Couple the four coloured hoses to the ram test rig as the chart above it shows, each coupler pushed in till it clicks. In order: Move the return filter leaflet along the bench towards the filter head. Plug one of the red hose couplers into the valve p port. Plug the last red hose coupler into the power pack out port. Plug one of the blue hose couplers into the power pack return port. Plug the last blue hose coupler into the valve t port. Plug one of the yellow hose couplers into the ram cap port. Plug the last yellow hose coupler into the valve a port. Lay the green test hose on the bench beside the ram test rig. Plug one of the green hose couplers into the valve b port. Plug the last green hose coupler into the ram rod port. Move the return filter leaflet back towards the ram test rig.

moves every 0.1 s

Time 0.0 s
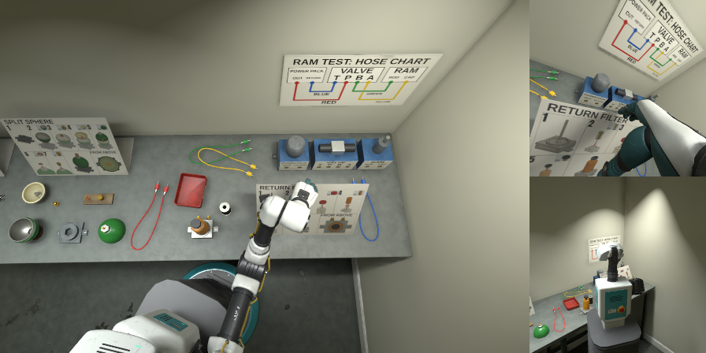C571 R534746313500600500542500591096t515488623i521606624m504606625r487607622l472604602e494760257

R498498499
hold
Ri501500500r500489501l500498501
Ri502500500m501500500r500458494l502476507
Ri502500500m502500500r502437467l506446496
Rm502500500r503450448l507439468
Rr502477457l505462455
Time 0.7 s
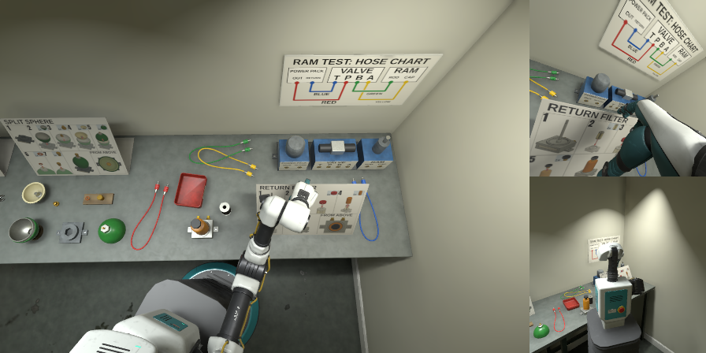C571 R534746313500600500542500591096t515488623i523605624m506606625r489543591l477549597e494760257

Rl501489465
Rl500500486
Rt500501500i501499500m500499500r500501495l500501494
R502498501t500512501i500485501m500488500
R508498503500500499500i500485501
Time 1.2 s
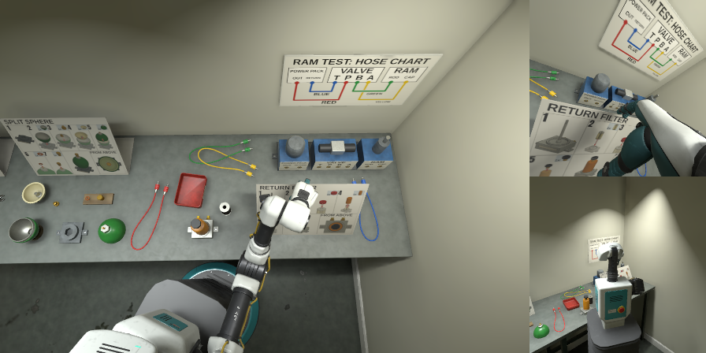C571 R534746313500600500542500591096t515489623i524604625m506605625r490540568l478539561e495760257

R518498505500501498500t500514501i500487500m500488500
R529497507500502497500t500512500i500489500m500488500
R539497508500502497500t500513500i500489500m500488500
R547496508500502497500t500506500i500495500m500489500
R551497505501503497500t500505500i500496500m500495500
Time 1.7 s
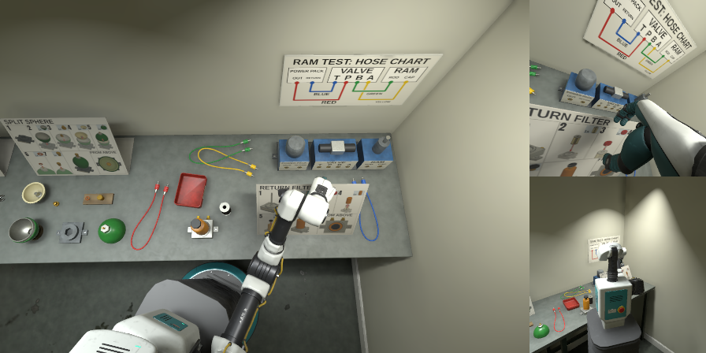C571 R552745317504600499545499590056t515511624i523581625m506583625r490540566l478539560e506754255

R553496502501504498500t500501500i500499500m501500500l501500499
R554497498502504498500t501519498i500490499m500493498r500500498l501500498
R553497495502505499500t500501500i500499500m500499500r500500499l501500500
R549498492502505499500t501520497i499490499m500489498r500500498l500500499
R543497491503504499500t499493501i500504501m500502501r500500501l500500501
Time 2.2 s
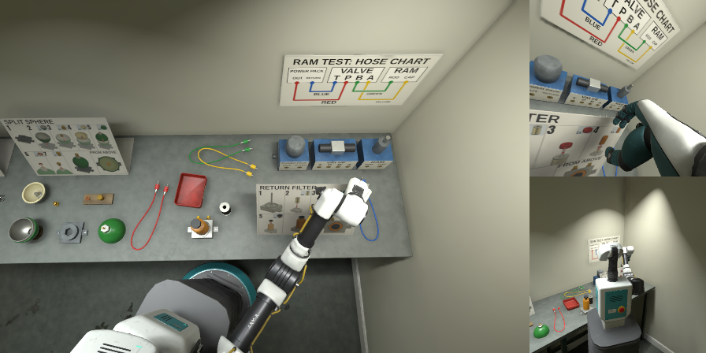C571 R581745316505600501551497586040t515521624i523575625m506577625r490540565l479539559e521743250

R532498492503504499500
R520497494
R510498496501501500500t500495500
hold
hold
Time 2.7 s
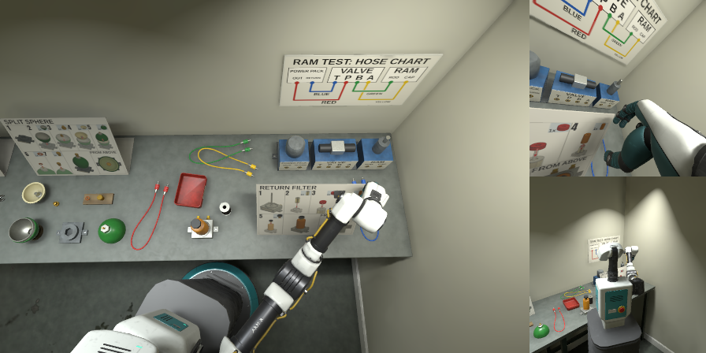C571 R592745314505600503555494584049t515515625i523579626m506579625r490540566l479539560e526739247

hold
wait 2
R497497499
hold
R497497499
hold
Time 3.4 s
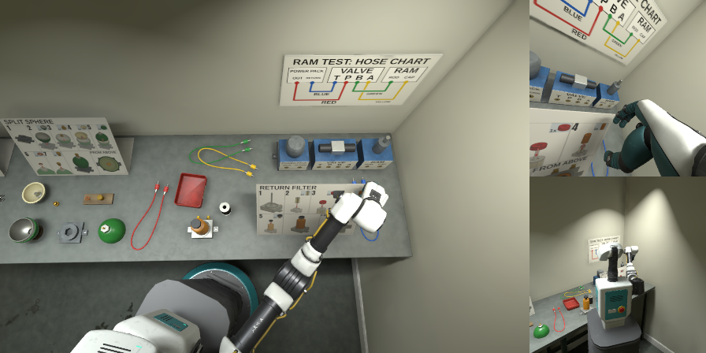C571 R591744314506600503555494584050t515514625i523579626m506579625r490540566l479539560e526740247

hold
hold
R498494499e500495500
R498486499e500486499
R498477499e500477499
R498473499e500473499
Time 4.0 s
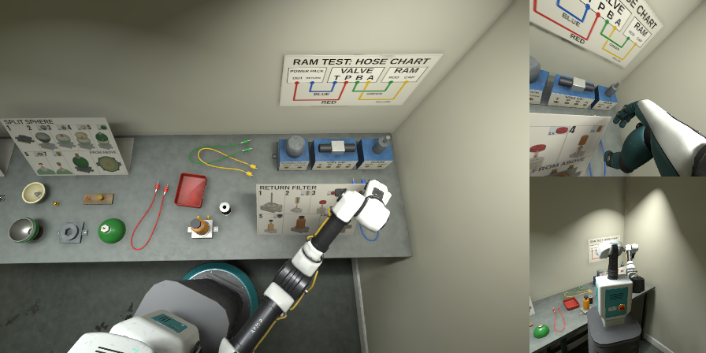C571 R591738314506600504555494584050t515514625i523579626m506579625r490540566l479539560e526734247

R498477499e500475499
R498481499e500478499
R498488499e500485498
Re499495499
hold
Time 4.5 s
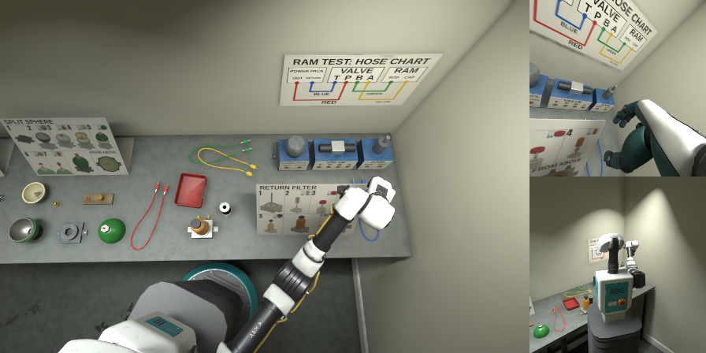C571 R591731314506600503555494584050t515514625i523579626m506579625r490540566l479539560e526725246

hold
hold
R498496499
B499499503
B494495511
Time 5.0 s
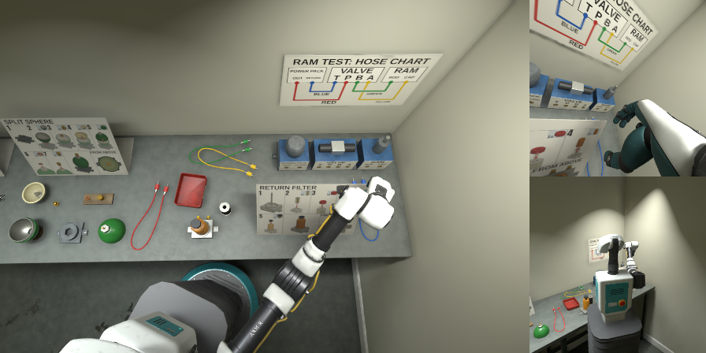C571 R591732314506600503554494584050t515514625i523579626m506579625r490540566l479539560e526726247

B488488522
B483482533
B478477542
R500498497 B474473549
B471471555
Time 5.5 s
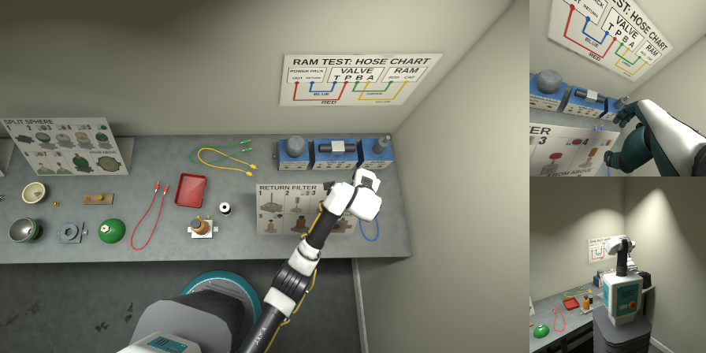C571 R579732321505600504541494591050t515514625i523579626m506579625r490540566l479539560e525726245

B470469558
B470468559
B471469557
B474472553
B477476546
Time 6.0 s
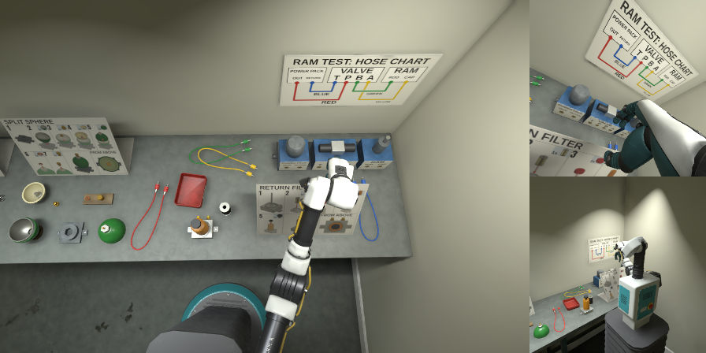C571 R559732330504600505521494598050t515514625i523579626m506579625r490540566l479539560e522726244

B481480538
B485486528
B491492516
hold
hold
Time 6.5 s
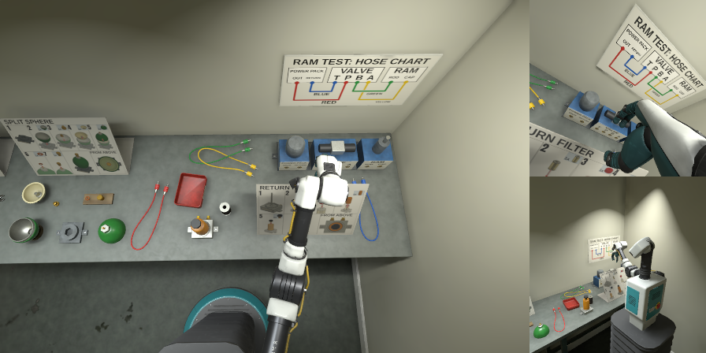C571 R552731332504600506514494599050t515514625i523579626m506579625r490540566l479539560e521726244

hold
hold
hold
hold
hold
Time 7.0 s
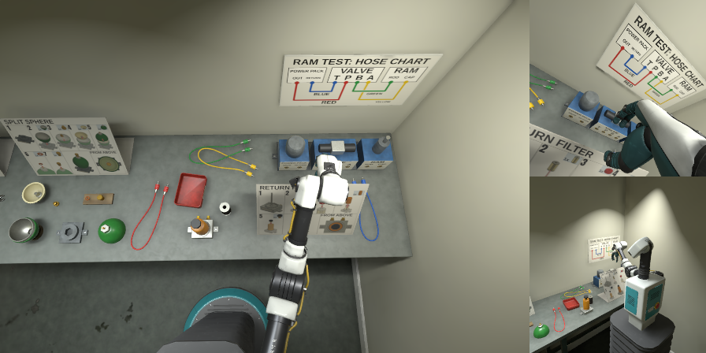C571 R552732332504600505514494599050t515514625i523579626m506579625r490540566l479539560e521726243

hold
hold
R498502499499499500500
R499507499498498500500
R500515499496496501500
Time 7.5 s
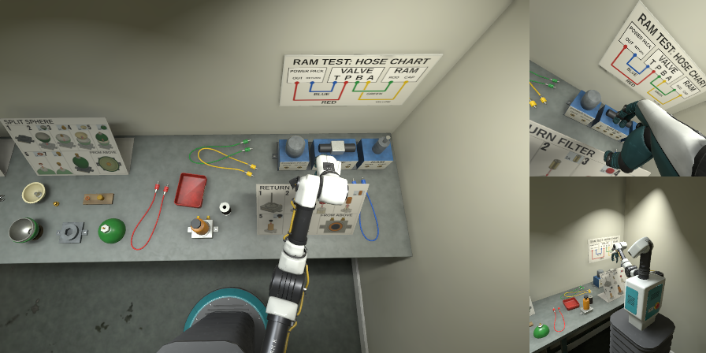C571 R552734332503600503512496599050t515514625i523579626m506579625r490540566l479539560e521726243

R499522499494494502500
R498525499493493502500
R498524498494494501500
R498517497496495501500
R498511497497497501500
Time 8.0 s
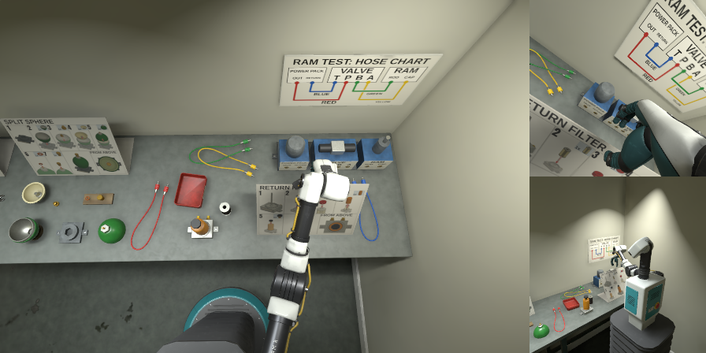C571 R552747332500600493501507600050t515514625i523579626m506579625r490540566l479539560e522725243

R499504498
hold
hold
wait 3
R498501497
R498505496
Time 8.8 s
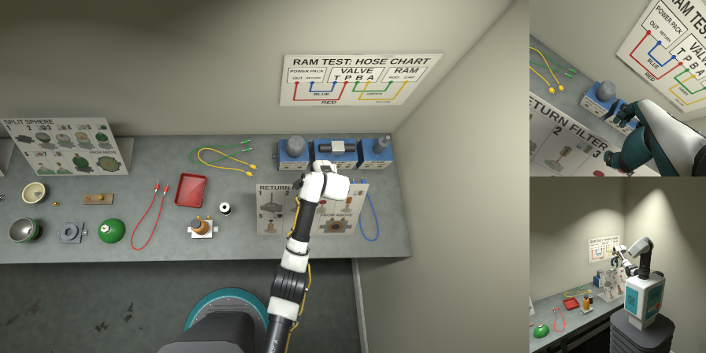C571 R552748332500600492501508600050t515514625i523579626m506579625r490540566l479539560e522725243

R499511494
R499514493500499500500
R499517492
R499517492
R498515492
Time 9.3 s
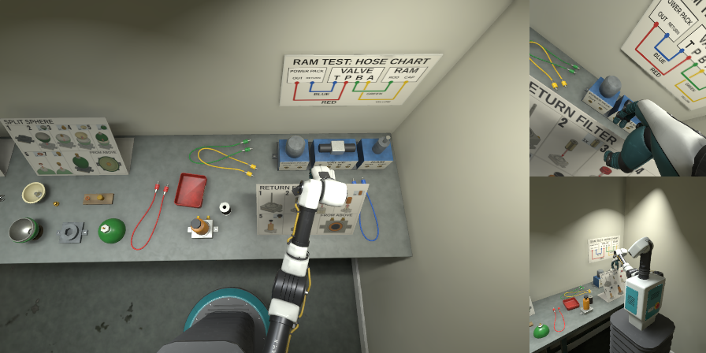C571 R552756329500600492500508600050t515514625i523579626m506579625r490540566l479539560e524734240

R498512493
R498507495
R499504497
hold
R499499498
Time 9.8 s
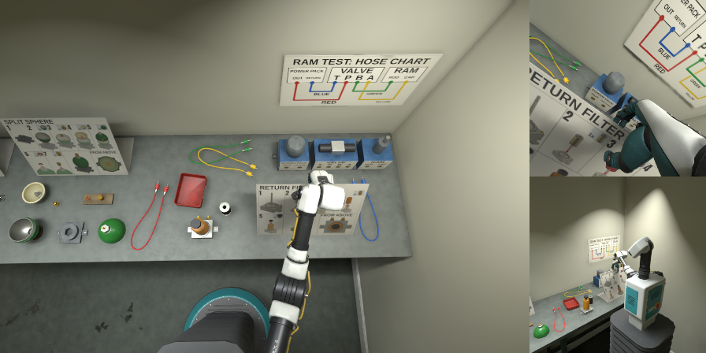C571 R552761327500600492500508600050t515514625i523579626m506579625r490540566l479539560e524739239

hold
hold
Rt500506500i500494500m500495500
hold
Rt500506500i500493500m500495500
Rt500505500i500493500m500495500
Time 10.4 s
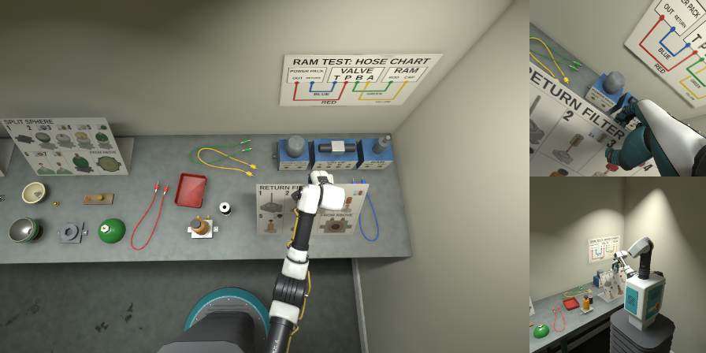C571 R552761327500600492500508600037t515520625i523572626m506574625r490540566l479539560e524739239

Rt500504500i500493500m500495500
Rt500504500i500493500m500495500
Rt500505500i500493500m500495500
Rt500505500i500493500m500495500
Rt500505500i500493499m500495500
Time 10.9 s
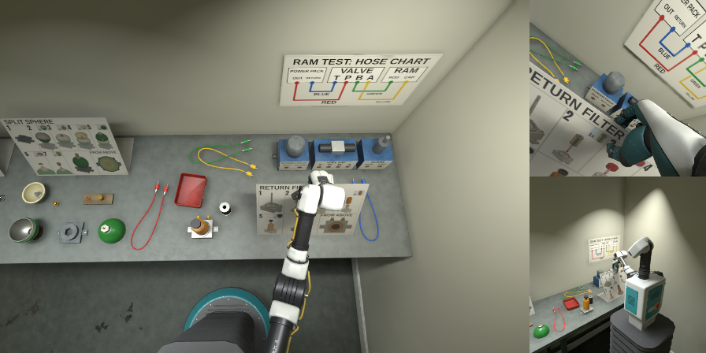C571 R552761327500600492500508600021t515527625i524561626m506566625r490540566l479539560e524739239

Rt500506500i500492499m500495500
Rt500505500i500493500m500495500
Rt500506500i500495500m500495500
Rt500506500i500501500m500495500
Rt500506500m500495500
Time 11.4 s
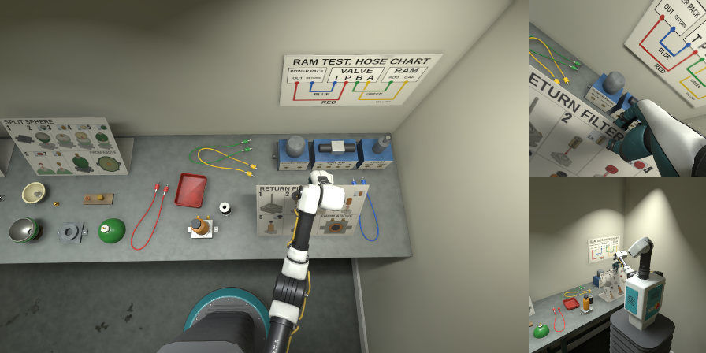C571 R552761327500600492500508600006t515535625i524555626m506558626r490540566l479539560e524739239

Rt500506500m500494500
Rt500501500m500494500
Rt500503499i500498499m500499499
Rt502518493i498491497m499494496r500500498l500500499
Rt504533484i497484493m499487491r500500497l500500497
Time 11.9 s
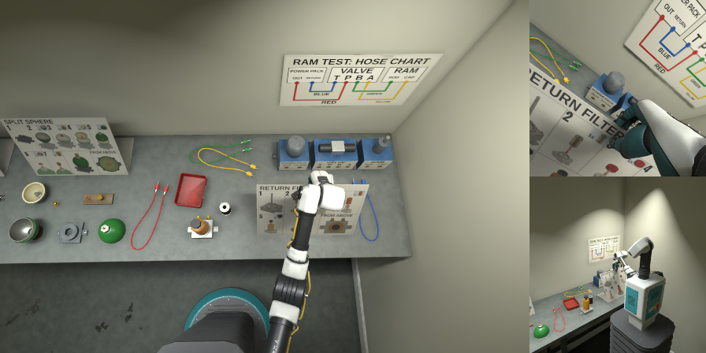C571 R552761327500600492500508600000t515539624i524554625m506554625r490540565l479539559e524739239

Rt506540477i495480491m499481489l501500497
Ri495480490m498482489r500500497
Rm497481489r500500497l501501497
hold
Rt505536479r500500497l500500498
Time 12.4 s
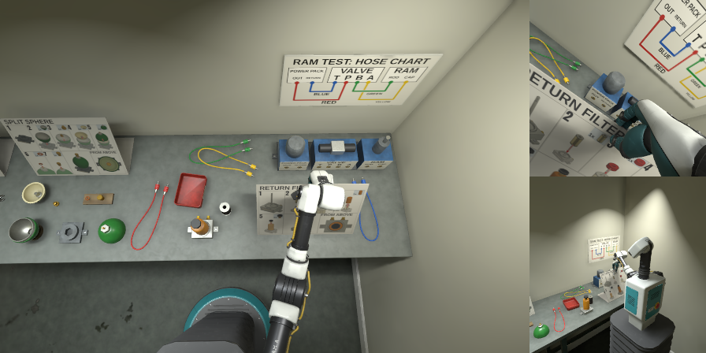C571 R552761327500600492500508600000t515541623i524554625m506554625r490540561l479540555e524739239

Rr500501497l500500498
hold
Rr500501497l500501498
hold
hold
Ri495480490m498481488r500501499l500501499
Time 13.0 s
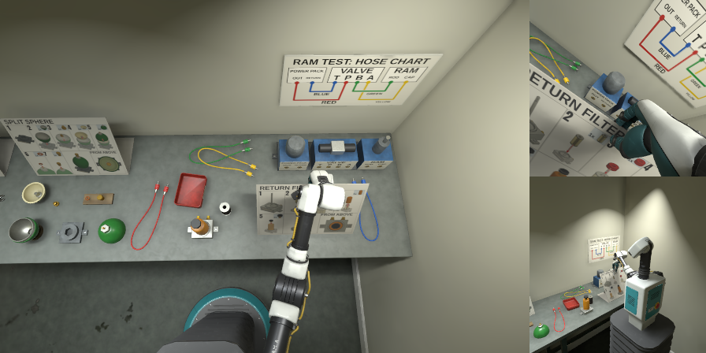C571 R552761327500600492500508600000t515541623i524554625m506554625r490542557l478541551e524739239

hold
hold
Rr499501499
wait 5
R499498497501500500500
R499497494503500500500
R499494488505500500500
R499491481508500500500
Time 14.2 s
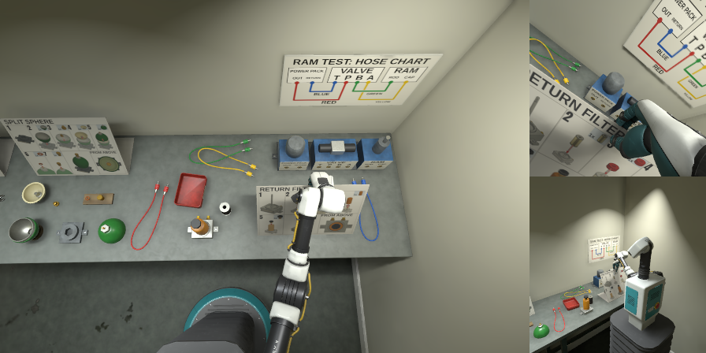C571 R552760325500600495500505600000t515541623i524554625m506554625r490543556l478542551e526743236

R500489475510500500500
R500488471512500501500
R499488470512500501500
R499487470512500500500
R498486476510500500500
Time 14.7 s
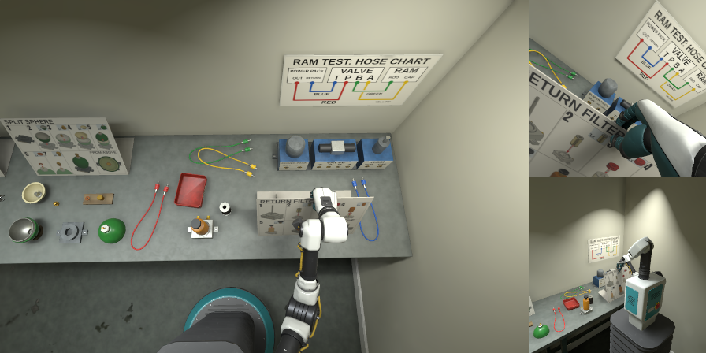C571 R552755312500599515500485599000t515541623i524553625m506554625r490543556l478542551e538759220

R498484483507500500500
R497484490505500501500
R498486495
R499490497
hold
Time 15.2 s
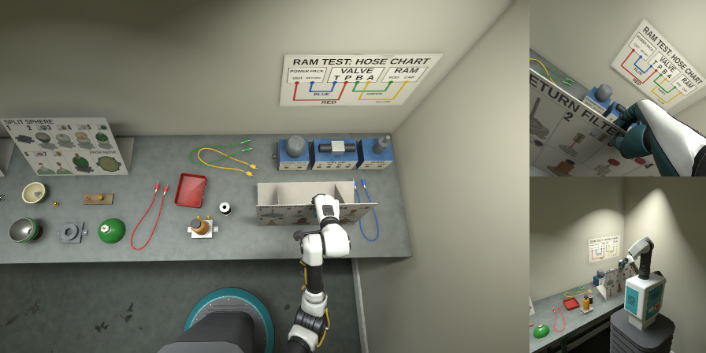C571 R552749307500598522500478598000t515541624i523553625m506553625r490543556l478542551e544760214

hold
hold
hold
hold
R498497498500502499500
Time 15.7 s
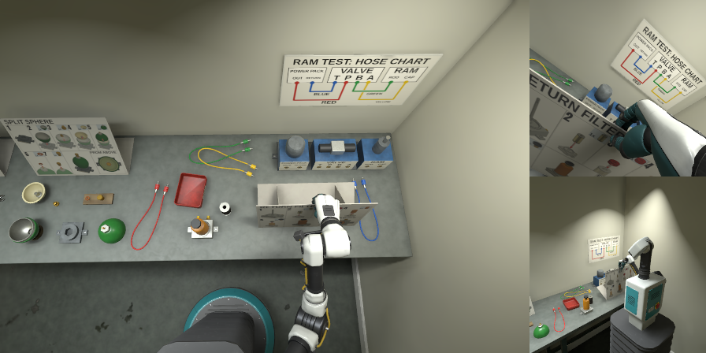C571 R552749307500598522500478598000t515541624i523553625m506553625r490543556l478542551e544760214

R499497496500505499500
R499497495501507500500
R499498494501508500500t506536480i495480490r500501500
R500498493500510500500
R500497492500512500500
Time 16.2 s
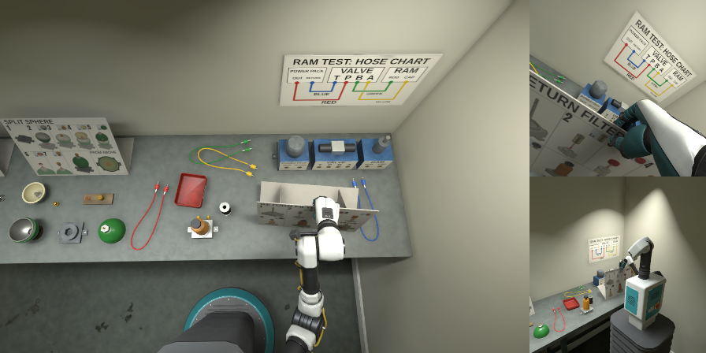C571 R552749305503598522513478597000t515541624i524552625m506553625r490543556l478542551e541762214

R500497492500514500500
R500497492500514500500
R500497492500514500500
R500497492500514499500
R500497492500514499500
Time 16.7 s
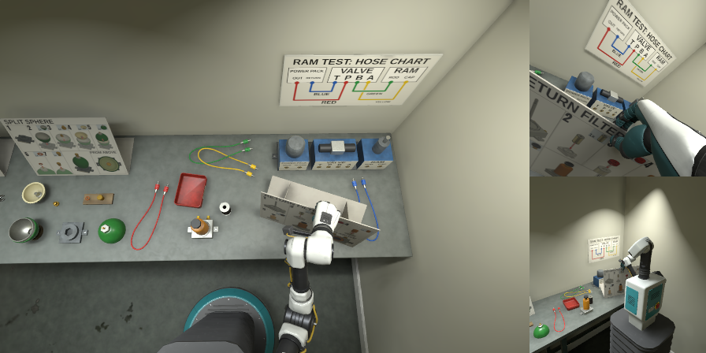C571 R553749301508598520537478590000t515541624i524552625m506553625r490543556l478542551e534766216

R500497493500514500500
R500497493500514500500
R500497494500514499500
R500498494500514499500
R500498494500514500500
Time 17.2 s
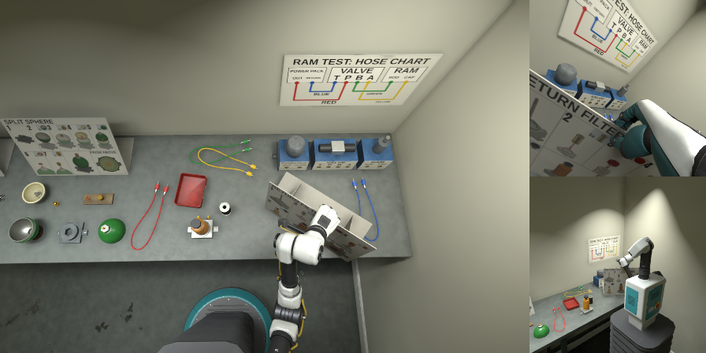C571 R554749299513598518557478579000t515541624i524552625m506553625r490543556l478542551e525767220

R500497494500514500500
R500497495500514500500
R500497495500514499500
R500498495500514499500
R500497495500514500500
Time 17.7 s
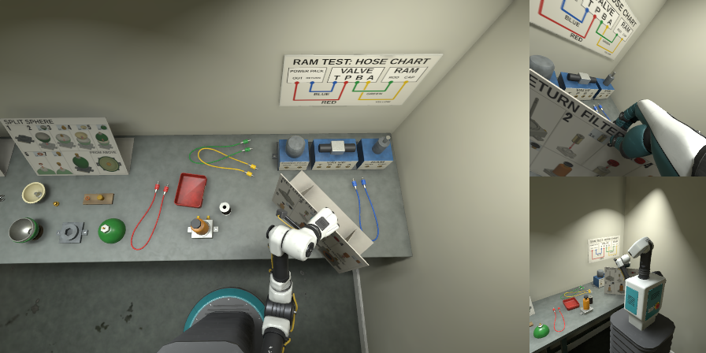C571 R555749296517598513577478560000t515541624i524552625m506553625r490543556l478542551e518766223

R501497495500513500500
R501497495500511500500
R500498496500509499500t507536480i495480489m498482489
R499497497500507499500
R499497497500505500500
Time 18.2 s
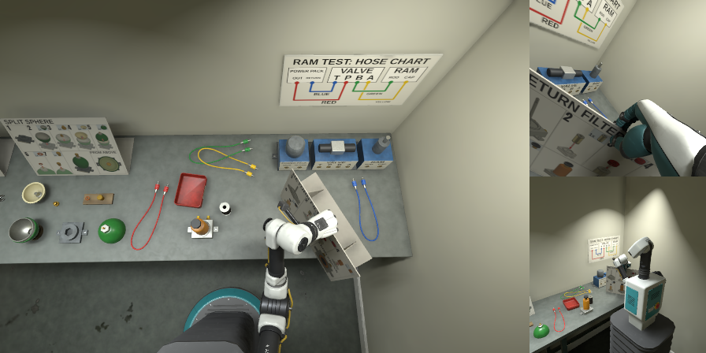C571 R556749294519598510587478544000t515541624i523552625m507553624r490543556l478542551e514765226

R499497497500504500500
hold
hold
R499497499
hold
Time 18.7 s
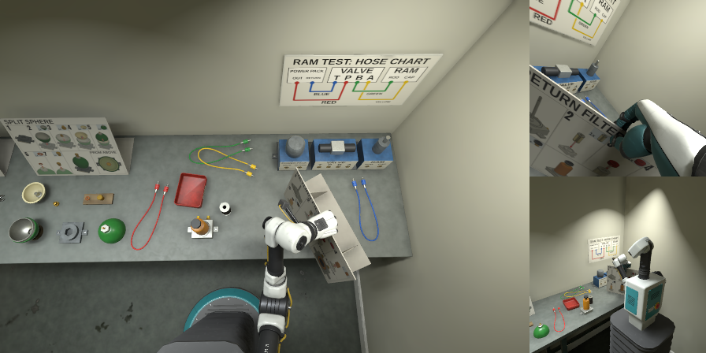C571 R556749294519598509589479541000t515541624i522552625m507553624r490543556l478542551e513765226

hold
hold
B500502499
B501507496
B503516492
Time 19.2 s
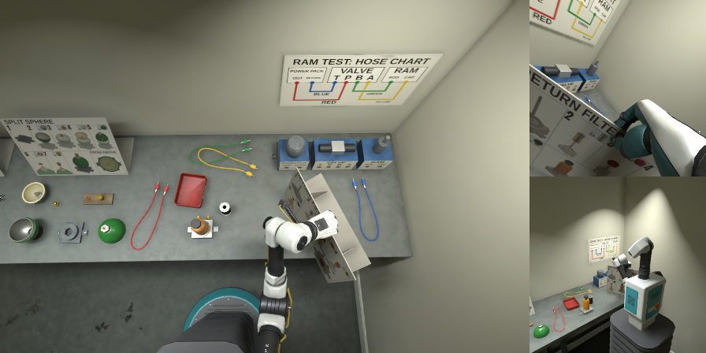C571 R556749293519598509589479541000t515541624i522552625m507553624r490543556l478542551e512765226

B504524489
B505532485
B506540481
B508546478
B509552475
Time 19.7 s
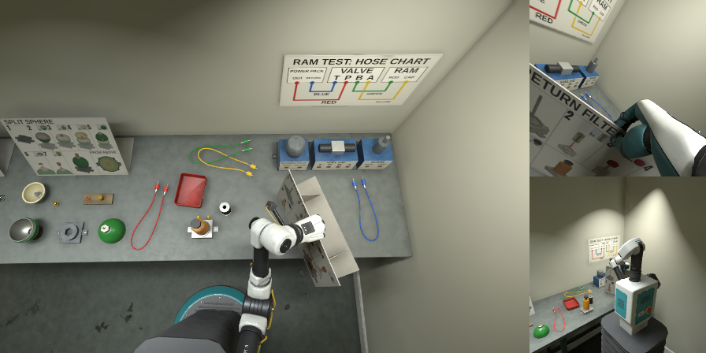C571 R545749290520598507591479535000t515541624i522552625m507553624r490543556l478542551e497764226

B510556472
B510561470
B511565469
B512568467
Rt505536480i496479488 B512568467
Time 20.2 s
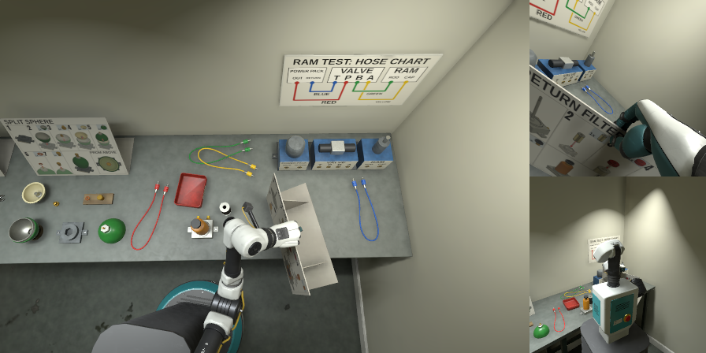C571 R525749285521598505595479525000t515541624i522552625m507553624r490543556l478542551e471764227

B512569467
B512568467
B512567467
B512564468
B511561470
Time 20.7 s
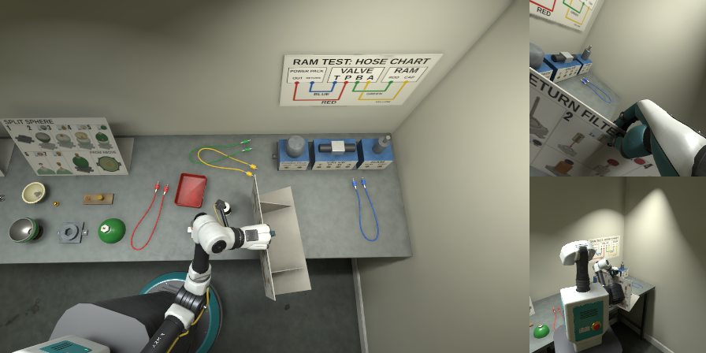C571 R503749283521598502597479513000t515541624i523552624m507553624r490543556l478542551e443764231

B510557472
B508551476
B507545478
B506538481
B505530485
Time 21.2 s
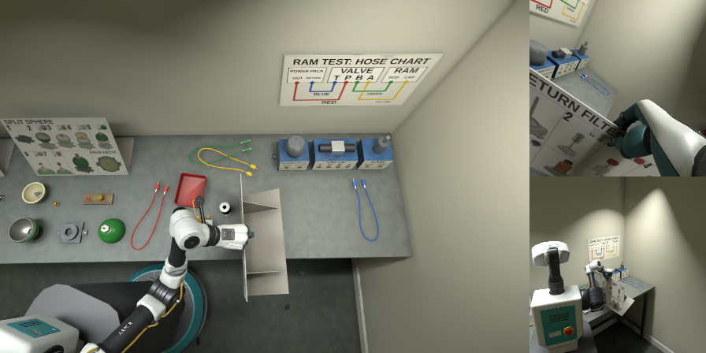C571 R487749283522598500598478504000t515540624i523552624m507553624r490543556l478542551e422765237

B504523489
B502515493
B501507497
hold
hold
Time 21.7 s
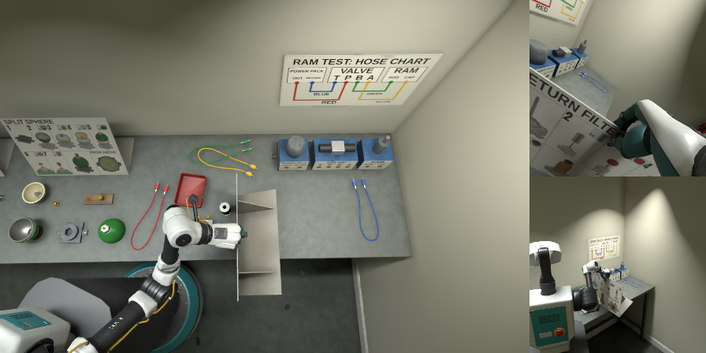C571 R483749283521598500598479501000t515540624i523552624m507553624r490543556l478542551e417765239

hold
hold
hold
R494497502
R493498502500501500500
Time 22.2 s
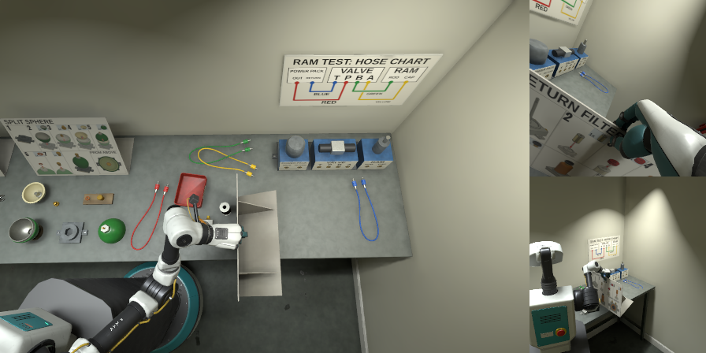C571 R483749284521598500598479501000t515540624i523552624m507553624r490543556l478542551e416765239

R490498504501502500500
R487499507t506536480i495480489
R487501507501502499500
R490502505
R494504502500501499500
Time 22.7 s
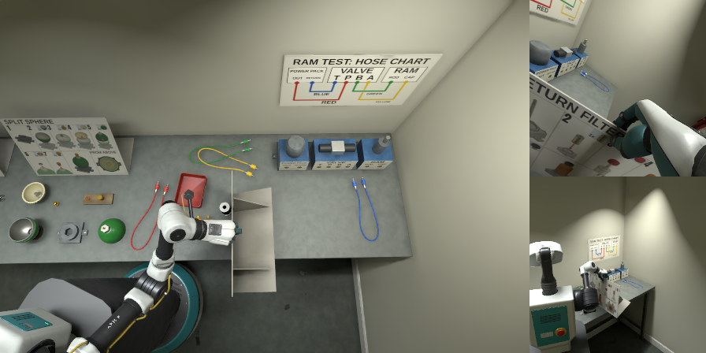C571 R478750287522598500598478498000t515540624i524552624m507553625r490543556l478542551e411765242

R498504500500500498500i495481490
R501503499
R505502499
R511502499500500502500i496480489
R516502499500500503500
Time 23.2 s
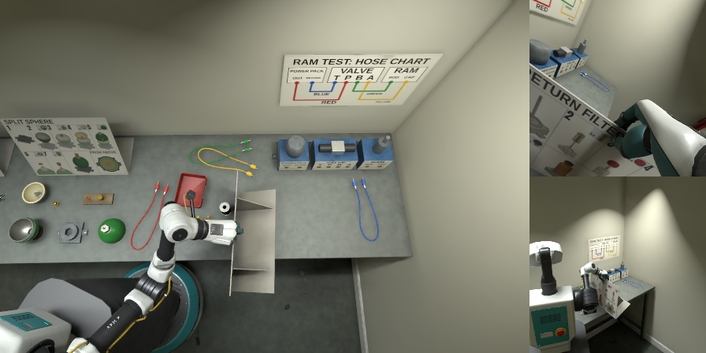C571 R480752287522598501598478498000t515541624i523553625m507553624r490543556l478542551e412766241

R520502500500500504500
R522503500500500505500
R523505500500500506500
R523506500500500506500
R523506501499500507500
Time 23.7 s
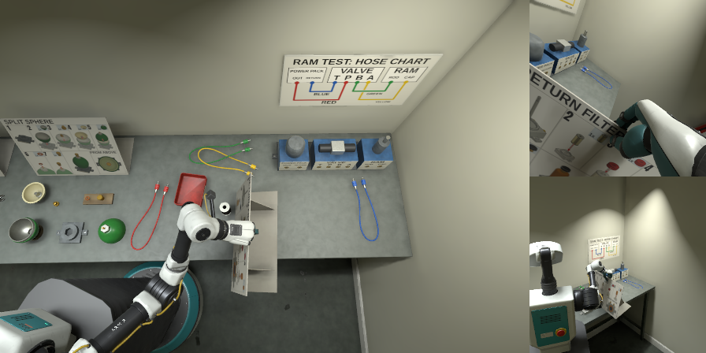C571 R492755287512599501599488498000t515541624i523553625m507553625r490543556l478542551e423760239

R522507501499500508500
R521507501500500509500
R519507500501499508500t506535481
R516507500501499507500
R514506500500500506500
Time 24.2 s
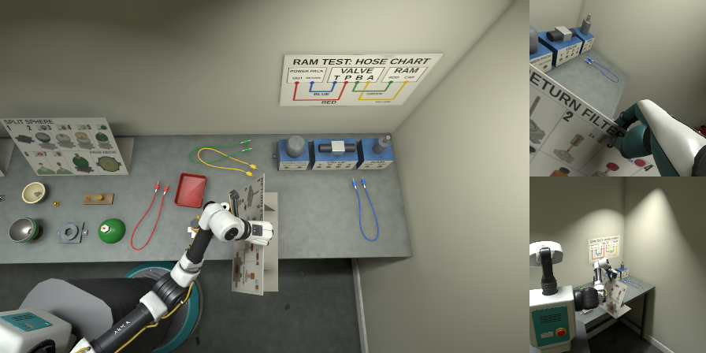C571 R503758287498600500600502498000t515541624i523553625m507553625r490543556l478542551e431750238

R510504500500500504500
R505501500500500502500
R501499500
hold
hold
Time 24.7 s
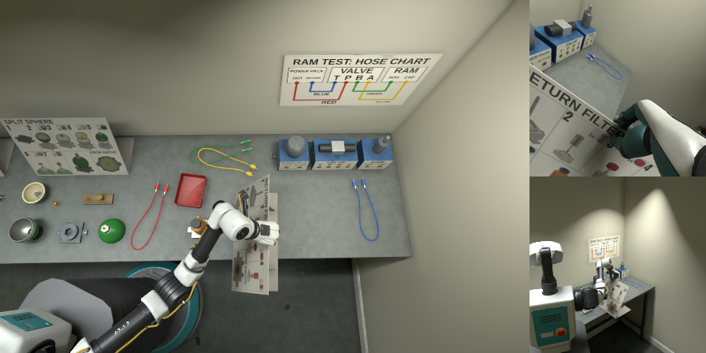C571 R507760287491600500600509498000t515541624i523553625m507553625r490543556l478542551e434747239

R498499499t504527487i497484492m498486492
R498500499500500500500t501510497i499494498m499495498
Rt500499500i500501500m501501500
Rt501497500i501503500m501503500
Rt500495500i500504500m501504500
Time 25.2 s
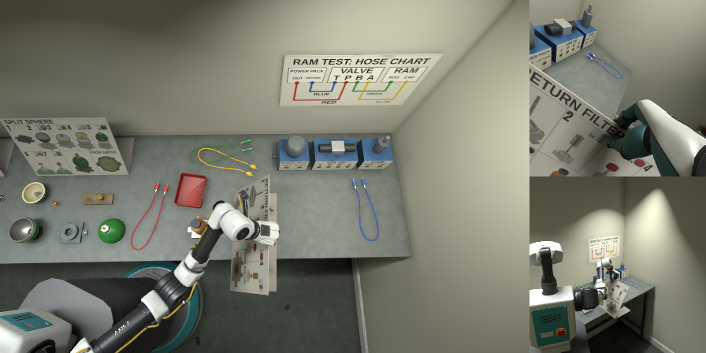C571 R507761287491600500600509498003t515538624i523556625m507556625r490543556l478542551e434747239

Rt500484500i501516500m500516499r500498503l501498502
Rt500485500r500499503l501497503
Rt500490500i501510500m499510500r500498506l500498505
Rt500497500i500502500r500499504
Rl500500502
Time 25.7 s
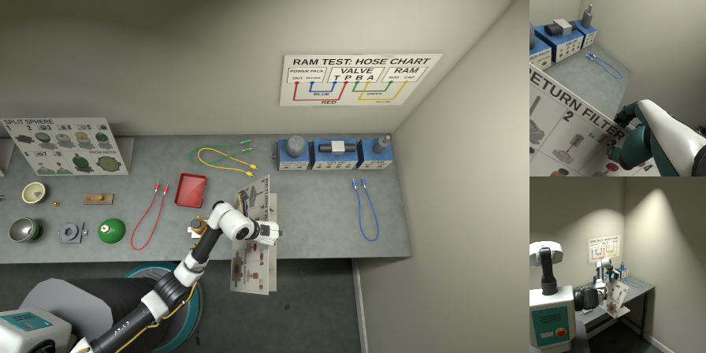C571 R507761287491600500600509498032t515524624i524570625m506571625r490541562l478539556e434747239

Rm500499500r500500502l501500502
Rr500500502
Rr500500502l501500502
Rr500500502l500500502
Rr500500502
R499497500
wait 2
R498498499
hold
R498498499
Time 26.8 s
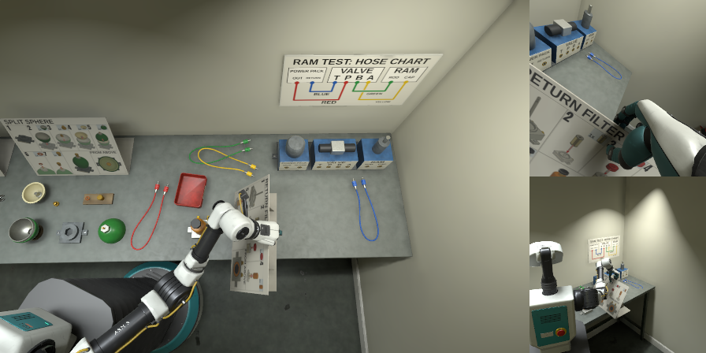C571 R507761287491600500600509498031t515524624i524570625m506570625r490541566l478539559e434747239

hold
hold
hold
hold
hold
hold
R498497500
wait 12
R498498500
hold
hold
R498497499
hold
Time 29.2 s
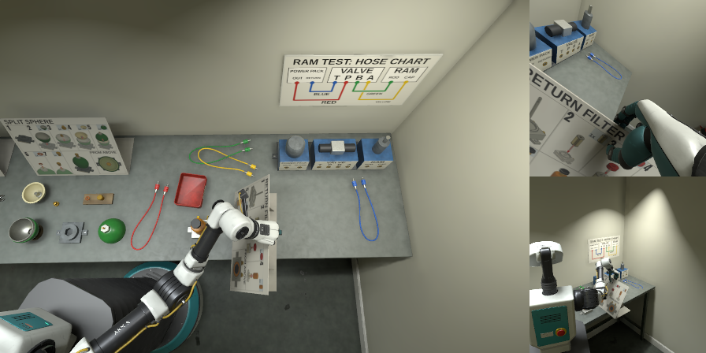C571 R507760288491600500600509498031t515524624i524570625m506570625r490541566l478539559e433746239

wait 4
R498498500
hold
R498497500
R500493499
R502489499
R505483499
R506478499
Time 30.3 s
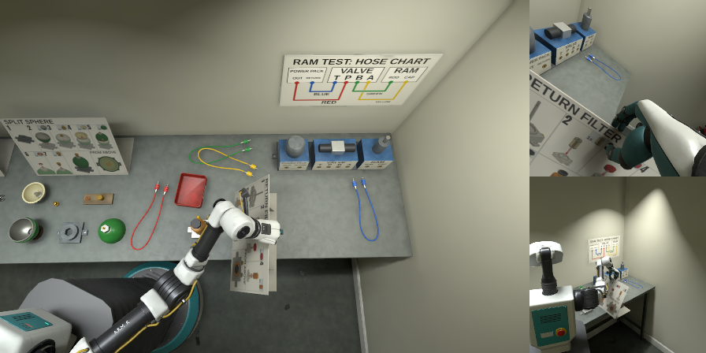C571 R508757288491600500600509498031t515524624i524570625m506570625r490541566l478539559e434743241

R505475499
R503476499
R501481499
R499486499
R498491499
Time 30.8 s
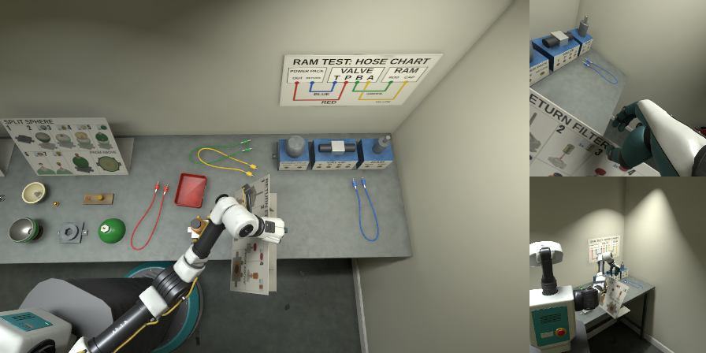C571 R510747288491600500600509498031t515524624i524570625m506570625r490541566l478539559e436736243

hold
hold
hold
B500499502
B498497509
B496493519
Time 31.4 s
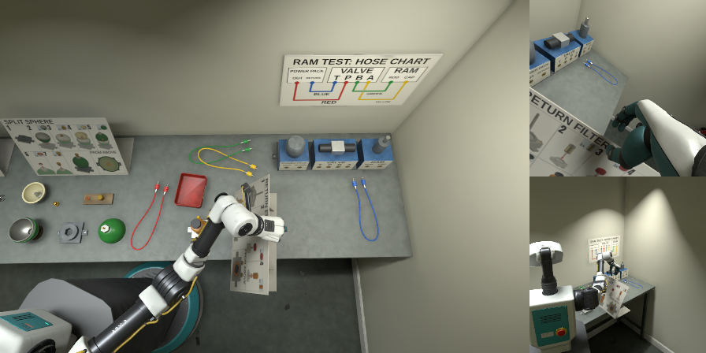C571 R509746289491600500600509499031t515524624i524570625m506570625r490541566l478539559e436735244

B494490529
B492487539
B490484548
B489481556
B488479562
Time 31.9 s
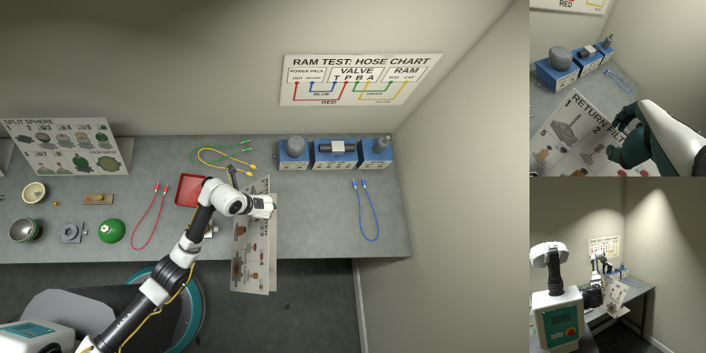C571 R500746308491600499598509515031t515524624i524570625m506570625r490541566l478539559e434735252

B487477568
B486475574
R499498499 B486474576
B486472579
B485472581
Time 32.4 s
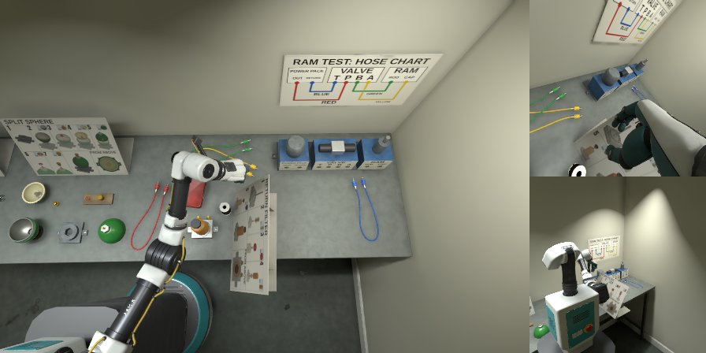C571 R478746335492600496592509539031t515524624i524570625m506570625r490541566l478539559e427735266

B485473579
B486473578
B487474574
B487476570
B487478565
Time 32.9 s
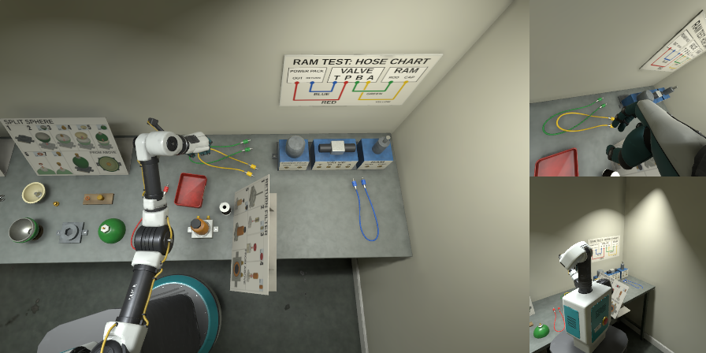C571 R442746360493600494575509566031t515524624i524570625m506570625r490541566l478539559e417735278

B489481559
B491484550
B492486542
B493489532
B495492522
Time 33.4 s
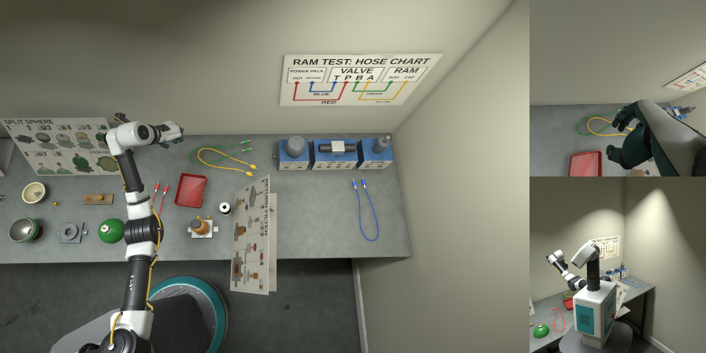C571 R418746369495600493562509578031t515524624i524570625m506570625r490541566l478539559e409735283

B497496512
hold
hold
hold
hold
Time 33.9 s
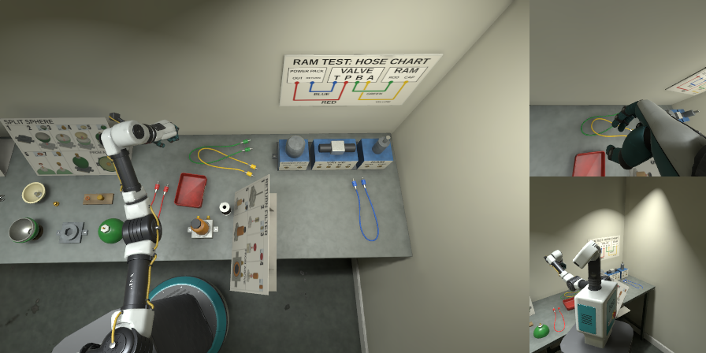C571 R415746370495600493560509579031t515524624i524570625m506570625r490541566l478539559e408735284

hold
R496500499502501501500
R489501499504503502500
R479506500506505503500
R472510500508508504500
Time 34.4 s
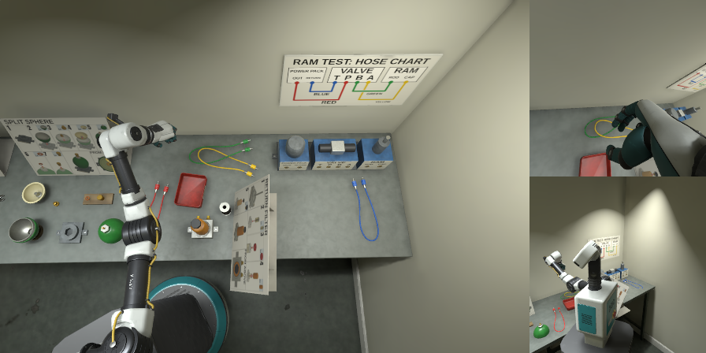C571 R411748370492600498563507577031t515524624i524570625m506570625r490541566l478539559e406738282

R469517497509511506500
R470524494510514507500
R474530490508516506500
R481534486507517505500
R488537481505518504500
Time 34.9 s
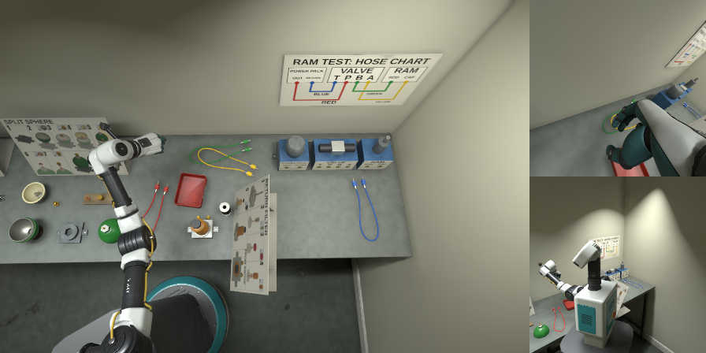C571 R397762368484597517580503559031t515524624i524570625m506570625r490541566l478539559e399751275

R494539478503518503500
R500539476502519502500
R504540474502519500500
R509539472501519499500
R512538470501519498500
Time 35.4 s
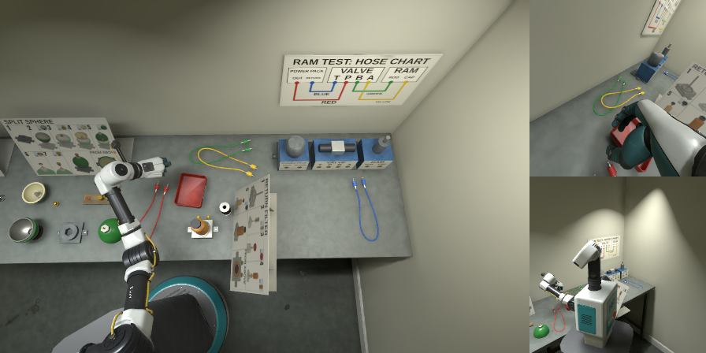C571 R397781358488596526595503532031t515524624i524570625m506570625r490541566l478539559e398766263

R515536468501519497500
R517534467501518495500
R517529469501516495500
R515524473500514495500
R511515480500510496500
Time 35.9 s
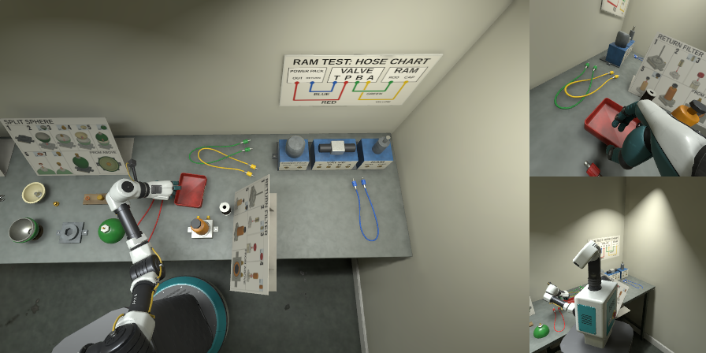C571 R407801341505596529600495498031t515524624i524570625m506570625r490541566l478539559e401776253

R507509486500506498500
R503503493500503499500
hold
hold
hold
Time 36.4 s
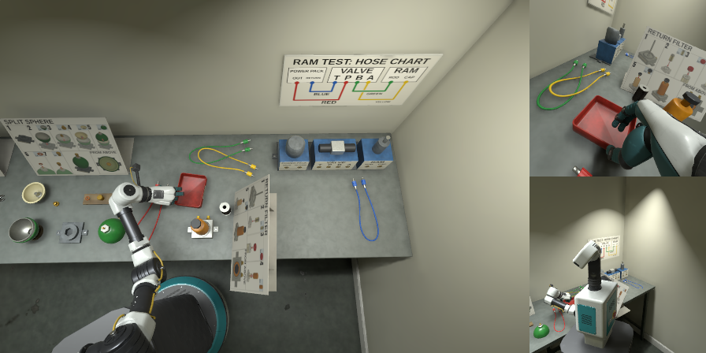C571 R409804337509595528599493492031t515524624i524570625m506570625r490541566l478539559e402778251

hold
hold
R500498499
R500498500
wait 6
R496500500
R490502502
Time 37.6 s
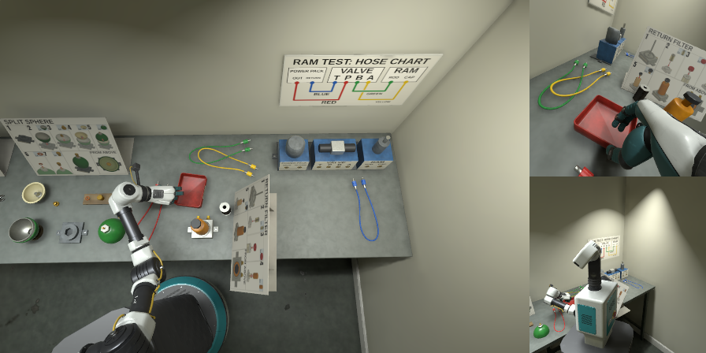C571 R408804338509595528599493492031t515524624i524570625m506570625r490541566l478539559e402777251

R483506504501501500500
R477510506
R474513508500501500500
R475515508500501500500
R481516505
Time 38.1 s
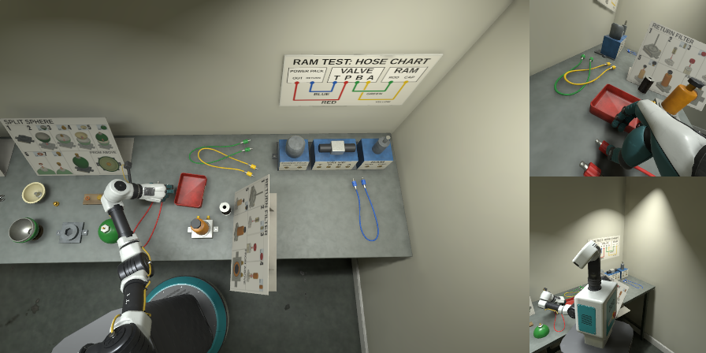C571 R396812342510595528599493490031t515524624i524570625m506570625r490541566l478539559e392771255

R488515503
R495514500
R498512499
R500508499
R500504499
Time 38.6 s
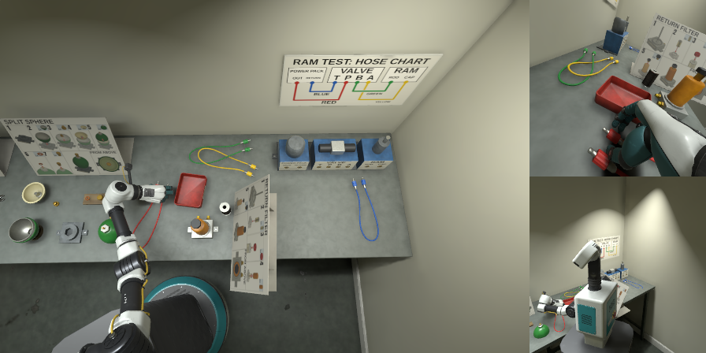C571 R394819343510595529599493490031t515524624i524570625m506570625r490541566l478539559e390769256

hold
hold
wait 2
R499499498501500500500t500504500i500495500m500495500
R499499498502500500500
Rt500504500i500495500m500495500
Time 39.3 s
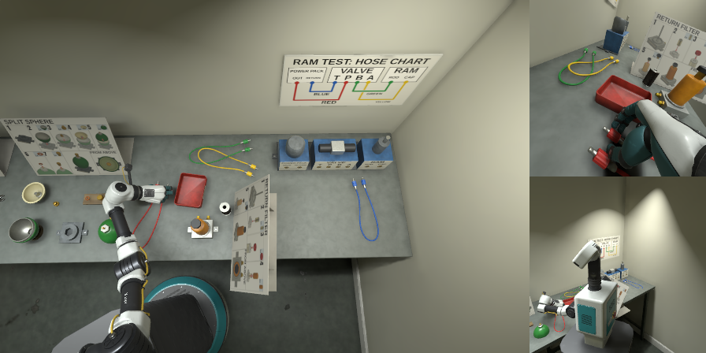C571 R394819343509595530599493490025t515526624i524566625m506566625r490541566l478539559e390770255

Rt500504500i500495500m500495500
Rt500504500i500495500
Rt500504500i500495500m500495500
Rt500499500i500499500m500495500
Rm500495500
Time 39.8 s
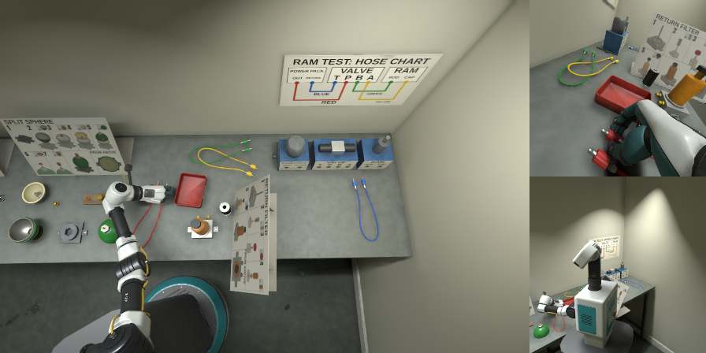C571 R394819343509595530599493490016t515529625i524561626m507560625r490541566l478539559e390770255

Rt500502499i500498499m499500500
Rt501512497i499494498m499498498r500500499l501500499
Rt501520494i499490497m499494497r500500497l501500497
Rt502524492i498488496m500491496
R500496498t502522493m500490496r500500497l501501497
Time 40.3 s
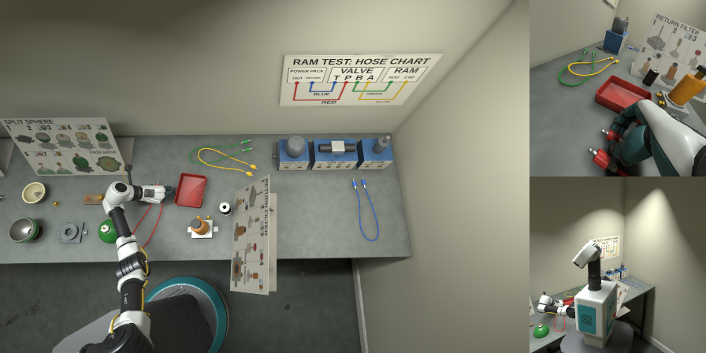C571 R394819343509595530599493490013t515532624i524560625m506560625r490541563l479539557e390770255

R500494498t503521493r500500497l501501497
R500489499t502514496i498491497m499493497
R500486499r500500497l500500498
R500483499l500500498
R500483499r500501497l500500498
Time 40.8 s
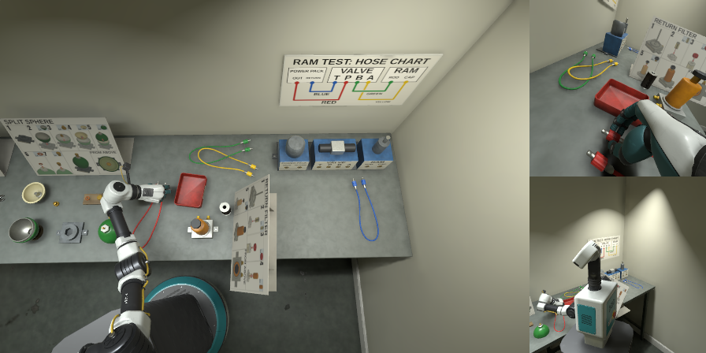C571 R394814343509595530599493490013t515532624i524560625m506560625r490541559l479540553e390770255

R500485499
R500489499
R499493499r500501498l500501499
hold
hold
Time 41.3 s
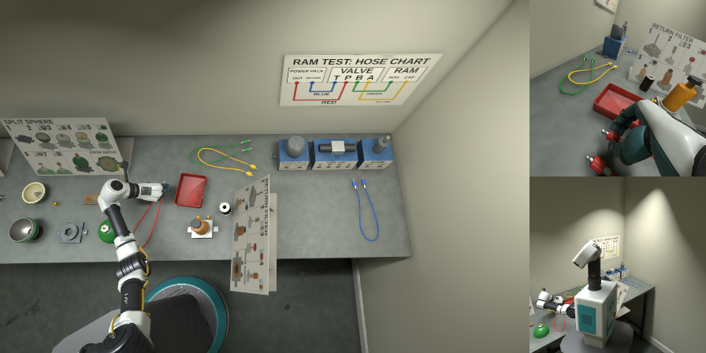C571 R394810343509595530599493490013t515532624i524560625m506560625r490542556l478541551e390770255

hold
R500492498501500500500r499501500l500501500
R500483499503500500500
R500471499505500500500
R500461499506500500500
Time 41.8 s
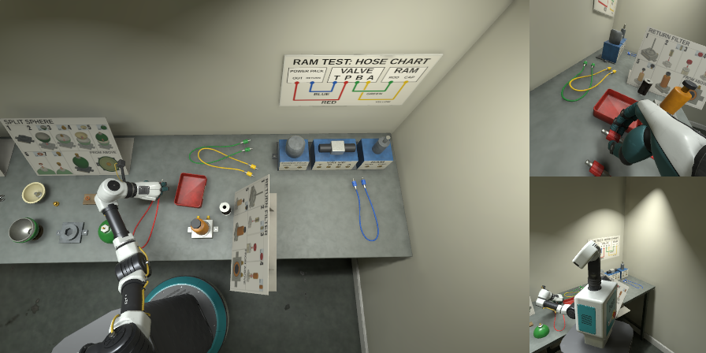C571 R394802343509593535599494490013t515532624i524560625m506560625r490543556l478542551e390771255

R500451499507500499500
R500444500508499499500
R499441500509499500500t503517495i498490497m500492497
R499440500510498500500t503519493i498489496m500491496
R499442500511497498500t503521492i498488495m500490495
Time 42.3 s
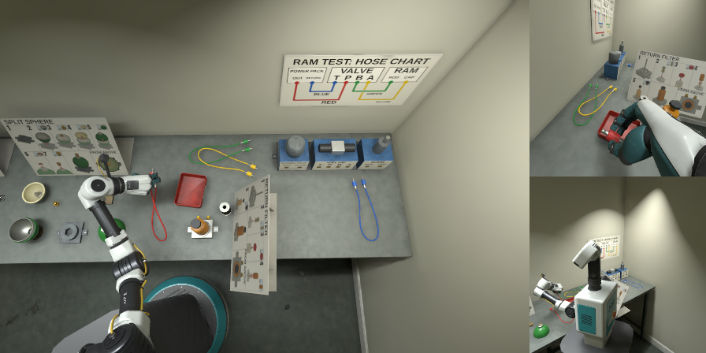C571 R394773345509586550600495492013t515532624i523560625m507559625r489543556l478542551e389769256

R499444499512496497500
R499444499513494496500i498488496
R498444499514492495500
R498445499515491494500
R498446498516491494500
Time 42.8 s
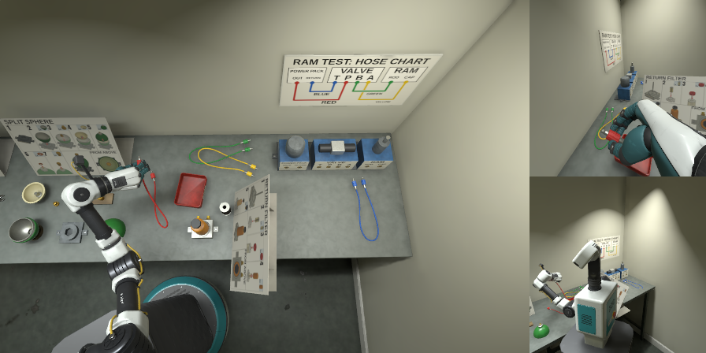C571 R393746346508573568599488501012t515532624i523559625m507559625r489543556l478542551e385767256

R498446498516491494500
R498445499515491494500
R498445499515491494500
R499445499516491494500
R499445499516491494500
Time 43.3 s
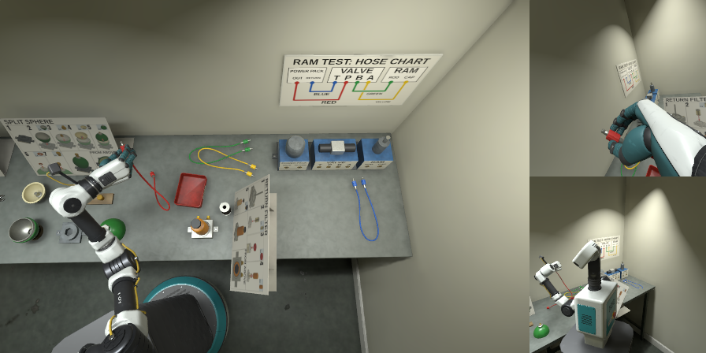C571 R392715347501548588596474513012t515532624i523559625m507559625r489543556l478542551e383764257

R499444499515491494500
R498444499514492493500
R498445498514494493500
R498443498514495492500
R499443498514495492500t504521493
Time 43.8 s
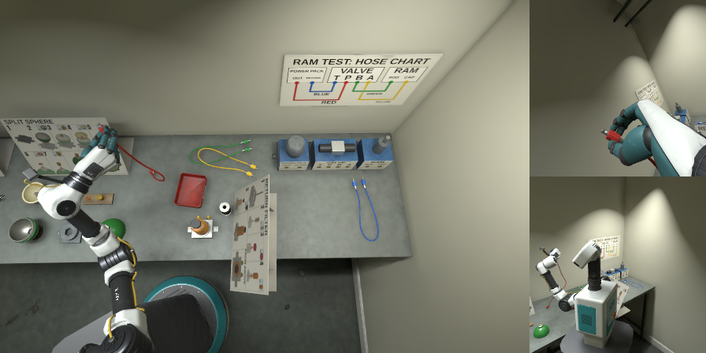C571 R391685347495525597589457516012t515532624i523560625m507559625r489543556l478542551e382757263

R499442498514496492500
R499442498514496492500
R499442498513496492500
R499443498513496492500
R500442497513496492500
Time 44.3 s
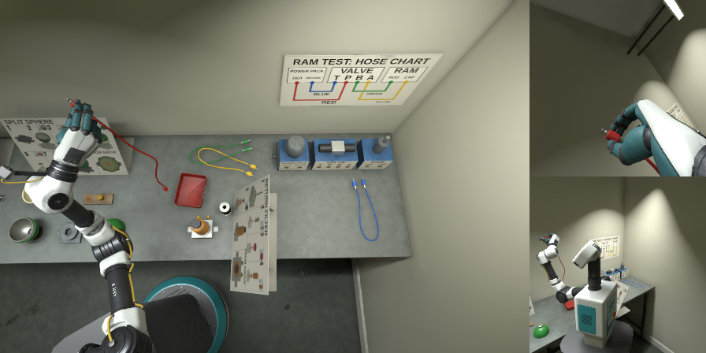C571 R391654348490503599580441510013t516531624i523560626m507559624r489543556l478542551e382744272

R501442497511497493500
R504442495508498495500
R505442494505498497500
R507442492
R508443491
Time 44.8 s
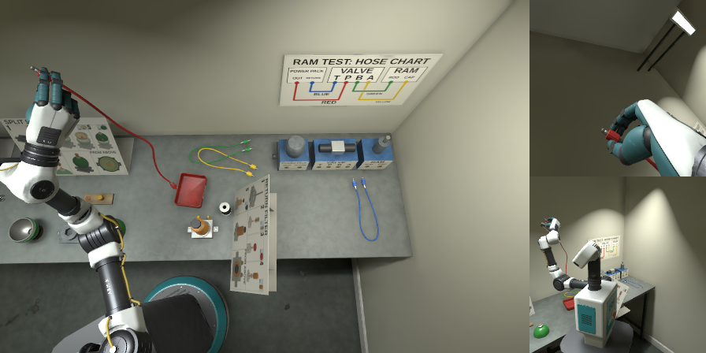C571 R394624346486494599576435507013t516531624i523560626m507559624r489543556l478542551e382723279

R508447492501500500500t502521492m499492496
R507455493
R506467494
R503479495
R501489497
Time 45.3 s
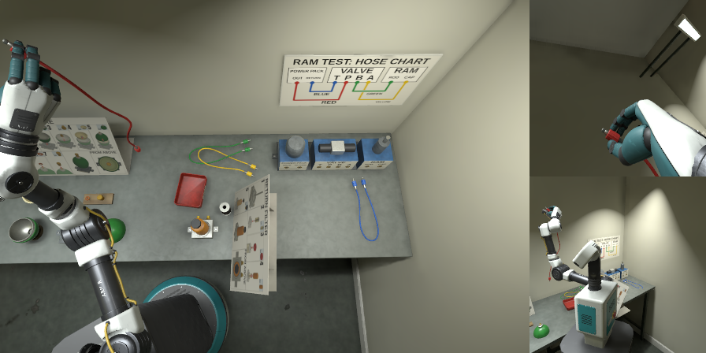C571 R397606344486494599576435506012t516532624i523560626m507559624r489543556l478542551e382704280

hold
hold
hold
hold
hold
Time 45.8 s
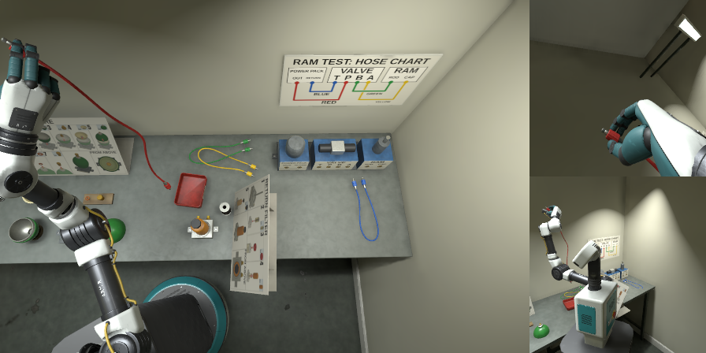C571 R397606344486493599576435506012t516532624i523560626m507559624r489543556l478542551e382703280

R499498496
hold
hold
Rt501521493i498487495m499492497
hold
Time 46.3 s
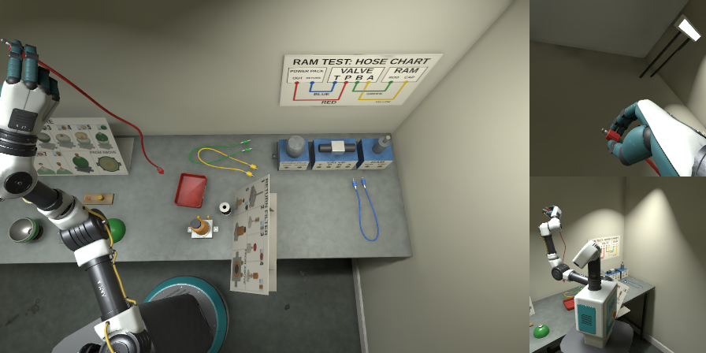C571 R397606343486493599576435506012t516532624i523560625m507559624r489543556l478542551e382703280

hold
hold
hold
hold
hold
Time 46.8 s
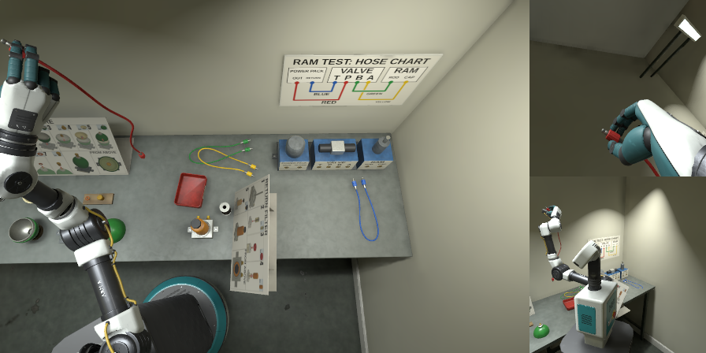C571 R397606343486493599576435506013t515531624i523559625m507559625r489543556l478542551e382703280

hold
hold
hold
hold
hold
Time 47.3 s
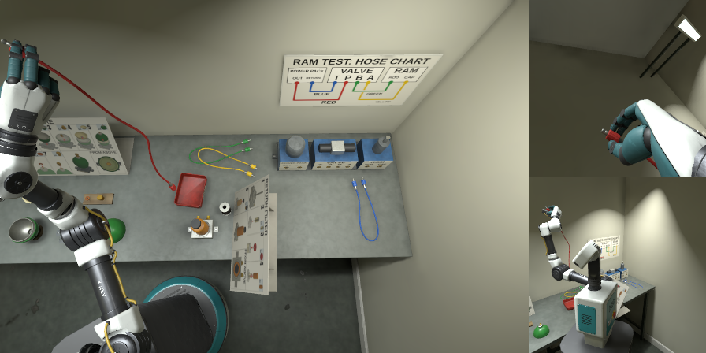C571 R397606343486493599576435506013t515531624i523559625m507559625r489543556l478542551e382703280

hold
hold
hold
hold
hold
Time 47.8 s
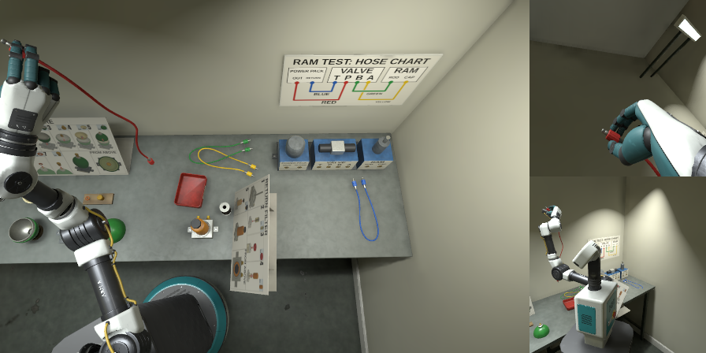C571 R397606343486493599576435506013t515531624i523559625m507559625r489543556l478542551e382703280

hold
hold
hold
hold
hold
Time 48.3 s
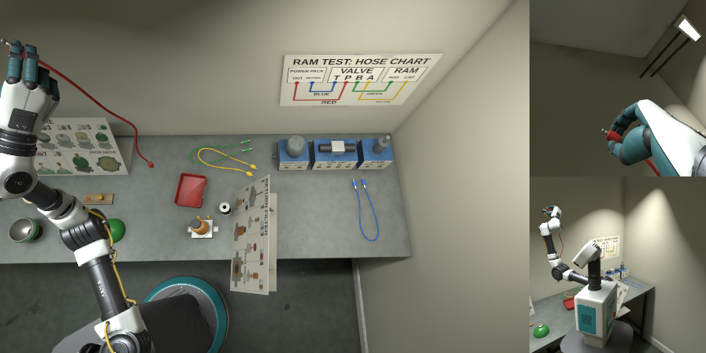C571 R397606343486493599576435506013t515531624i523559625m507559625r489543556l478542551e382703280

hold
hold
hold
hold
hold
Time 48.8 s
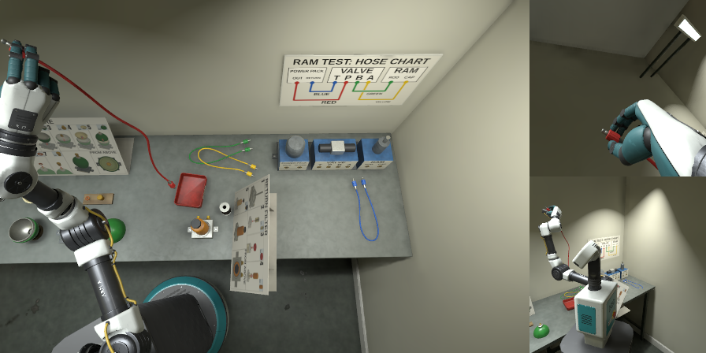C571 R397606343486493599576435506013t515531624i523559625m507559625r489543556l478542551e382703280

hold
hold
hold
hold
hold
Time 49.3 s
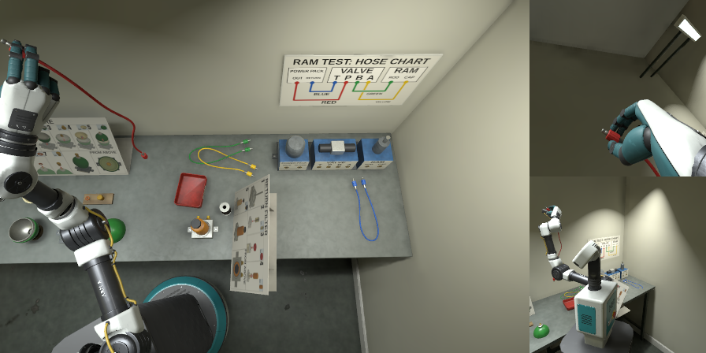C571 R397606343486493599576435506013t515531624i523559625m507559625r489543556l478542551e382703280

hold
hold
hold
hold
hold
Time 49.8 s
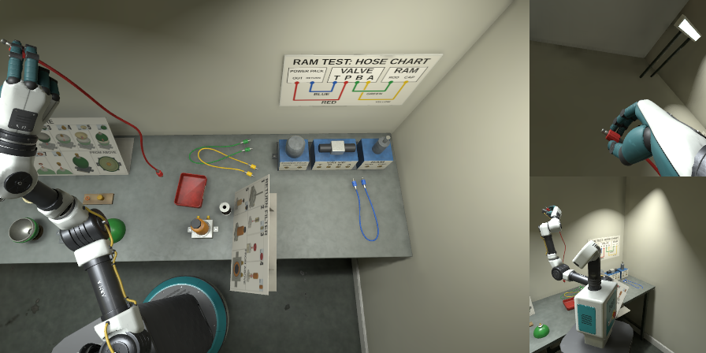C571 R397606343486493599576435506013t515531624i523559625m507559625r489543556l478542551e382703280

hold
hold
hold
hold
hold
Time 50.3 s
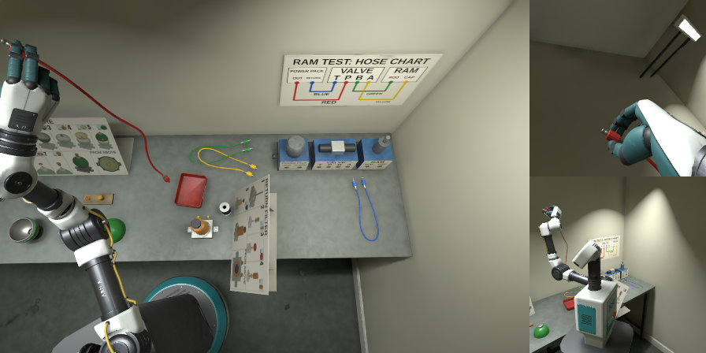C571 R397606343486493599576435506013t515531624i523559625m507559625r489543556l478542551e382703280

hold
hold
hold
hold
hold
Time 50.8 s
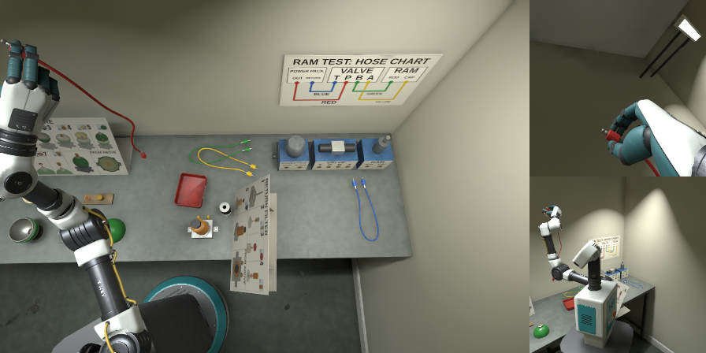C571 R397606343486493599576435506013t515531624i523559625m507559625r489543556l478542551e382703280

hold
hold
hold
hold
hold
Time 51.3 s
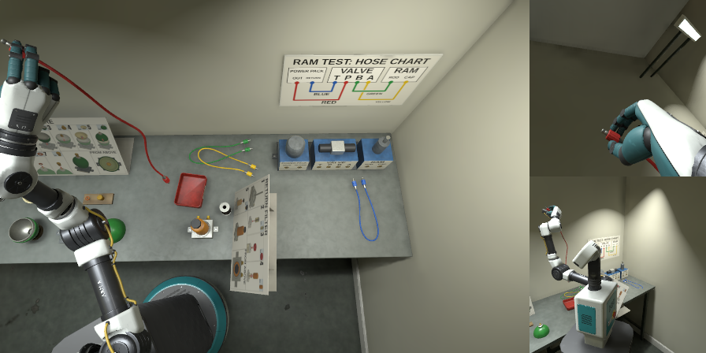C571 R397606343486493599576435506013t515531624i523559625m507559625r489543556l478542551e382703280

hold
hold
hold
hold
hold
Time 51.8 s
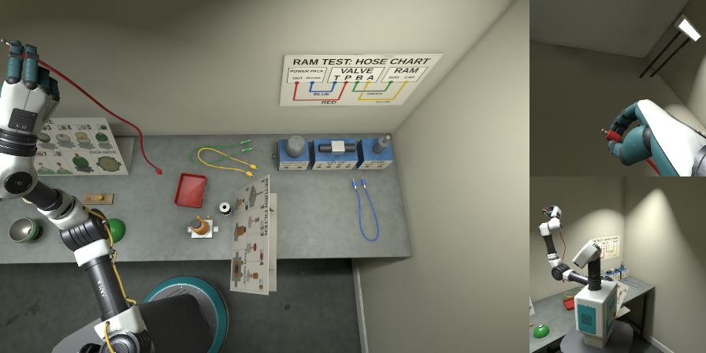C571 R397606343486493599576435506013t515531624i523559625m507559625r489543556l478542551e382703280

R499496498
R500494498500500499500
R501493498500501498500
R503493498499502498500
R504493499499503497500
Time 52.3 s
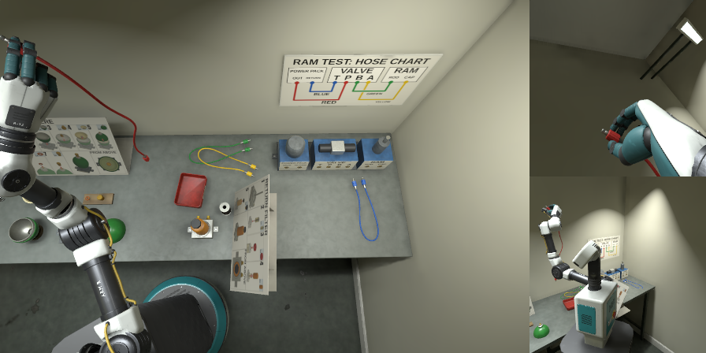C571 R398604344488495599575434506013t515531624i523559625m507559625r489543556l478542551e382701280

R505493500498504495500
R506493501498505494500
R508493500498506494500
R509494501497507492500
R510494502496508491500
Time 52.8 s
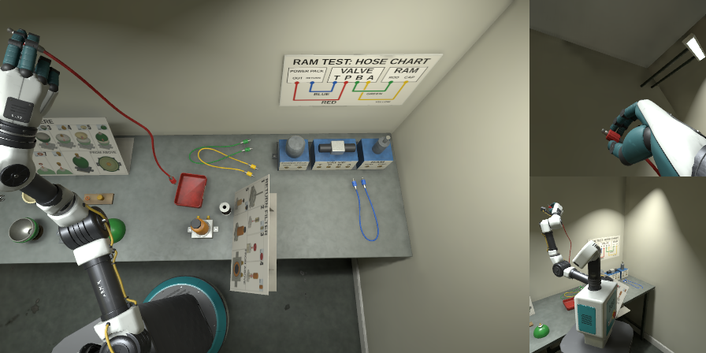C571 R402602346498501600566425502013t515531624i523559625m507559625r489543556l478542551e384698280

R512494502495509490500
R514494502495510490500
R516495503494511488500
R516497503494512487500
R517499504494512487500
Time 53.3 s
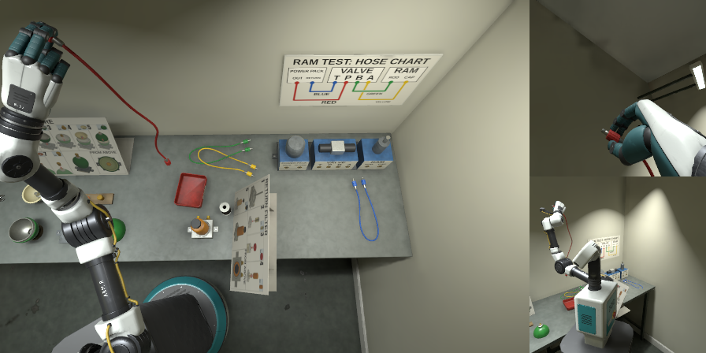C571 R411601348519510598550413499013t515531624i523559625m507559625r489543556l478542551e388694281

R517500503493512487500
R518500503493512487500
R518499502493512487500
R517499502493512488500
R517500501493512488500
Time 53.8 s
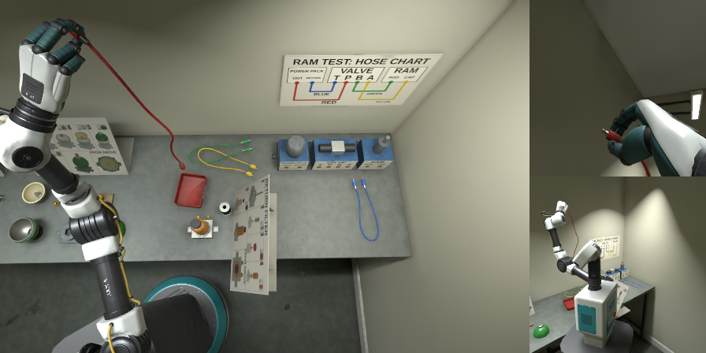C571 R422602351543515589529404503013t515531624i523559625m507559625r489543556l478542551e393693283

R515500501493511489500
R513500501493510490500
R512499500494508491500
R511499499495507492500
R509499499496506494500
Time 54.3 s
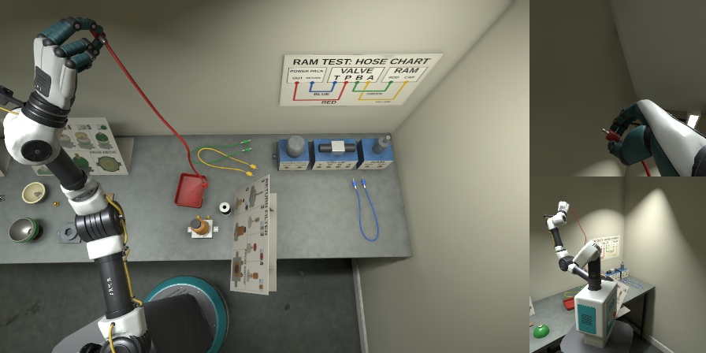C571 R430603351560516579513401510013t515531624i523559625m507559625r489543556l478542551e397693283

R508499499496506495500
R507498499497505495500
R505498498497504496500
R503498498498502497500
R502498498499501498500
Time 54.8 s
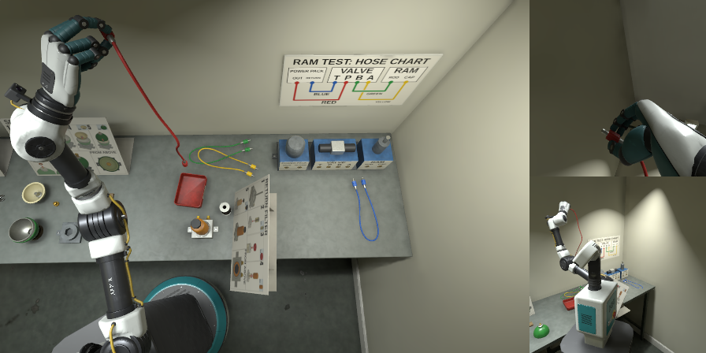C571 R433603352566516573507401515013t515531624i523559625m507559625r489543556l478542551e399692284

hold
hold
hold
hold
hold
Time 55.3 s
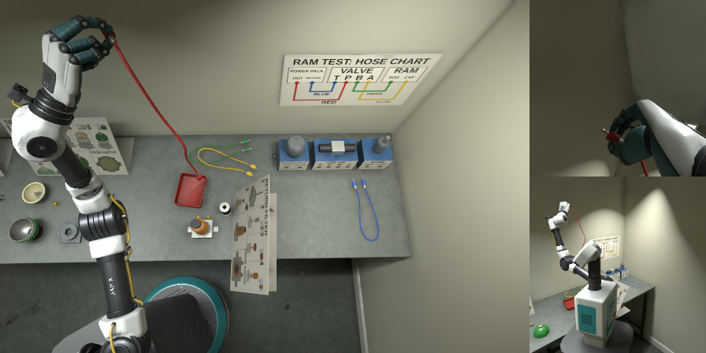C571 R434603352566516573507401515013t515531624i523559625m507559625r489543556l478542551e399692284

hold
hold
B499499500
B497497501
B495494502
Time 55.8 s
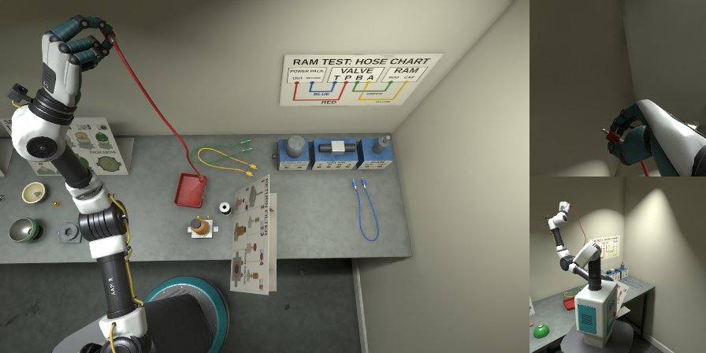C571 R434603352566516573507401515013t515531624i523559625m507559625r489543556l478542551e400692284

R502498497500501500500 B493492503
B491490503
R501498497 B489487504
B487485504
B485483505
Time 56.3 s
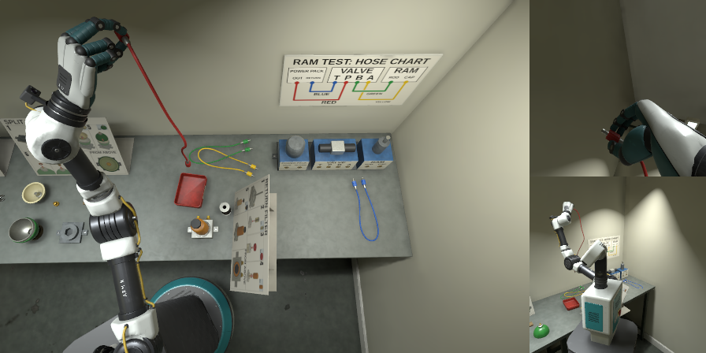C571 R441603351566516574507401515013t515531624i523559625m507558625r489543556l478542551e406692283

B483481506
B481479507
B479478507
B478476507
B477474508
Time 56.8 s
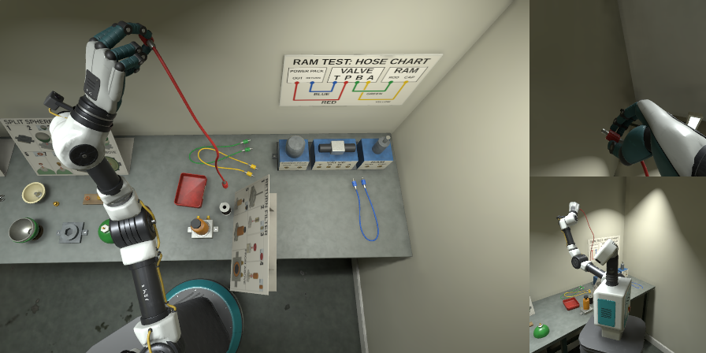C571 R453603349564516575507401515013t515531624i523559625m507559625r489543556l478542551e419692280

B476472509
B474471509
B473469509
B471468510
B471467510
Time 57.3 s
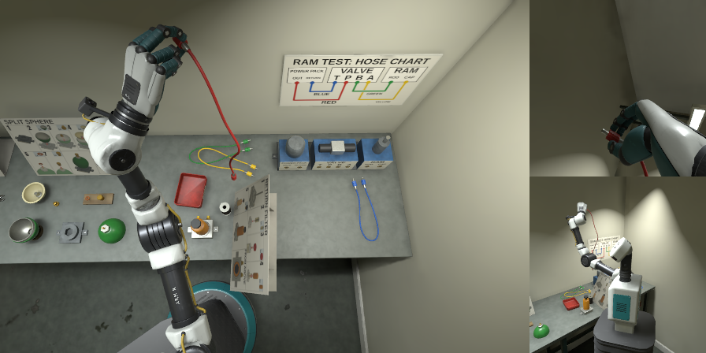C571 R468603347561516578506401516013t515531624i523559625m507558625r489543556l478542551e437692277

B470466510
B470466511
B469465511
B468464511
B468463511
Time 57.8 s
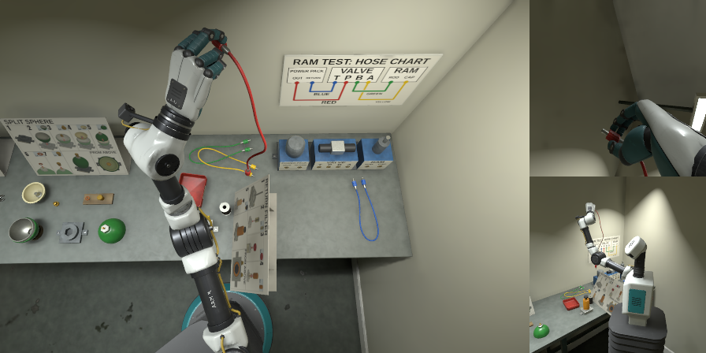C571 R486603346558516580505401516013t515531624i523559625m507558625r489543556l478542551e458692275

B468464511
B468464511
B467464511
B468464511
B468464511
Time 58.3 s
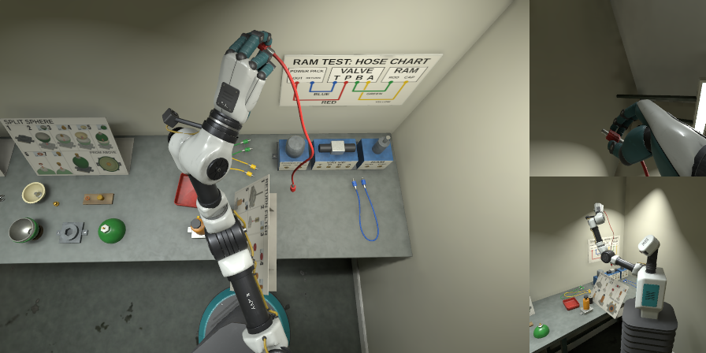C571 R505603345554516583505401516013t515531624i523559625m507559625r489543556l478542551e480692273

B469465511
B470466511
B471467510
B471467510
B472468510
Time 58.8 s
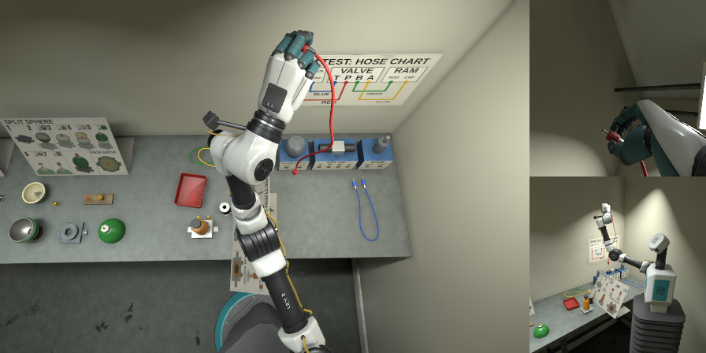C571 R523603346551516585504401516013t515531624i523559625m507558625r489543556l478542551e501692272

B473470509
B475472509
B476473508
B477474508
B479476507
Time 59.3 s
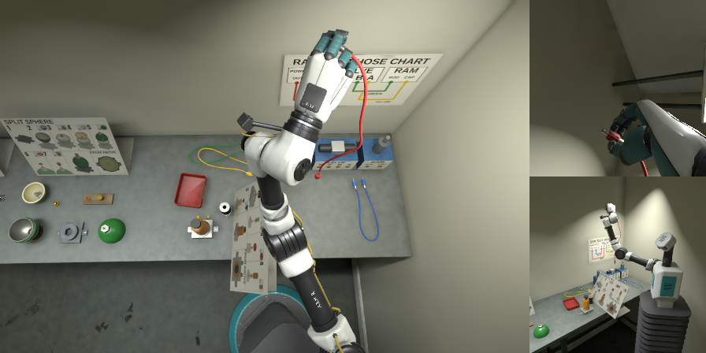C571 R537603346548516586504401516013t515531624i523559625m507558625r489543556l478542551e518692272

B481478507
B482480506
B484482506
B486484505
B487486504
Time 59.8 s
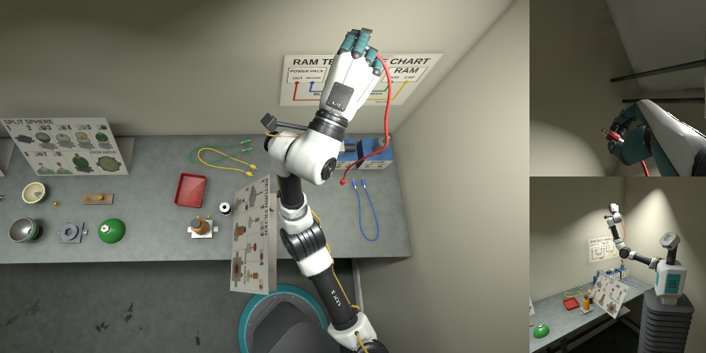C571 R546603347546516587503401516013t515531624i523559625m507559625r489543556l478542551e529692273

B490489503
B492491503
B494493503
B496495502
hold
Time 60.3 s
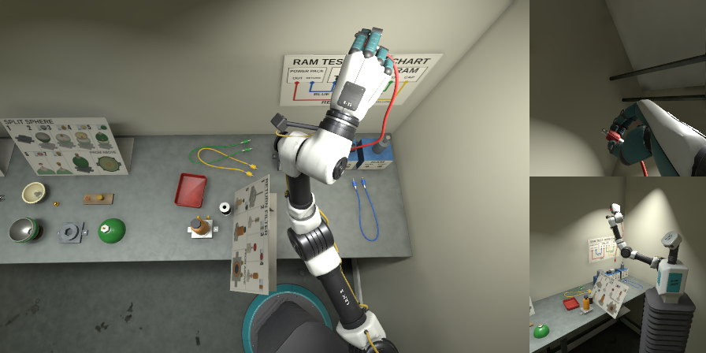C571 R551603347545516588503401516013t515531624i523559625m507558625r489543556l478542551e535692273

hold
hold
hold
hold
hold
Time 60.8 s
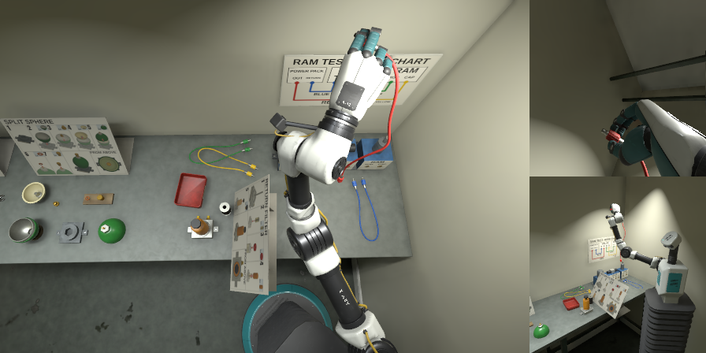C571 R550603347545516588503401516013t515531624i523559625m507558625r489543556l478542551e535692273

hold
hold
hold
hold
R500498497
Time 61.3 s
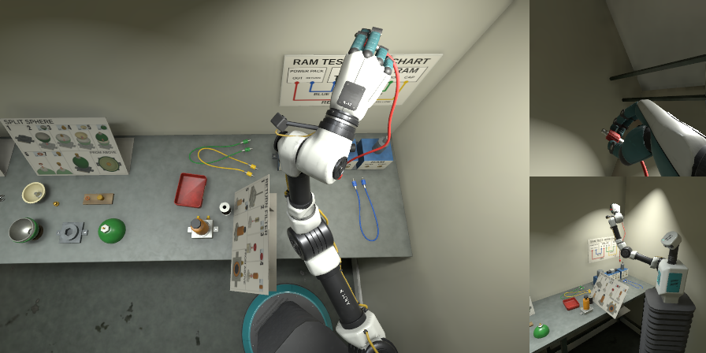C571 R551603348545516588503401516013t515531624i523559625m507558625r489543556l478542551e535692273

hold
hold
hold
hold
hold
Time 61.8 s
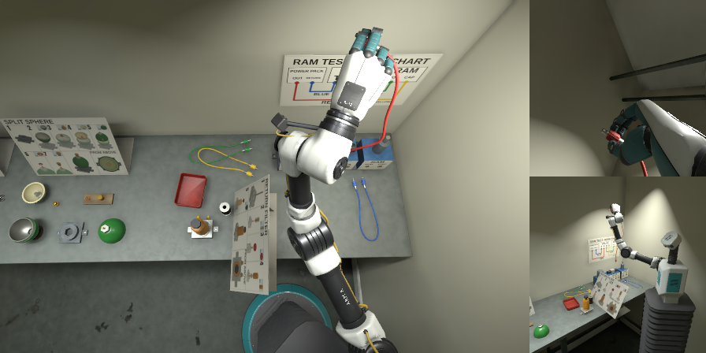C571 R551603347545516588503401516013t515531624i523559625m507558625r489543556l478542551e535692273

hold
R500499497
R499502496500500501500
R499506496t501520493i498487495m499493497
R499510496500501502500
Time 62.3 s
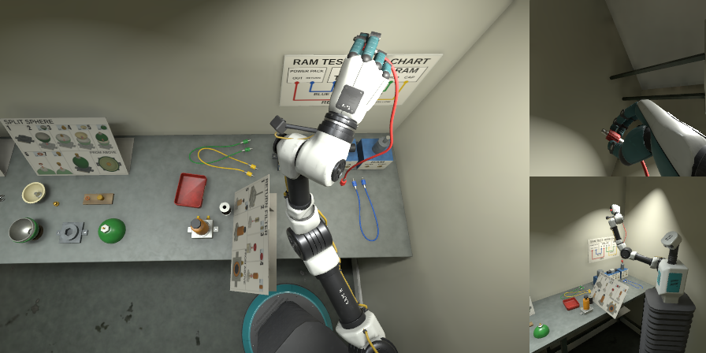C571 R550605347545516588504401516013t515531624i524559625m506559625r489543556l478542551e535694273

R499514497500501503500
R499519497500501503500
R500524496500501504500
R500529497500501505500
R500534497501502505500
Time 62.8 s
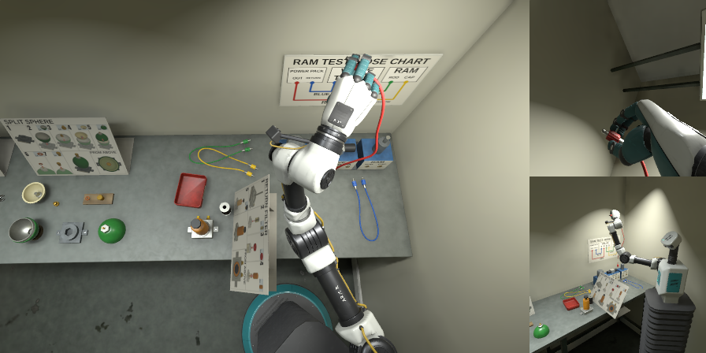C571 R550619346545519587512402516013t515531624i524559625m506559625r489543556l478542551e535705275

R499537497501502506500
R499542496500502507500
R499544496500502507500
R500539497500502506500
R500531498499502505500
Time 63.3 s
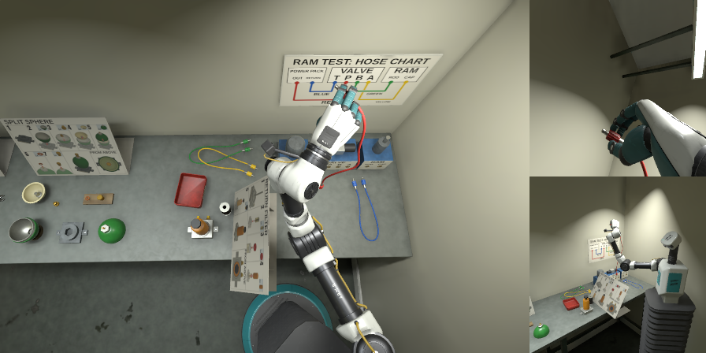C571 R550641346545524586524404514013t515531624i524559625m506559625r489543556l478542551e538725275

R501527497499502505500
R501528497500501505500
R501538498499502506500
R502550499498503508500
R504555498498504510500
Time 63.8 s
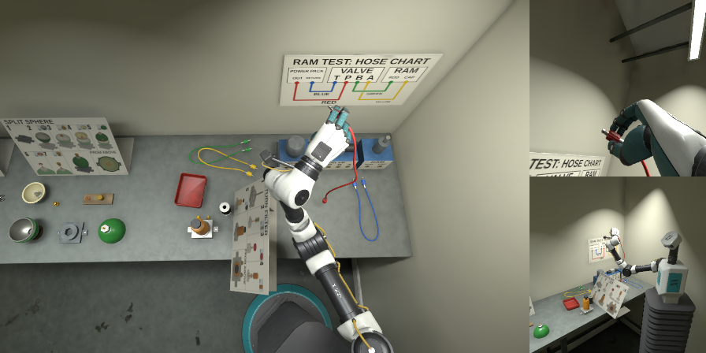C571 R551663346545531584536408515013t515531624i524559625m506559625r489543556l478542551e543739273

R506554498498504511500
R507554497497504512500
R508554497496504512500
R509554497496505512500
R511554498495505512500
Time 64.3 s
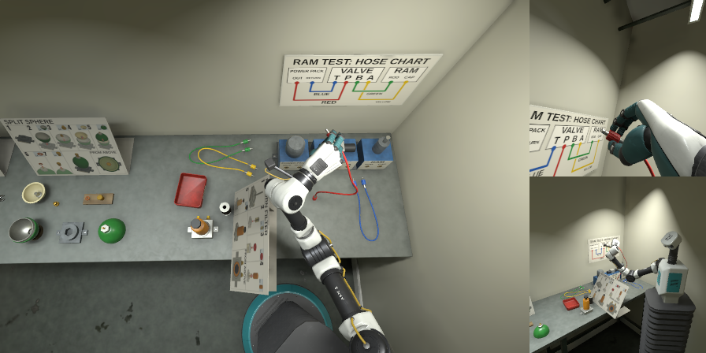C571 R555694345543544579556418515013t514531624i524559625m506559625r489543556l478542551e551755268

R512550498495505513500
R512548497494505513500
R512545497494505512500
R512541498494504511500
R511536498495504511500
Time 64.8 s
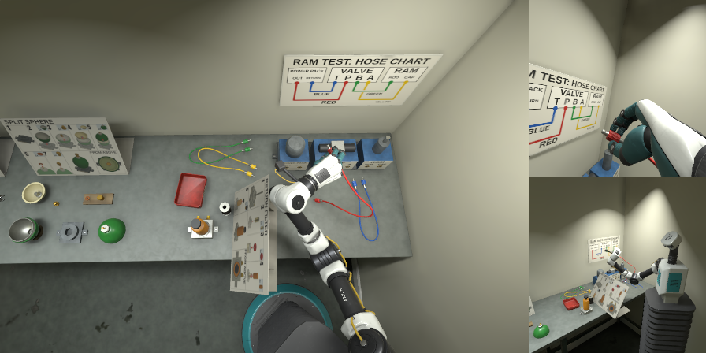C571 R561720345537561570574435517012t514531624i524559625m506559625r489543556l478542551e560763264

R510531497495504510500
R509526497496503508500
R508523498496503506500
R506519498497502505500t503517495i498489495m500493497r500500499
R504514498498502505500t503513497i499491497m500495498
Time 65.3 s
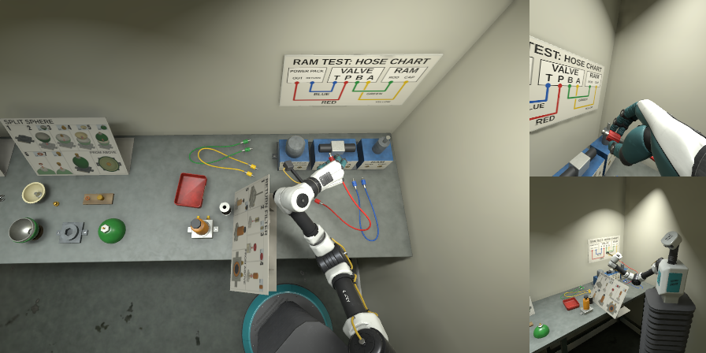C571 R565734344532569565582446517013t514531624i524558625m506559625r490543556l478542551e566767262

R503510498498501504500
R503506498t503515496
R502502498499501501500i498492497
hold
hold
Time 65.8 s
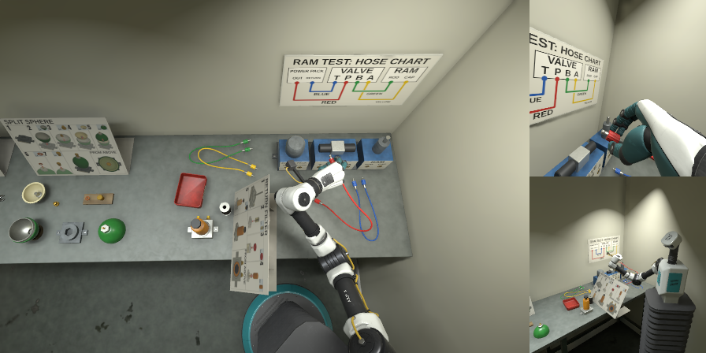C571 R566737344531571563584449517013t514530624i524558625m506559625r490543556l478542551e568767262

hold
hold
R499497499
hold
Rt504515496
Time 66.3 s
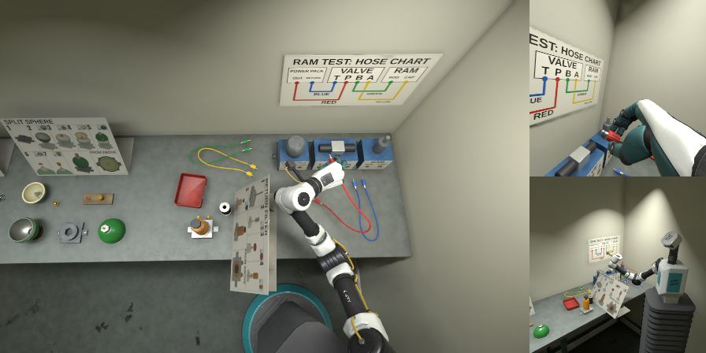C571 R566737344531571563584449517013t514530624i524558625m506559625r490543556l478542551e567767262

hold
hold
hold
R500501503500498501500
R500506509498496503500
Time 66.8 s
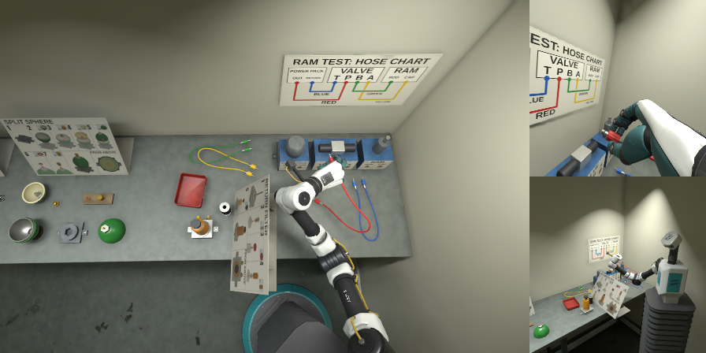C571 R566738346529572563584450519013t515531625i524559625m506559625r490543556l478542551e568767262

R501512516496494505500
R502518522494492507500
R502525526493491510500t504516495i498491496
R503529527492490512500t504518494i498490496m499493497
R503532524491491514500t504520493i498489495
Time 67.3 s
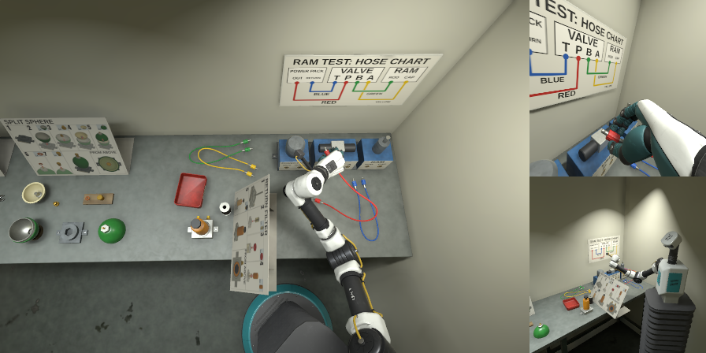C571 R566751359507583556587468537013t515531624i524559625m506559625r490543556l478542551e575764265

R504532519491494515500t504521492i498488495m499492496
R506532513491496516500t504521493
R507531508491498516500
R508531503490500516500
R508530498490502516500
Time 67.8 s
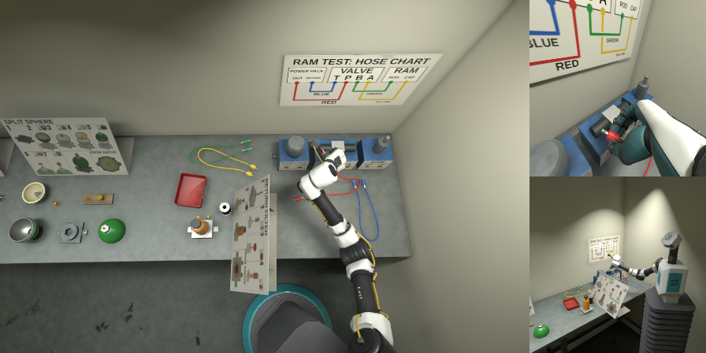C571 R568768364482589543590498544013t515531624i524559625m505559625r490543556l478542551e587761266

R510528493490505515500
R511527488489507513500
R512526483488508511500
R512525480487509510500
R513523475487511507500
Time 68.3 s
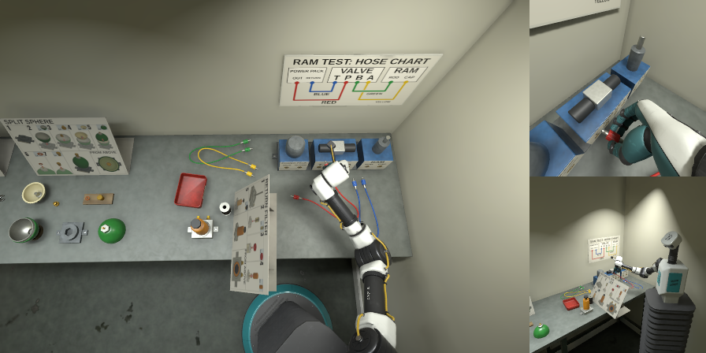C571 R574785356464589527592529527013t515531624i524559625m505559625r490543556l478542551e599758265

R514522472487512505500
R514523471487511503500
R513524473488510501500
R510525478491508499500t502517494i498489496m500494497
R507524484494506499500t502515496i498490497m500495498
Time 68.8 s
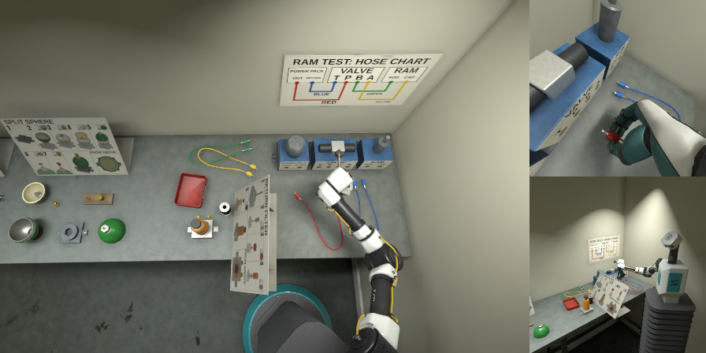C571 R581799343465592516594535503013t515531624i524559625m505559625r490543556l478542551e607757261

R503520491497503499500t502514496i498491497
R501515496
R500508498
hold
hold
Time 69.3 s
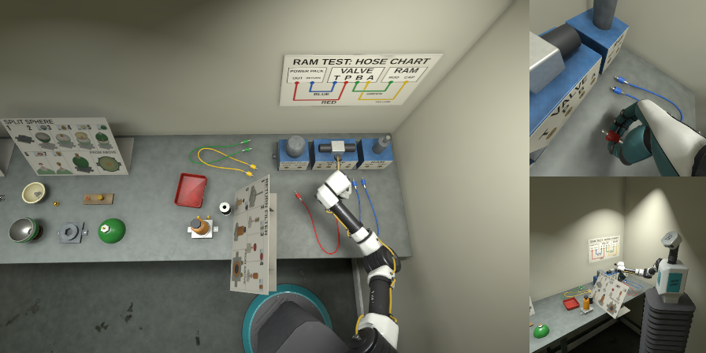C571 R582805341466593515594534501013t515531624i524559625m506559625r490543556l478542551e607760259

hold
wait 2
R499499504
R500501511
R500504519502500500500
R500506525503500500500
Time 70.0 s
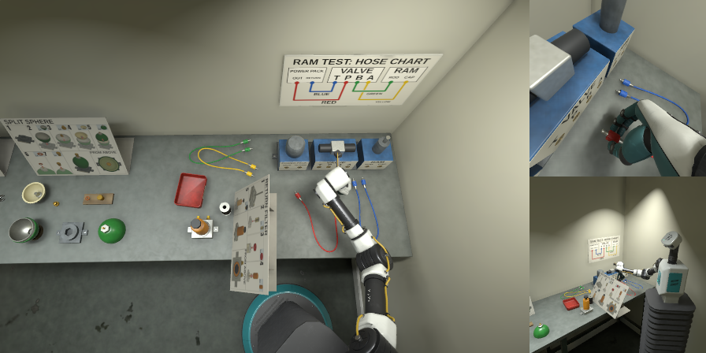C571 R582807348466593516594534502013t515531624i524559625m506559625r490543556l478542551e601761261

R499507527503499500500t503516496i498490497
R499505527t503518494i498489496m500493497
R500502521502500500500t503520493i498488495
R500500515t503521493i498487495m500492496
R500499510
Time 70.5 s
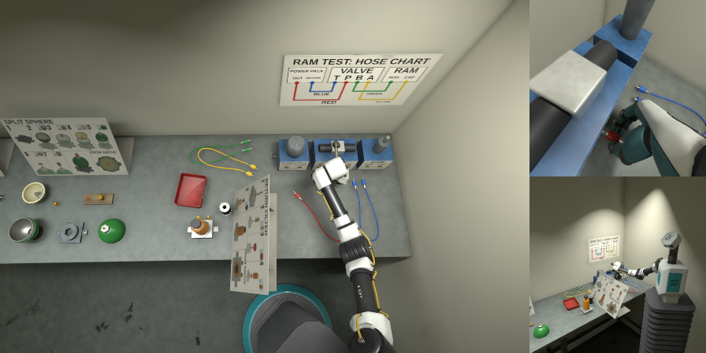C571 R582809360465592518594535503012t515531624i524559625m506559625r490543556l478542551e586759268

R500497508t503514496i498491497m500495498
R500497505
R499498502
R499498501t504516495i498490496m500493497
R499498501t505519494i498489496m500492496
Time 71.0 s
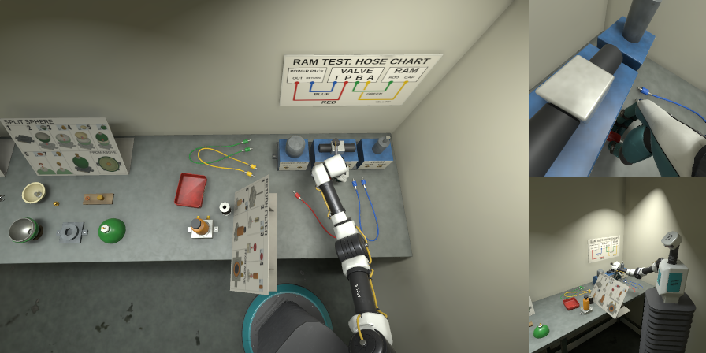C571 R582809362466592518594534503013t514531624i523558625m506560625r490543556l478542551e581756270

Rt505521493i498488495m499491496
Rt506521493
R499497501t506524491i498487495m499489495
R499496502t507527489i497486494m500488494
R498496504i497485494
R497497505501500500500
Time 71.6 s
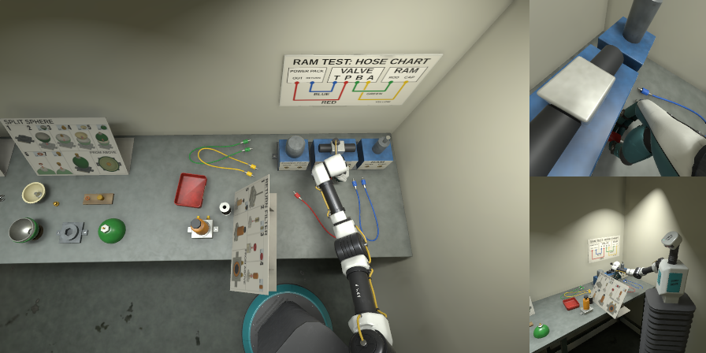C571 R582809362466592518594534503012t513532624i523558625m506560625r490543556l478542551e580756271

R497498505
R497497506
R497496507
Rt509527490m499487494
hold
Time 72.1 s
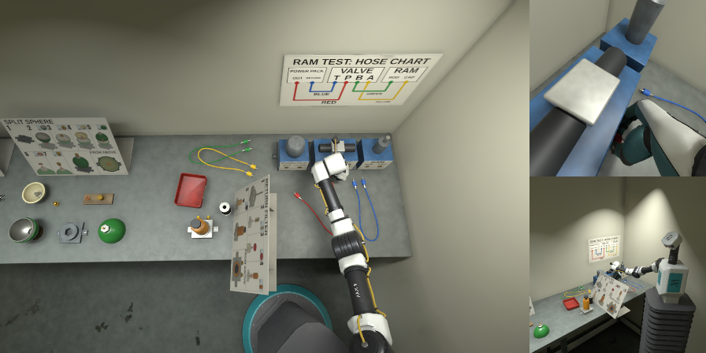C571 R582809363466592517594534503012t511532624i523558625m507560625r490543556l478542551e577753272

Rt511527489
hold
R497497503t509521493i499489496m499490496
R498497501501500500500t503507499i500496499m500497499
R499498499500500500500t499499500i500501500m500501500
R499498499t499497500i499503500m500503500
Rt500496500i499505500m500505500
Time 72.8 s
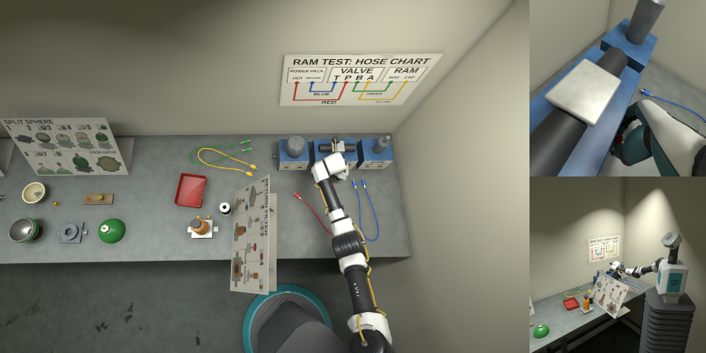C571 R582809364466592517594534503016t511529624i523560625m507561625r490543556l478542551e578754272

R499497497503501500500t502496500i500507500m500506500r500498504l501498502
R500497494506503500500t503498500i501507500m500504500r500499504l501497503
R500498492510504500500i501506500r500498507l501498505
R500498491512505501500i501501500
R499499491513506501500t501500500r500500504l500500503
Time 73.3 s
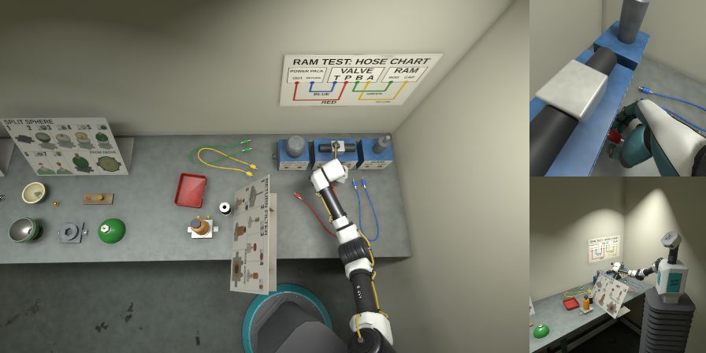C571 R581809362467589531594534502026t514526624i523568625m507567625r490540563l479539556e587761266

R498499492513506501500r500500502
R498499493511505501500r500500502l500500502
R498498495508503501500r500500502
R499498497504501500500l501500502
Rr500500501
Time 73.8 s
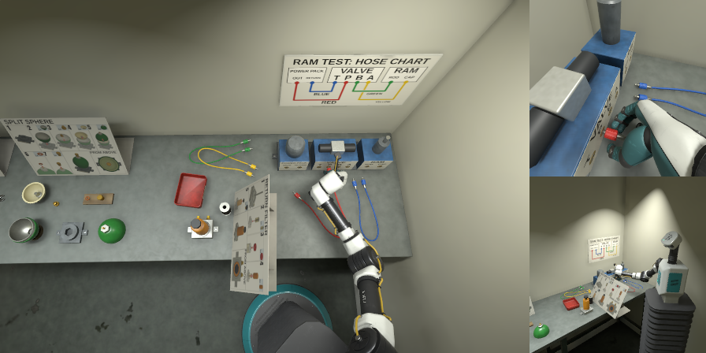C571 R581809360469582548594534501026t515526624i524567625m507567625r490541566l478539559e595766259

hold
hold
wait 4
R499498498501500500500t500505500i500496500m500495500
hold
Ri500496500m500495500
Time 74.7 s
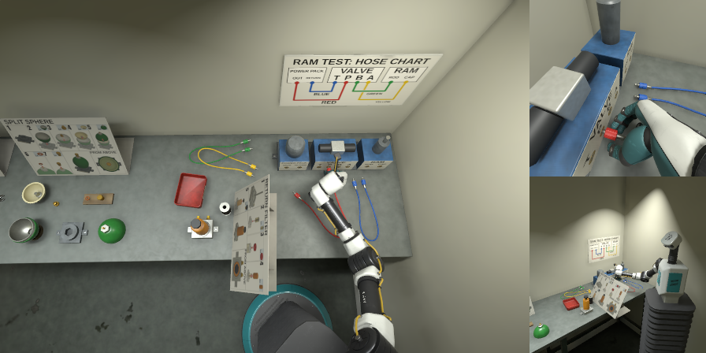C571 R581809360469582548594534501019t515530624i524565625m507564625r490540566l479539560e595766259

R499498499t500504500i500496500m500501500
Rt500504500i500496500m500501500
Rt500504500i500501500
Rt500501500i499499500m500499500
Rt503523491i498487496m499488495r500500498l500500499
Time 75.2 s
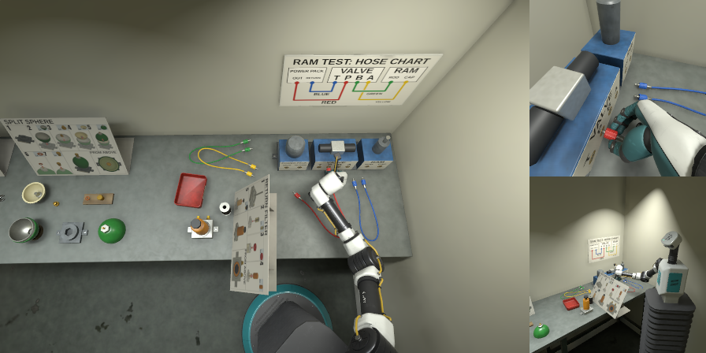C571 R581809360469582548594534501015t515533625i524564626m507564625r490540566l479539560e595766259

Rt507542475i496475489m498477488r500500497l500500497
Rt507545471i496473487m498477487l501500497
Rr500500497
R499497501501500500500t506546467i495472485m495476485r500500497l501501497
R497498503t508548463i496468483m496472482
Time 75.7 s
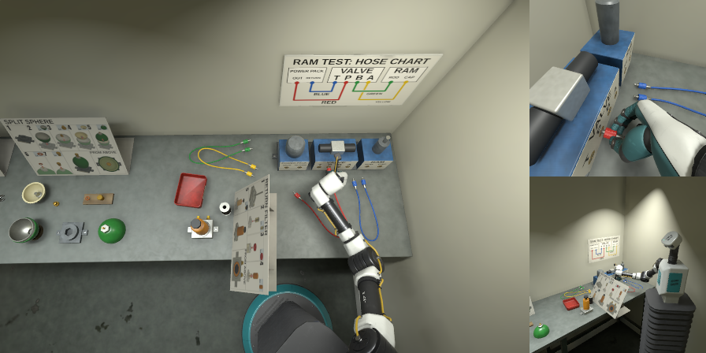C571 R581809360470582548594534501007t516539623i523561625m508561625r490540562l479539556e595766259

R496498506r500500497l500500498
R494498508i495470484r500501497l500500498
R494498509t509545465i495469484m498471481l500500498
R494499509r500501497l500501498
R494499509t510545464i495471485m499471482
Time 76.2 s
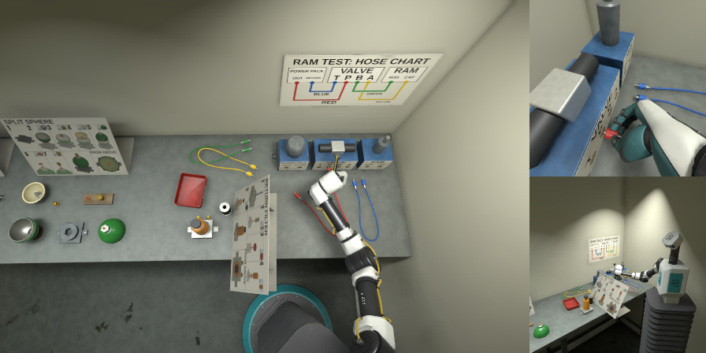C571 R581809361471583548594534500005t514541621i524560625m505562625r490541558l479540552e592766260

hold
Rt509542466r500501499l500501499
hold
hold
R492501509
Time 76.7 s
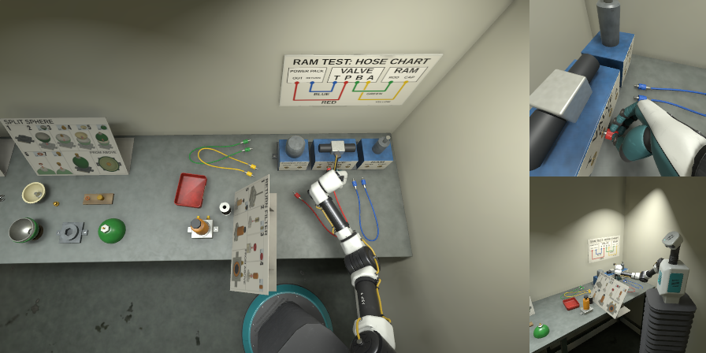C571 R581808361471583548594533499001t515544620i524559624m505563626r490542556l478541551e591766261

R490503511
R490503512
R490502512
hold
R490502512
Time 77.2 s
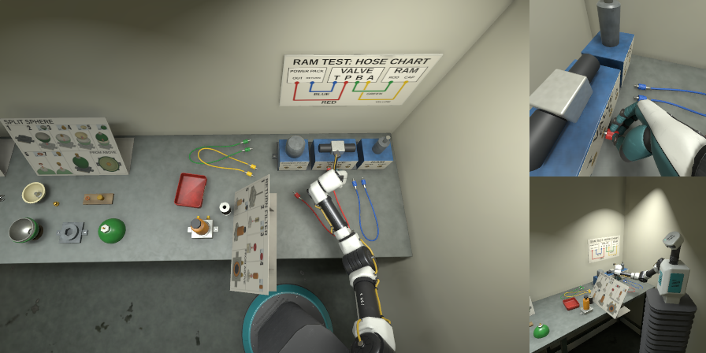C571 R581808361472583548594533499001t514545620i524559624m504563626r490542556l478541551e589766261

hold
hold
R489504513
R488505514
R487504514
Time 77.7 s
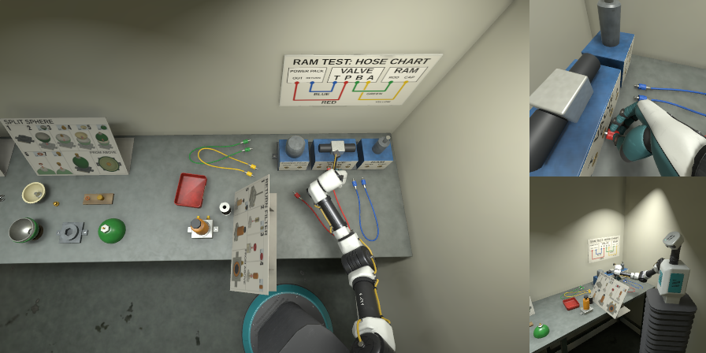C571 R581809361472583548594533498001t513545619i525559624m504563626r490542556l478541551e588765262

R487504515
hold
hold
R494501507502499501500t511539470m501470481r499501499
R499499500501500500500t509530481i495480491m501476486r500500501l500500501
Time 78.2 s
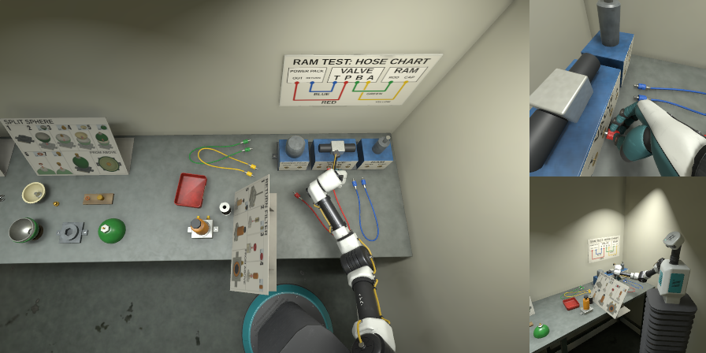C571 R581809361473583548595533497001t513546619i525559624m504564626r490542556l478541551e588766262

R500499499t504504499i498495498m501490495r500499504l501499505
Rt502483505i500506501m502501499r500499506l501497506
R497500499501498501500t502480505i501508501m501503499r500499505l501498506
R497501499502498502500t502478505i501510502m501504500r500500502
R498502498502497502500t501490502m502503500r500500502l500500503
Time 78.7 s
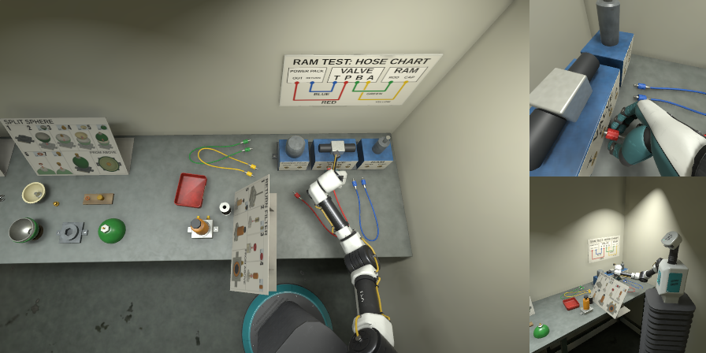C571 R581809361472583548594533498024t515528624i524567626m505567625r490541562l479539558e592766260

R499502496t500498500i500501500r500500502
Rt500502500m501500500
Ri500498499m500499500r500500502
Rt500502500i500499500m499499500
Rr500499501
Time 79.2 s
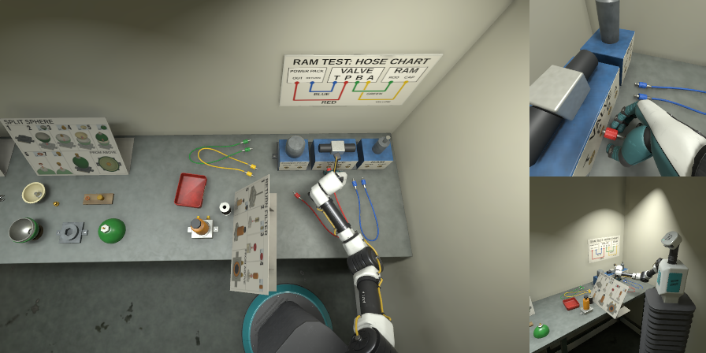C571 R581810360470582548594534500026t516526625i524567625m507568625r490541565l479539560e595767259

Rr500499501
hold
R500498499
R500498500
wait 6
R499498498501499500500t499506500i500494500m500495500
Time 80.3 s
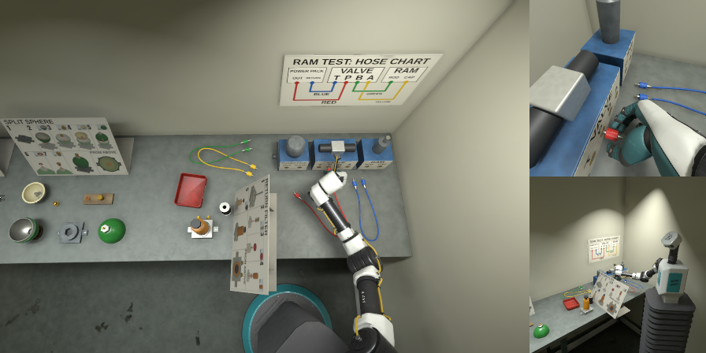C571 R581810361470582548594534500025t516527625i524567626m506567625r490540566l479539560e594766259

R499498497
Ri500493500m500495500
Rt500505500i499499499m500495500
Rt500505500m500495500
Rt500501499i499496499m501500500
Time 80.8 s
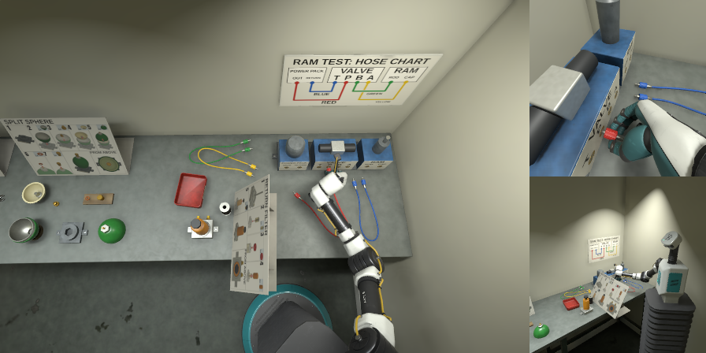C571 R581810360469582549594534501014t515533625i524563626m506561626r490540566l479539560e595767259

R499498499t503523490i498483495m500490495r500500498l500501499
Rt506540478i496474490m499481489r500500497l501500497
Rt506542475i495474488m498480488l501500497
Rt507545471i494471486m497478487r500500497l501501497
Rt508548466i492469484m496476486r500500497l501500497
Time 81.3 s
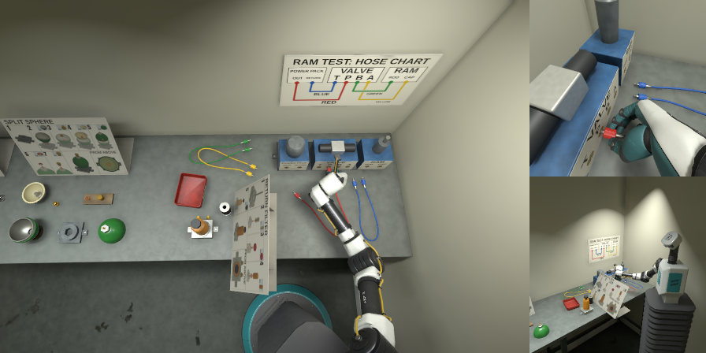C571 R581810360470582548594534501008t516536623i527561626m509559624r490540563l479539556e595767259

Rt509552460i490467482m495474483r500500497l500500498
R496497502r500500497l500500498
R495497505t510550461i492465481r500500497l500500498
R494496507l500501498
R493496509
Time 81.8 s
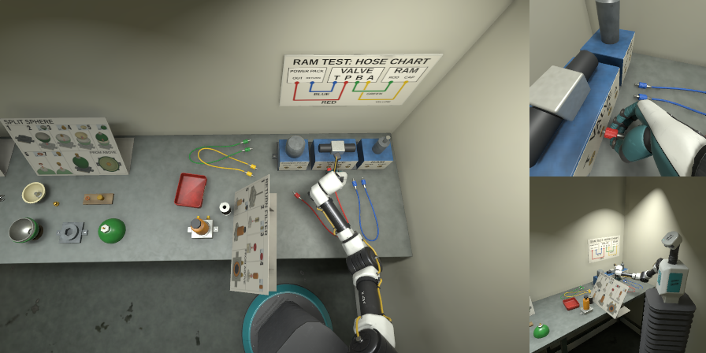C571 R581810361470582548594534500008t514538623i525562626m506559624r491540558l479540553e593767259

R493496509r499501499l500501499
Rt511550460i493466482l500501499
hold
Rr500501499l500501499
hold
R493496510
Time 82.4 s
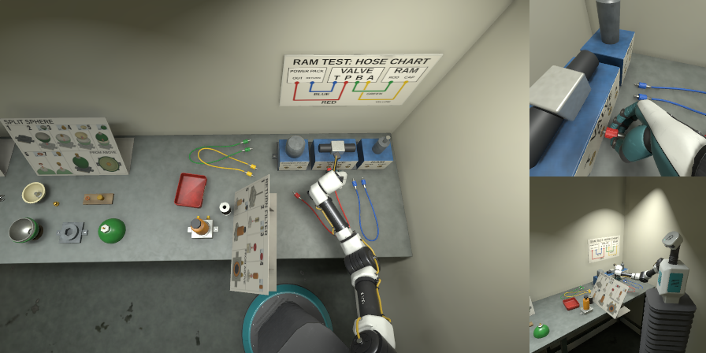C571 R581810361471583548594534499008t513538623i525562626m506560624r490541557l478542551e591766260

R492496512t511550461r500502499
R491496513
R491496513
R491496513
hold
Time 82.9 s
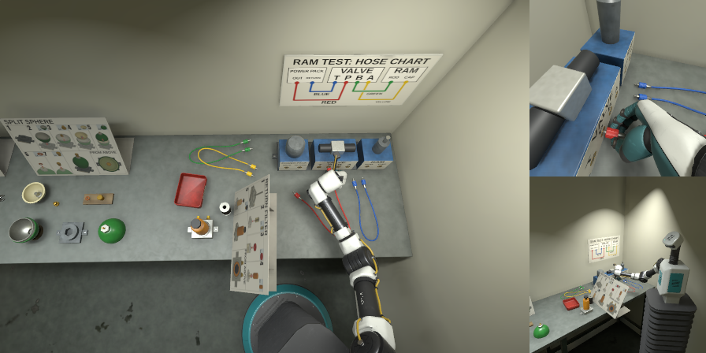C571 R581810361471583547594533499008t512539622i525563626m505560624r490543556l478542551e589766261

hold
R491495514
R490495515
R490495516
R489494516
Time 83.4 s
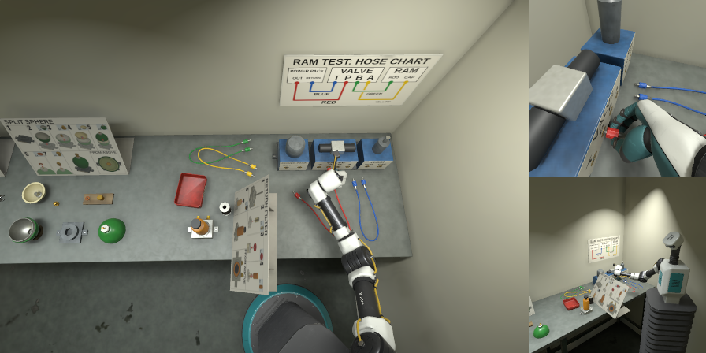C571 R581810361471584547594533498007t511539622i525563626m505561624r490543556l478542551e588766262

R489494516
R498501502500500500500
hold
hold
hold
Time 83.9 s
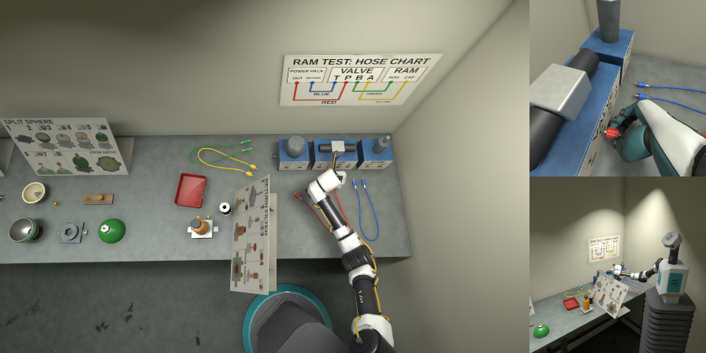C571 R580810361472584546594533497007t512539622i525562626m506561624r490543556l478542551e589766261

hold
Rt508538477i494475489m499479489
Rt502513496i498492498m500493498
Rt500499500i499502500m500501500
Rt500497500i498504500m500503500
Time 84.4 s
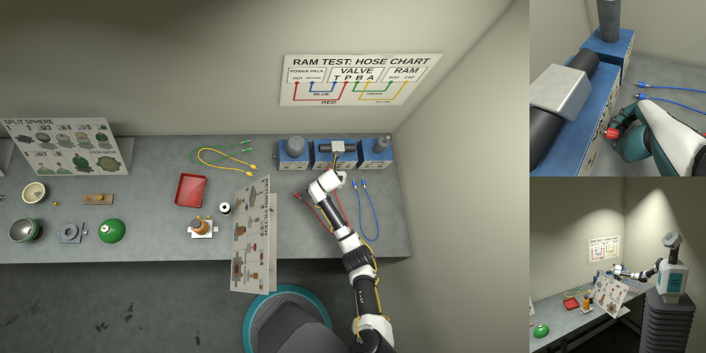C571 R580811361472584546594533497011t511537623i526564626m506562625r490543556l478542551e590766261

Rt501494500i499505500m500505500
Rt503490500i499506499m500508500r500499502l500500503
Rt503491501i498503499m500507500r500498506l500499504
Rt502495501i498500499m500502500r500499504l501498506
Rt501499501i499498500m500497500r500497504l501499503
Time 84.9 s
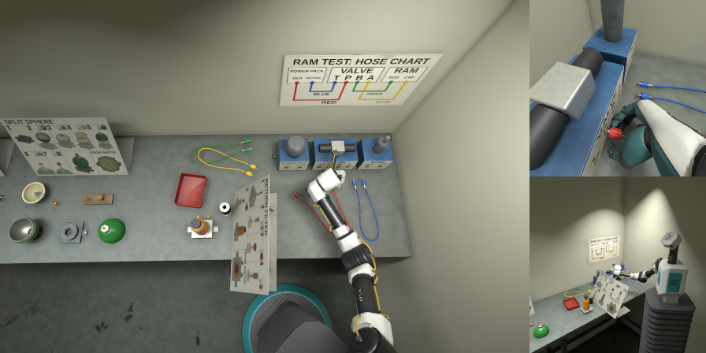C571 R580811362471584547594533498028t514526624i525569625m506571625r490541560l478541555e589766261

Rr500498504
Rl500500502
R500497498501499500500
R501497498502498501500r500501502
R501497497502497501500
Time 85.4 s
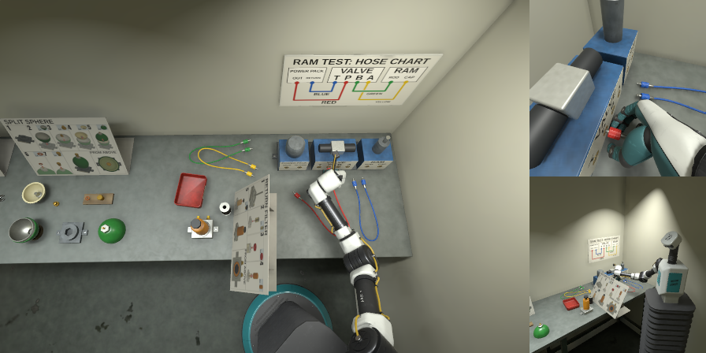C571 R580810362470583547594534500025t515527624i524567625m506567625r490539565l478540558e591766260

R501497497502498501500i499500500l500499501
hold
hold
hold
Rl501500500
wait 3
R500497497t500504500i500496500m501496500
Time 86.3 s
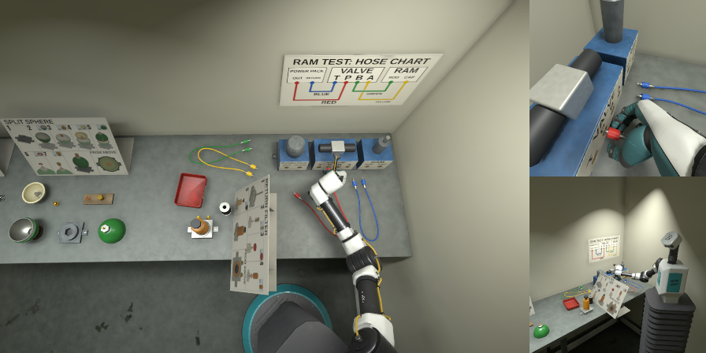C571 R580810362469582548594534502025t515527624i523567625m506567625r490540566l479539559e594766259

R500496496500501500500
Rt500504500i500495500m500496500
Rt500503500i500501500m500502500
Rt500503500
Rt500503500m500502500
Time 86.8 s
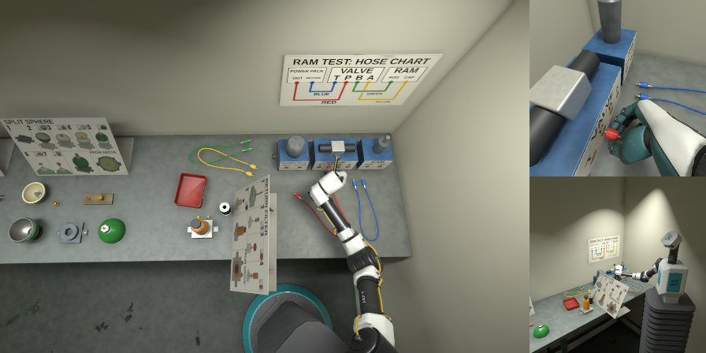C571 R580810361469582548594535501018t515532624i523565625m507566625r490540566l479539559e594766259

R499498499t500503500
Rt500503500
Rt500503500
Rt500499500
Rt503521492i499488497m499489496r500500499l500500499
Rt506541476i497477491m499479490r500500497l500500497
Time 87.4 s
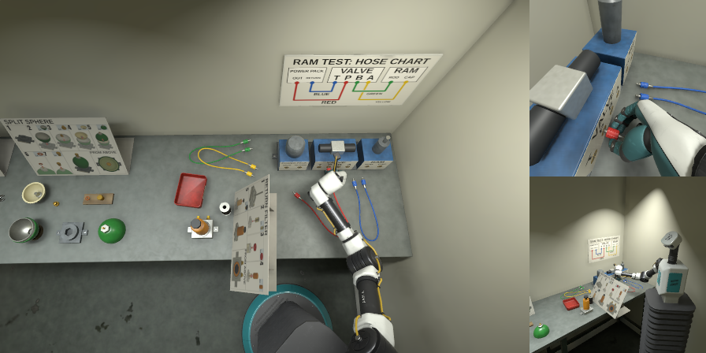C571 R580810361469582548594535501014t515536624i524565625m506565625r490540566l479539559e594766259

R498498502t506541476i497477491m499479490
R497497505t506540475i497476490m499479489r500500497l501500497
R495496507t507541473i496475489m499477488r500500497l501501498
R495495509t509545468i494472487m499475487l501501498
R495496508501499500500t511548463i495468484m501474485r500500497l500500498
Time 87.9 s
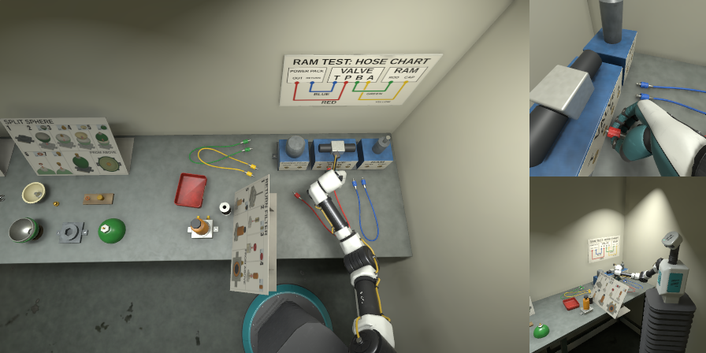C571 R580810362470583548594534500008t513540622i522566625m502563624r490540561l479540555e591766261

Rt512548462l500500498
Rt510548461i494469485r500501497l500500498
Ri495468485l500501498
R496495509
R495494510r499501499l500501499
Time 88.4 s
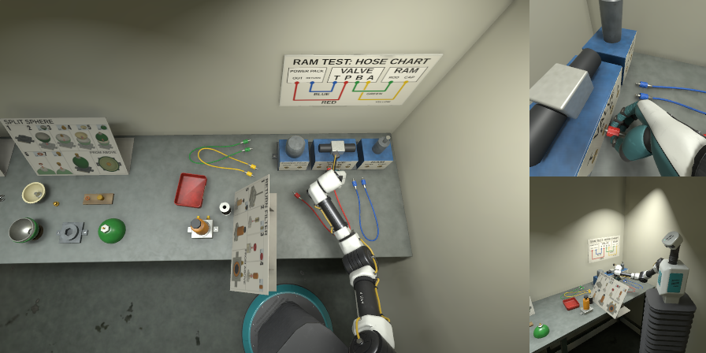C571 R580810361470583547594534500008t515541622i525565625m505563624r491541557l479541552e590766261

R495494512
R494493513
R494493513r500501499l500501499
hold
R494493513
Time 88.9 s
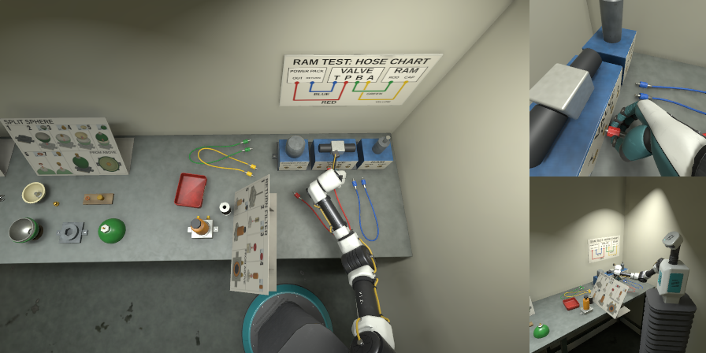C571 R580810362471584546594534499008t514541622i524566625m505563624r490542556l478542551e589766262

hold
hold
R494493514
R493492516
hold
R492491517
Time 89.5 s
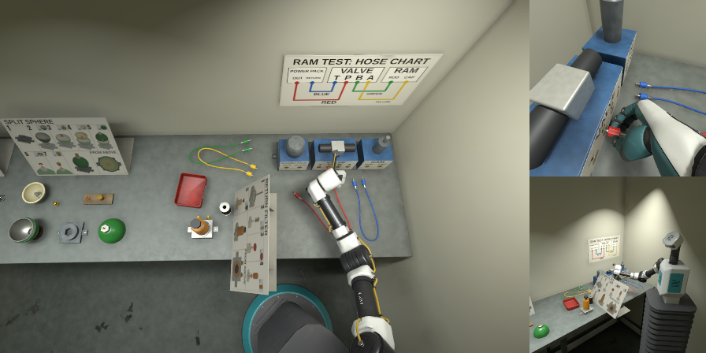C571 R580810362471584546594534498008t513542622i524566625m504564624r490542556l478542551e587765262

hold
hold
R496495509502498500500t508538475i496475490m501478489r500501500
R499497502501499500500t502515494i499491498m501492497
R499498502501499500500t499499500i500501500m499501500r500499500
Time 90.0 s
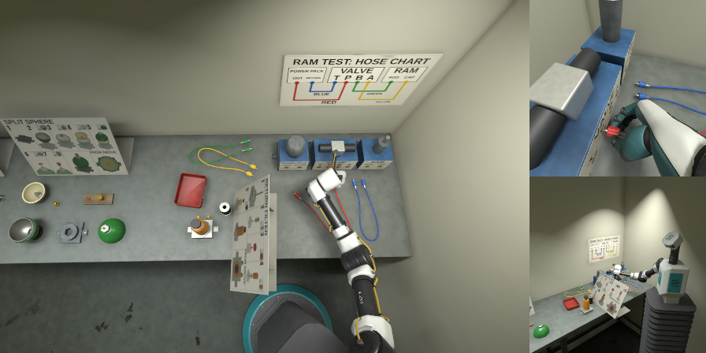C571 R580810361471585545594533497009t515541622i525566626m507565624r490543556l478542551e588765262

R498497503t498497500i499503500m498502500r500499500
R499497501t500496499i499505499m499505500
R501497497503498501500i500504500
R502497494503498501500i500501500
R502497493503498500500i500497500m500498500
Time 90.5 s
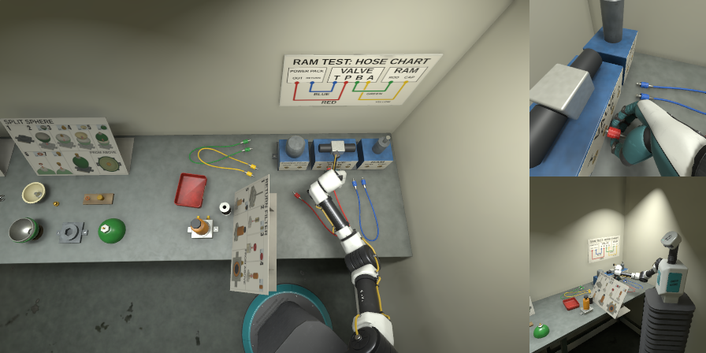C571 R580810361470583547594534501019t513536621i524571625m504570624r490542556l478542551e593766260

R501497495502499500500i500496500m500495500
Rm500495500
hold
hold
Rt500502500
R500498499t500503499
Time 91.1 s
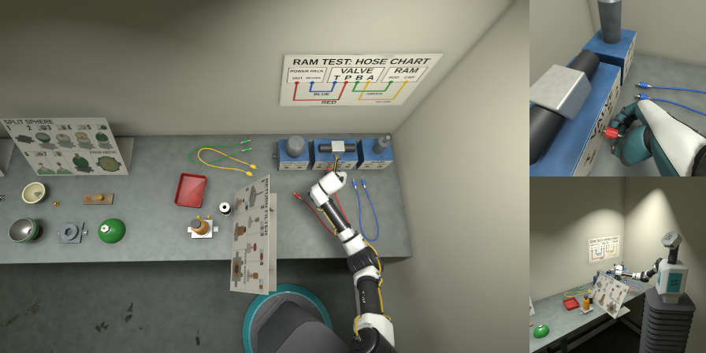C571 R580810361469582548594534502015t513535622i524567626m504564624r490542556l478542551e595767259

hold
Rt500504498
Rt501504498
Rt501505498
Rt502494503i499494500m502498501r500498510l501497509
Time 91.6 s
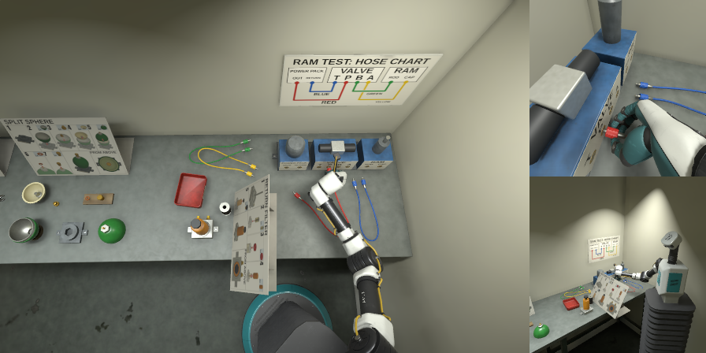C571 R580810361469582548594534502014t513537621i524567626m504564624r490542556l478542551e594767259

R500498497t502491504
R500498497500501500500t502491503i499497500m502497501
Ri500501499m501496500
R498497498m500495500
Rt501511498i499493499m500495498
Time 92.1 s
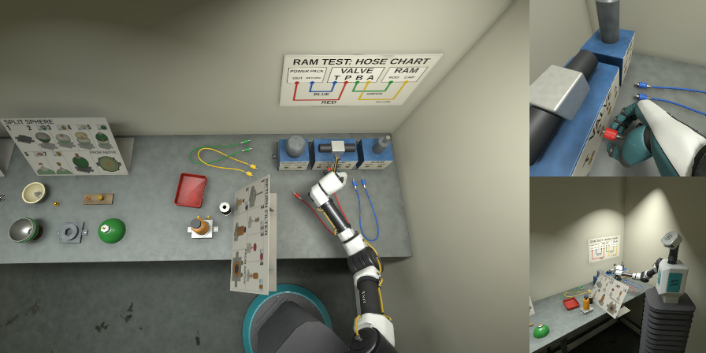C571 R581810360470582548594534501020t515527624i524565625m507561626r490540566l479539559e595767259

Rt504535486i497481494m499485492r500501498l500500498
Rt507550469i496472487m498476484r500500497l500500497
Rt508549466i495470485m498476484r500500497l501500497
Rt506543473i496472487m498478487r500500497l501501497
Rt505537479i497475489m499481490r500500497
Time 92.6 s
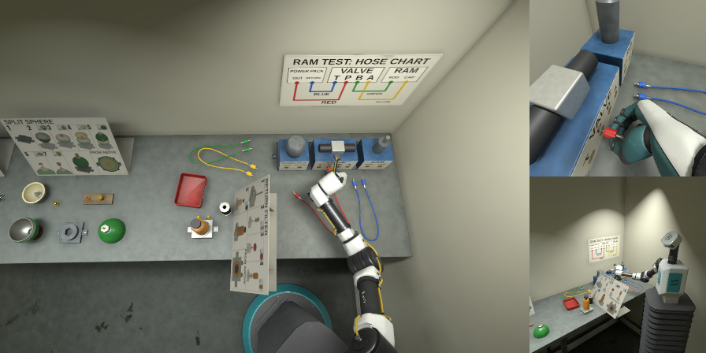C571 R580810360470582548594534501008t516536622i524562625m506558624r490540563l479539556e595767259

Rt506540476i495473487m498479488r500500497l500500498
Rt507542473i497471486m499477486r500500497l500500498
R498499502t508547467i499468483m499476484l500500498
R496497506t508549464i496467482m498474483r500501497l500501498
R495497508l500501498
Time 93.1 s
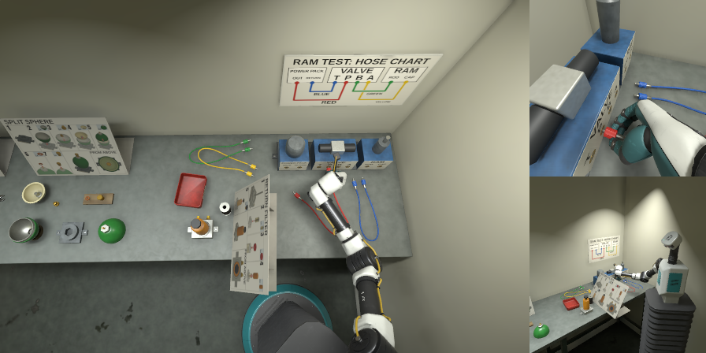C571 R580810360470583548594534500008t516536622i523562625m506558624r490540558l479540553e593767259

R495497510
R495496509r499501499l500501499
R495496509t509549463i495468483
hold
Rr500502499
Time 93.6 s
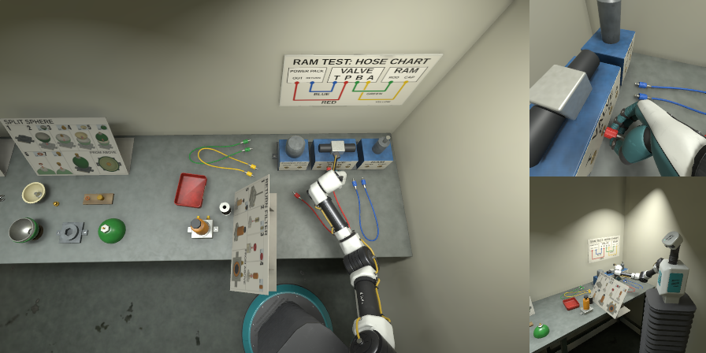C571 R580810361471583547594534499008t515537622i524562625m506558624r490542557l478542551e591766260

hold
R494496510
R493495511
R492495512
R492495513
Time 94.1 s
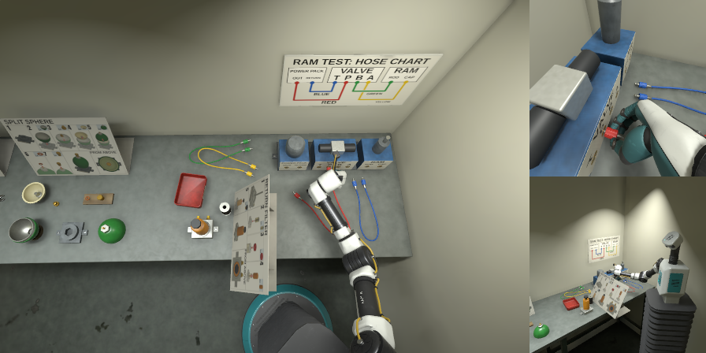C571 R580810361471583547594534499008t514537622i524562625m505558624r490543556l478542551e589766261

R492495513
hold
hold
R492496511
R491496512
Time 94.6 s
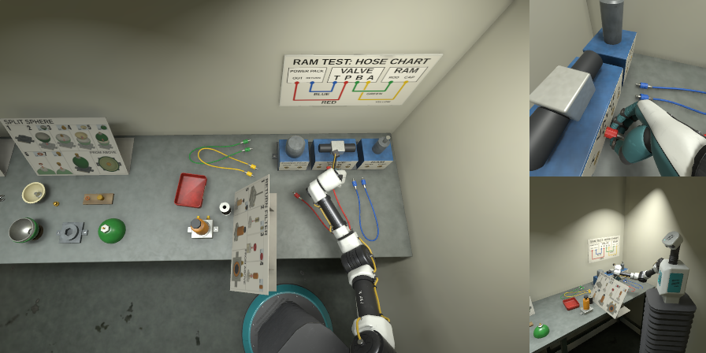C571 R580809362471584547594533498008t514537622i524563625m505558624r490543556l478542551e588766262

R490496513
hold
R490496514
hold
hold
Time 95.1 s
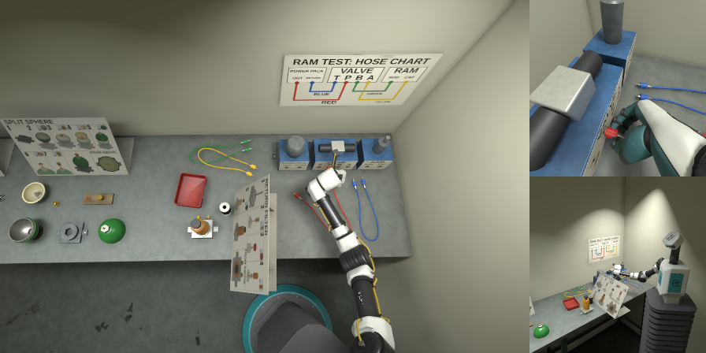C571 R580809362472584547594533498008t514538622i524563625m505559624r490543556l478542551e586765263

R493496509
R496497505
R498498501
R499498497
R499498497
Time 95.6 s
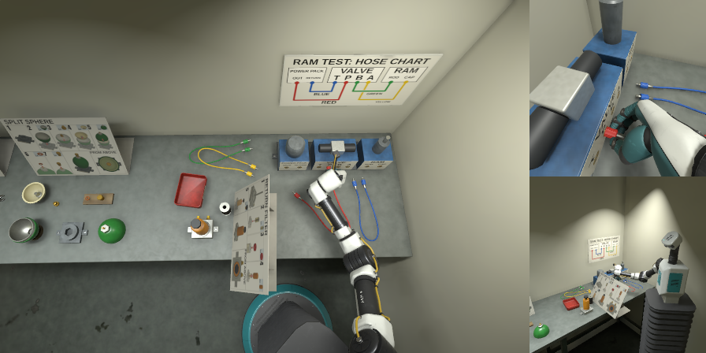C571 R580809362470583548594534500008t515537622i525563625m506558624r490543556l478542551e591766261

hold
hold
Rt506540475i495475489m499479488
Rt501515494i498491497m500492496
Rt500499500i501501500m500501500
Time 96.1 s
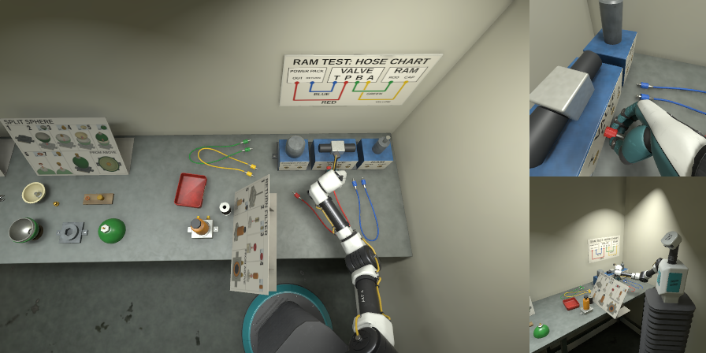C571 R580809362470582548594534501009t516537622i523564626m506558624r490543556l478542551e593766260

Rt500497500i502503500m500503500
Rt500495500i501504500m500504500
Rt499488501i499508499m500510500r500498503l500500503
Rr500497504l500499503
Rt499493502i499501500m500505501r500499505l501498506
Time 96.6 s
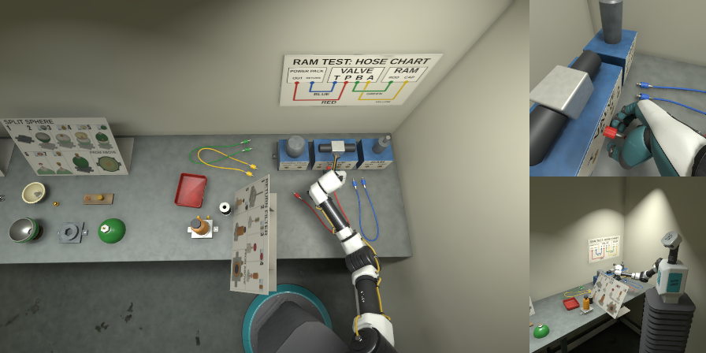C571 R580809362470582548594534501029t515526623i524572625m506569625r490541559l478541553e593766260

Rt500498501r500499503
Rl500500503
Rr500500502l500500502
Rr500500502l500500502
Rr500500502
R500498499r500500502
Rr500500502l501499501
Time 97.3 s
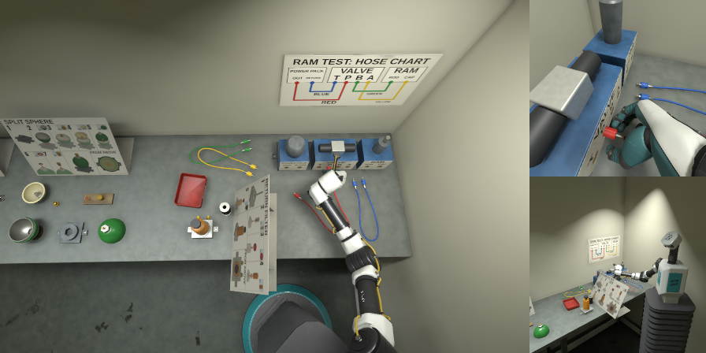C571 R580809362470582548594534501031t515524624i524570626m506569626r490540565l479539559e593766260

Rr500500502
hold
hold
R500498499
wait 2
R499498499
hold
R500498499
hold
R500498499
hold
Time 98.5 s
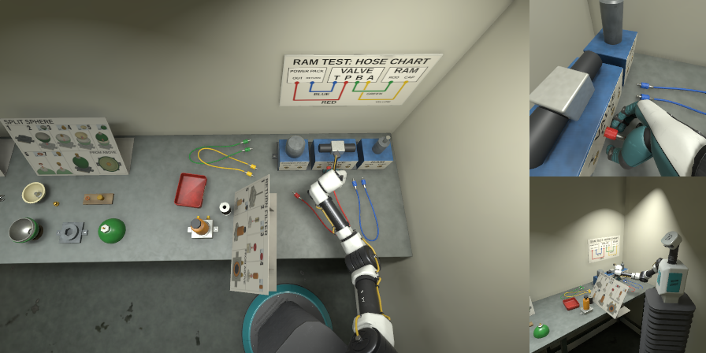C571 R580809362470582548594534501031t515524624i524570626m506569626r490540566l479539560e593766260

R500498499500501500500
hold
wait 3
R500497499
R502493497
R503489495
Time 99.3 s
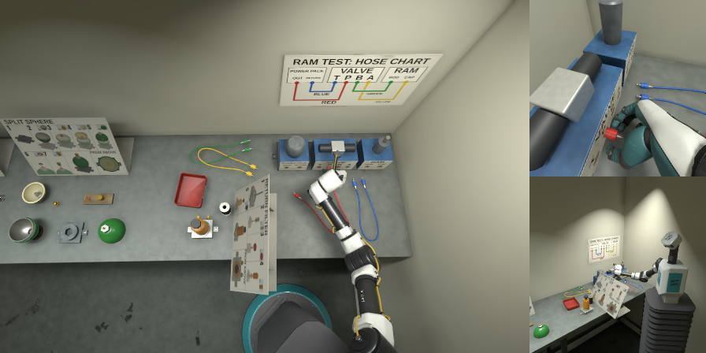C571 R581809362470582548594534500031t515524624i524570626m506569626r490540566l479539560e593766260

R505483492500499500500
R505478490500498499500
R501478488499495497500
R496481487499492496500
R490487489499488495500
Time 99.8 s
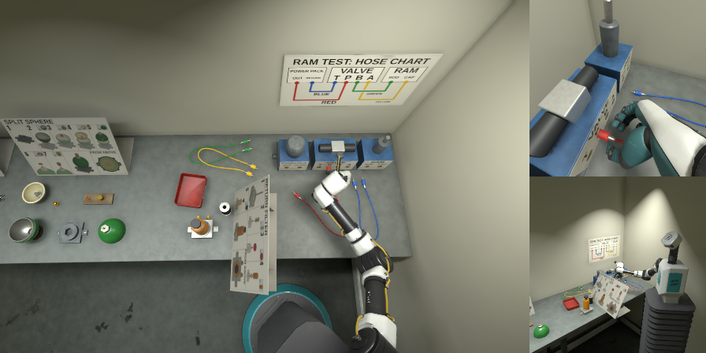C571 R582800358470583546595532504031t515524624i524570626m506569626r490540566l479539560e603763259

R485492490499485493500
R482495491500484492500
R480496491500484492500
R480496490499483491500
R481495489500483490500
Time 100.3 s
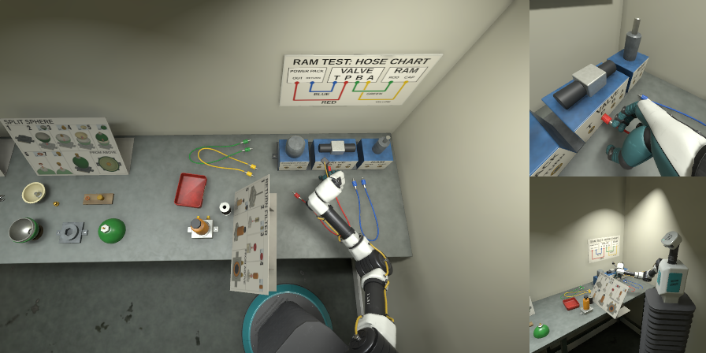C571 R572797352470589536593518533031t515524624i524570626m506569626r490540566l479539560e601767256

R482495489500483491500
R482495489500483491500
R482494488500484490500
R483494488501485490500
R484497489501485490500
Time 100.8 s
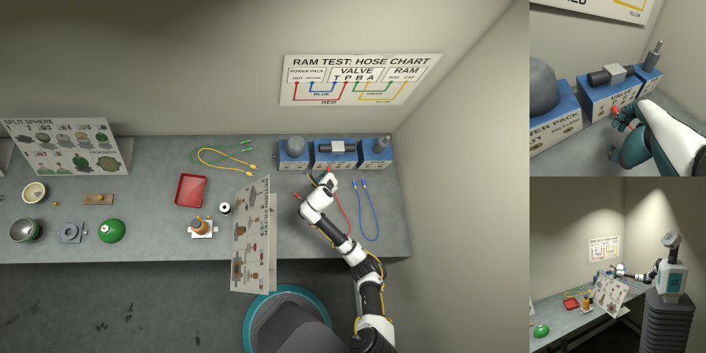C571 R564796346477593528581502559031t515524624i524570626m506569626r490540566l479539560e598771252

R487503490500487491500
R490510492500491493500
R493515494501494496500
R497516496500496498500
R499513497
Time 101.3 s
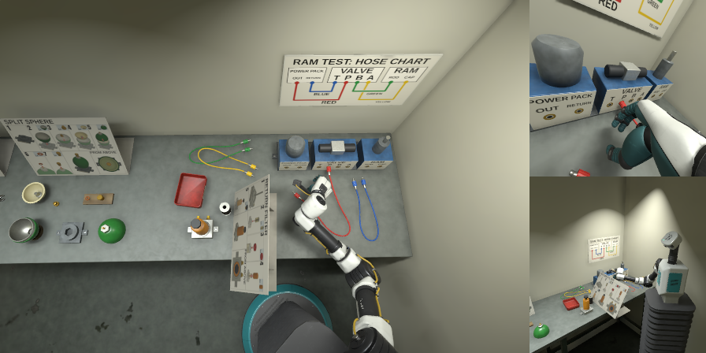C571 R559802343484596525570493571031t515524624i524570626m506569626r490540566l479539560e594776247

R499507499
hold
hold
hold
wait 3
R496500497
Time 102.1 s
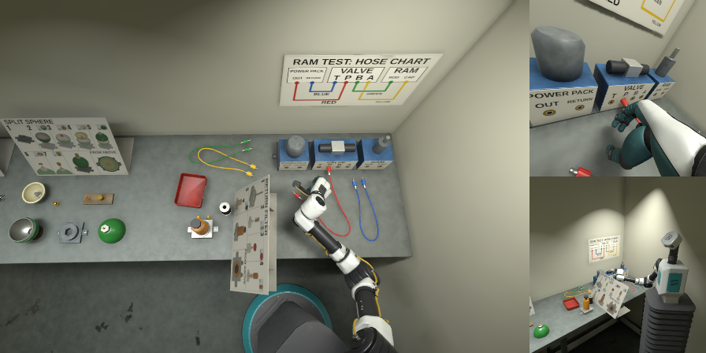C571 R559804343483596525569494572031t515524624i524570626m506569626r490540566l479539560e594777247

R491502495
R484506491501499500500
R478510489501498500500
R475514487
R476515488500498500500
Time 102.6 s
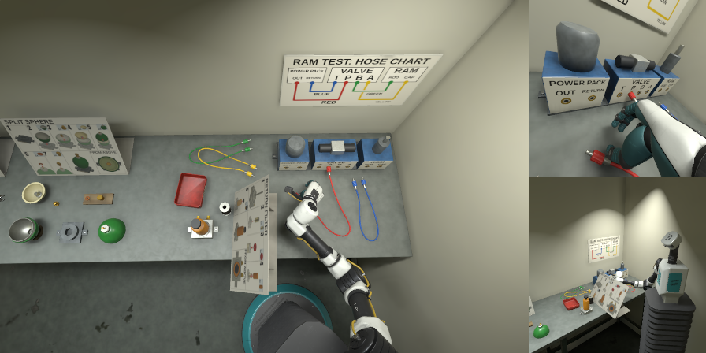C571 R552808339483595525568493573031t515524624i524570626m506569626r490540566l479539560e585782242

R482516490
R488516494
R494516496
R498513498501500500500
R500509499
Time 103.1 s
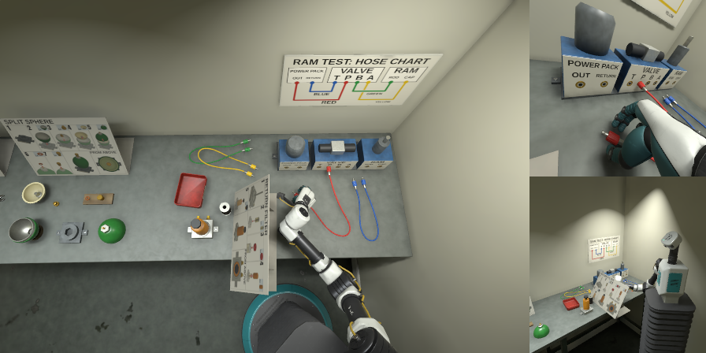C571 R545817336483595525567493574031t515524624i524570626m506569626r490540566l479539560e579785237

R500505499
hold
hold
hold
R501499499502500502500t500504501i500494500m500494500
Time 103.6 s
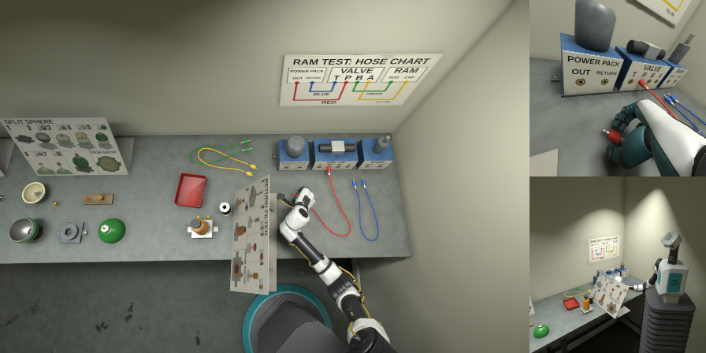C571 R545819336482595525567493574030t515524624i524570626m506569626r490540566l479539560e579785237

R501500498504499504500
Rt500505500i500494500m500494500
R500500499501500501500t500506500i500494500m500494500
Rt499506500i500494500m500494500
R499500499t500505500i500494500m500494500
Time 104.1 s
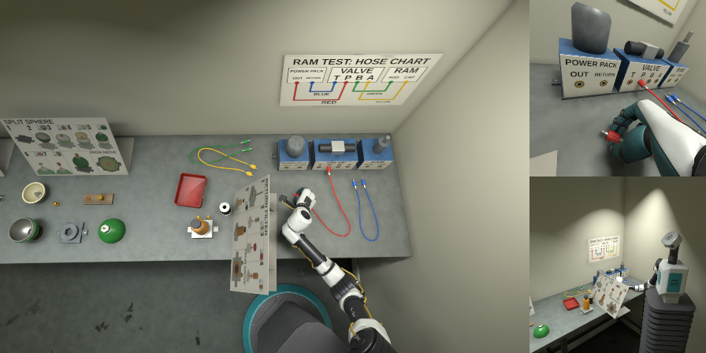C571 R545819336479593529567492574015t515530625i524560626m506561626r490540566l479539560e582785236

Rt500503499i500498499m500499499
Rt501512496i499495498m500496497r500500499l500501498
Rt502520493i498492497m500492496r500500497l500500497
Rt502525491i497489496m499489495
Rt502523492i498488496r500500497l501500497
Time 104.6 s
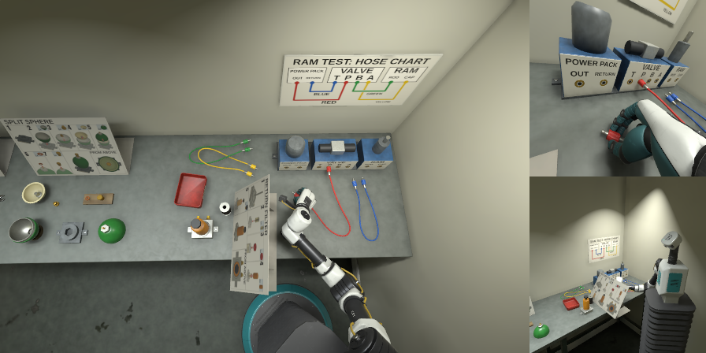C571 R545819336479593529567492574012t515533624i523560626m506561625r490540563l479539557e582785236

Rr500500497
R499497499l501501498
R499494499r500500497l500500498
R499489499t502519493i498490496m500490496l500500498
R500485499t502516495i498492497m500492497r500501497l500500498
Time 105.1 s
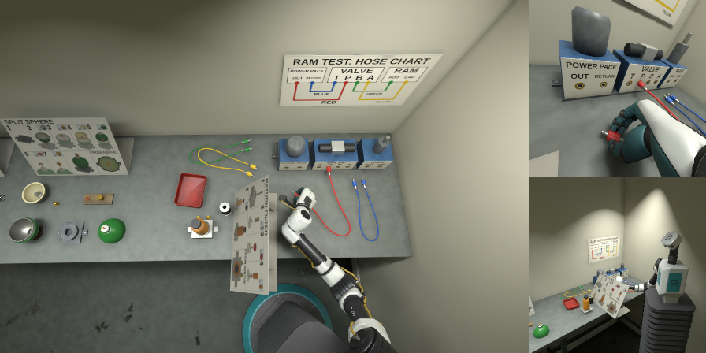C571 R545817336479594529567493574012t515532624i524559626m506560625r490540559l479539554e582785236

R500484499l500501498
R500484499
R499485499r499501498l500501499
R499488499
hold
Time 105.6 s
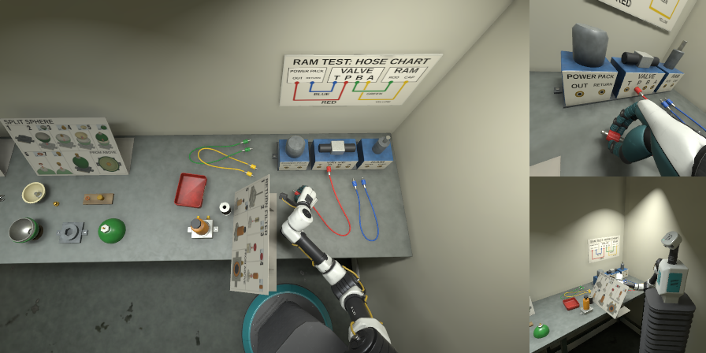C571 R545810336479593529567492574013t515532625i524559625m506560625r490542556l478541552e583784238

R500497499r500502499l500501499
hold
hold
R499499500500501502500
R499499501499503504500
R498499503497506506500
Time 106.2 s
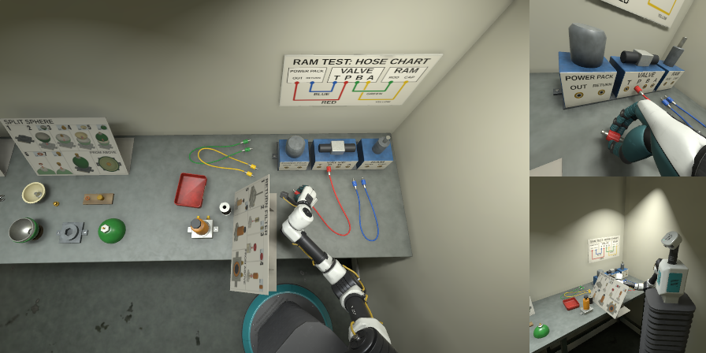C571 R544810336476593528569496572013t515532625i524559625m506560625r490543556l478542551e583784238

R497498504496508508500
R495498505495510511500
R495498505494511513500
R495498506494512513500
R495497506494513512500
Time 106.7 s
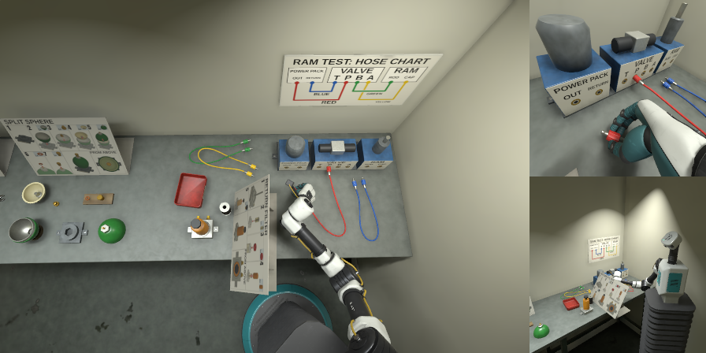C571 R542810340462589525581518556013t515532625i524559625m506560625r490543556l478542551e581781244

R494497505493513513500
R494496504493513513500
R495495504493513512500
R494495503493513511500
R494494503492513511500
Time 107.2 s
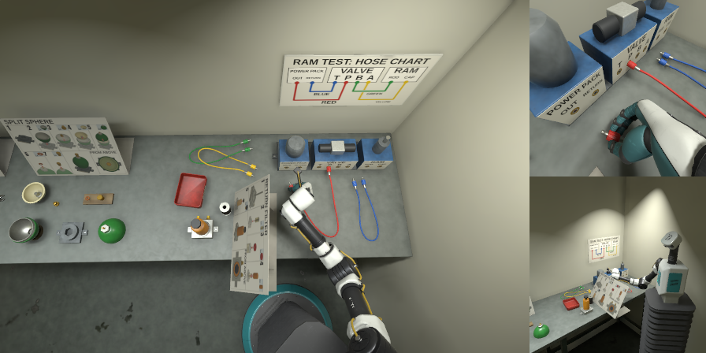C571 R538809342449582525585543532013t515532625i524559625m506560625r490543556l478542551e578777251

R494493503492513511500
R494492502491513511500t503518494i498491497
R494492501491513510500t503517494
R495492501492512509500
R496493501493510507500
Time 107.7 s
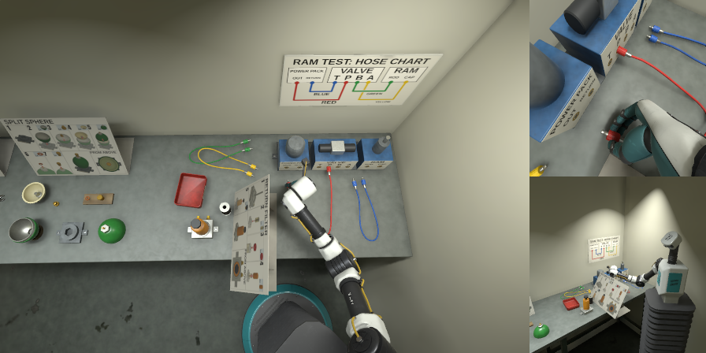C571 R535806344441576526580560507013t515532624i524560626m506560625r490543556l478542551e576772257

R497494500495507505500
R498495499497504503500
R499496499499502502500
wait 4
R500498498
hold
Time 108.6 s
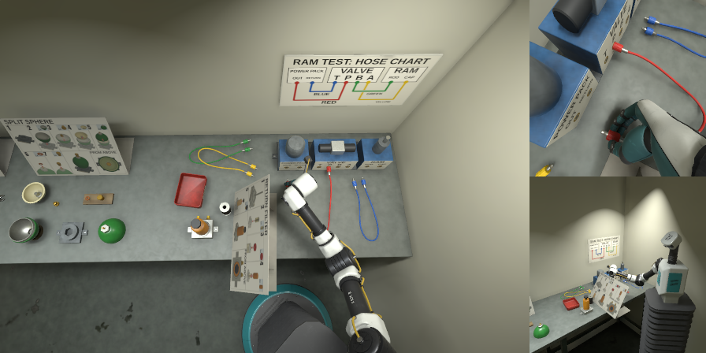C571 R534805344438574527576564498013t515532624i524560626m506560625r490543556l478542551e576770259

R500498498
R500498498
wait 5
R500500503
R500502508
R499505516501501500500
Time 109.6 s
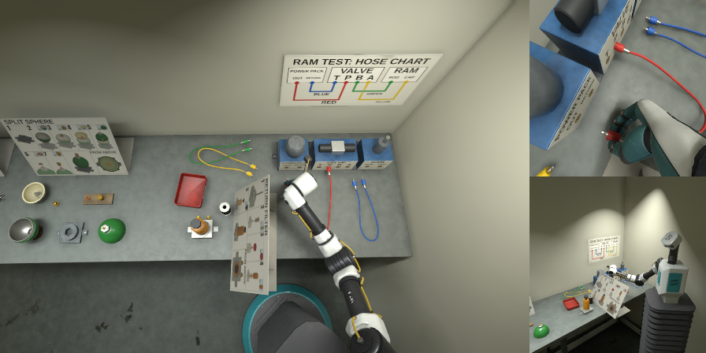C571 R534805345438574527576565498013t515532624i524560626m506560625r490543556l478542551e574770260

R499507521502502500500
R499507522
R499505519t503520493i498489496m499491496
R499502515501501499500t503522492i498488496m499490496
R500499511t503523492m500489496
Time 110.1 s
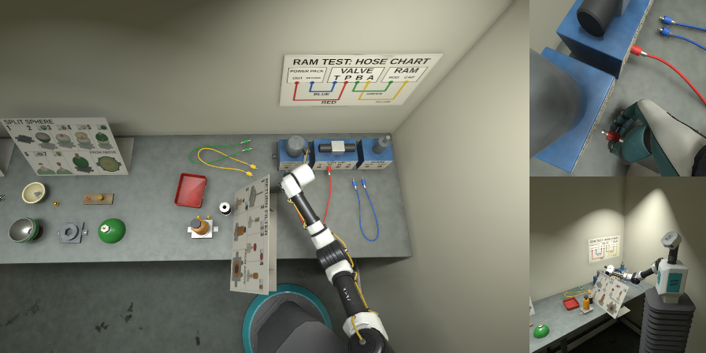C571 R534810357439574529577564498012t515532624i523560626m506560625r490543556l478542551e566763265

R500498508t503519493i499489496m500491496
R500498507501500500500t503516495i499491497m500493497
R500498504
R500497503i498492497
Rt503518495i498491497m499492497
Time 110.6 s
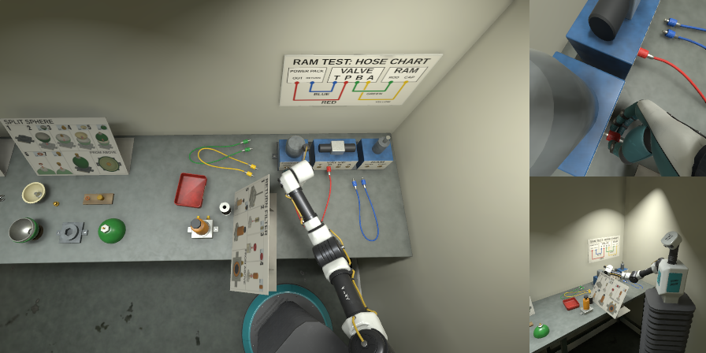C571 R534810361439574530577564498013t515532624i524559626m506561625r490543556l478542551e562760267

Rt504520493i498490496m499490496
Rt504522492i498489496
Rt505523491m500489495
R500497500t506526489i498487495m500487494
R500496502t506528488i497486494m500486493
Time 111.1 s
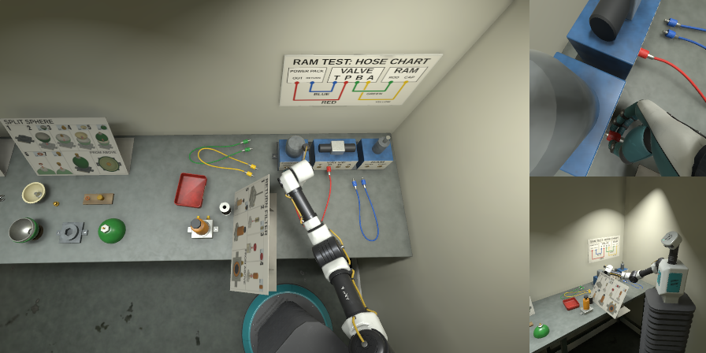C571 R534810361439574530577564498012t514533624i524559625m506561626r490543556l478542551e562760267

R500495504t506529488i497485494
R499496505m499485493
R498498504
R498497504
R498496505
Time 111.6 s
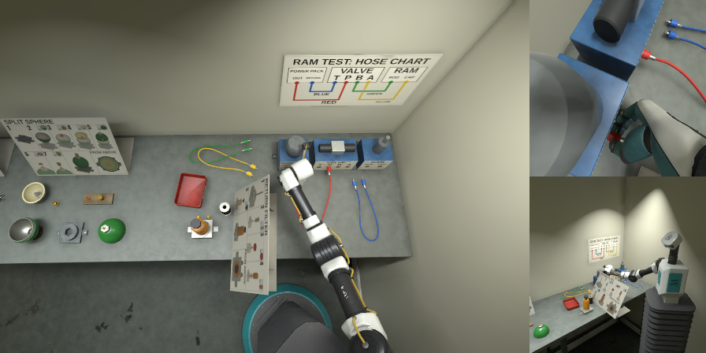C571 R534810362439574529577564498011t513533624i524559625m506560625r490543556l478542551e560757269

hold
R498496503
R498496503t509529488
hold
Rt507522492i498489496m500489495
R499497500t502508498i499496499m500496499
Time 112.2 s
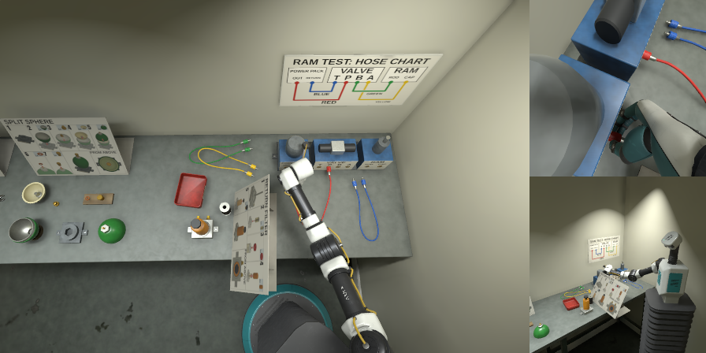C571 R534809363439574529577564498011t513533624i524559625m506561625r490543556l478542551e560756269

R500498498500500500500t500499500i500501500m500501500
Rt500497500i500503500m500503500
R499498498t500496500i500505500m500505500
R499498496503501500500t502495500i500507500m500506500r500498504l500498504
R499499493506503500500i500505500m500503500r500499503l500499503
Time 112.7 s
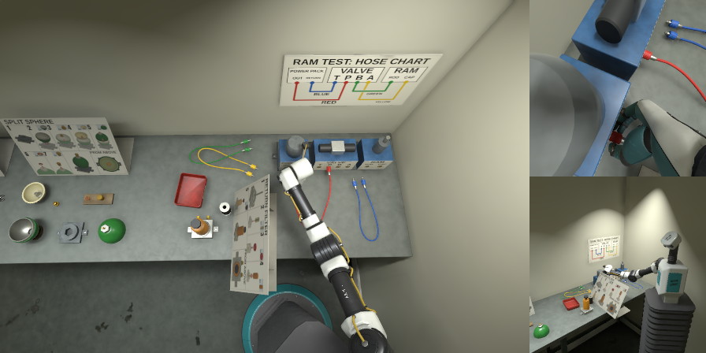C571 R533809363440574531577564498022t513528624i523564625m506566626r490543557l478541552e561758268

R499499490508505500500t502498500r500498507l501498506
R499499490510506501500t501500500r500499504l501500503
R498500491509506501500r500500504l500500503
R498500493507504500500r500500502l500500502
R499498496504502500500r500500502
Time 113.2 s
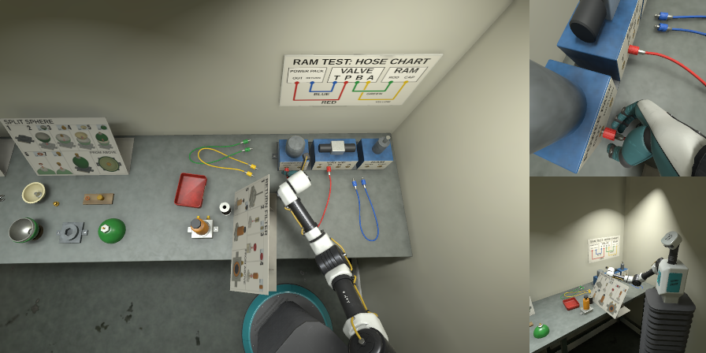C571 R533810360443568545577564500026t514526624i523567625m506567626r490541563l478540557e566769260

R500498498r500500502
Rr500500502l501500501
Rr500499501
Rr500499501
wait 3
R500497499t501505500i500495500m500494499
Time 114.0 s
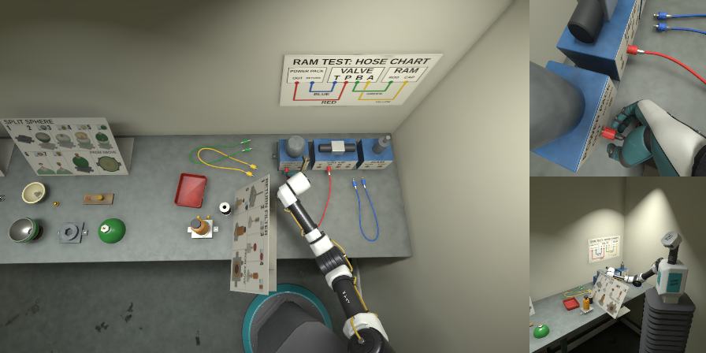C571 R533810359443567548577564501025t514527624i523567625m506567626r490540566l479540559e567769260

R499496500
Rt500505500i500495500m500494500
Rt500504500i500499500m500496500
Rt500504500m500495500
Rt500504500m500495500
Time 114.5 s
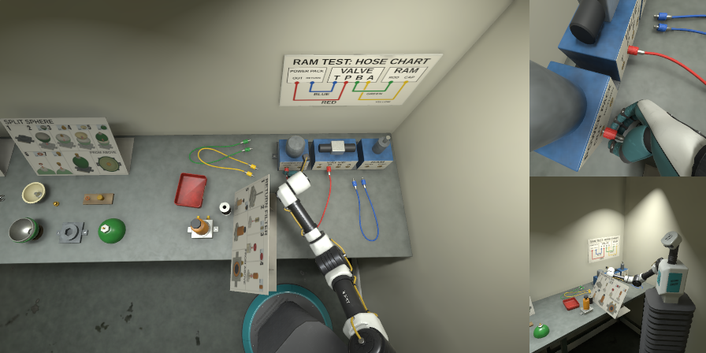C571 R533810360443567548577564501014t515533624i524564626m506560626r490540566l479540559e566769260

Rt501510497i499493498m500495498
Rt504533484i497481493m499484491r500500497l500500498
Rt508549466i495471486m498474482
Rt509550462i495469484m499473481r500500497l500500497
Rt507544471i495472487m499476485r500500497
Rt506542473r500500497l501501498
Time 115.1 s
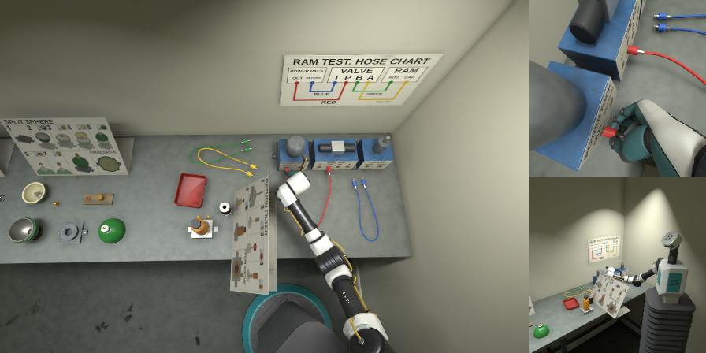C571 R533809360443567548577564501007t516538623i525563625m506558625r490540562l479540556e566769260

R499497502t508548465i493469485m498473482r500500497l501501498
R497496505t509552459i493466483m498470480r500500497l500501498
R496495507l500500498
R495495509r500501497l500500498
R495495509i493465482l500501498
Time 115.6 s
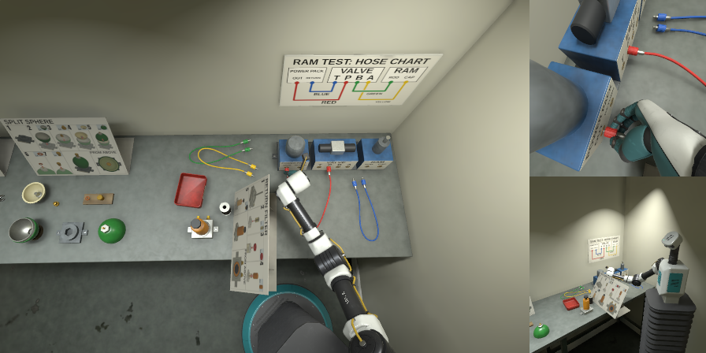C571 R533809360444568547577564499007t515539623i524564626m505558626r490540558l479541553e564767261

hold
hold
R495496509r499501499l500500499
R494495511
R493495511503499501500
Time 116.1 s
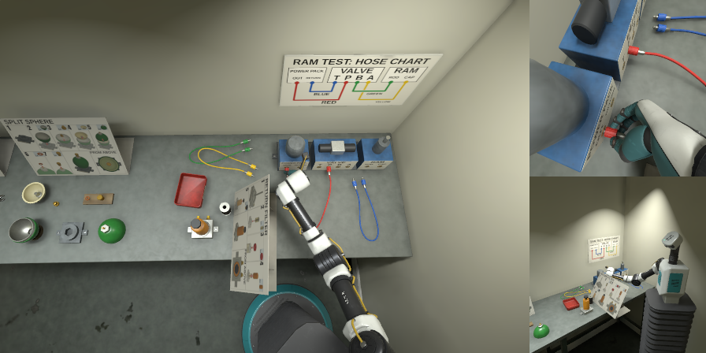C571 R532809361444568547577564499007t515539623i525564626m505558626r490542556l478542551e564766262

R493495511r500502499
hold
hold
hold
R493495510
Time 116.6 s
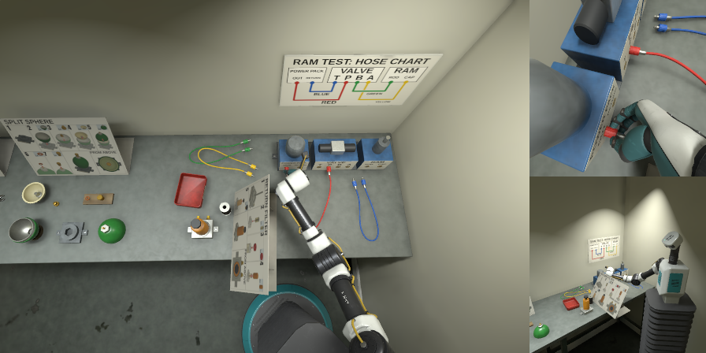C571 R532809361444568547577564499007t515539623i525564626m505558626r490543556l478542551e563766262

R492494512
hold
R492494513
hold
hold
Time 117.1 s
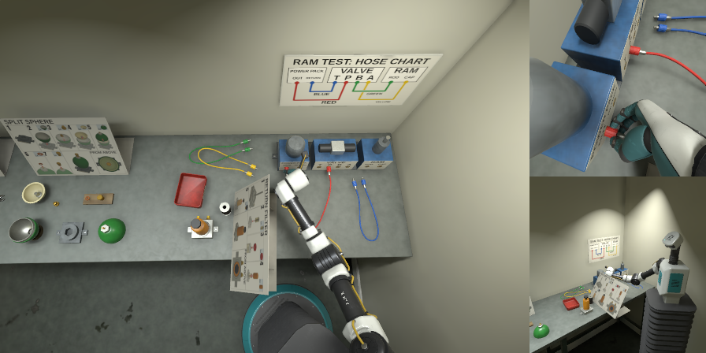C571 R532809361444569547577564498007t515539623i525564626m505558626r490543556l478542551e562765263

R494495508
R496496503
R498497499
R500498496
R499498495
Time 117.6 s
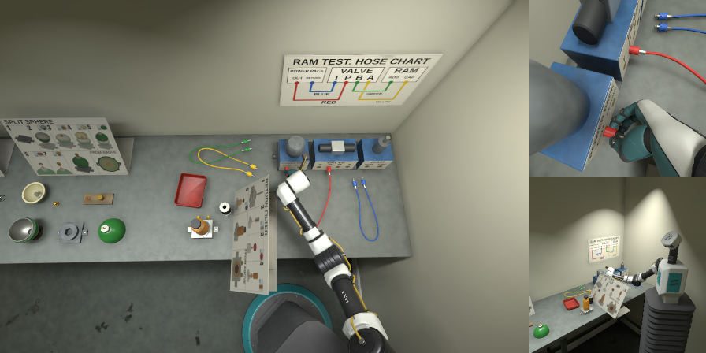C571 R532809361444567548577564500007t516538623i525563626m506558626r490543556l478542551e565768261

hold
hold
R499497497t506543473i494473488m499477485
Rt501516494i498490497m500491496
Rt500499500i500501500m500501500
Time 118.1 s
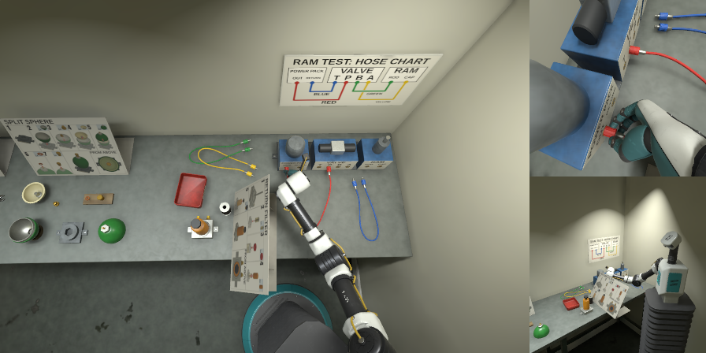C571 R532809361443567549577564501008t517538623i525564626m506558626r490543556l478542551e566769260

Rt499497500i500503500m500503500
Rt499495499i500504499m500504499
Rt498486500i499509499m500512498r500498504l500499504
Rt499488501i498509499m500512498l500499503
Rt499492501i498503500m500507500r500498507l501498506
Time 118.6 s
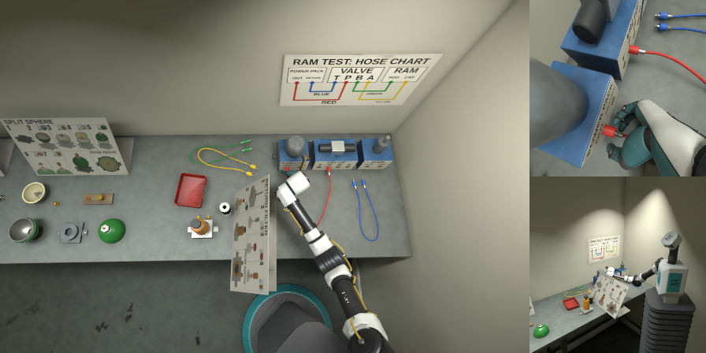C571 R532809360443567548576564501034t515525624i524575625m506571624r490541559l478540554e566769260

Ri499496500m500501501r500500504l500500503
Rm500498501r500500504l500500503
Rl500500502
Rr500500502
Rr500500502
Rl501500501
Rr500499501
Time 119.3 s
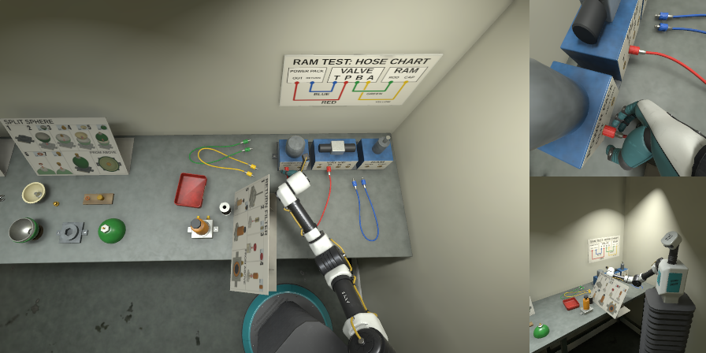C571 R532809360443567548576564501032t515523624i524570625m506570626r490540566l479539559e566769260

hold
Rl500499501
R500498499
hold
R500498499
hold
hold
R500498499500501500500
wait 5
R501498499
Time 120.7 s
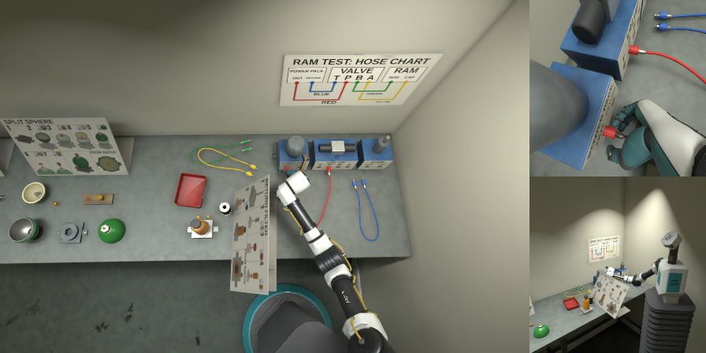C571 R532809361443567548576564500032t515523624i524570625m506570626r490540566l478539560e566768260

hold
R501497499
R502495497
R505492496
R510488493
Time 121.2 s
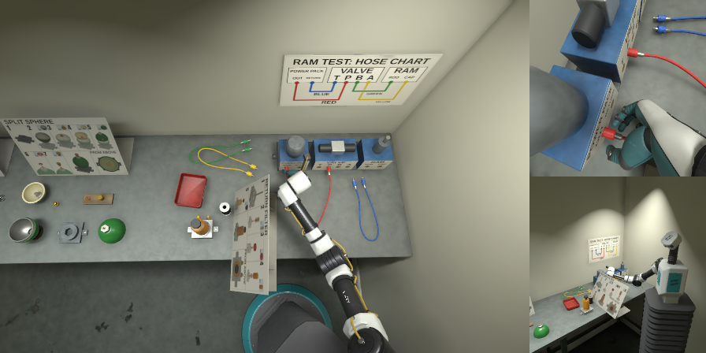C571 R534807360444567549577564500032t515523624i524570625m506570626r490540566l478539560e567769260

R515483491500500499500
R520480489501498497500
R524479490501496494500
R528481491501494491500
R531483493501493488500
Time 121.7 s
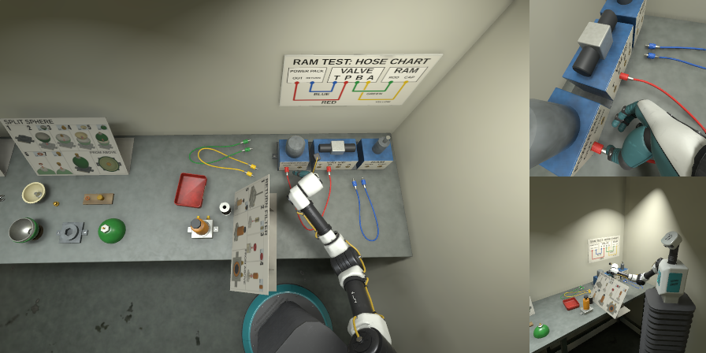C571 R546799355448572546583556506032t515523624i524570625m506570626r490540566l478539560e580770259

R532485494501492485500
R530485495501491484500
R527486496501491485500
R523488496500493488500
R516491496500495491500
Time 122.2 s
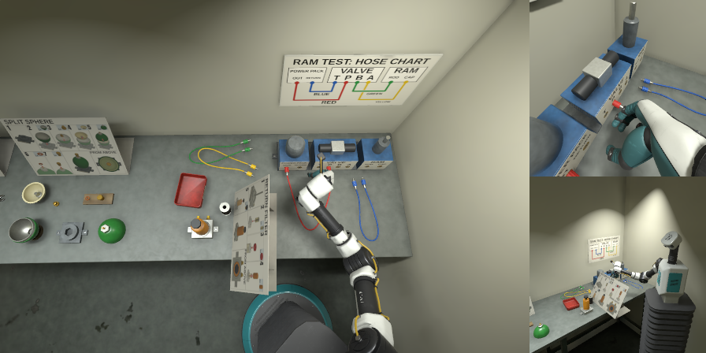C571 R561793353461583540592534519032t515523624i524570625m506570626r490540566l478539560e591768259

R509494497500497494500
R504496498
hold
hold
hold
B501499495
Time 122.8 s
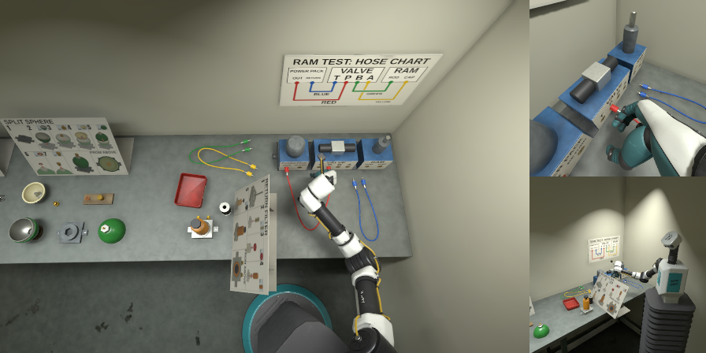C571 R563792353464584539593530521032t515523624i524570625m506570626r490540566l478539560e593767259

B506496481
B512493464
B516489450
B518487441
B518487442
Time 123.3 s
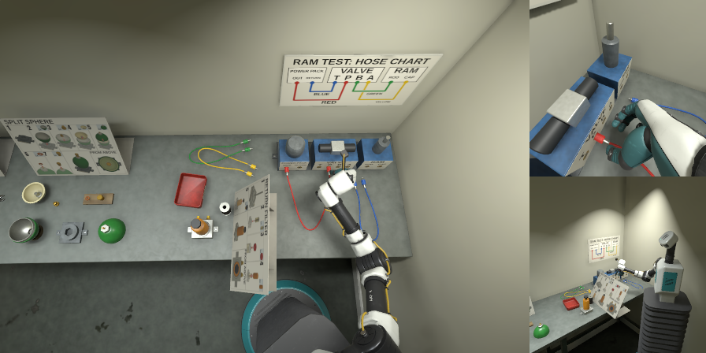C571 R588792356470584544595530508032t515523624i524570625m506570626r490540566l478539560e604767259

B516489449
B511493465
B505497483
hold
hold
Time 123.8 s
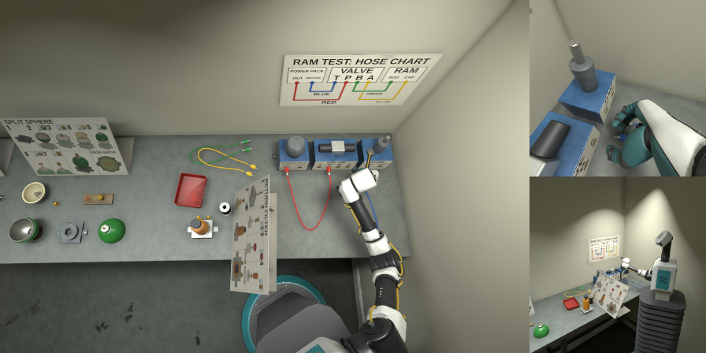C571 R608792356475584547595530497032t515523624i524570625m506570626r490540566l478539560e613767257

hold
hold
hold
hold
hold
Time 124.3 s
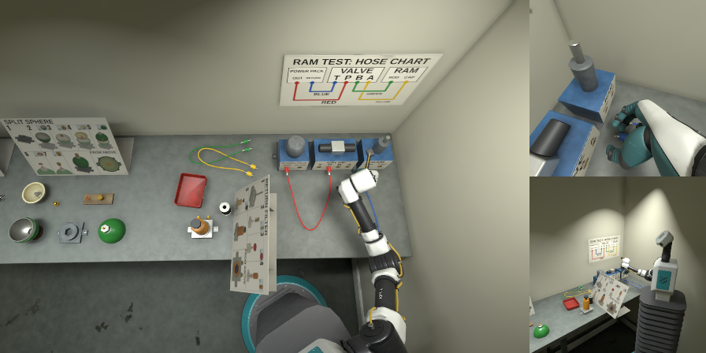C571 R608792356475584547595530497032t515523624i524570625m506570626r490540566l478539560e613767257

hold
hold
hold
R502500498500499498500
R505502497499498496500
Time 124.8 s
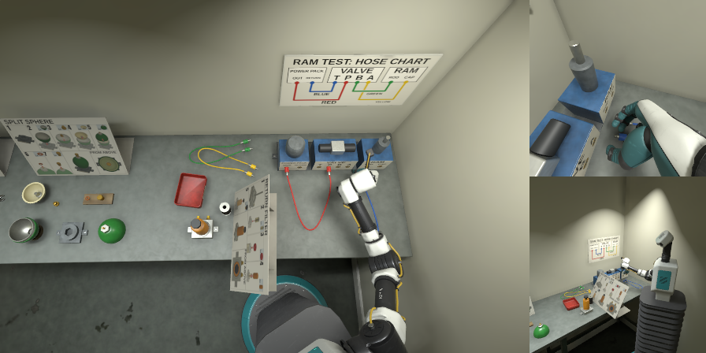C571 R608792355475585547596529498032t515523624i524570625m506570626r490540566l478539560e613767257

R510505495498496494500
R514508494497495492500
R518510492496494489500
R520512490496493487500
R520511490495492486500
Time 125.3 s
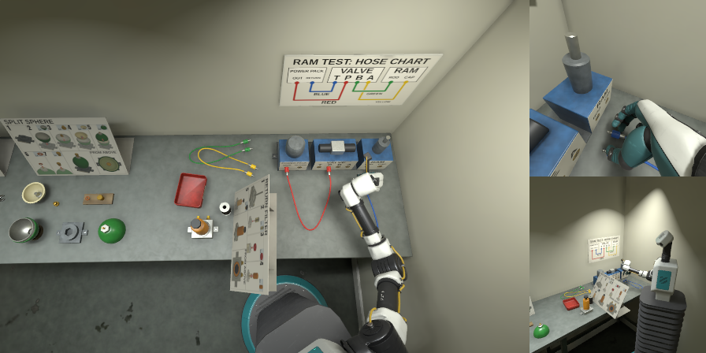C571 R617798352486591540599513506032t515523624i524570625m506570626r490540566l478539560e616768254

R520511490495492487500
R518509491495493488500
R515507492496494490500
R510504494497495493500
R506502496498497495500
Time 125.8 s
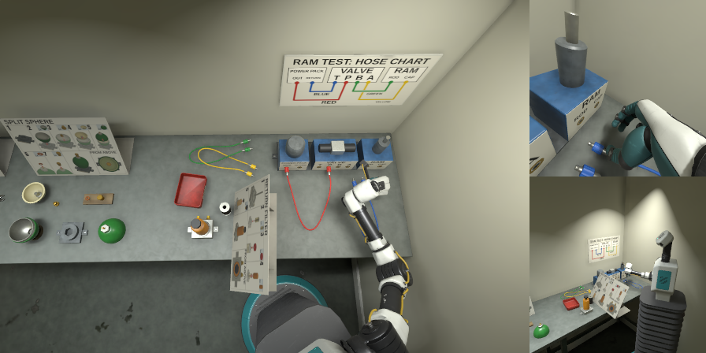C571 R626803348499595531598496517032t515523624i524570625m506570626r490540566l478539560e620769249

R502500498
hold
hold
hold
R500498499
hold
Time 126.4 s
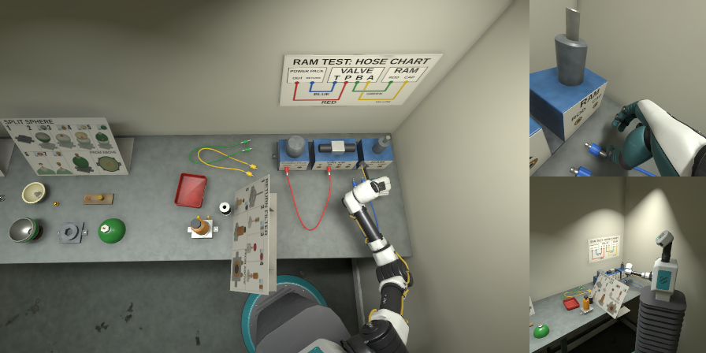C571 R627804347501595530598493519032t515523624i524570625m506570626r490540566l478539560e620769249

hold
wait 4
R498498500
hold
hold
hold
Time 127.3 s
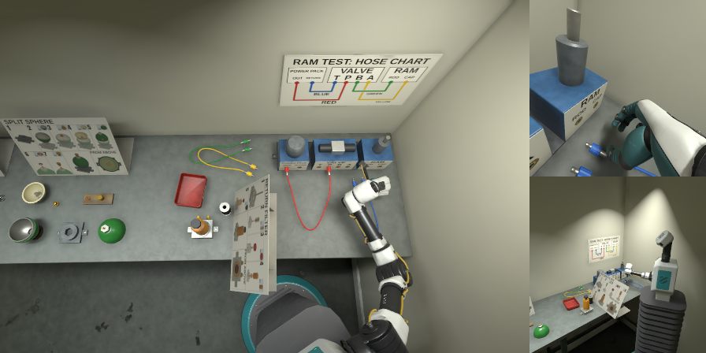C571 R627804347501595530598493519032t515523624i524570625m506570626r490540566l478539560e620769249

R495500500
R490503500500499500500
R482507502
R476511503500499500500
R473513503500499500500
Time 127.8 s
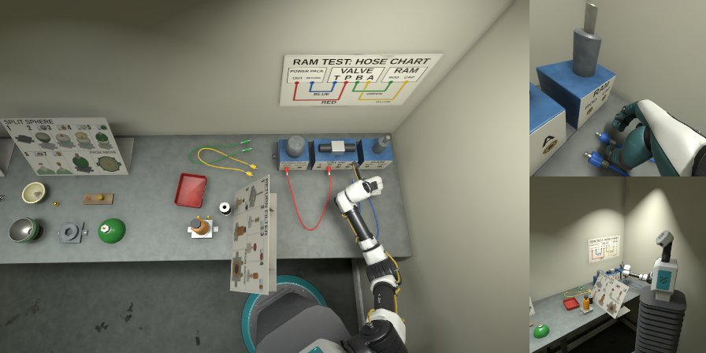C571 R619808349500595530598493520032t515523624i524570625m506570626r490540566l478539560e612773250

R474515503500498500500
R479517502
R487517501
R494515500
R498512499
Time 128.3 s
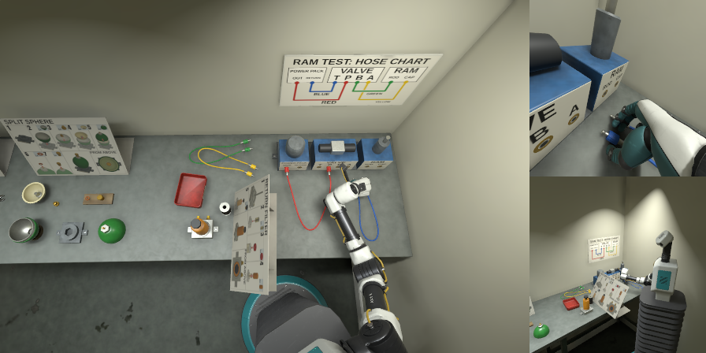C571 R611817350500596530597493522032t515523624i524570625m506570626r490540566l478539560e601777250

R500508499
R500505499
hold
Rm501501500
hold
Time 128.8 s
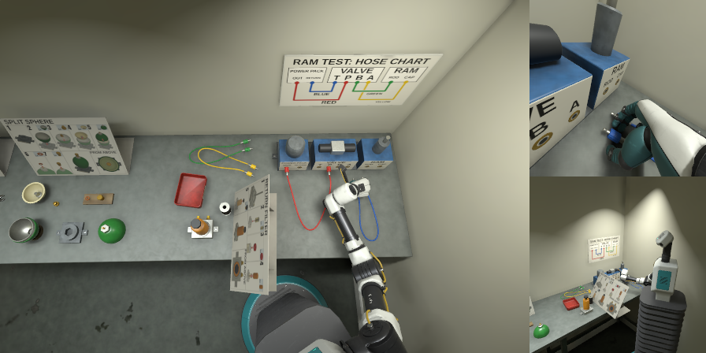C571 R611819350501595530597493522031t515523624i524570625m506569625r490540566l478539560e601778250

hold
Rm500501500
Rt500501501
R500500498502500500500t500503500i500496500m499495500
R500500497507500501500t500504500
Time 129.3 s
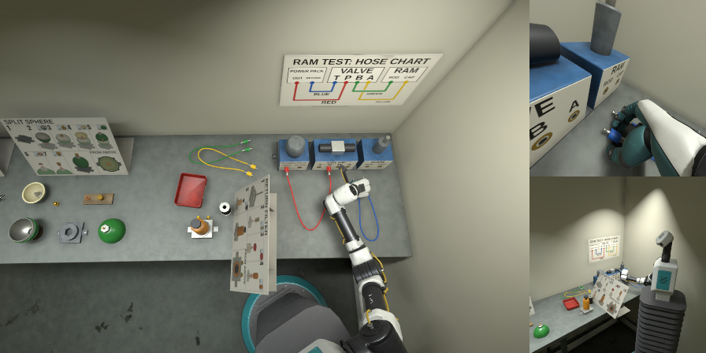C571 R611819350500595532597493522028t515524624i524568625m506567625r490540566l478539560e601778250

R501501497508499502500t500505500i500496500m500495500
R501500498i500496500m500495500
Rt500503500i500496500
Rt500504500i500495500m500496500
Rt500504500i500495500m500495500
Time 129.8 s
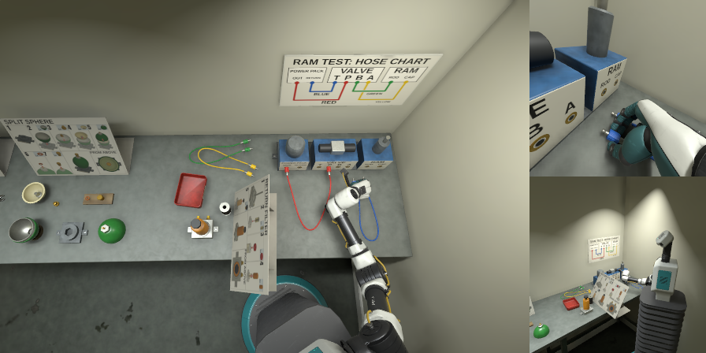C571 R612819350498593538597493522017t515530624i524562625m506562625r490540566l478539560e604779246

Rt500504500i500495500
Rt500503499i499499499m500499499
Rt501512496i499496498m499496498r500500498l501501498
Rt502521493i498492497m499492496r500500497
Rt502522492i498489496m499490496r500500497l501500497
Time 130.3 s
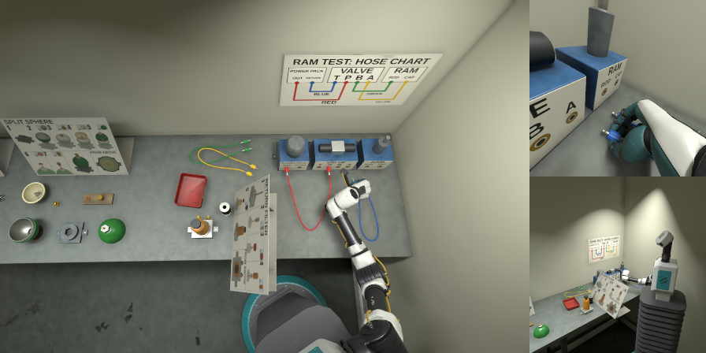C571 R612819350498593538597493522013t515533624i523561625m506561625r490540564l479540558e604779247

R499499499r500500497l501500497
R499497499m500489496r500500497
R499493499i499489496r500500497l500500498
R500488499t501514496i499492498m500493498r500500497l500500498
R500484499m499493497l500500498
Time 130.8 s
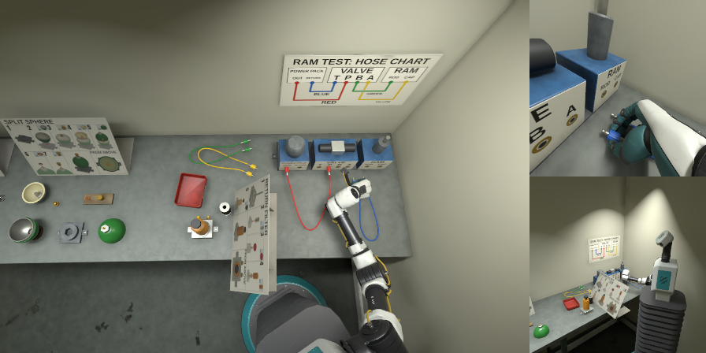C571 R612816350498593538597493522013t515532624i524560625m507561625r490540559l479539554e605779247

R500482499r500501497l500501498
R499484499l500501498
R499487499
R499491499
Rr499501499l500501499
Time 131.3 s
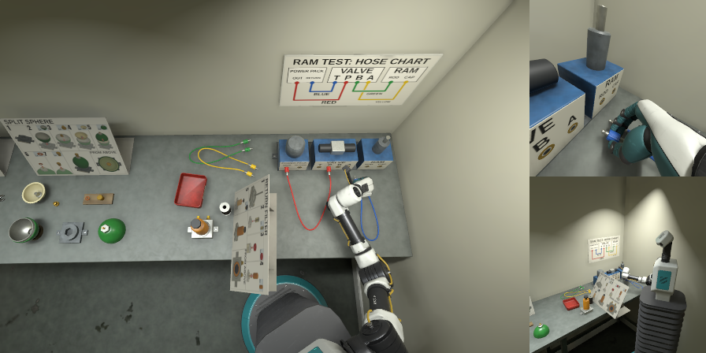C571 R611811350498593538597493522013t515532624i523560625m506560625r490541557l479540552e607777248

hold
hold
R499492499r500502499
R498486499
R493479500501497502500
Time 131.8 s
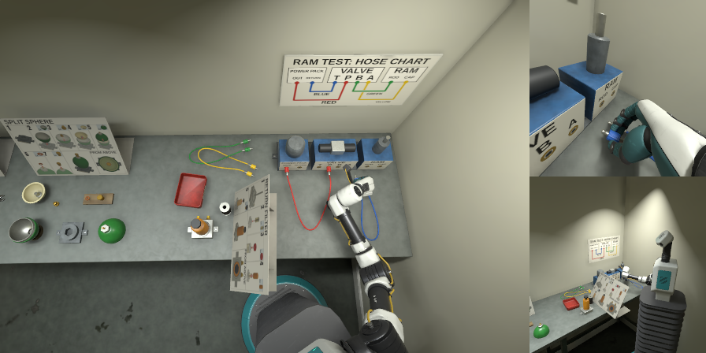C571 R611807350498593538597494522013t515532624i523560625m506560625r490543556l478541551e607777248

R486475501501495505500
R477473501501493508500
R469474500501491510500
R461480499500492513500
R456488499499496514500
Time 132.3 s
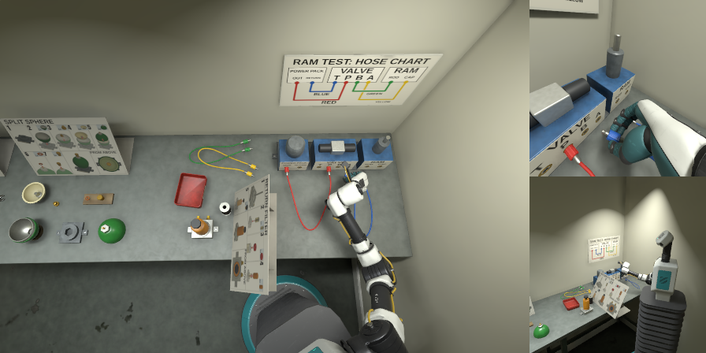C571 R598796350479590538594508534013t515532624i523560625m506560625r490543556l478541551e609775250

R453497498497501514500
R452504498495505513500
R453509497493509510500
R452512495491512508500
R451512493490512505500
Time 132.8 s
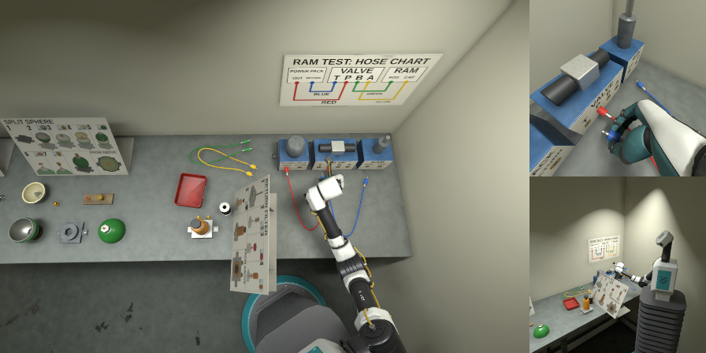C571 R569800349464588532593532518013t515532624i523560625m506560625r490543556l478541551e586778255

R450510491490511503500
R454507490491510501500
R461504490493508500500
R472501492495505499500
R483499494497503499500
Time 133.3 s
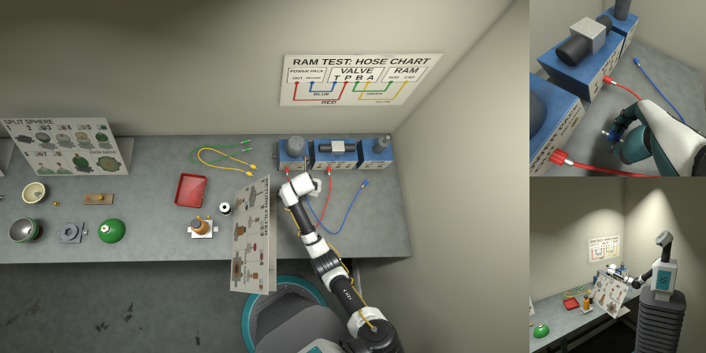C571 R549804345467591525594534501013t514532624i523560625m506561625r490543556l478541551e563773257

R492498496
hold
hold
R500498499
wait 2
Rt503515495i499494498
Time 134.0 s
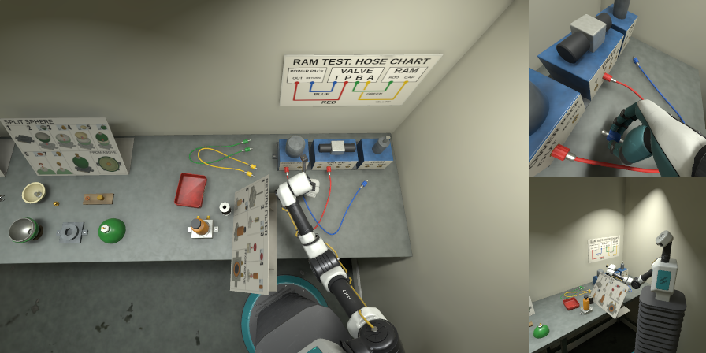C571 R548804345467591525594534500013t514532624i523560625m506561625r490543556l478541551e561773257

hold
hold
hold
hold
R500499498
hold
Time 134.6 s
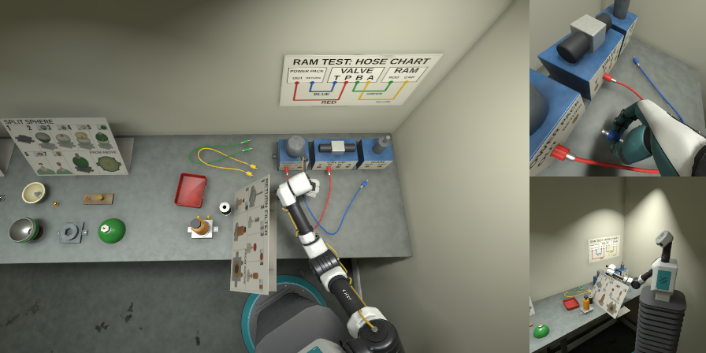C571 R548804345467591525594534500013t515532624i523560625m506561625r490543556l478541551e561773257

hold
hold
R500500503
R500502508501500500500
R499505516502500501500
R499508521503500501500
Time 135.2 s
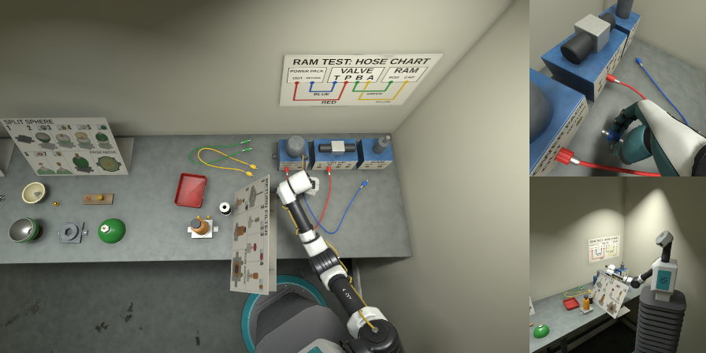C571 R548806349467591526594534501013t515532624i523560625m506561625r490543556l478541551e560771260

R499507522503500500500t502516495i499492498m499492497
R499506519503501500500t502518494i499491497m499491496
R499502515t503520492i499490496m499490495
R500500510t503521492m500489495
R500498508t503518494i499492497m500491496
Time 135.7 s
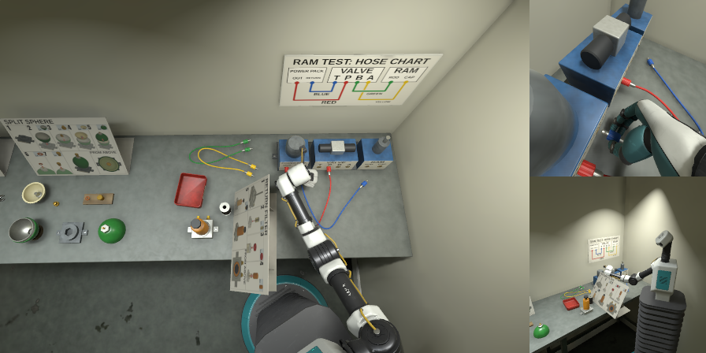C571 R548809359467590529594534501012t515532624i524560625m506560625r490543556l478541551e559765265

R500498507t502514496i499494498m500493497
R499497505
R499497503
Rt503517494i498493497m500492496
Rt504519493i498492497m500490496
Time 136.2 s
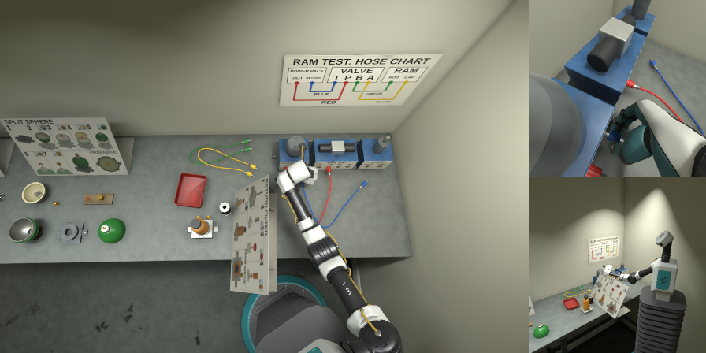C571 R548809361467590529594534501013t514532624i524559625m506561625r490543556l478541551e558762268

Rt504521492i498491497m499489495
Rm499489495
Rt505524491i498489496m499487494
R499497502t505526489i498487495m500486493
R499496504t506527489
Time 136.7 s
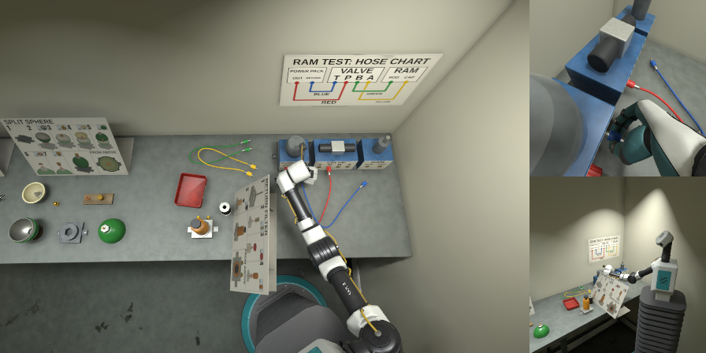C571 R548809361467590529594534501012t514533624i523559625m506561625r490543556l478541551e557761268

R498497505
R498498505
R497497506
R497496506
hold
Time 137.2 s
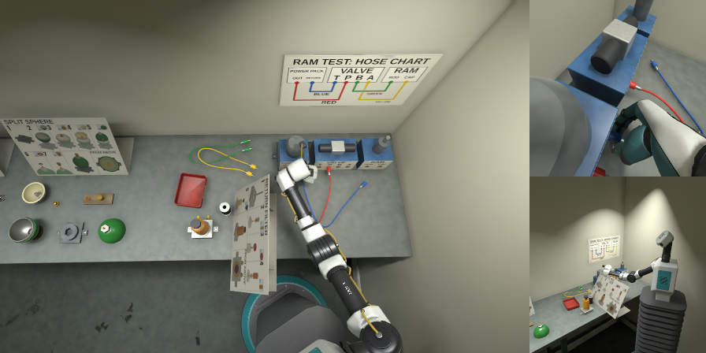C571 R548809363467590529594534501012t513533624i523559625m507561625r490543556l478541551e557759270

hold
R499497501t506520493i499491497m499489495
R500498499500500500500t502507498i500497499m500496498
R500498498t500499500i500501500m500501500
Rt500497500i500503500m500503500
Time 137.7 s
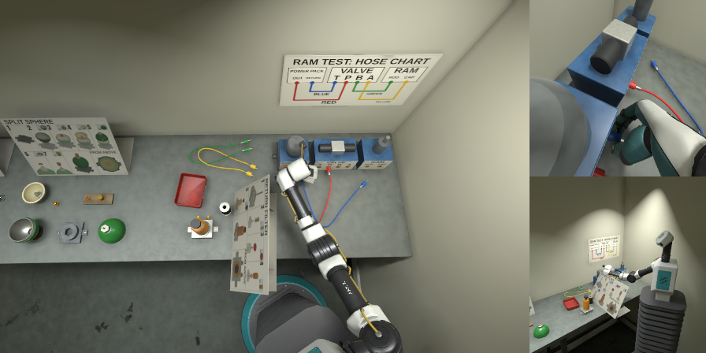C571 R548809363467590528594534500014t513532624i523560625m507562625r490543556l478541551e557760269

R499499497503501500500t500496500i500505500m500505500
R498499494506502500500
R498500490509503500500t500497500r500499502l500499501
R498499490512504501500t501498500r500498504l500499503
R498500491511503501500t502499500i500501500r500499503
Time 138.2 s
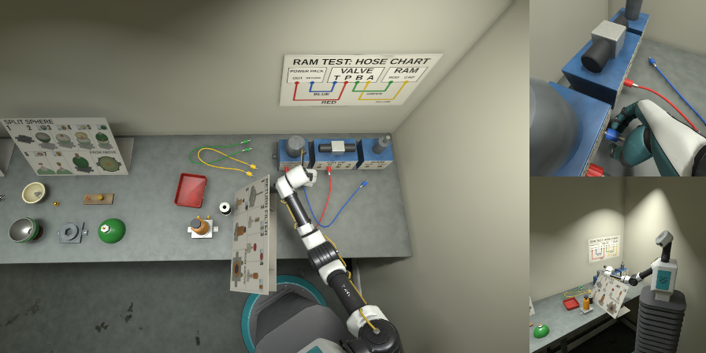C571 R548809361468586541594535501023t513527624i523565625m507567625r490542558l478541552e559768263

R498500493508502500500r500499506l501499505
R499499496505501500500i500502500r500499505
Rr500500504l500500503
Rm499500500r500500502l500500502
Rr500500502l500500502
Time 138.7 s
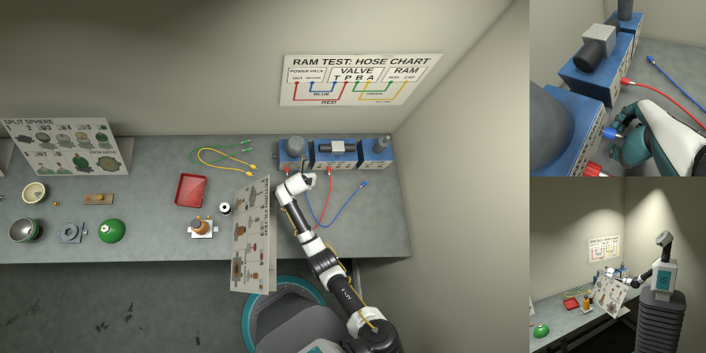C571 R547810359469582548594535502025t514527624i523567625m506567625r490541565l478540558e559772258

hold
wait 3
R499497499500501499500t501503500i500497500m500495500
hold
Rm500495500
Rt500503500m500495500
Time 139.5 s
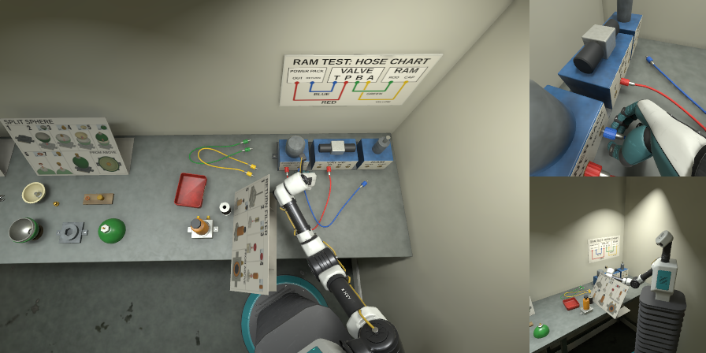C571 R547810359470582548594534501019t515529624i524565625m506562625r490541565l478540559e559771259

Ri500502500m500495500
Rt500503501m501500500
Rt500503501m500501500
Rt500503500
Rt500505500i500501501
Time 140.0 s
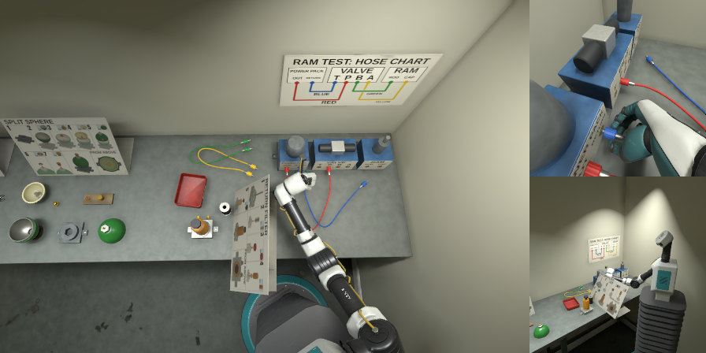C571 R547810359470582548594534501015t515533625i524567625m506561626r490541565l478540559e559771259

Rt500506500
Rt501512496i499495499m500493497
R500498500t504534483i498483494m499481490r500500498l501500498
R499498502t509549464i497473488m498471482r500500497
R497497505t510552459i496472487m498469480l501500497
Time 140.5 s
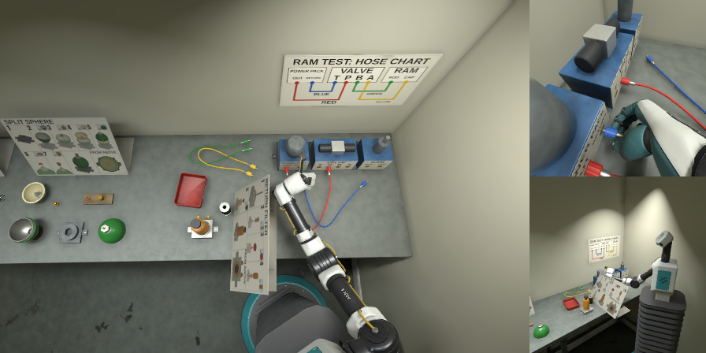C571 R547810360470582548594534501009t515538624i524564625m506560625r490541564l479540558e559771259

R496496507i494471486m498469479r500500497
R495495509i489471488m499478485r500500497l501500498
Rt512546462i490469486l500500498
Ri495468486r500500497l500500498
Ri497471486m499479487l500500498
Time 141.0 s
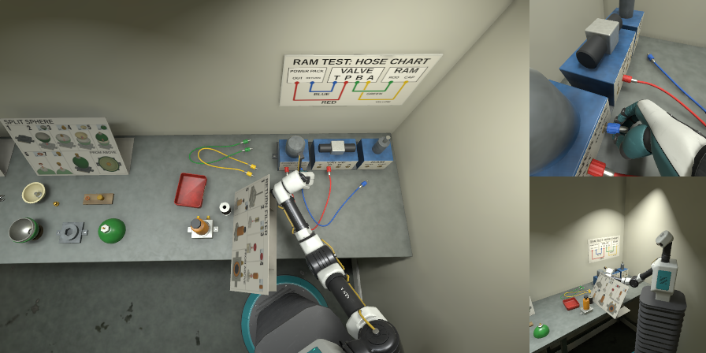C571 R546812361470583546594534499000t514547620i524562624m505550621r490541560l479540554e557769261

Rt510544464i495471486r500501497l500501498
Rt510544463m499479486l500501498
R499486508i495471486r500501497
R499484510t510545462m499479486l500501499
R499483511
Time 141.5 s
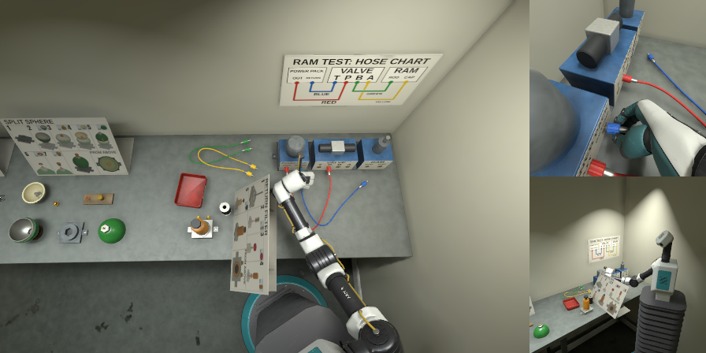C571 R546811361470584546594534499000t515547621i523562625m505549621r490542557l478541552e557768261

R498484511
hold
hold
R499482513
R499480514
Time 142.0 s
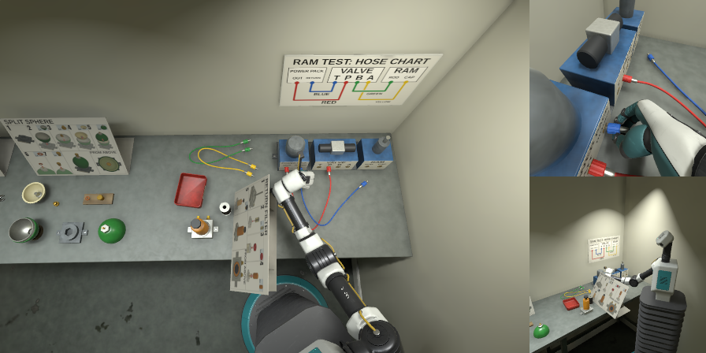C571 R546811361470584545594534499000t515547621i523562625m505549621r490542557l478541551e557768262

R498480515
hold
R498480515
hold
hold
R499489506502499500500t509541468i497473487m499482488r499500500
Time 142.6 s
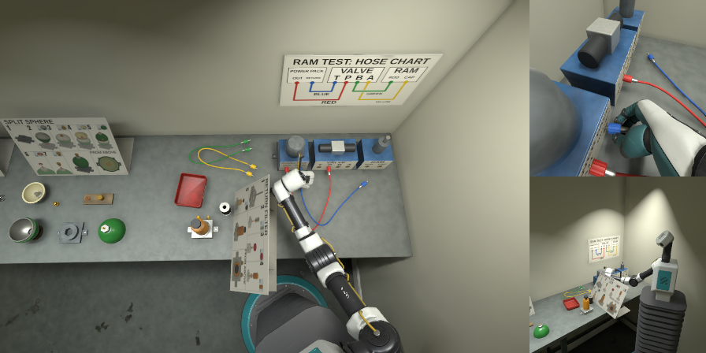C571 R546811361470584545594534498000t514547621i523562625m505549621r491543557l478541551e556767262

R500496500500500500500t505521487i499485494m500495496r499498502l500499501
R500497499t501492502i501499500m501512503r500498506l501498505
Rt500480504i501505501m501518504r500499505l501498507
R502492499502499499500t499477504i500506501r500499504
R504491497503499499500i500505500r500500504l500500504
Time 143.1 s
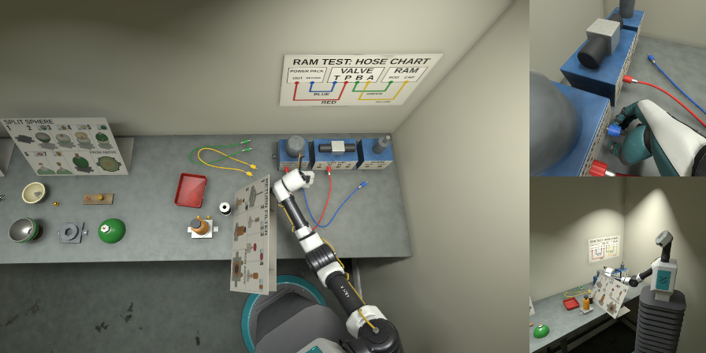C571 R546811361470584546594534499024t515528624i524567626m506566625r490540563l479539558e557768262

R505493494503499500500t500495500l500500502
R505494495503499500500t500501500
Ri500499500r500500501
R501498498i500498500
hold
hold
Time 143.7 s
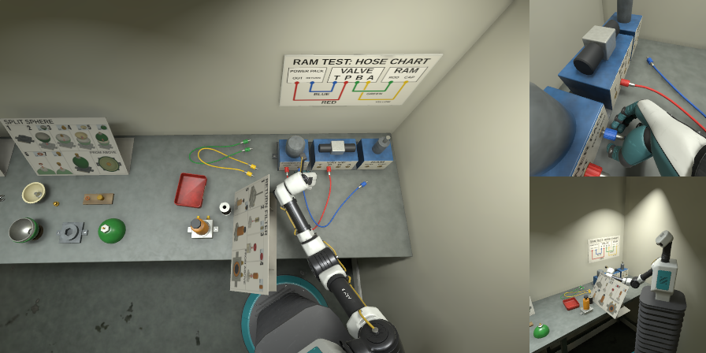C571 R548809360470582548594534501025t515526625i524567625m506567625r490541566l479539560e559771259

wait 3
R499498498t500506500i500496500m500495500
R498497498501499500500
Ri500495500m500495500
Rt500505500i500500499m500495500
Rt500505500i500501500m500494500
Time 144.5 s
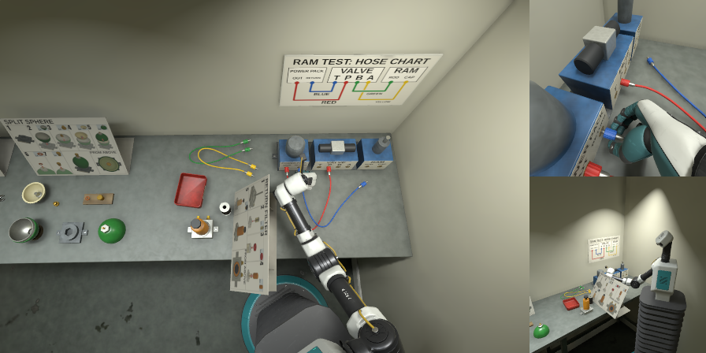C571 R548809359470582548594534502015t515533625i524563625m506562626r490541566l479539560e559772259

Rt500505500i500501500m500500499
R499498499t501511496i499495499m499494497
Rt504534483i497482494m499482490r500500498l500500498
Rt508548466i496473487m498472483r500500497
Rt506542474i497477490m498475486l501500497
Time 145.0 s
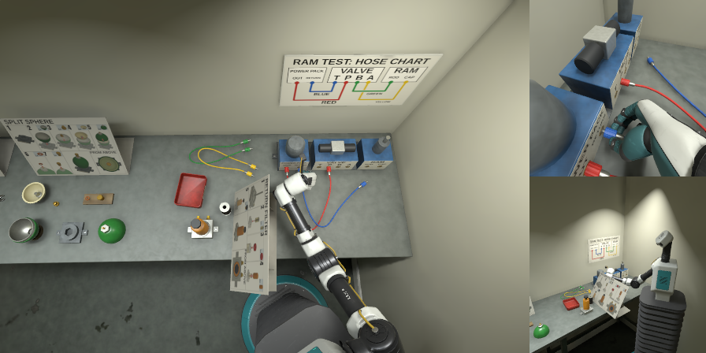C571 R547809359470582548594534502009t516538624i523563625m507561625r490541564l479539558e559772259

Rt506544471i496475489m497473484r500500497
Rt505539477i496478491m498476487r500500497l501501497
R498498502t506541474i493479491m498474485
R495499505t508545469i491480491m498470482r500500497l500500498
R494499507t511549463i495475488m498468479l500500498
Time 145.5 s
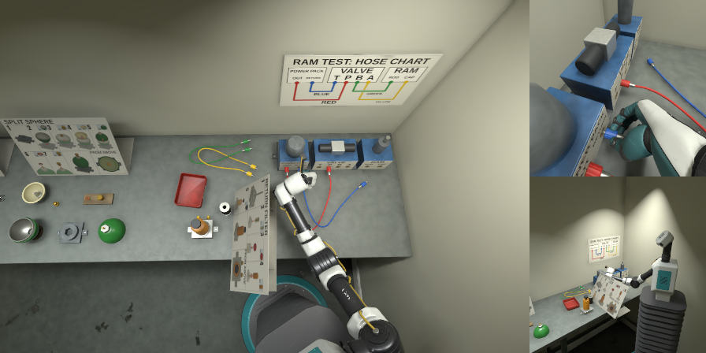C571 R548809360470582548594533501006t514539623i526559624m506561626r490540560l479540555e559771259

R493498509500499501500t511550460i493474487m498467478r500501497l500500498
Rm498466477l500501498
R494499508t511549461i495473486l500501498
Rt511549460m499468480r499501499
hold
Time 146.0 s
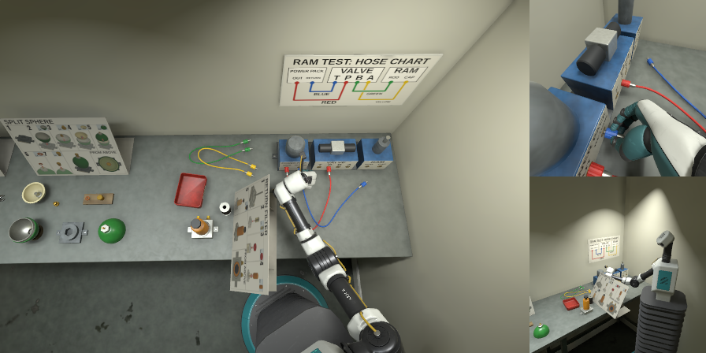C571 R547808360470583548594534501006t514540623i524560624m505561626r490542557l479541552e558769261

hold
R493501509m500468479r500501499l500501499
R492502510
R492502511
R492502512
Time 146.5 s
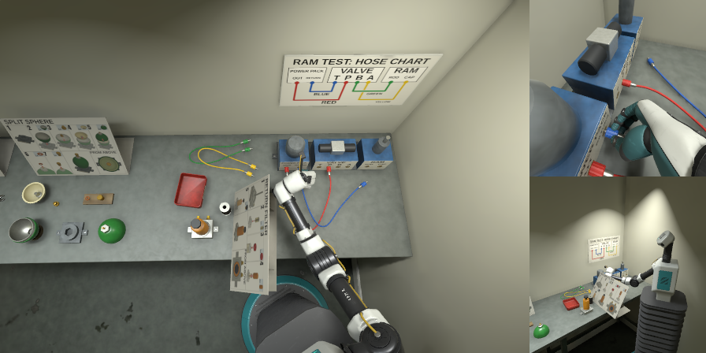C571 R547808361470583548594533501005t514541622i523562624m504562626r490543556l478542551e557768262

hold
hold
R491503512
R490503514
R489503514
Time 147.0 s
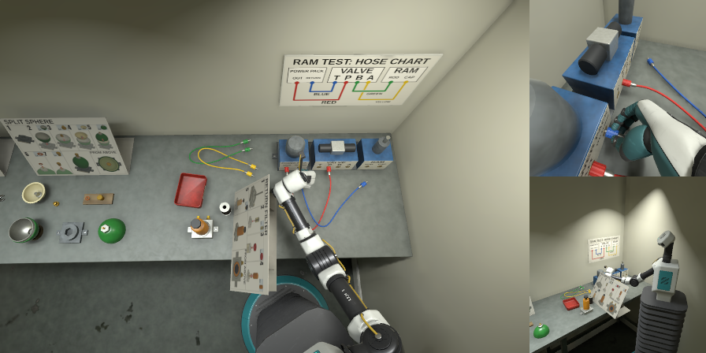C571 R547808361471583547594533500005t514542622i523562624m504562626r490543556l478542551e557767262

R489503515
hold
hold
R490503516
R489503516
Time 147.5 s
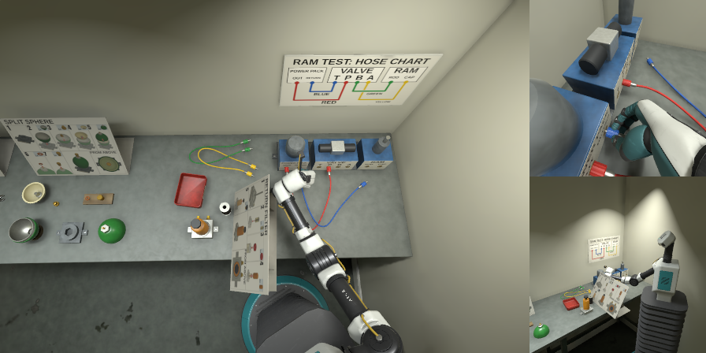C571 R547808361472583547595533499005t513542622i523563624m503563626r490543556l478542551e556766263

R498502504500500500500
hold
hold
hold
hold
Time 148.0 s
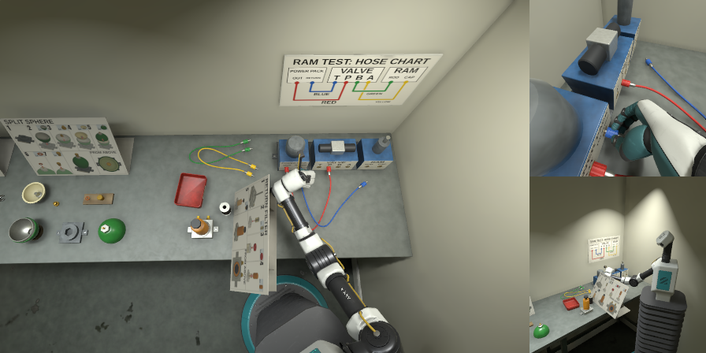C571 R547808361473584547595532498005t514542622i523562624m504563626r490543556l478542551e556767262

Rt509543470i497474489m501470483
Rt503520490i499489496m501487494
Rt500499500i500501500m500501500
R497502504t500497500i500503500m500503500
R497502504t501496500i500504500m500504500
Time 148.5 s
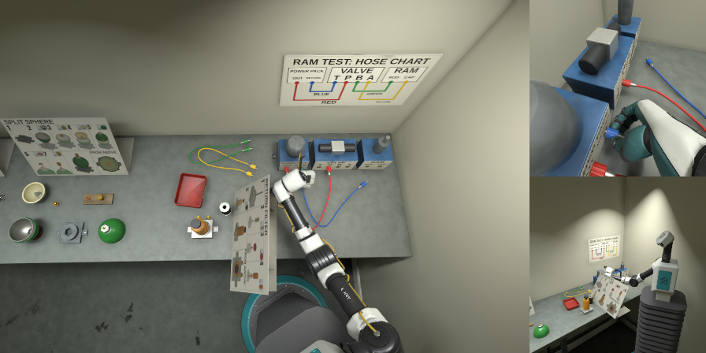C571 R547808361472584547595532499011t513539622i523565625m503565627r490543556l478542551e557767262

Rt501489501i500507500m501505499r500500503l500499503
Rt501487502i500507501r500499504
Rt501490502i500506501m502501499r500498507l501498506
Rt501496501i500500501m502498499l500499504
Ri501494500r500500503l500500503
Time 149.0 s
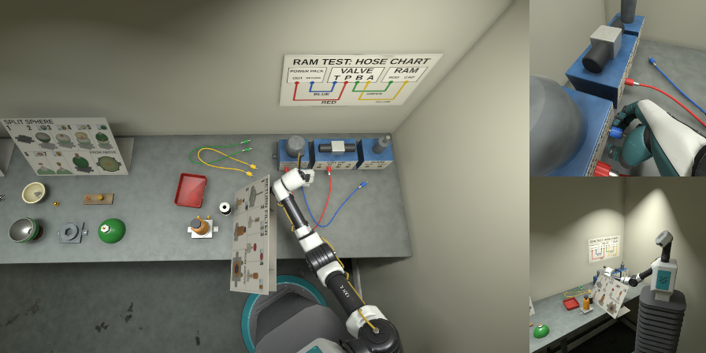C571 R546809363472584547595533499030t515526624i523574626m506569626r490541562l478540556e556767262

Rt500501500r500500502l500500502
R501499498i500495500m500498500r500500502
R501500498501499501500m500498500
R502500497501498502500m500498500r500500502l501500501
R502500497502498502500
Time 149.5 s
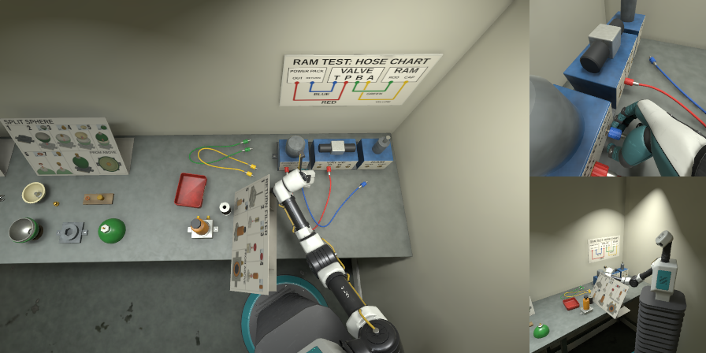C571 R547810362470583547594534501025t515526624i524567626m506566625r490541565l478540558e558769261

R502500497m500501500
Rm500501500l500499501
hold
hold
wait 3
R500497496t500504500i500494500m500495500
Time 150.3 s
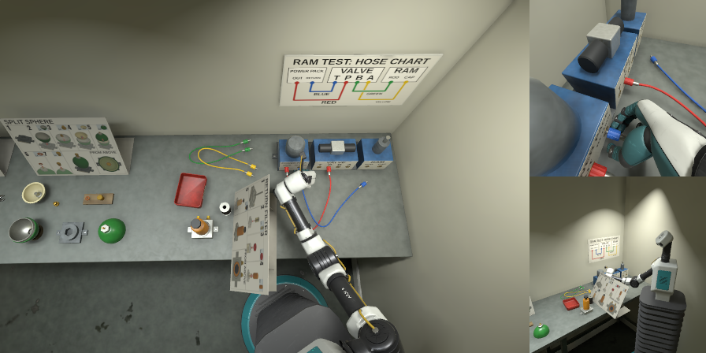C571 R547810362469582548594535502025t515527624i523566626m506567625r490541566l479539560e559770260

R500496495500500499500
Rt500504500i500493499m500495500
R499497497t500504500i500499499m500495500
Rm500495500
Rt500504500m500499500
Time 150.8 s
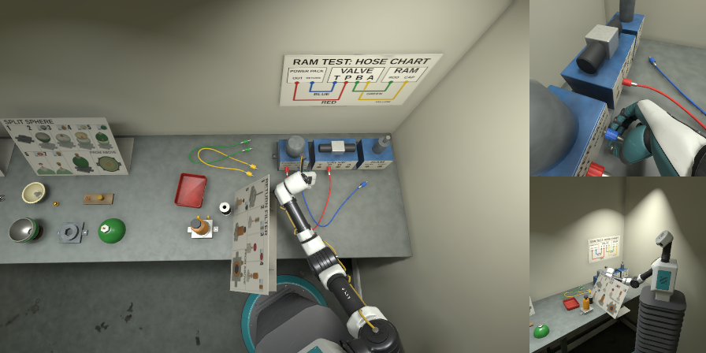C571 R547810361469582548594534502015t515531624i524563626m506561626r490541566l479539560e559771259

Rt502521492i498486496m499489494r500500498l500500499
Rt505541477i496475490m499478487r500500497l501500497
Rt509553460i494467483m498470480
Rt508550462i493466482m500474483r500500497l501501497
Ri493464481m500474484r500500497l501501497
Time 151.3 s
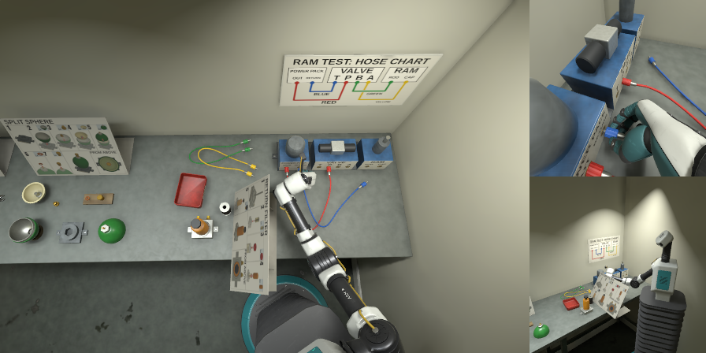C571 R547810360469582548594534502007t516538623i525563626m505557624r490541563l479539557e559771259

R499498501
R497498503t508548463i492464480m499474483r500500497l500500498
R496497506
R495496509t507547464i493463479r500501497l500500498
R494495511
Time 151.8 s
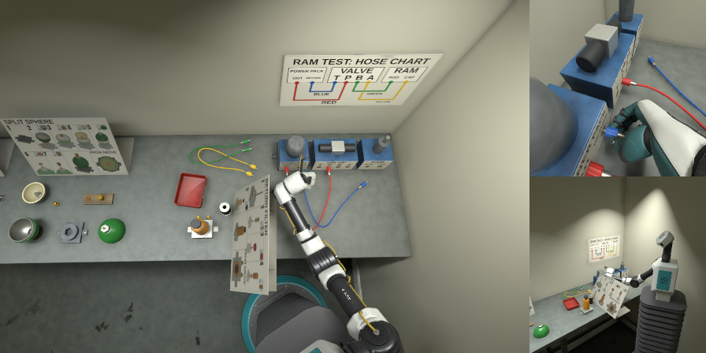C571 R547810360470583547594534501007t517538622i525563626m505557624r490541559l479540554e558769260

Rt508548462i493465482m499473482r500501498l500501498
R495496510
Rr499501498
hold
Rr499501499l500501499
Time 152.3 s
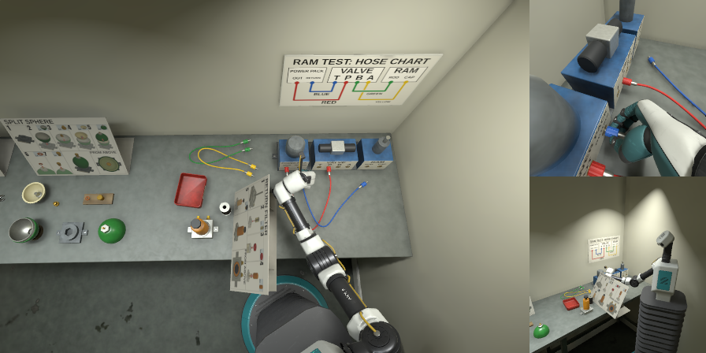C571 R547810361470583547594533501007t517539622i524564626m505558624r490542556l478541551e557768261

R495494511
R495493512
R494493513
R494493514502499501500
hold
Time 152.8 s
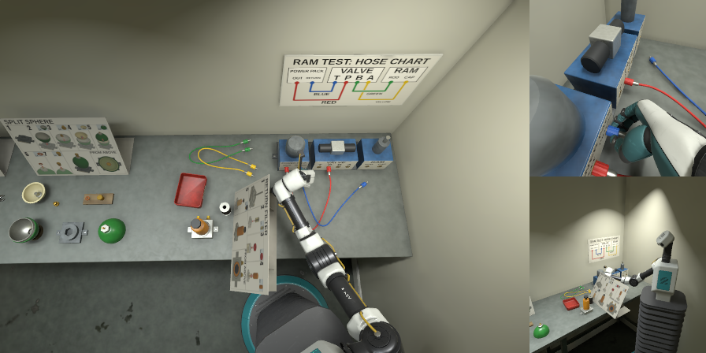C571 R546809362470583546594534500005t516541621i524566627m505556624r489543556l478542551e557767263

hold
Rt508545464
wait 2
R496492511
R496491512
R496491513
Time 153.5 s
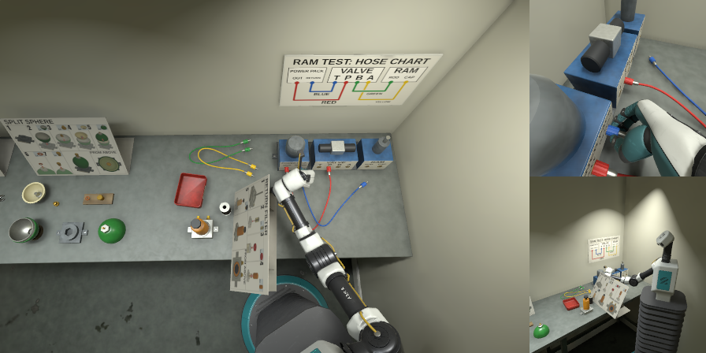C571 R546809362470583546594534500005t517541621i524566627m505557624r489543556l478542551e556767263

R495491514
hold
hold
R497493510
R498495505
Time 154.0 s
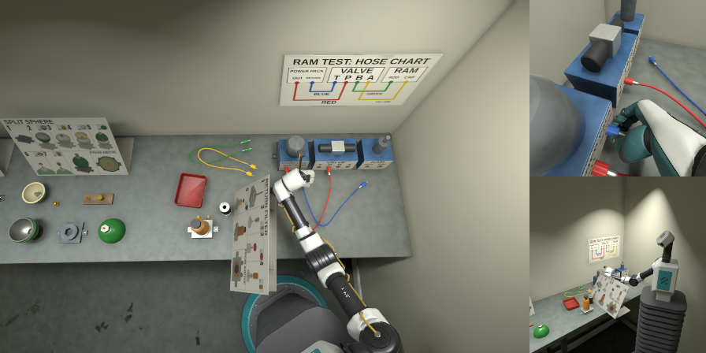C571 R546809362470583547594534500005t517541621i524566627m505556624r489543556l478542551e556766263

R498498501
R499500498
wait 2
R498499499
hold
Rt504538476i495470488m499480488
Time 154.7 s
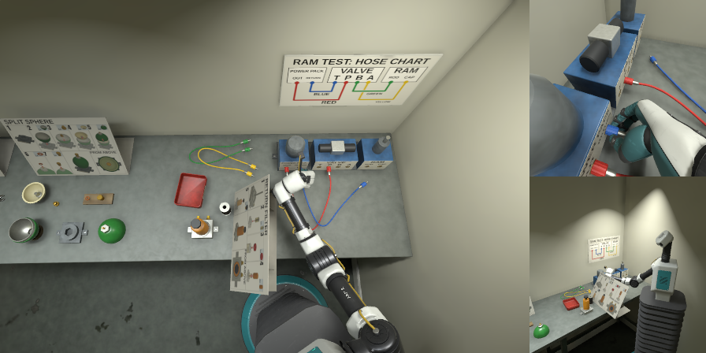C571 R546810362470582548594534501005t518541621i524566627m506556624r489543556l478542551e557769261

Rt501514494i498489497m500493496
Rt500499500i500501500m500501500
Rt499497500i500503500m499503500
Rt499495500i500504500m499505500
Rt498484501i499509498m500514500r500500503l500499504
Rt497484502i499506498m501516500r500499504l500499503
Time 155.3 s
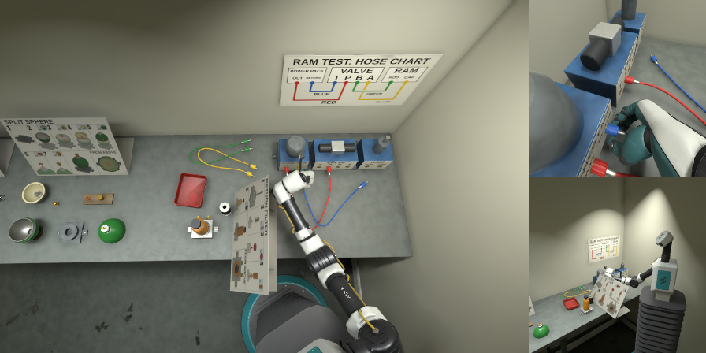C571 R545810362469582548594534502019t518534622i524572627m505563625r490543557l478541551e557769261

Rt498489502i499500499r500498507l501498505
Ri500496500m501503501r500499504l500500503
Rt499499501m501498501r500501503l500501503
Rr500500502l500500502
Rm500498500r500500502
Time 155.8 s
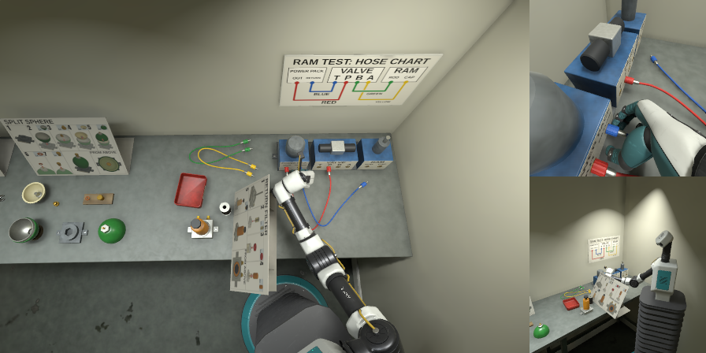C571 R546810362469582548594534502034t515522624i524572625m507572625r490541564l478540557e557769261

R500498499
Rr500500501l501500501
R500498499r500499501l501500501
hold
Rr500499501l500499501
R500498499
hold
hold
Rl501500500
hold
R500498499
hold
hold
hold
hold
R500498499
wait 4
R500498499
hold
hold
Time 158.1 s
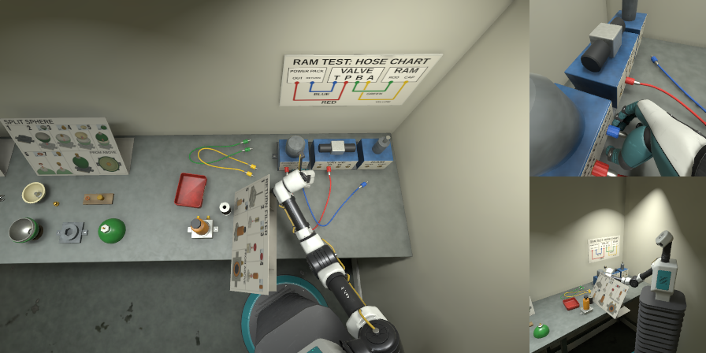C571 R546810362469582548594534502034t515522624i524572625m506571625r490540566l479539559e558769261

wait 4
R500496498
R502492497
R504487494
R506478492
R507468490
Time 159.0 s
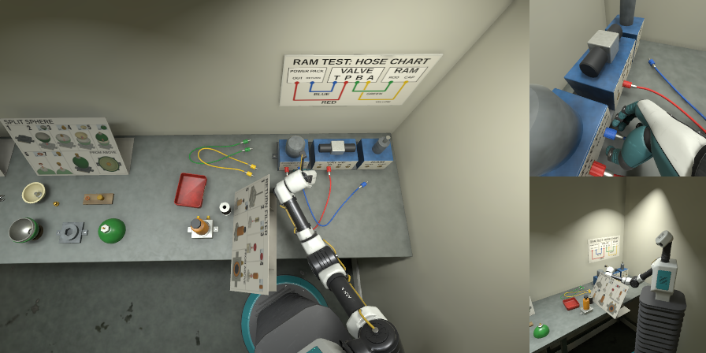C571 R547805361469582548594534502034t515522624i524572625m506571625r490540566l479539559e559770260

R508457490
R509454491500501499500
R513460494501502496500
R521474496502502493500
R533496496503503490500
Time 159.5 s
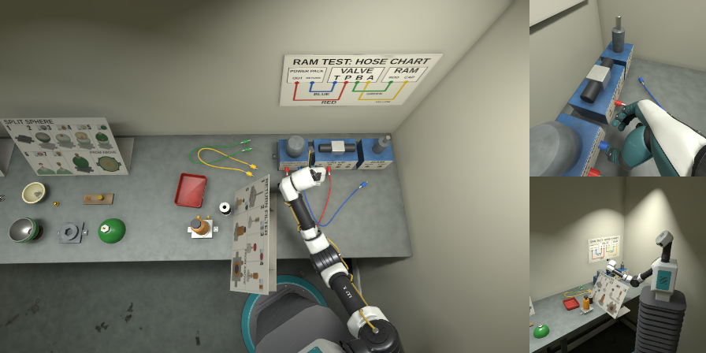C571 R555786357474583550596529500034t515522624i524572625m506571625r490540566l479539559e562770261

R544514495503505487500
R551525492503505485500
R556529490502506485500
R559528488501507486500
R560523487500508487500
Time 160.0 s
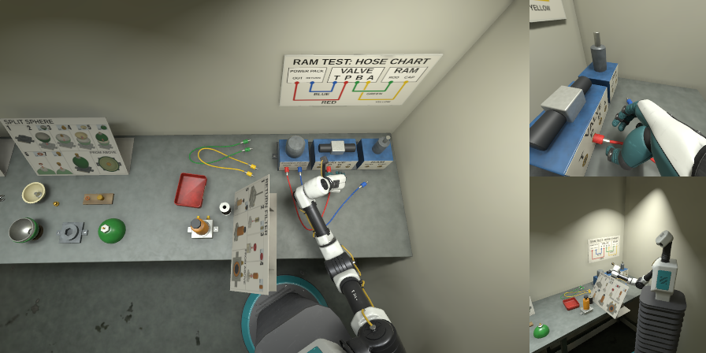C571 R583799354501584554599505491034t515522624i524572625m506571625r490540566l479539559e577778255

R562518484498510490500
R563513483497513493500
R562507481495516496500
R560502480494519498500
R552497481493520501500
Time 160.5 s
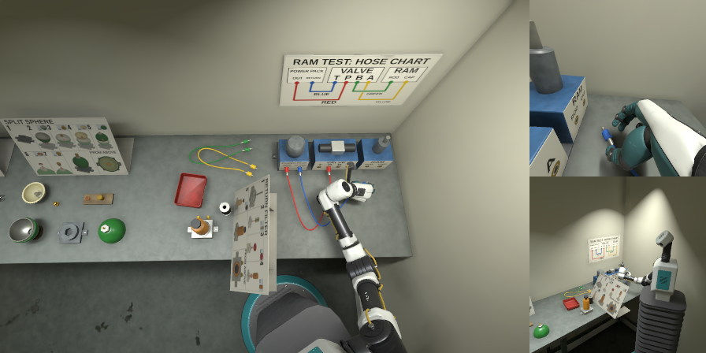C571 R617806344523587544594492467034t515522624i524572625m506571625r490540566l479539559e597777253

R542494483494518503500
R529493487495514503500
R517494490496509502500
R506496495498505501500
R501497498
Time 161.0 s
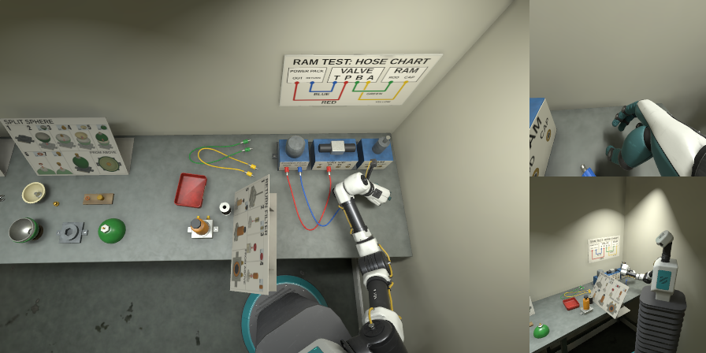C571 R631804338527591532585493447034t515522624i524572625m506571625r490540566l479539559e605772257

R499498499500500500500
hold
hold
hold
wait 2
R496500502
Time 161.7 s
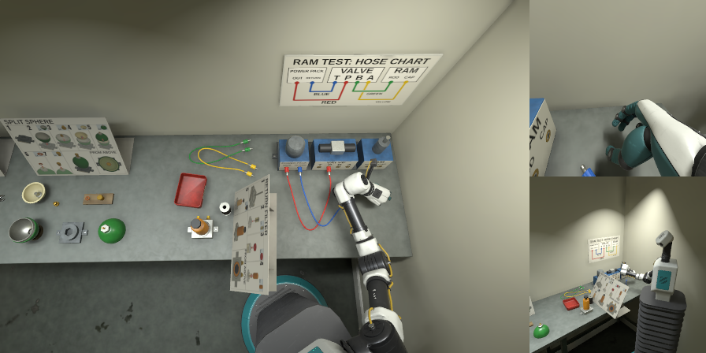C571 R631804338527591532585493447034t515522624i524572625m506571625r490540566l479539559e605772257

R493503506
R488506511500501500500
R484509516501502500500
R481512518
R481515518500501500500
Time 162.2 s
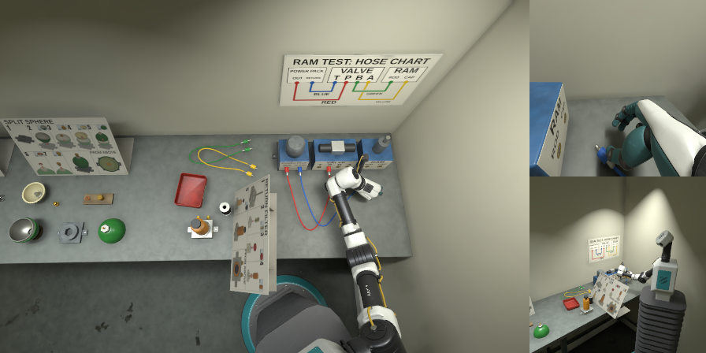C571 R624810346528591531584493446034t515522624i524572625m506571625r490540566l479539559e593770263

R486515513500501500500
R491515507
R496514502
R499511499
R500508498
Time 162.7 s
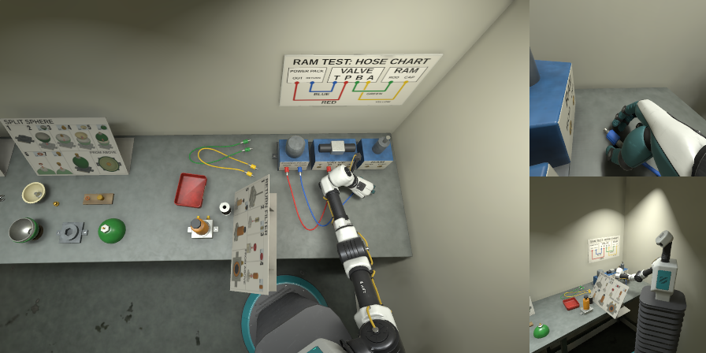C571 R621817349528591531583493445034t515522624i524572625m506571625r490540566l479539559e584766268

R500504498
hold
hold
R498499499t500504500i500495500m500495500
R497499500
Rt500504500i500495500m500495500
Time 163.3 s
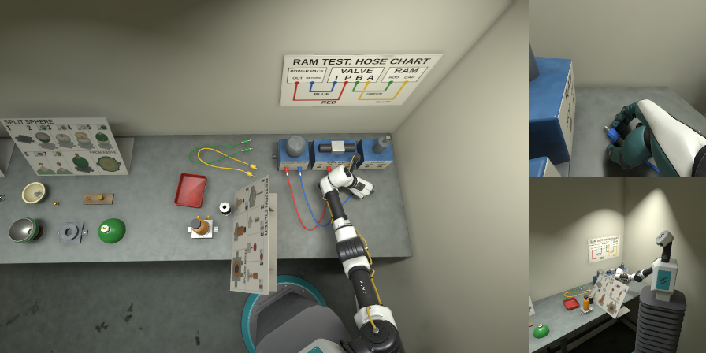C571 R621819349528591531583493445028t515525624i524568625m506568625r490540566l479539559e583765269

Rt500504500i500495500m500495500
R499499498i500495500m500495500
Rt500504500i500495500m500495500
Rt500504500i500494500m500495500
Rt500499500i500499500m500495500
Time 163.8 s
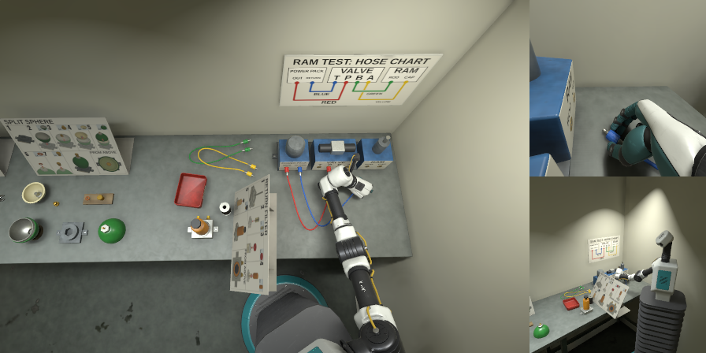C571 R620819349528591531583493445018t515529624i524562626m507562625r490540566l479539559e583765269

Rm500495500
Rm500495500
Rm500495500
Rm499495500
R500498499t500506499i499497499m499498499
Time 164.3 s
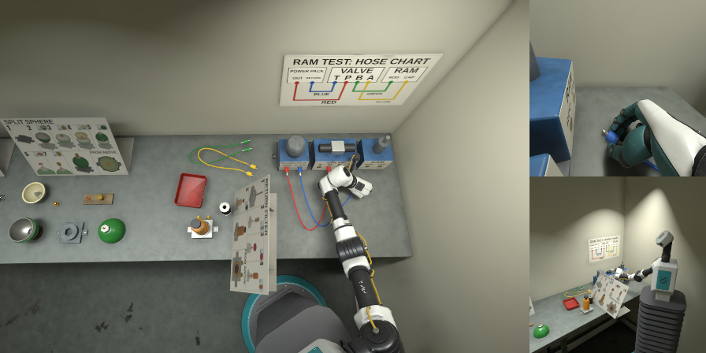C571 R620819349528591531583493445017t515527624i524562626m507557626r490540566l479539559e583765269

R499495499t501515496i499493498m499495497r500501498l500500498
R499491498t502523493i498489496m499492495r500500497
R500486498t501516496i499493498m500493496l501500497
R500483498i499493498m500491496r500500497
R500482498r500500497l501501497
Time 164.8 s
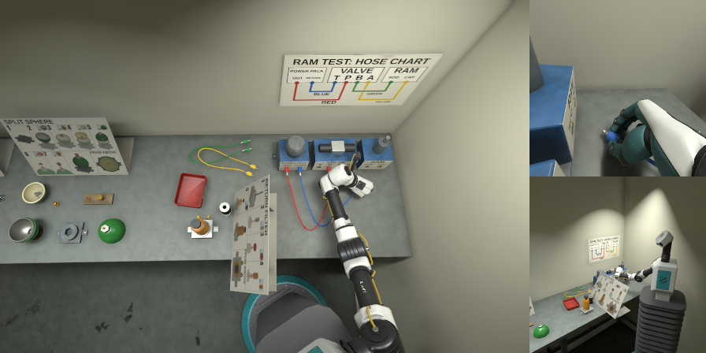C571 R620814349528591531583493445012t516531624i523559625m507557625r490540563l479539556e585766268

R500485498
R500489498r500500497l500500498
R500493499l500500498
hold
Rr500501498l500501498
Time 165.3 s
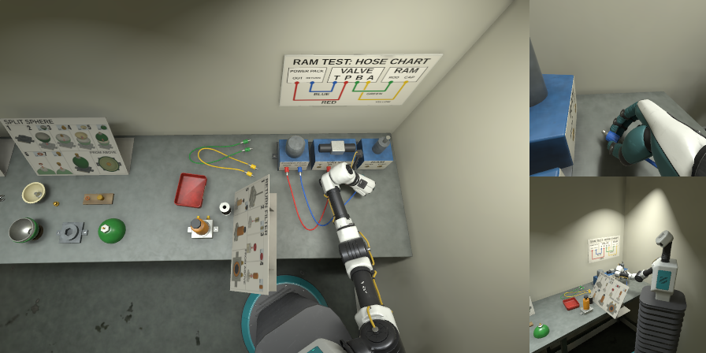C571 R620810350528591531583493445012t515530624i523559625m507557625r490540559l479540553e586766268

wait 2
Rr500501499l500501499
hold
R500497497
Rt500515495r500501499
R500498498
hold
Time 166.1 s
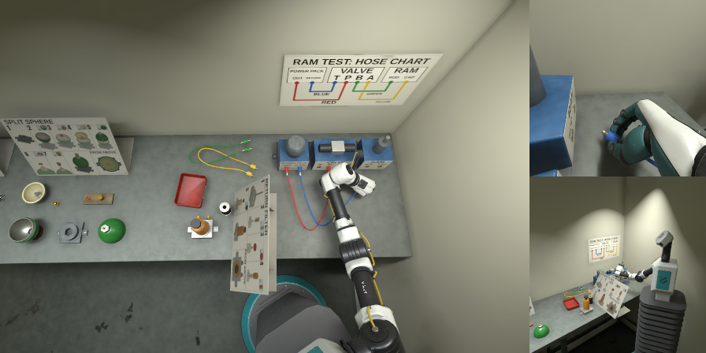C571 R620810349528591531583493445012t515530624i523558625m507557626r490542556l478541551e586766268

hold
R500500498
R500503498
R500507498
R499510499
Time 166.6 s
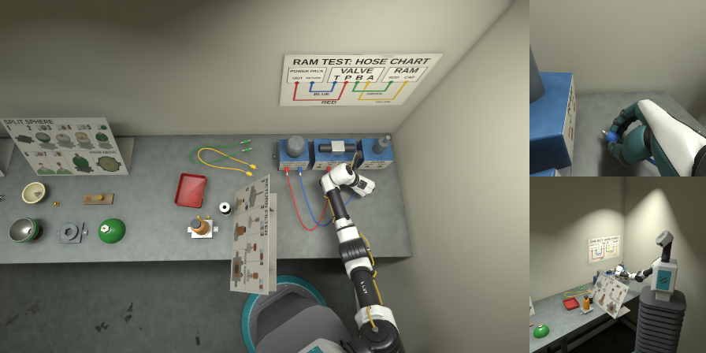C571 R620812349528591531583493445012t515530624i523558625m507557626r490542556l478541551e586766268

R499512499
R499511499
R500508499
R500504499
R500501498
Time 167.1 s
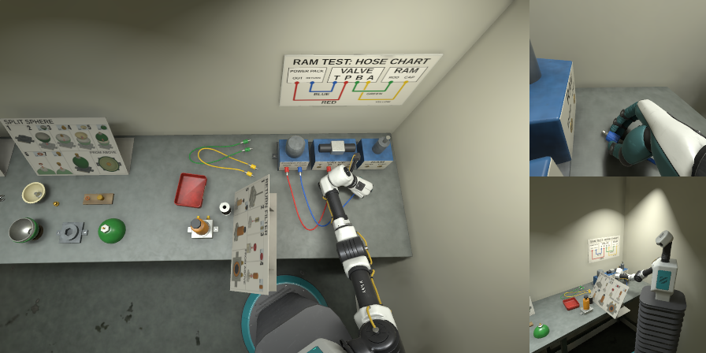C571 R620818350528591531583493445012t515530624i523558625m507557626r490542556l478541551e583765269

hold
hold
hold
Rt501508498i500497499m499495498
Rt500499500i500499500m500499500
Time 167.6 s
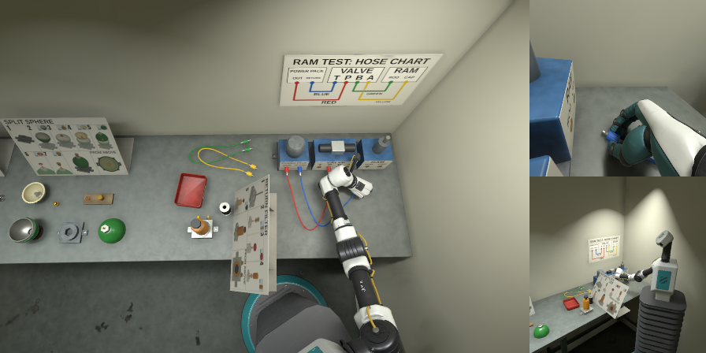C571 R620818349528591531583493445013t515530624i524558625m507557626r490542556l478541551e583765269

Rt500498500i500502500m500502500
Rt500496500i500505500m500504500
Rt500491500i500512500m500515499r500499502l500499501
Rt500482500i500520500m500522499r500497503l501497503
Rt500488500r500499506l501498505
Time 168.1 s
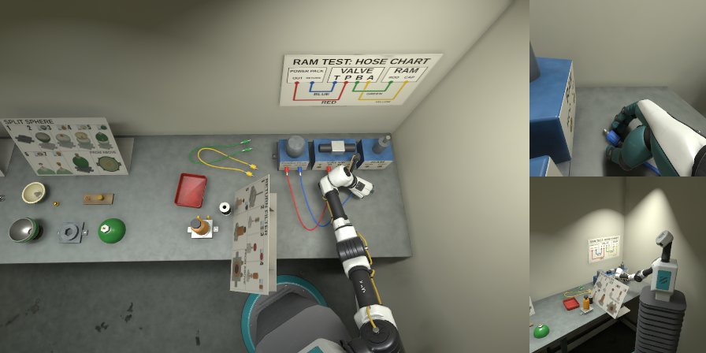C571 R620819349528591531583493445037t515519624i524571625m507571625r490541558l478540552e583765269

Rm500509500r500499504
Rr500499503l500500502
Rr500500502l500500502
Rr500500502
Rr500500502
Rr500500502l500500502
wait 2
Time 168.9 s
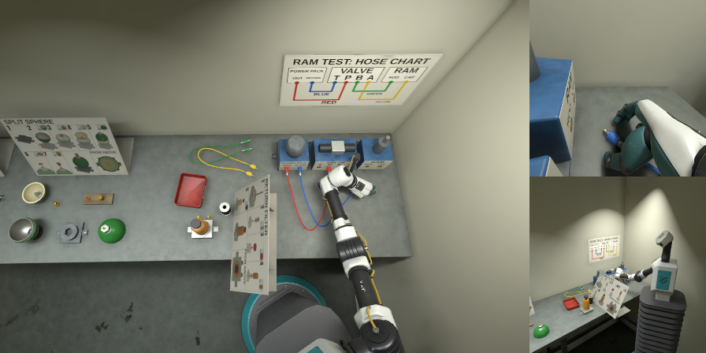C571 R620819349528591531583493445053t515513624i524580625m507581625r491540565l478539559e583765269

Rr500501501
R499496498
R499493498
R500488498
R500483499
R500479499
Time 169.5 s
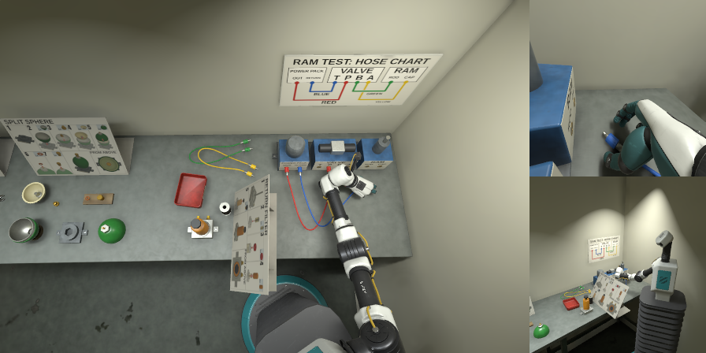C571 R620815349528591531583493445053t515513624i524580625m507581625r491541566l478539559e585766268

R500478498500501500500
R500482498
R500487498
R500492498
R499495498
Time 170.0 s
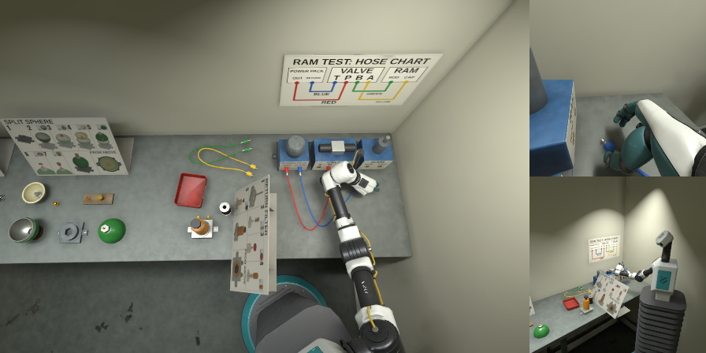C571 R620807349528591531583493445053t515513624i524580625m507581625r491541566l478539559e587766268

hold
R499498499
hold
hold
R499501498500499500500t500505500i500495500m499495500
R499505498
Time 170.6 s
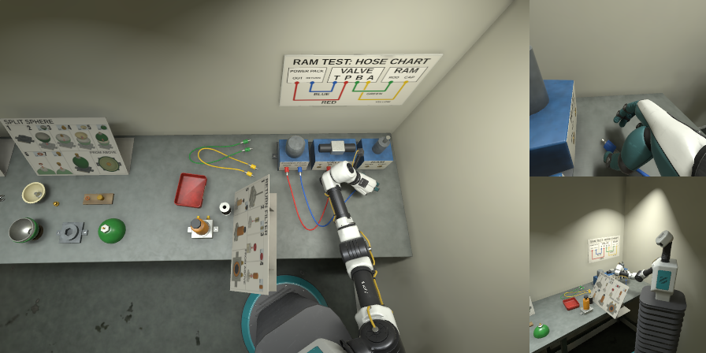C571 R620808349528591531583493445051t515514624i524579625m507579625r491541566l478539559e586766268

R498510499500498500500t500505500i500495500m500495500
R498512499501498500500t500504500i500496500m500495500
R498514499501498500500t500504500i500496500m500496500
R499514499t500504500
R499512499i500499500
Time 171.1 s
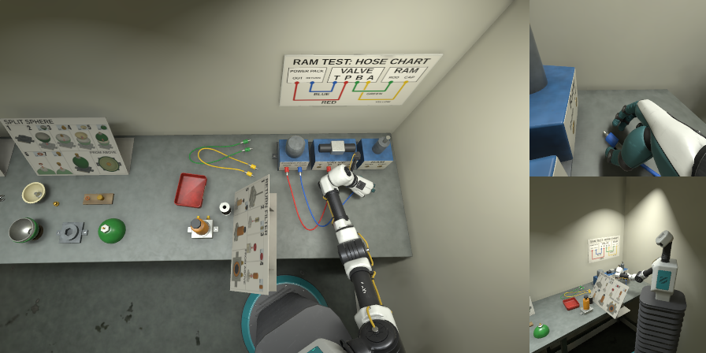C571 R620814350527591532585493447037t515520624i524573625m506572625r491541566l478539559e585766267

R499510498t501510498i500496499m500495498r499500498l501500499
R500506498t500504499i500498500m500498499r499500500l501500500
R500503498t501511498i499494500m500494499r500500498l500500499
Rt499495501i500502501m500503501r500500501l500500501
hold
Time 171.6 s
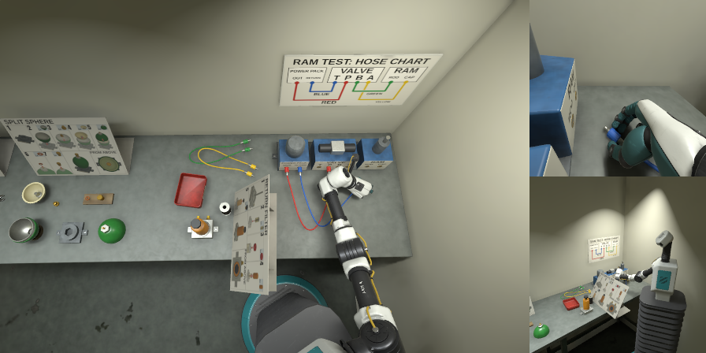C571 R620819350527591532585493447023t516530623i523568625m506567624r490540565l479539558e583766268

hold
R500499498t500503501i500495500m500497501
R500500498i500495500m500497501
Ri500494500m500496501
R500501499t500506500i500495500m500495500
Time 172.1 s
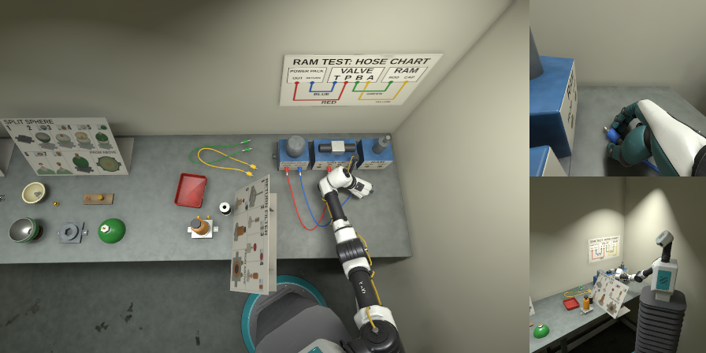C571 R620819350527591532585493447024t515528625i524566626m506568625r490541566l479539559e583766268

Ri500495500m500495500
Rt500505500i500494500m500495500
Rt500500499i500499499m500495500
Ri500500499
Rm500495500
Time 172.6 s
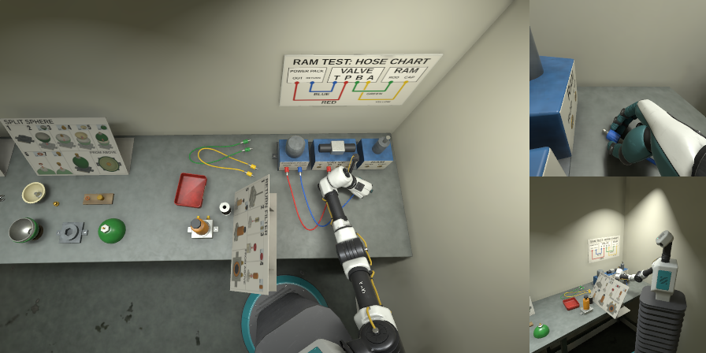C571 R620819350528591532585493447018t515530625i524562626m507563625r490541566l479539559e583766268

hold
Rm499496500
Rt500499500m499495500
R498499499i500501500
R498496499
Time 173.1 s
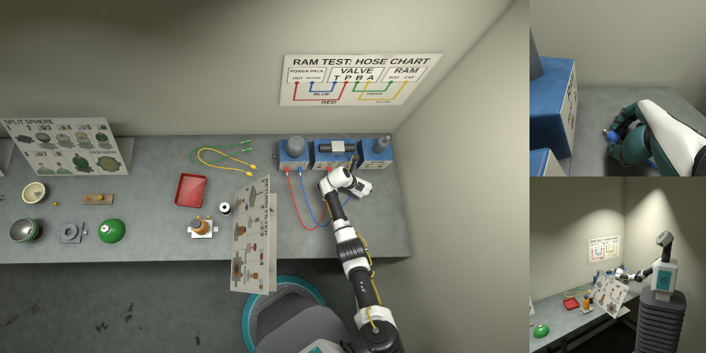C571 R620819350527591532585493447017t515528624i524563625m506558625r490541566l479539559e583766268

R498492499t500505499i499498500m500500499
R499487498500500500500t501514497i499494499m500497498r500500497l500500498
R500483498l501500497
R501482498t500510498m500495498r500500497
R500484498t500511497i499495498m499493497r500500497l501501497
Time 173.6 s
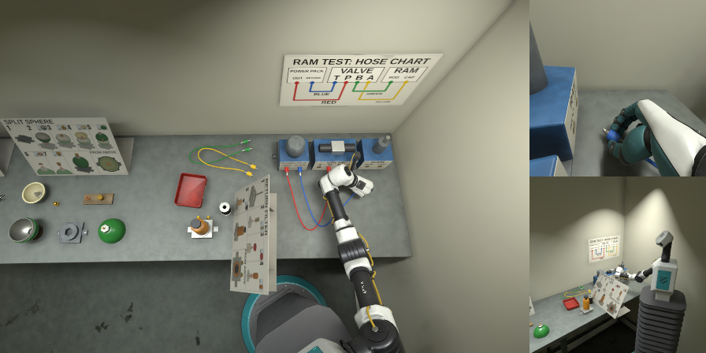C571 R620813350527591532585493447014t515532624i523562625m506559625r490540563l479539557e585767267

R500489498t501513496i499494498r500500497
R500493499r500500497l500500498
Rt501515495i499493498m500491496r500500497l500500498
R499497499l500500498
Rt501514496r500501497l500501498
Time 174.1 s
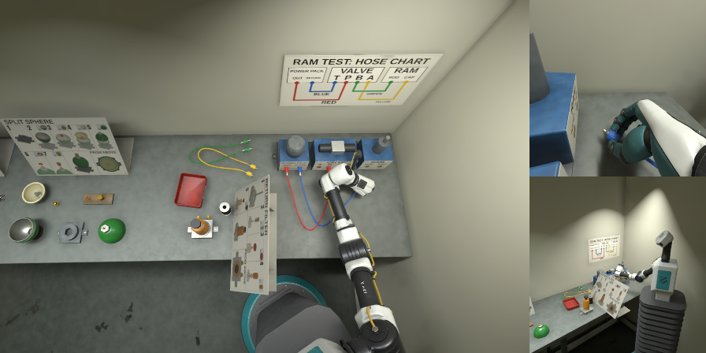C571 R620811350527591532585493447013t515532624i523561625m506559625r490540559l479540553e586767267

hold
R495497499500498500500
R490496500500496501500r500501499l500501499
R482495501500492501500
R474493502499489501500
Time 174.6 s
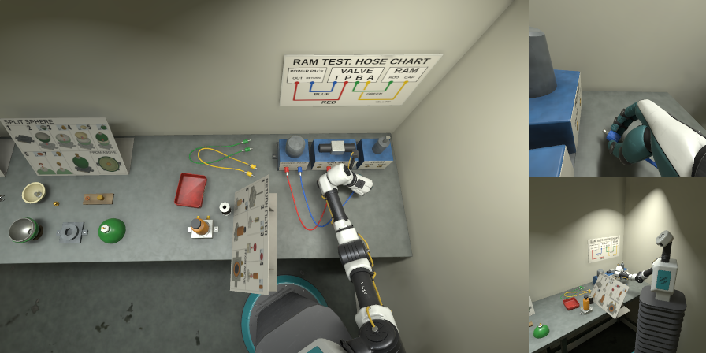C571 R615810351524591534588494453013t515532624i523560625m506558625r490542557l478541551e585768266

R467491502499486502500r499501499
R463489502499485503500
R461489499499484502500
R461487497499483502500
R461486495500483502500
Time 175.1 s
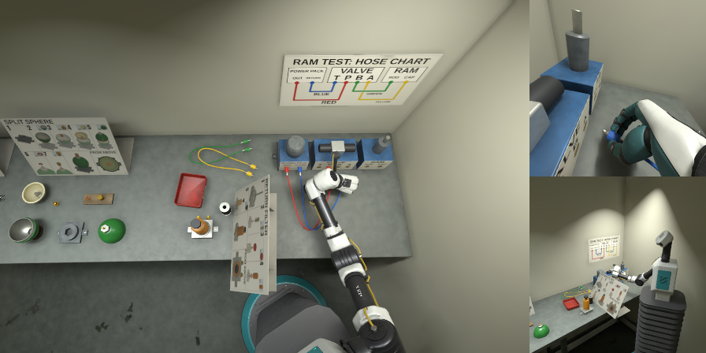C571 R596805352511593536598497479013t515532624i523560625m506558625r489542556l478541551e580773261

R462485493500483502500
R463484490500483501500
R465483489500483501500
R468488487501485501500
R474495488501487501500t501517494m499490495
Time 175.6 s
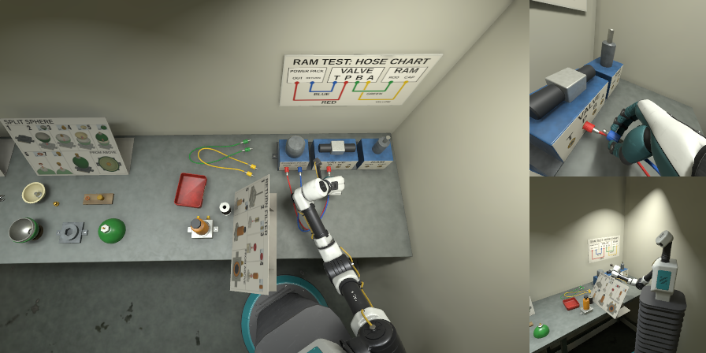C571 R576798347497592538600499509013t515532624i523560625m506558625r489542556l478541551e574779253

R481504490501490501500t502519493i499492498m499489495
R487510493500494501500t501517494i499493498m499490495
R494513496500497500500t501514496i500494498m500491496
R498511498
R500506498
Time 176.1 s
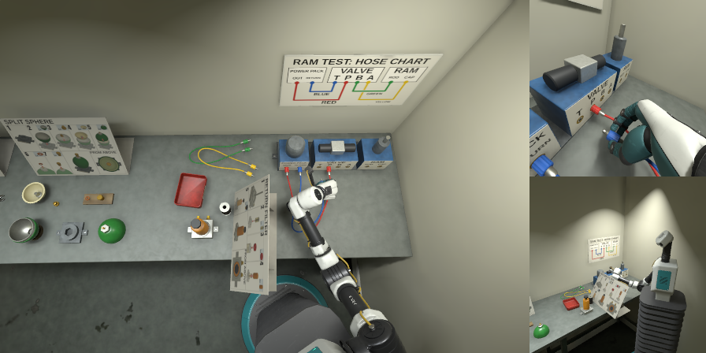C571 R570803345493592538598499520012t515532624i524560625m506559625r489542556l478541551e572782248

hold
hold
hold
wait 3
R499500503
R499502509
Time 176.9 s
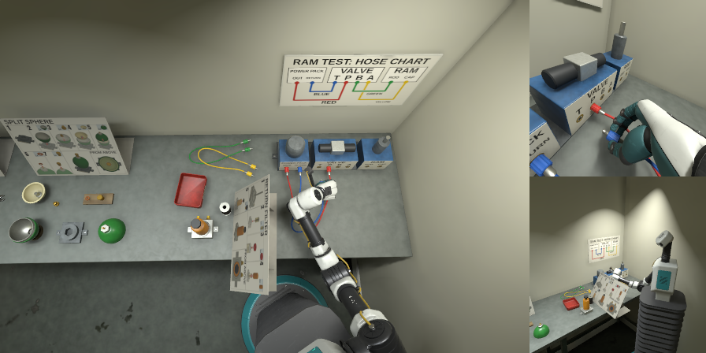C571 R570804345493592538598499520012t515532624i524560625m507558625r489542556l478541551e572782248

R499504516500501501500
R500506522501502501500
R499506523t502517495m499490496
R499505520t502519493i498494498m499489495
R499502516t503521492i498493497m499488494
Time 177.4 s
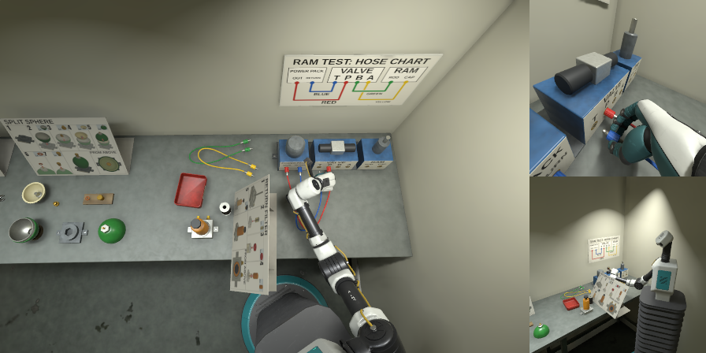C571 R570808355493592539598500518012t515532624i524560625m507558625r489542556l478541551e569776256

R500499511t503522492i498492497
R500497508t502518494i499493498m499489495
R500498507t501514496i500495499m499490496
R499498505
R500498503m499490495
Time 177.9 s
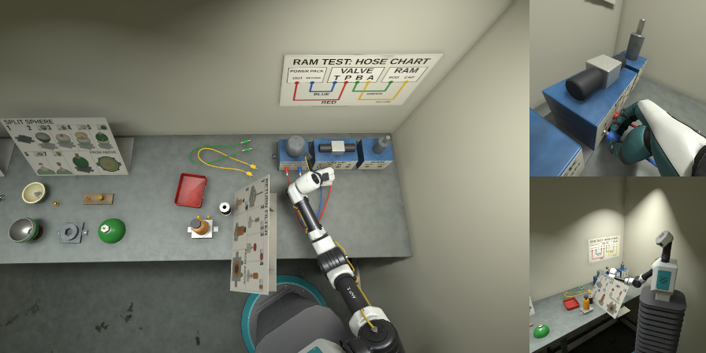C571 R570809361493592539598500518012t515532624i524560625m506558626r489542556l478541551e568773260

Rt502516495
R500498501t503519493i499494498m499489494
Rt503521492i499494498m500488494
Rt504522492i499493498
R499498501t504525490i498492497m499486493
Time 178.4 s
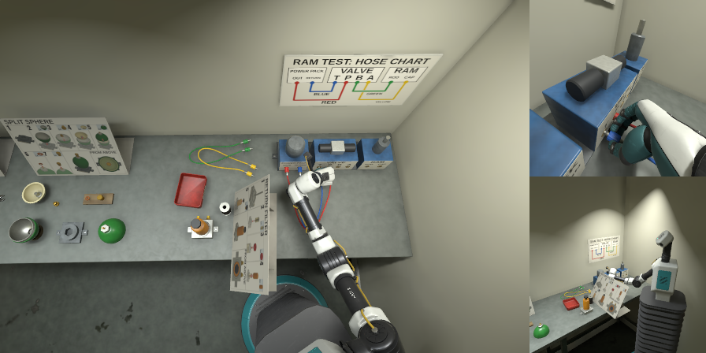C571 R570809362493592539598500518012t515532624i524559625m507558625r489542556l478541551e568772260

R498497502t504527489i498490497m498485492
R498497504t504528488
R498499505i499490496m500484491
R498500505
R498499504
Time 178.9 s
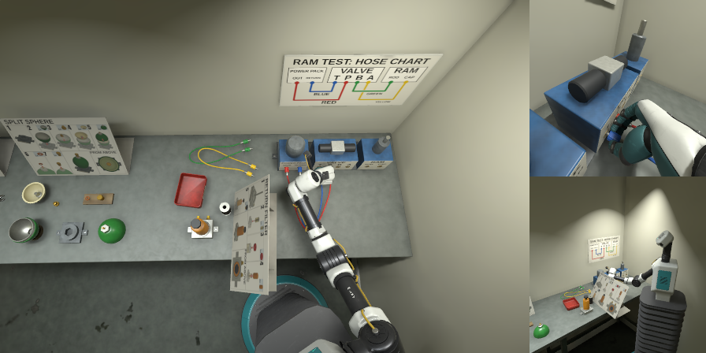C571 R570809363493592538598500517011t514532624i523559625m508558625r489542556l478541551e567771262

R497498505
R496498505
Rt506529488i498492497
hold
hold
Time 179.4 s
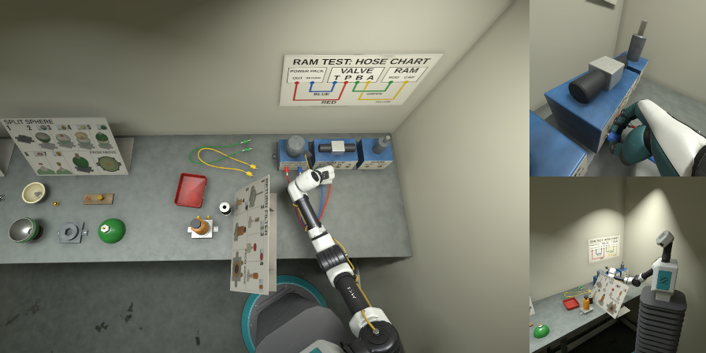C571 R570809363493592538599500517011t514532624i523558624m510558625r489542556l478541551e567770262

R498498501t503515495i500496499m497491496
R500498499500500500500t499500500i501500500m500499500
Rt500498500i500502500m501502500
R499499498t500497500i500504500m501504500
R498499496502502501500t501496500i500507501m500509500r500499502l500499501
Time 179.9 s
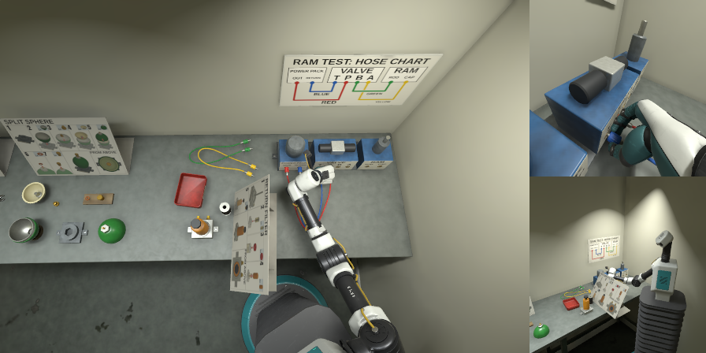C571 R570808363493592538599500517015t513529624i523559624m510560625r489542556l478541551e567771262

R498499494503505501500i500509501m500509500r501497503l500499504
R499500492505508500500t501499500i500507501m498508500r500498506l500499503
R499502491506509500500i500502500m497506500r500499504l501499505
R499503491505508501500i500499500m497505501r500500503l501499504
R499501493504506501500m497503501r500500502l501499504
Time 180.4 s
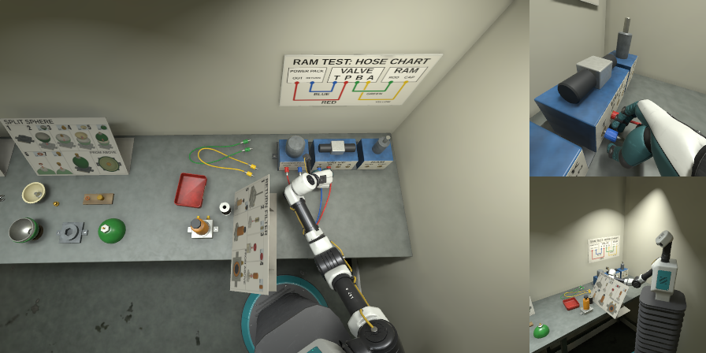C571 R569809361498588547600500505026t515526624i523568625m507568624r490540562l478540557e565773259

R500500495502504500500m497503501r500500502
Rm498502501r500500502
Rm499502501r500500502l500500501
Rr500500502
Rm499501501
Rm501501501
Rm501500501
Rm502500501
hold
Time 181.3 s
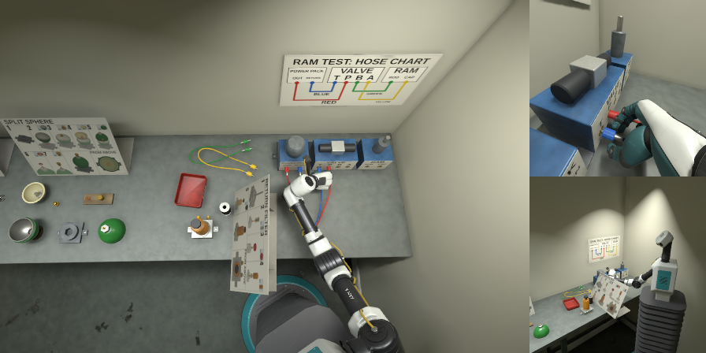C571 R569810360499588548600500501026t515527624i523567625m506568626r490540566l478539560e565773259

Rm501500500
hold
Rt500504500i500496500m501493499
R499498500501500500500
Ri500496500m500494499
R498498500t500503500i500496500m500494499
Rt500503500i500496500m500495500
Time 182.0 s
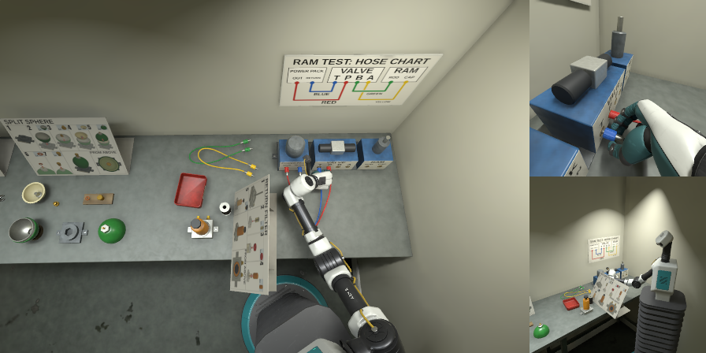C571 R569810360500587549600500501015t515531624i523563625m507560625r490540566l478539560e565773259

Rt500503500i500501500m500501500
Rt501509498i499495499m499495498
Rt504532485i497483493m498484491r500501498l501500498
Rt508548468i496471486m498474484r500500497
Rt507544472i496474487m499477486r500500497l501500497
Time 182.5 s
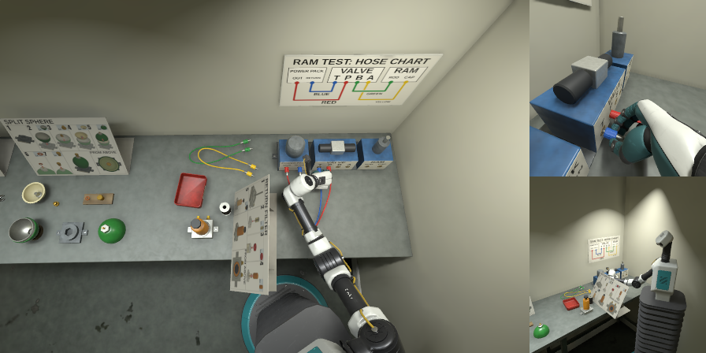C571 R569809360499587549600500501009t515535623i523561625m504557624r490540564l479539558e565773259

Rt506538479i497477490m500480489r500500497
Rt506541474i496474487m499478486r500500497l501500497
Rr500500497
R498499503t505542473i500473487m498478486r500500497l500500498
R496499506t506546469i496472486m498475484r500501497l500500498
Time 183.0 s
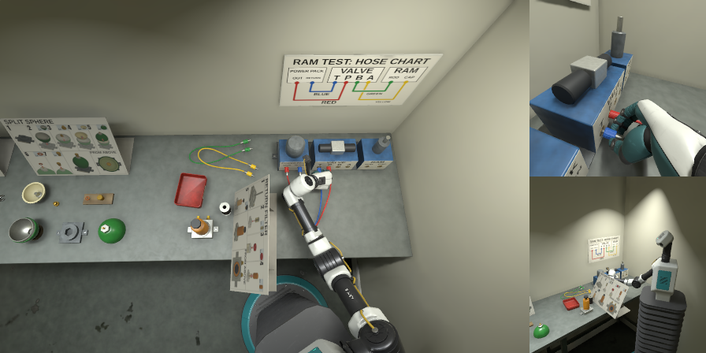C571 R569810360500587548600500501008t516536623i523561625m506557625r490540559l479539554e564773259

R494498508501499501500t508550463i495470484m498473481l500500498
R494498510r500501498l500501498
R495499510
R495499509t509549462m499473482r500501499
hold
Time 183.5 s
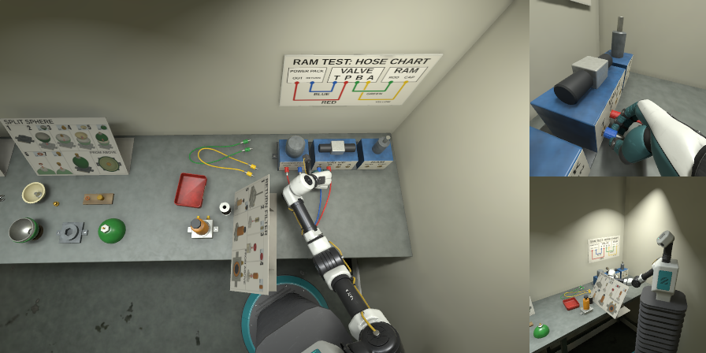C571 R569809361500587549600500500008t516537622i522561625m505557625r490541557l479540552e563771261

Rr499501499l500501499
hold
R494499510
R493500512
R493500512
R493499510
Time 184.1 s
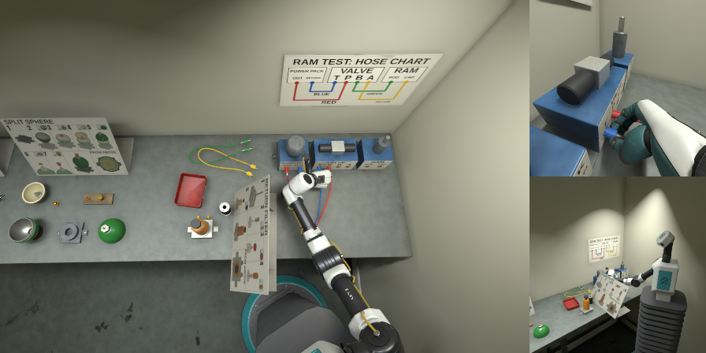C571 R568809362500587549600500500007t516538622i522563625m505558625r490542556l478541551e563770262

R493500510
hold
hold
R492500512
R492500513
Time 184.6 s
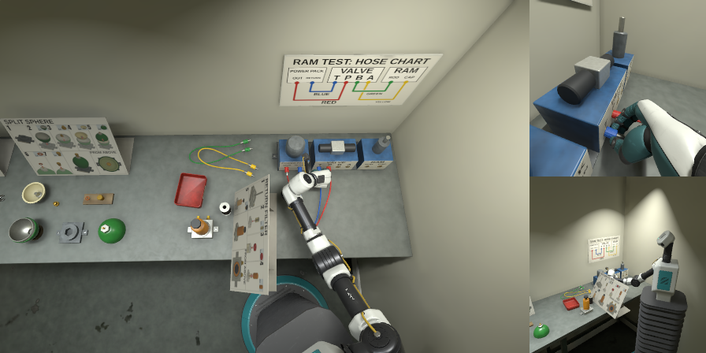C571 R568809362500588548600500500007t516538622i522563625m505558625r490542556l478541551e562769262

R491500513501498501500
R491500514
hold
hold
R494500509
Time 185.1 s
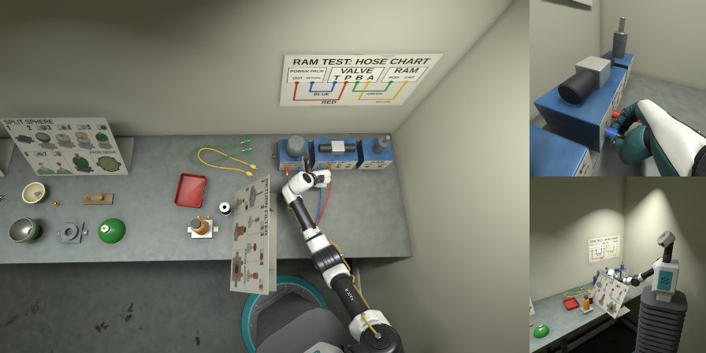C571 R568809362501588548600499500007t515539622i522563625m505559625r490542556l478541551e562768263

R496499504
R498499500
R499498496
R499498496
hold
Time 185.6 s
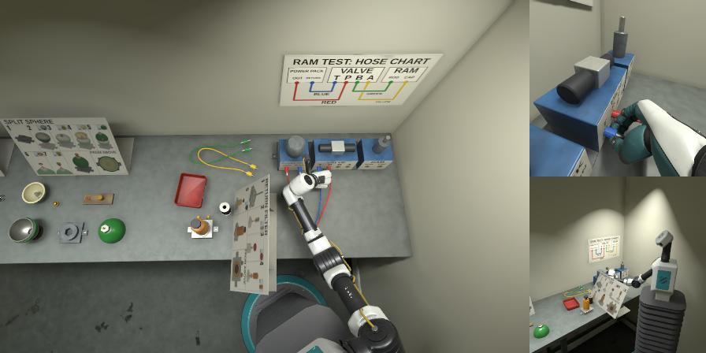C571 R568809361499587549600500501007t517538622i523563625m505558625r490542556l478541551e564772260

hold
Rt505540475i497475489m499478487r500501500
Rt501515494i499491497m500492496
Rt500499500i500501500m500501500r500499500
Rt500497500i501503500m499503500r500499500
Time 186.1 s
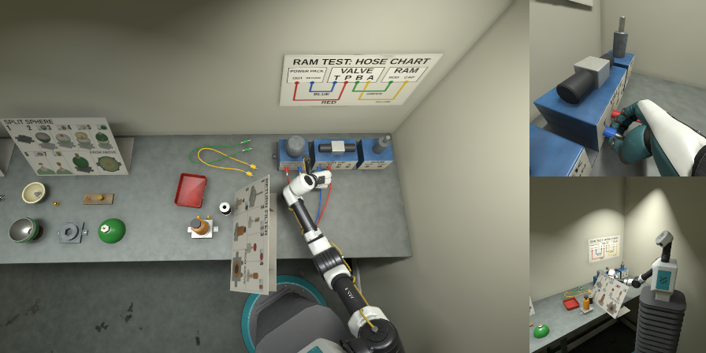C571 R568809361499587549600500502012t518536622i523565626m506561626r490542556l478541551e564772259

Rt500496500i500504500m499504500
Rt498488501i500509500m500510499r500500503l500500503
Rt498488502r500499504l500499503
Rt498492502i501503500m501506500r500499508l501498506
Ri501497500m501501500
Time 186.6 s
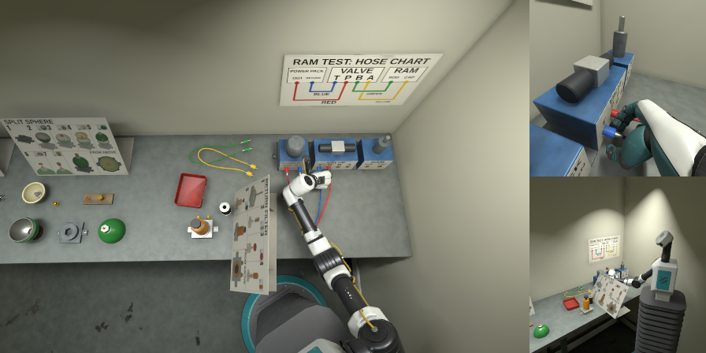C571 R568809361499587549600501502033t515524624i524573626m506570625r490540562l478539556e564772259

Rl500500503
R500498499i500497500r500500502l500500502
hold
R500498499m500500501r500500501
Rl501500501
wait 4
R500498499
hold
hold
Rm500501499
hold
hold
Rm500502500
R500497499
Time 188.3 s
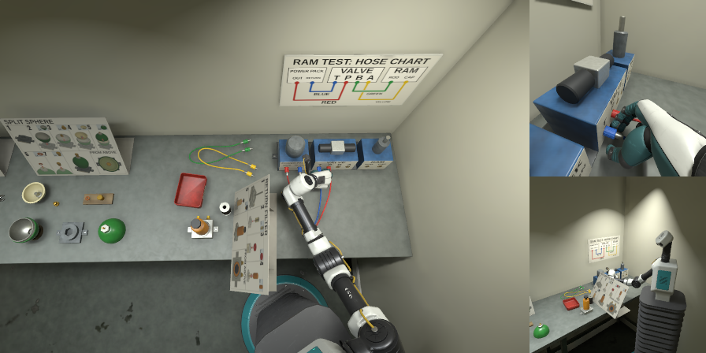C571 R568809361499587549600500502031t515524624i524570626m506569625r490540566l479539559e564772259

Rm500502501
R500498499501500500500
hold
hold
R499498499
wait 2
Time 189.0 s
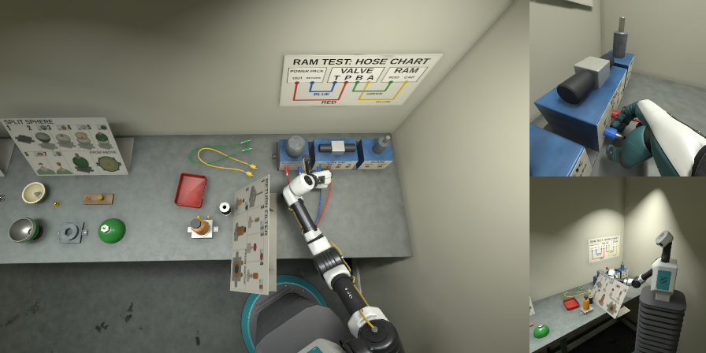C571 R568809361499587549600500502031t515524624i524570626m506570625r490540566l479539559e564772259

hold
R500497499
R500493497
R500488495m500499500
R500480492m500499500
R500471491
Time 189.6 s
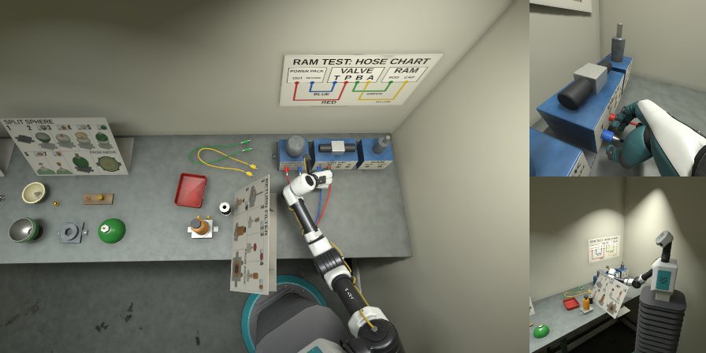C571 R568805360499587550600501502031t515524624i524570626m506570625r490540566l479539559e565773259

R499461492500498500500
R497456497499496500500
R493451506498491501500
R490451515497486502500
R487453522497482502500
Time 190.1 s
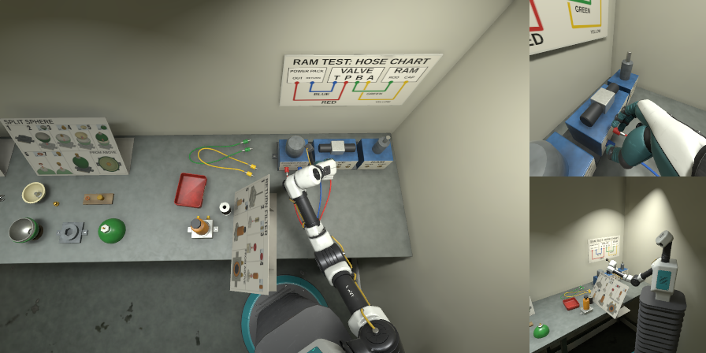C571 R565780363489588546598503518031t515524624i524570626m506570625r490540566l479539559e565769263

R485454526497479501500
R485454526498477501500
R486451525500476501500
R488450522501476500500
R489447520503476499500
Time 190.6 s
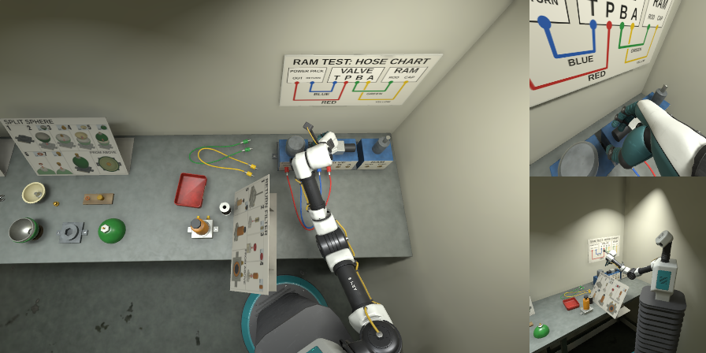C571 R557756376471589535582504557031t515524624i524570626m506570625r490540566l479539559e564755275

R489446518505476498500
R491446516506477498500
R493448513506480498500
R495456509506483497500
R496468505505488498500
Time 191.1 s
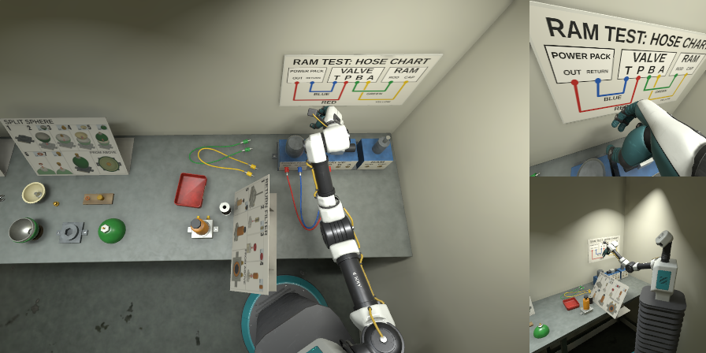C571 R553731384463587531556494582031t515524624i524570626m506570625r490540566l479539559e565739283

R498479502503493499500
R499489500502496500500
R500495499
hold
hold
R499498498
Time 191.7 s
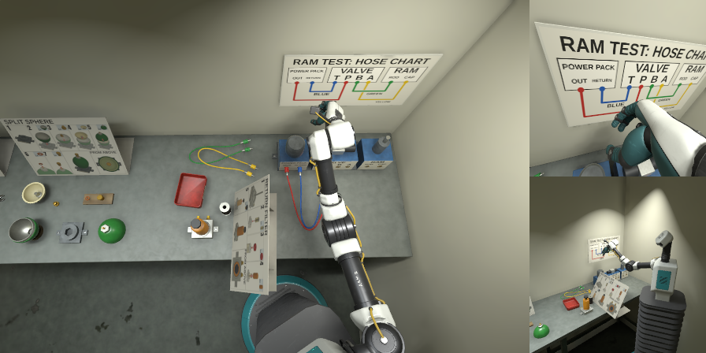C571 R553728385461587531552492585031t515524624i524570626m506570625r490540566l479539559e566736284

B501505498
B503515496
B505526493
B507535490
B509544487
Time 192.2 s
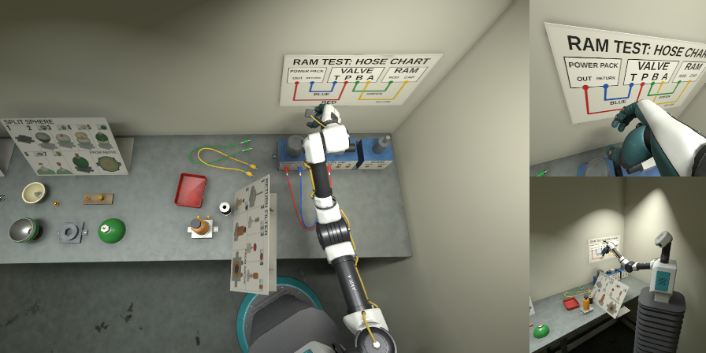C571 R548728381462587532554493584031t515524624i524570626m506570625r490540566l479539559e557736280

B511551486
B512558484
B513561483
B514563482
B515565481
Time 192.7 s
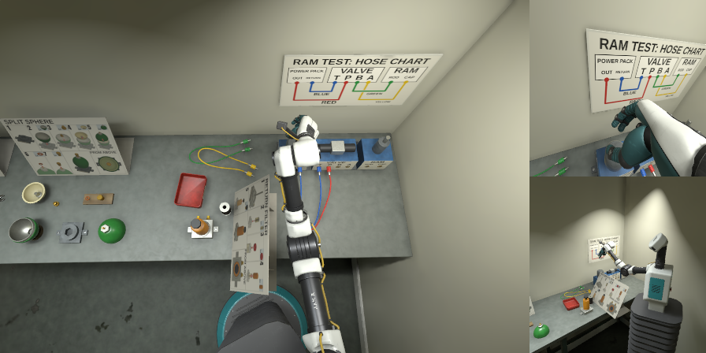C571 R531727372464587534558492581031t515524624i524570626m506570625r490540566l479539559e533736269

B514565481
B513562482
B513559484
B512553485
B509545487
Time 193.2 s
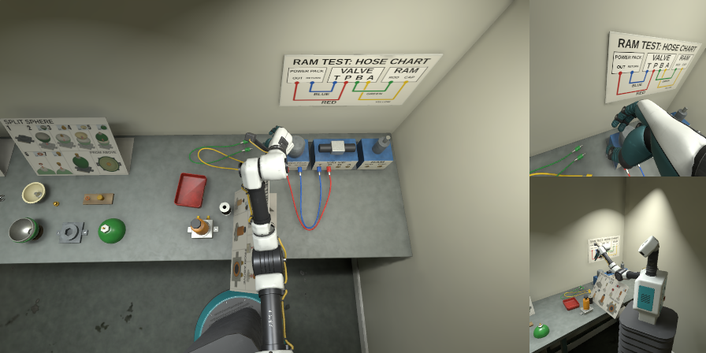C571 R508727361467587537564492576031t515524624i524570626m506570625r490540566l479539559e507736260

B507537489
B506528492
B504518495
B502508498
B503502498
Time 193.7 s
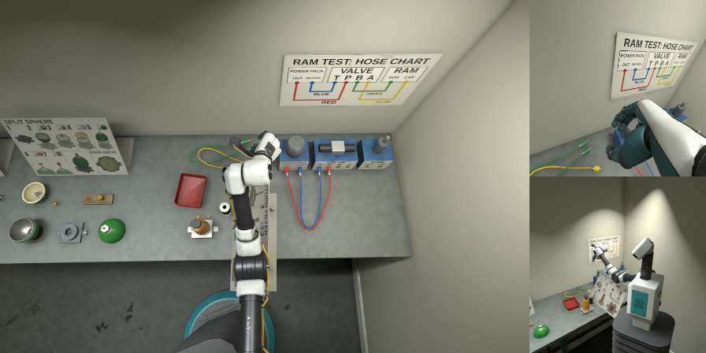C571 R500727357468587538566492575031t515524624i524570626m506570625r490540566l479539559e496736256

B508503496
B516507493
B523511490
R490498501500500499500 B529513488
B534515486
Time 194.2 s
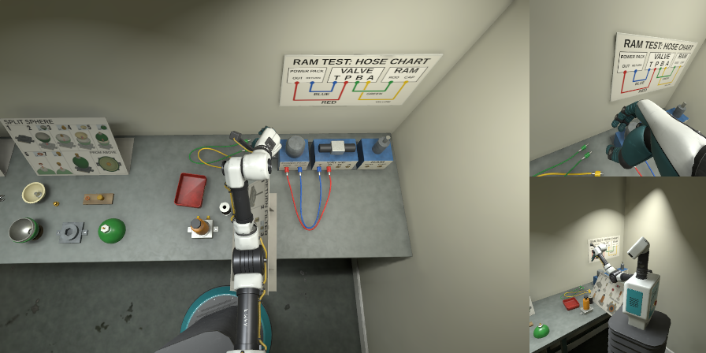C571 R500727363469587539568492573031t515524624i524570626m506570625r490540566l479539559e491736262

B538517483
B541518482
R503498498 B543519481
B543519481
B543519481
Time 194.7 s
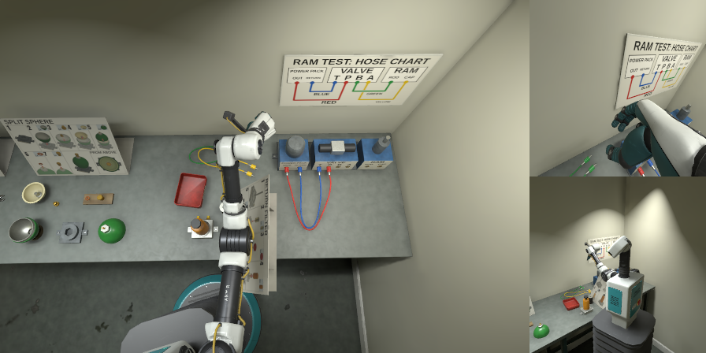C571 R497728377471587540573492568031t515524624i524570626m506570625r490540566l479539559e482736277

B541518482
B538517483
B534515485
B530513487
B523510490
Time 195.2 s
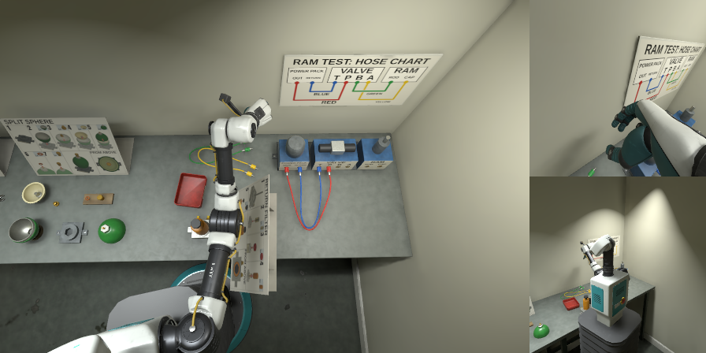C571 R495728391474587542577492563031t515524624i524570626m506570625r490540566l479539559e474737291

B517507493
B510504496
hold
hold
hold
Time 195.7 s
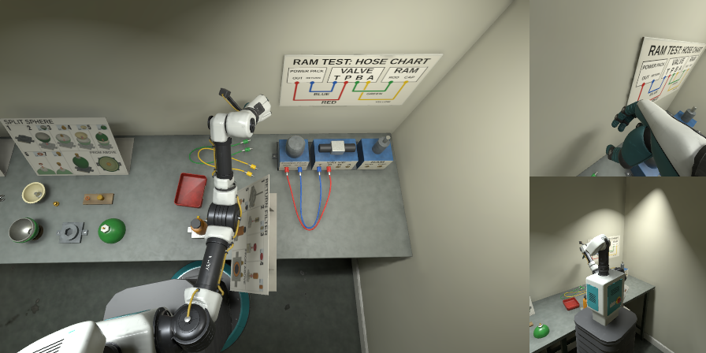C571 R495727394475587543578492562031t515524624i524570626m506570625r490540566l479539559e473737295

hold
hold
hold
hold
hold
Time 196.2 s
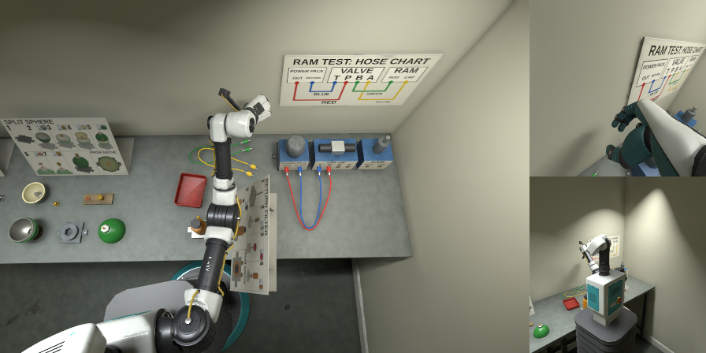C571 R494728394475587543578492562031t515524624i524570626m506570625r490540566l479539559e472736295

hold
R499504497499499498500
R498511496498497497500
R498522494496495494500
R500532492494494491500
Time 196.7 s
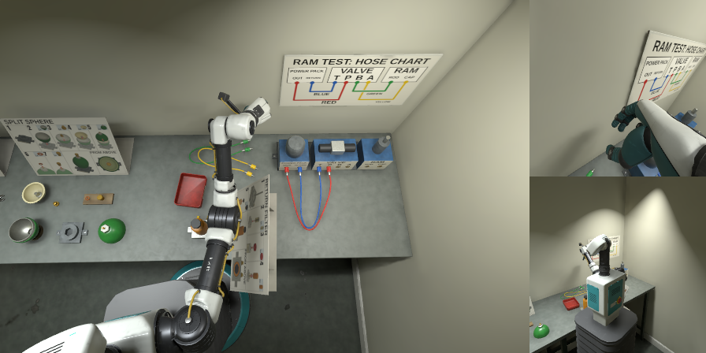C571 R494731393476589540576491564031t515524624i524570626m506570625r490540566l479539559e472740294

R500542489492492489500
R500547487491490488500
R501549484490489487500
R501548482490489487500
R501548481490489487500
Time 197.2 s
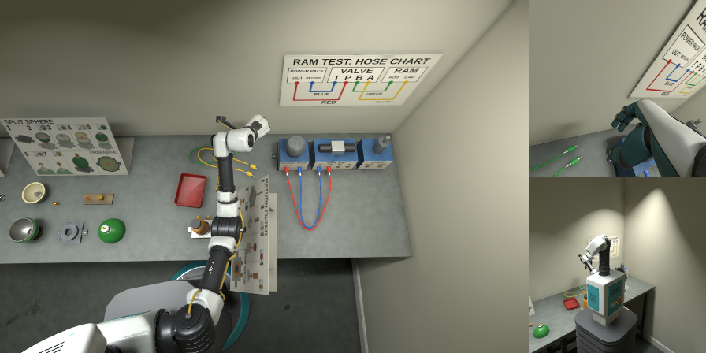C571 R496759385493598520560488579031t515524624i524570626m506570625r490540566l479539559e474754286

R502546480491490488500
R502546479491490489500
R502547480491490490500
R502547484493492492500
R501548488495494494500
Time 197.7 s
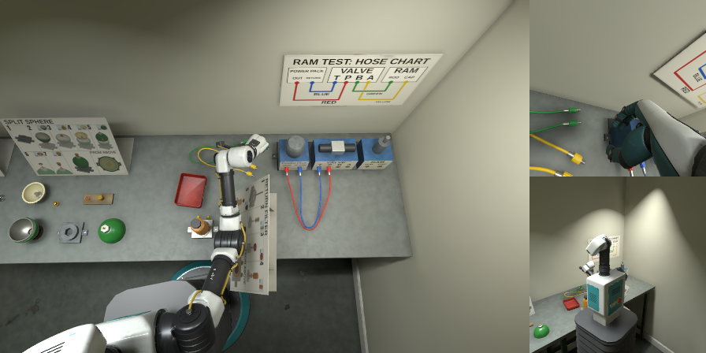C571 R498784375510599505543492590031t515524624i524570626m506570625r490540566l479539559e475766276

R500545492497497497500
R499540496499499499500
R499528498
R499517499
R499507499
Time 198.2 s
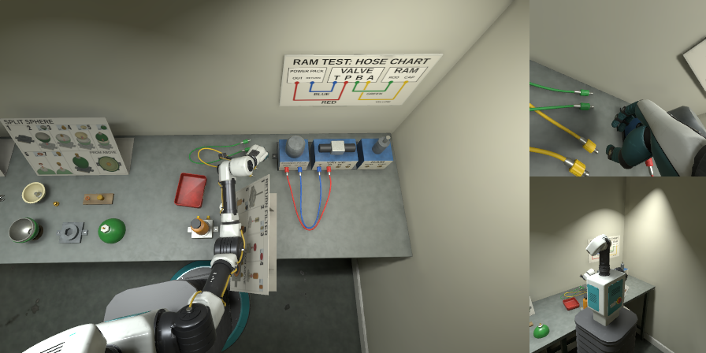C571 R498803373512599502540493591031t515524624i524570626m506570625r490540566l479539559e474771271

hold
hold
hold
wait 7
R497500496
R494502493500501500500
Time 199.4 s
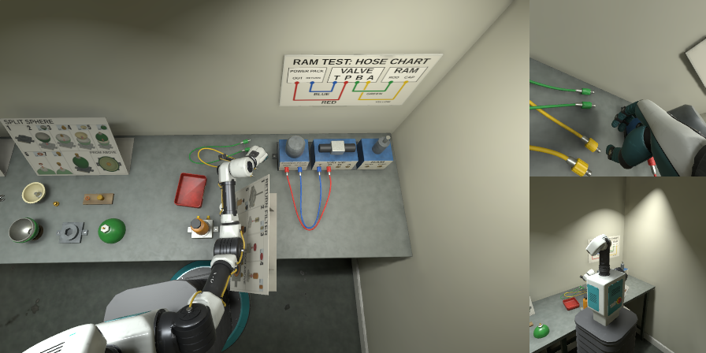C571 R498804373512599502540493591031t515524624i524570626m506570625r490540566l479539559e474772271

R488507487
R484510482500502500500
R483514480
R484515482500502500500
R488517486
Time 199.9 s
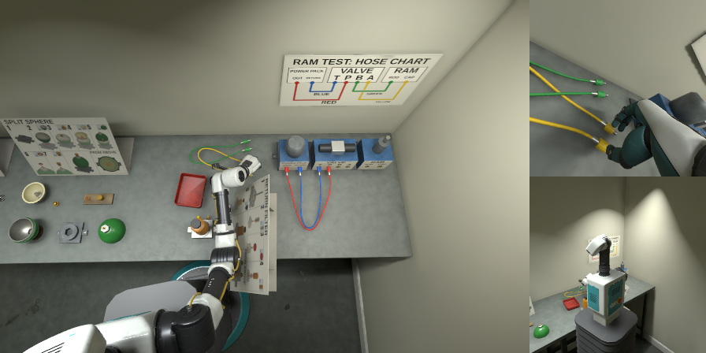C571 R490812364512599502543493590031t515524624i524570626m506570625r490540566l479539559e470778263

R492517491
R496514496
R498512498
R499508499
R499504499
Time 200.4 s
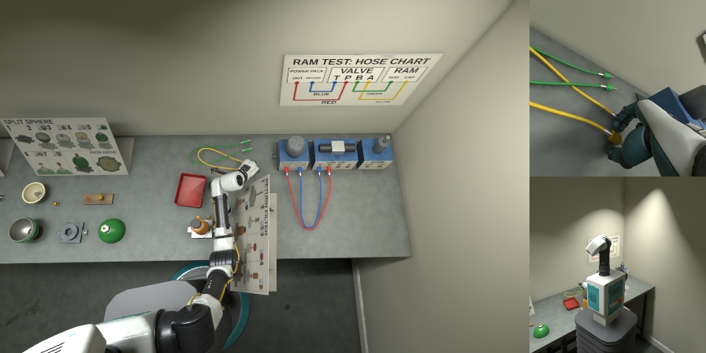C571 R489819363512599502543493590031t515524624i524570626m506570625r490540566l479539559e469780260

hold
R500501498
R500501499
hold
Rt500505500i500494500m500495500
R498500498
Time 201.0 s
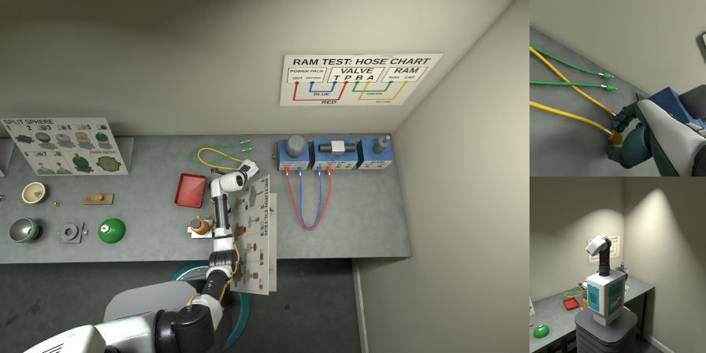C571 R489819363512599502543493590026t515525625i524567626m506567625r490540566l479539559e468780260

R497500498t500505500i500494500m500495500
Rt500505500i500494500m500495500
Rt501505500i500494500m500495500
Rt501505500i500494500m500495500
Rt501501500i500498500m500495500
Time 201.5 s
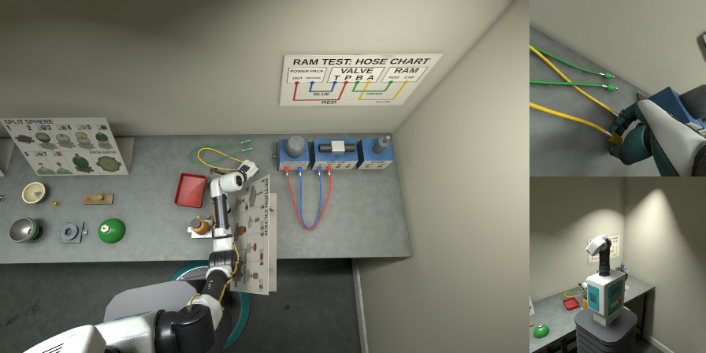C571 R488819363512599502543493590015t514529625i524559626m506560626r490540566l479539559e468781260

Rt501505499i499497499m500498499
Rt502514496i498493497m500495497r500500498l500500498
Rt503523492i498489496m499492495r500500497
Rt504525491i498488496m499491496l501500497
Rm499490496r500500497
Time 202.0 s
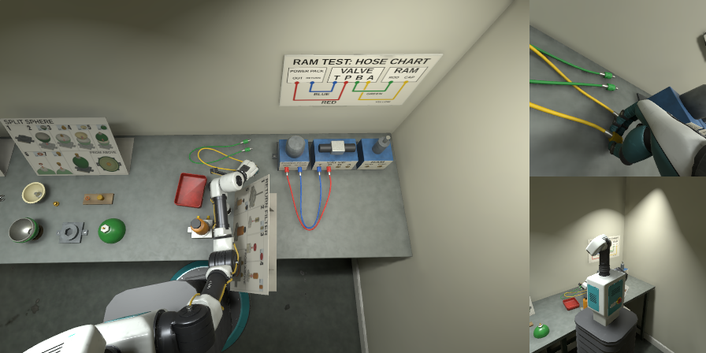C571 R488819363512599502543493590012t514531624i524558626m506559625r490540563l479539557e468781260

Rr500500497l501501498
R500497499l500500498
R499494499m500490495r500500497l500500498
R499489499
R499485499t503523492i497487495r500501497l500501498
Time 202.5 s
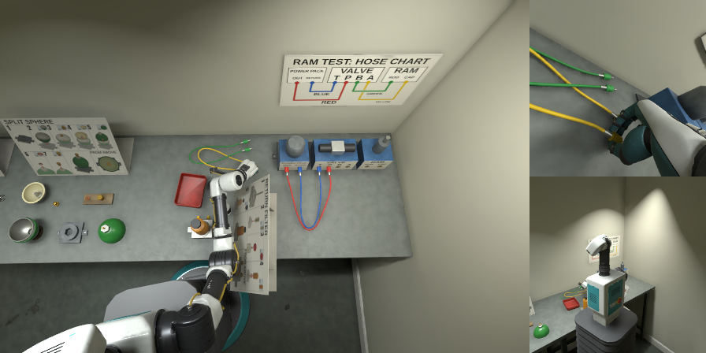C571 R488817363512599502543493590012t514531624i524558626m507559625r490540559l479539554e468781260

R500483499
R500483499
R499486499r500501498l500501498
R499489499
R499493499
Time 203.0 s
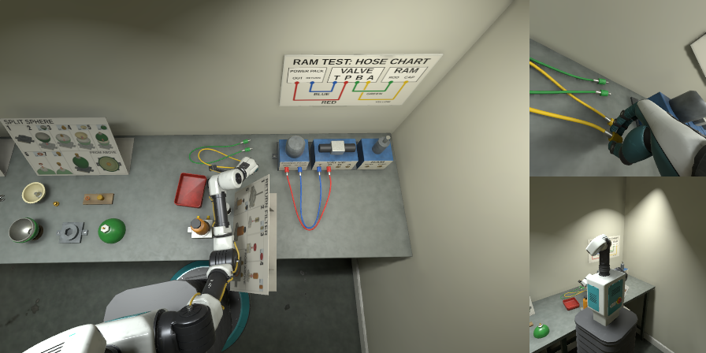C571 R488811363512599502543493590012t514531624i523558626m507559625r490542556l478541551e469780261

Rr499502499l500501500
hold
hold
R497498499500498500500
R494498499500496500500
R490498498500492499500
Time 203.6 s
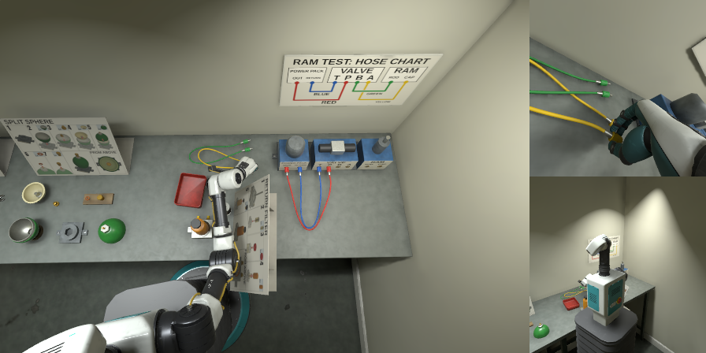C571 R487810363512599502539493592012t514531624i523558626m507559625r490543556l478542551e469780261

R486498498500488499500
R483498498500484500500
R481497499501482500500
R480498499500481500500
R480498498500481500500
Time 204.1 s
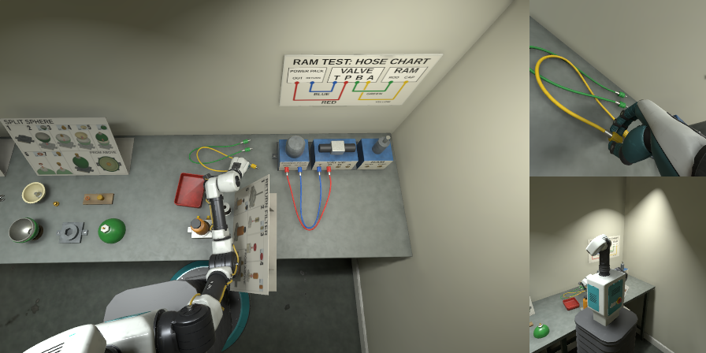C571 R477810363512599506510493599012t514531624i523558626m507559625r490543556l478542551e468782258

R481498498500481501500
R483499499500482501500
R484499500500481500500
R485499500500481500500
R486499500500481500500
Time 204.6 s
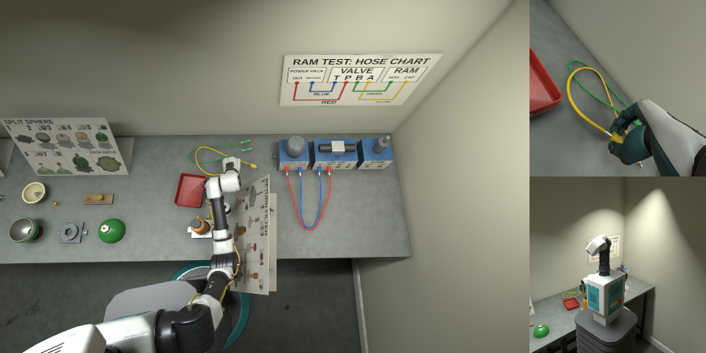C571 R469811363509599509475493597012t514531624i523558626m507559625r490543556l478542551e469781258

R486499499500482500500
R485499499500482501500
R485499500500481501500
R486499500500481500500
R487499500500481500500
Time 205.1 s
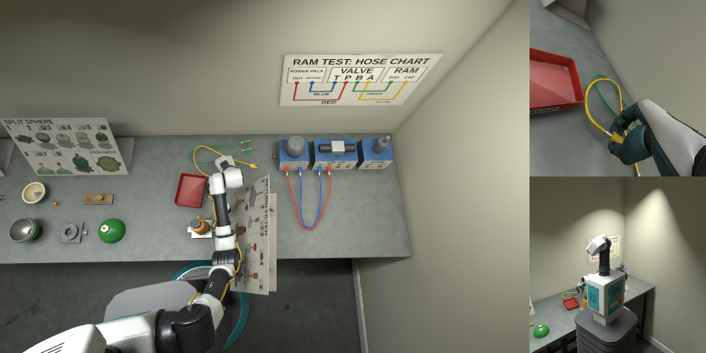C571 R462811364506599511447493585012t514531624i523558626m507559625r490543556l478542551e471779261

R489501500500481501500
R490501502500482501500
R492501503500482500500
R494501503500481500500
R496503504500481500500
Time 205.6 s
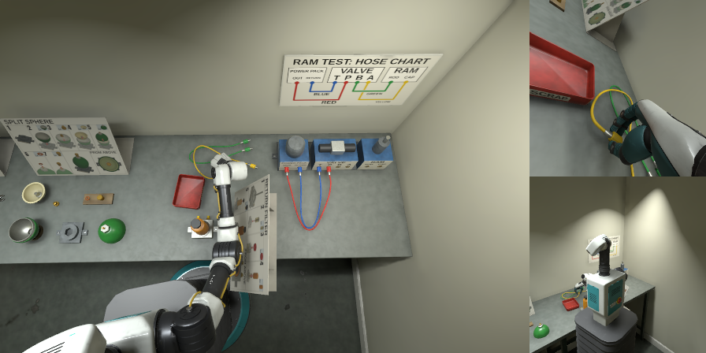C571 R457813366501599512419493559012t514531624i523559626m507559625r490543556l478542551e472774268

R497504505500481500500
R498505506500483500500
R499506507500484500500
R500507506500487500500
R500507505501491500500t502523492i499488495
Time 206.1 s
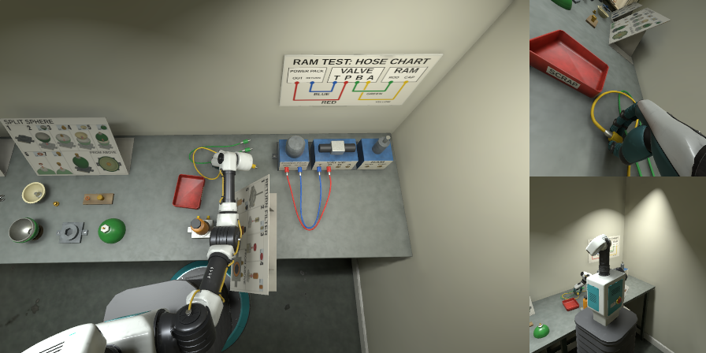C571 R457818370497599512406493534012t514531624i523559626m507559625r490543556l478542551e471763280

R500505502501495500500
R500502500500497500500
R500500498
hold
hold
hold
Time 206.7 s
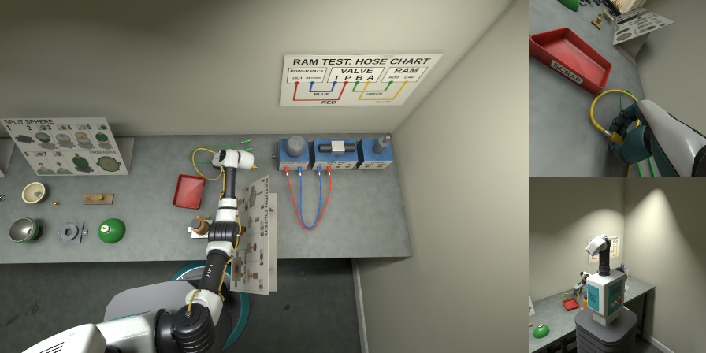C571 R457819371497599512405493531012t514531624i525558625m507559625r490543556l478542551e470759283

hold
hold
R499499498
R499500498
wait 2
Rt501512497i498494498m499495498
Rt501500500i500499500m500499500
Rt500498500i500502500m500502500
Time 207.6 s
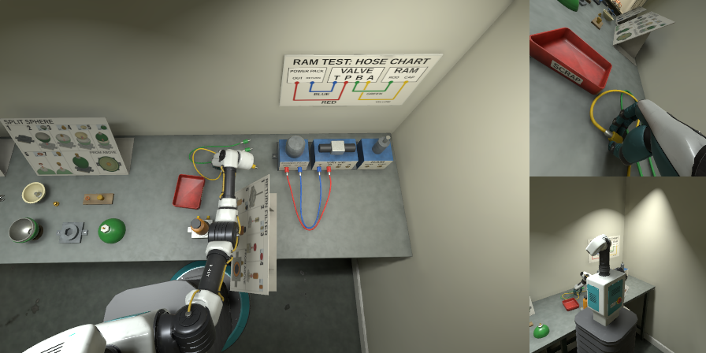C571 R457819371497599512405493531013t514531624i525559626m506560625r490543556l478542551e470759283

Rt500496500i500504500m500504500
Rt500490500i500512500m500510500r500499502l500499501
Rt501487500i499513499m500511500r501497503l501498505
Rt502487500i499509499m500508500r500499505l500499503
Rt502489500i499503500m500503500r500499503l501498505
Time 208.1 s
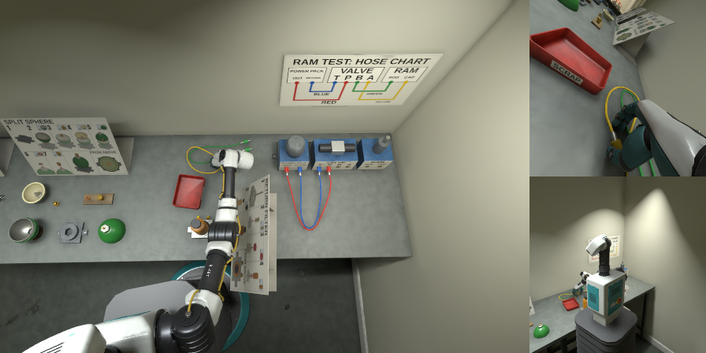C571 R457819371497599512405493531035t514522624i524572625m507572625r490541559l478540555e470759283

Rt502492500r500501504l501499504
Ri500499500r500501504
Rt502496501i500499500
Rt502497501r500500502l500500501
R500499498t502498501r500499501l500500501
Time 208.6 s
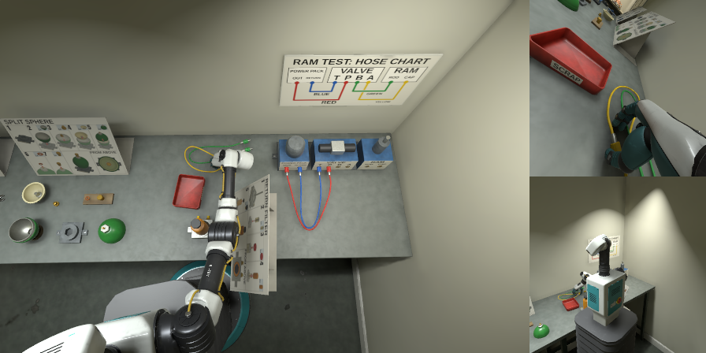C571 R457819371497599512405493530039t515518624i524572625m507572625r490542565l479539559e470759283

R500498498t502499501
R500494498r500499501
R499487498t501501501
R499480498t499504500r500499501
R499476498t499505500
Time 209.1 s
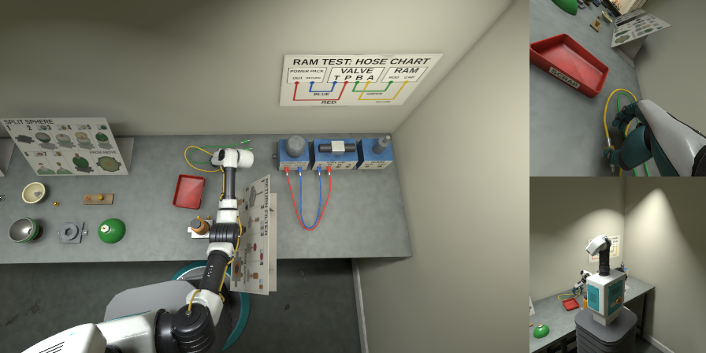C571 R457814370497599512405493531038t516519625i524572625m507572625r490540566l479539559e471760282

R499478498t499504500
R499483499
R500490499
R500495499
R499497499
hold
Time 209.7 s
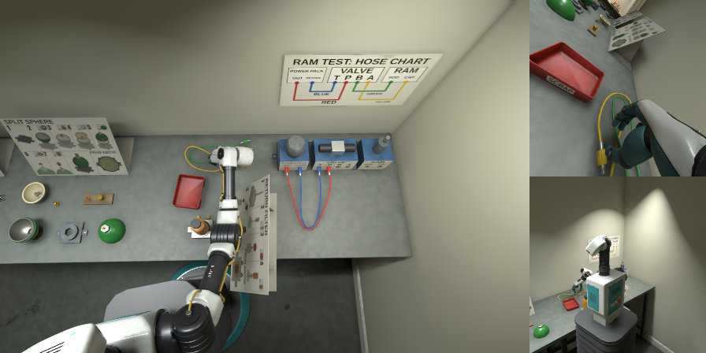C571 R457808370497599512405493531035t516522625i524572625m507572625r490540566l479539559e472761282

hold
hold
R496498500501502500500t499502500i500499500
R491498502501504501500t500508498i500496499m500497499r500500499
R485499505501507503500t500502500i500499500m500499500r500501500
R481498508501511504500t500499500i500499500m500498500r500500501
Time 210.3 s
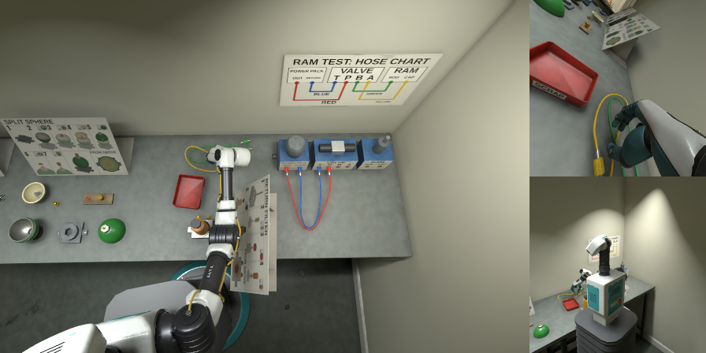C571 R453808372495599513408490538029t515526624i524570625m507571625r490540566l479539559e470762281

R479498510501514504500r500500501
R479497511502515505500
R482497510501516505500
R487496510500517504500
R492495510500517503500
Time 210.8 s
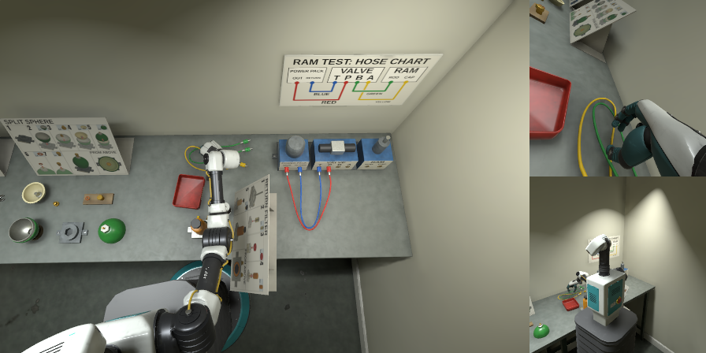C571 R444807379491598516424483563031t515524624i524570625m507570625r490540566l479539559e464765279

R498496509500517502500
R504496509499517501500
R509496509499517500500
R515495508498517499500
R520496506498516498500
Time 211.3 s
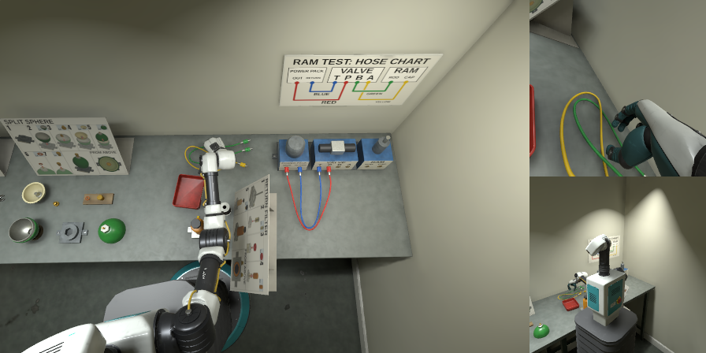C571 R449806384495599515447484583031t515524624i524570625m507570625r490540566l479539559e461766278

R524494506498516496500
R527495505497516495500
R527494504497514495500
R525494503498512495500
R518495501499509496500
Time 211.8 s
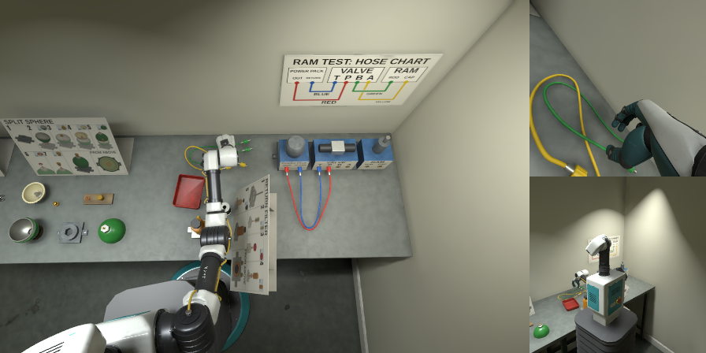C571 R464804387506599511469492595031t515524624i524570625m507570625r490540566l479539559e462764280

R511496500499506497500
R505497499
hold
hold
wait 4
R498500495
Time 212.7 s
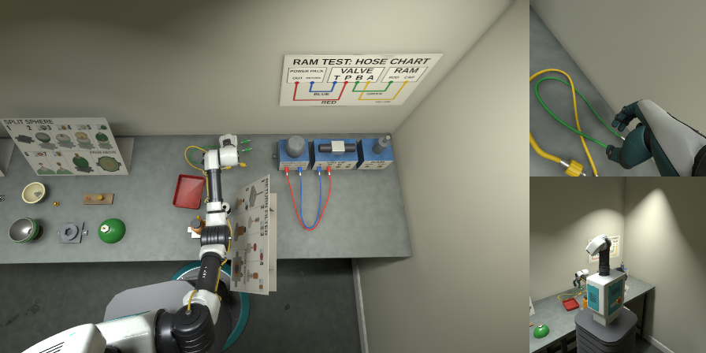C571 R466804387508599510472493596031t515524624i524570625m507570625r490540566l479539559e462764280

R498502489
R497507481
R497510475
R496513472500499500500
R496515473
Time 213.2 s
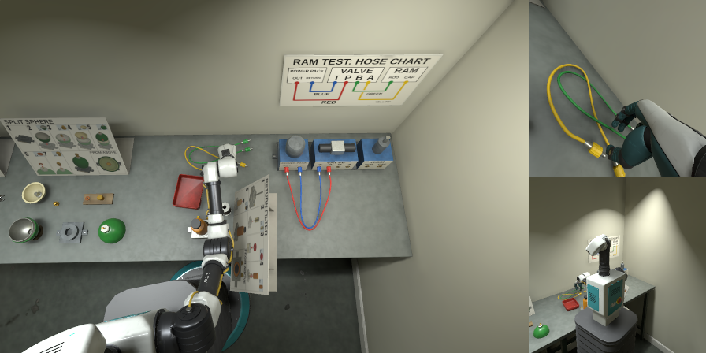C571 R464810376508599510471493596031t515524624i524570625m507570625r490540566l479539559e464773271

R496517479
R497516486
R499514493
R499512497
R499509499
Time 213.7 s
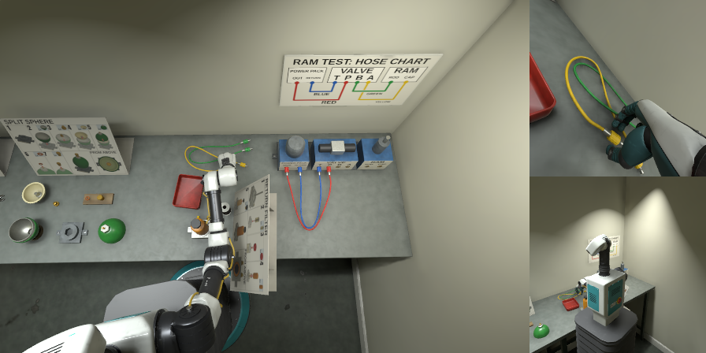C571 R464818371508599510471493596031t515524624i524570625m507570625r490540566l479539559e464778264

R499505499
R499501499
hold
hold
Rt500505500i500496500m500495500
hold
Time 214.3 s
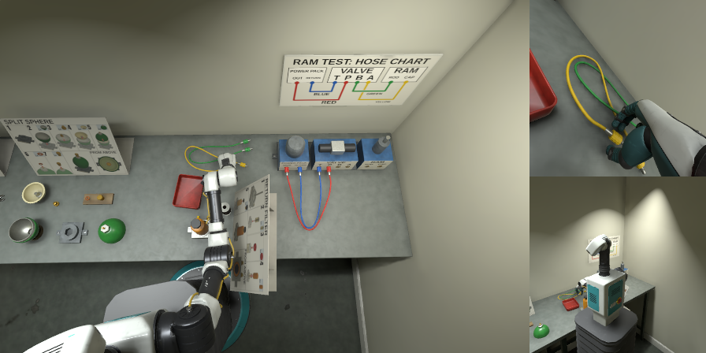C571 R464819371508599510471493596030t515524624i524569625m507569625r490540566l479539559e464778265

Ri500495500m500495500
Rt500505500i500495500m500495500
Rt501505500i500495500m500495500
Rt501505500i500495500m500495500
Rt501506500i500495500m500495500
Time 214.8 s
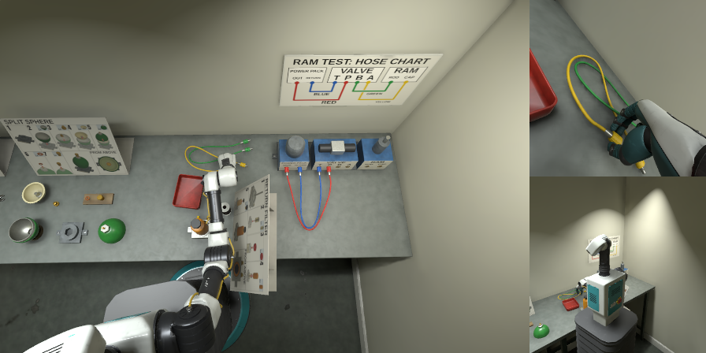C571 R464819371508599510471493596016t514529625i524561625m507560625r490540566l479539559e464778265

Rt501501500i500495500m500499500
Rt501507498i499498499m500498499r500500499
Rt502515495i499495498m499494497r500500497l500500498
R499501499t503524492i498491496m499490495
Rt503524492i498489496m499489495r500500497l501500497
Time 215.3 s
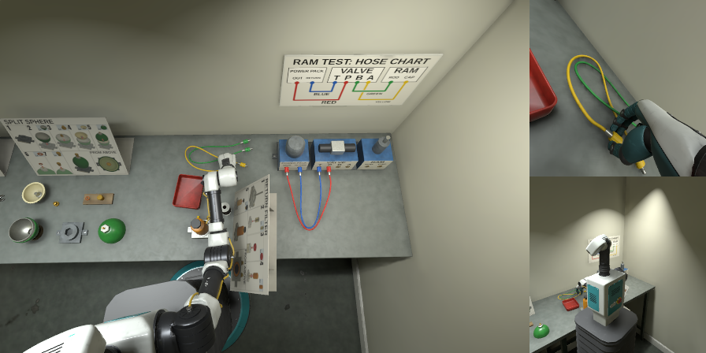C571 R464819371508599510471493596013t515531624i524560625m506559625r490540564l478539558e464778265

Rr500500497
Rt503523492r500500497l501501498
Ri498489496r500500497l501501498
Rr500500497l500500498
Rl500500498
Rr500501497l500500498
hold
Rl500501498
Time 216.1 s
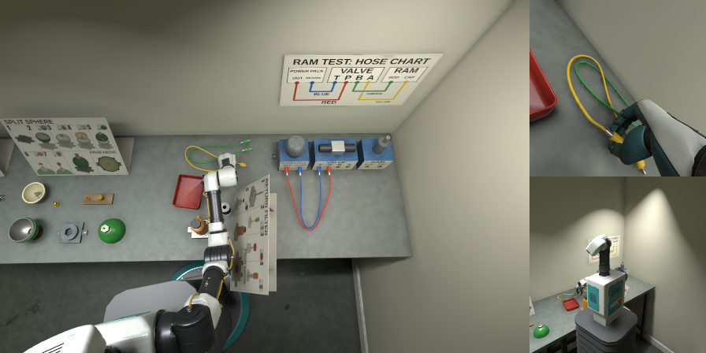C571 R464819371508599510471493596012t514531624i524559625m506559625r490541558l479540553e464778265

hold
Rr499501499
hold
R499498499
R499495499t502523492r500502499l500501500
R499490499
R499486499
R500483499
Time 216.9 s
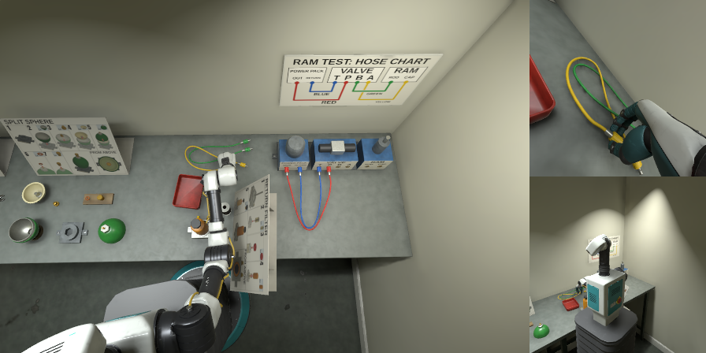C571 R463816371508599510471493596012t514532624i524559625m506559625r490543556l478542551e464778265

R500483499
R499485499
R499489499
R499493499
hold
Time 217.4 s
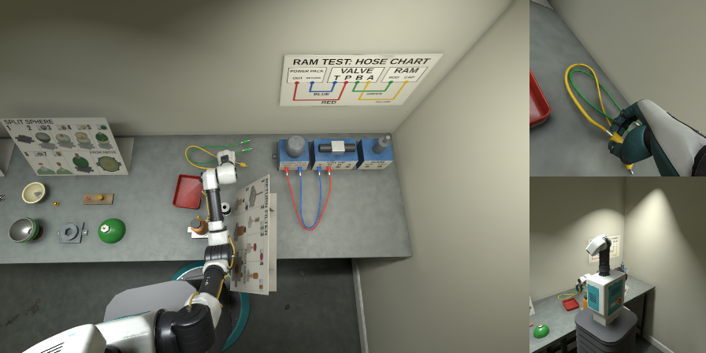C571 R464811371508599510471493596012t514532624i524559625m506559625r490543556l478542551e465777265

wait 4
R499497500
hold
R499498499
hold
hold
hold
R499493499501500500500
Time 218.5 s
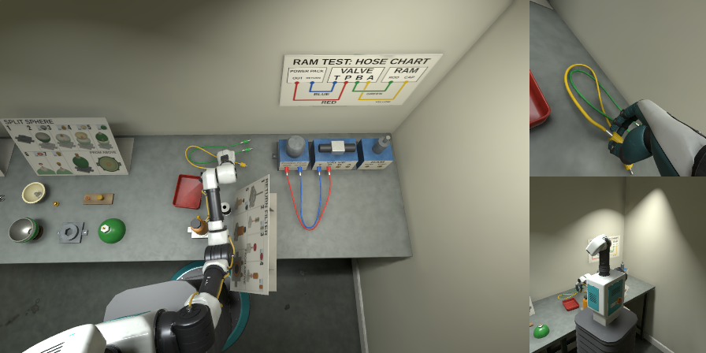C571 R463811371508599510471493596012t514532624i524559625m506559625r490543556l478542551e464777266

R498488498502499500500
R497481498503499500500
R496475497504499500500
R495466497505498500500
R494459497506498500500
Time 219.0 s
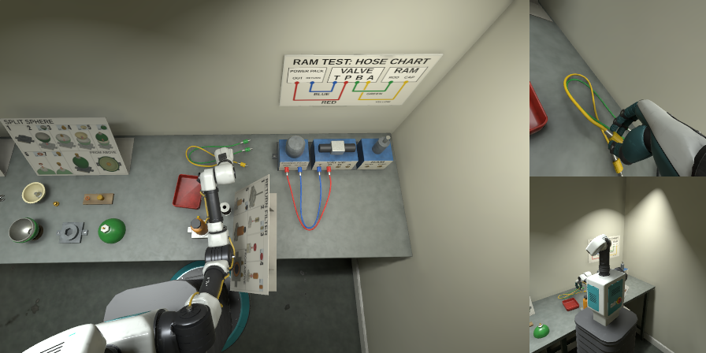C571 R462800371508598516469487594012t514532624i524559625m506559625r490543556l478542551e465778265

R493453497507498500500
R492450496508497500500
R492448496509497500500
R493447496510497500500
R494446496511497500500
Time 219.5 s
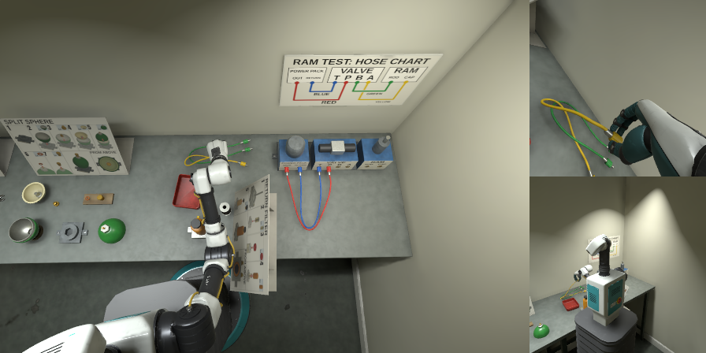C571 R459777370507595529465475590012t514532624i524559625m506559625r490543556l478542551e465776267

R494447495511497499500
R495447495512497499500
R495447495514497499500
R495448495514497499500
R495447495514497499500
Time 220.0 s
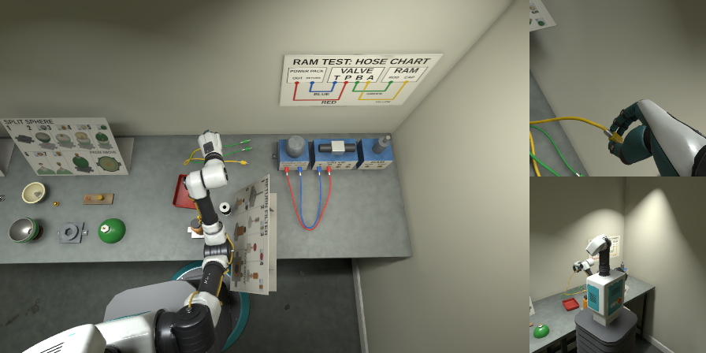C571 R456747369507585553459454579012t514532624i524559625m506559625r490543556l478542551e464773270

R495447496514496498500
R496448496515496498500
R496449496515497499500
R496447495515497499500
R496448495514497498500
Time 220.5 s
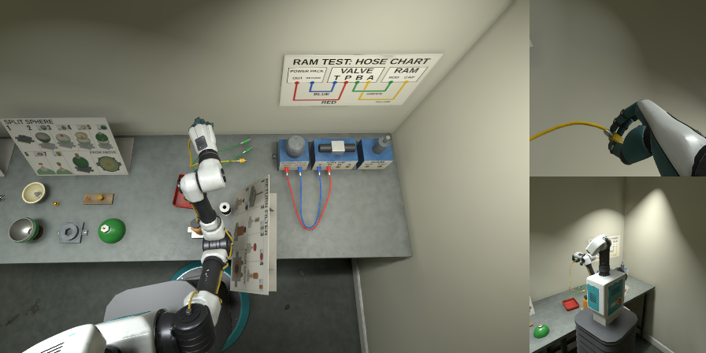C571 R455720368505568573453437562012t514532624i524559625m506559625r490543556l478542551e464768277

R496447495514497498500
R497449496514497498500
R498448495514497498500
R499448495513497497500
R500448495512498497500
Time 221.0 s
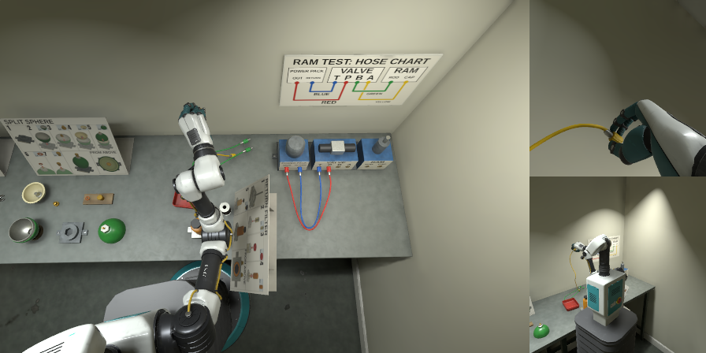C571 R454692367504547588447426542012t514532624i524559625m506559625r490543556l478542551e464758285

R501448496512498497500
R501448495512498497500
R501448495512498496500
R501448495512498496500
R502448495512498497500
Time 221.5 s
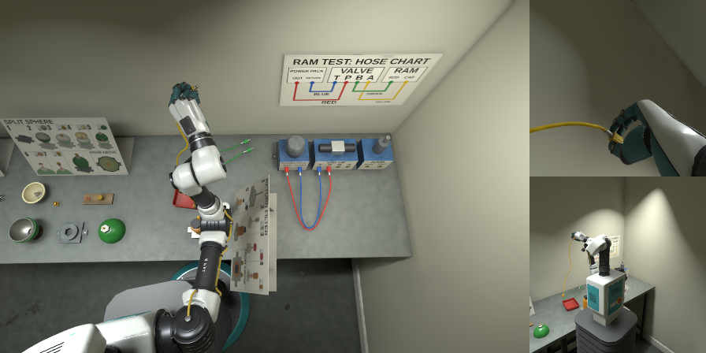C571 R455664366503528596441423524012t514532624i524559625m506559625r490543556l478542551e465744293

R502448495512498497500
R502447495510499497500
R502448495508499497500
R502448494507498497500
R503448494505499496500
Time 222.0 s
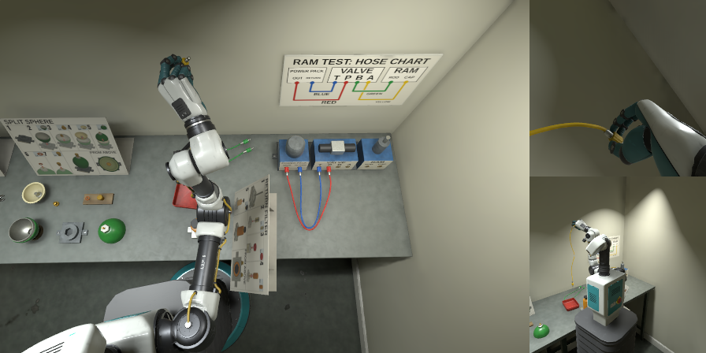C571 R457637365501511599436424509012t514532624i523559625m506559625r490543556l478542551e465725299

R504447493503499496500
R503447493502499497500
R503451493501499498500
R502456493501500498500
R502463494500500498500
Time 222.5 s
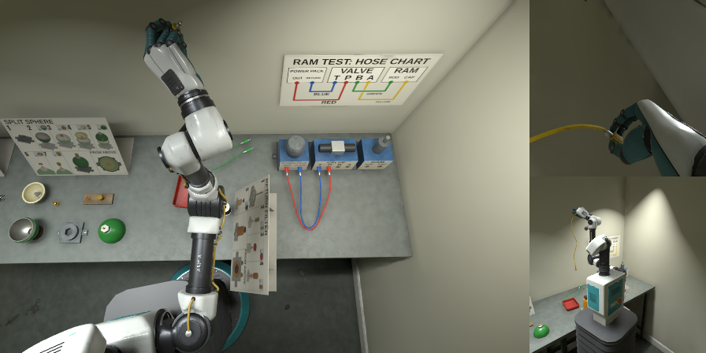C571 R459614363500508600432427506012t513532624i523559625m506559625r490543556l478542551e464699299

R502471495500500498500
R502478496
R501486496501500499500
R499492497t504523492i498489496
hold
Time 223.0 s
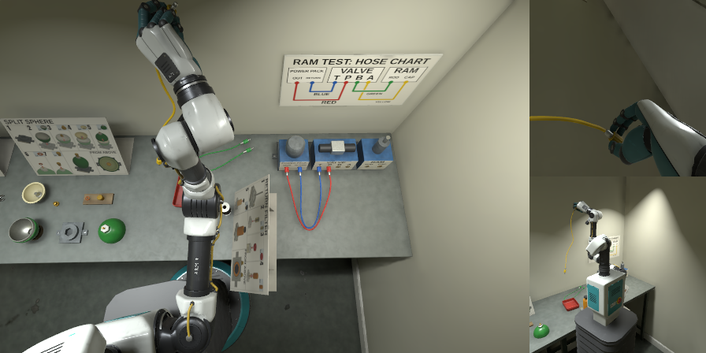C571 R460602361500508600429429506012t514532624i523559625m506559625r490543556l478542551e463689297

hold
hold
hold
hold
hold
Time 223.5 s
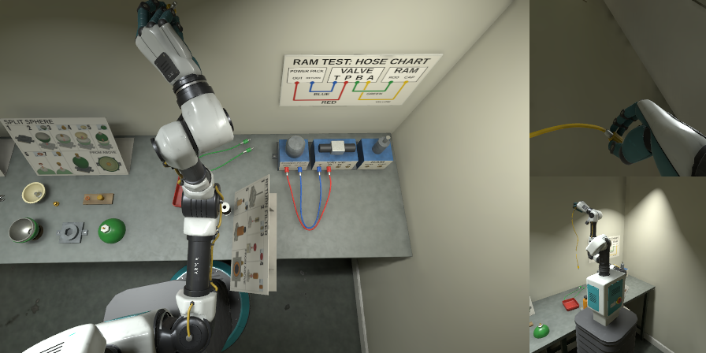C571 R460602361500508600429429506012t514532624i523559625m506559625r490543556l478542551e463689297

R498498497
hold
hold
hold
R499498498
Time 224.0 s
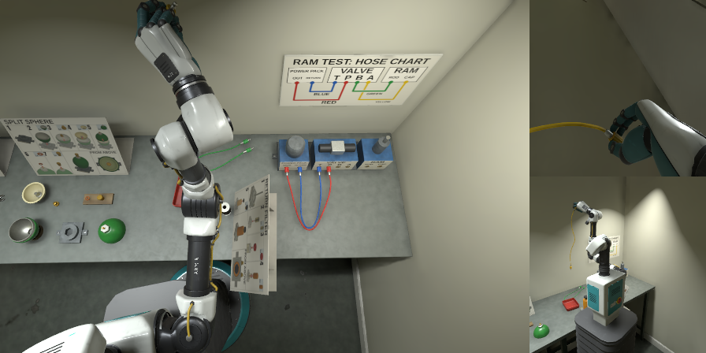C571 R460602361500508600429429506012t514532624i523559625m506559625r490543556l478542551e463689297

hold
hold
hold
hold
hold
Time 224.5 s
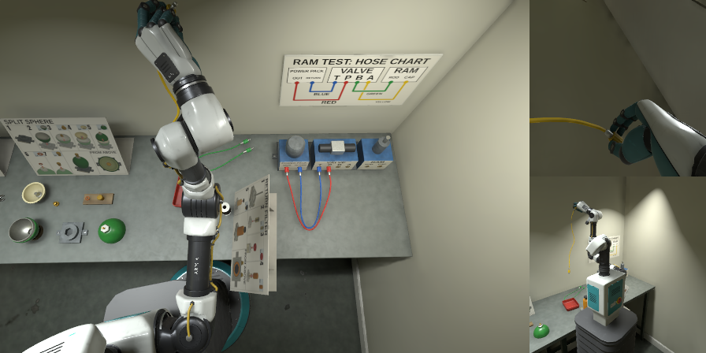C571 R460602361500508600429429506012t514532624i523559625m506559625r490543556l478542551e463689297

hold
hold
hold
hold
hold
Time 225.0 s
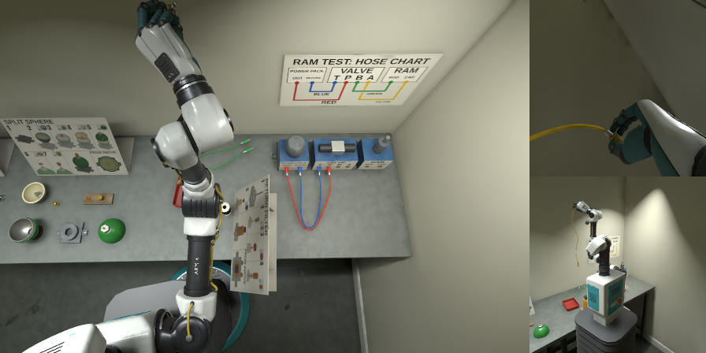C571 R460602361500508600429429506012t514531624i523559625m506559625r490543556l478542551e463689297

hold
hold
hold
hold
hold
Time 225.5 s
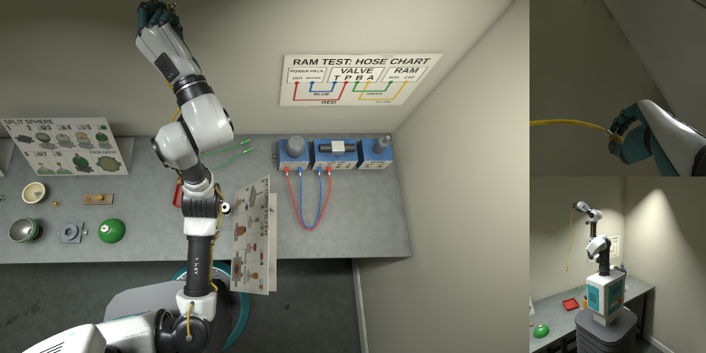C571 R460602361500508600429429506012t514531624i523559625m506559625r490543556l478542551e463689297

hold
hold
hold
hold
hold
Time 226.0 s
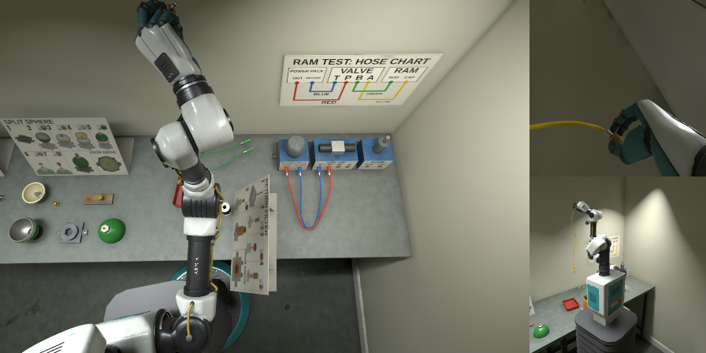C571 R460602361500508600429429506012t514531624i523559625m506559625r490543556l478542551e463689297

hold
B495497501
B488493503
B480489504
B474486505
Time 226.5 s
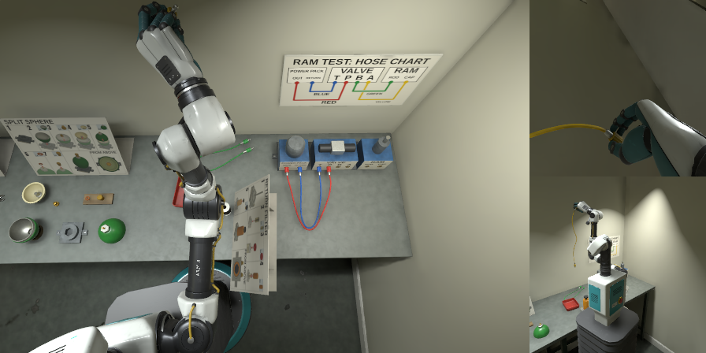C571 R461602359500508600429430506012t514531624i523559625m506559625r490543556l478542551e466689294

B468482507
B463479508
B460478508
B458477509
B457476509
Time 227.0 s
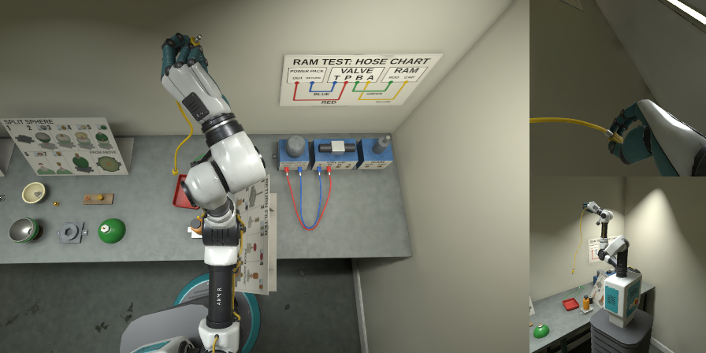C571 R473602340497508600429429503012t514531624i523559625m506559625r490543556l478542551e479689277

Rt505523492m499489495 B457476509
B459477509
B462479508
B466481507
B471484507
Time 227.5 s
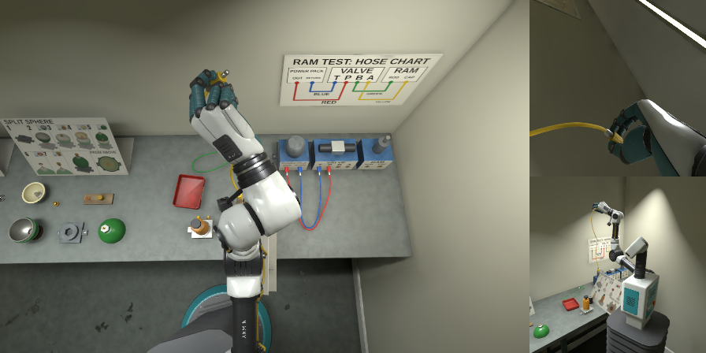C571 R484602324494508600429429501012t514531624i523559625m505559625r490543556l478542551e492689260

B477487505
B484491503
B491495502
B497497501
B500494500
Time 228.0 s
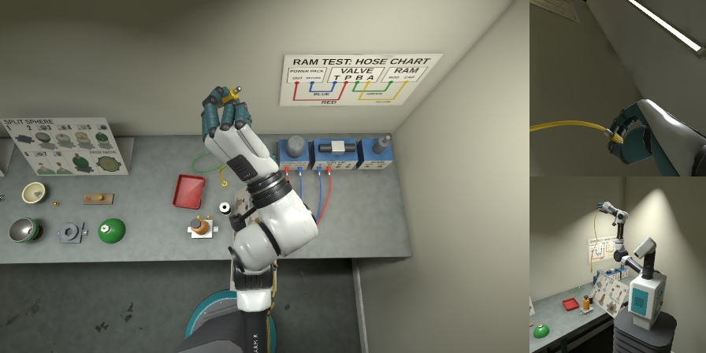C571 R490601316492508599429429500012t514531624i523559625m505559625r490543556l478542551e497689254

B500489500
B499482500
R507499497500500501500 B498476500
Rt503523492i498488495 B498470500
B498465500
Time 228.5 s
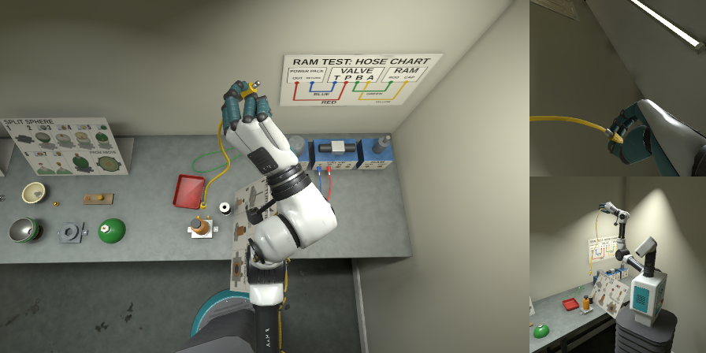C571 R499602320492508599429429500012t515531624i523559625m505558625r490543556l478542551e508689257

B498461500
B498457500
B498454500
B498452500
R499497497 B497451500
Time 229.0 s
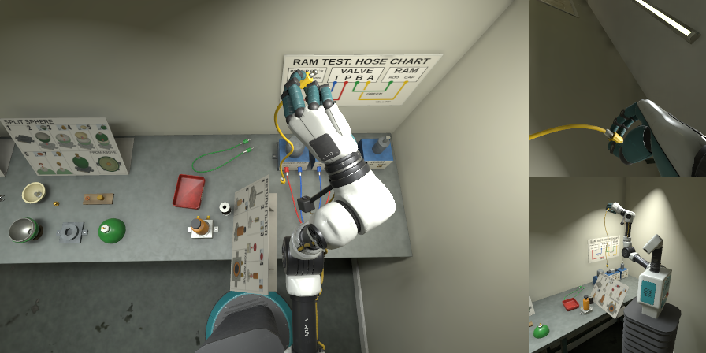C571 R523602326492508599429429500012t514531624i523559625m505559625r490543556l478542551e531689262

B497451500
B497451500
B498452499
B498454499
B498458500
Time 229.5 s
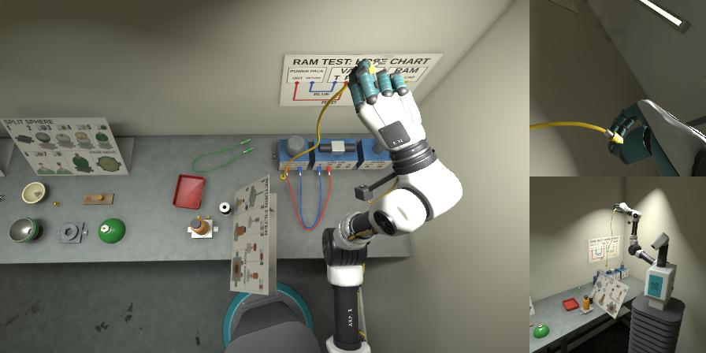C571 R550602331492508599430429500012t514531624i523559625m505559625r490543556l478542551e557689268

B498461500
B498465500
B498470500
B498476500
B499481500
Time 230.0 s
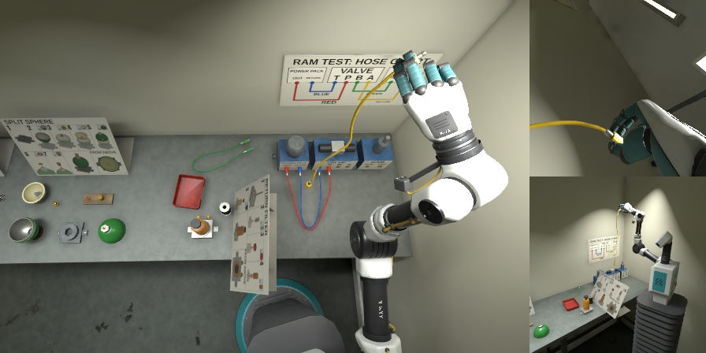C571 R567602335492508599430429500012t514531624i523559625m505559625r490543556l478542551e574689271

B500487500
B500494500
hold
hold
hold
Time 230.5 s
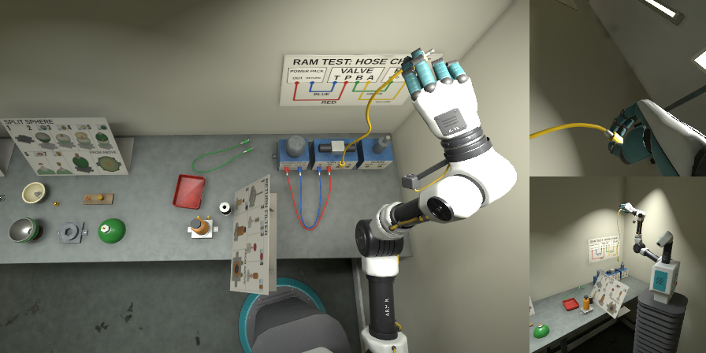C571 R569602336492508599429429500012t514531624i523559625m505559625r490543556l478542551e577689272

hold
hold
hold
hold
Rt502523492i498489496m500489495
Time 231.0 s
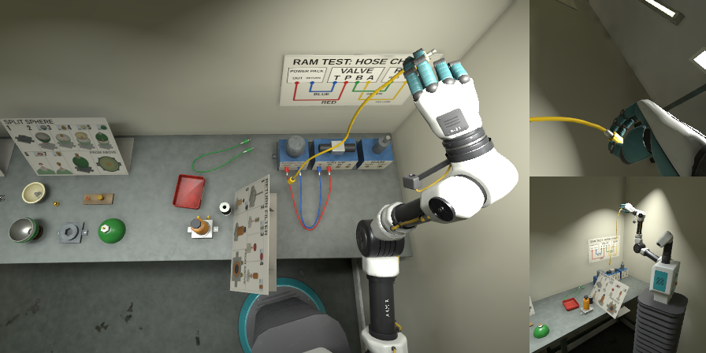C571 R571602336492508599430429500012t514531624i523559625m505559625r490543556l478542551e578689272

hold
hold
hold
hold
hold
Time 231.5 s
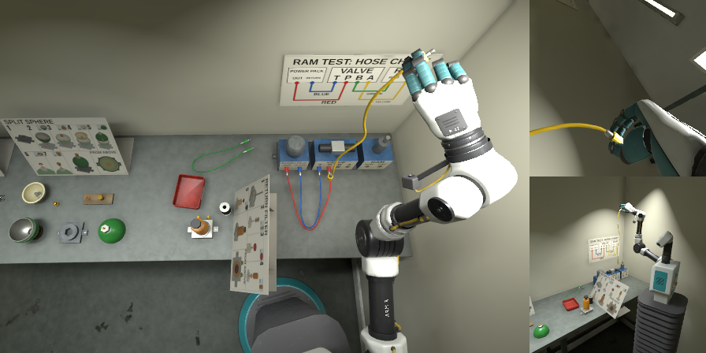C571 R570602335492508599429429500012t513531624i523559625m506559625r490543556l478542551e578689272

hold
hold
hold
hold
hold
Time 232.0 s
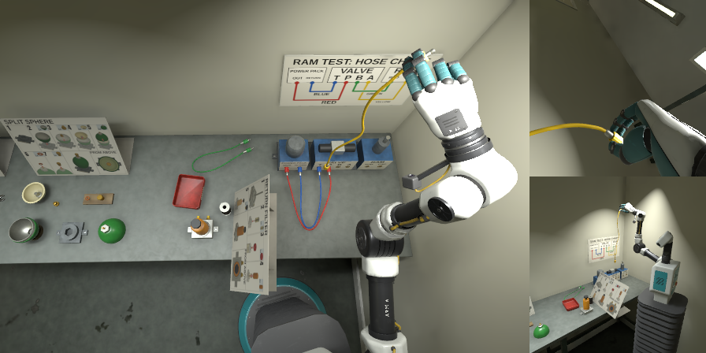C571 R570602336492508599429429500012t513531624i523559625m506559625r490543556l478542551e578689272

hold
hold
hold
hold
hold
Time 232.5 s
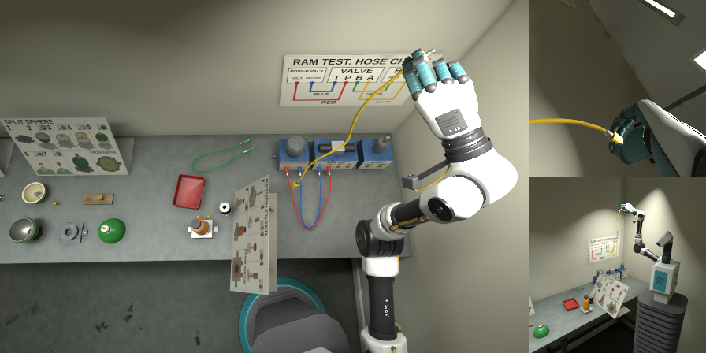C571 R570602335492508599429429500012t513531624i523559625m506559625r490543556l478542551e578689272

hold
hold
hold
R499498498t504523492
R501499498500500499500
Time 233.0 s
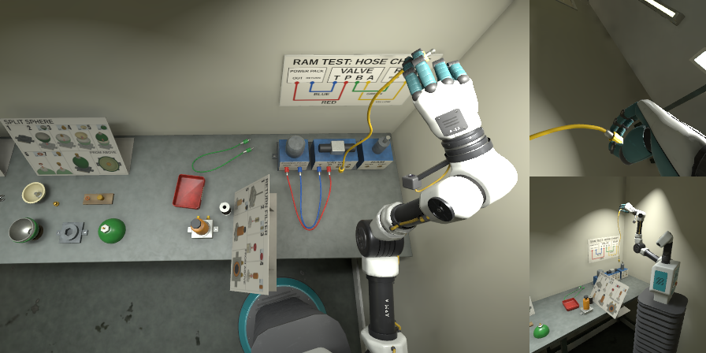C571 R570602336492508599429429500012t513531624i523558625m506559625r490543556l478542551e578689272

R504500499500500498500
R508501500499500497500
R511502500499500495500
R514504500499501494500
R516506501499501493500
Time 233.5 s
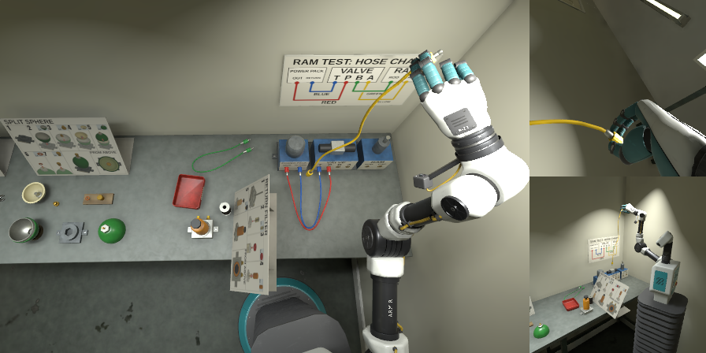C571 R575604336494510599425434502012t514531624i523559625m506559625r490543556l478542551e583688272

R518509502498500492500
R520512502498500491500
R522515503498501490500
R523518503498501490500
R525521503498501489500
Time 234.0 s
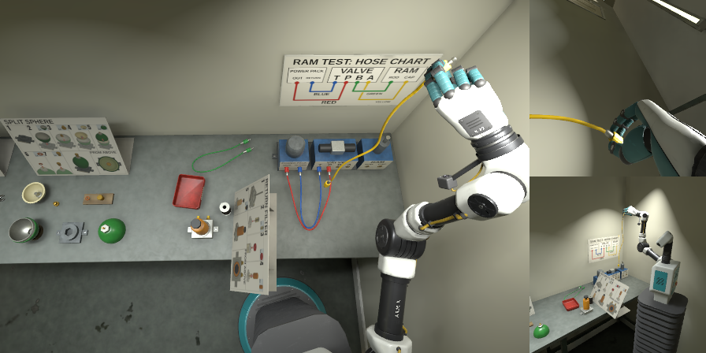C571 R587612339497514599415448505012t514531624i523559625m506559625r490543556l478542551e593689272

R526524503498500489500
R527526504498500489500
R527528504498501488500
R526529503498501489500
R523530503498501490500
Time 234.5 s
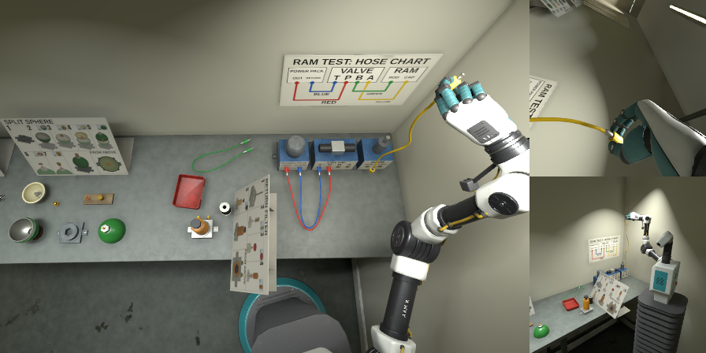C571 R602627342502518598406467508012t514531624i523559625m506559625r490543556l478542551e605696270

R519529502498501491500
R516527501498500493500
R514524501499500494500
R512521501499500494500
R510518500499501495500
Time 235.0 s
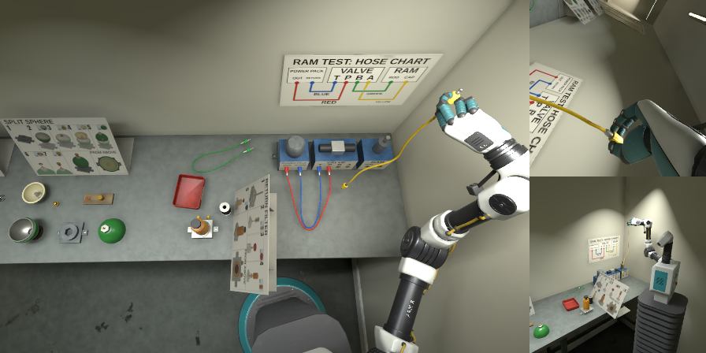C571 R612642343505520598402480509012t514531624i523559625m506559625r490543556l478542551e616706267

R509516500499501496500
R507513500499500497500
R505509500499500497500
R504506499
R502504498500500498500
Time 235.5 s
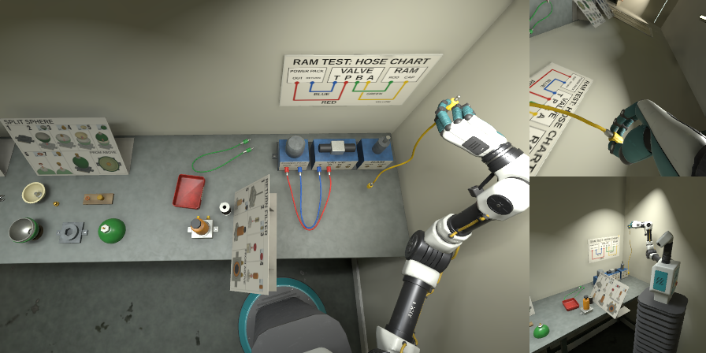C571 R616649344507521597402485510012t514531624i523559625m506559625r490543556l478542551e620710265

R500501498
hold
hold
R499498498
hold
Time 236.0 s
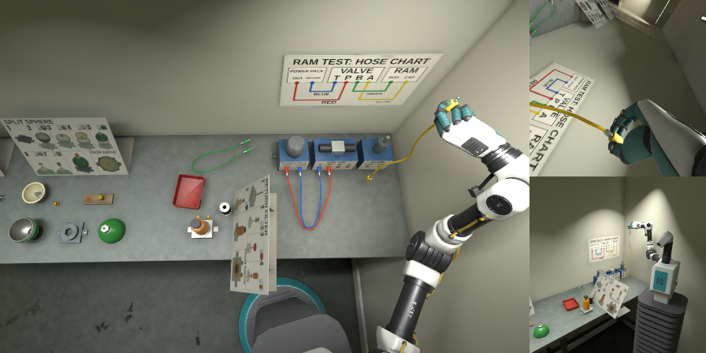C571 R616650344507521597401487510012t514531624i523559625m506559625r490543556l478542551e621711265

hold
hold
hold
hold
hold
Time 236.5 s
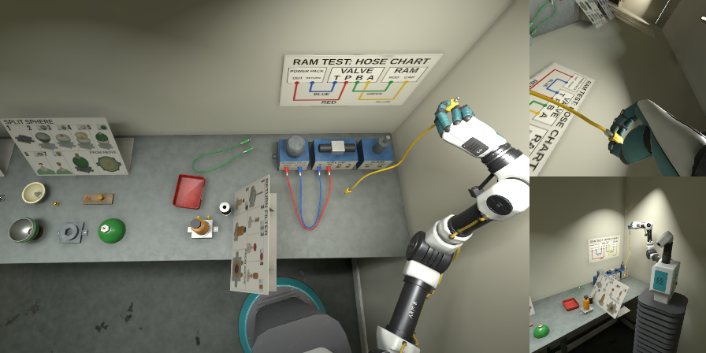C571 R616650344507521597401487510012t514531624i523559625m506559625r490543556l478542551e621711265

hold
hold
hold
hold
hold
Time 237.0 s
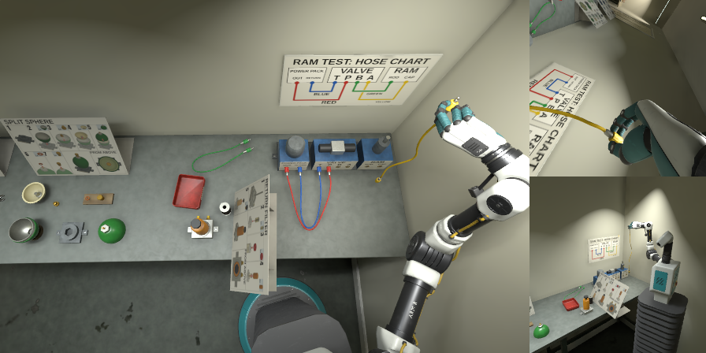C571 R616650344507521597401487510012t514531624i523559625m506559625r490543556l478542551e621711265

hold
hold
hold
hold
hold
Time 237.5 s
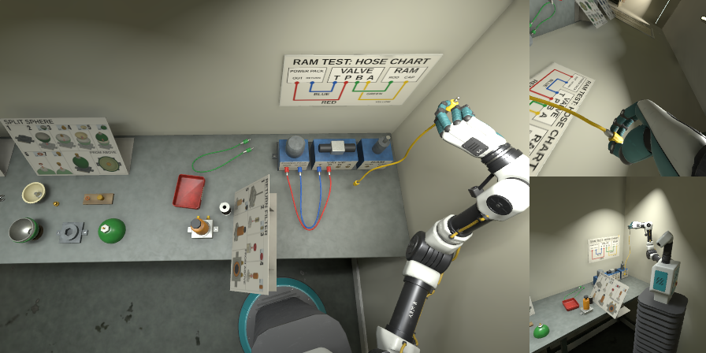C571 R616650344507521597401487510012t514531624i523559625m506559625r490543556l478542551e621711265

hold
hold
hold
hold
hold
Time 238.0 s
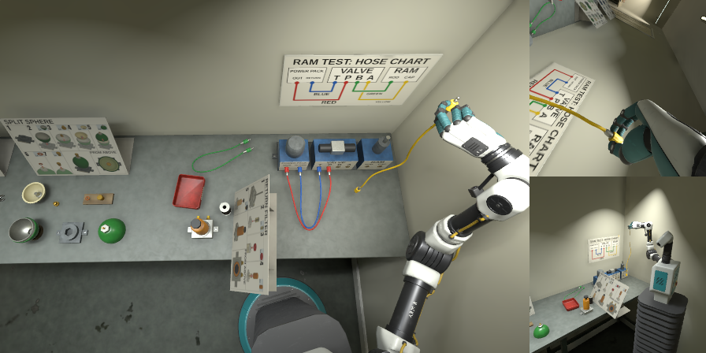C571 R616650344507521597401487510012t514531624i523559625m506559625r490543556l478542551e621711265

hold
hold
hold
hold
hold
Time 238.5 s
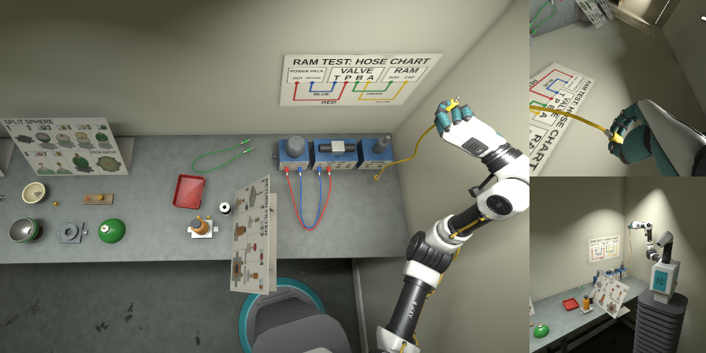C571 R616650344507521597401487510012t514531624i523559625m506559625r490543556l478542551e621711265

hold
hold
hold
hold
hold
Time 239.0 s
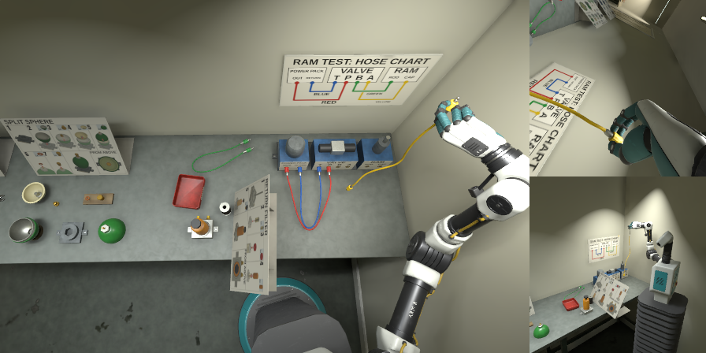C571 R616650344507521597401487510012t514531624i523559625m506559625r490543556l478542551e621711265

hold
hold
hold
hold
hold
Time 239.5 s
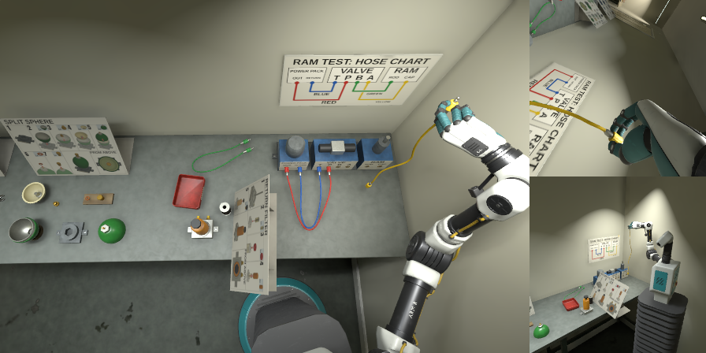C571 R616650344507521597401487510012t514531624i523559625m506559625r490543556l478542551e621711265

hold
hold
hold
hold
hold
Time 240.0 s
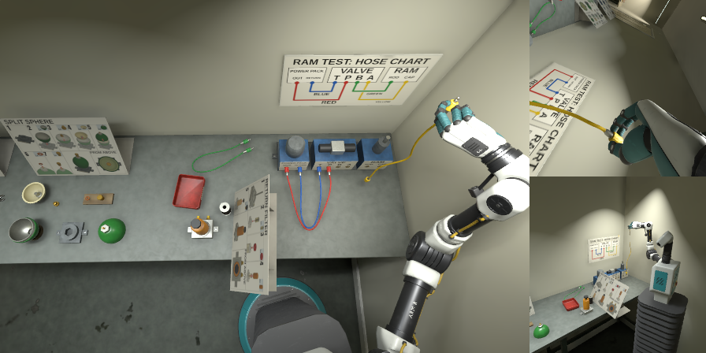C571 R616650344507521597401487510012t514531624i523559625m506559625r490543556l478542551e621711265

hold
hold
hold
hold
hold
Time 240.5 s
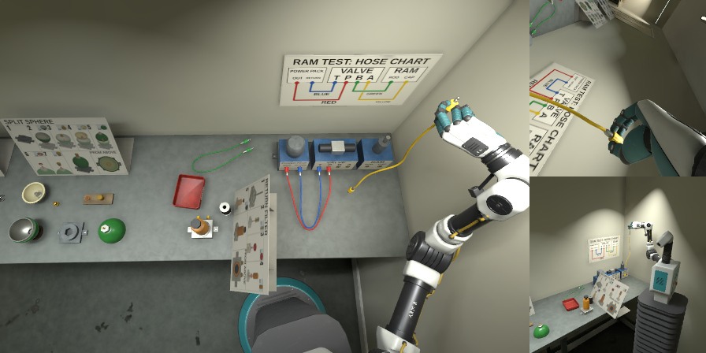C571 R616650344507521597401487510012t514531624i523559625m506559625r490543556l478542551e621711265

hold
hold
hold
Rt502523492
hold
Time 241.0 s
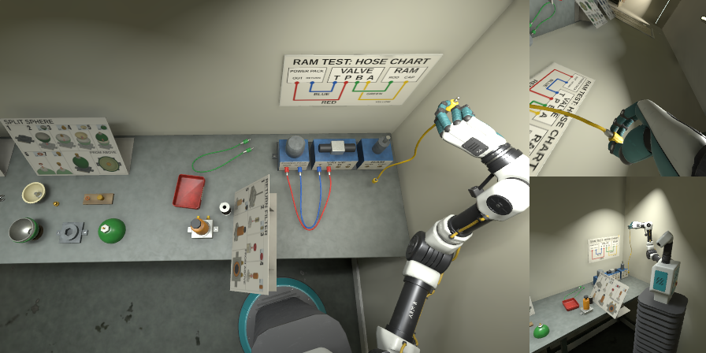C571 R616650344507521597401487510012t514531624i523559625m506559625r490543556l478542551e621711265

R498501498499500499500
R498505498499501498500
R498511499498502496500
R498517499496502494500
R496524500494502491500
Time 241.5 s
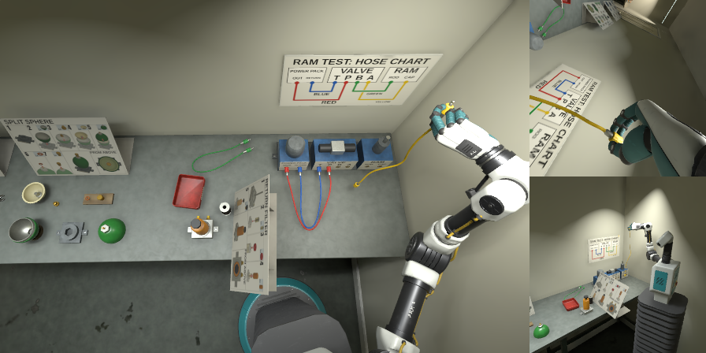C571 R616656344510524596401492512012t514531624i523559625m506559625r490543556l478542551e621713265

R496529500493503490500
R496536500492503489500
R497541499492503489500
R498544498491503490500
R499544498491503492500
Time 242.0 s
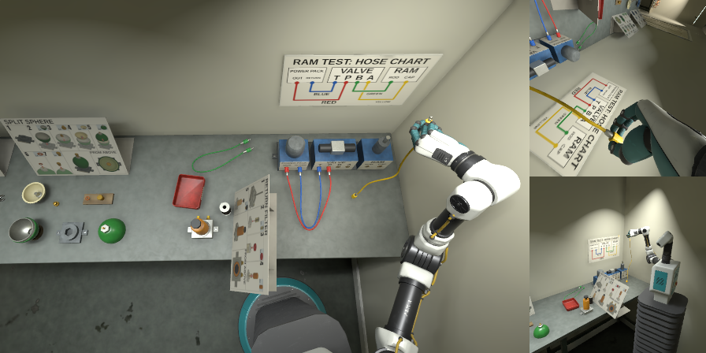C571 R615674345520533592402511517012t514531624i523559625m506559625r490543556l478542551e622723263

R499545497491503494500
R499546496490502496500
R500545496490501498500
R501545495491501500500
R502545495491501502500
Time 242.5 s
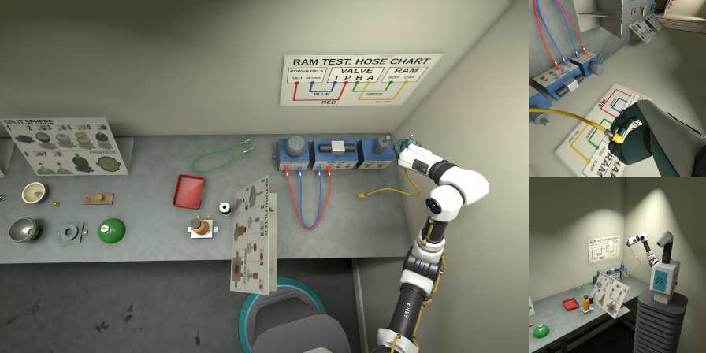C571 R616703343527548584404522518012t514531624i523559625m506559625r490543556l478542551e628735255

R502545495491501502500
R502545495491501502500
R501545494491501502500
R501545494491501502500
R501545494491501503500
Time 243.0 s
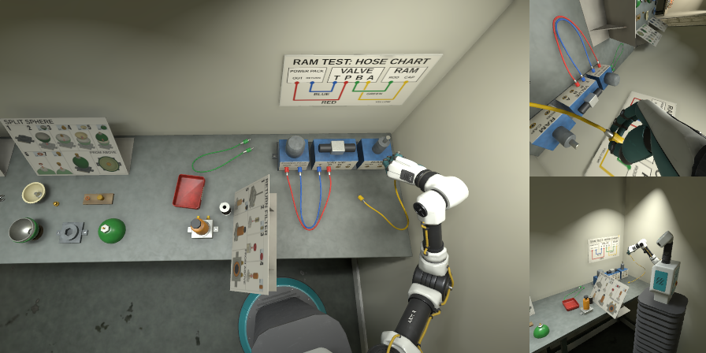C571 R617728341526562574404521516012t514531624i523559625m506559625r490543556l478542551e637741244

R502544494491501503500
R501544493491501503500
R501545493491502504500
R501546492491502504500
R501545492491502504500
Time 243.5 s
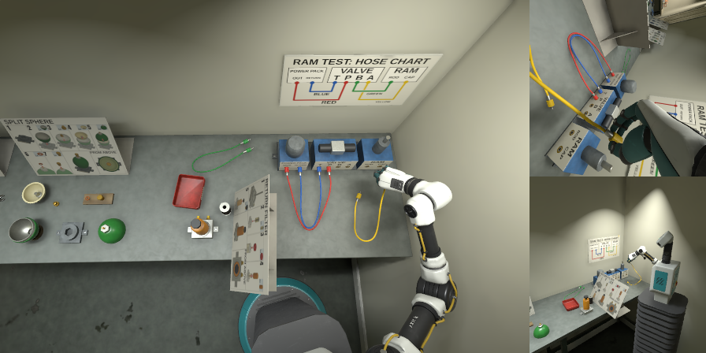C571 R619754337524575562403518516012t514531624i523559625m506559625r490543556l478542551e641746236

R501544492491502504500
R501544492492502504500
R500543492492502504500
R500538493492502504500
R500532494493502504500
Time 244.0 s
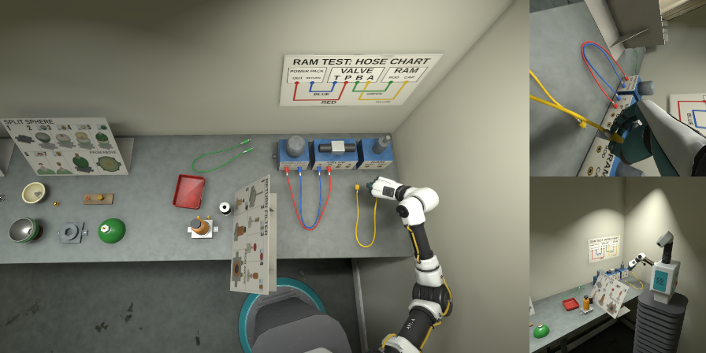C571 R619778333519585549402512517012t514531624i523559625m506559625r490543556l478542551e640752232

R500526495495502503500
R500520495496501502500
R500514496497500501500
R500508497
R499503498499501500500
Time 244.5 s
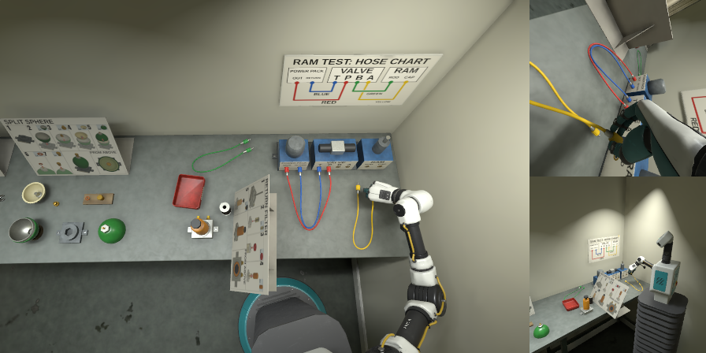C571 R620789331517589542402510518012t514531624i523559625m506559625r490543556l478542551e638756231

hold
hold
hold
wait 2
R499498501
hold
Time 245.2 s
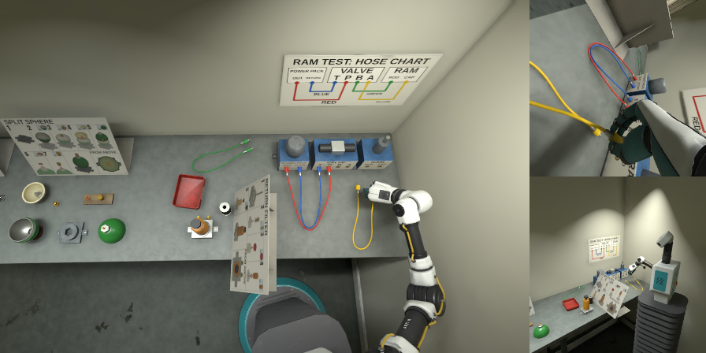C571 R620789331517589542402510519012t514531624i523559625m506559625r490543556l478542551e637756232

R499498500
hold
hold
R501501499498500500500
R502505499496500500500
R503511499493500500500
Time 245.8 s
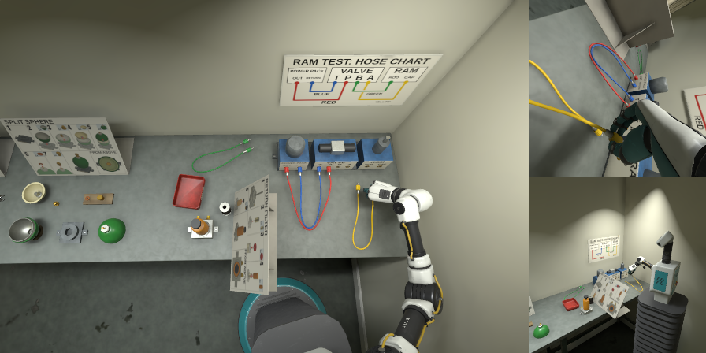C571 R620790331517590540402510518012t514531624i523559625m506559625r490543556l478542551e636757233

R505517499489501499500
R507523499486501499500
R507526499484501499500
R506528499485501499500
R505528499488500499500
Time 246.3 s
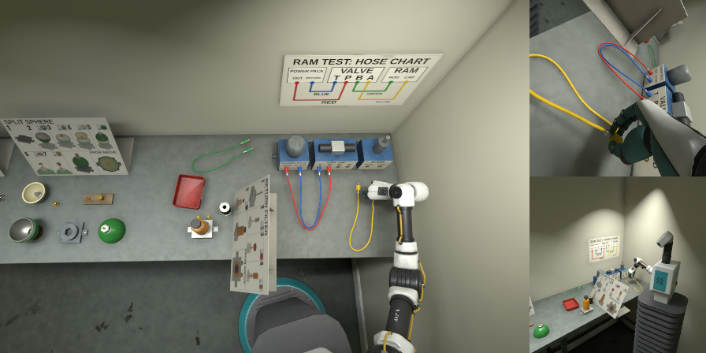C571 R624802331518597518403515517012t513531624i523559625m506559625r490543556l478542551e623758245

R503526498493500499500
R501523498496500499500
R501520497
R499515498t504523492m500488494
R500508498
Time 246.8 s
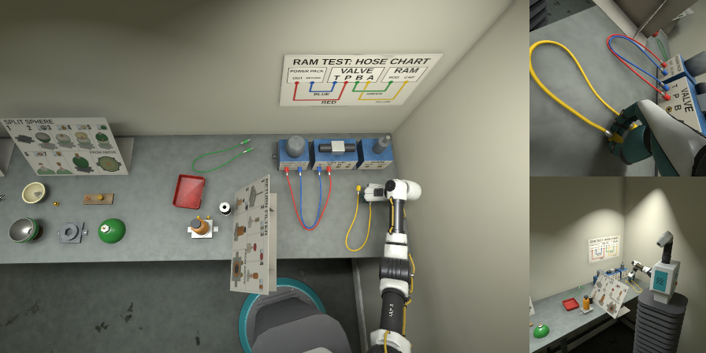C571 R625816330518598508403517515012t514531624i523559625m506559625r490543556l478542551e615757251

R499503499
R499501498
hold
hold
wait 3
R499497498
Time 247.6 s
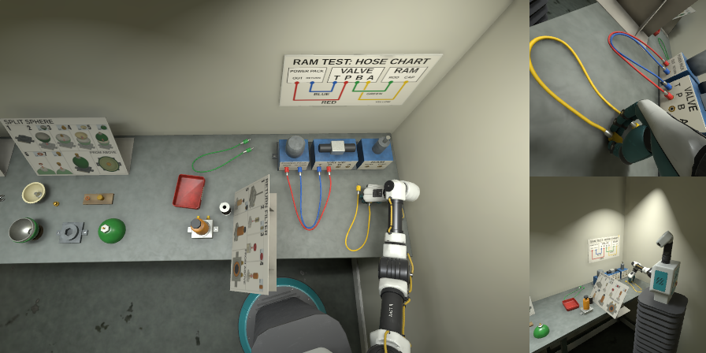C571 R625818330519598508403517515012t514531624i523559625m507558625r490543556l478542551e615757252

R499497497
hold
hold
hold
Rt502518494i499492497m498492496
Rt501506499i500497499m499497499
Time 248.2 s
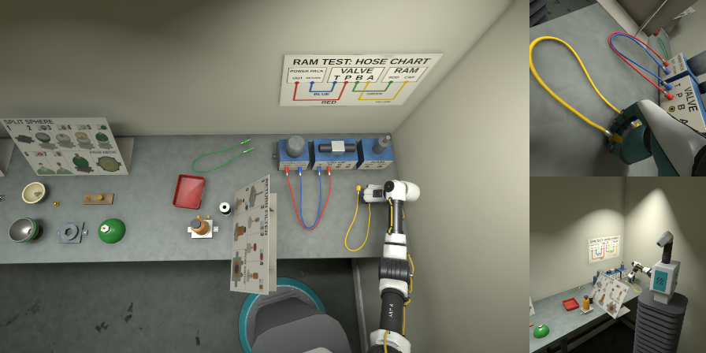C571 R625818330519598508403517515013t514531625i524559625m507559625r490543556l478542551e615757251

Rt500499500i500501500m500501500
Rt500497500i500503500m501503500
Rt500496500i499505500m501505500
Rt501492499i500510500m500511499r500498503l501498503
Rt501495499i500508500m500509500r500499503l500499503
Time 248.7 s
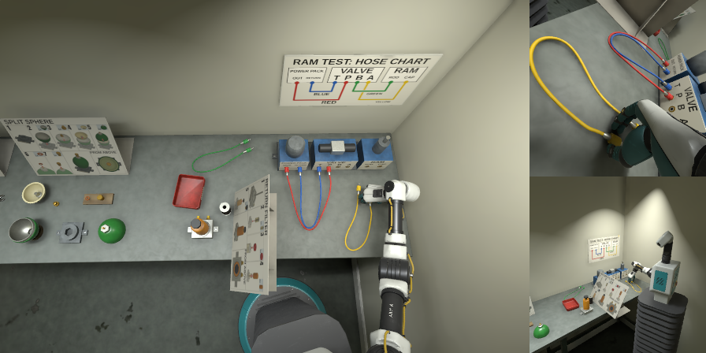C571 R625818330519598508403517515028t515524624i523567625m507567625r490542558l478541553e615757251

Rm499505500r500498506l500499504
Rt500501500r500499503l500499502
Rl500500502
Rr500500502l501498503
hold
R499497498r500500502l501499503
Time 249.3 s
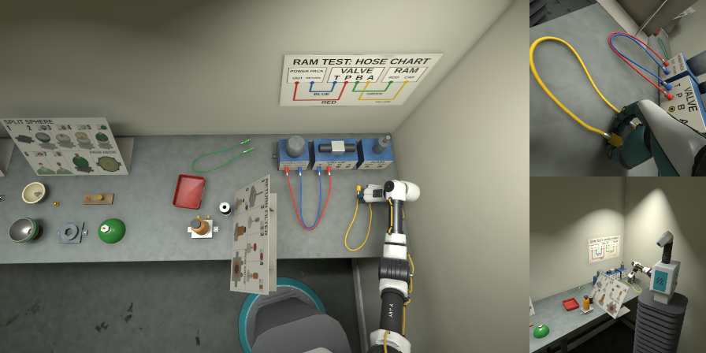C571 R625818330519598508403517515031t515524624i523569625m506570625r490541563l479539558e615757251

R499494498r500500502
R500490498r500500502
R500484499
R499479498r500499501
R499477498
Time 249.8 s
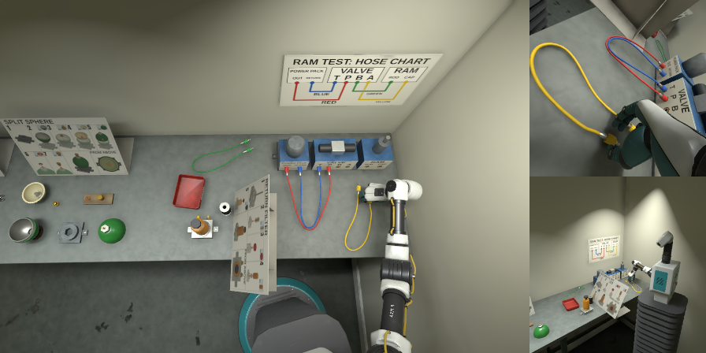C571 R625813330519598508403517515031t515524624i523570625m506570625r490541565l479539559e617757250

R499478498
R499482498
R499488498
R500493499
hold
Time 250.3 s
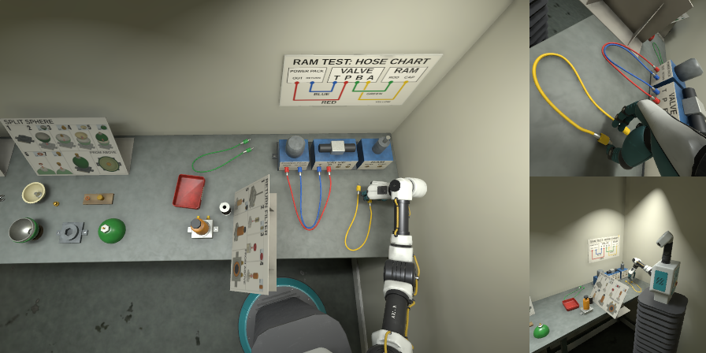C571 R625806330519598508403517515031t515524624i523570625m506570625r490540566l479539559e619756250

hold
R499498498
hold
R496497499500500501500
R493496501501501503500
R488494503502501505500
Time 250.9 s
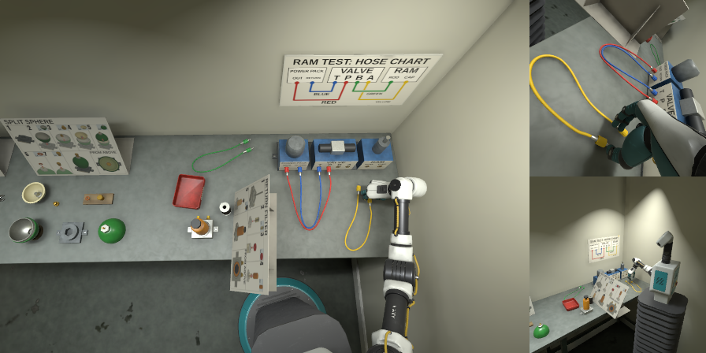C571 R624805331516598509402514516031t515524624i523570625m506570625r490540566l479539559e619756250

R484492505502501507500
R481491505503501508500
R481491505503501508500
R485493503502500506500
R490495501501500504500
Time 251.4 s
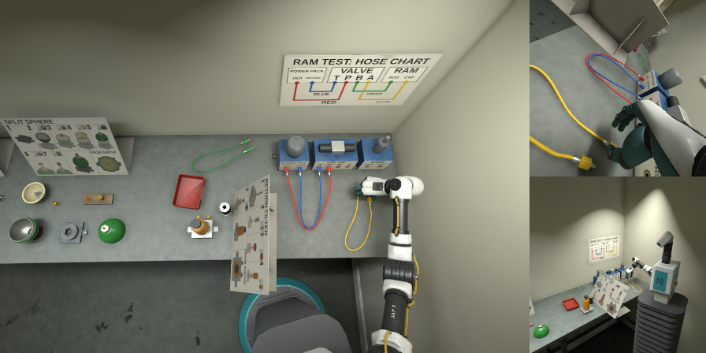C571 R615802334504599512401502517031t515524624i523570625m506570625r490540566l479539559e618756250

hold
R498497499
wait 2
B500500501
B501498510
B502495527
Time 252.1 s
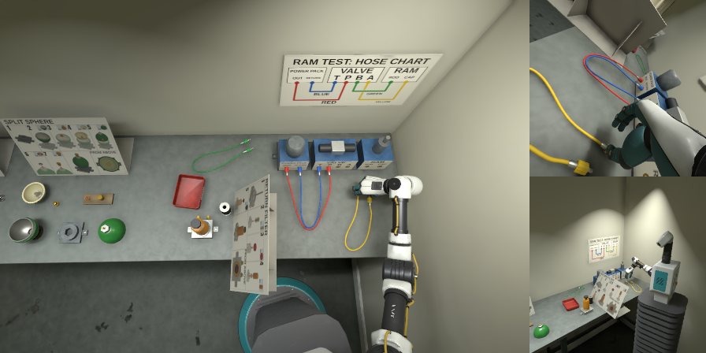C571 R614802334503599513401501517031t515524624i523570625m506570625r490540566l479539559e618756251

B502493544
B503491555
B504489561
B504489560
B503492551
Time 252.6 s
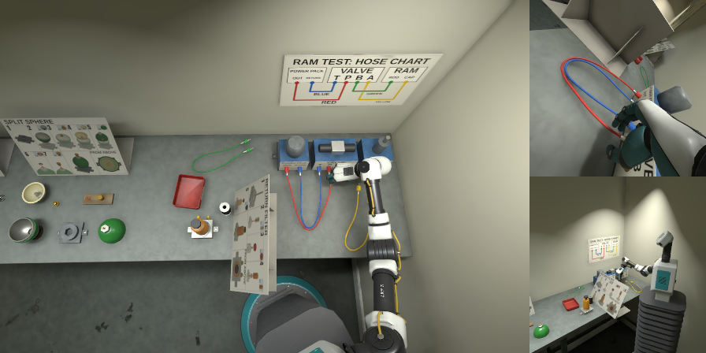C571 R584802350500599513400501496031t515524624i523570625m506570625r490540566l479539559e605756269

B502494537
B501497519
hold
hold
hold
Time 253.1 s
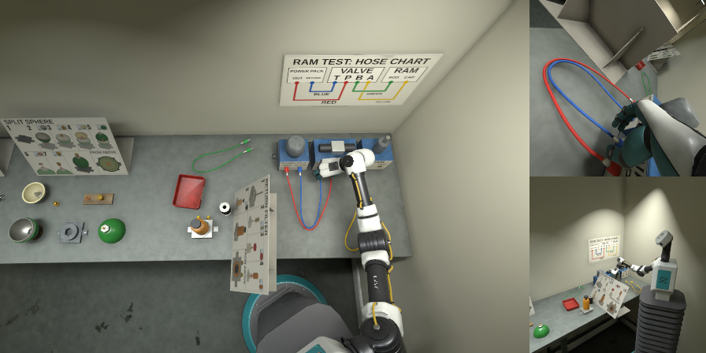C571 R573802354499599513401501489031t515524624i523570625m506570625r490540566l479539559e600756274

hold
hold
hold
hold
hold
hold
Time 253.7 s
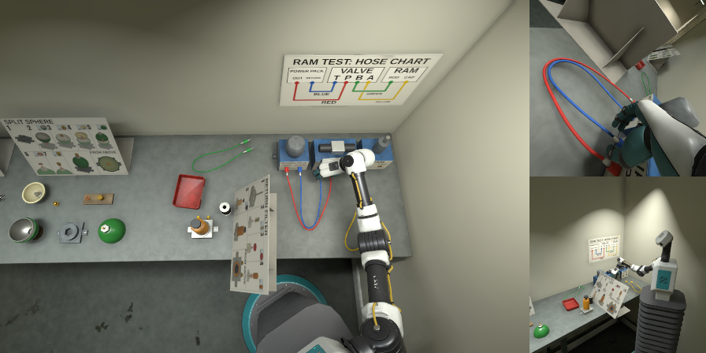C571 R573802354499599513401501489031t515524624i523570625m506570625r490540566l479539559e600756275

hold
R499493502502501499500
R499488506505503498500
R499479512509506497500
R499471517512509497500
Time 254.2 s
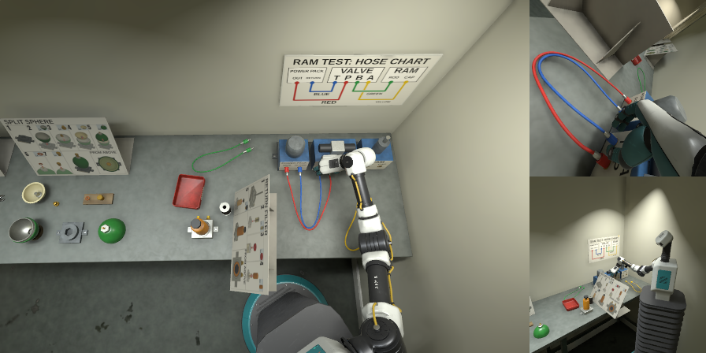C571 R573796359503598522400505496031t515524624i523570625m506570625r490540566l479539559e601756274

R498461520515512497500
R498455520517513497500
R497451517517514498500
R496450514517516500500
R496450508516516503500
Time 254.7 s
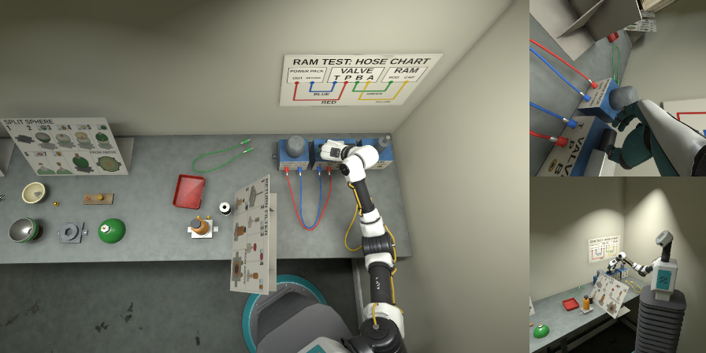C571 R572775369514588544402506520031t515524624i523570625m506570625r490540566l479539559e604757272

R496451503515516506500
R496453498514517508500
R495457493512516510500
R495462488509516512500
R496469485507516514500
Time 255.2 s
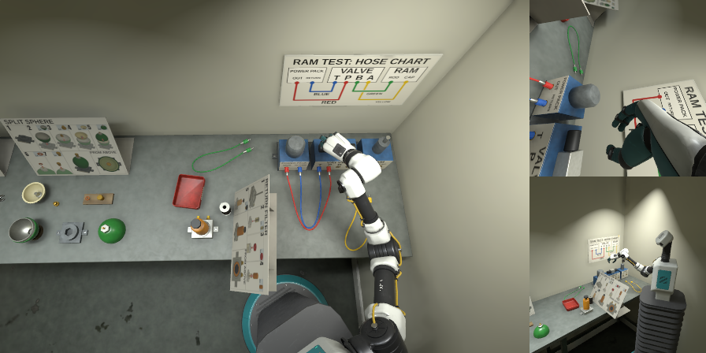C571 R571751368517579559413484547031t515524624i523570625m506570625r490540566l479539559e610759269

R497477483504516516500
R498484482501515517500
R499491482498515517500
R500497482497515517500
R502502484495515517500
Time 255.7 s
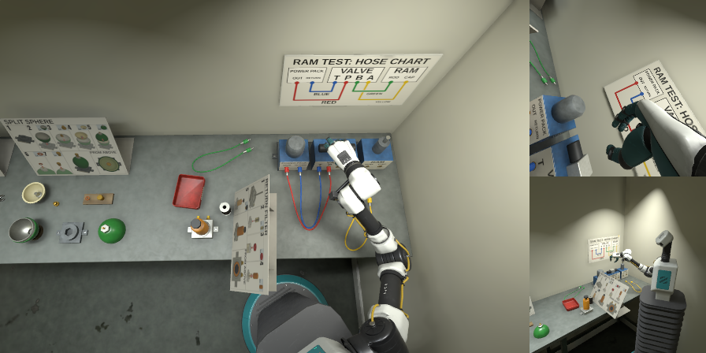C571 R570745358509583555442459570031t515524624i523570625m506570625r490540566l479539559e617760263

R503507485494514517500
R505511486492515516500
R506514487491515515500
R508516489491515515500
R509517490491516514500
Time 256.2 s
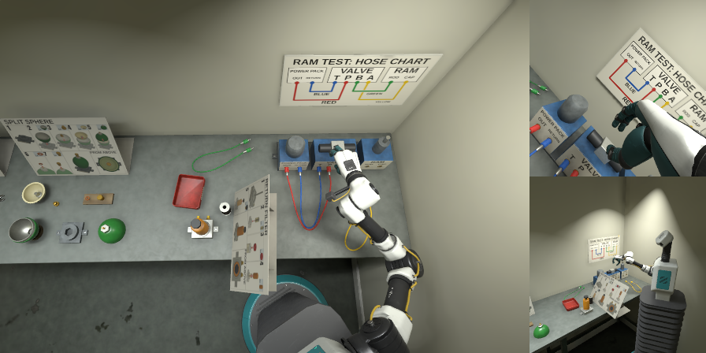C571 R573753352497591542476458588031t515524624i523570625m506570625r490540566l479539559e626759258

R511519491491517513500
R512520491491517513500
R514522491492518512500
R515522492492518511500
R517523492492519511500
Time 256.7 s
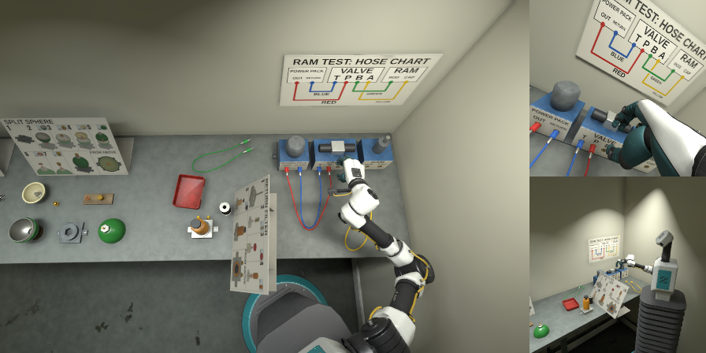C571 R580765347487594531515471595031t515524624i523570625m506570625r490540566l479539559e632758253

R518523492492519510500
R519523492492520509500
R521523492493521508500
R523523492494521507500
R524523491494521506500
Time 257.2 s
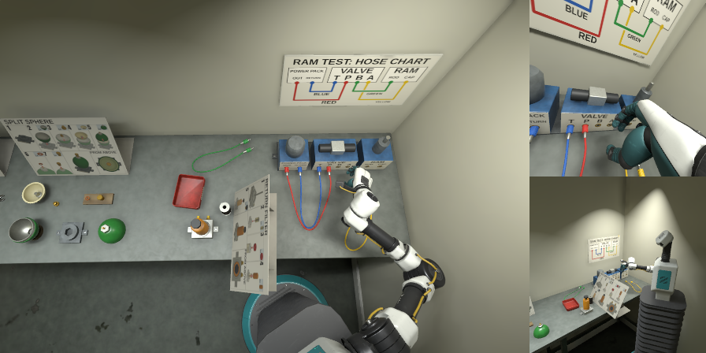C571 R591777343482595525549486586031t515524624i523570625m506570625r490540566l479539559e638754249

R525522490494522506500
R526522490495522505500
R528521489496522503500
R529520489497522502500
R531519488498523502500
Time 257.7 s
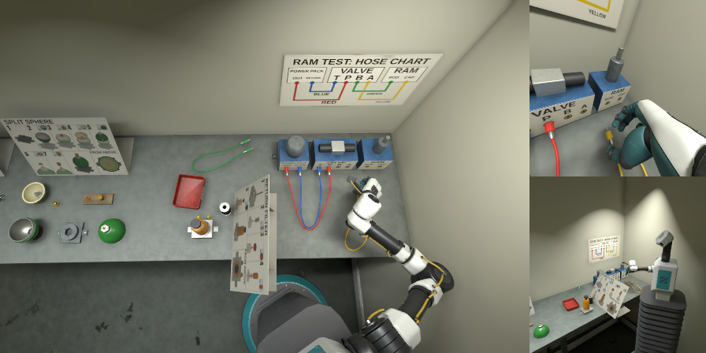C571 R607790337485596525582498557031t515524624i523570625m506570625r490540566l479539559e642751245

R531519486498523501500
R532517485499523500500
R533516485499523499500
R534514484500523497500
R534513483501523497500
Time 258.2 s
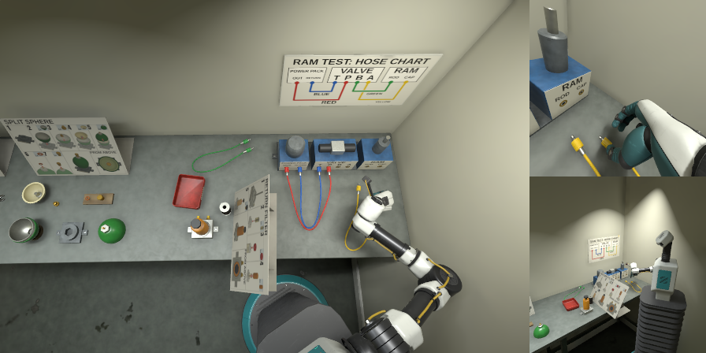C571 R626800329497596528598498518031t515524624i523570625m506570625r490540566l479539559e646748243

R530510484501520497500
R526507486501517496500
R519505490500512497500
R512503493500508498500
R505500496500504499500
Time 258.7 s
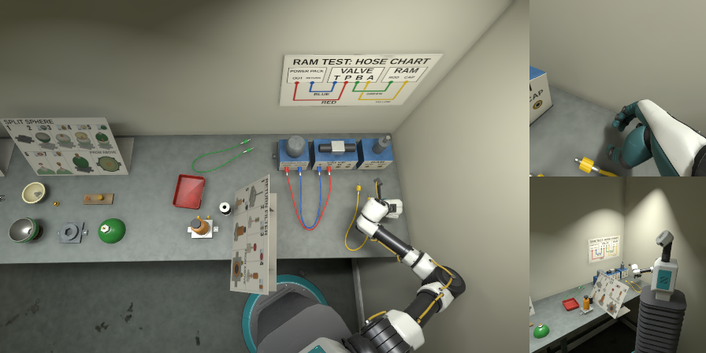C571 R637804323508595529600493494031t515524624i523570625m506570625r490540566l479539559e647746242

hold
R499498500
hold
hold
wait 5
R498499501
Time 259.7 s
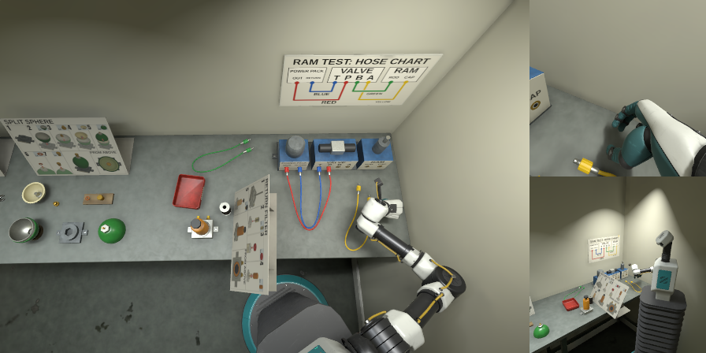C571 R637804323508595529600493494031t515524624i523570625m506570625r490540566l479539559e648746242

R497500501
hold
hold
R500498500
hold
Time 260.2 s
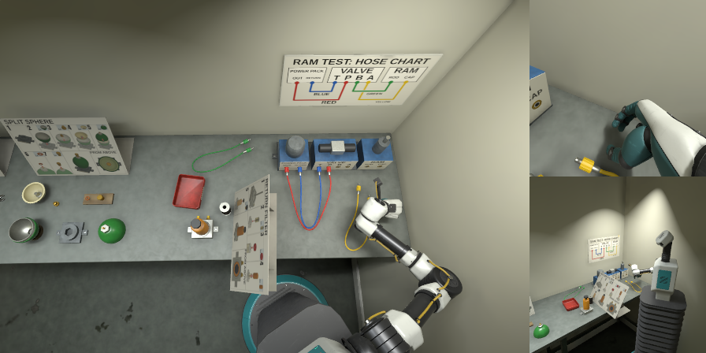C571 R637804324508595529600493494031t515524624i523570625m506570625r490540566l479539559e646749241

R497500501
R493502503
R488506507
R482510510501499500500
R479514511501498499500
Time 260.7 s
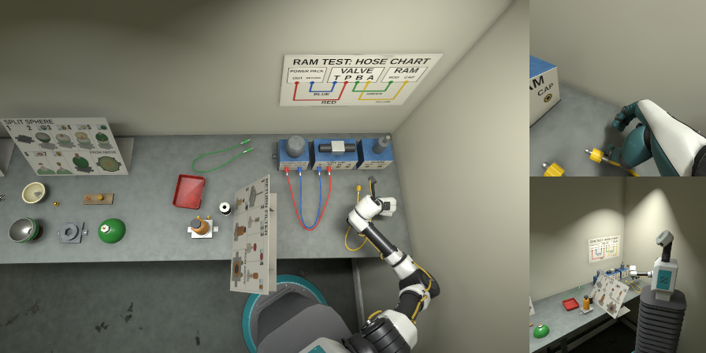C571 R632808327508595529600493495031t515524624i523570625m506570625r490540566l479539559e637763240

R480516511
R485517508500499500500
R491516505
R496515502
R498512500
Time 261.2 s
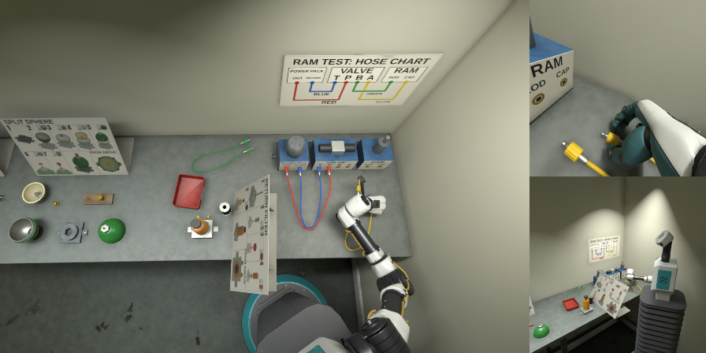C571 R626817331508595529600493496031t515524624i523570625m506570625r490540566l479539559e622775240

R499508499
R500504499
R499502499
hold
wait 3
Rt500502500i500498500m500497500
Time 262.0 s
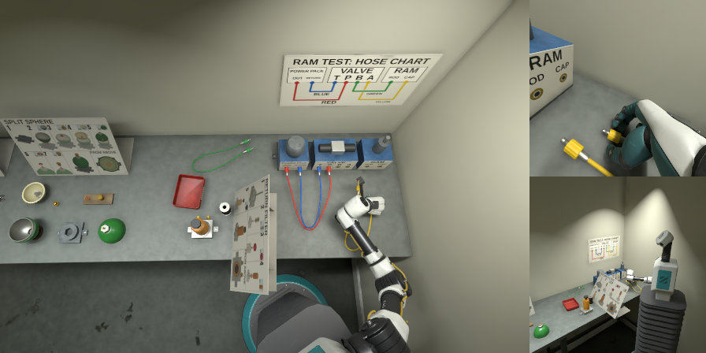C571 R626819330508595529600493496030t515524624i523570625m506570625r490540566l479539559e620776240

Rt500504500i500496500m500496500
R500499500m500496500
Rt500504500i500496500m500496500
Rt499503500i500496500m500496500
R500499499t499503500i500496500m500496500
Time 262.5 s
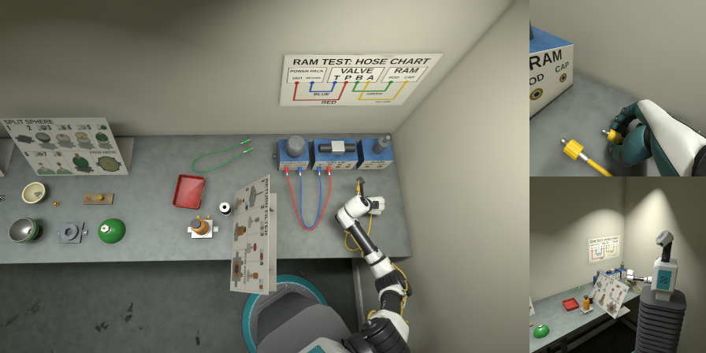C571 R627819331508595529600493496021t516529624i523565625m506565625r490540566l479539559e621776240

Rt500503500i500496500m500496500
Rt500503500i500496500m500496500
Rt500499500i500496500m500495500
Rt500505498i500498499m500498499
Rt501515496i499495498m499495498r500501498l500501498
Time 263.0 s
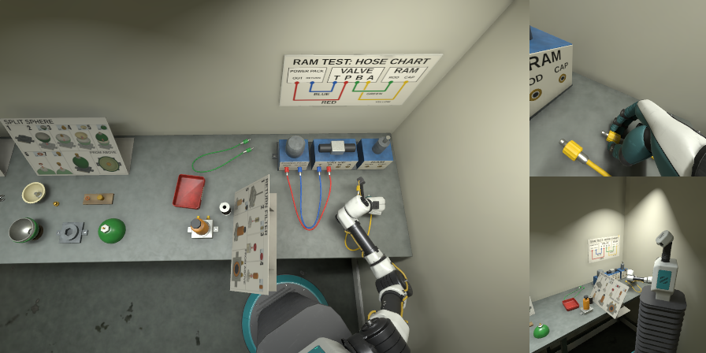C571 R627819330508595529600493496015t515530624i524560625m507560625r490540566l479539559e621776240

Rt502524492i498492497m499492496r500500497l501500497
Ri498491497m499491496r500500497l501500497
Ri498489496m499489495r500500497l501500497
Rr500500497
Rr500500497l500500498
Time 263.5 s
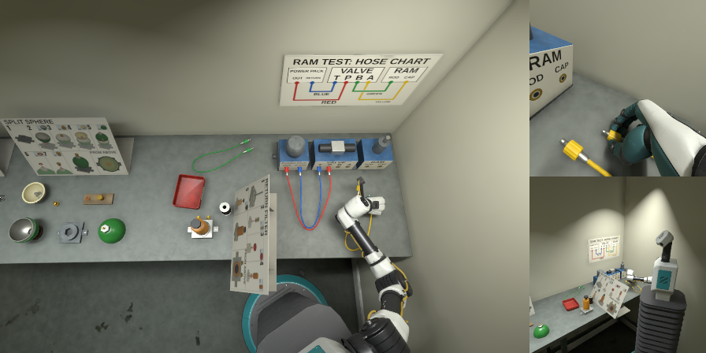C571 R627819330508595529600493496012t515533624i523560625m506561625r490540561l479539555e621776240

Rr500500497l500500498
hold
Rr500501498l500501498
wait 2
Rr499501499l500501499
hold
R499497499
R499495499r500501499l500501499
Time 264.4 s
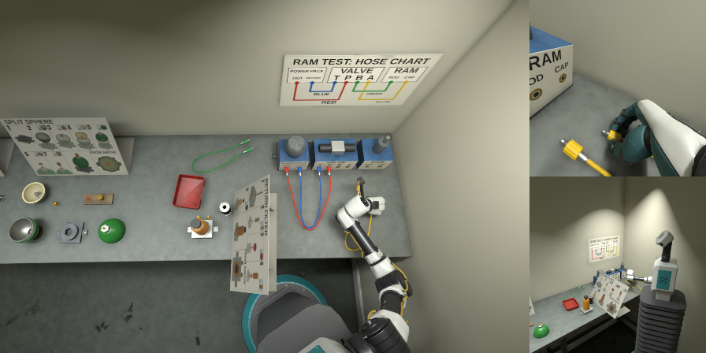C571 R627819330508595529600493496012t515533624i523560625m506560625r490541557l478541551e621776240

R499490500t501515495i499492497m500492496
R499486500t501514496i500493498m500493497r500501499
R499484500r500501499
R499484499
R499485499
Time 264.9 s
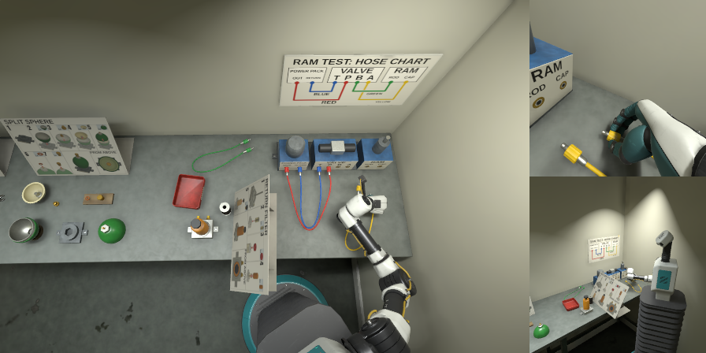C571 R627813330508595529600493496012t515533624i524560625m506561625r490543556l478542551e624773241

R499488500
R499493500
R499496500
hold
hold
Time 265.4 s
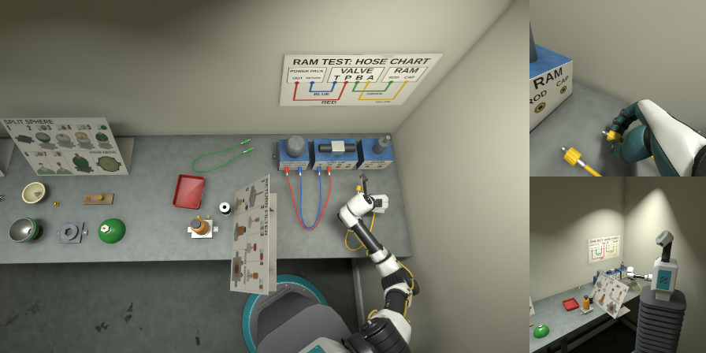C571 R627810330508595529600493496012t515533624i524560625m506561625r490543556l478542551e625772241

R502497504
R507495509501499499500
R513492517
R519489523502499499500
R521487526502499499500
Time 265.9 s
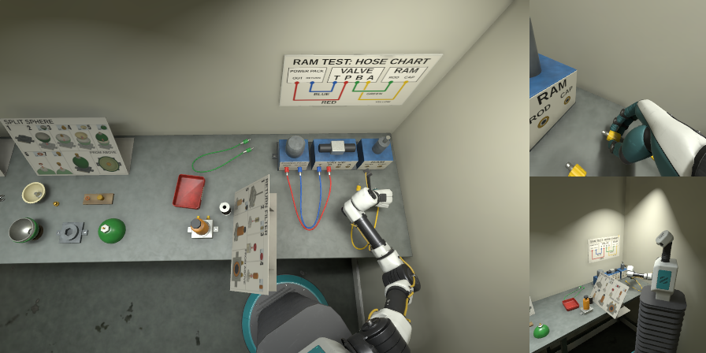C571 R631808336508595530600492497012t515533624i524560625m506561625r490543556l478542551e626769245

R521488524502498499500t501516495i498493498m500492497
R516489518502499499500t501518494i498492497m500491496
R511491511t501520493i498490497m500490496
R504495504501500499500t501517494i499491497
Rt501514496i499493498m500492497
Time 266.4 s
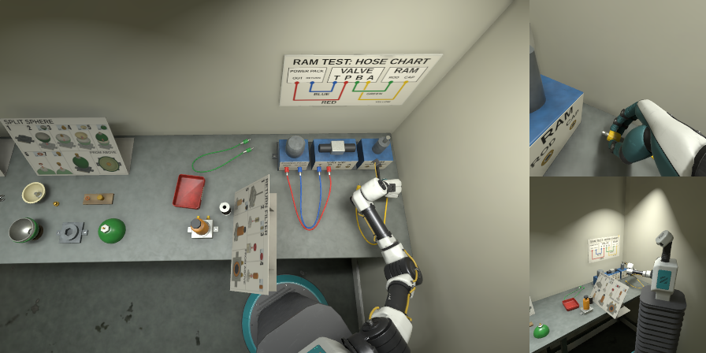C571 R640804346509594533600491498012t514533624i523559625m507561625r490543556l478542551e626765250

Rm499492496
Rt501514495
hold
hold
hold
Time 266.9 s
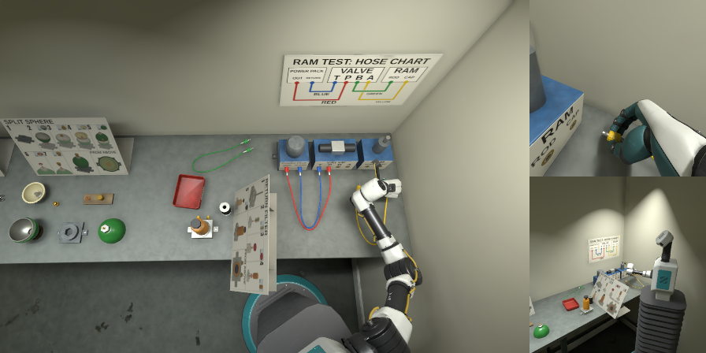C571 R640804346509594533600491498012t514533624i523559625m506561625r490543556l478542551e626765250

hold
R500500504
R500502509
R499505517
R498507522501501500500
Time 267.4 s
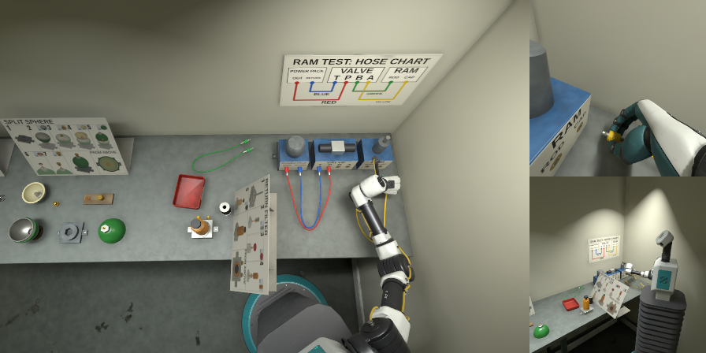C571 R640806351509594533600491498012t514532624i523559625m506561625r490543556l478542551e621767254

R498508523t502516495m500492496
R498506521t502518494i499492497m500491496
R499502516t503520493i499491497m500490495
R499499511t503521492i498490496m499489495
R499498509t502518494i498492497m499491496
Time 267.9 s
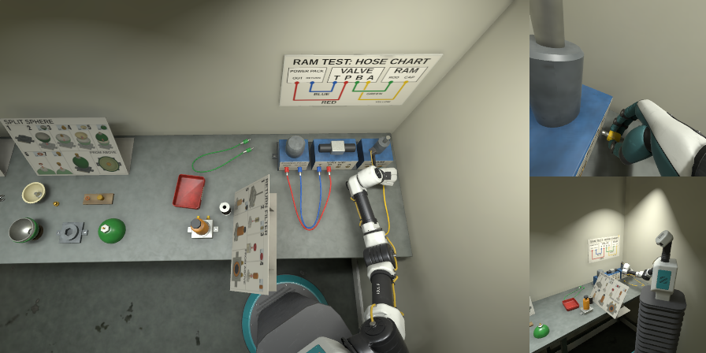C571 R640809361509594534600491498012t515533624i523559625m506560625r490543556l478542551e608766263

R499498507t502514496i499494498m499492497
R499498505
R500498503m500492496
R500498502501500501500t504517494i499493497m500491495
Rt504519493i499492497m500489495
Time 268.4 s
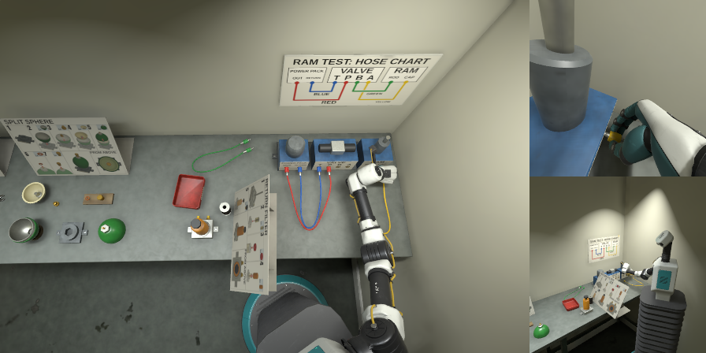C571 R640809363509594534600491497012t513532624i523559624m506561625r490543556l478542551e605764266

Rt505522492i498492497m500489495
hold
hold
R498497502t507524491i499490497m499487494
R497497504t507527489i499489496m498486493
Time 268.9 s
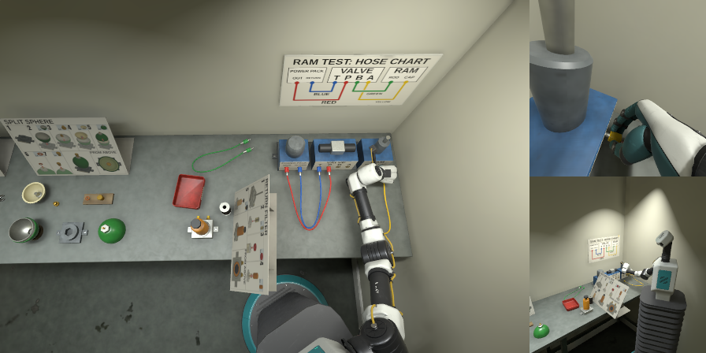C571 R640809363509594534600492497012t512533624i523559625m507561625r490543556l478542551e605764266

R497498505t508527489i499488496m498485493
R498500506
R497500506m500485492
R496499507
R497499506500500500500
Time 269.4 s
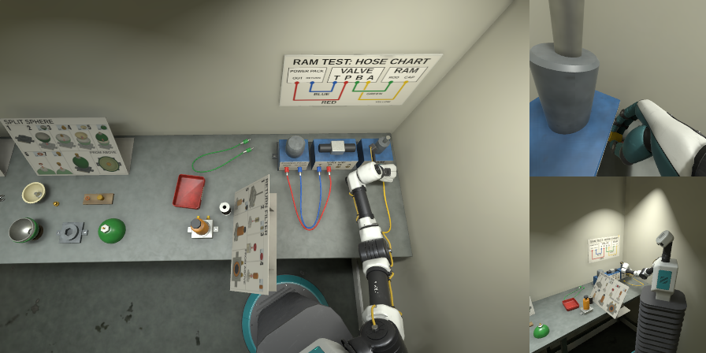C571 R640809365509594534600491497011t512533623i524558625m506561625r490543556l478542551e603763268

Rt510527488
hold
hold
R498499501t505514496i498494498m500492497
R499498499500500500500t499500500i500499500m500499500
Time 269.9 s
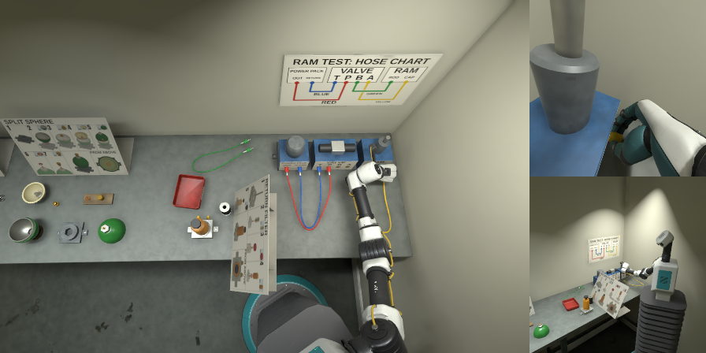C571 R640808364509594534600491497011t512533623i524558625m506561625r490543556l478542551e603763268

Rt500498500i500502500m500502500
R499499499t500496500i501504500m500504500
R499499497503499500500t502496500i500507500m500506500r500499502l500499501
R499499494505498500500t503496500i500508500m500504500r500498506l501497503
R500500491508497500500t503498501i500508501r500499504l500499504
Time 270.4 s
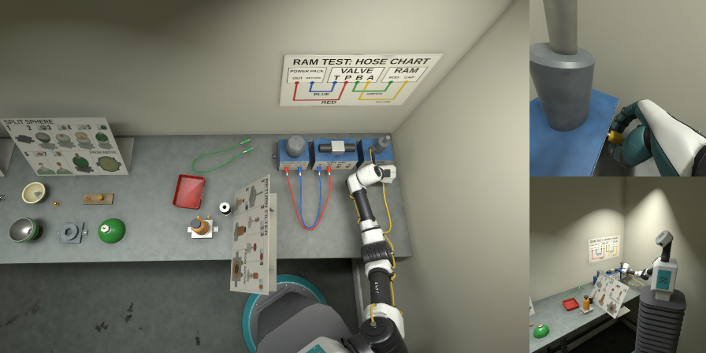C571 R640809364509592538600491499024t513527624i524566625m506567625r490541559l478540553e606765265

R500500489510497500500i500503501r500497504l500499503
R499500490509497501500i500500501r500499505l501499506
R498500493506497501500i500498500
R499499496503498500500r500501503
Rr500500502
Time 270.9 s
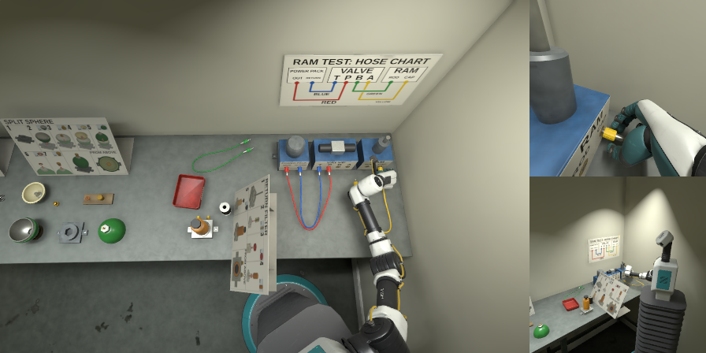C571 R639810361506587548600492502025t515527625i524567626m506567625r490540565l479539559e615769256

Rr500500501
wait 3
R500498498
hold
R500498498
hold
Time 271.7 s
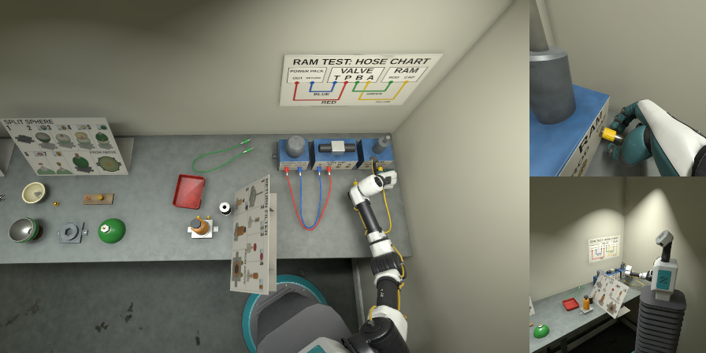C571 R640810361507587548600491502025t515527625i524567626m506567625r490540566l479539559e615769255

hold
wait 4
R498498499501501500500t500506500i500494500m500495500
R497498500
R497498500t500506500i500494500m500495500
Rt500505500i500499500m500495500
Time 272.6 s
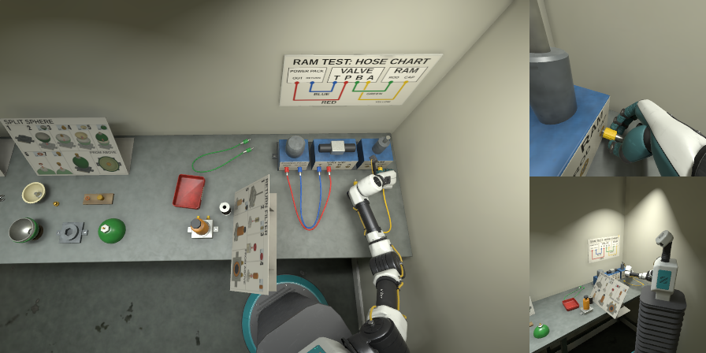C571 R639809361507587549600491501014t515533625i524563626m506562625r490540566l479539559e615769256

Rt500505500m500495500
Rt500500499m500495500
Rt501512496i499491498m500494498
Rt505536483i497479492m499484491r500501498l500501498
Rt509552464i495470485m498475483r500500497l500500497
Rt510555457i493467482m497472480r500500497
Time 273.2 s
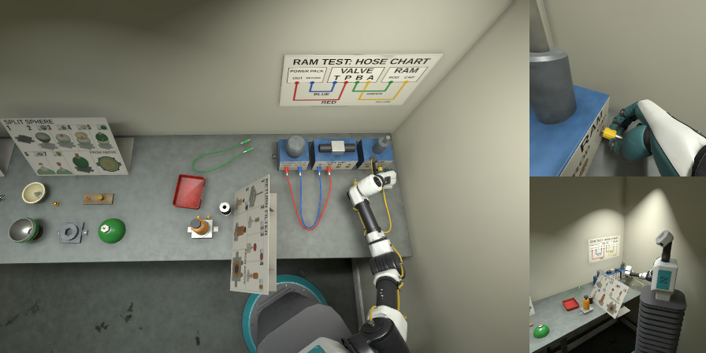C571 R639809361507587549600491501009t515536624i525561626m507559625r490540564l479539558e615769256

Ri493467482m497471480r500500497l501500497
Rt509550465i494469485m498474483r500500497
R497499502t508546470i495472486m498476485r500500497l501501498
R495499506t509550464i494469484m498473482r500500497l500500498
R494499508t510553458i493466482m498471480l500500498
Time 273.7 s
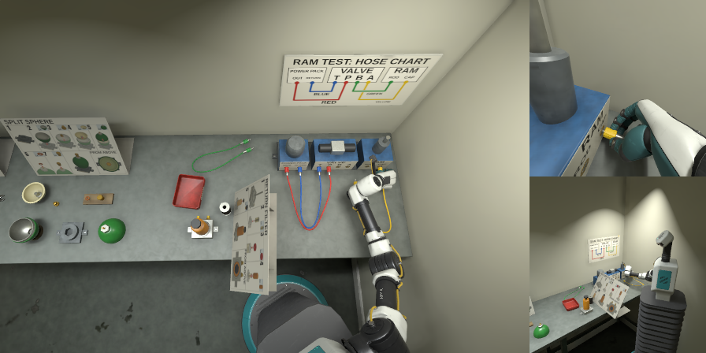C571 R639809361508587549600491500008t515537624i524562626m506559625r490540560l479540554e613769257

R494499510r500501497l500500498
Rl500501498
R494499509
hold
R494499508i493467482r499501499l500501499
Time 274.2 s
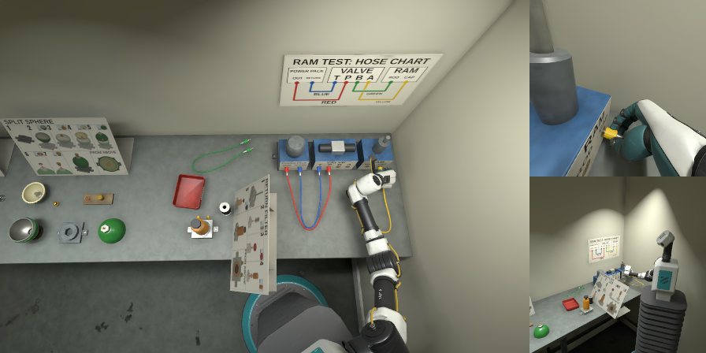C571 R639809362508587548600491500008t514538623i524562626m505559625r490541557l479541551e611769258

hold
R493500510
R492500511r500502499
R492500512
R492500513
hold
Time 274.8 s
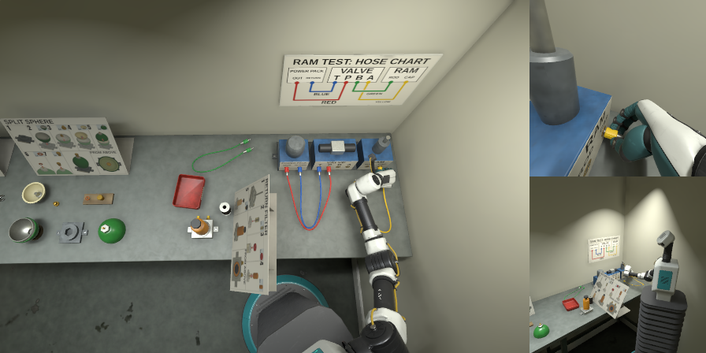C571 R639809362509587548600490499008t513538623i525562626m505559625r490543555l478541551e610769259

hold
hold
R491501513
R491501515
R490501516
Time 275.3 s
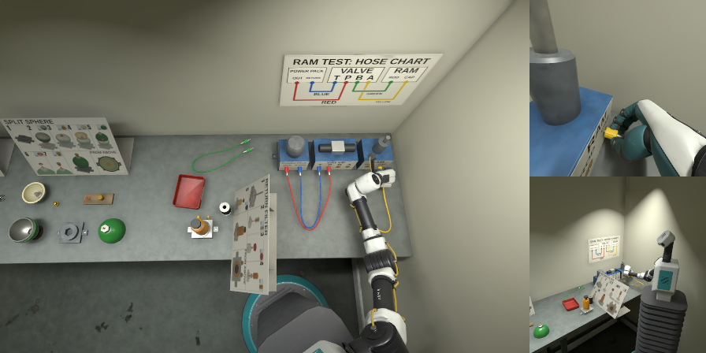C571 R639809363509587548600490499007t513538623i525562626m505559625r490543555l478541551e609768260

hold
R490502513
hold
hold
hold
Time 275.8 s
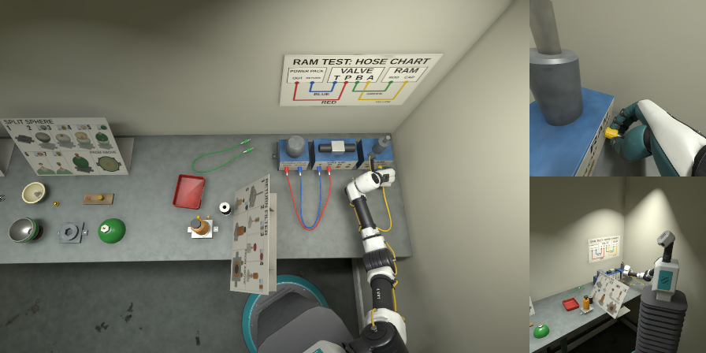C571 R639809363509587548599490498007t513538623i525562626m505560625r490543555l478541551e607768261

R493501508
R495500504
R497499500
R498498496
R498498497
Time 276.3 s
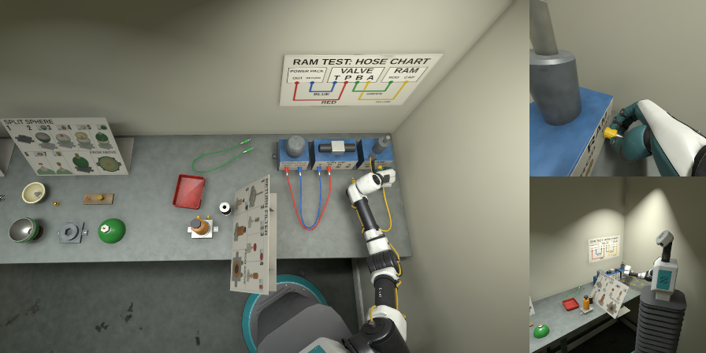C571 R639809363508587549600491500008t515538623i525562626m506560625r490543555l478541551e612769258

hold
R497498498
hold
Rt507544472i494474488m499477486
Rt502517493i498491497m500491496
Rt500499500i500501500m500501500
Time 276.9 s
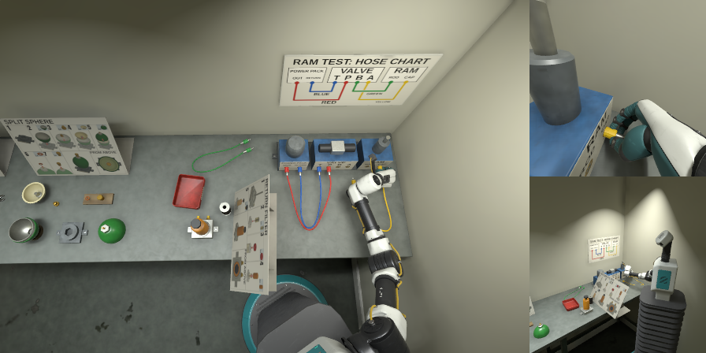C571 R639809362507587549600491501009t515538623i525563626m506560625r490543555l478541551e613769257

Rt500497500i500503500m500503500
Rt499495500i500504500m499504500
Rt499486500i499509499m500511499r500498504l500499501
Rt500488501i498509499l500498505
Rt500492501i498502499m501504500r500498507l500499504
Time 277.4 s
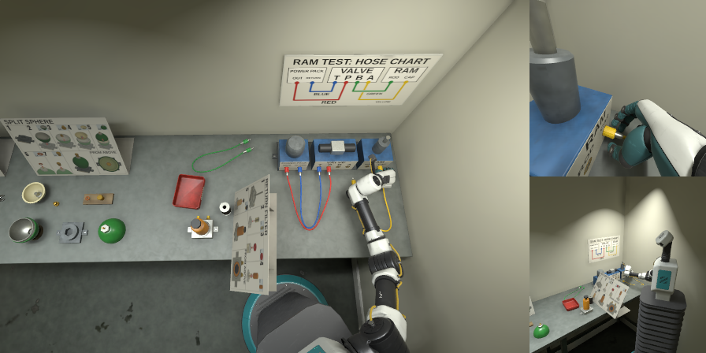C571 R638809362507587549600491501031t515526624i525573626m506571625r490542558l478540552e613769257

Ri499497500r500500504l501499506
Rr500500502
Rm500499500r500500502l501499504
Rl500500502
Rr500500502
Rr500500502
hold
Rr500499501
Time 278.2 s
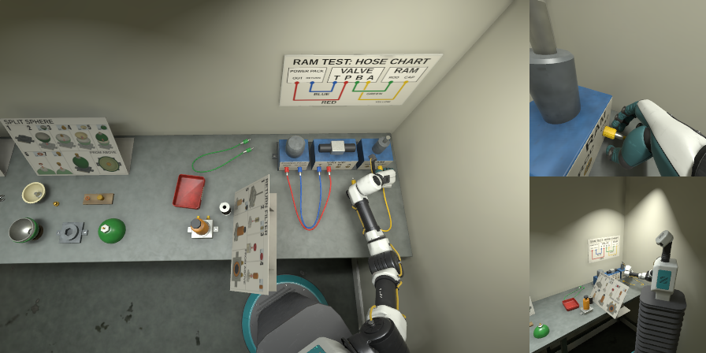C571 R639809362507587549600491501032t515523625i524570626m506570625r490540566l479539559e613769257

hold
hold
R499498500
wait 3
R500498498500501500500
hold
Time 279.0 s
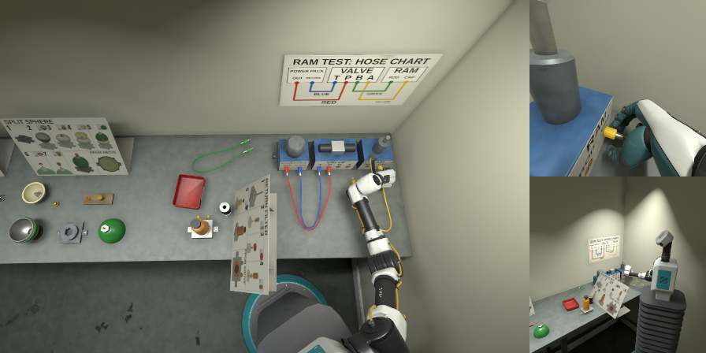C571 R639809362507587549600491500032t515523625i524570626m506570625r490540566l479539559e613769257

R499498499
hold
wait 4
R500498500
hold
R499496498501500500500
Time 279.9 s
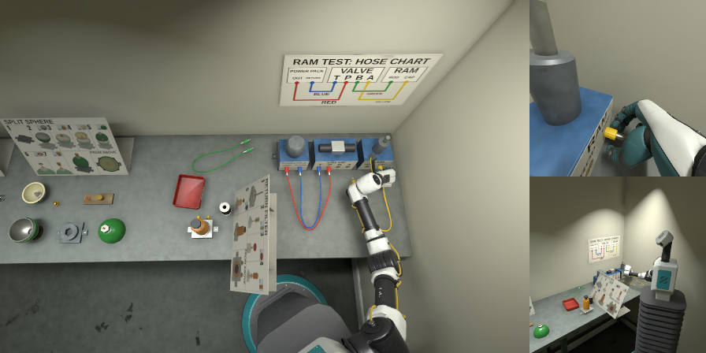C571 R639809363507587549600491500032t515523625i524570626m506570625r490540566l479539559e612769258

R499492496
R500488495t500501500
R499481492499500500500
R496476487498500500500
R489474482495499500500
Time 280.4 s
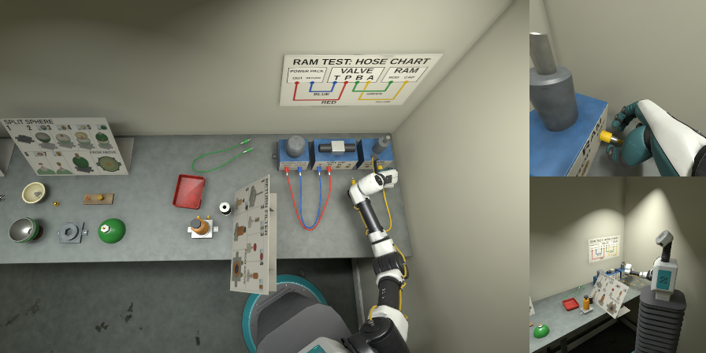C571 R638802359507587549600492500031t515524625i524570626m506570625r490540566l479539559e618768255

R483477478492498500500
R477485476490497500500
R476496477488497500500
R479507481489498501500
R485513488493498501500
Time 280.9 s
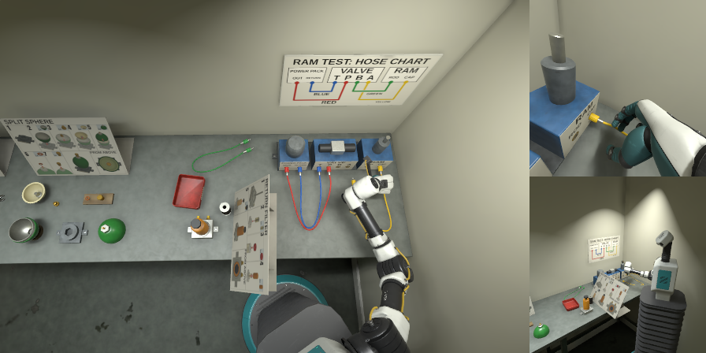C571 R628798348505594533600493506031t515524625i524570626m506570625r490540566l479539559e620768253

R492515493496499500500
R497513497
R499506499
R499501499
hold
R499498499
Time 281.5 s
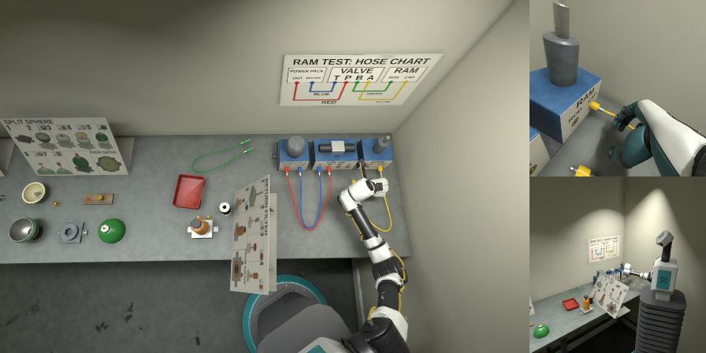C571 R625804346505595530600493507031t515524625i524570626m506570625r490540566l479539559e617771251

hold
hold
hold
R500498500
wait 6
R495500500
R490502502
R482506505500499500500
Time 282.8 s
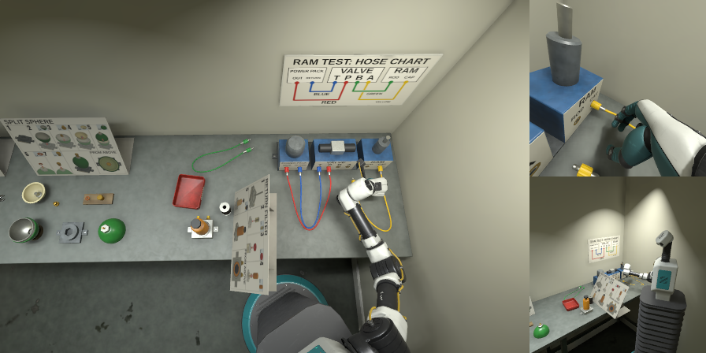C571 R624804347505595530600493507031t515524625i524570626m506570625r490540566l479539559e615772252

R476510506
R473514507
R475516507500499500500
R480517505
R488516502
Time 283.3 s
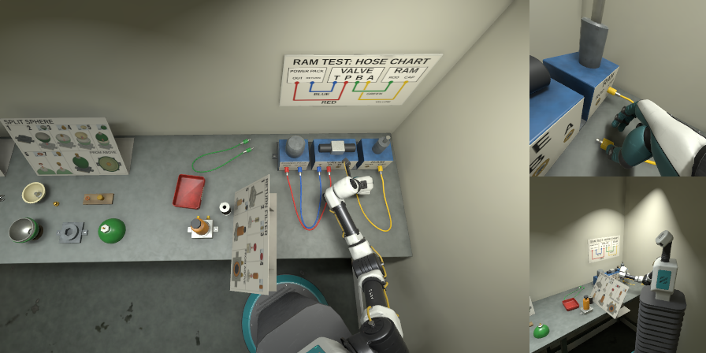C571 R613812351504595530599493508031t515524625i524570626m506570625r490540566l479539559e600776255

R494514500
R498512499
R500508499
R500505499
hold
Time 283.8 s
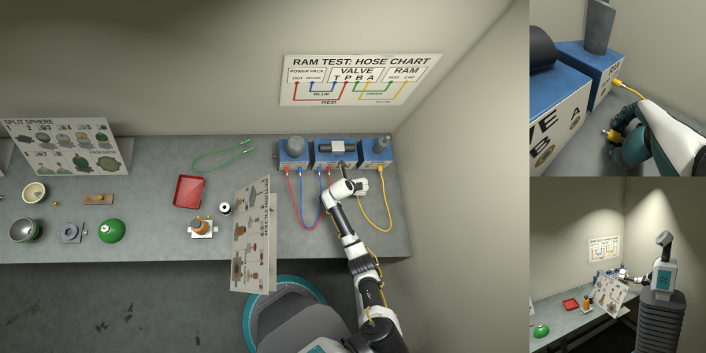C571 R611819351504595530599493508031t515524625i524570626m506570625r490540566l479539559e597777255

hold
R498499499504500501500t500505500i500494500m500495500
R498499499508499501500
Rt500505500i500494500m500495500
R499499499502500500500t500505500i500494500m500495500
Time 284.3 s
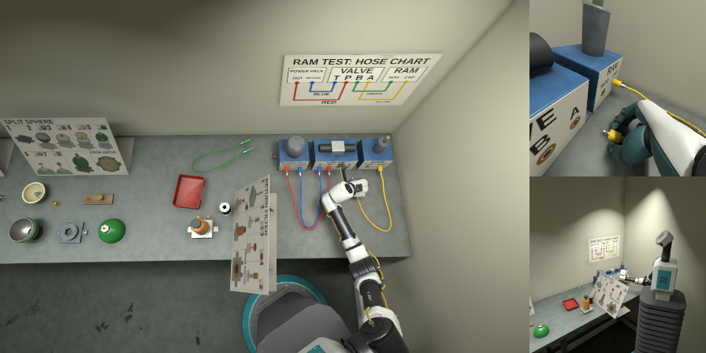C571 R610819351503593536599493509022t515528624i524565626m506566625r490540566l479539559e598778252

Rt500504500i500494500m500495500
Rt500504500i500494500m500495500
Rt500500499i500499500m500495500
Rt501506498i499496498m500498499
Rt501515495i498493497m499495497r500501498l500500498
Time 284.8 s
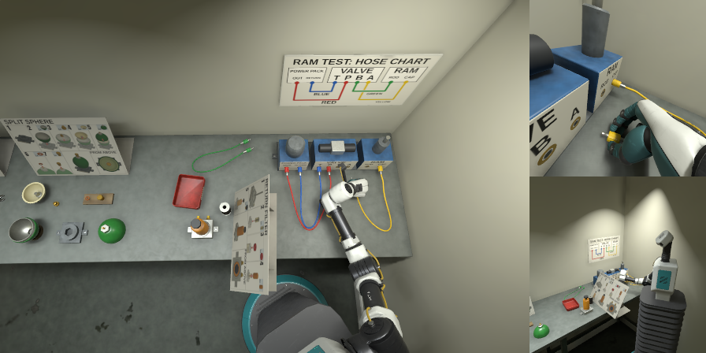C571 R610819352503593537599493508014t515531624i524559626m507561626r490540566l479539559e598778252

Rt502523492i498489496m499491495r500500497l501500497
Rt502524492i498489496r500500497
Rt503522492r500500497l501501497
R500497498m499490496r500500497
R500494498r500500497l500500498
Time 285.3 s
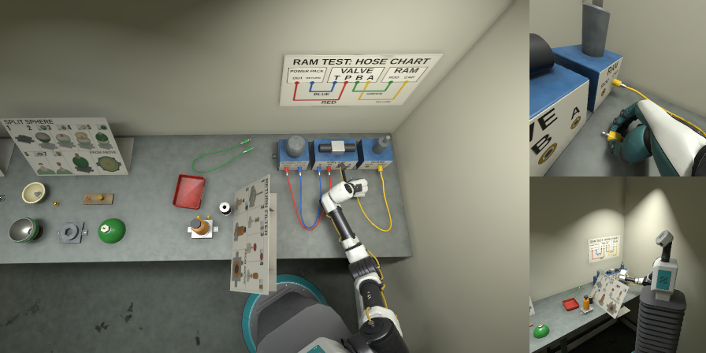C571 R610819351503593537599493508012t515533624i524559625m506561625r490540561l479540555e598778252

R500489499t502518494i498490497m500492497r500500497l500500498
R499485500t502515495i499492497m500493497l500500498
R499483499r500501497l500501498
R500483499l500501498
R500486499t501515495
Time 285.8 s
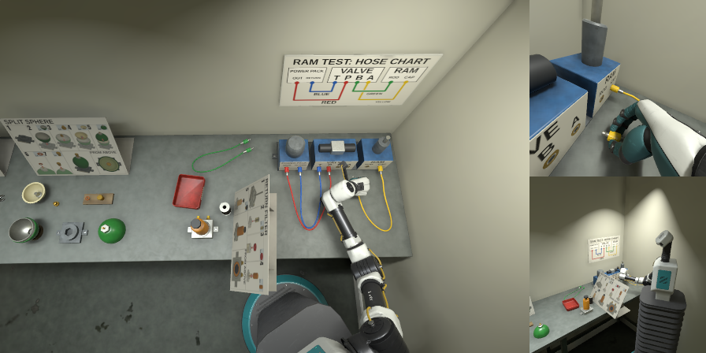C571 R610813351503593537599493508012t515533624i524559625m506561625r490541558l479540552e600778252

R499489499r499501499l500501499
R499493499
hold
Rr500502499
hold
hold
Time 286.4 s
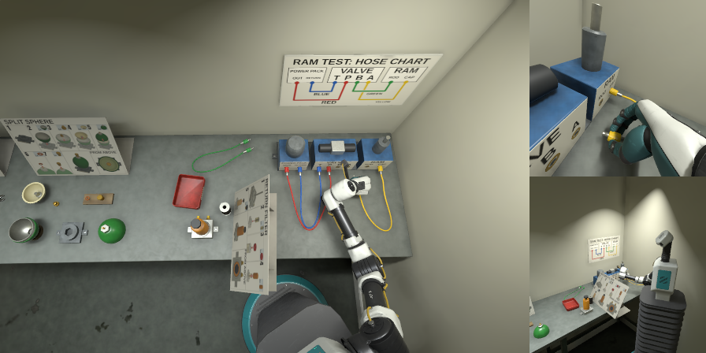C571 R610810351503593537599493508012t515533624i524559625m506561625r490543556l478542551e600777253

R498497497500501499500
R495495495500503498500
R491491493500505497500
R488489491500507495500
R486487489499508494500
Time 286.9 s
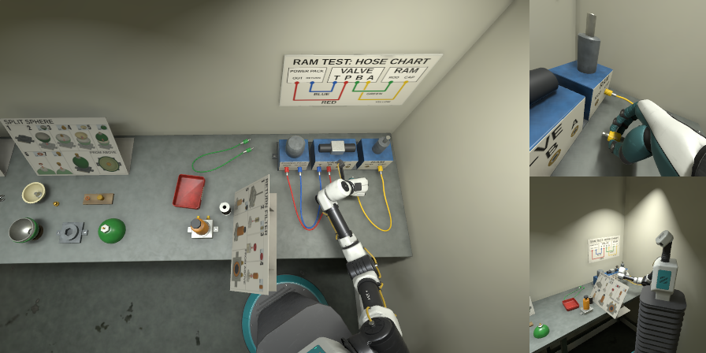C571 R606807348511593536599488500012t515533624i524559625m506561625r490543556l478542551e596778253

R486488489499508495500
R489490492500506496500
R493493494500504497500
R496495496
R499497498500501500500
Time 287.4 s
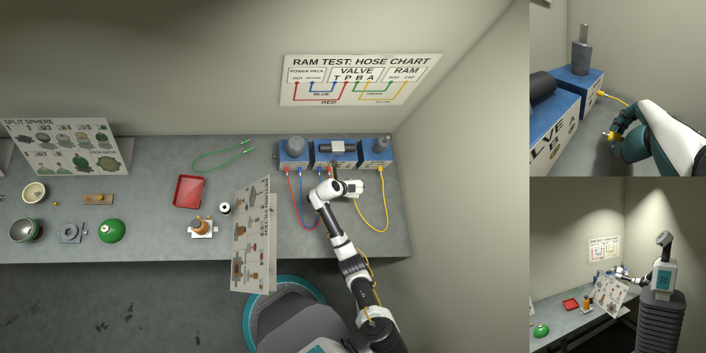C571 R603804346519592534598483492012t514533624i524559625m506561625r490543556l478542551e588779254

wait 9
R500499498
hold
hold
hold
R499499503
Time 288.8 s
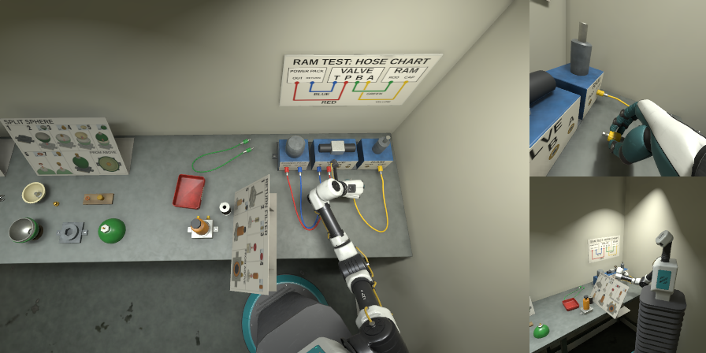C571 R603804346519592534598483492012t514533624i524559625m506561625r490543556l478542551e589779254

R499502508
R498505516
R498507521t503515496m500492496
R498507523501500500500t503516495m500491496
R499505520t503518494i498491497m500490495
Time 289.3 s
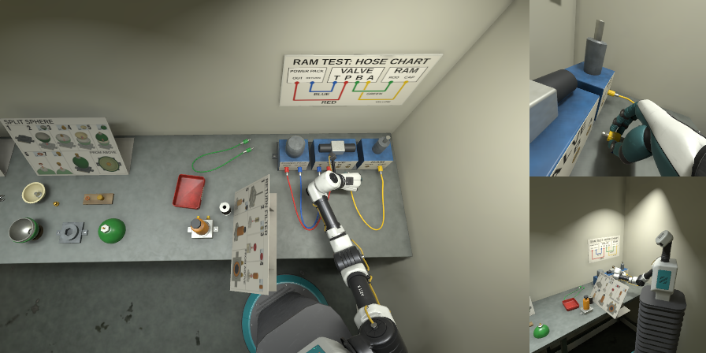C571 R602808356519592534598483492012t515533624i524559625m507561625r490543556l478542551e583774261

R499502515t503521492i498489496m499490495
R499499511t503522492m499489495
R499498508t502515495i498492498m499493497
R500498507
R500498505
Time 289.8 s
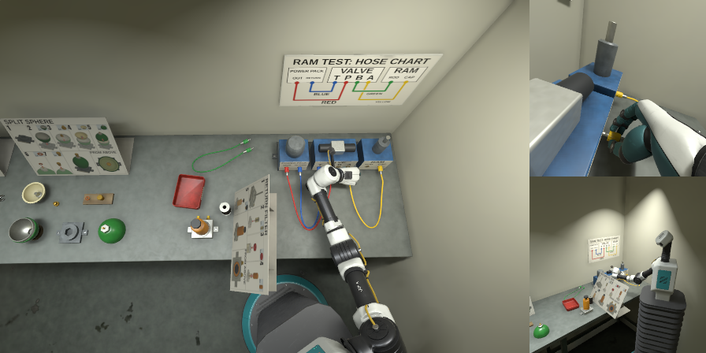C571 R602809362519592534598483492012t514533624i524559626m506561625r490543556l478542551e579769267

R500497503
R499497502501499500500t504517494i498491497m500491496
Rt504520493i498490496m500490495
Rt504522492i498489496m500489495
hold
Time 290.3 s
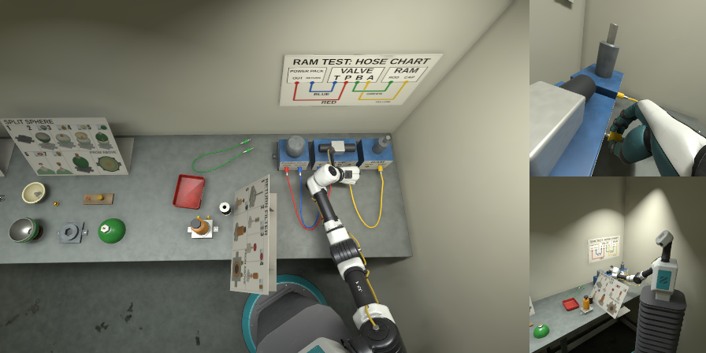C571 R602808362519592535598483492012t514533624i523559625m507561625r490543556l478542551e579768267

R500499500t505525490i498487495m499488494
R499499501t505527488i498486494m499487493
R498498503t506528488m499486493
R498499504
R499500505
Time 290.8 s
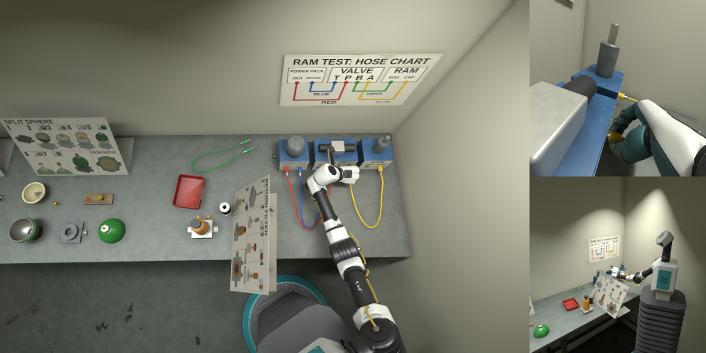C571 R602809363519592535598482492011t513534624i523558625m507561625r490543556l478542551e578767268

R498500506
R497499506
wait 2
R498499503
hold
Rt506521492i498489496m499489495
R498498501500500500500t502507498i499496499m499496499
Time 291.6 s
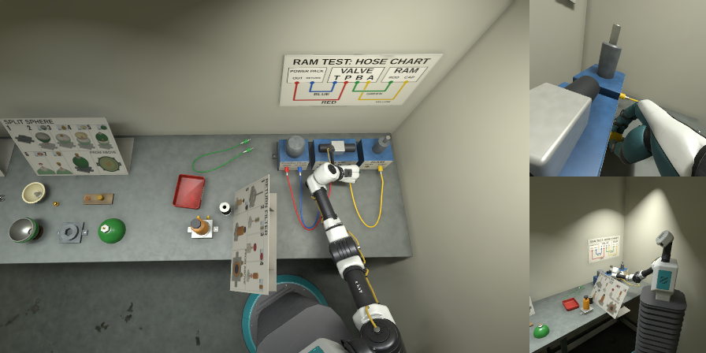C571 R602809364519592535598482492011t513534624i523558625m507561625r490543556l478542551e577766269

R499498498t500499500i500501500m500501500
Rt500497500i500503500m500503500
Rt500495500i500505500m501505500
R499498496502498500500t501495500i500507500m500505500r500498504l500499504
R500499493504496500500m499503500l500499503
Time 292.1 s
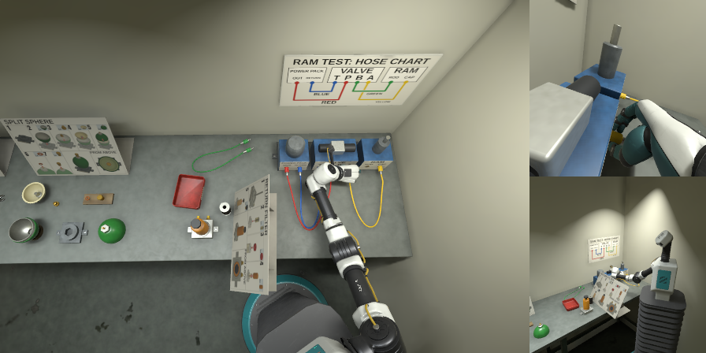C571 R602809364519592536598483493022t513528624i523564625m507567625r490543557l478541552e578768268

R502500490507495500500t502498500i500503500m499500500r500498507l501498506
R502500490508493500500r500499504l500499503
R501501491507494500500r500500504l500500503
R500500493505495500500r500500502l500500502
Rr500500502
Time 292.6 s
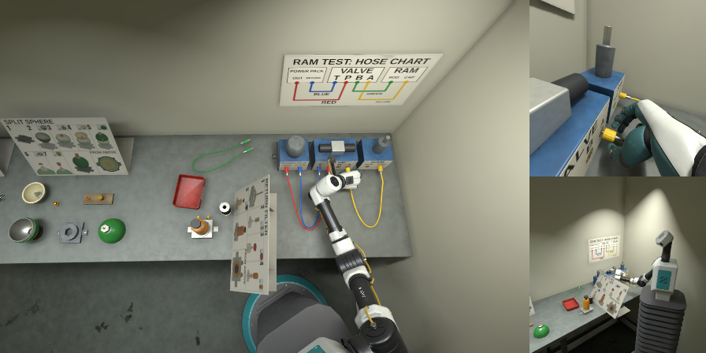C571 R602810360515587548599483501025t515527624i523567625m506567625r490541564l478540558e586776258

R499498498501499500500r500500502
Rl501500501
Rr500499501
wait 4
R499499500t500503501i500495500m500495500
R499499501501500500500
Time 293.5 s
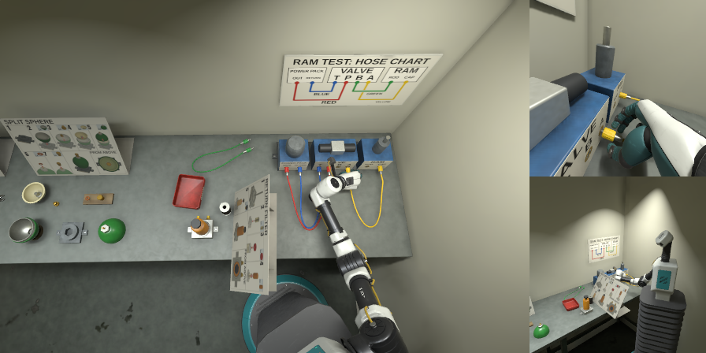C571 R602810360514586548598483502025t515527624i523567625m506566625r490540566l479539559e586777257

Rt500504500i500495500m500495500
Rt500505500i500495500m500495500
R499498498t500505500i500499500m500495500
Rt500505500m500495500
Rt501511496i499492497m500495497
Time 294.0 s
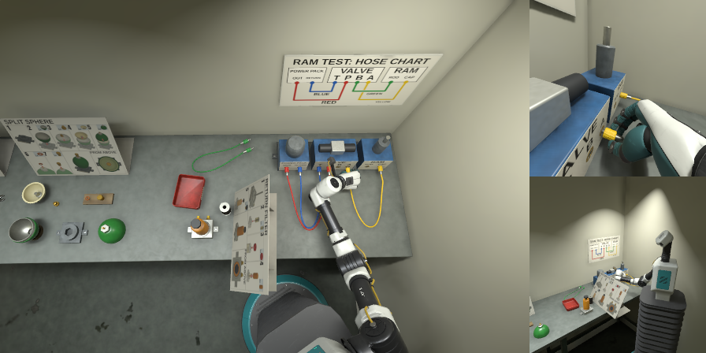C571 R602810360514586549599483502013t515532625i524563626m506559626r490540566l479539559e586777257

Rt504534483i497479491m499485491r500501498l500500498
Rt506542475i496474488m498480487r500500497
Rm498481489r500500497l501500497
Rt506544472i495472487m498478487r500500497
R499498500r500500497l501501498
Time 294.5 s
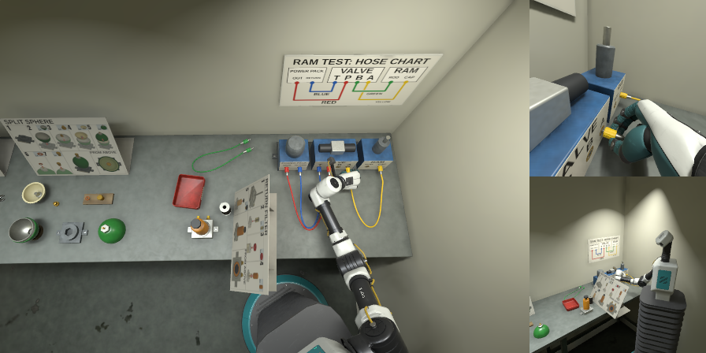C571 R602810360514586549598483502009t516536623i524562625m507557624r490540563l479540557e586777257

R498499502r500500497l500500498
R496499505i495471486m499478486r500500497l500500498
R495499507500500500500t508546468i495468484m499475484l500500498
R494500509t510549462i494465481m499473481r500501497l500501498
Rl500501498
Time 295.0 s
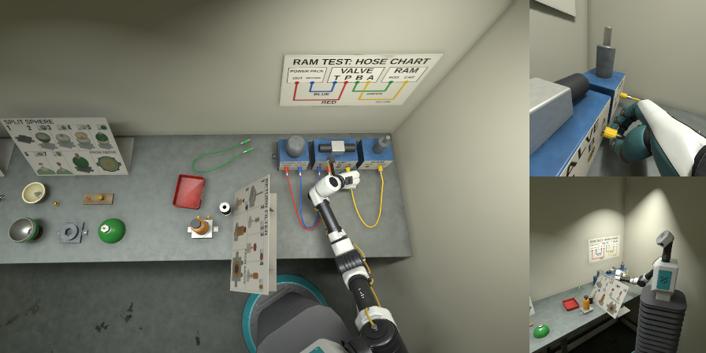C571 R602810361515586548598482500008t515537623i524562625m506558625r491540559l479540553e584775259

R495499508t510550462i494467483m498473482
Rr499501499l500501499
hold
hold
R494500510r500502499
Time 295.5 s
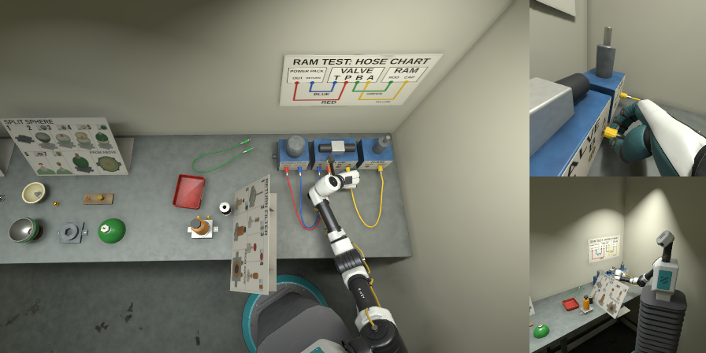C571 R602810361516586548598482500008t515537623i525562626m506558625r490542557l478542551e584775260

R493500511
R493500512
R493499513
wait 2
R493500509
hold
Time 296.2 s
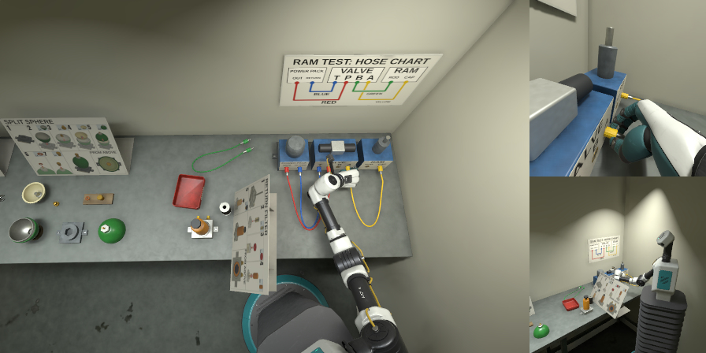C571 R601810362516586548598482499008t515538623i525563626m506558625r490543556l478542551e582774261

hold
R492500511
R492500512
R491500513
hold
R491500513
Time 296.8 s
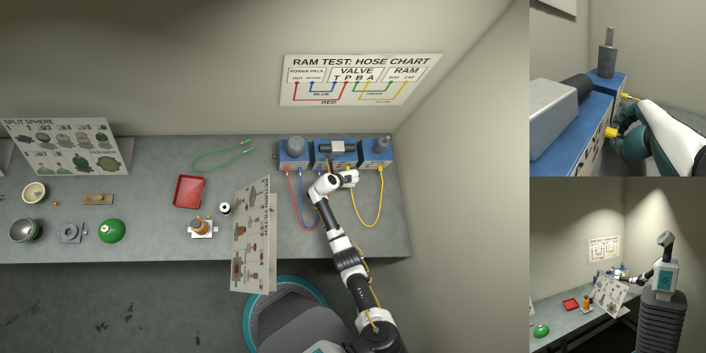C571 R601810362517586548598482499008t515538622i525563626m506558625r490543556l478542551e581773262

hold
hold
R494500508
R496499504
R498499500
R499498496
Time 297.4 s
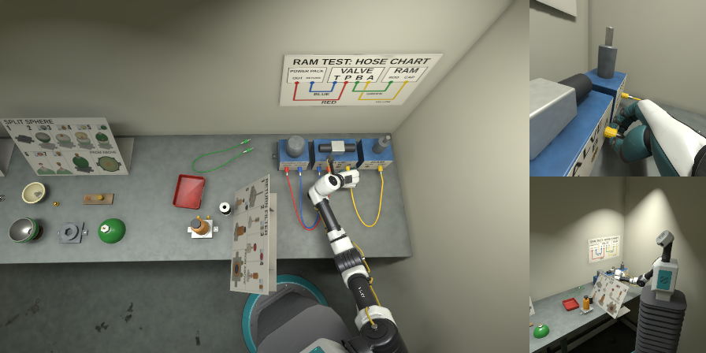C571 R601810362515586549598482500008t516538623i525563626m506558625r490543556l478542551e583775260

R498498496
hold
hold
Rt505541474i494474489m498479487
Rt501516494i498491497m499492496
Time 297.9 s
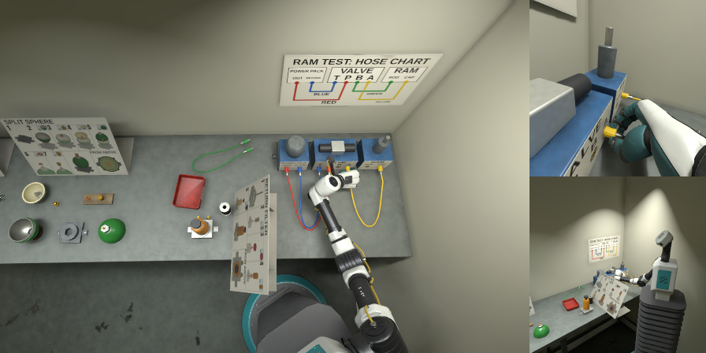C571 R601810362515586549598482501008t517537623i526563626m507558625r490543556l478542551e585776259

Rt500499500i500501500m500501500
R499498498t500497500i500503500m500503500
Rt499495500i500504500m500504500
Rt499487500i499509499m500510499r500498503l500499501
Rt498488501i498508499m500510499r500497504l501498505
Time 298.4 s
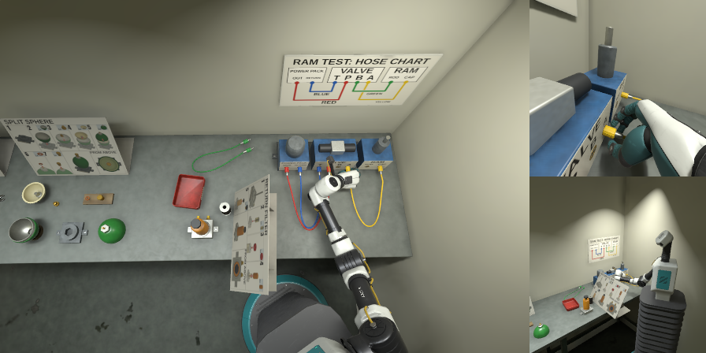C571 R601810361514586549598483501026t516528623i526571626m507567625r490542558l478541552e585776258

Rt499493501i498502499m500506500r500499505l500499504
Ri499497500r500499503l500499503
Rr500500502l500500502
Rm500499500r500500502
Rr500500502l500500502
R499498499r500500502
Rr500500502l500500502
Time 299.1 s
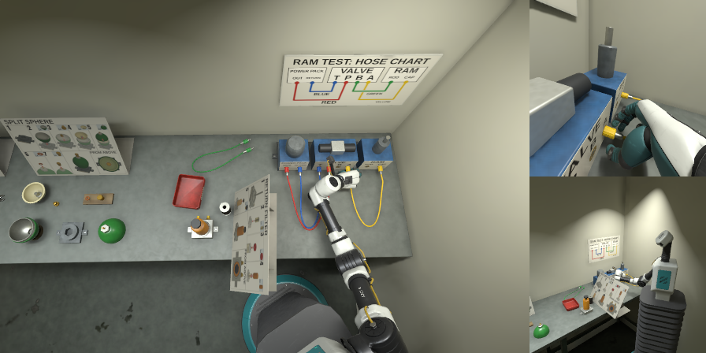C571 R601810361514586549598483501031t515524624i524570625m507570625r490540564l478540558e585776258

Rr500500502
Rr500500502l501500501
R500498499
Rl501499501
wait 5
R499498499501501499500
hold
R499498499500500500500
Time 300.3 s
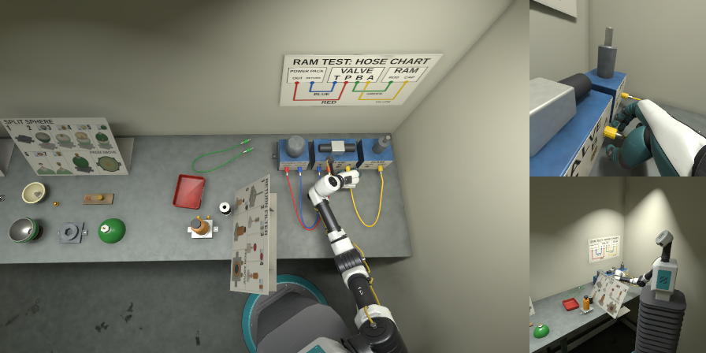C571 R601810362516586549598482500031t515524624i524570625m507570625r490540566l479539560e584776259

hold
hold
R500498499
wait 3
R500496498
R500492496
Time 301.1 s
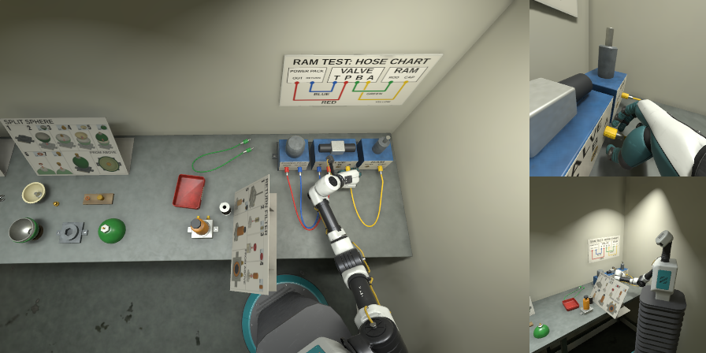C571 R601810362515586549598482501031t515524624i524570625m507570625r490540566l479539560e584776259

R500487494
R500477492
R499468491
R498461492498498500500
R497459496495496500500
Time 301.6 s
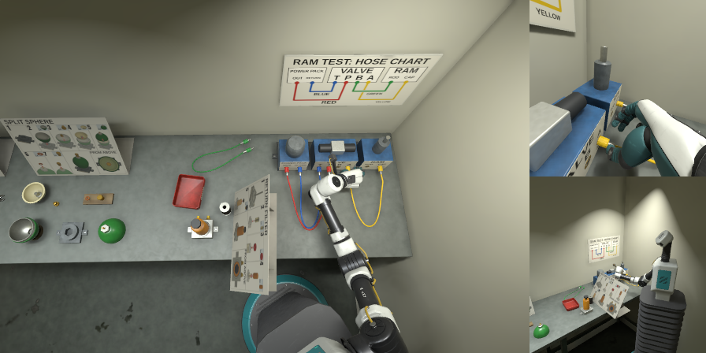C571 R601797359514586548598482502031t515524624i524570625m507570625r490540566l479539560e588776258

R495460503490491500500
R491465509486487501500
R489469513483483501500
R488475514482480501500
R488475514482478502500
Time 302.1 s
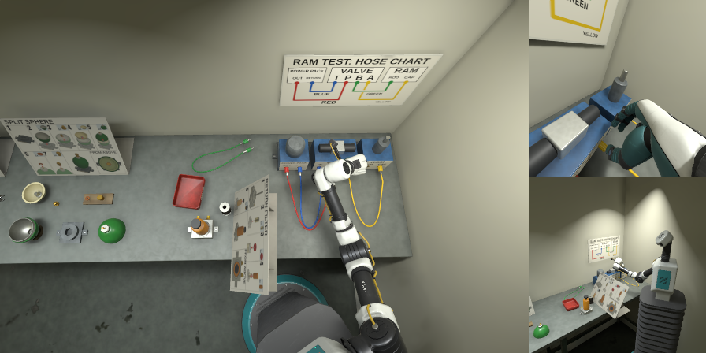C571 R596781363503596527594488531031t515524624i524570625m507570625r490540566l479539560e587767268

R487473513483477502500
R488471511485475502500
R488471509486474502500
R489469507488473501500
R490468506490473501500
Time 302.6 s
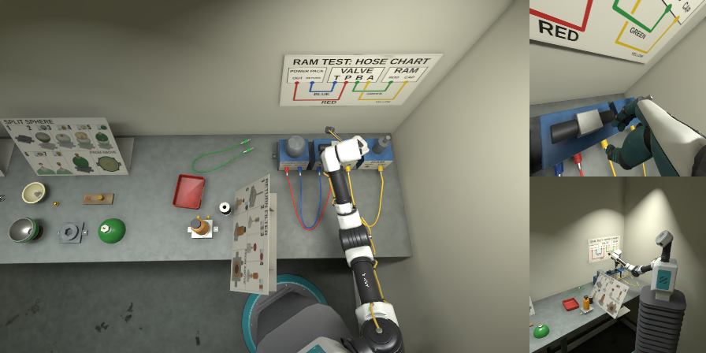C571 R590767368494600498571505570031t515524624i524570625m507570625r490540566l479539560e583753279

R490466505492472502500
R491466504493472502500
R493469503495475501500
R494472502497478501500
R495479500498484501500
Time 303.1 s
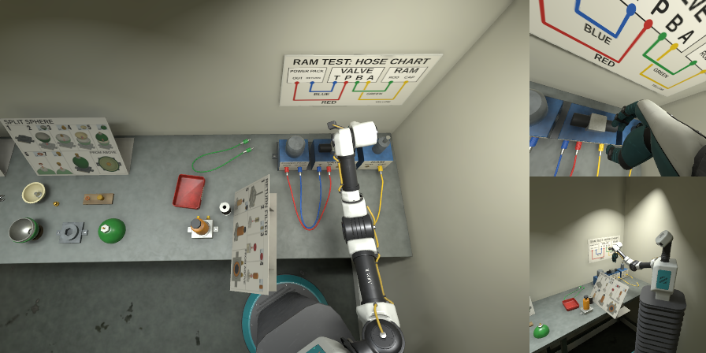C571 R586752371496599484531517594031t515524624i524570625m507570625r490540566l479539560e582739286

R497486499499490501500
R499493499
R500496499501499500500
hold
hold
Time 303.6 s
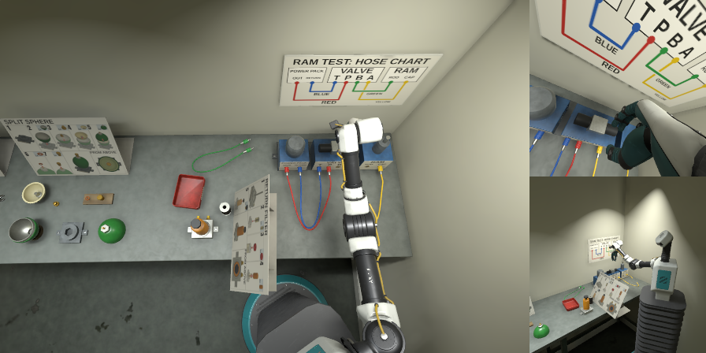C571 R585748371497599483522517596031t515524624i524570625m507570625r490540566l479539560e582737287

hold
B501505500
B503515500
B505526499
R493496495500500499500 B507536499
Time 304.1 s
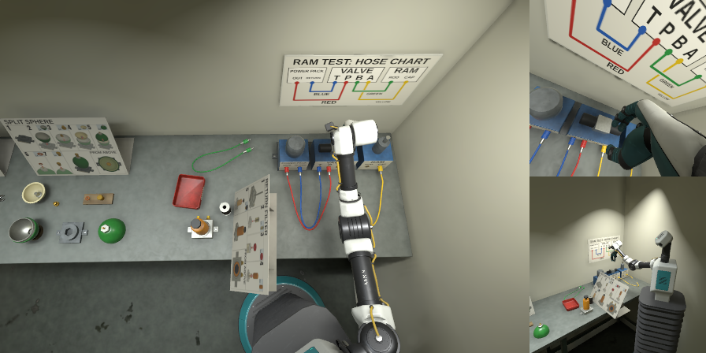C571 R579749369496599483523517596031t515524624i524570625m507570625r490540566l479539560e577737285

B508545499
R497498497 B510553499
B511558499
B512562499
B512565499
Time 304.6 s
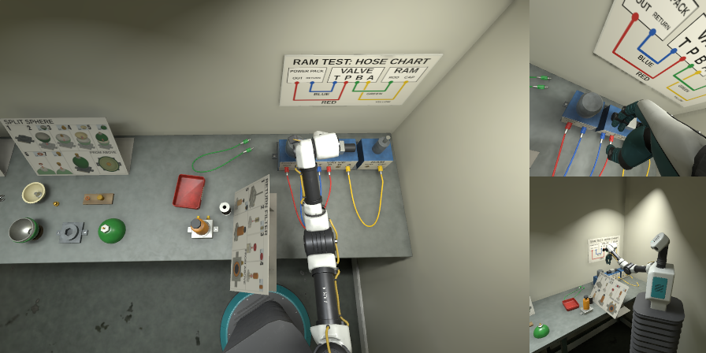C571 R549748357497598483523517596031t515524624i524570625m507570625r490540566l479539560e549737274

B512565499
B512564499
B511561499
B511557499
B510551499
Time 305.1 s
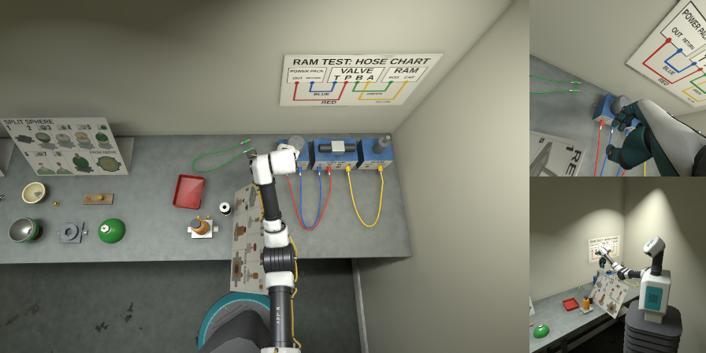C571 R518748345497599483524517596031t515524624i524570625m507570625r490540566l479539560e517737262

B508543499
B506535500
B504524500
B502513500
B502505499
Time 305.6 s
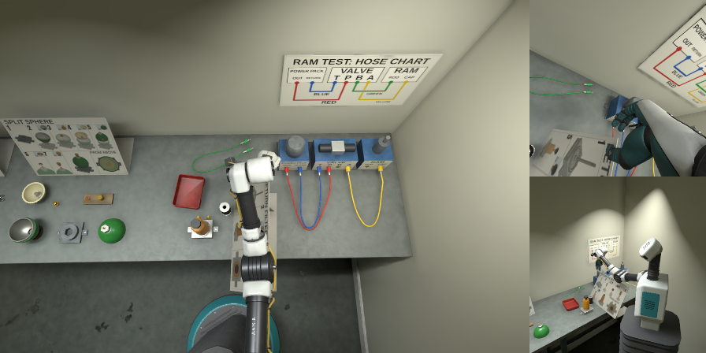C571 R504748339497599483524517596031t515524624i524570625m507570625r490540566l479539560e502737255

B505501499
B510502498
B516504496
B522506495
B528508494
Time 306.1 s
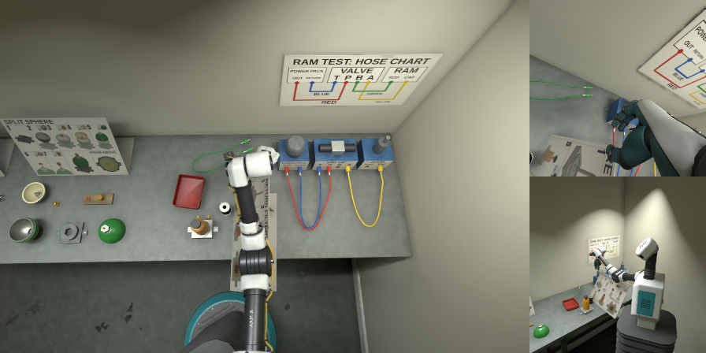C571 R502748345496599483525517595031t515524624i524570625m507570625r490540566l479539560e498737260

B533510494
B537510493
B540510491
B542511491
B544512491
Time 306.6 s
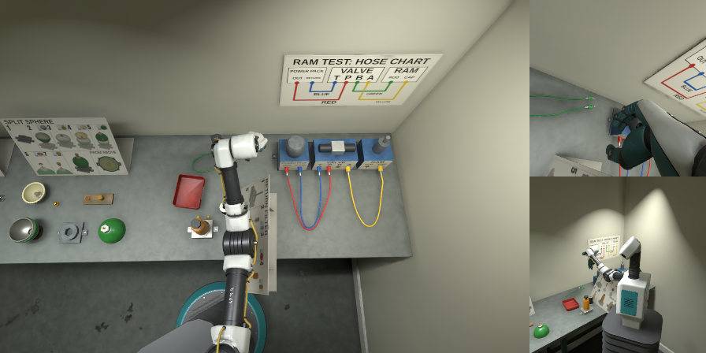C571 R492749360496598483528517594031t515524624i524570625m507570625r490540566l479539560e486737274

B545512491
B545512490
B544512491
B542511491
B540511492
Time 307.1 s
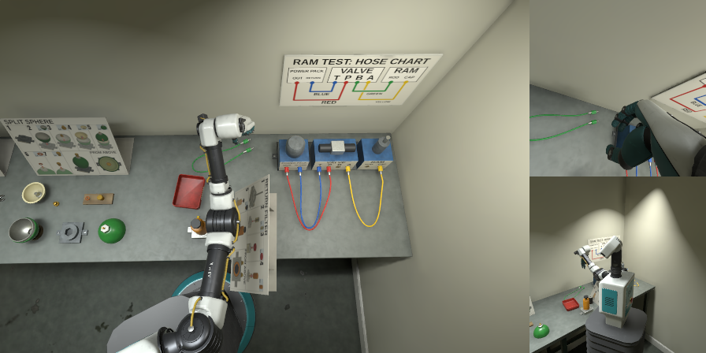C571 R481748376495598483531517593031t515524624i524570625m507570625r490540566l479539560e472737290

B536510492
B533509493
B528507494
B523506495
B517505496
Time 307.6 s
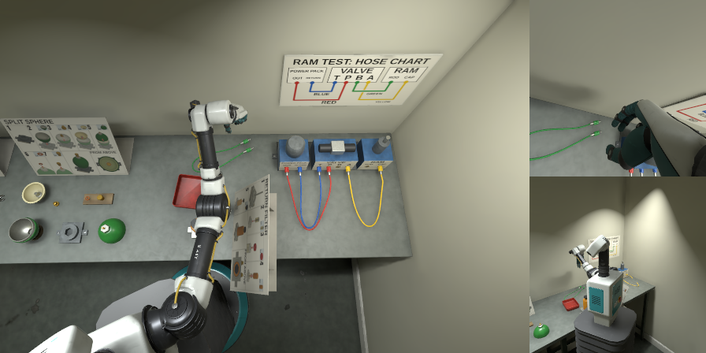C571 R475749387495598483533517593031t515524624i524570625m507570625r490540566l479539560e464737302

B512504498
B506502499
hold
hold
hold
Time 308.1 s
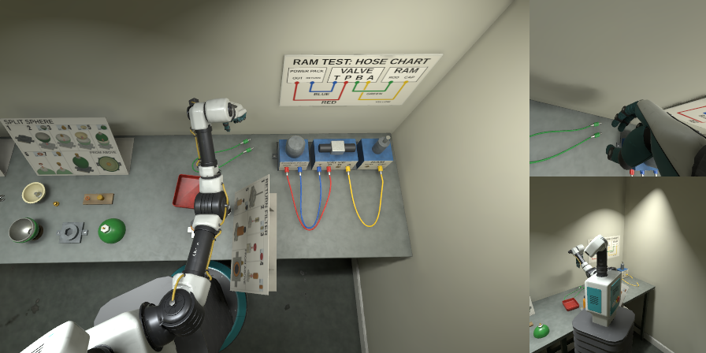C571 R474748388495599484534517593031t515524624i524570625m507570625r490540566l479539560e462737305

hold
hold
R499502500500498500500
R502506501501495500500
R505513502502492499500
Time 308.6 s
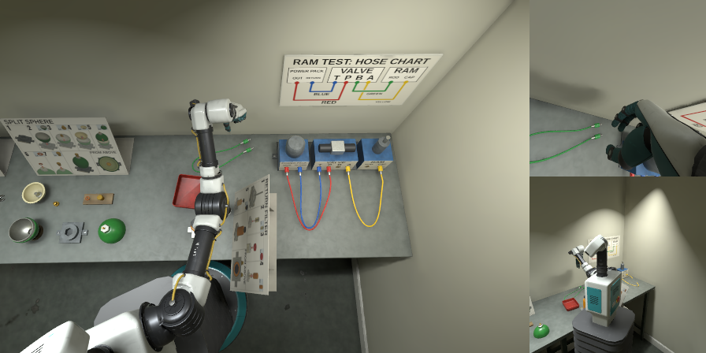C571 R474751389496599484529517594031t515524624i524570625m507570625r490540566l479539560e462737304

R507520503503488499500
R508526505504485499500
R508530506505483499500
R509530505505482498500
R510530504506482498500
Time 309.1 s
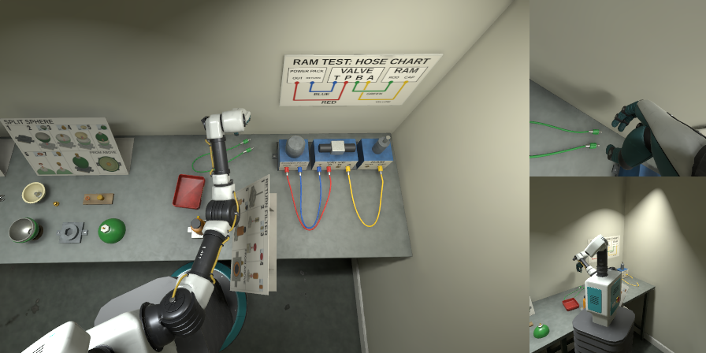C571 R480766393503600491501509600031t515524624i524570625m507570625r490540566l479539560e470745300

R512530502507483498500
R512530501508483498500
R512530501509484498500
R512531500508486498500
R510535499506489498500
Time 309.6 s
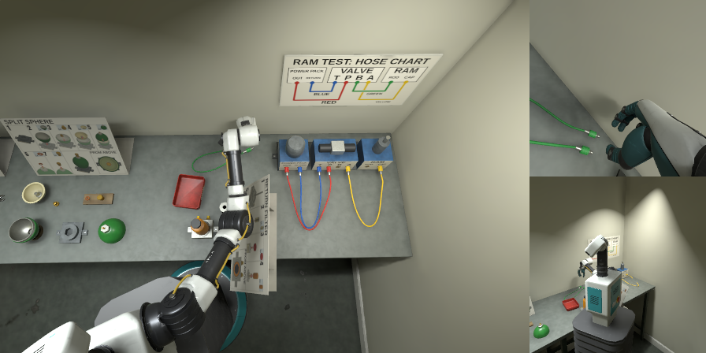C571 R486784395507600506473497596031t515524624i524570625m507570625r490540566l479539560e481752292

R506540499505492499500
R503541499
R501537498502499500500
R499527498
R499516498
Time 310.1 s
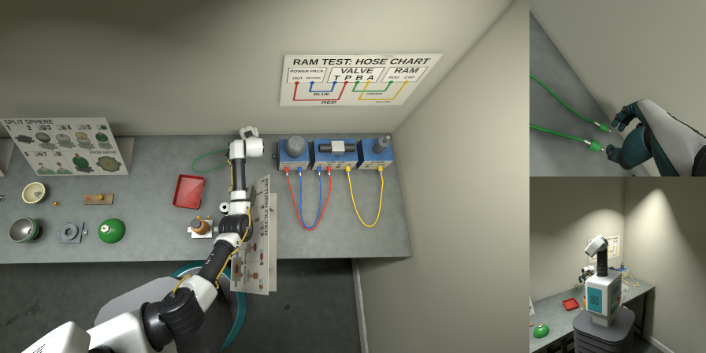C571 R488803395507599510467493594031t515524624i524570625m507570625r490540566l479539560e480757289

R500506498
R500501498
hold
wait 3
R498497498
R498497497
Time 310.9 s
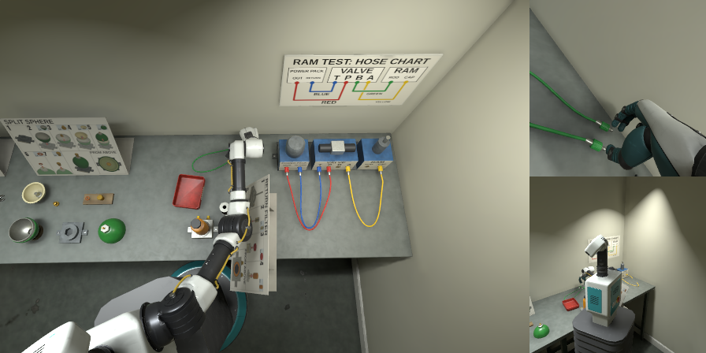C571 R488804395507599510467493594031t515524624i524570625m507570625r490540566l479539560e480757289

hold
hold
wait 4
R499502497
R499507496
R499513495
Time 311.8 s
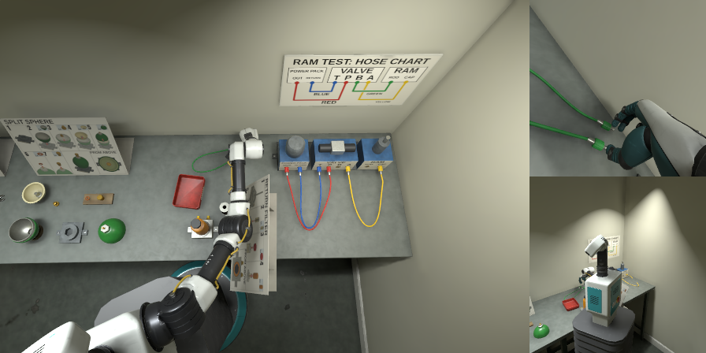C571 R488806394507599510467493594031t515524624i524570625m507570625r490540566l479539560e480758288

R499517494500501500500
R499520495
R499520496
R499516497
R499512497
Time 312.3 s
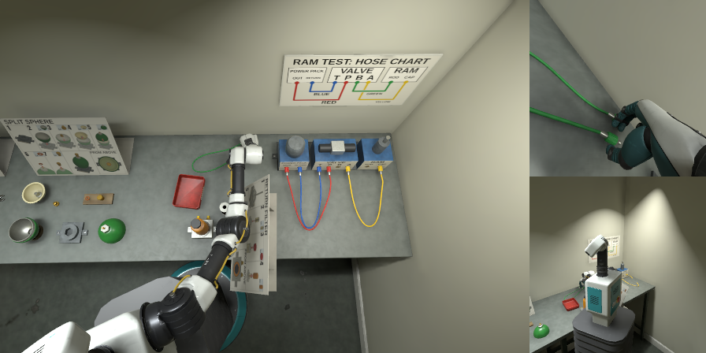C571 R487817393507599510468493595031t515524624i524570625m507570625r490540566l479539560e477760288

R499507498
R499503498
R500500498
hold
Rt499500501
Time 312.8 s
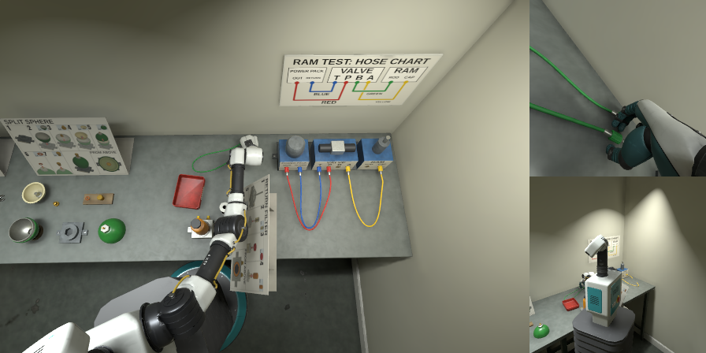C571 R487819393508599510468493595031t516524624i524570625m507570625r490540566l479539560e476759289

hold
hold
hold
hold
Rt499499500
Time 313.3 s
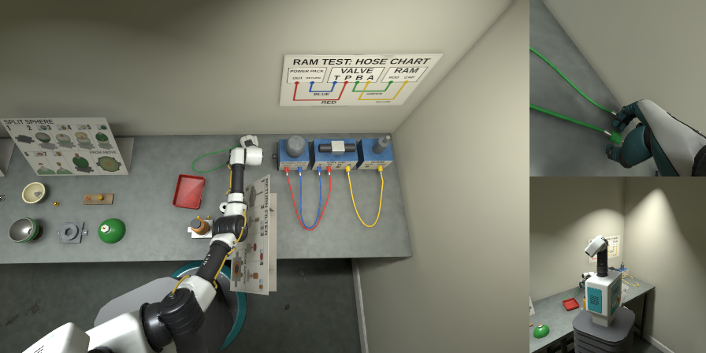C571 R487819393507599510468493595031t515524625i524570625m507570625r490540566l479539560e476759289

hold
hold
hold
hold
Rt498499500
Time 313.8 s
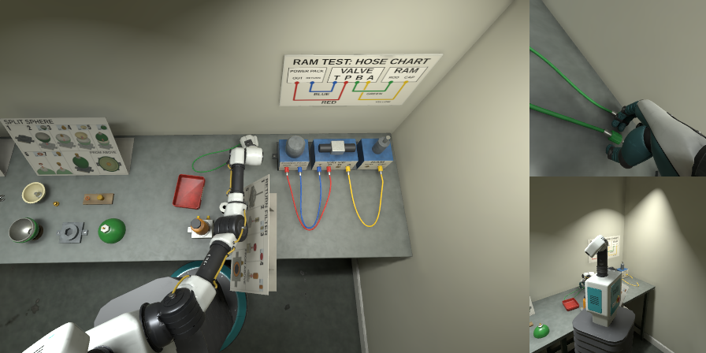C571 R487819393507599510468493595031t515524625i524570625m507570625r490540566l479539560e476759289

Rt499505500i500495500m500495500
hold
Rt500506500i500495500m500495500
Rt500506500i500495500m500495500
Rt500506500i500495500m500495500
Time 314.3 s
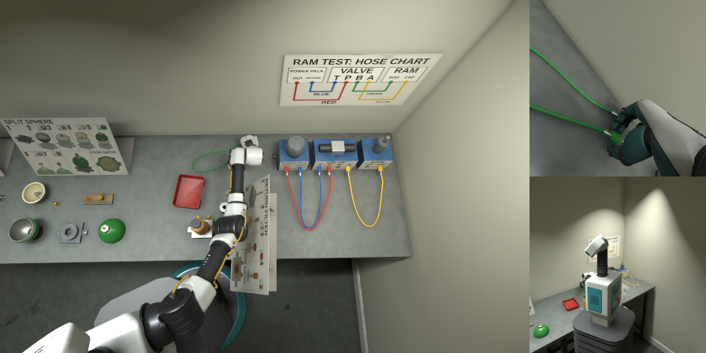C571 R488819393508599510468493595020t515528625i524564626m507564625r490540566l479539560e476759289

Rt500506500i499494500m500495500
Rt500502499i499494500m500499500
Ri500494500
Rt501510497i500497498m500496498l500500499
Rt502519495i499494497m499492497r500500497l500500498
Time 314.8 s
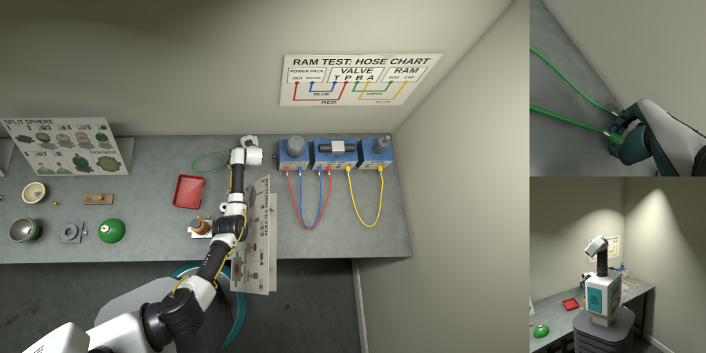C571 R488819393508599510468493595015t514530625i524558626m507561625r490540566l479539560e476759289

Rt503527491i498491496m499489495l501500497
Ri498490496m499489495r500500497
R498500498i498489496r500500497l501500497
Rr500500497
Rr500500497l500500498
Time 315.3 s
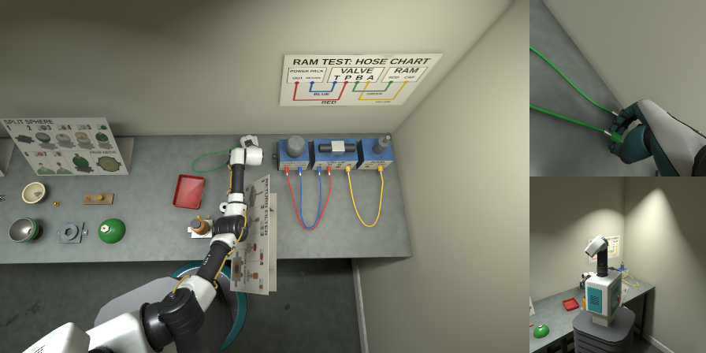C571 R488819393508599510468493595012t514532624i524559625m506561625r490540562l479539556e476759289

R499500498i497489496r500500497l500500498
hold
Rt504524491r500501497l500501498
hold
hold
Rr499501499l500501499
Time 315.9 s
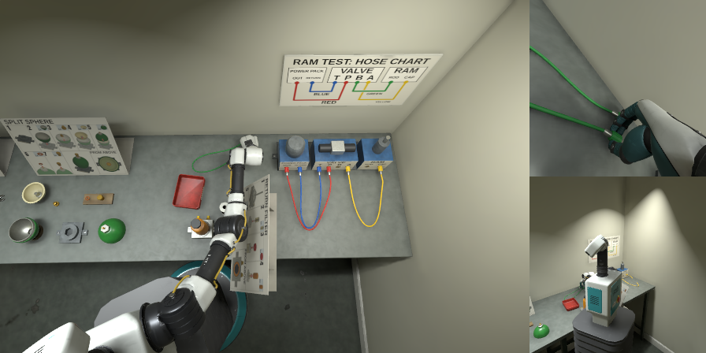C571 R488819393508599510468493595012t514532624i523559625m506561625r490541557l479541552e476759289

hold
R499499498
R499497498r500502499l500501499
R499494498
R499489498
R499484498
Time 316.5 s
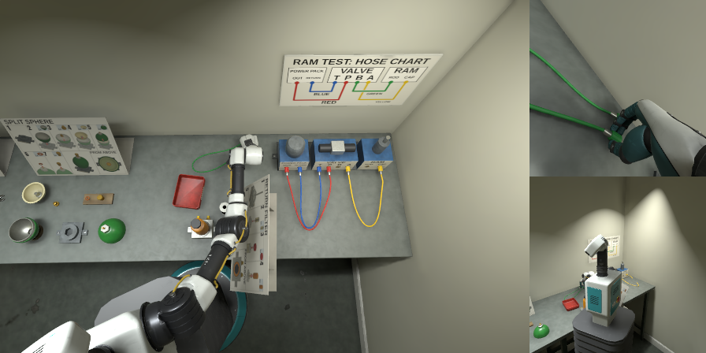C571 R487817393508599510468493595012t515532624i523559625m506561625r490543556l478542551e477760288

R499482498
R499483498
R499486498
R500489498
hold
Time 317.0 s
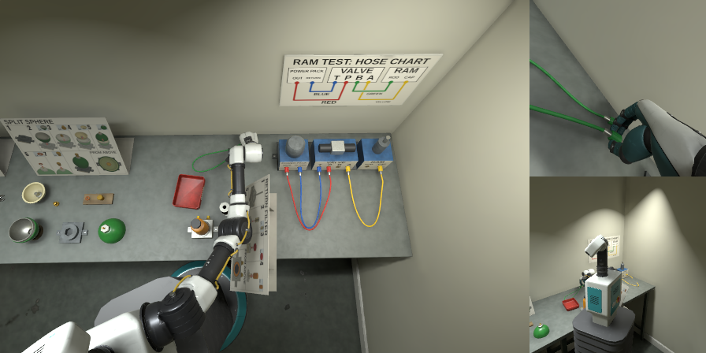C571 R487811393508599510468493595012t515532624i523559625m506561625r490543556l478542551e480760287

hold
hold
R497493498500501500500
R496487497
R494480496500502500500
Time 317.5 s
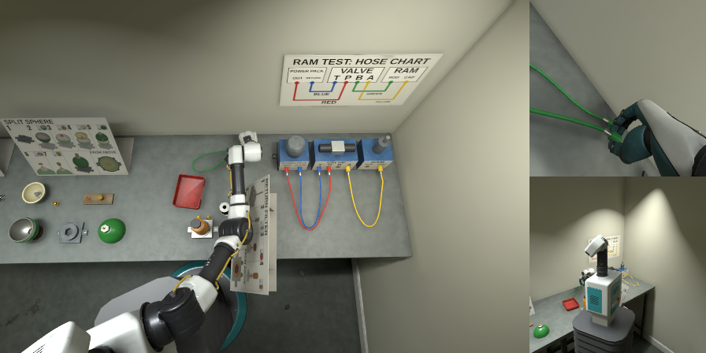C571 R487808393508599510469493595012t515532624i523559625m506561625r490543556l478542551e480760286

R492473495500503499500
R489465494500504500500t502523491
R487458494500504500500
R485451493501504500500
R484447492502504500500
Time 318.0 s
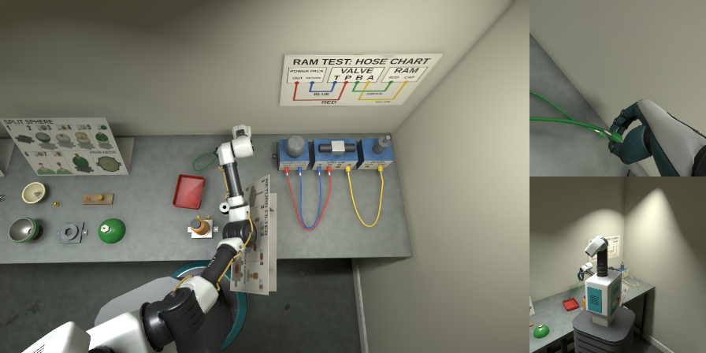C571 R480787390509599510476492597012t514533624i523559625m506561625r490543556l478542551e483760284

R484445491502504499500
R484444490503503499500
R485444490505502499500
R486444489506501499500
R487445488507500498500
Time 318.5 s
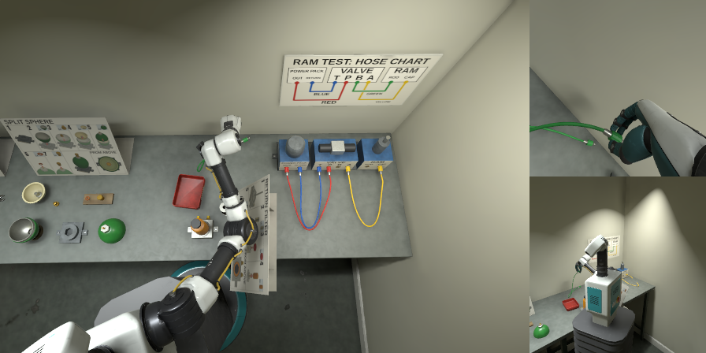C571 R473759386512598518480484597012t514533624i523559625m506561625r490543556l478542551e485757286

R487444487508499498500
R486444487508499498500
R486445487508499498500
R485444487508499498500
R486445487508499498500
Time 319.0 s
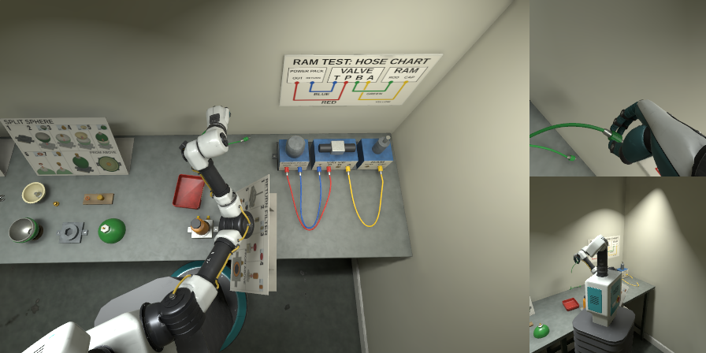C571 R466730380515593533478471593012t514533624i523559625m506561625r490543556l478542551e481752291

R487445488509499498500
R488444488510500498500
R489444488511500497500
R490444487513499497500
R492444488514499498500
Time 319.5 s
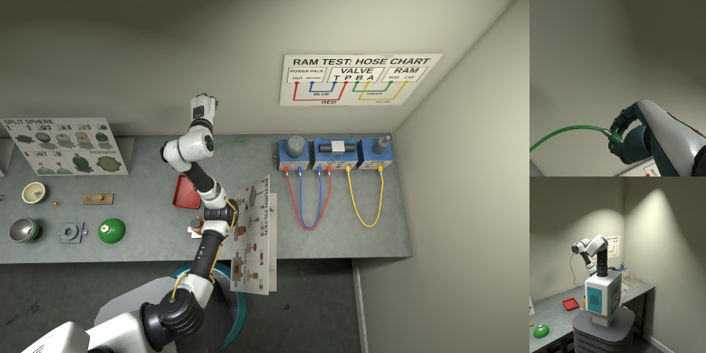C571 R460701375519584551475454585012t514533624i523559625m506561625r490543556l478542551e469745300

R494445488515500498500
R494445489517500498500
R494445489518499498500
R495445489518499497500
R496444489518500497500
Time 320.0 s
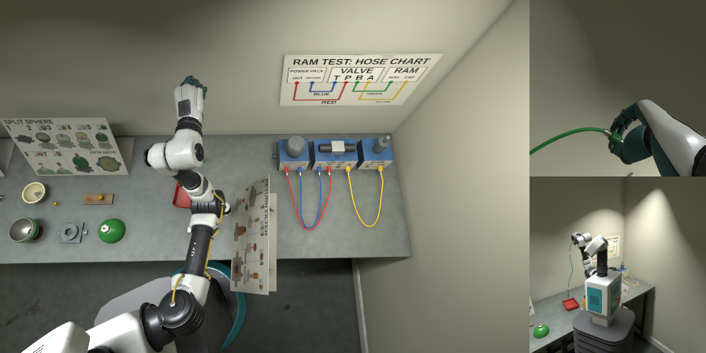C571 R458672371522563575471431567012t514532624i523559625m506561625r490543556l478542551e459735305

R496445490517500498500
R496445490517499498500
R497445489517498497500
R498445489516498496500
R499445489515497496500
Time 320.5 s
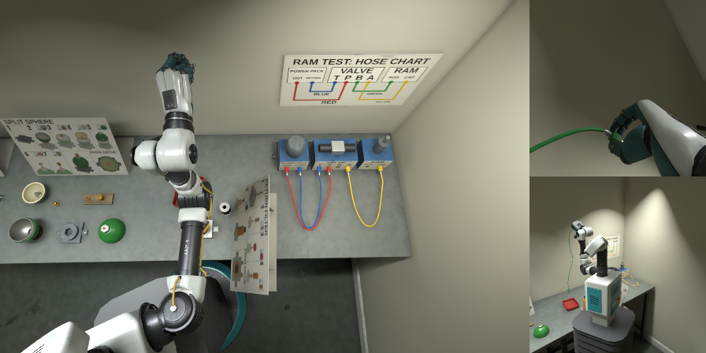C571 R457643367523537590466417543012t514532624i523559625m506561625r490543556l478542551e451723309

R499445489515496496500
R500445489514495495500
R501445490513495494500
R501448490511495495500
R501454490510495495500
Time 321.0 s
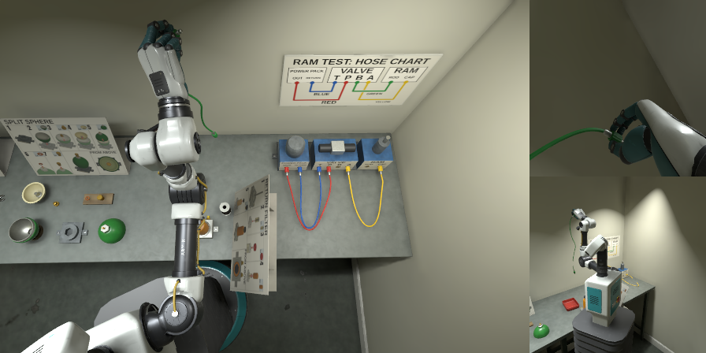C571 R458615363517515597455413521012t514532624i523559625m506561625r490543556l478542551e449706310

R500462491509496496500
R501469493507497497500
R500477495505498498500
R500485496504498499500
R499492497
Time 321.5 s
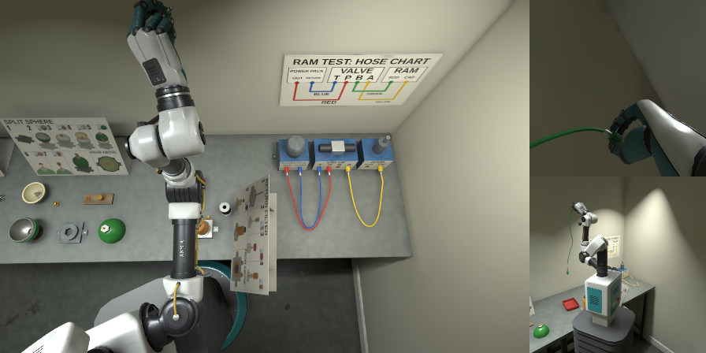C571 R458602362513504599450414510012t514532624i523559625m506561625r490543556l478542551e449696309

hold
hold
hold
hold
Rt502523492i498488495
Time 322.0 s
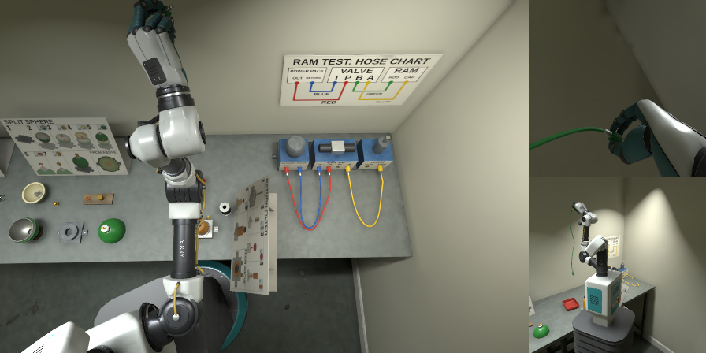C571 R458602362512504599450414510012t514532624i523559625m506561625r490543556l478542551e449696309

hold
R499499497
hold
hold
hold
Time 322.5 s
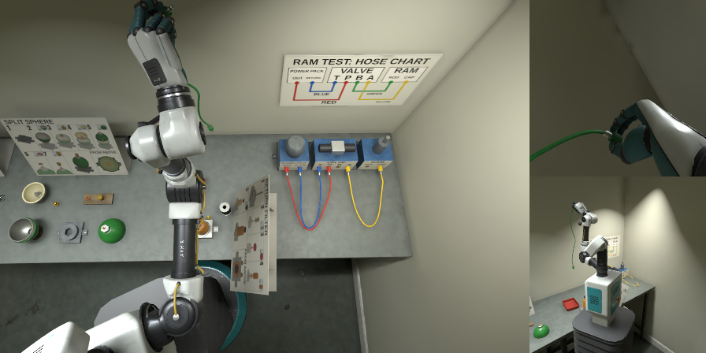C571 R458602361512504599450414510012t512532624i523558625m506561625r490543556l478542551e449696309

Rt505524492
hold
hold
hold
hold
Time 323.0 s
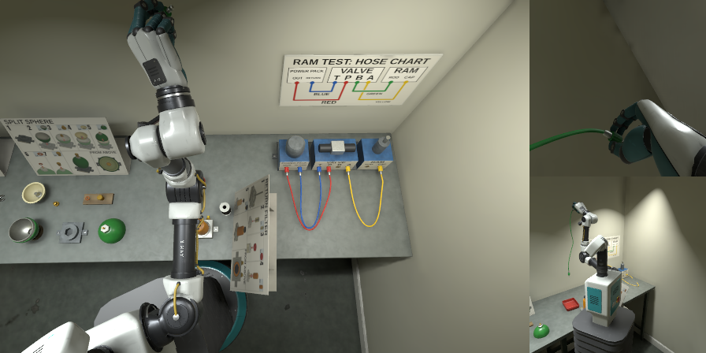C571 R458602361512504599450414510012t513532625i523558625m506560625r490543556l478542551e449696309

hold
hold
hold
hold
hold
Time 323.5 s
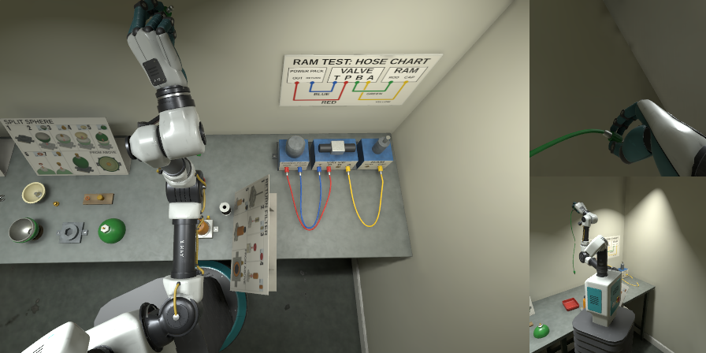C571 R458602361512504599450414510012t513532625i523558625m506560625r490543556l478542551e449696309

hold
hold
hold
hold
hold
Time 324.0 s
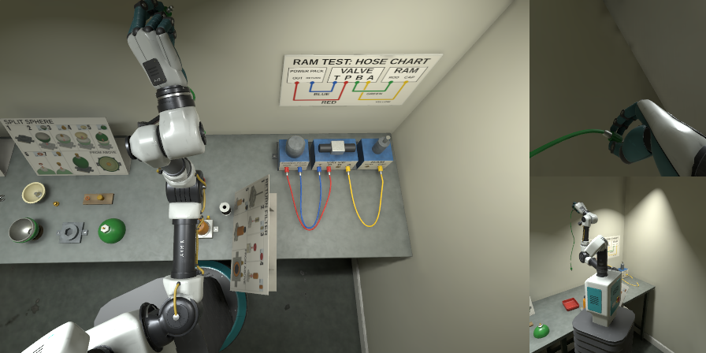C571 R458602361512504599450414510012t513532625i523558625m506560625r490543556l478542551e449696309

hold
hold
hold
hold
hold
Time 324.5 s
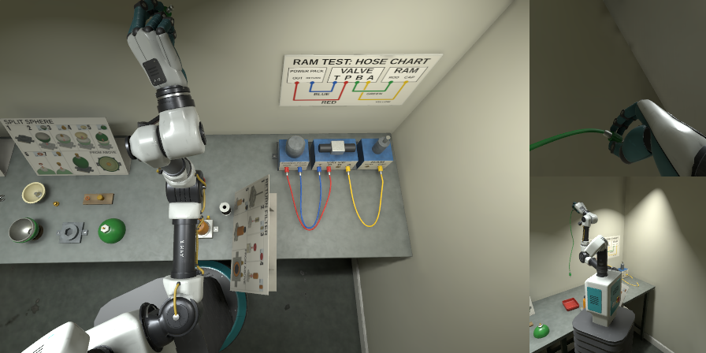C571 R458602361512504599450414510012t513532625i523558625m506560625r490543556l478542551e449696309

hold
hold
B495498499
B487494497
R502497495t506524491i499490496 B480491495
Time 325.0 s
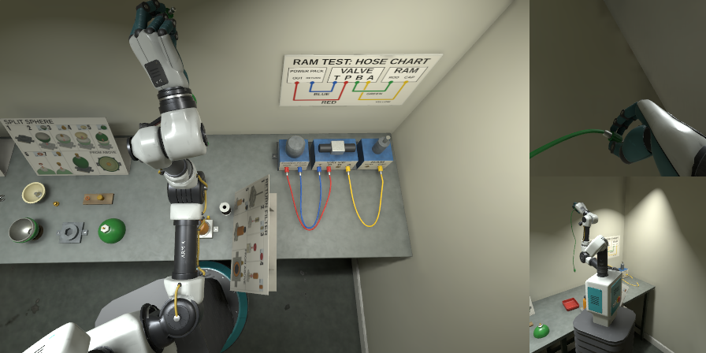C571 R460603360513504599450414510012t513532625i523558625m506560625r490543556l478542551e452696307

R506496492501500500500 B473488493
B467485491
B462483490
B458481488
B455480488
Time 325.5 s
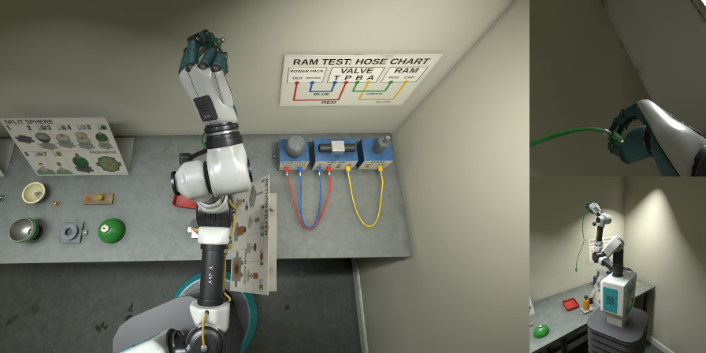C571 R484602342517504599450414512012t515532625i524559625m506560625r490543556l478542551e471696292

B454480488
B453480487
B455480487
R498498498 B457480488
B460482490
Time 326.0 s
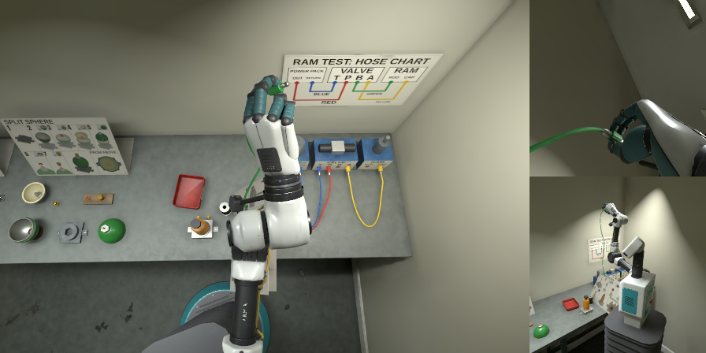C571 R511602320521504598451414514012t515532625i524559625m506560625r490543556l478542551e495696271

Rt503524492 B464484491
B470487492
B477490494
B484493496
B492496498
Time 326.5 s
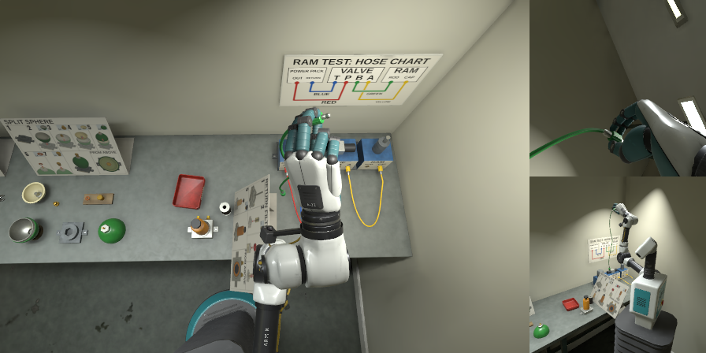C571 R524602307524503597451414515012t514532625i524558625m506560625r490543556l478542551e508696257

B498497499
B500495499
B500490498
B499484498
B499478497
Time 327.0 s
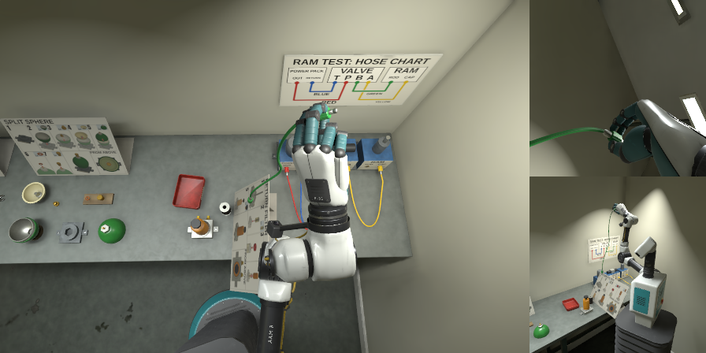C571 R529602310524504597451414516012t514532625i524558625m506560625r490543556l478542551e514696258

B498473496
B498468495
B498465495
B498461494
B497458494
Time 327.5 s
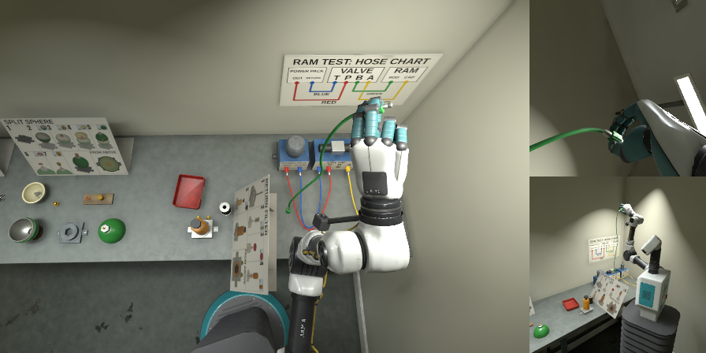C571 R551602313526504596452414517012t514532625i524558625m506560625r490543556l478542551e534696261

B497455494
B497453493
B497452493
B497452493
B497452493
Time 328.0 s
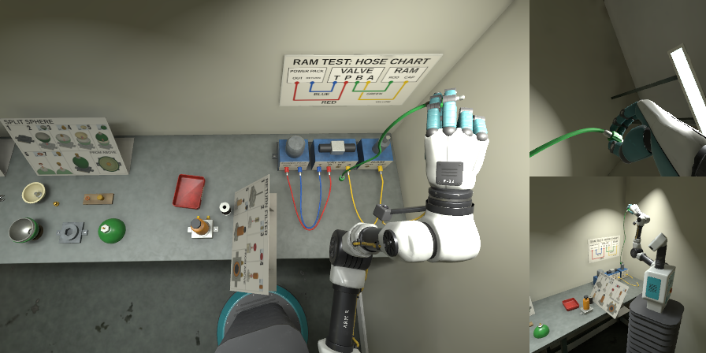C571 R581602317529504596452414518012t514532625i524558625m506560625r490543556l478542551e561696266

B497453493
B497454493
B497457493
B497459494
B498462495
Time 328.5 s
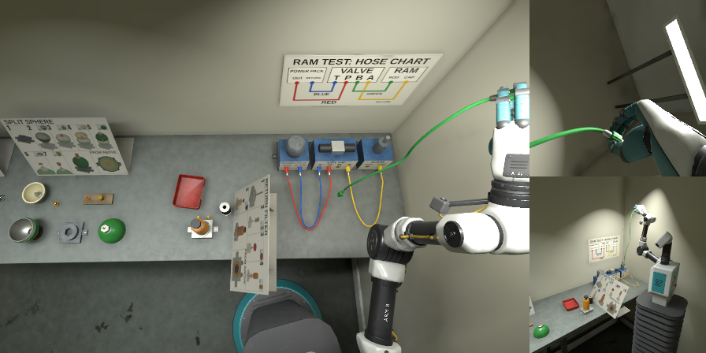C571 R608602319531504595453414519012t514532625i524558625m506560625r490543556l478542551e587696269

B498466495
B498471495
B499475496
B499480497
B499485498
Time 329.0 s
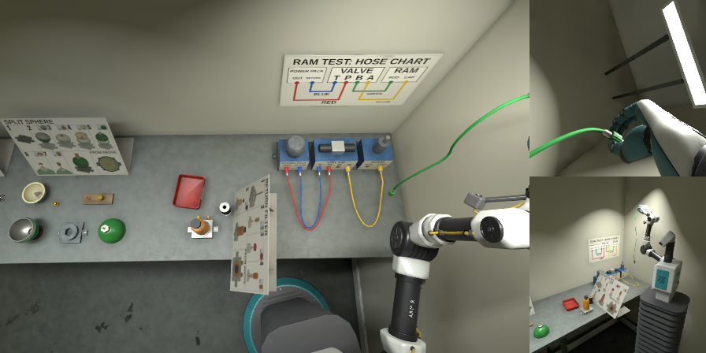C571 R623602321532504595453414520012t514532625i524558625m506560625r490543556l478542551e603696271

B499491499
hold
hold
hold
hold
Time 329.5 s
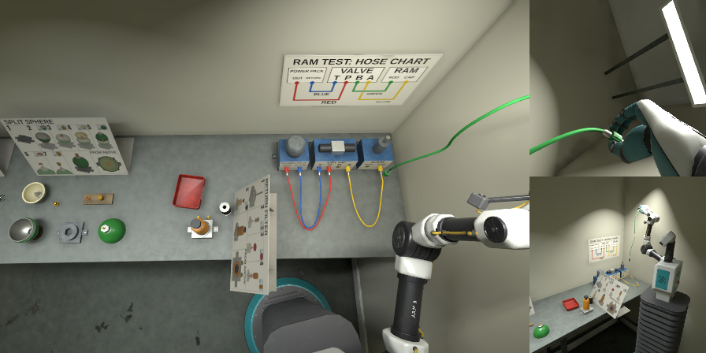C571 R624602321532504595453414520012t514532625i524558625m506560625r490543556l478542551e606696271

hold
hold
hold
hold
hold
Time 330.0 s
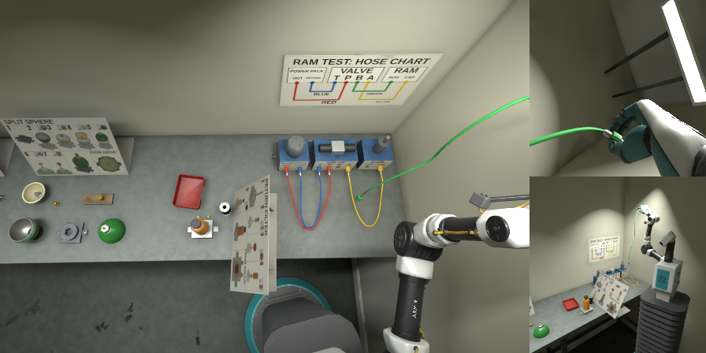C571 R626602321533504594453414520012t514532625i524558625m506560625r490543556l478542551e607696271

hold
R499498498t504525491
hold
hold
hold
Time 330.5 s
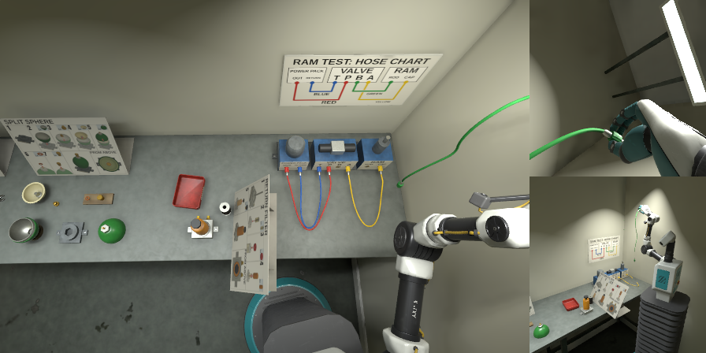C571 R626602321532504594453414520012t514532625i524558625m506560625r490543556l478542551e607696271

hold
hold
hold
hold
hold
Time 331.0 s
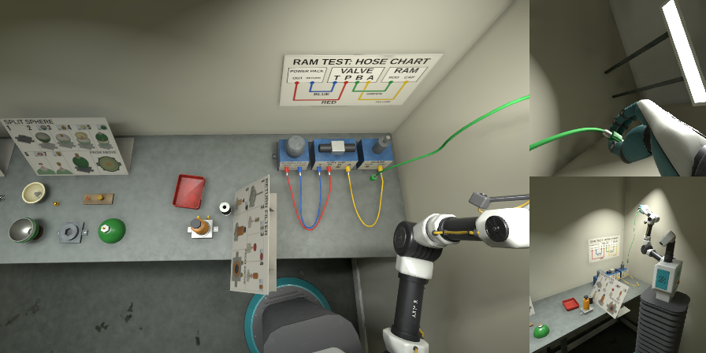C571 R626602321533504594453414520012t514532625i524558625m506560625r490543556l478542551e607696271

hold
hold
hold
hold
R497499498500500499500
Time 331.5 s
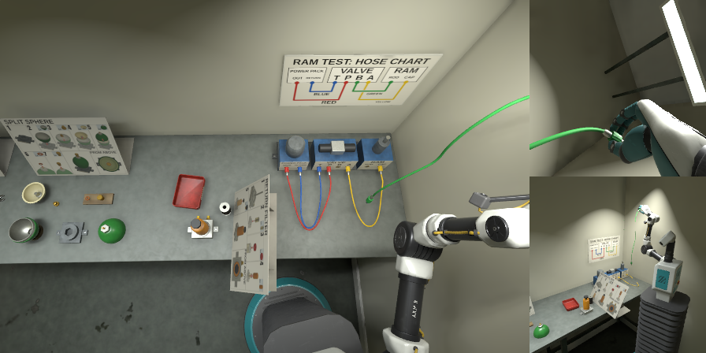C571 R626602321533504594453414520012t514532625i524558625m506560625r490543556l478542551e607696271

R496501499500499498500
R495503499499498497500
R494504500499497496500
R492506500499497495500
R490509501499496494500
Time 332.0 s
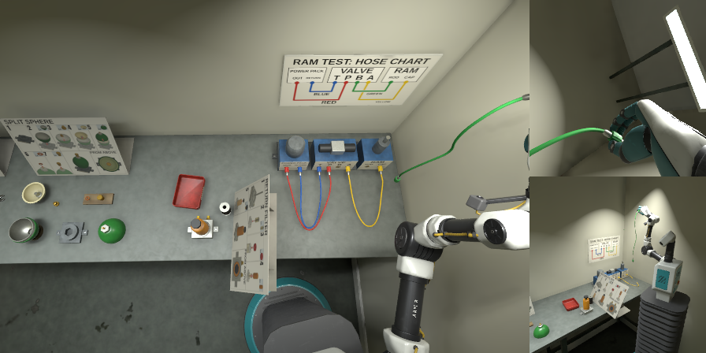C571 R623606322529503596446418519012t514532625i524558625m506560625r490543556l478542551e608699271

R489511502498495493500
R488512503498495492500
R486515503498494490500
R484518503497493489500
R483522504497492488500
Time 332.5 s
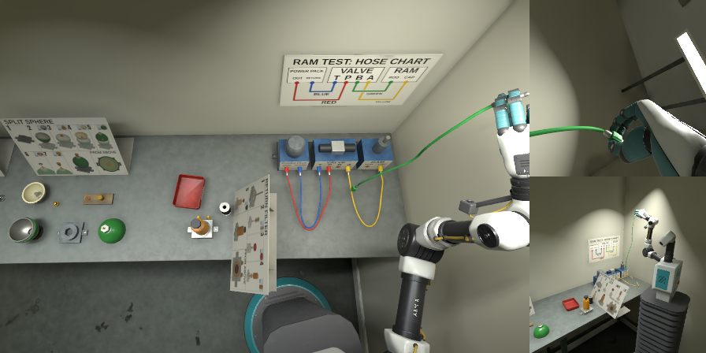C571 R616615325519503598431430516012t514532625i524558625m506560625r490543556l478542551e613705271

R482524505497492487500
R482526505496491486500
R481527505496491486500
R481528505497491486500
R481528505497491486500
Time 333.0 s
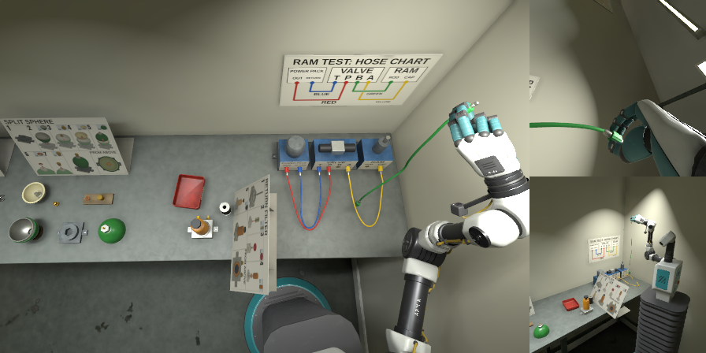C571 R606630329505506600413450507012t514532625i524558625m506560625r490543556l478542551e620713268

R482527505497492487500
R484524504497493489500
R486522504497494490500
R487520503498494491500
R489518502498495493500
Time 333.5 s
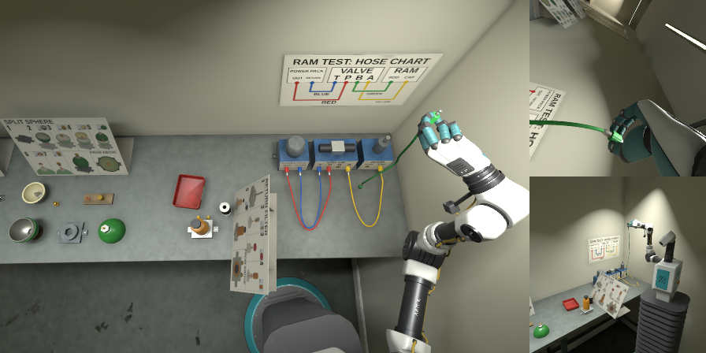C571 R598644332495511599405468499012t515532625i524559625m506560625r490543556l478542551e622719267

R491515501498496494500
R492512501498496494500
R493509500499497495500
R494506500499498497500
R495504499499499498500
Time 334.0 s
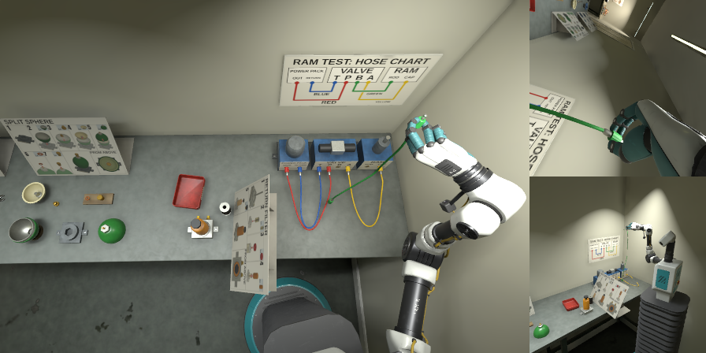C571 R596650333491514599403475495012t515532625i524559625m506560625r490543556l478542551e623722266

R497501499
Ri497488496m499490497
hold
hold
hold
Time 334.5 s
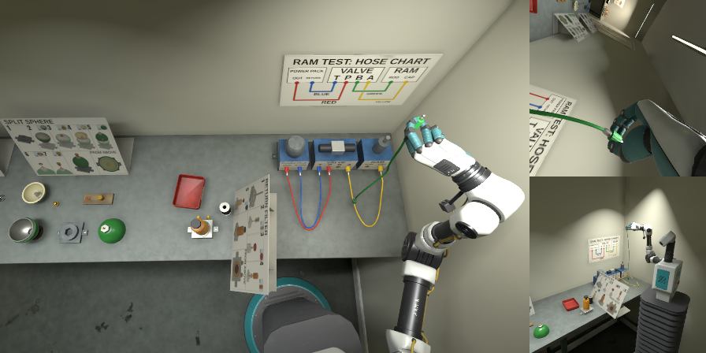C571 R595651333491515598403476494012t515532625i523559625m506560626r490543556l478542551e622722267

hold
hold
hold
hold
hold
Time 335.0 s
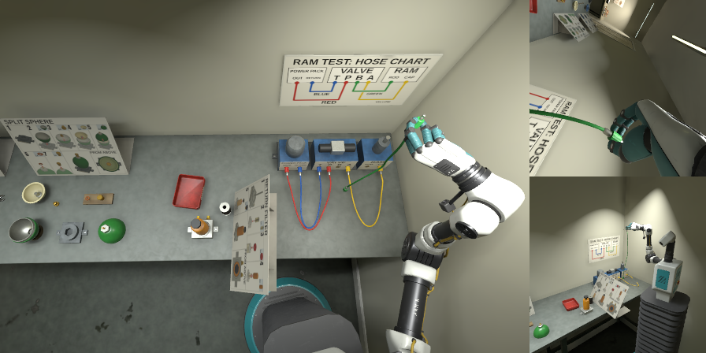C571 R595651333491515598403476494012t515532625i523559625m505560626r490543556l478542551e622722267

hold
hold
Rt502524490m500490495
hold
hold
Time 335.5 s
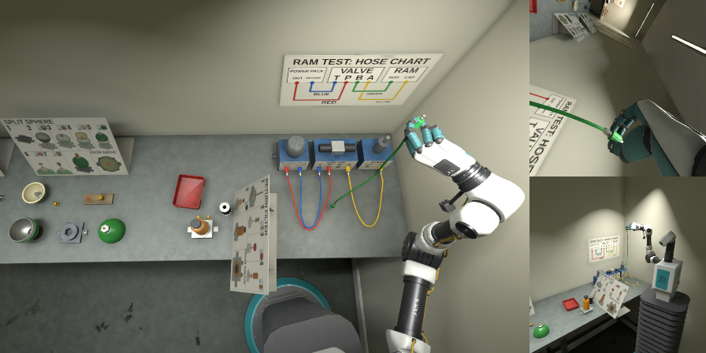C571 R595651333491515598403476494012t515532624i523559625m506560625r490543556l478542551e622722267

hold
Rt501524491m500491496
hold
hold
hold
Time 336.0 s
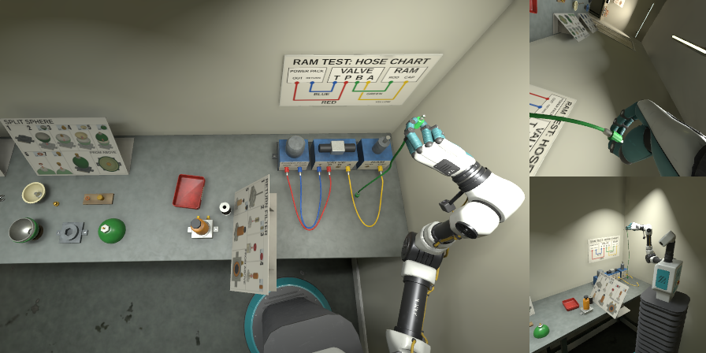C571 R595651333491515598403476494012t515532624i523559625m506560625r490543556l478542551e622722267

hold
hold
hold
hold
hold
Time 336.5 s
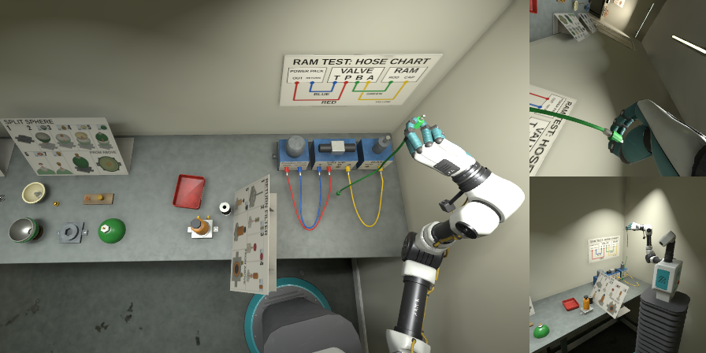C571 R595651333491515598403476494012t515532624i523559625m506560625r490543556l478542551e622722267

hold
hold
hold
hold
hold
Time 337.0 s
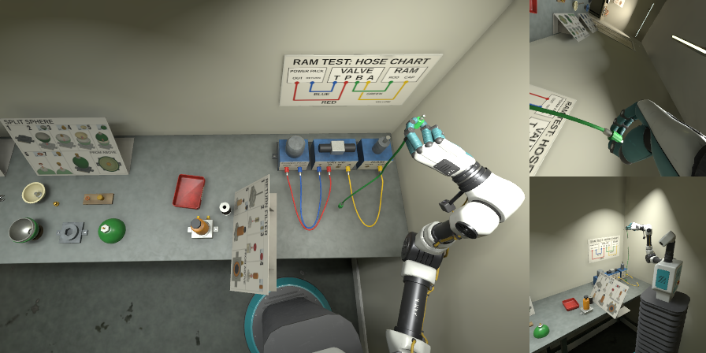C571 R595651333491515598403476494012t515532624i523559625m506560625r490543556l478542551e622722267

Rt501523491
hold
hold
hold
hold
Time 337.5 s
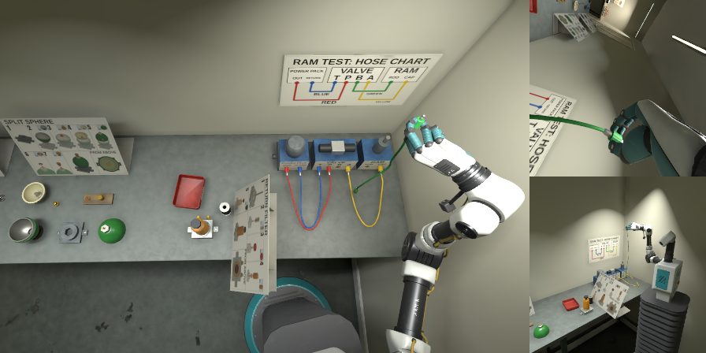C571 R595651333491515598403476494012t514532624i523559625m506560625r490543556l478542551e622722267

hold
hold
hold
hold
hold
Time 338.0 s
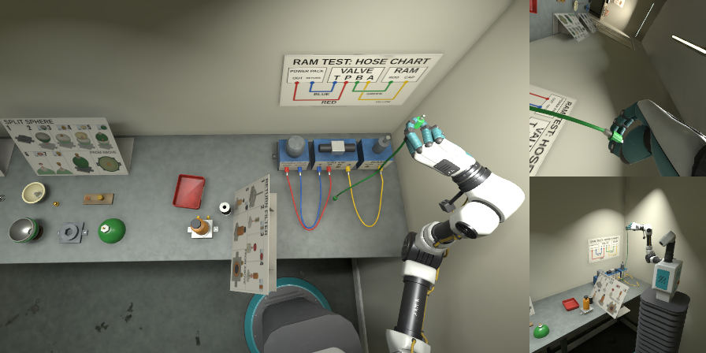C571 R595651333491515598403476494012t514532624i523559625m506560625r490543556l478542551e622722267

hold
hold
hold
hold
hold
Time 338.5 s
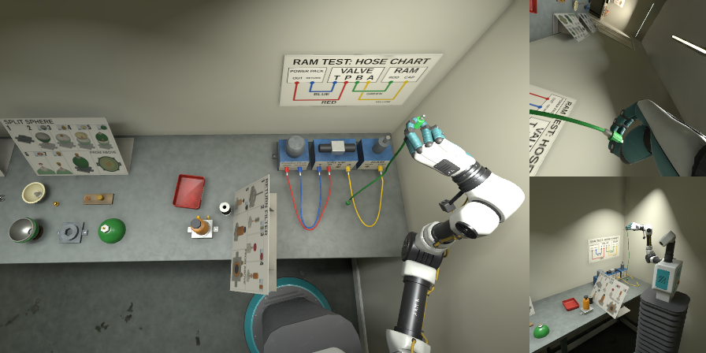C571 R595651333491515598403476494012t514532624i523559625m506560625r490543556l478542551e622722267

hold
hold
Rt501523492m499489495
hold
hold
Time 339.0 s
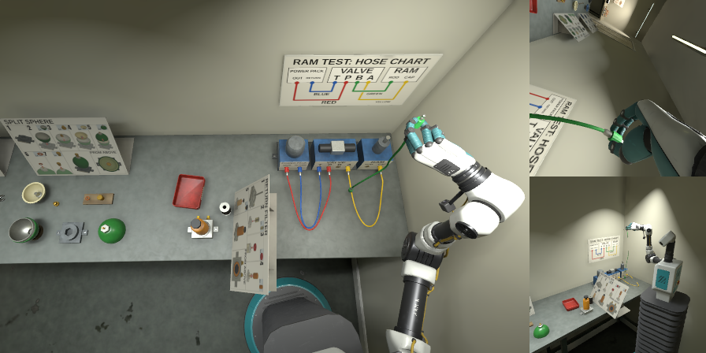C571 R595651333491515598403476494012t514532624i523559625m506560625r490543556l478542551e622722267

hold
hold
hold
hold
hold
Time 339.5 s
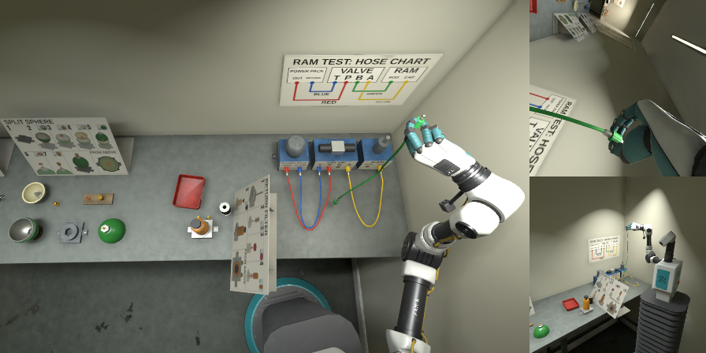C571 R595651333491515598403476494012t514532624i523559625m506560625r490543556l478542551e622722267

hold
hold
hold
hold
hold
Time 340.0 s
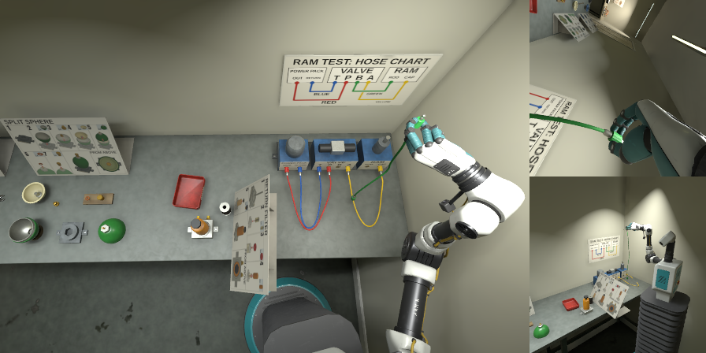C571 R595651333491515598403476494012t513532624i523559625m506560625r490543556l478542551e622722267

hold
hold
hold
hold
hold
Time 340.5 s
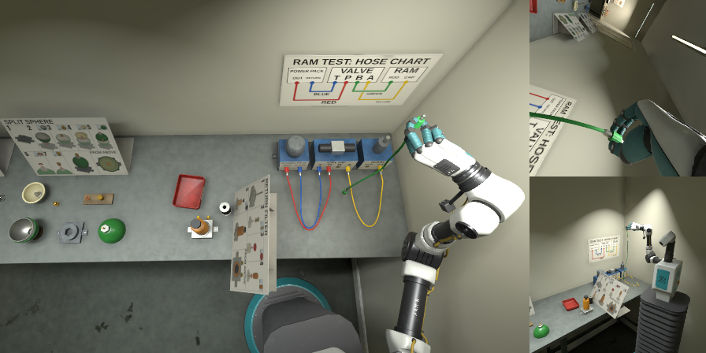C571 R595651333491515598403476494012t513532624i523559625m506560625r490543556l478542551e622722267

hold
hold
hold
hold
hold
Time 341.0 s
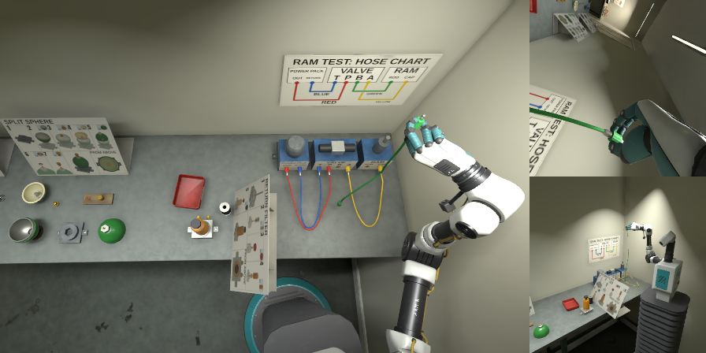C571 R595651333491515598403476494012t513532624i523559625m506560625r490543556l478542551e622722267

hold
hold
hold
hold
hold
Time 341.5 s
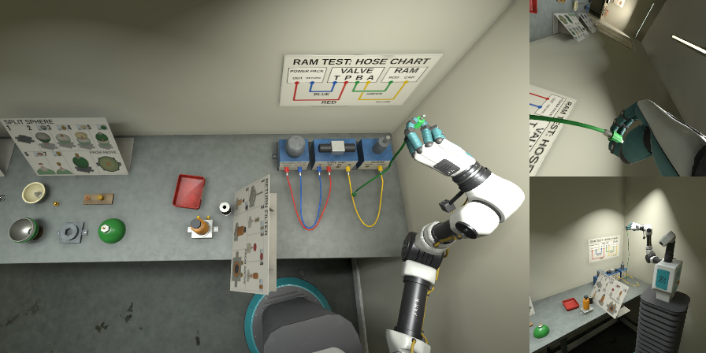C571 R595651333491515598403476494012t513532624i523558625m506560625r490543556l478542551e622722267

hold
hold
hold
hold
hold
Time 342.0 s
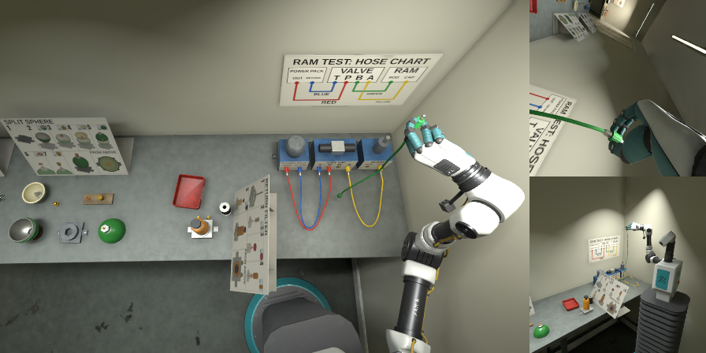C571 R595651333491515598403476494012t513532624i523559625m506560625r490543556l478542551e622722267

hold
hold
hold
hold
hold
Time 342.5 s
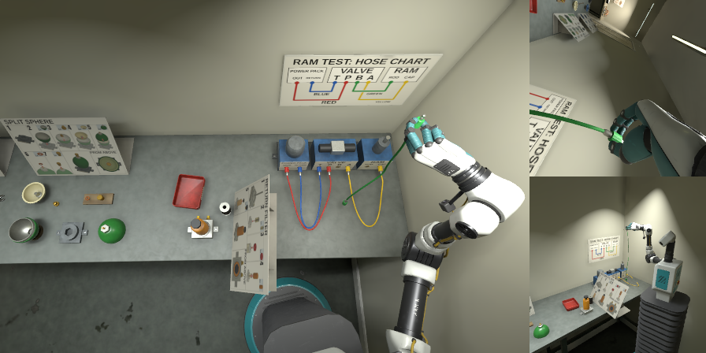C571 R595651333491515598403476494012t513532624i523559625m506560625r490543556l478542551e622722267

hold
hold
hold
Rt503524492
hold
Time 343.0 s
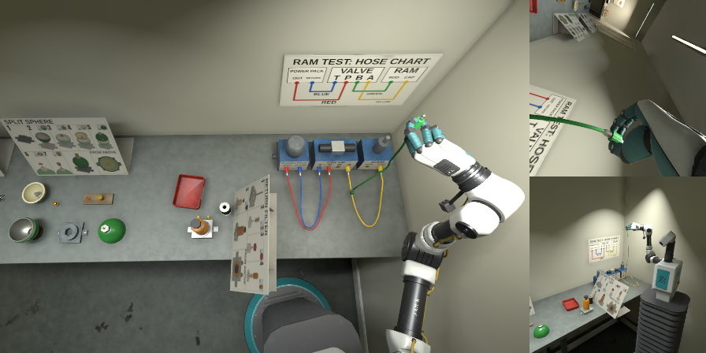C571 R595651333491515598403476494012t514532625i523559625m506560625r490543556l478542551e622722267

hold
hold
hold
hold
hold
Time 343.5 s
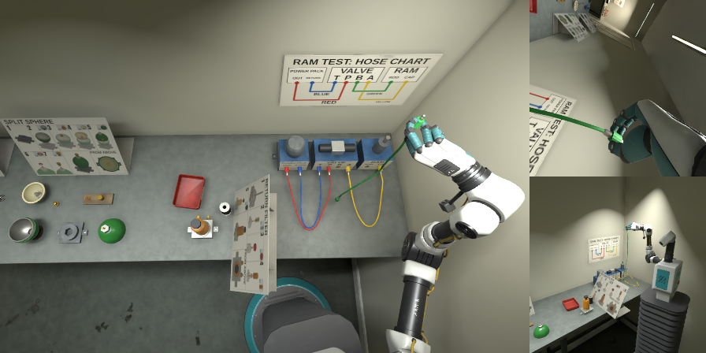C571 R595651333491515598403476494012t514532625i523559625m506560625r490543556l478542551e622722267

hold
hold
hold
hold
hold
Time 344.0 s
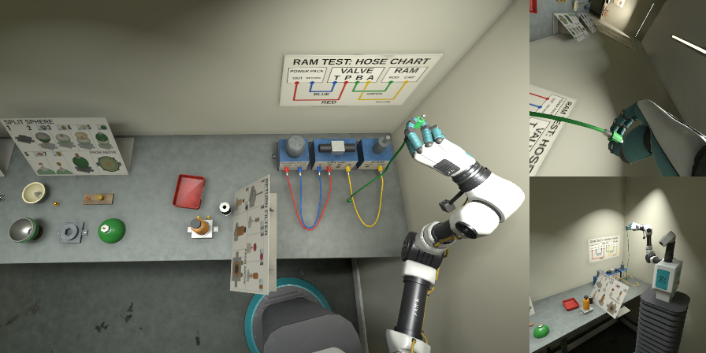C571 R595651333491515598403476494012t514532625i523559625m506560625r490543556l478542551e622722267

hold
hold
hold
hold
hold
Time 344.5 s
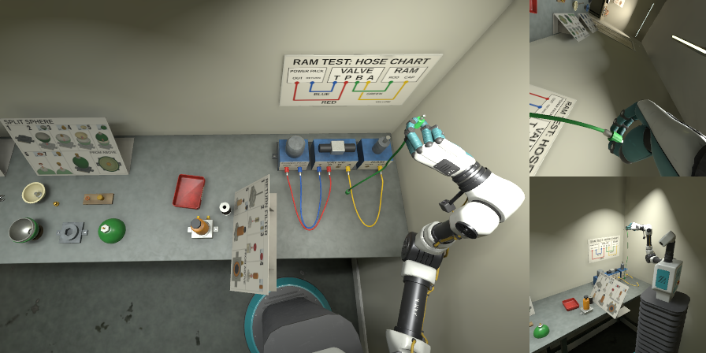C571 R595651333491515598403476494012t514532625i523559625m506560625r490543556l478542551e622722267

hold
hold
hold
hold
hold
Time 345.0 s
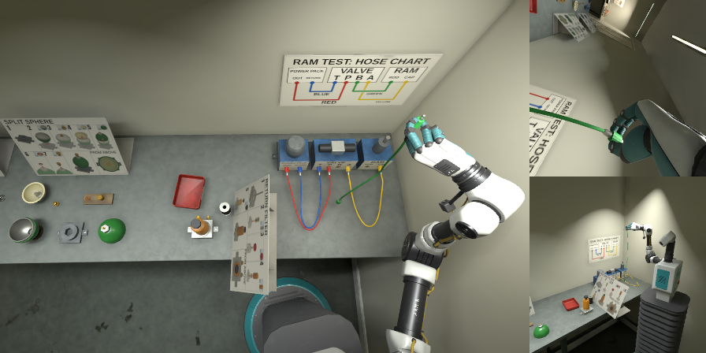C571 R595651333491515598403476494012t514532625i523559625m506560625r490543556l478542551e622722267

hold
hold
hold
hold
R498501497
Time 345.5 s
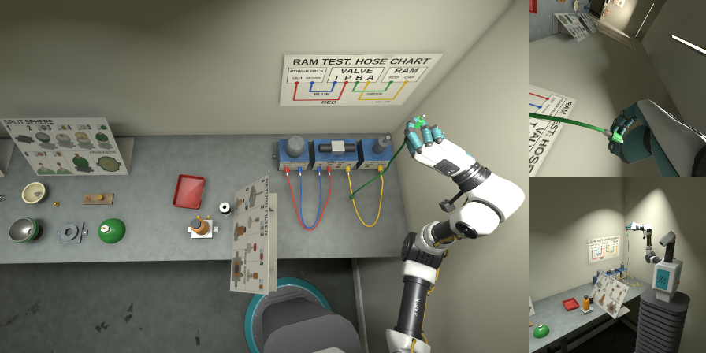C571 R595651333491515598403476494012t514532625i523559625m506560625r490543556l478542551e622722267

R498505497500501499500
R498511496500502498500
R498516495499503498500
R498522494498503498500
R497527493498504497500
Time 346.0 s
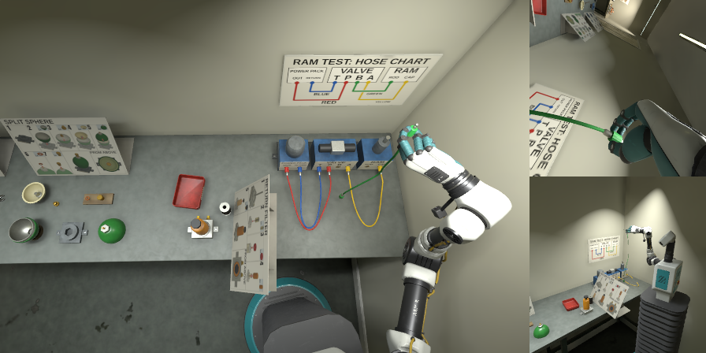C571 R595659332495517598402479498012t514532625i523559625m506560625r490543556l478542551e625728264

R497533493497505496500
R497538493497505496500
R499541494496505496500
R499542494495505496500
R500542495493505496500
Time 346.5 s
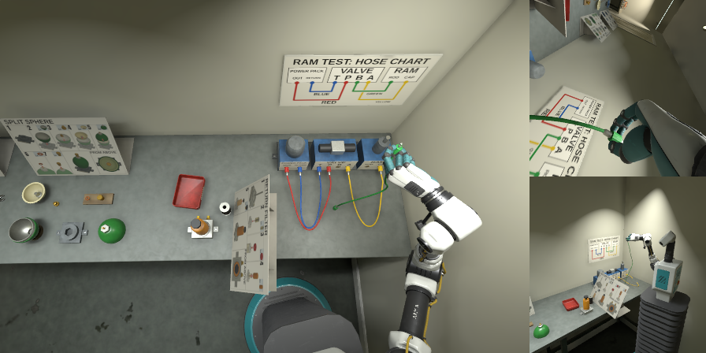C571 R595682329506524597401487510012t514532625i523559625m506560625r490543556l478542551e632742255

R501543496493504496500
R502543498492503496500
R502542499491503497500
R503541499491503497500
R503542499491503496500
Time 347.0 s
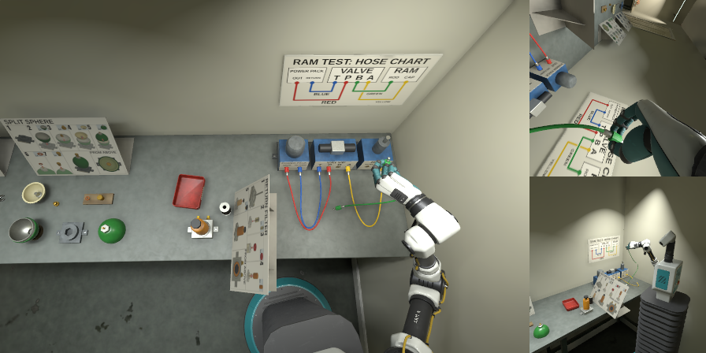C571 R597706328514538592402495517012t514532625i523559625m506560625r490543556l478542551e639751245

R503543500490503496500
R503543500490502497500
R504542501490502497500
R505542501490502497500
R505542501490502498500
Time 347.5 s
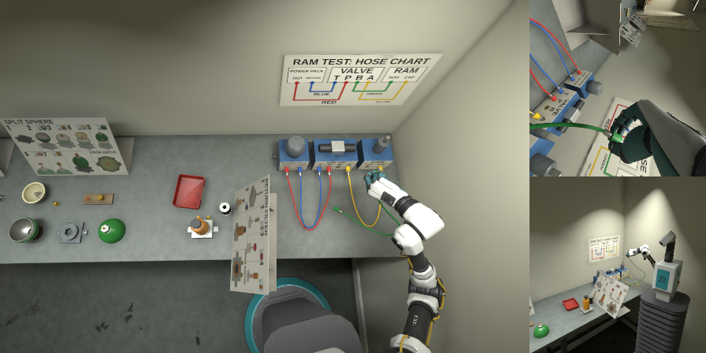C571 R601730328520552583402504521012t514532625i523559625m506560625r490543556l478542551e640758238

R506542500489502499500
R507542501489501499500
R507542501488501500500
R508541502488501501500
R509541502488500501500
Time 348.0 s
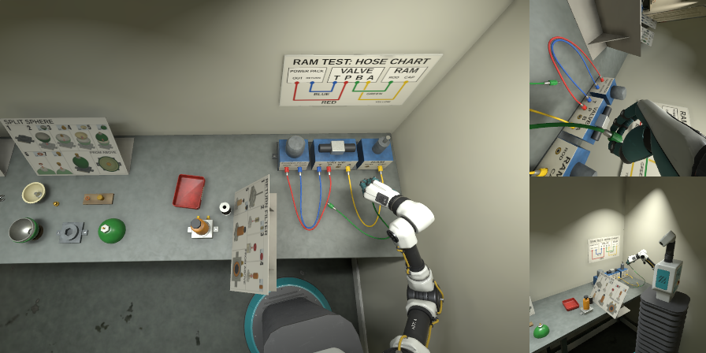C571 R605754329521569570403508522012t514532625i523559625m506560625r490543556l478542551e640762232

R509541502487500501500
R510540502487500502500
R509539503488500502500
R509539503488500502500
R508534502489500501500
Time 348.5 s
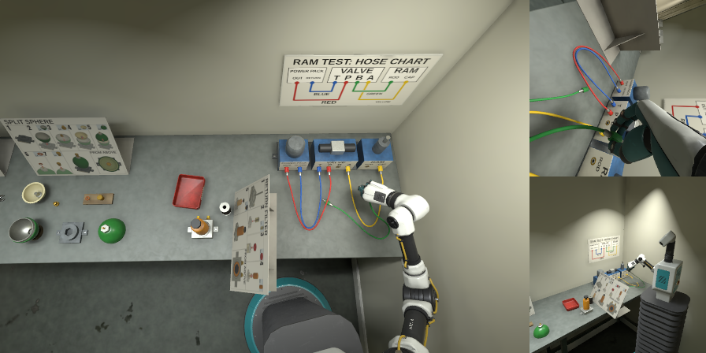C571 R610775330519582554402509520012t514532625i523559625m506560625r490543556l478542551e637765232

R507529501491500501500
R505524500493500501500
R504519500494500501500
R503512500496500500500
R502506500497500500500
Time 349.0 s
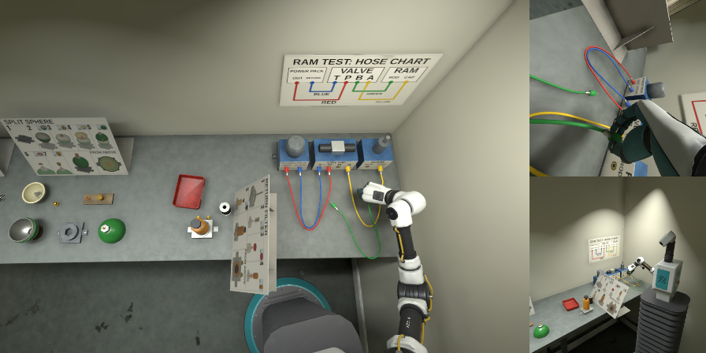C571 R614789330517589542402510518012t514532625i523559625m506560625r490543556l478542551e633767234

R500502499
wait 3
R499498499
hold
R500498500
hold
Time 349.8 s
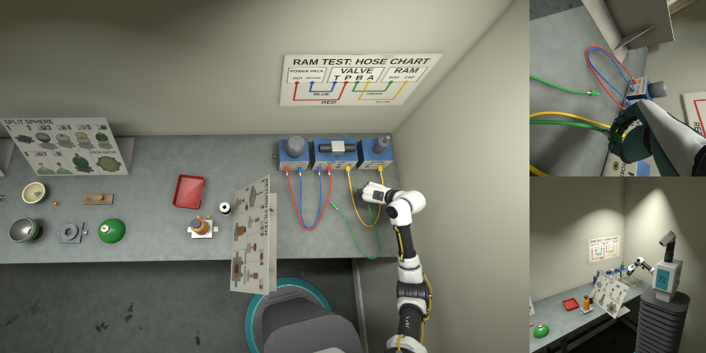C571 R614789331517589541402510518012t514532625i523559625m506560625r490543556l478542551e633767234

R499498500
hold
hold
R500501499499500500500
R502505499496499500500
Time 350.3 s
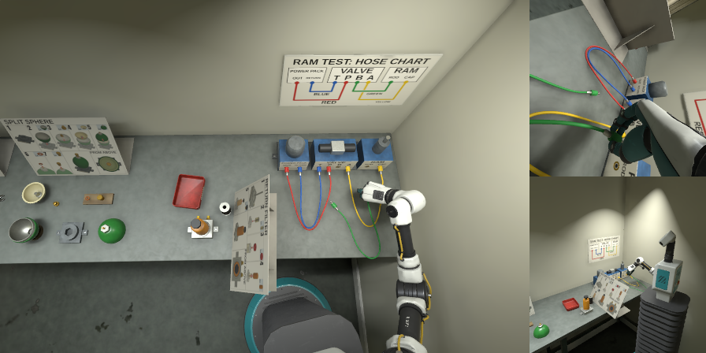C571 R614790331517590540402510518012t514532625i523559625m506560625r490543556l478542551e633767235

R505512500492498501500
R507517501489498501500t502523492
R509522501487497501500
R509526501485497501500
R508528501486497501500
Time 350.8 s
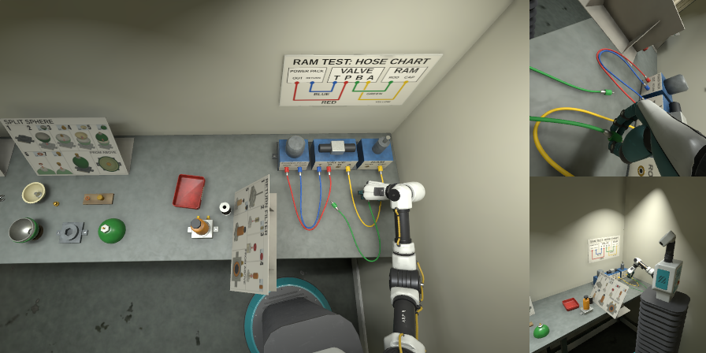C571 R619803331513597520401511511012t514532625i523559625m506560625r490543556l478542551e626764243

R506528500488497501500
R504526499492498500500
R502524498496499500500
R500520498
R500515498
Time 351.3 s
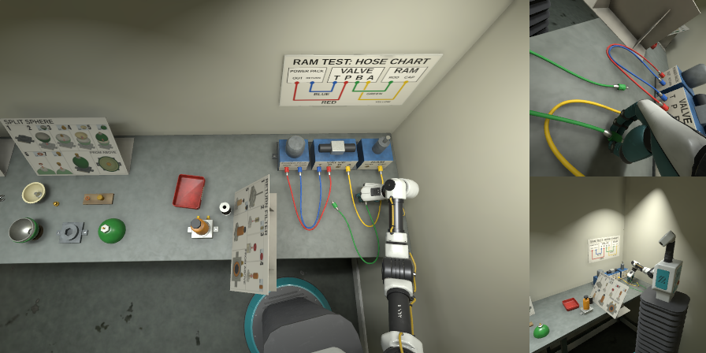C571 R620816331511599510401510507012t514532625i523559625m506560625r490543556l478542551e618759252

R500509498
R499503499500500500500
R498500499
hold
R499498498
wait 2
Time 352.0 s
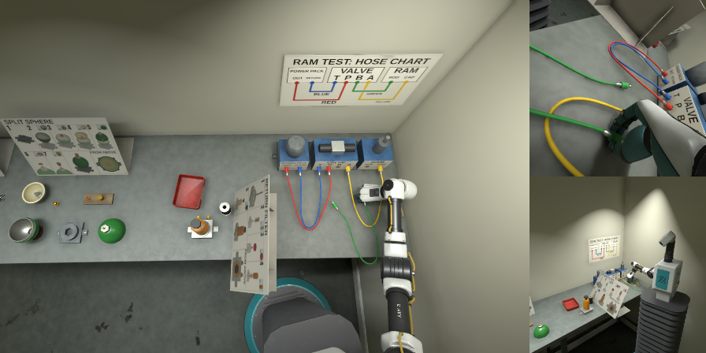C571 R620819331511599510401511507012t514532625i523559625m506560625r490543556l478542551e617759252

hold
hold
R500497498
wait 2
R499498498
hold
Rt501512497i499494498m500495498
Rt501500500i500499500m500499500
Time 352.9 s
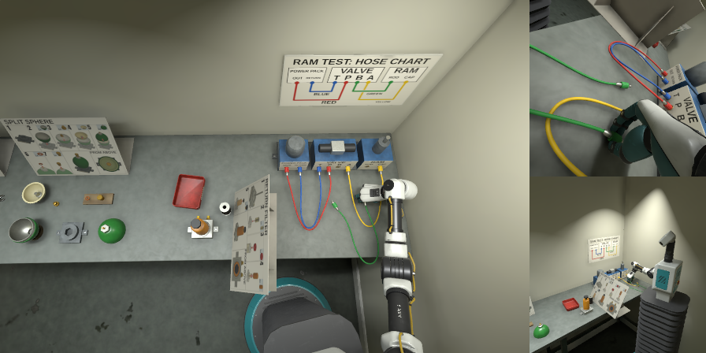C571 R620819331511599510401511507013t514531625i523559625m506560625r490543556l478542551e618759252

Rt500498500i500502500m500502500
Rt500497500i500504500m500504500
Rt500492499i500511500m500510500r500499502l500499501
Rt501493499m500509500r500496504l501497503
Rt501496500i500506500m500505500r500499505l501498505
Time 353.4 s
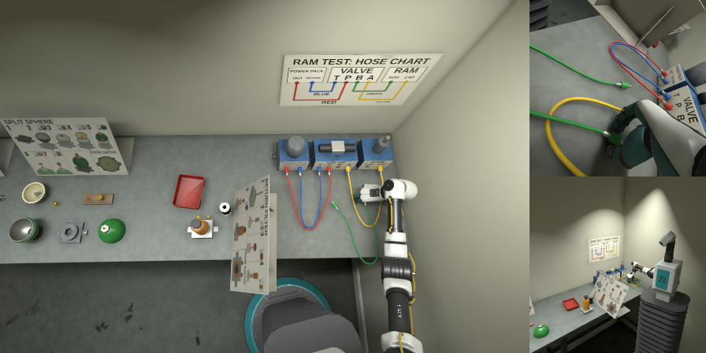C571 R620818331511599510401511507032t514523624i523569626m506570625r490541559l478539553e618759252

Rt501500500r500499503
Rr500501504l500500502
Rr500501503l500500502
Rr500501503
Rr500500502l500500502
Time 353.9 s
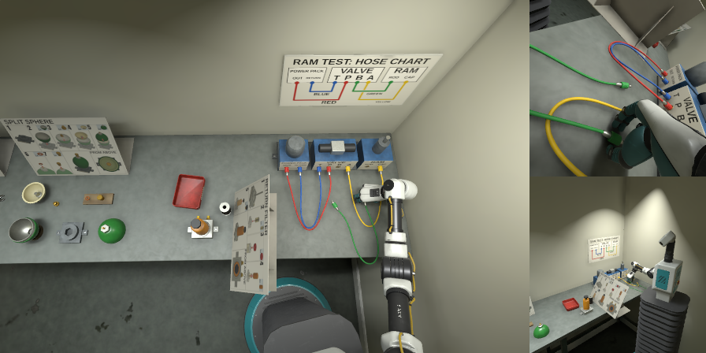C571 R620818331511599510401511507031t515524624i523570625m506570625r490542564l478539557e618759252

R499496498
R499493498r500499501l500500502
R499488498r500499501
R499482498l501500501
R499477498r500499501
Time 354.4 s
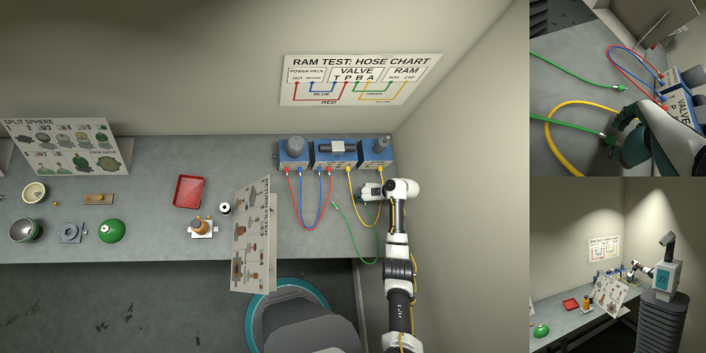C571 R620813331511599510401511507031t515524624i523570625m506570625r490541565l479539559e619759251

R500476498
R499479498
R499485499
R499491499
hold
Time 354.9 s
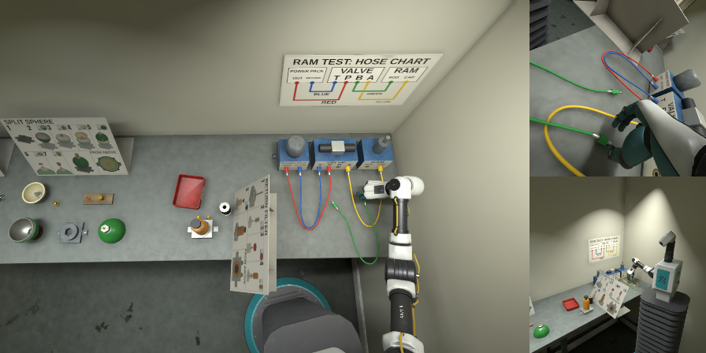C571 R620806331511599510401511507031t515524624i523570625m506570625r490540566l479539559e621759251

hold
hold
R499492498
R498485499
R493479504503502501500
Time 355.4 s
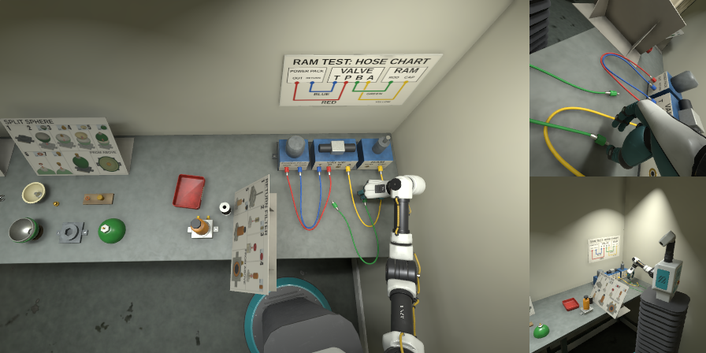C571 R620804331511599510401511507031t515524624i523570625m506570625r490540566l479539559e621758251

R487475509505503502500
R478475514507505503500
R471476520510508505500
R466480521511511507500
R464483521511512508500
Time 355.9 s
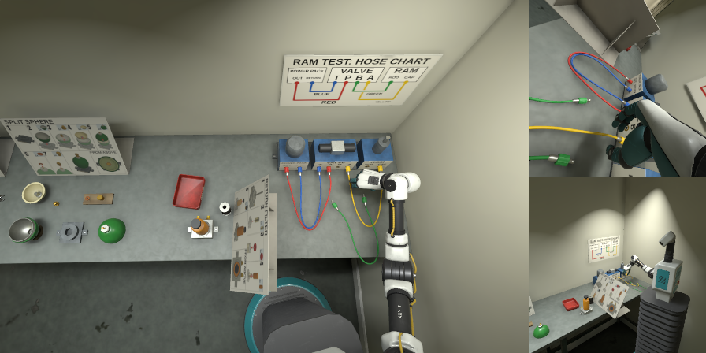C571 R606791341505597524403500522031t515524624i523570625m506570625r490540566l479539559e619760251

R466484518510513509500
R470485514509514510500
R473485510507514511500
R477487506504514511500
R481489503502515512500
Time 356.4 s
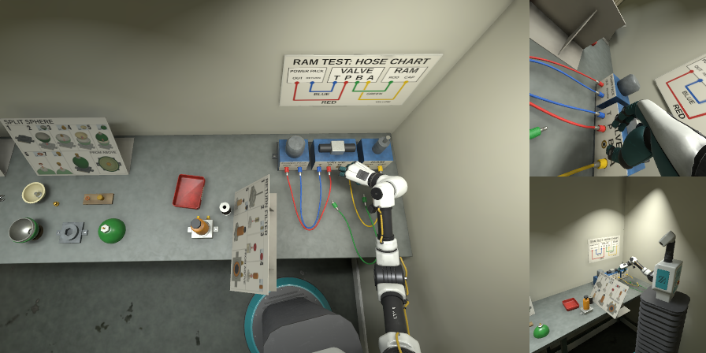C571 R592784349495593536413479545031t515524624i523570625m506570625r490540566l479539559e614766248

R485492499500515512500
R489494496498515511500
R493496493497515511500
R496498491496515511500
R498501490494515510500
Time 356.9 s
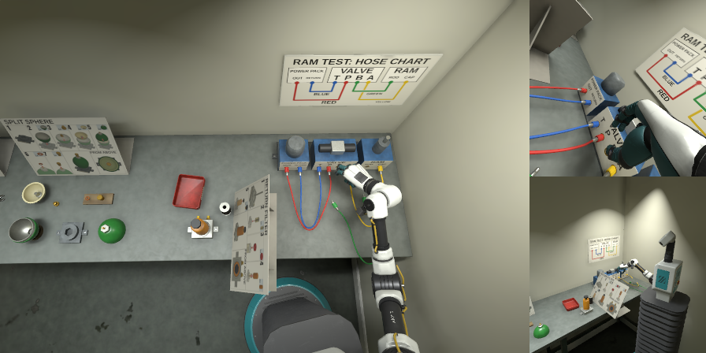C571 R588783346486593533435466568031t515524624i523570625m506570625r490540566l479539559e613772241

R501503489493515510500
R503505487492514510500
R506506487492514509500
R507506486491515508500
R509507485491515507500
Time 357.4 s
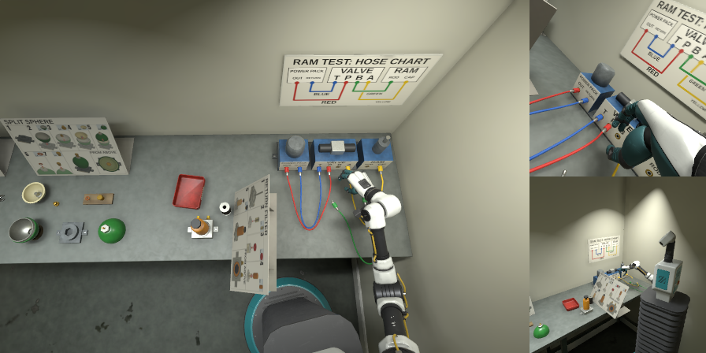C571 R590787340478594524462469587031t515524624i523570625m506570625r490540566l479539559e616777234

R510509485491515507500
R512509485491515507500
R513510485491516507500
R513510485491516506500
R514510484491516505500
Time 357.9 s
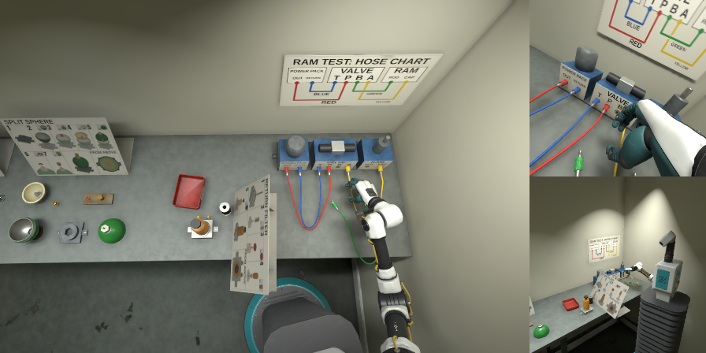C571 R597793332472594516492481598031t515524624i523570625m506570625r490540566l479539559e620779226

R516510484491516505500
R516510484491516504500
R517509484492516504500
R518509484492517503500
R519509484493518503500
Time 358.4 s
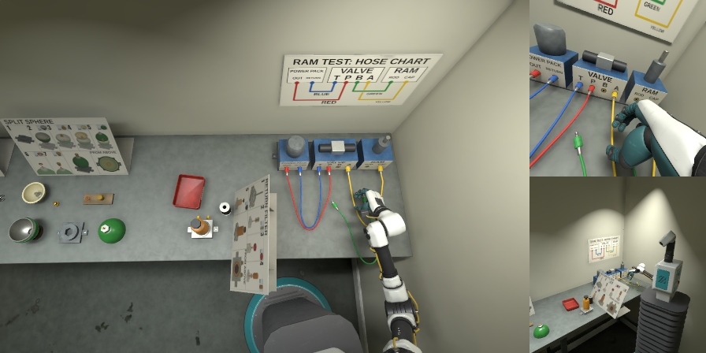C571 R606799323468594511524497597031t515524624i523570625m506570625r490540566l479539559e626780218

R519509484493518502500
R519508484494518502500
R520507484495518501500
R521506484495518501500
R521505484496518500500
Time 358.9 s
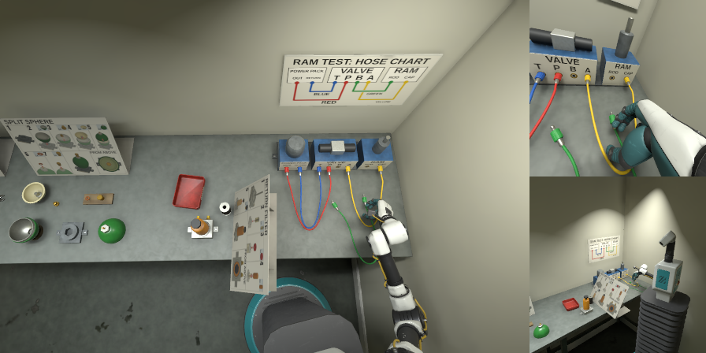C571 R617803315469594512554507584031t515524624i523570625m506570625r490540566l479539559e632779211

R521505484496519500500
R522504484497519500500
R522502484498519499500
R522502484499518498500
R520501486499517498500
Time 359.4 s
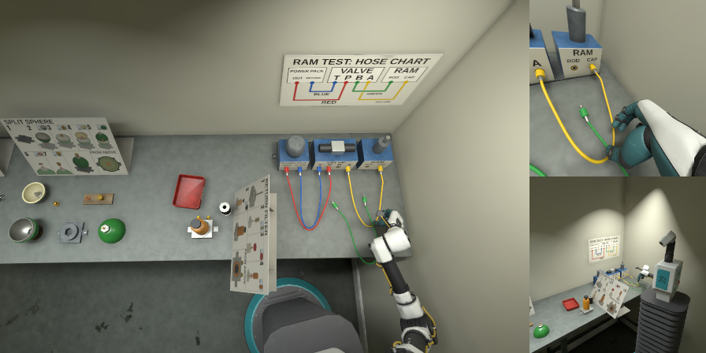C571 R630806307475595519579509560031t515524624i523570625m506570625r490540566l479539559e638777205

R517500488499514498500
R512499491500510498500
R507499494500507499500
hold
R500499500
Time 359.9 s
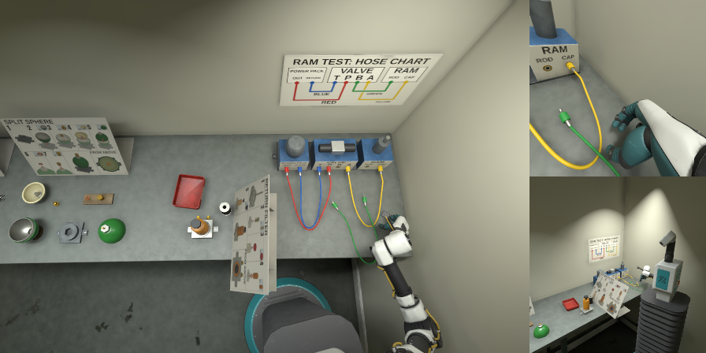C571 R635806303480596522587508548031t515524624i523570625m506570625r490540566l479539559e640776203

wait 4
R498499501
hold
hold
R499499500
hold
hold
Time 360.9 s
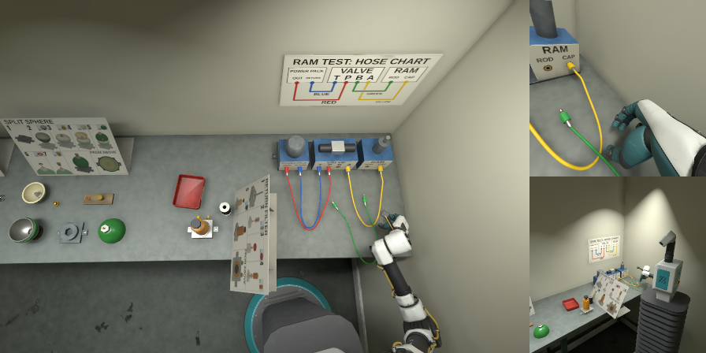C571 R635806304480596521587508549031t515524624i523570625m506570625r490540566l479539559e640776203

B501500504
B502501517
B504502534
B507504550
B508504560
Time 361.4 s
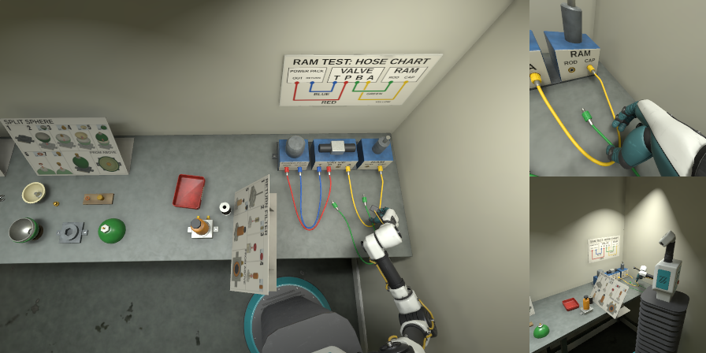C571 R622806312478595520582508557031t515524624i523570625m506570625r490540566l479539559e636776213

B509504564
B509504562
B507504554
B505503542
B503502524
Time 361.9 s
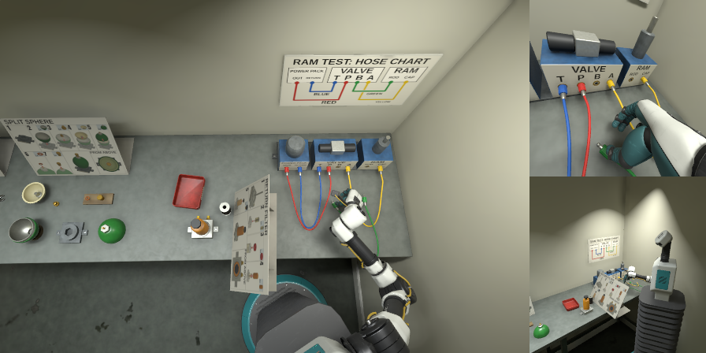C571 R588806329474596514568508573031t515524624i523570625m506570625r490540566l479539559e623776235

hold
hold
hold
hold
hold
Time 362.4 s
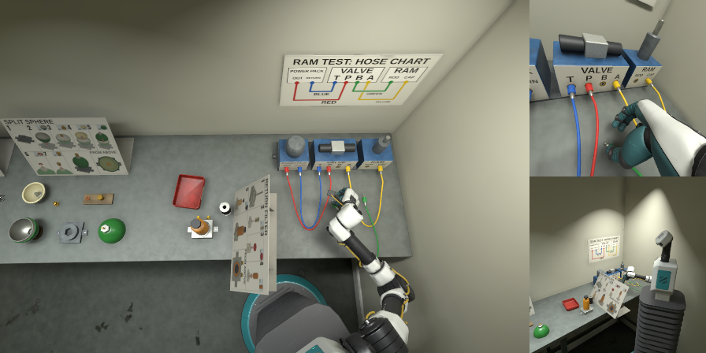C571 R586806330474596514567508574031t515524624i523570625m506570625r490540566l479539559e622776236

hold
R502498499500501499500
R506498499501503499500
R511498498502506498500
R516497498503509497500
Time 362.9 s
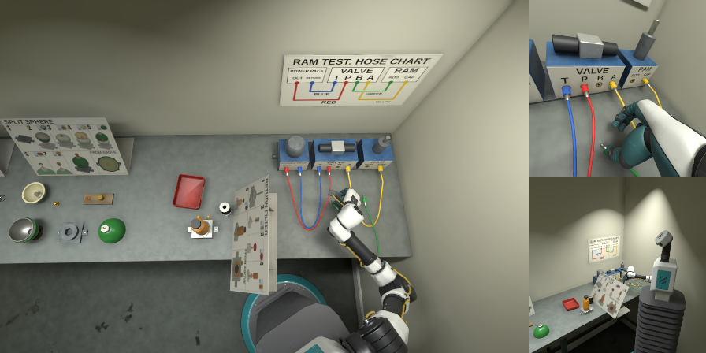C571 R589806329476596516571506571031t515524624i523570625m506570625r490540566l479539559e624775235

R520496497503511495500
R523495496504512495500
R521495497504512495500
R518495497504510496500
R512496498503507497500
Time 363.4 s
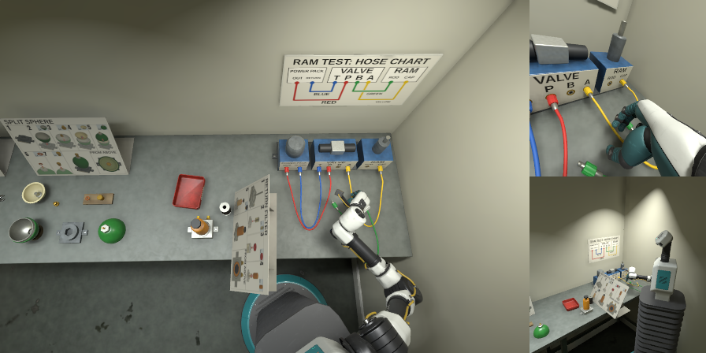C571 R600804328488596526583495555031t515524624i523570625m506570625r490540566l479539559e628773234

R507497499502504498500
R502498499
hold
hold
R499499500
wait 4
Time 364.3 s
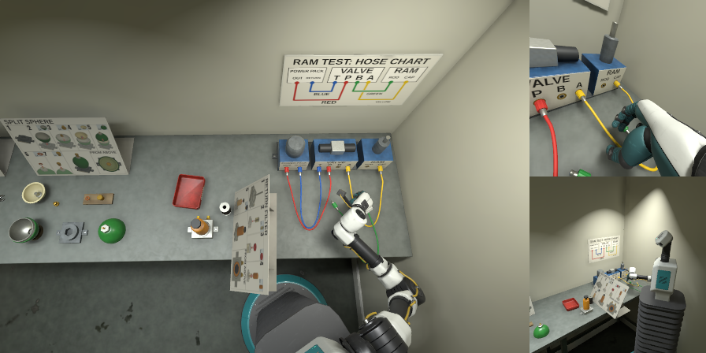C571 R603804328490595528585493552031t515524624i523570625m506570625r490540566l479539559e629772233

R495501499
R490503497
R481507495
R475510494500499500500
R472514493
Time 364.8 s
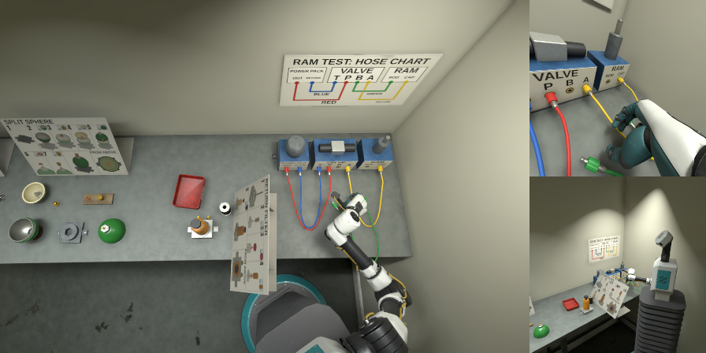C571 R596807326490595528585493552031t515524624i523570625m506570625r490540566l479539559e618780231

R473516494500499499500
R478517495
R486517497500499500500
R493515498
R498513499
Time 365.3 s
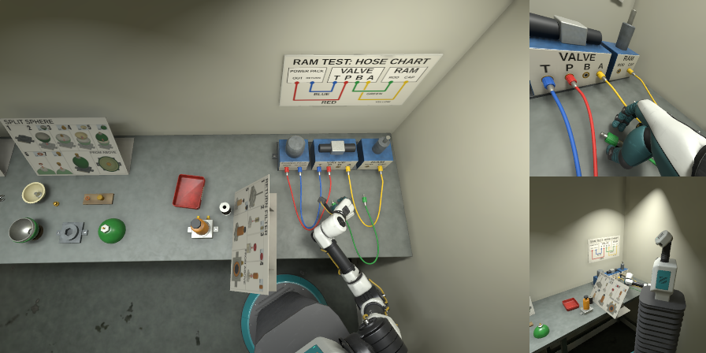C571 R587816325490596528584493554031t515524624i523570625m506570625r490540566l479539559e604788226

R500509499
R500505499
R499501500
hold
R499501500
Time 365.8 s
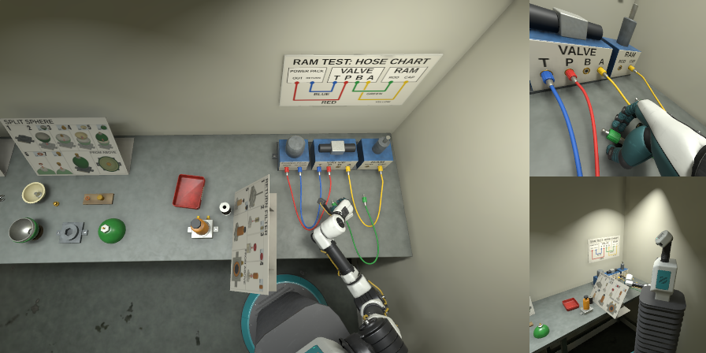C571 R587819324490595528584493554031t515524624i523570625m506570625r490540566l479539559e603788225

hold
R499501500501500500500t500505500i501495500m500495500
R500501499503500501500
R500501499505500503500i500495500m500495500
Rt500505500i500494500m500495500
Rt500504500i500494500m500495500
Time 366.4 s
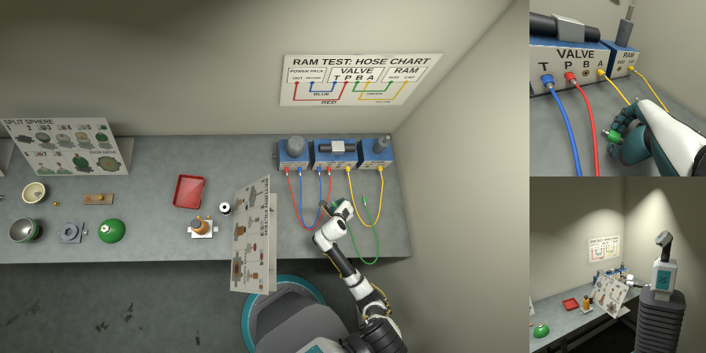C571 R587819324487594533584493554020t515529624i524563626m506565625r490540566l479539559e606788223

Rt500504500i500494500m500495500
Rt500499500i500499500m500495500
Rm500495500
Rt500506498i499495498m500499499
Rt501516496i498491498m500496498r500501498l500500498
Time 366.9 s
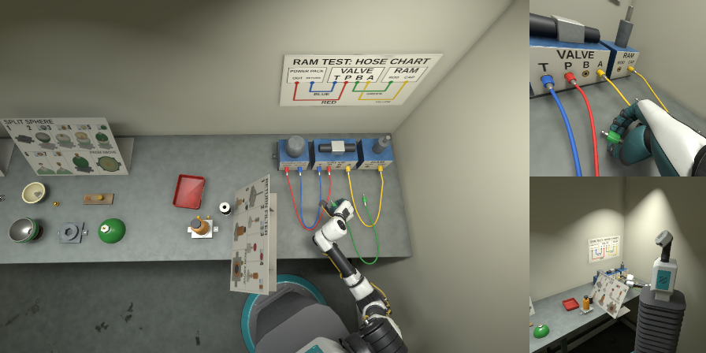C571 R587819325487594533584492554016t515529625i524560626m506560625r490540566l479539559e605788223

Rt502524492i498488496m499493496r500500497
R499500499t503524492i498488496m499491496r500500497l501500497
Ri498487495m499490496r500500497
R499498499r500500497l501501498
R499495499r500500497l500500498
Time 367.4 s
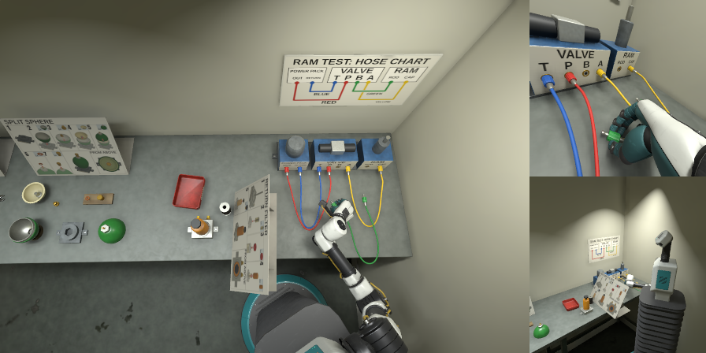C571 R587819324487594533584493553012t514532624i524559626m506560625r490540562l479539556e605788223

R499490499t503520493i498489496m500492496r500500497l500500498
R499486499t503516495i498491497m500494497r500500497l500500498
R499484500l500501498
R499484500r500501498l500501498
R499486500
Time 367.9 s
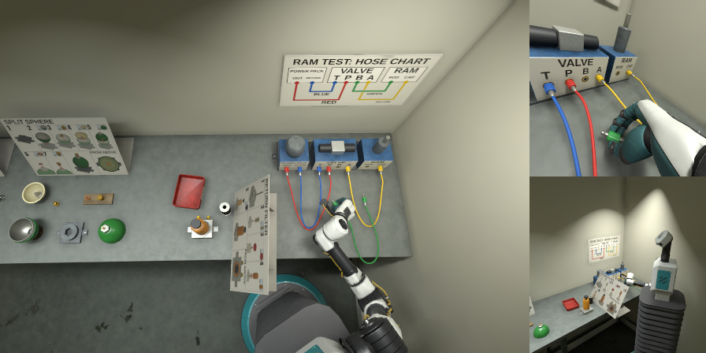C571 R587813324487594533584493553013t515532624i524559626m506560625r491540558l479540553e607787224

R499489500
Rr499501499l500501499
hold
R499499499
Rr500501499
R499498500
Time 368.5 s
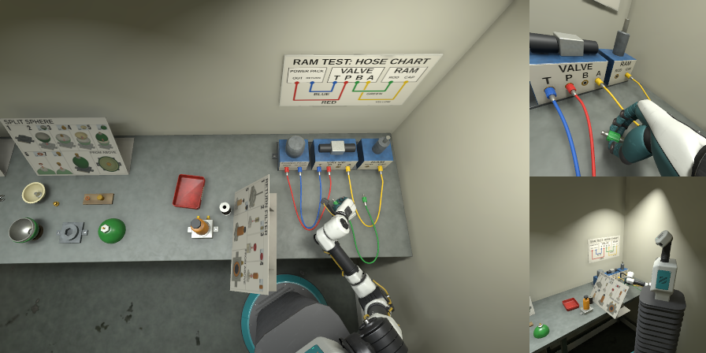C571 R587810324487594533584493553013t515532624i524559626m506560625r490542557l478542551e607786225

R500495503501500499500
R503491508501500497500
R506486515501501495500
R509481521502504494500
R511480526502508494500
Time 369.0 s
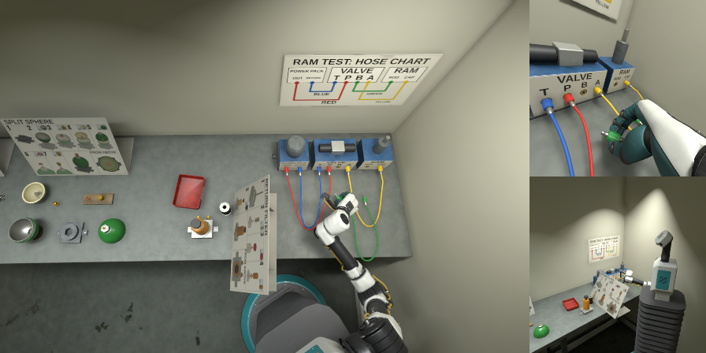C571 R590805330494594535585487551013t515532624i524559626m506560625r490542556l478542551e606785231

R511482527501511495500
R509488523500513498500
R506493518500515500500
R502498514500517502500
R499501511500517503500
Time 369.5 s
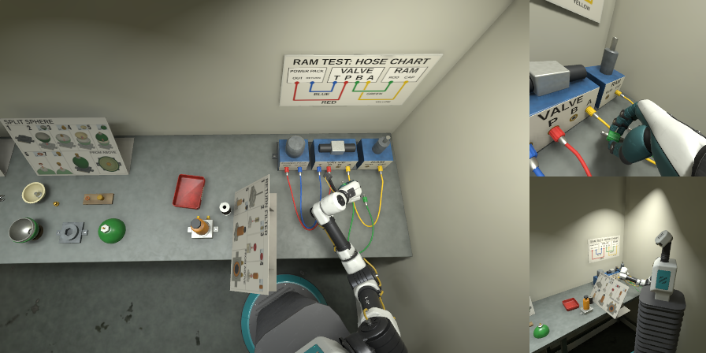C571 R595801342505594535595485529013t515532624i524559626m506560625r490542556l478542551e596783245

R497503507500516503500
R495504505500516503500
R493504503500515503500
R493503501500512503500
R495501500499509502500
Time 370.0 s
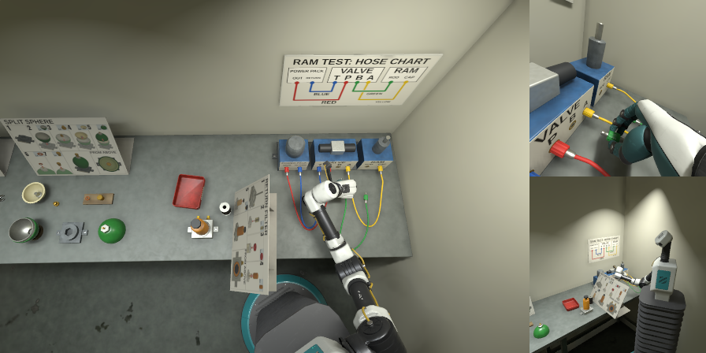C571 R593803345508594533599490504013t515532624i524559626m506560625r490542556l478542551e585780253

R496500500499506501500
hold
hold
R500498498
hold
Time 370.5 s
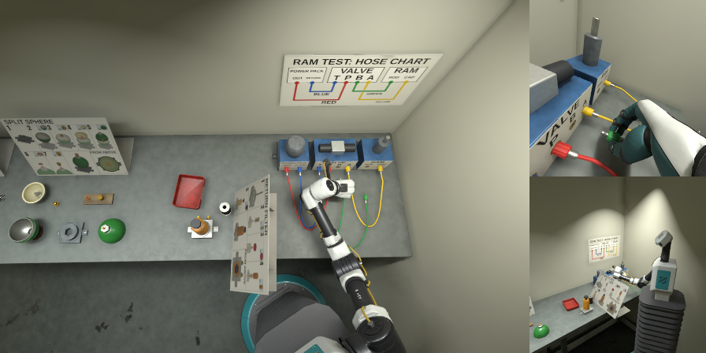C571 R592804345509594532600491497013t515532624i524559626m506560625r490542556l478542551e582779255

hold
hold
hold
R500498498
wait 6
R500499503501500500500
R500501509t504517495i498490496r500501500
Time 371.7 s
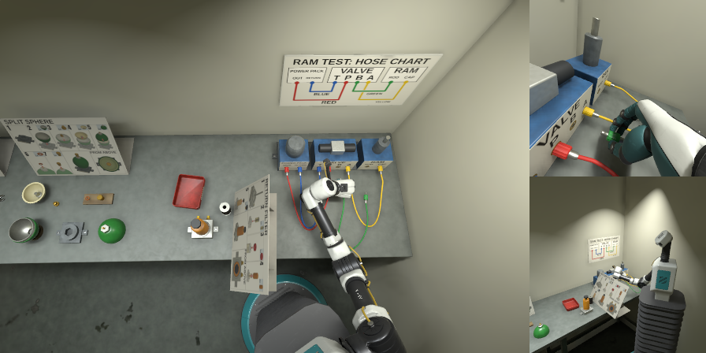C571 R592805346509594532600491497013t515532624i524559626m506560625r490542556l478542551e583779255

R499504516501500501500
R499506522502499501500
R499506523t503518494i498489496
R499505520t503520493i497488496m499492497
R498502515501500500500t504522492i497487495
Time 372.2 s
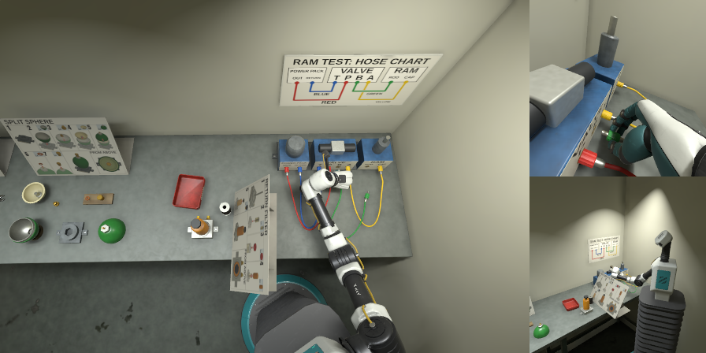C571 R592808357508594534600492497012t515532624i524559626m506560625r490543556l478542551e578773262

R499499511t504523492i497486495m500491497
R499497508t503520493i498488495m500493497
R500497506t503516495i498489496m500494498
R500498505
R500498504
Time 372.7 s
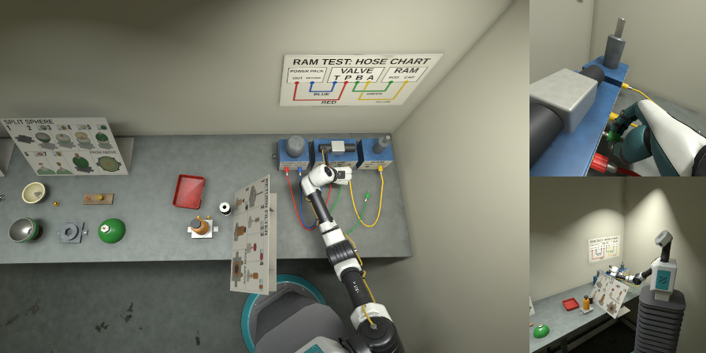C571 R592809362508594534600492497012t515532624i523558625m506560626r490543556l478542551e575770266

Rt504518494m500493496
Rt505520493i498489496m500492496
Rt505522492i498488495m499491495
Rt505523492m499490496
Rt506526490i498486495m499489495
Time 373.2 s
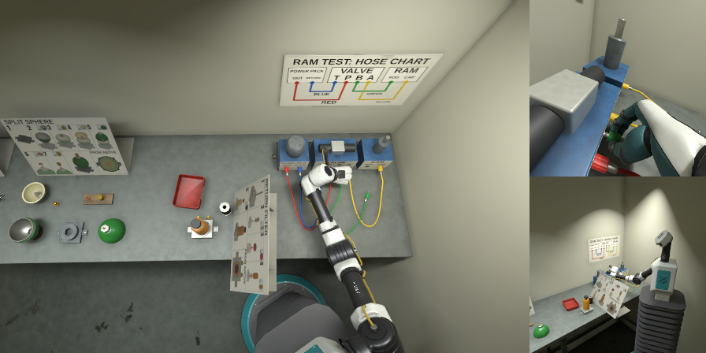C571 R592809362508594534600492497012t514532624i523558625m506560625r490543556l478542551e575769267

R498497502t506529488i498485494m500488494
R498497504
R498498505m499487494
R498500506t507529488i497485494m499487494
R497499506
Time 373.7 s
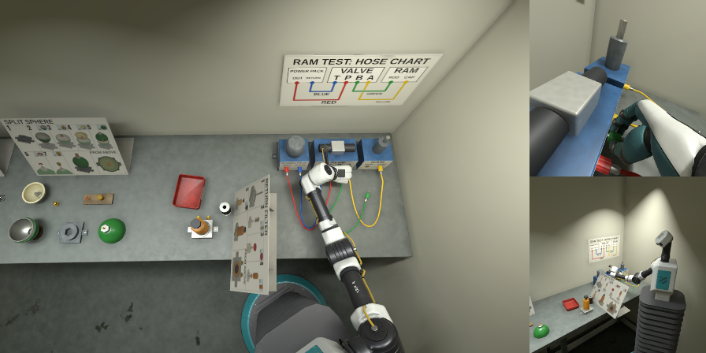C571 R592809363509594534600492497011t513533624i524557625m506560625r490543556l478542551e574768268

R497498505
hold
hold
R497499504t510529488
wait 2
R499498501t508522492i497488495m499490495
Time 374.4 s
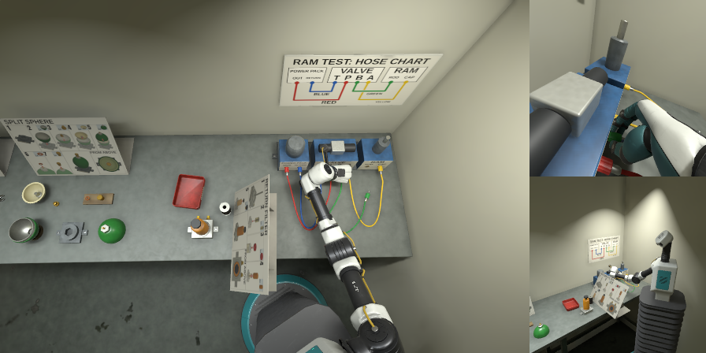C571 R592808364509594534600492497011t512533624i524557625m506560625r490543556l478542551e574767269

R500498499t503508498i499496499m500496499
R500498499500500500500t500499500i500501500m500501500
Rt500497500i500503500m500503500
R499498497503500500500t500496500i500505500m500505500
R499499494505499500500t501495500i500509500m500507500r500499502l500499501
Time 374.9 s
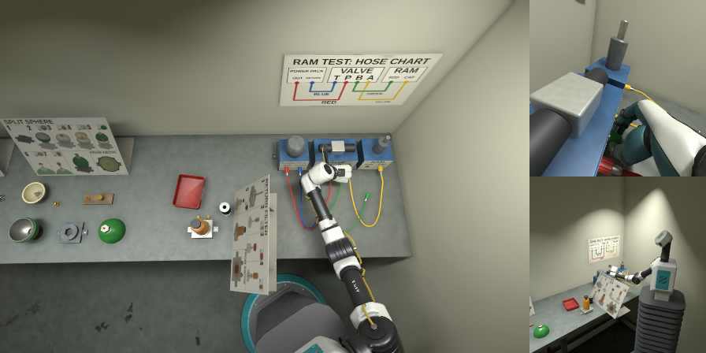C571 R592808364509593535600492497018t512529624i524561625m506564625r490543556l478542551e575769267

R499501491508497500500t502497500i500507500m500504500r500498506l500498505
R500501490509496500500m500501500r500499504l500499504
R500501491508497500500t502500500i499500500r500499503l500499503
R500500494506498500500r500500502l500500502
R499500496504499500500
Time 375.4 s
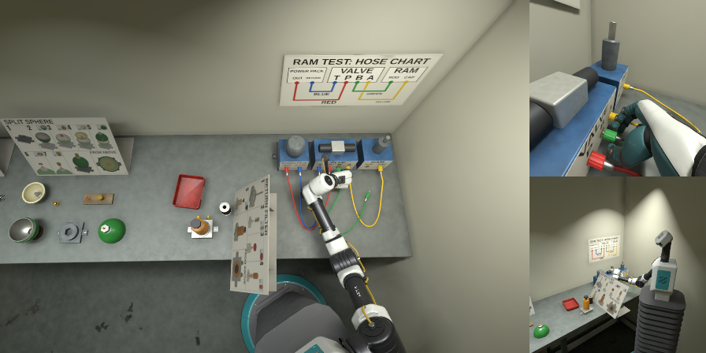C571 R592809360507588548600492501025t515526624i524567625m506567625r490541562l478540556e580776259

Rr500500502l501500502
Rr500500502
Rl500500502
Rr500500502l500500502
hold
Rr500499501
Rr500499501
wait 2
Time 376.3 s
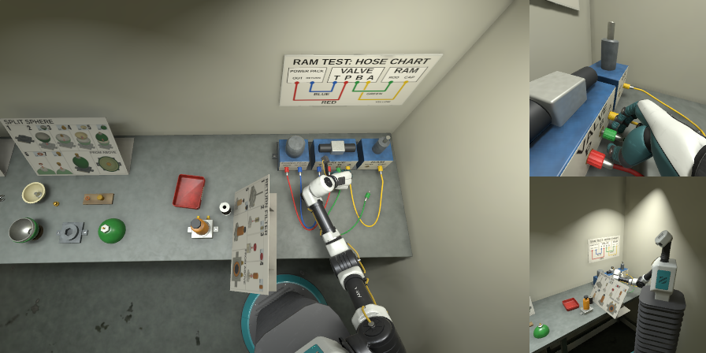C571 R591810360506587549600492501025t515526624i523566625m506567625r490540566l478539560e580777258

R499498499500499499500t500505500i500495500m500495500
hold
Rt500505500i500495500m500495500
R499498498t500504500i500495500m500495500
Rt500504500i500500499m500495500
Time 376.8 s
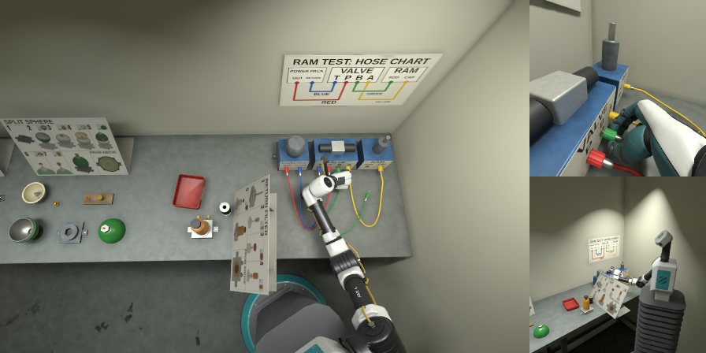C571 R591810360507587549600491502014t515532625i524562626m506560626r490540566l478539560e580777258

Rt500499500m500495500
Rm500494500
Rt501513496i499493499m500494497r500500499
Rt504536484i497482494m499485490r500500497l501500498
Rt506545475i496477491m499480486
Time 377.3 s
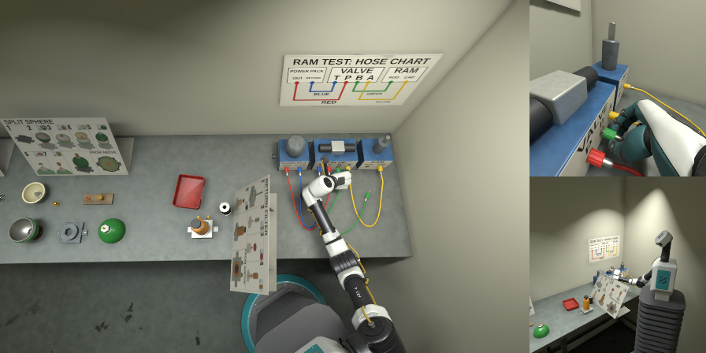C571 R591810360507587549600491502010t515534624i523561625m506557625r490540565l479539559e580777258

Rt506542476i497477490r500500497l501500497
R500499499t507543474i499475489m500478487r500500497
R499499502t508547469i500472486m500476484r500500497l500500498
R497499506t508550463i497469484m499473481r500500497l500500498
R495499508500500500500t509552461i497468483m499472480r500500497l500500498
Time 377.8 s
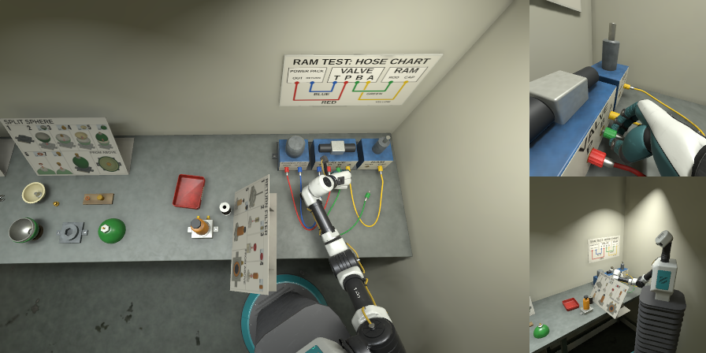C571 R591809360507587549600491501008t515536623i523561625m505557625r491540560l479540555e579776258

R494499510l500501498
Rr500501498l500501498
Rt510552460i495469484l500501498
hold
Rr499501499l500501498
hold
R494500510
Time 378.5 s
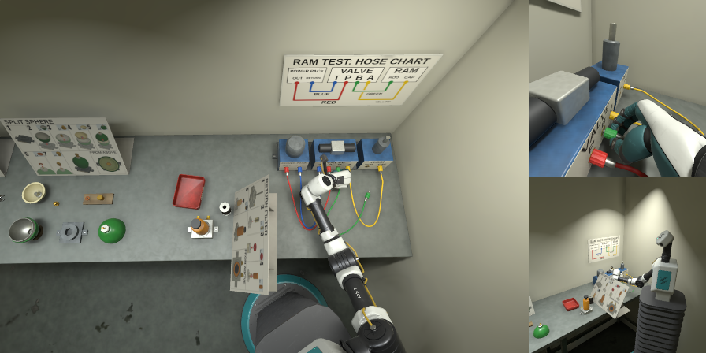C571 R591809361508587548600490500008t515536623i524561625m505557625r490541557l478542551e578775260

R493500511i494469484r500501499
R493500512
R493500512
hold
hold
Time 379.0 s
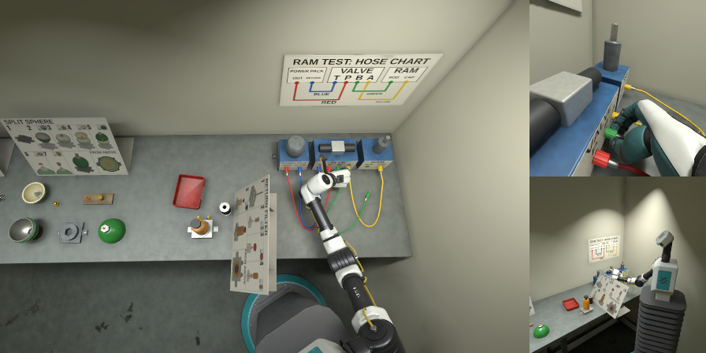C571 R591809362509587548600490500008t515537623i524562625m505558625r490542556l478542551e577774261

R492501511
R492502512
R491502513
hold
R491502513
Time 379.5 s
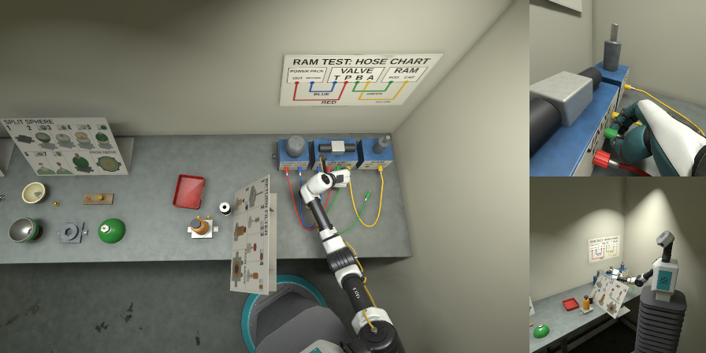C571 R591809362509587548599490500007t514537623i524562625m505558625r490542556l478542551e576773262

hold
hold
R494501509
R496500504
R498499500
R499498496
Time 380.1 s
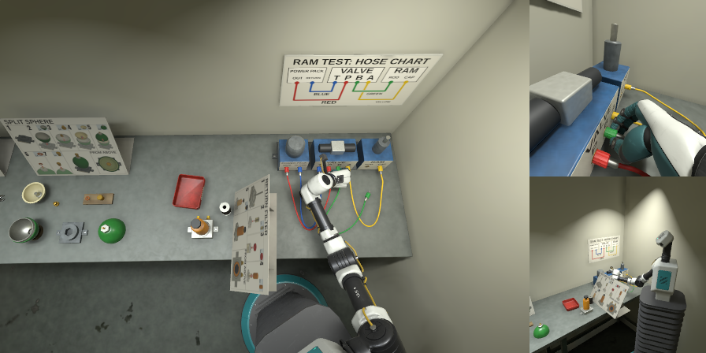C571 R591809362508587548600490501008t515537623i524562625m505558625r490542556l478542551e578775260

R499498496
hold
hold
Rt506543473i495475489m499478486r500501500
Rt501516494i498491497m500492496
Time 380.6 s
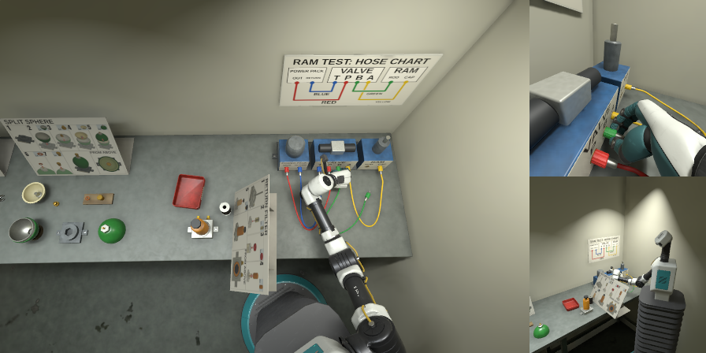C571 R591809362507587549600491502008t516537623i525562625m506558625r490542556l478542551e579776259

Rt500499500i499501500m500501500r500499500
Rt499497500i499503500m499503500r500499500
Rt499496500i500504500m499504500
Rt499487500i500510499m500511499r500500503l500499504
Rt499489500i499510499r500499504l500499503
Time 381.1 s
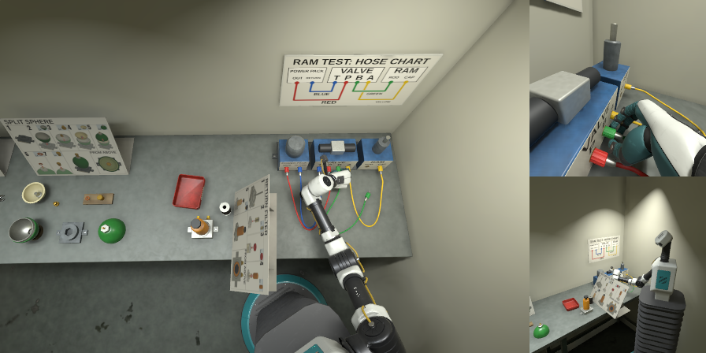C571 R590809361507587549600491502020t515531623i525568625m505564625r490542557l478541552e579776259

Rt500493501i499504500m501506500r500499507l501498506
Ri499497500l500500503
Rr500500504l500500503
Rl500500502
Rr500500502
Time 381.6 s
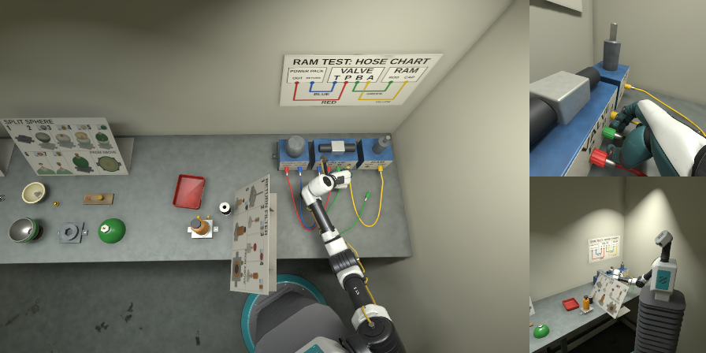C571 R591809361507587549600491502030t515525624i523570625m506570625r490541565l478540558e579776259

Rt500498501
Rl500500501
hold
Rt501498500
R499498500l501499501
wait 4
Rt502498500
hold
hold
Rt502497501
hold
Rt503497501
R500498500
Rt503497500
R499498500
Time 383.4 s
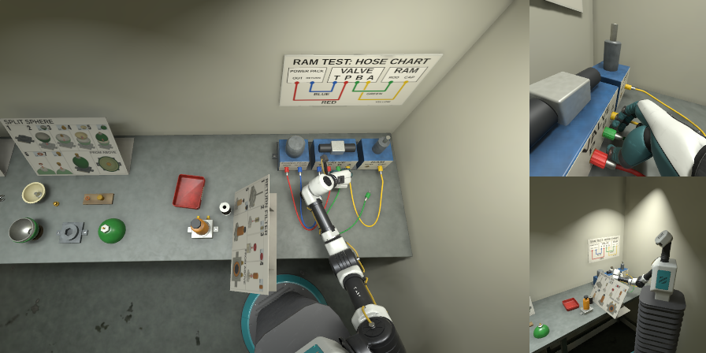C571 R591809361507587549600491502030t515524624i523570625m506570625r490540566l479539560e579776259

hold
R499498500
Rt502496501
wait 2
R499497499
R499495499
R499490497
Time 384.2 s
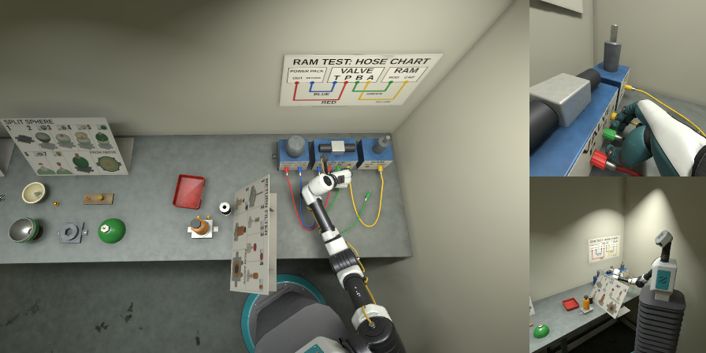C571 R591808361507587549600491502032t516523625i523570625m506570625r490540566l479539560e579776259

R500485494
R503481489500501499500t500499500
R509480486500502500500t499502500
R518484483499503501500t498503499
R528492481498504502500
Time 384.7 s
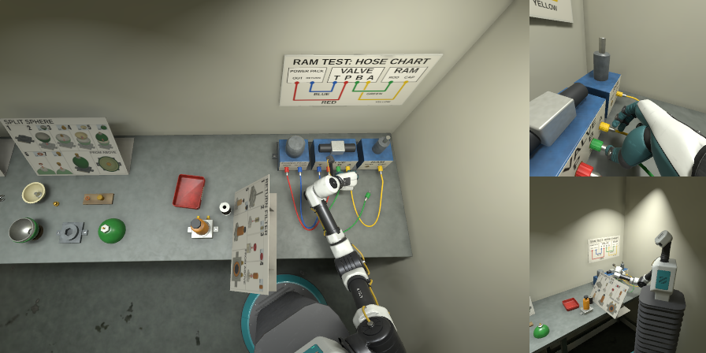C571 R594801356508587548600492500032t516523625i523570625m506570625r490540566l479539560e585778257

R538501479497506502500
R544506477497507502500
R546507476496507502500
R546505473495507502500
R545502471494507502500
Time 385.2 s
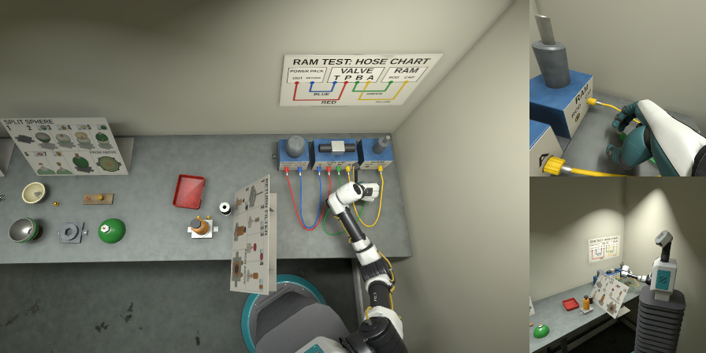C571 R619804342509591540599495487031t515524624i523570625m506570625r490540566l479539560e608776250

R543500469493507501500
R537497470492505500500
R530496473492504499500
R520495480494503499500
R511496487496502499500
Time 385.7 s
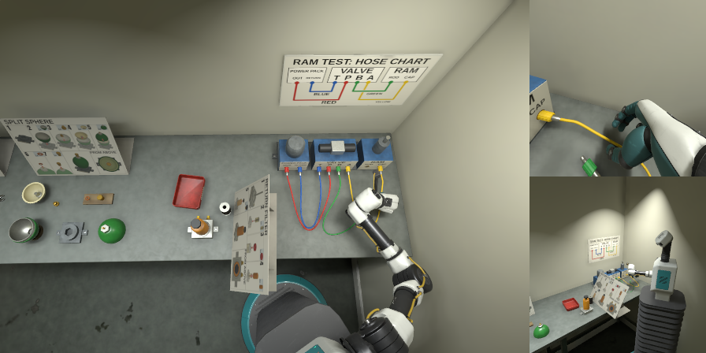C571 R636803329512595529598493480031t515524624i523570625m506570625r490540566l479539560e632764244

R505497493
hold
hold
hold
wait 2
R499499500
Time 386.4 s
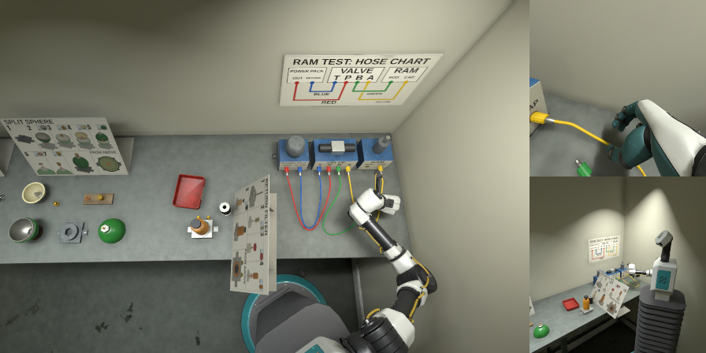C571 R637803327513595528598493480031t515524624i523570625m506570625r490540566l479539560e634761244

hold
hold
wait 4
R496500502500501500500
R492503505500502500500
R485507509500503500500
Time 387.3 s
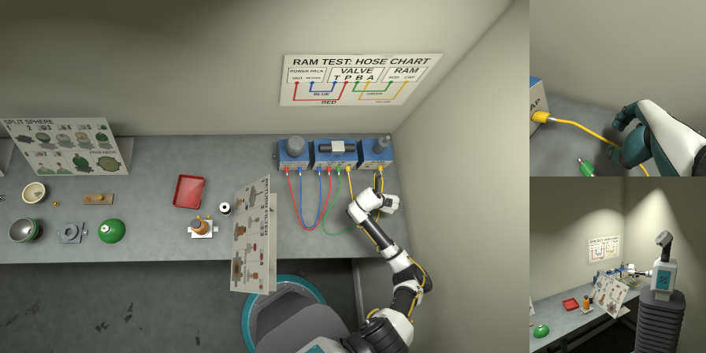C571 R635804329513595527597493478031t515524624i523570625m506570625r490540566l479539560e631765245

R480511512500504500500
R477515514500504500500
R479517513500504500500
R484517509500503500500
R490516505500502500500
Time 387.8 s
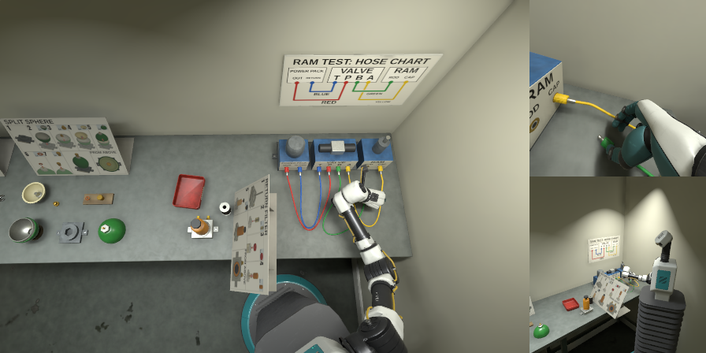C571 R626813335515596526596493472031t515524624i523570625m506570625r490540566l479539560e609775251

R495515502
R498512500
R500508499
R500504499
hold
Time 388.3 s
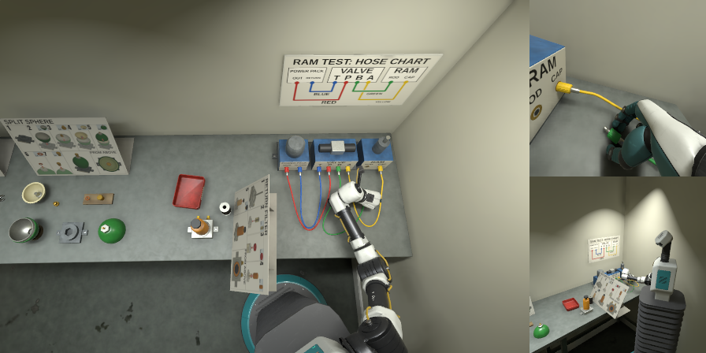C571 R625819336515595526595493471031t515524624i523570625m506570625r490540566l479539560e605776251

hold
R499500499t500504501i500496501m500495500
R499500500
Rt500504500i500495500m500495500
Rt500506500i500493500m500495500
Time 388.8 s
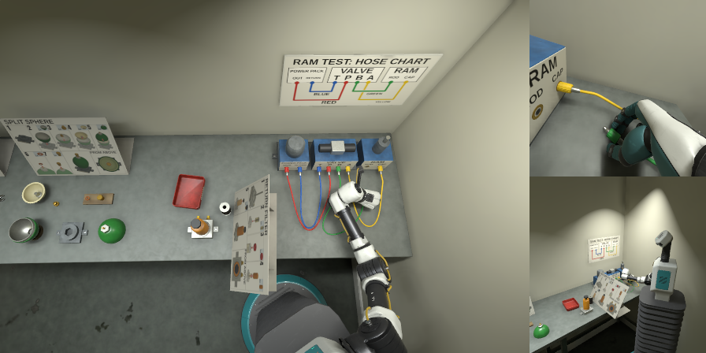C571 R624819336514595526595493471023t515527625i523565626m506565625r490540566l479539560e605776251

Rt500506500i500493500m500495500
Ri500494500m500495500
Rt500501499i500499499m500495500
Rm500495500
Rm500495500
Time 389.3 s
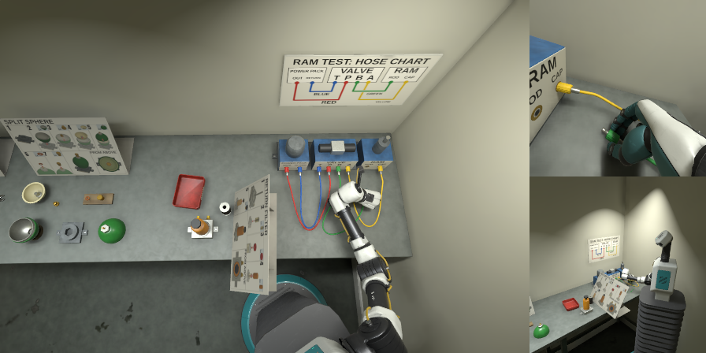C571 R625819336515595526595493471017t515529625i524562626m506559625r490540566l479539560e605776251

Rt500508498i500495499m500498499
Rt501517496i499491498m500495497r500500498l500500498
Rt502525492i498488496m499492495r500500497
R498498499t502525491i498488496m499490495l501500497
R498495499t502524492r500500497
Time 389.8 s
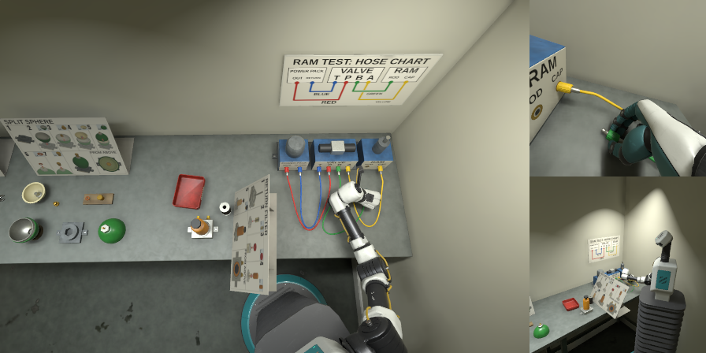C571 R625819336515595526595493471013t515531624i524560625m506558625r490540563l479539558e605776251

R499490499t502520494i498490497m499491496r500500497l501501497
R500486499t502516495i498492497m500493497
R500484499t503517495r500500497l500500498
R500482499l500500498
R499485499r499501497l500500498
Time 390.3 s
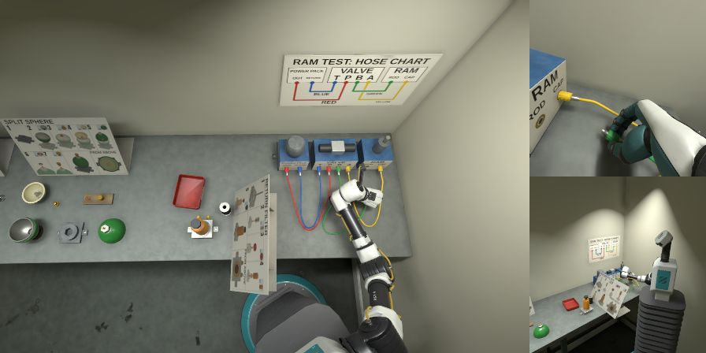C571 R625813336515595526595493471013t515531625i524560625m507559625r491540559l479539554e607775252

R499489499
Rl500501498
hold
Rr500501499l500501499
hold
R500497499
R500497501500498500500r500501499l500501499
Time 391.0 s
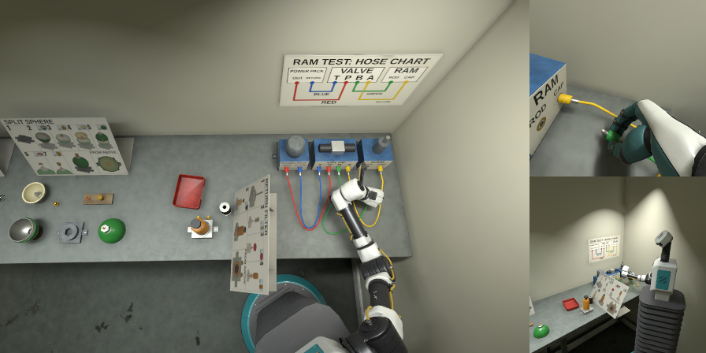C571 R624810336515596526595493471013t515531625i524560625m507559625r490542557l478541551e608775252

R501496502500496500500
R503495504501494501500
R504494507502491502500
R504493509502488503500
R504491510502486502500
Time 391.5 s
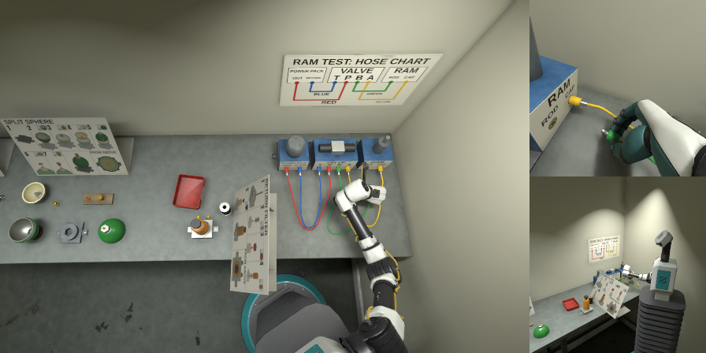C571 R626809340508595529599496484013t515531625i524560625m507559625r490543556l478542551e614773251

R502490510502485502500
R500490508501486502500
R499491507501487502500t504517495
R498492506501489501500
R498493504501492501500
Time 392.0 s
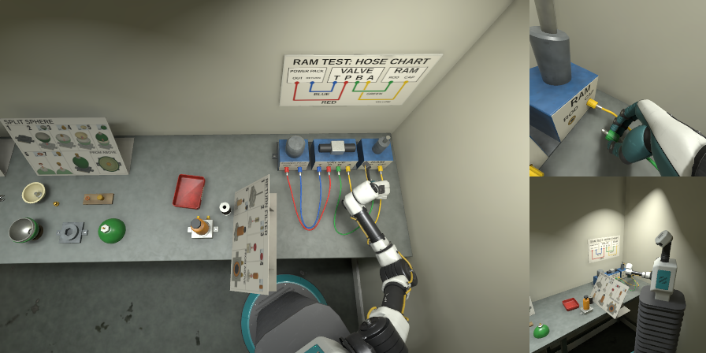C571 R626805345498595532600499508013t516531625i524560625m507558625r490543556l478542551e623768249

R498495502501495501500
R498497501500497500500
hold
R499498499
hold
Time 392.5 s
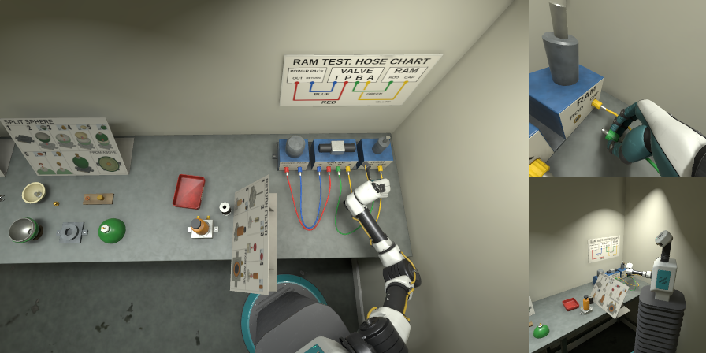C571 R626804345496595532599500514013t517531625i524560625m507558625r490543556l478542551e625767249

hold
hold
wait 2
R499500504501500500500t501517495m499493497
R499502509501499500500
R499505516501498500500
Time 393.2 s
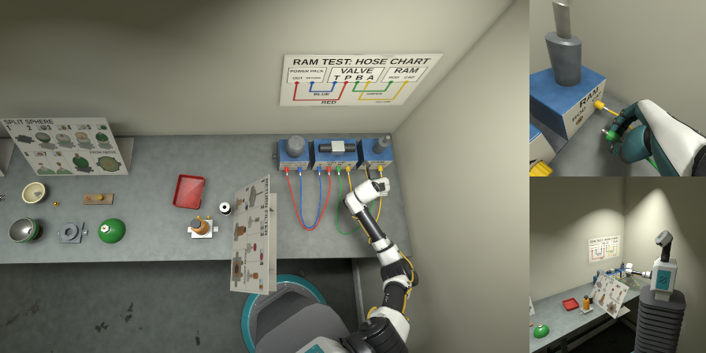C571 R626805348495594533599500514013t516531625i524560625m506559625r490543556l478542551e623767249

R499507522501498500500
R498508523501498500500t502518494i498491497m499492496
R497505521t502520493i498490497m499491496
R498502516501499500500t502522492i498489496m499490495
R499499511t502523491i498488495
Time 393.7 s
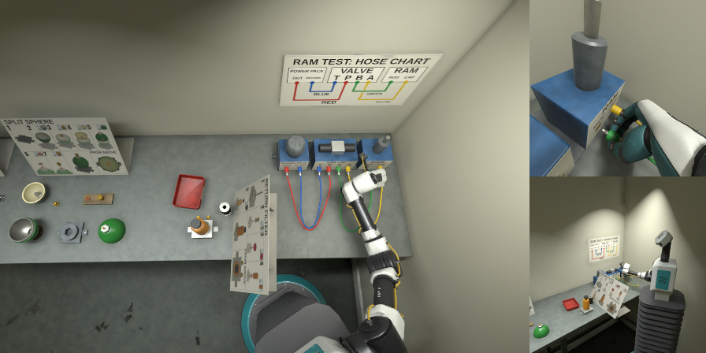C571 R625809359494594533599500517012t516532625i523560625m506558625r490543556l478542551e612769257

R500498508501500500500t501516495i499491497m500493497
R499498507
R499498505
R499498503
Rt502517494
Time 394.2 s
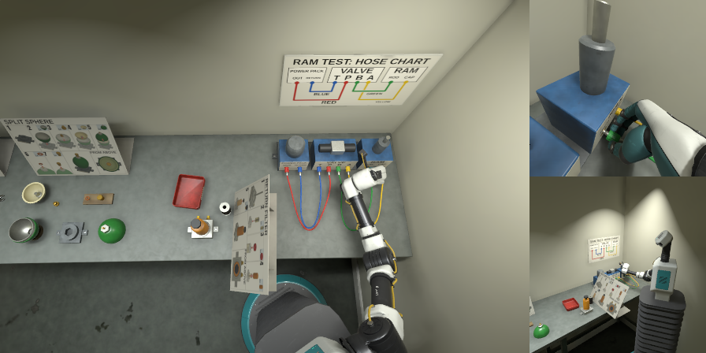C571 R626809362494594534599500517012t515531625i524559625m506559625r490543556l478542551e608768260

R499498501t503520493i498490497m500491496
Rt504522492i498489496m500490495
Rt504523492
Rt504526490i498487495m499488494
R498497503t505529488i498486494m499487493
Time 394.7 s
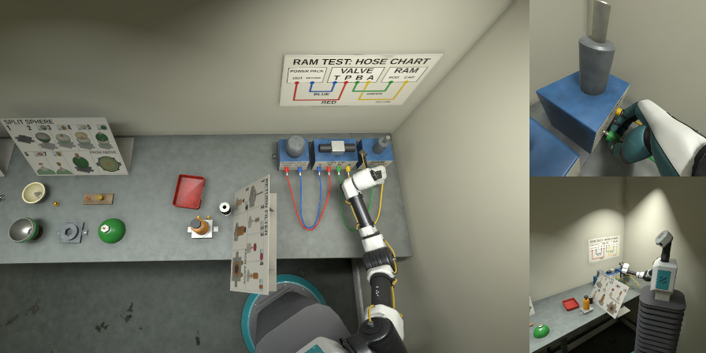C571 R626809362494594534599500517012t515532624i523559625m506558625r490543556l478542551e608768260

R498497505
R497498505
R497499506m499487494
R496498507
R496497507
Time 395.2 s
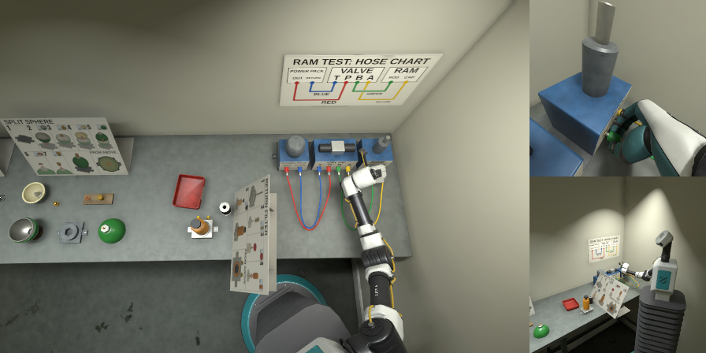C571 R626809363495594533599500516011t513532624i523558625m505558625r490543556l478542551e606768262

hold
R496498505
Rt508530488
hold
R496498504t506523492i498490497m500490496
R498498502501500500500t502508498i499497499m500496499
R499498500t500499500i500501500m500501500
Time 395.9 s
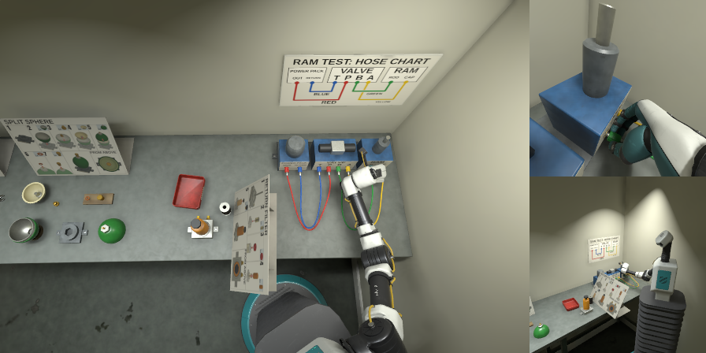C571 R626808364495594534599500516013t513531625i523559625m505559625r490543556l478542551e606768262

R499498499500500500500t500497500i501503500m500503500
Rt500495500i501505500m500505500
R499499497502502500500t501495500i500507500m501507500r500500503l500498504
R498499494505504501500t502497500i500508501m501505500r500499504l500499503
R498500492508507501500t502500500i500507501r500498507l501498506
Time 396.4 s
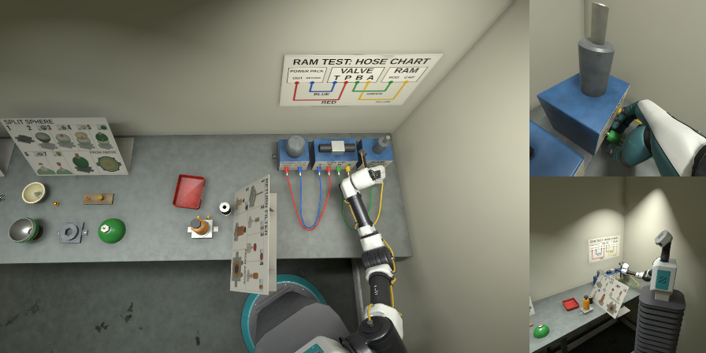C571 R625809363495592538599500512027t514525625i523568625m506566625r490542559l478540554e607769260

R498500491510509501500i500501500r500499504l501499503
R498501492509508501500i500498500r500500504l500500502
R498501494506506501500r500500502l500500502
R498499497503503500500r500500502l501499503
R499499498501501500500m501500500r500500502
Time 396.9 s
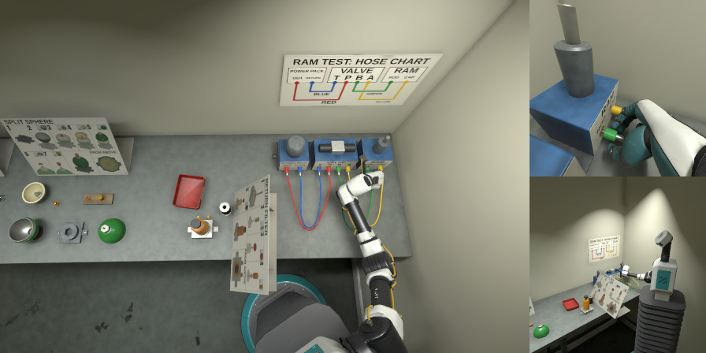C571 R625810361499587549600500502025t515526625i523567625m506567625r490541564l478539558e608772256

R500498499
Rr500499501
hold
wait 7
R499498498t500506500i500495500m500495500
R498498498
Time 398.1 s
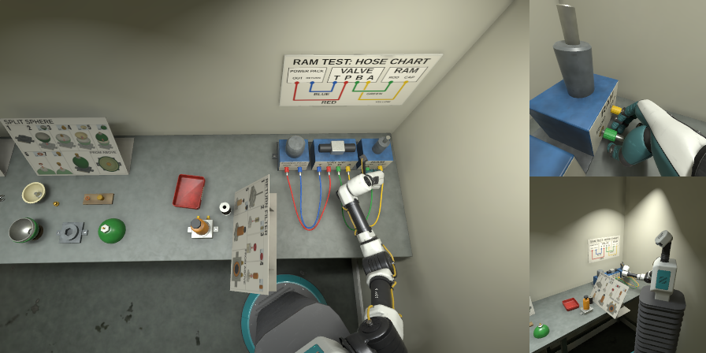C571 R625810361499587549600500502020t515529625i523564626m507564625r490540566l479538559e609772256

R498498498t500506500i500494500m500495500
Rt500505500i500494500m500495500
Rt500505500i500499500m500495500
Rt500500499i500500499m500495500
Rt500503499i500496499m500499499
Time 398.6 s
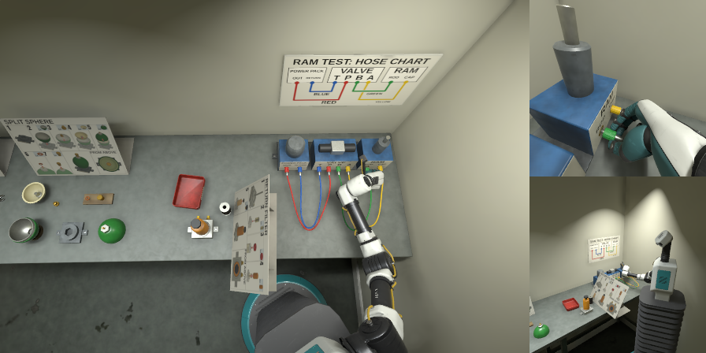C571 R624809360499587549600500501013t515532625i524562626m507559626r490540566l479538559e609772256

Rt503526490i498484495m499489494r500500499l500501499
Rt506543477i496475490m498481488r500500497l500500498
Rt506545474i495474488m498479488l501500497
Rt507546472i496472487m498478487r500500497l501500497
Rt507546471i499471486m498477486r500500497
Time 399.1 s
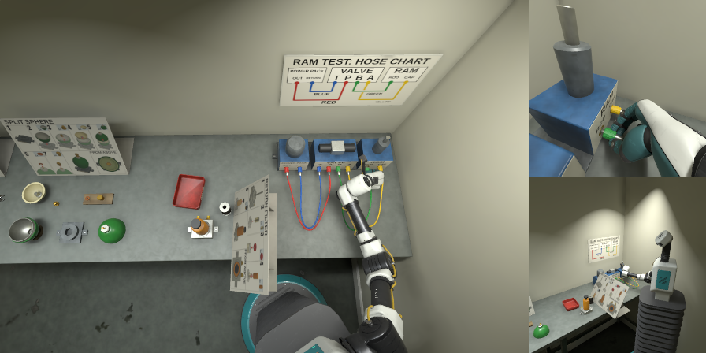C571 R624809360499587549600500501008t515536624i523560626m506558625r490540562l479539556e609772256

R497498503t508548468i496470485m498475485r500500497l500500498
R495499506t509552462i494468483m498473482r500500497l500500498
R494499508t510554458i494466481m498471480r500500497l500500498
R493499510l500501498
R493499510500499500500t510553459r500501498
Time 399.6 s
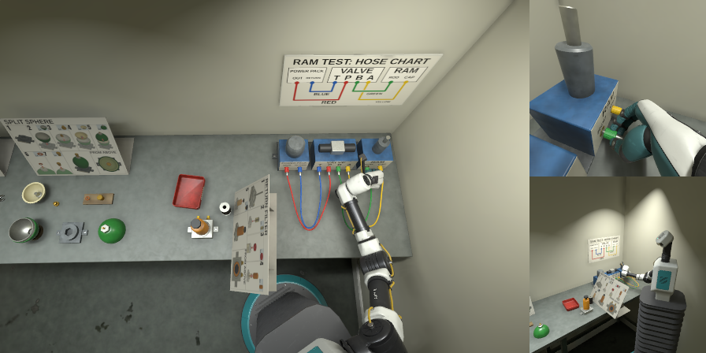C571 R624809361500588548600500500008t514537623i524560626m506558625r491540558l479540553e606771258

hold
Rt511553459i493467482m498471481l500501499
Rr499501499
hold
R493500510
R492501512r500501499l500501499
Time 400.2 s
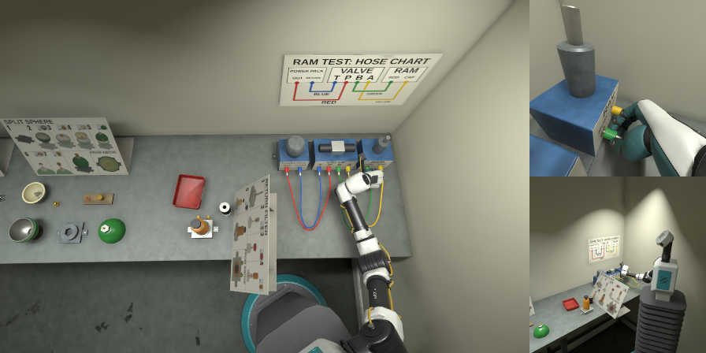C571 R624809361501588547600499500008t514537623i524560626m506558625r490541557l478541552e605771259

R491501513
R491501513
hold
hold
R491501514
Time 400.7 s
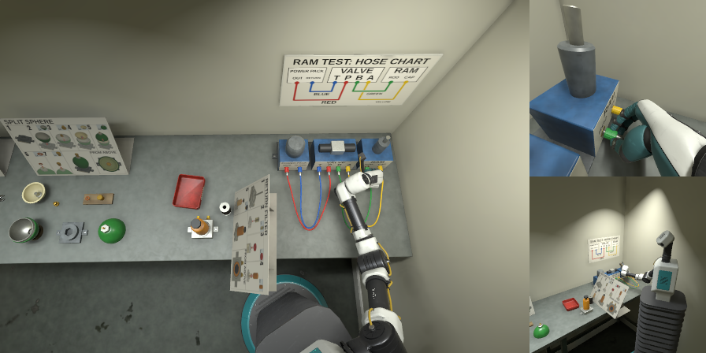C571 R624809361502588547600499499008t513537623i524561626m506559625r490542556l478542551e603771260

R490502516
R489502516
R489502517
hold
hold
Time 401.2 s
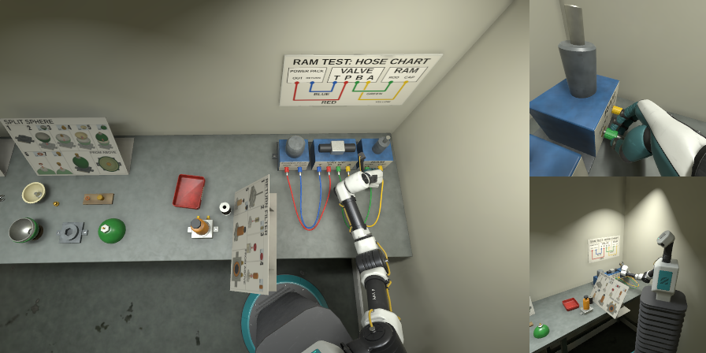C571 R624809362502588547600498498008t512537623i524561626m505559625r490542556l478542551e602771261

R489502517
R488502518
R488502519
R487502520
R498501504500500500500
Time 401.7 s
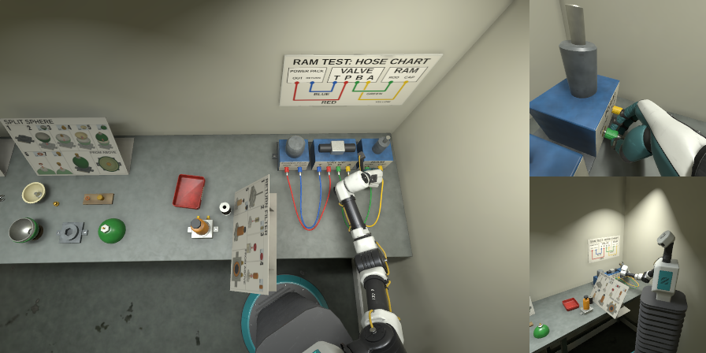C571 R624809362503589546600498498008t512537623i524561626m505559625r490542556l478542551e601770262

hold
hold
hold
hold
Rt510546470i494472487m499475485r500501500
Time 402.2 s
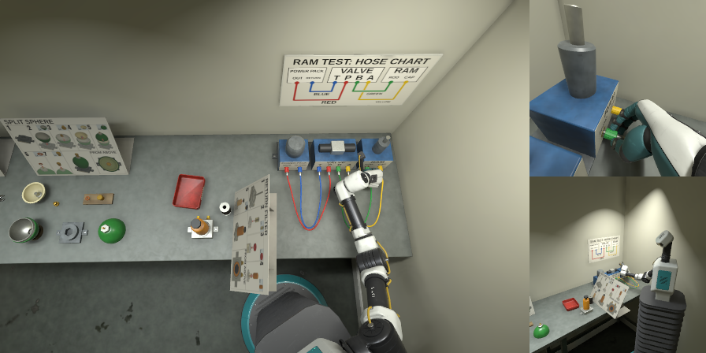C571 R624809362504589546600498497008t512537623i525560626m506559625r490542556l478542551e603771260

Rt503520492i498489496m500490495
R496502505t500499500i500501500m500501500r500499500
Rt500497500i500503500m500503500r500499500
Rt500496500i500504500m500504500
R497500503500499500500t502491500i499507499m500508500r500498502l500499501
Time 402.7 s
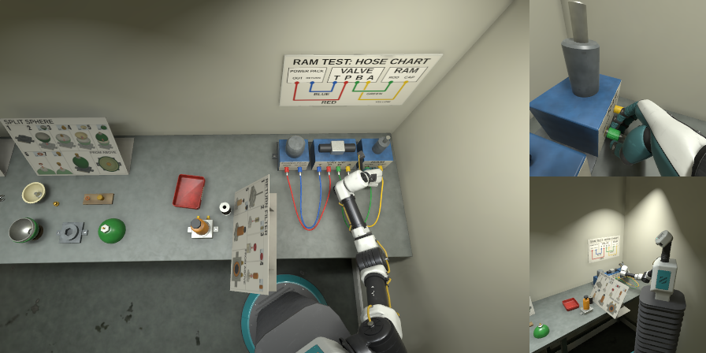C571 R624810363503589546600498498017t512533623i525566626m506564626r490542556l478542551e603771260

Rt503491501m501507500r500499506l501498505
Rt502495501m501503500l500499504
Ri499498500m501499500r500500504l500499503
Rt501501500r500500502l501498503
Ri500497500r500500502
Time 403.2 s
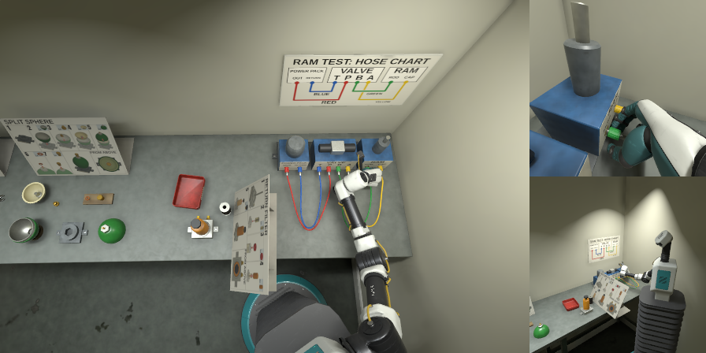C571 R624810363503589546600498498026t515526624i523568625m507567625r490540563l479539557e603771260

R500499499501499501500r500500502l501499502
R501499498501497501500r500500502l500500501
R501498498502497502500r500500502
R501498498502497502500l500501501
hold
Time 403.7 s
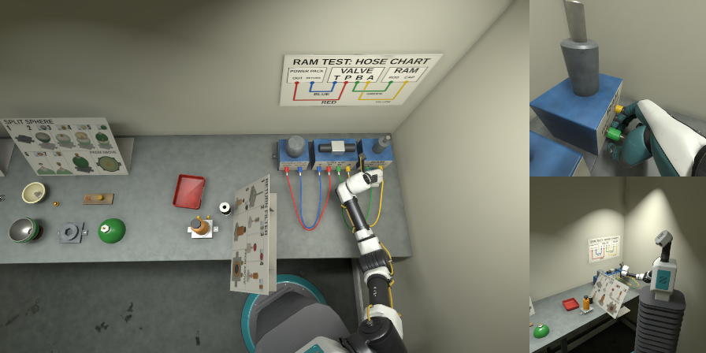C571 R624810363499588548600500502025t515527624i524567625m507567625r490540566l479538558e606771258

Rl500501501
Rl500500501
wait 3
R500498498
R501499498
hold
hold
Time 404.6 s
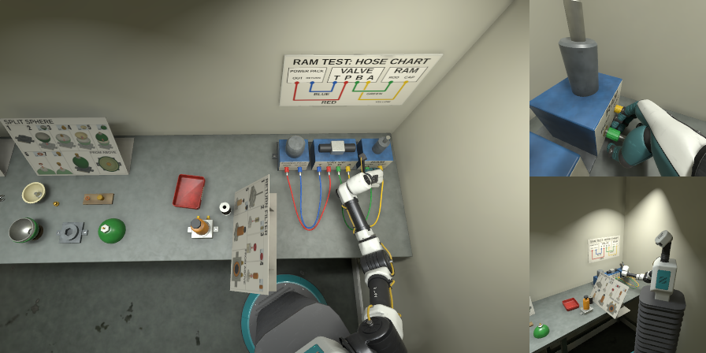C571 R624811363498588548600501503025t515527624i524567625m507567625r490540566l479539559e607771257

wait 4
R499497497t500504500i500495500m500495500
R498496495501501500500
Rt500504500i500495500m500495500
R499497498t500504500i500499500m500495500
Rm500495500
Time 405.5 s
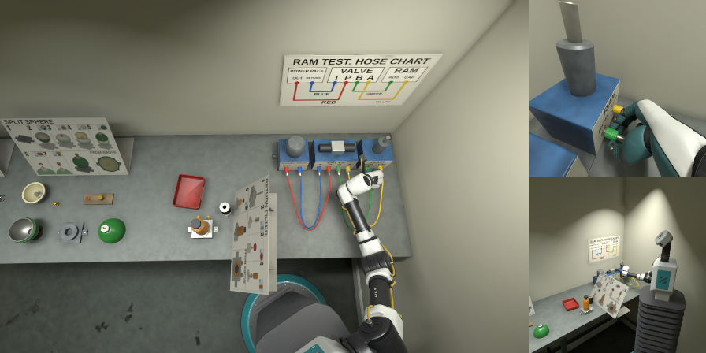C571 R624810362499587549600501502016t515531624i524564626m507562626r490540566l479539559e608772257

Rt500504500m500499499
Rt501510497i499492498m499494497
Rt504533485i497480493m498483491r500500498l500501498
Rt508549467i495470486m498473484r500500497l501500497
Rt509551461i494467482m499474483l501501497
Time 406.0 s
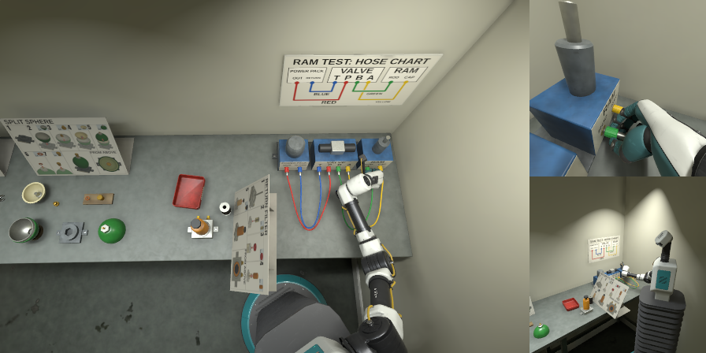C571 R624810361499587549600501502007t516537623i525563626m505554623r490540565l479539558e608772256

R499496500500500499500t509549461i493466482m500478485r500500497l501501497
Rt509544465i495466482m499486491r500500497
R499489503t508540468i495469484m499490494l500500498
R497488506i495470484r500500497l500500498
R495488509t509540467i495469484m499491495l500500498
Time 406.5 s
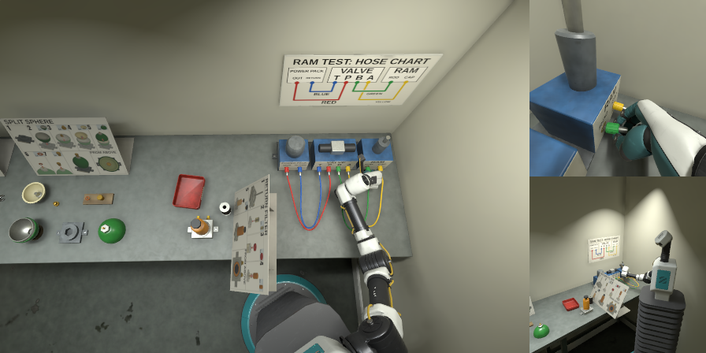C571 R624813361499588547600500501000t515548619i523558624m505539615r490541560l479540554e605772257

R495488510
R495487510t509541467r500501497l500501498
Ri495468483m499490494
hold
Rt510541466m499490493r499501498l500501499
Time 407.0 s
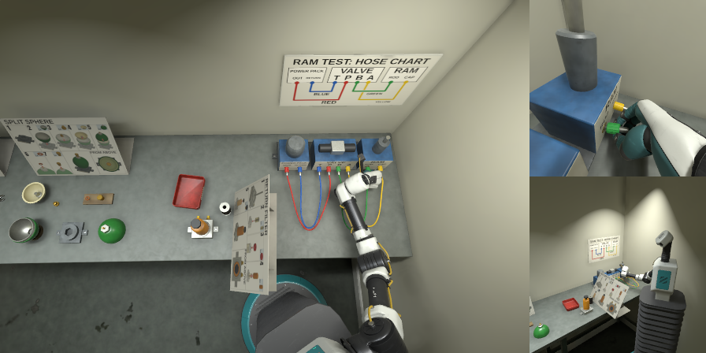C571 R624813362500588547600500500000t515548619i522557625m505538616r490543557l479541551e604772258

hold
R494486511
R493484512
R493483513
R492484514
hold
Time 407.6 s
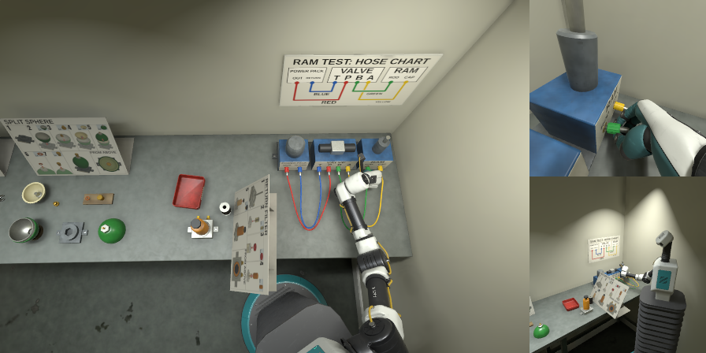C571 R624813362500589546600500500000t514549619i522557625m505538616r489544556l478542551e603772259

hold
R492482515
R492480516
R491480516
R491480517
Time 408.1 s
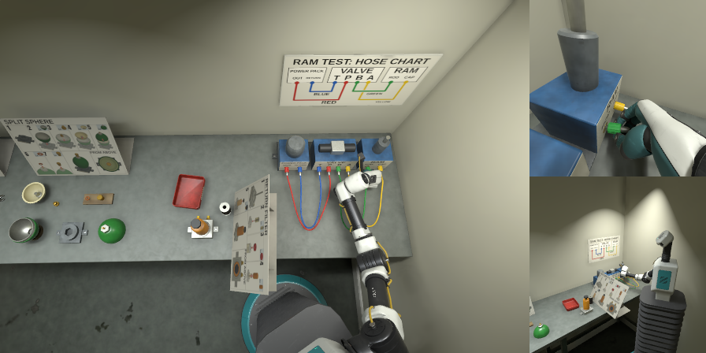C571 R624813362500589546600500500000t514549619i522557625m505538616r489544556l478542551e602771260

hold
hold
R495489509502498500500t510540468
R498497502501499500500t507529481i497476489m500499499r500498502l500499501
R499499501500500500500t502502499i500495497m501516506r500499504l501498505
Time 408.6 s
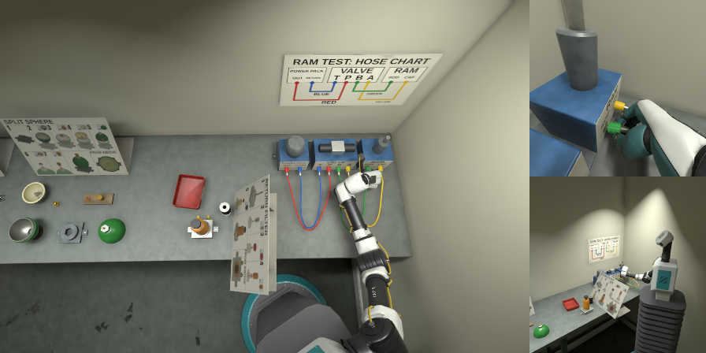C571 R623814362499588547600501500000t515549619i522557625m505539616r490543557l478541551e603772259

Rt500480505i501508500m501525509r500497508l501497506
Rt499476506i501510501m501526509r500498505l501498507
Rt498476505i501510501r500499504
Rt499490501r500500503l500500502
Rt500498500i500501500l500500501
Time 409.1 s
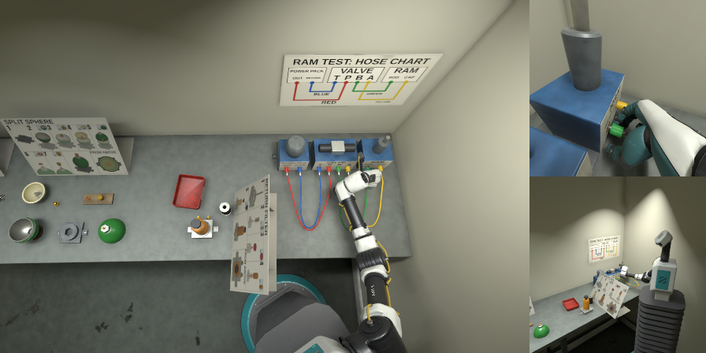C571 R623813363499589546600501500027t515525624i524569626m506566626r490541565l478539559e603771260

R500495497501499499500t500501500i500498500
R501491496r500499501
R503489495502499500500t500501500
R503490495502499500500
hold
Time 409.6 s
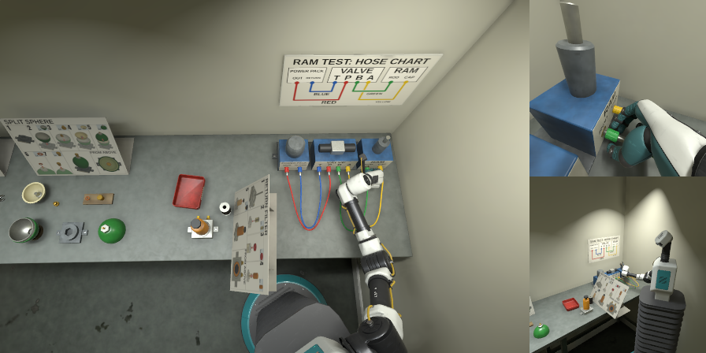C571 R625810362499587549600500501025t515526624i524567626m506567626r490540566l478539559e607771257

hold
R499497499
hold
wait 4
R499498498t500505500i500494500m500494500
R499497497
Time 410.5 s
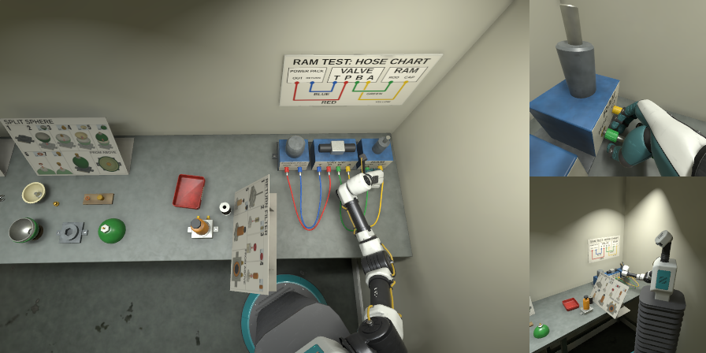C571 R624810362499587549600500501025t515526624i524567626m506566626r490540566l478539559e608771257

R499497497t500505500i500494500m500494500
Rt500505500i500499500m500494500
R499498498t500502500i500499499m500494499
Rt502522492i498486495m500489494r500501499l501500499
Rt506542477i496475489m499480487r500500497l501500497
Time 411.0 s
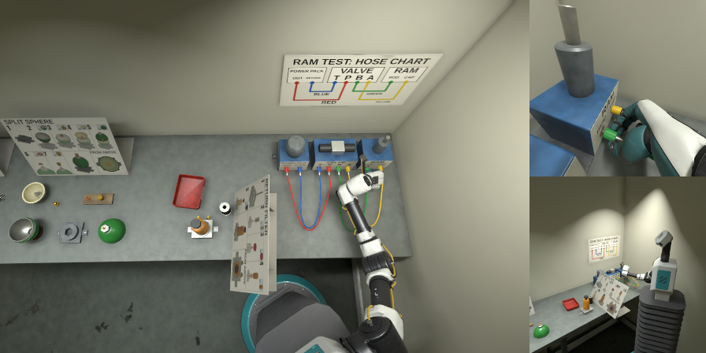C571 R624809361499587549600500501012t515533625i524561625m506558625r490540566l479539559e608772256

Rt506543475i495475489m499481488
Rt506543474i497473488m499481489r500500497l501500497
Rt506544471i500471486m500480488r500500497l501501497
Rt506546467i493467483m500478486
R498498501t507549462i492465481m498475483r500500497l500500498
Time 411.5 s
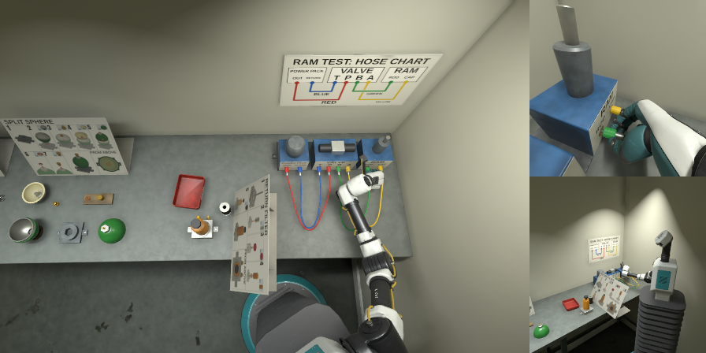C571 R625809360499587549600500501007t517537623i525562626m506556624r490540561l479540555e608772256

R497498504t507549463m498475483r500501497l500500498
R495498507500499500500
R493498510r500501498l500501498
R493498512
R493499511t509549462i493466482m499475482r500501498l500501499
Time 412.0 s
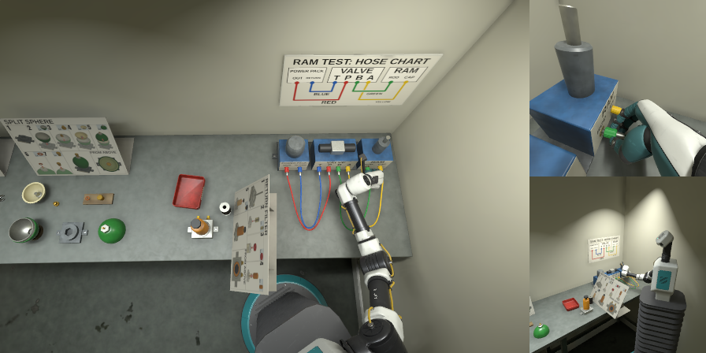C571 R624809361500588548600500500007t516538622i525562626m505556624r490541558l479540552e606771258

R493499511
hold
Rr499502499l500501499
hold
R493497512
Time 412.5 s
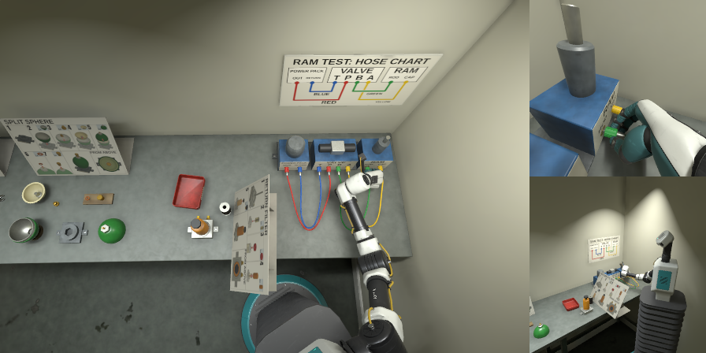C571 R624809361500588548600499500006t516538622i524563626m505557624r490543556l478542551e605771259

R492497513
R492497514
R491497515
hold
hold
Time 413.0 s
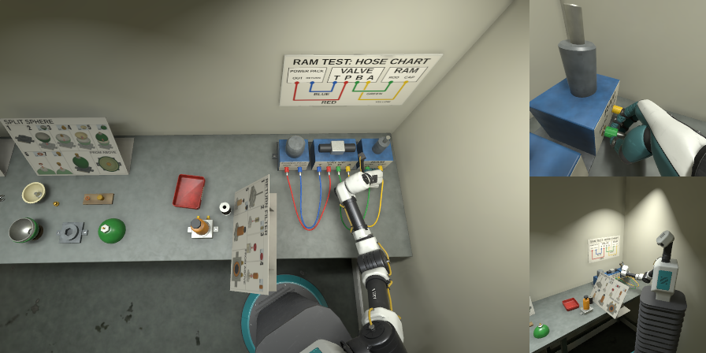C571 R624809362501588547600499499006t515539622i524564626m505557624r489543556l478542551e603771260

hold
hold
R491496515
R491495516
R490495517
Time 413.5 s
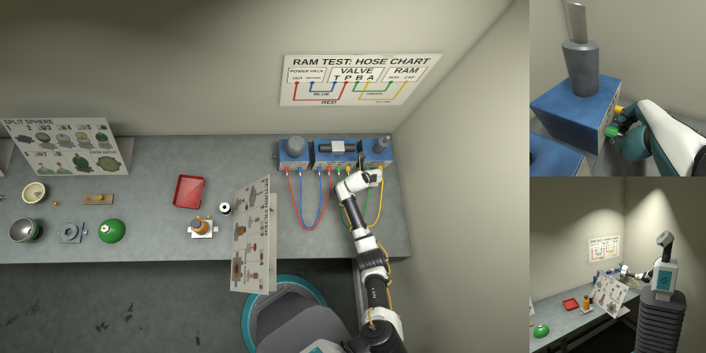C571 R624810363501588547600499499006t516539622i524564626m505557624r489543556l478542550e602771261

R490494515
hold
Rt509546464
hold
hold
R493495510
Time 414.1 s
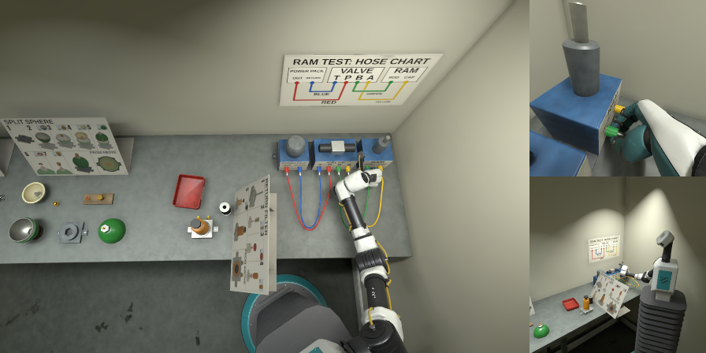C571 R623810363501588547600499499006t515539622i524565626m505558624r489543556l478542550e602771261

R495496505
R497498501
R498499498
R498499498
hold
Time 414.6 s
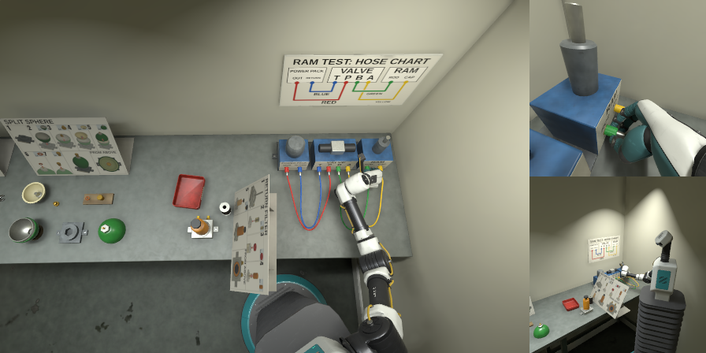C571 R623810362500587549600500501006t517540621i525565626m505557624r489543556l478542550e606772258

hold
Rt505539476i494471488m499480488
Rt501514494i498490497m500493496
Rt500499500i499501500m500501500
Rt499497500i499503500m499503500
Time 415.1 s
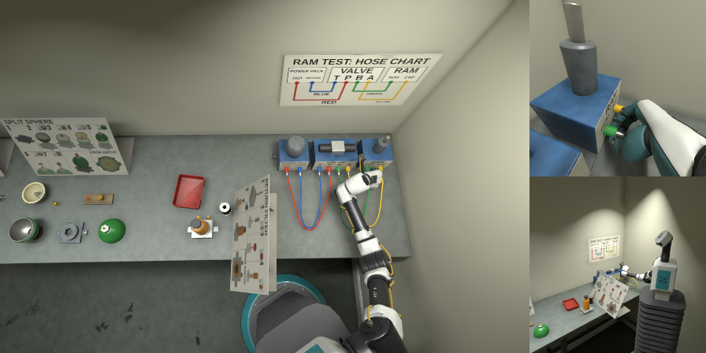C571 R623810362499587549600500501009t518539622i526567627m506558625r489543556l478542550e606772257

R499498499t499495500i499504500m499504500
Rt498487502i499507499m500511500r500498504l500499504
Rt498488502i498506499m501512500l500499503
Ri499500499m501507500r500498507l501498505
Rr500500504l501499502
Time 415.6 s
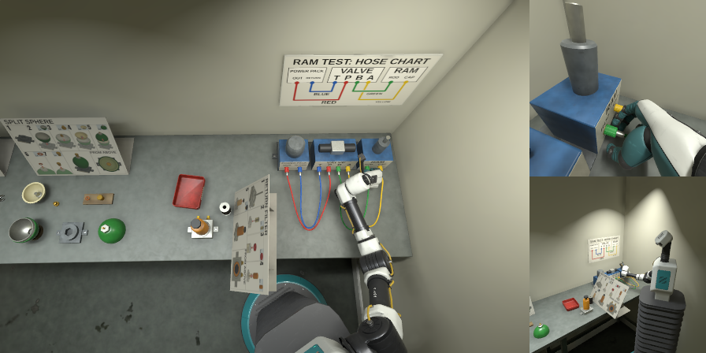C571 R623810362499587549600500502032t516525624i524573626m506571625r490541562l478540555e606772257

Ri500496500r500500504l501498503
Rt499499501l501499503
Rr500500502
Rr500500502
Rl500500501
R499498500r500499501
hold
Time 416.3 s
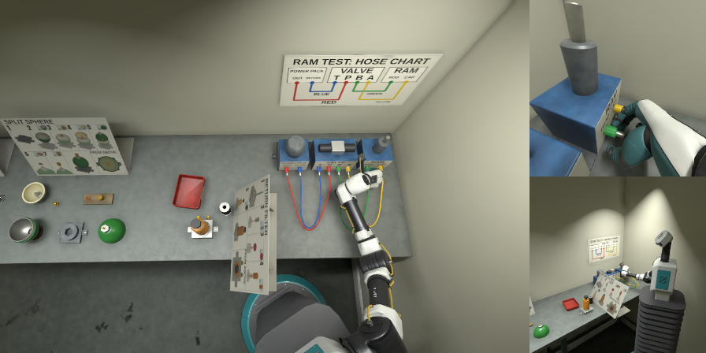C571 R623810362499587549600500502031t515524625i524570626m506570625r490541566l479539559e606772257

hold
Rl500501501
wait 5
R500498499
hold
hold
R499498500
hold
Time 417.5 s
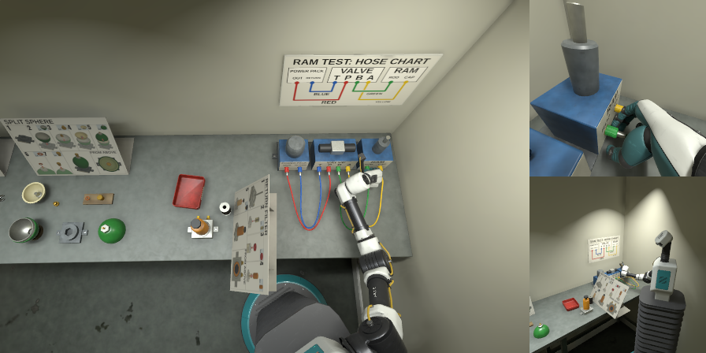C571 R623810363499587549600500502031t515524625i524570626m506570625r490540566l478539560e606772258

R499498499501501499500
hold
R500498499500500500500
R500497499
R500494498
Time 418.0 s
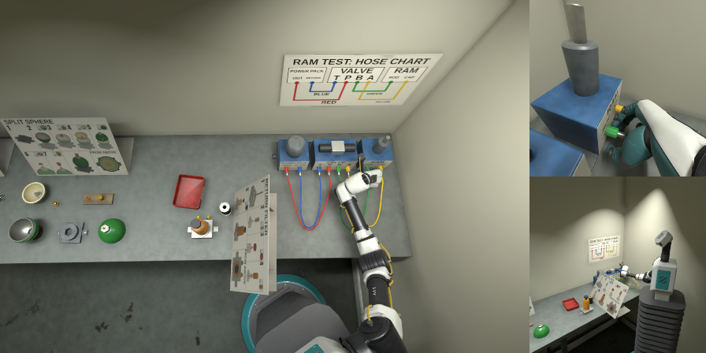C571 R623810363499587549600500501031t515524625i524570626m506570625r490540566l478539560e605772258

R499489495
R499483493
R500474490
R500465490
R500459493501502502500
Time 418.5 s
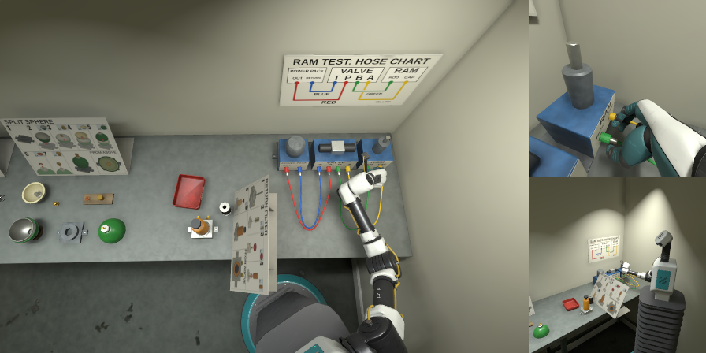C571 R623798359500587549600500501031t515524625i524570626m506570625r490540566l478539560e612770256

R499457499502504504500
R498459506503506506500
R497462512504507508500
R497467515505508510500
R497473514505509510500
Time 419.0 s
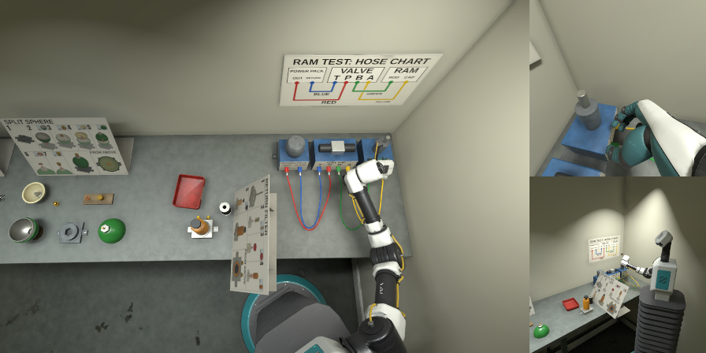C571 R622779364494583556598514489031t515524625i524570626m506570625r490540566l478539560e613762263

R497481509504507507500
R498488505502504505500
R499493501
hold
hold
hold
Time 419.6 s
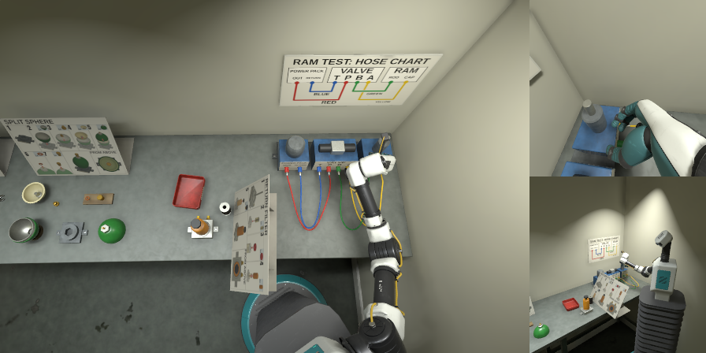C571 R622775367492581558597521484031t515524625i524570626m506570625r490540566l478539560e611759268

B500503499
B500510496
B501521493
B502532490
B503542487
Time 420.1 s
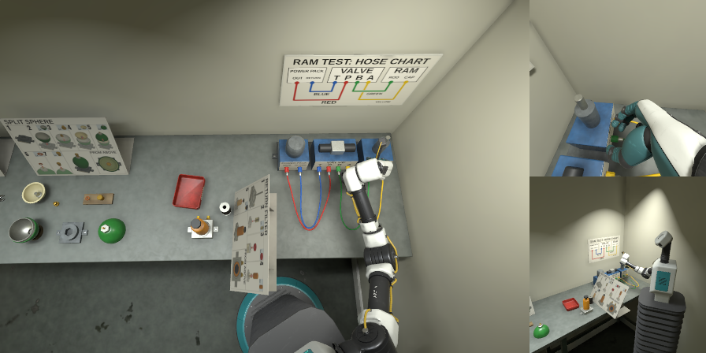C571 R618775360493581558596521482031t515524625i524570626m506570625r490540566l478539560e605760262

R496496498 B504550485
B504556483
B505562481
B505564480
B505565479
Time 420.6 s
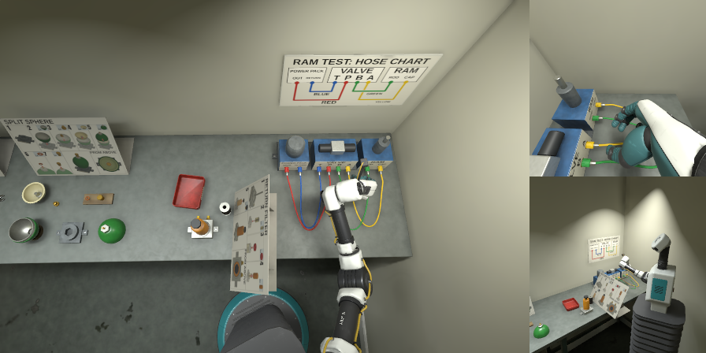C571 R602774342497581559595521476031t515524625i524570626m506570625r490540566l478539560e582760244

B505565479
B505563480
B504559482
B504552484
B503544486
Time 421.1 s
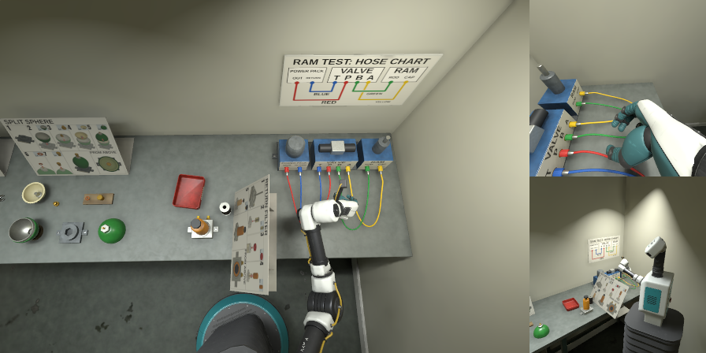C571 R581774321502581559593520469031t515524625i524570626m506570625r490540566l478539560e556759227

B502536488
B501524492
B501514495
B501506497
B502507493
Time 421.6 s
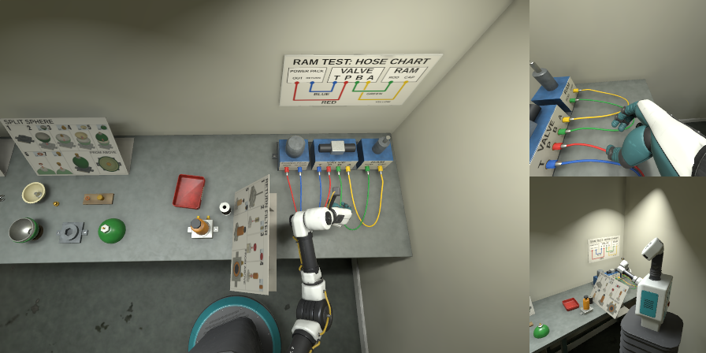C571 R577775316503581559592521466031t515524625i524570626m506570625r490540566l478539560e547759220

B505516483
B508527471
B511536462
B513544453
B516551445
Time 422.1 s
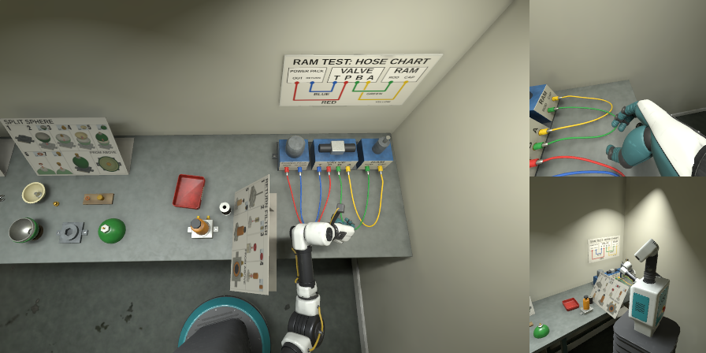C571 R579774301510581558587521456031t515524625i524570626m506570625r490540566l478539560e538760210

B519556439
B520559435
B521563431
B522563430
B522563430
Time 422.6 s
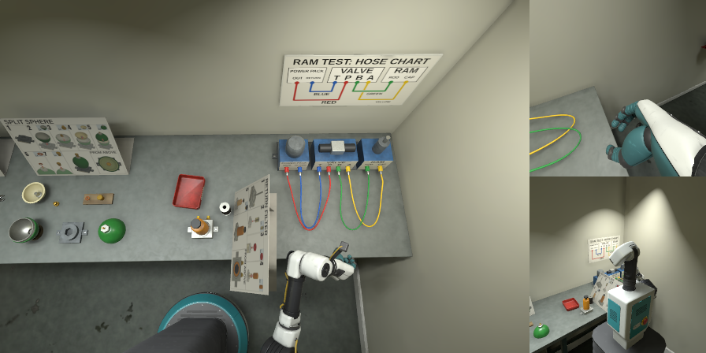C571 R578774265526581553572521434031t515524625i524570626m506570625r490540566l478539560e516760190

B521562432
B520559436
B518553441
B515548447
B513541455
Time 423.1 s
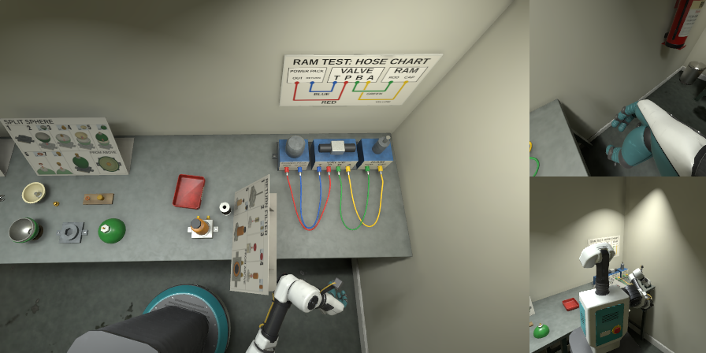C571 R570775237537581546555521419031t515524625i524570626m506570625r490540566l478539560e492759177

B510533464
B507524474
B504515484
B502505494
hold
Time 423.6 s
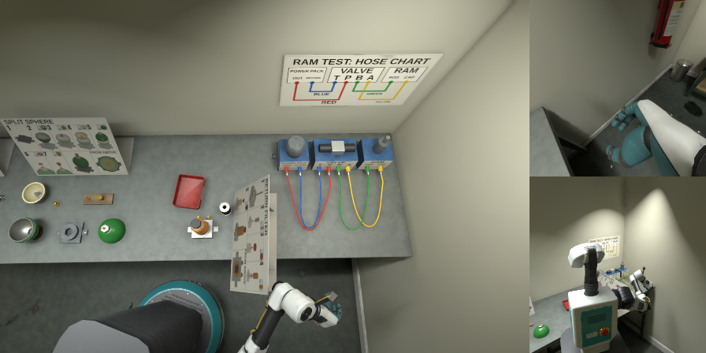C571 R566775229540581543549521415031t515524625i524570626m506570625r490540566l478539560e482759174

hold
hold
hold
hold
hold
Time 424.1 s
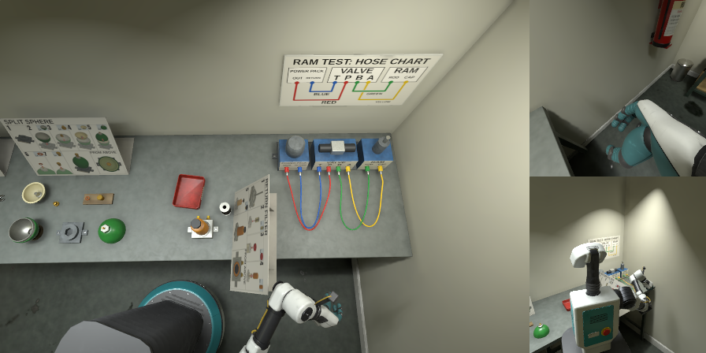C571 R566775229540581543549521416031t515524625i524570626m506570625r490540566l478539560e482760174

hold
hold
hold
R499497500t500499500i500501500
R501493502501498499500t500491500i500509500m500509501
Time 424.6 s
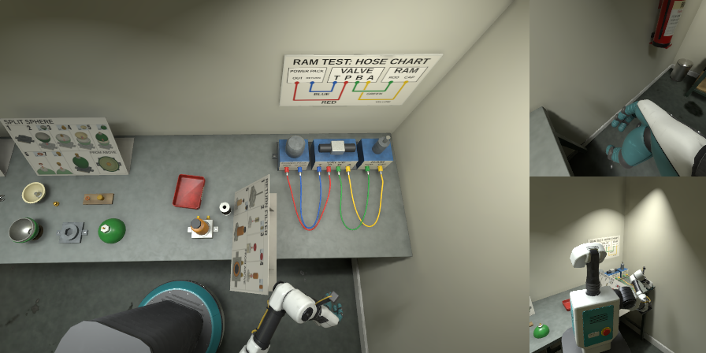C571 R566774229540581543550521416032t515523625i524571626m506570625r490540566l478539560e482759175

R504488506502496499500
R508479511504493498500m500507500
R512471516506489496500
R515463520507486494500
R515458523506484494500t500499500
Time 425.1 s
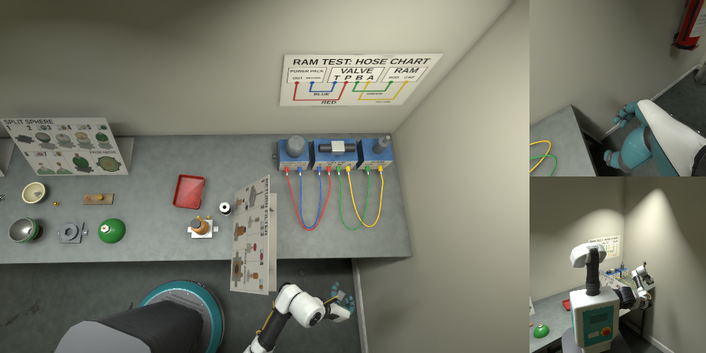C571 R573761237536574557566524428049t515515625i524579626m506579625r490540566l478539560e485755176

R513456524505483493500
R509457525504483492500
R502462527501483492500
R496466530497483492500
R489474532494484493500
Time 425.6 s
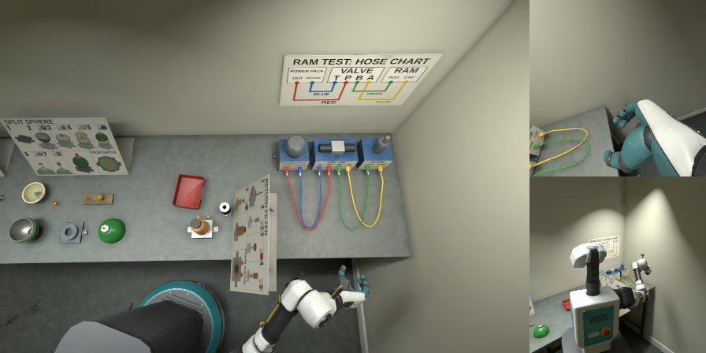C571 R575742253525570567587514453049t515514625i524579626m506579625r490540566l478539560e487747186

R482482533491485495500
R475490533488487496500
R469495533486488497500
R464499531485489499500
R460501530484490500500
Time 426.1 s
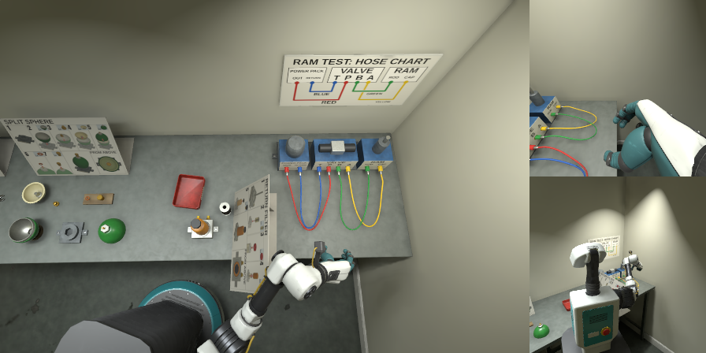C571 R560739270514584553596502472049t515514625i524579626m506579625r490540566l478539560e479743204

R456502527483491501500
R453502526482491501500
R451500523482492501500
R448499521483492502500
R446497518483492502500
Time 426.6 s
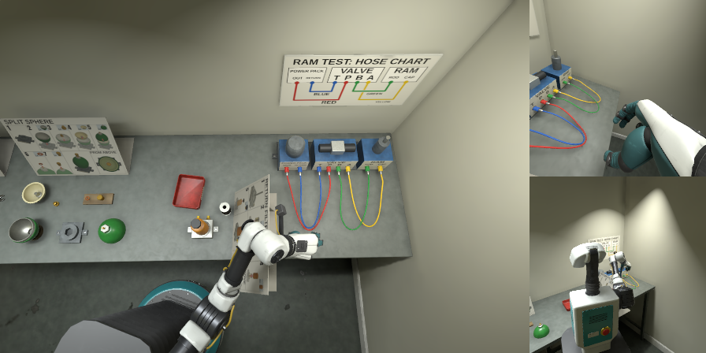C571 R538741281506596528599498486049t515514625i524579626m506579625r490540566l478539560e465741221

R446497515483493502500
R448499512485494502500
R453504509487495502500
R464510505490497501500
R475514503493498501500
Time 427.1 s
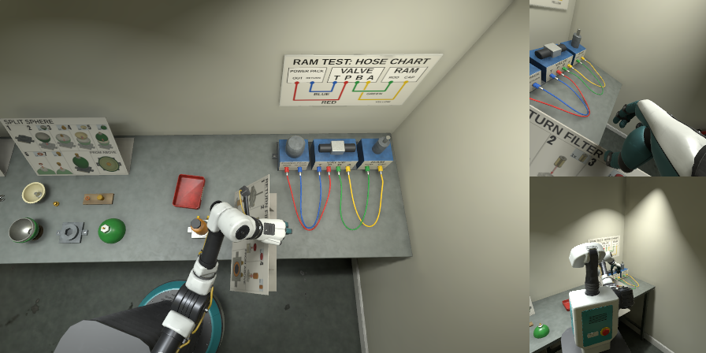C571 R512744287501600502600499497049t515514625i524579626m506579625r490540566l478539560e450740231

R488515501496499501500
R495513499
R498507499
hold
hold
hold
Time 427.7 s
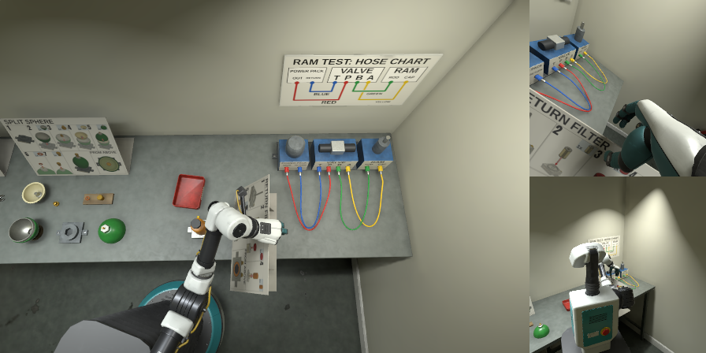C571 R510749287500600500600500498049t515514625i524579626m506579625r490540566l478539560e448743230

R499498499
hold
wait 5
R498498500
hold
hold
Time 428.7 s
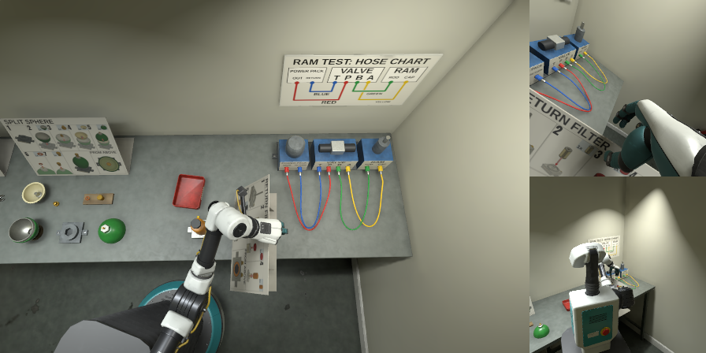C571 R510749287500600500600500498049t515514625i524579626m506579625r490540566l478539560e448743230

R498498499
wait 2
R497501499
R496504499
R495509499
R494512499500499499500
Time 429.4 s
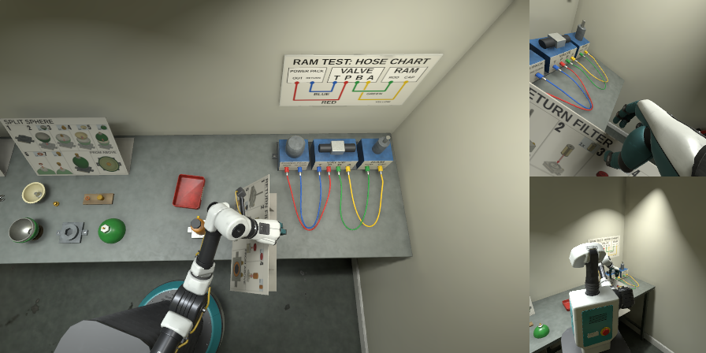C571 R509752287500600500600500498049t515514625i524579626m506579625r490540566l478539560e447745230

R493514499
R492515499
R493513499
R494510499
R496506499
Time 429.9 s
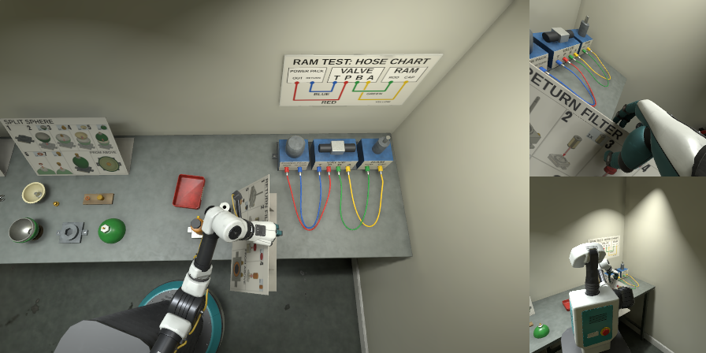C571 R506760287501600500600499499049t515514625i524579626m506579625r490540566l478539560e444751228

R497504499
hold
R498499499
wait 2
Rt500505500i500494500m500495500
hold
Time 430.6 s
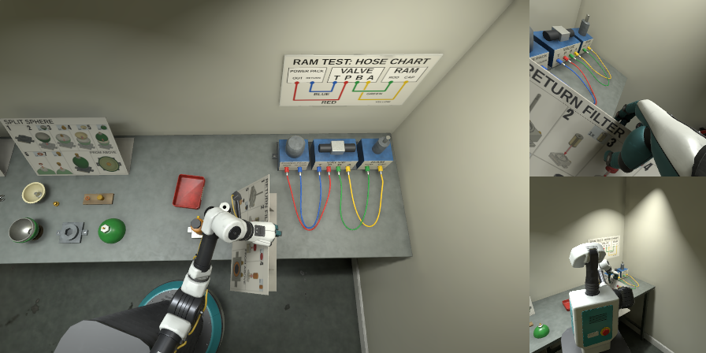C571 R506761287501600500600499499048t515515625i524578626m506578625r490540566l478539560e444752227

Rt500506500i500494500m500495500
Rt500505500i500494500m500495500
Rt500505500i500494500m500495500
Rt500505500i500493500m500495500
Rt500505500i500493500m500495500
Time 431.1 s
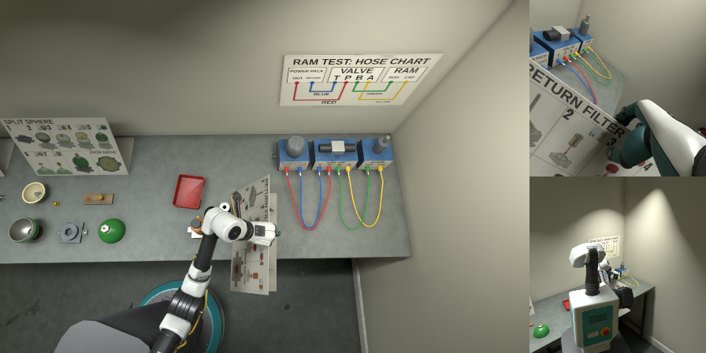C571 R506761287501600500600499499030t515523625i524567626m506569625r490540566l478539560e444752227

Rt500506500i500493500m500495500
Rt500506500i500493500m500495500
Rt500506500i500493500m500495500
Rt500506499i499498499m500495500
Rt500506499m500495500
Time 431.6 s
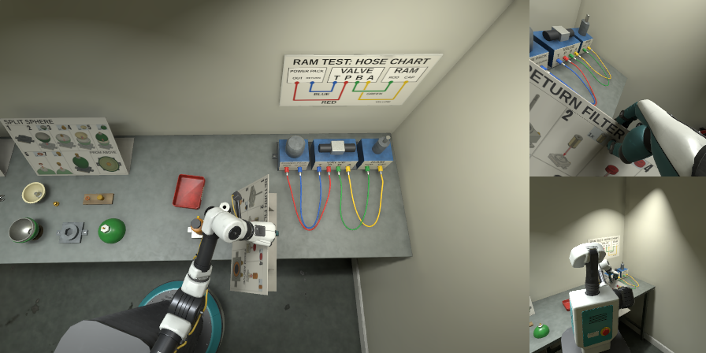C571 R506761287501600500600499499013t515532625i524558626m506562625r490540566l478539560e444752227

Rt500505500m500495500
Rm500495500
Rt500504500m500495500
Rt500505500i500501500m500500499
Rt500505500m500501499
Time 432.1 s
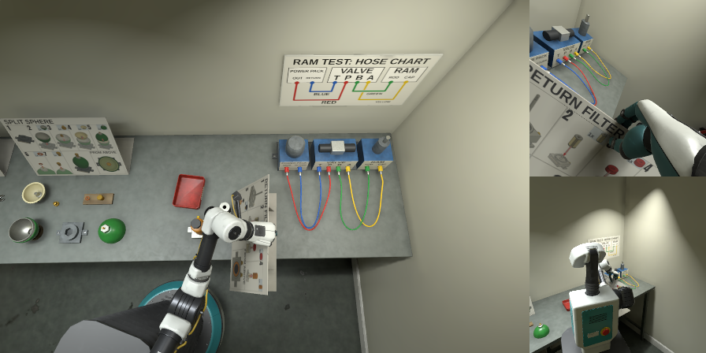C571 R506761287501600500600499499005t515538624i523559625m506556626r490540566l478539560e444752227

Rt500500499m500498499
Rt501514494i499493498m500490496r500500499l501500498
Rt503528486i498485495m499482492r500500497
Rt505537479i497481492m498478488l501500497
Rt505535479r500500497
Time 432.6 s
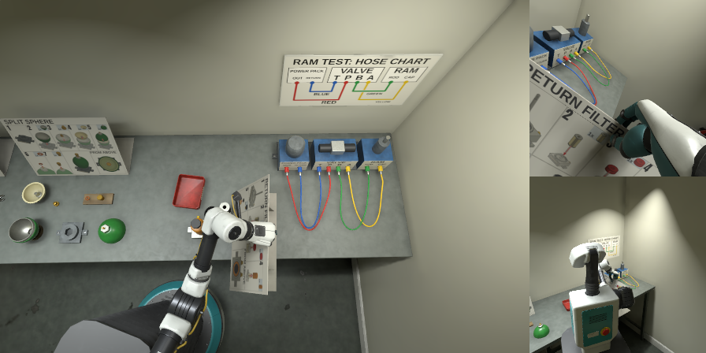C571 R506761287501600500600499499000t515543623i523556624m508555625r490540564l479539558e444752227

Rt505535479r500500497l501500498
Rm497479487r500500497l501500498
Rt505534480r500500497l500500498
hold
Rr500501497l500500498
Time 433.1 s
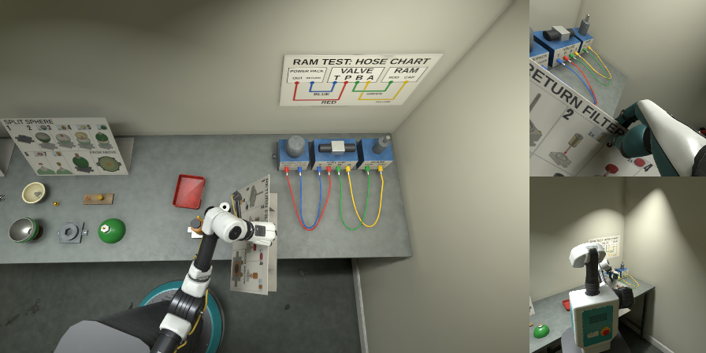C571 R506761287501600500600499499000t515543623i523556624m507555626r490540560l479540554e444752227

hold
Rr500501498l500501498
hold
hold
Rr500501499l500501499
hold
hold
Rr500501499l500501499
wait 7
Rt506533480m497478486r499501500
hold
hold
R499498499
R500497500
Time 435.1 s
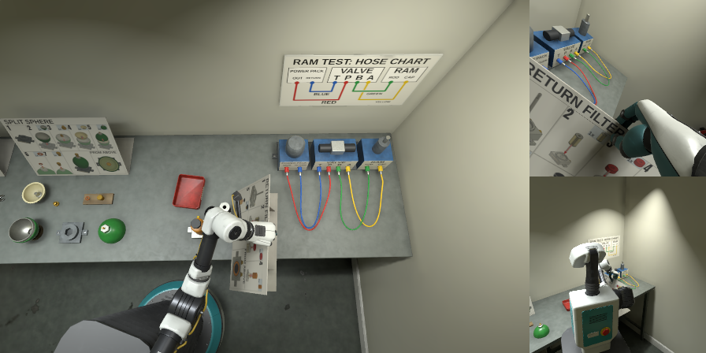C571 R506761287501600500600499499000t516543623i523556624m507555625r490543556l478542551e444752227

R502496501
R505495503501499499500
R509495504501498499500
R512495505500498499500
R514496507500498499500
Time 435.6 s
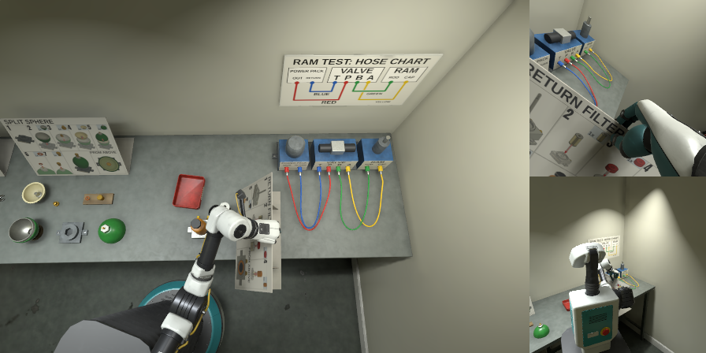C571 R510760289500600500600500501000t516543623i523556624m507555625r489543556l478542551e446749228

R515496508500497499500
R515497507500496499500
R513496506501495499500
R512497504501495499500t505533481
R511497503500494499500
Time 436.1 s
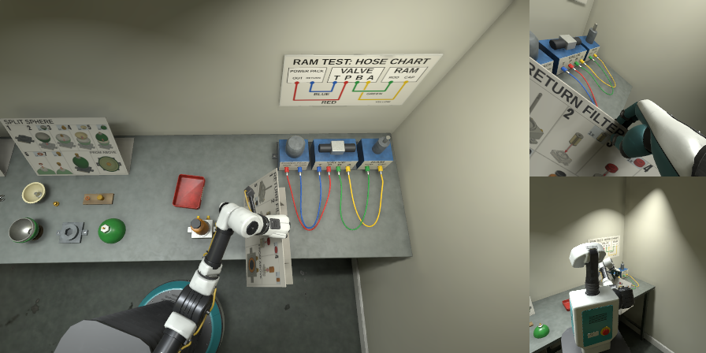C571 R517760292501600500600499508000t516543623i523556624m507555625r489543556l478542551e451743229

R510497503500492499500
R510497503501491499500
R510497503501491499500
R510497503500492499500
R510497503500492499500
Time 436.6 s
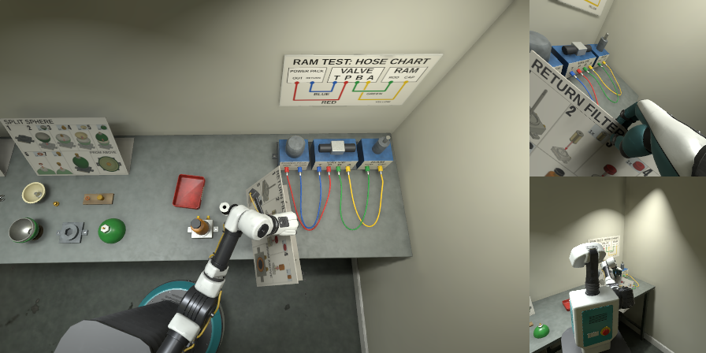C571 R524760295501600500598499522000t516543623i523556624m507554625r489543556l478542551e455740228

R509498502500492499500
R508498501500492499500
R506497501500494499500
R503497501500496499500
R501497500
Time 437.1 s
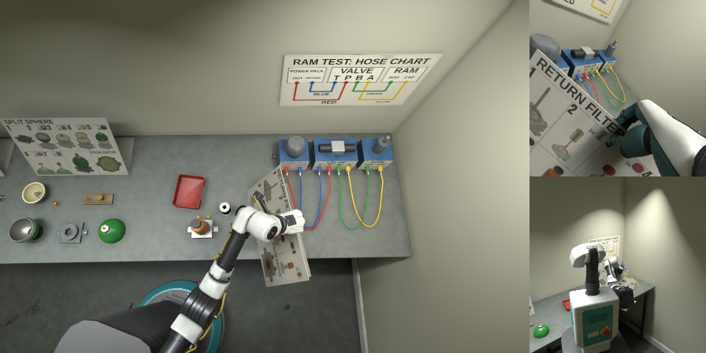C571 R529760296501600500594499535000t516543623i523557624m507554625r489543556l478542551e458737228

hold
R499498499
hold
hold
R498499499500499499500
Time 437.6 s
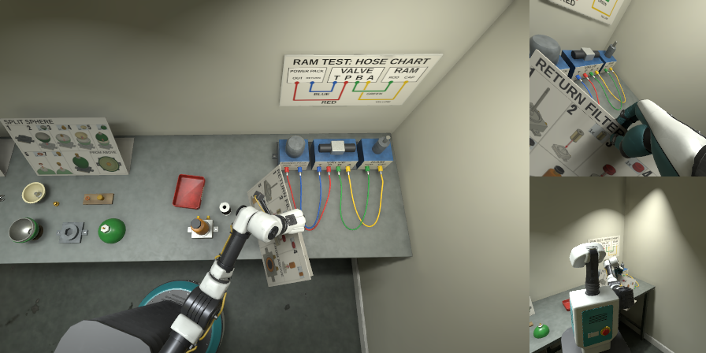C571 R529759296501600500594499535000t516543623i523557624m507554625r489543556l478542551e458737228

R497499498500497499500t503532482i497482492
R497499498500496499500
R497499498500495500500
R498499498500493500500
R498499497500492499500
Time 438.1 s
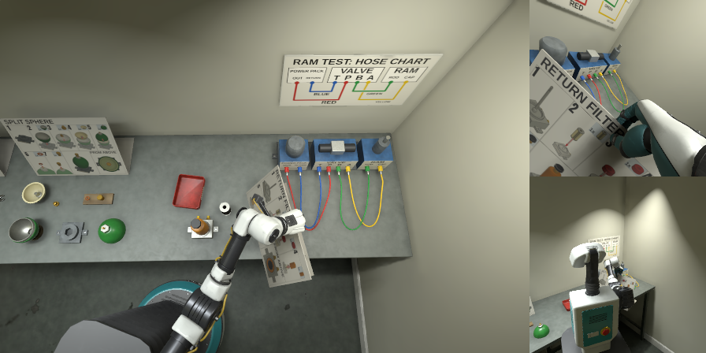C571 R529759296501600500591499542000t516543623i523557625m507554625r489543556l478542551e459739226

R499499498500492499500
R500499498500492499500
R501499498500492499500
R502499499500492499500
R502498499500493499500
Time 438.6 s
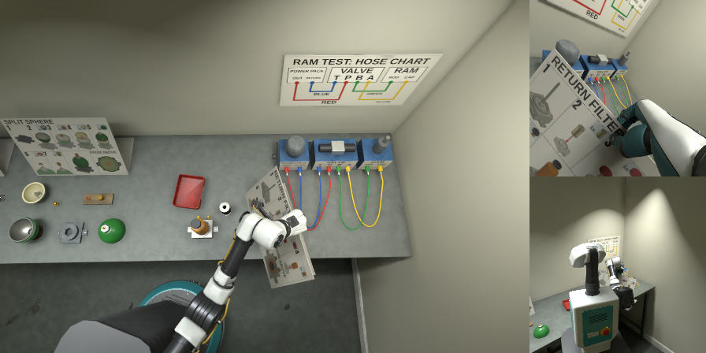C571 R530760295501600501585499553000t518543623i523557625m506553625r489543556l478542551e461740224

R502498499500494499500
R502497499500495498500t500533482i497481491m498482488
R501497499501496498500
hold
Rt500532482i502479490
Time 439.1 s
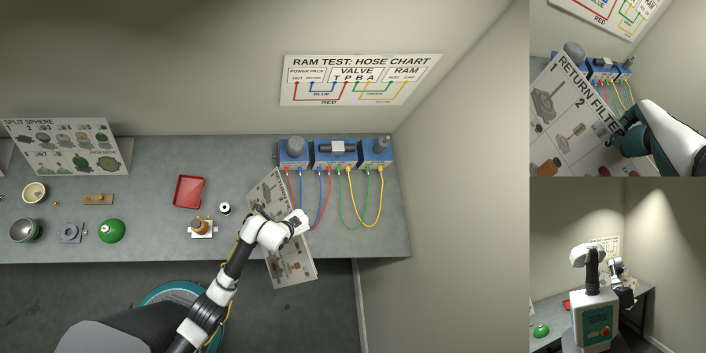C571 R531760295501600501580499561000t517543623i517557624m506552625r489543556l478542551e462740223

R498498500500500499500
hold
hold
Rt498532482i500480490
R498500498
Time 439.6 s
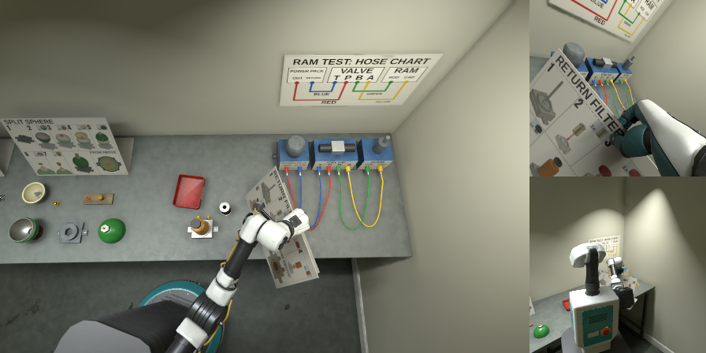C571 R531759296501600501580499560000t518543623i520557624m506552625r489543556l478542551e462739224

B500499501
R497500498t497531482i499481491 B500498501
R497500498 B499497502
R497500498500501499500i497482492 B499496503
R497500497t494532482i495485494 B500495503
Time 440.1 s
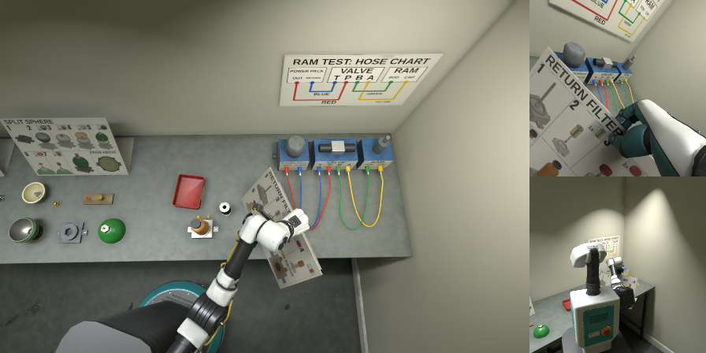C571 R531760296501600500580499560000t519543623i525557624m506553625r489543556l478542551e463740223

R497498497i496484493 B500495503
R497498498t496531483i498481491 B499494504
R495498498500501499500 B499493505
R495498497 B499492505
R496498496501501499500t496530483i501478490 B499492505
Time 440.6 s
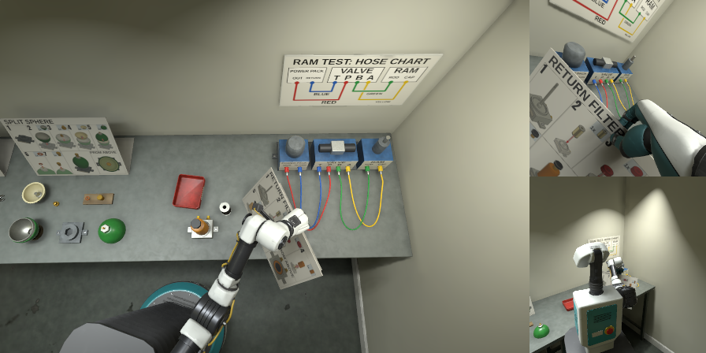C571 R531759296501600500580499561000t516544623i517557624m506553625r489543556l478542551e465742223

R495499496 B499491505
R495499496500502499500 B499490506
R495499497i498482492 B499490507
R494499497500501499500 B499489507
R494498496500501499500t494531482i497484493 B498488507
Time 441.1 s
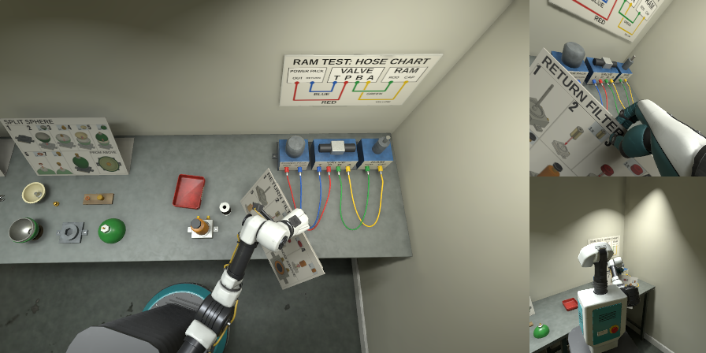C571 R531760296501600500580499560000t518543623i525557624m506553625r489543556l478542551e468745222

R494498495500501499500 B498487508
R495498494501502499500i495486493 B498487509
R494498495 B499487509
R493498496500501499500 B499486509
R492498497500501499500t496530483i497482492 B498485509
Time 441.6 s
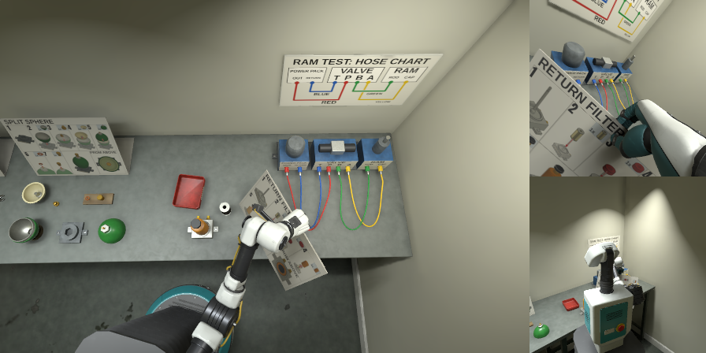C571 R531760295501600500580499560000t515544623i522557624m506554625r489543556l478542551e471748221

R493498496500502499500 B498485509
R493498495500502499500 B498485510
R492498495500502499500 B498485510
R492499495501502500500 B498484510
R493499494501502500500 B499484510
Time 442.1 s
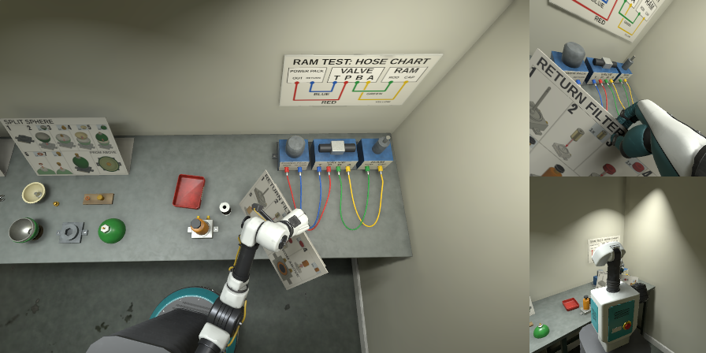C571 R531759295501600500580499560000t515544623i523557624m506554625r489543556l478542551e476750220

R494499495500502499500 B499484511
R493499495500502499500 B498483511
R491499495500502500500 B498483511
R492499494500502500500 B498483511
R492499494500502499500 B498483511
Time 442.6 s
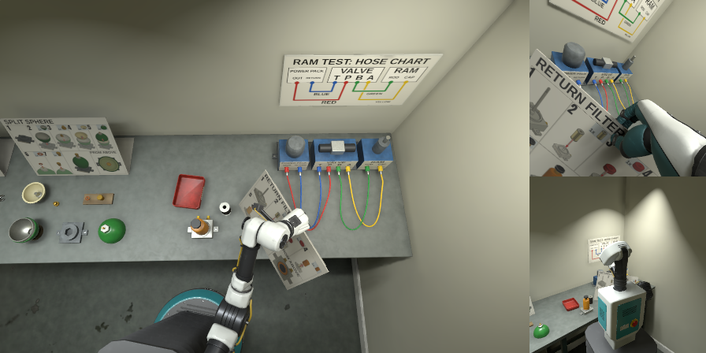C571 R531759296501600500580499561000t515544623i523557624m506554625r489543556l478542551e480753220

R492499494500502499500 B498483511
R492499494500503499500 B498483511
R492498495 B498482511
R492498495501502500500 B498482511
R493499494501502500500 B498483511
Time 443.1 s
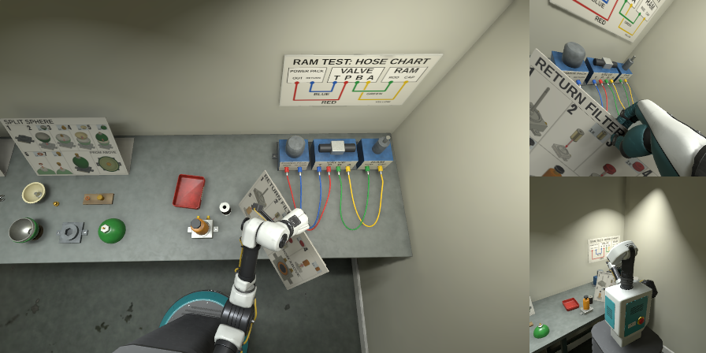C571 R531759296501600501580499561000t515544623i523557624m506554625r489543556l478542551e485755219

R492498494500502499500 B498483511
R492499494500502499500 B498484510
R492499495500502499500 B498484510
R493499495500502500500 B498484510
R493498495500502500500 B498484511
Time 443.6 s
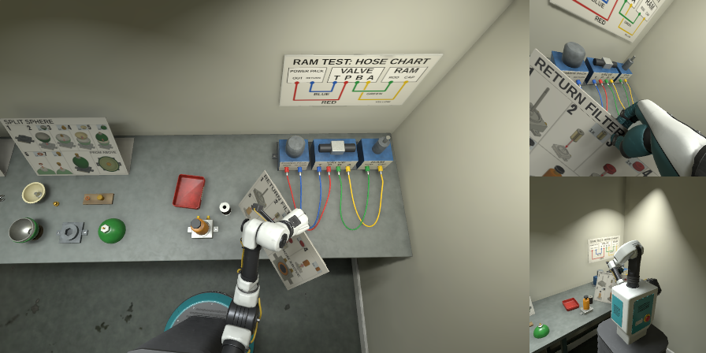C571 R531759296501600500580499561000t515544623i523557624m506554625r489543556l478542551e488757219

R493498495500502499500 B498484510
R493498495501502499500t496529484m498479486 B498485510
R494499495501502499500 B499486509
R493499495500502499500 B499486509
R493499495500502500500 B498486509
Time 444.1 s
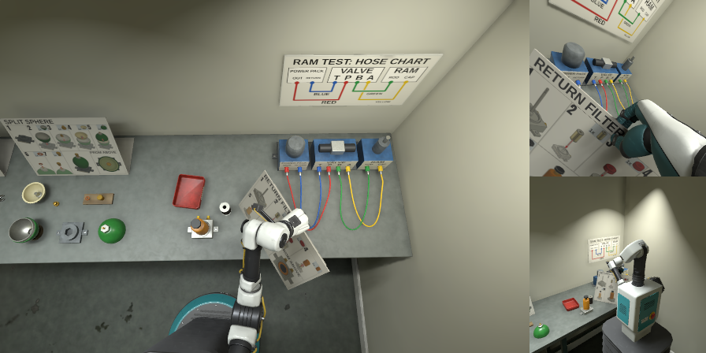C571 R531759296502600501580498560000t515544623i523557624m506554625r489543556l478542551e491759219

R494499496500502500500 B498487509
R494499495 B499487508
R494499495500501499500 B499488507
R494499496501502499500 B498488507
R495498496 B498489507
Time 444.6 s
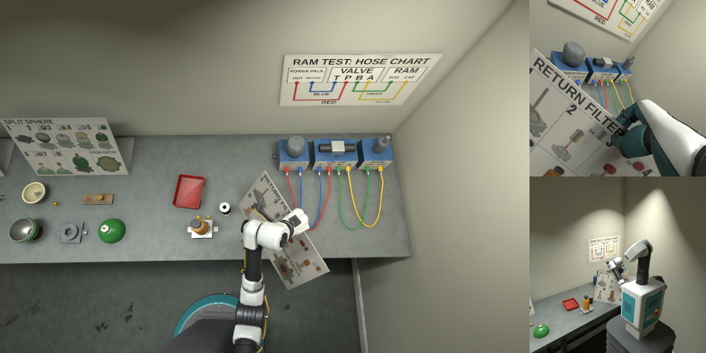C571 R531760296502600500580499560000t515543623i523557624m507554625r489543556l478542551e494760219

R495498496500501500500 B499490507
R496498496500501500500 B499491506
R495499497 B499491506
R495499497501501499500 B499492506
R496499497 B499493505
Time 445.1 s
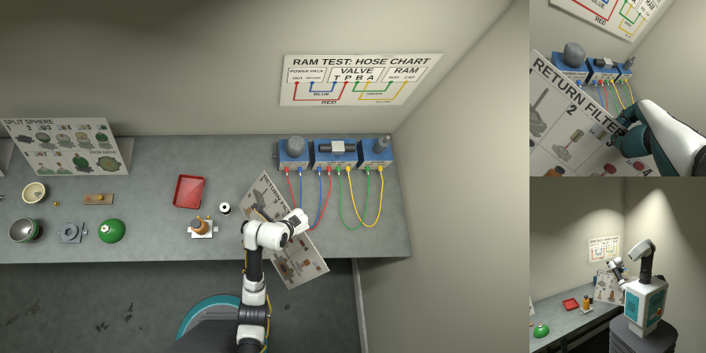C571 R531759296501600501579499561000t515543623i523557624m507554625r489543556l478542551e496761220

R496499497500501499500 B499493504
R496499497 B500494503
R497499497500501500500 B500495503
B499496503
R497498498 B499497503
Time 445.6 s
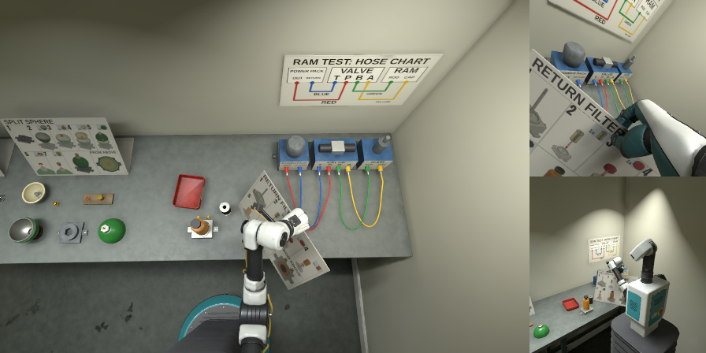C571 R531760296501600500580499560000t515543623i523557624m507554625r489543556l478542551e497761220

Rt497529485 B500497502
hold
R499499499
hold
hold
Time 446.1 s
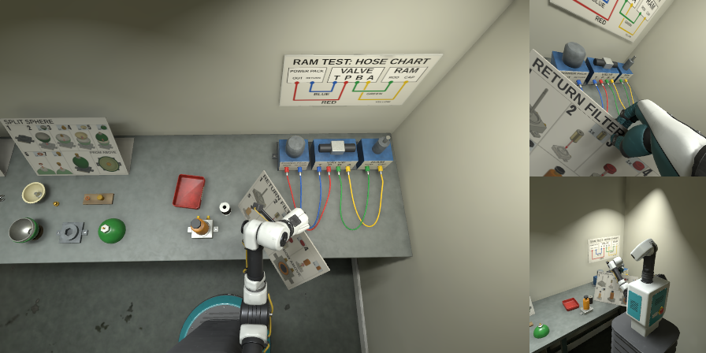C571 R531760296501600500579499561000t515543623i523557624m507554625r489543556l478542551e498761220

R500498499
R501498500500499499500
R503499501501498499500
R505499501501497500500
R506499501501496500500
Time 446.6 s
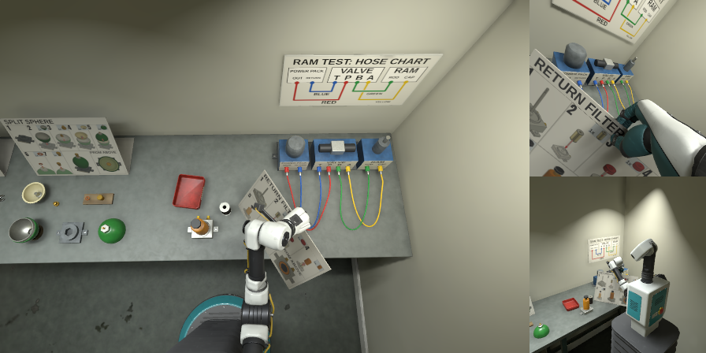C571 R532760297501600500578499562000t515543623i523557624m507554625r489543556l478542551e499761220

R506499501501496499500
R506499501501495499500
R507498501501494499500
R506497501501494499500t497530484m498479486
R505497501501494499500
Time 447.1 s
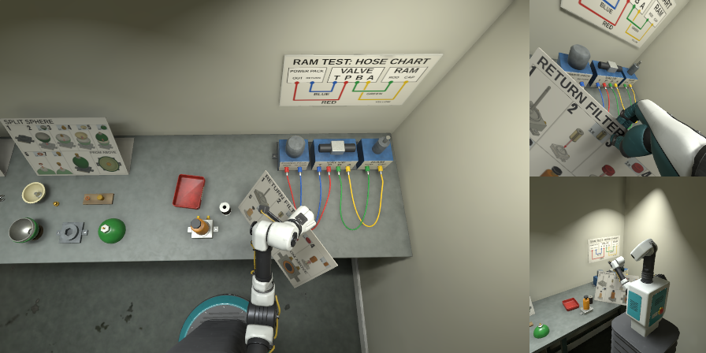C571 R536760298500600500572499570000t515543623i523557624m506554625r489543556l478542551e504761219

R505498501501493499500
R504498501500493499500
R503498501500493499500
R502498502501493499500
R501498502501493499500
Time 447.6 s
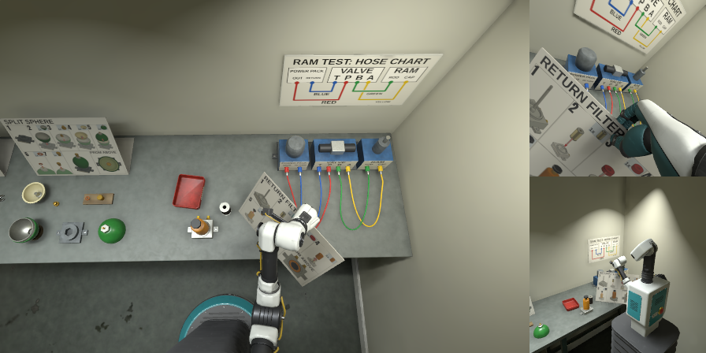C571 R538760299500600500564500577000t515543623i523557624m506554625r489543556l478542551e508761219

R501497502501493499500
R502497502501493498500
R502497503501494498500
R501498503501494499500
R501498502501493499500
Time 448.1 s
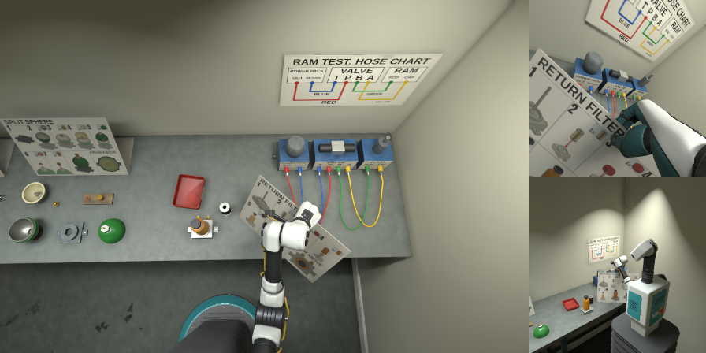C571 R540760301501600500554500584000t515543623i523557624m506554625r489543556l478542551e511760219

R501498502501493499500
R502498502501494499500i497481491
R501498502501494499500
R501498501501495499500
R500497501501496500500
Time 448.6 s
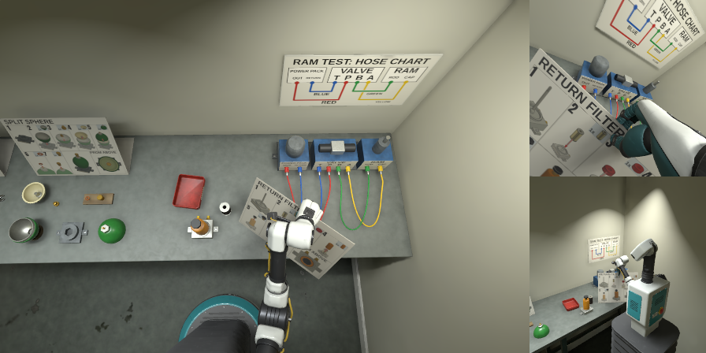C571 R541760303501600500545500589000t515543623i523557624m506554625r489543556l478542551e513759219

R500498500
R499498499501498499500
R499498499
hold
hold
hold
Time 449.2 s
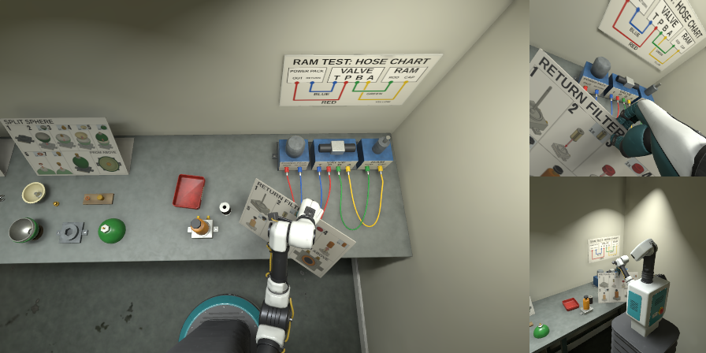C571 R541760303501600500542500591000t515543623i523557624m506554625r489543556l478542551e514759219

R499498499502498499500
R499498500502497499500
R499498501501495500500
R498499502501494500500
R498499502501494499500
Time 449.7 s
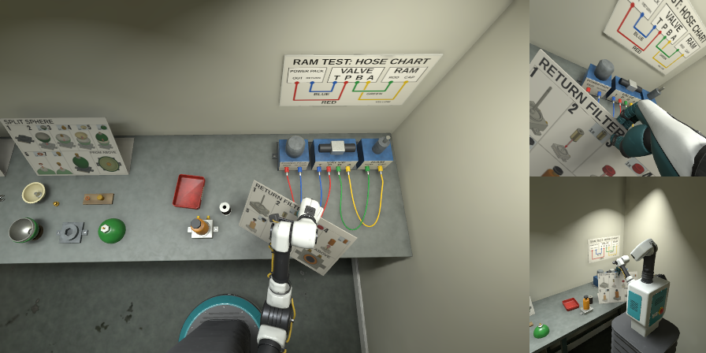C571 R541760304500600501536499593000t515543623i523557624m506554625r489543556l478542551e515758218

R498499502501493499500
R499498503501493499500
R499498503502493499500
R498497503502493499500
R498498502501493499500
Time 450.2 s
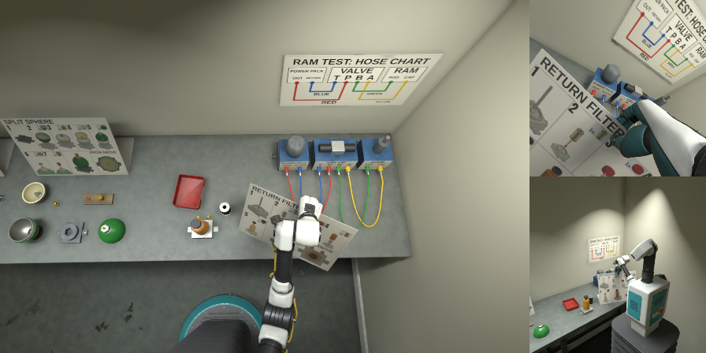C571 R540761306501600501525499597000t515543623i523557624m506554625r489543556l478542551e517757219

R498498503501493500500
R498498503502493500500
R499498504502493499500
R500498504501494499500
R501498505501493500500
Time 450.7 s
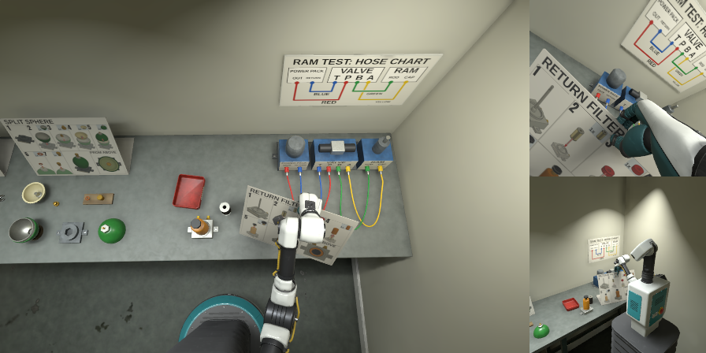C571 R540761308500600500515500599000t515543623i523557624m506553625r489543556l478542551e518755220

R503498506502493499500
R505498507501494500500
R505498506501494500500
R504497505501495500500
R502498503502496499500
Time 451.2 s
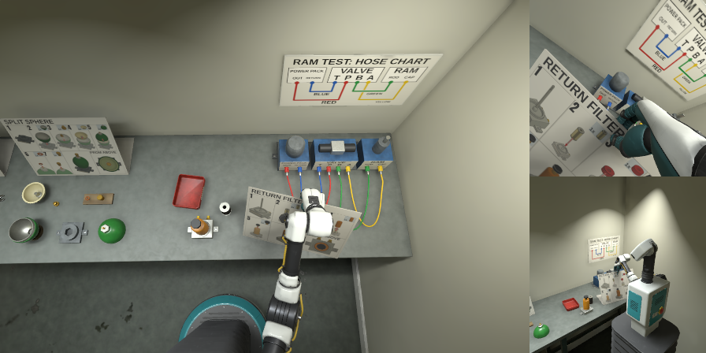C571 R543761312499600499504501600000t516543623i523557624m506553625r489543556l478542551e520750222

R501497502502497499500
R500498501
hold
hold
hold
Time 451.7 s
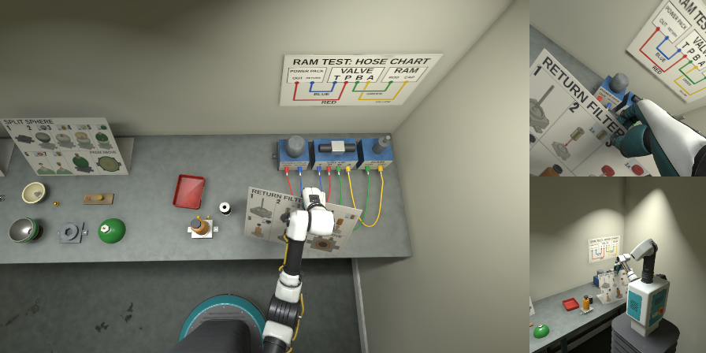C571 R544760313500600500503500600000t516543623i523557624m506553625r489543556l478542551e520749223

R499499500501499500500
R500499501501498500500
R502499503501496500500
R504498505502495499500
R506497508502495499500
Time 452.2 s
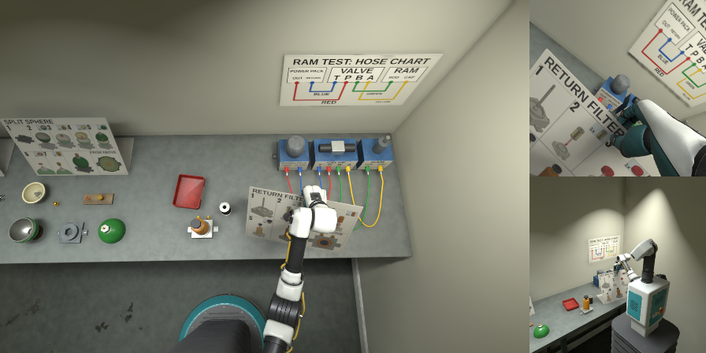C571 R545761315500600500498500600000t516543623i523557624m506553625r489543556l478542551e521747224

R506497509502494500500
R507497509502494500500
R507498508501495499500
R507498509501495499500
R506498509502495500500
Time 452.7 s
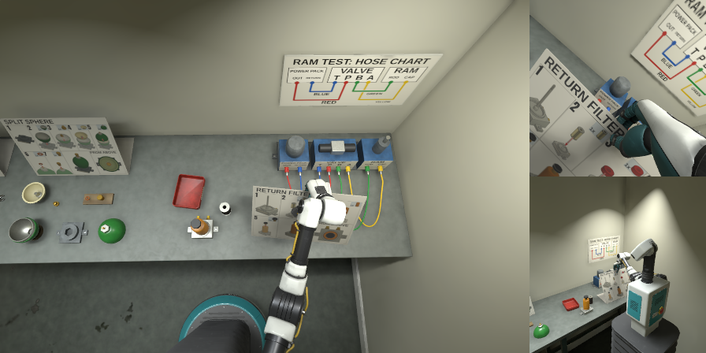C571 R549761320500600499489501599000t516543623i523557624m506553625r489543556l478542551e522737228

R506498508502496500500
R505498506502496499500
R503498504502497499500
R502499502
R500499500502499500500
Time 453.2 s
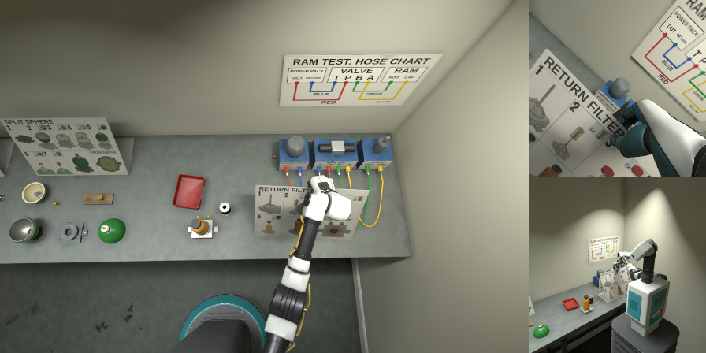C571 R552761323500600500485500599000t516543623i523557624m506553625r489543556l478542551e522728230

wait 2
Rt497524488i498485493m499485491
Rt498508497i500495498m500495497
Rt500499500i500501500m499501500
Rt499497500i499503500m499503500
Rt499495500i499504500m499504499
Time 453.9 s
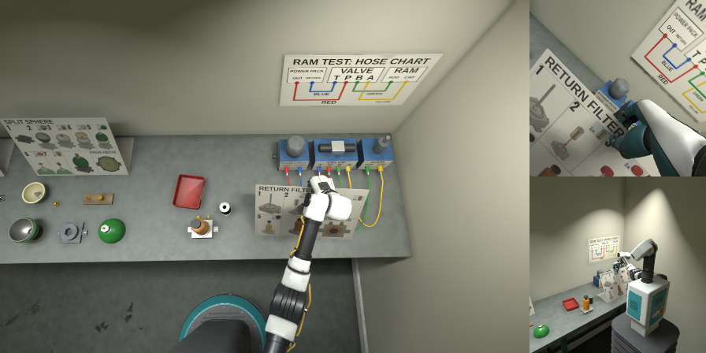C571 R552761323500600500484500599003t516540624i523561625m506556626r489543556l478542551e522728230

Rt499480500i500517500m500518499r500498504l501498503
Rt499465500i500530500m500529500r500499504l501497505
Rt499473500i501521500m501524500r500498507l500499503
Rt499486500i501507500m501512500r500500504l501498503
Rr500500503l501498503
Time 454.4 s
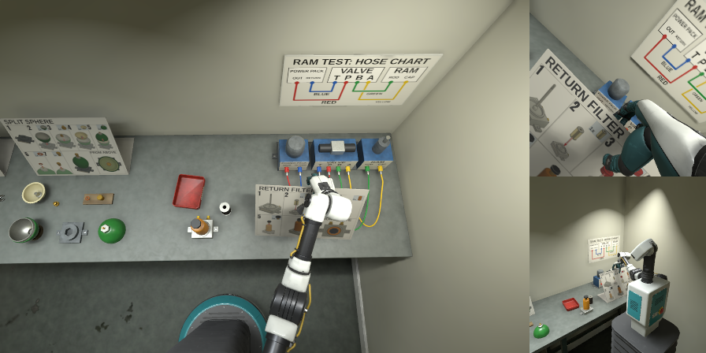C571 R552761323500600501484499599061t515509624i523586625m506584625r490541562l478540555e522729230

Rr500500502
Rr500500502
Rr500500502l500501501
hold
Rr500499501l500501501
Rl500500501
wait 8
R499497498
R499495498500501500500
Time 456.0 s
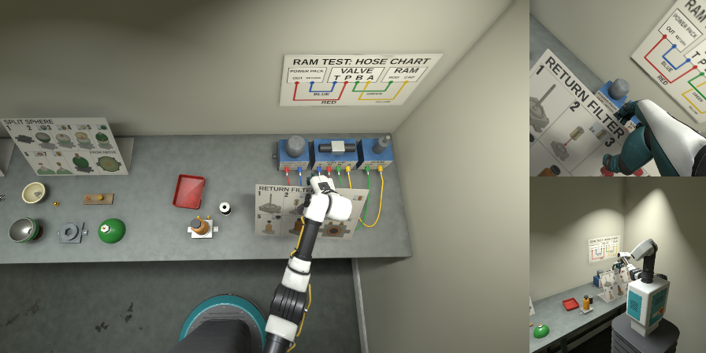C571 R552761323500600501484499599060t515509624i524584625m506584625r490540566l478538559e522729230

R499491499500502500500
R498485499500504500500
R498479498501507499500
R498473495502509499500
R499471491503510500500
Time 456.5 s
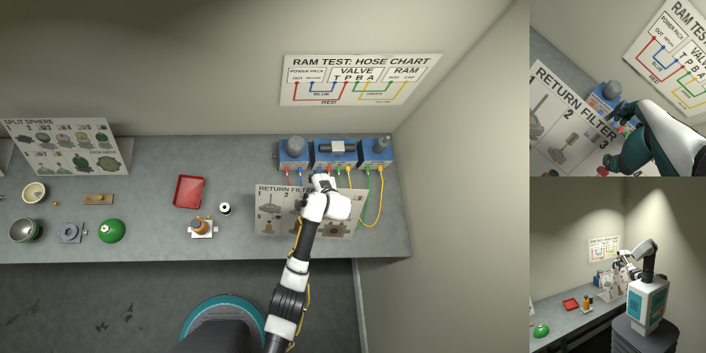C571 R552755324500600502492498600060t515509624i524584625m506584625r490540566l478538559e521729230

R500471483504510500500
R500473474505510499500
R499479465505508499500
R499485459505507499500
R500489454504506499500
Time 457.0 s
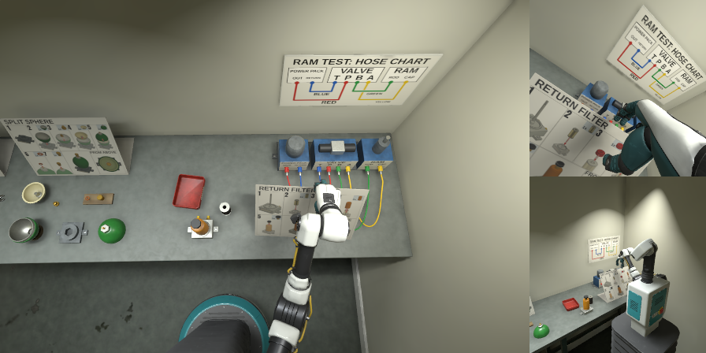C571 R552741310503599511510488599060t515509624i524584625m506584625r490540566l478538559e527745222

R500491451504505499500
R500493453503504499500
R499495458502503500500
R499496469501502500500
R499497480501502500500
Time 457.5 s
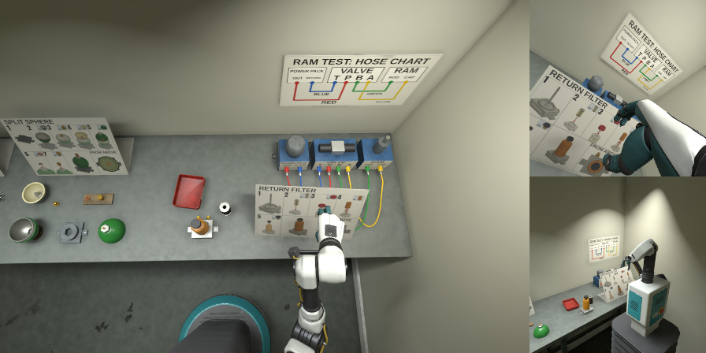C571 R552739288506598517517482597060t515509624i524584625m507584625r490540566l478538559e542756204

R498498490
hold
hold
hold
hold
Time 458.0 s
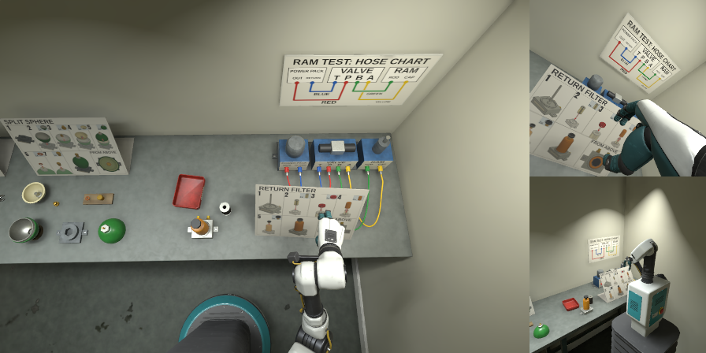C571 R552739286506598518518482597060t515509624i524584625m507584625r490540566l478538559e544756202

hold
hold
hold
hold
hold
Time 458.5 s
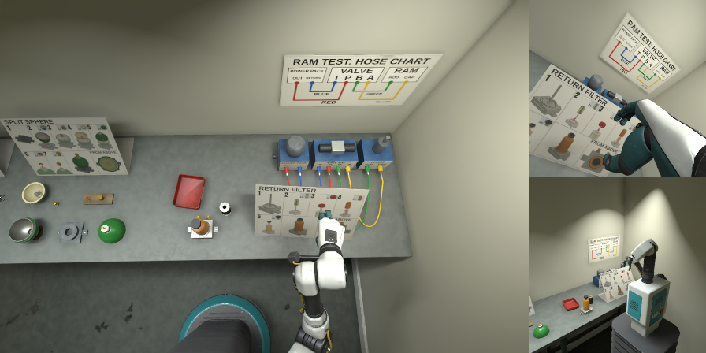C571 R552739286506598517518482597060t515509624i524584625m507584625r490540566l478538559e544756202

hold
hold
hold
hold
hold
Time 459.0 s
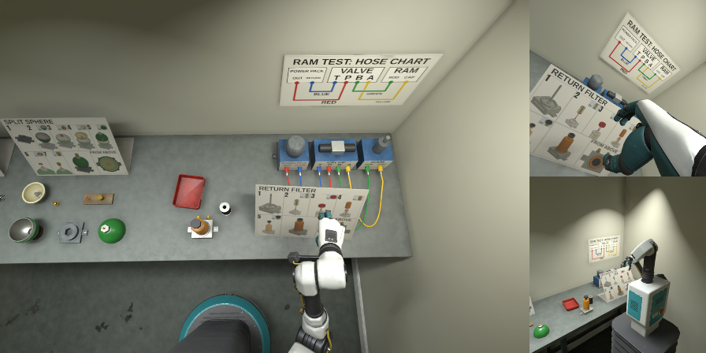C571 R552739286506598517518482597060t515509624i524584625m507584625r490540566l478539559e544756202

done
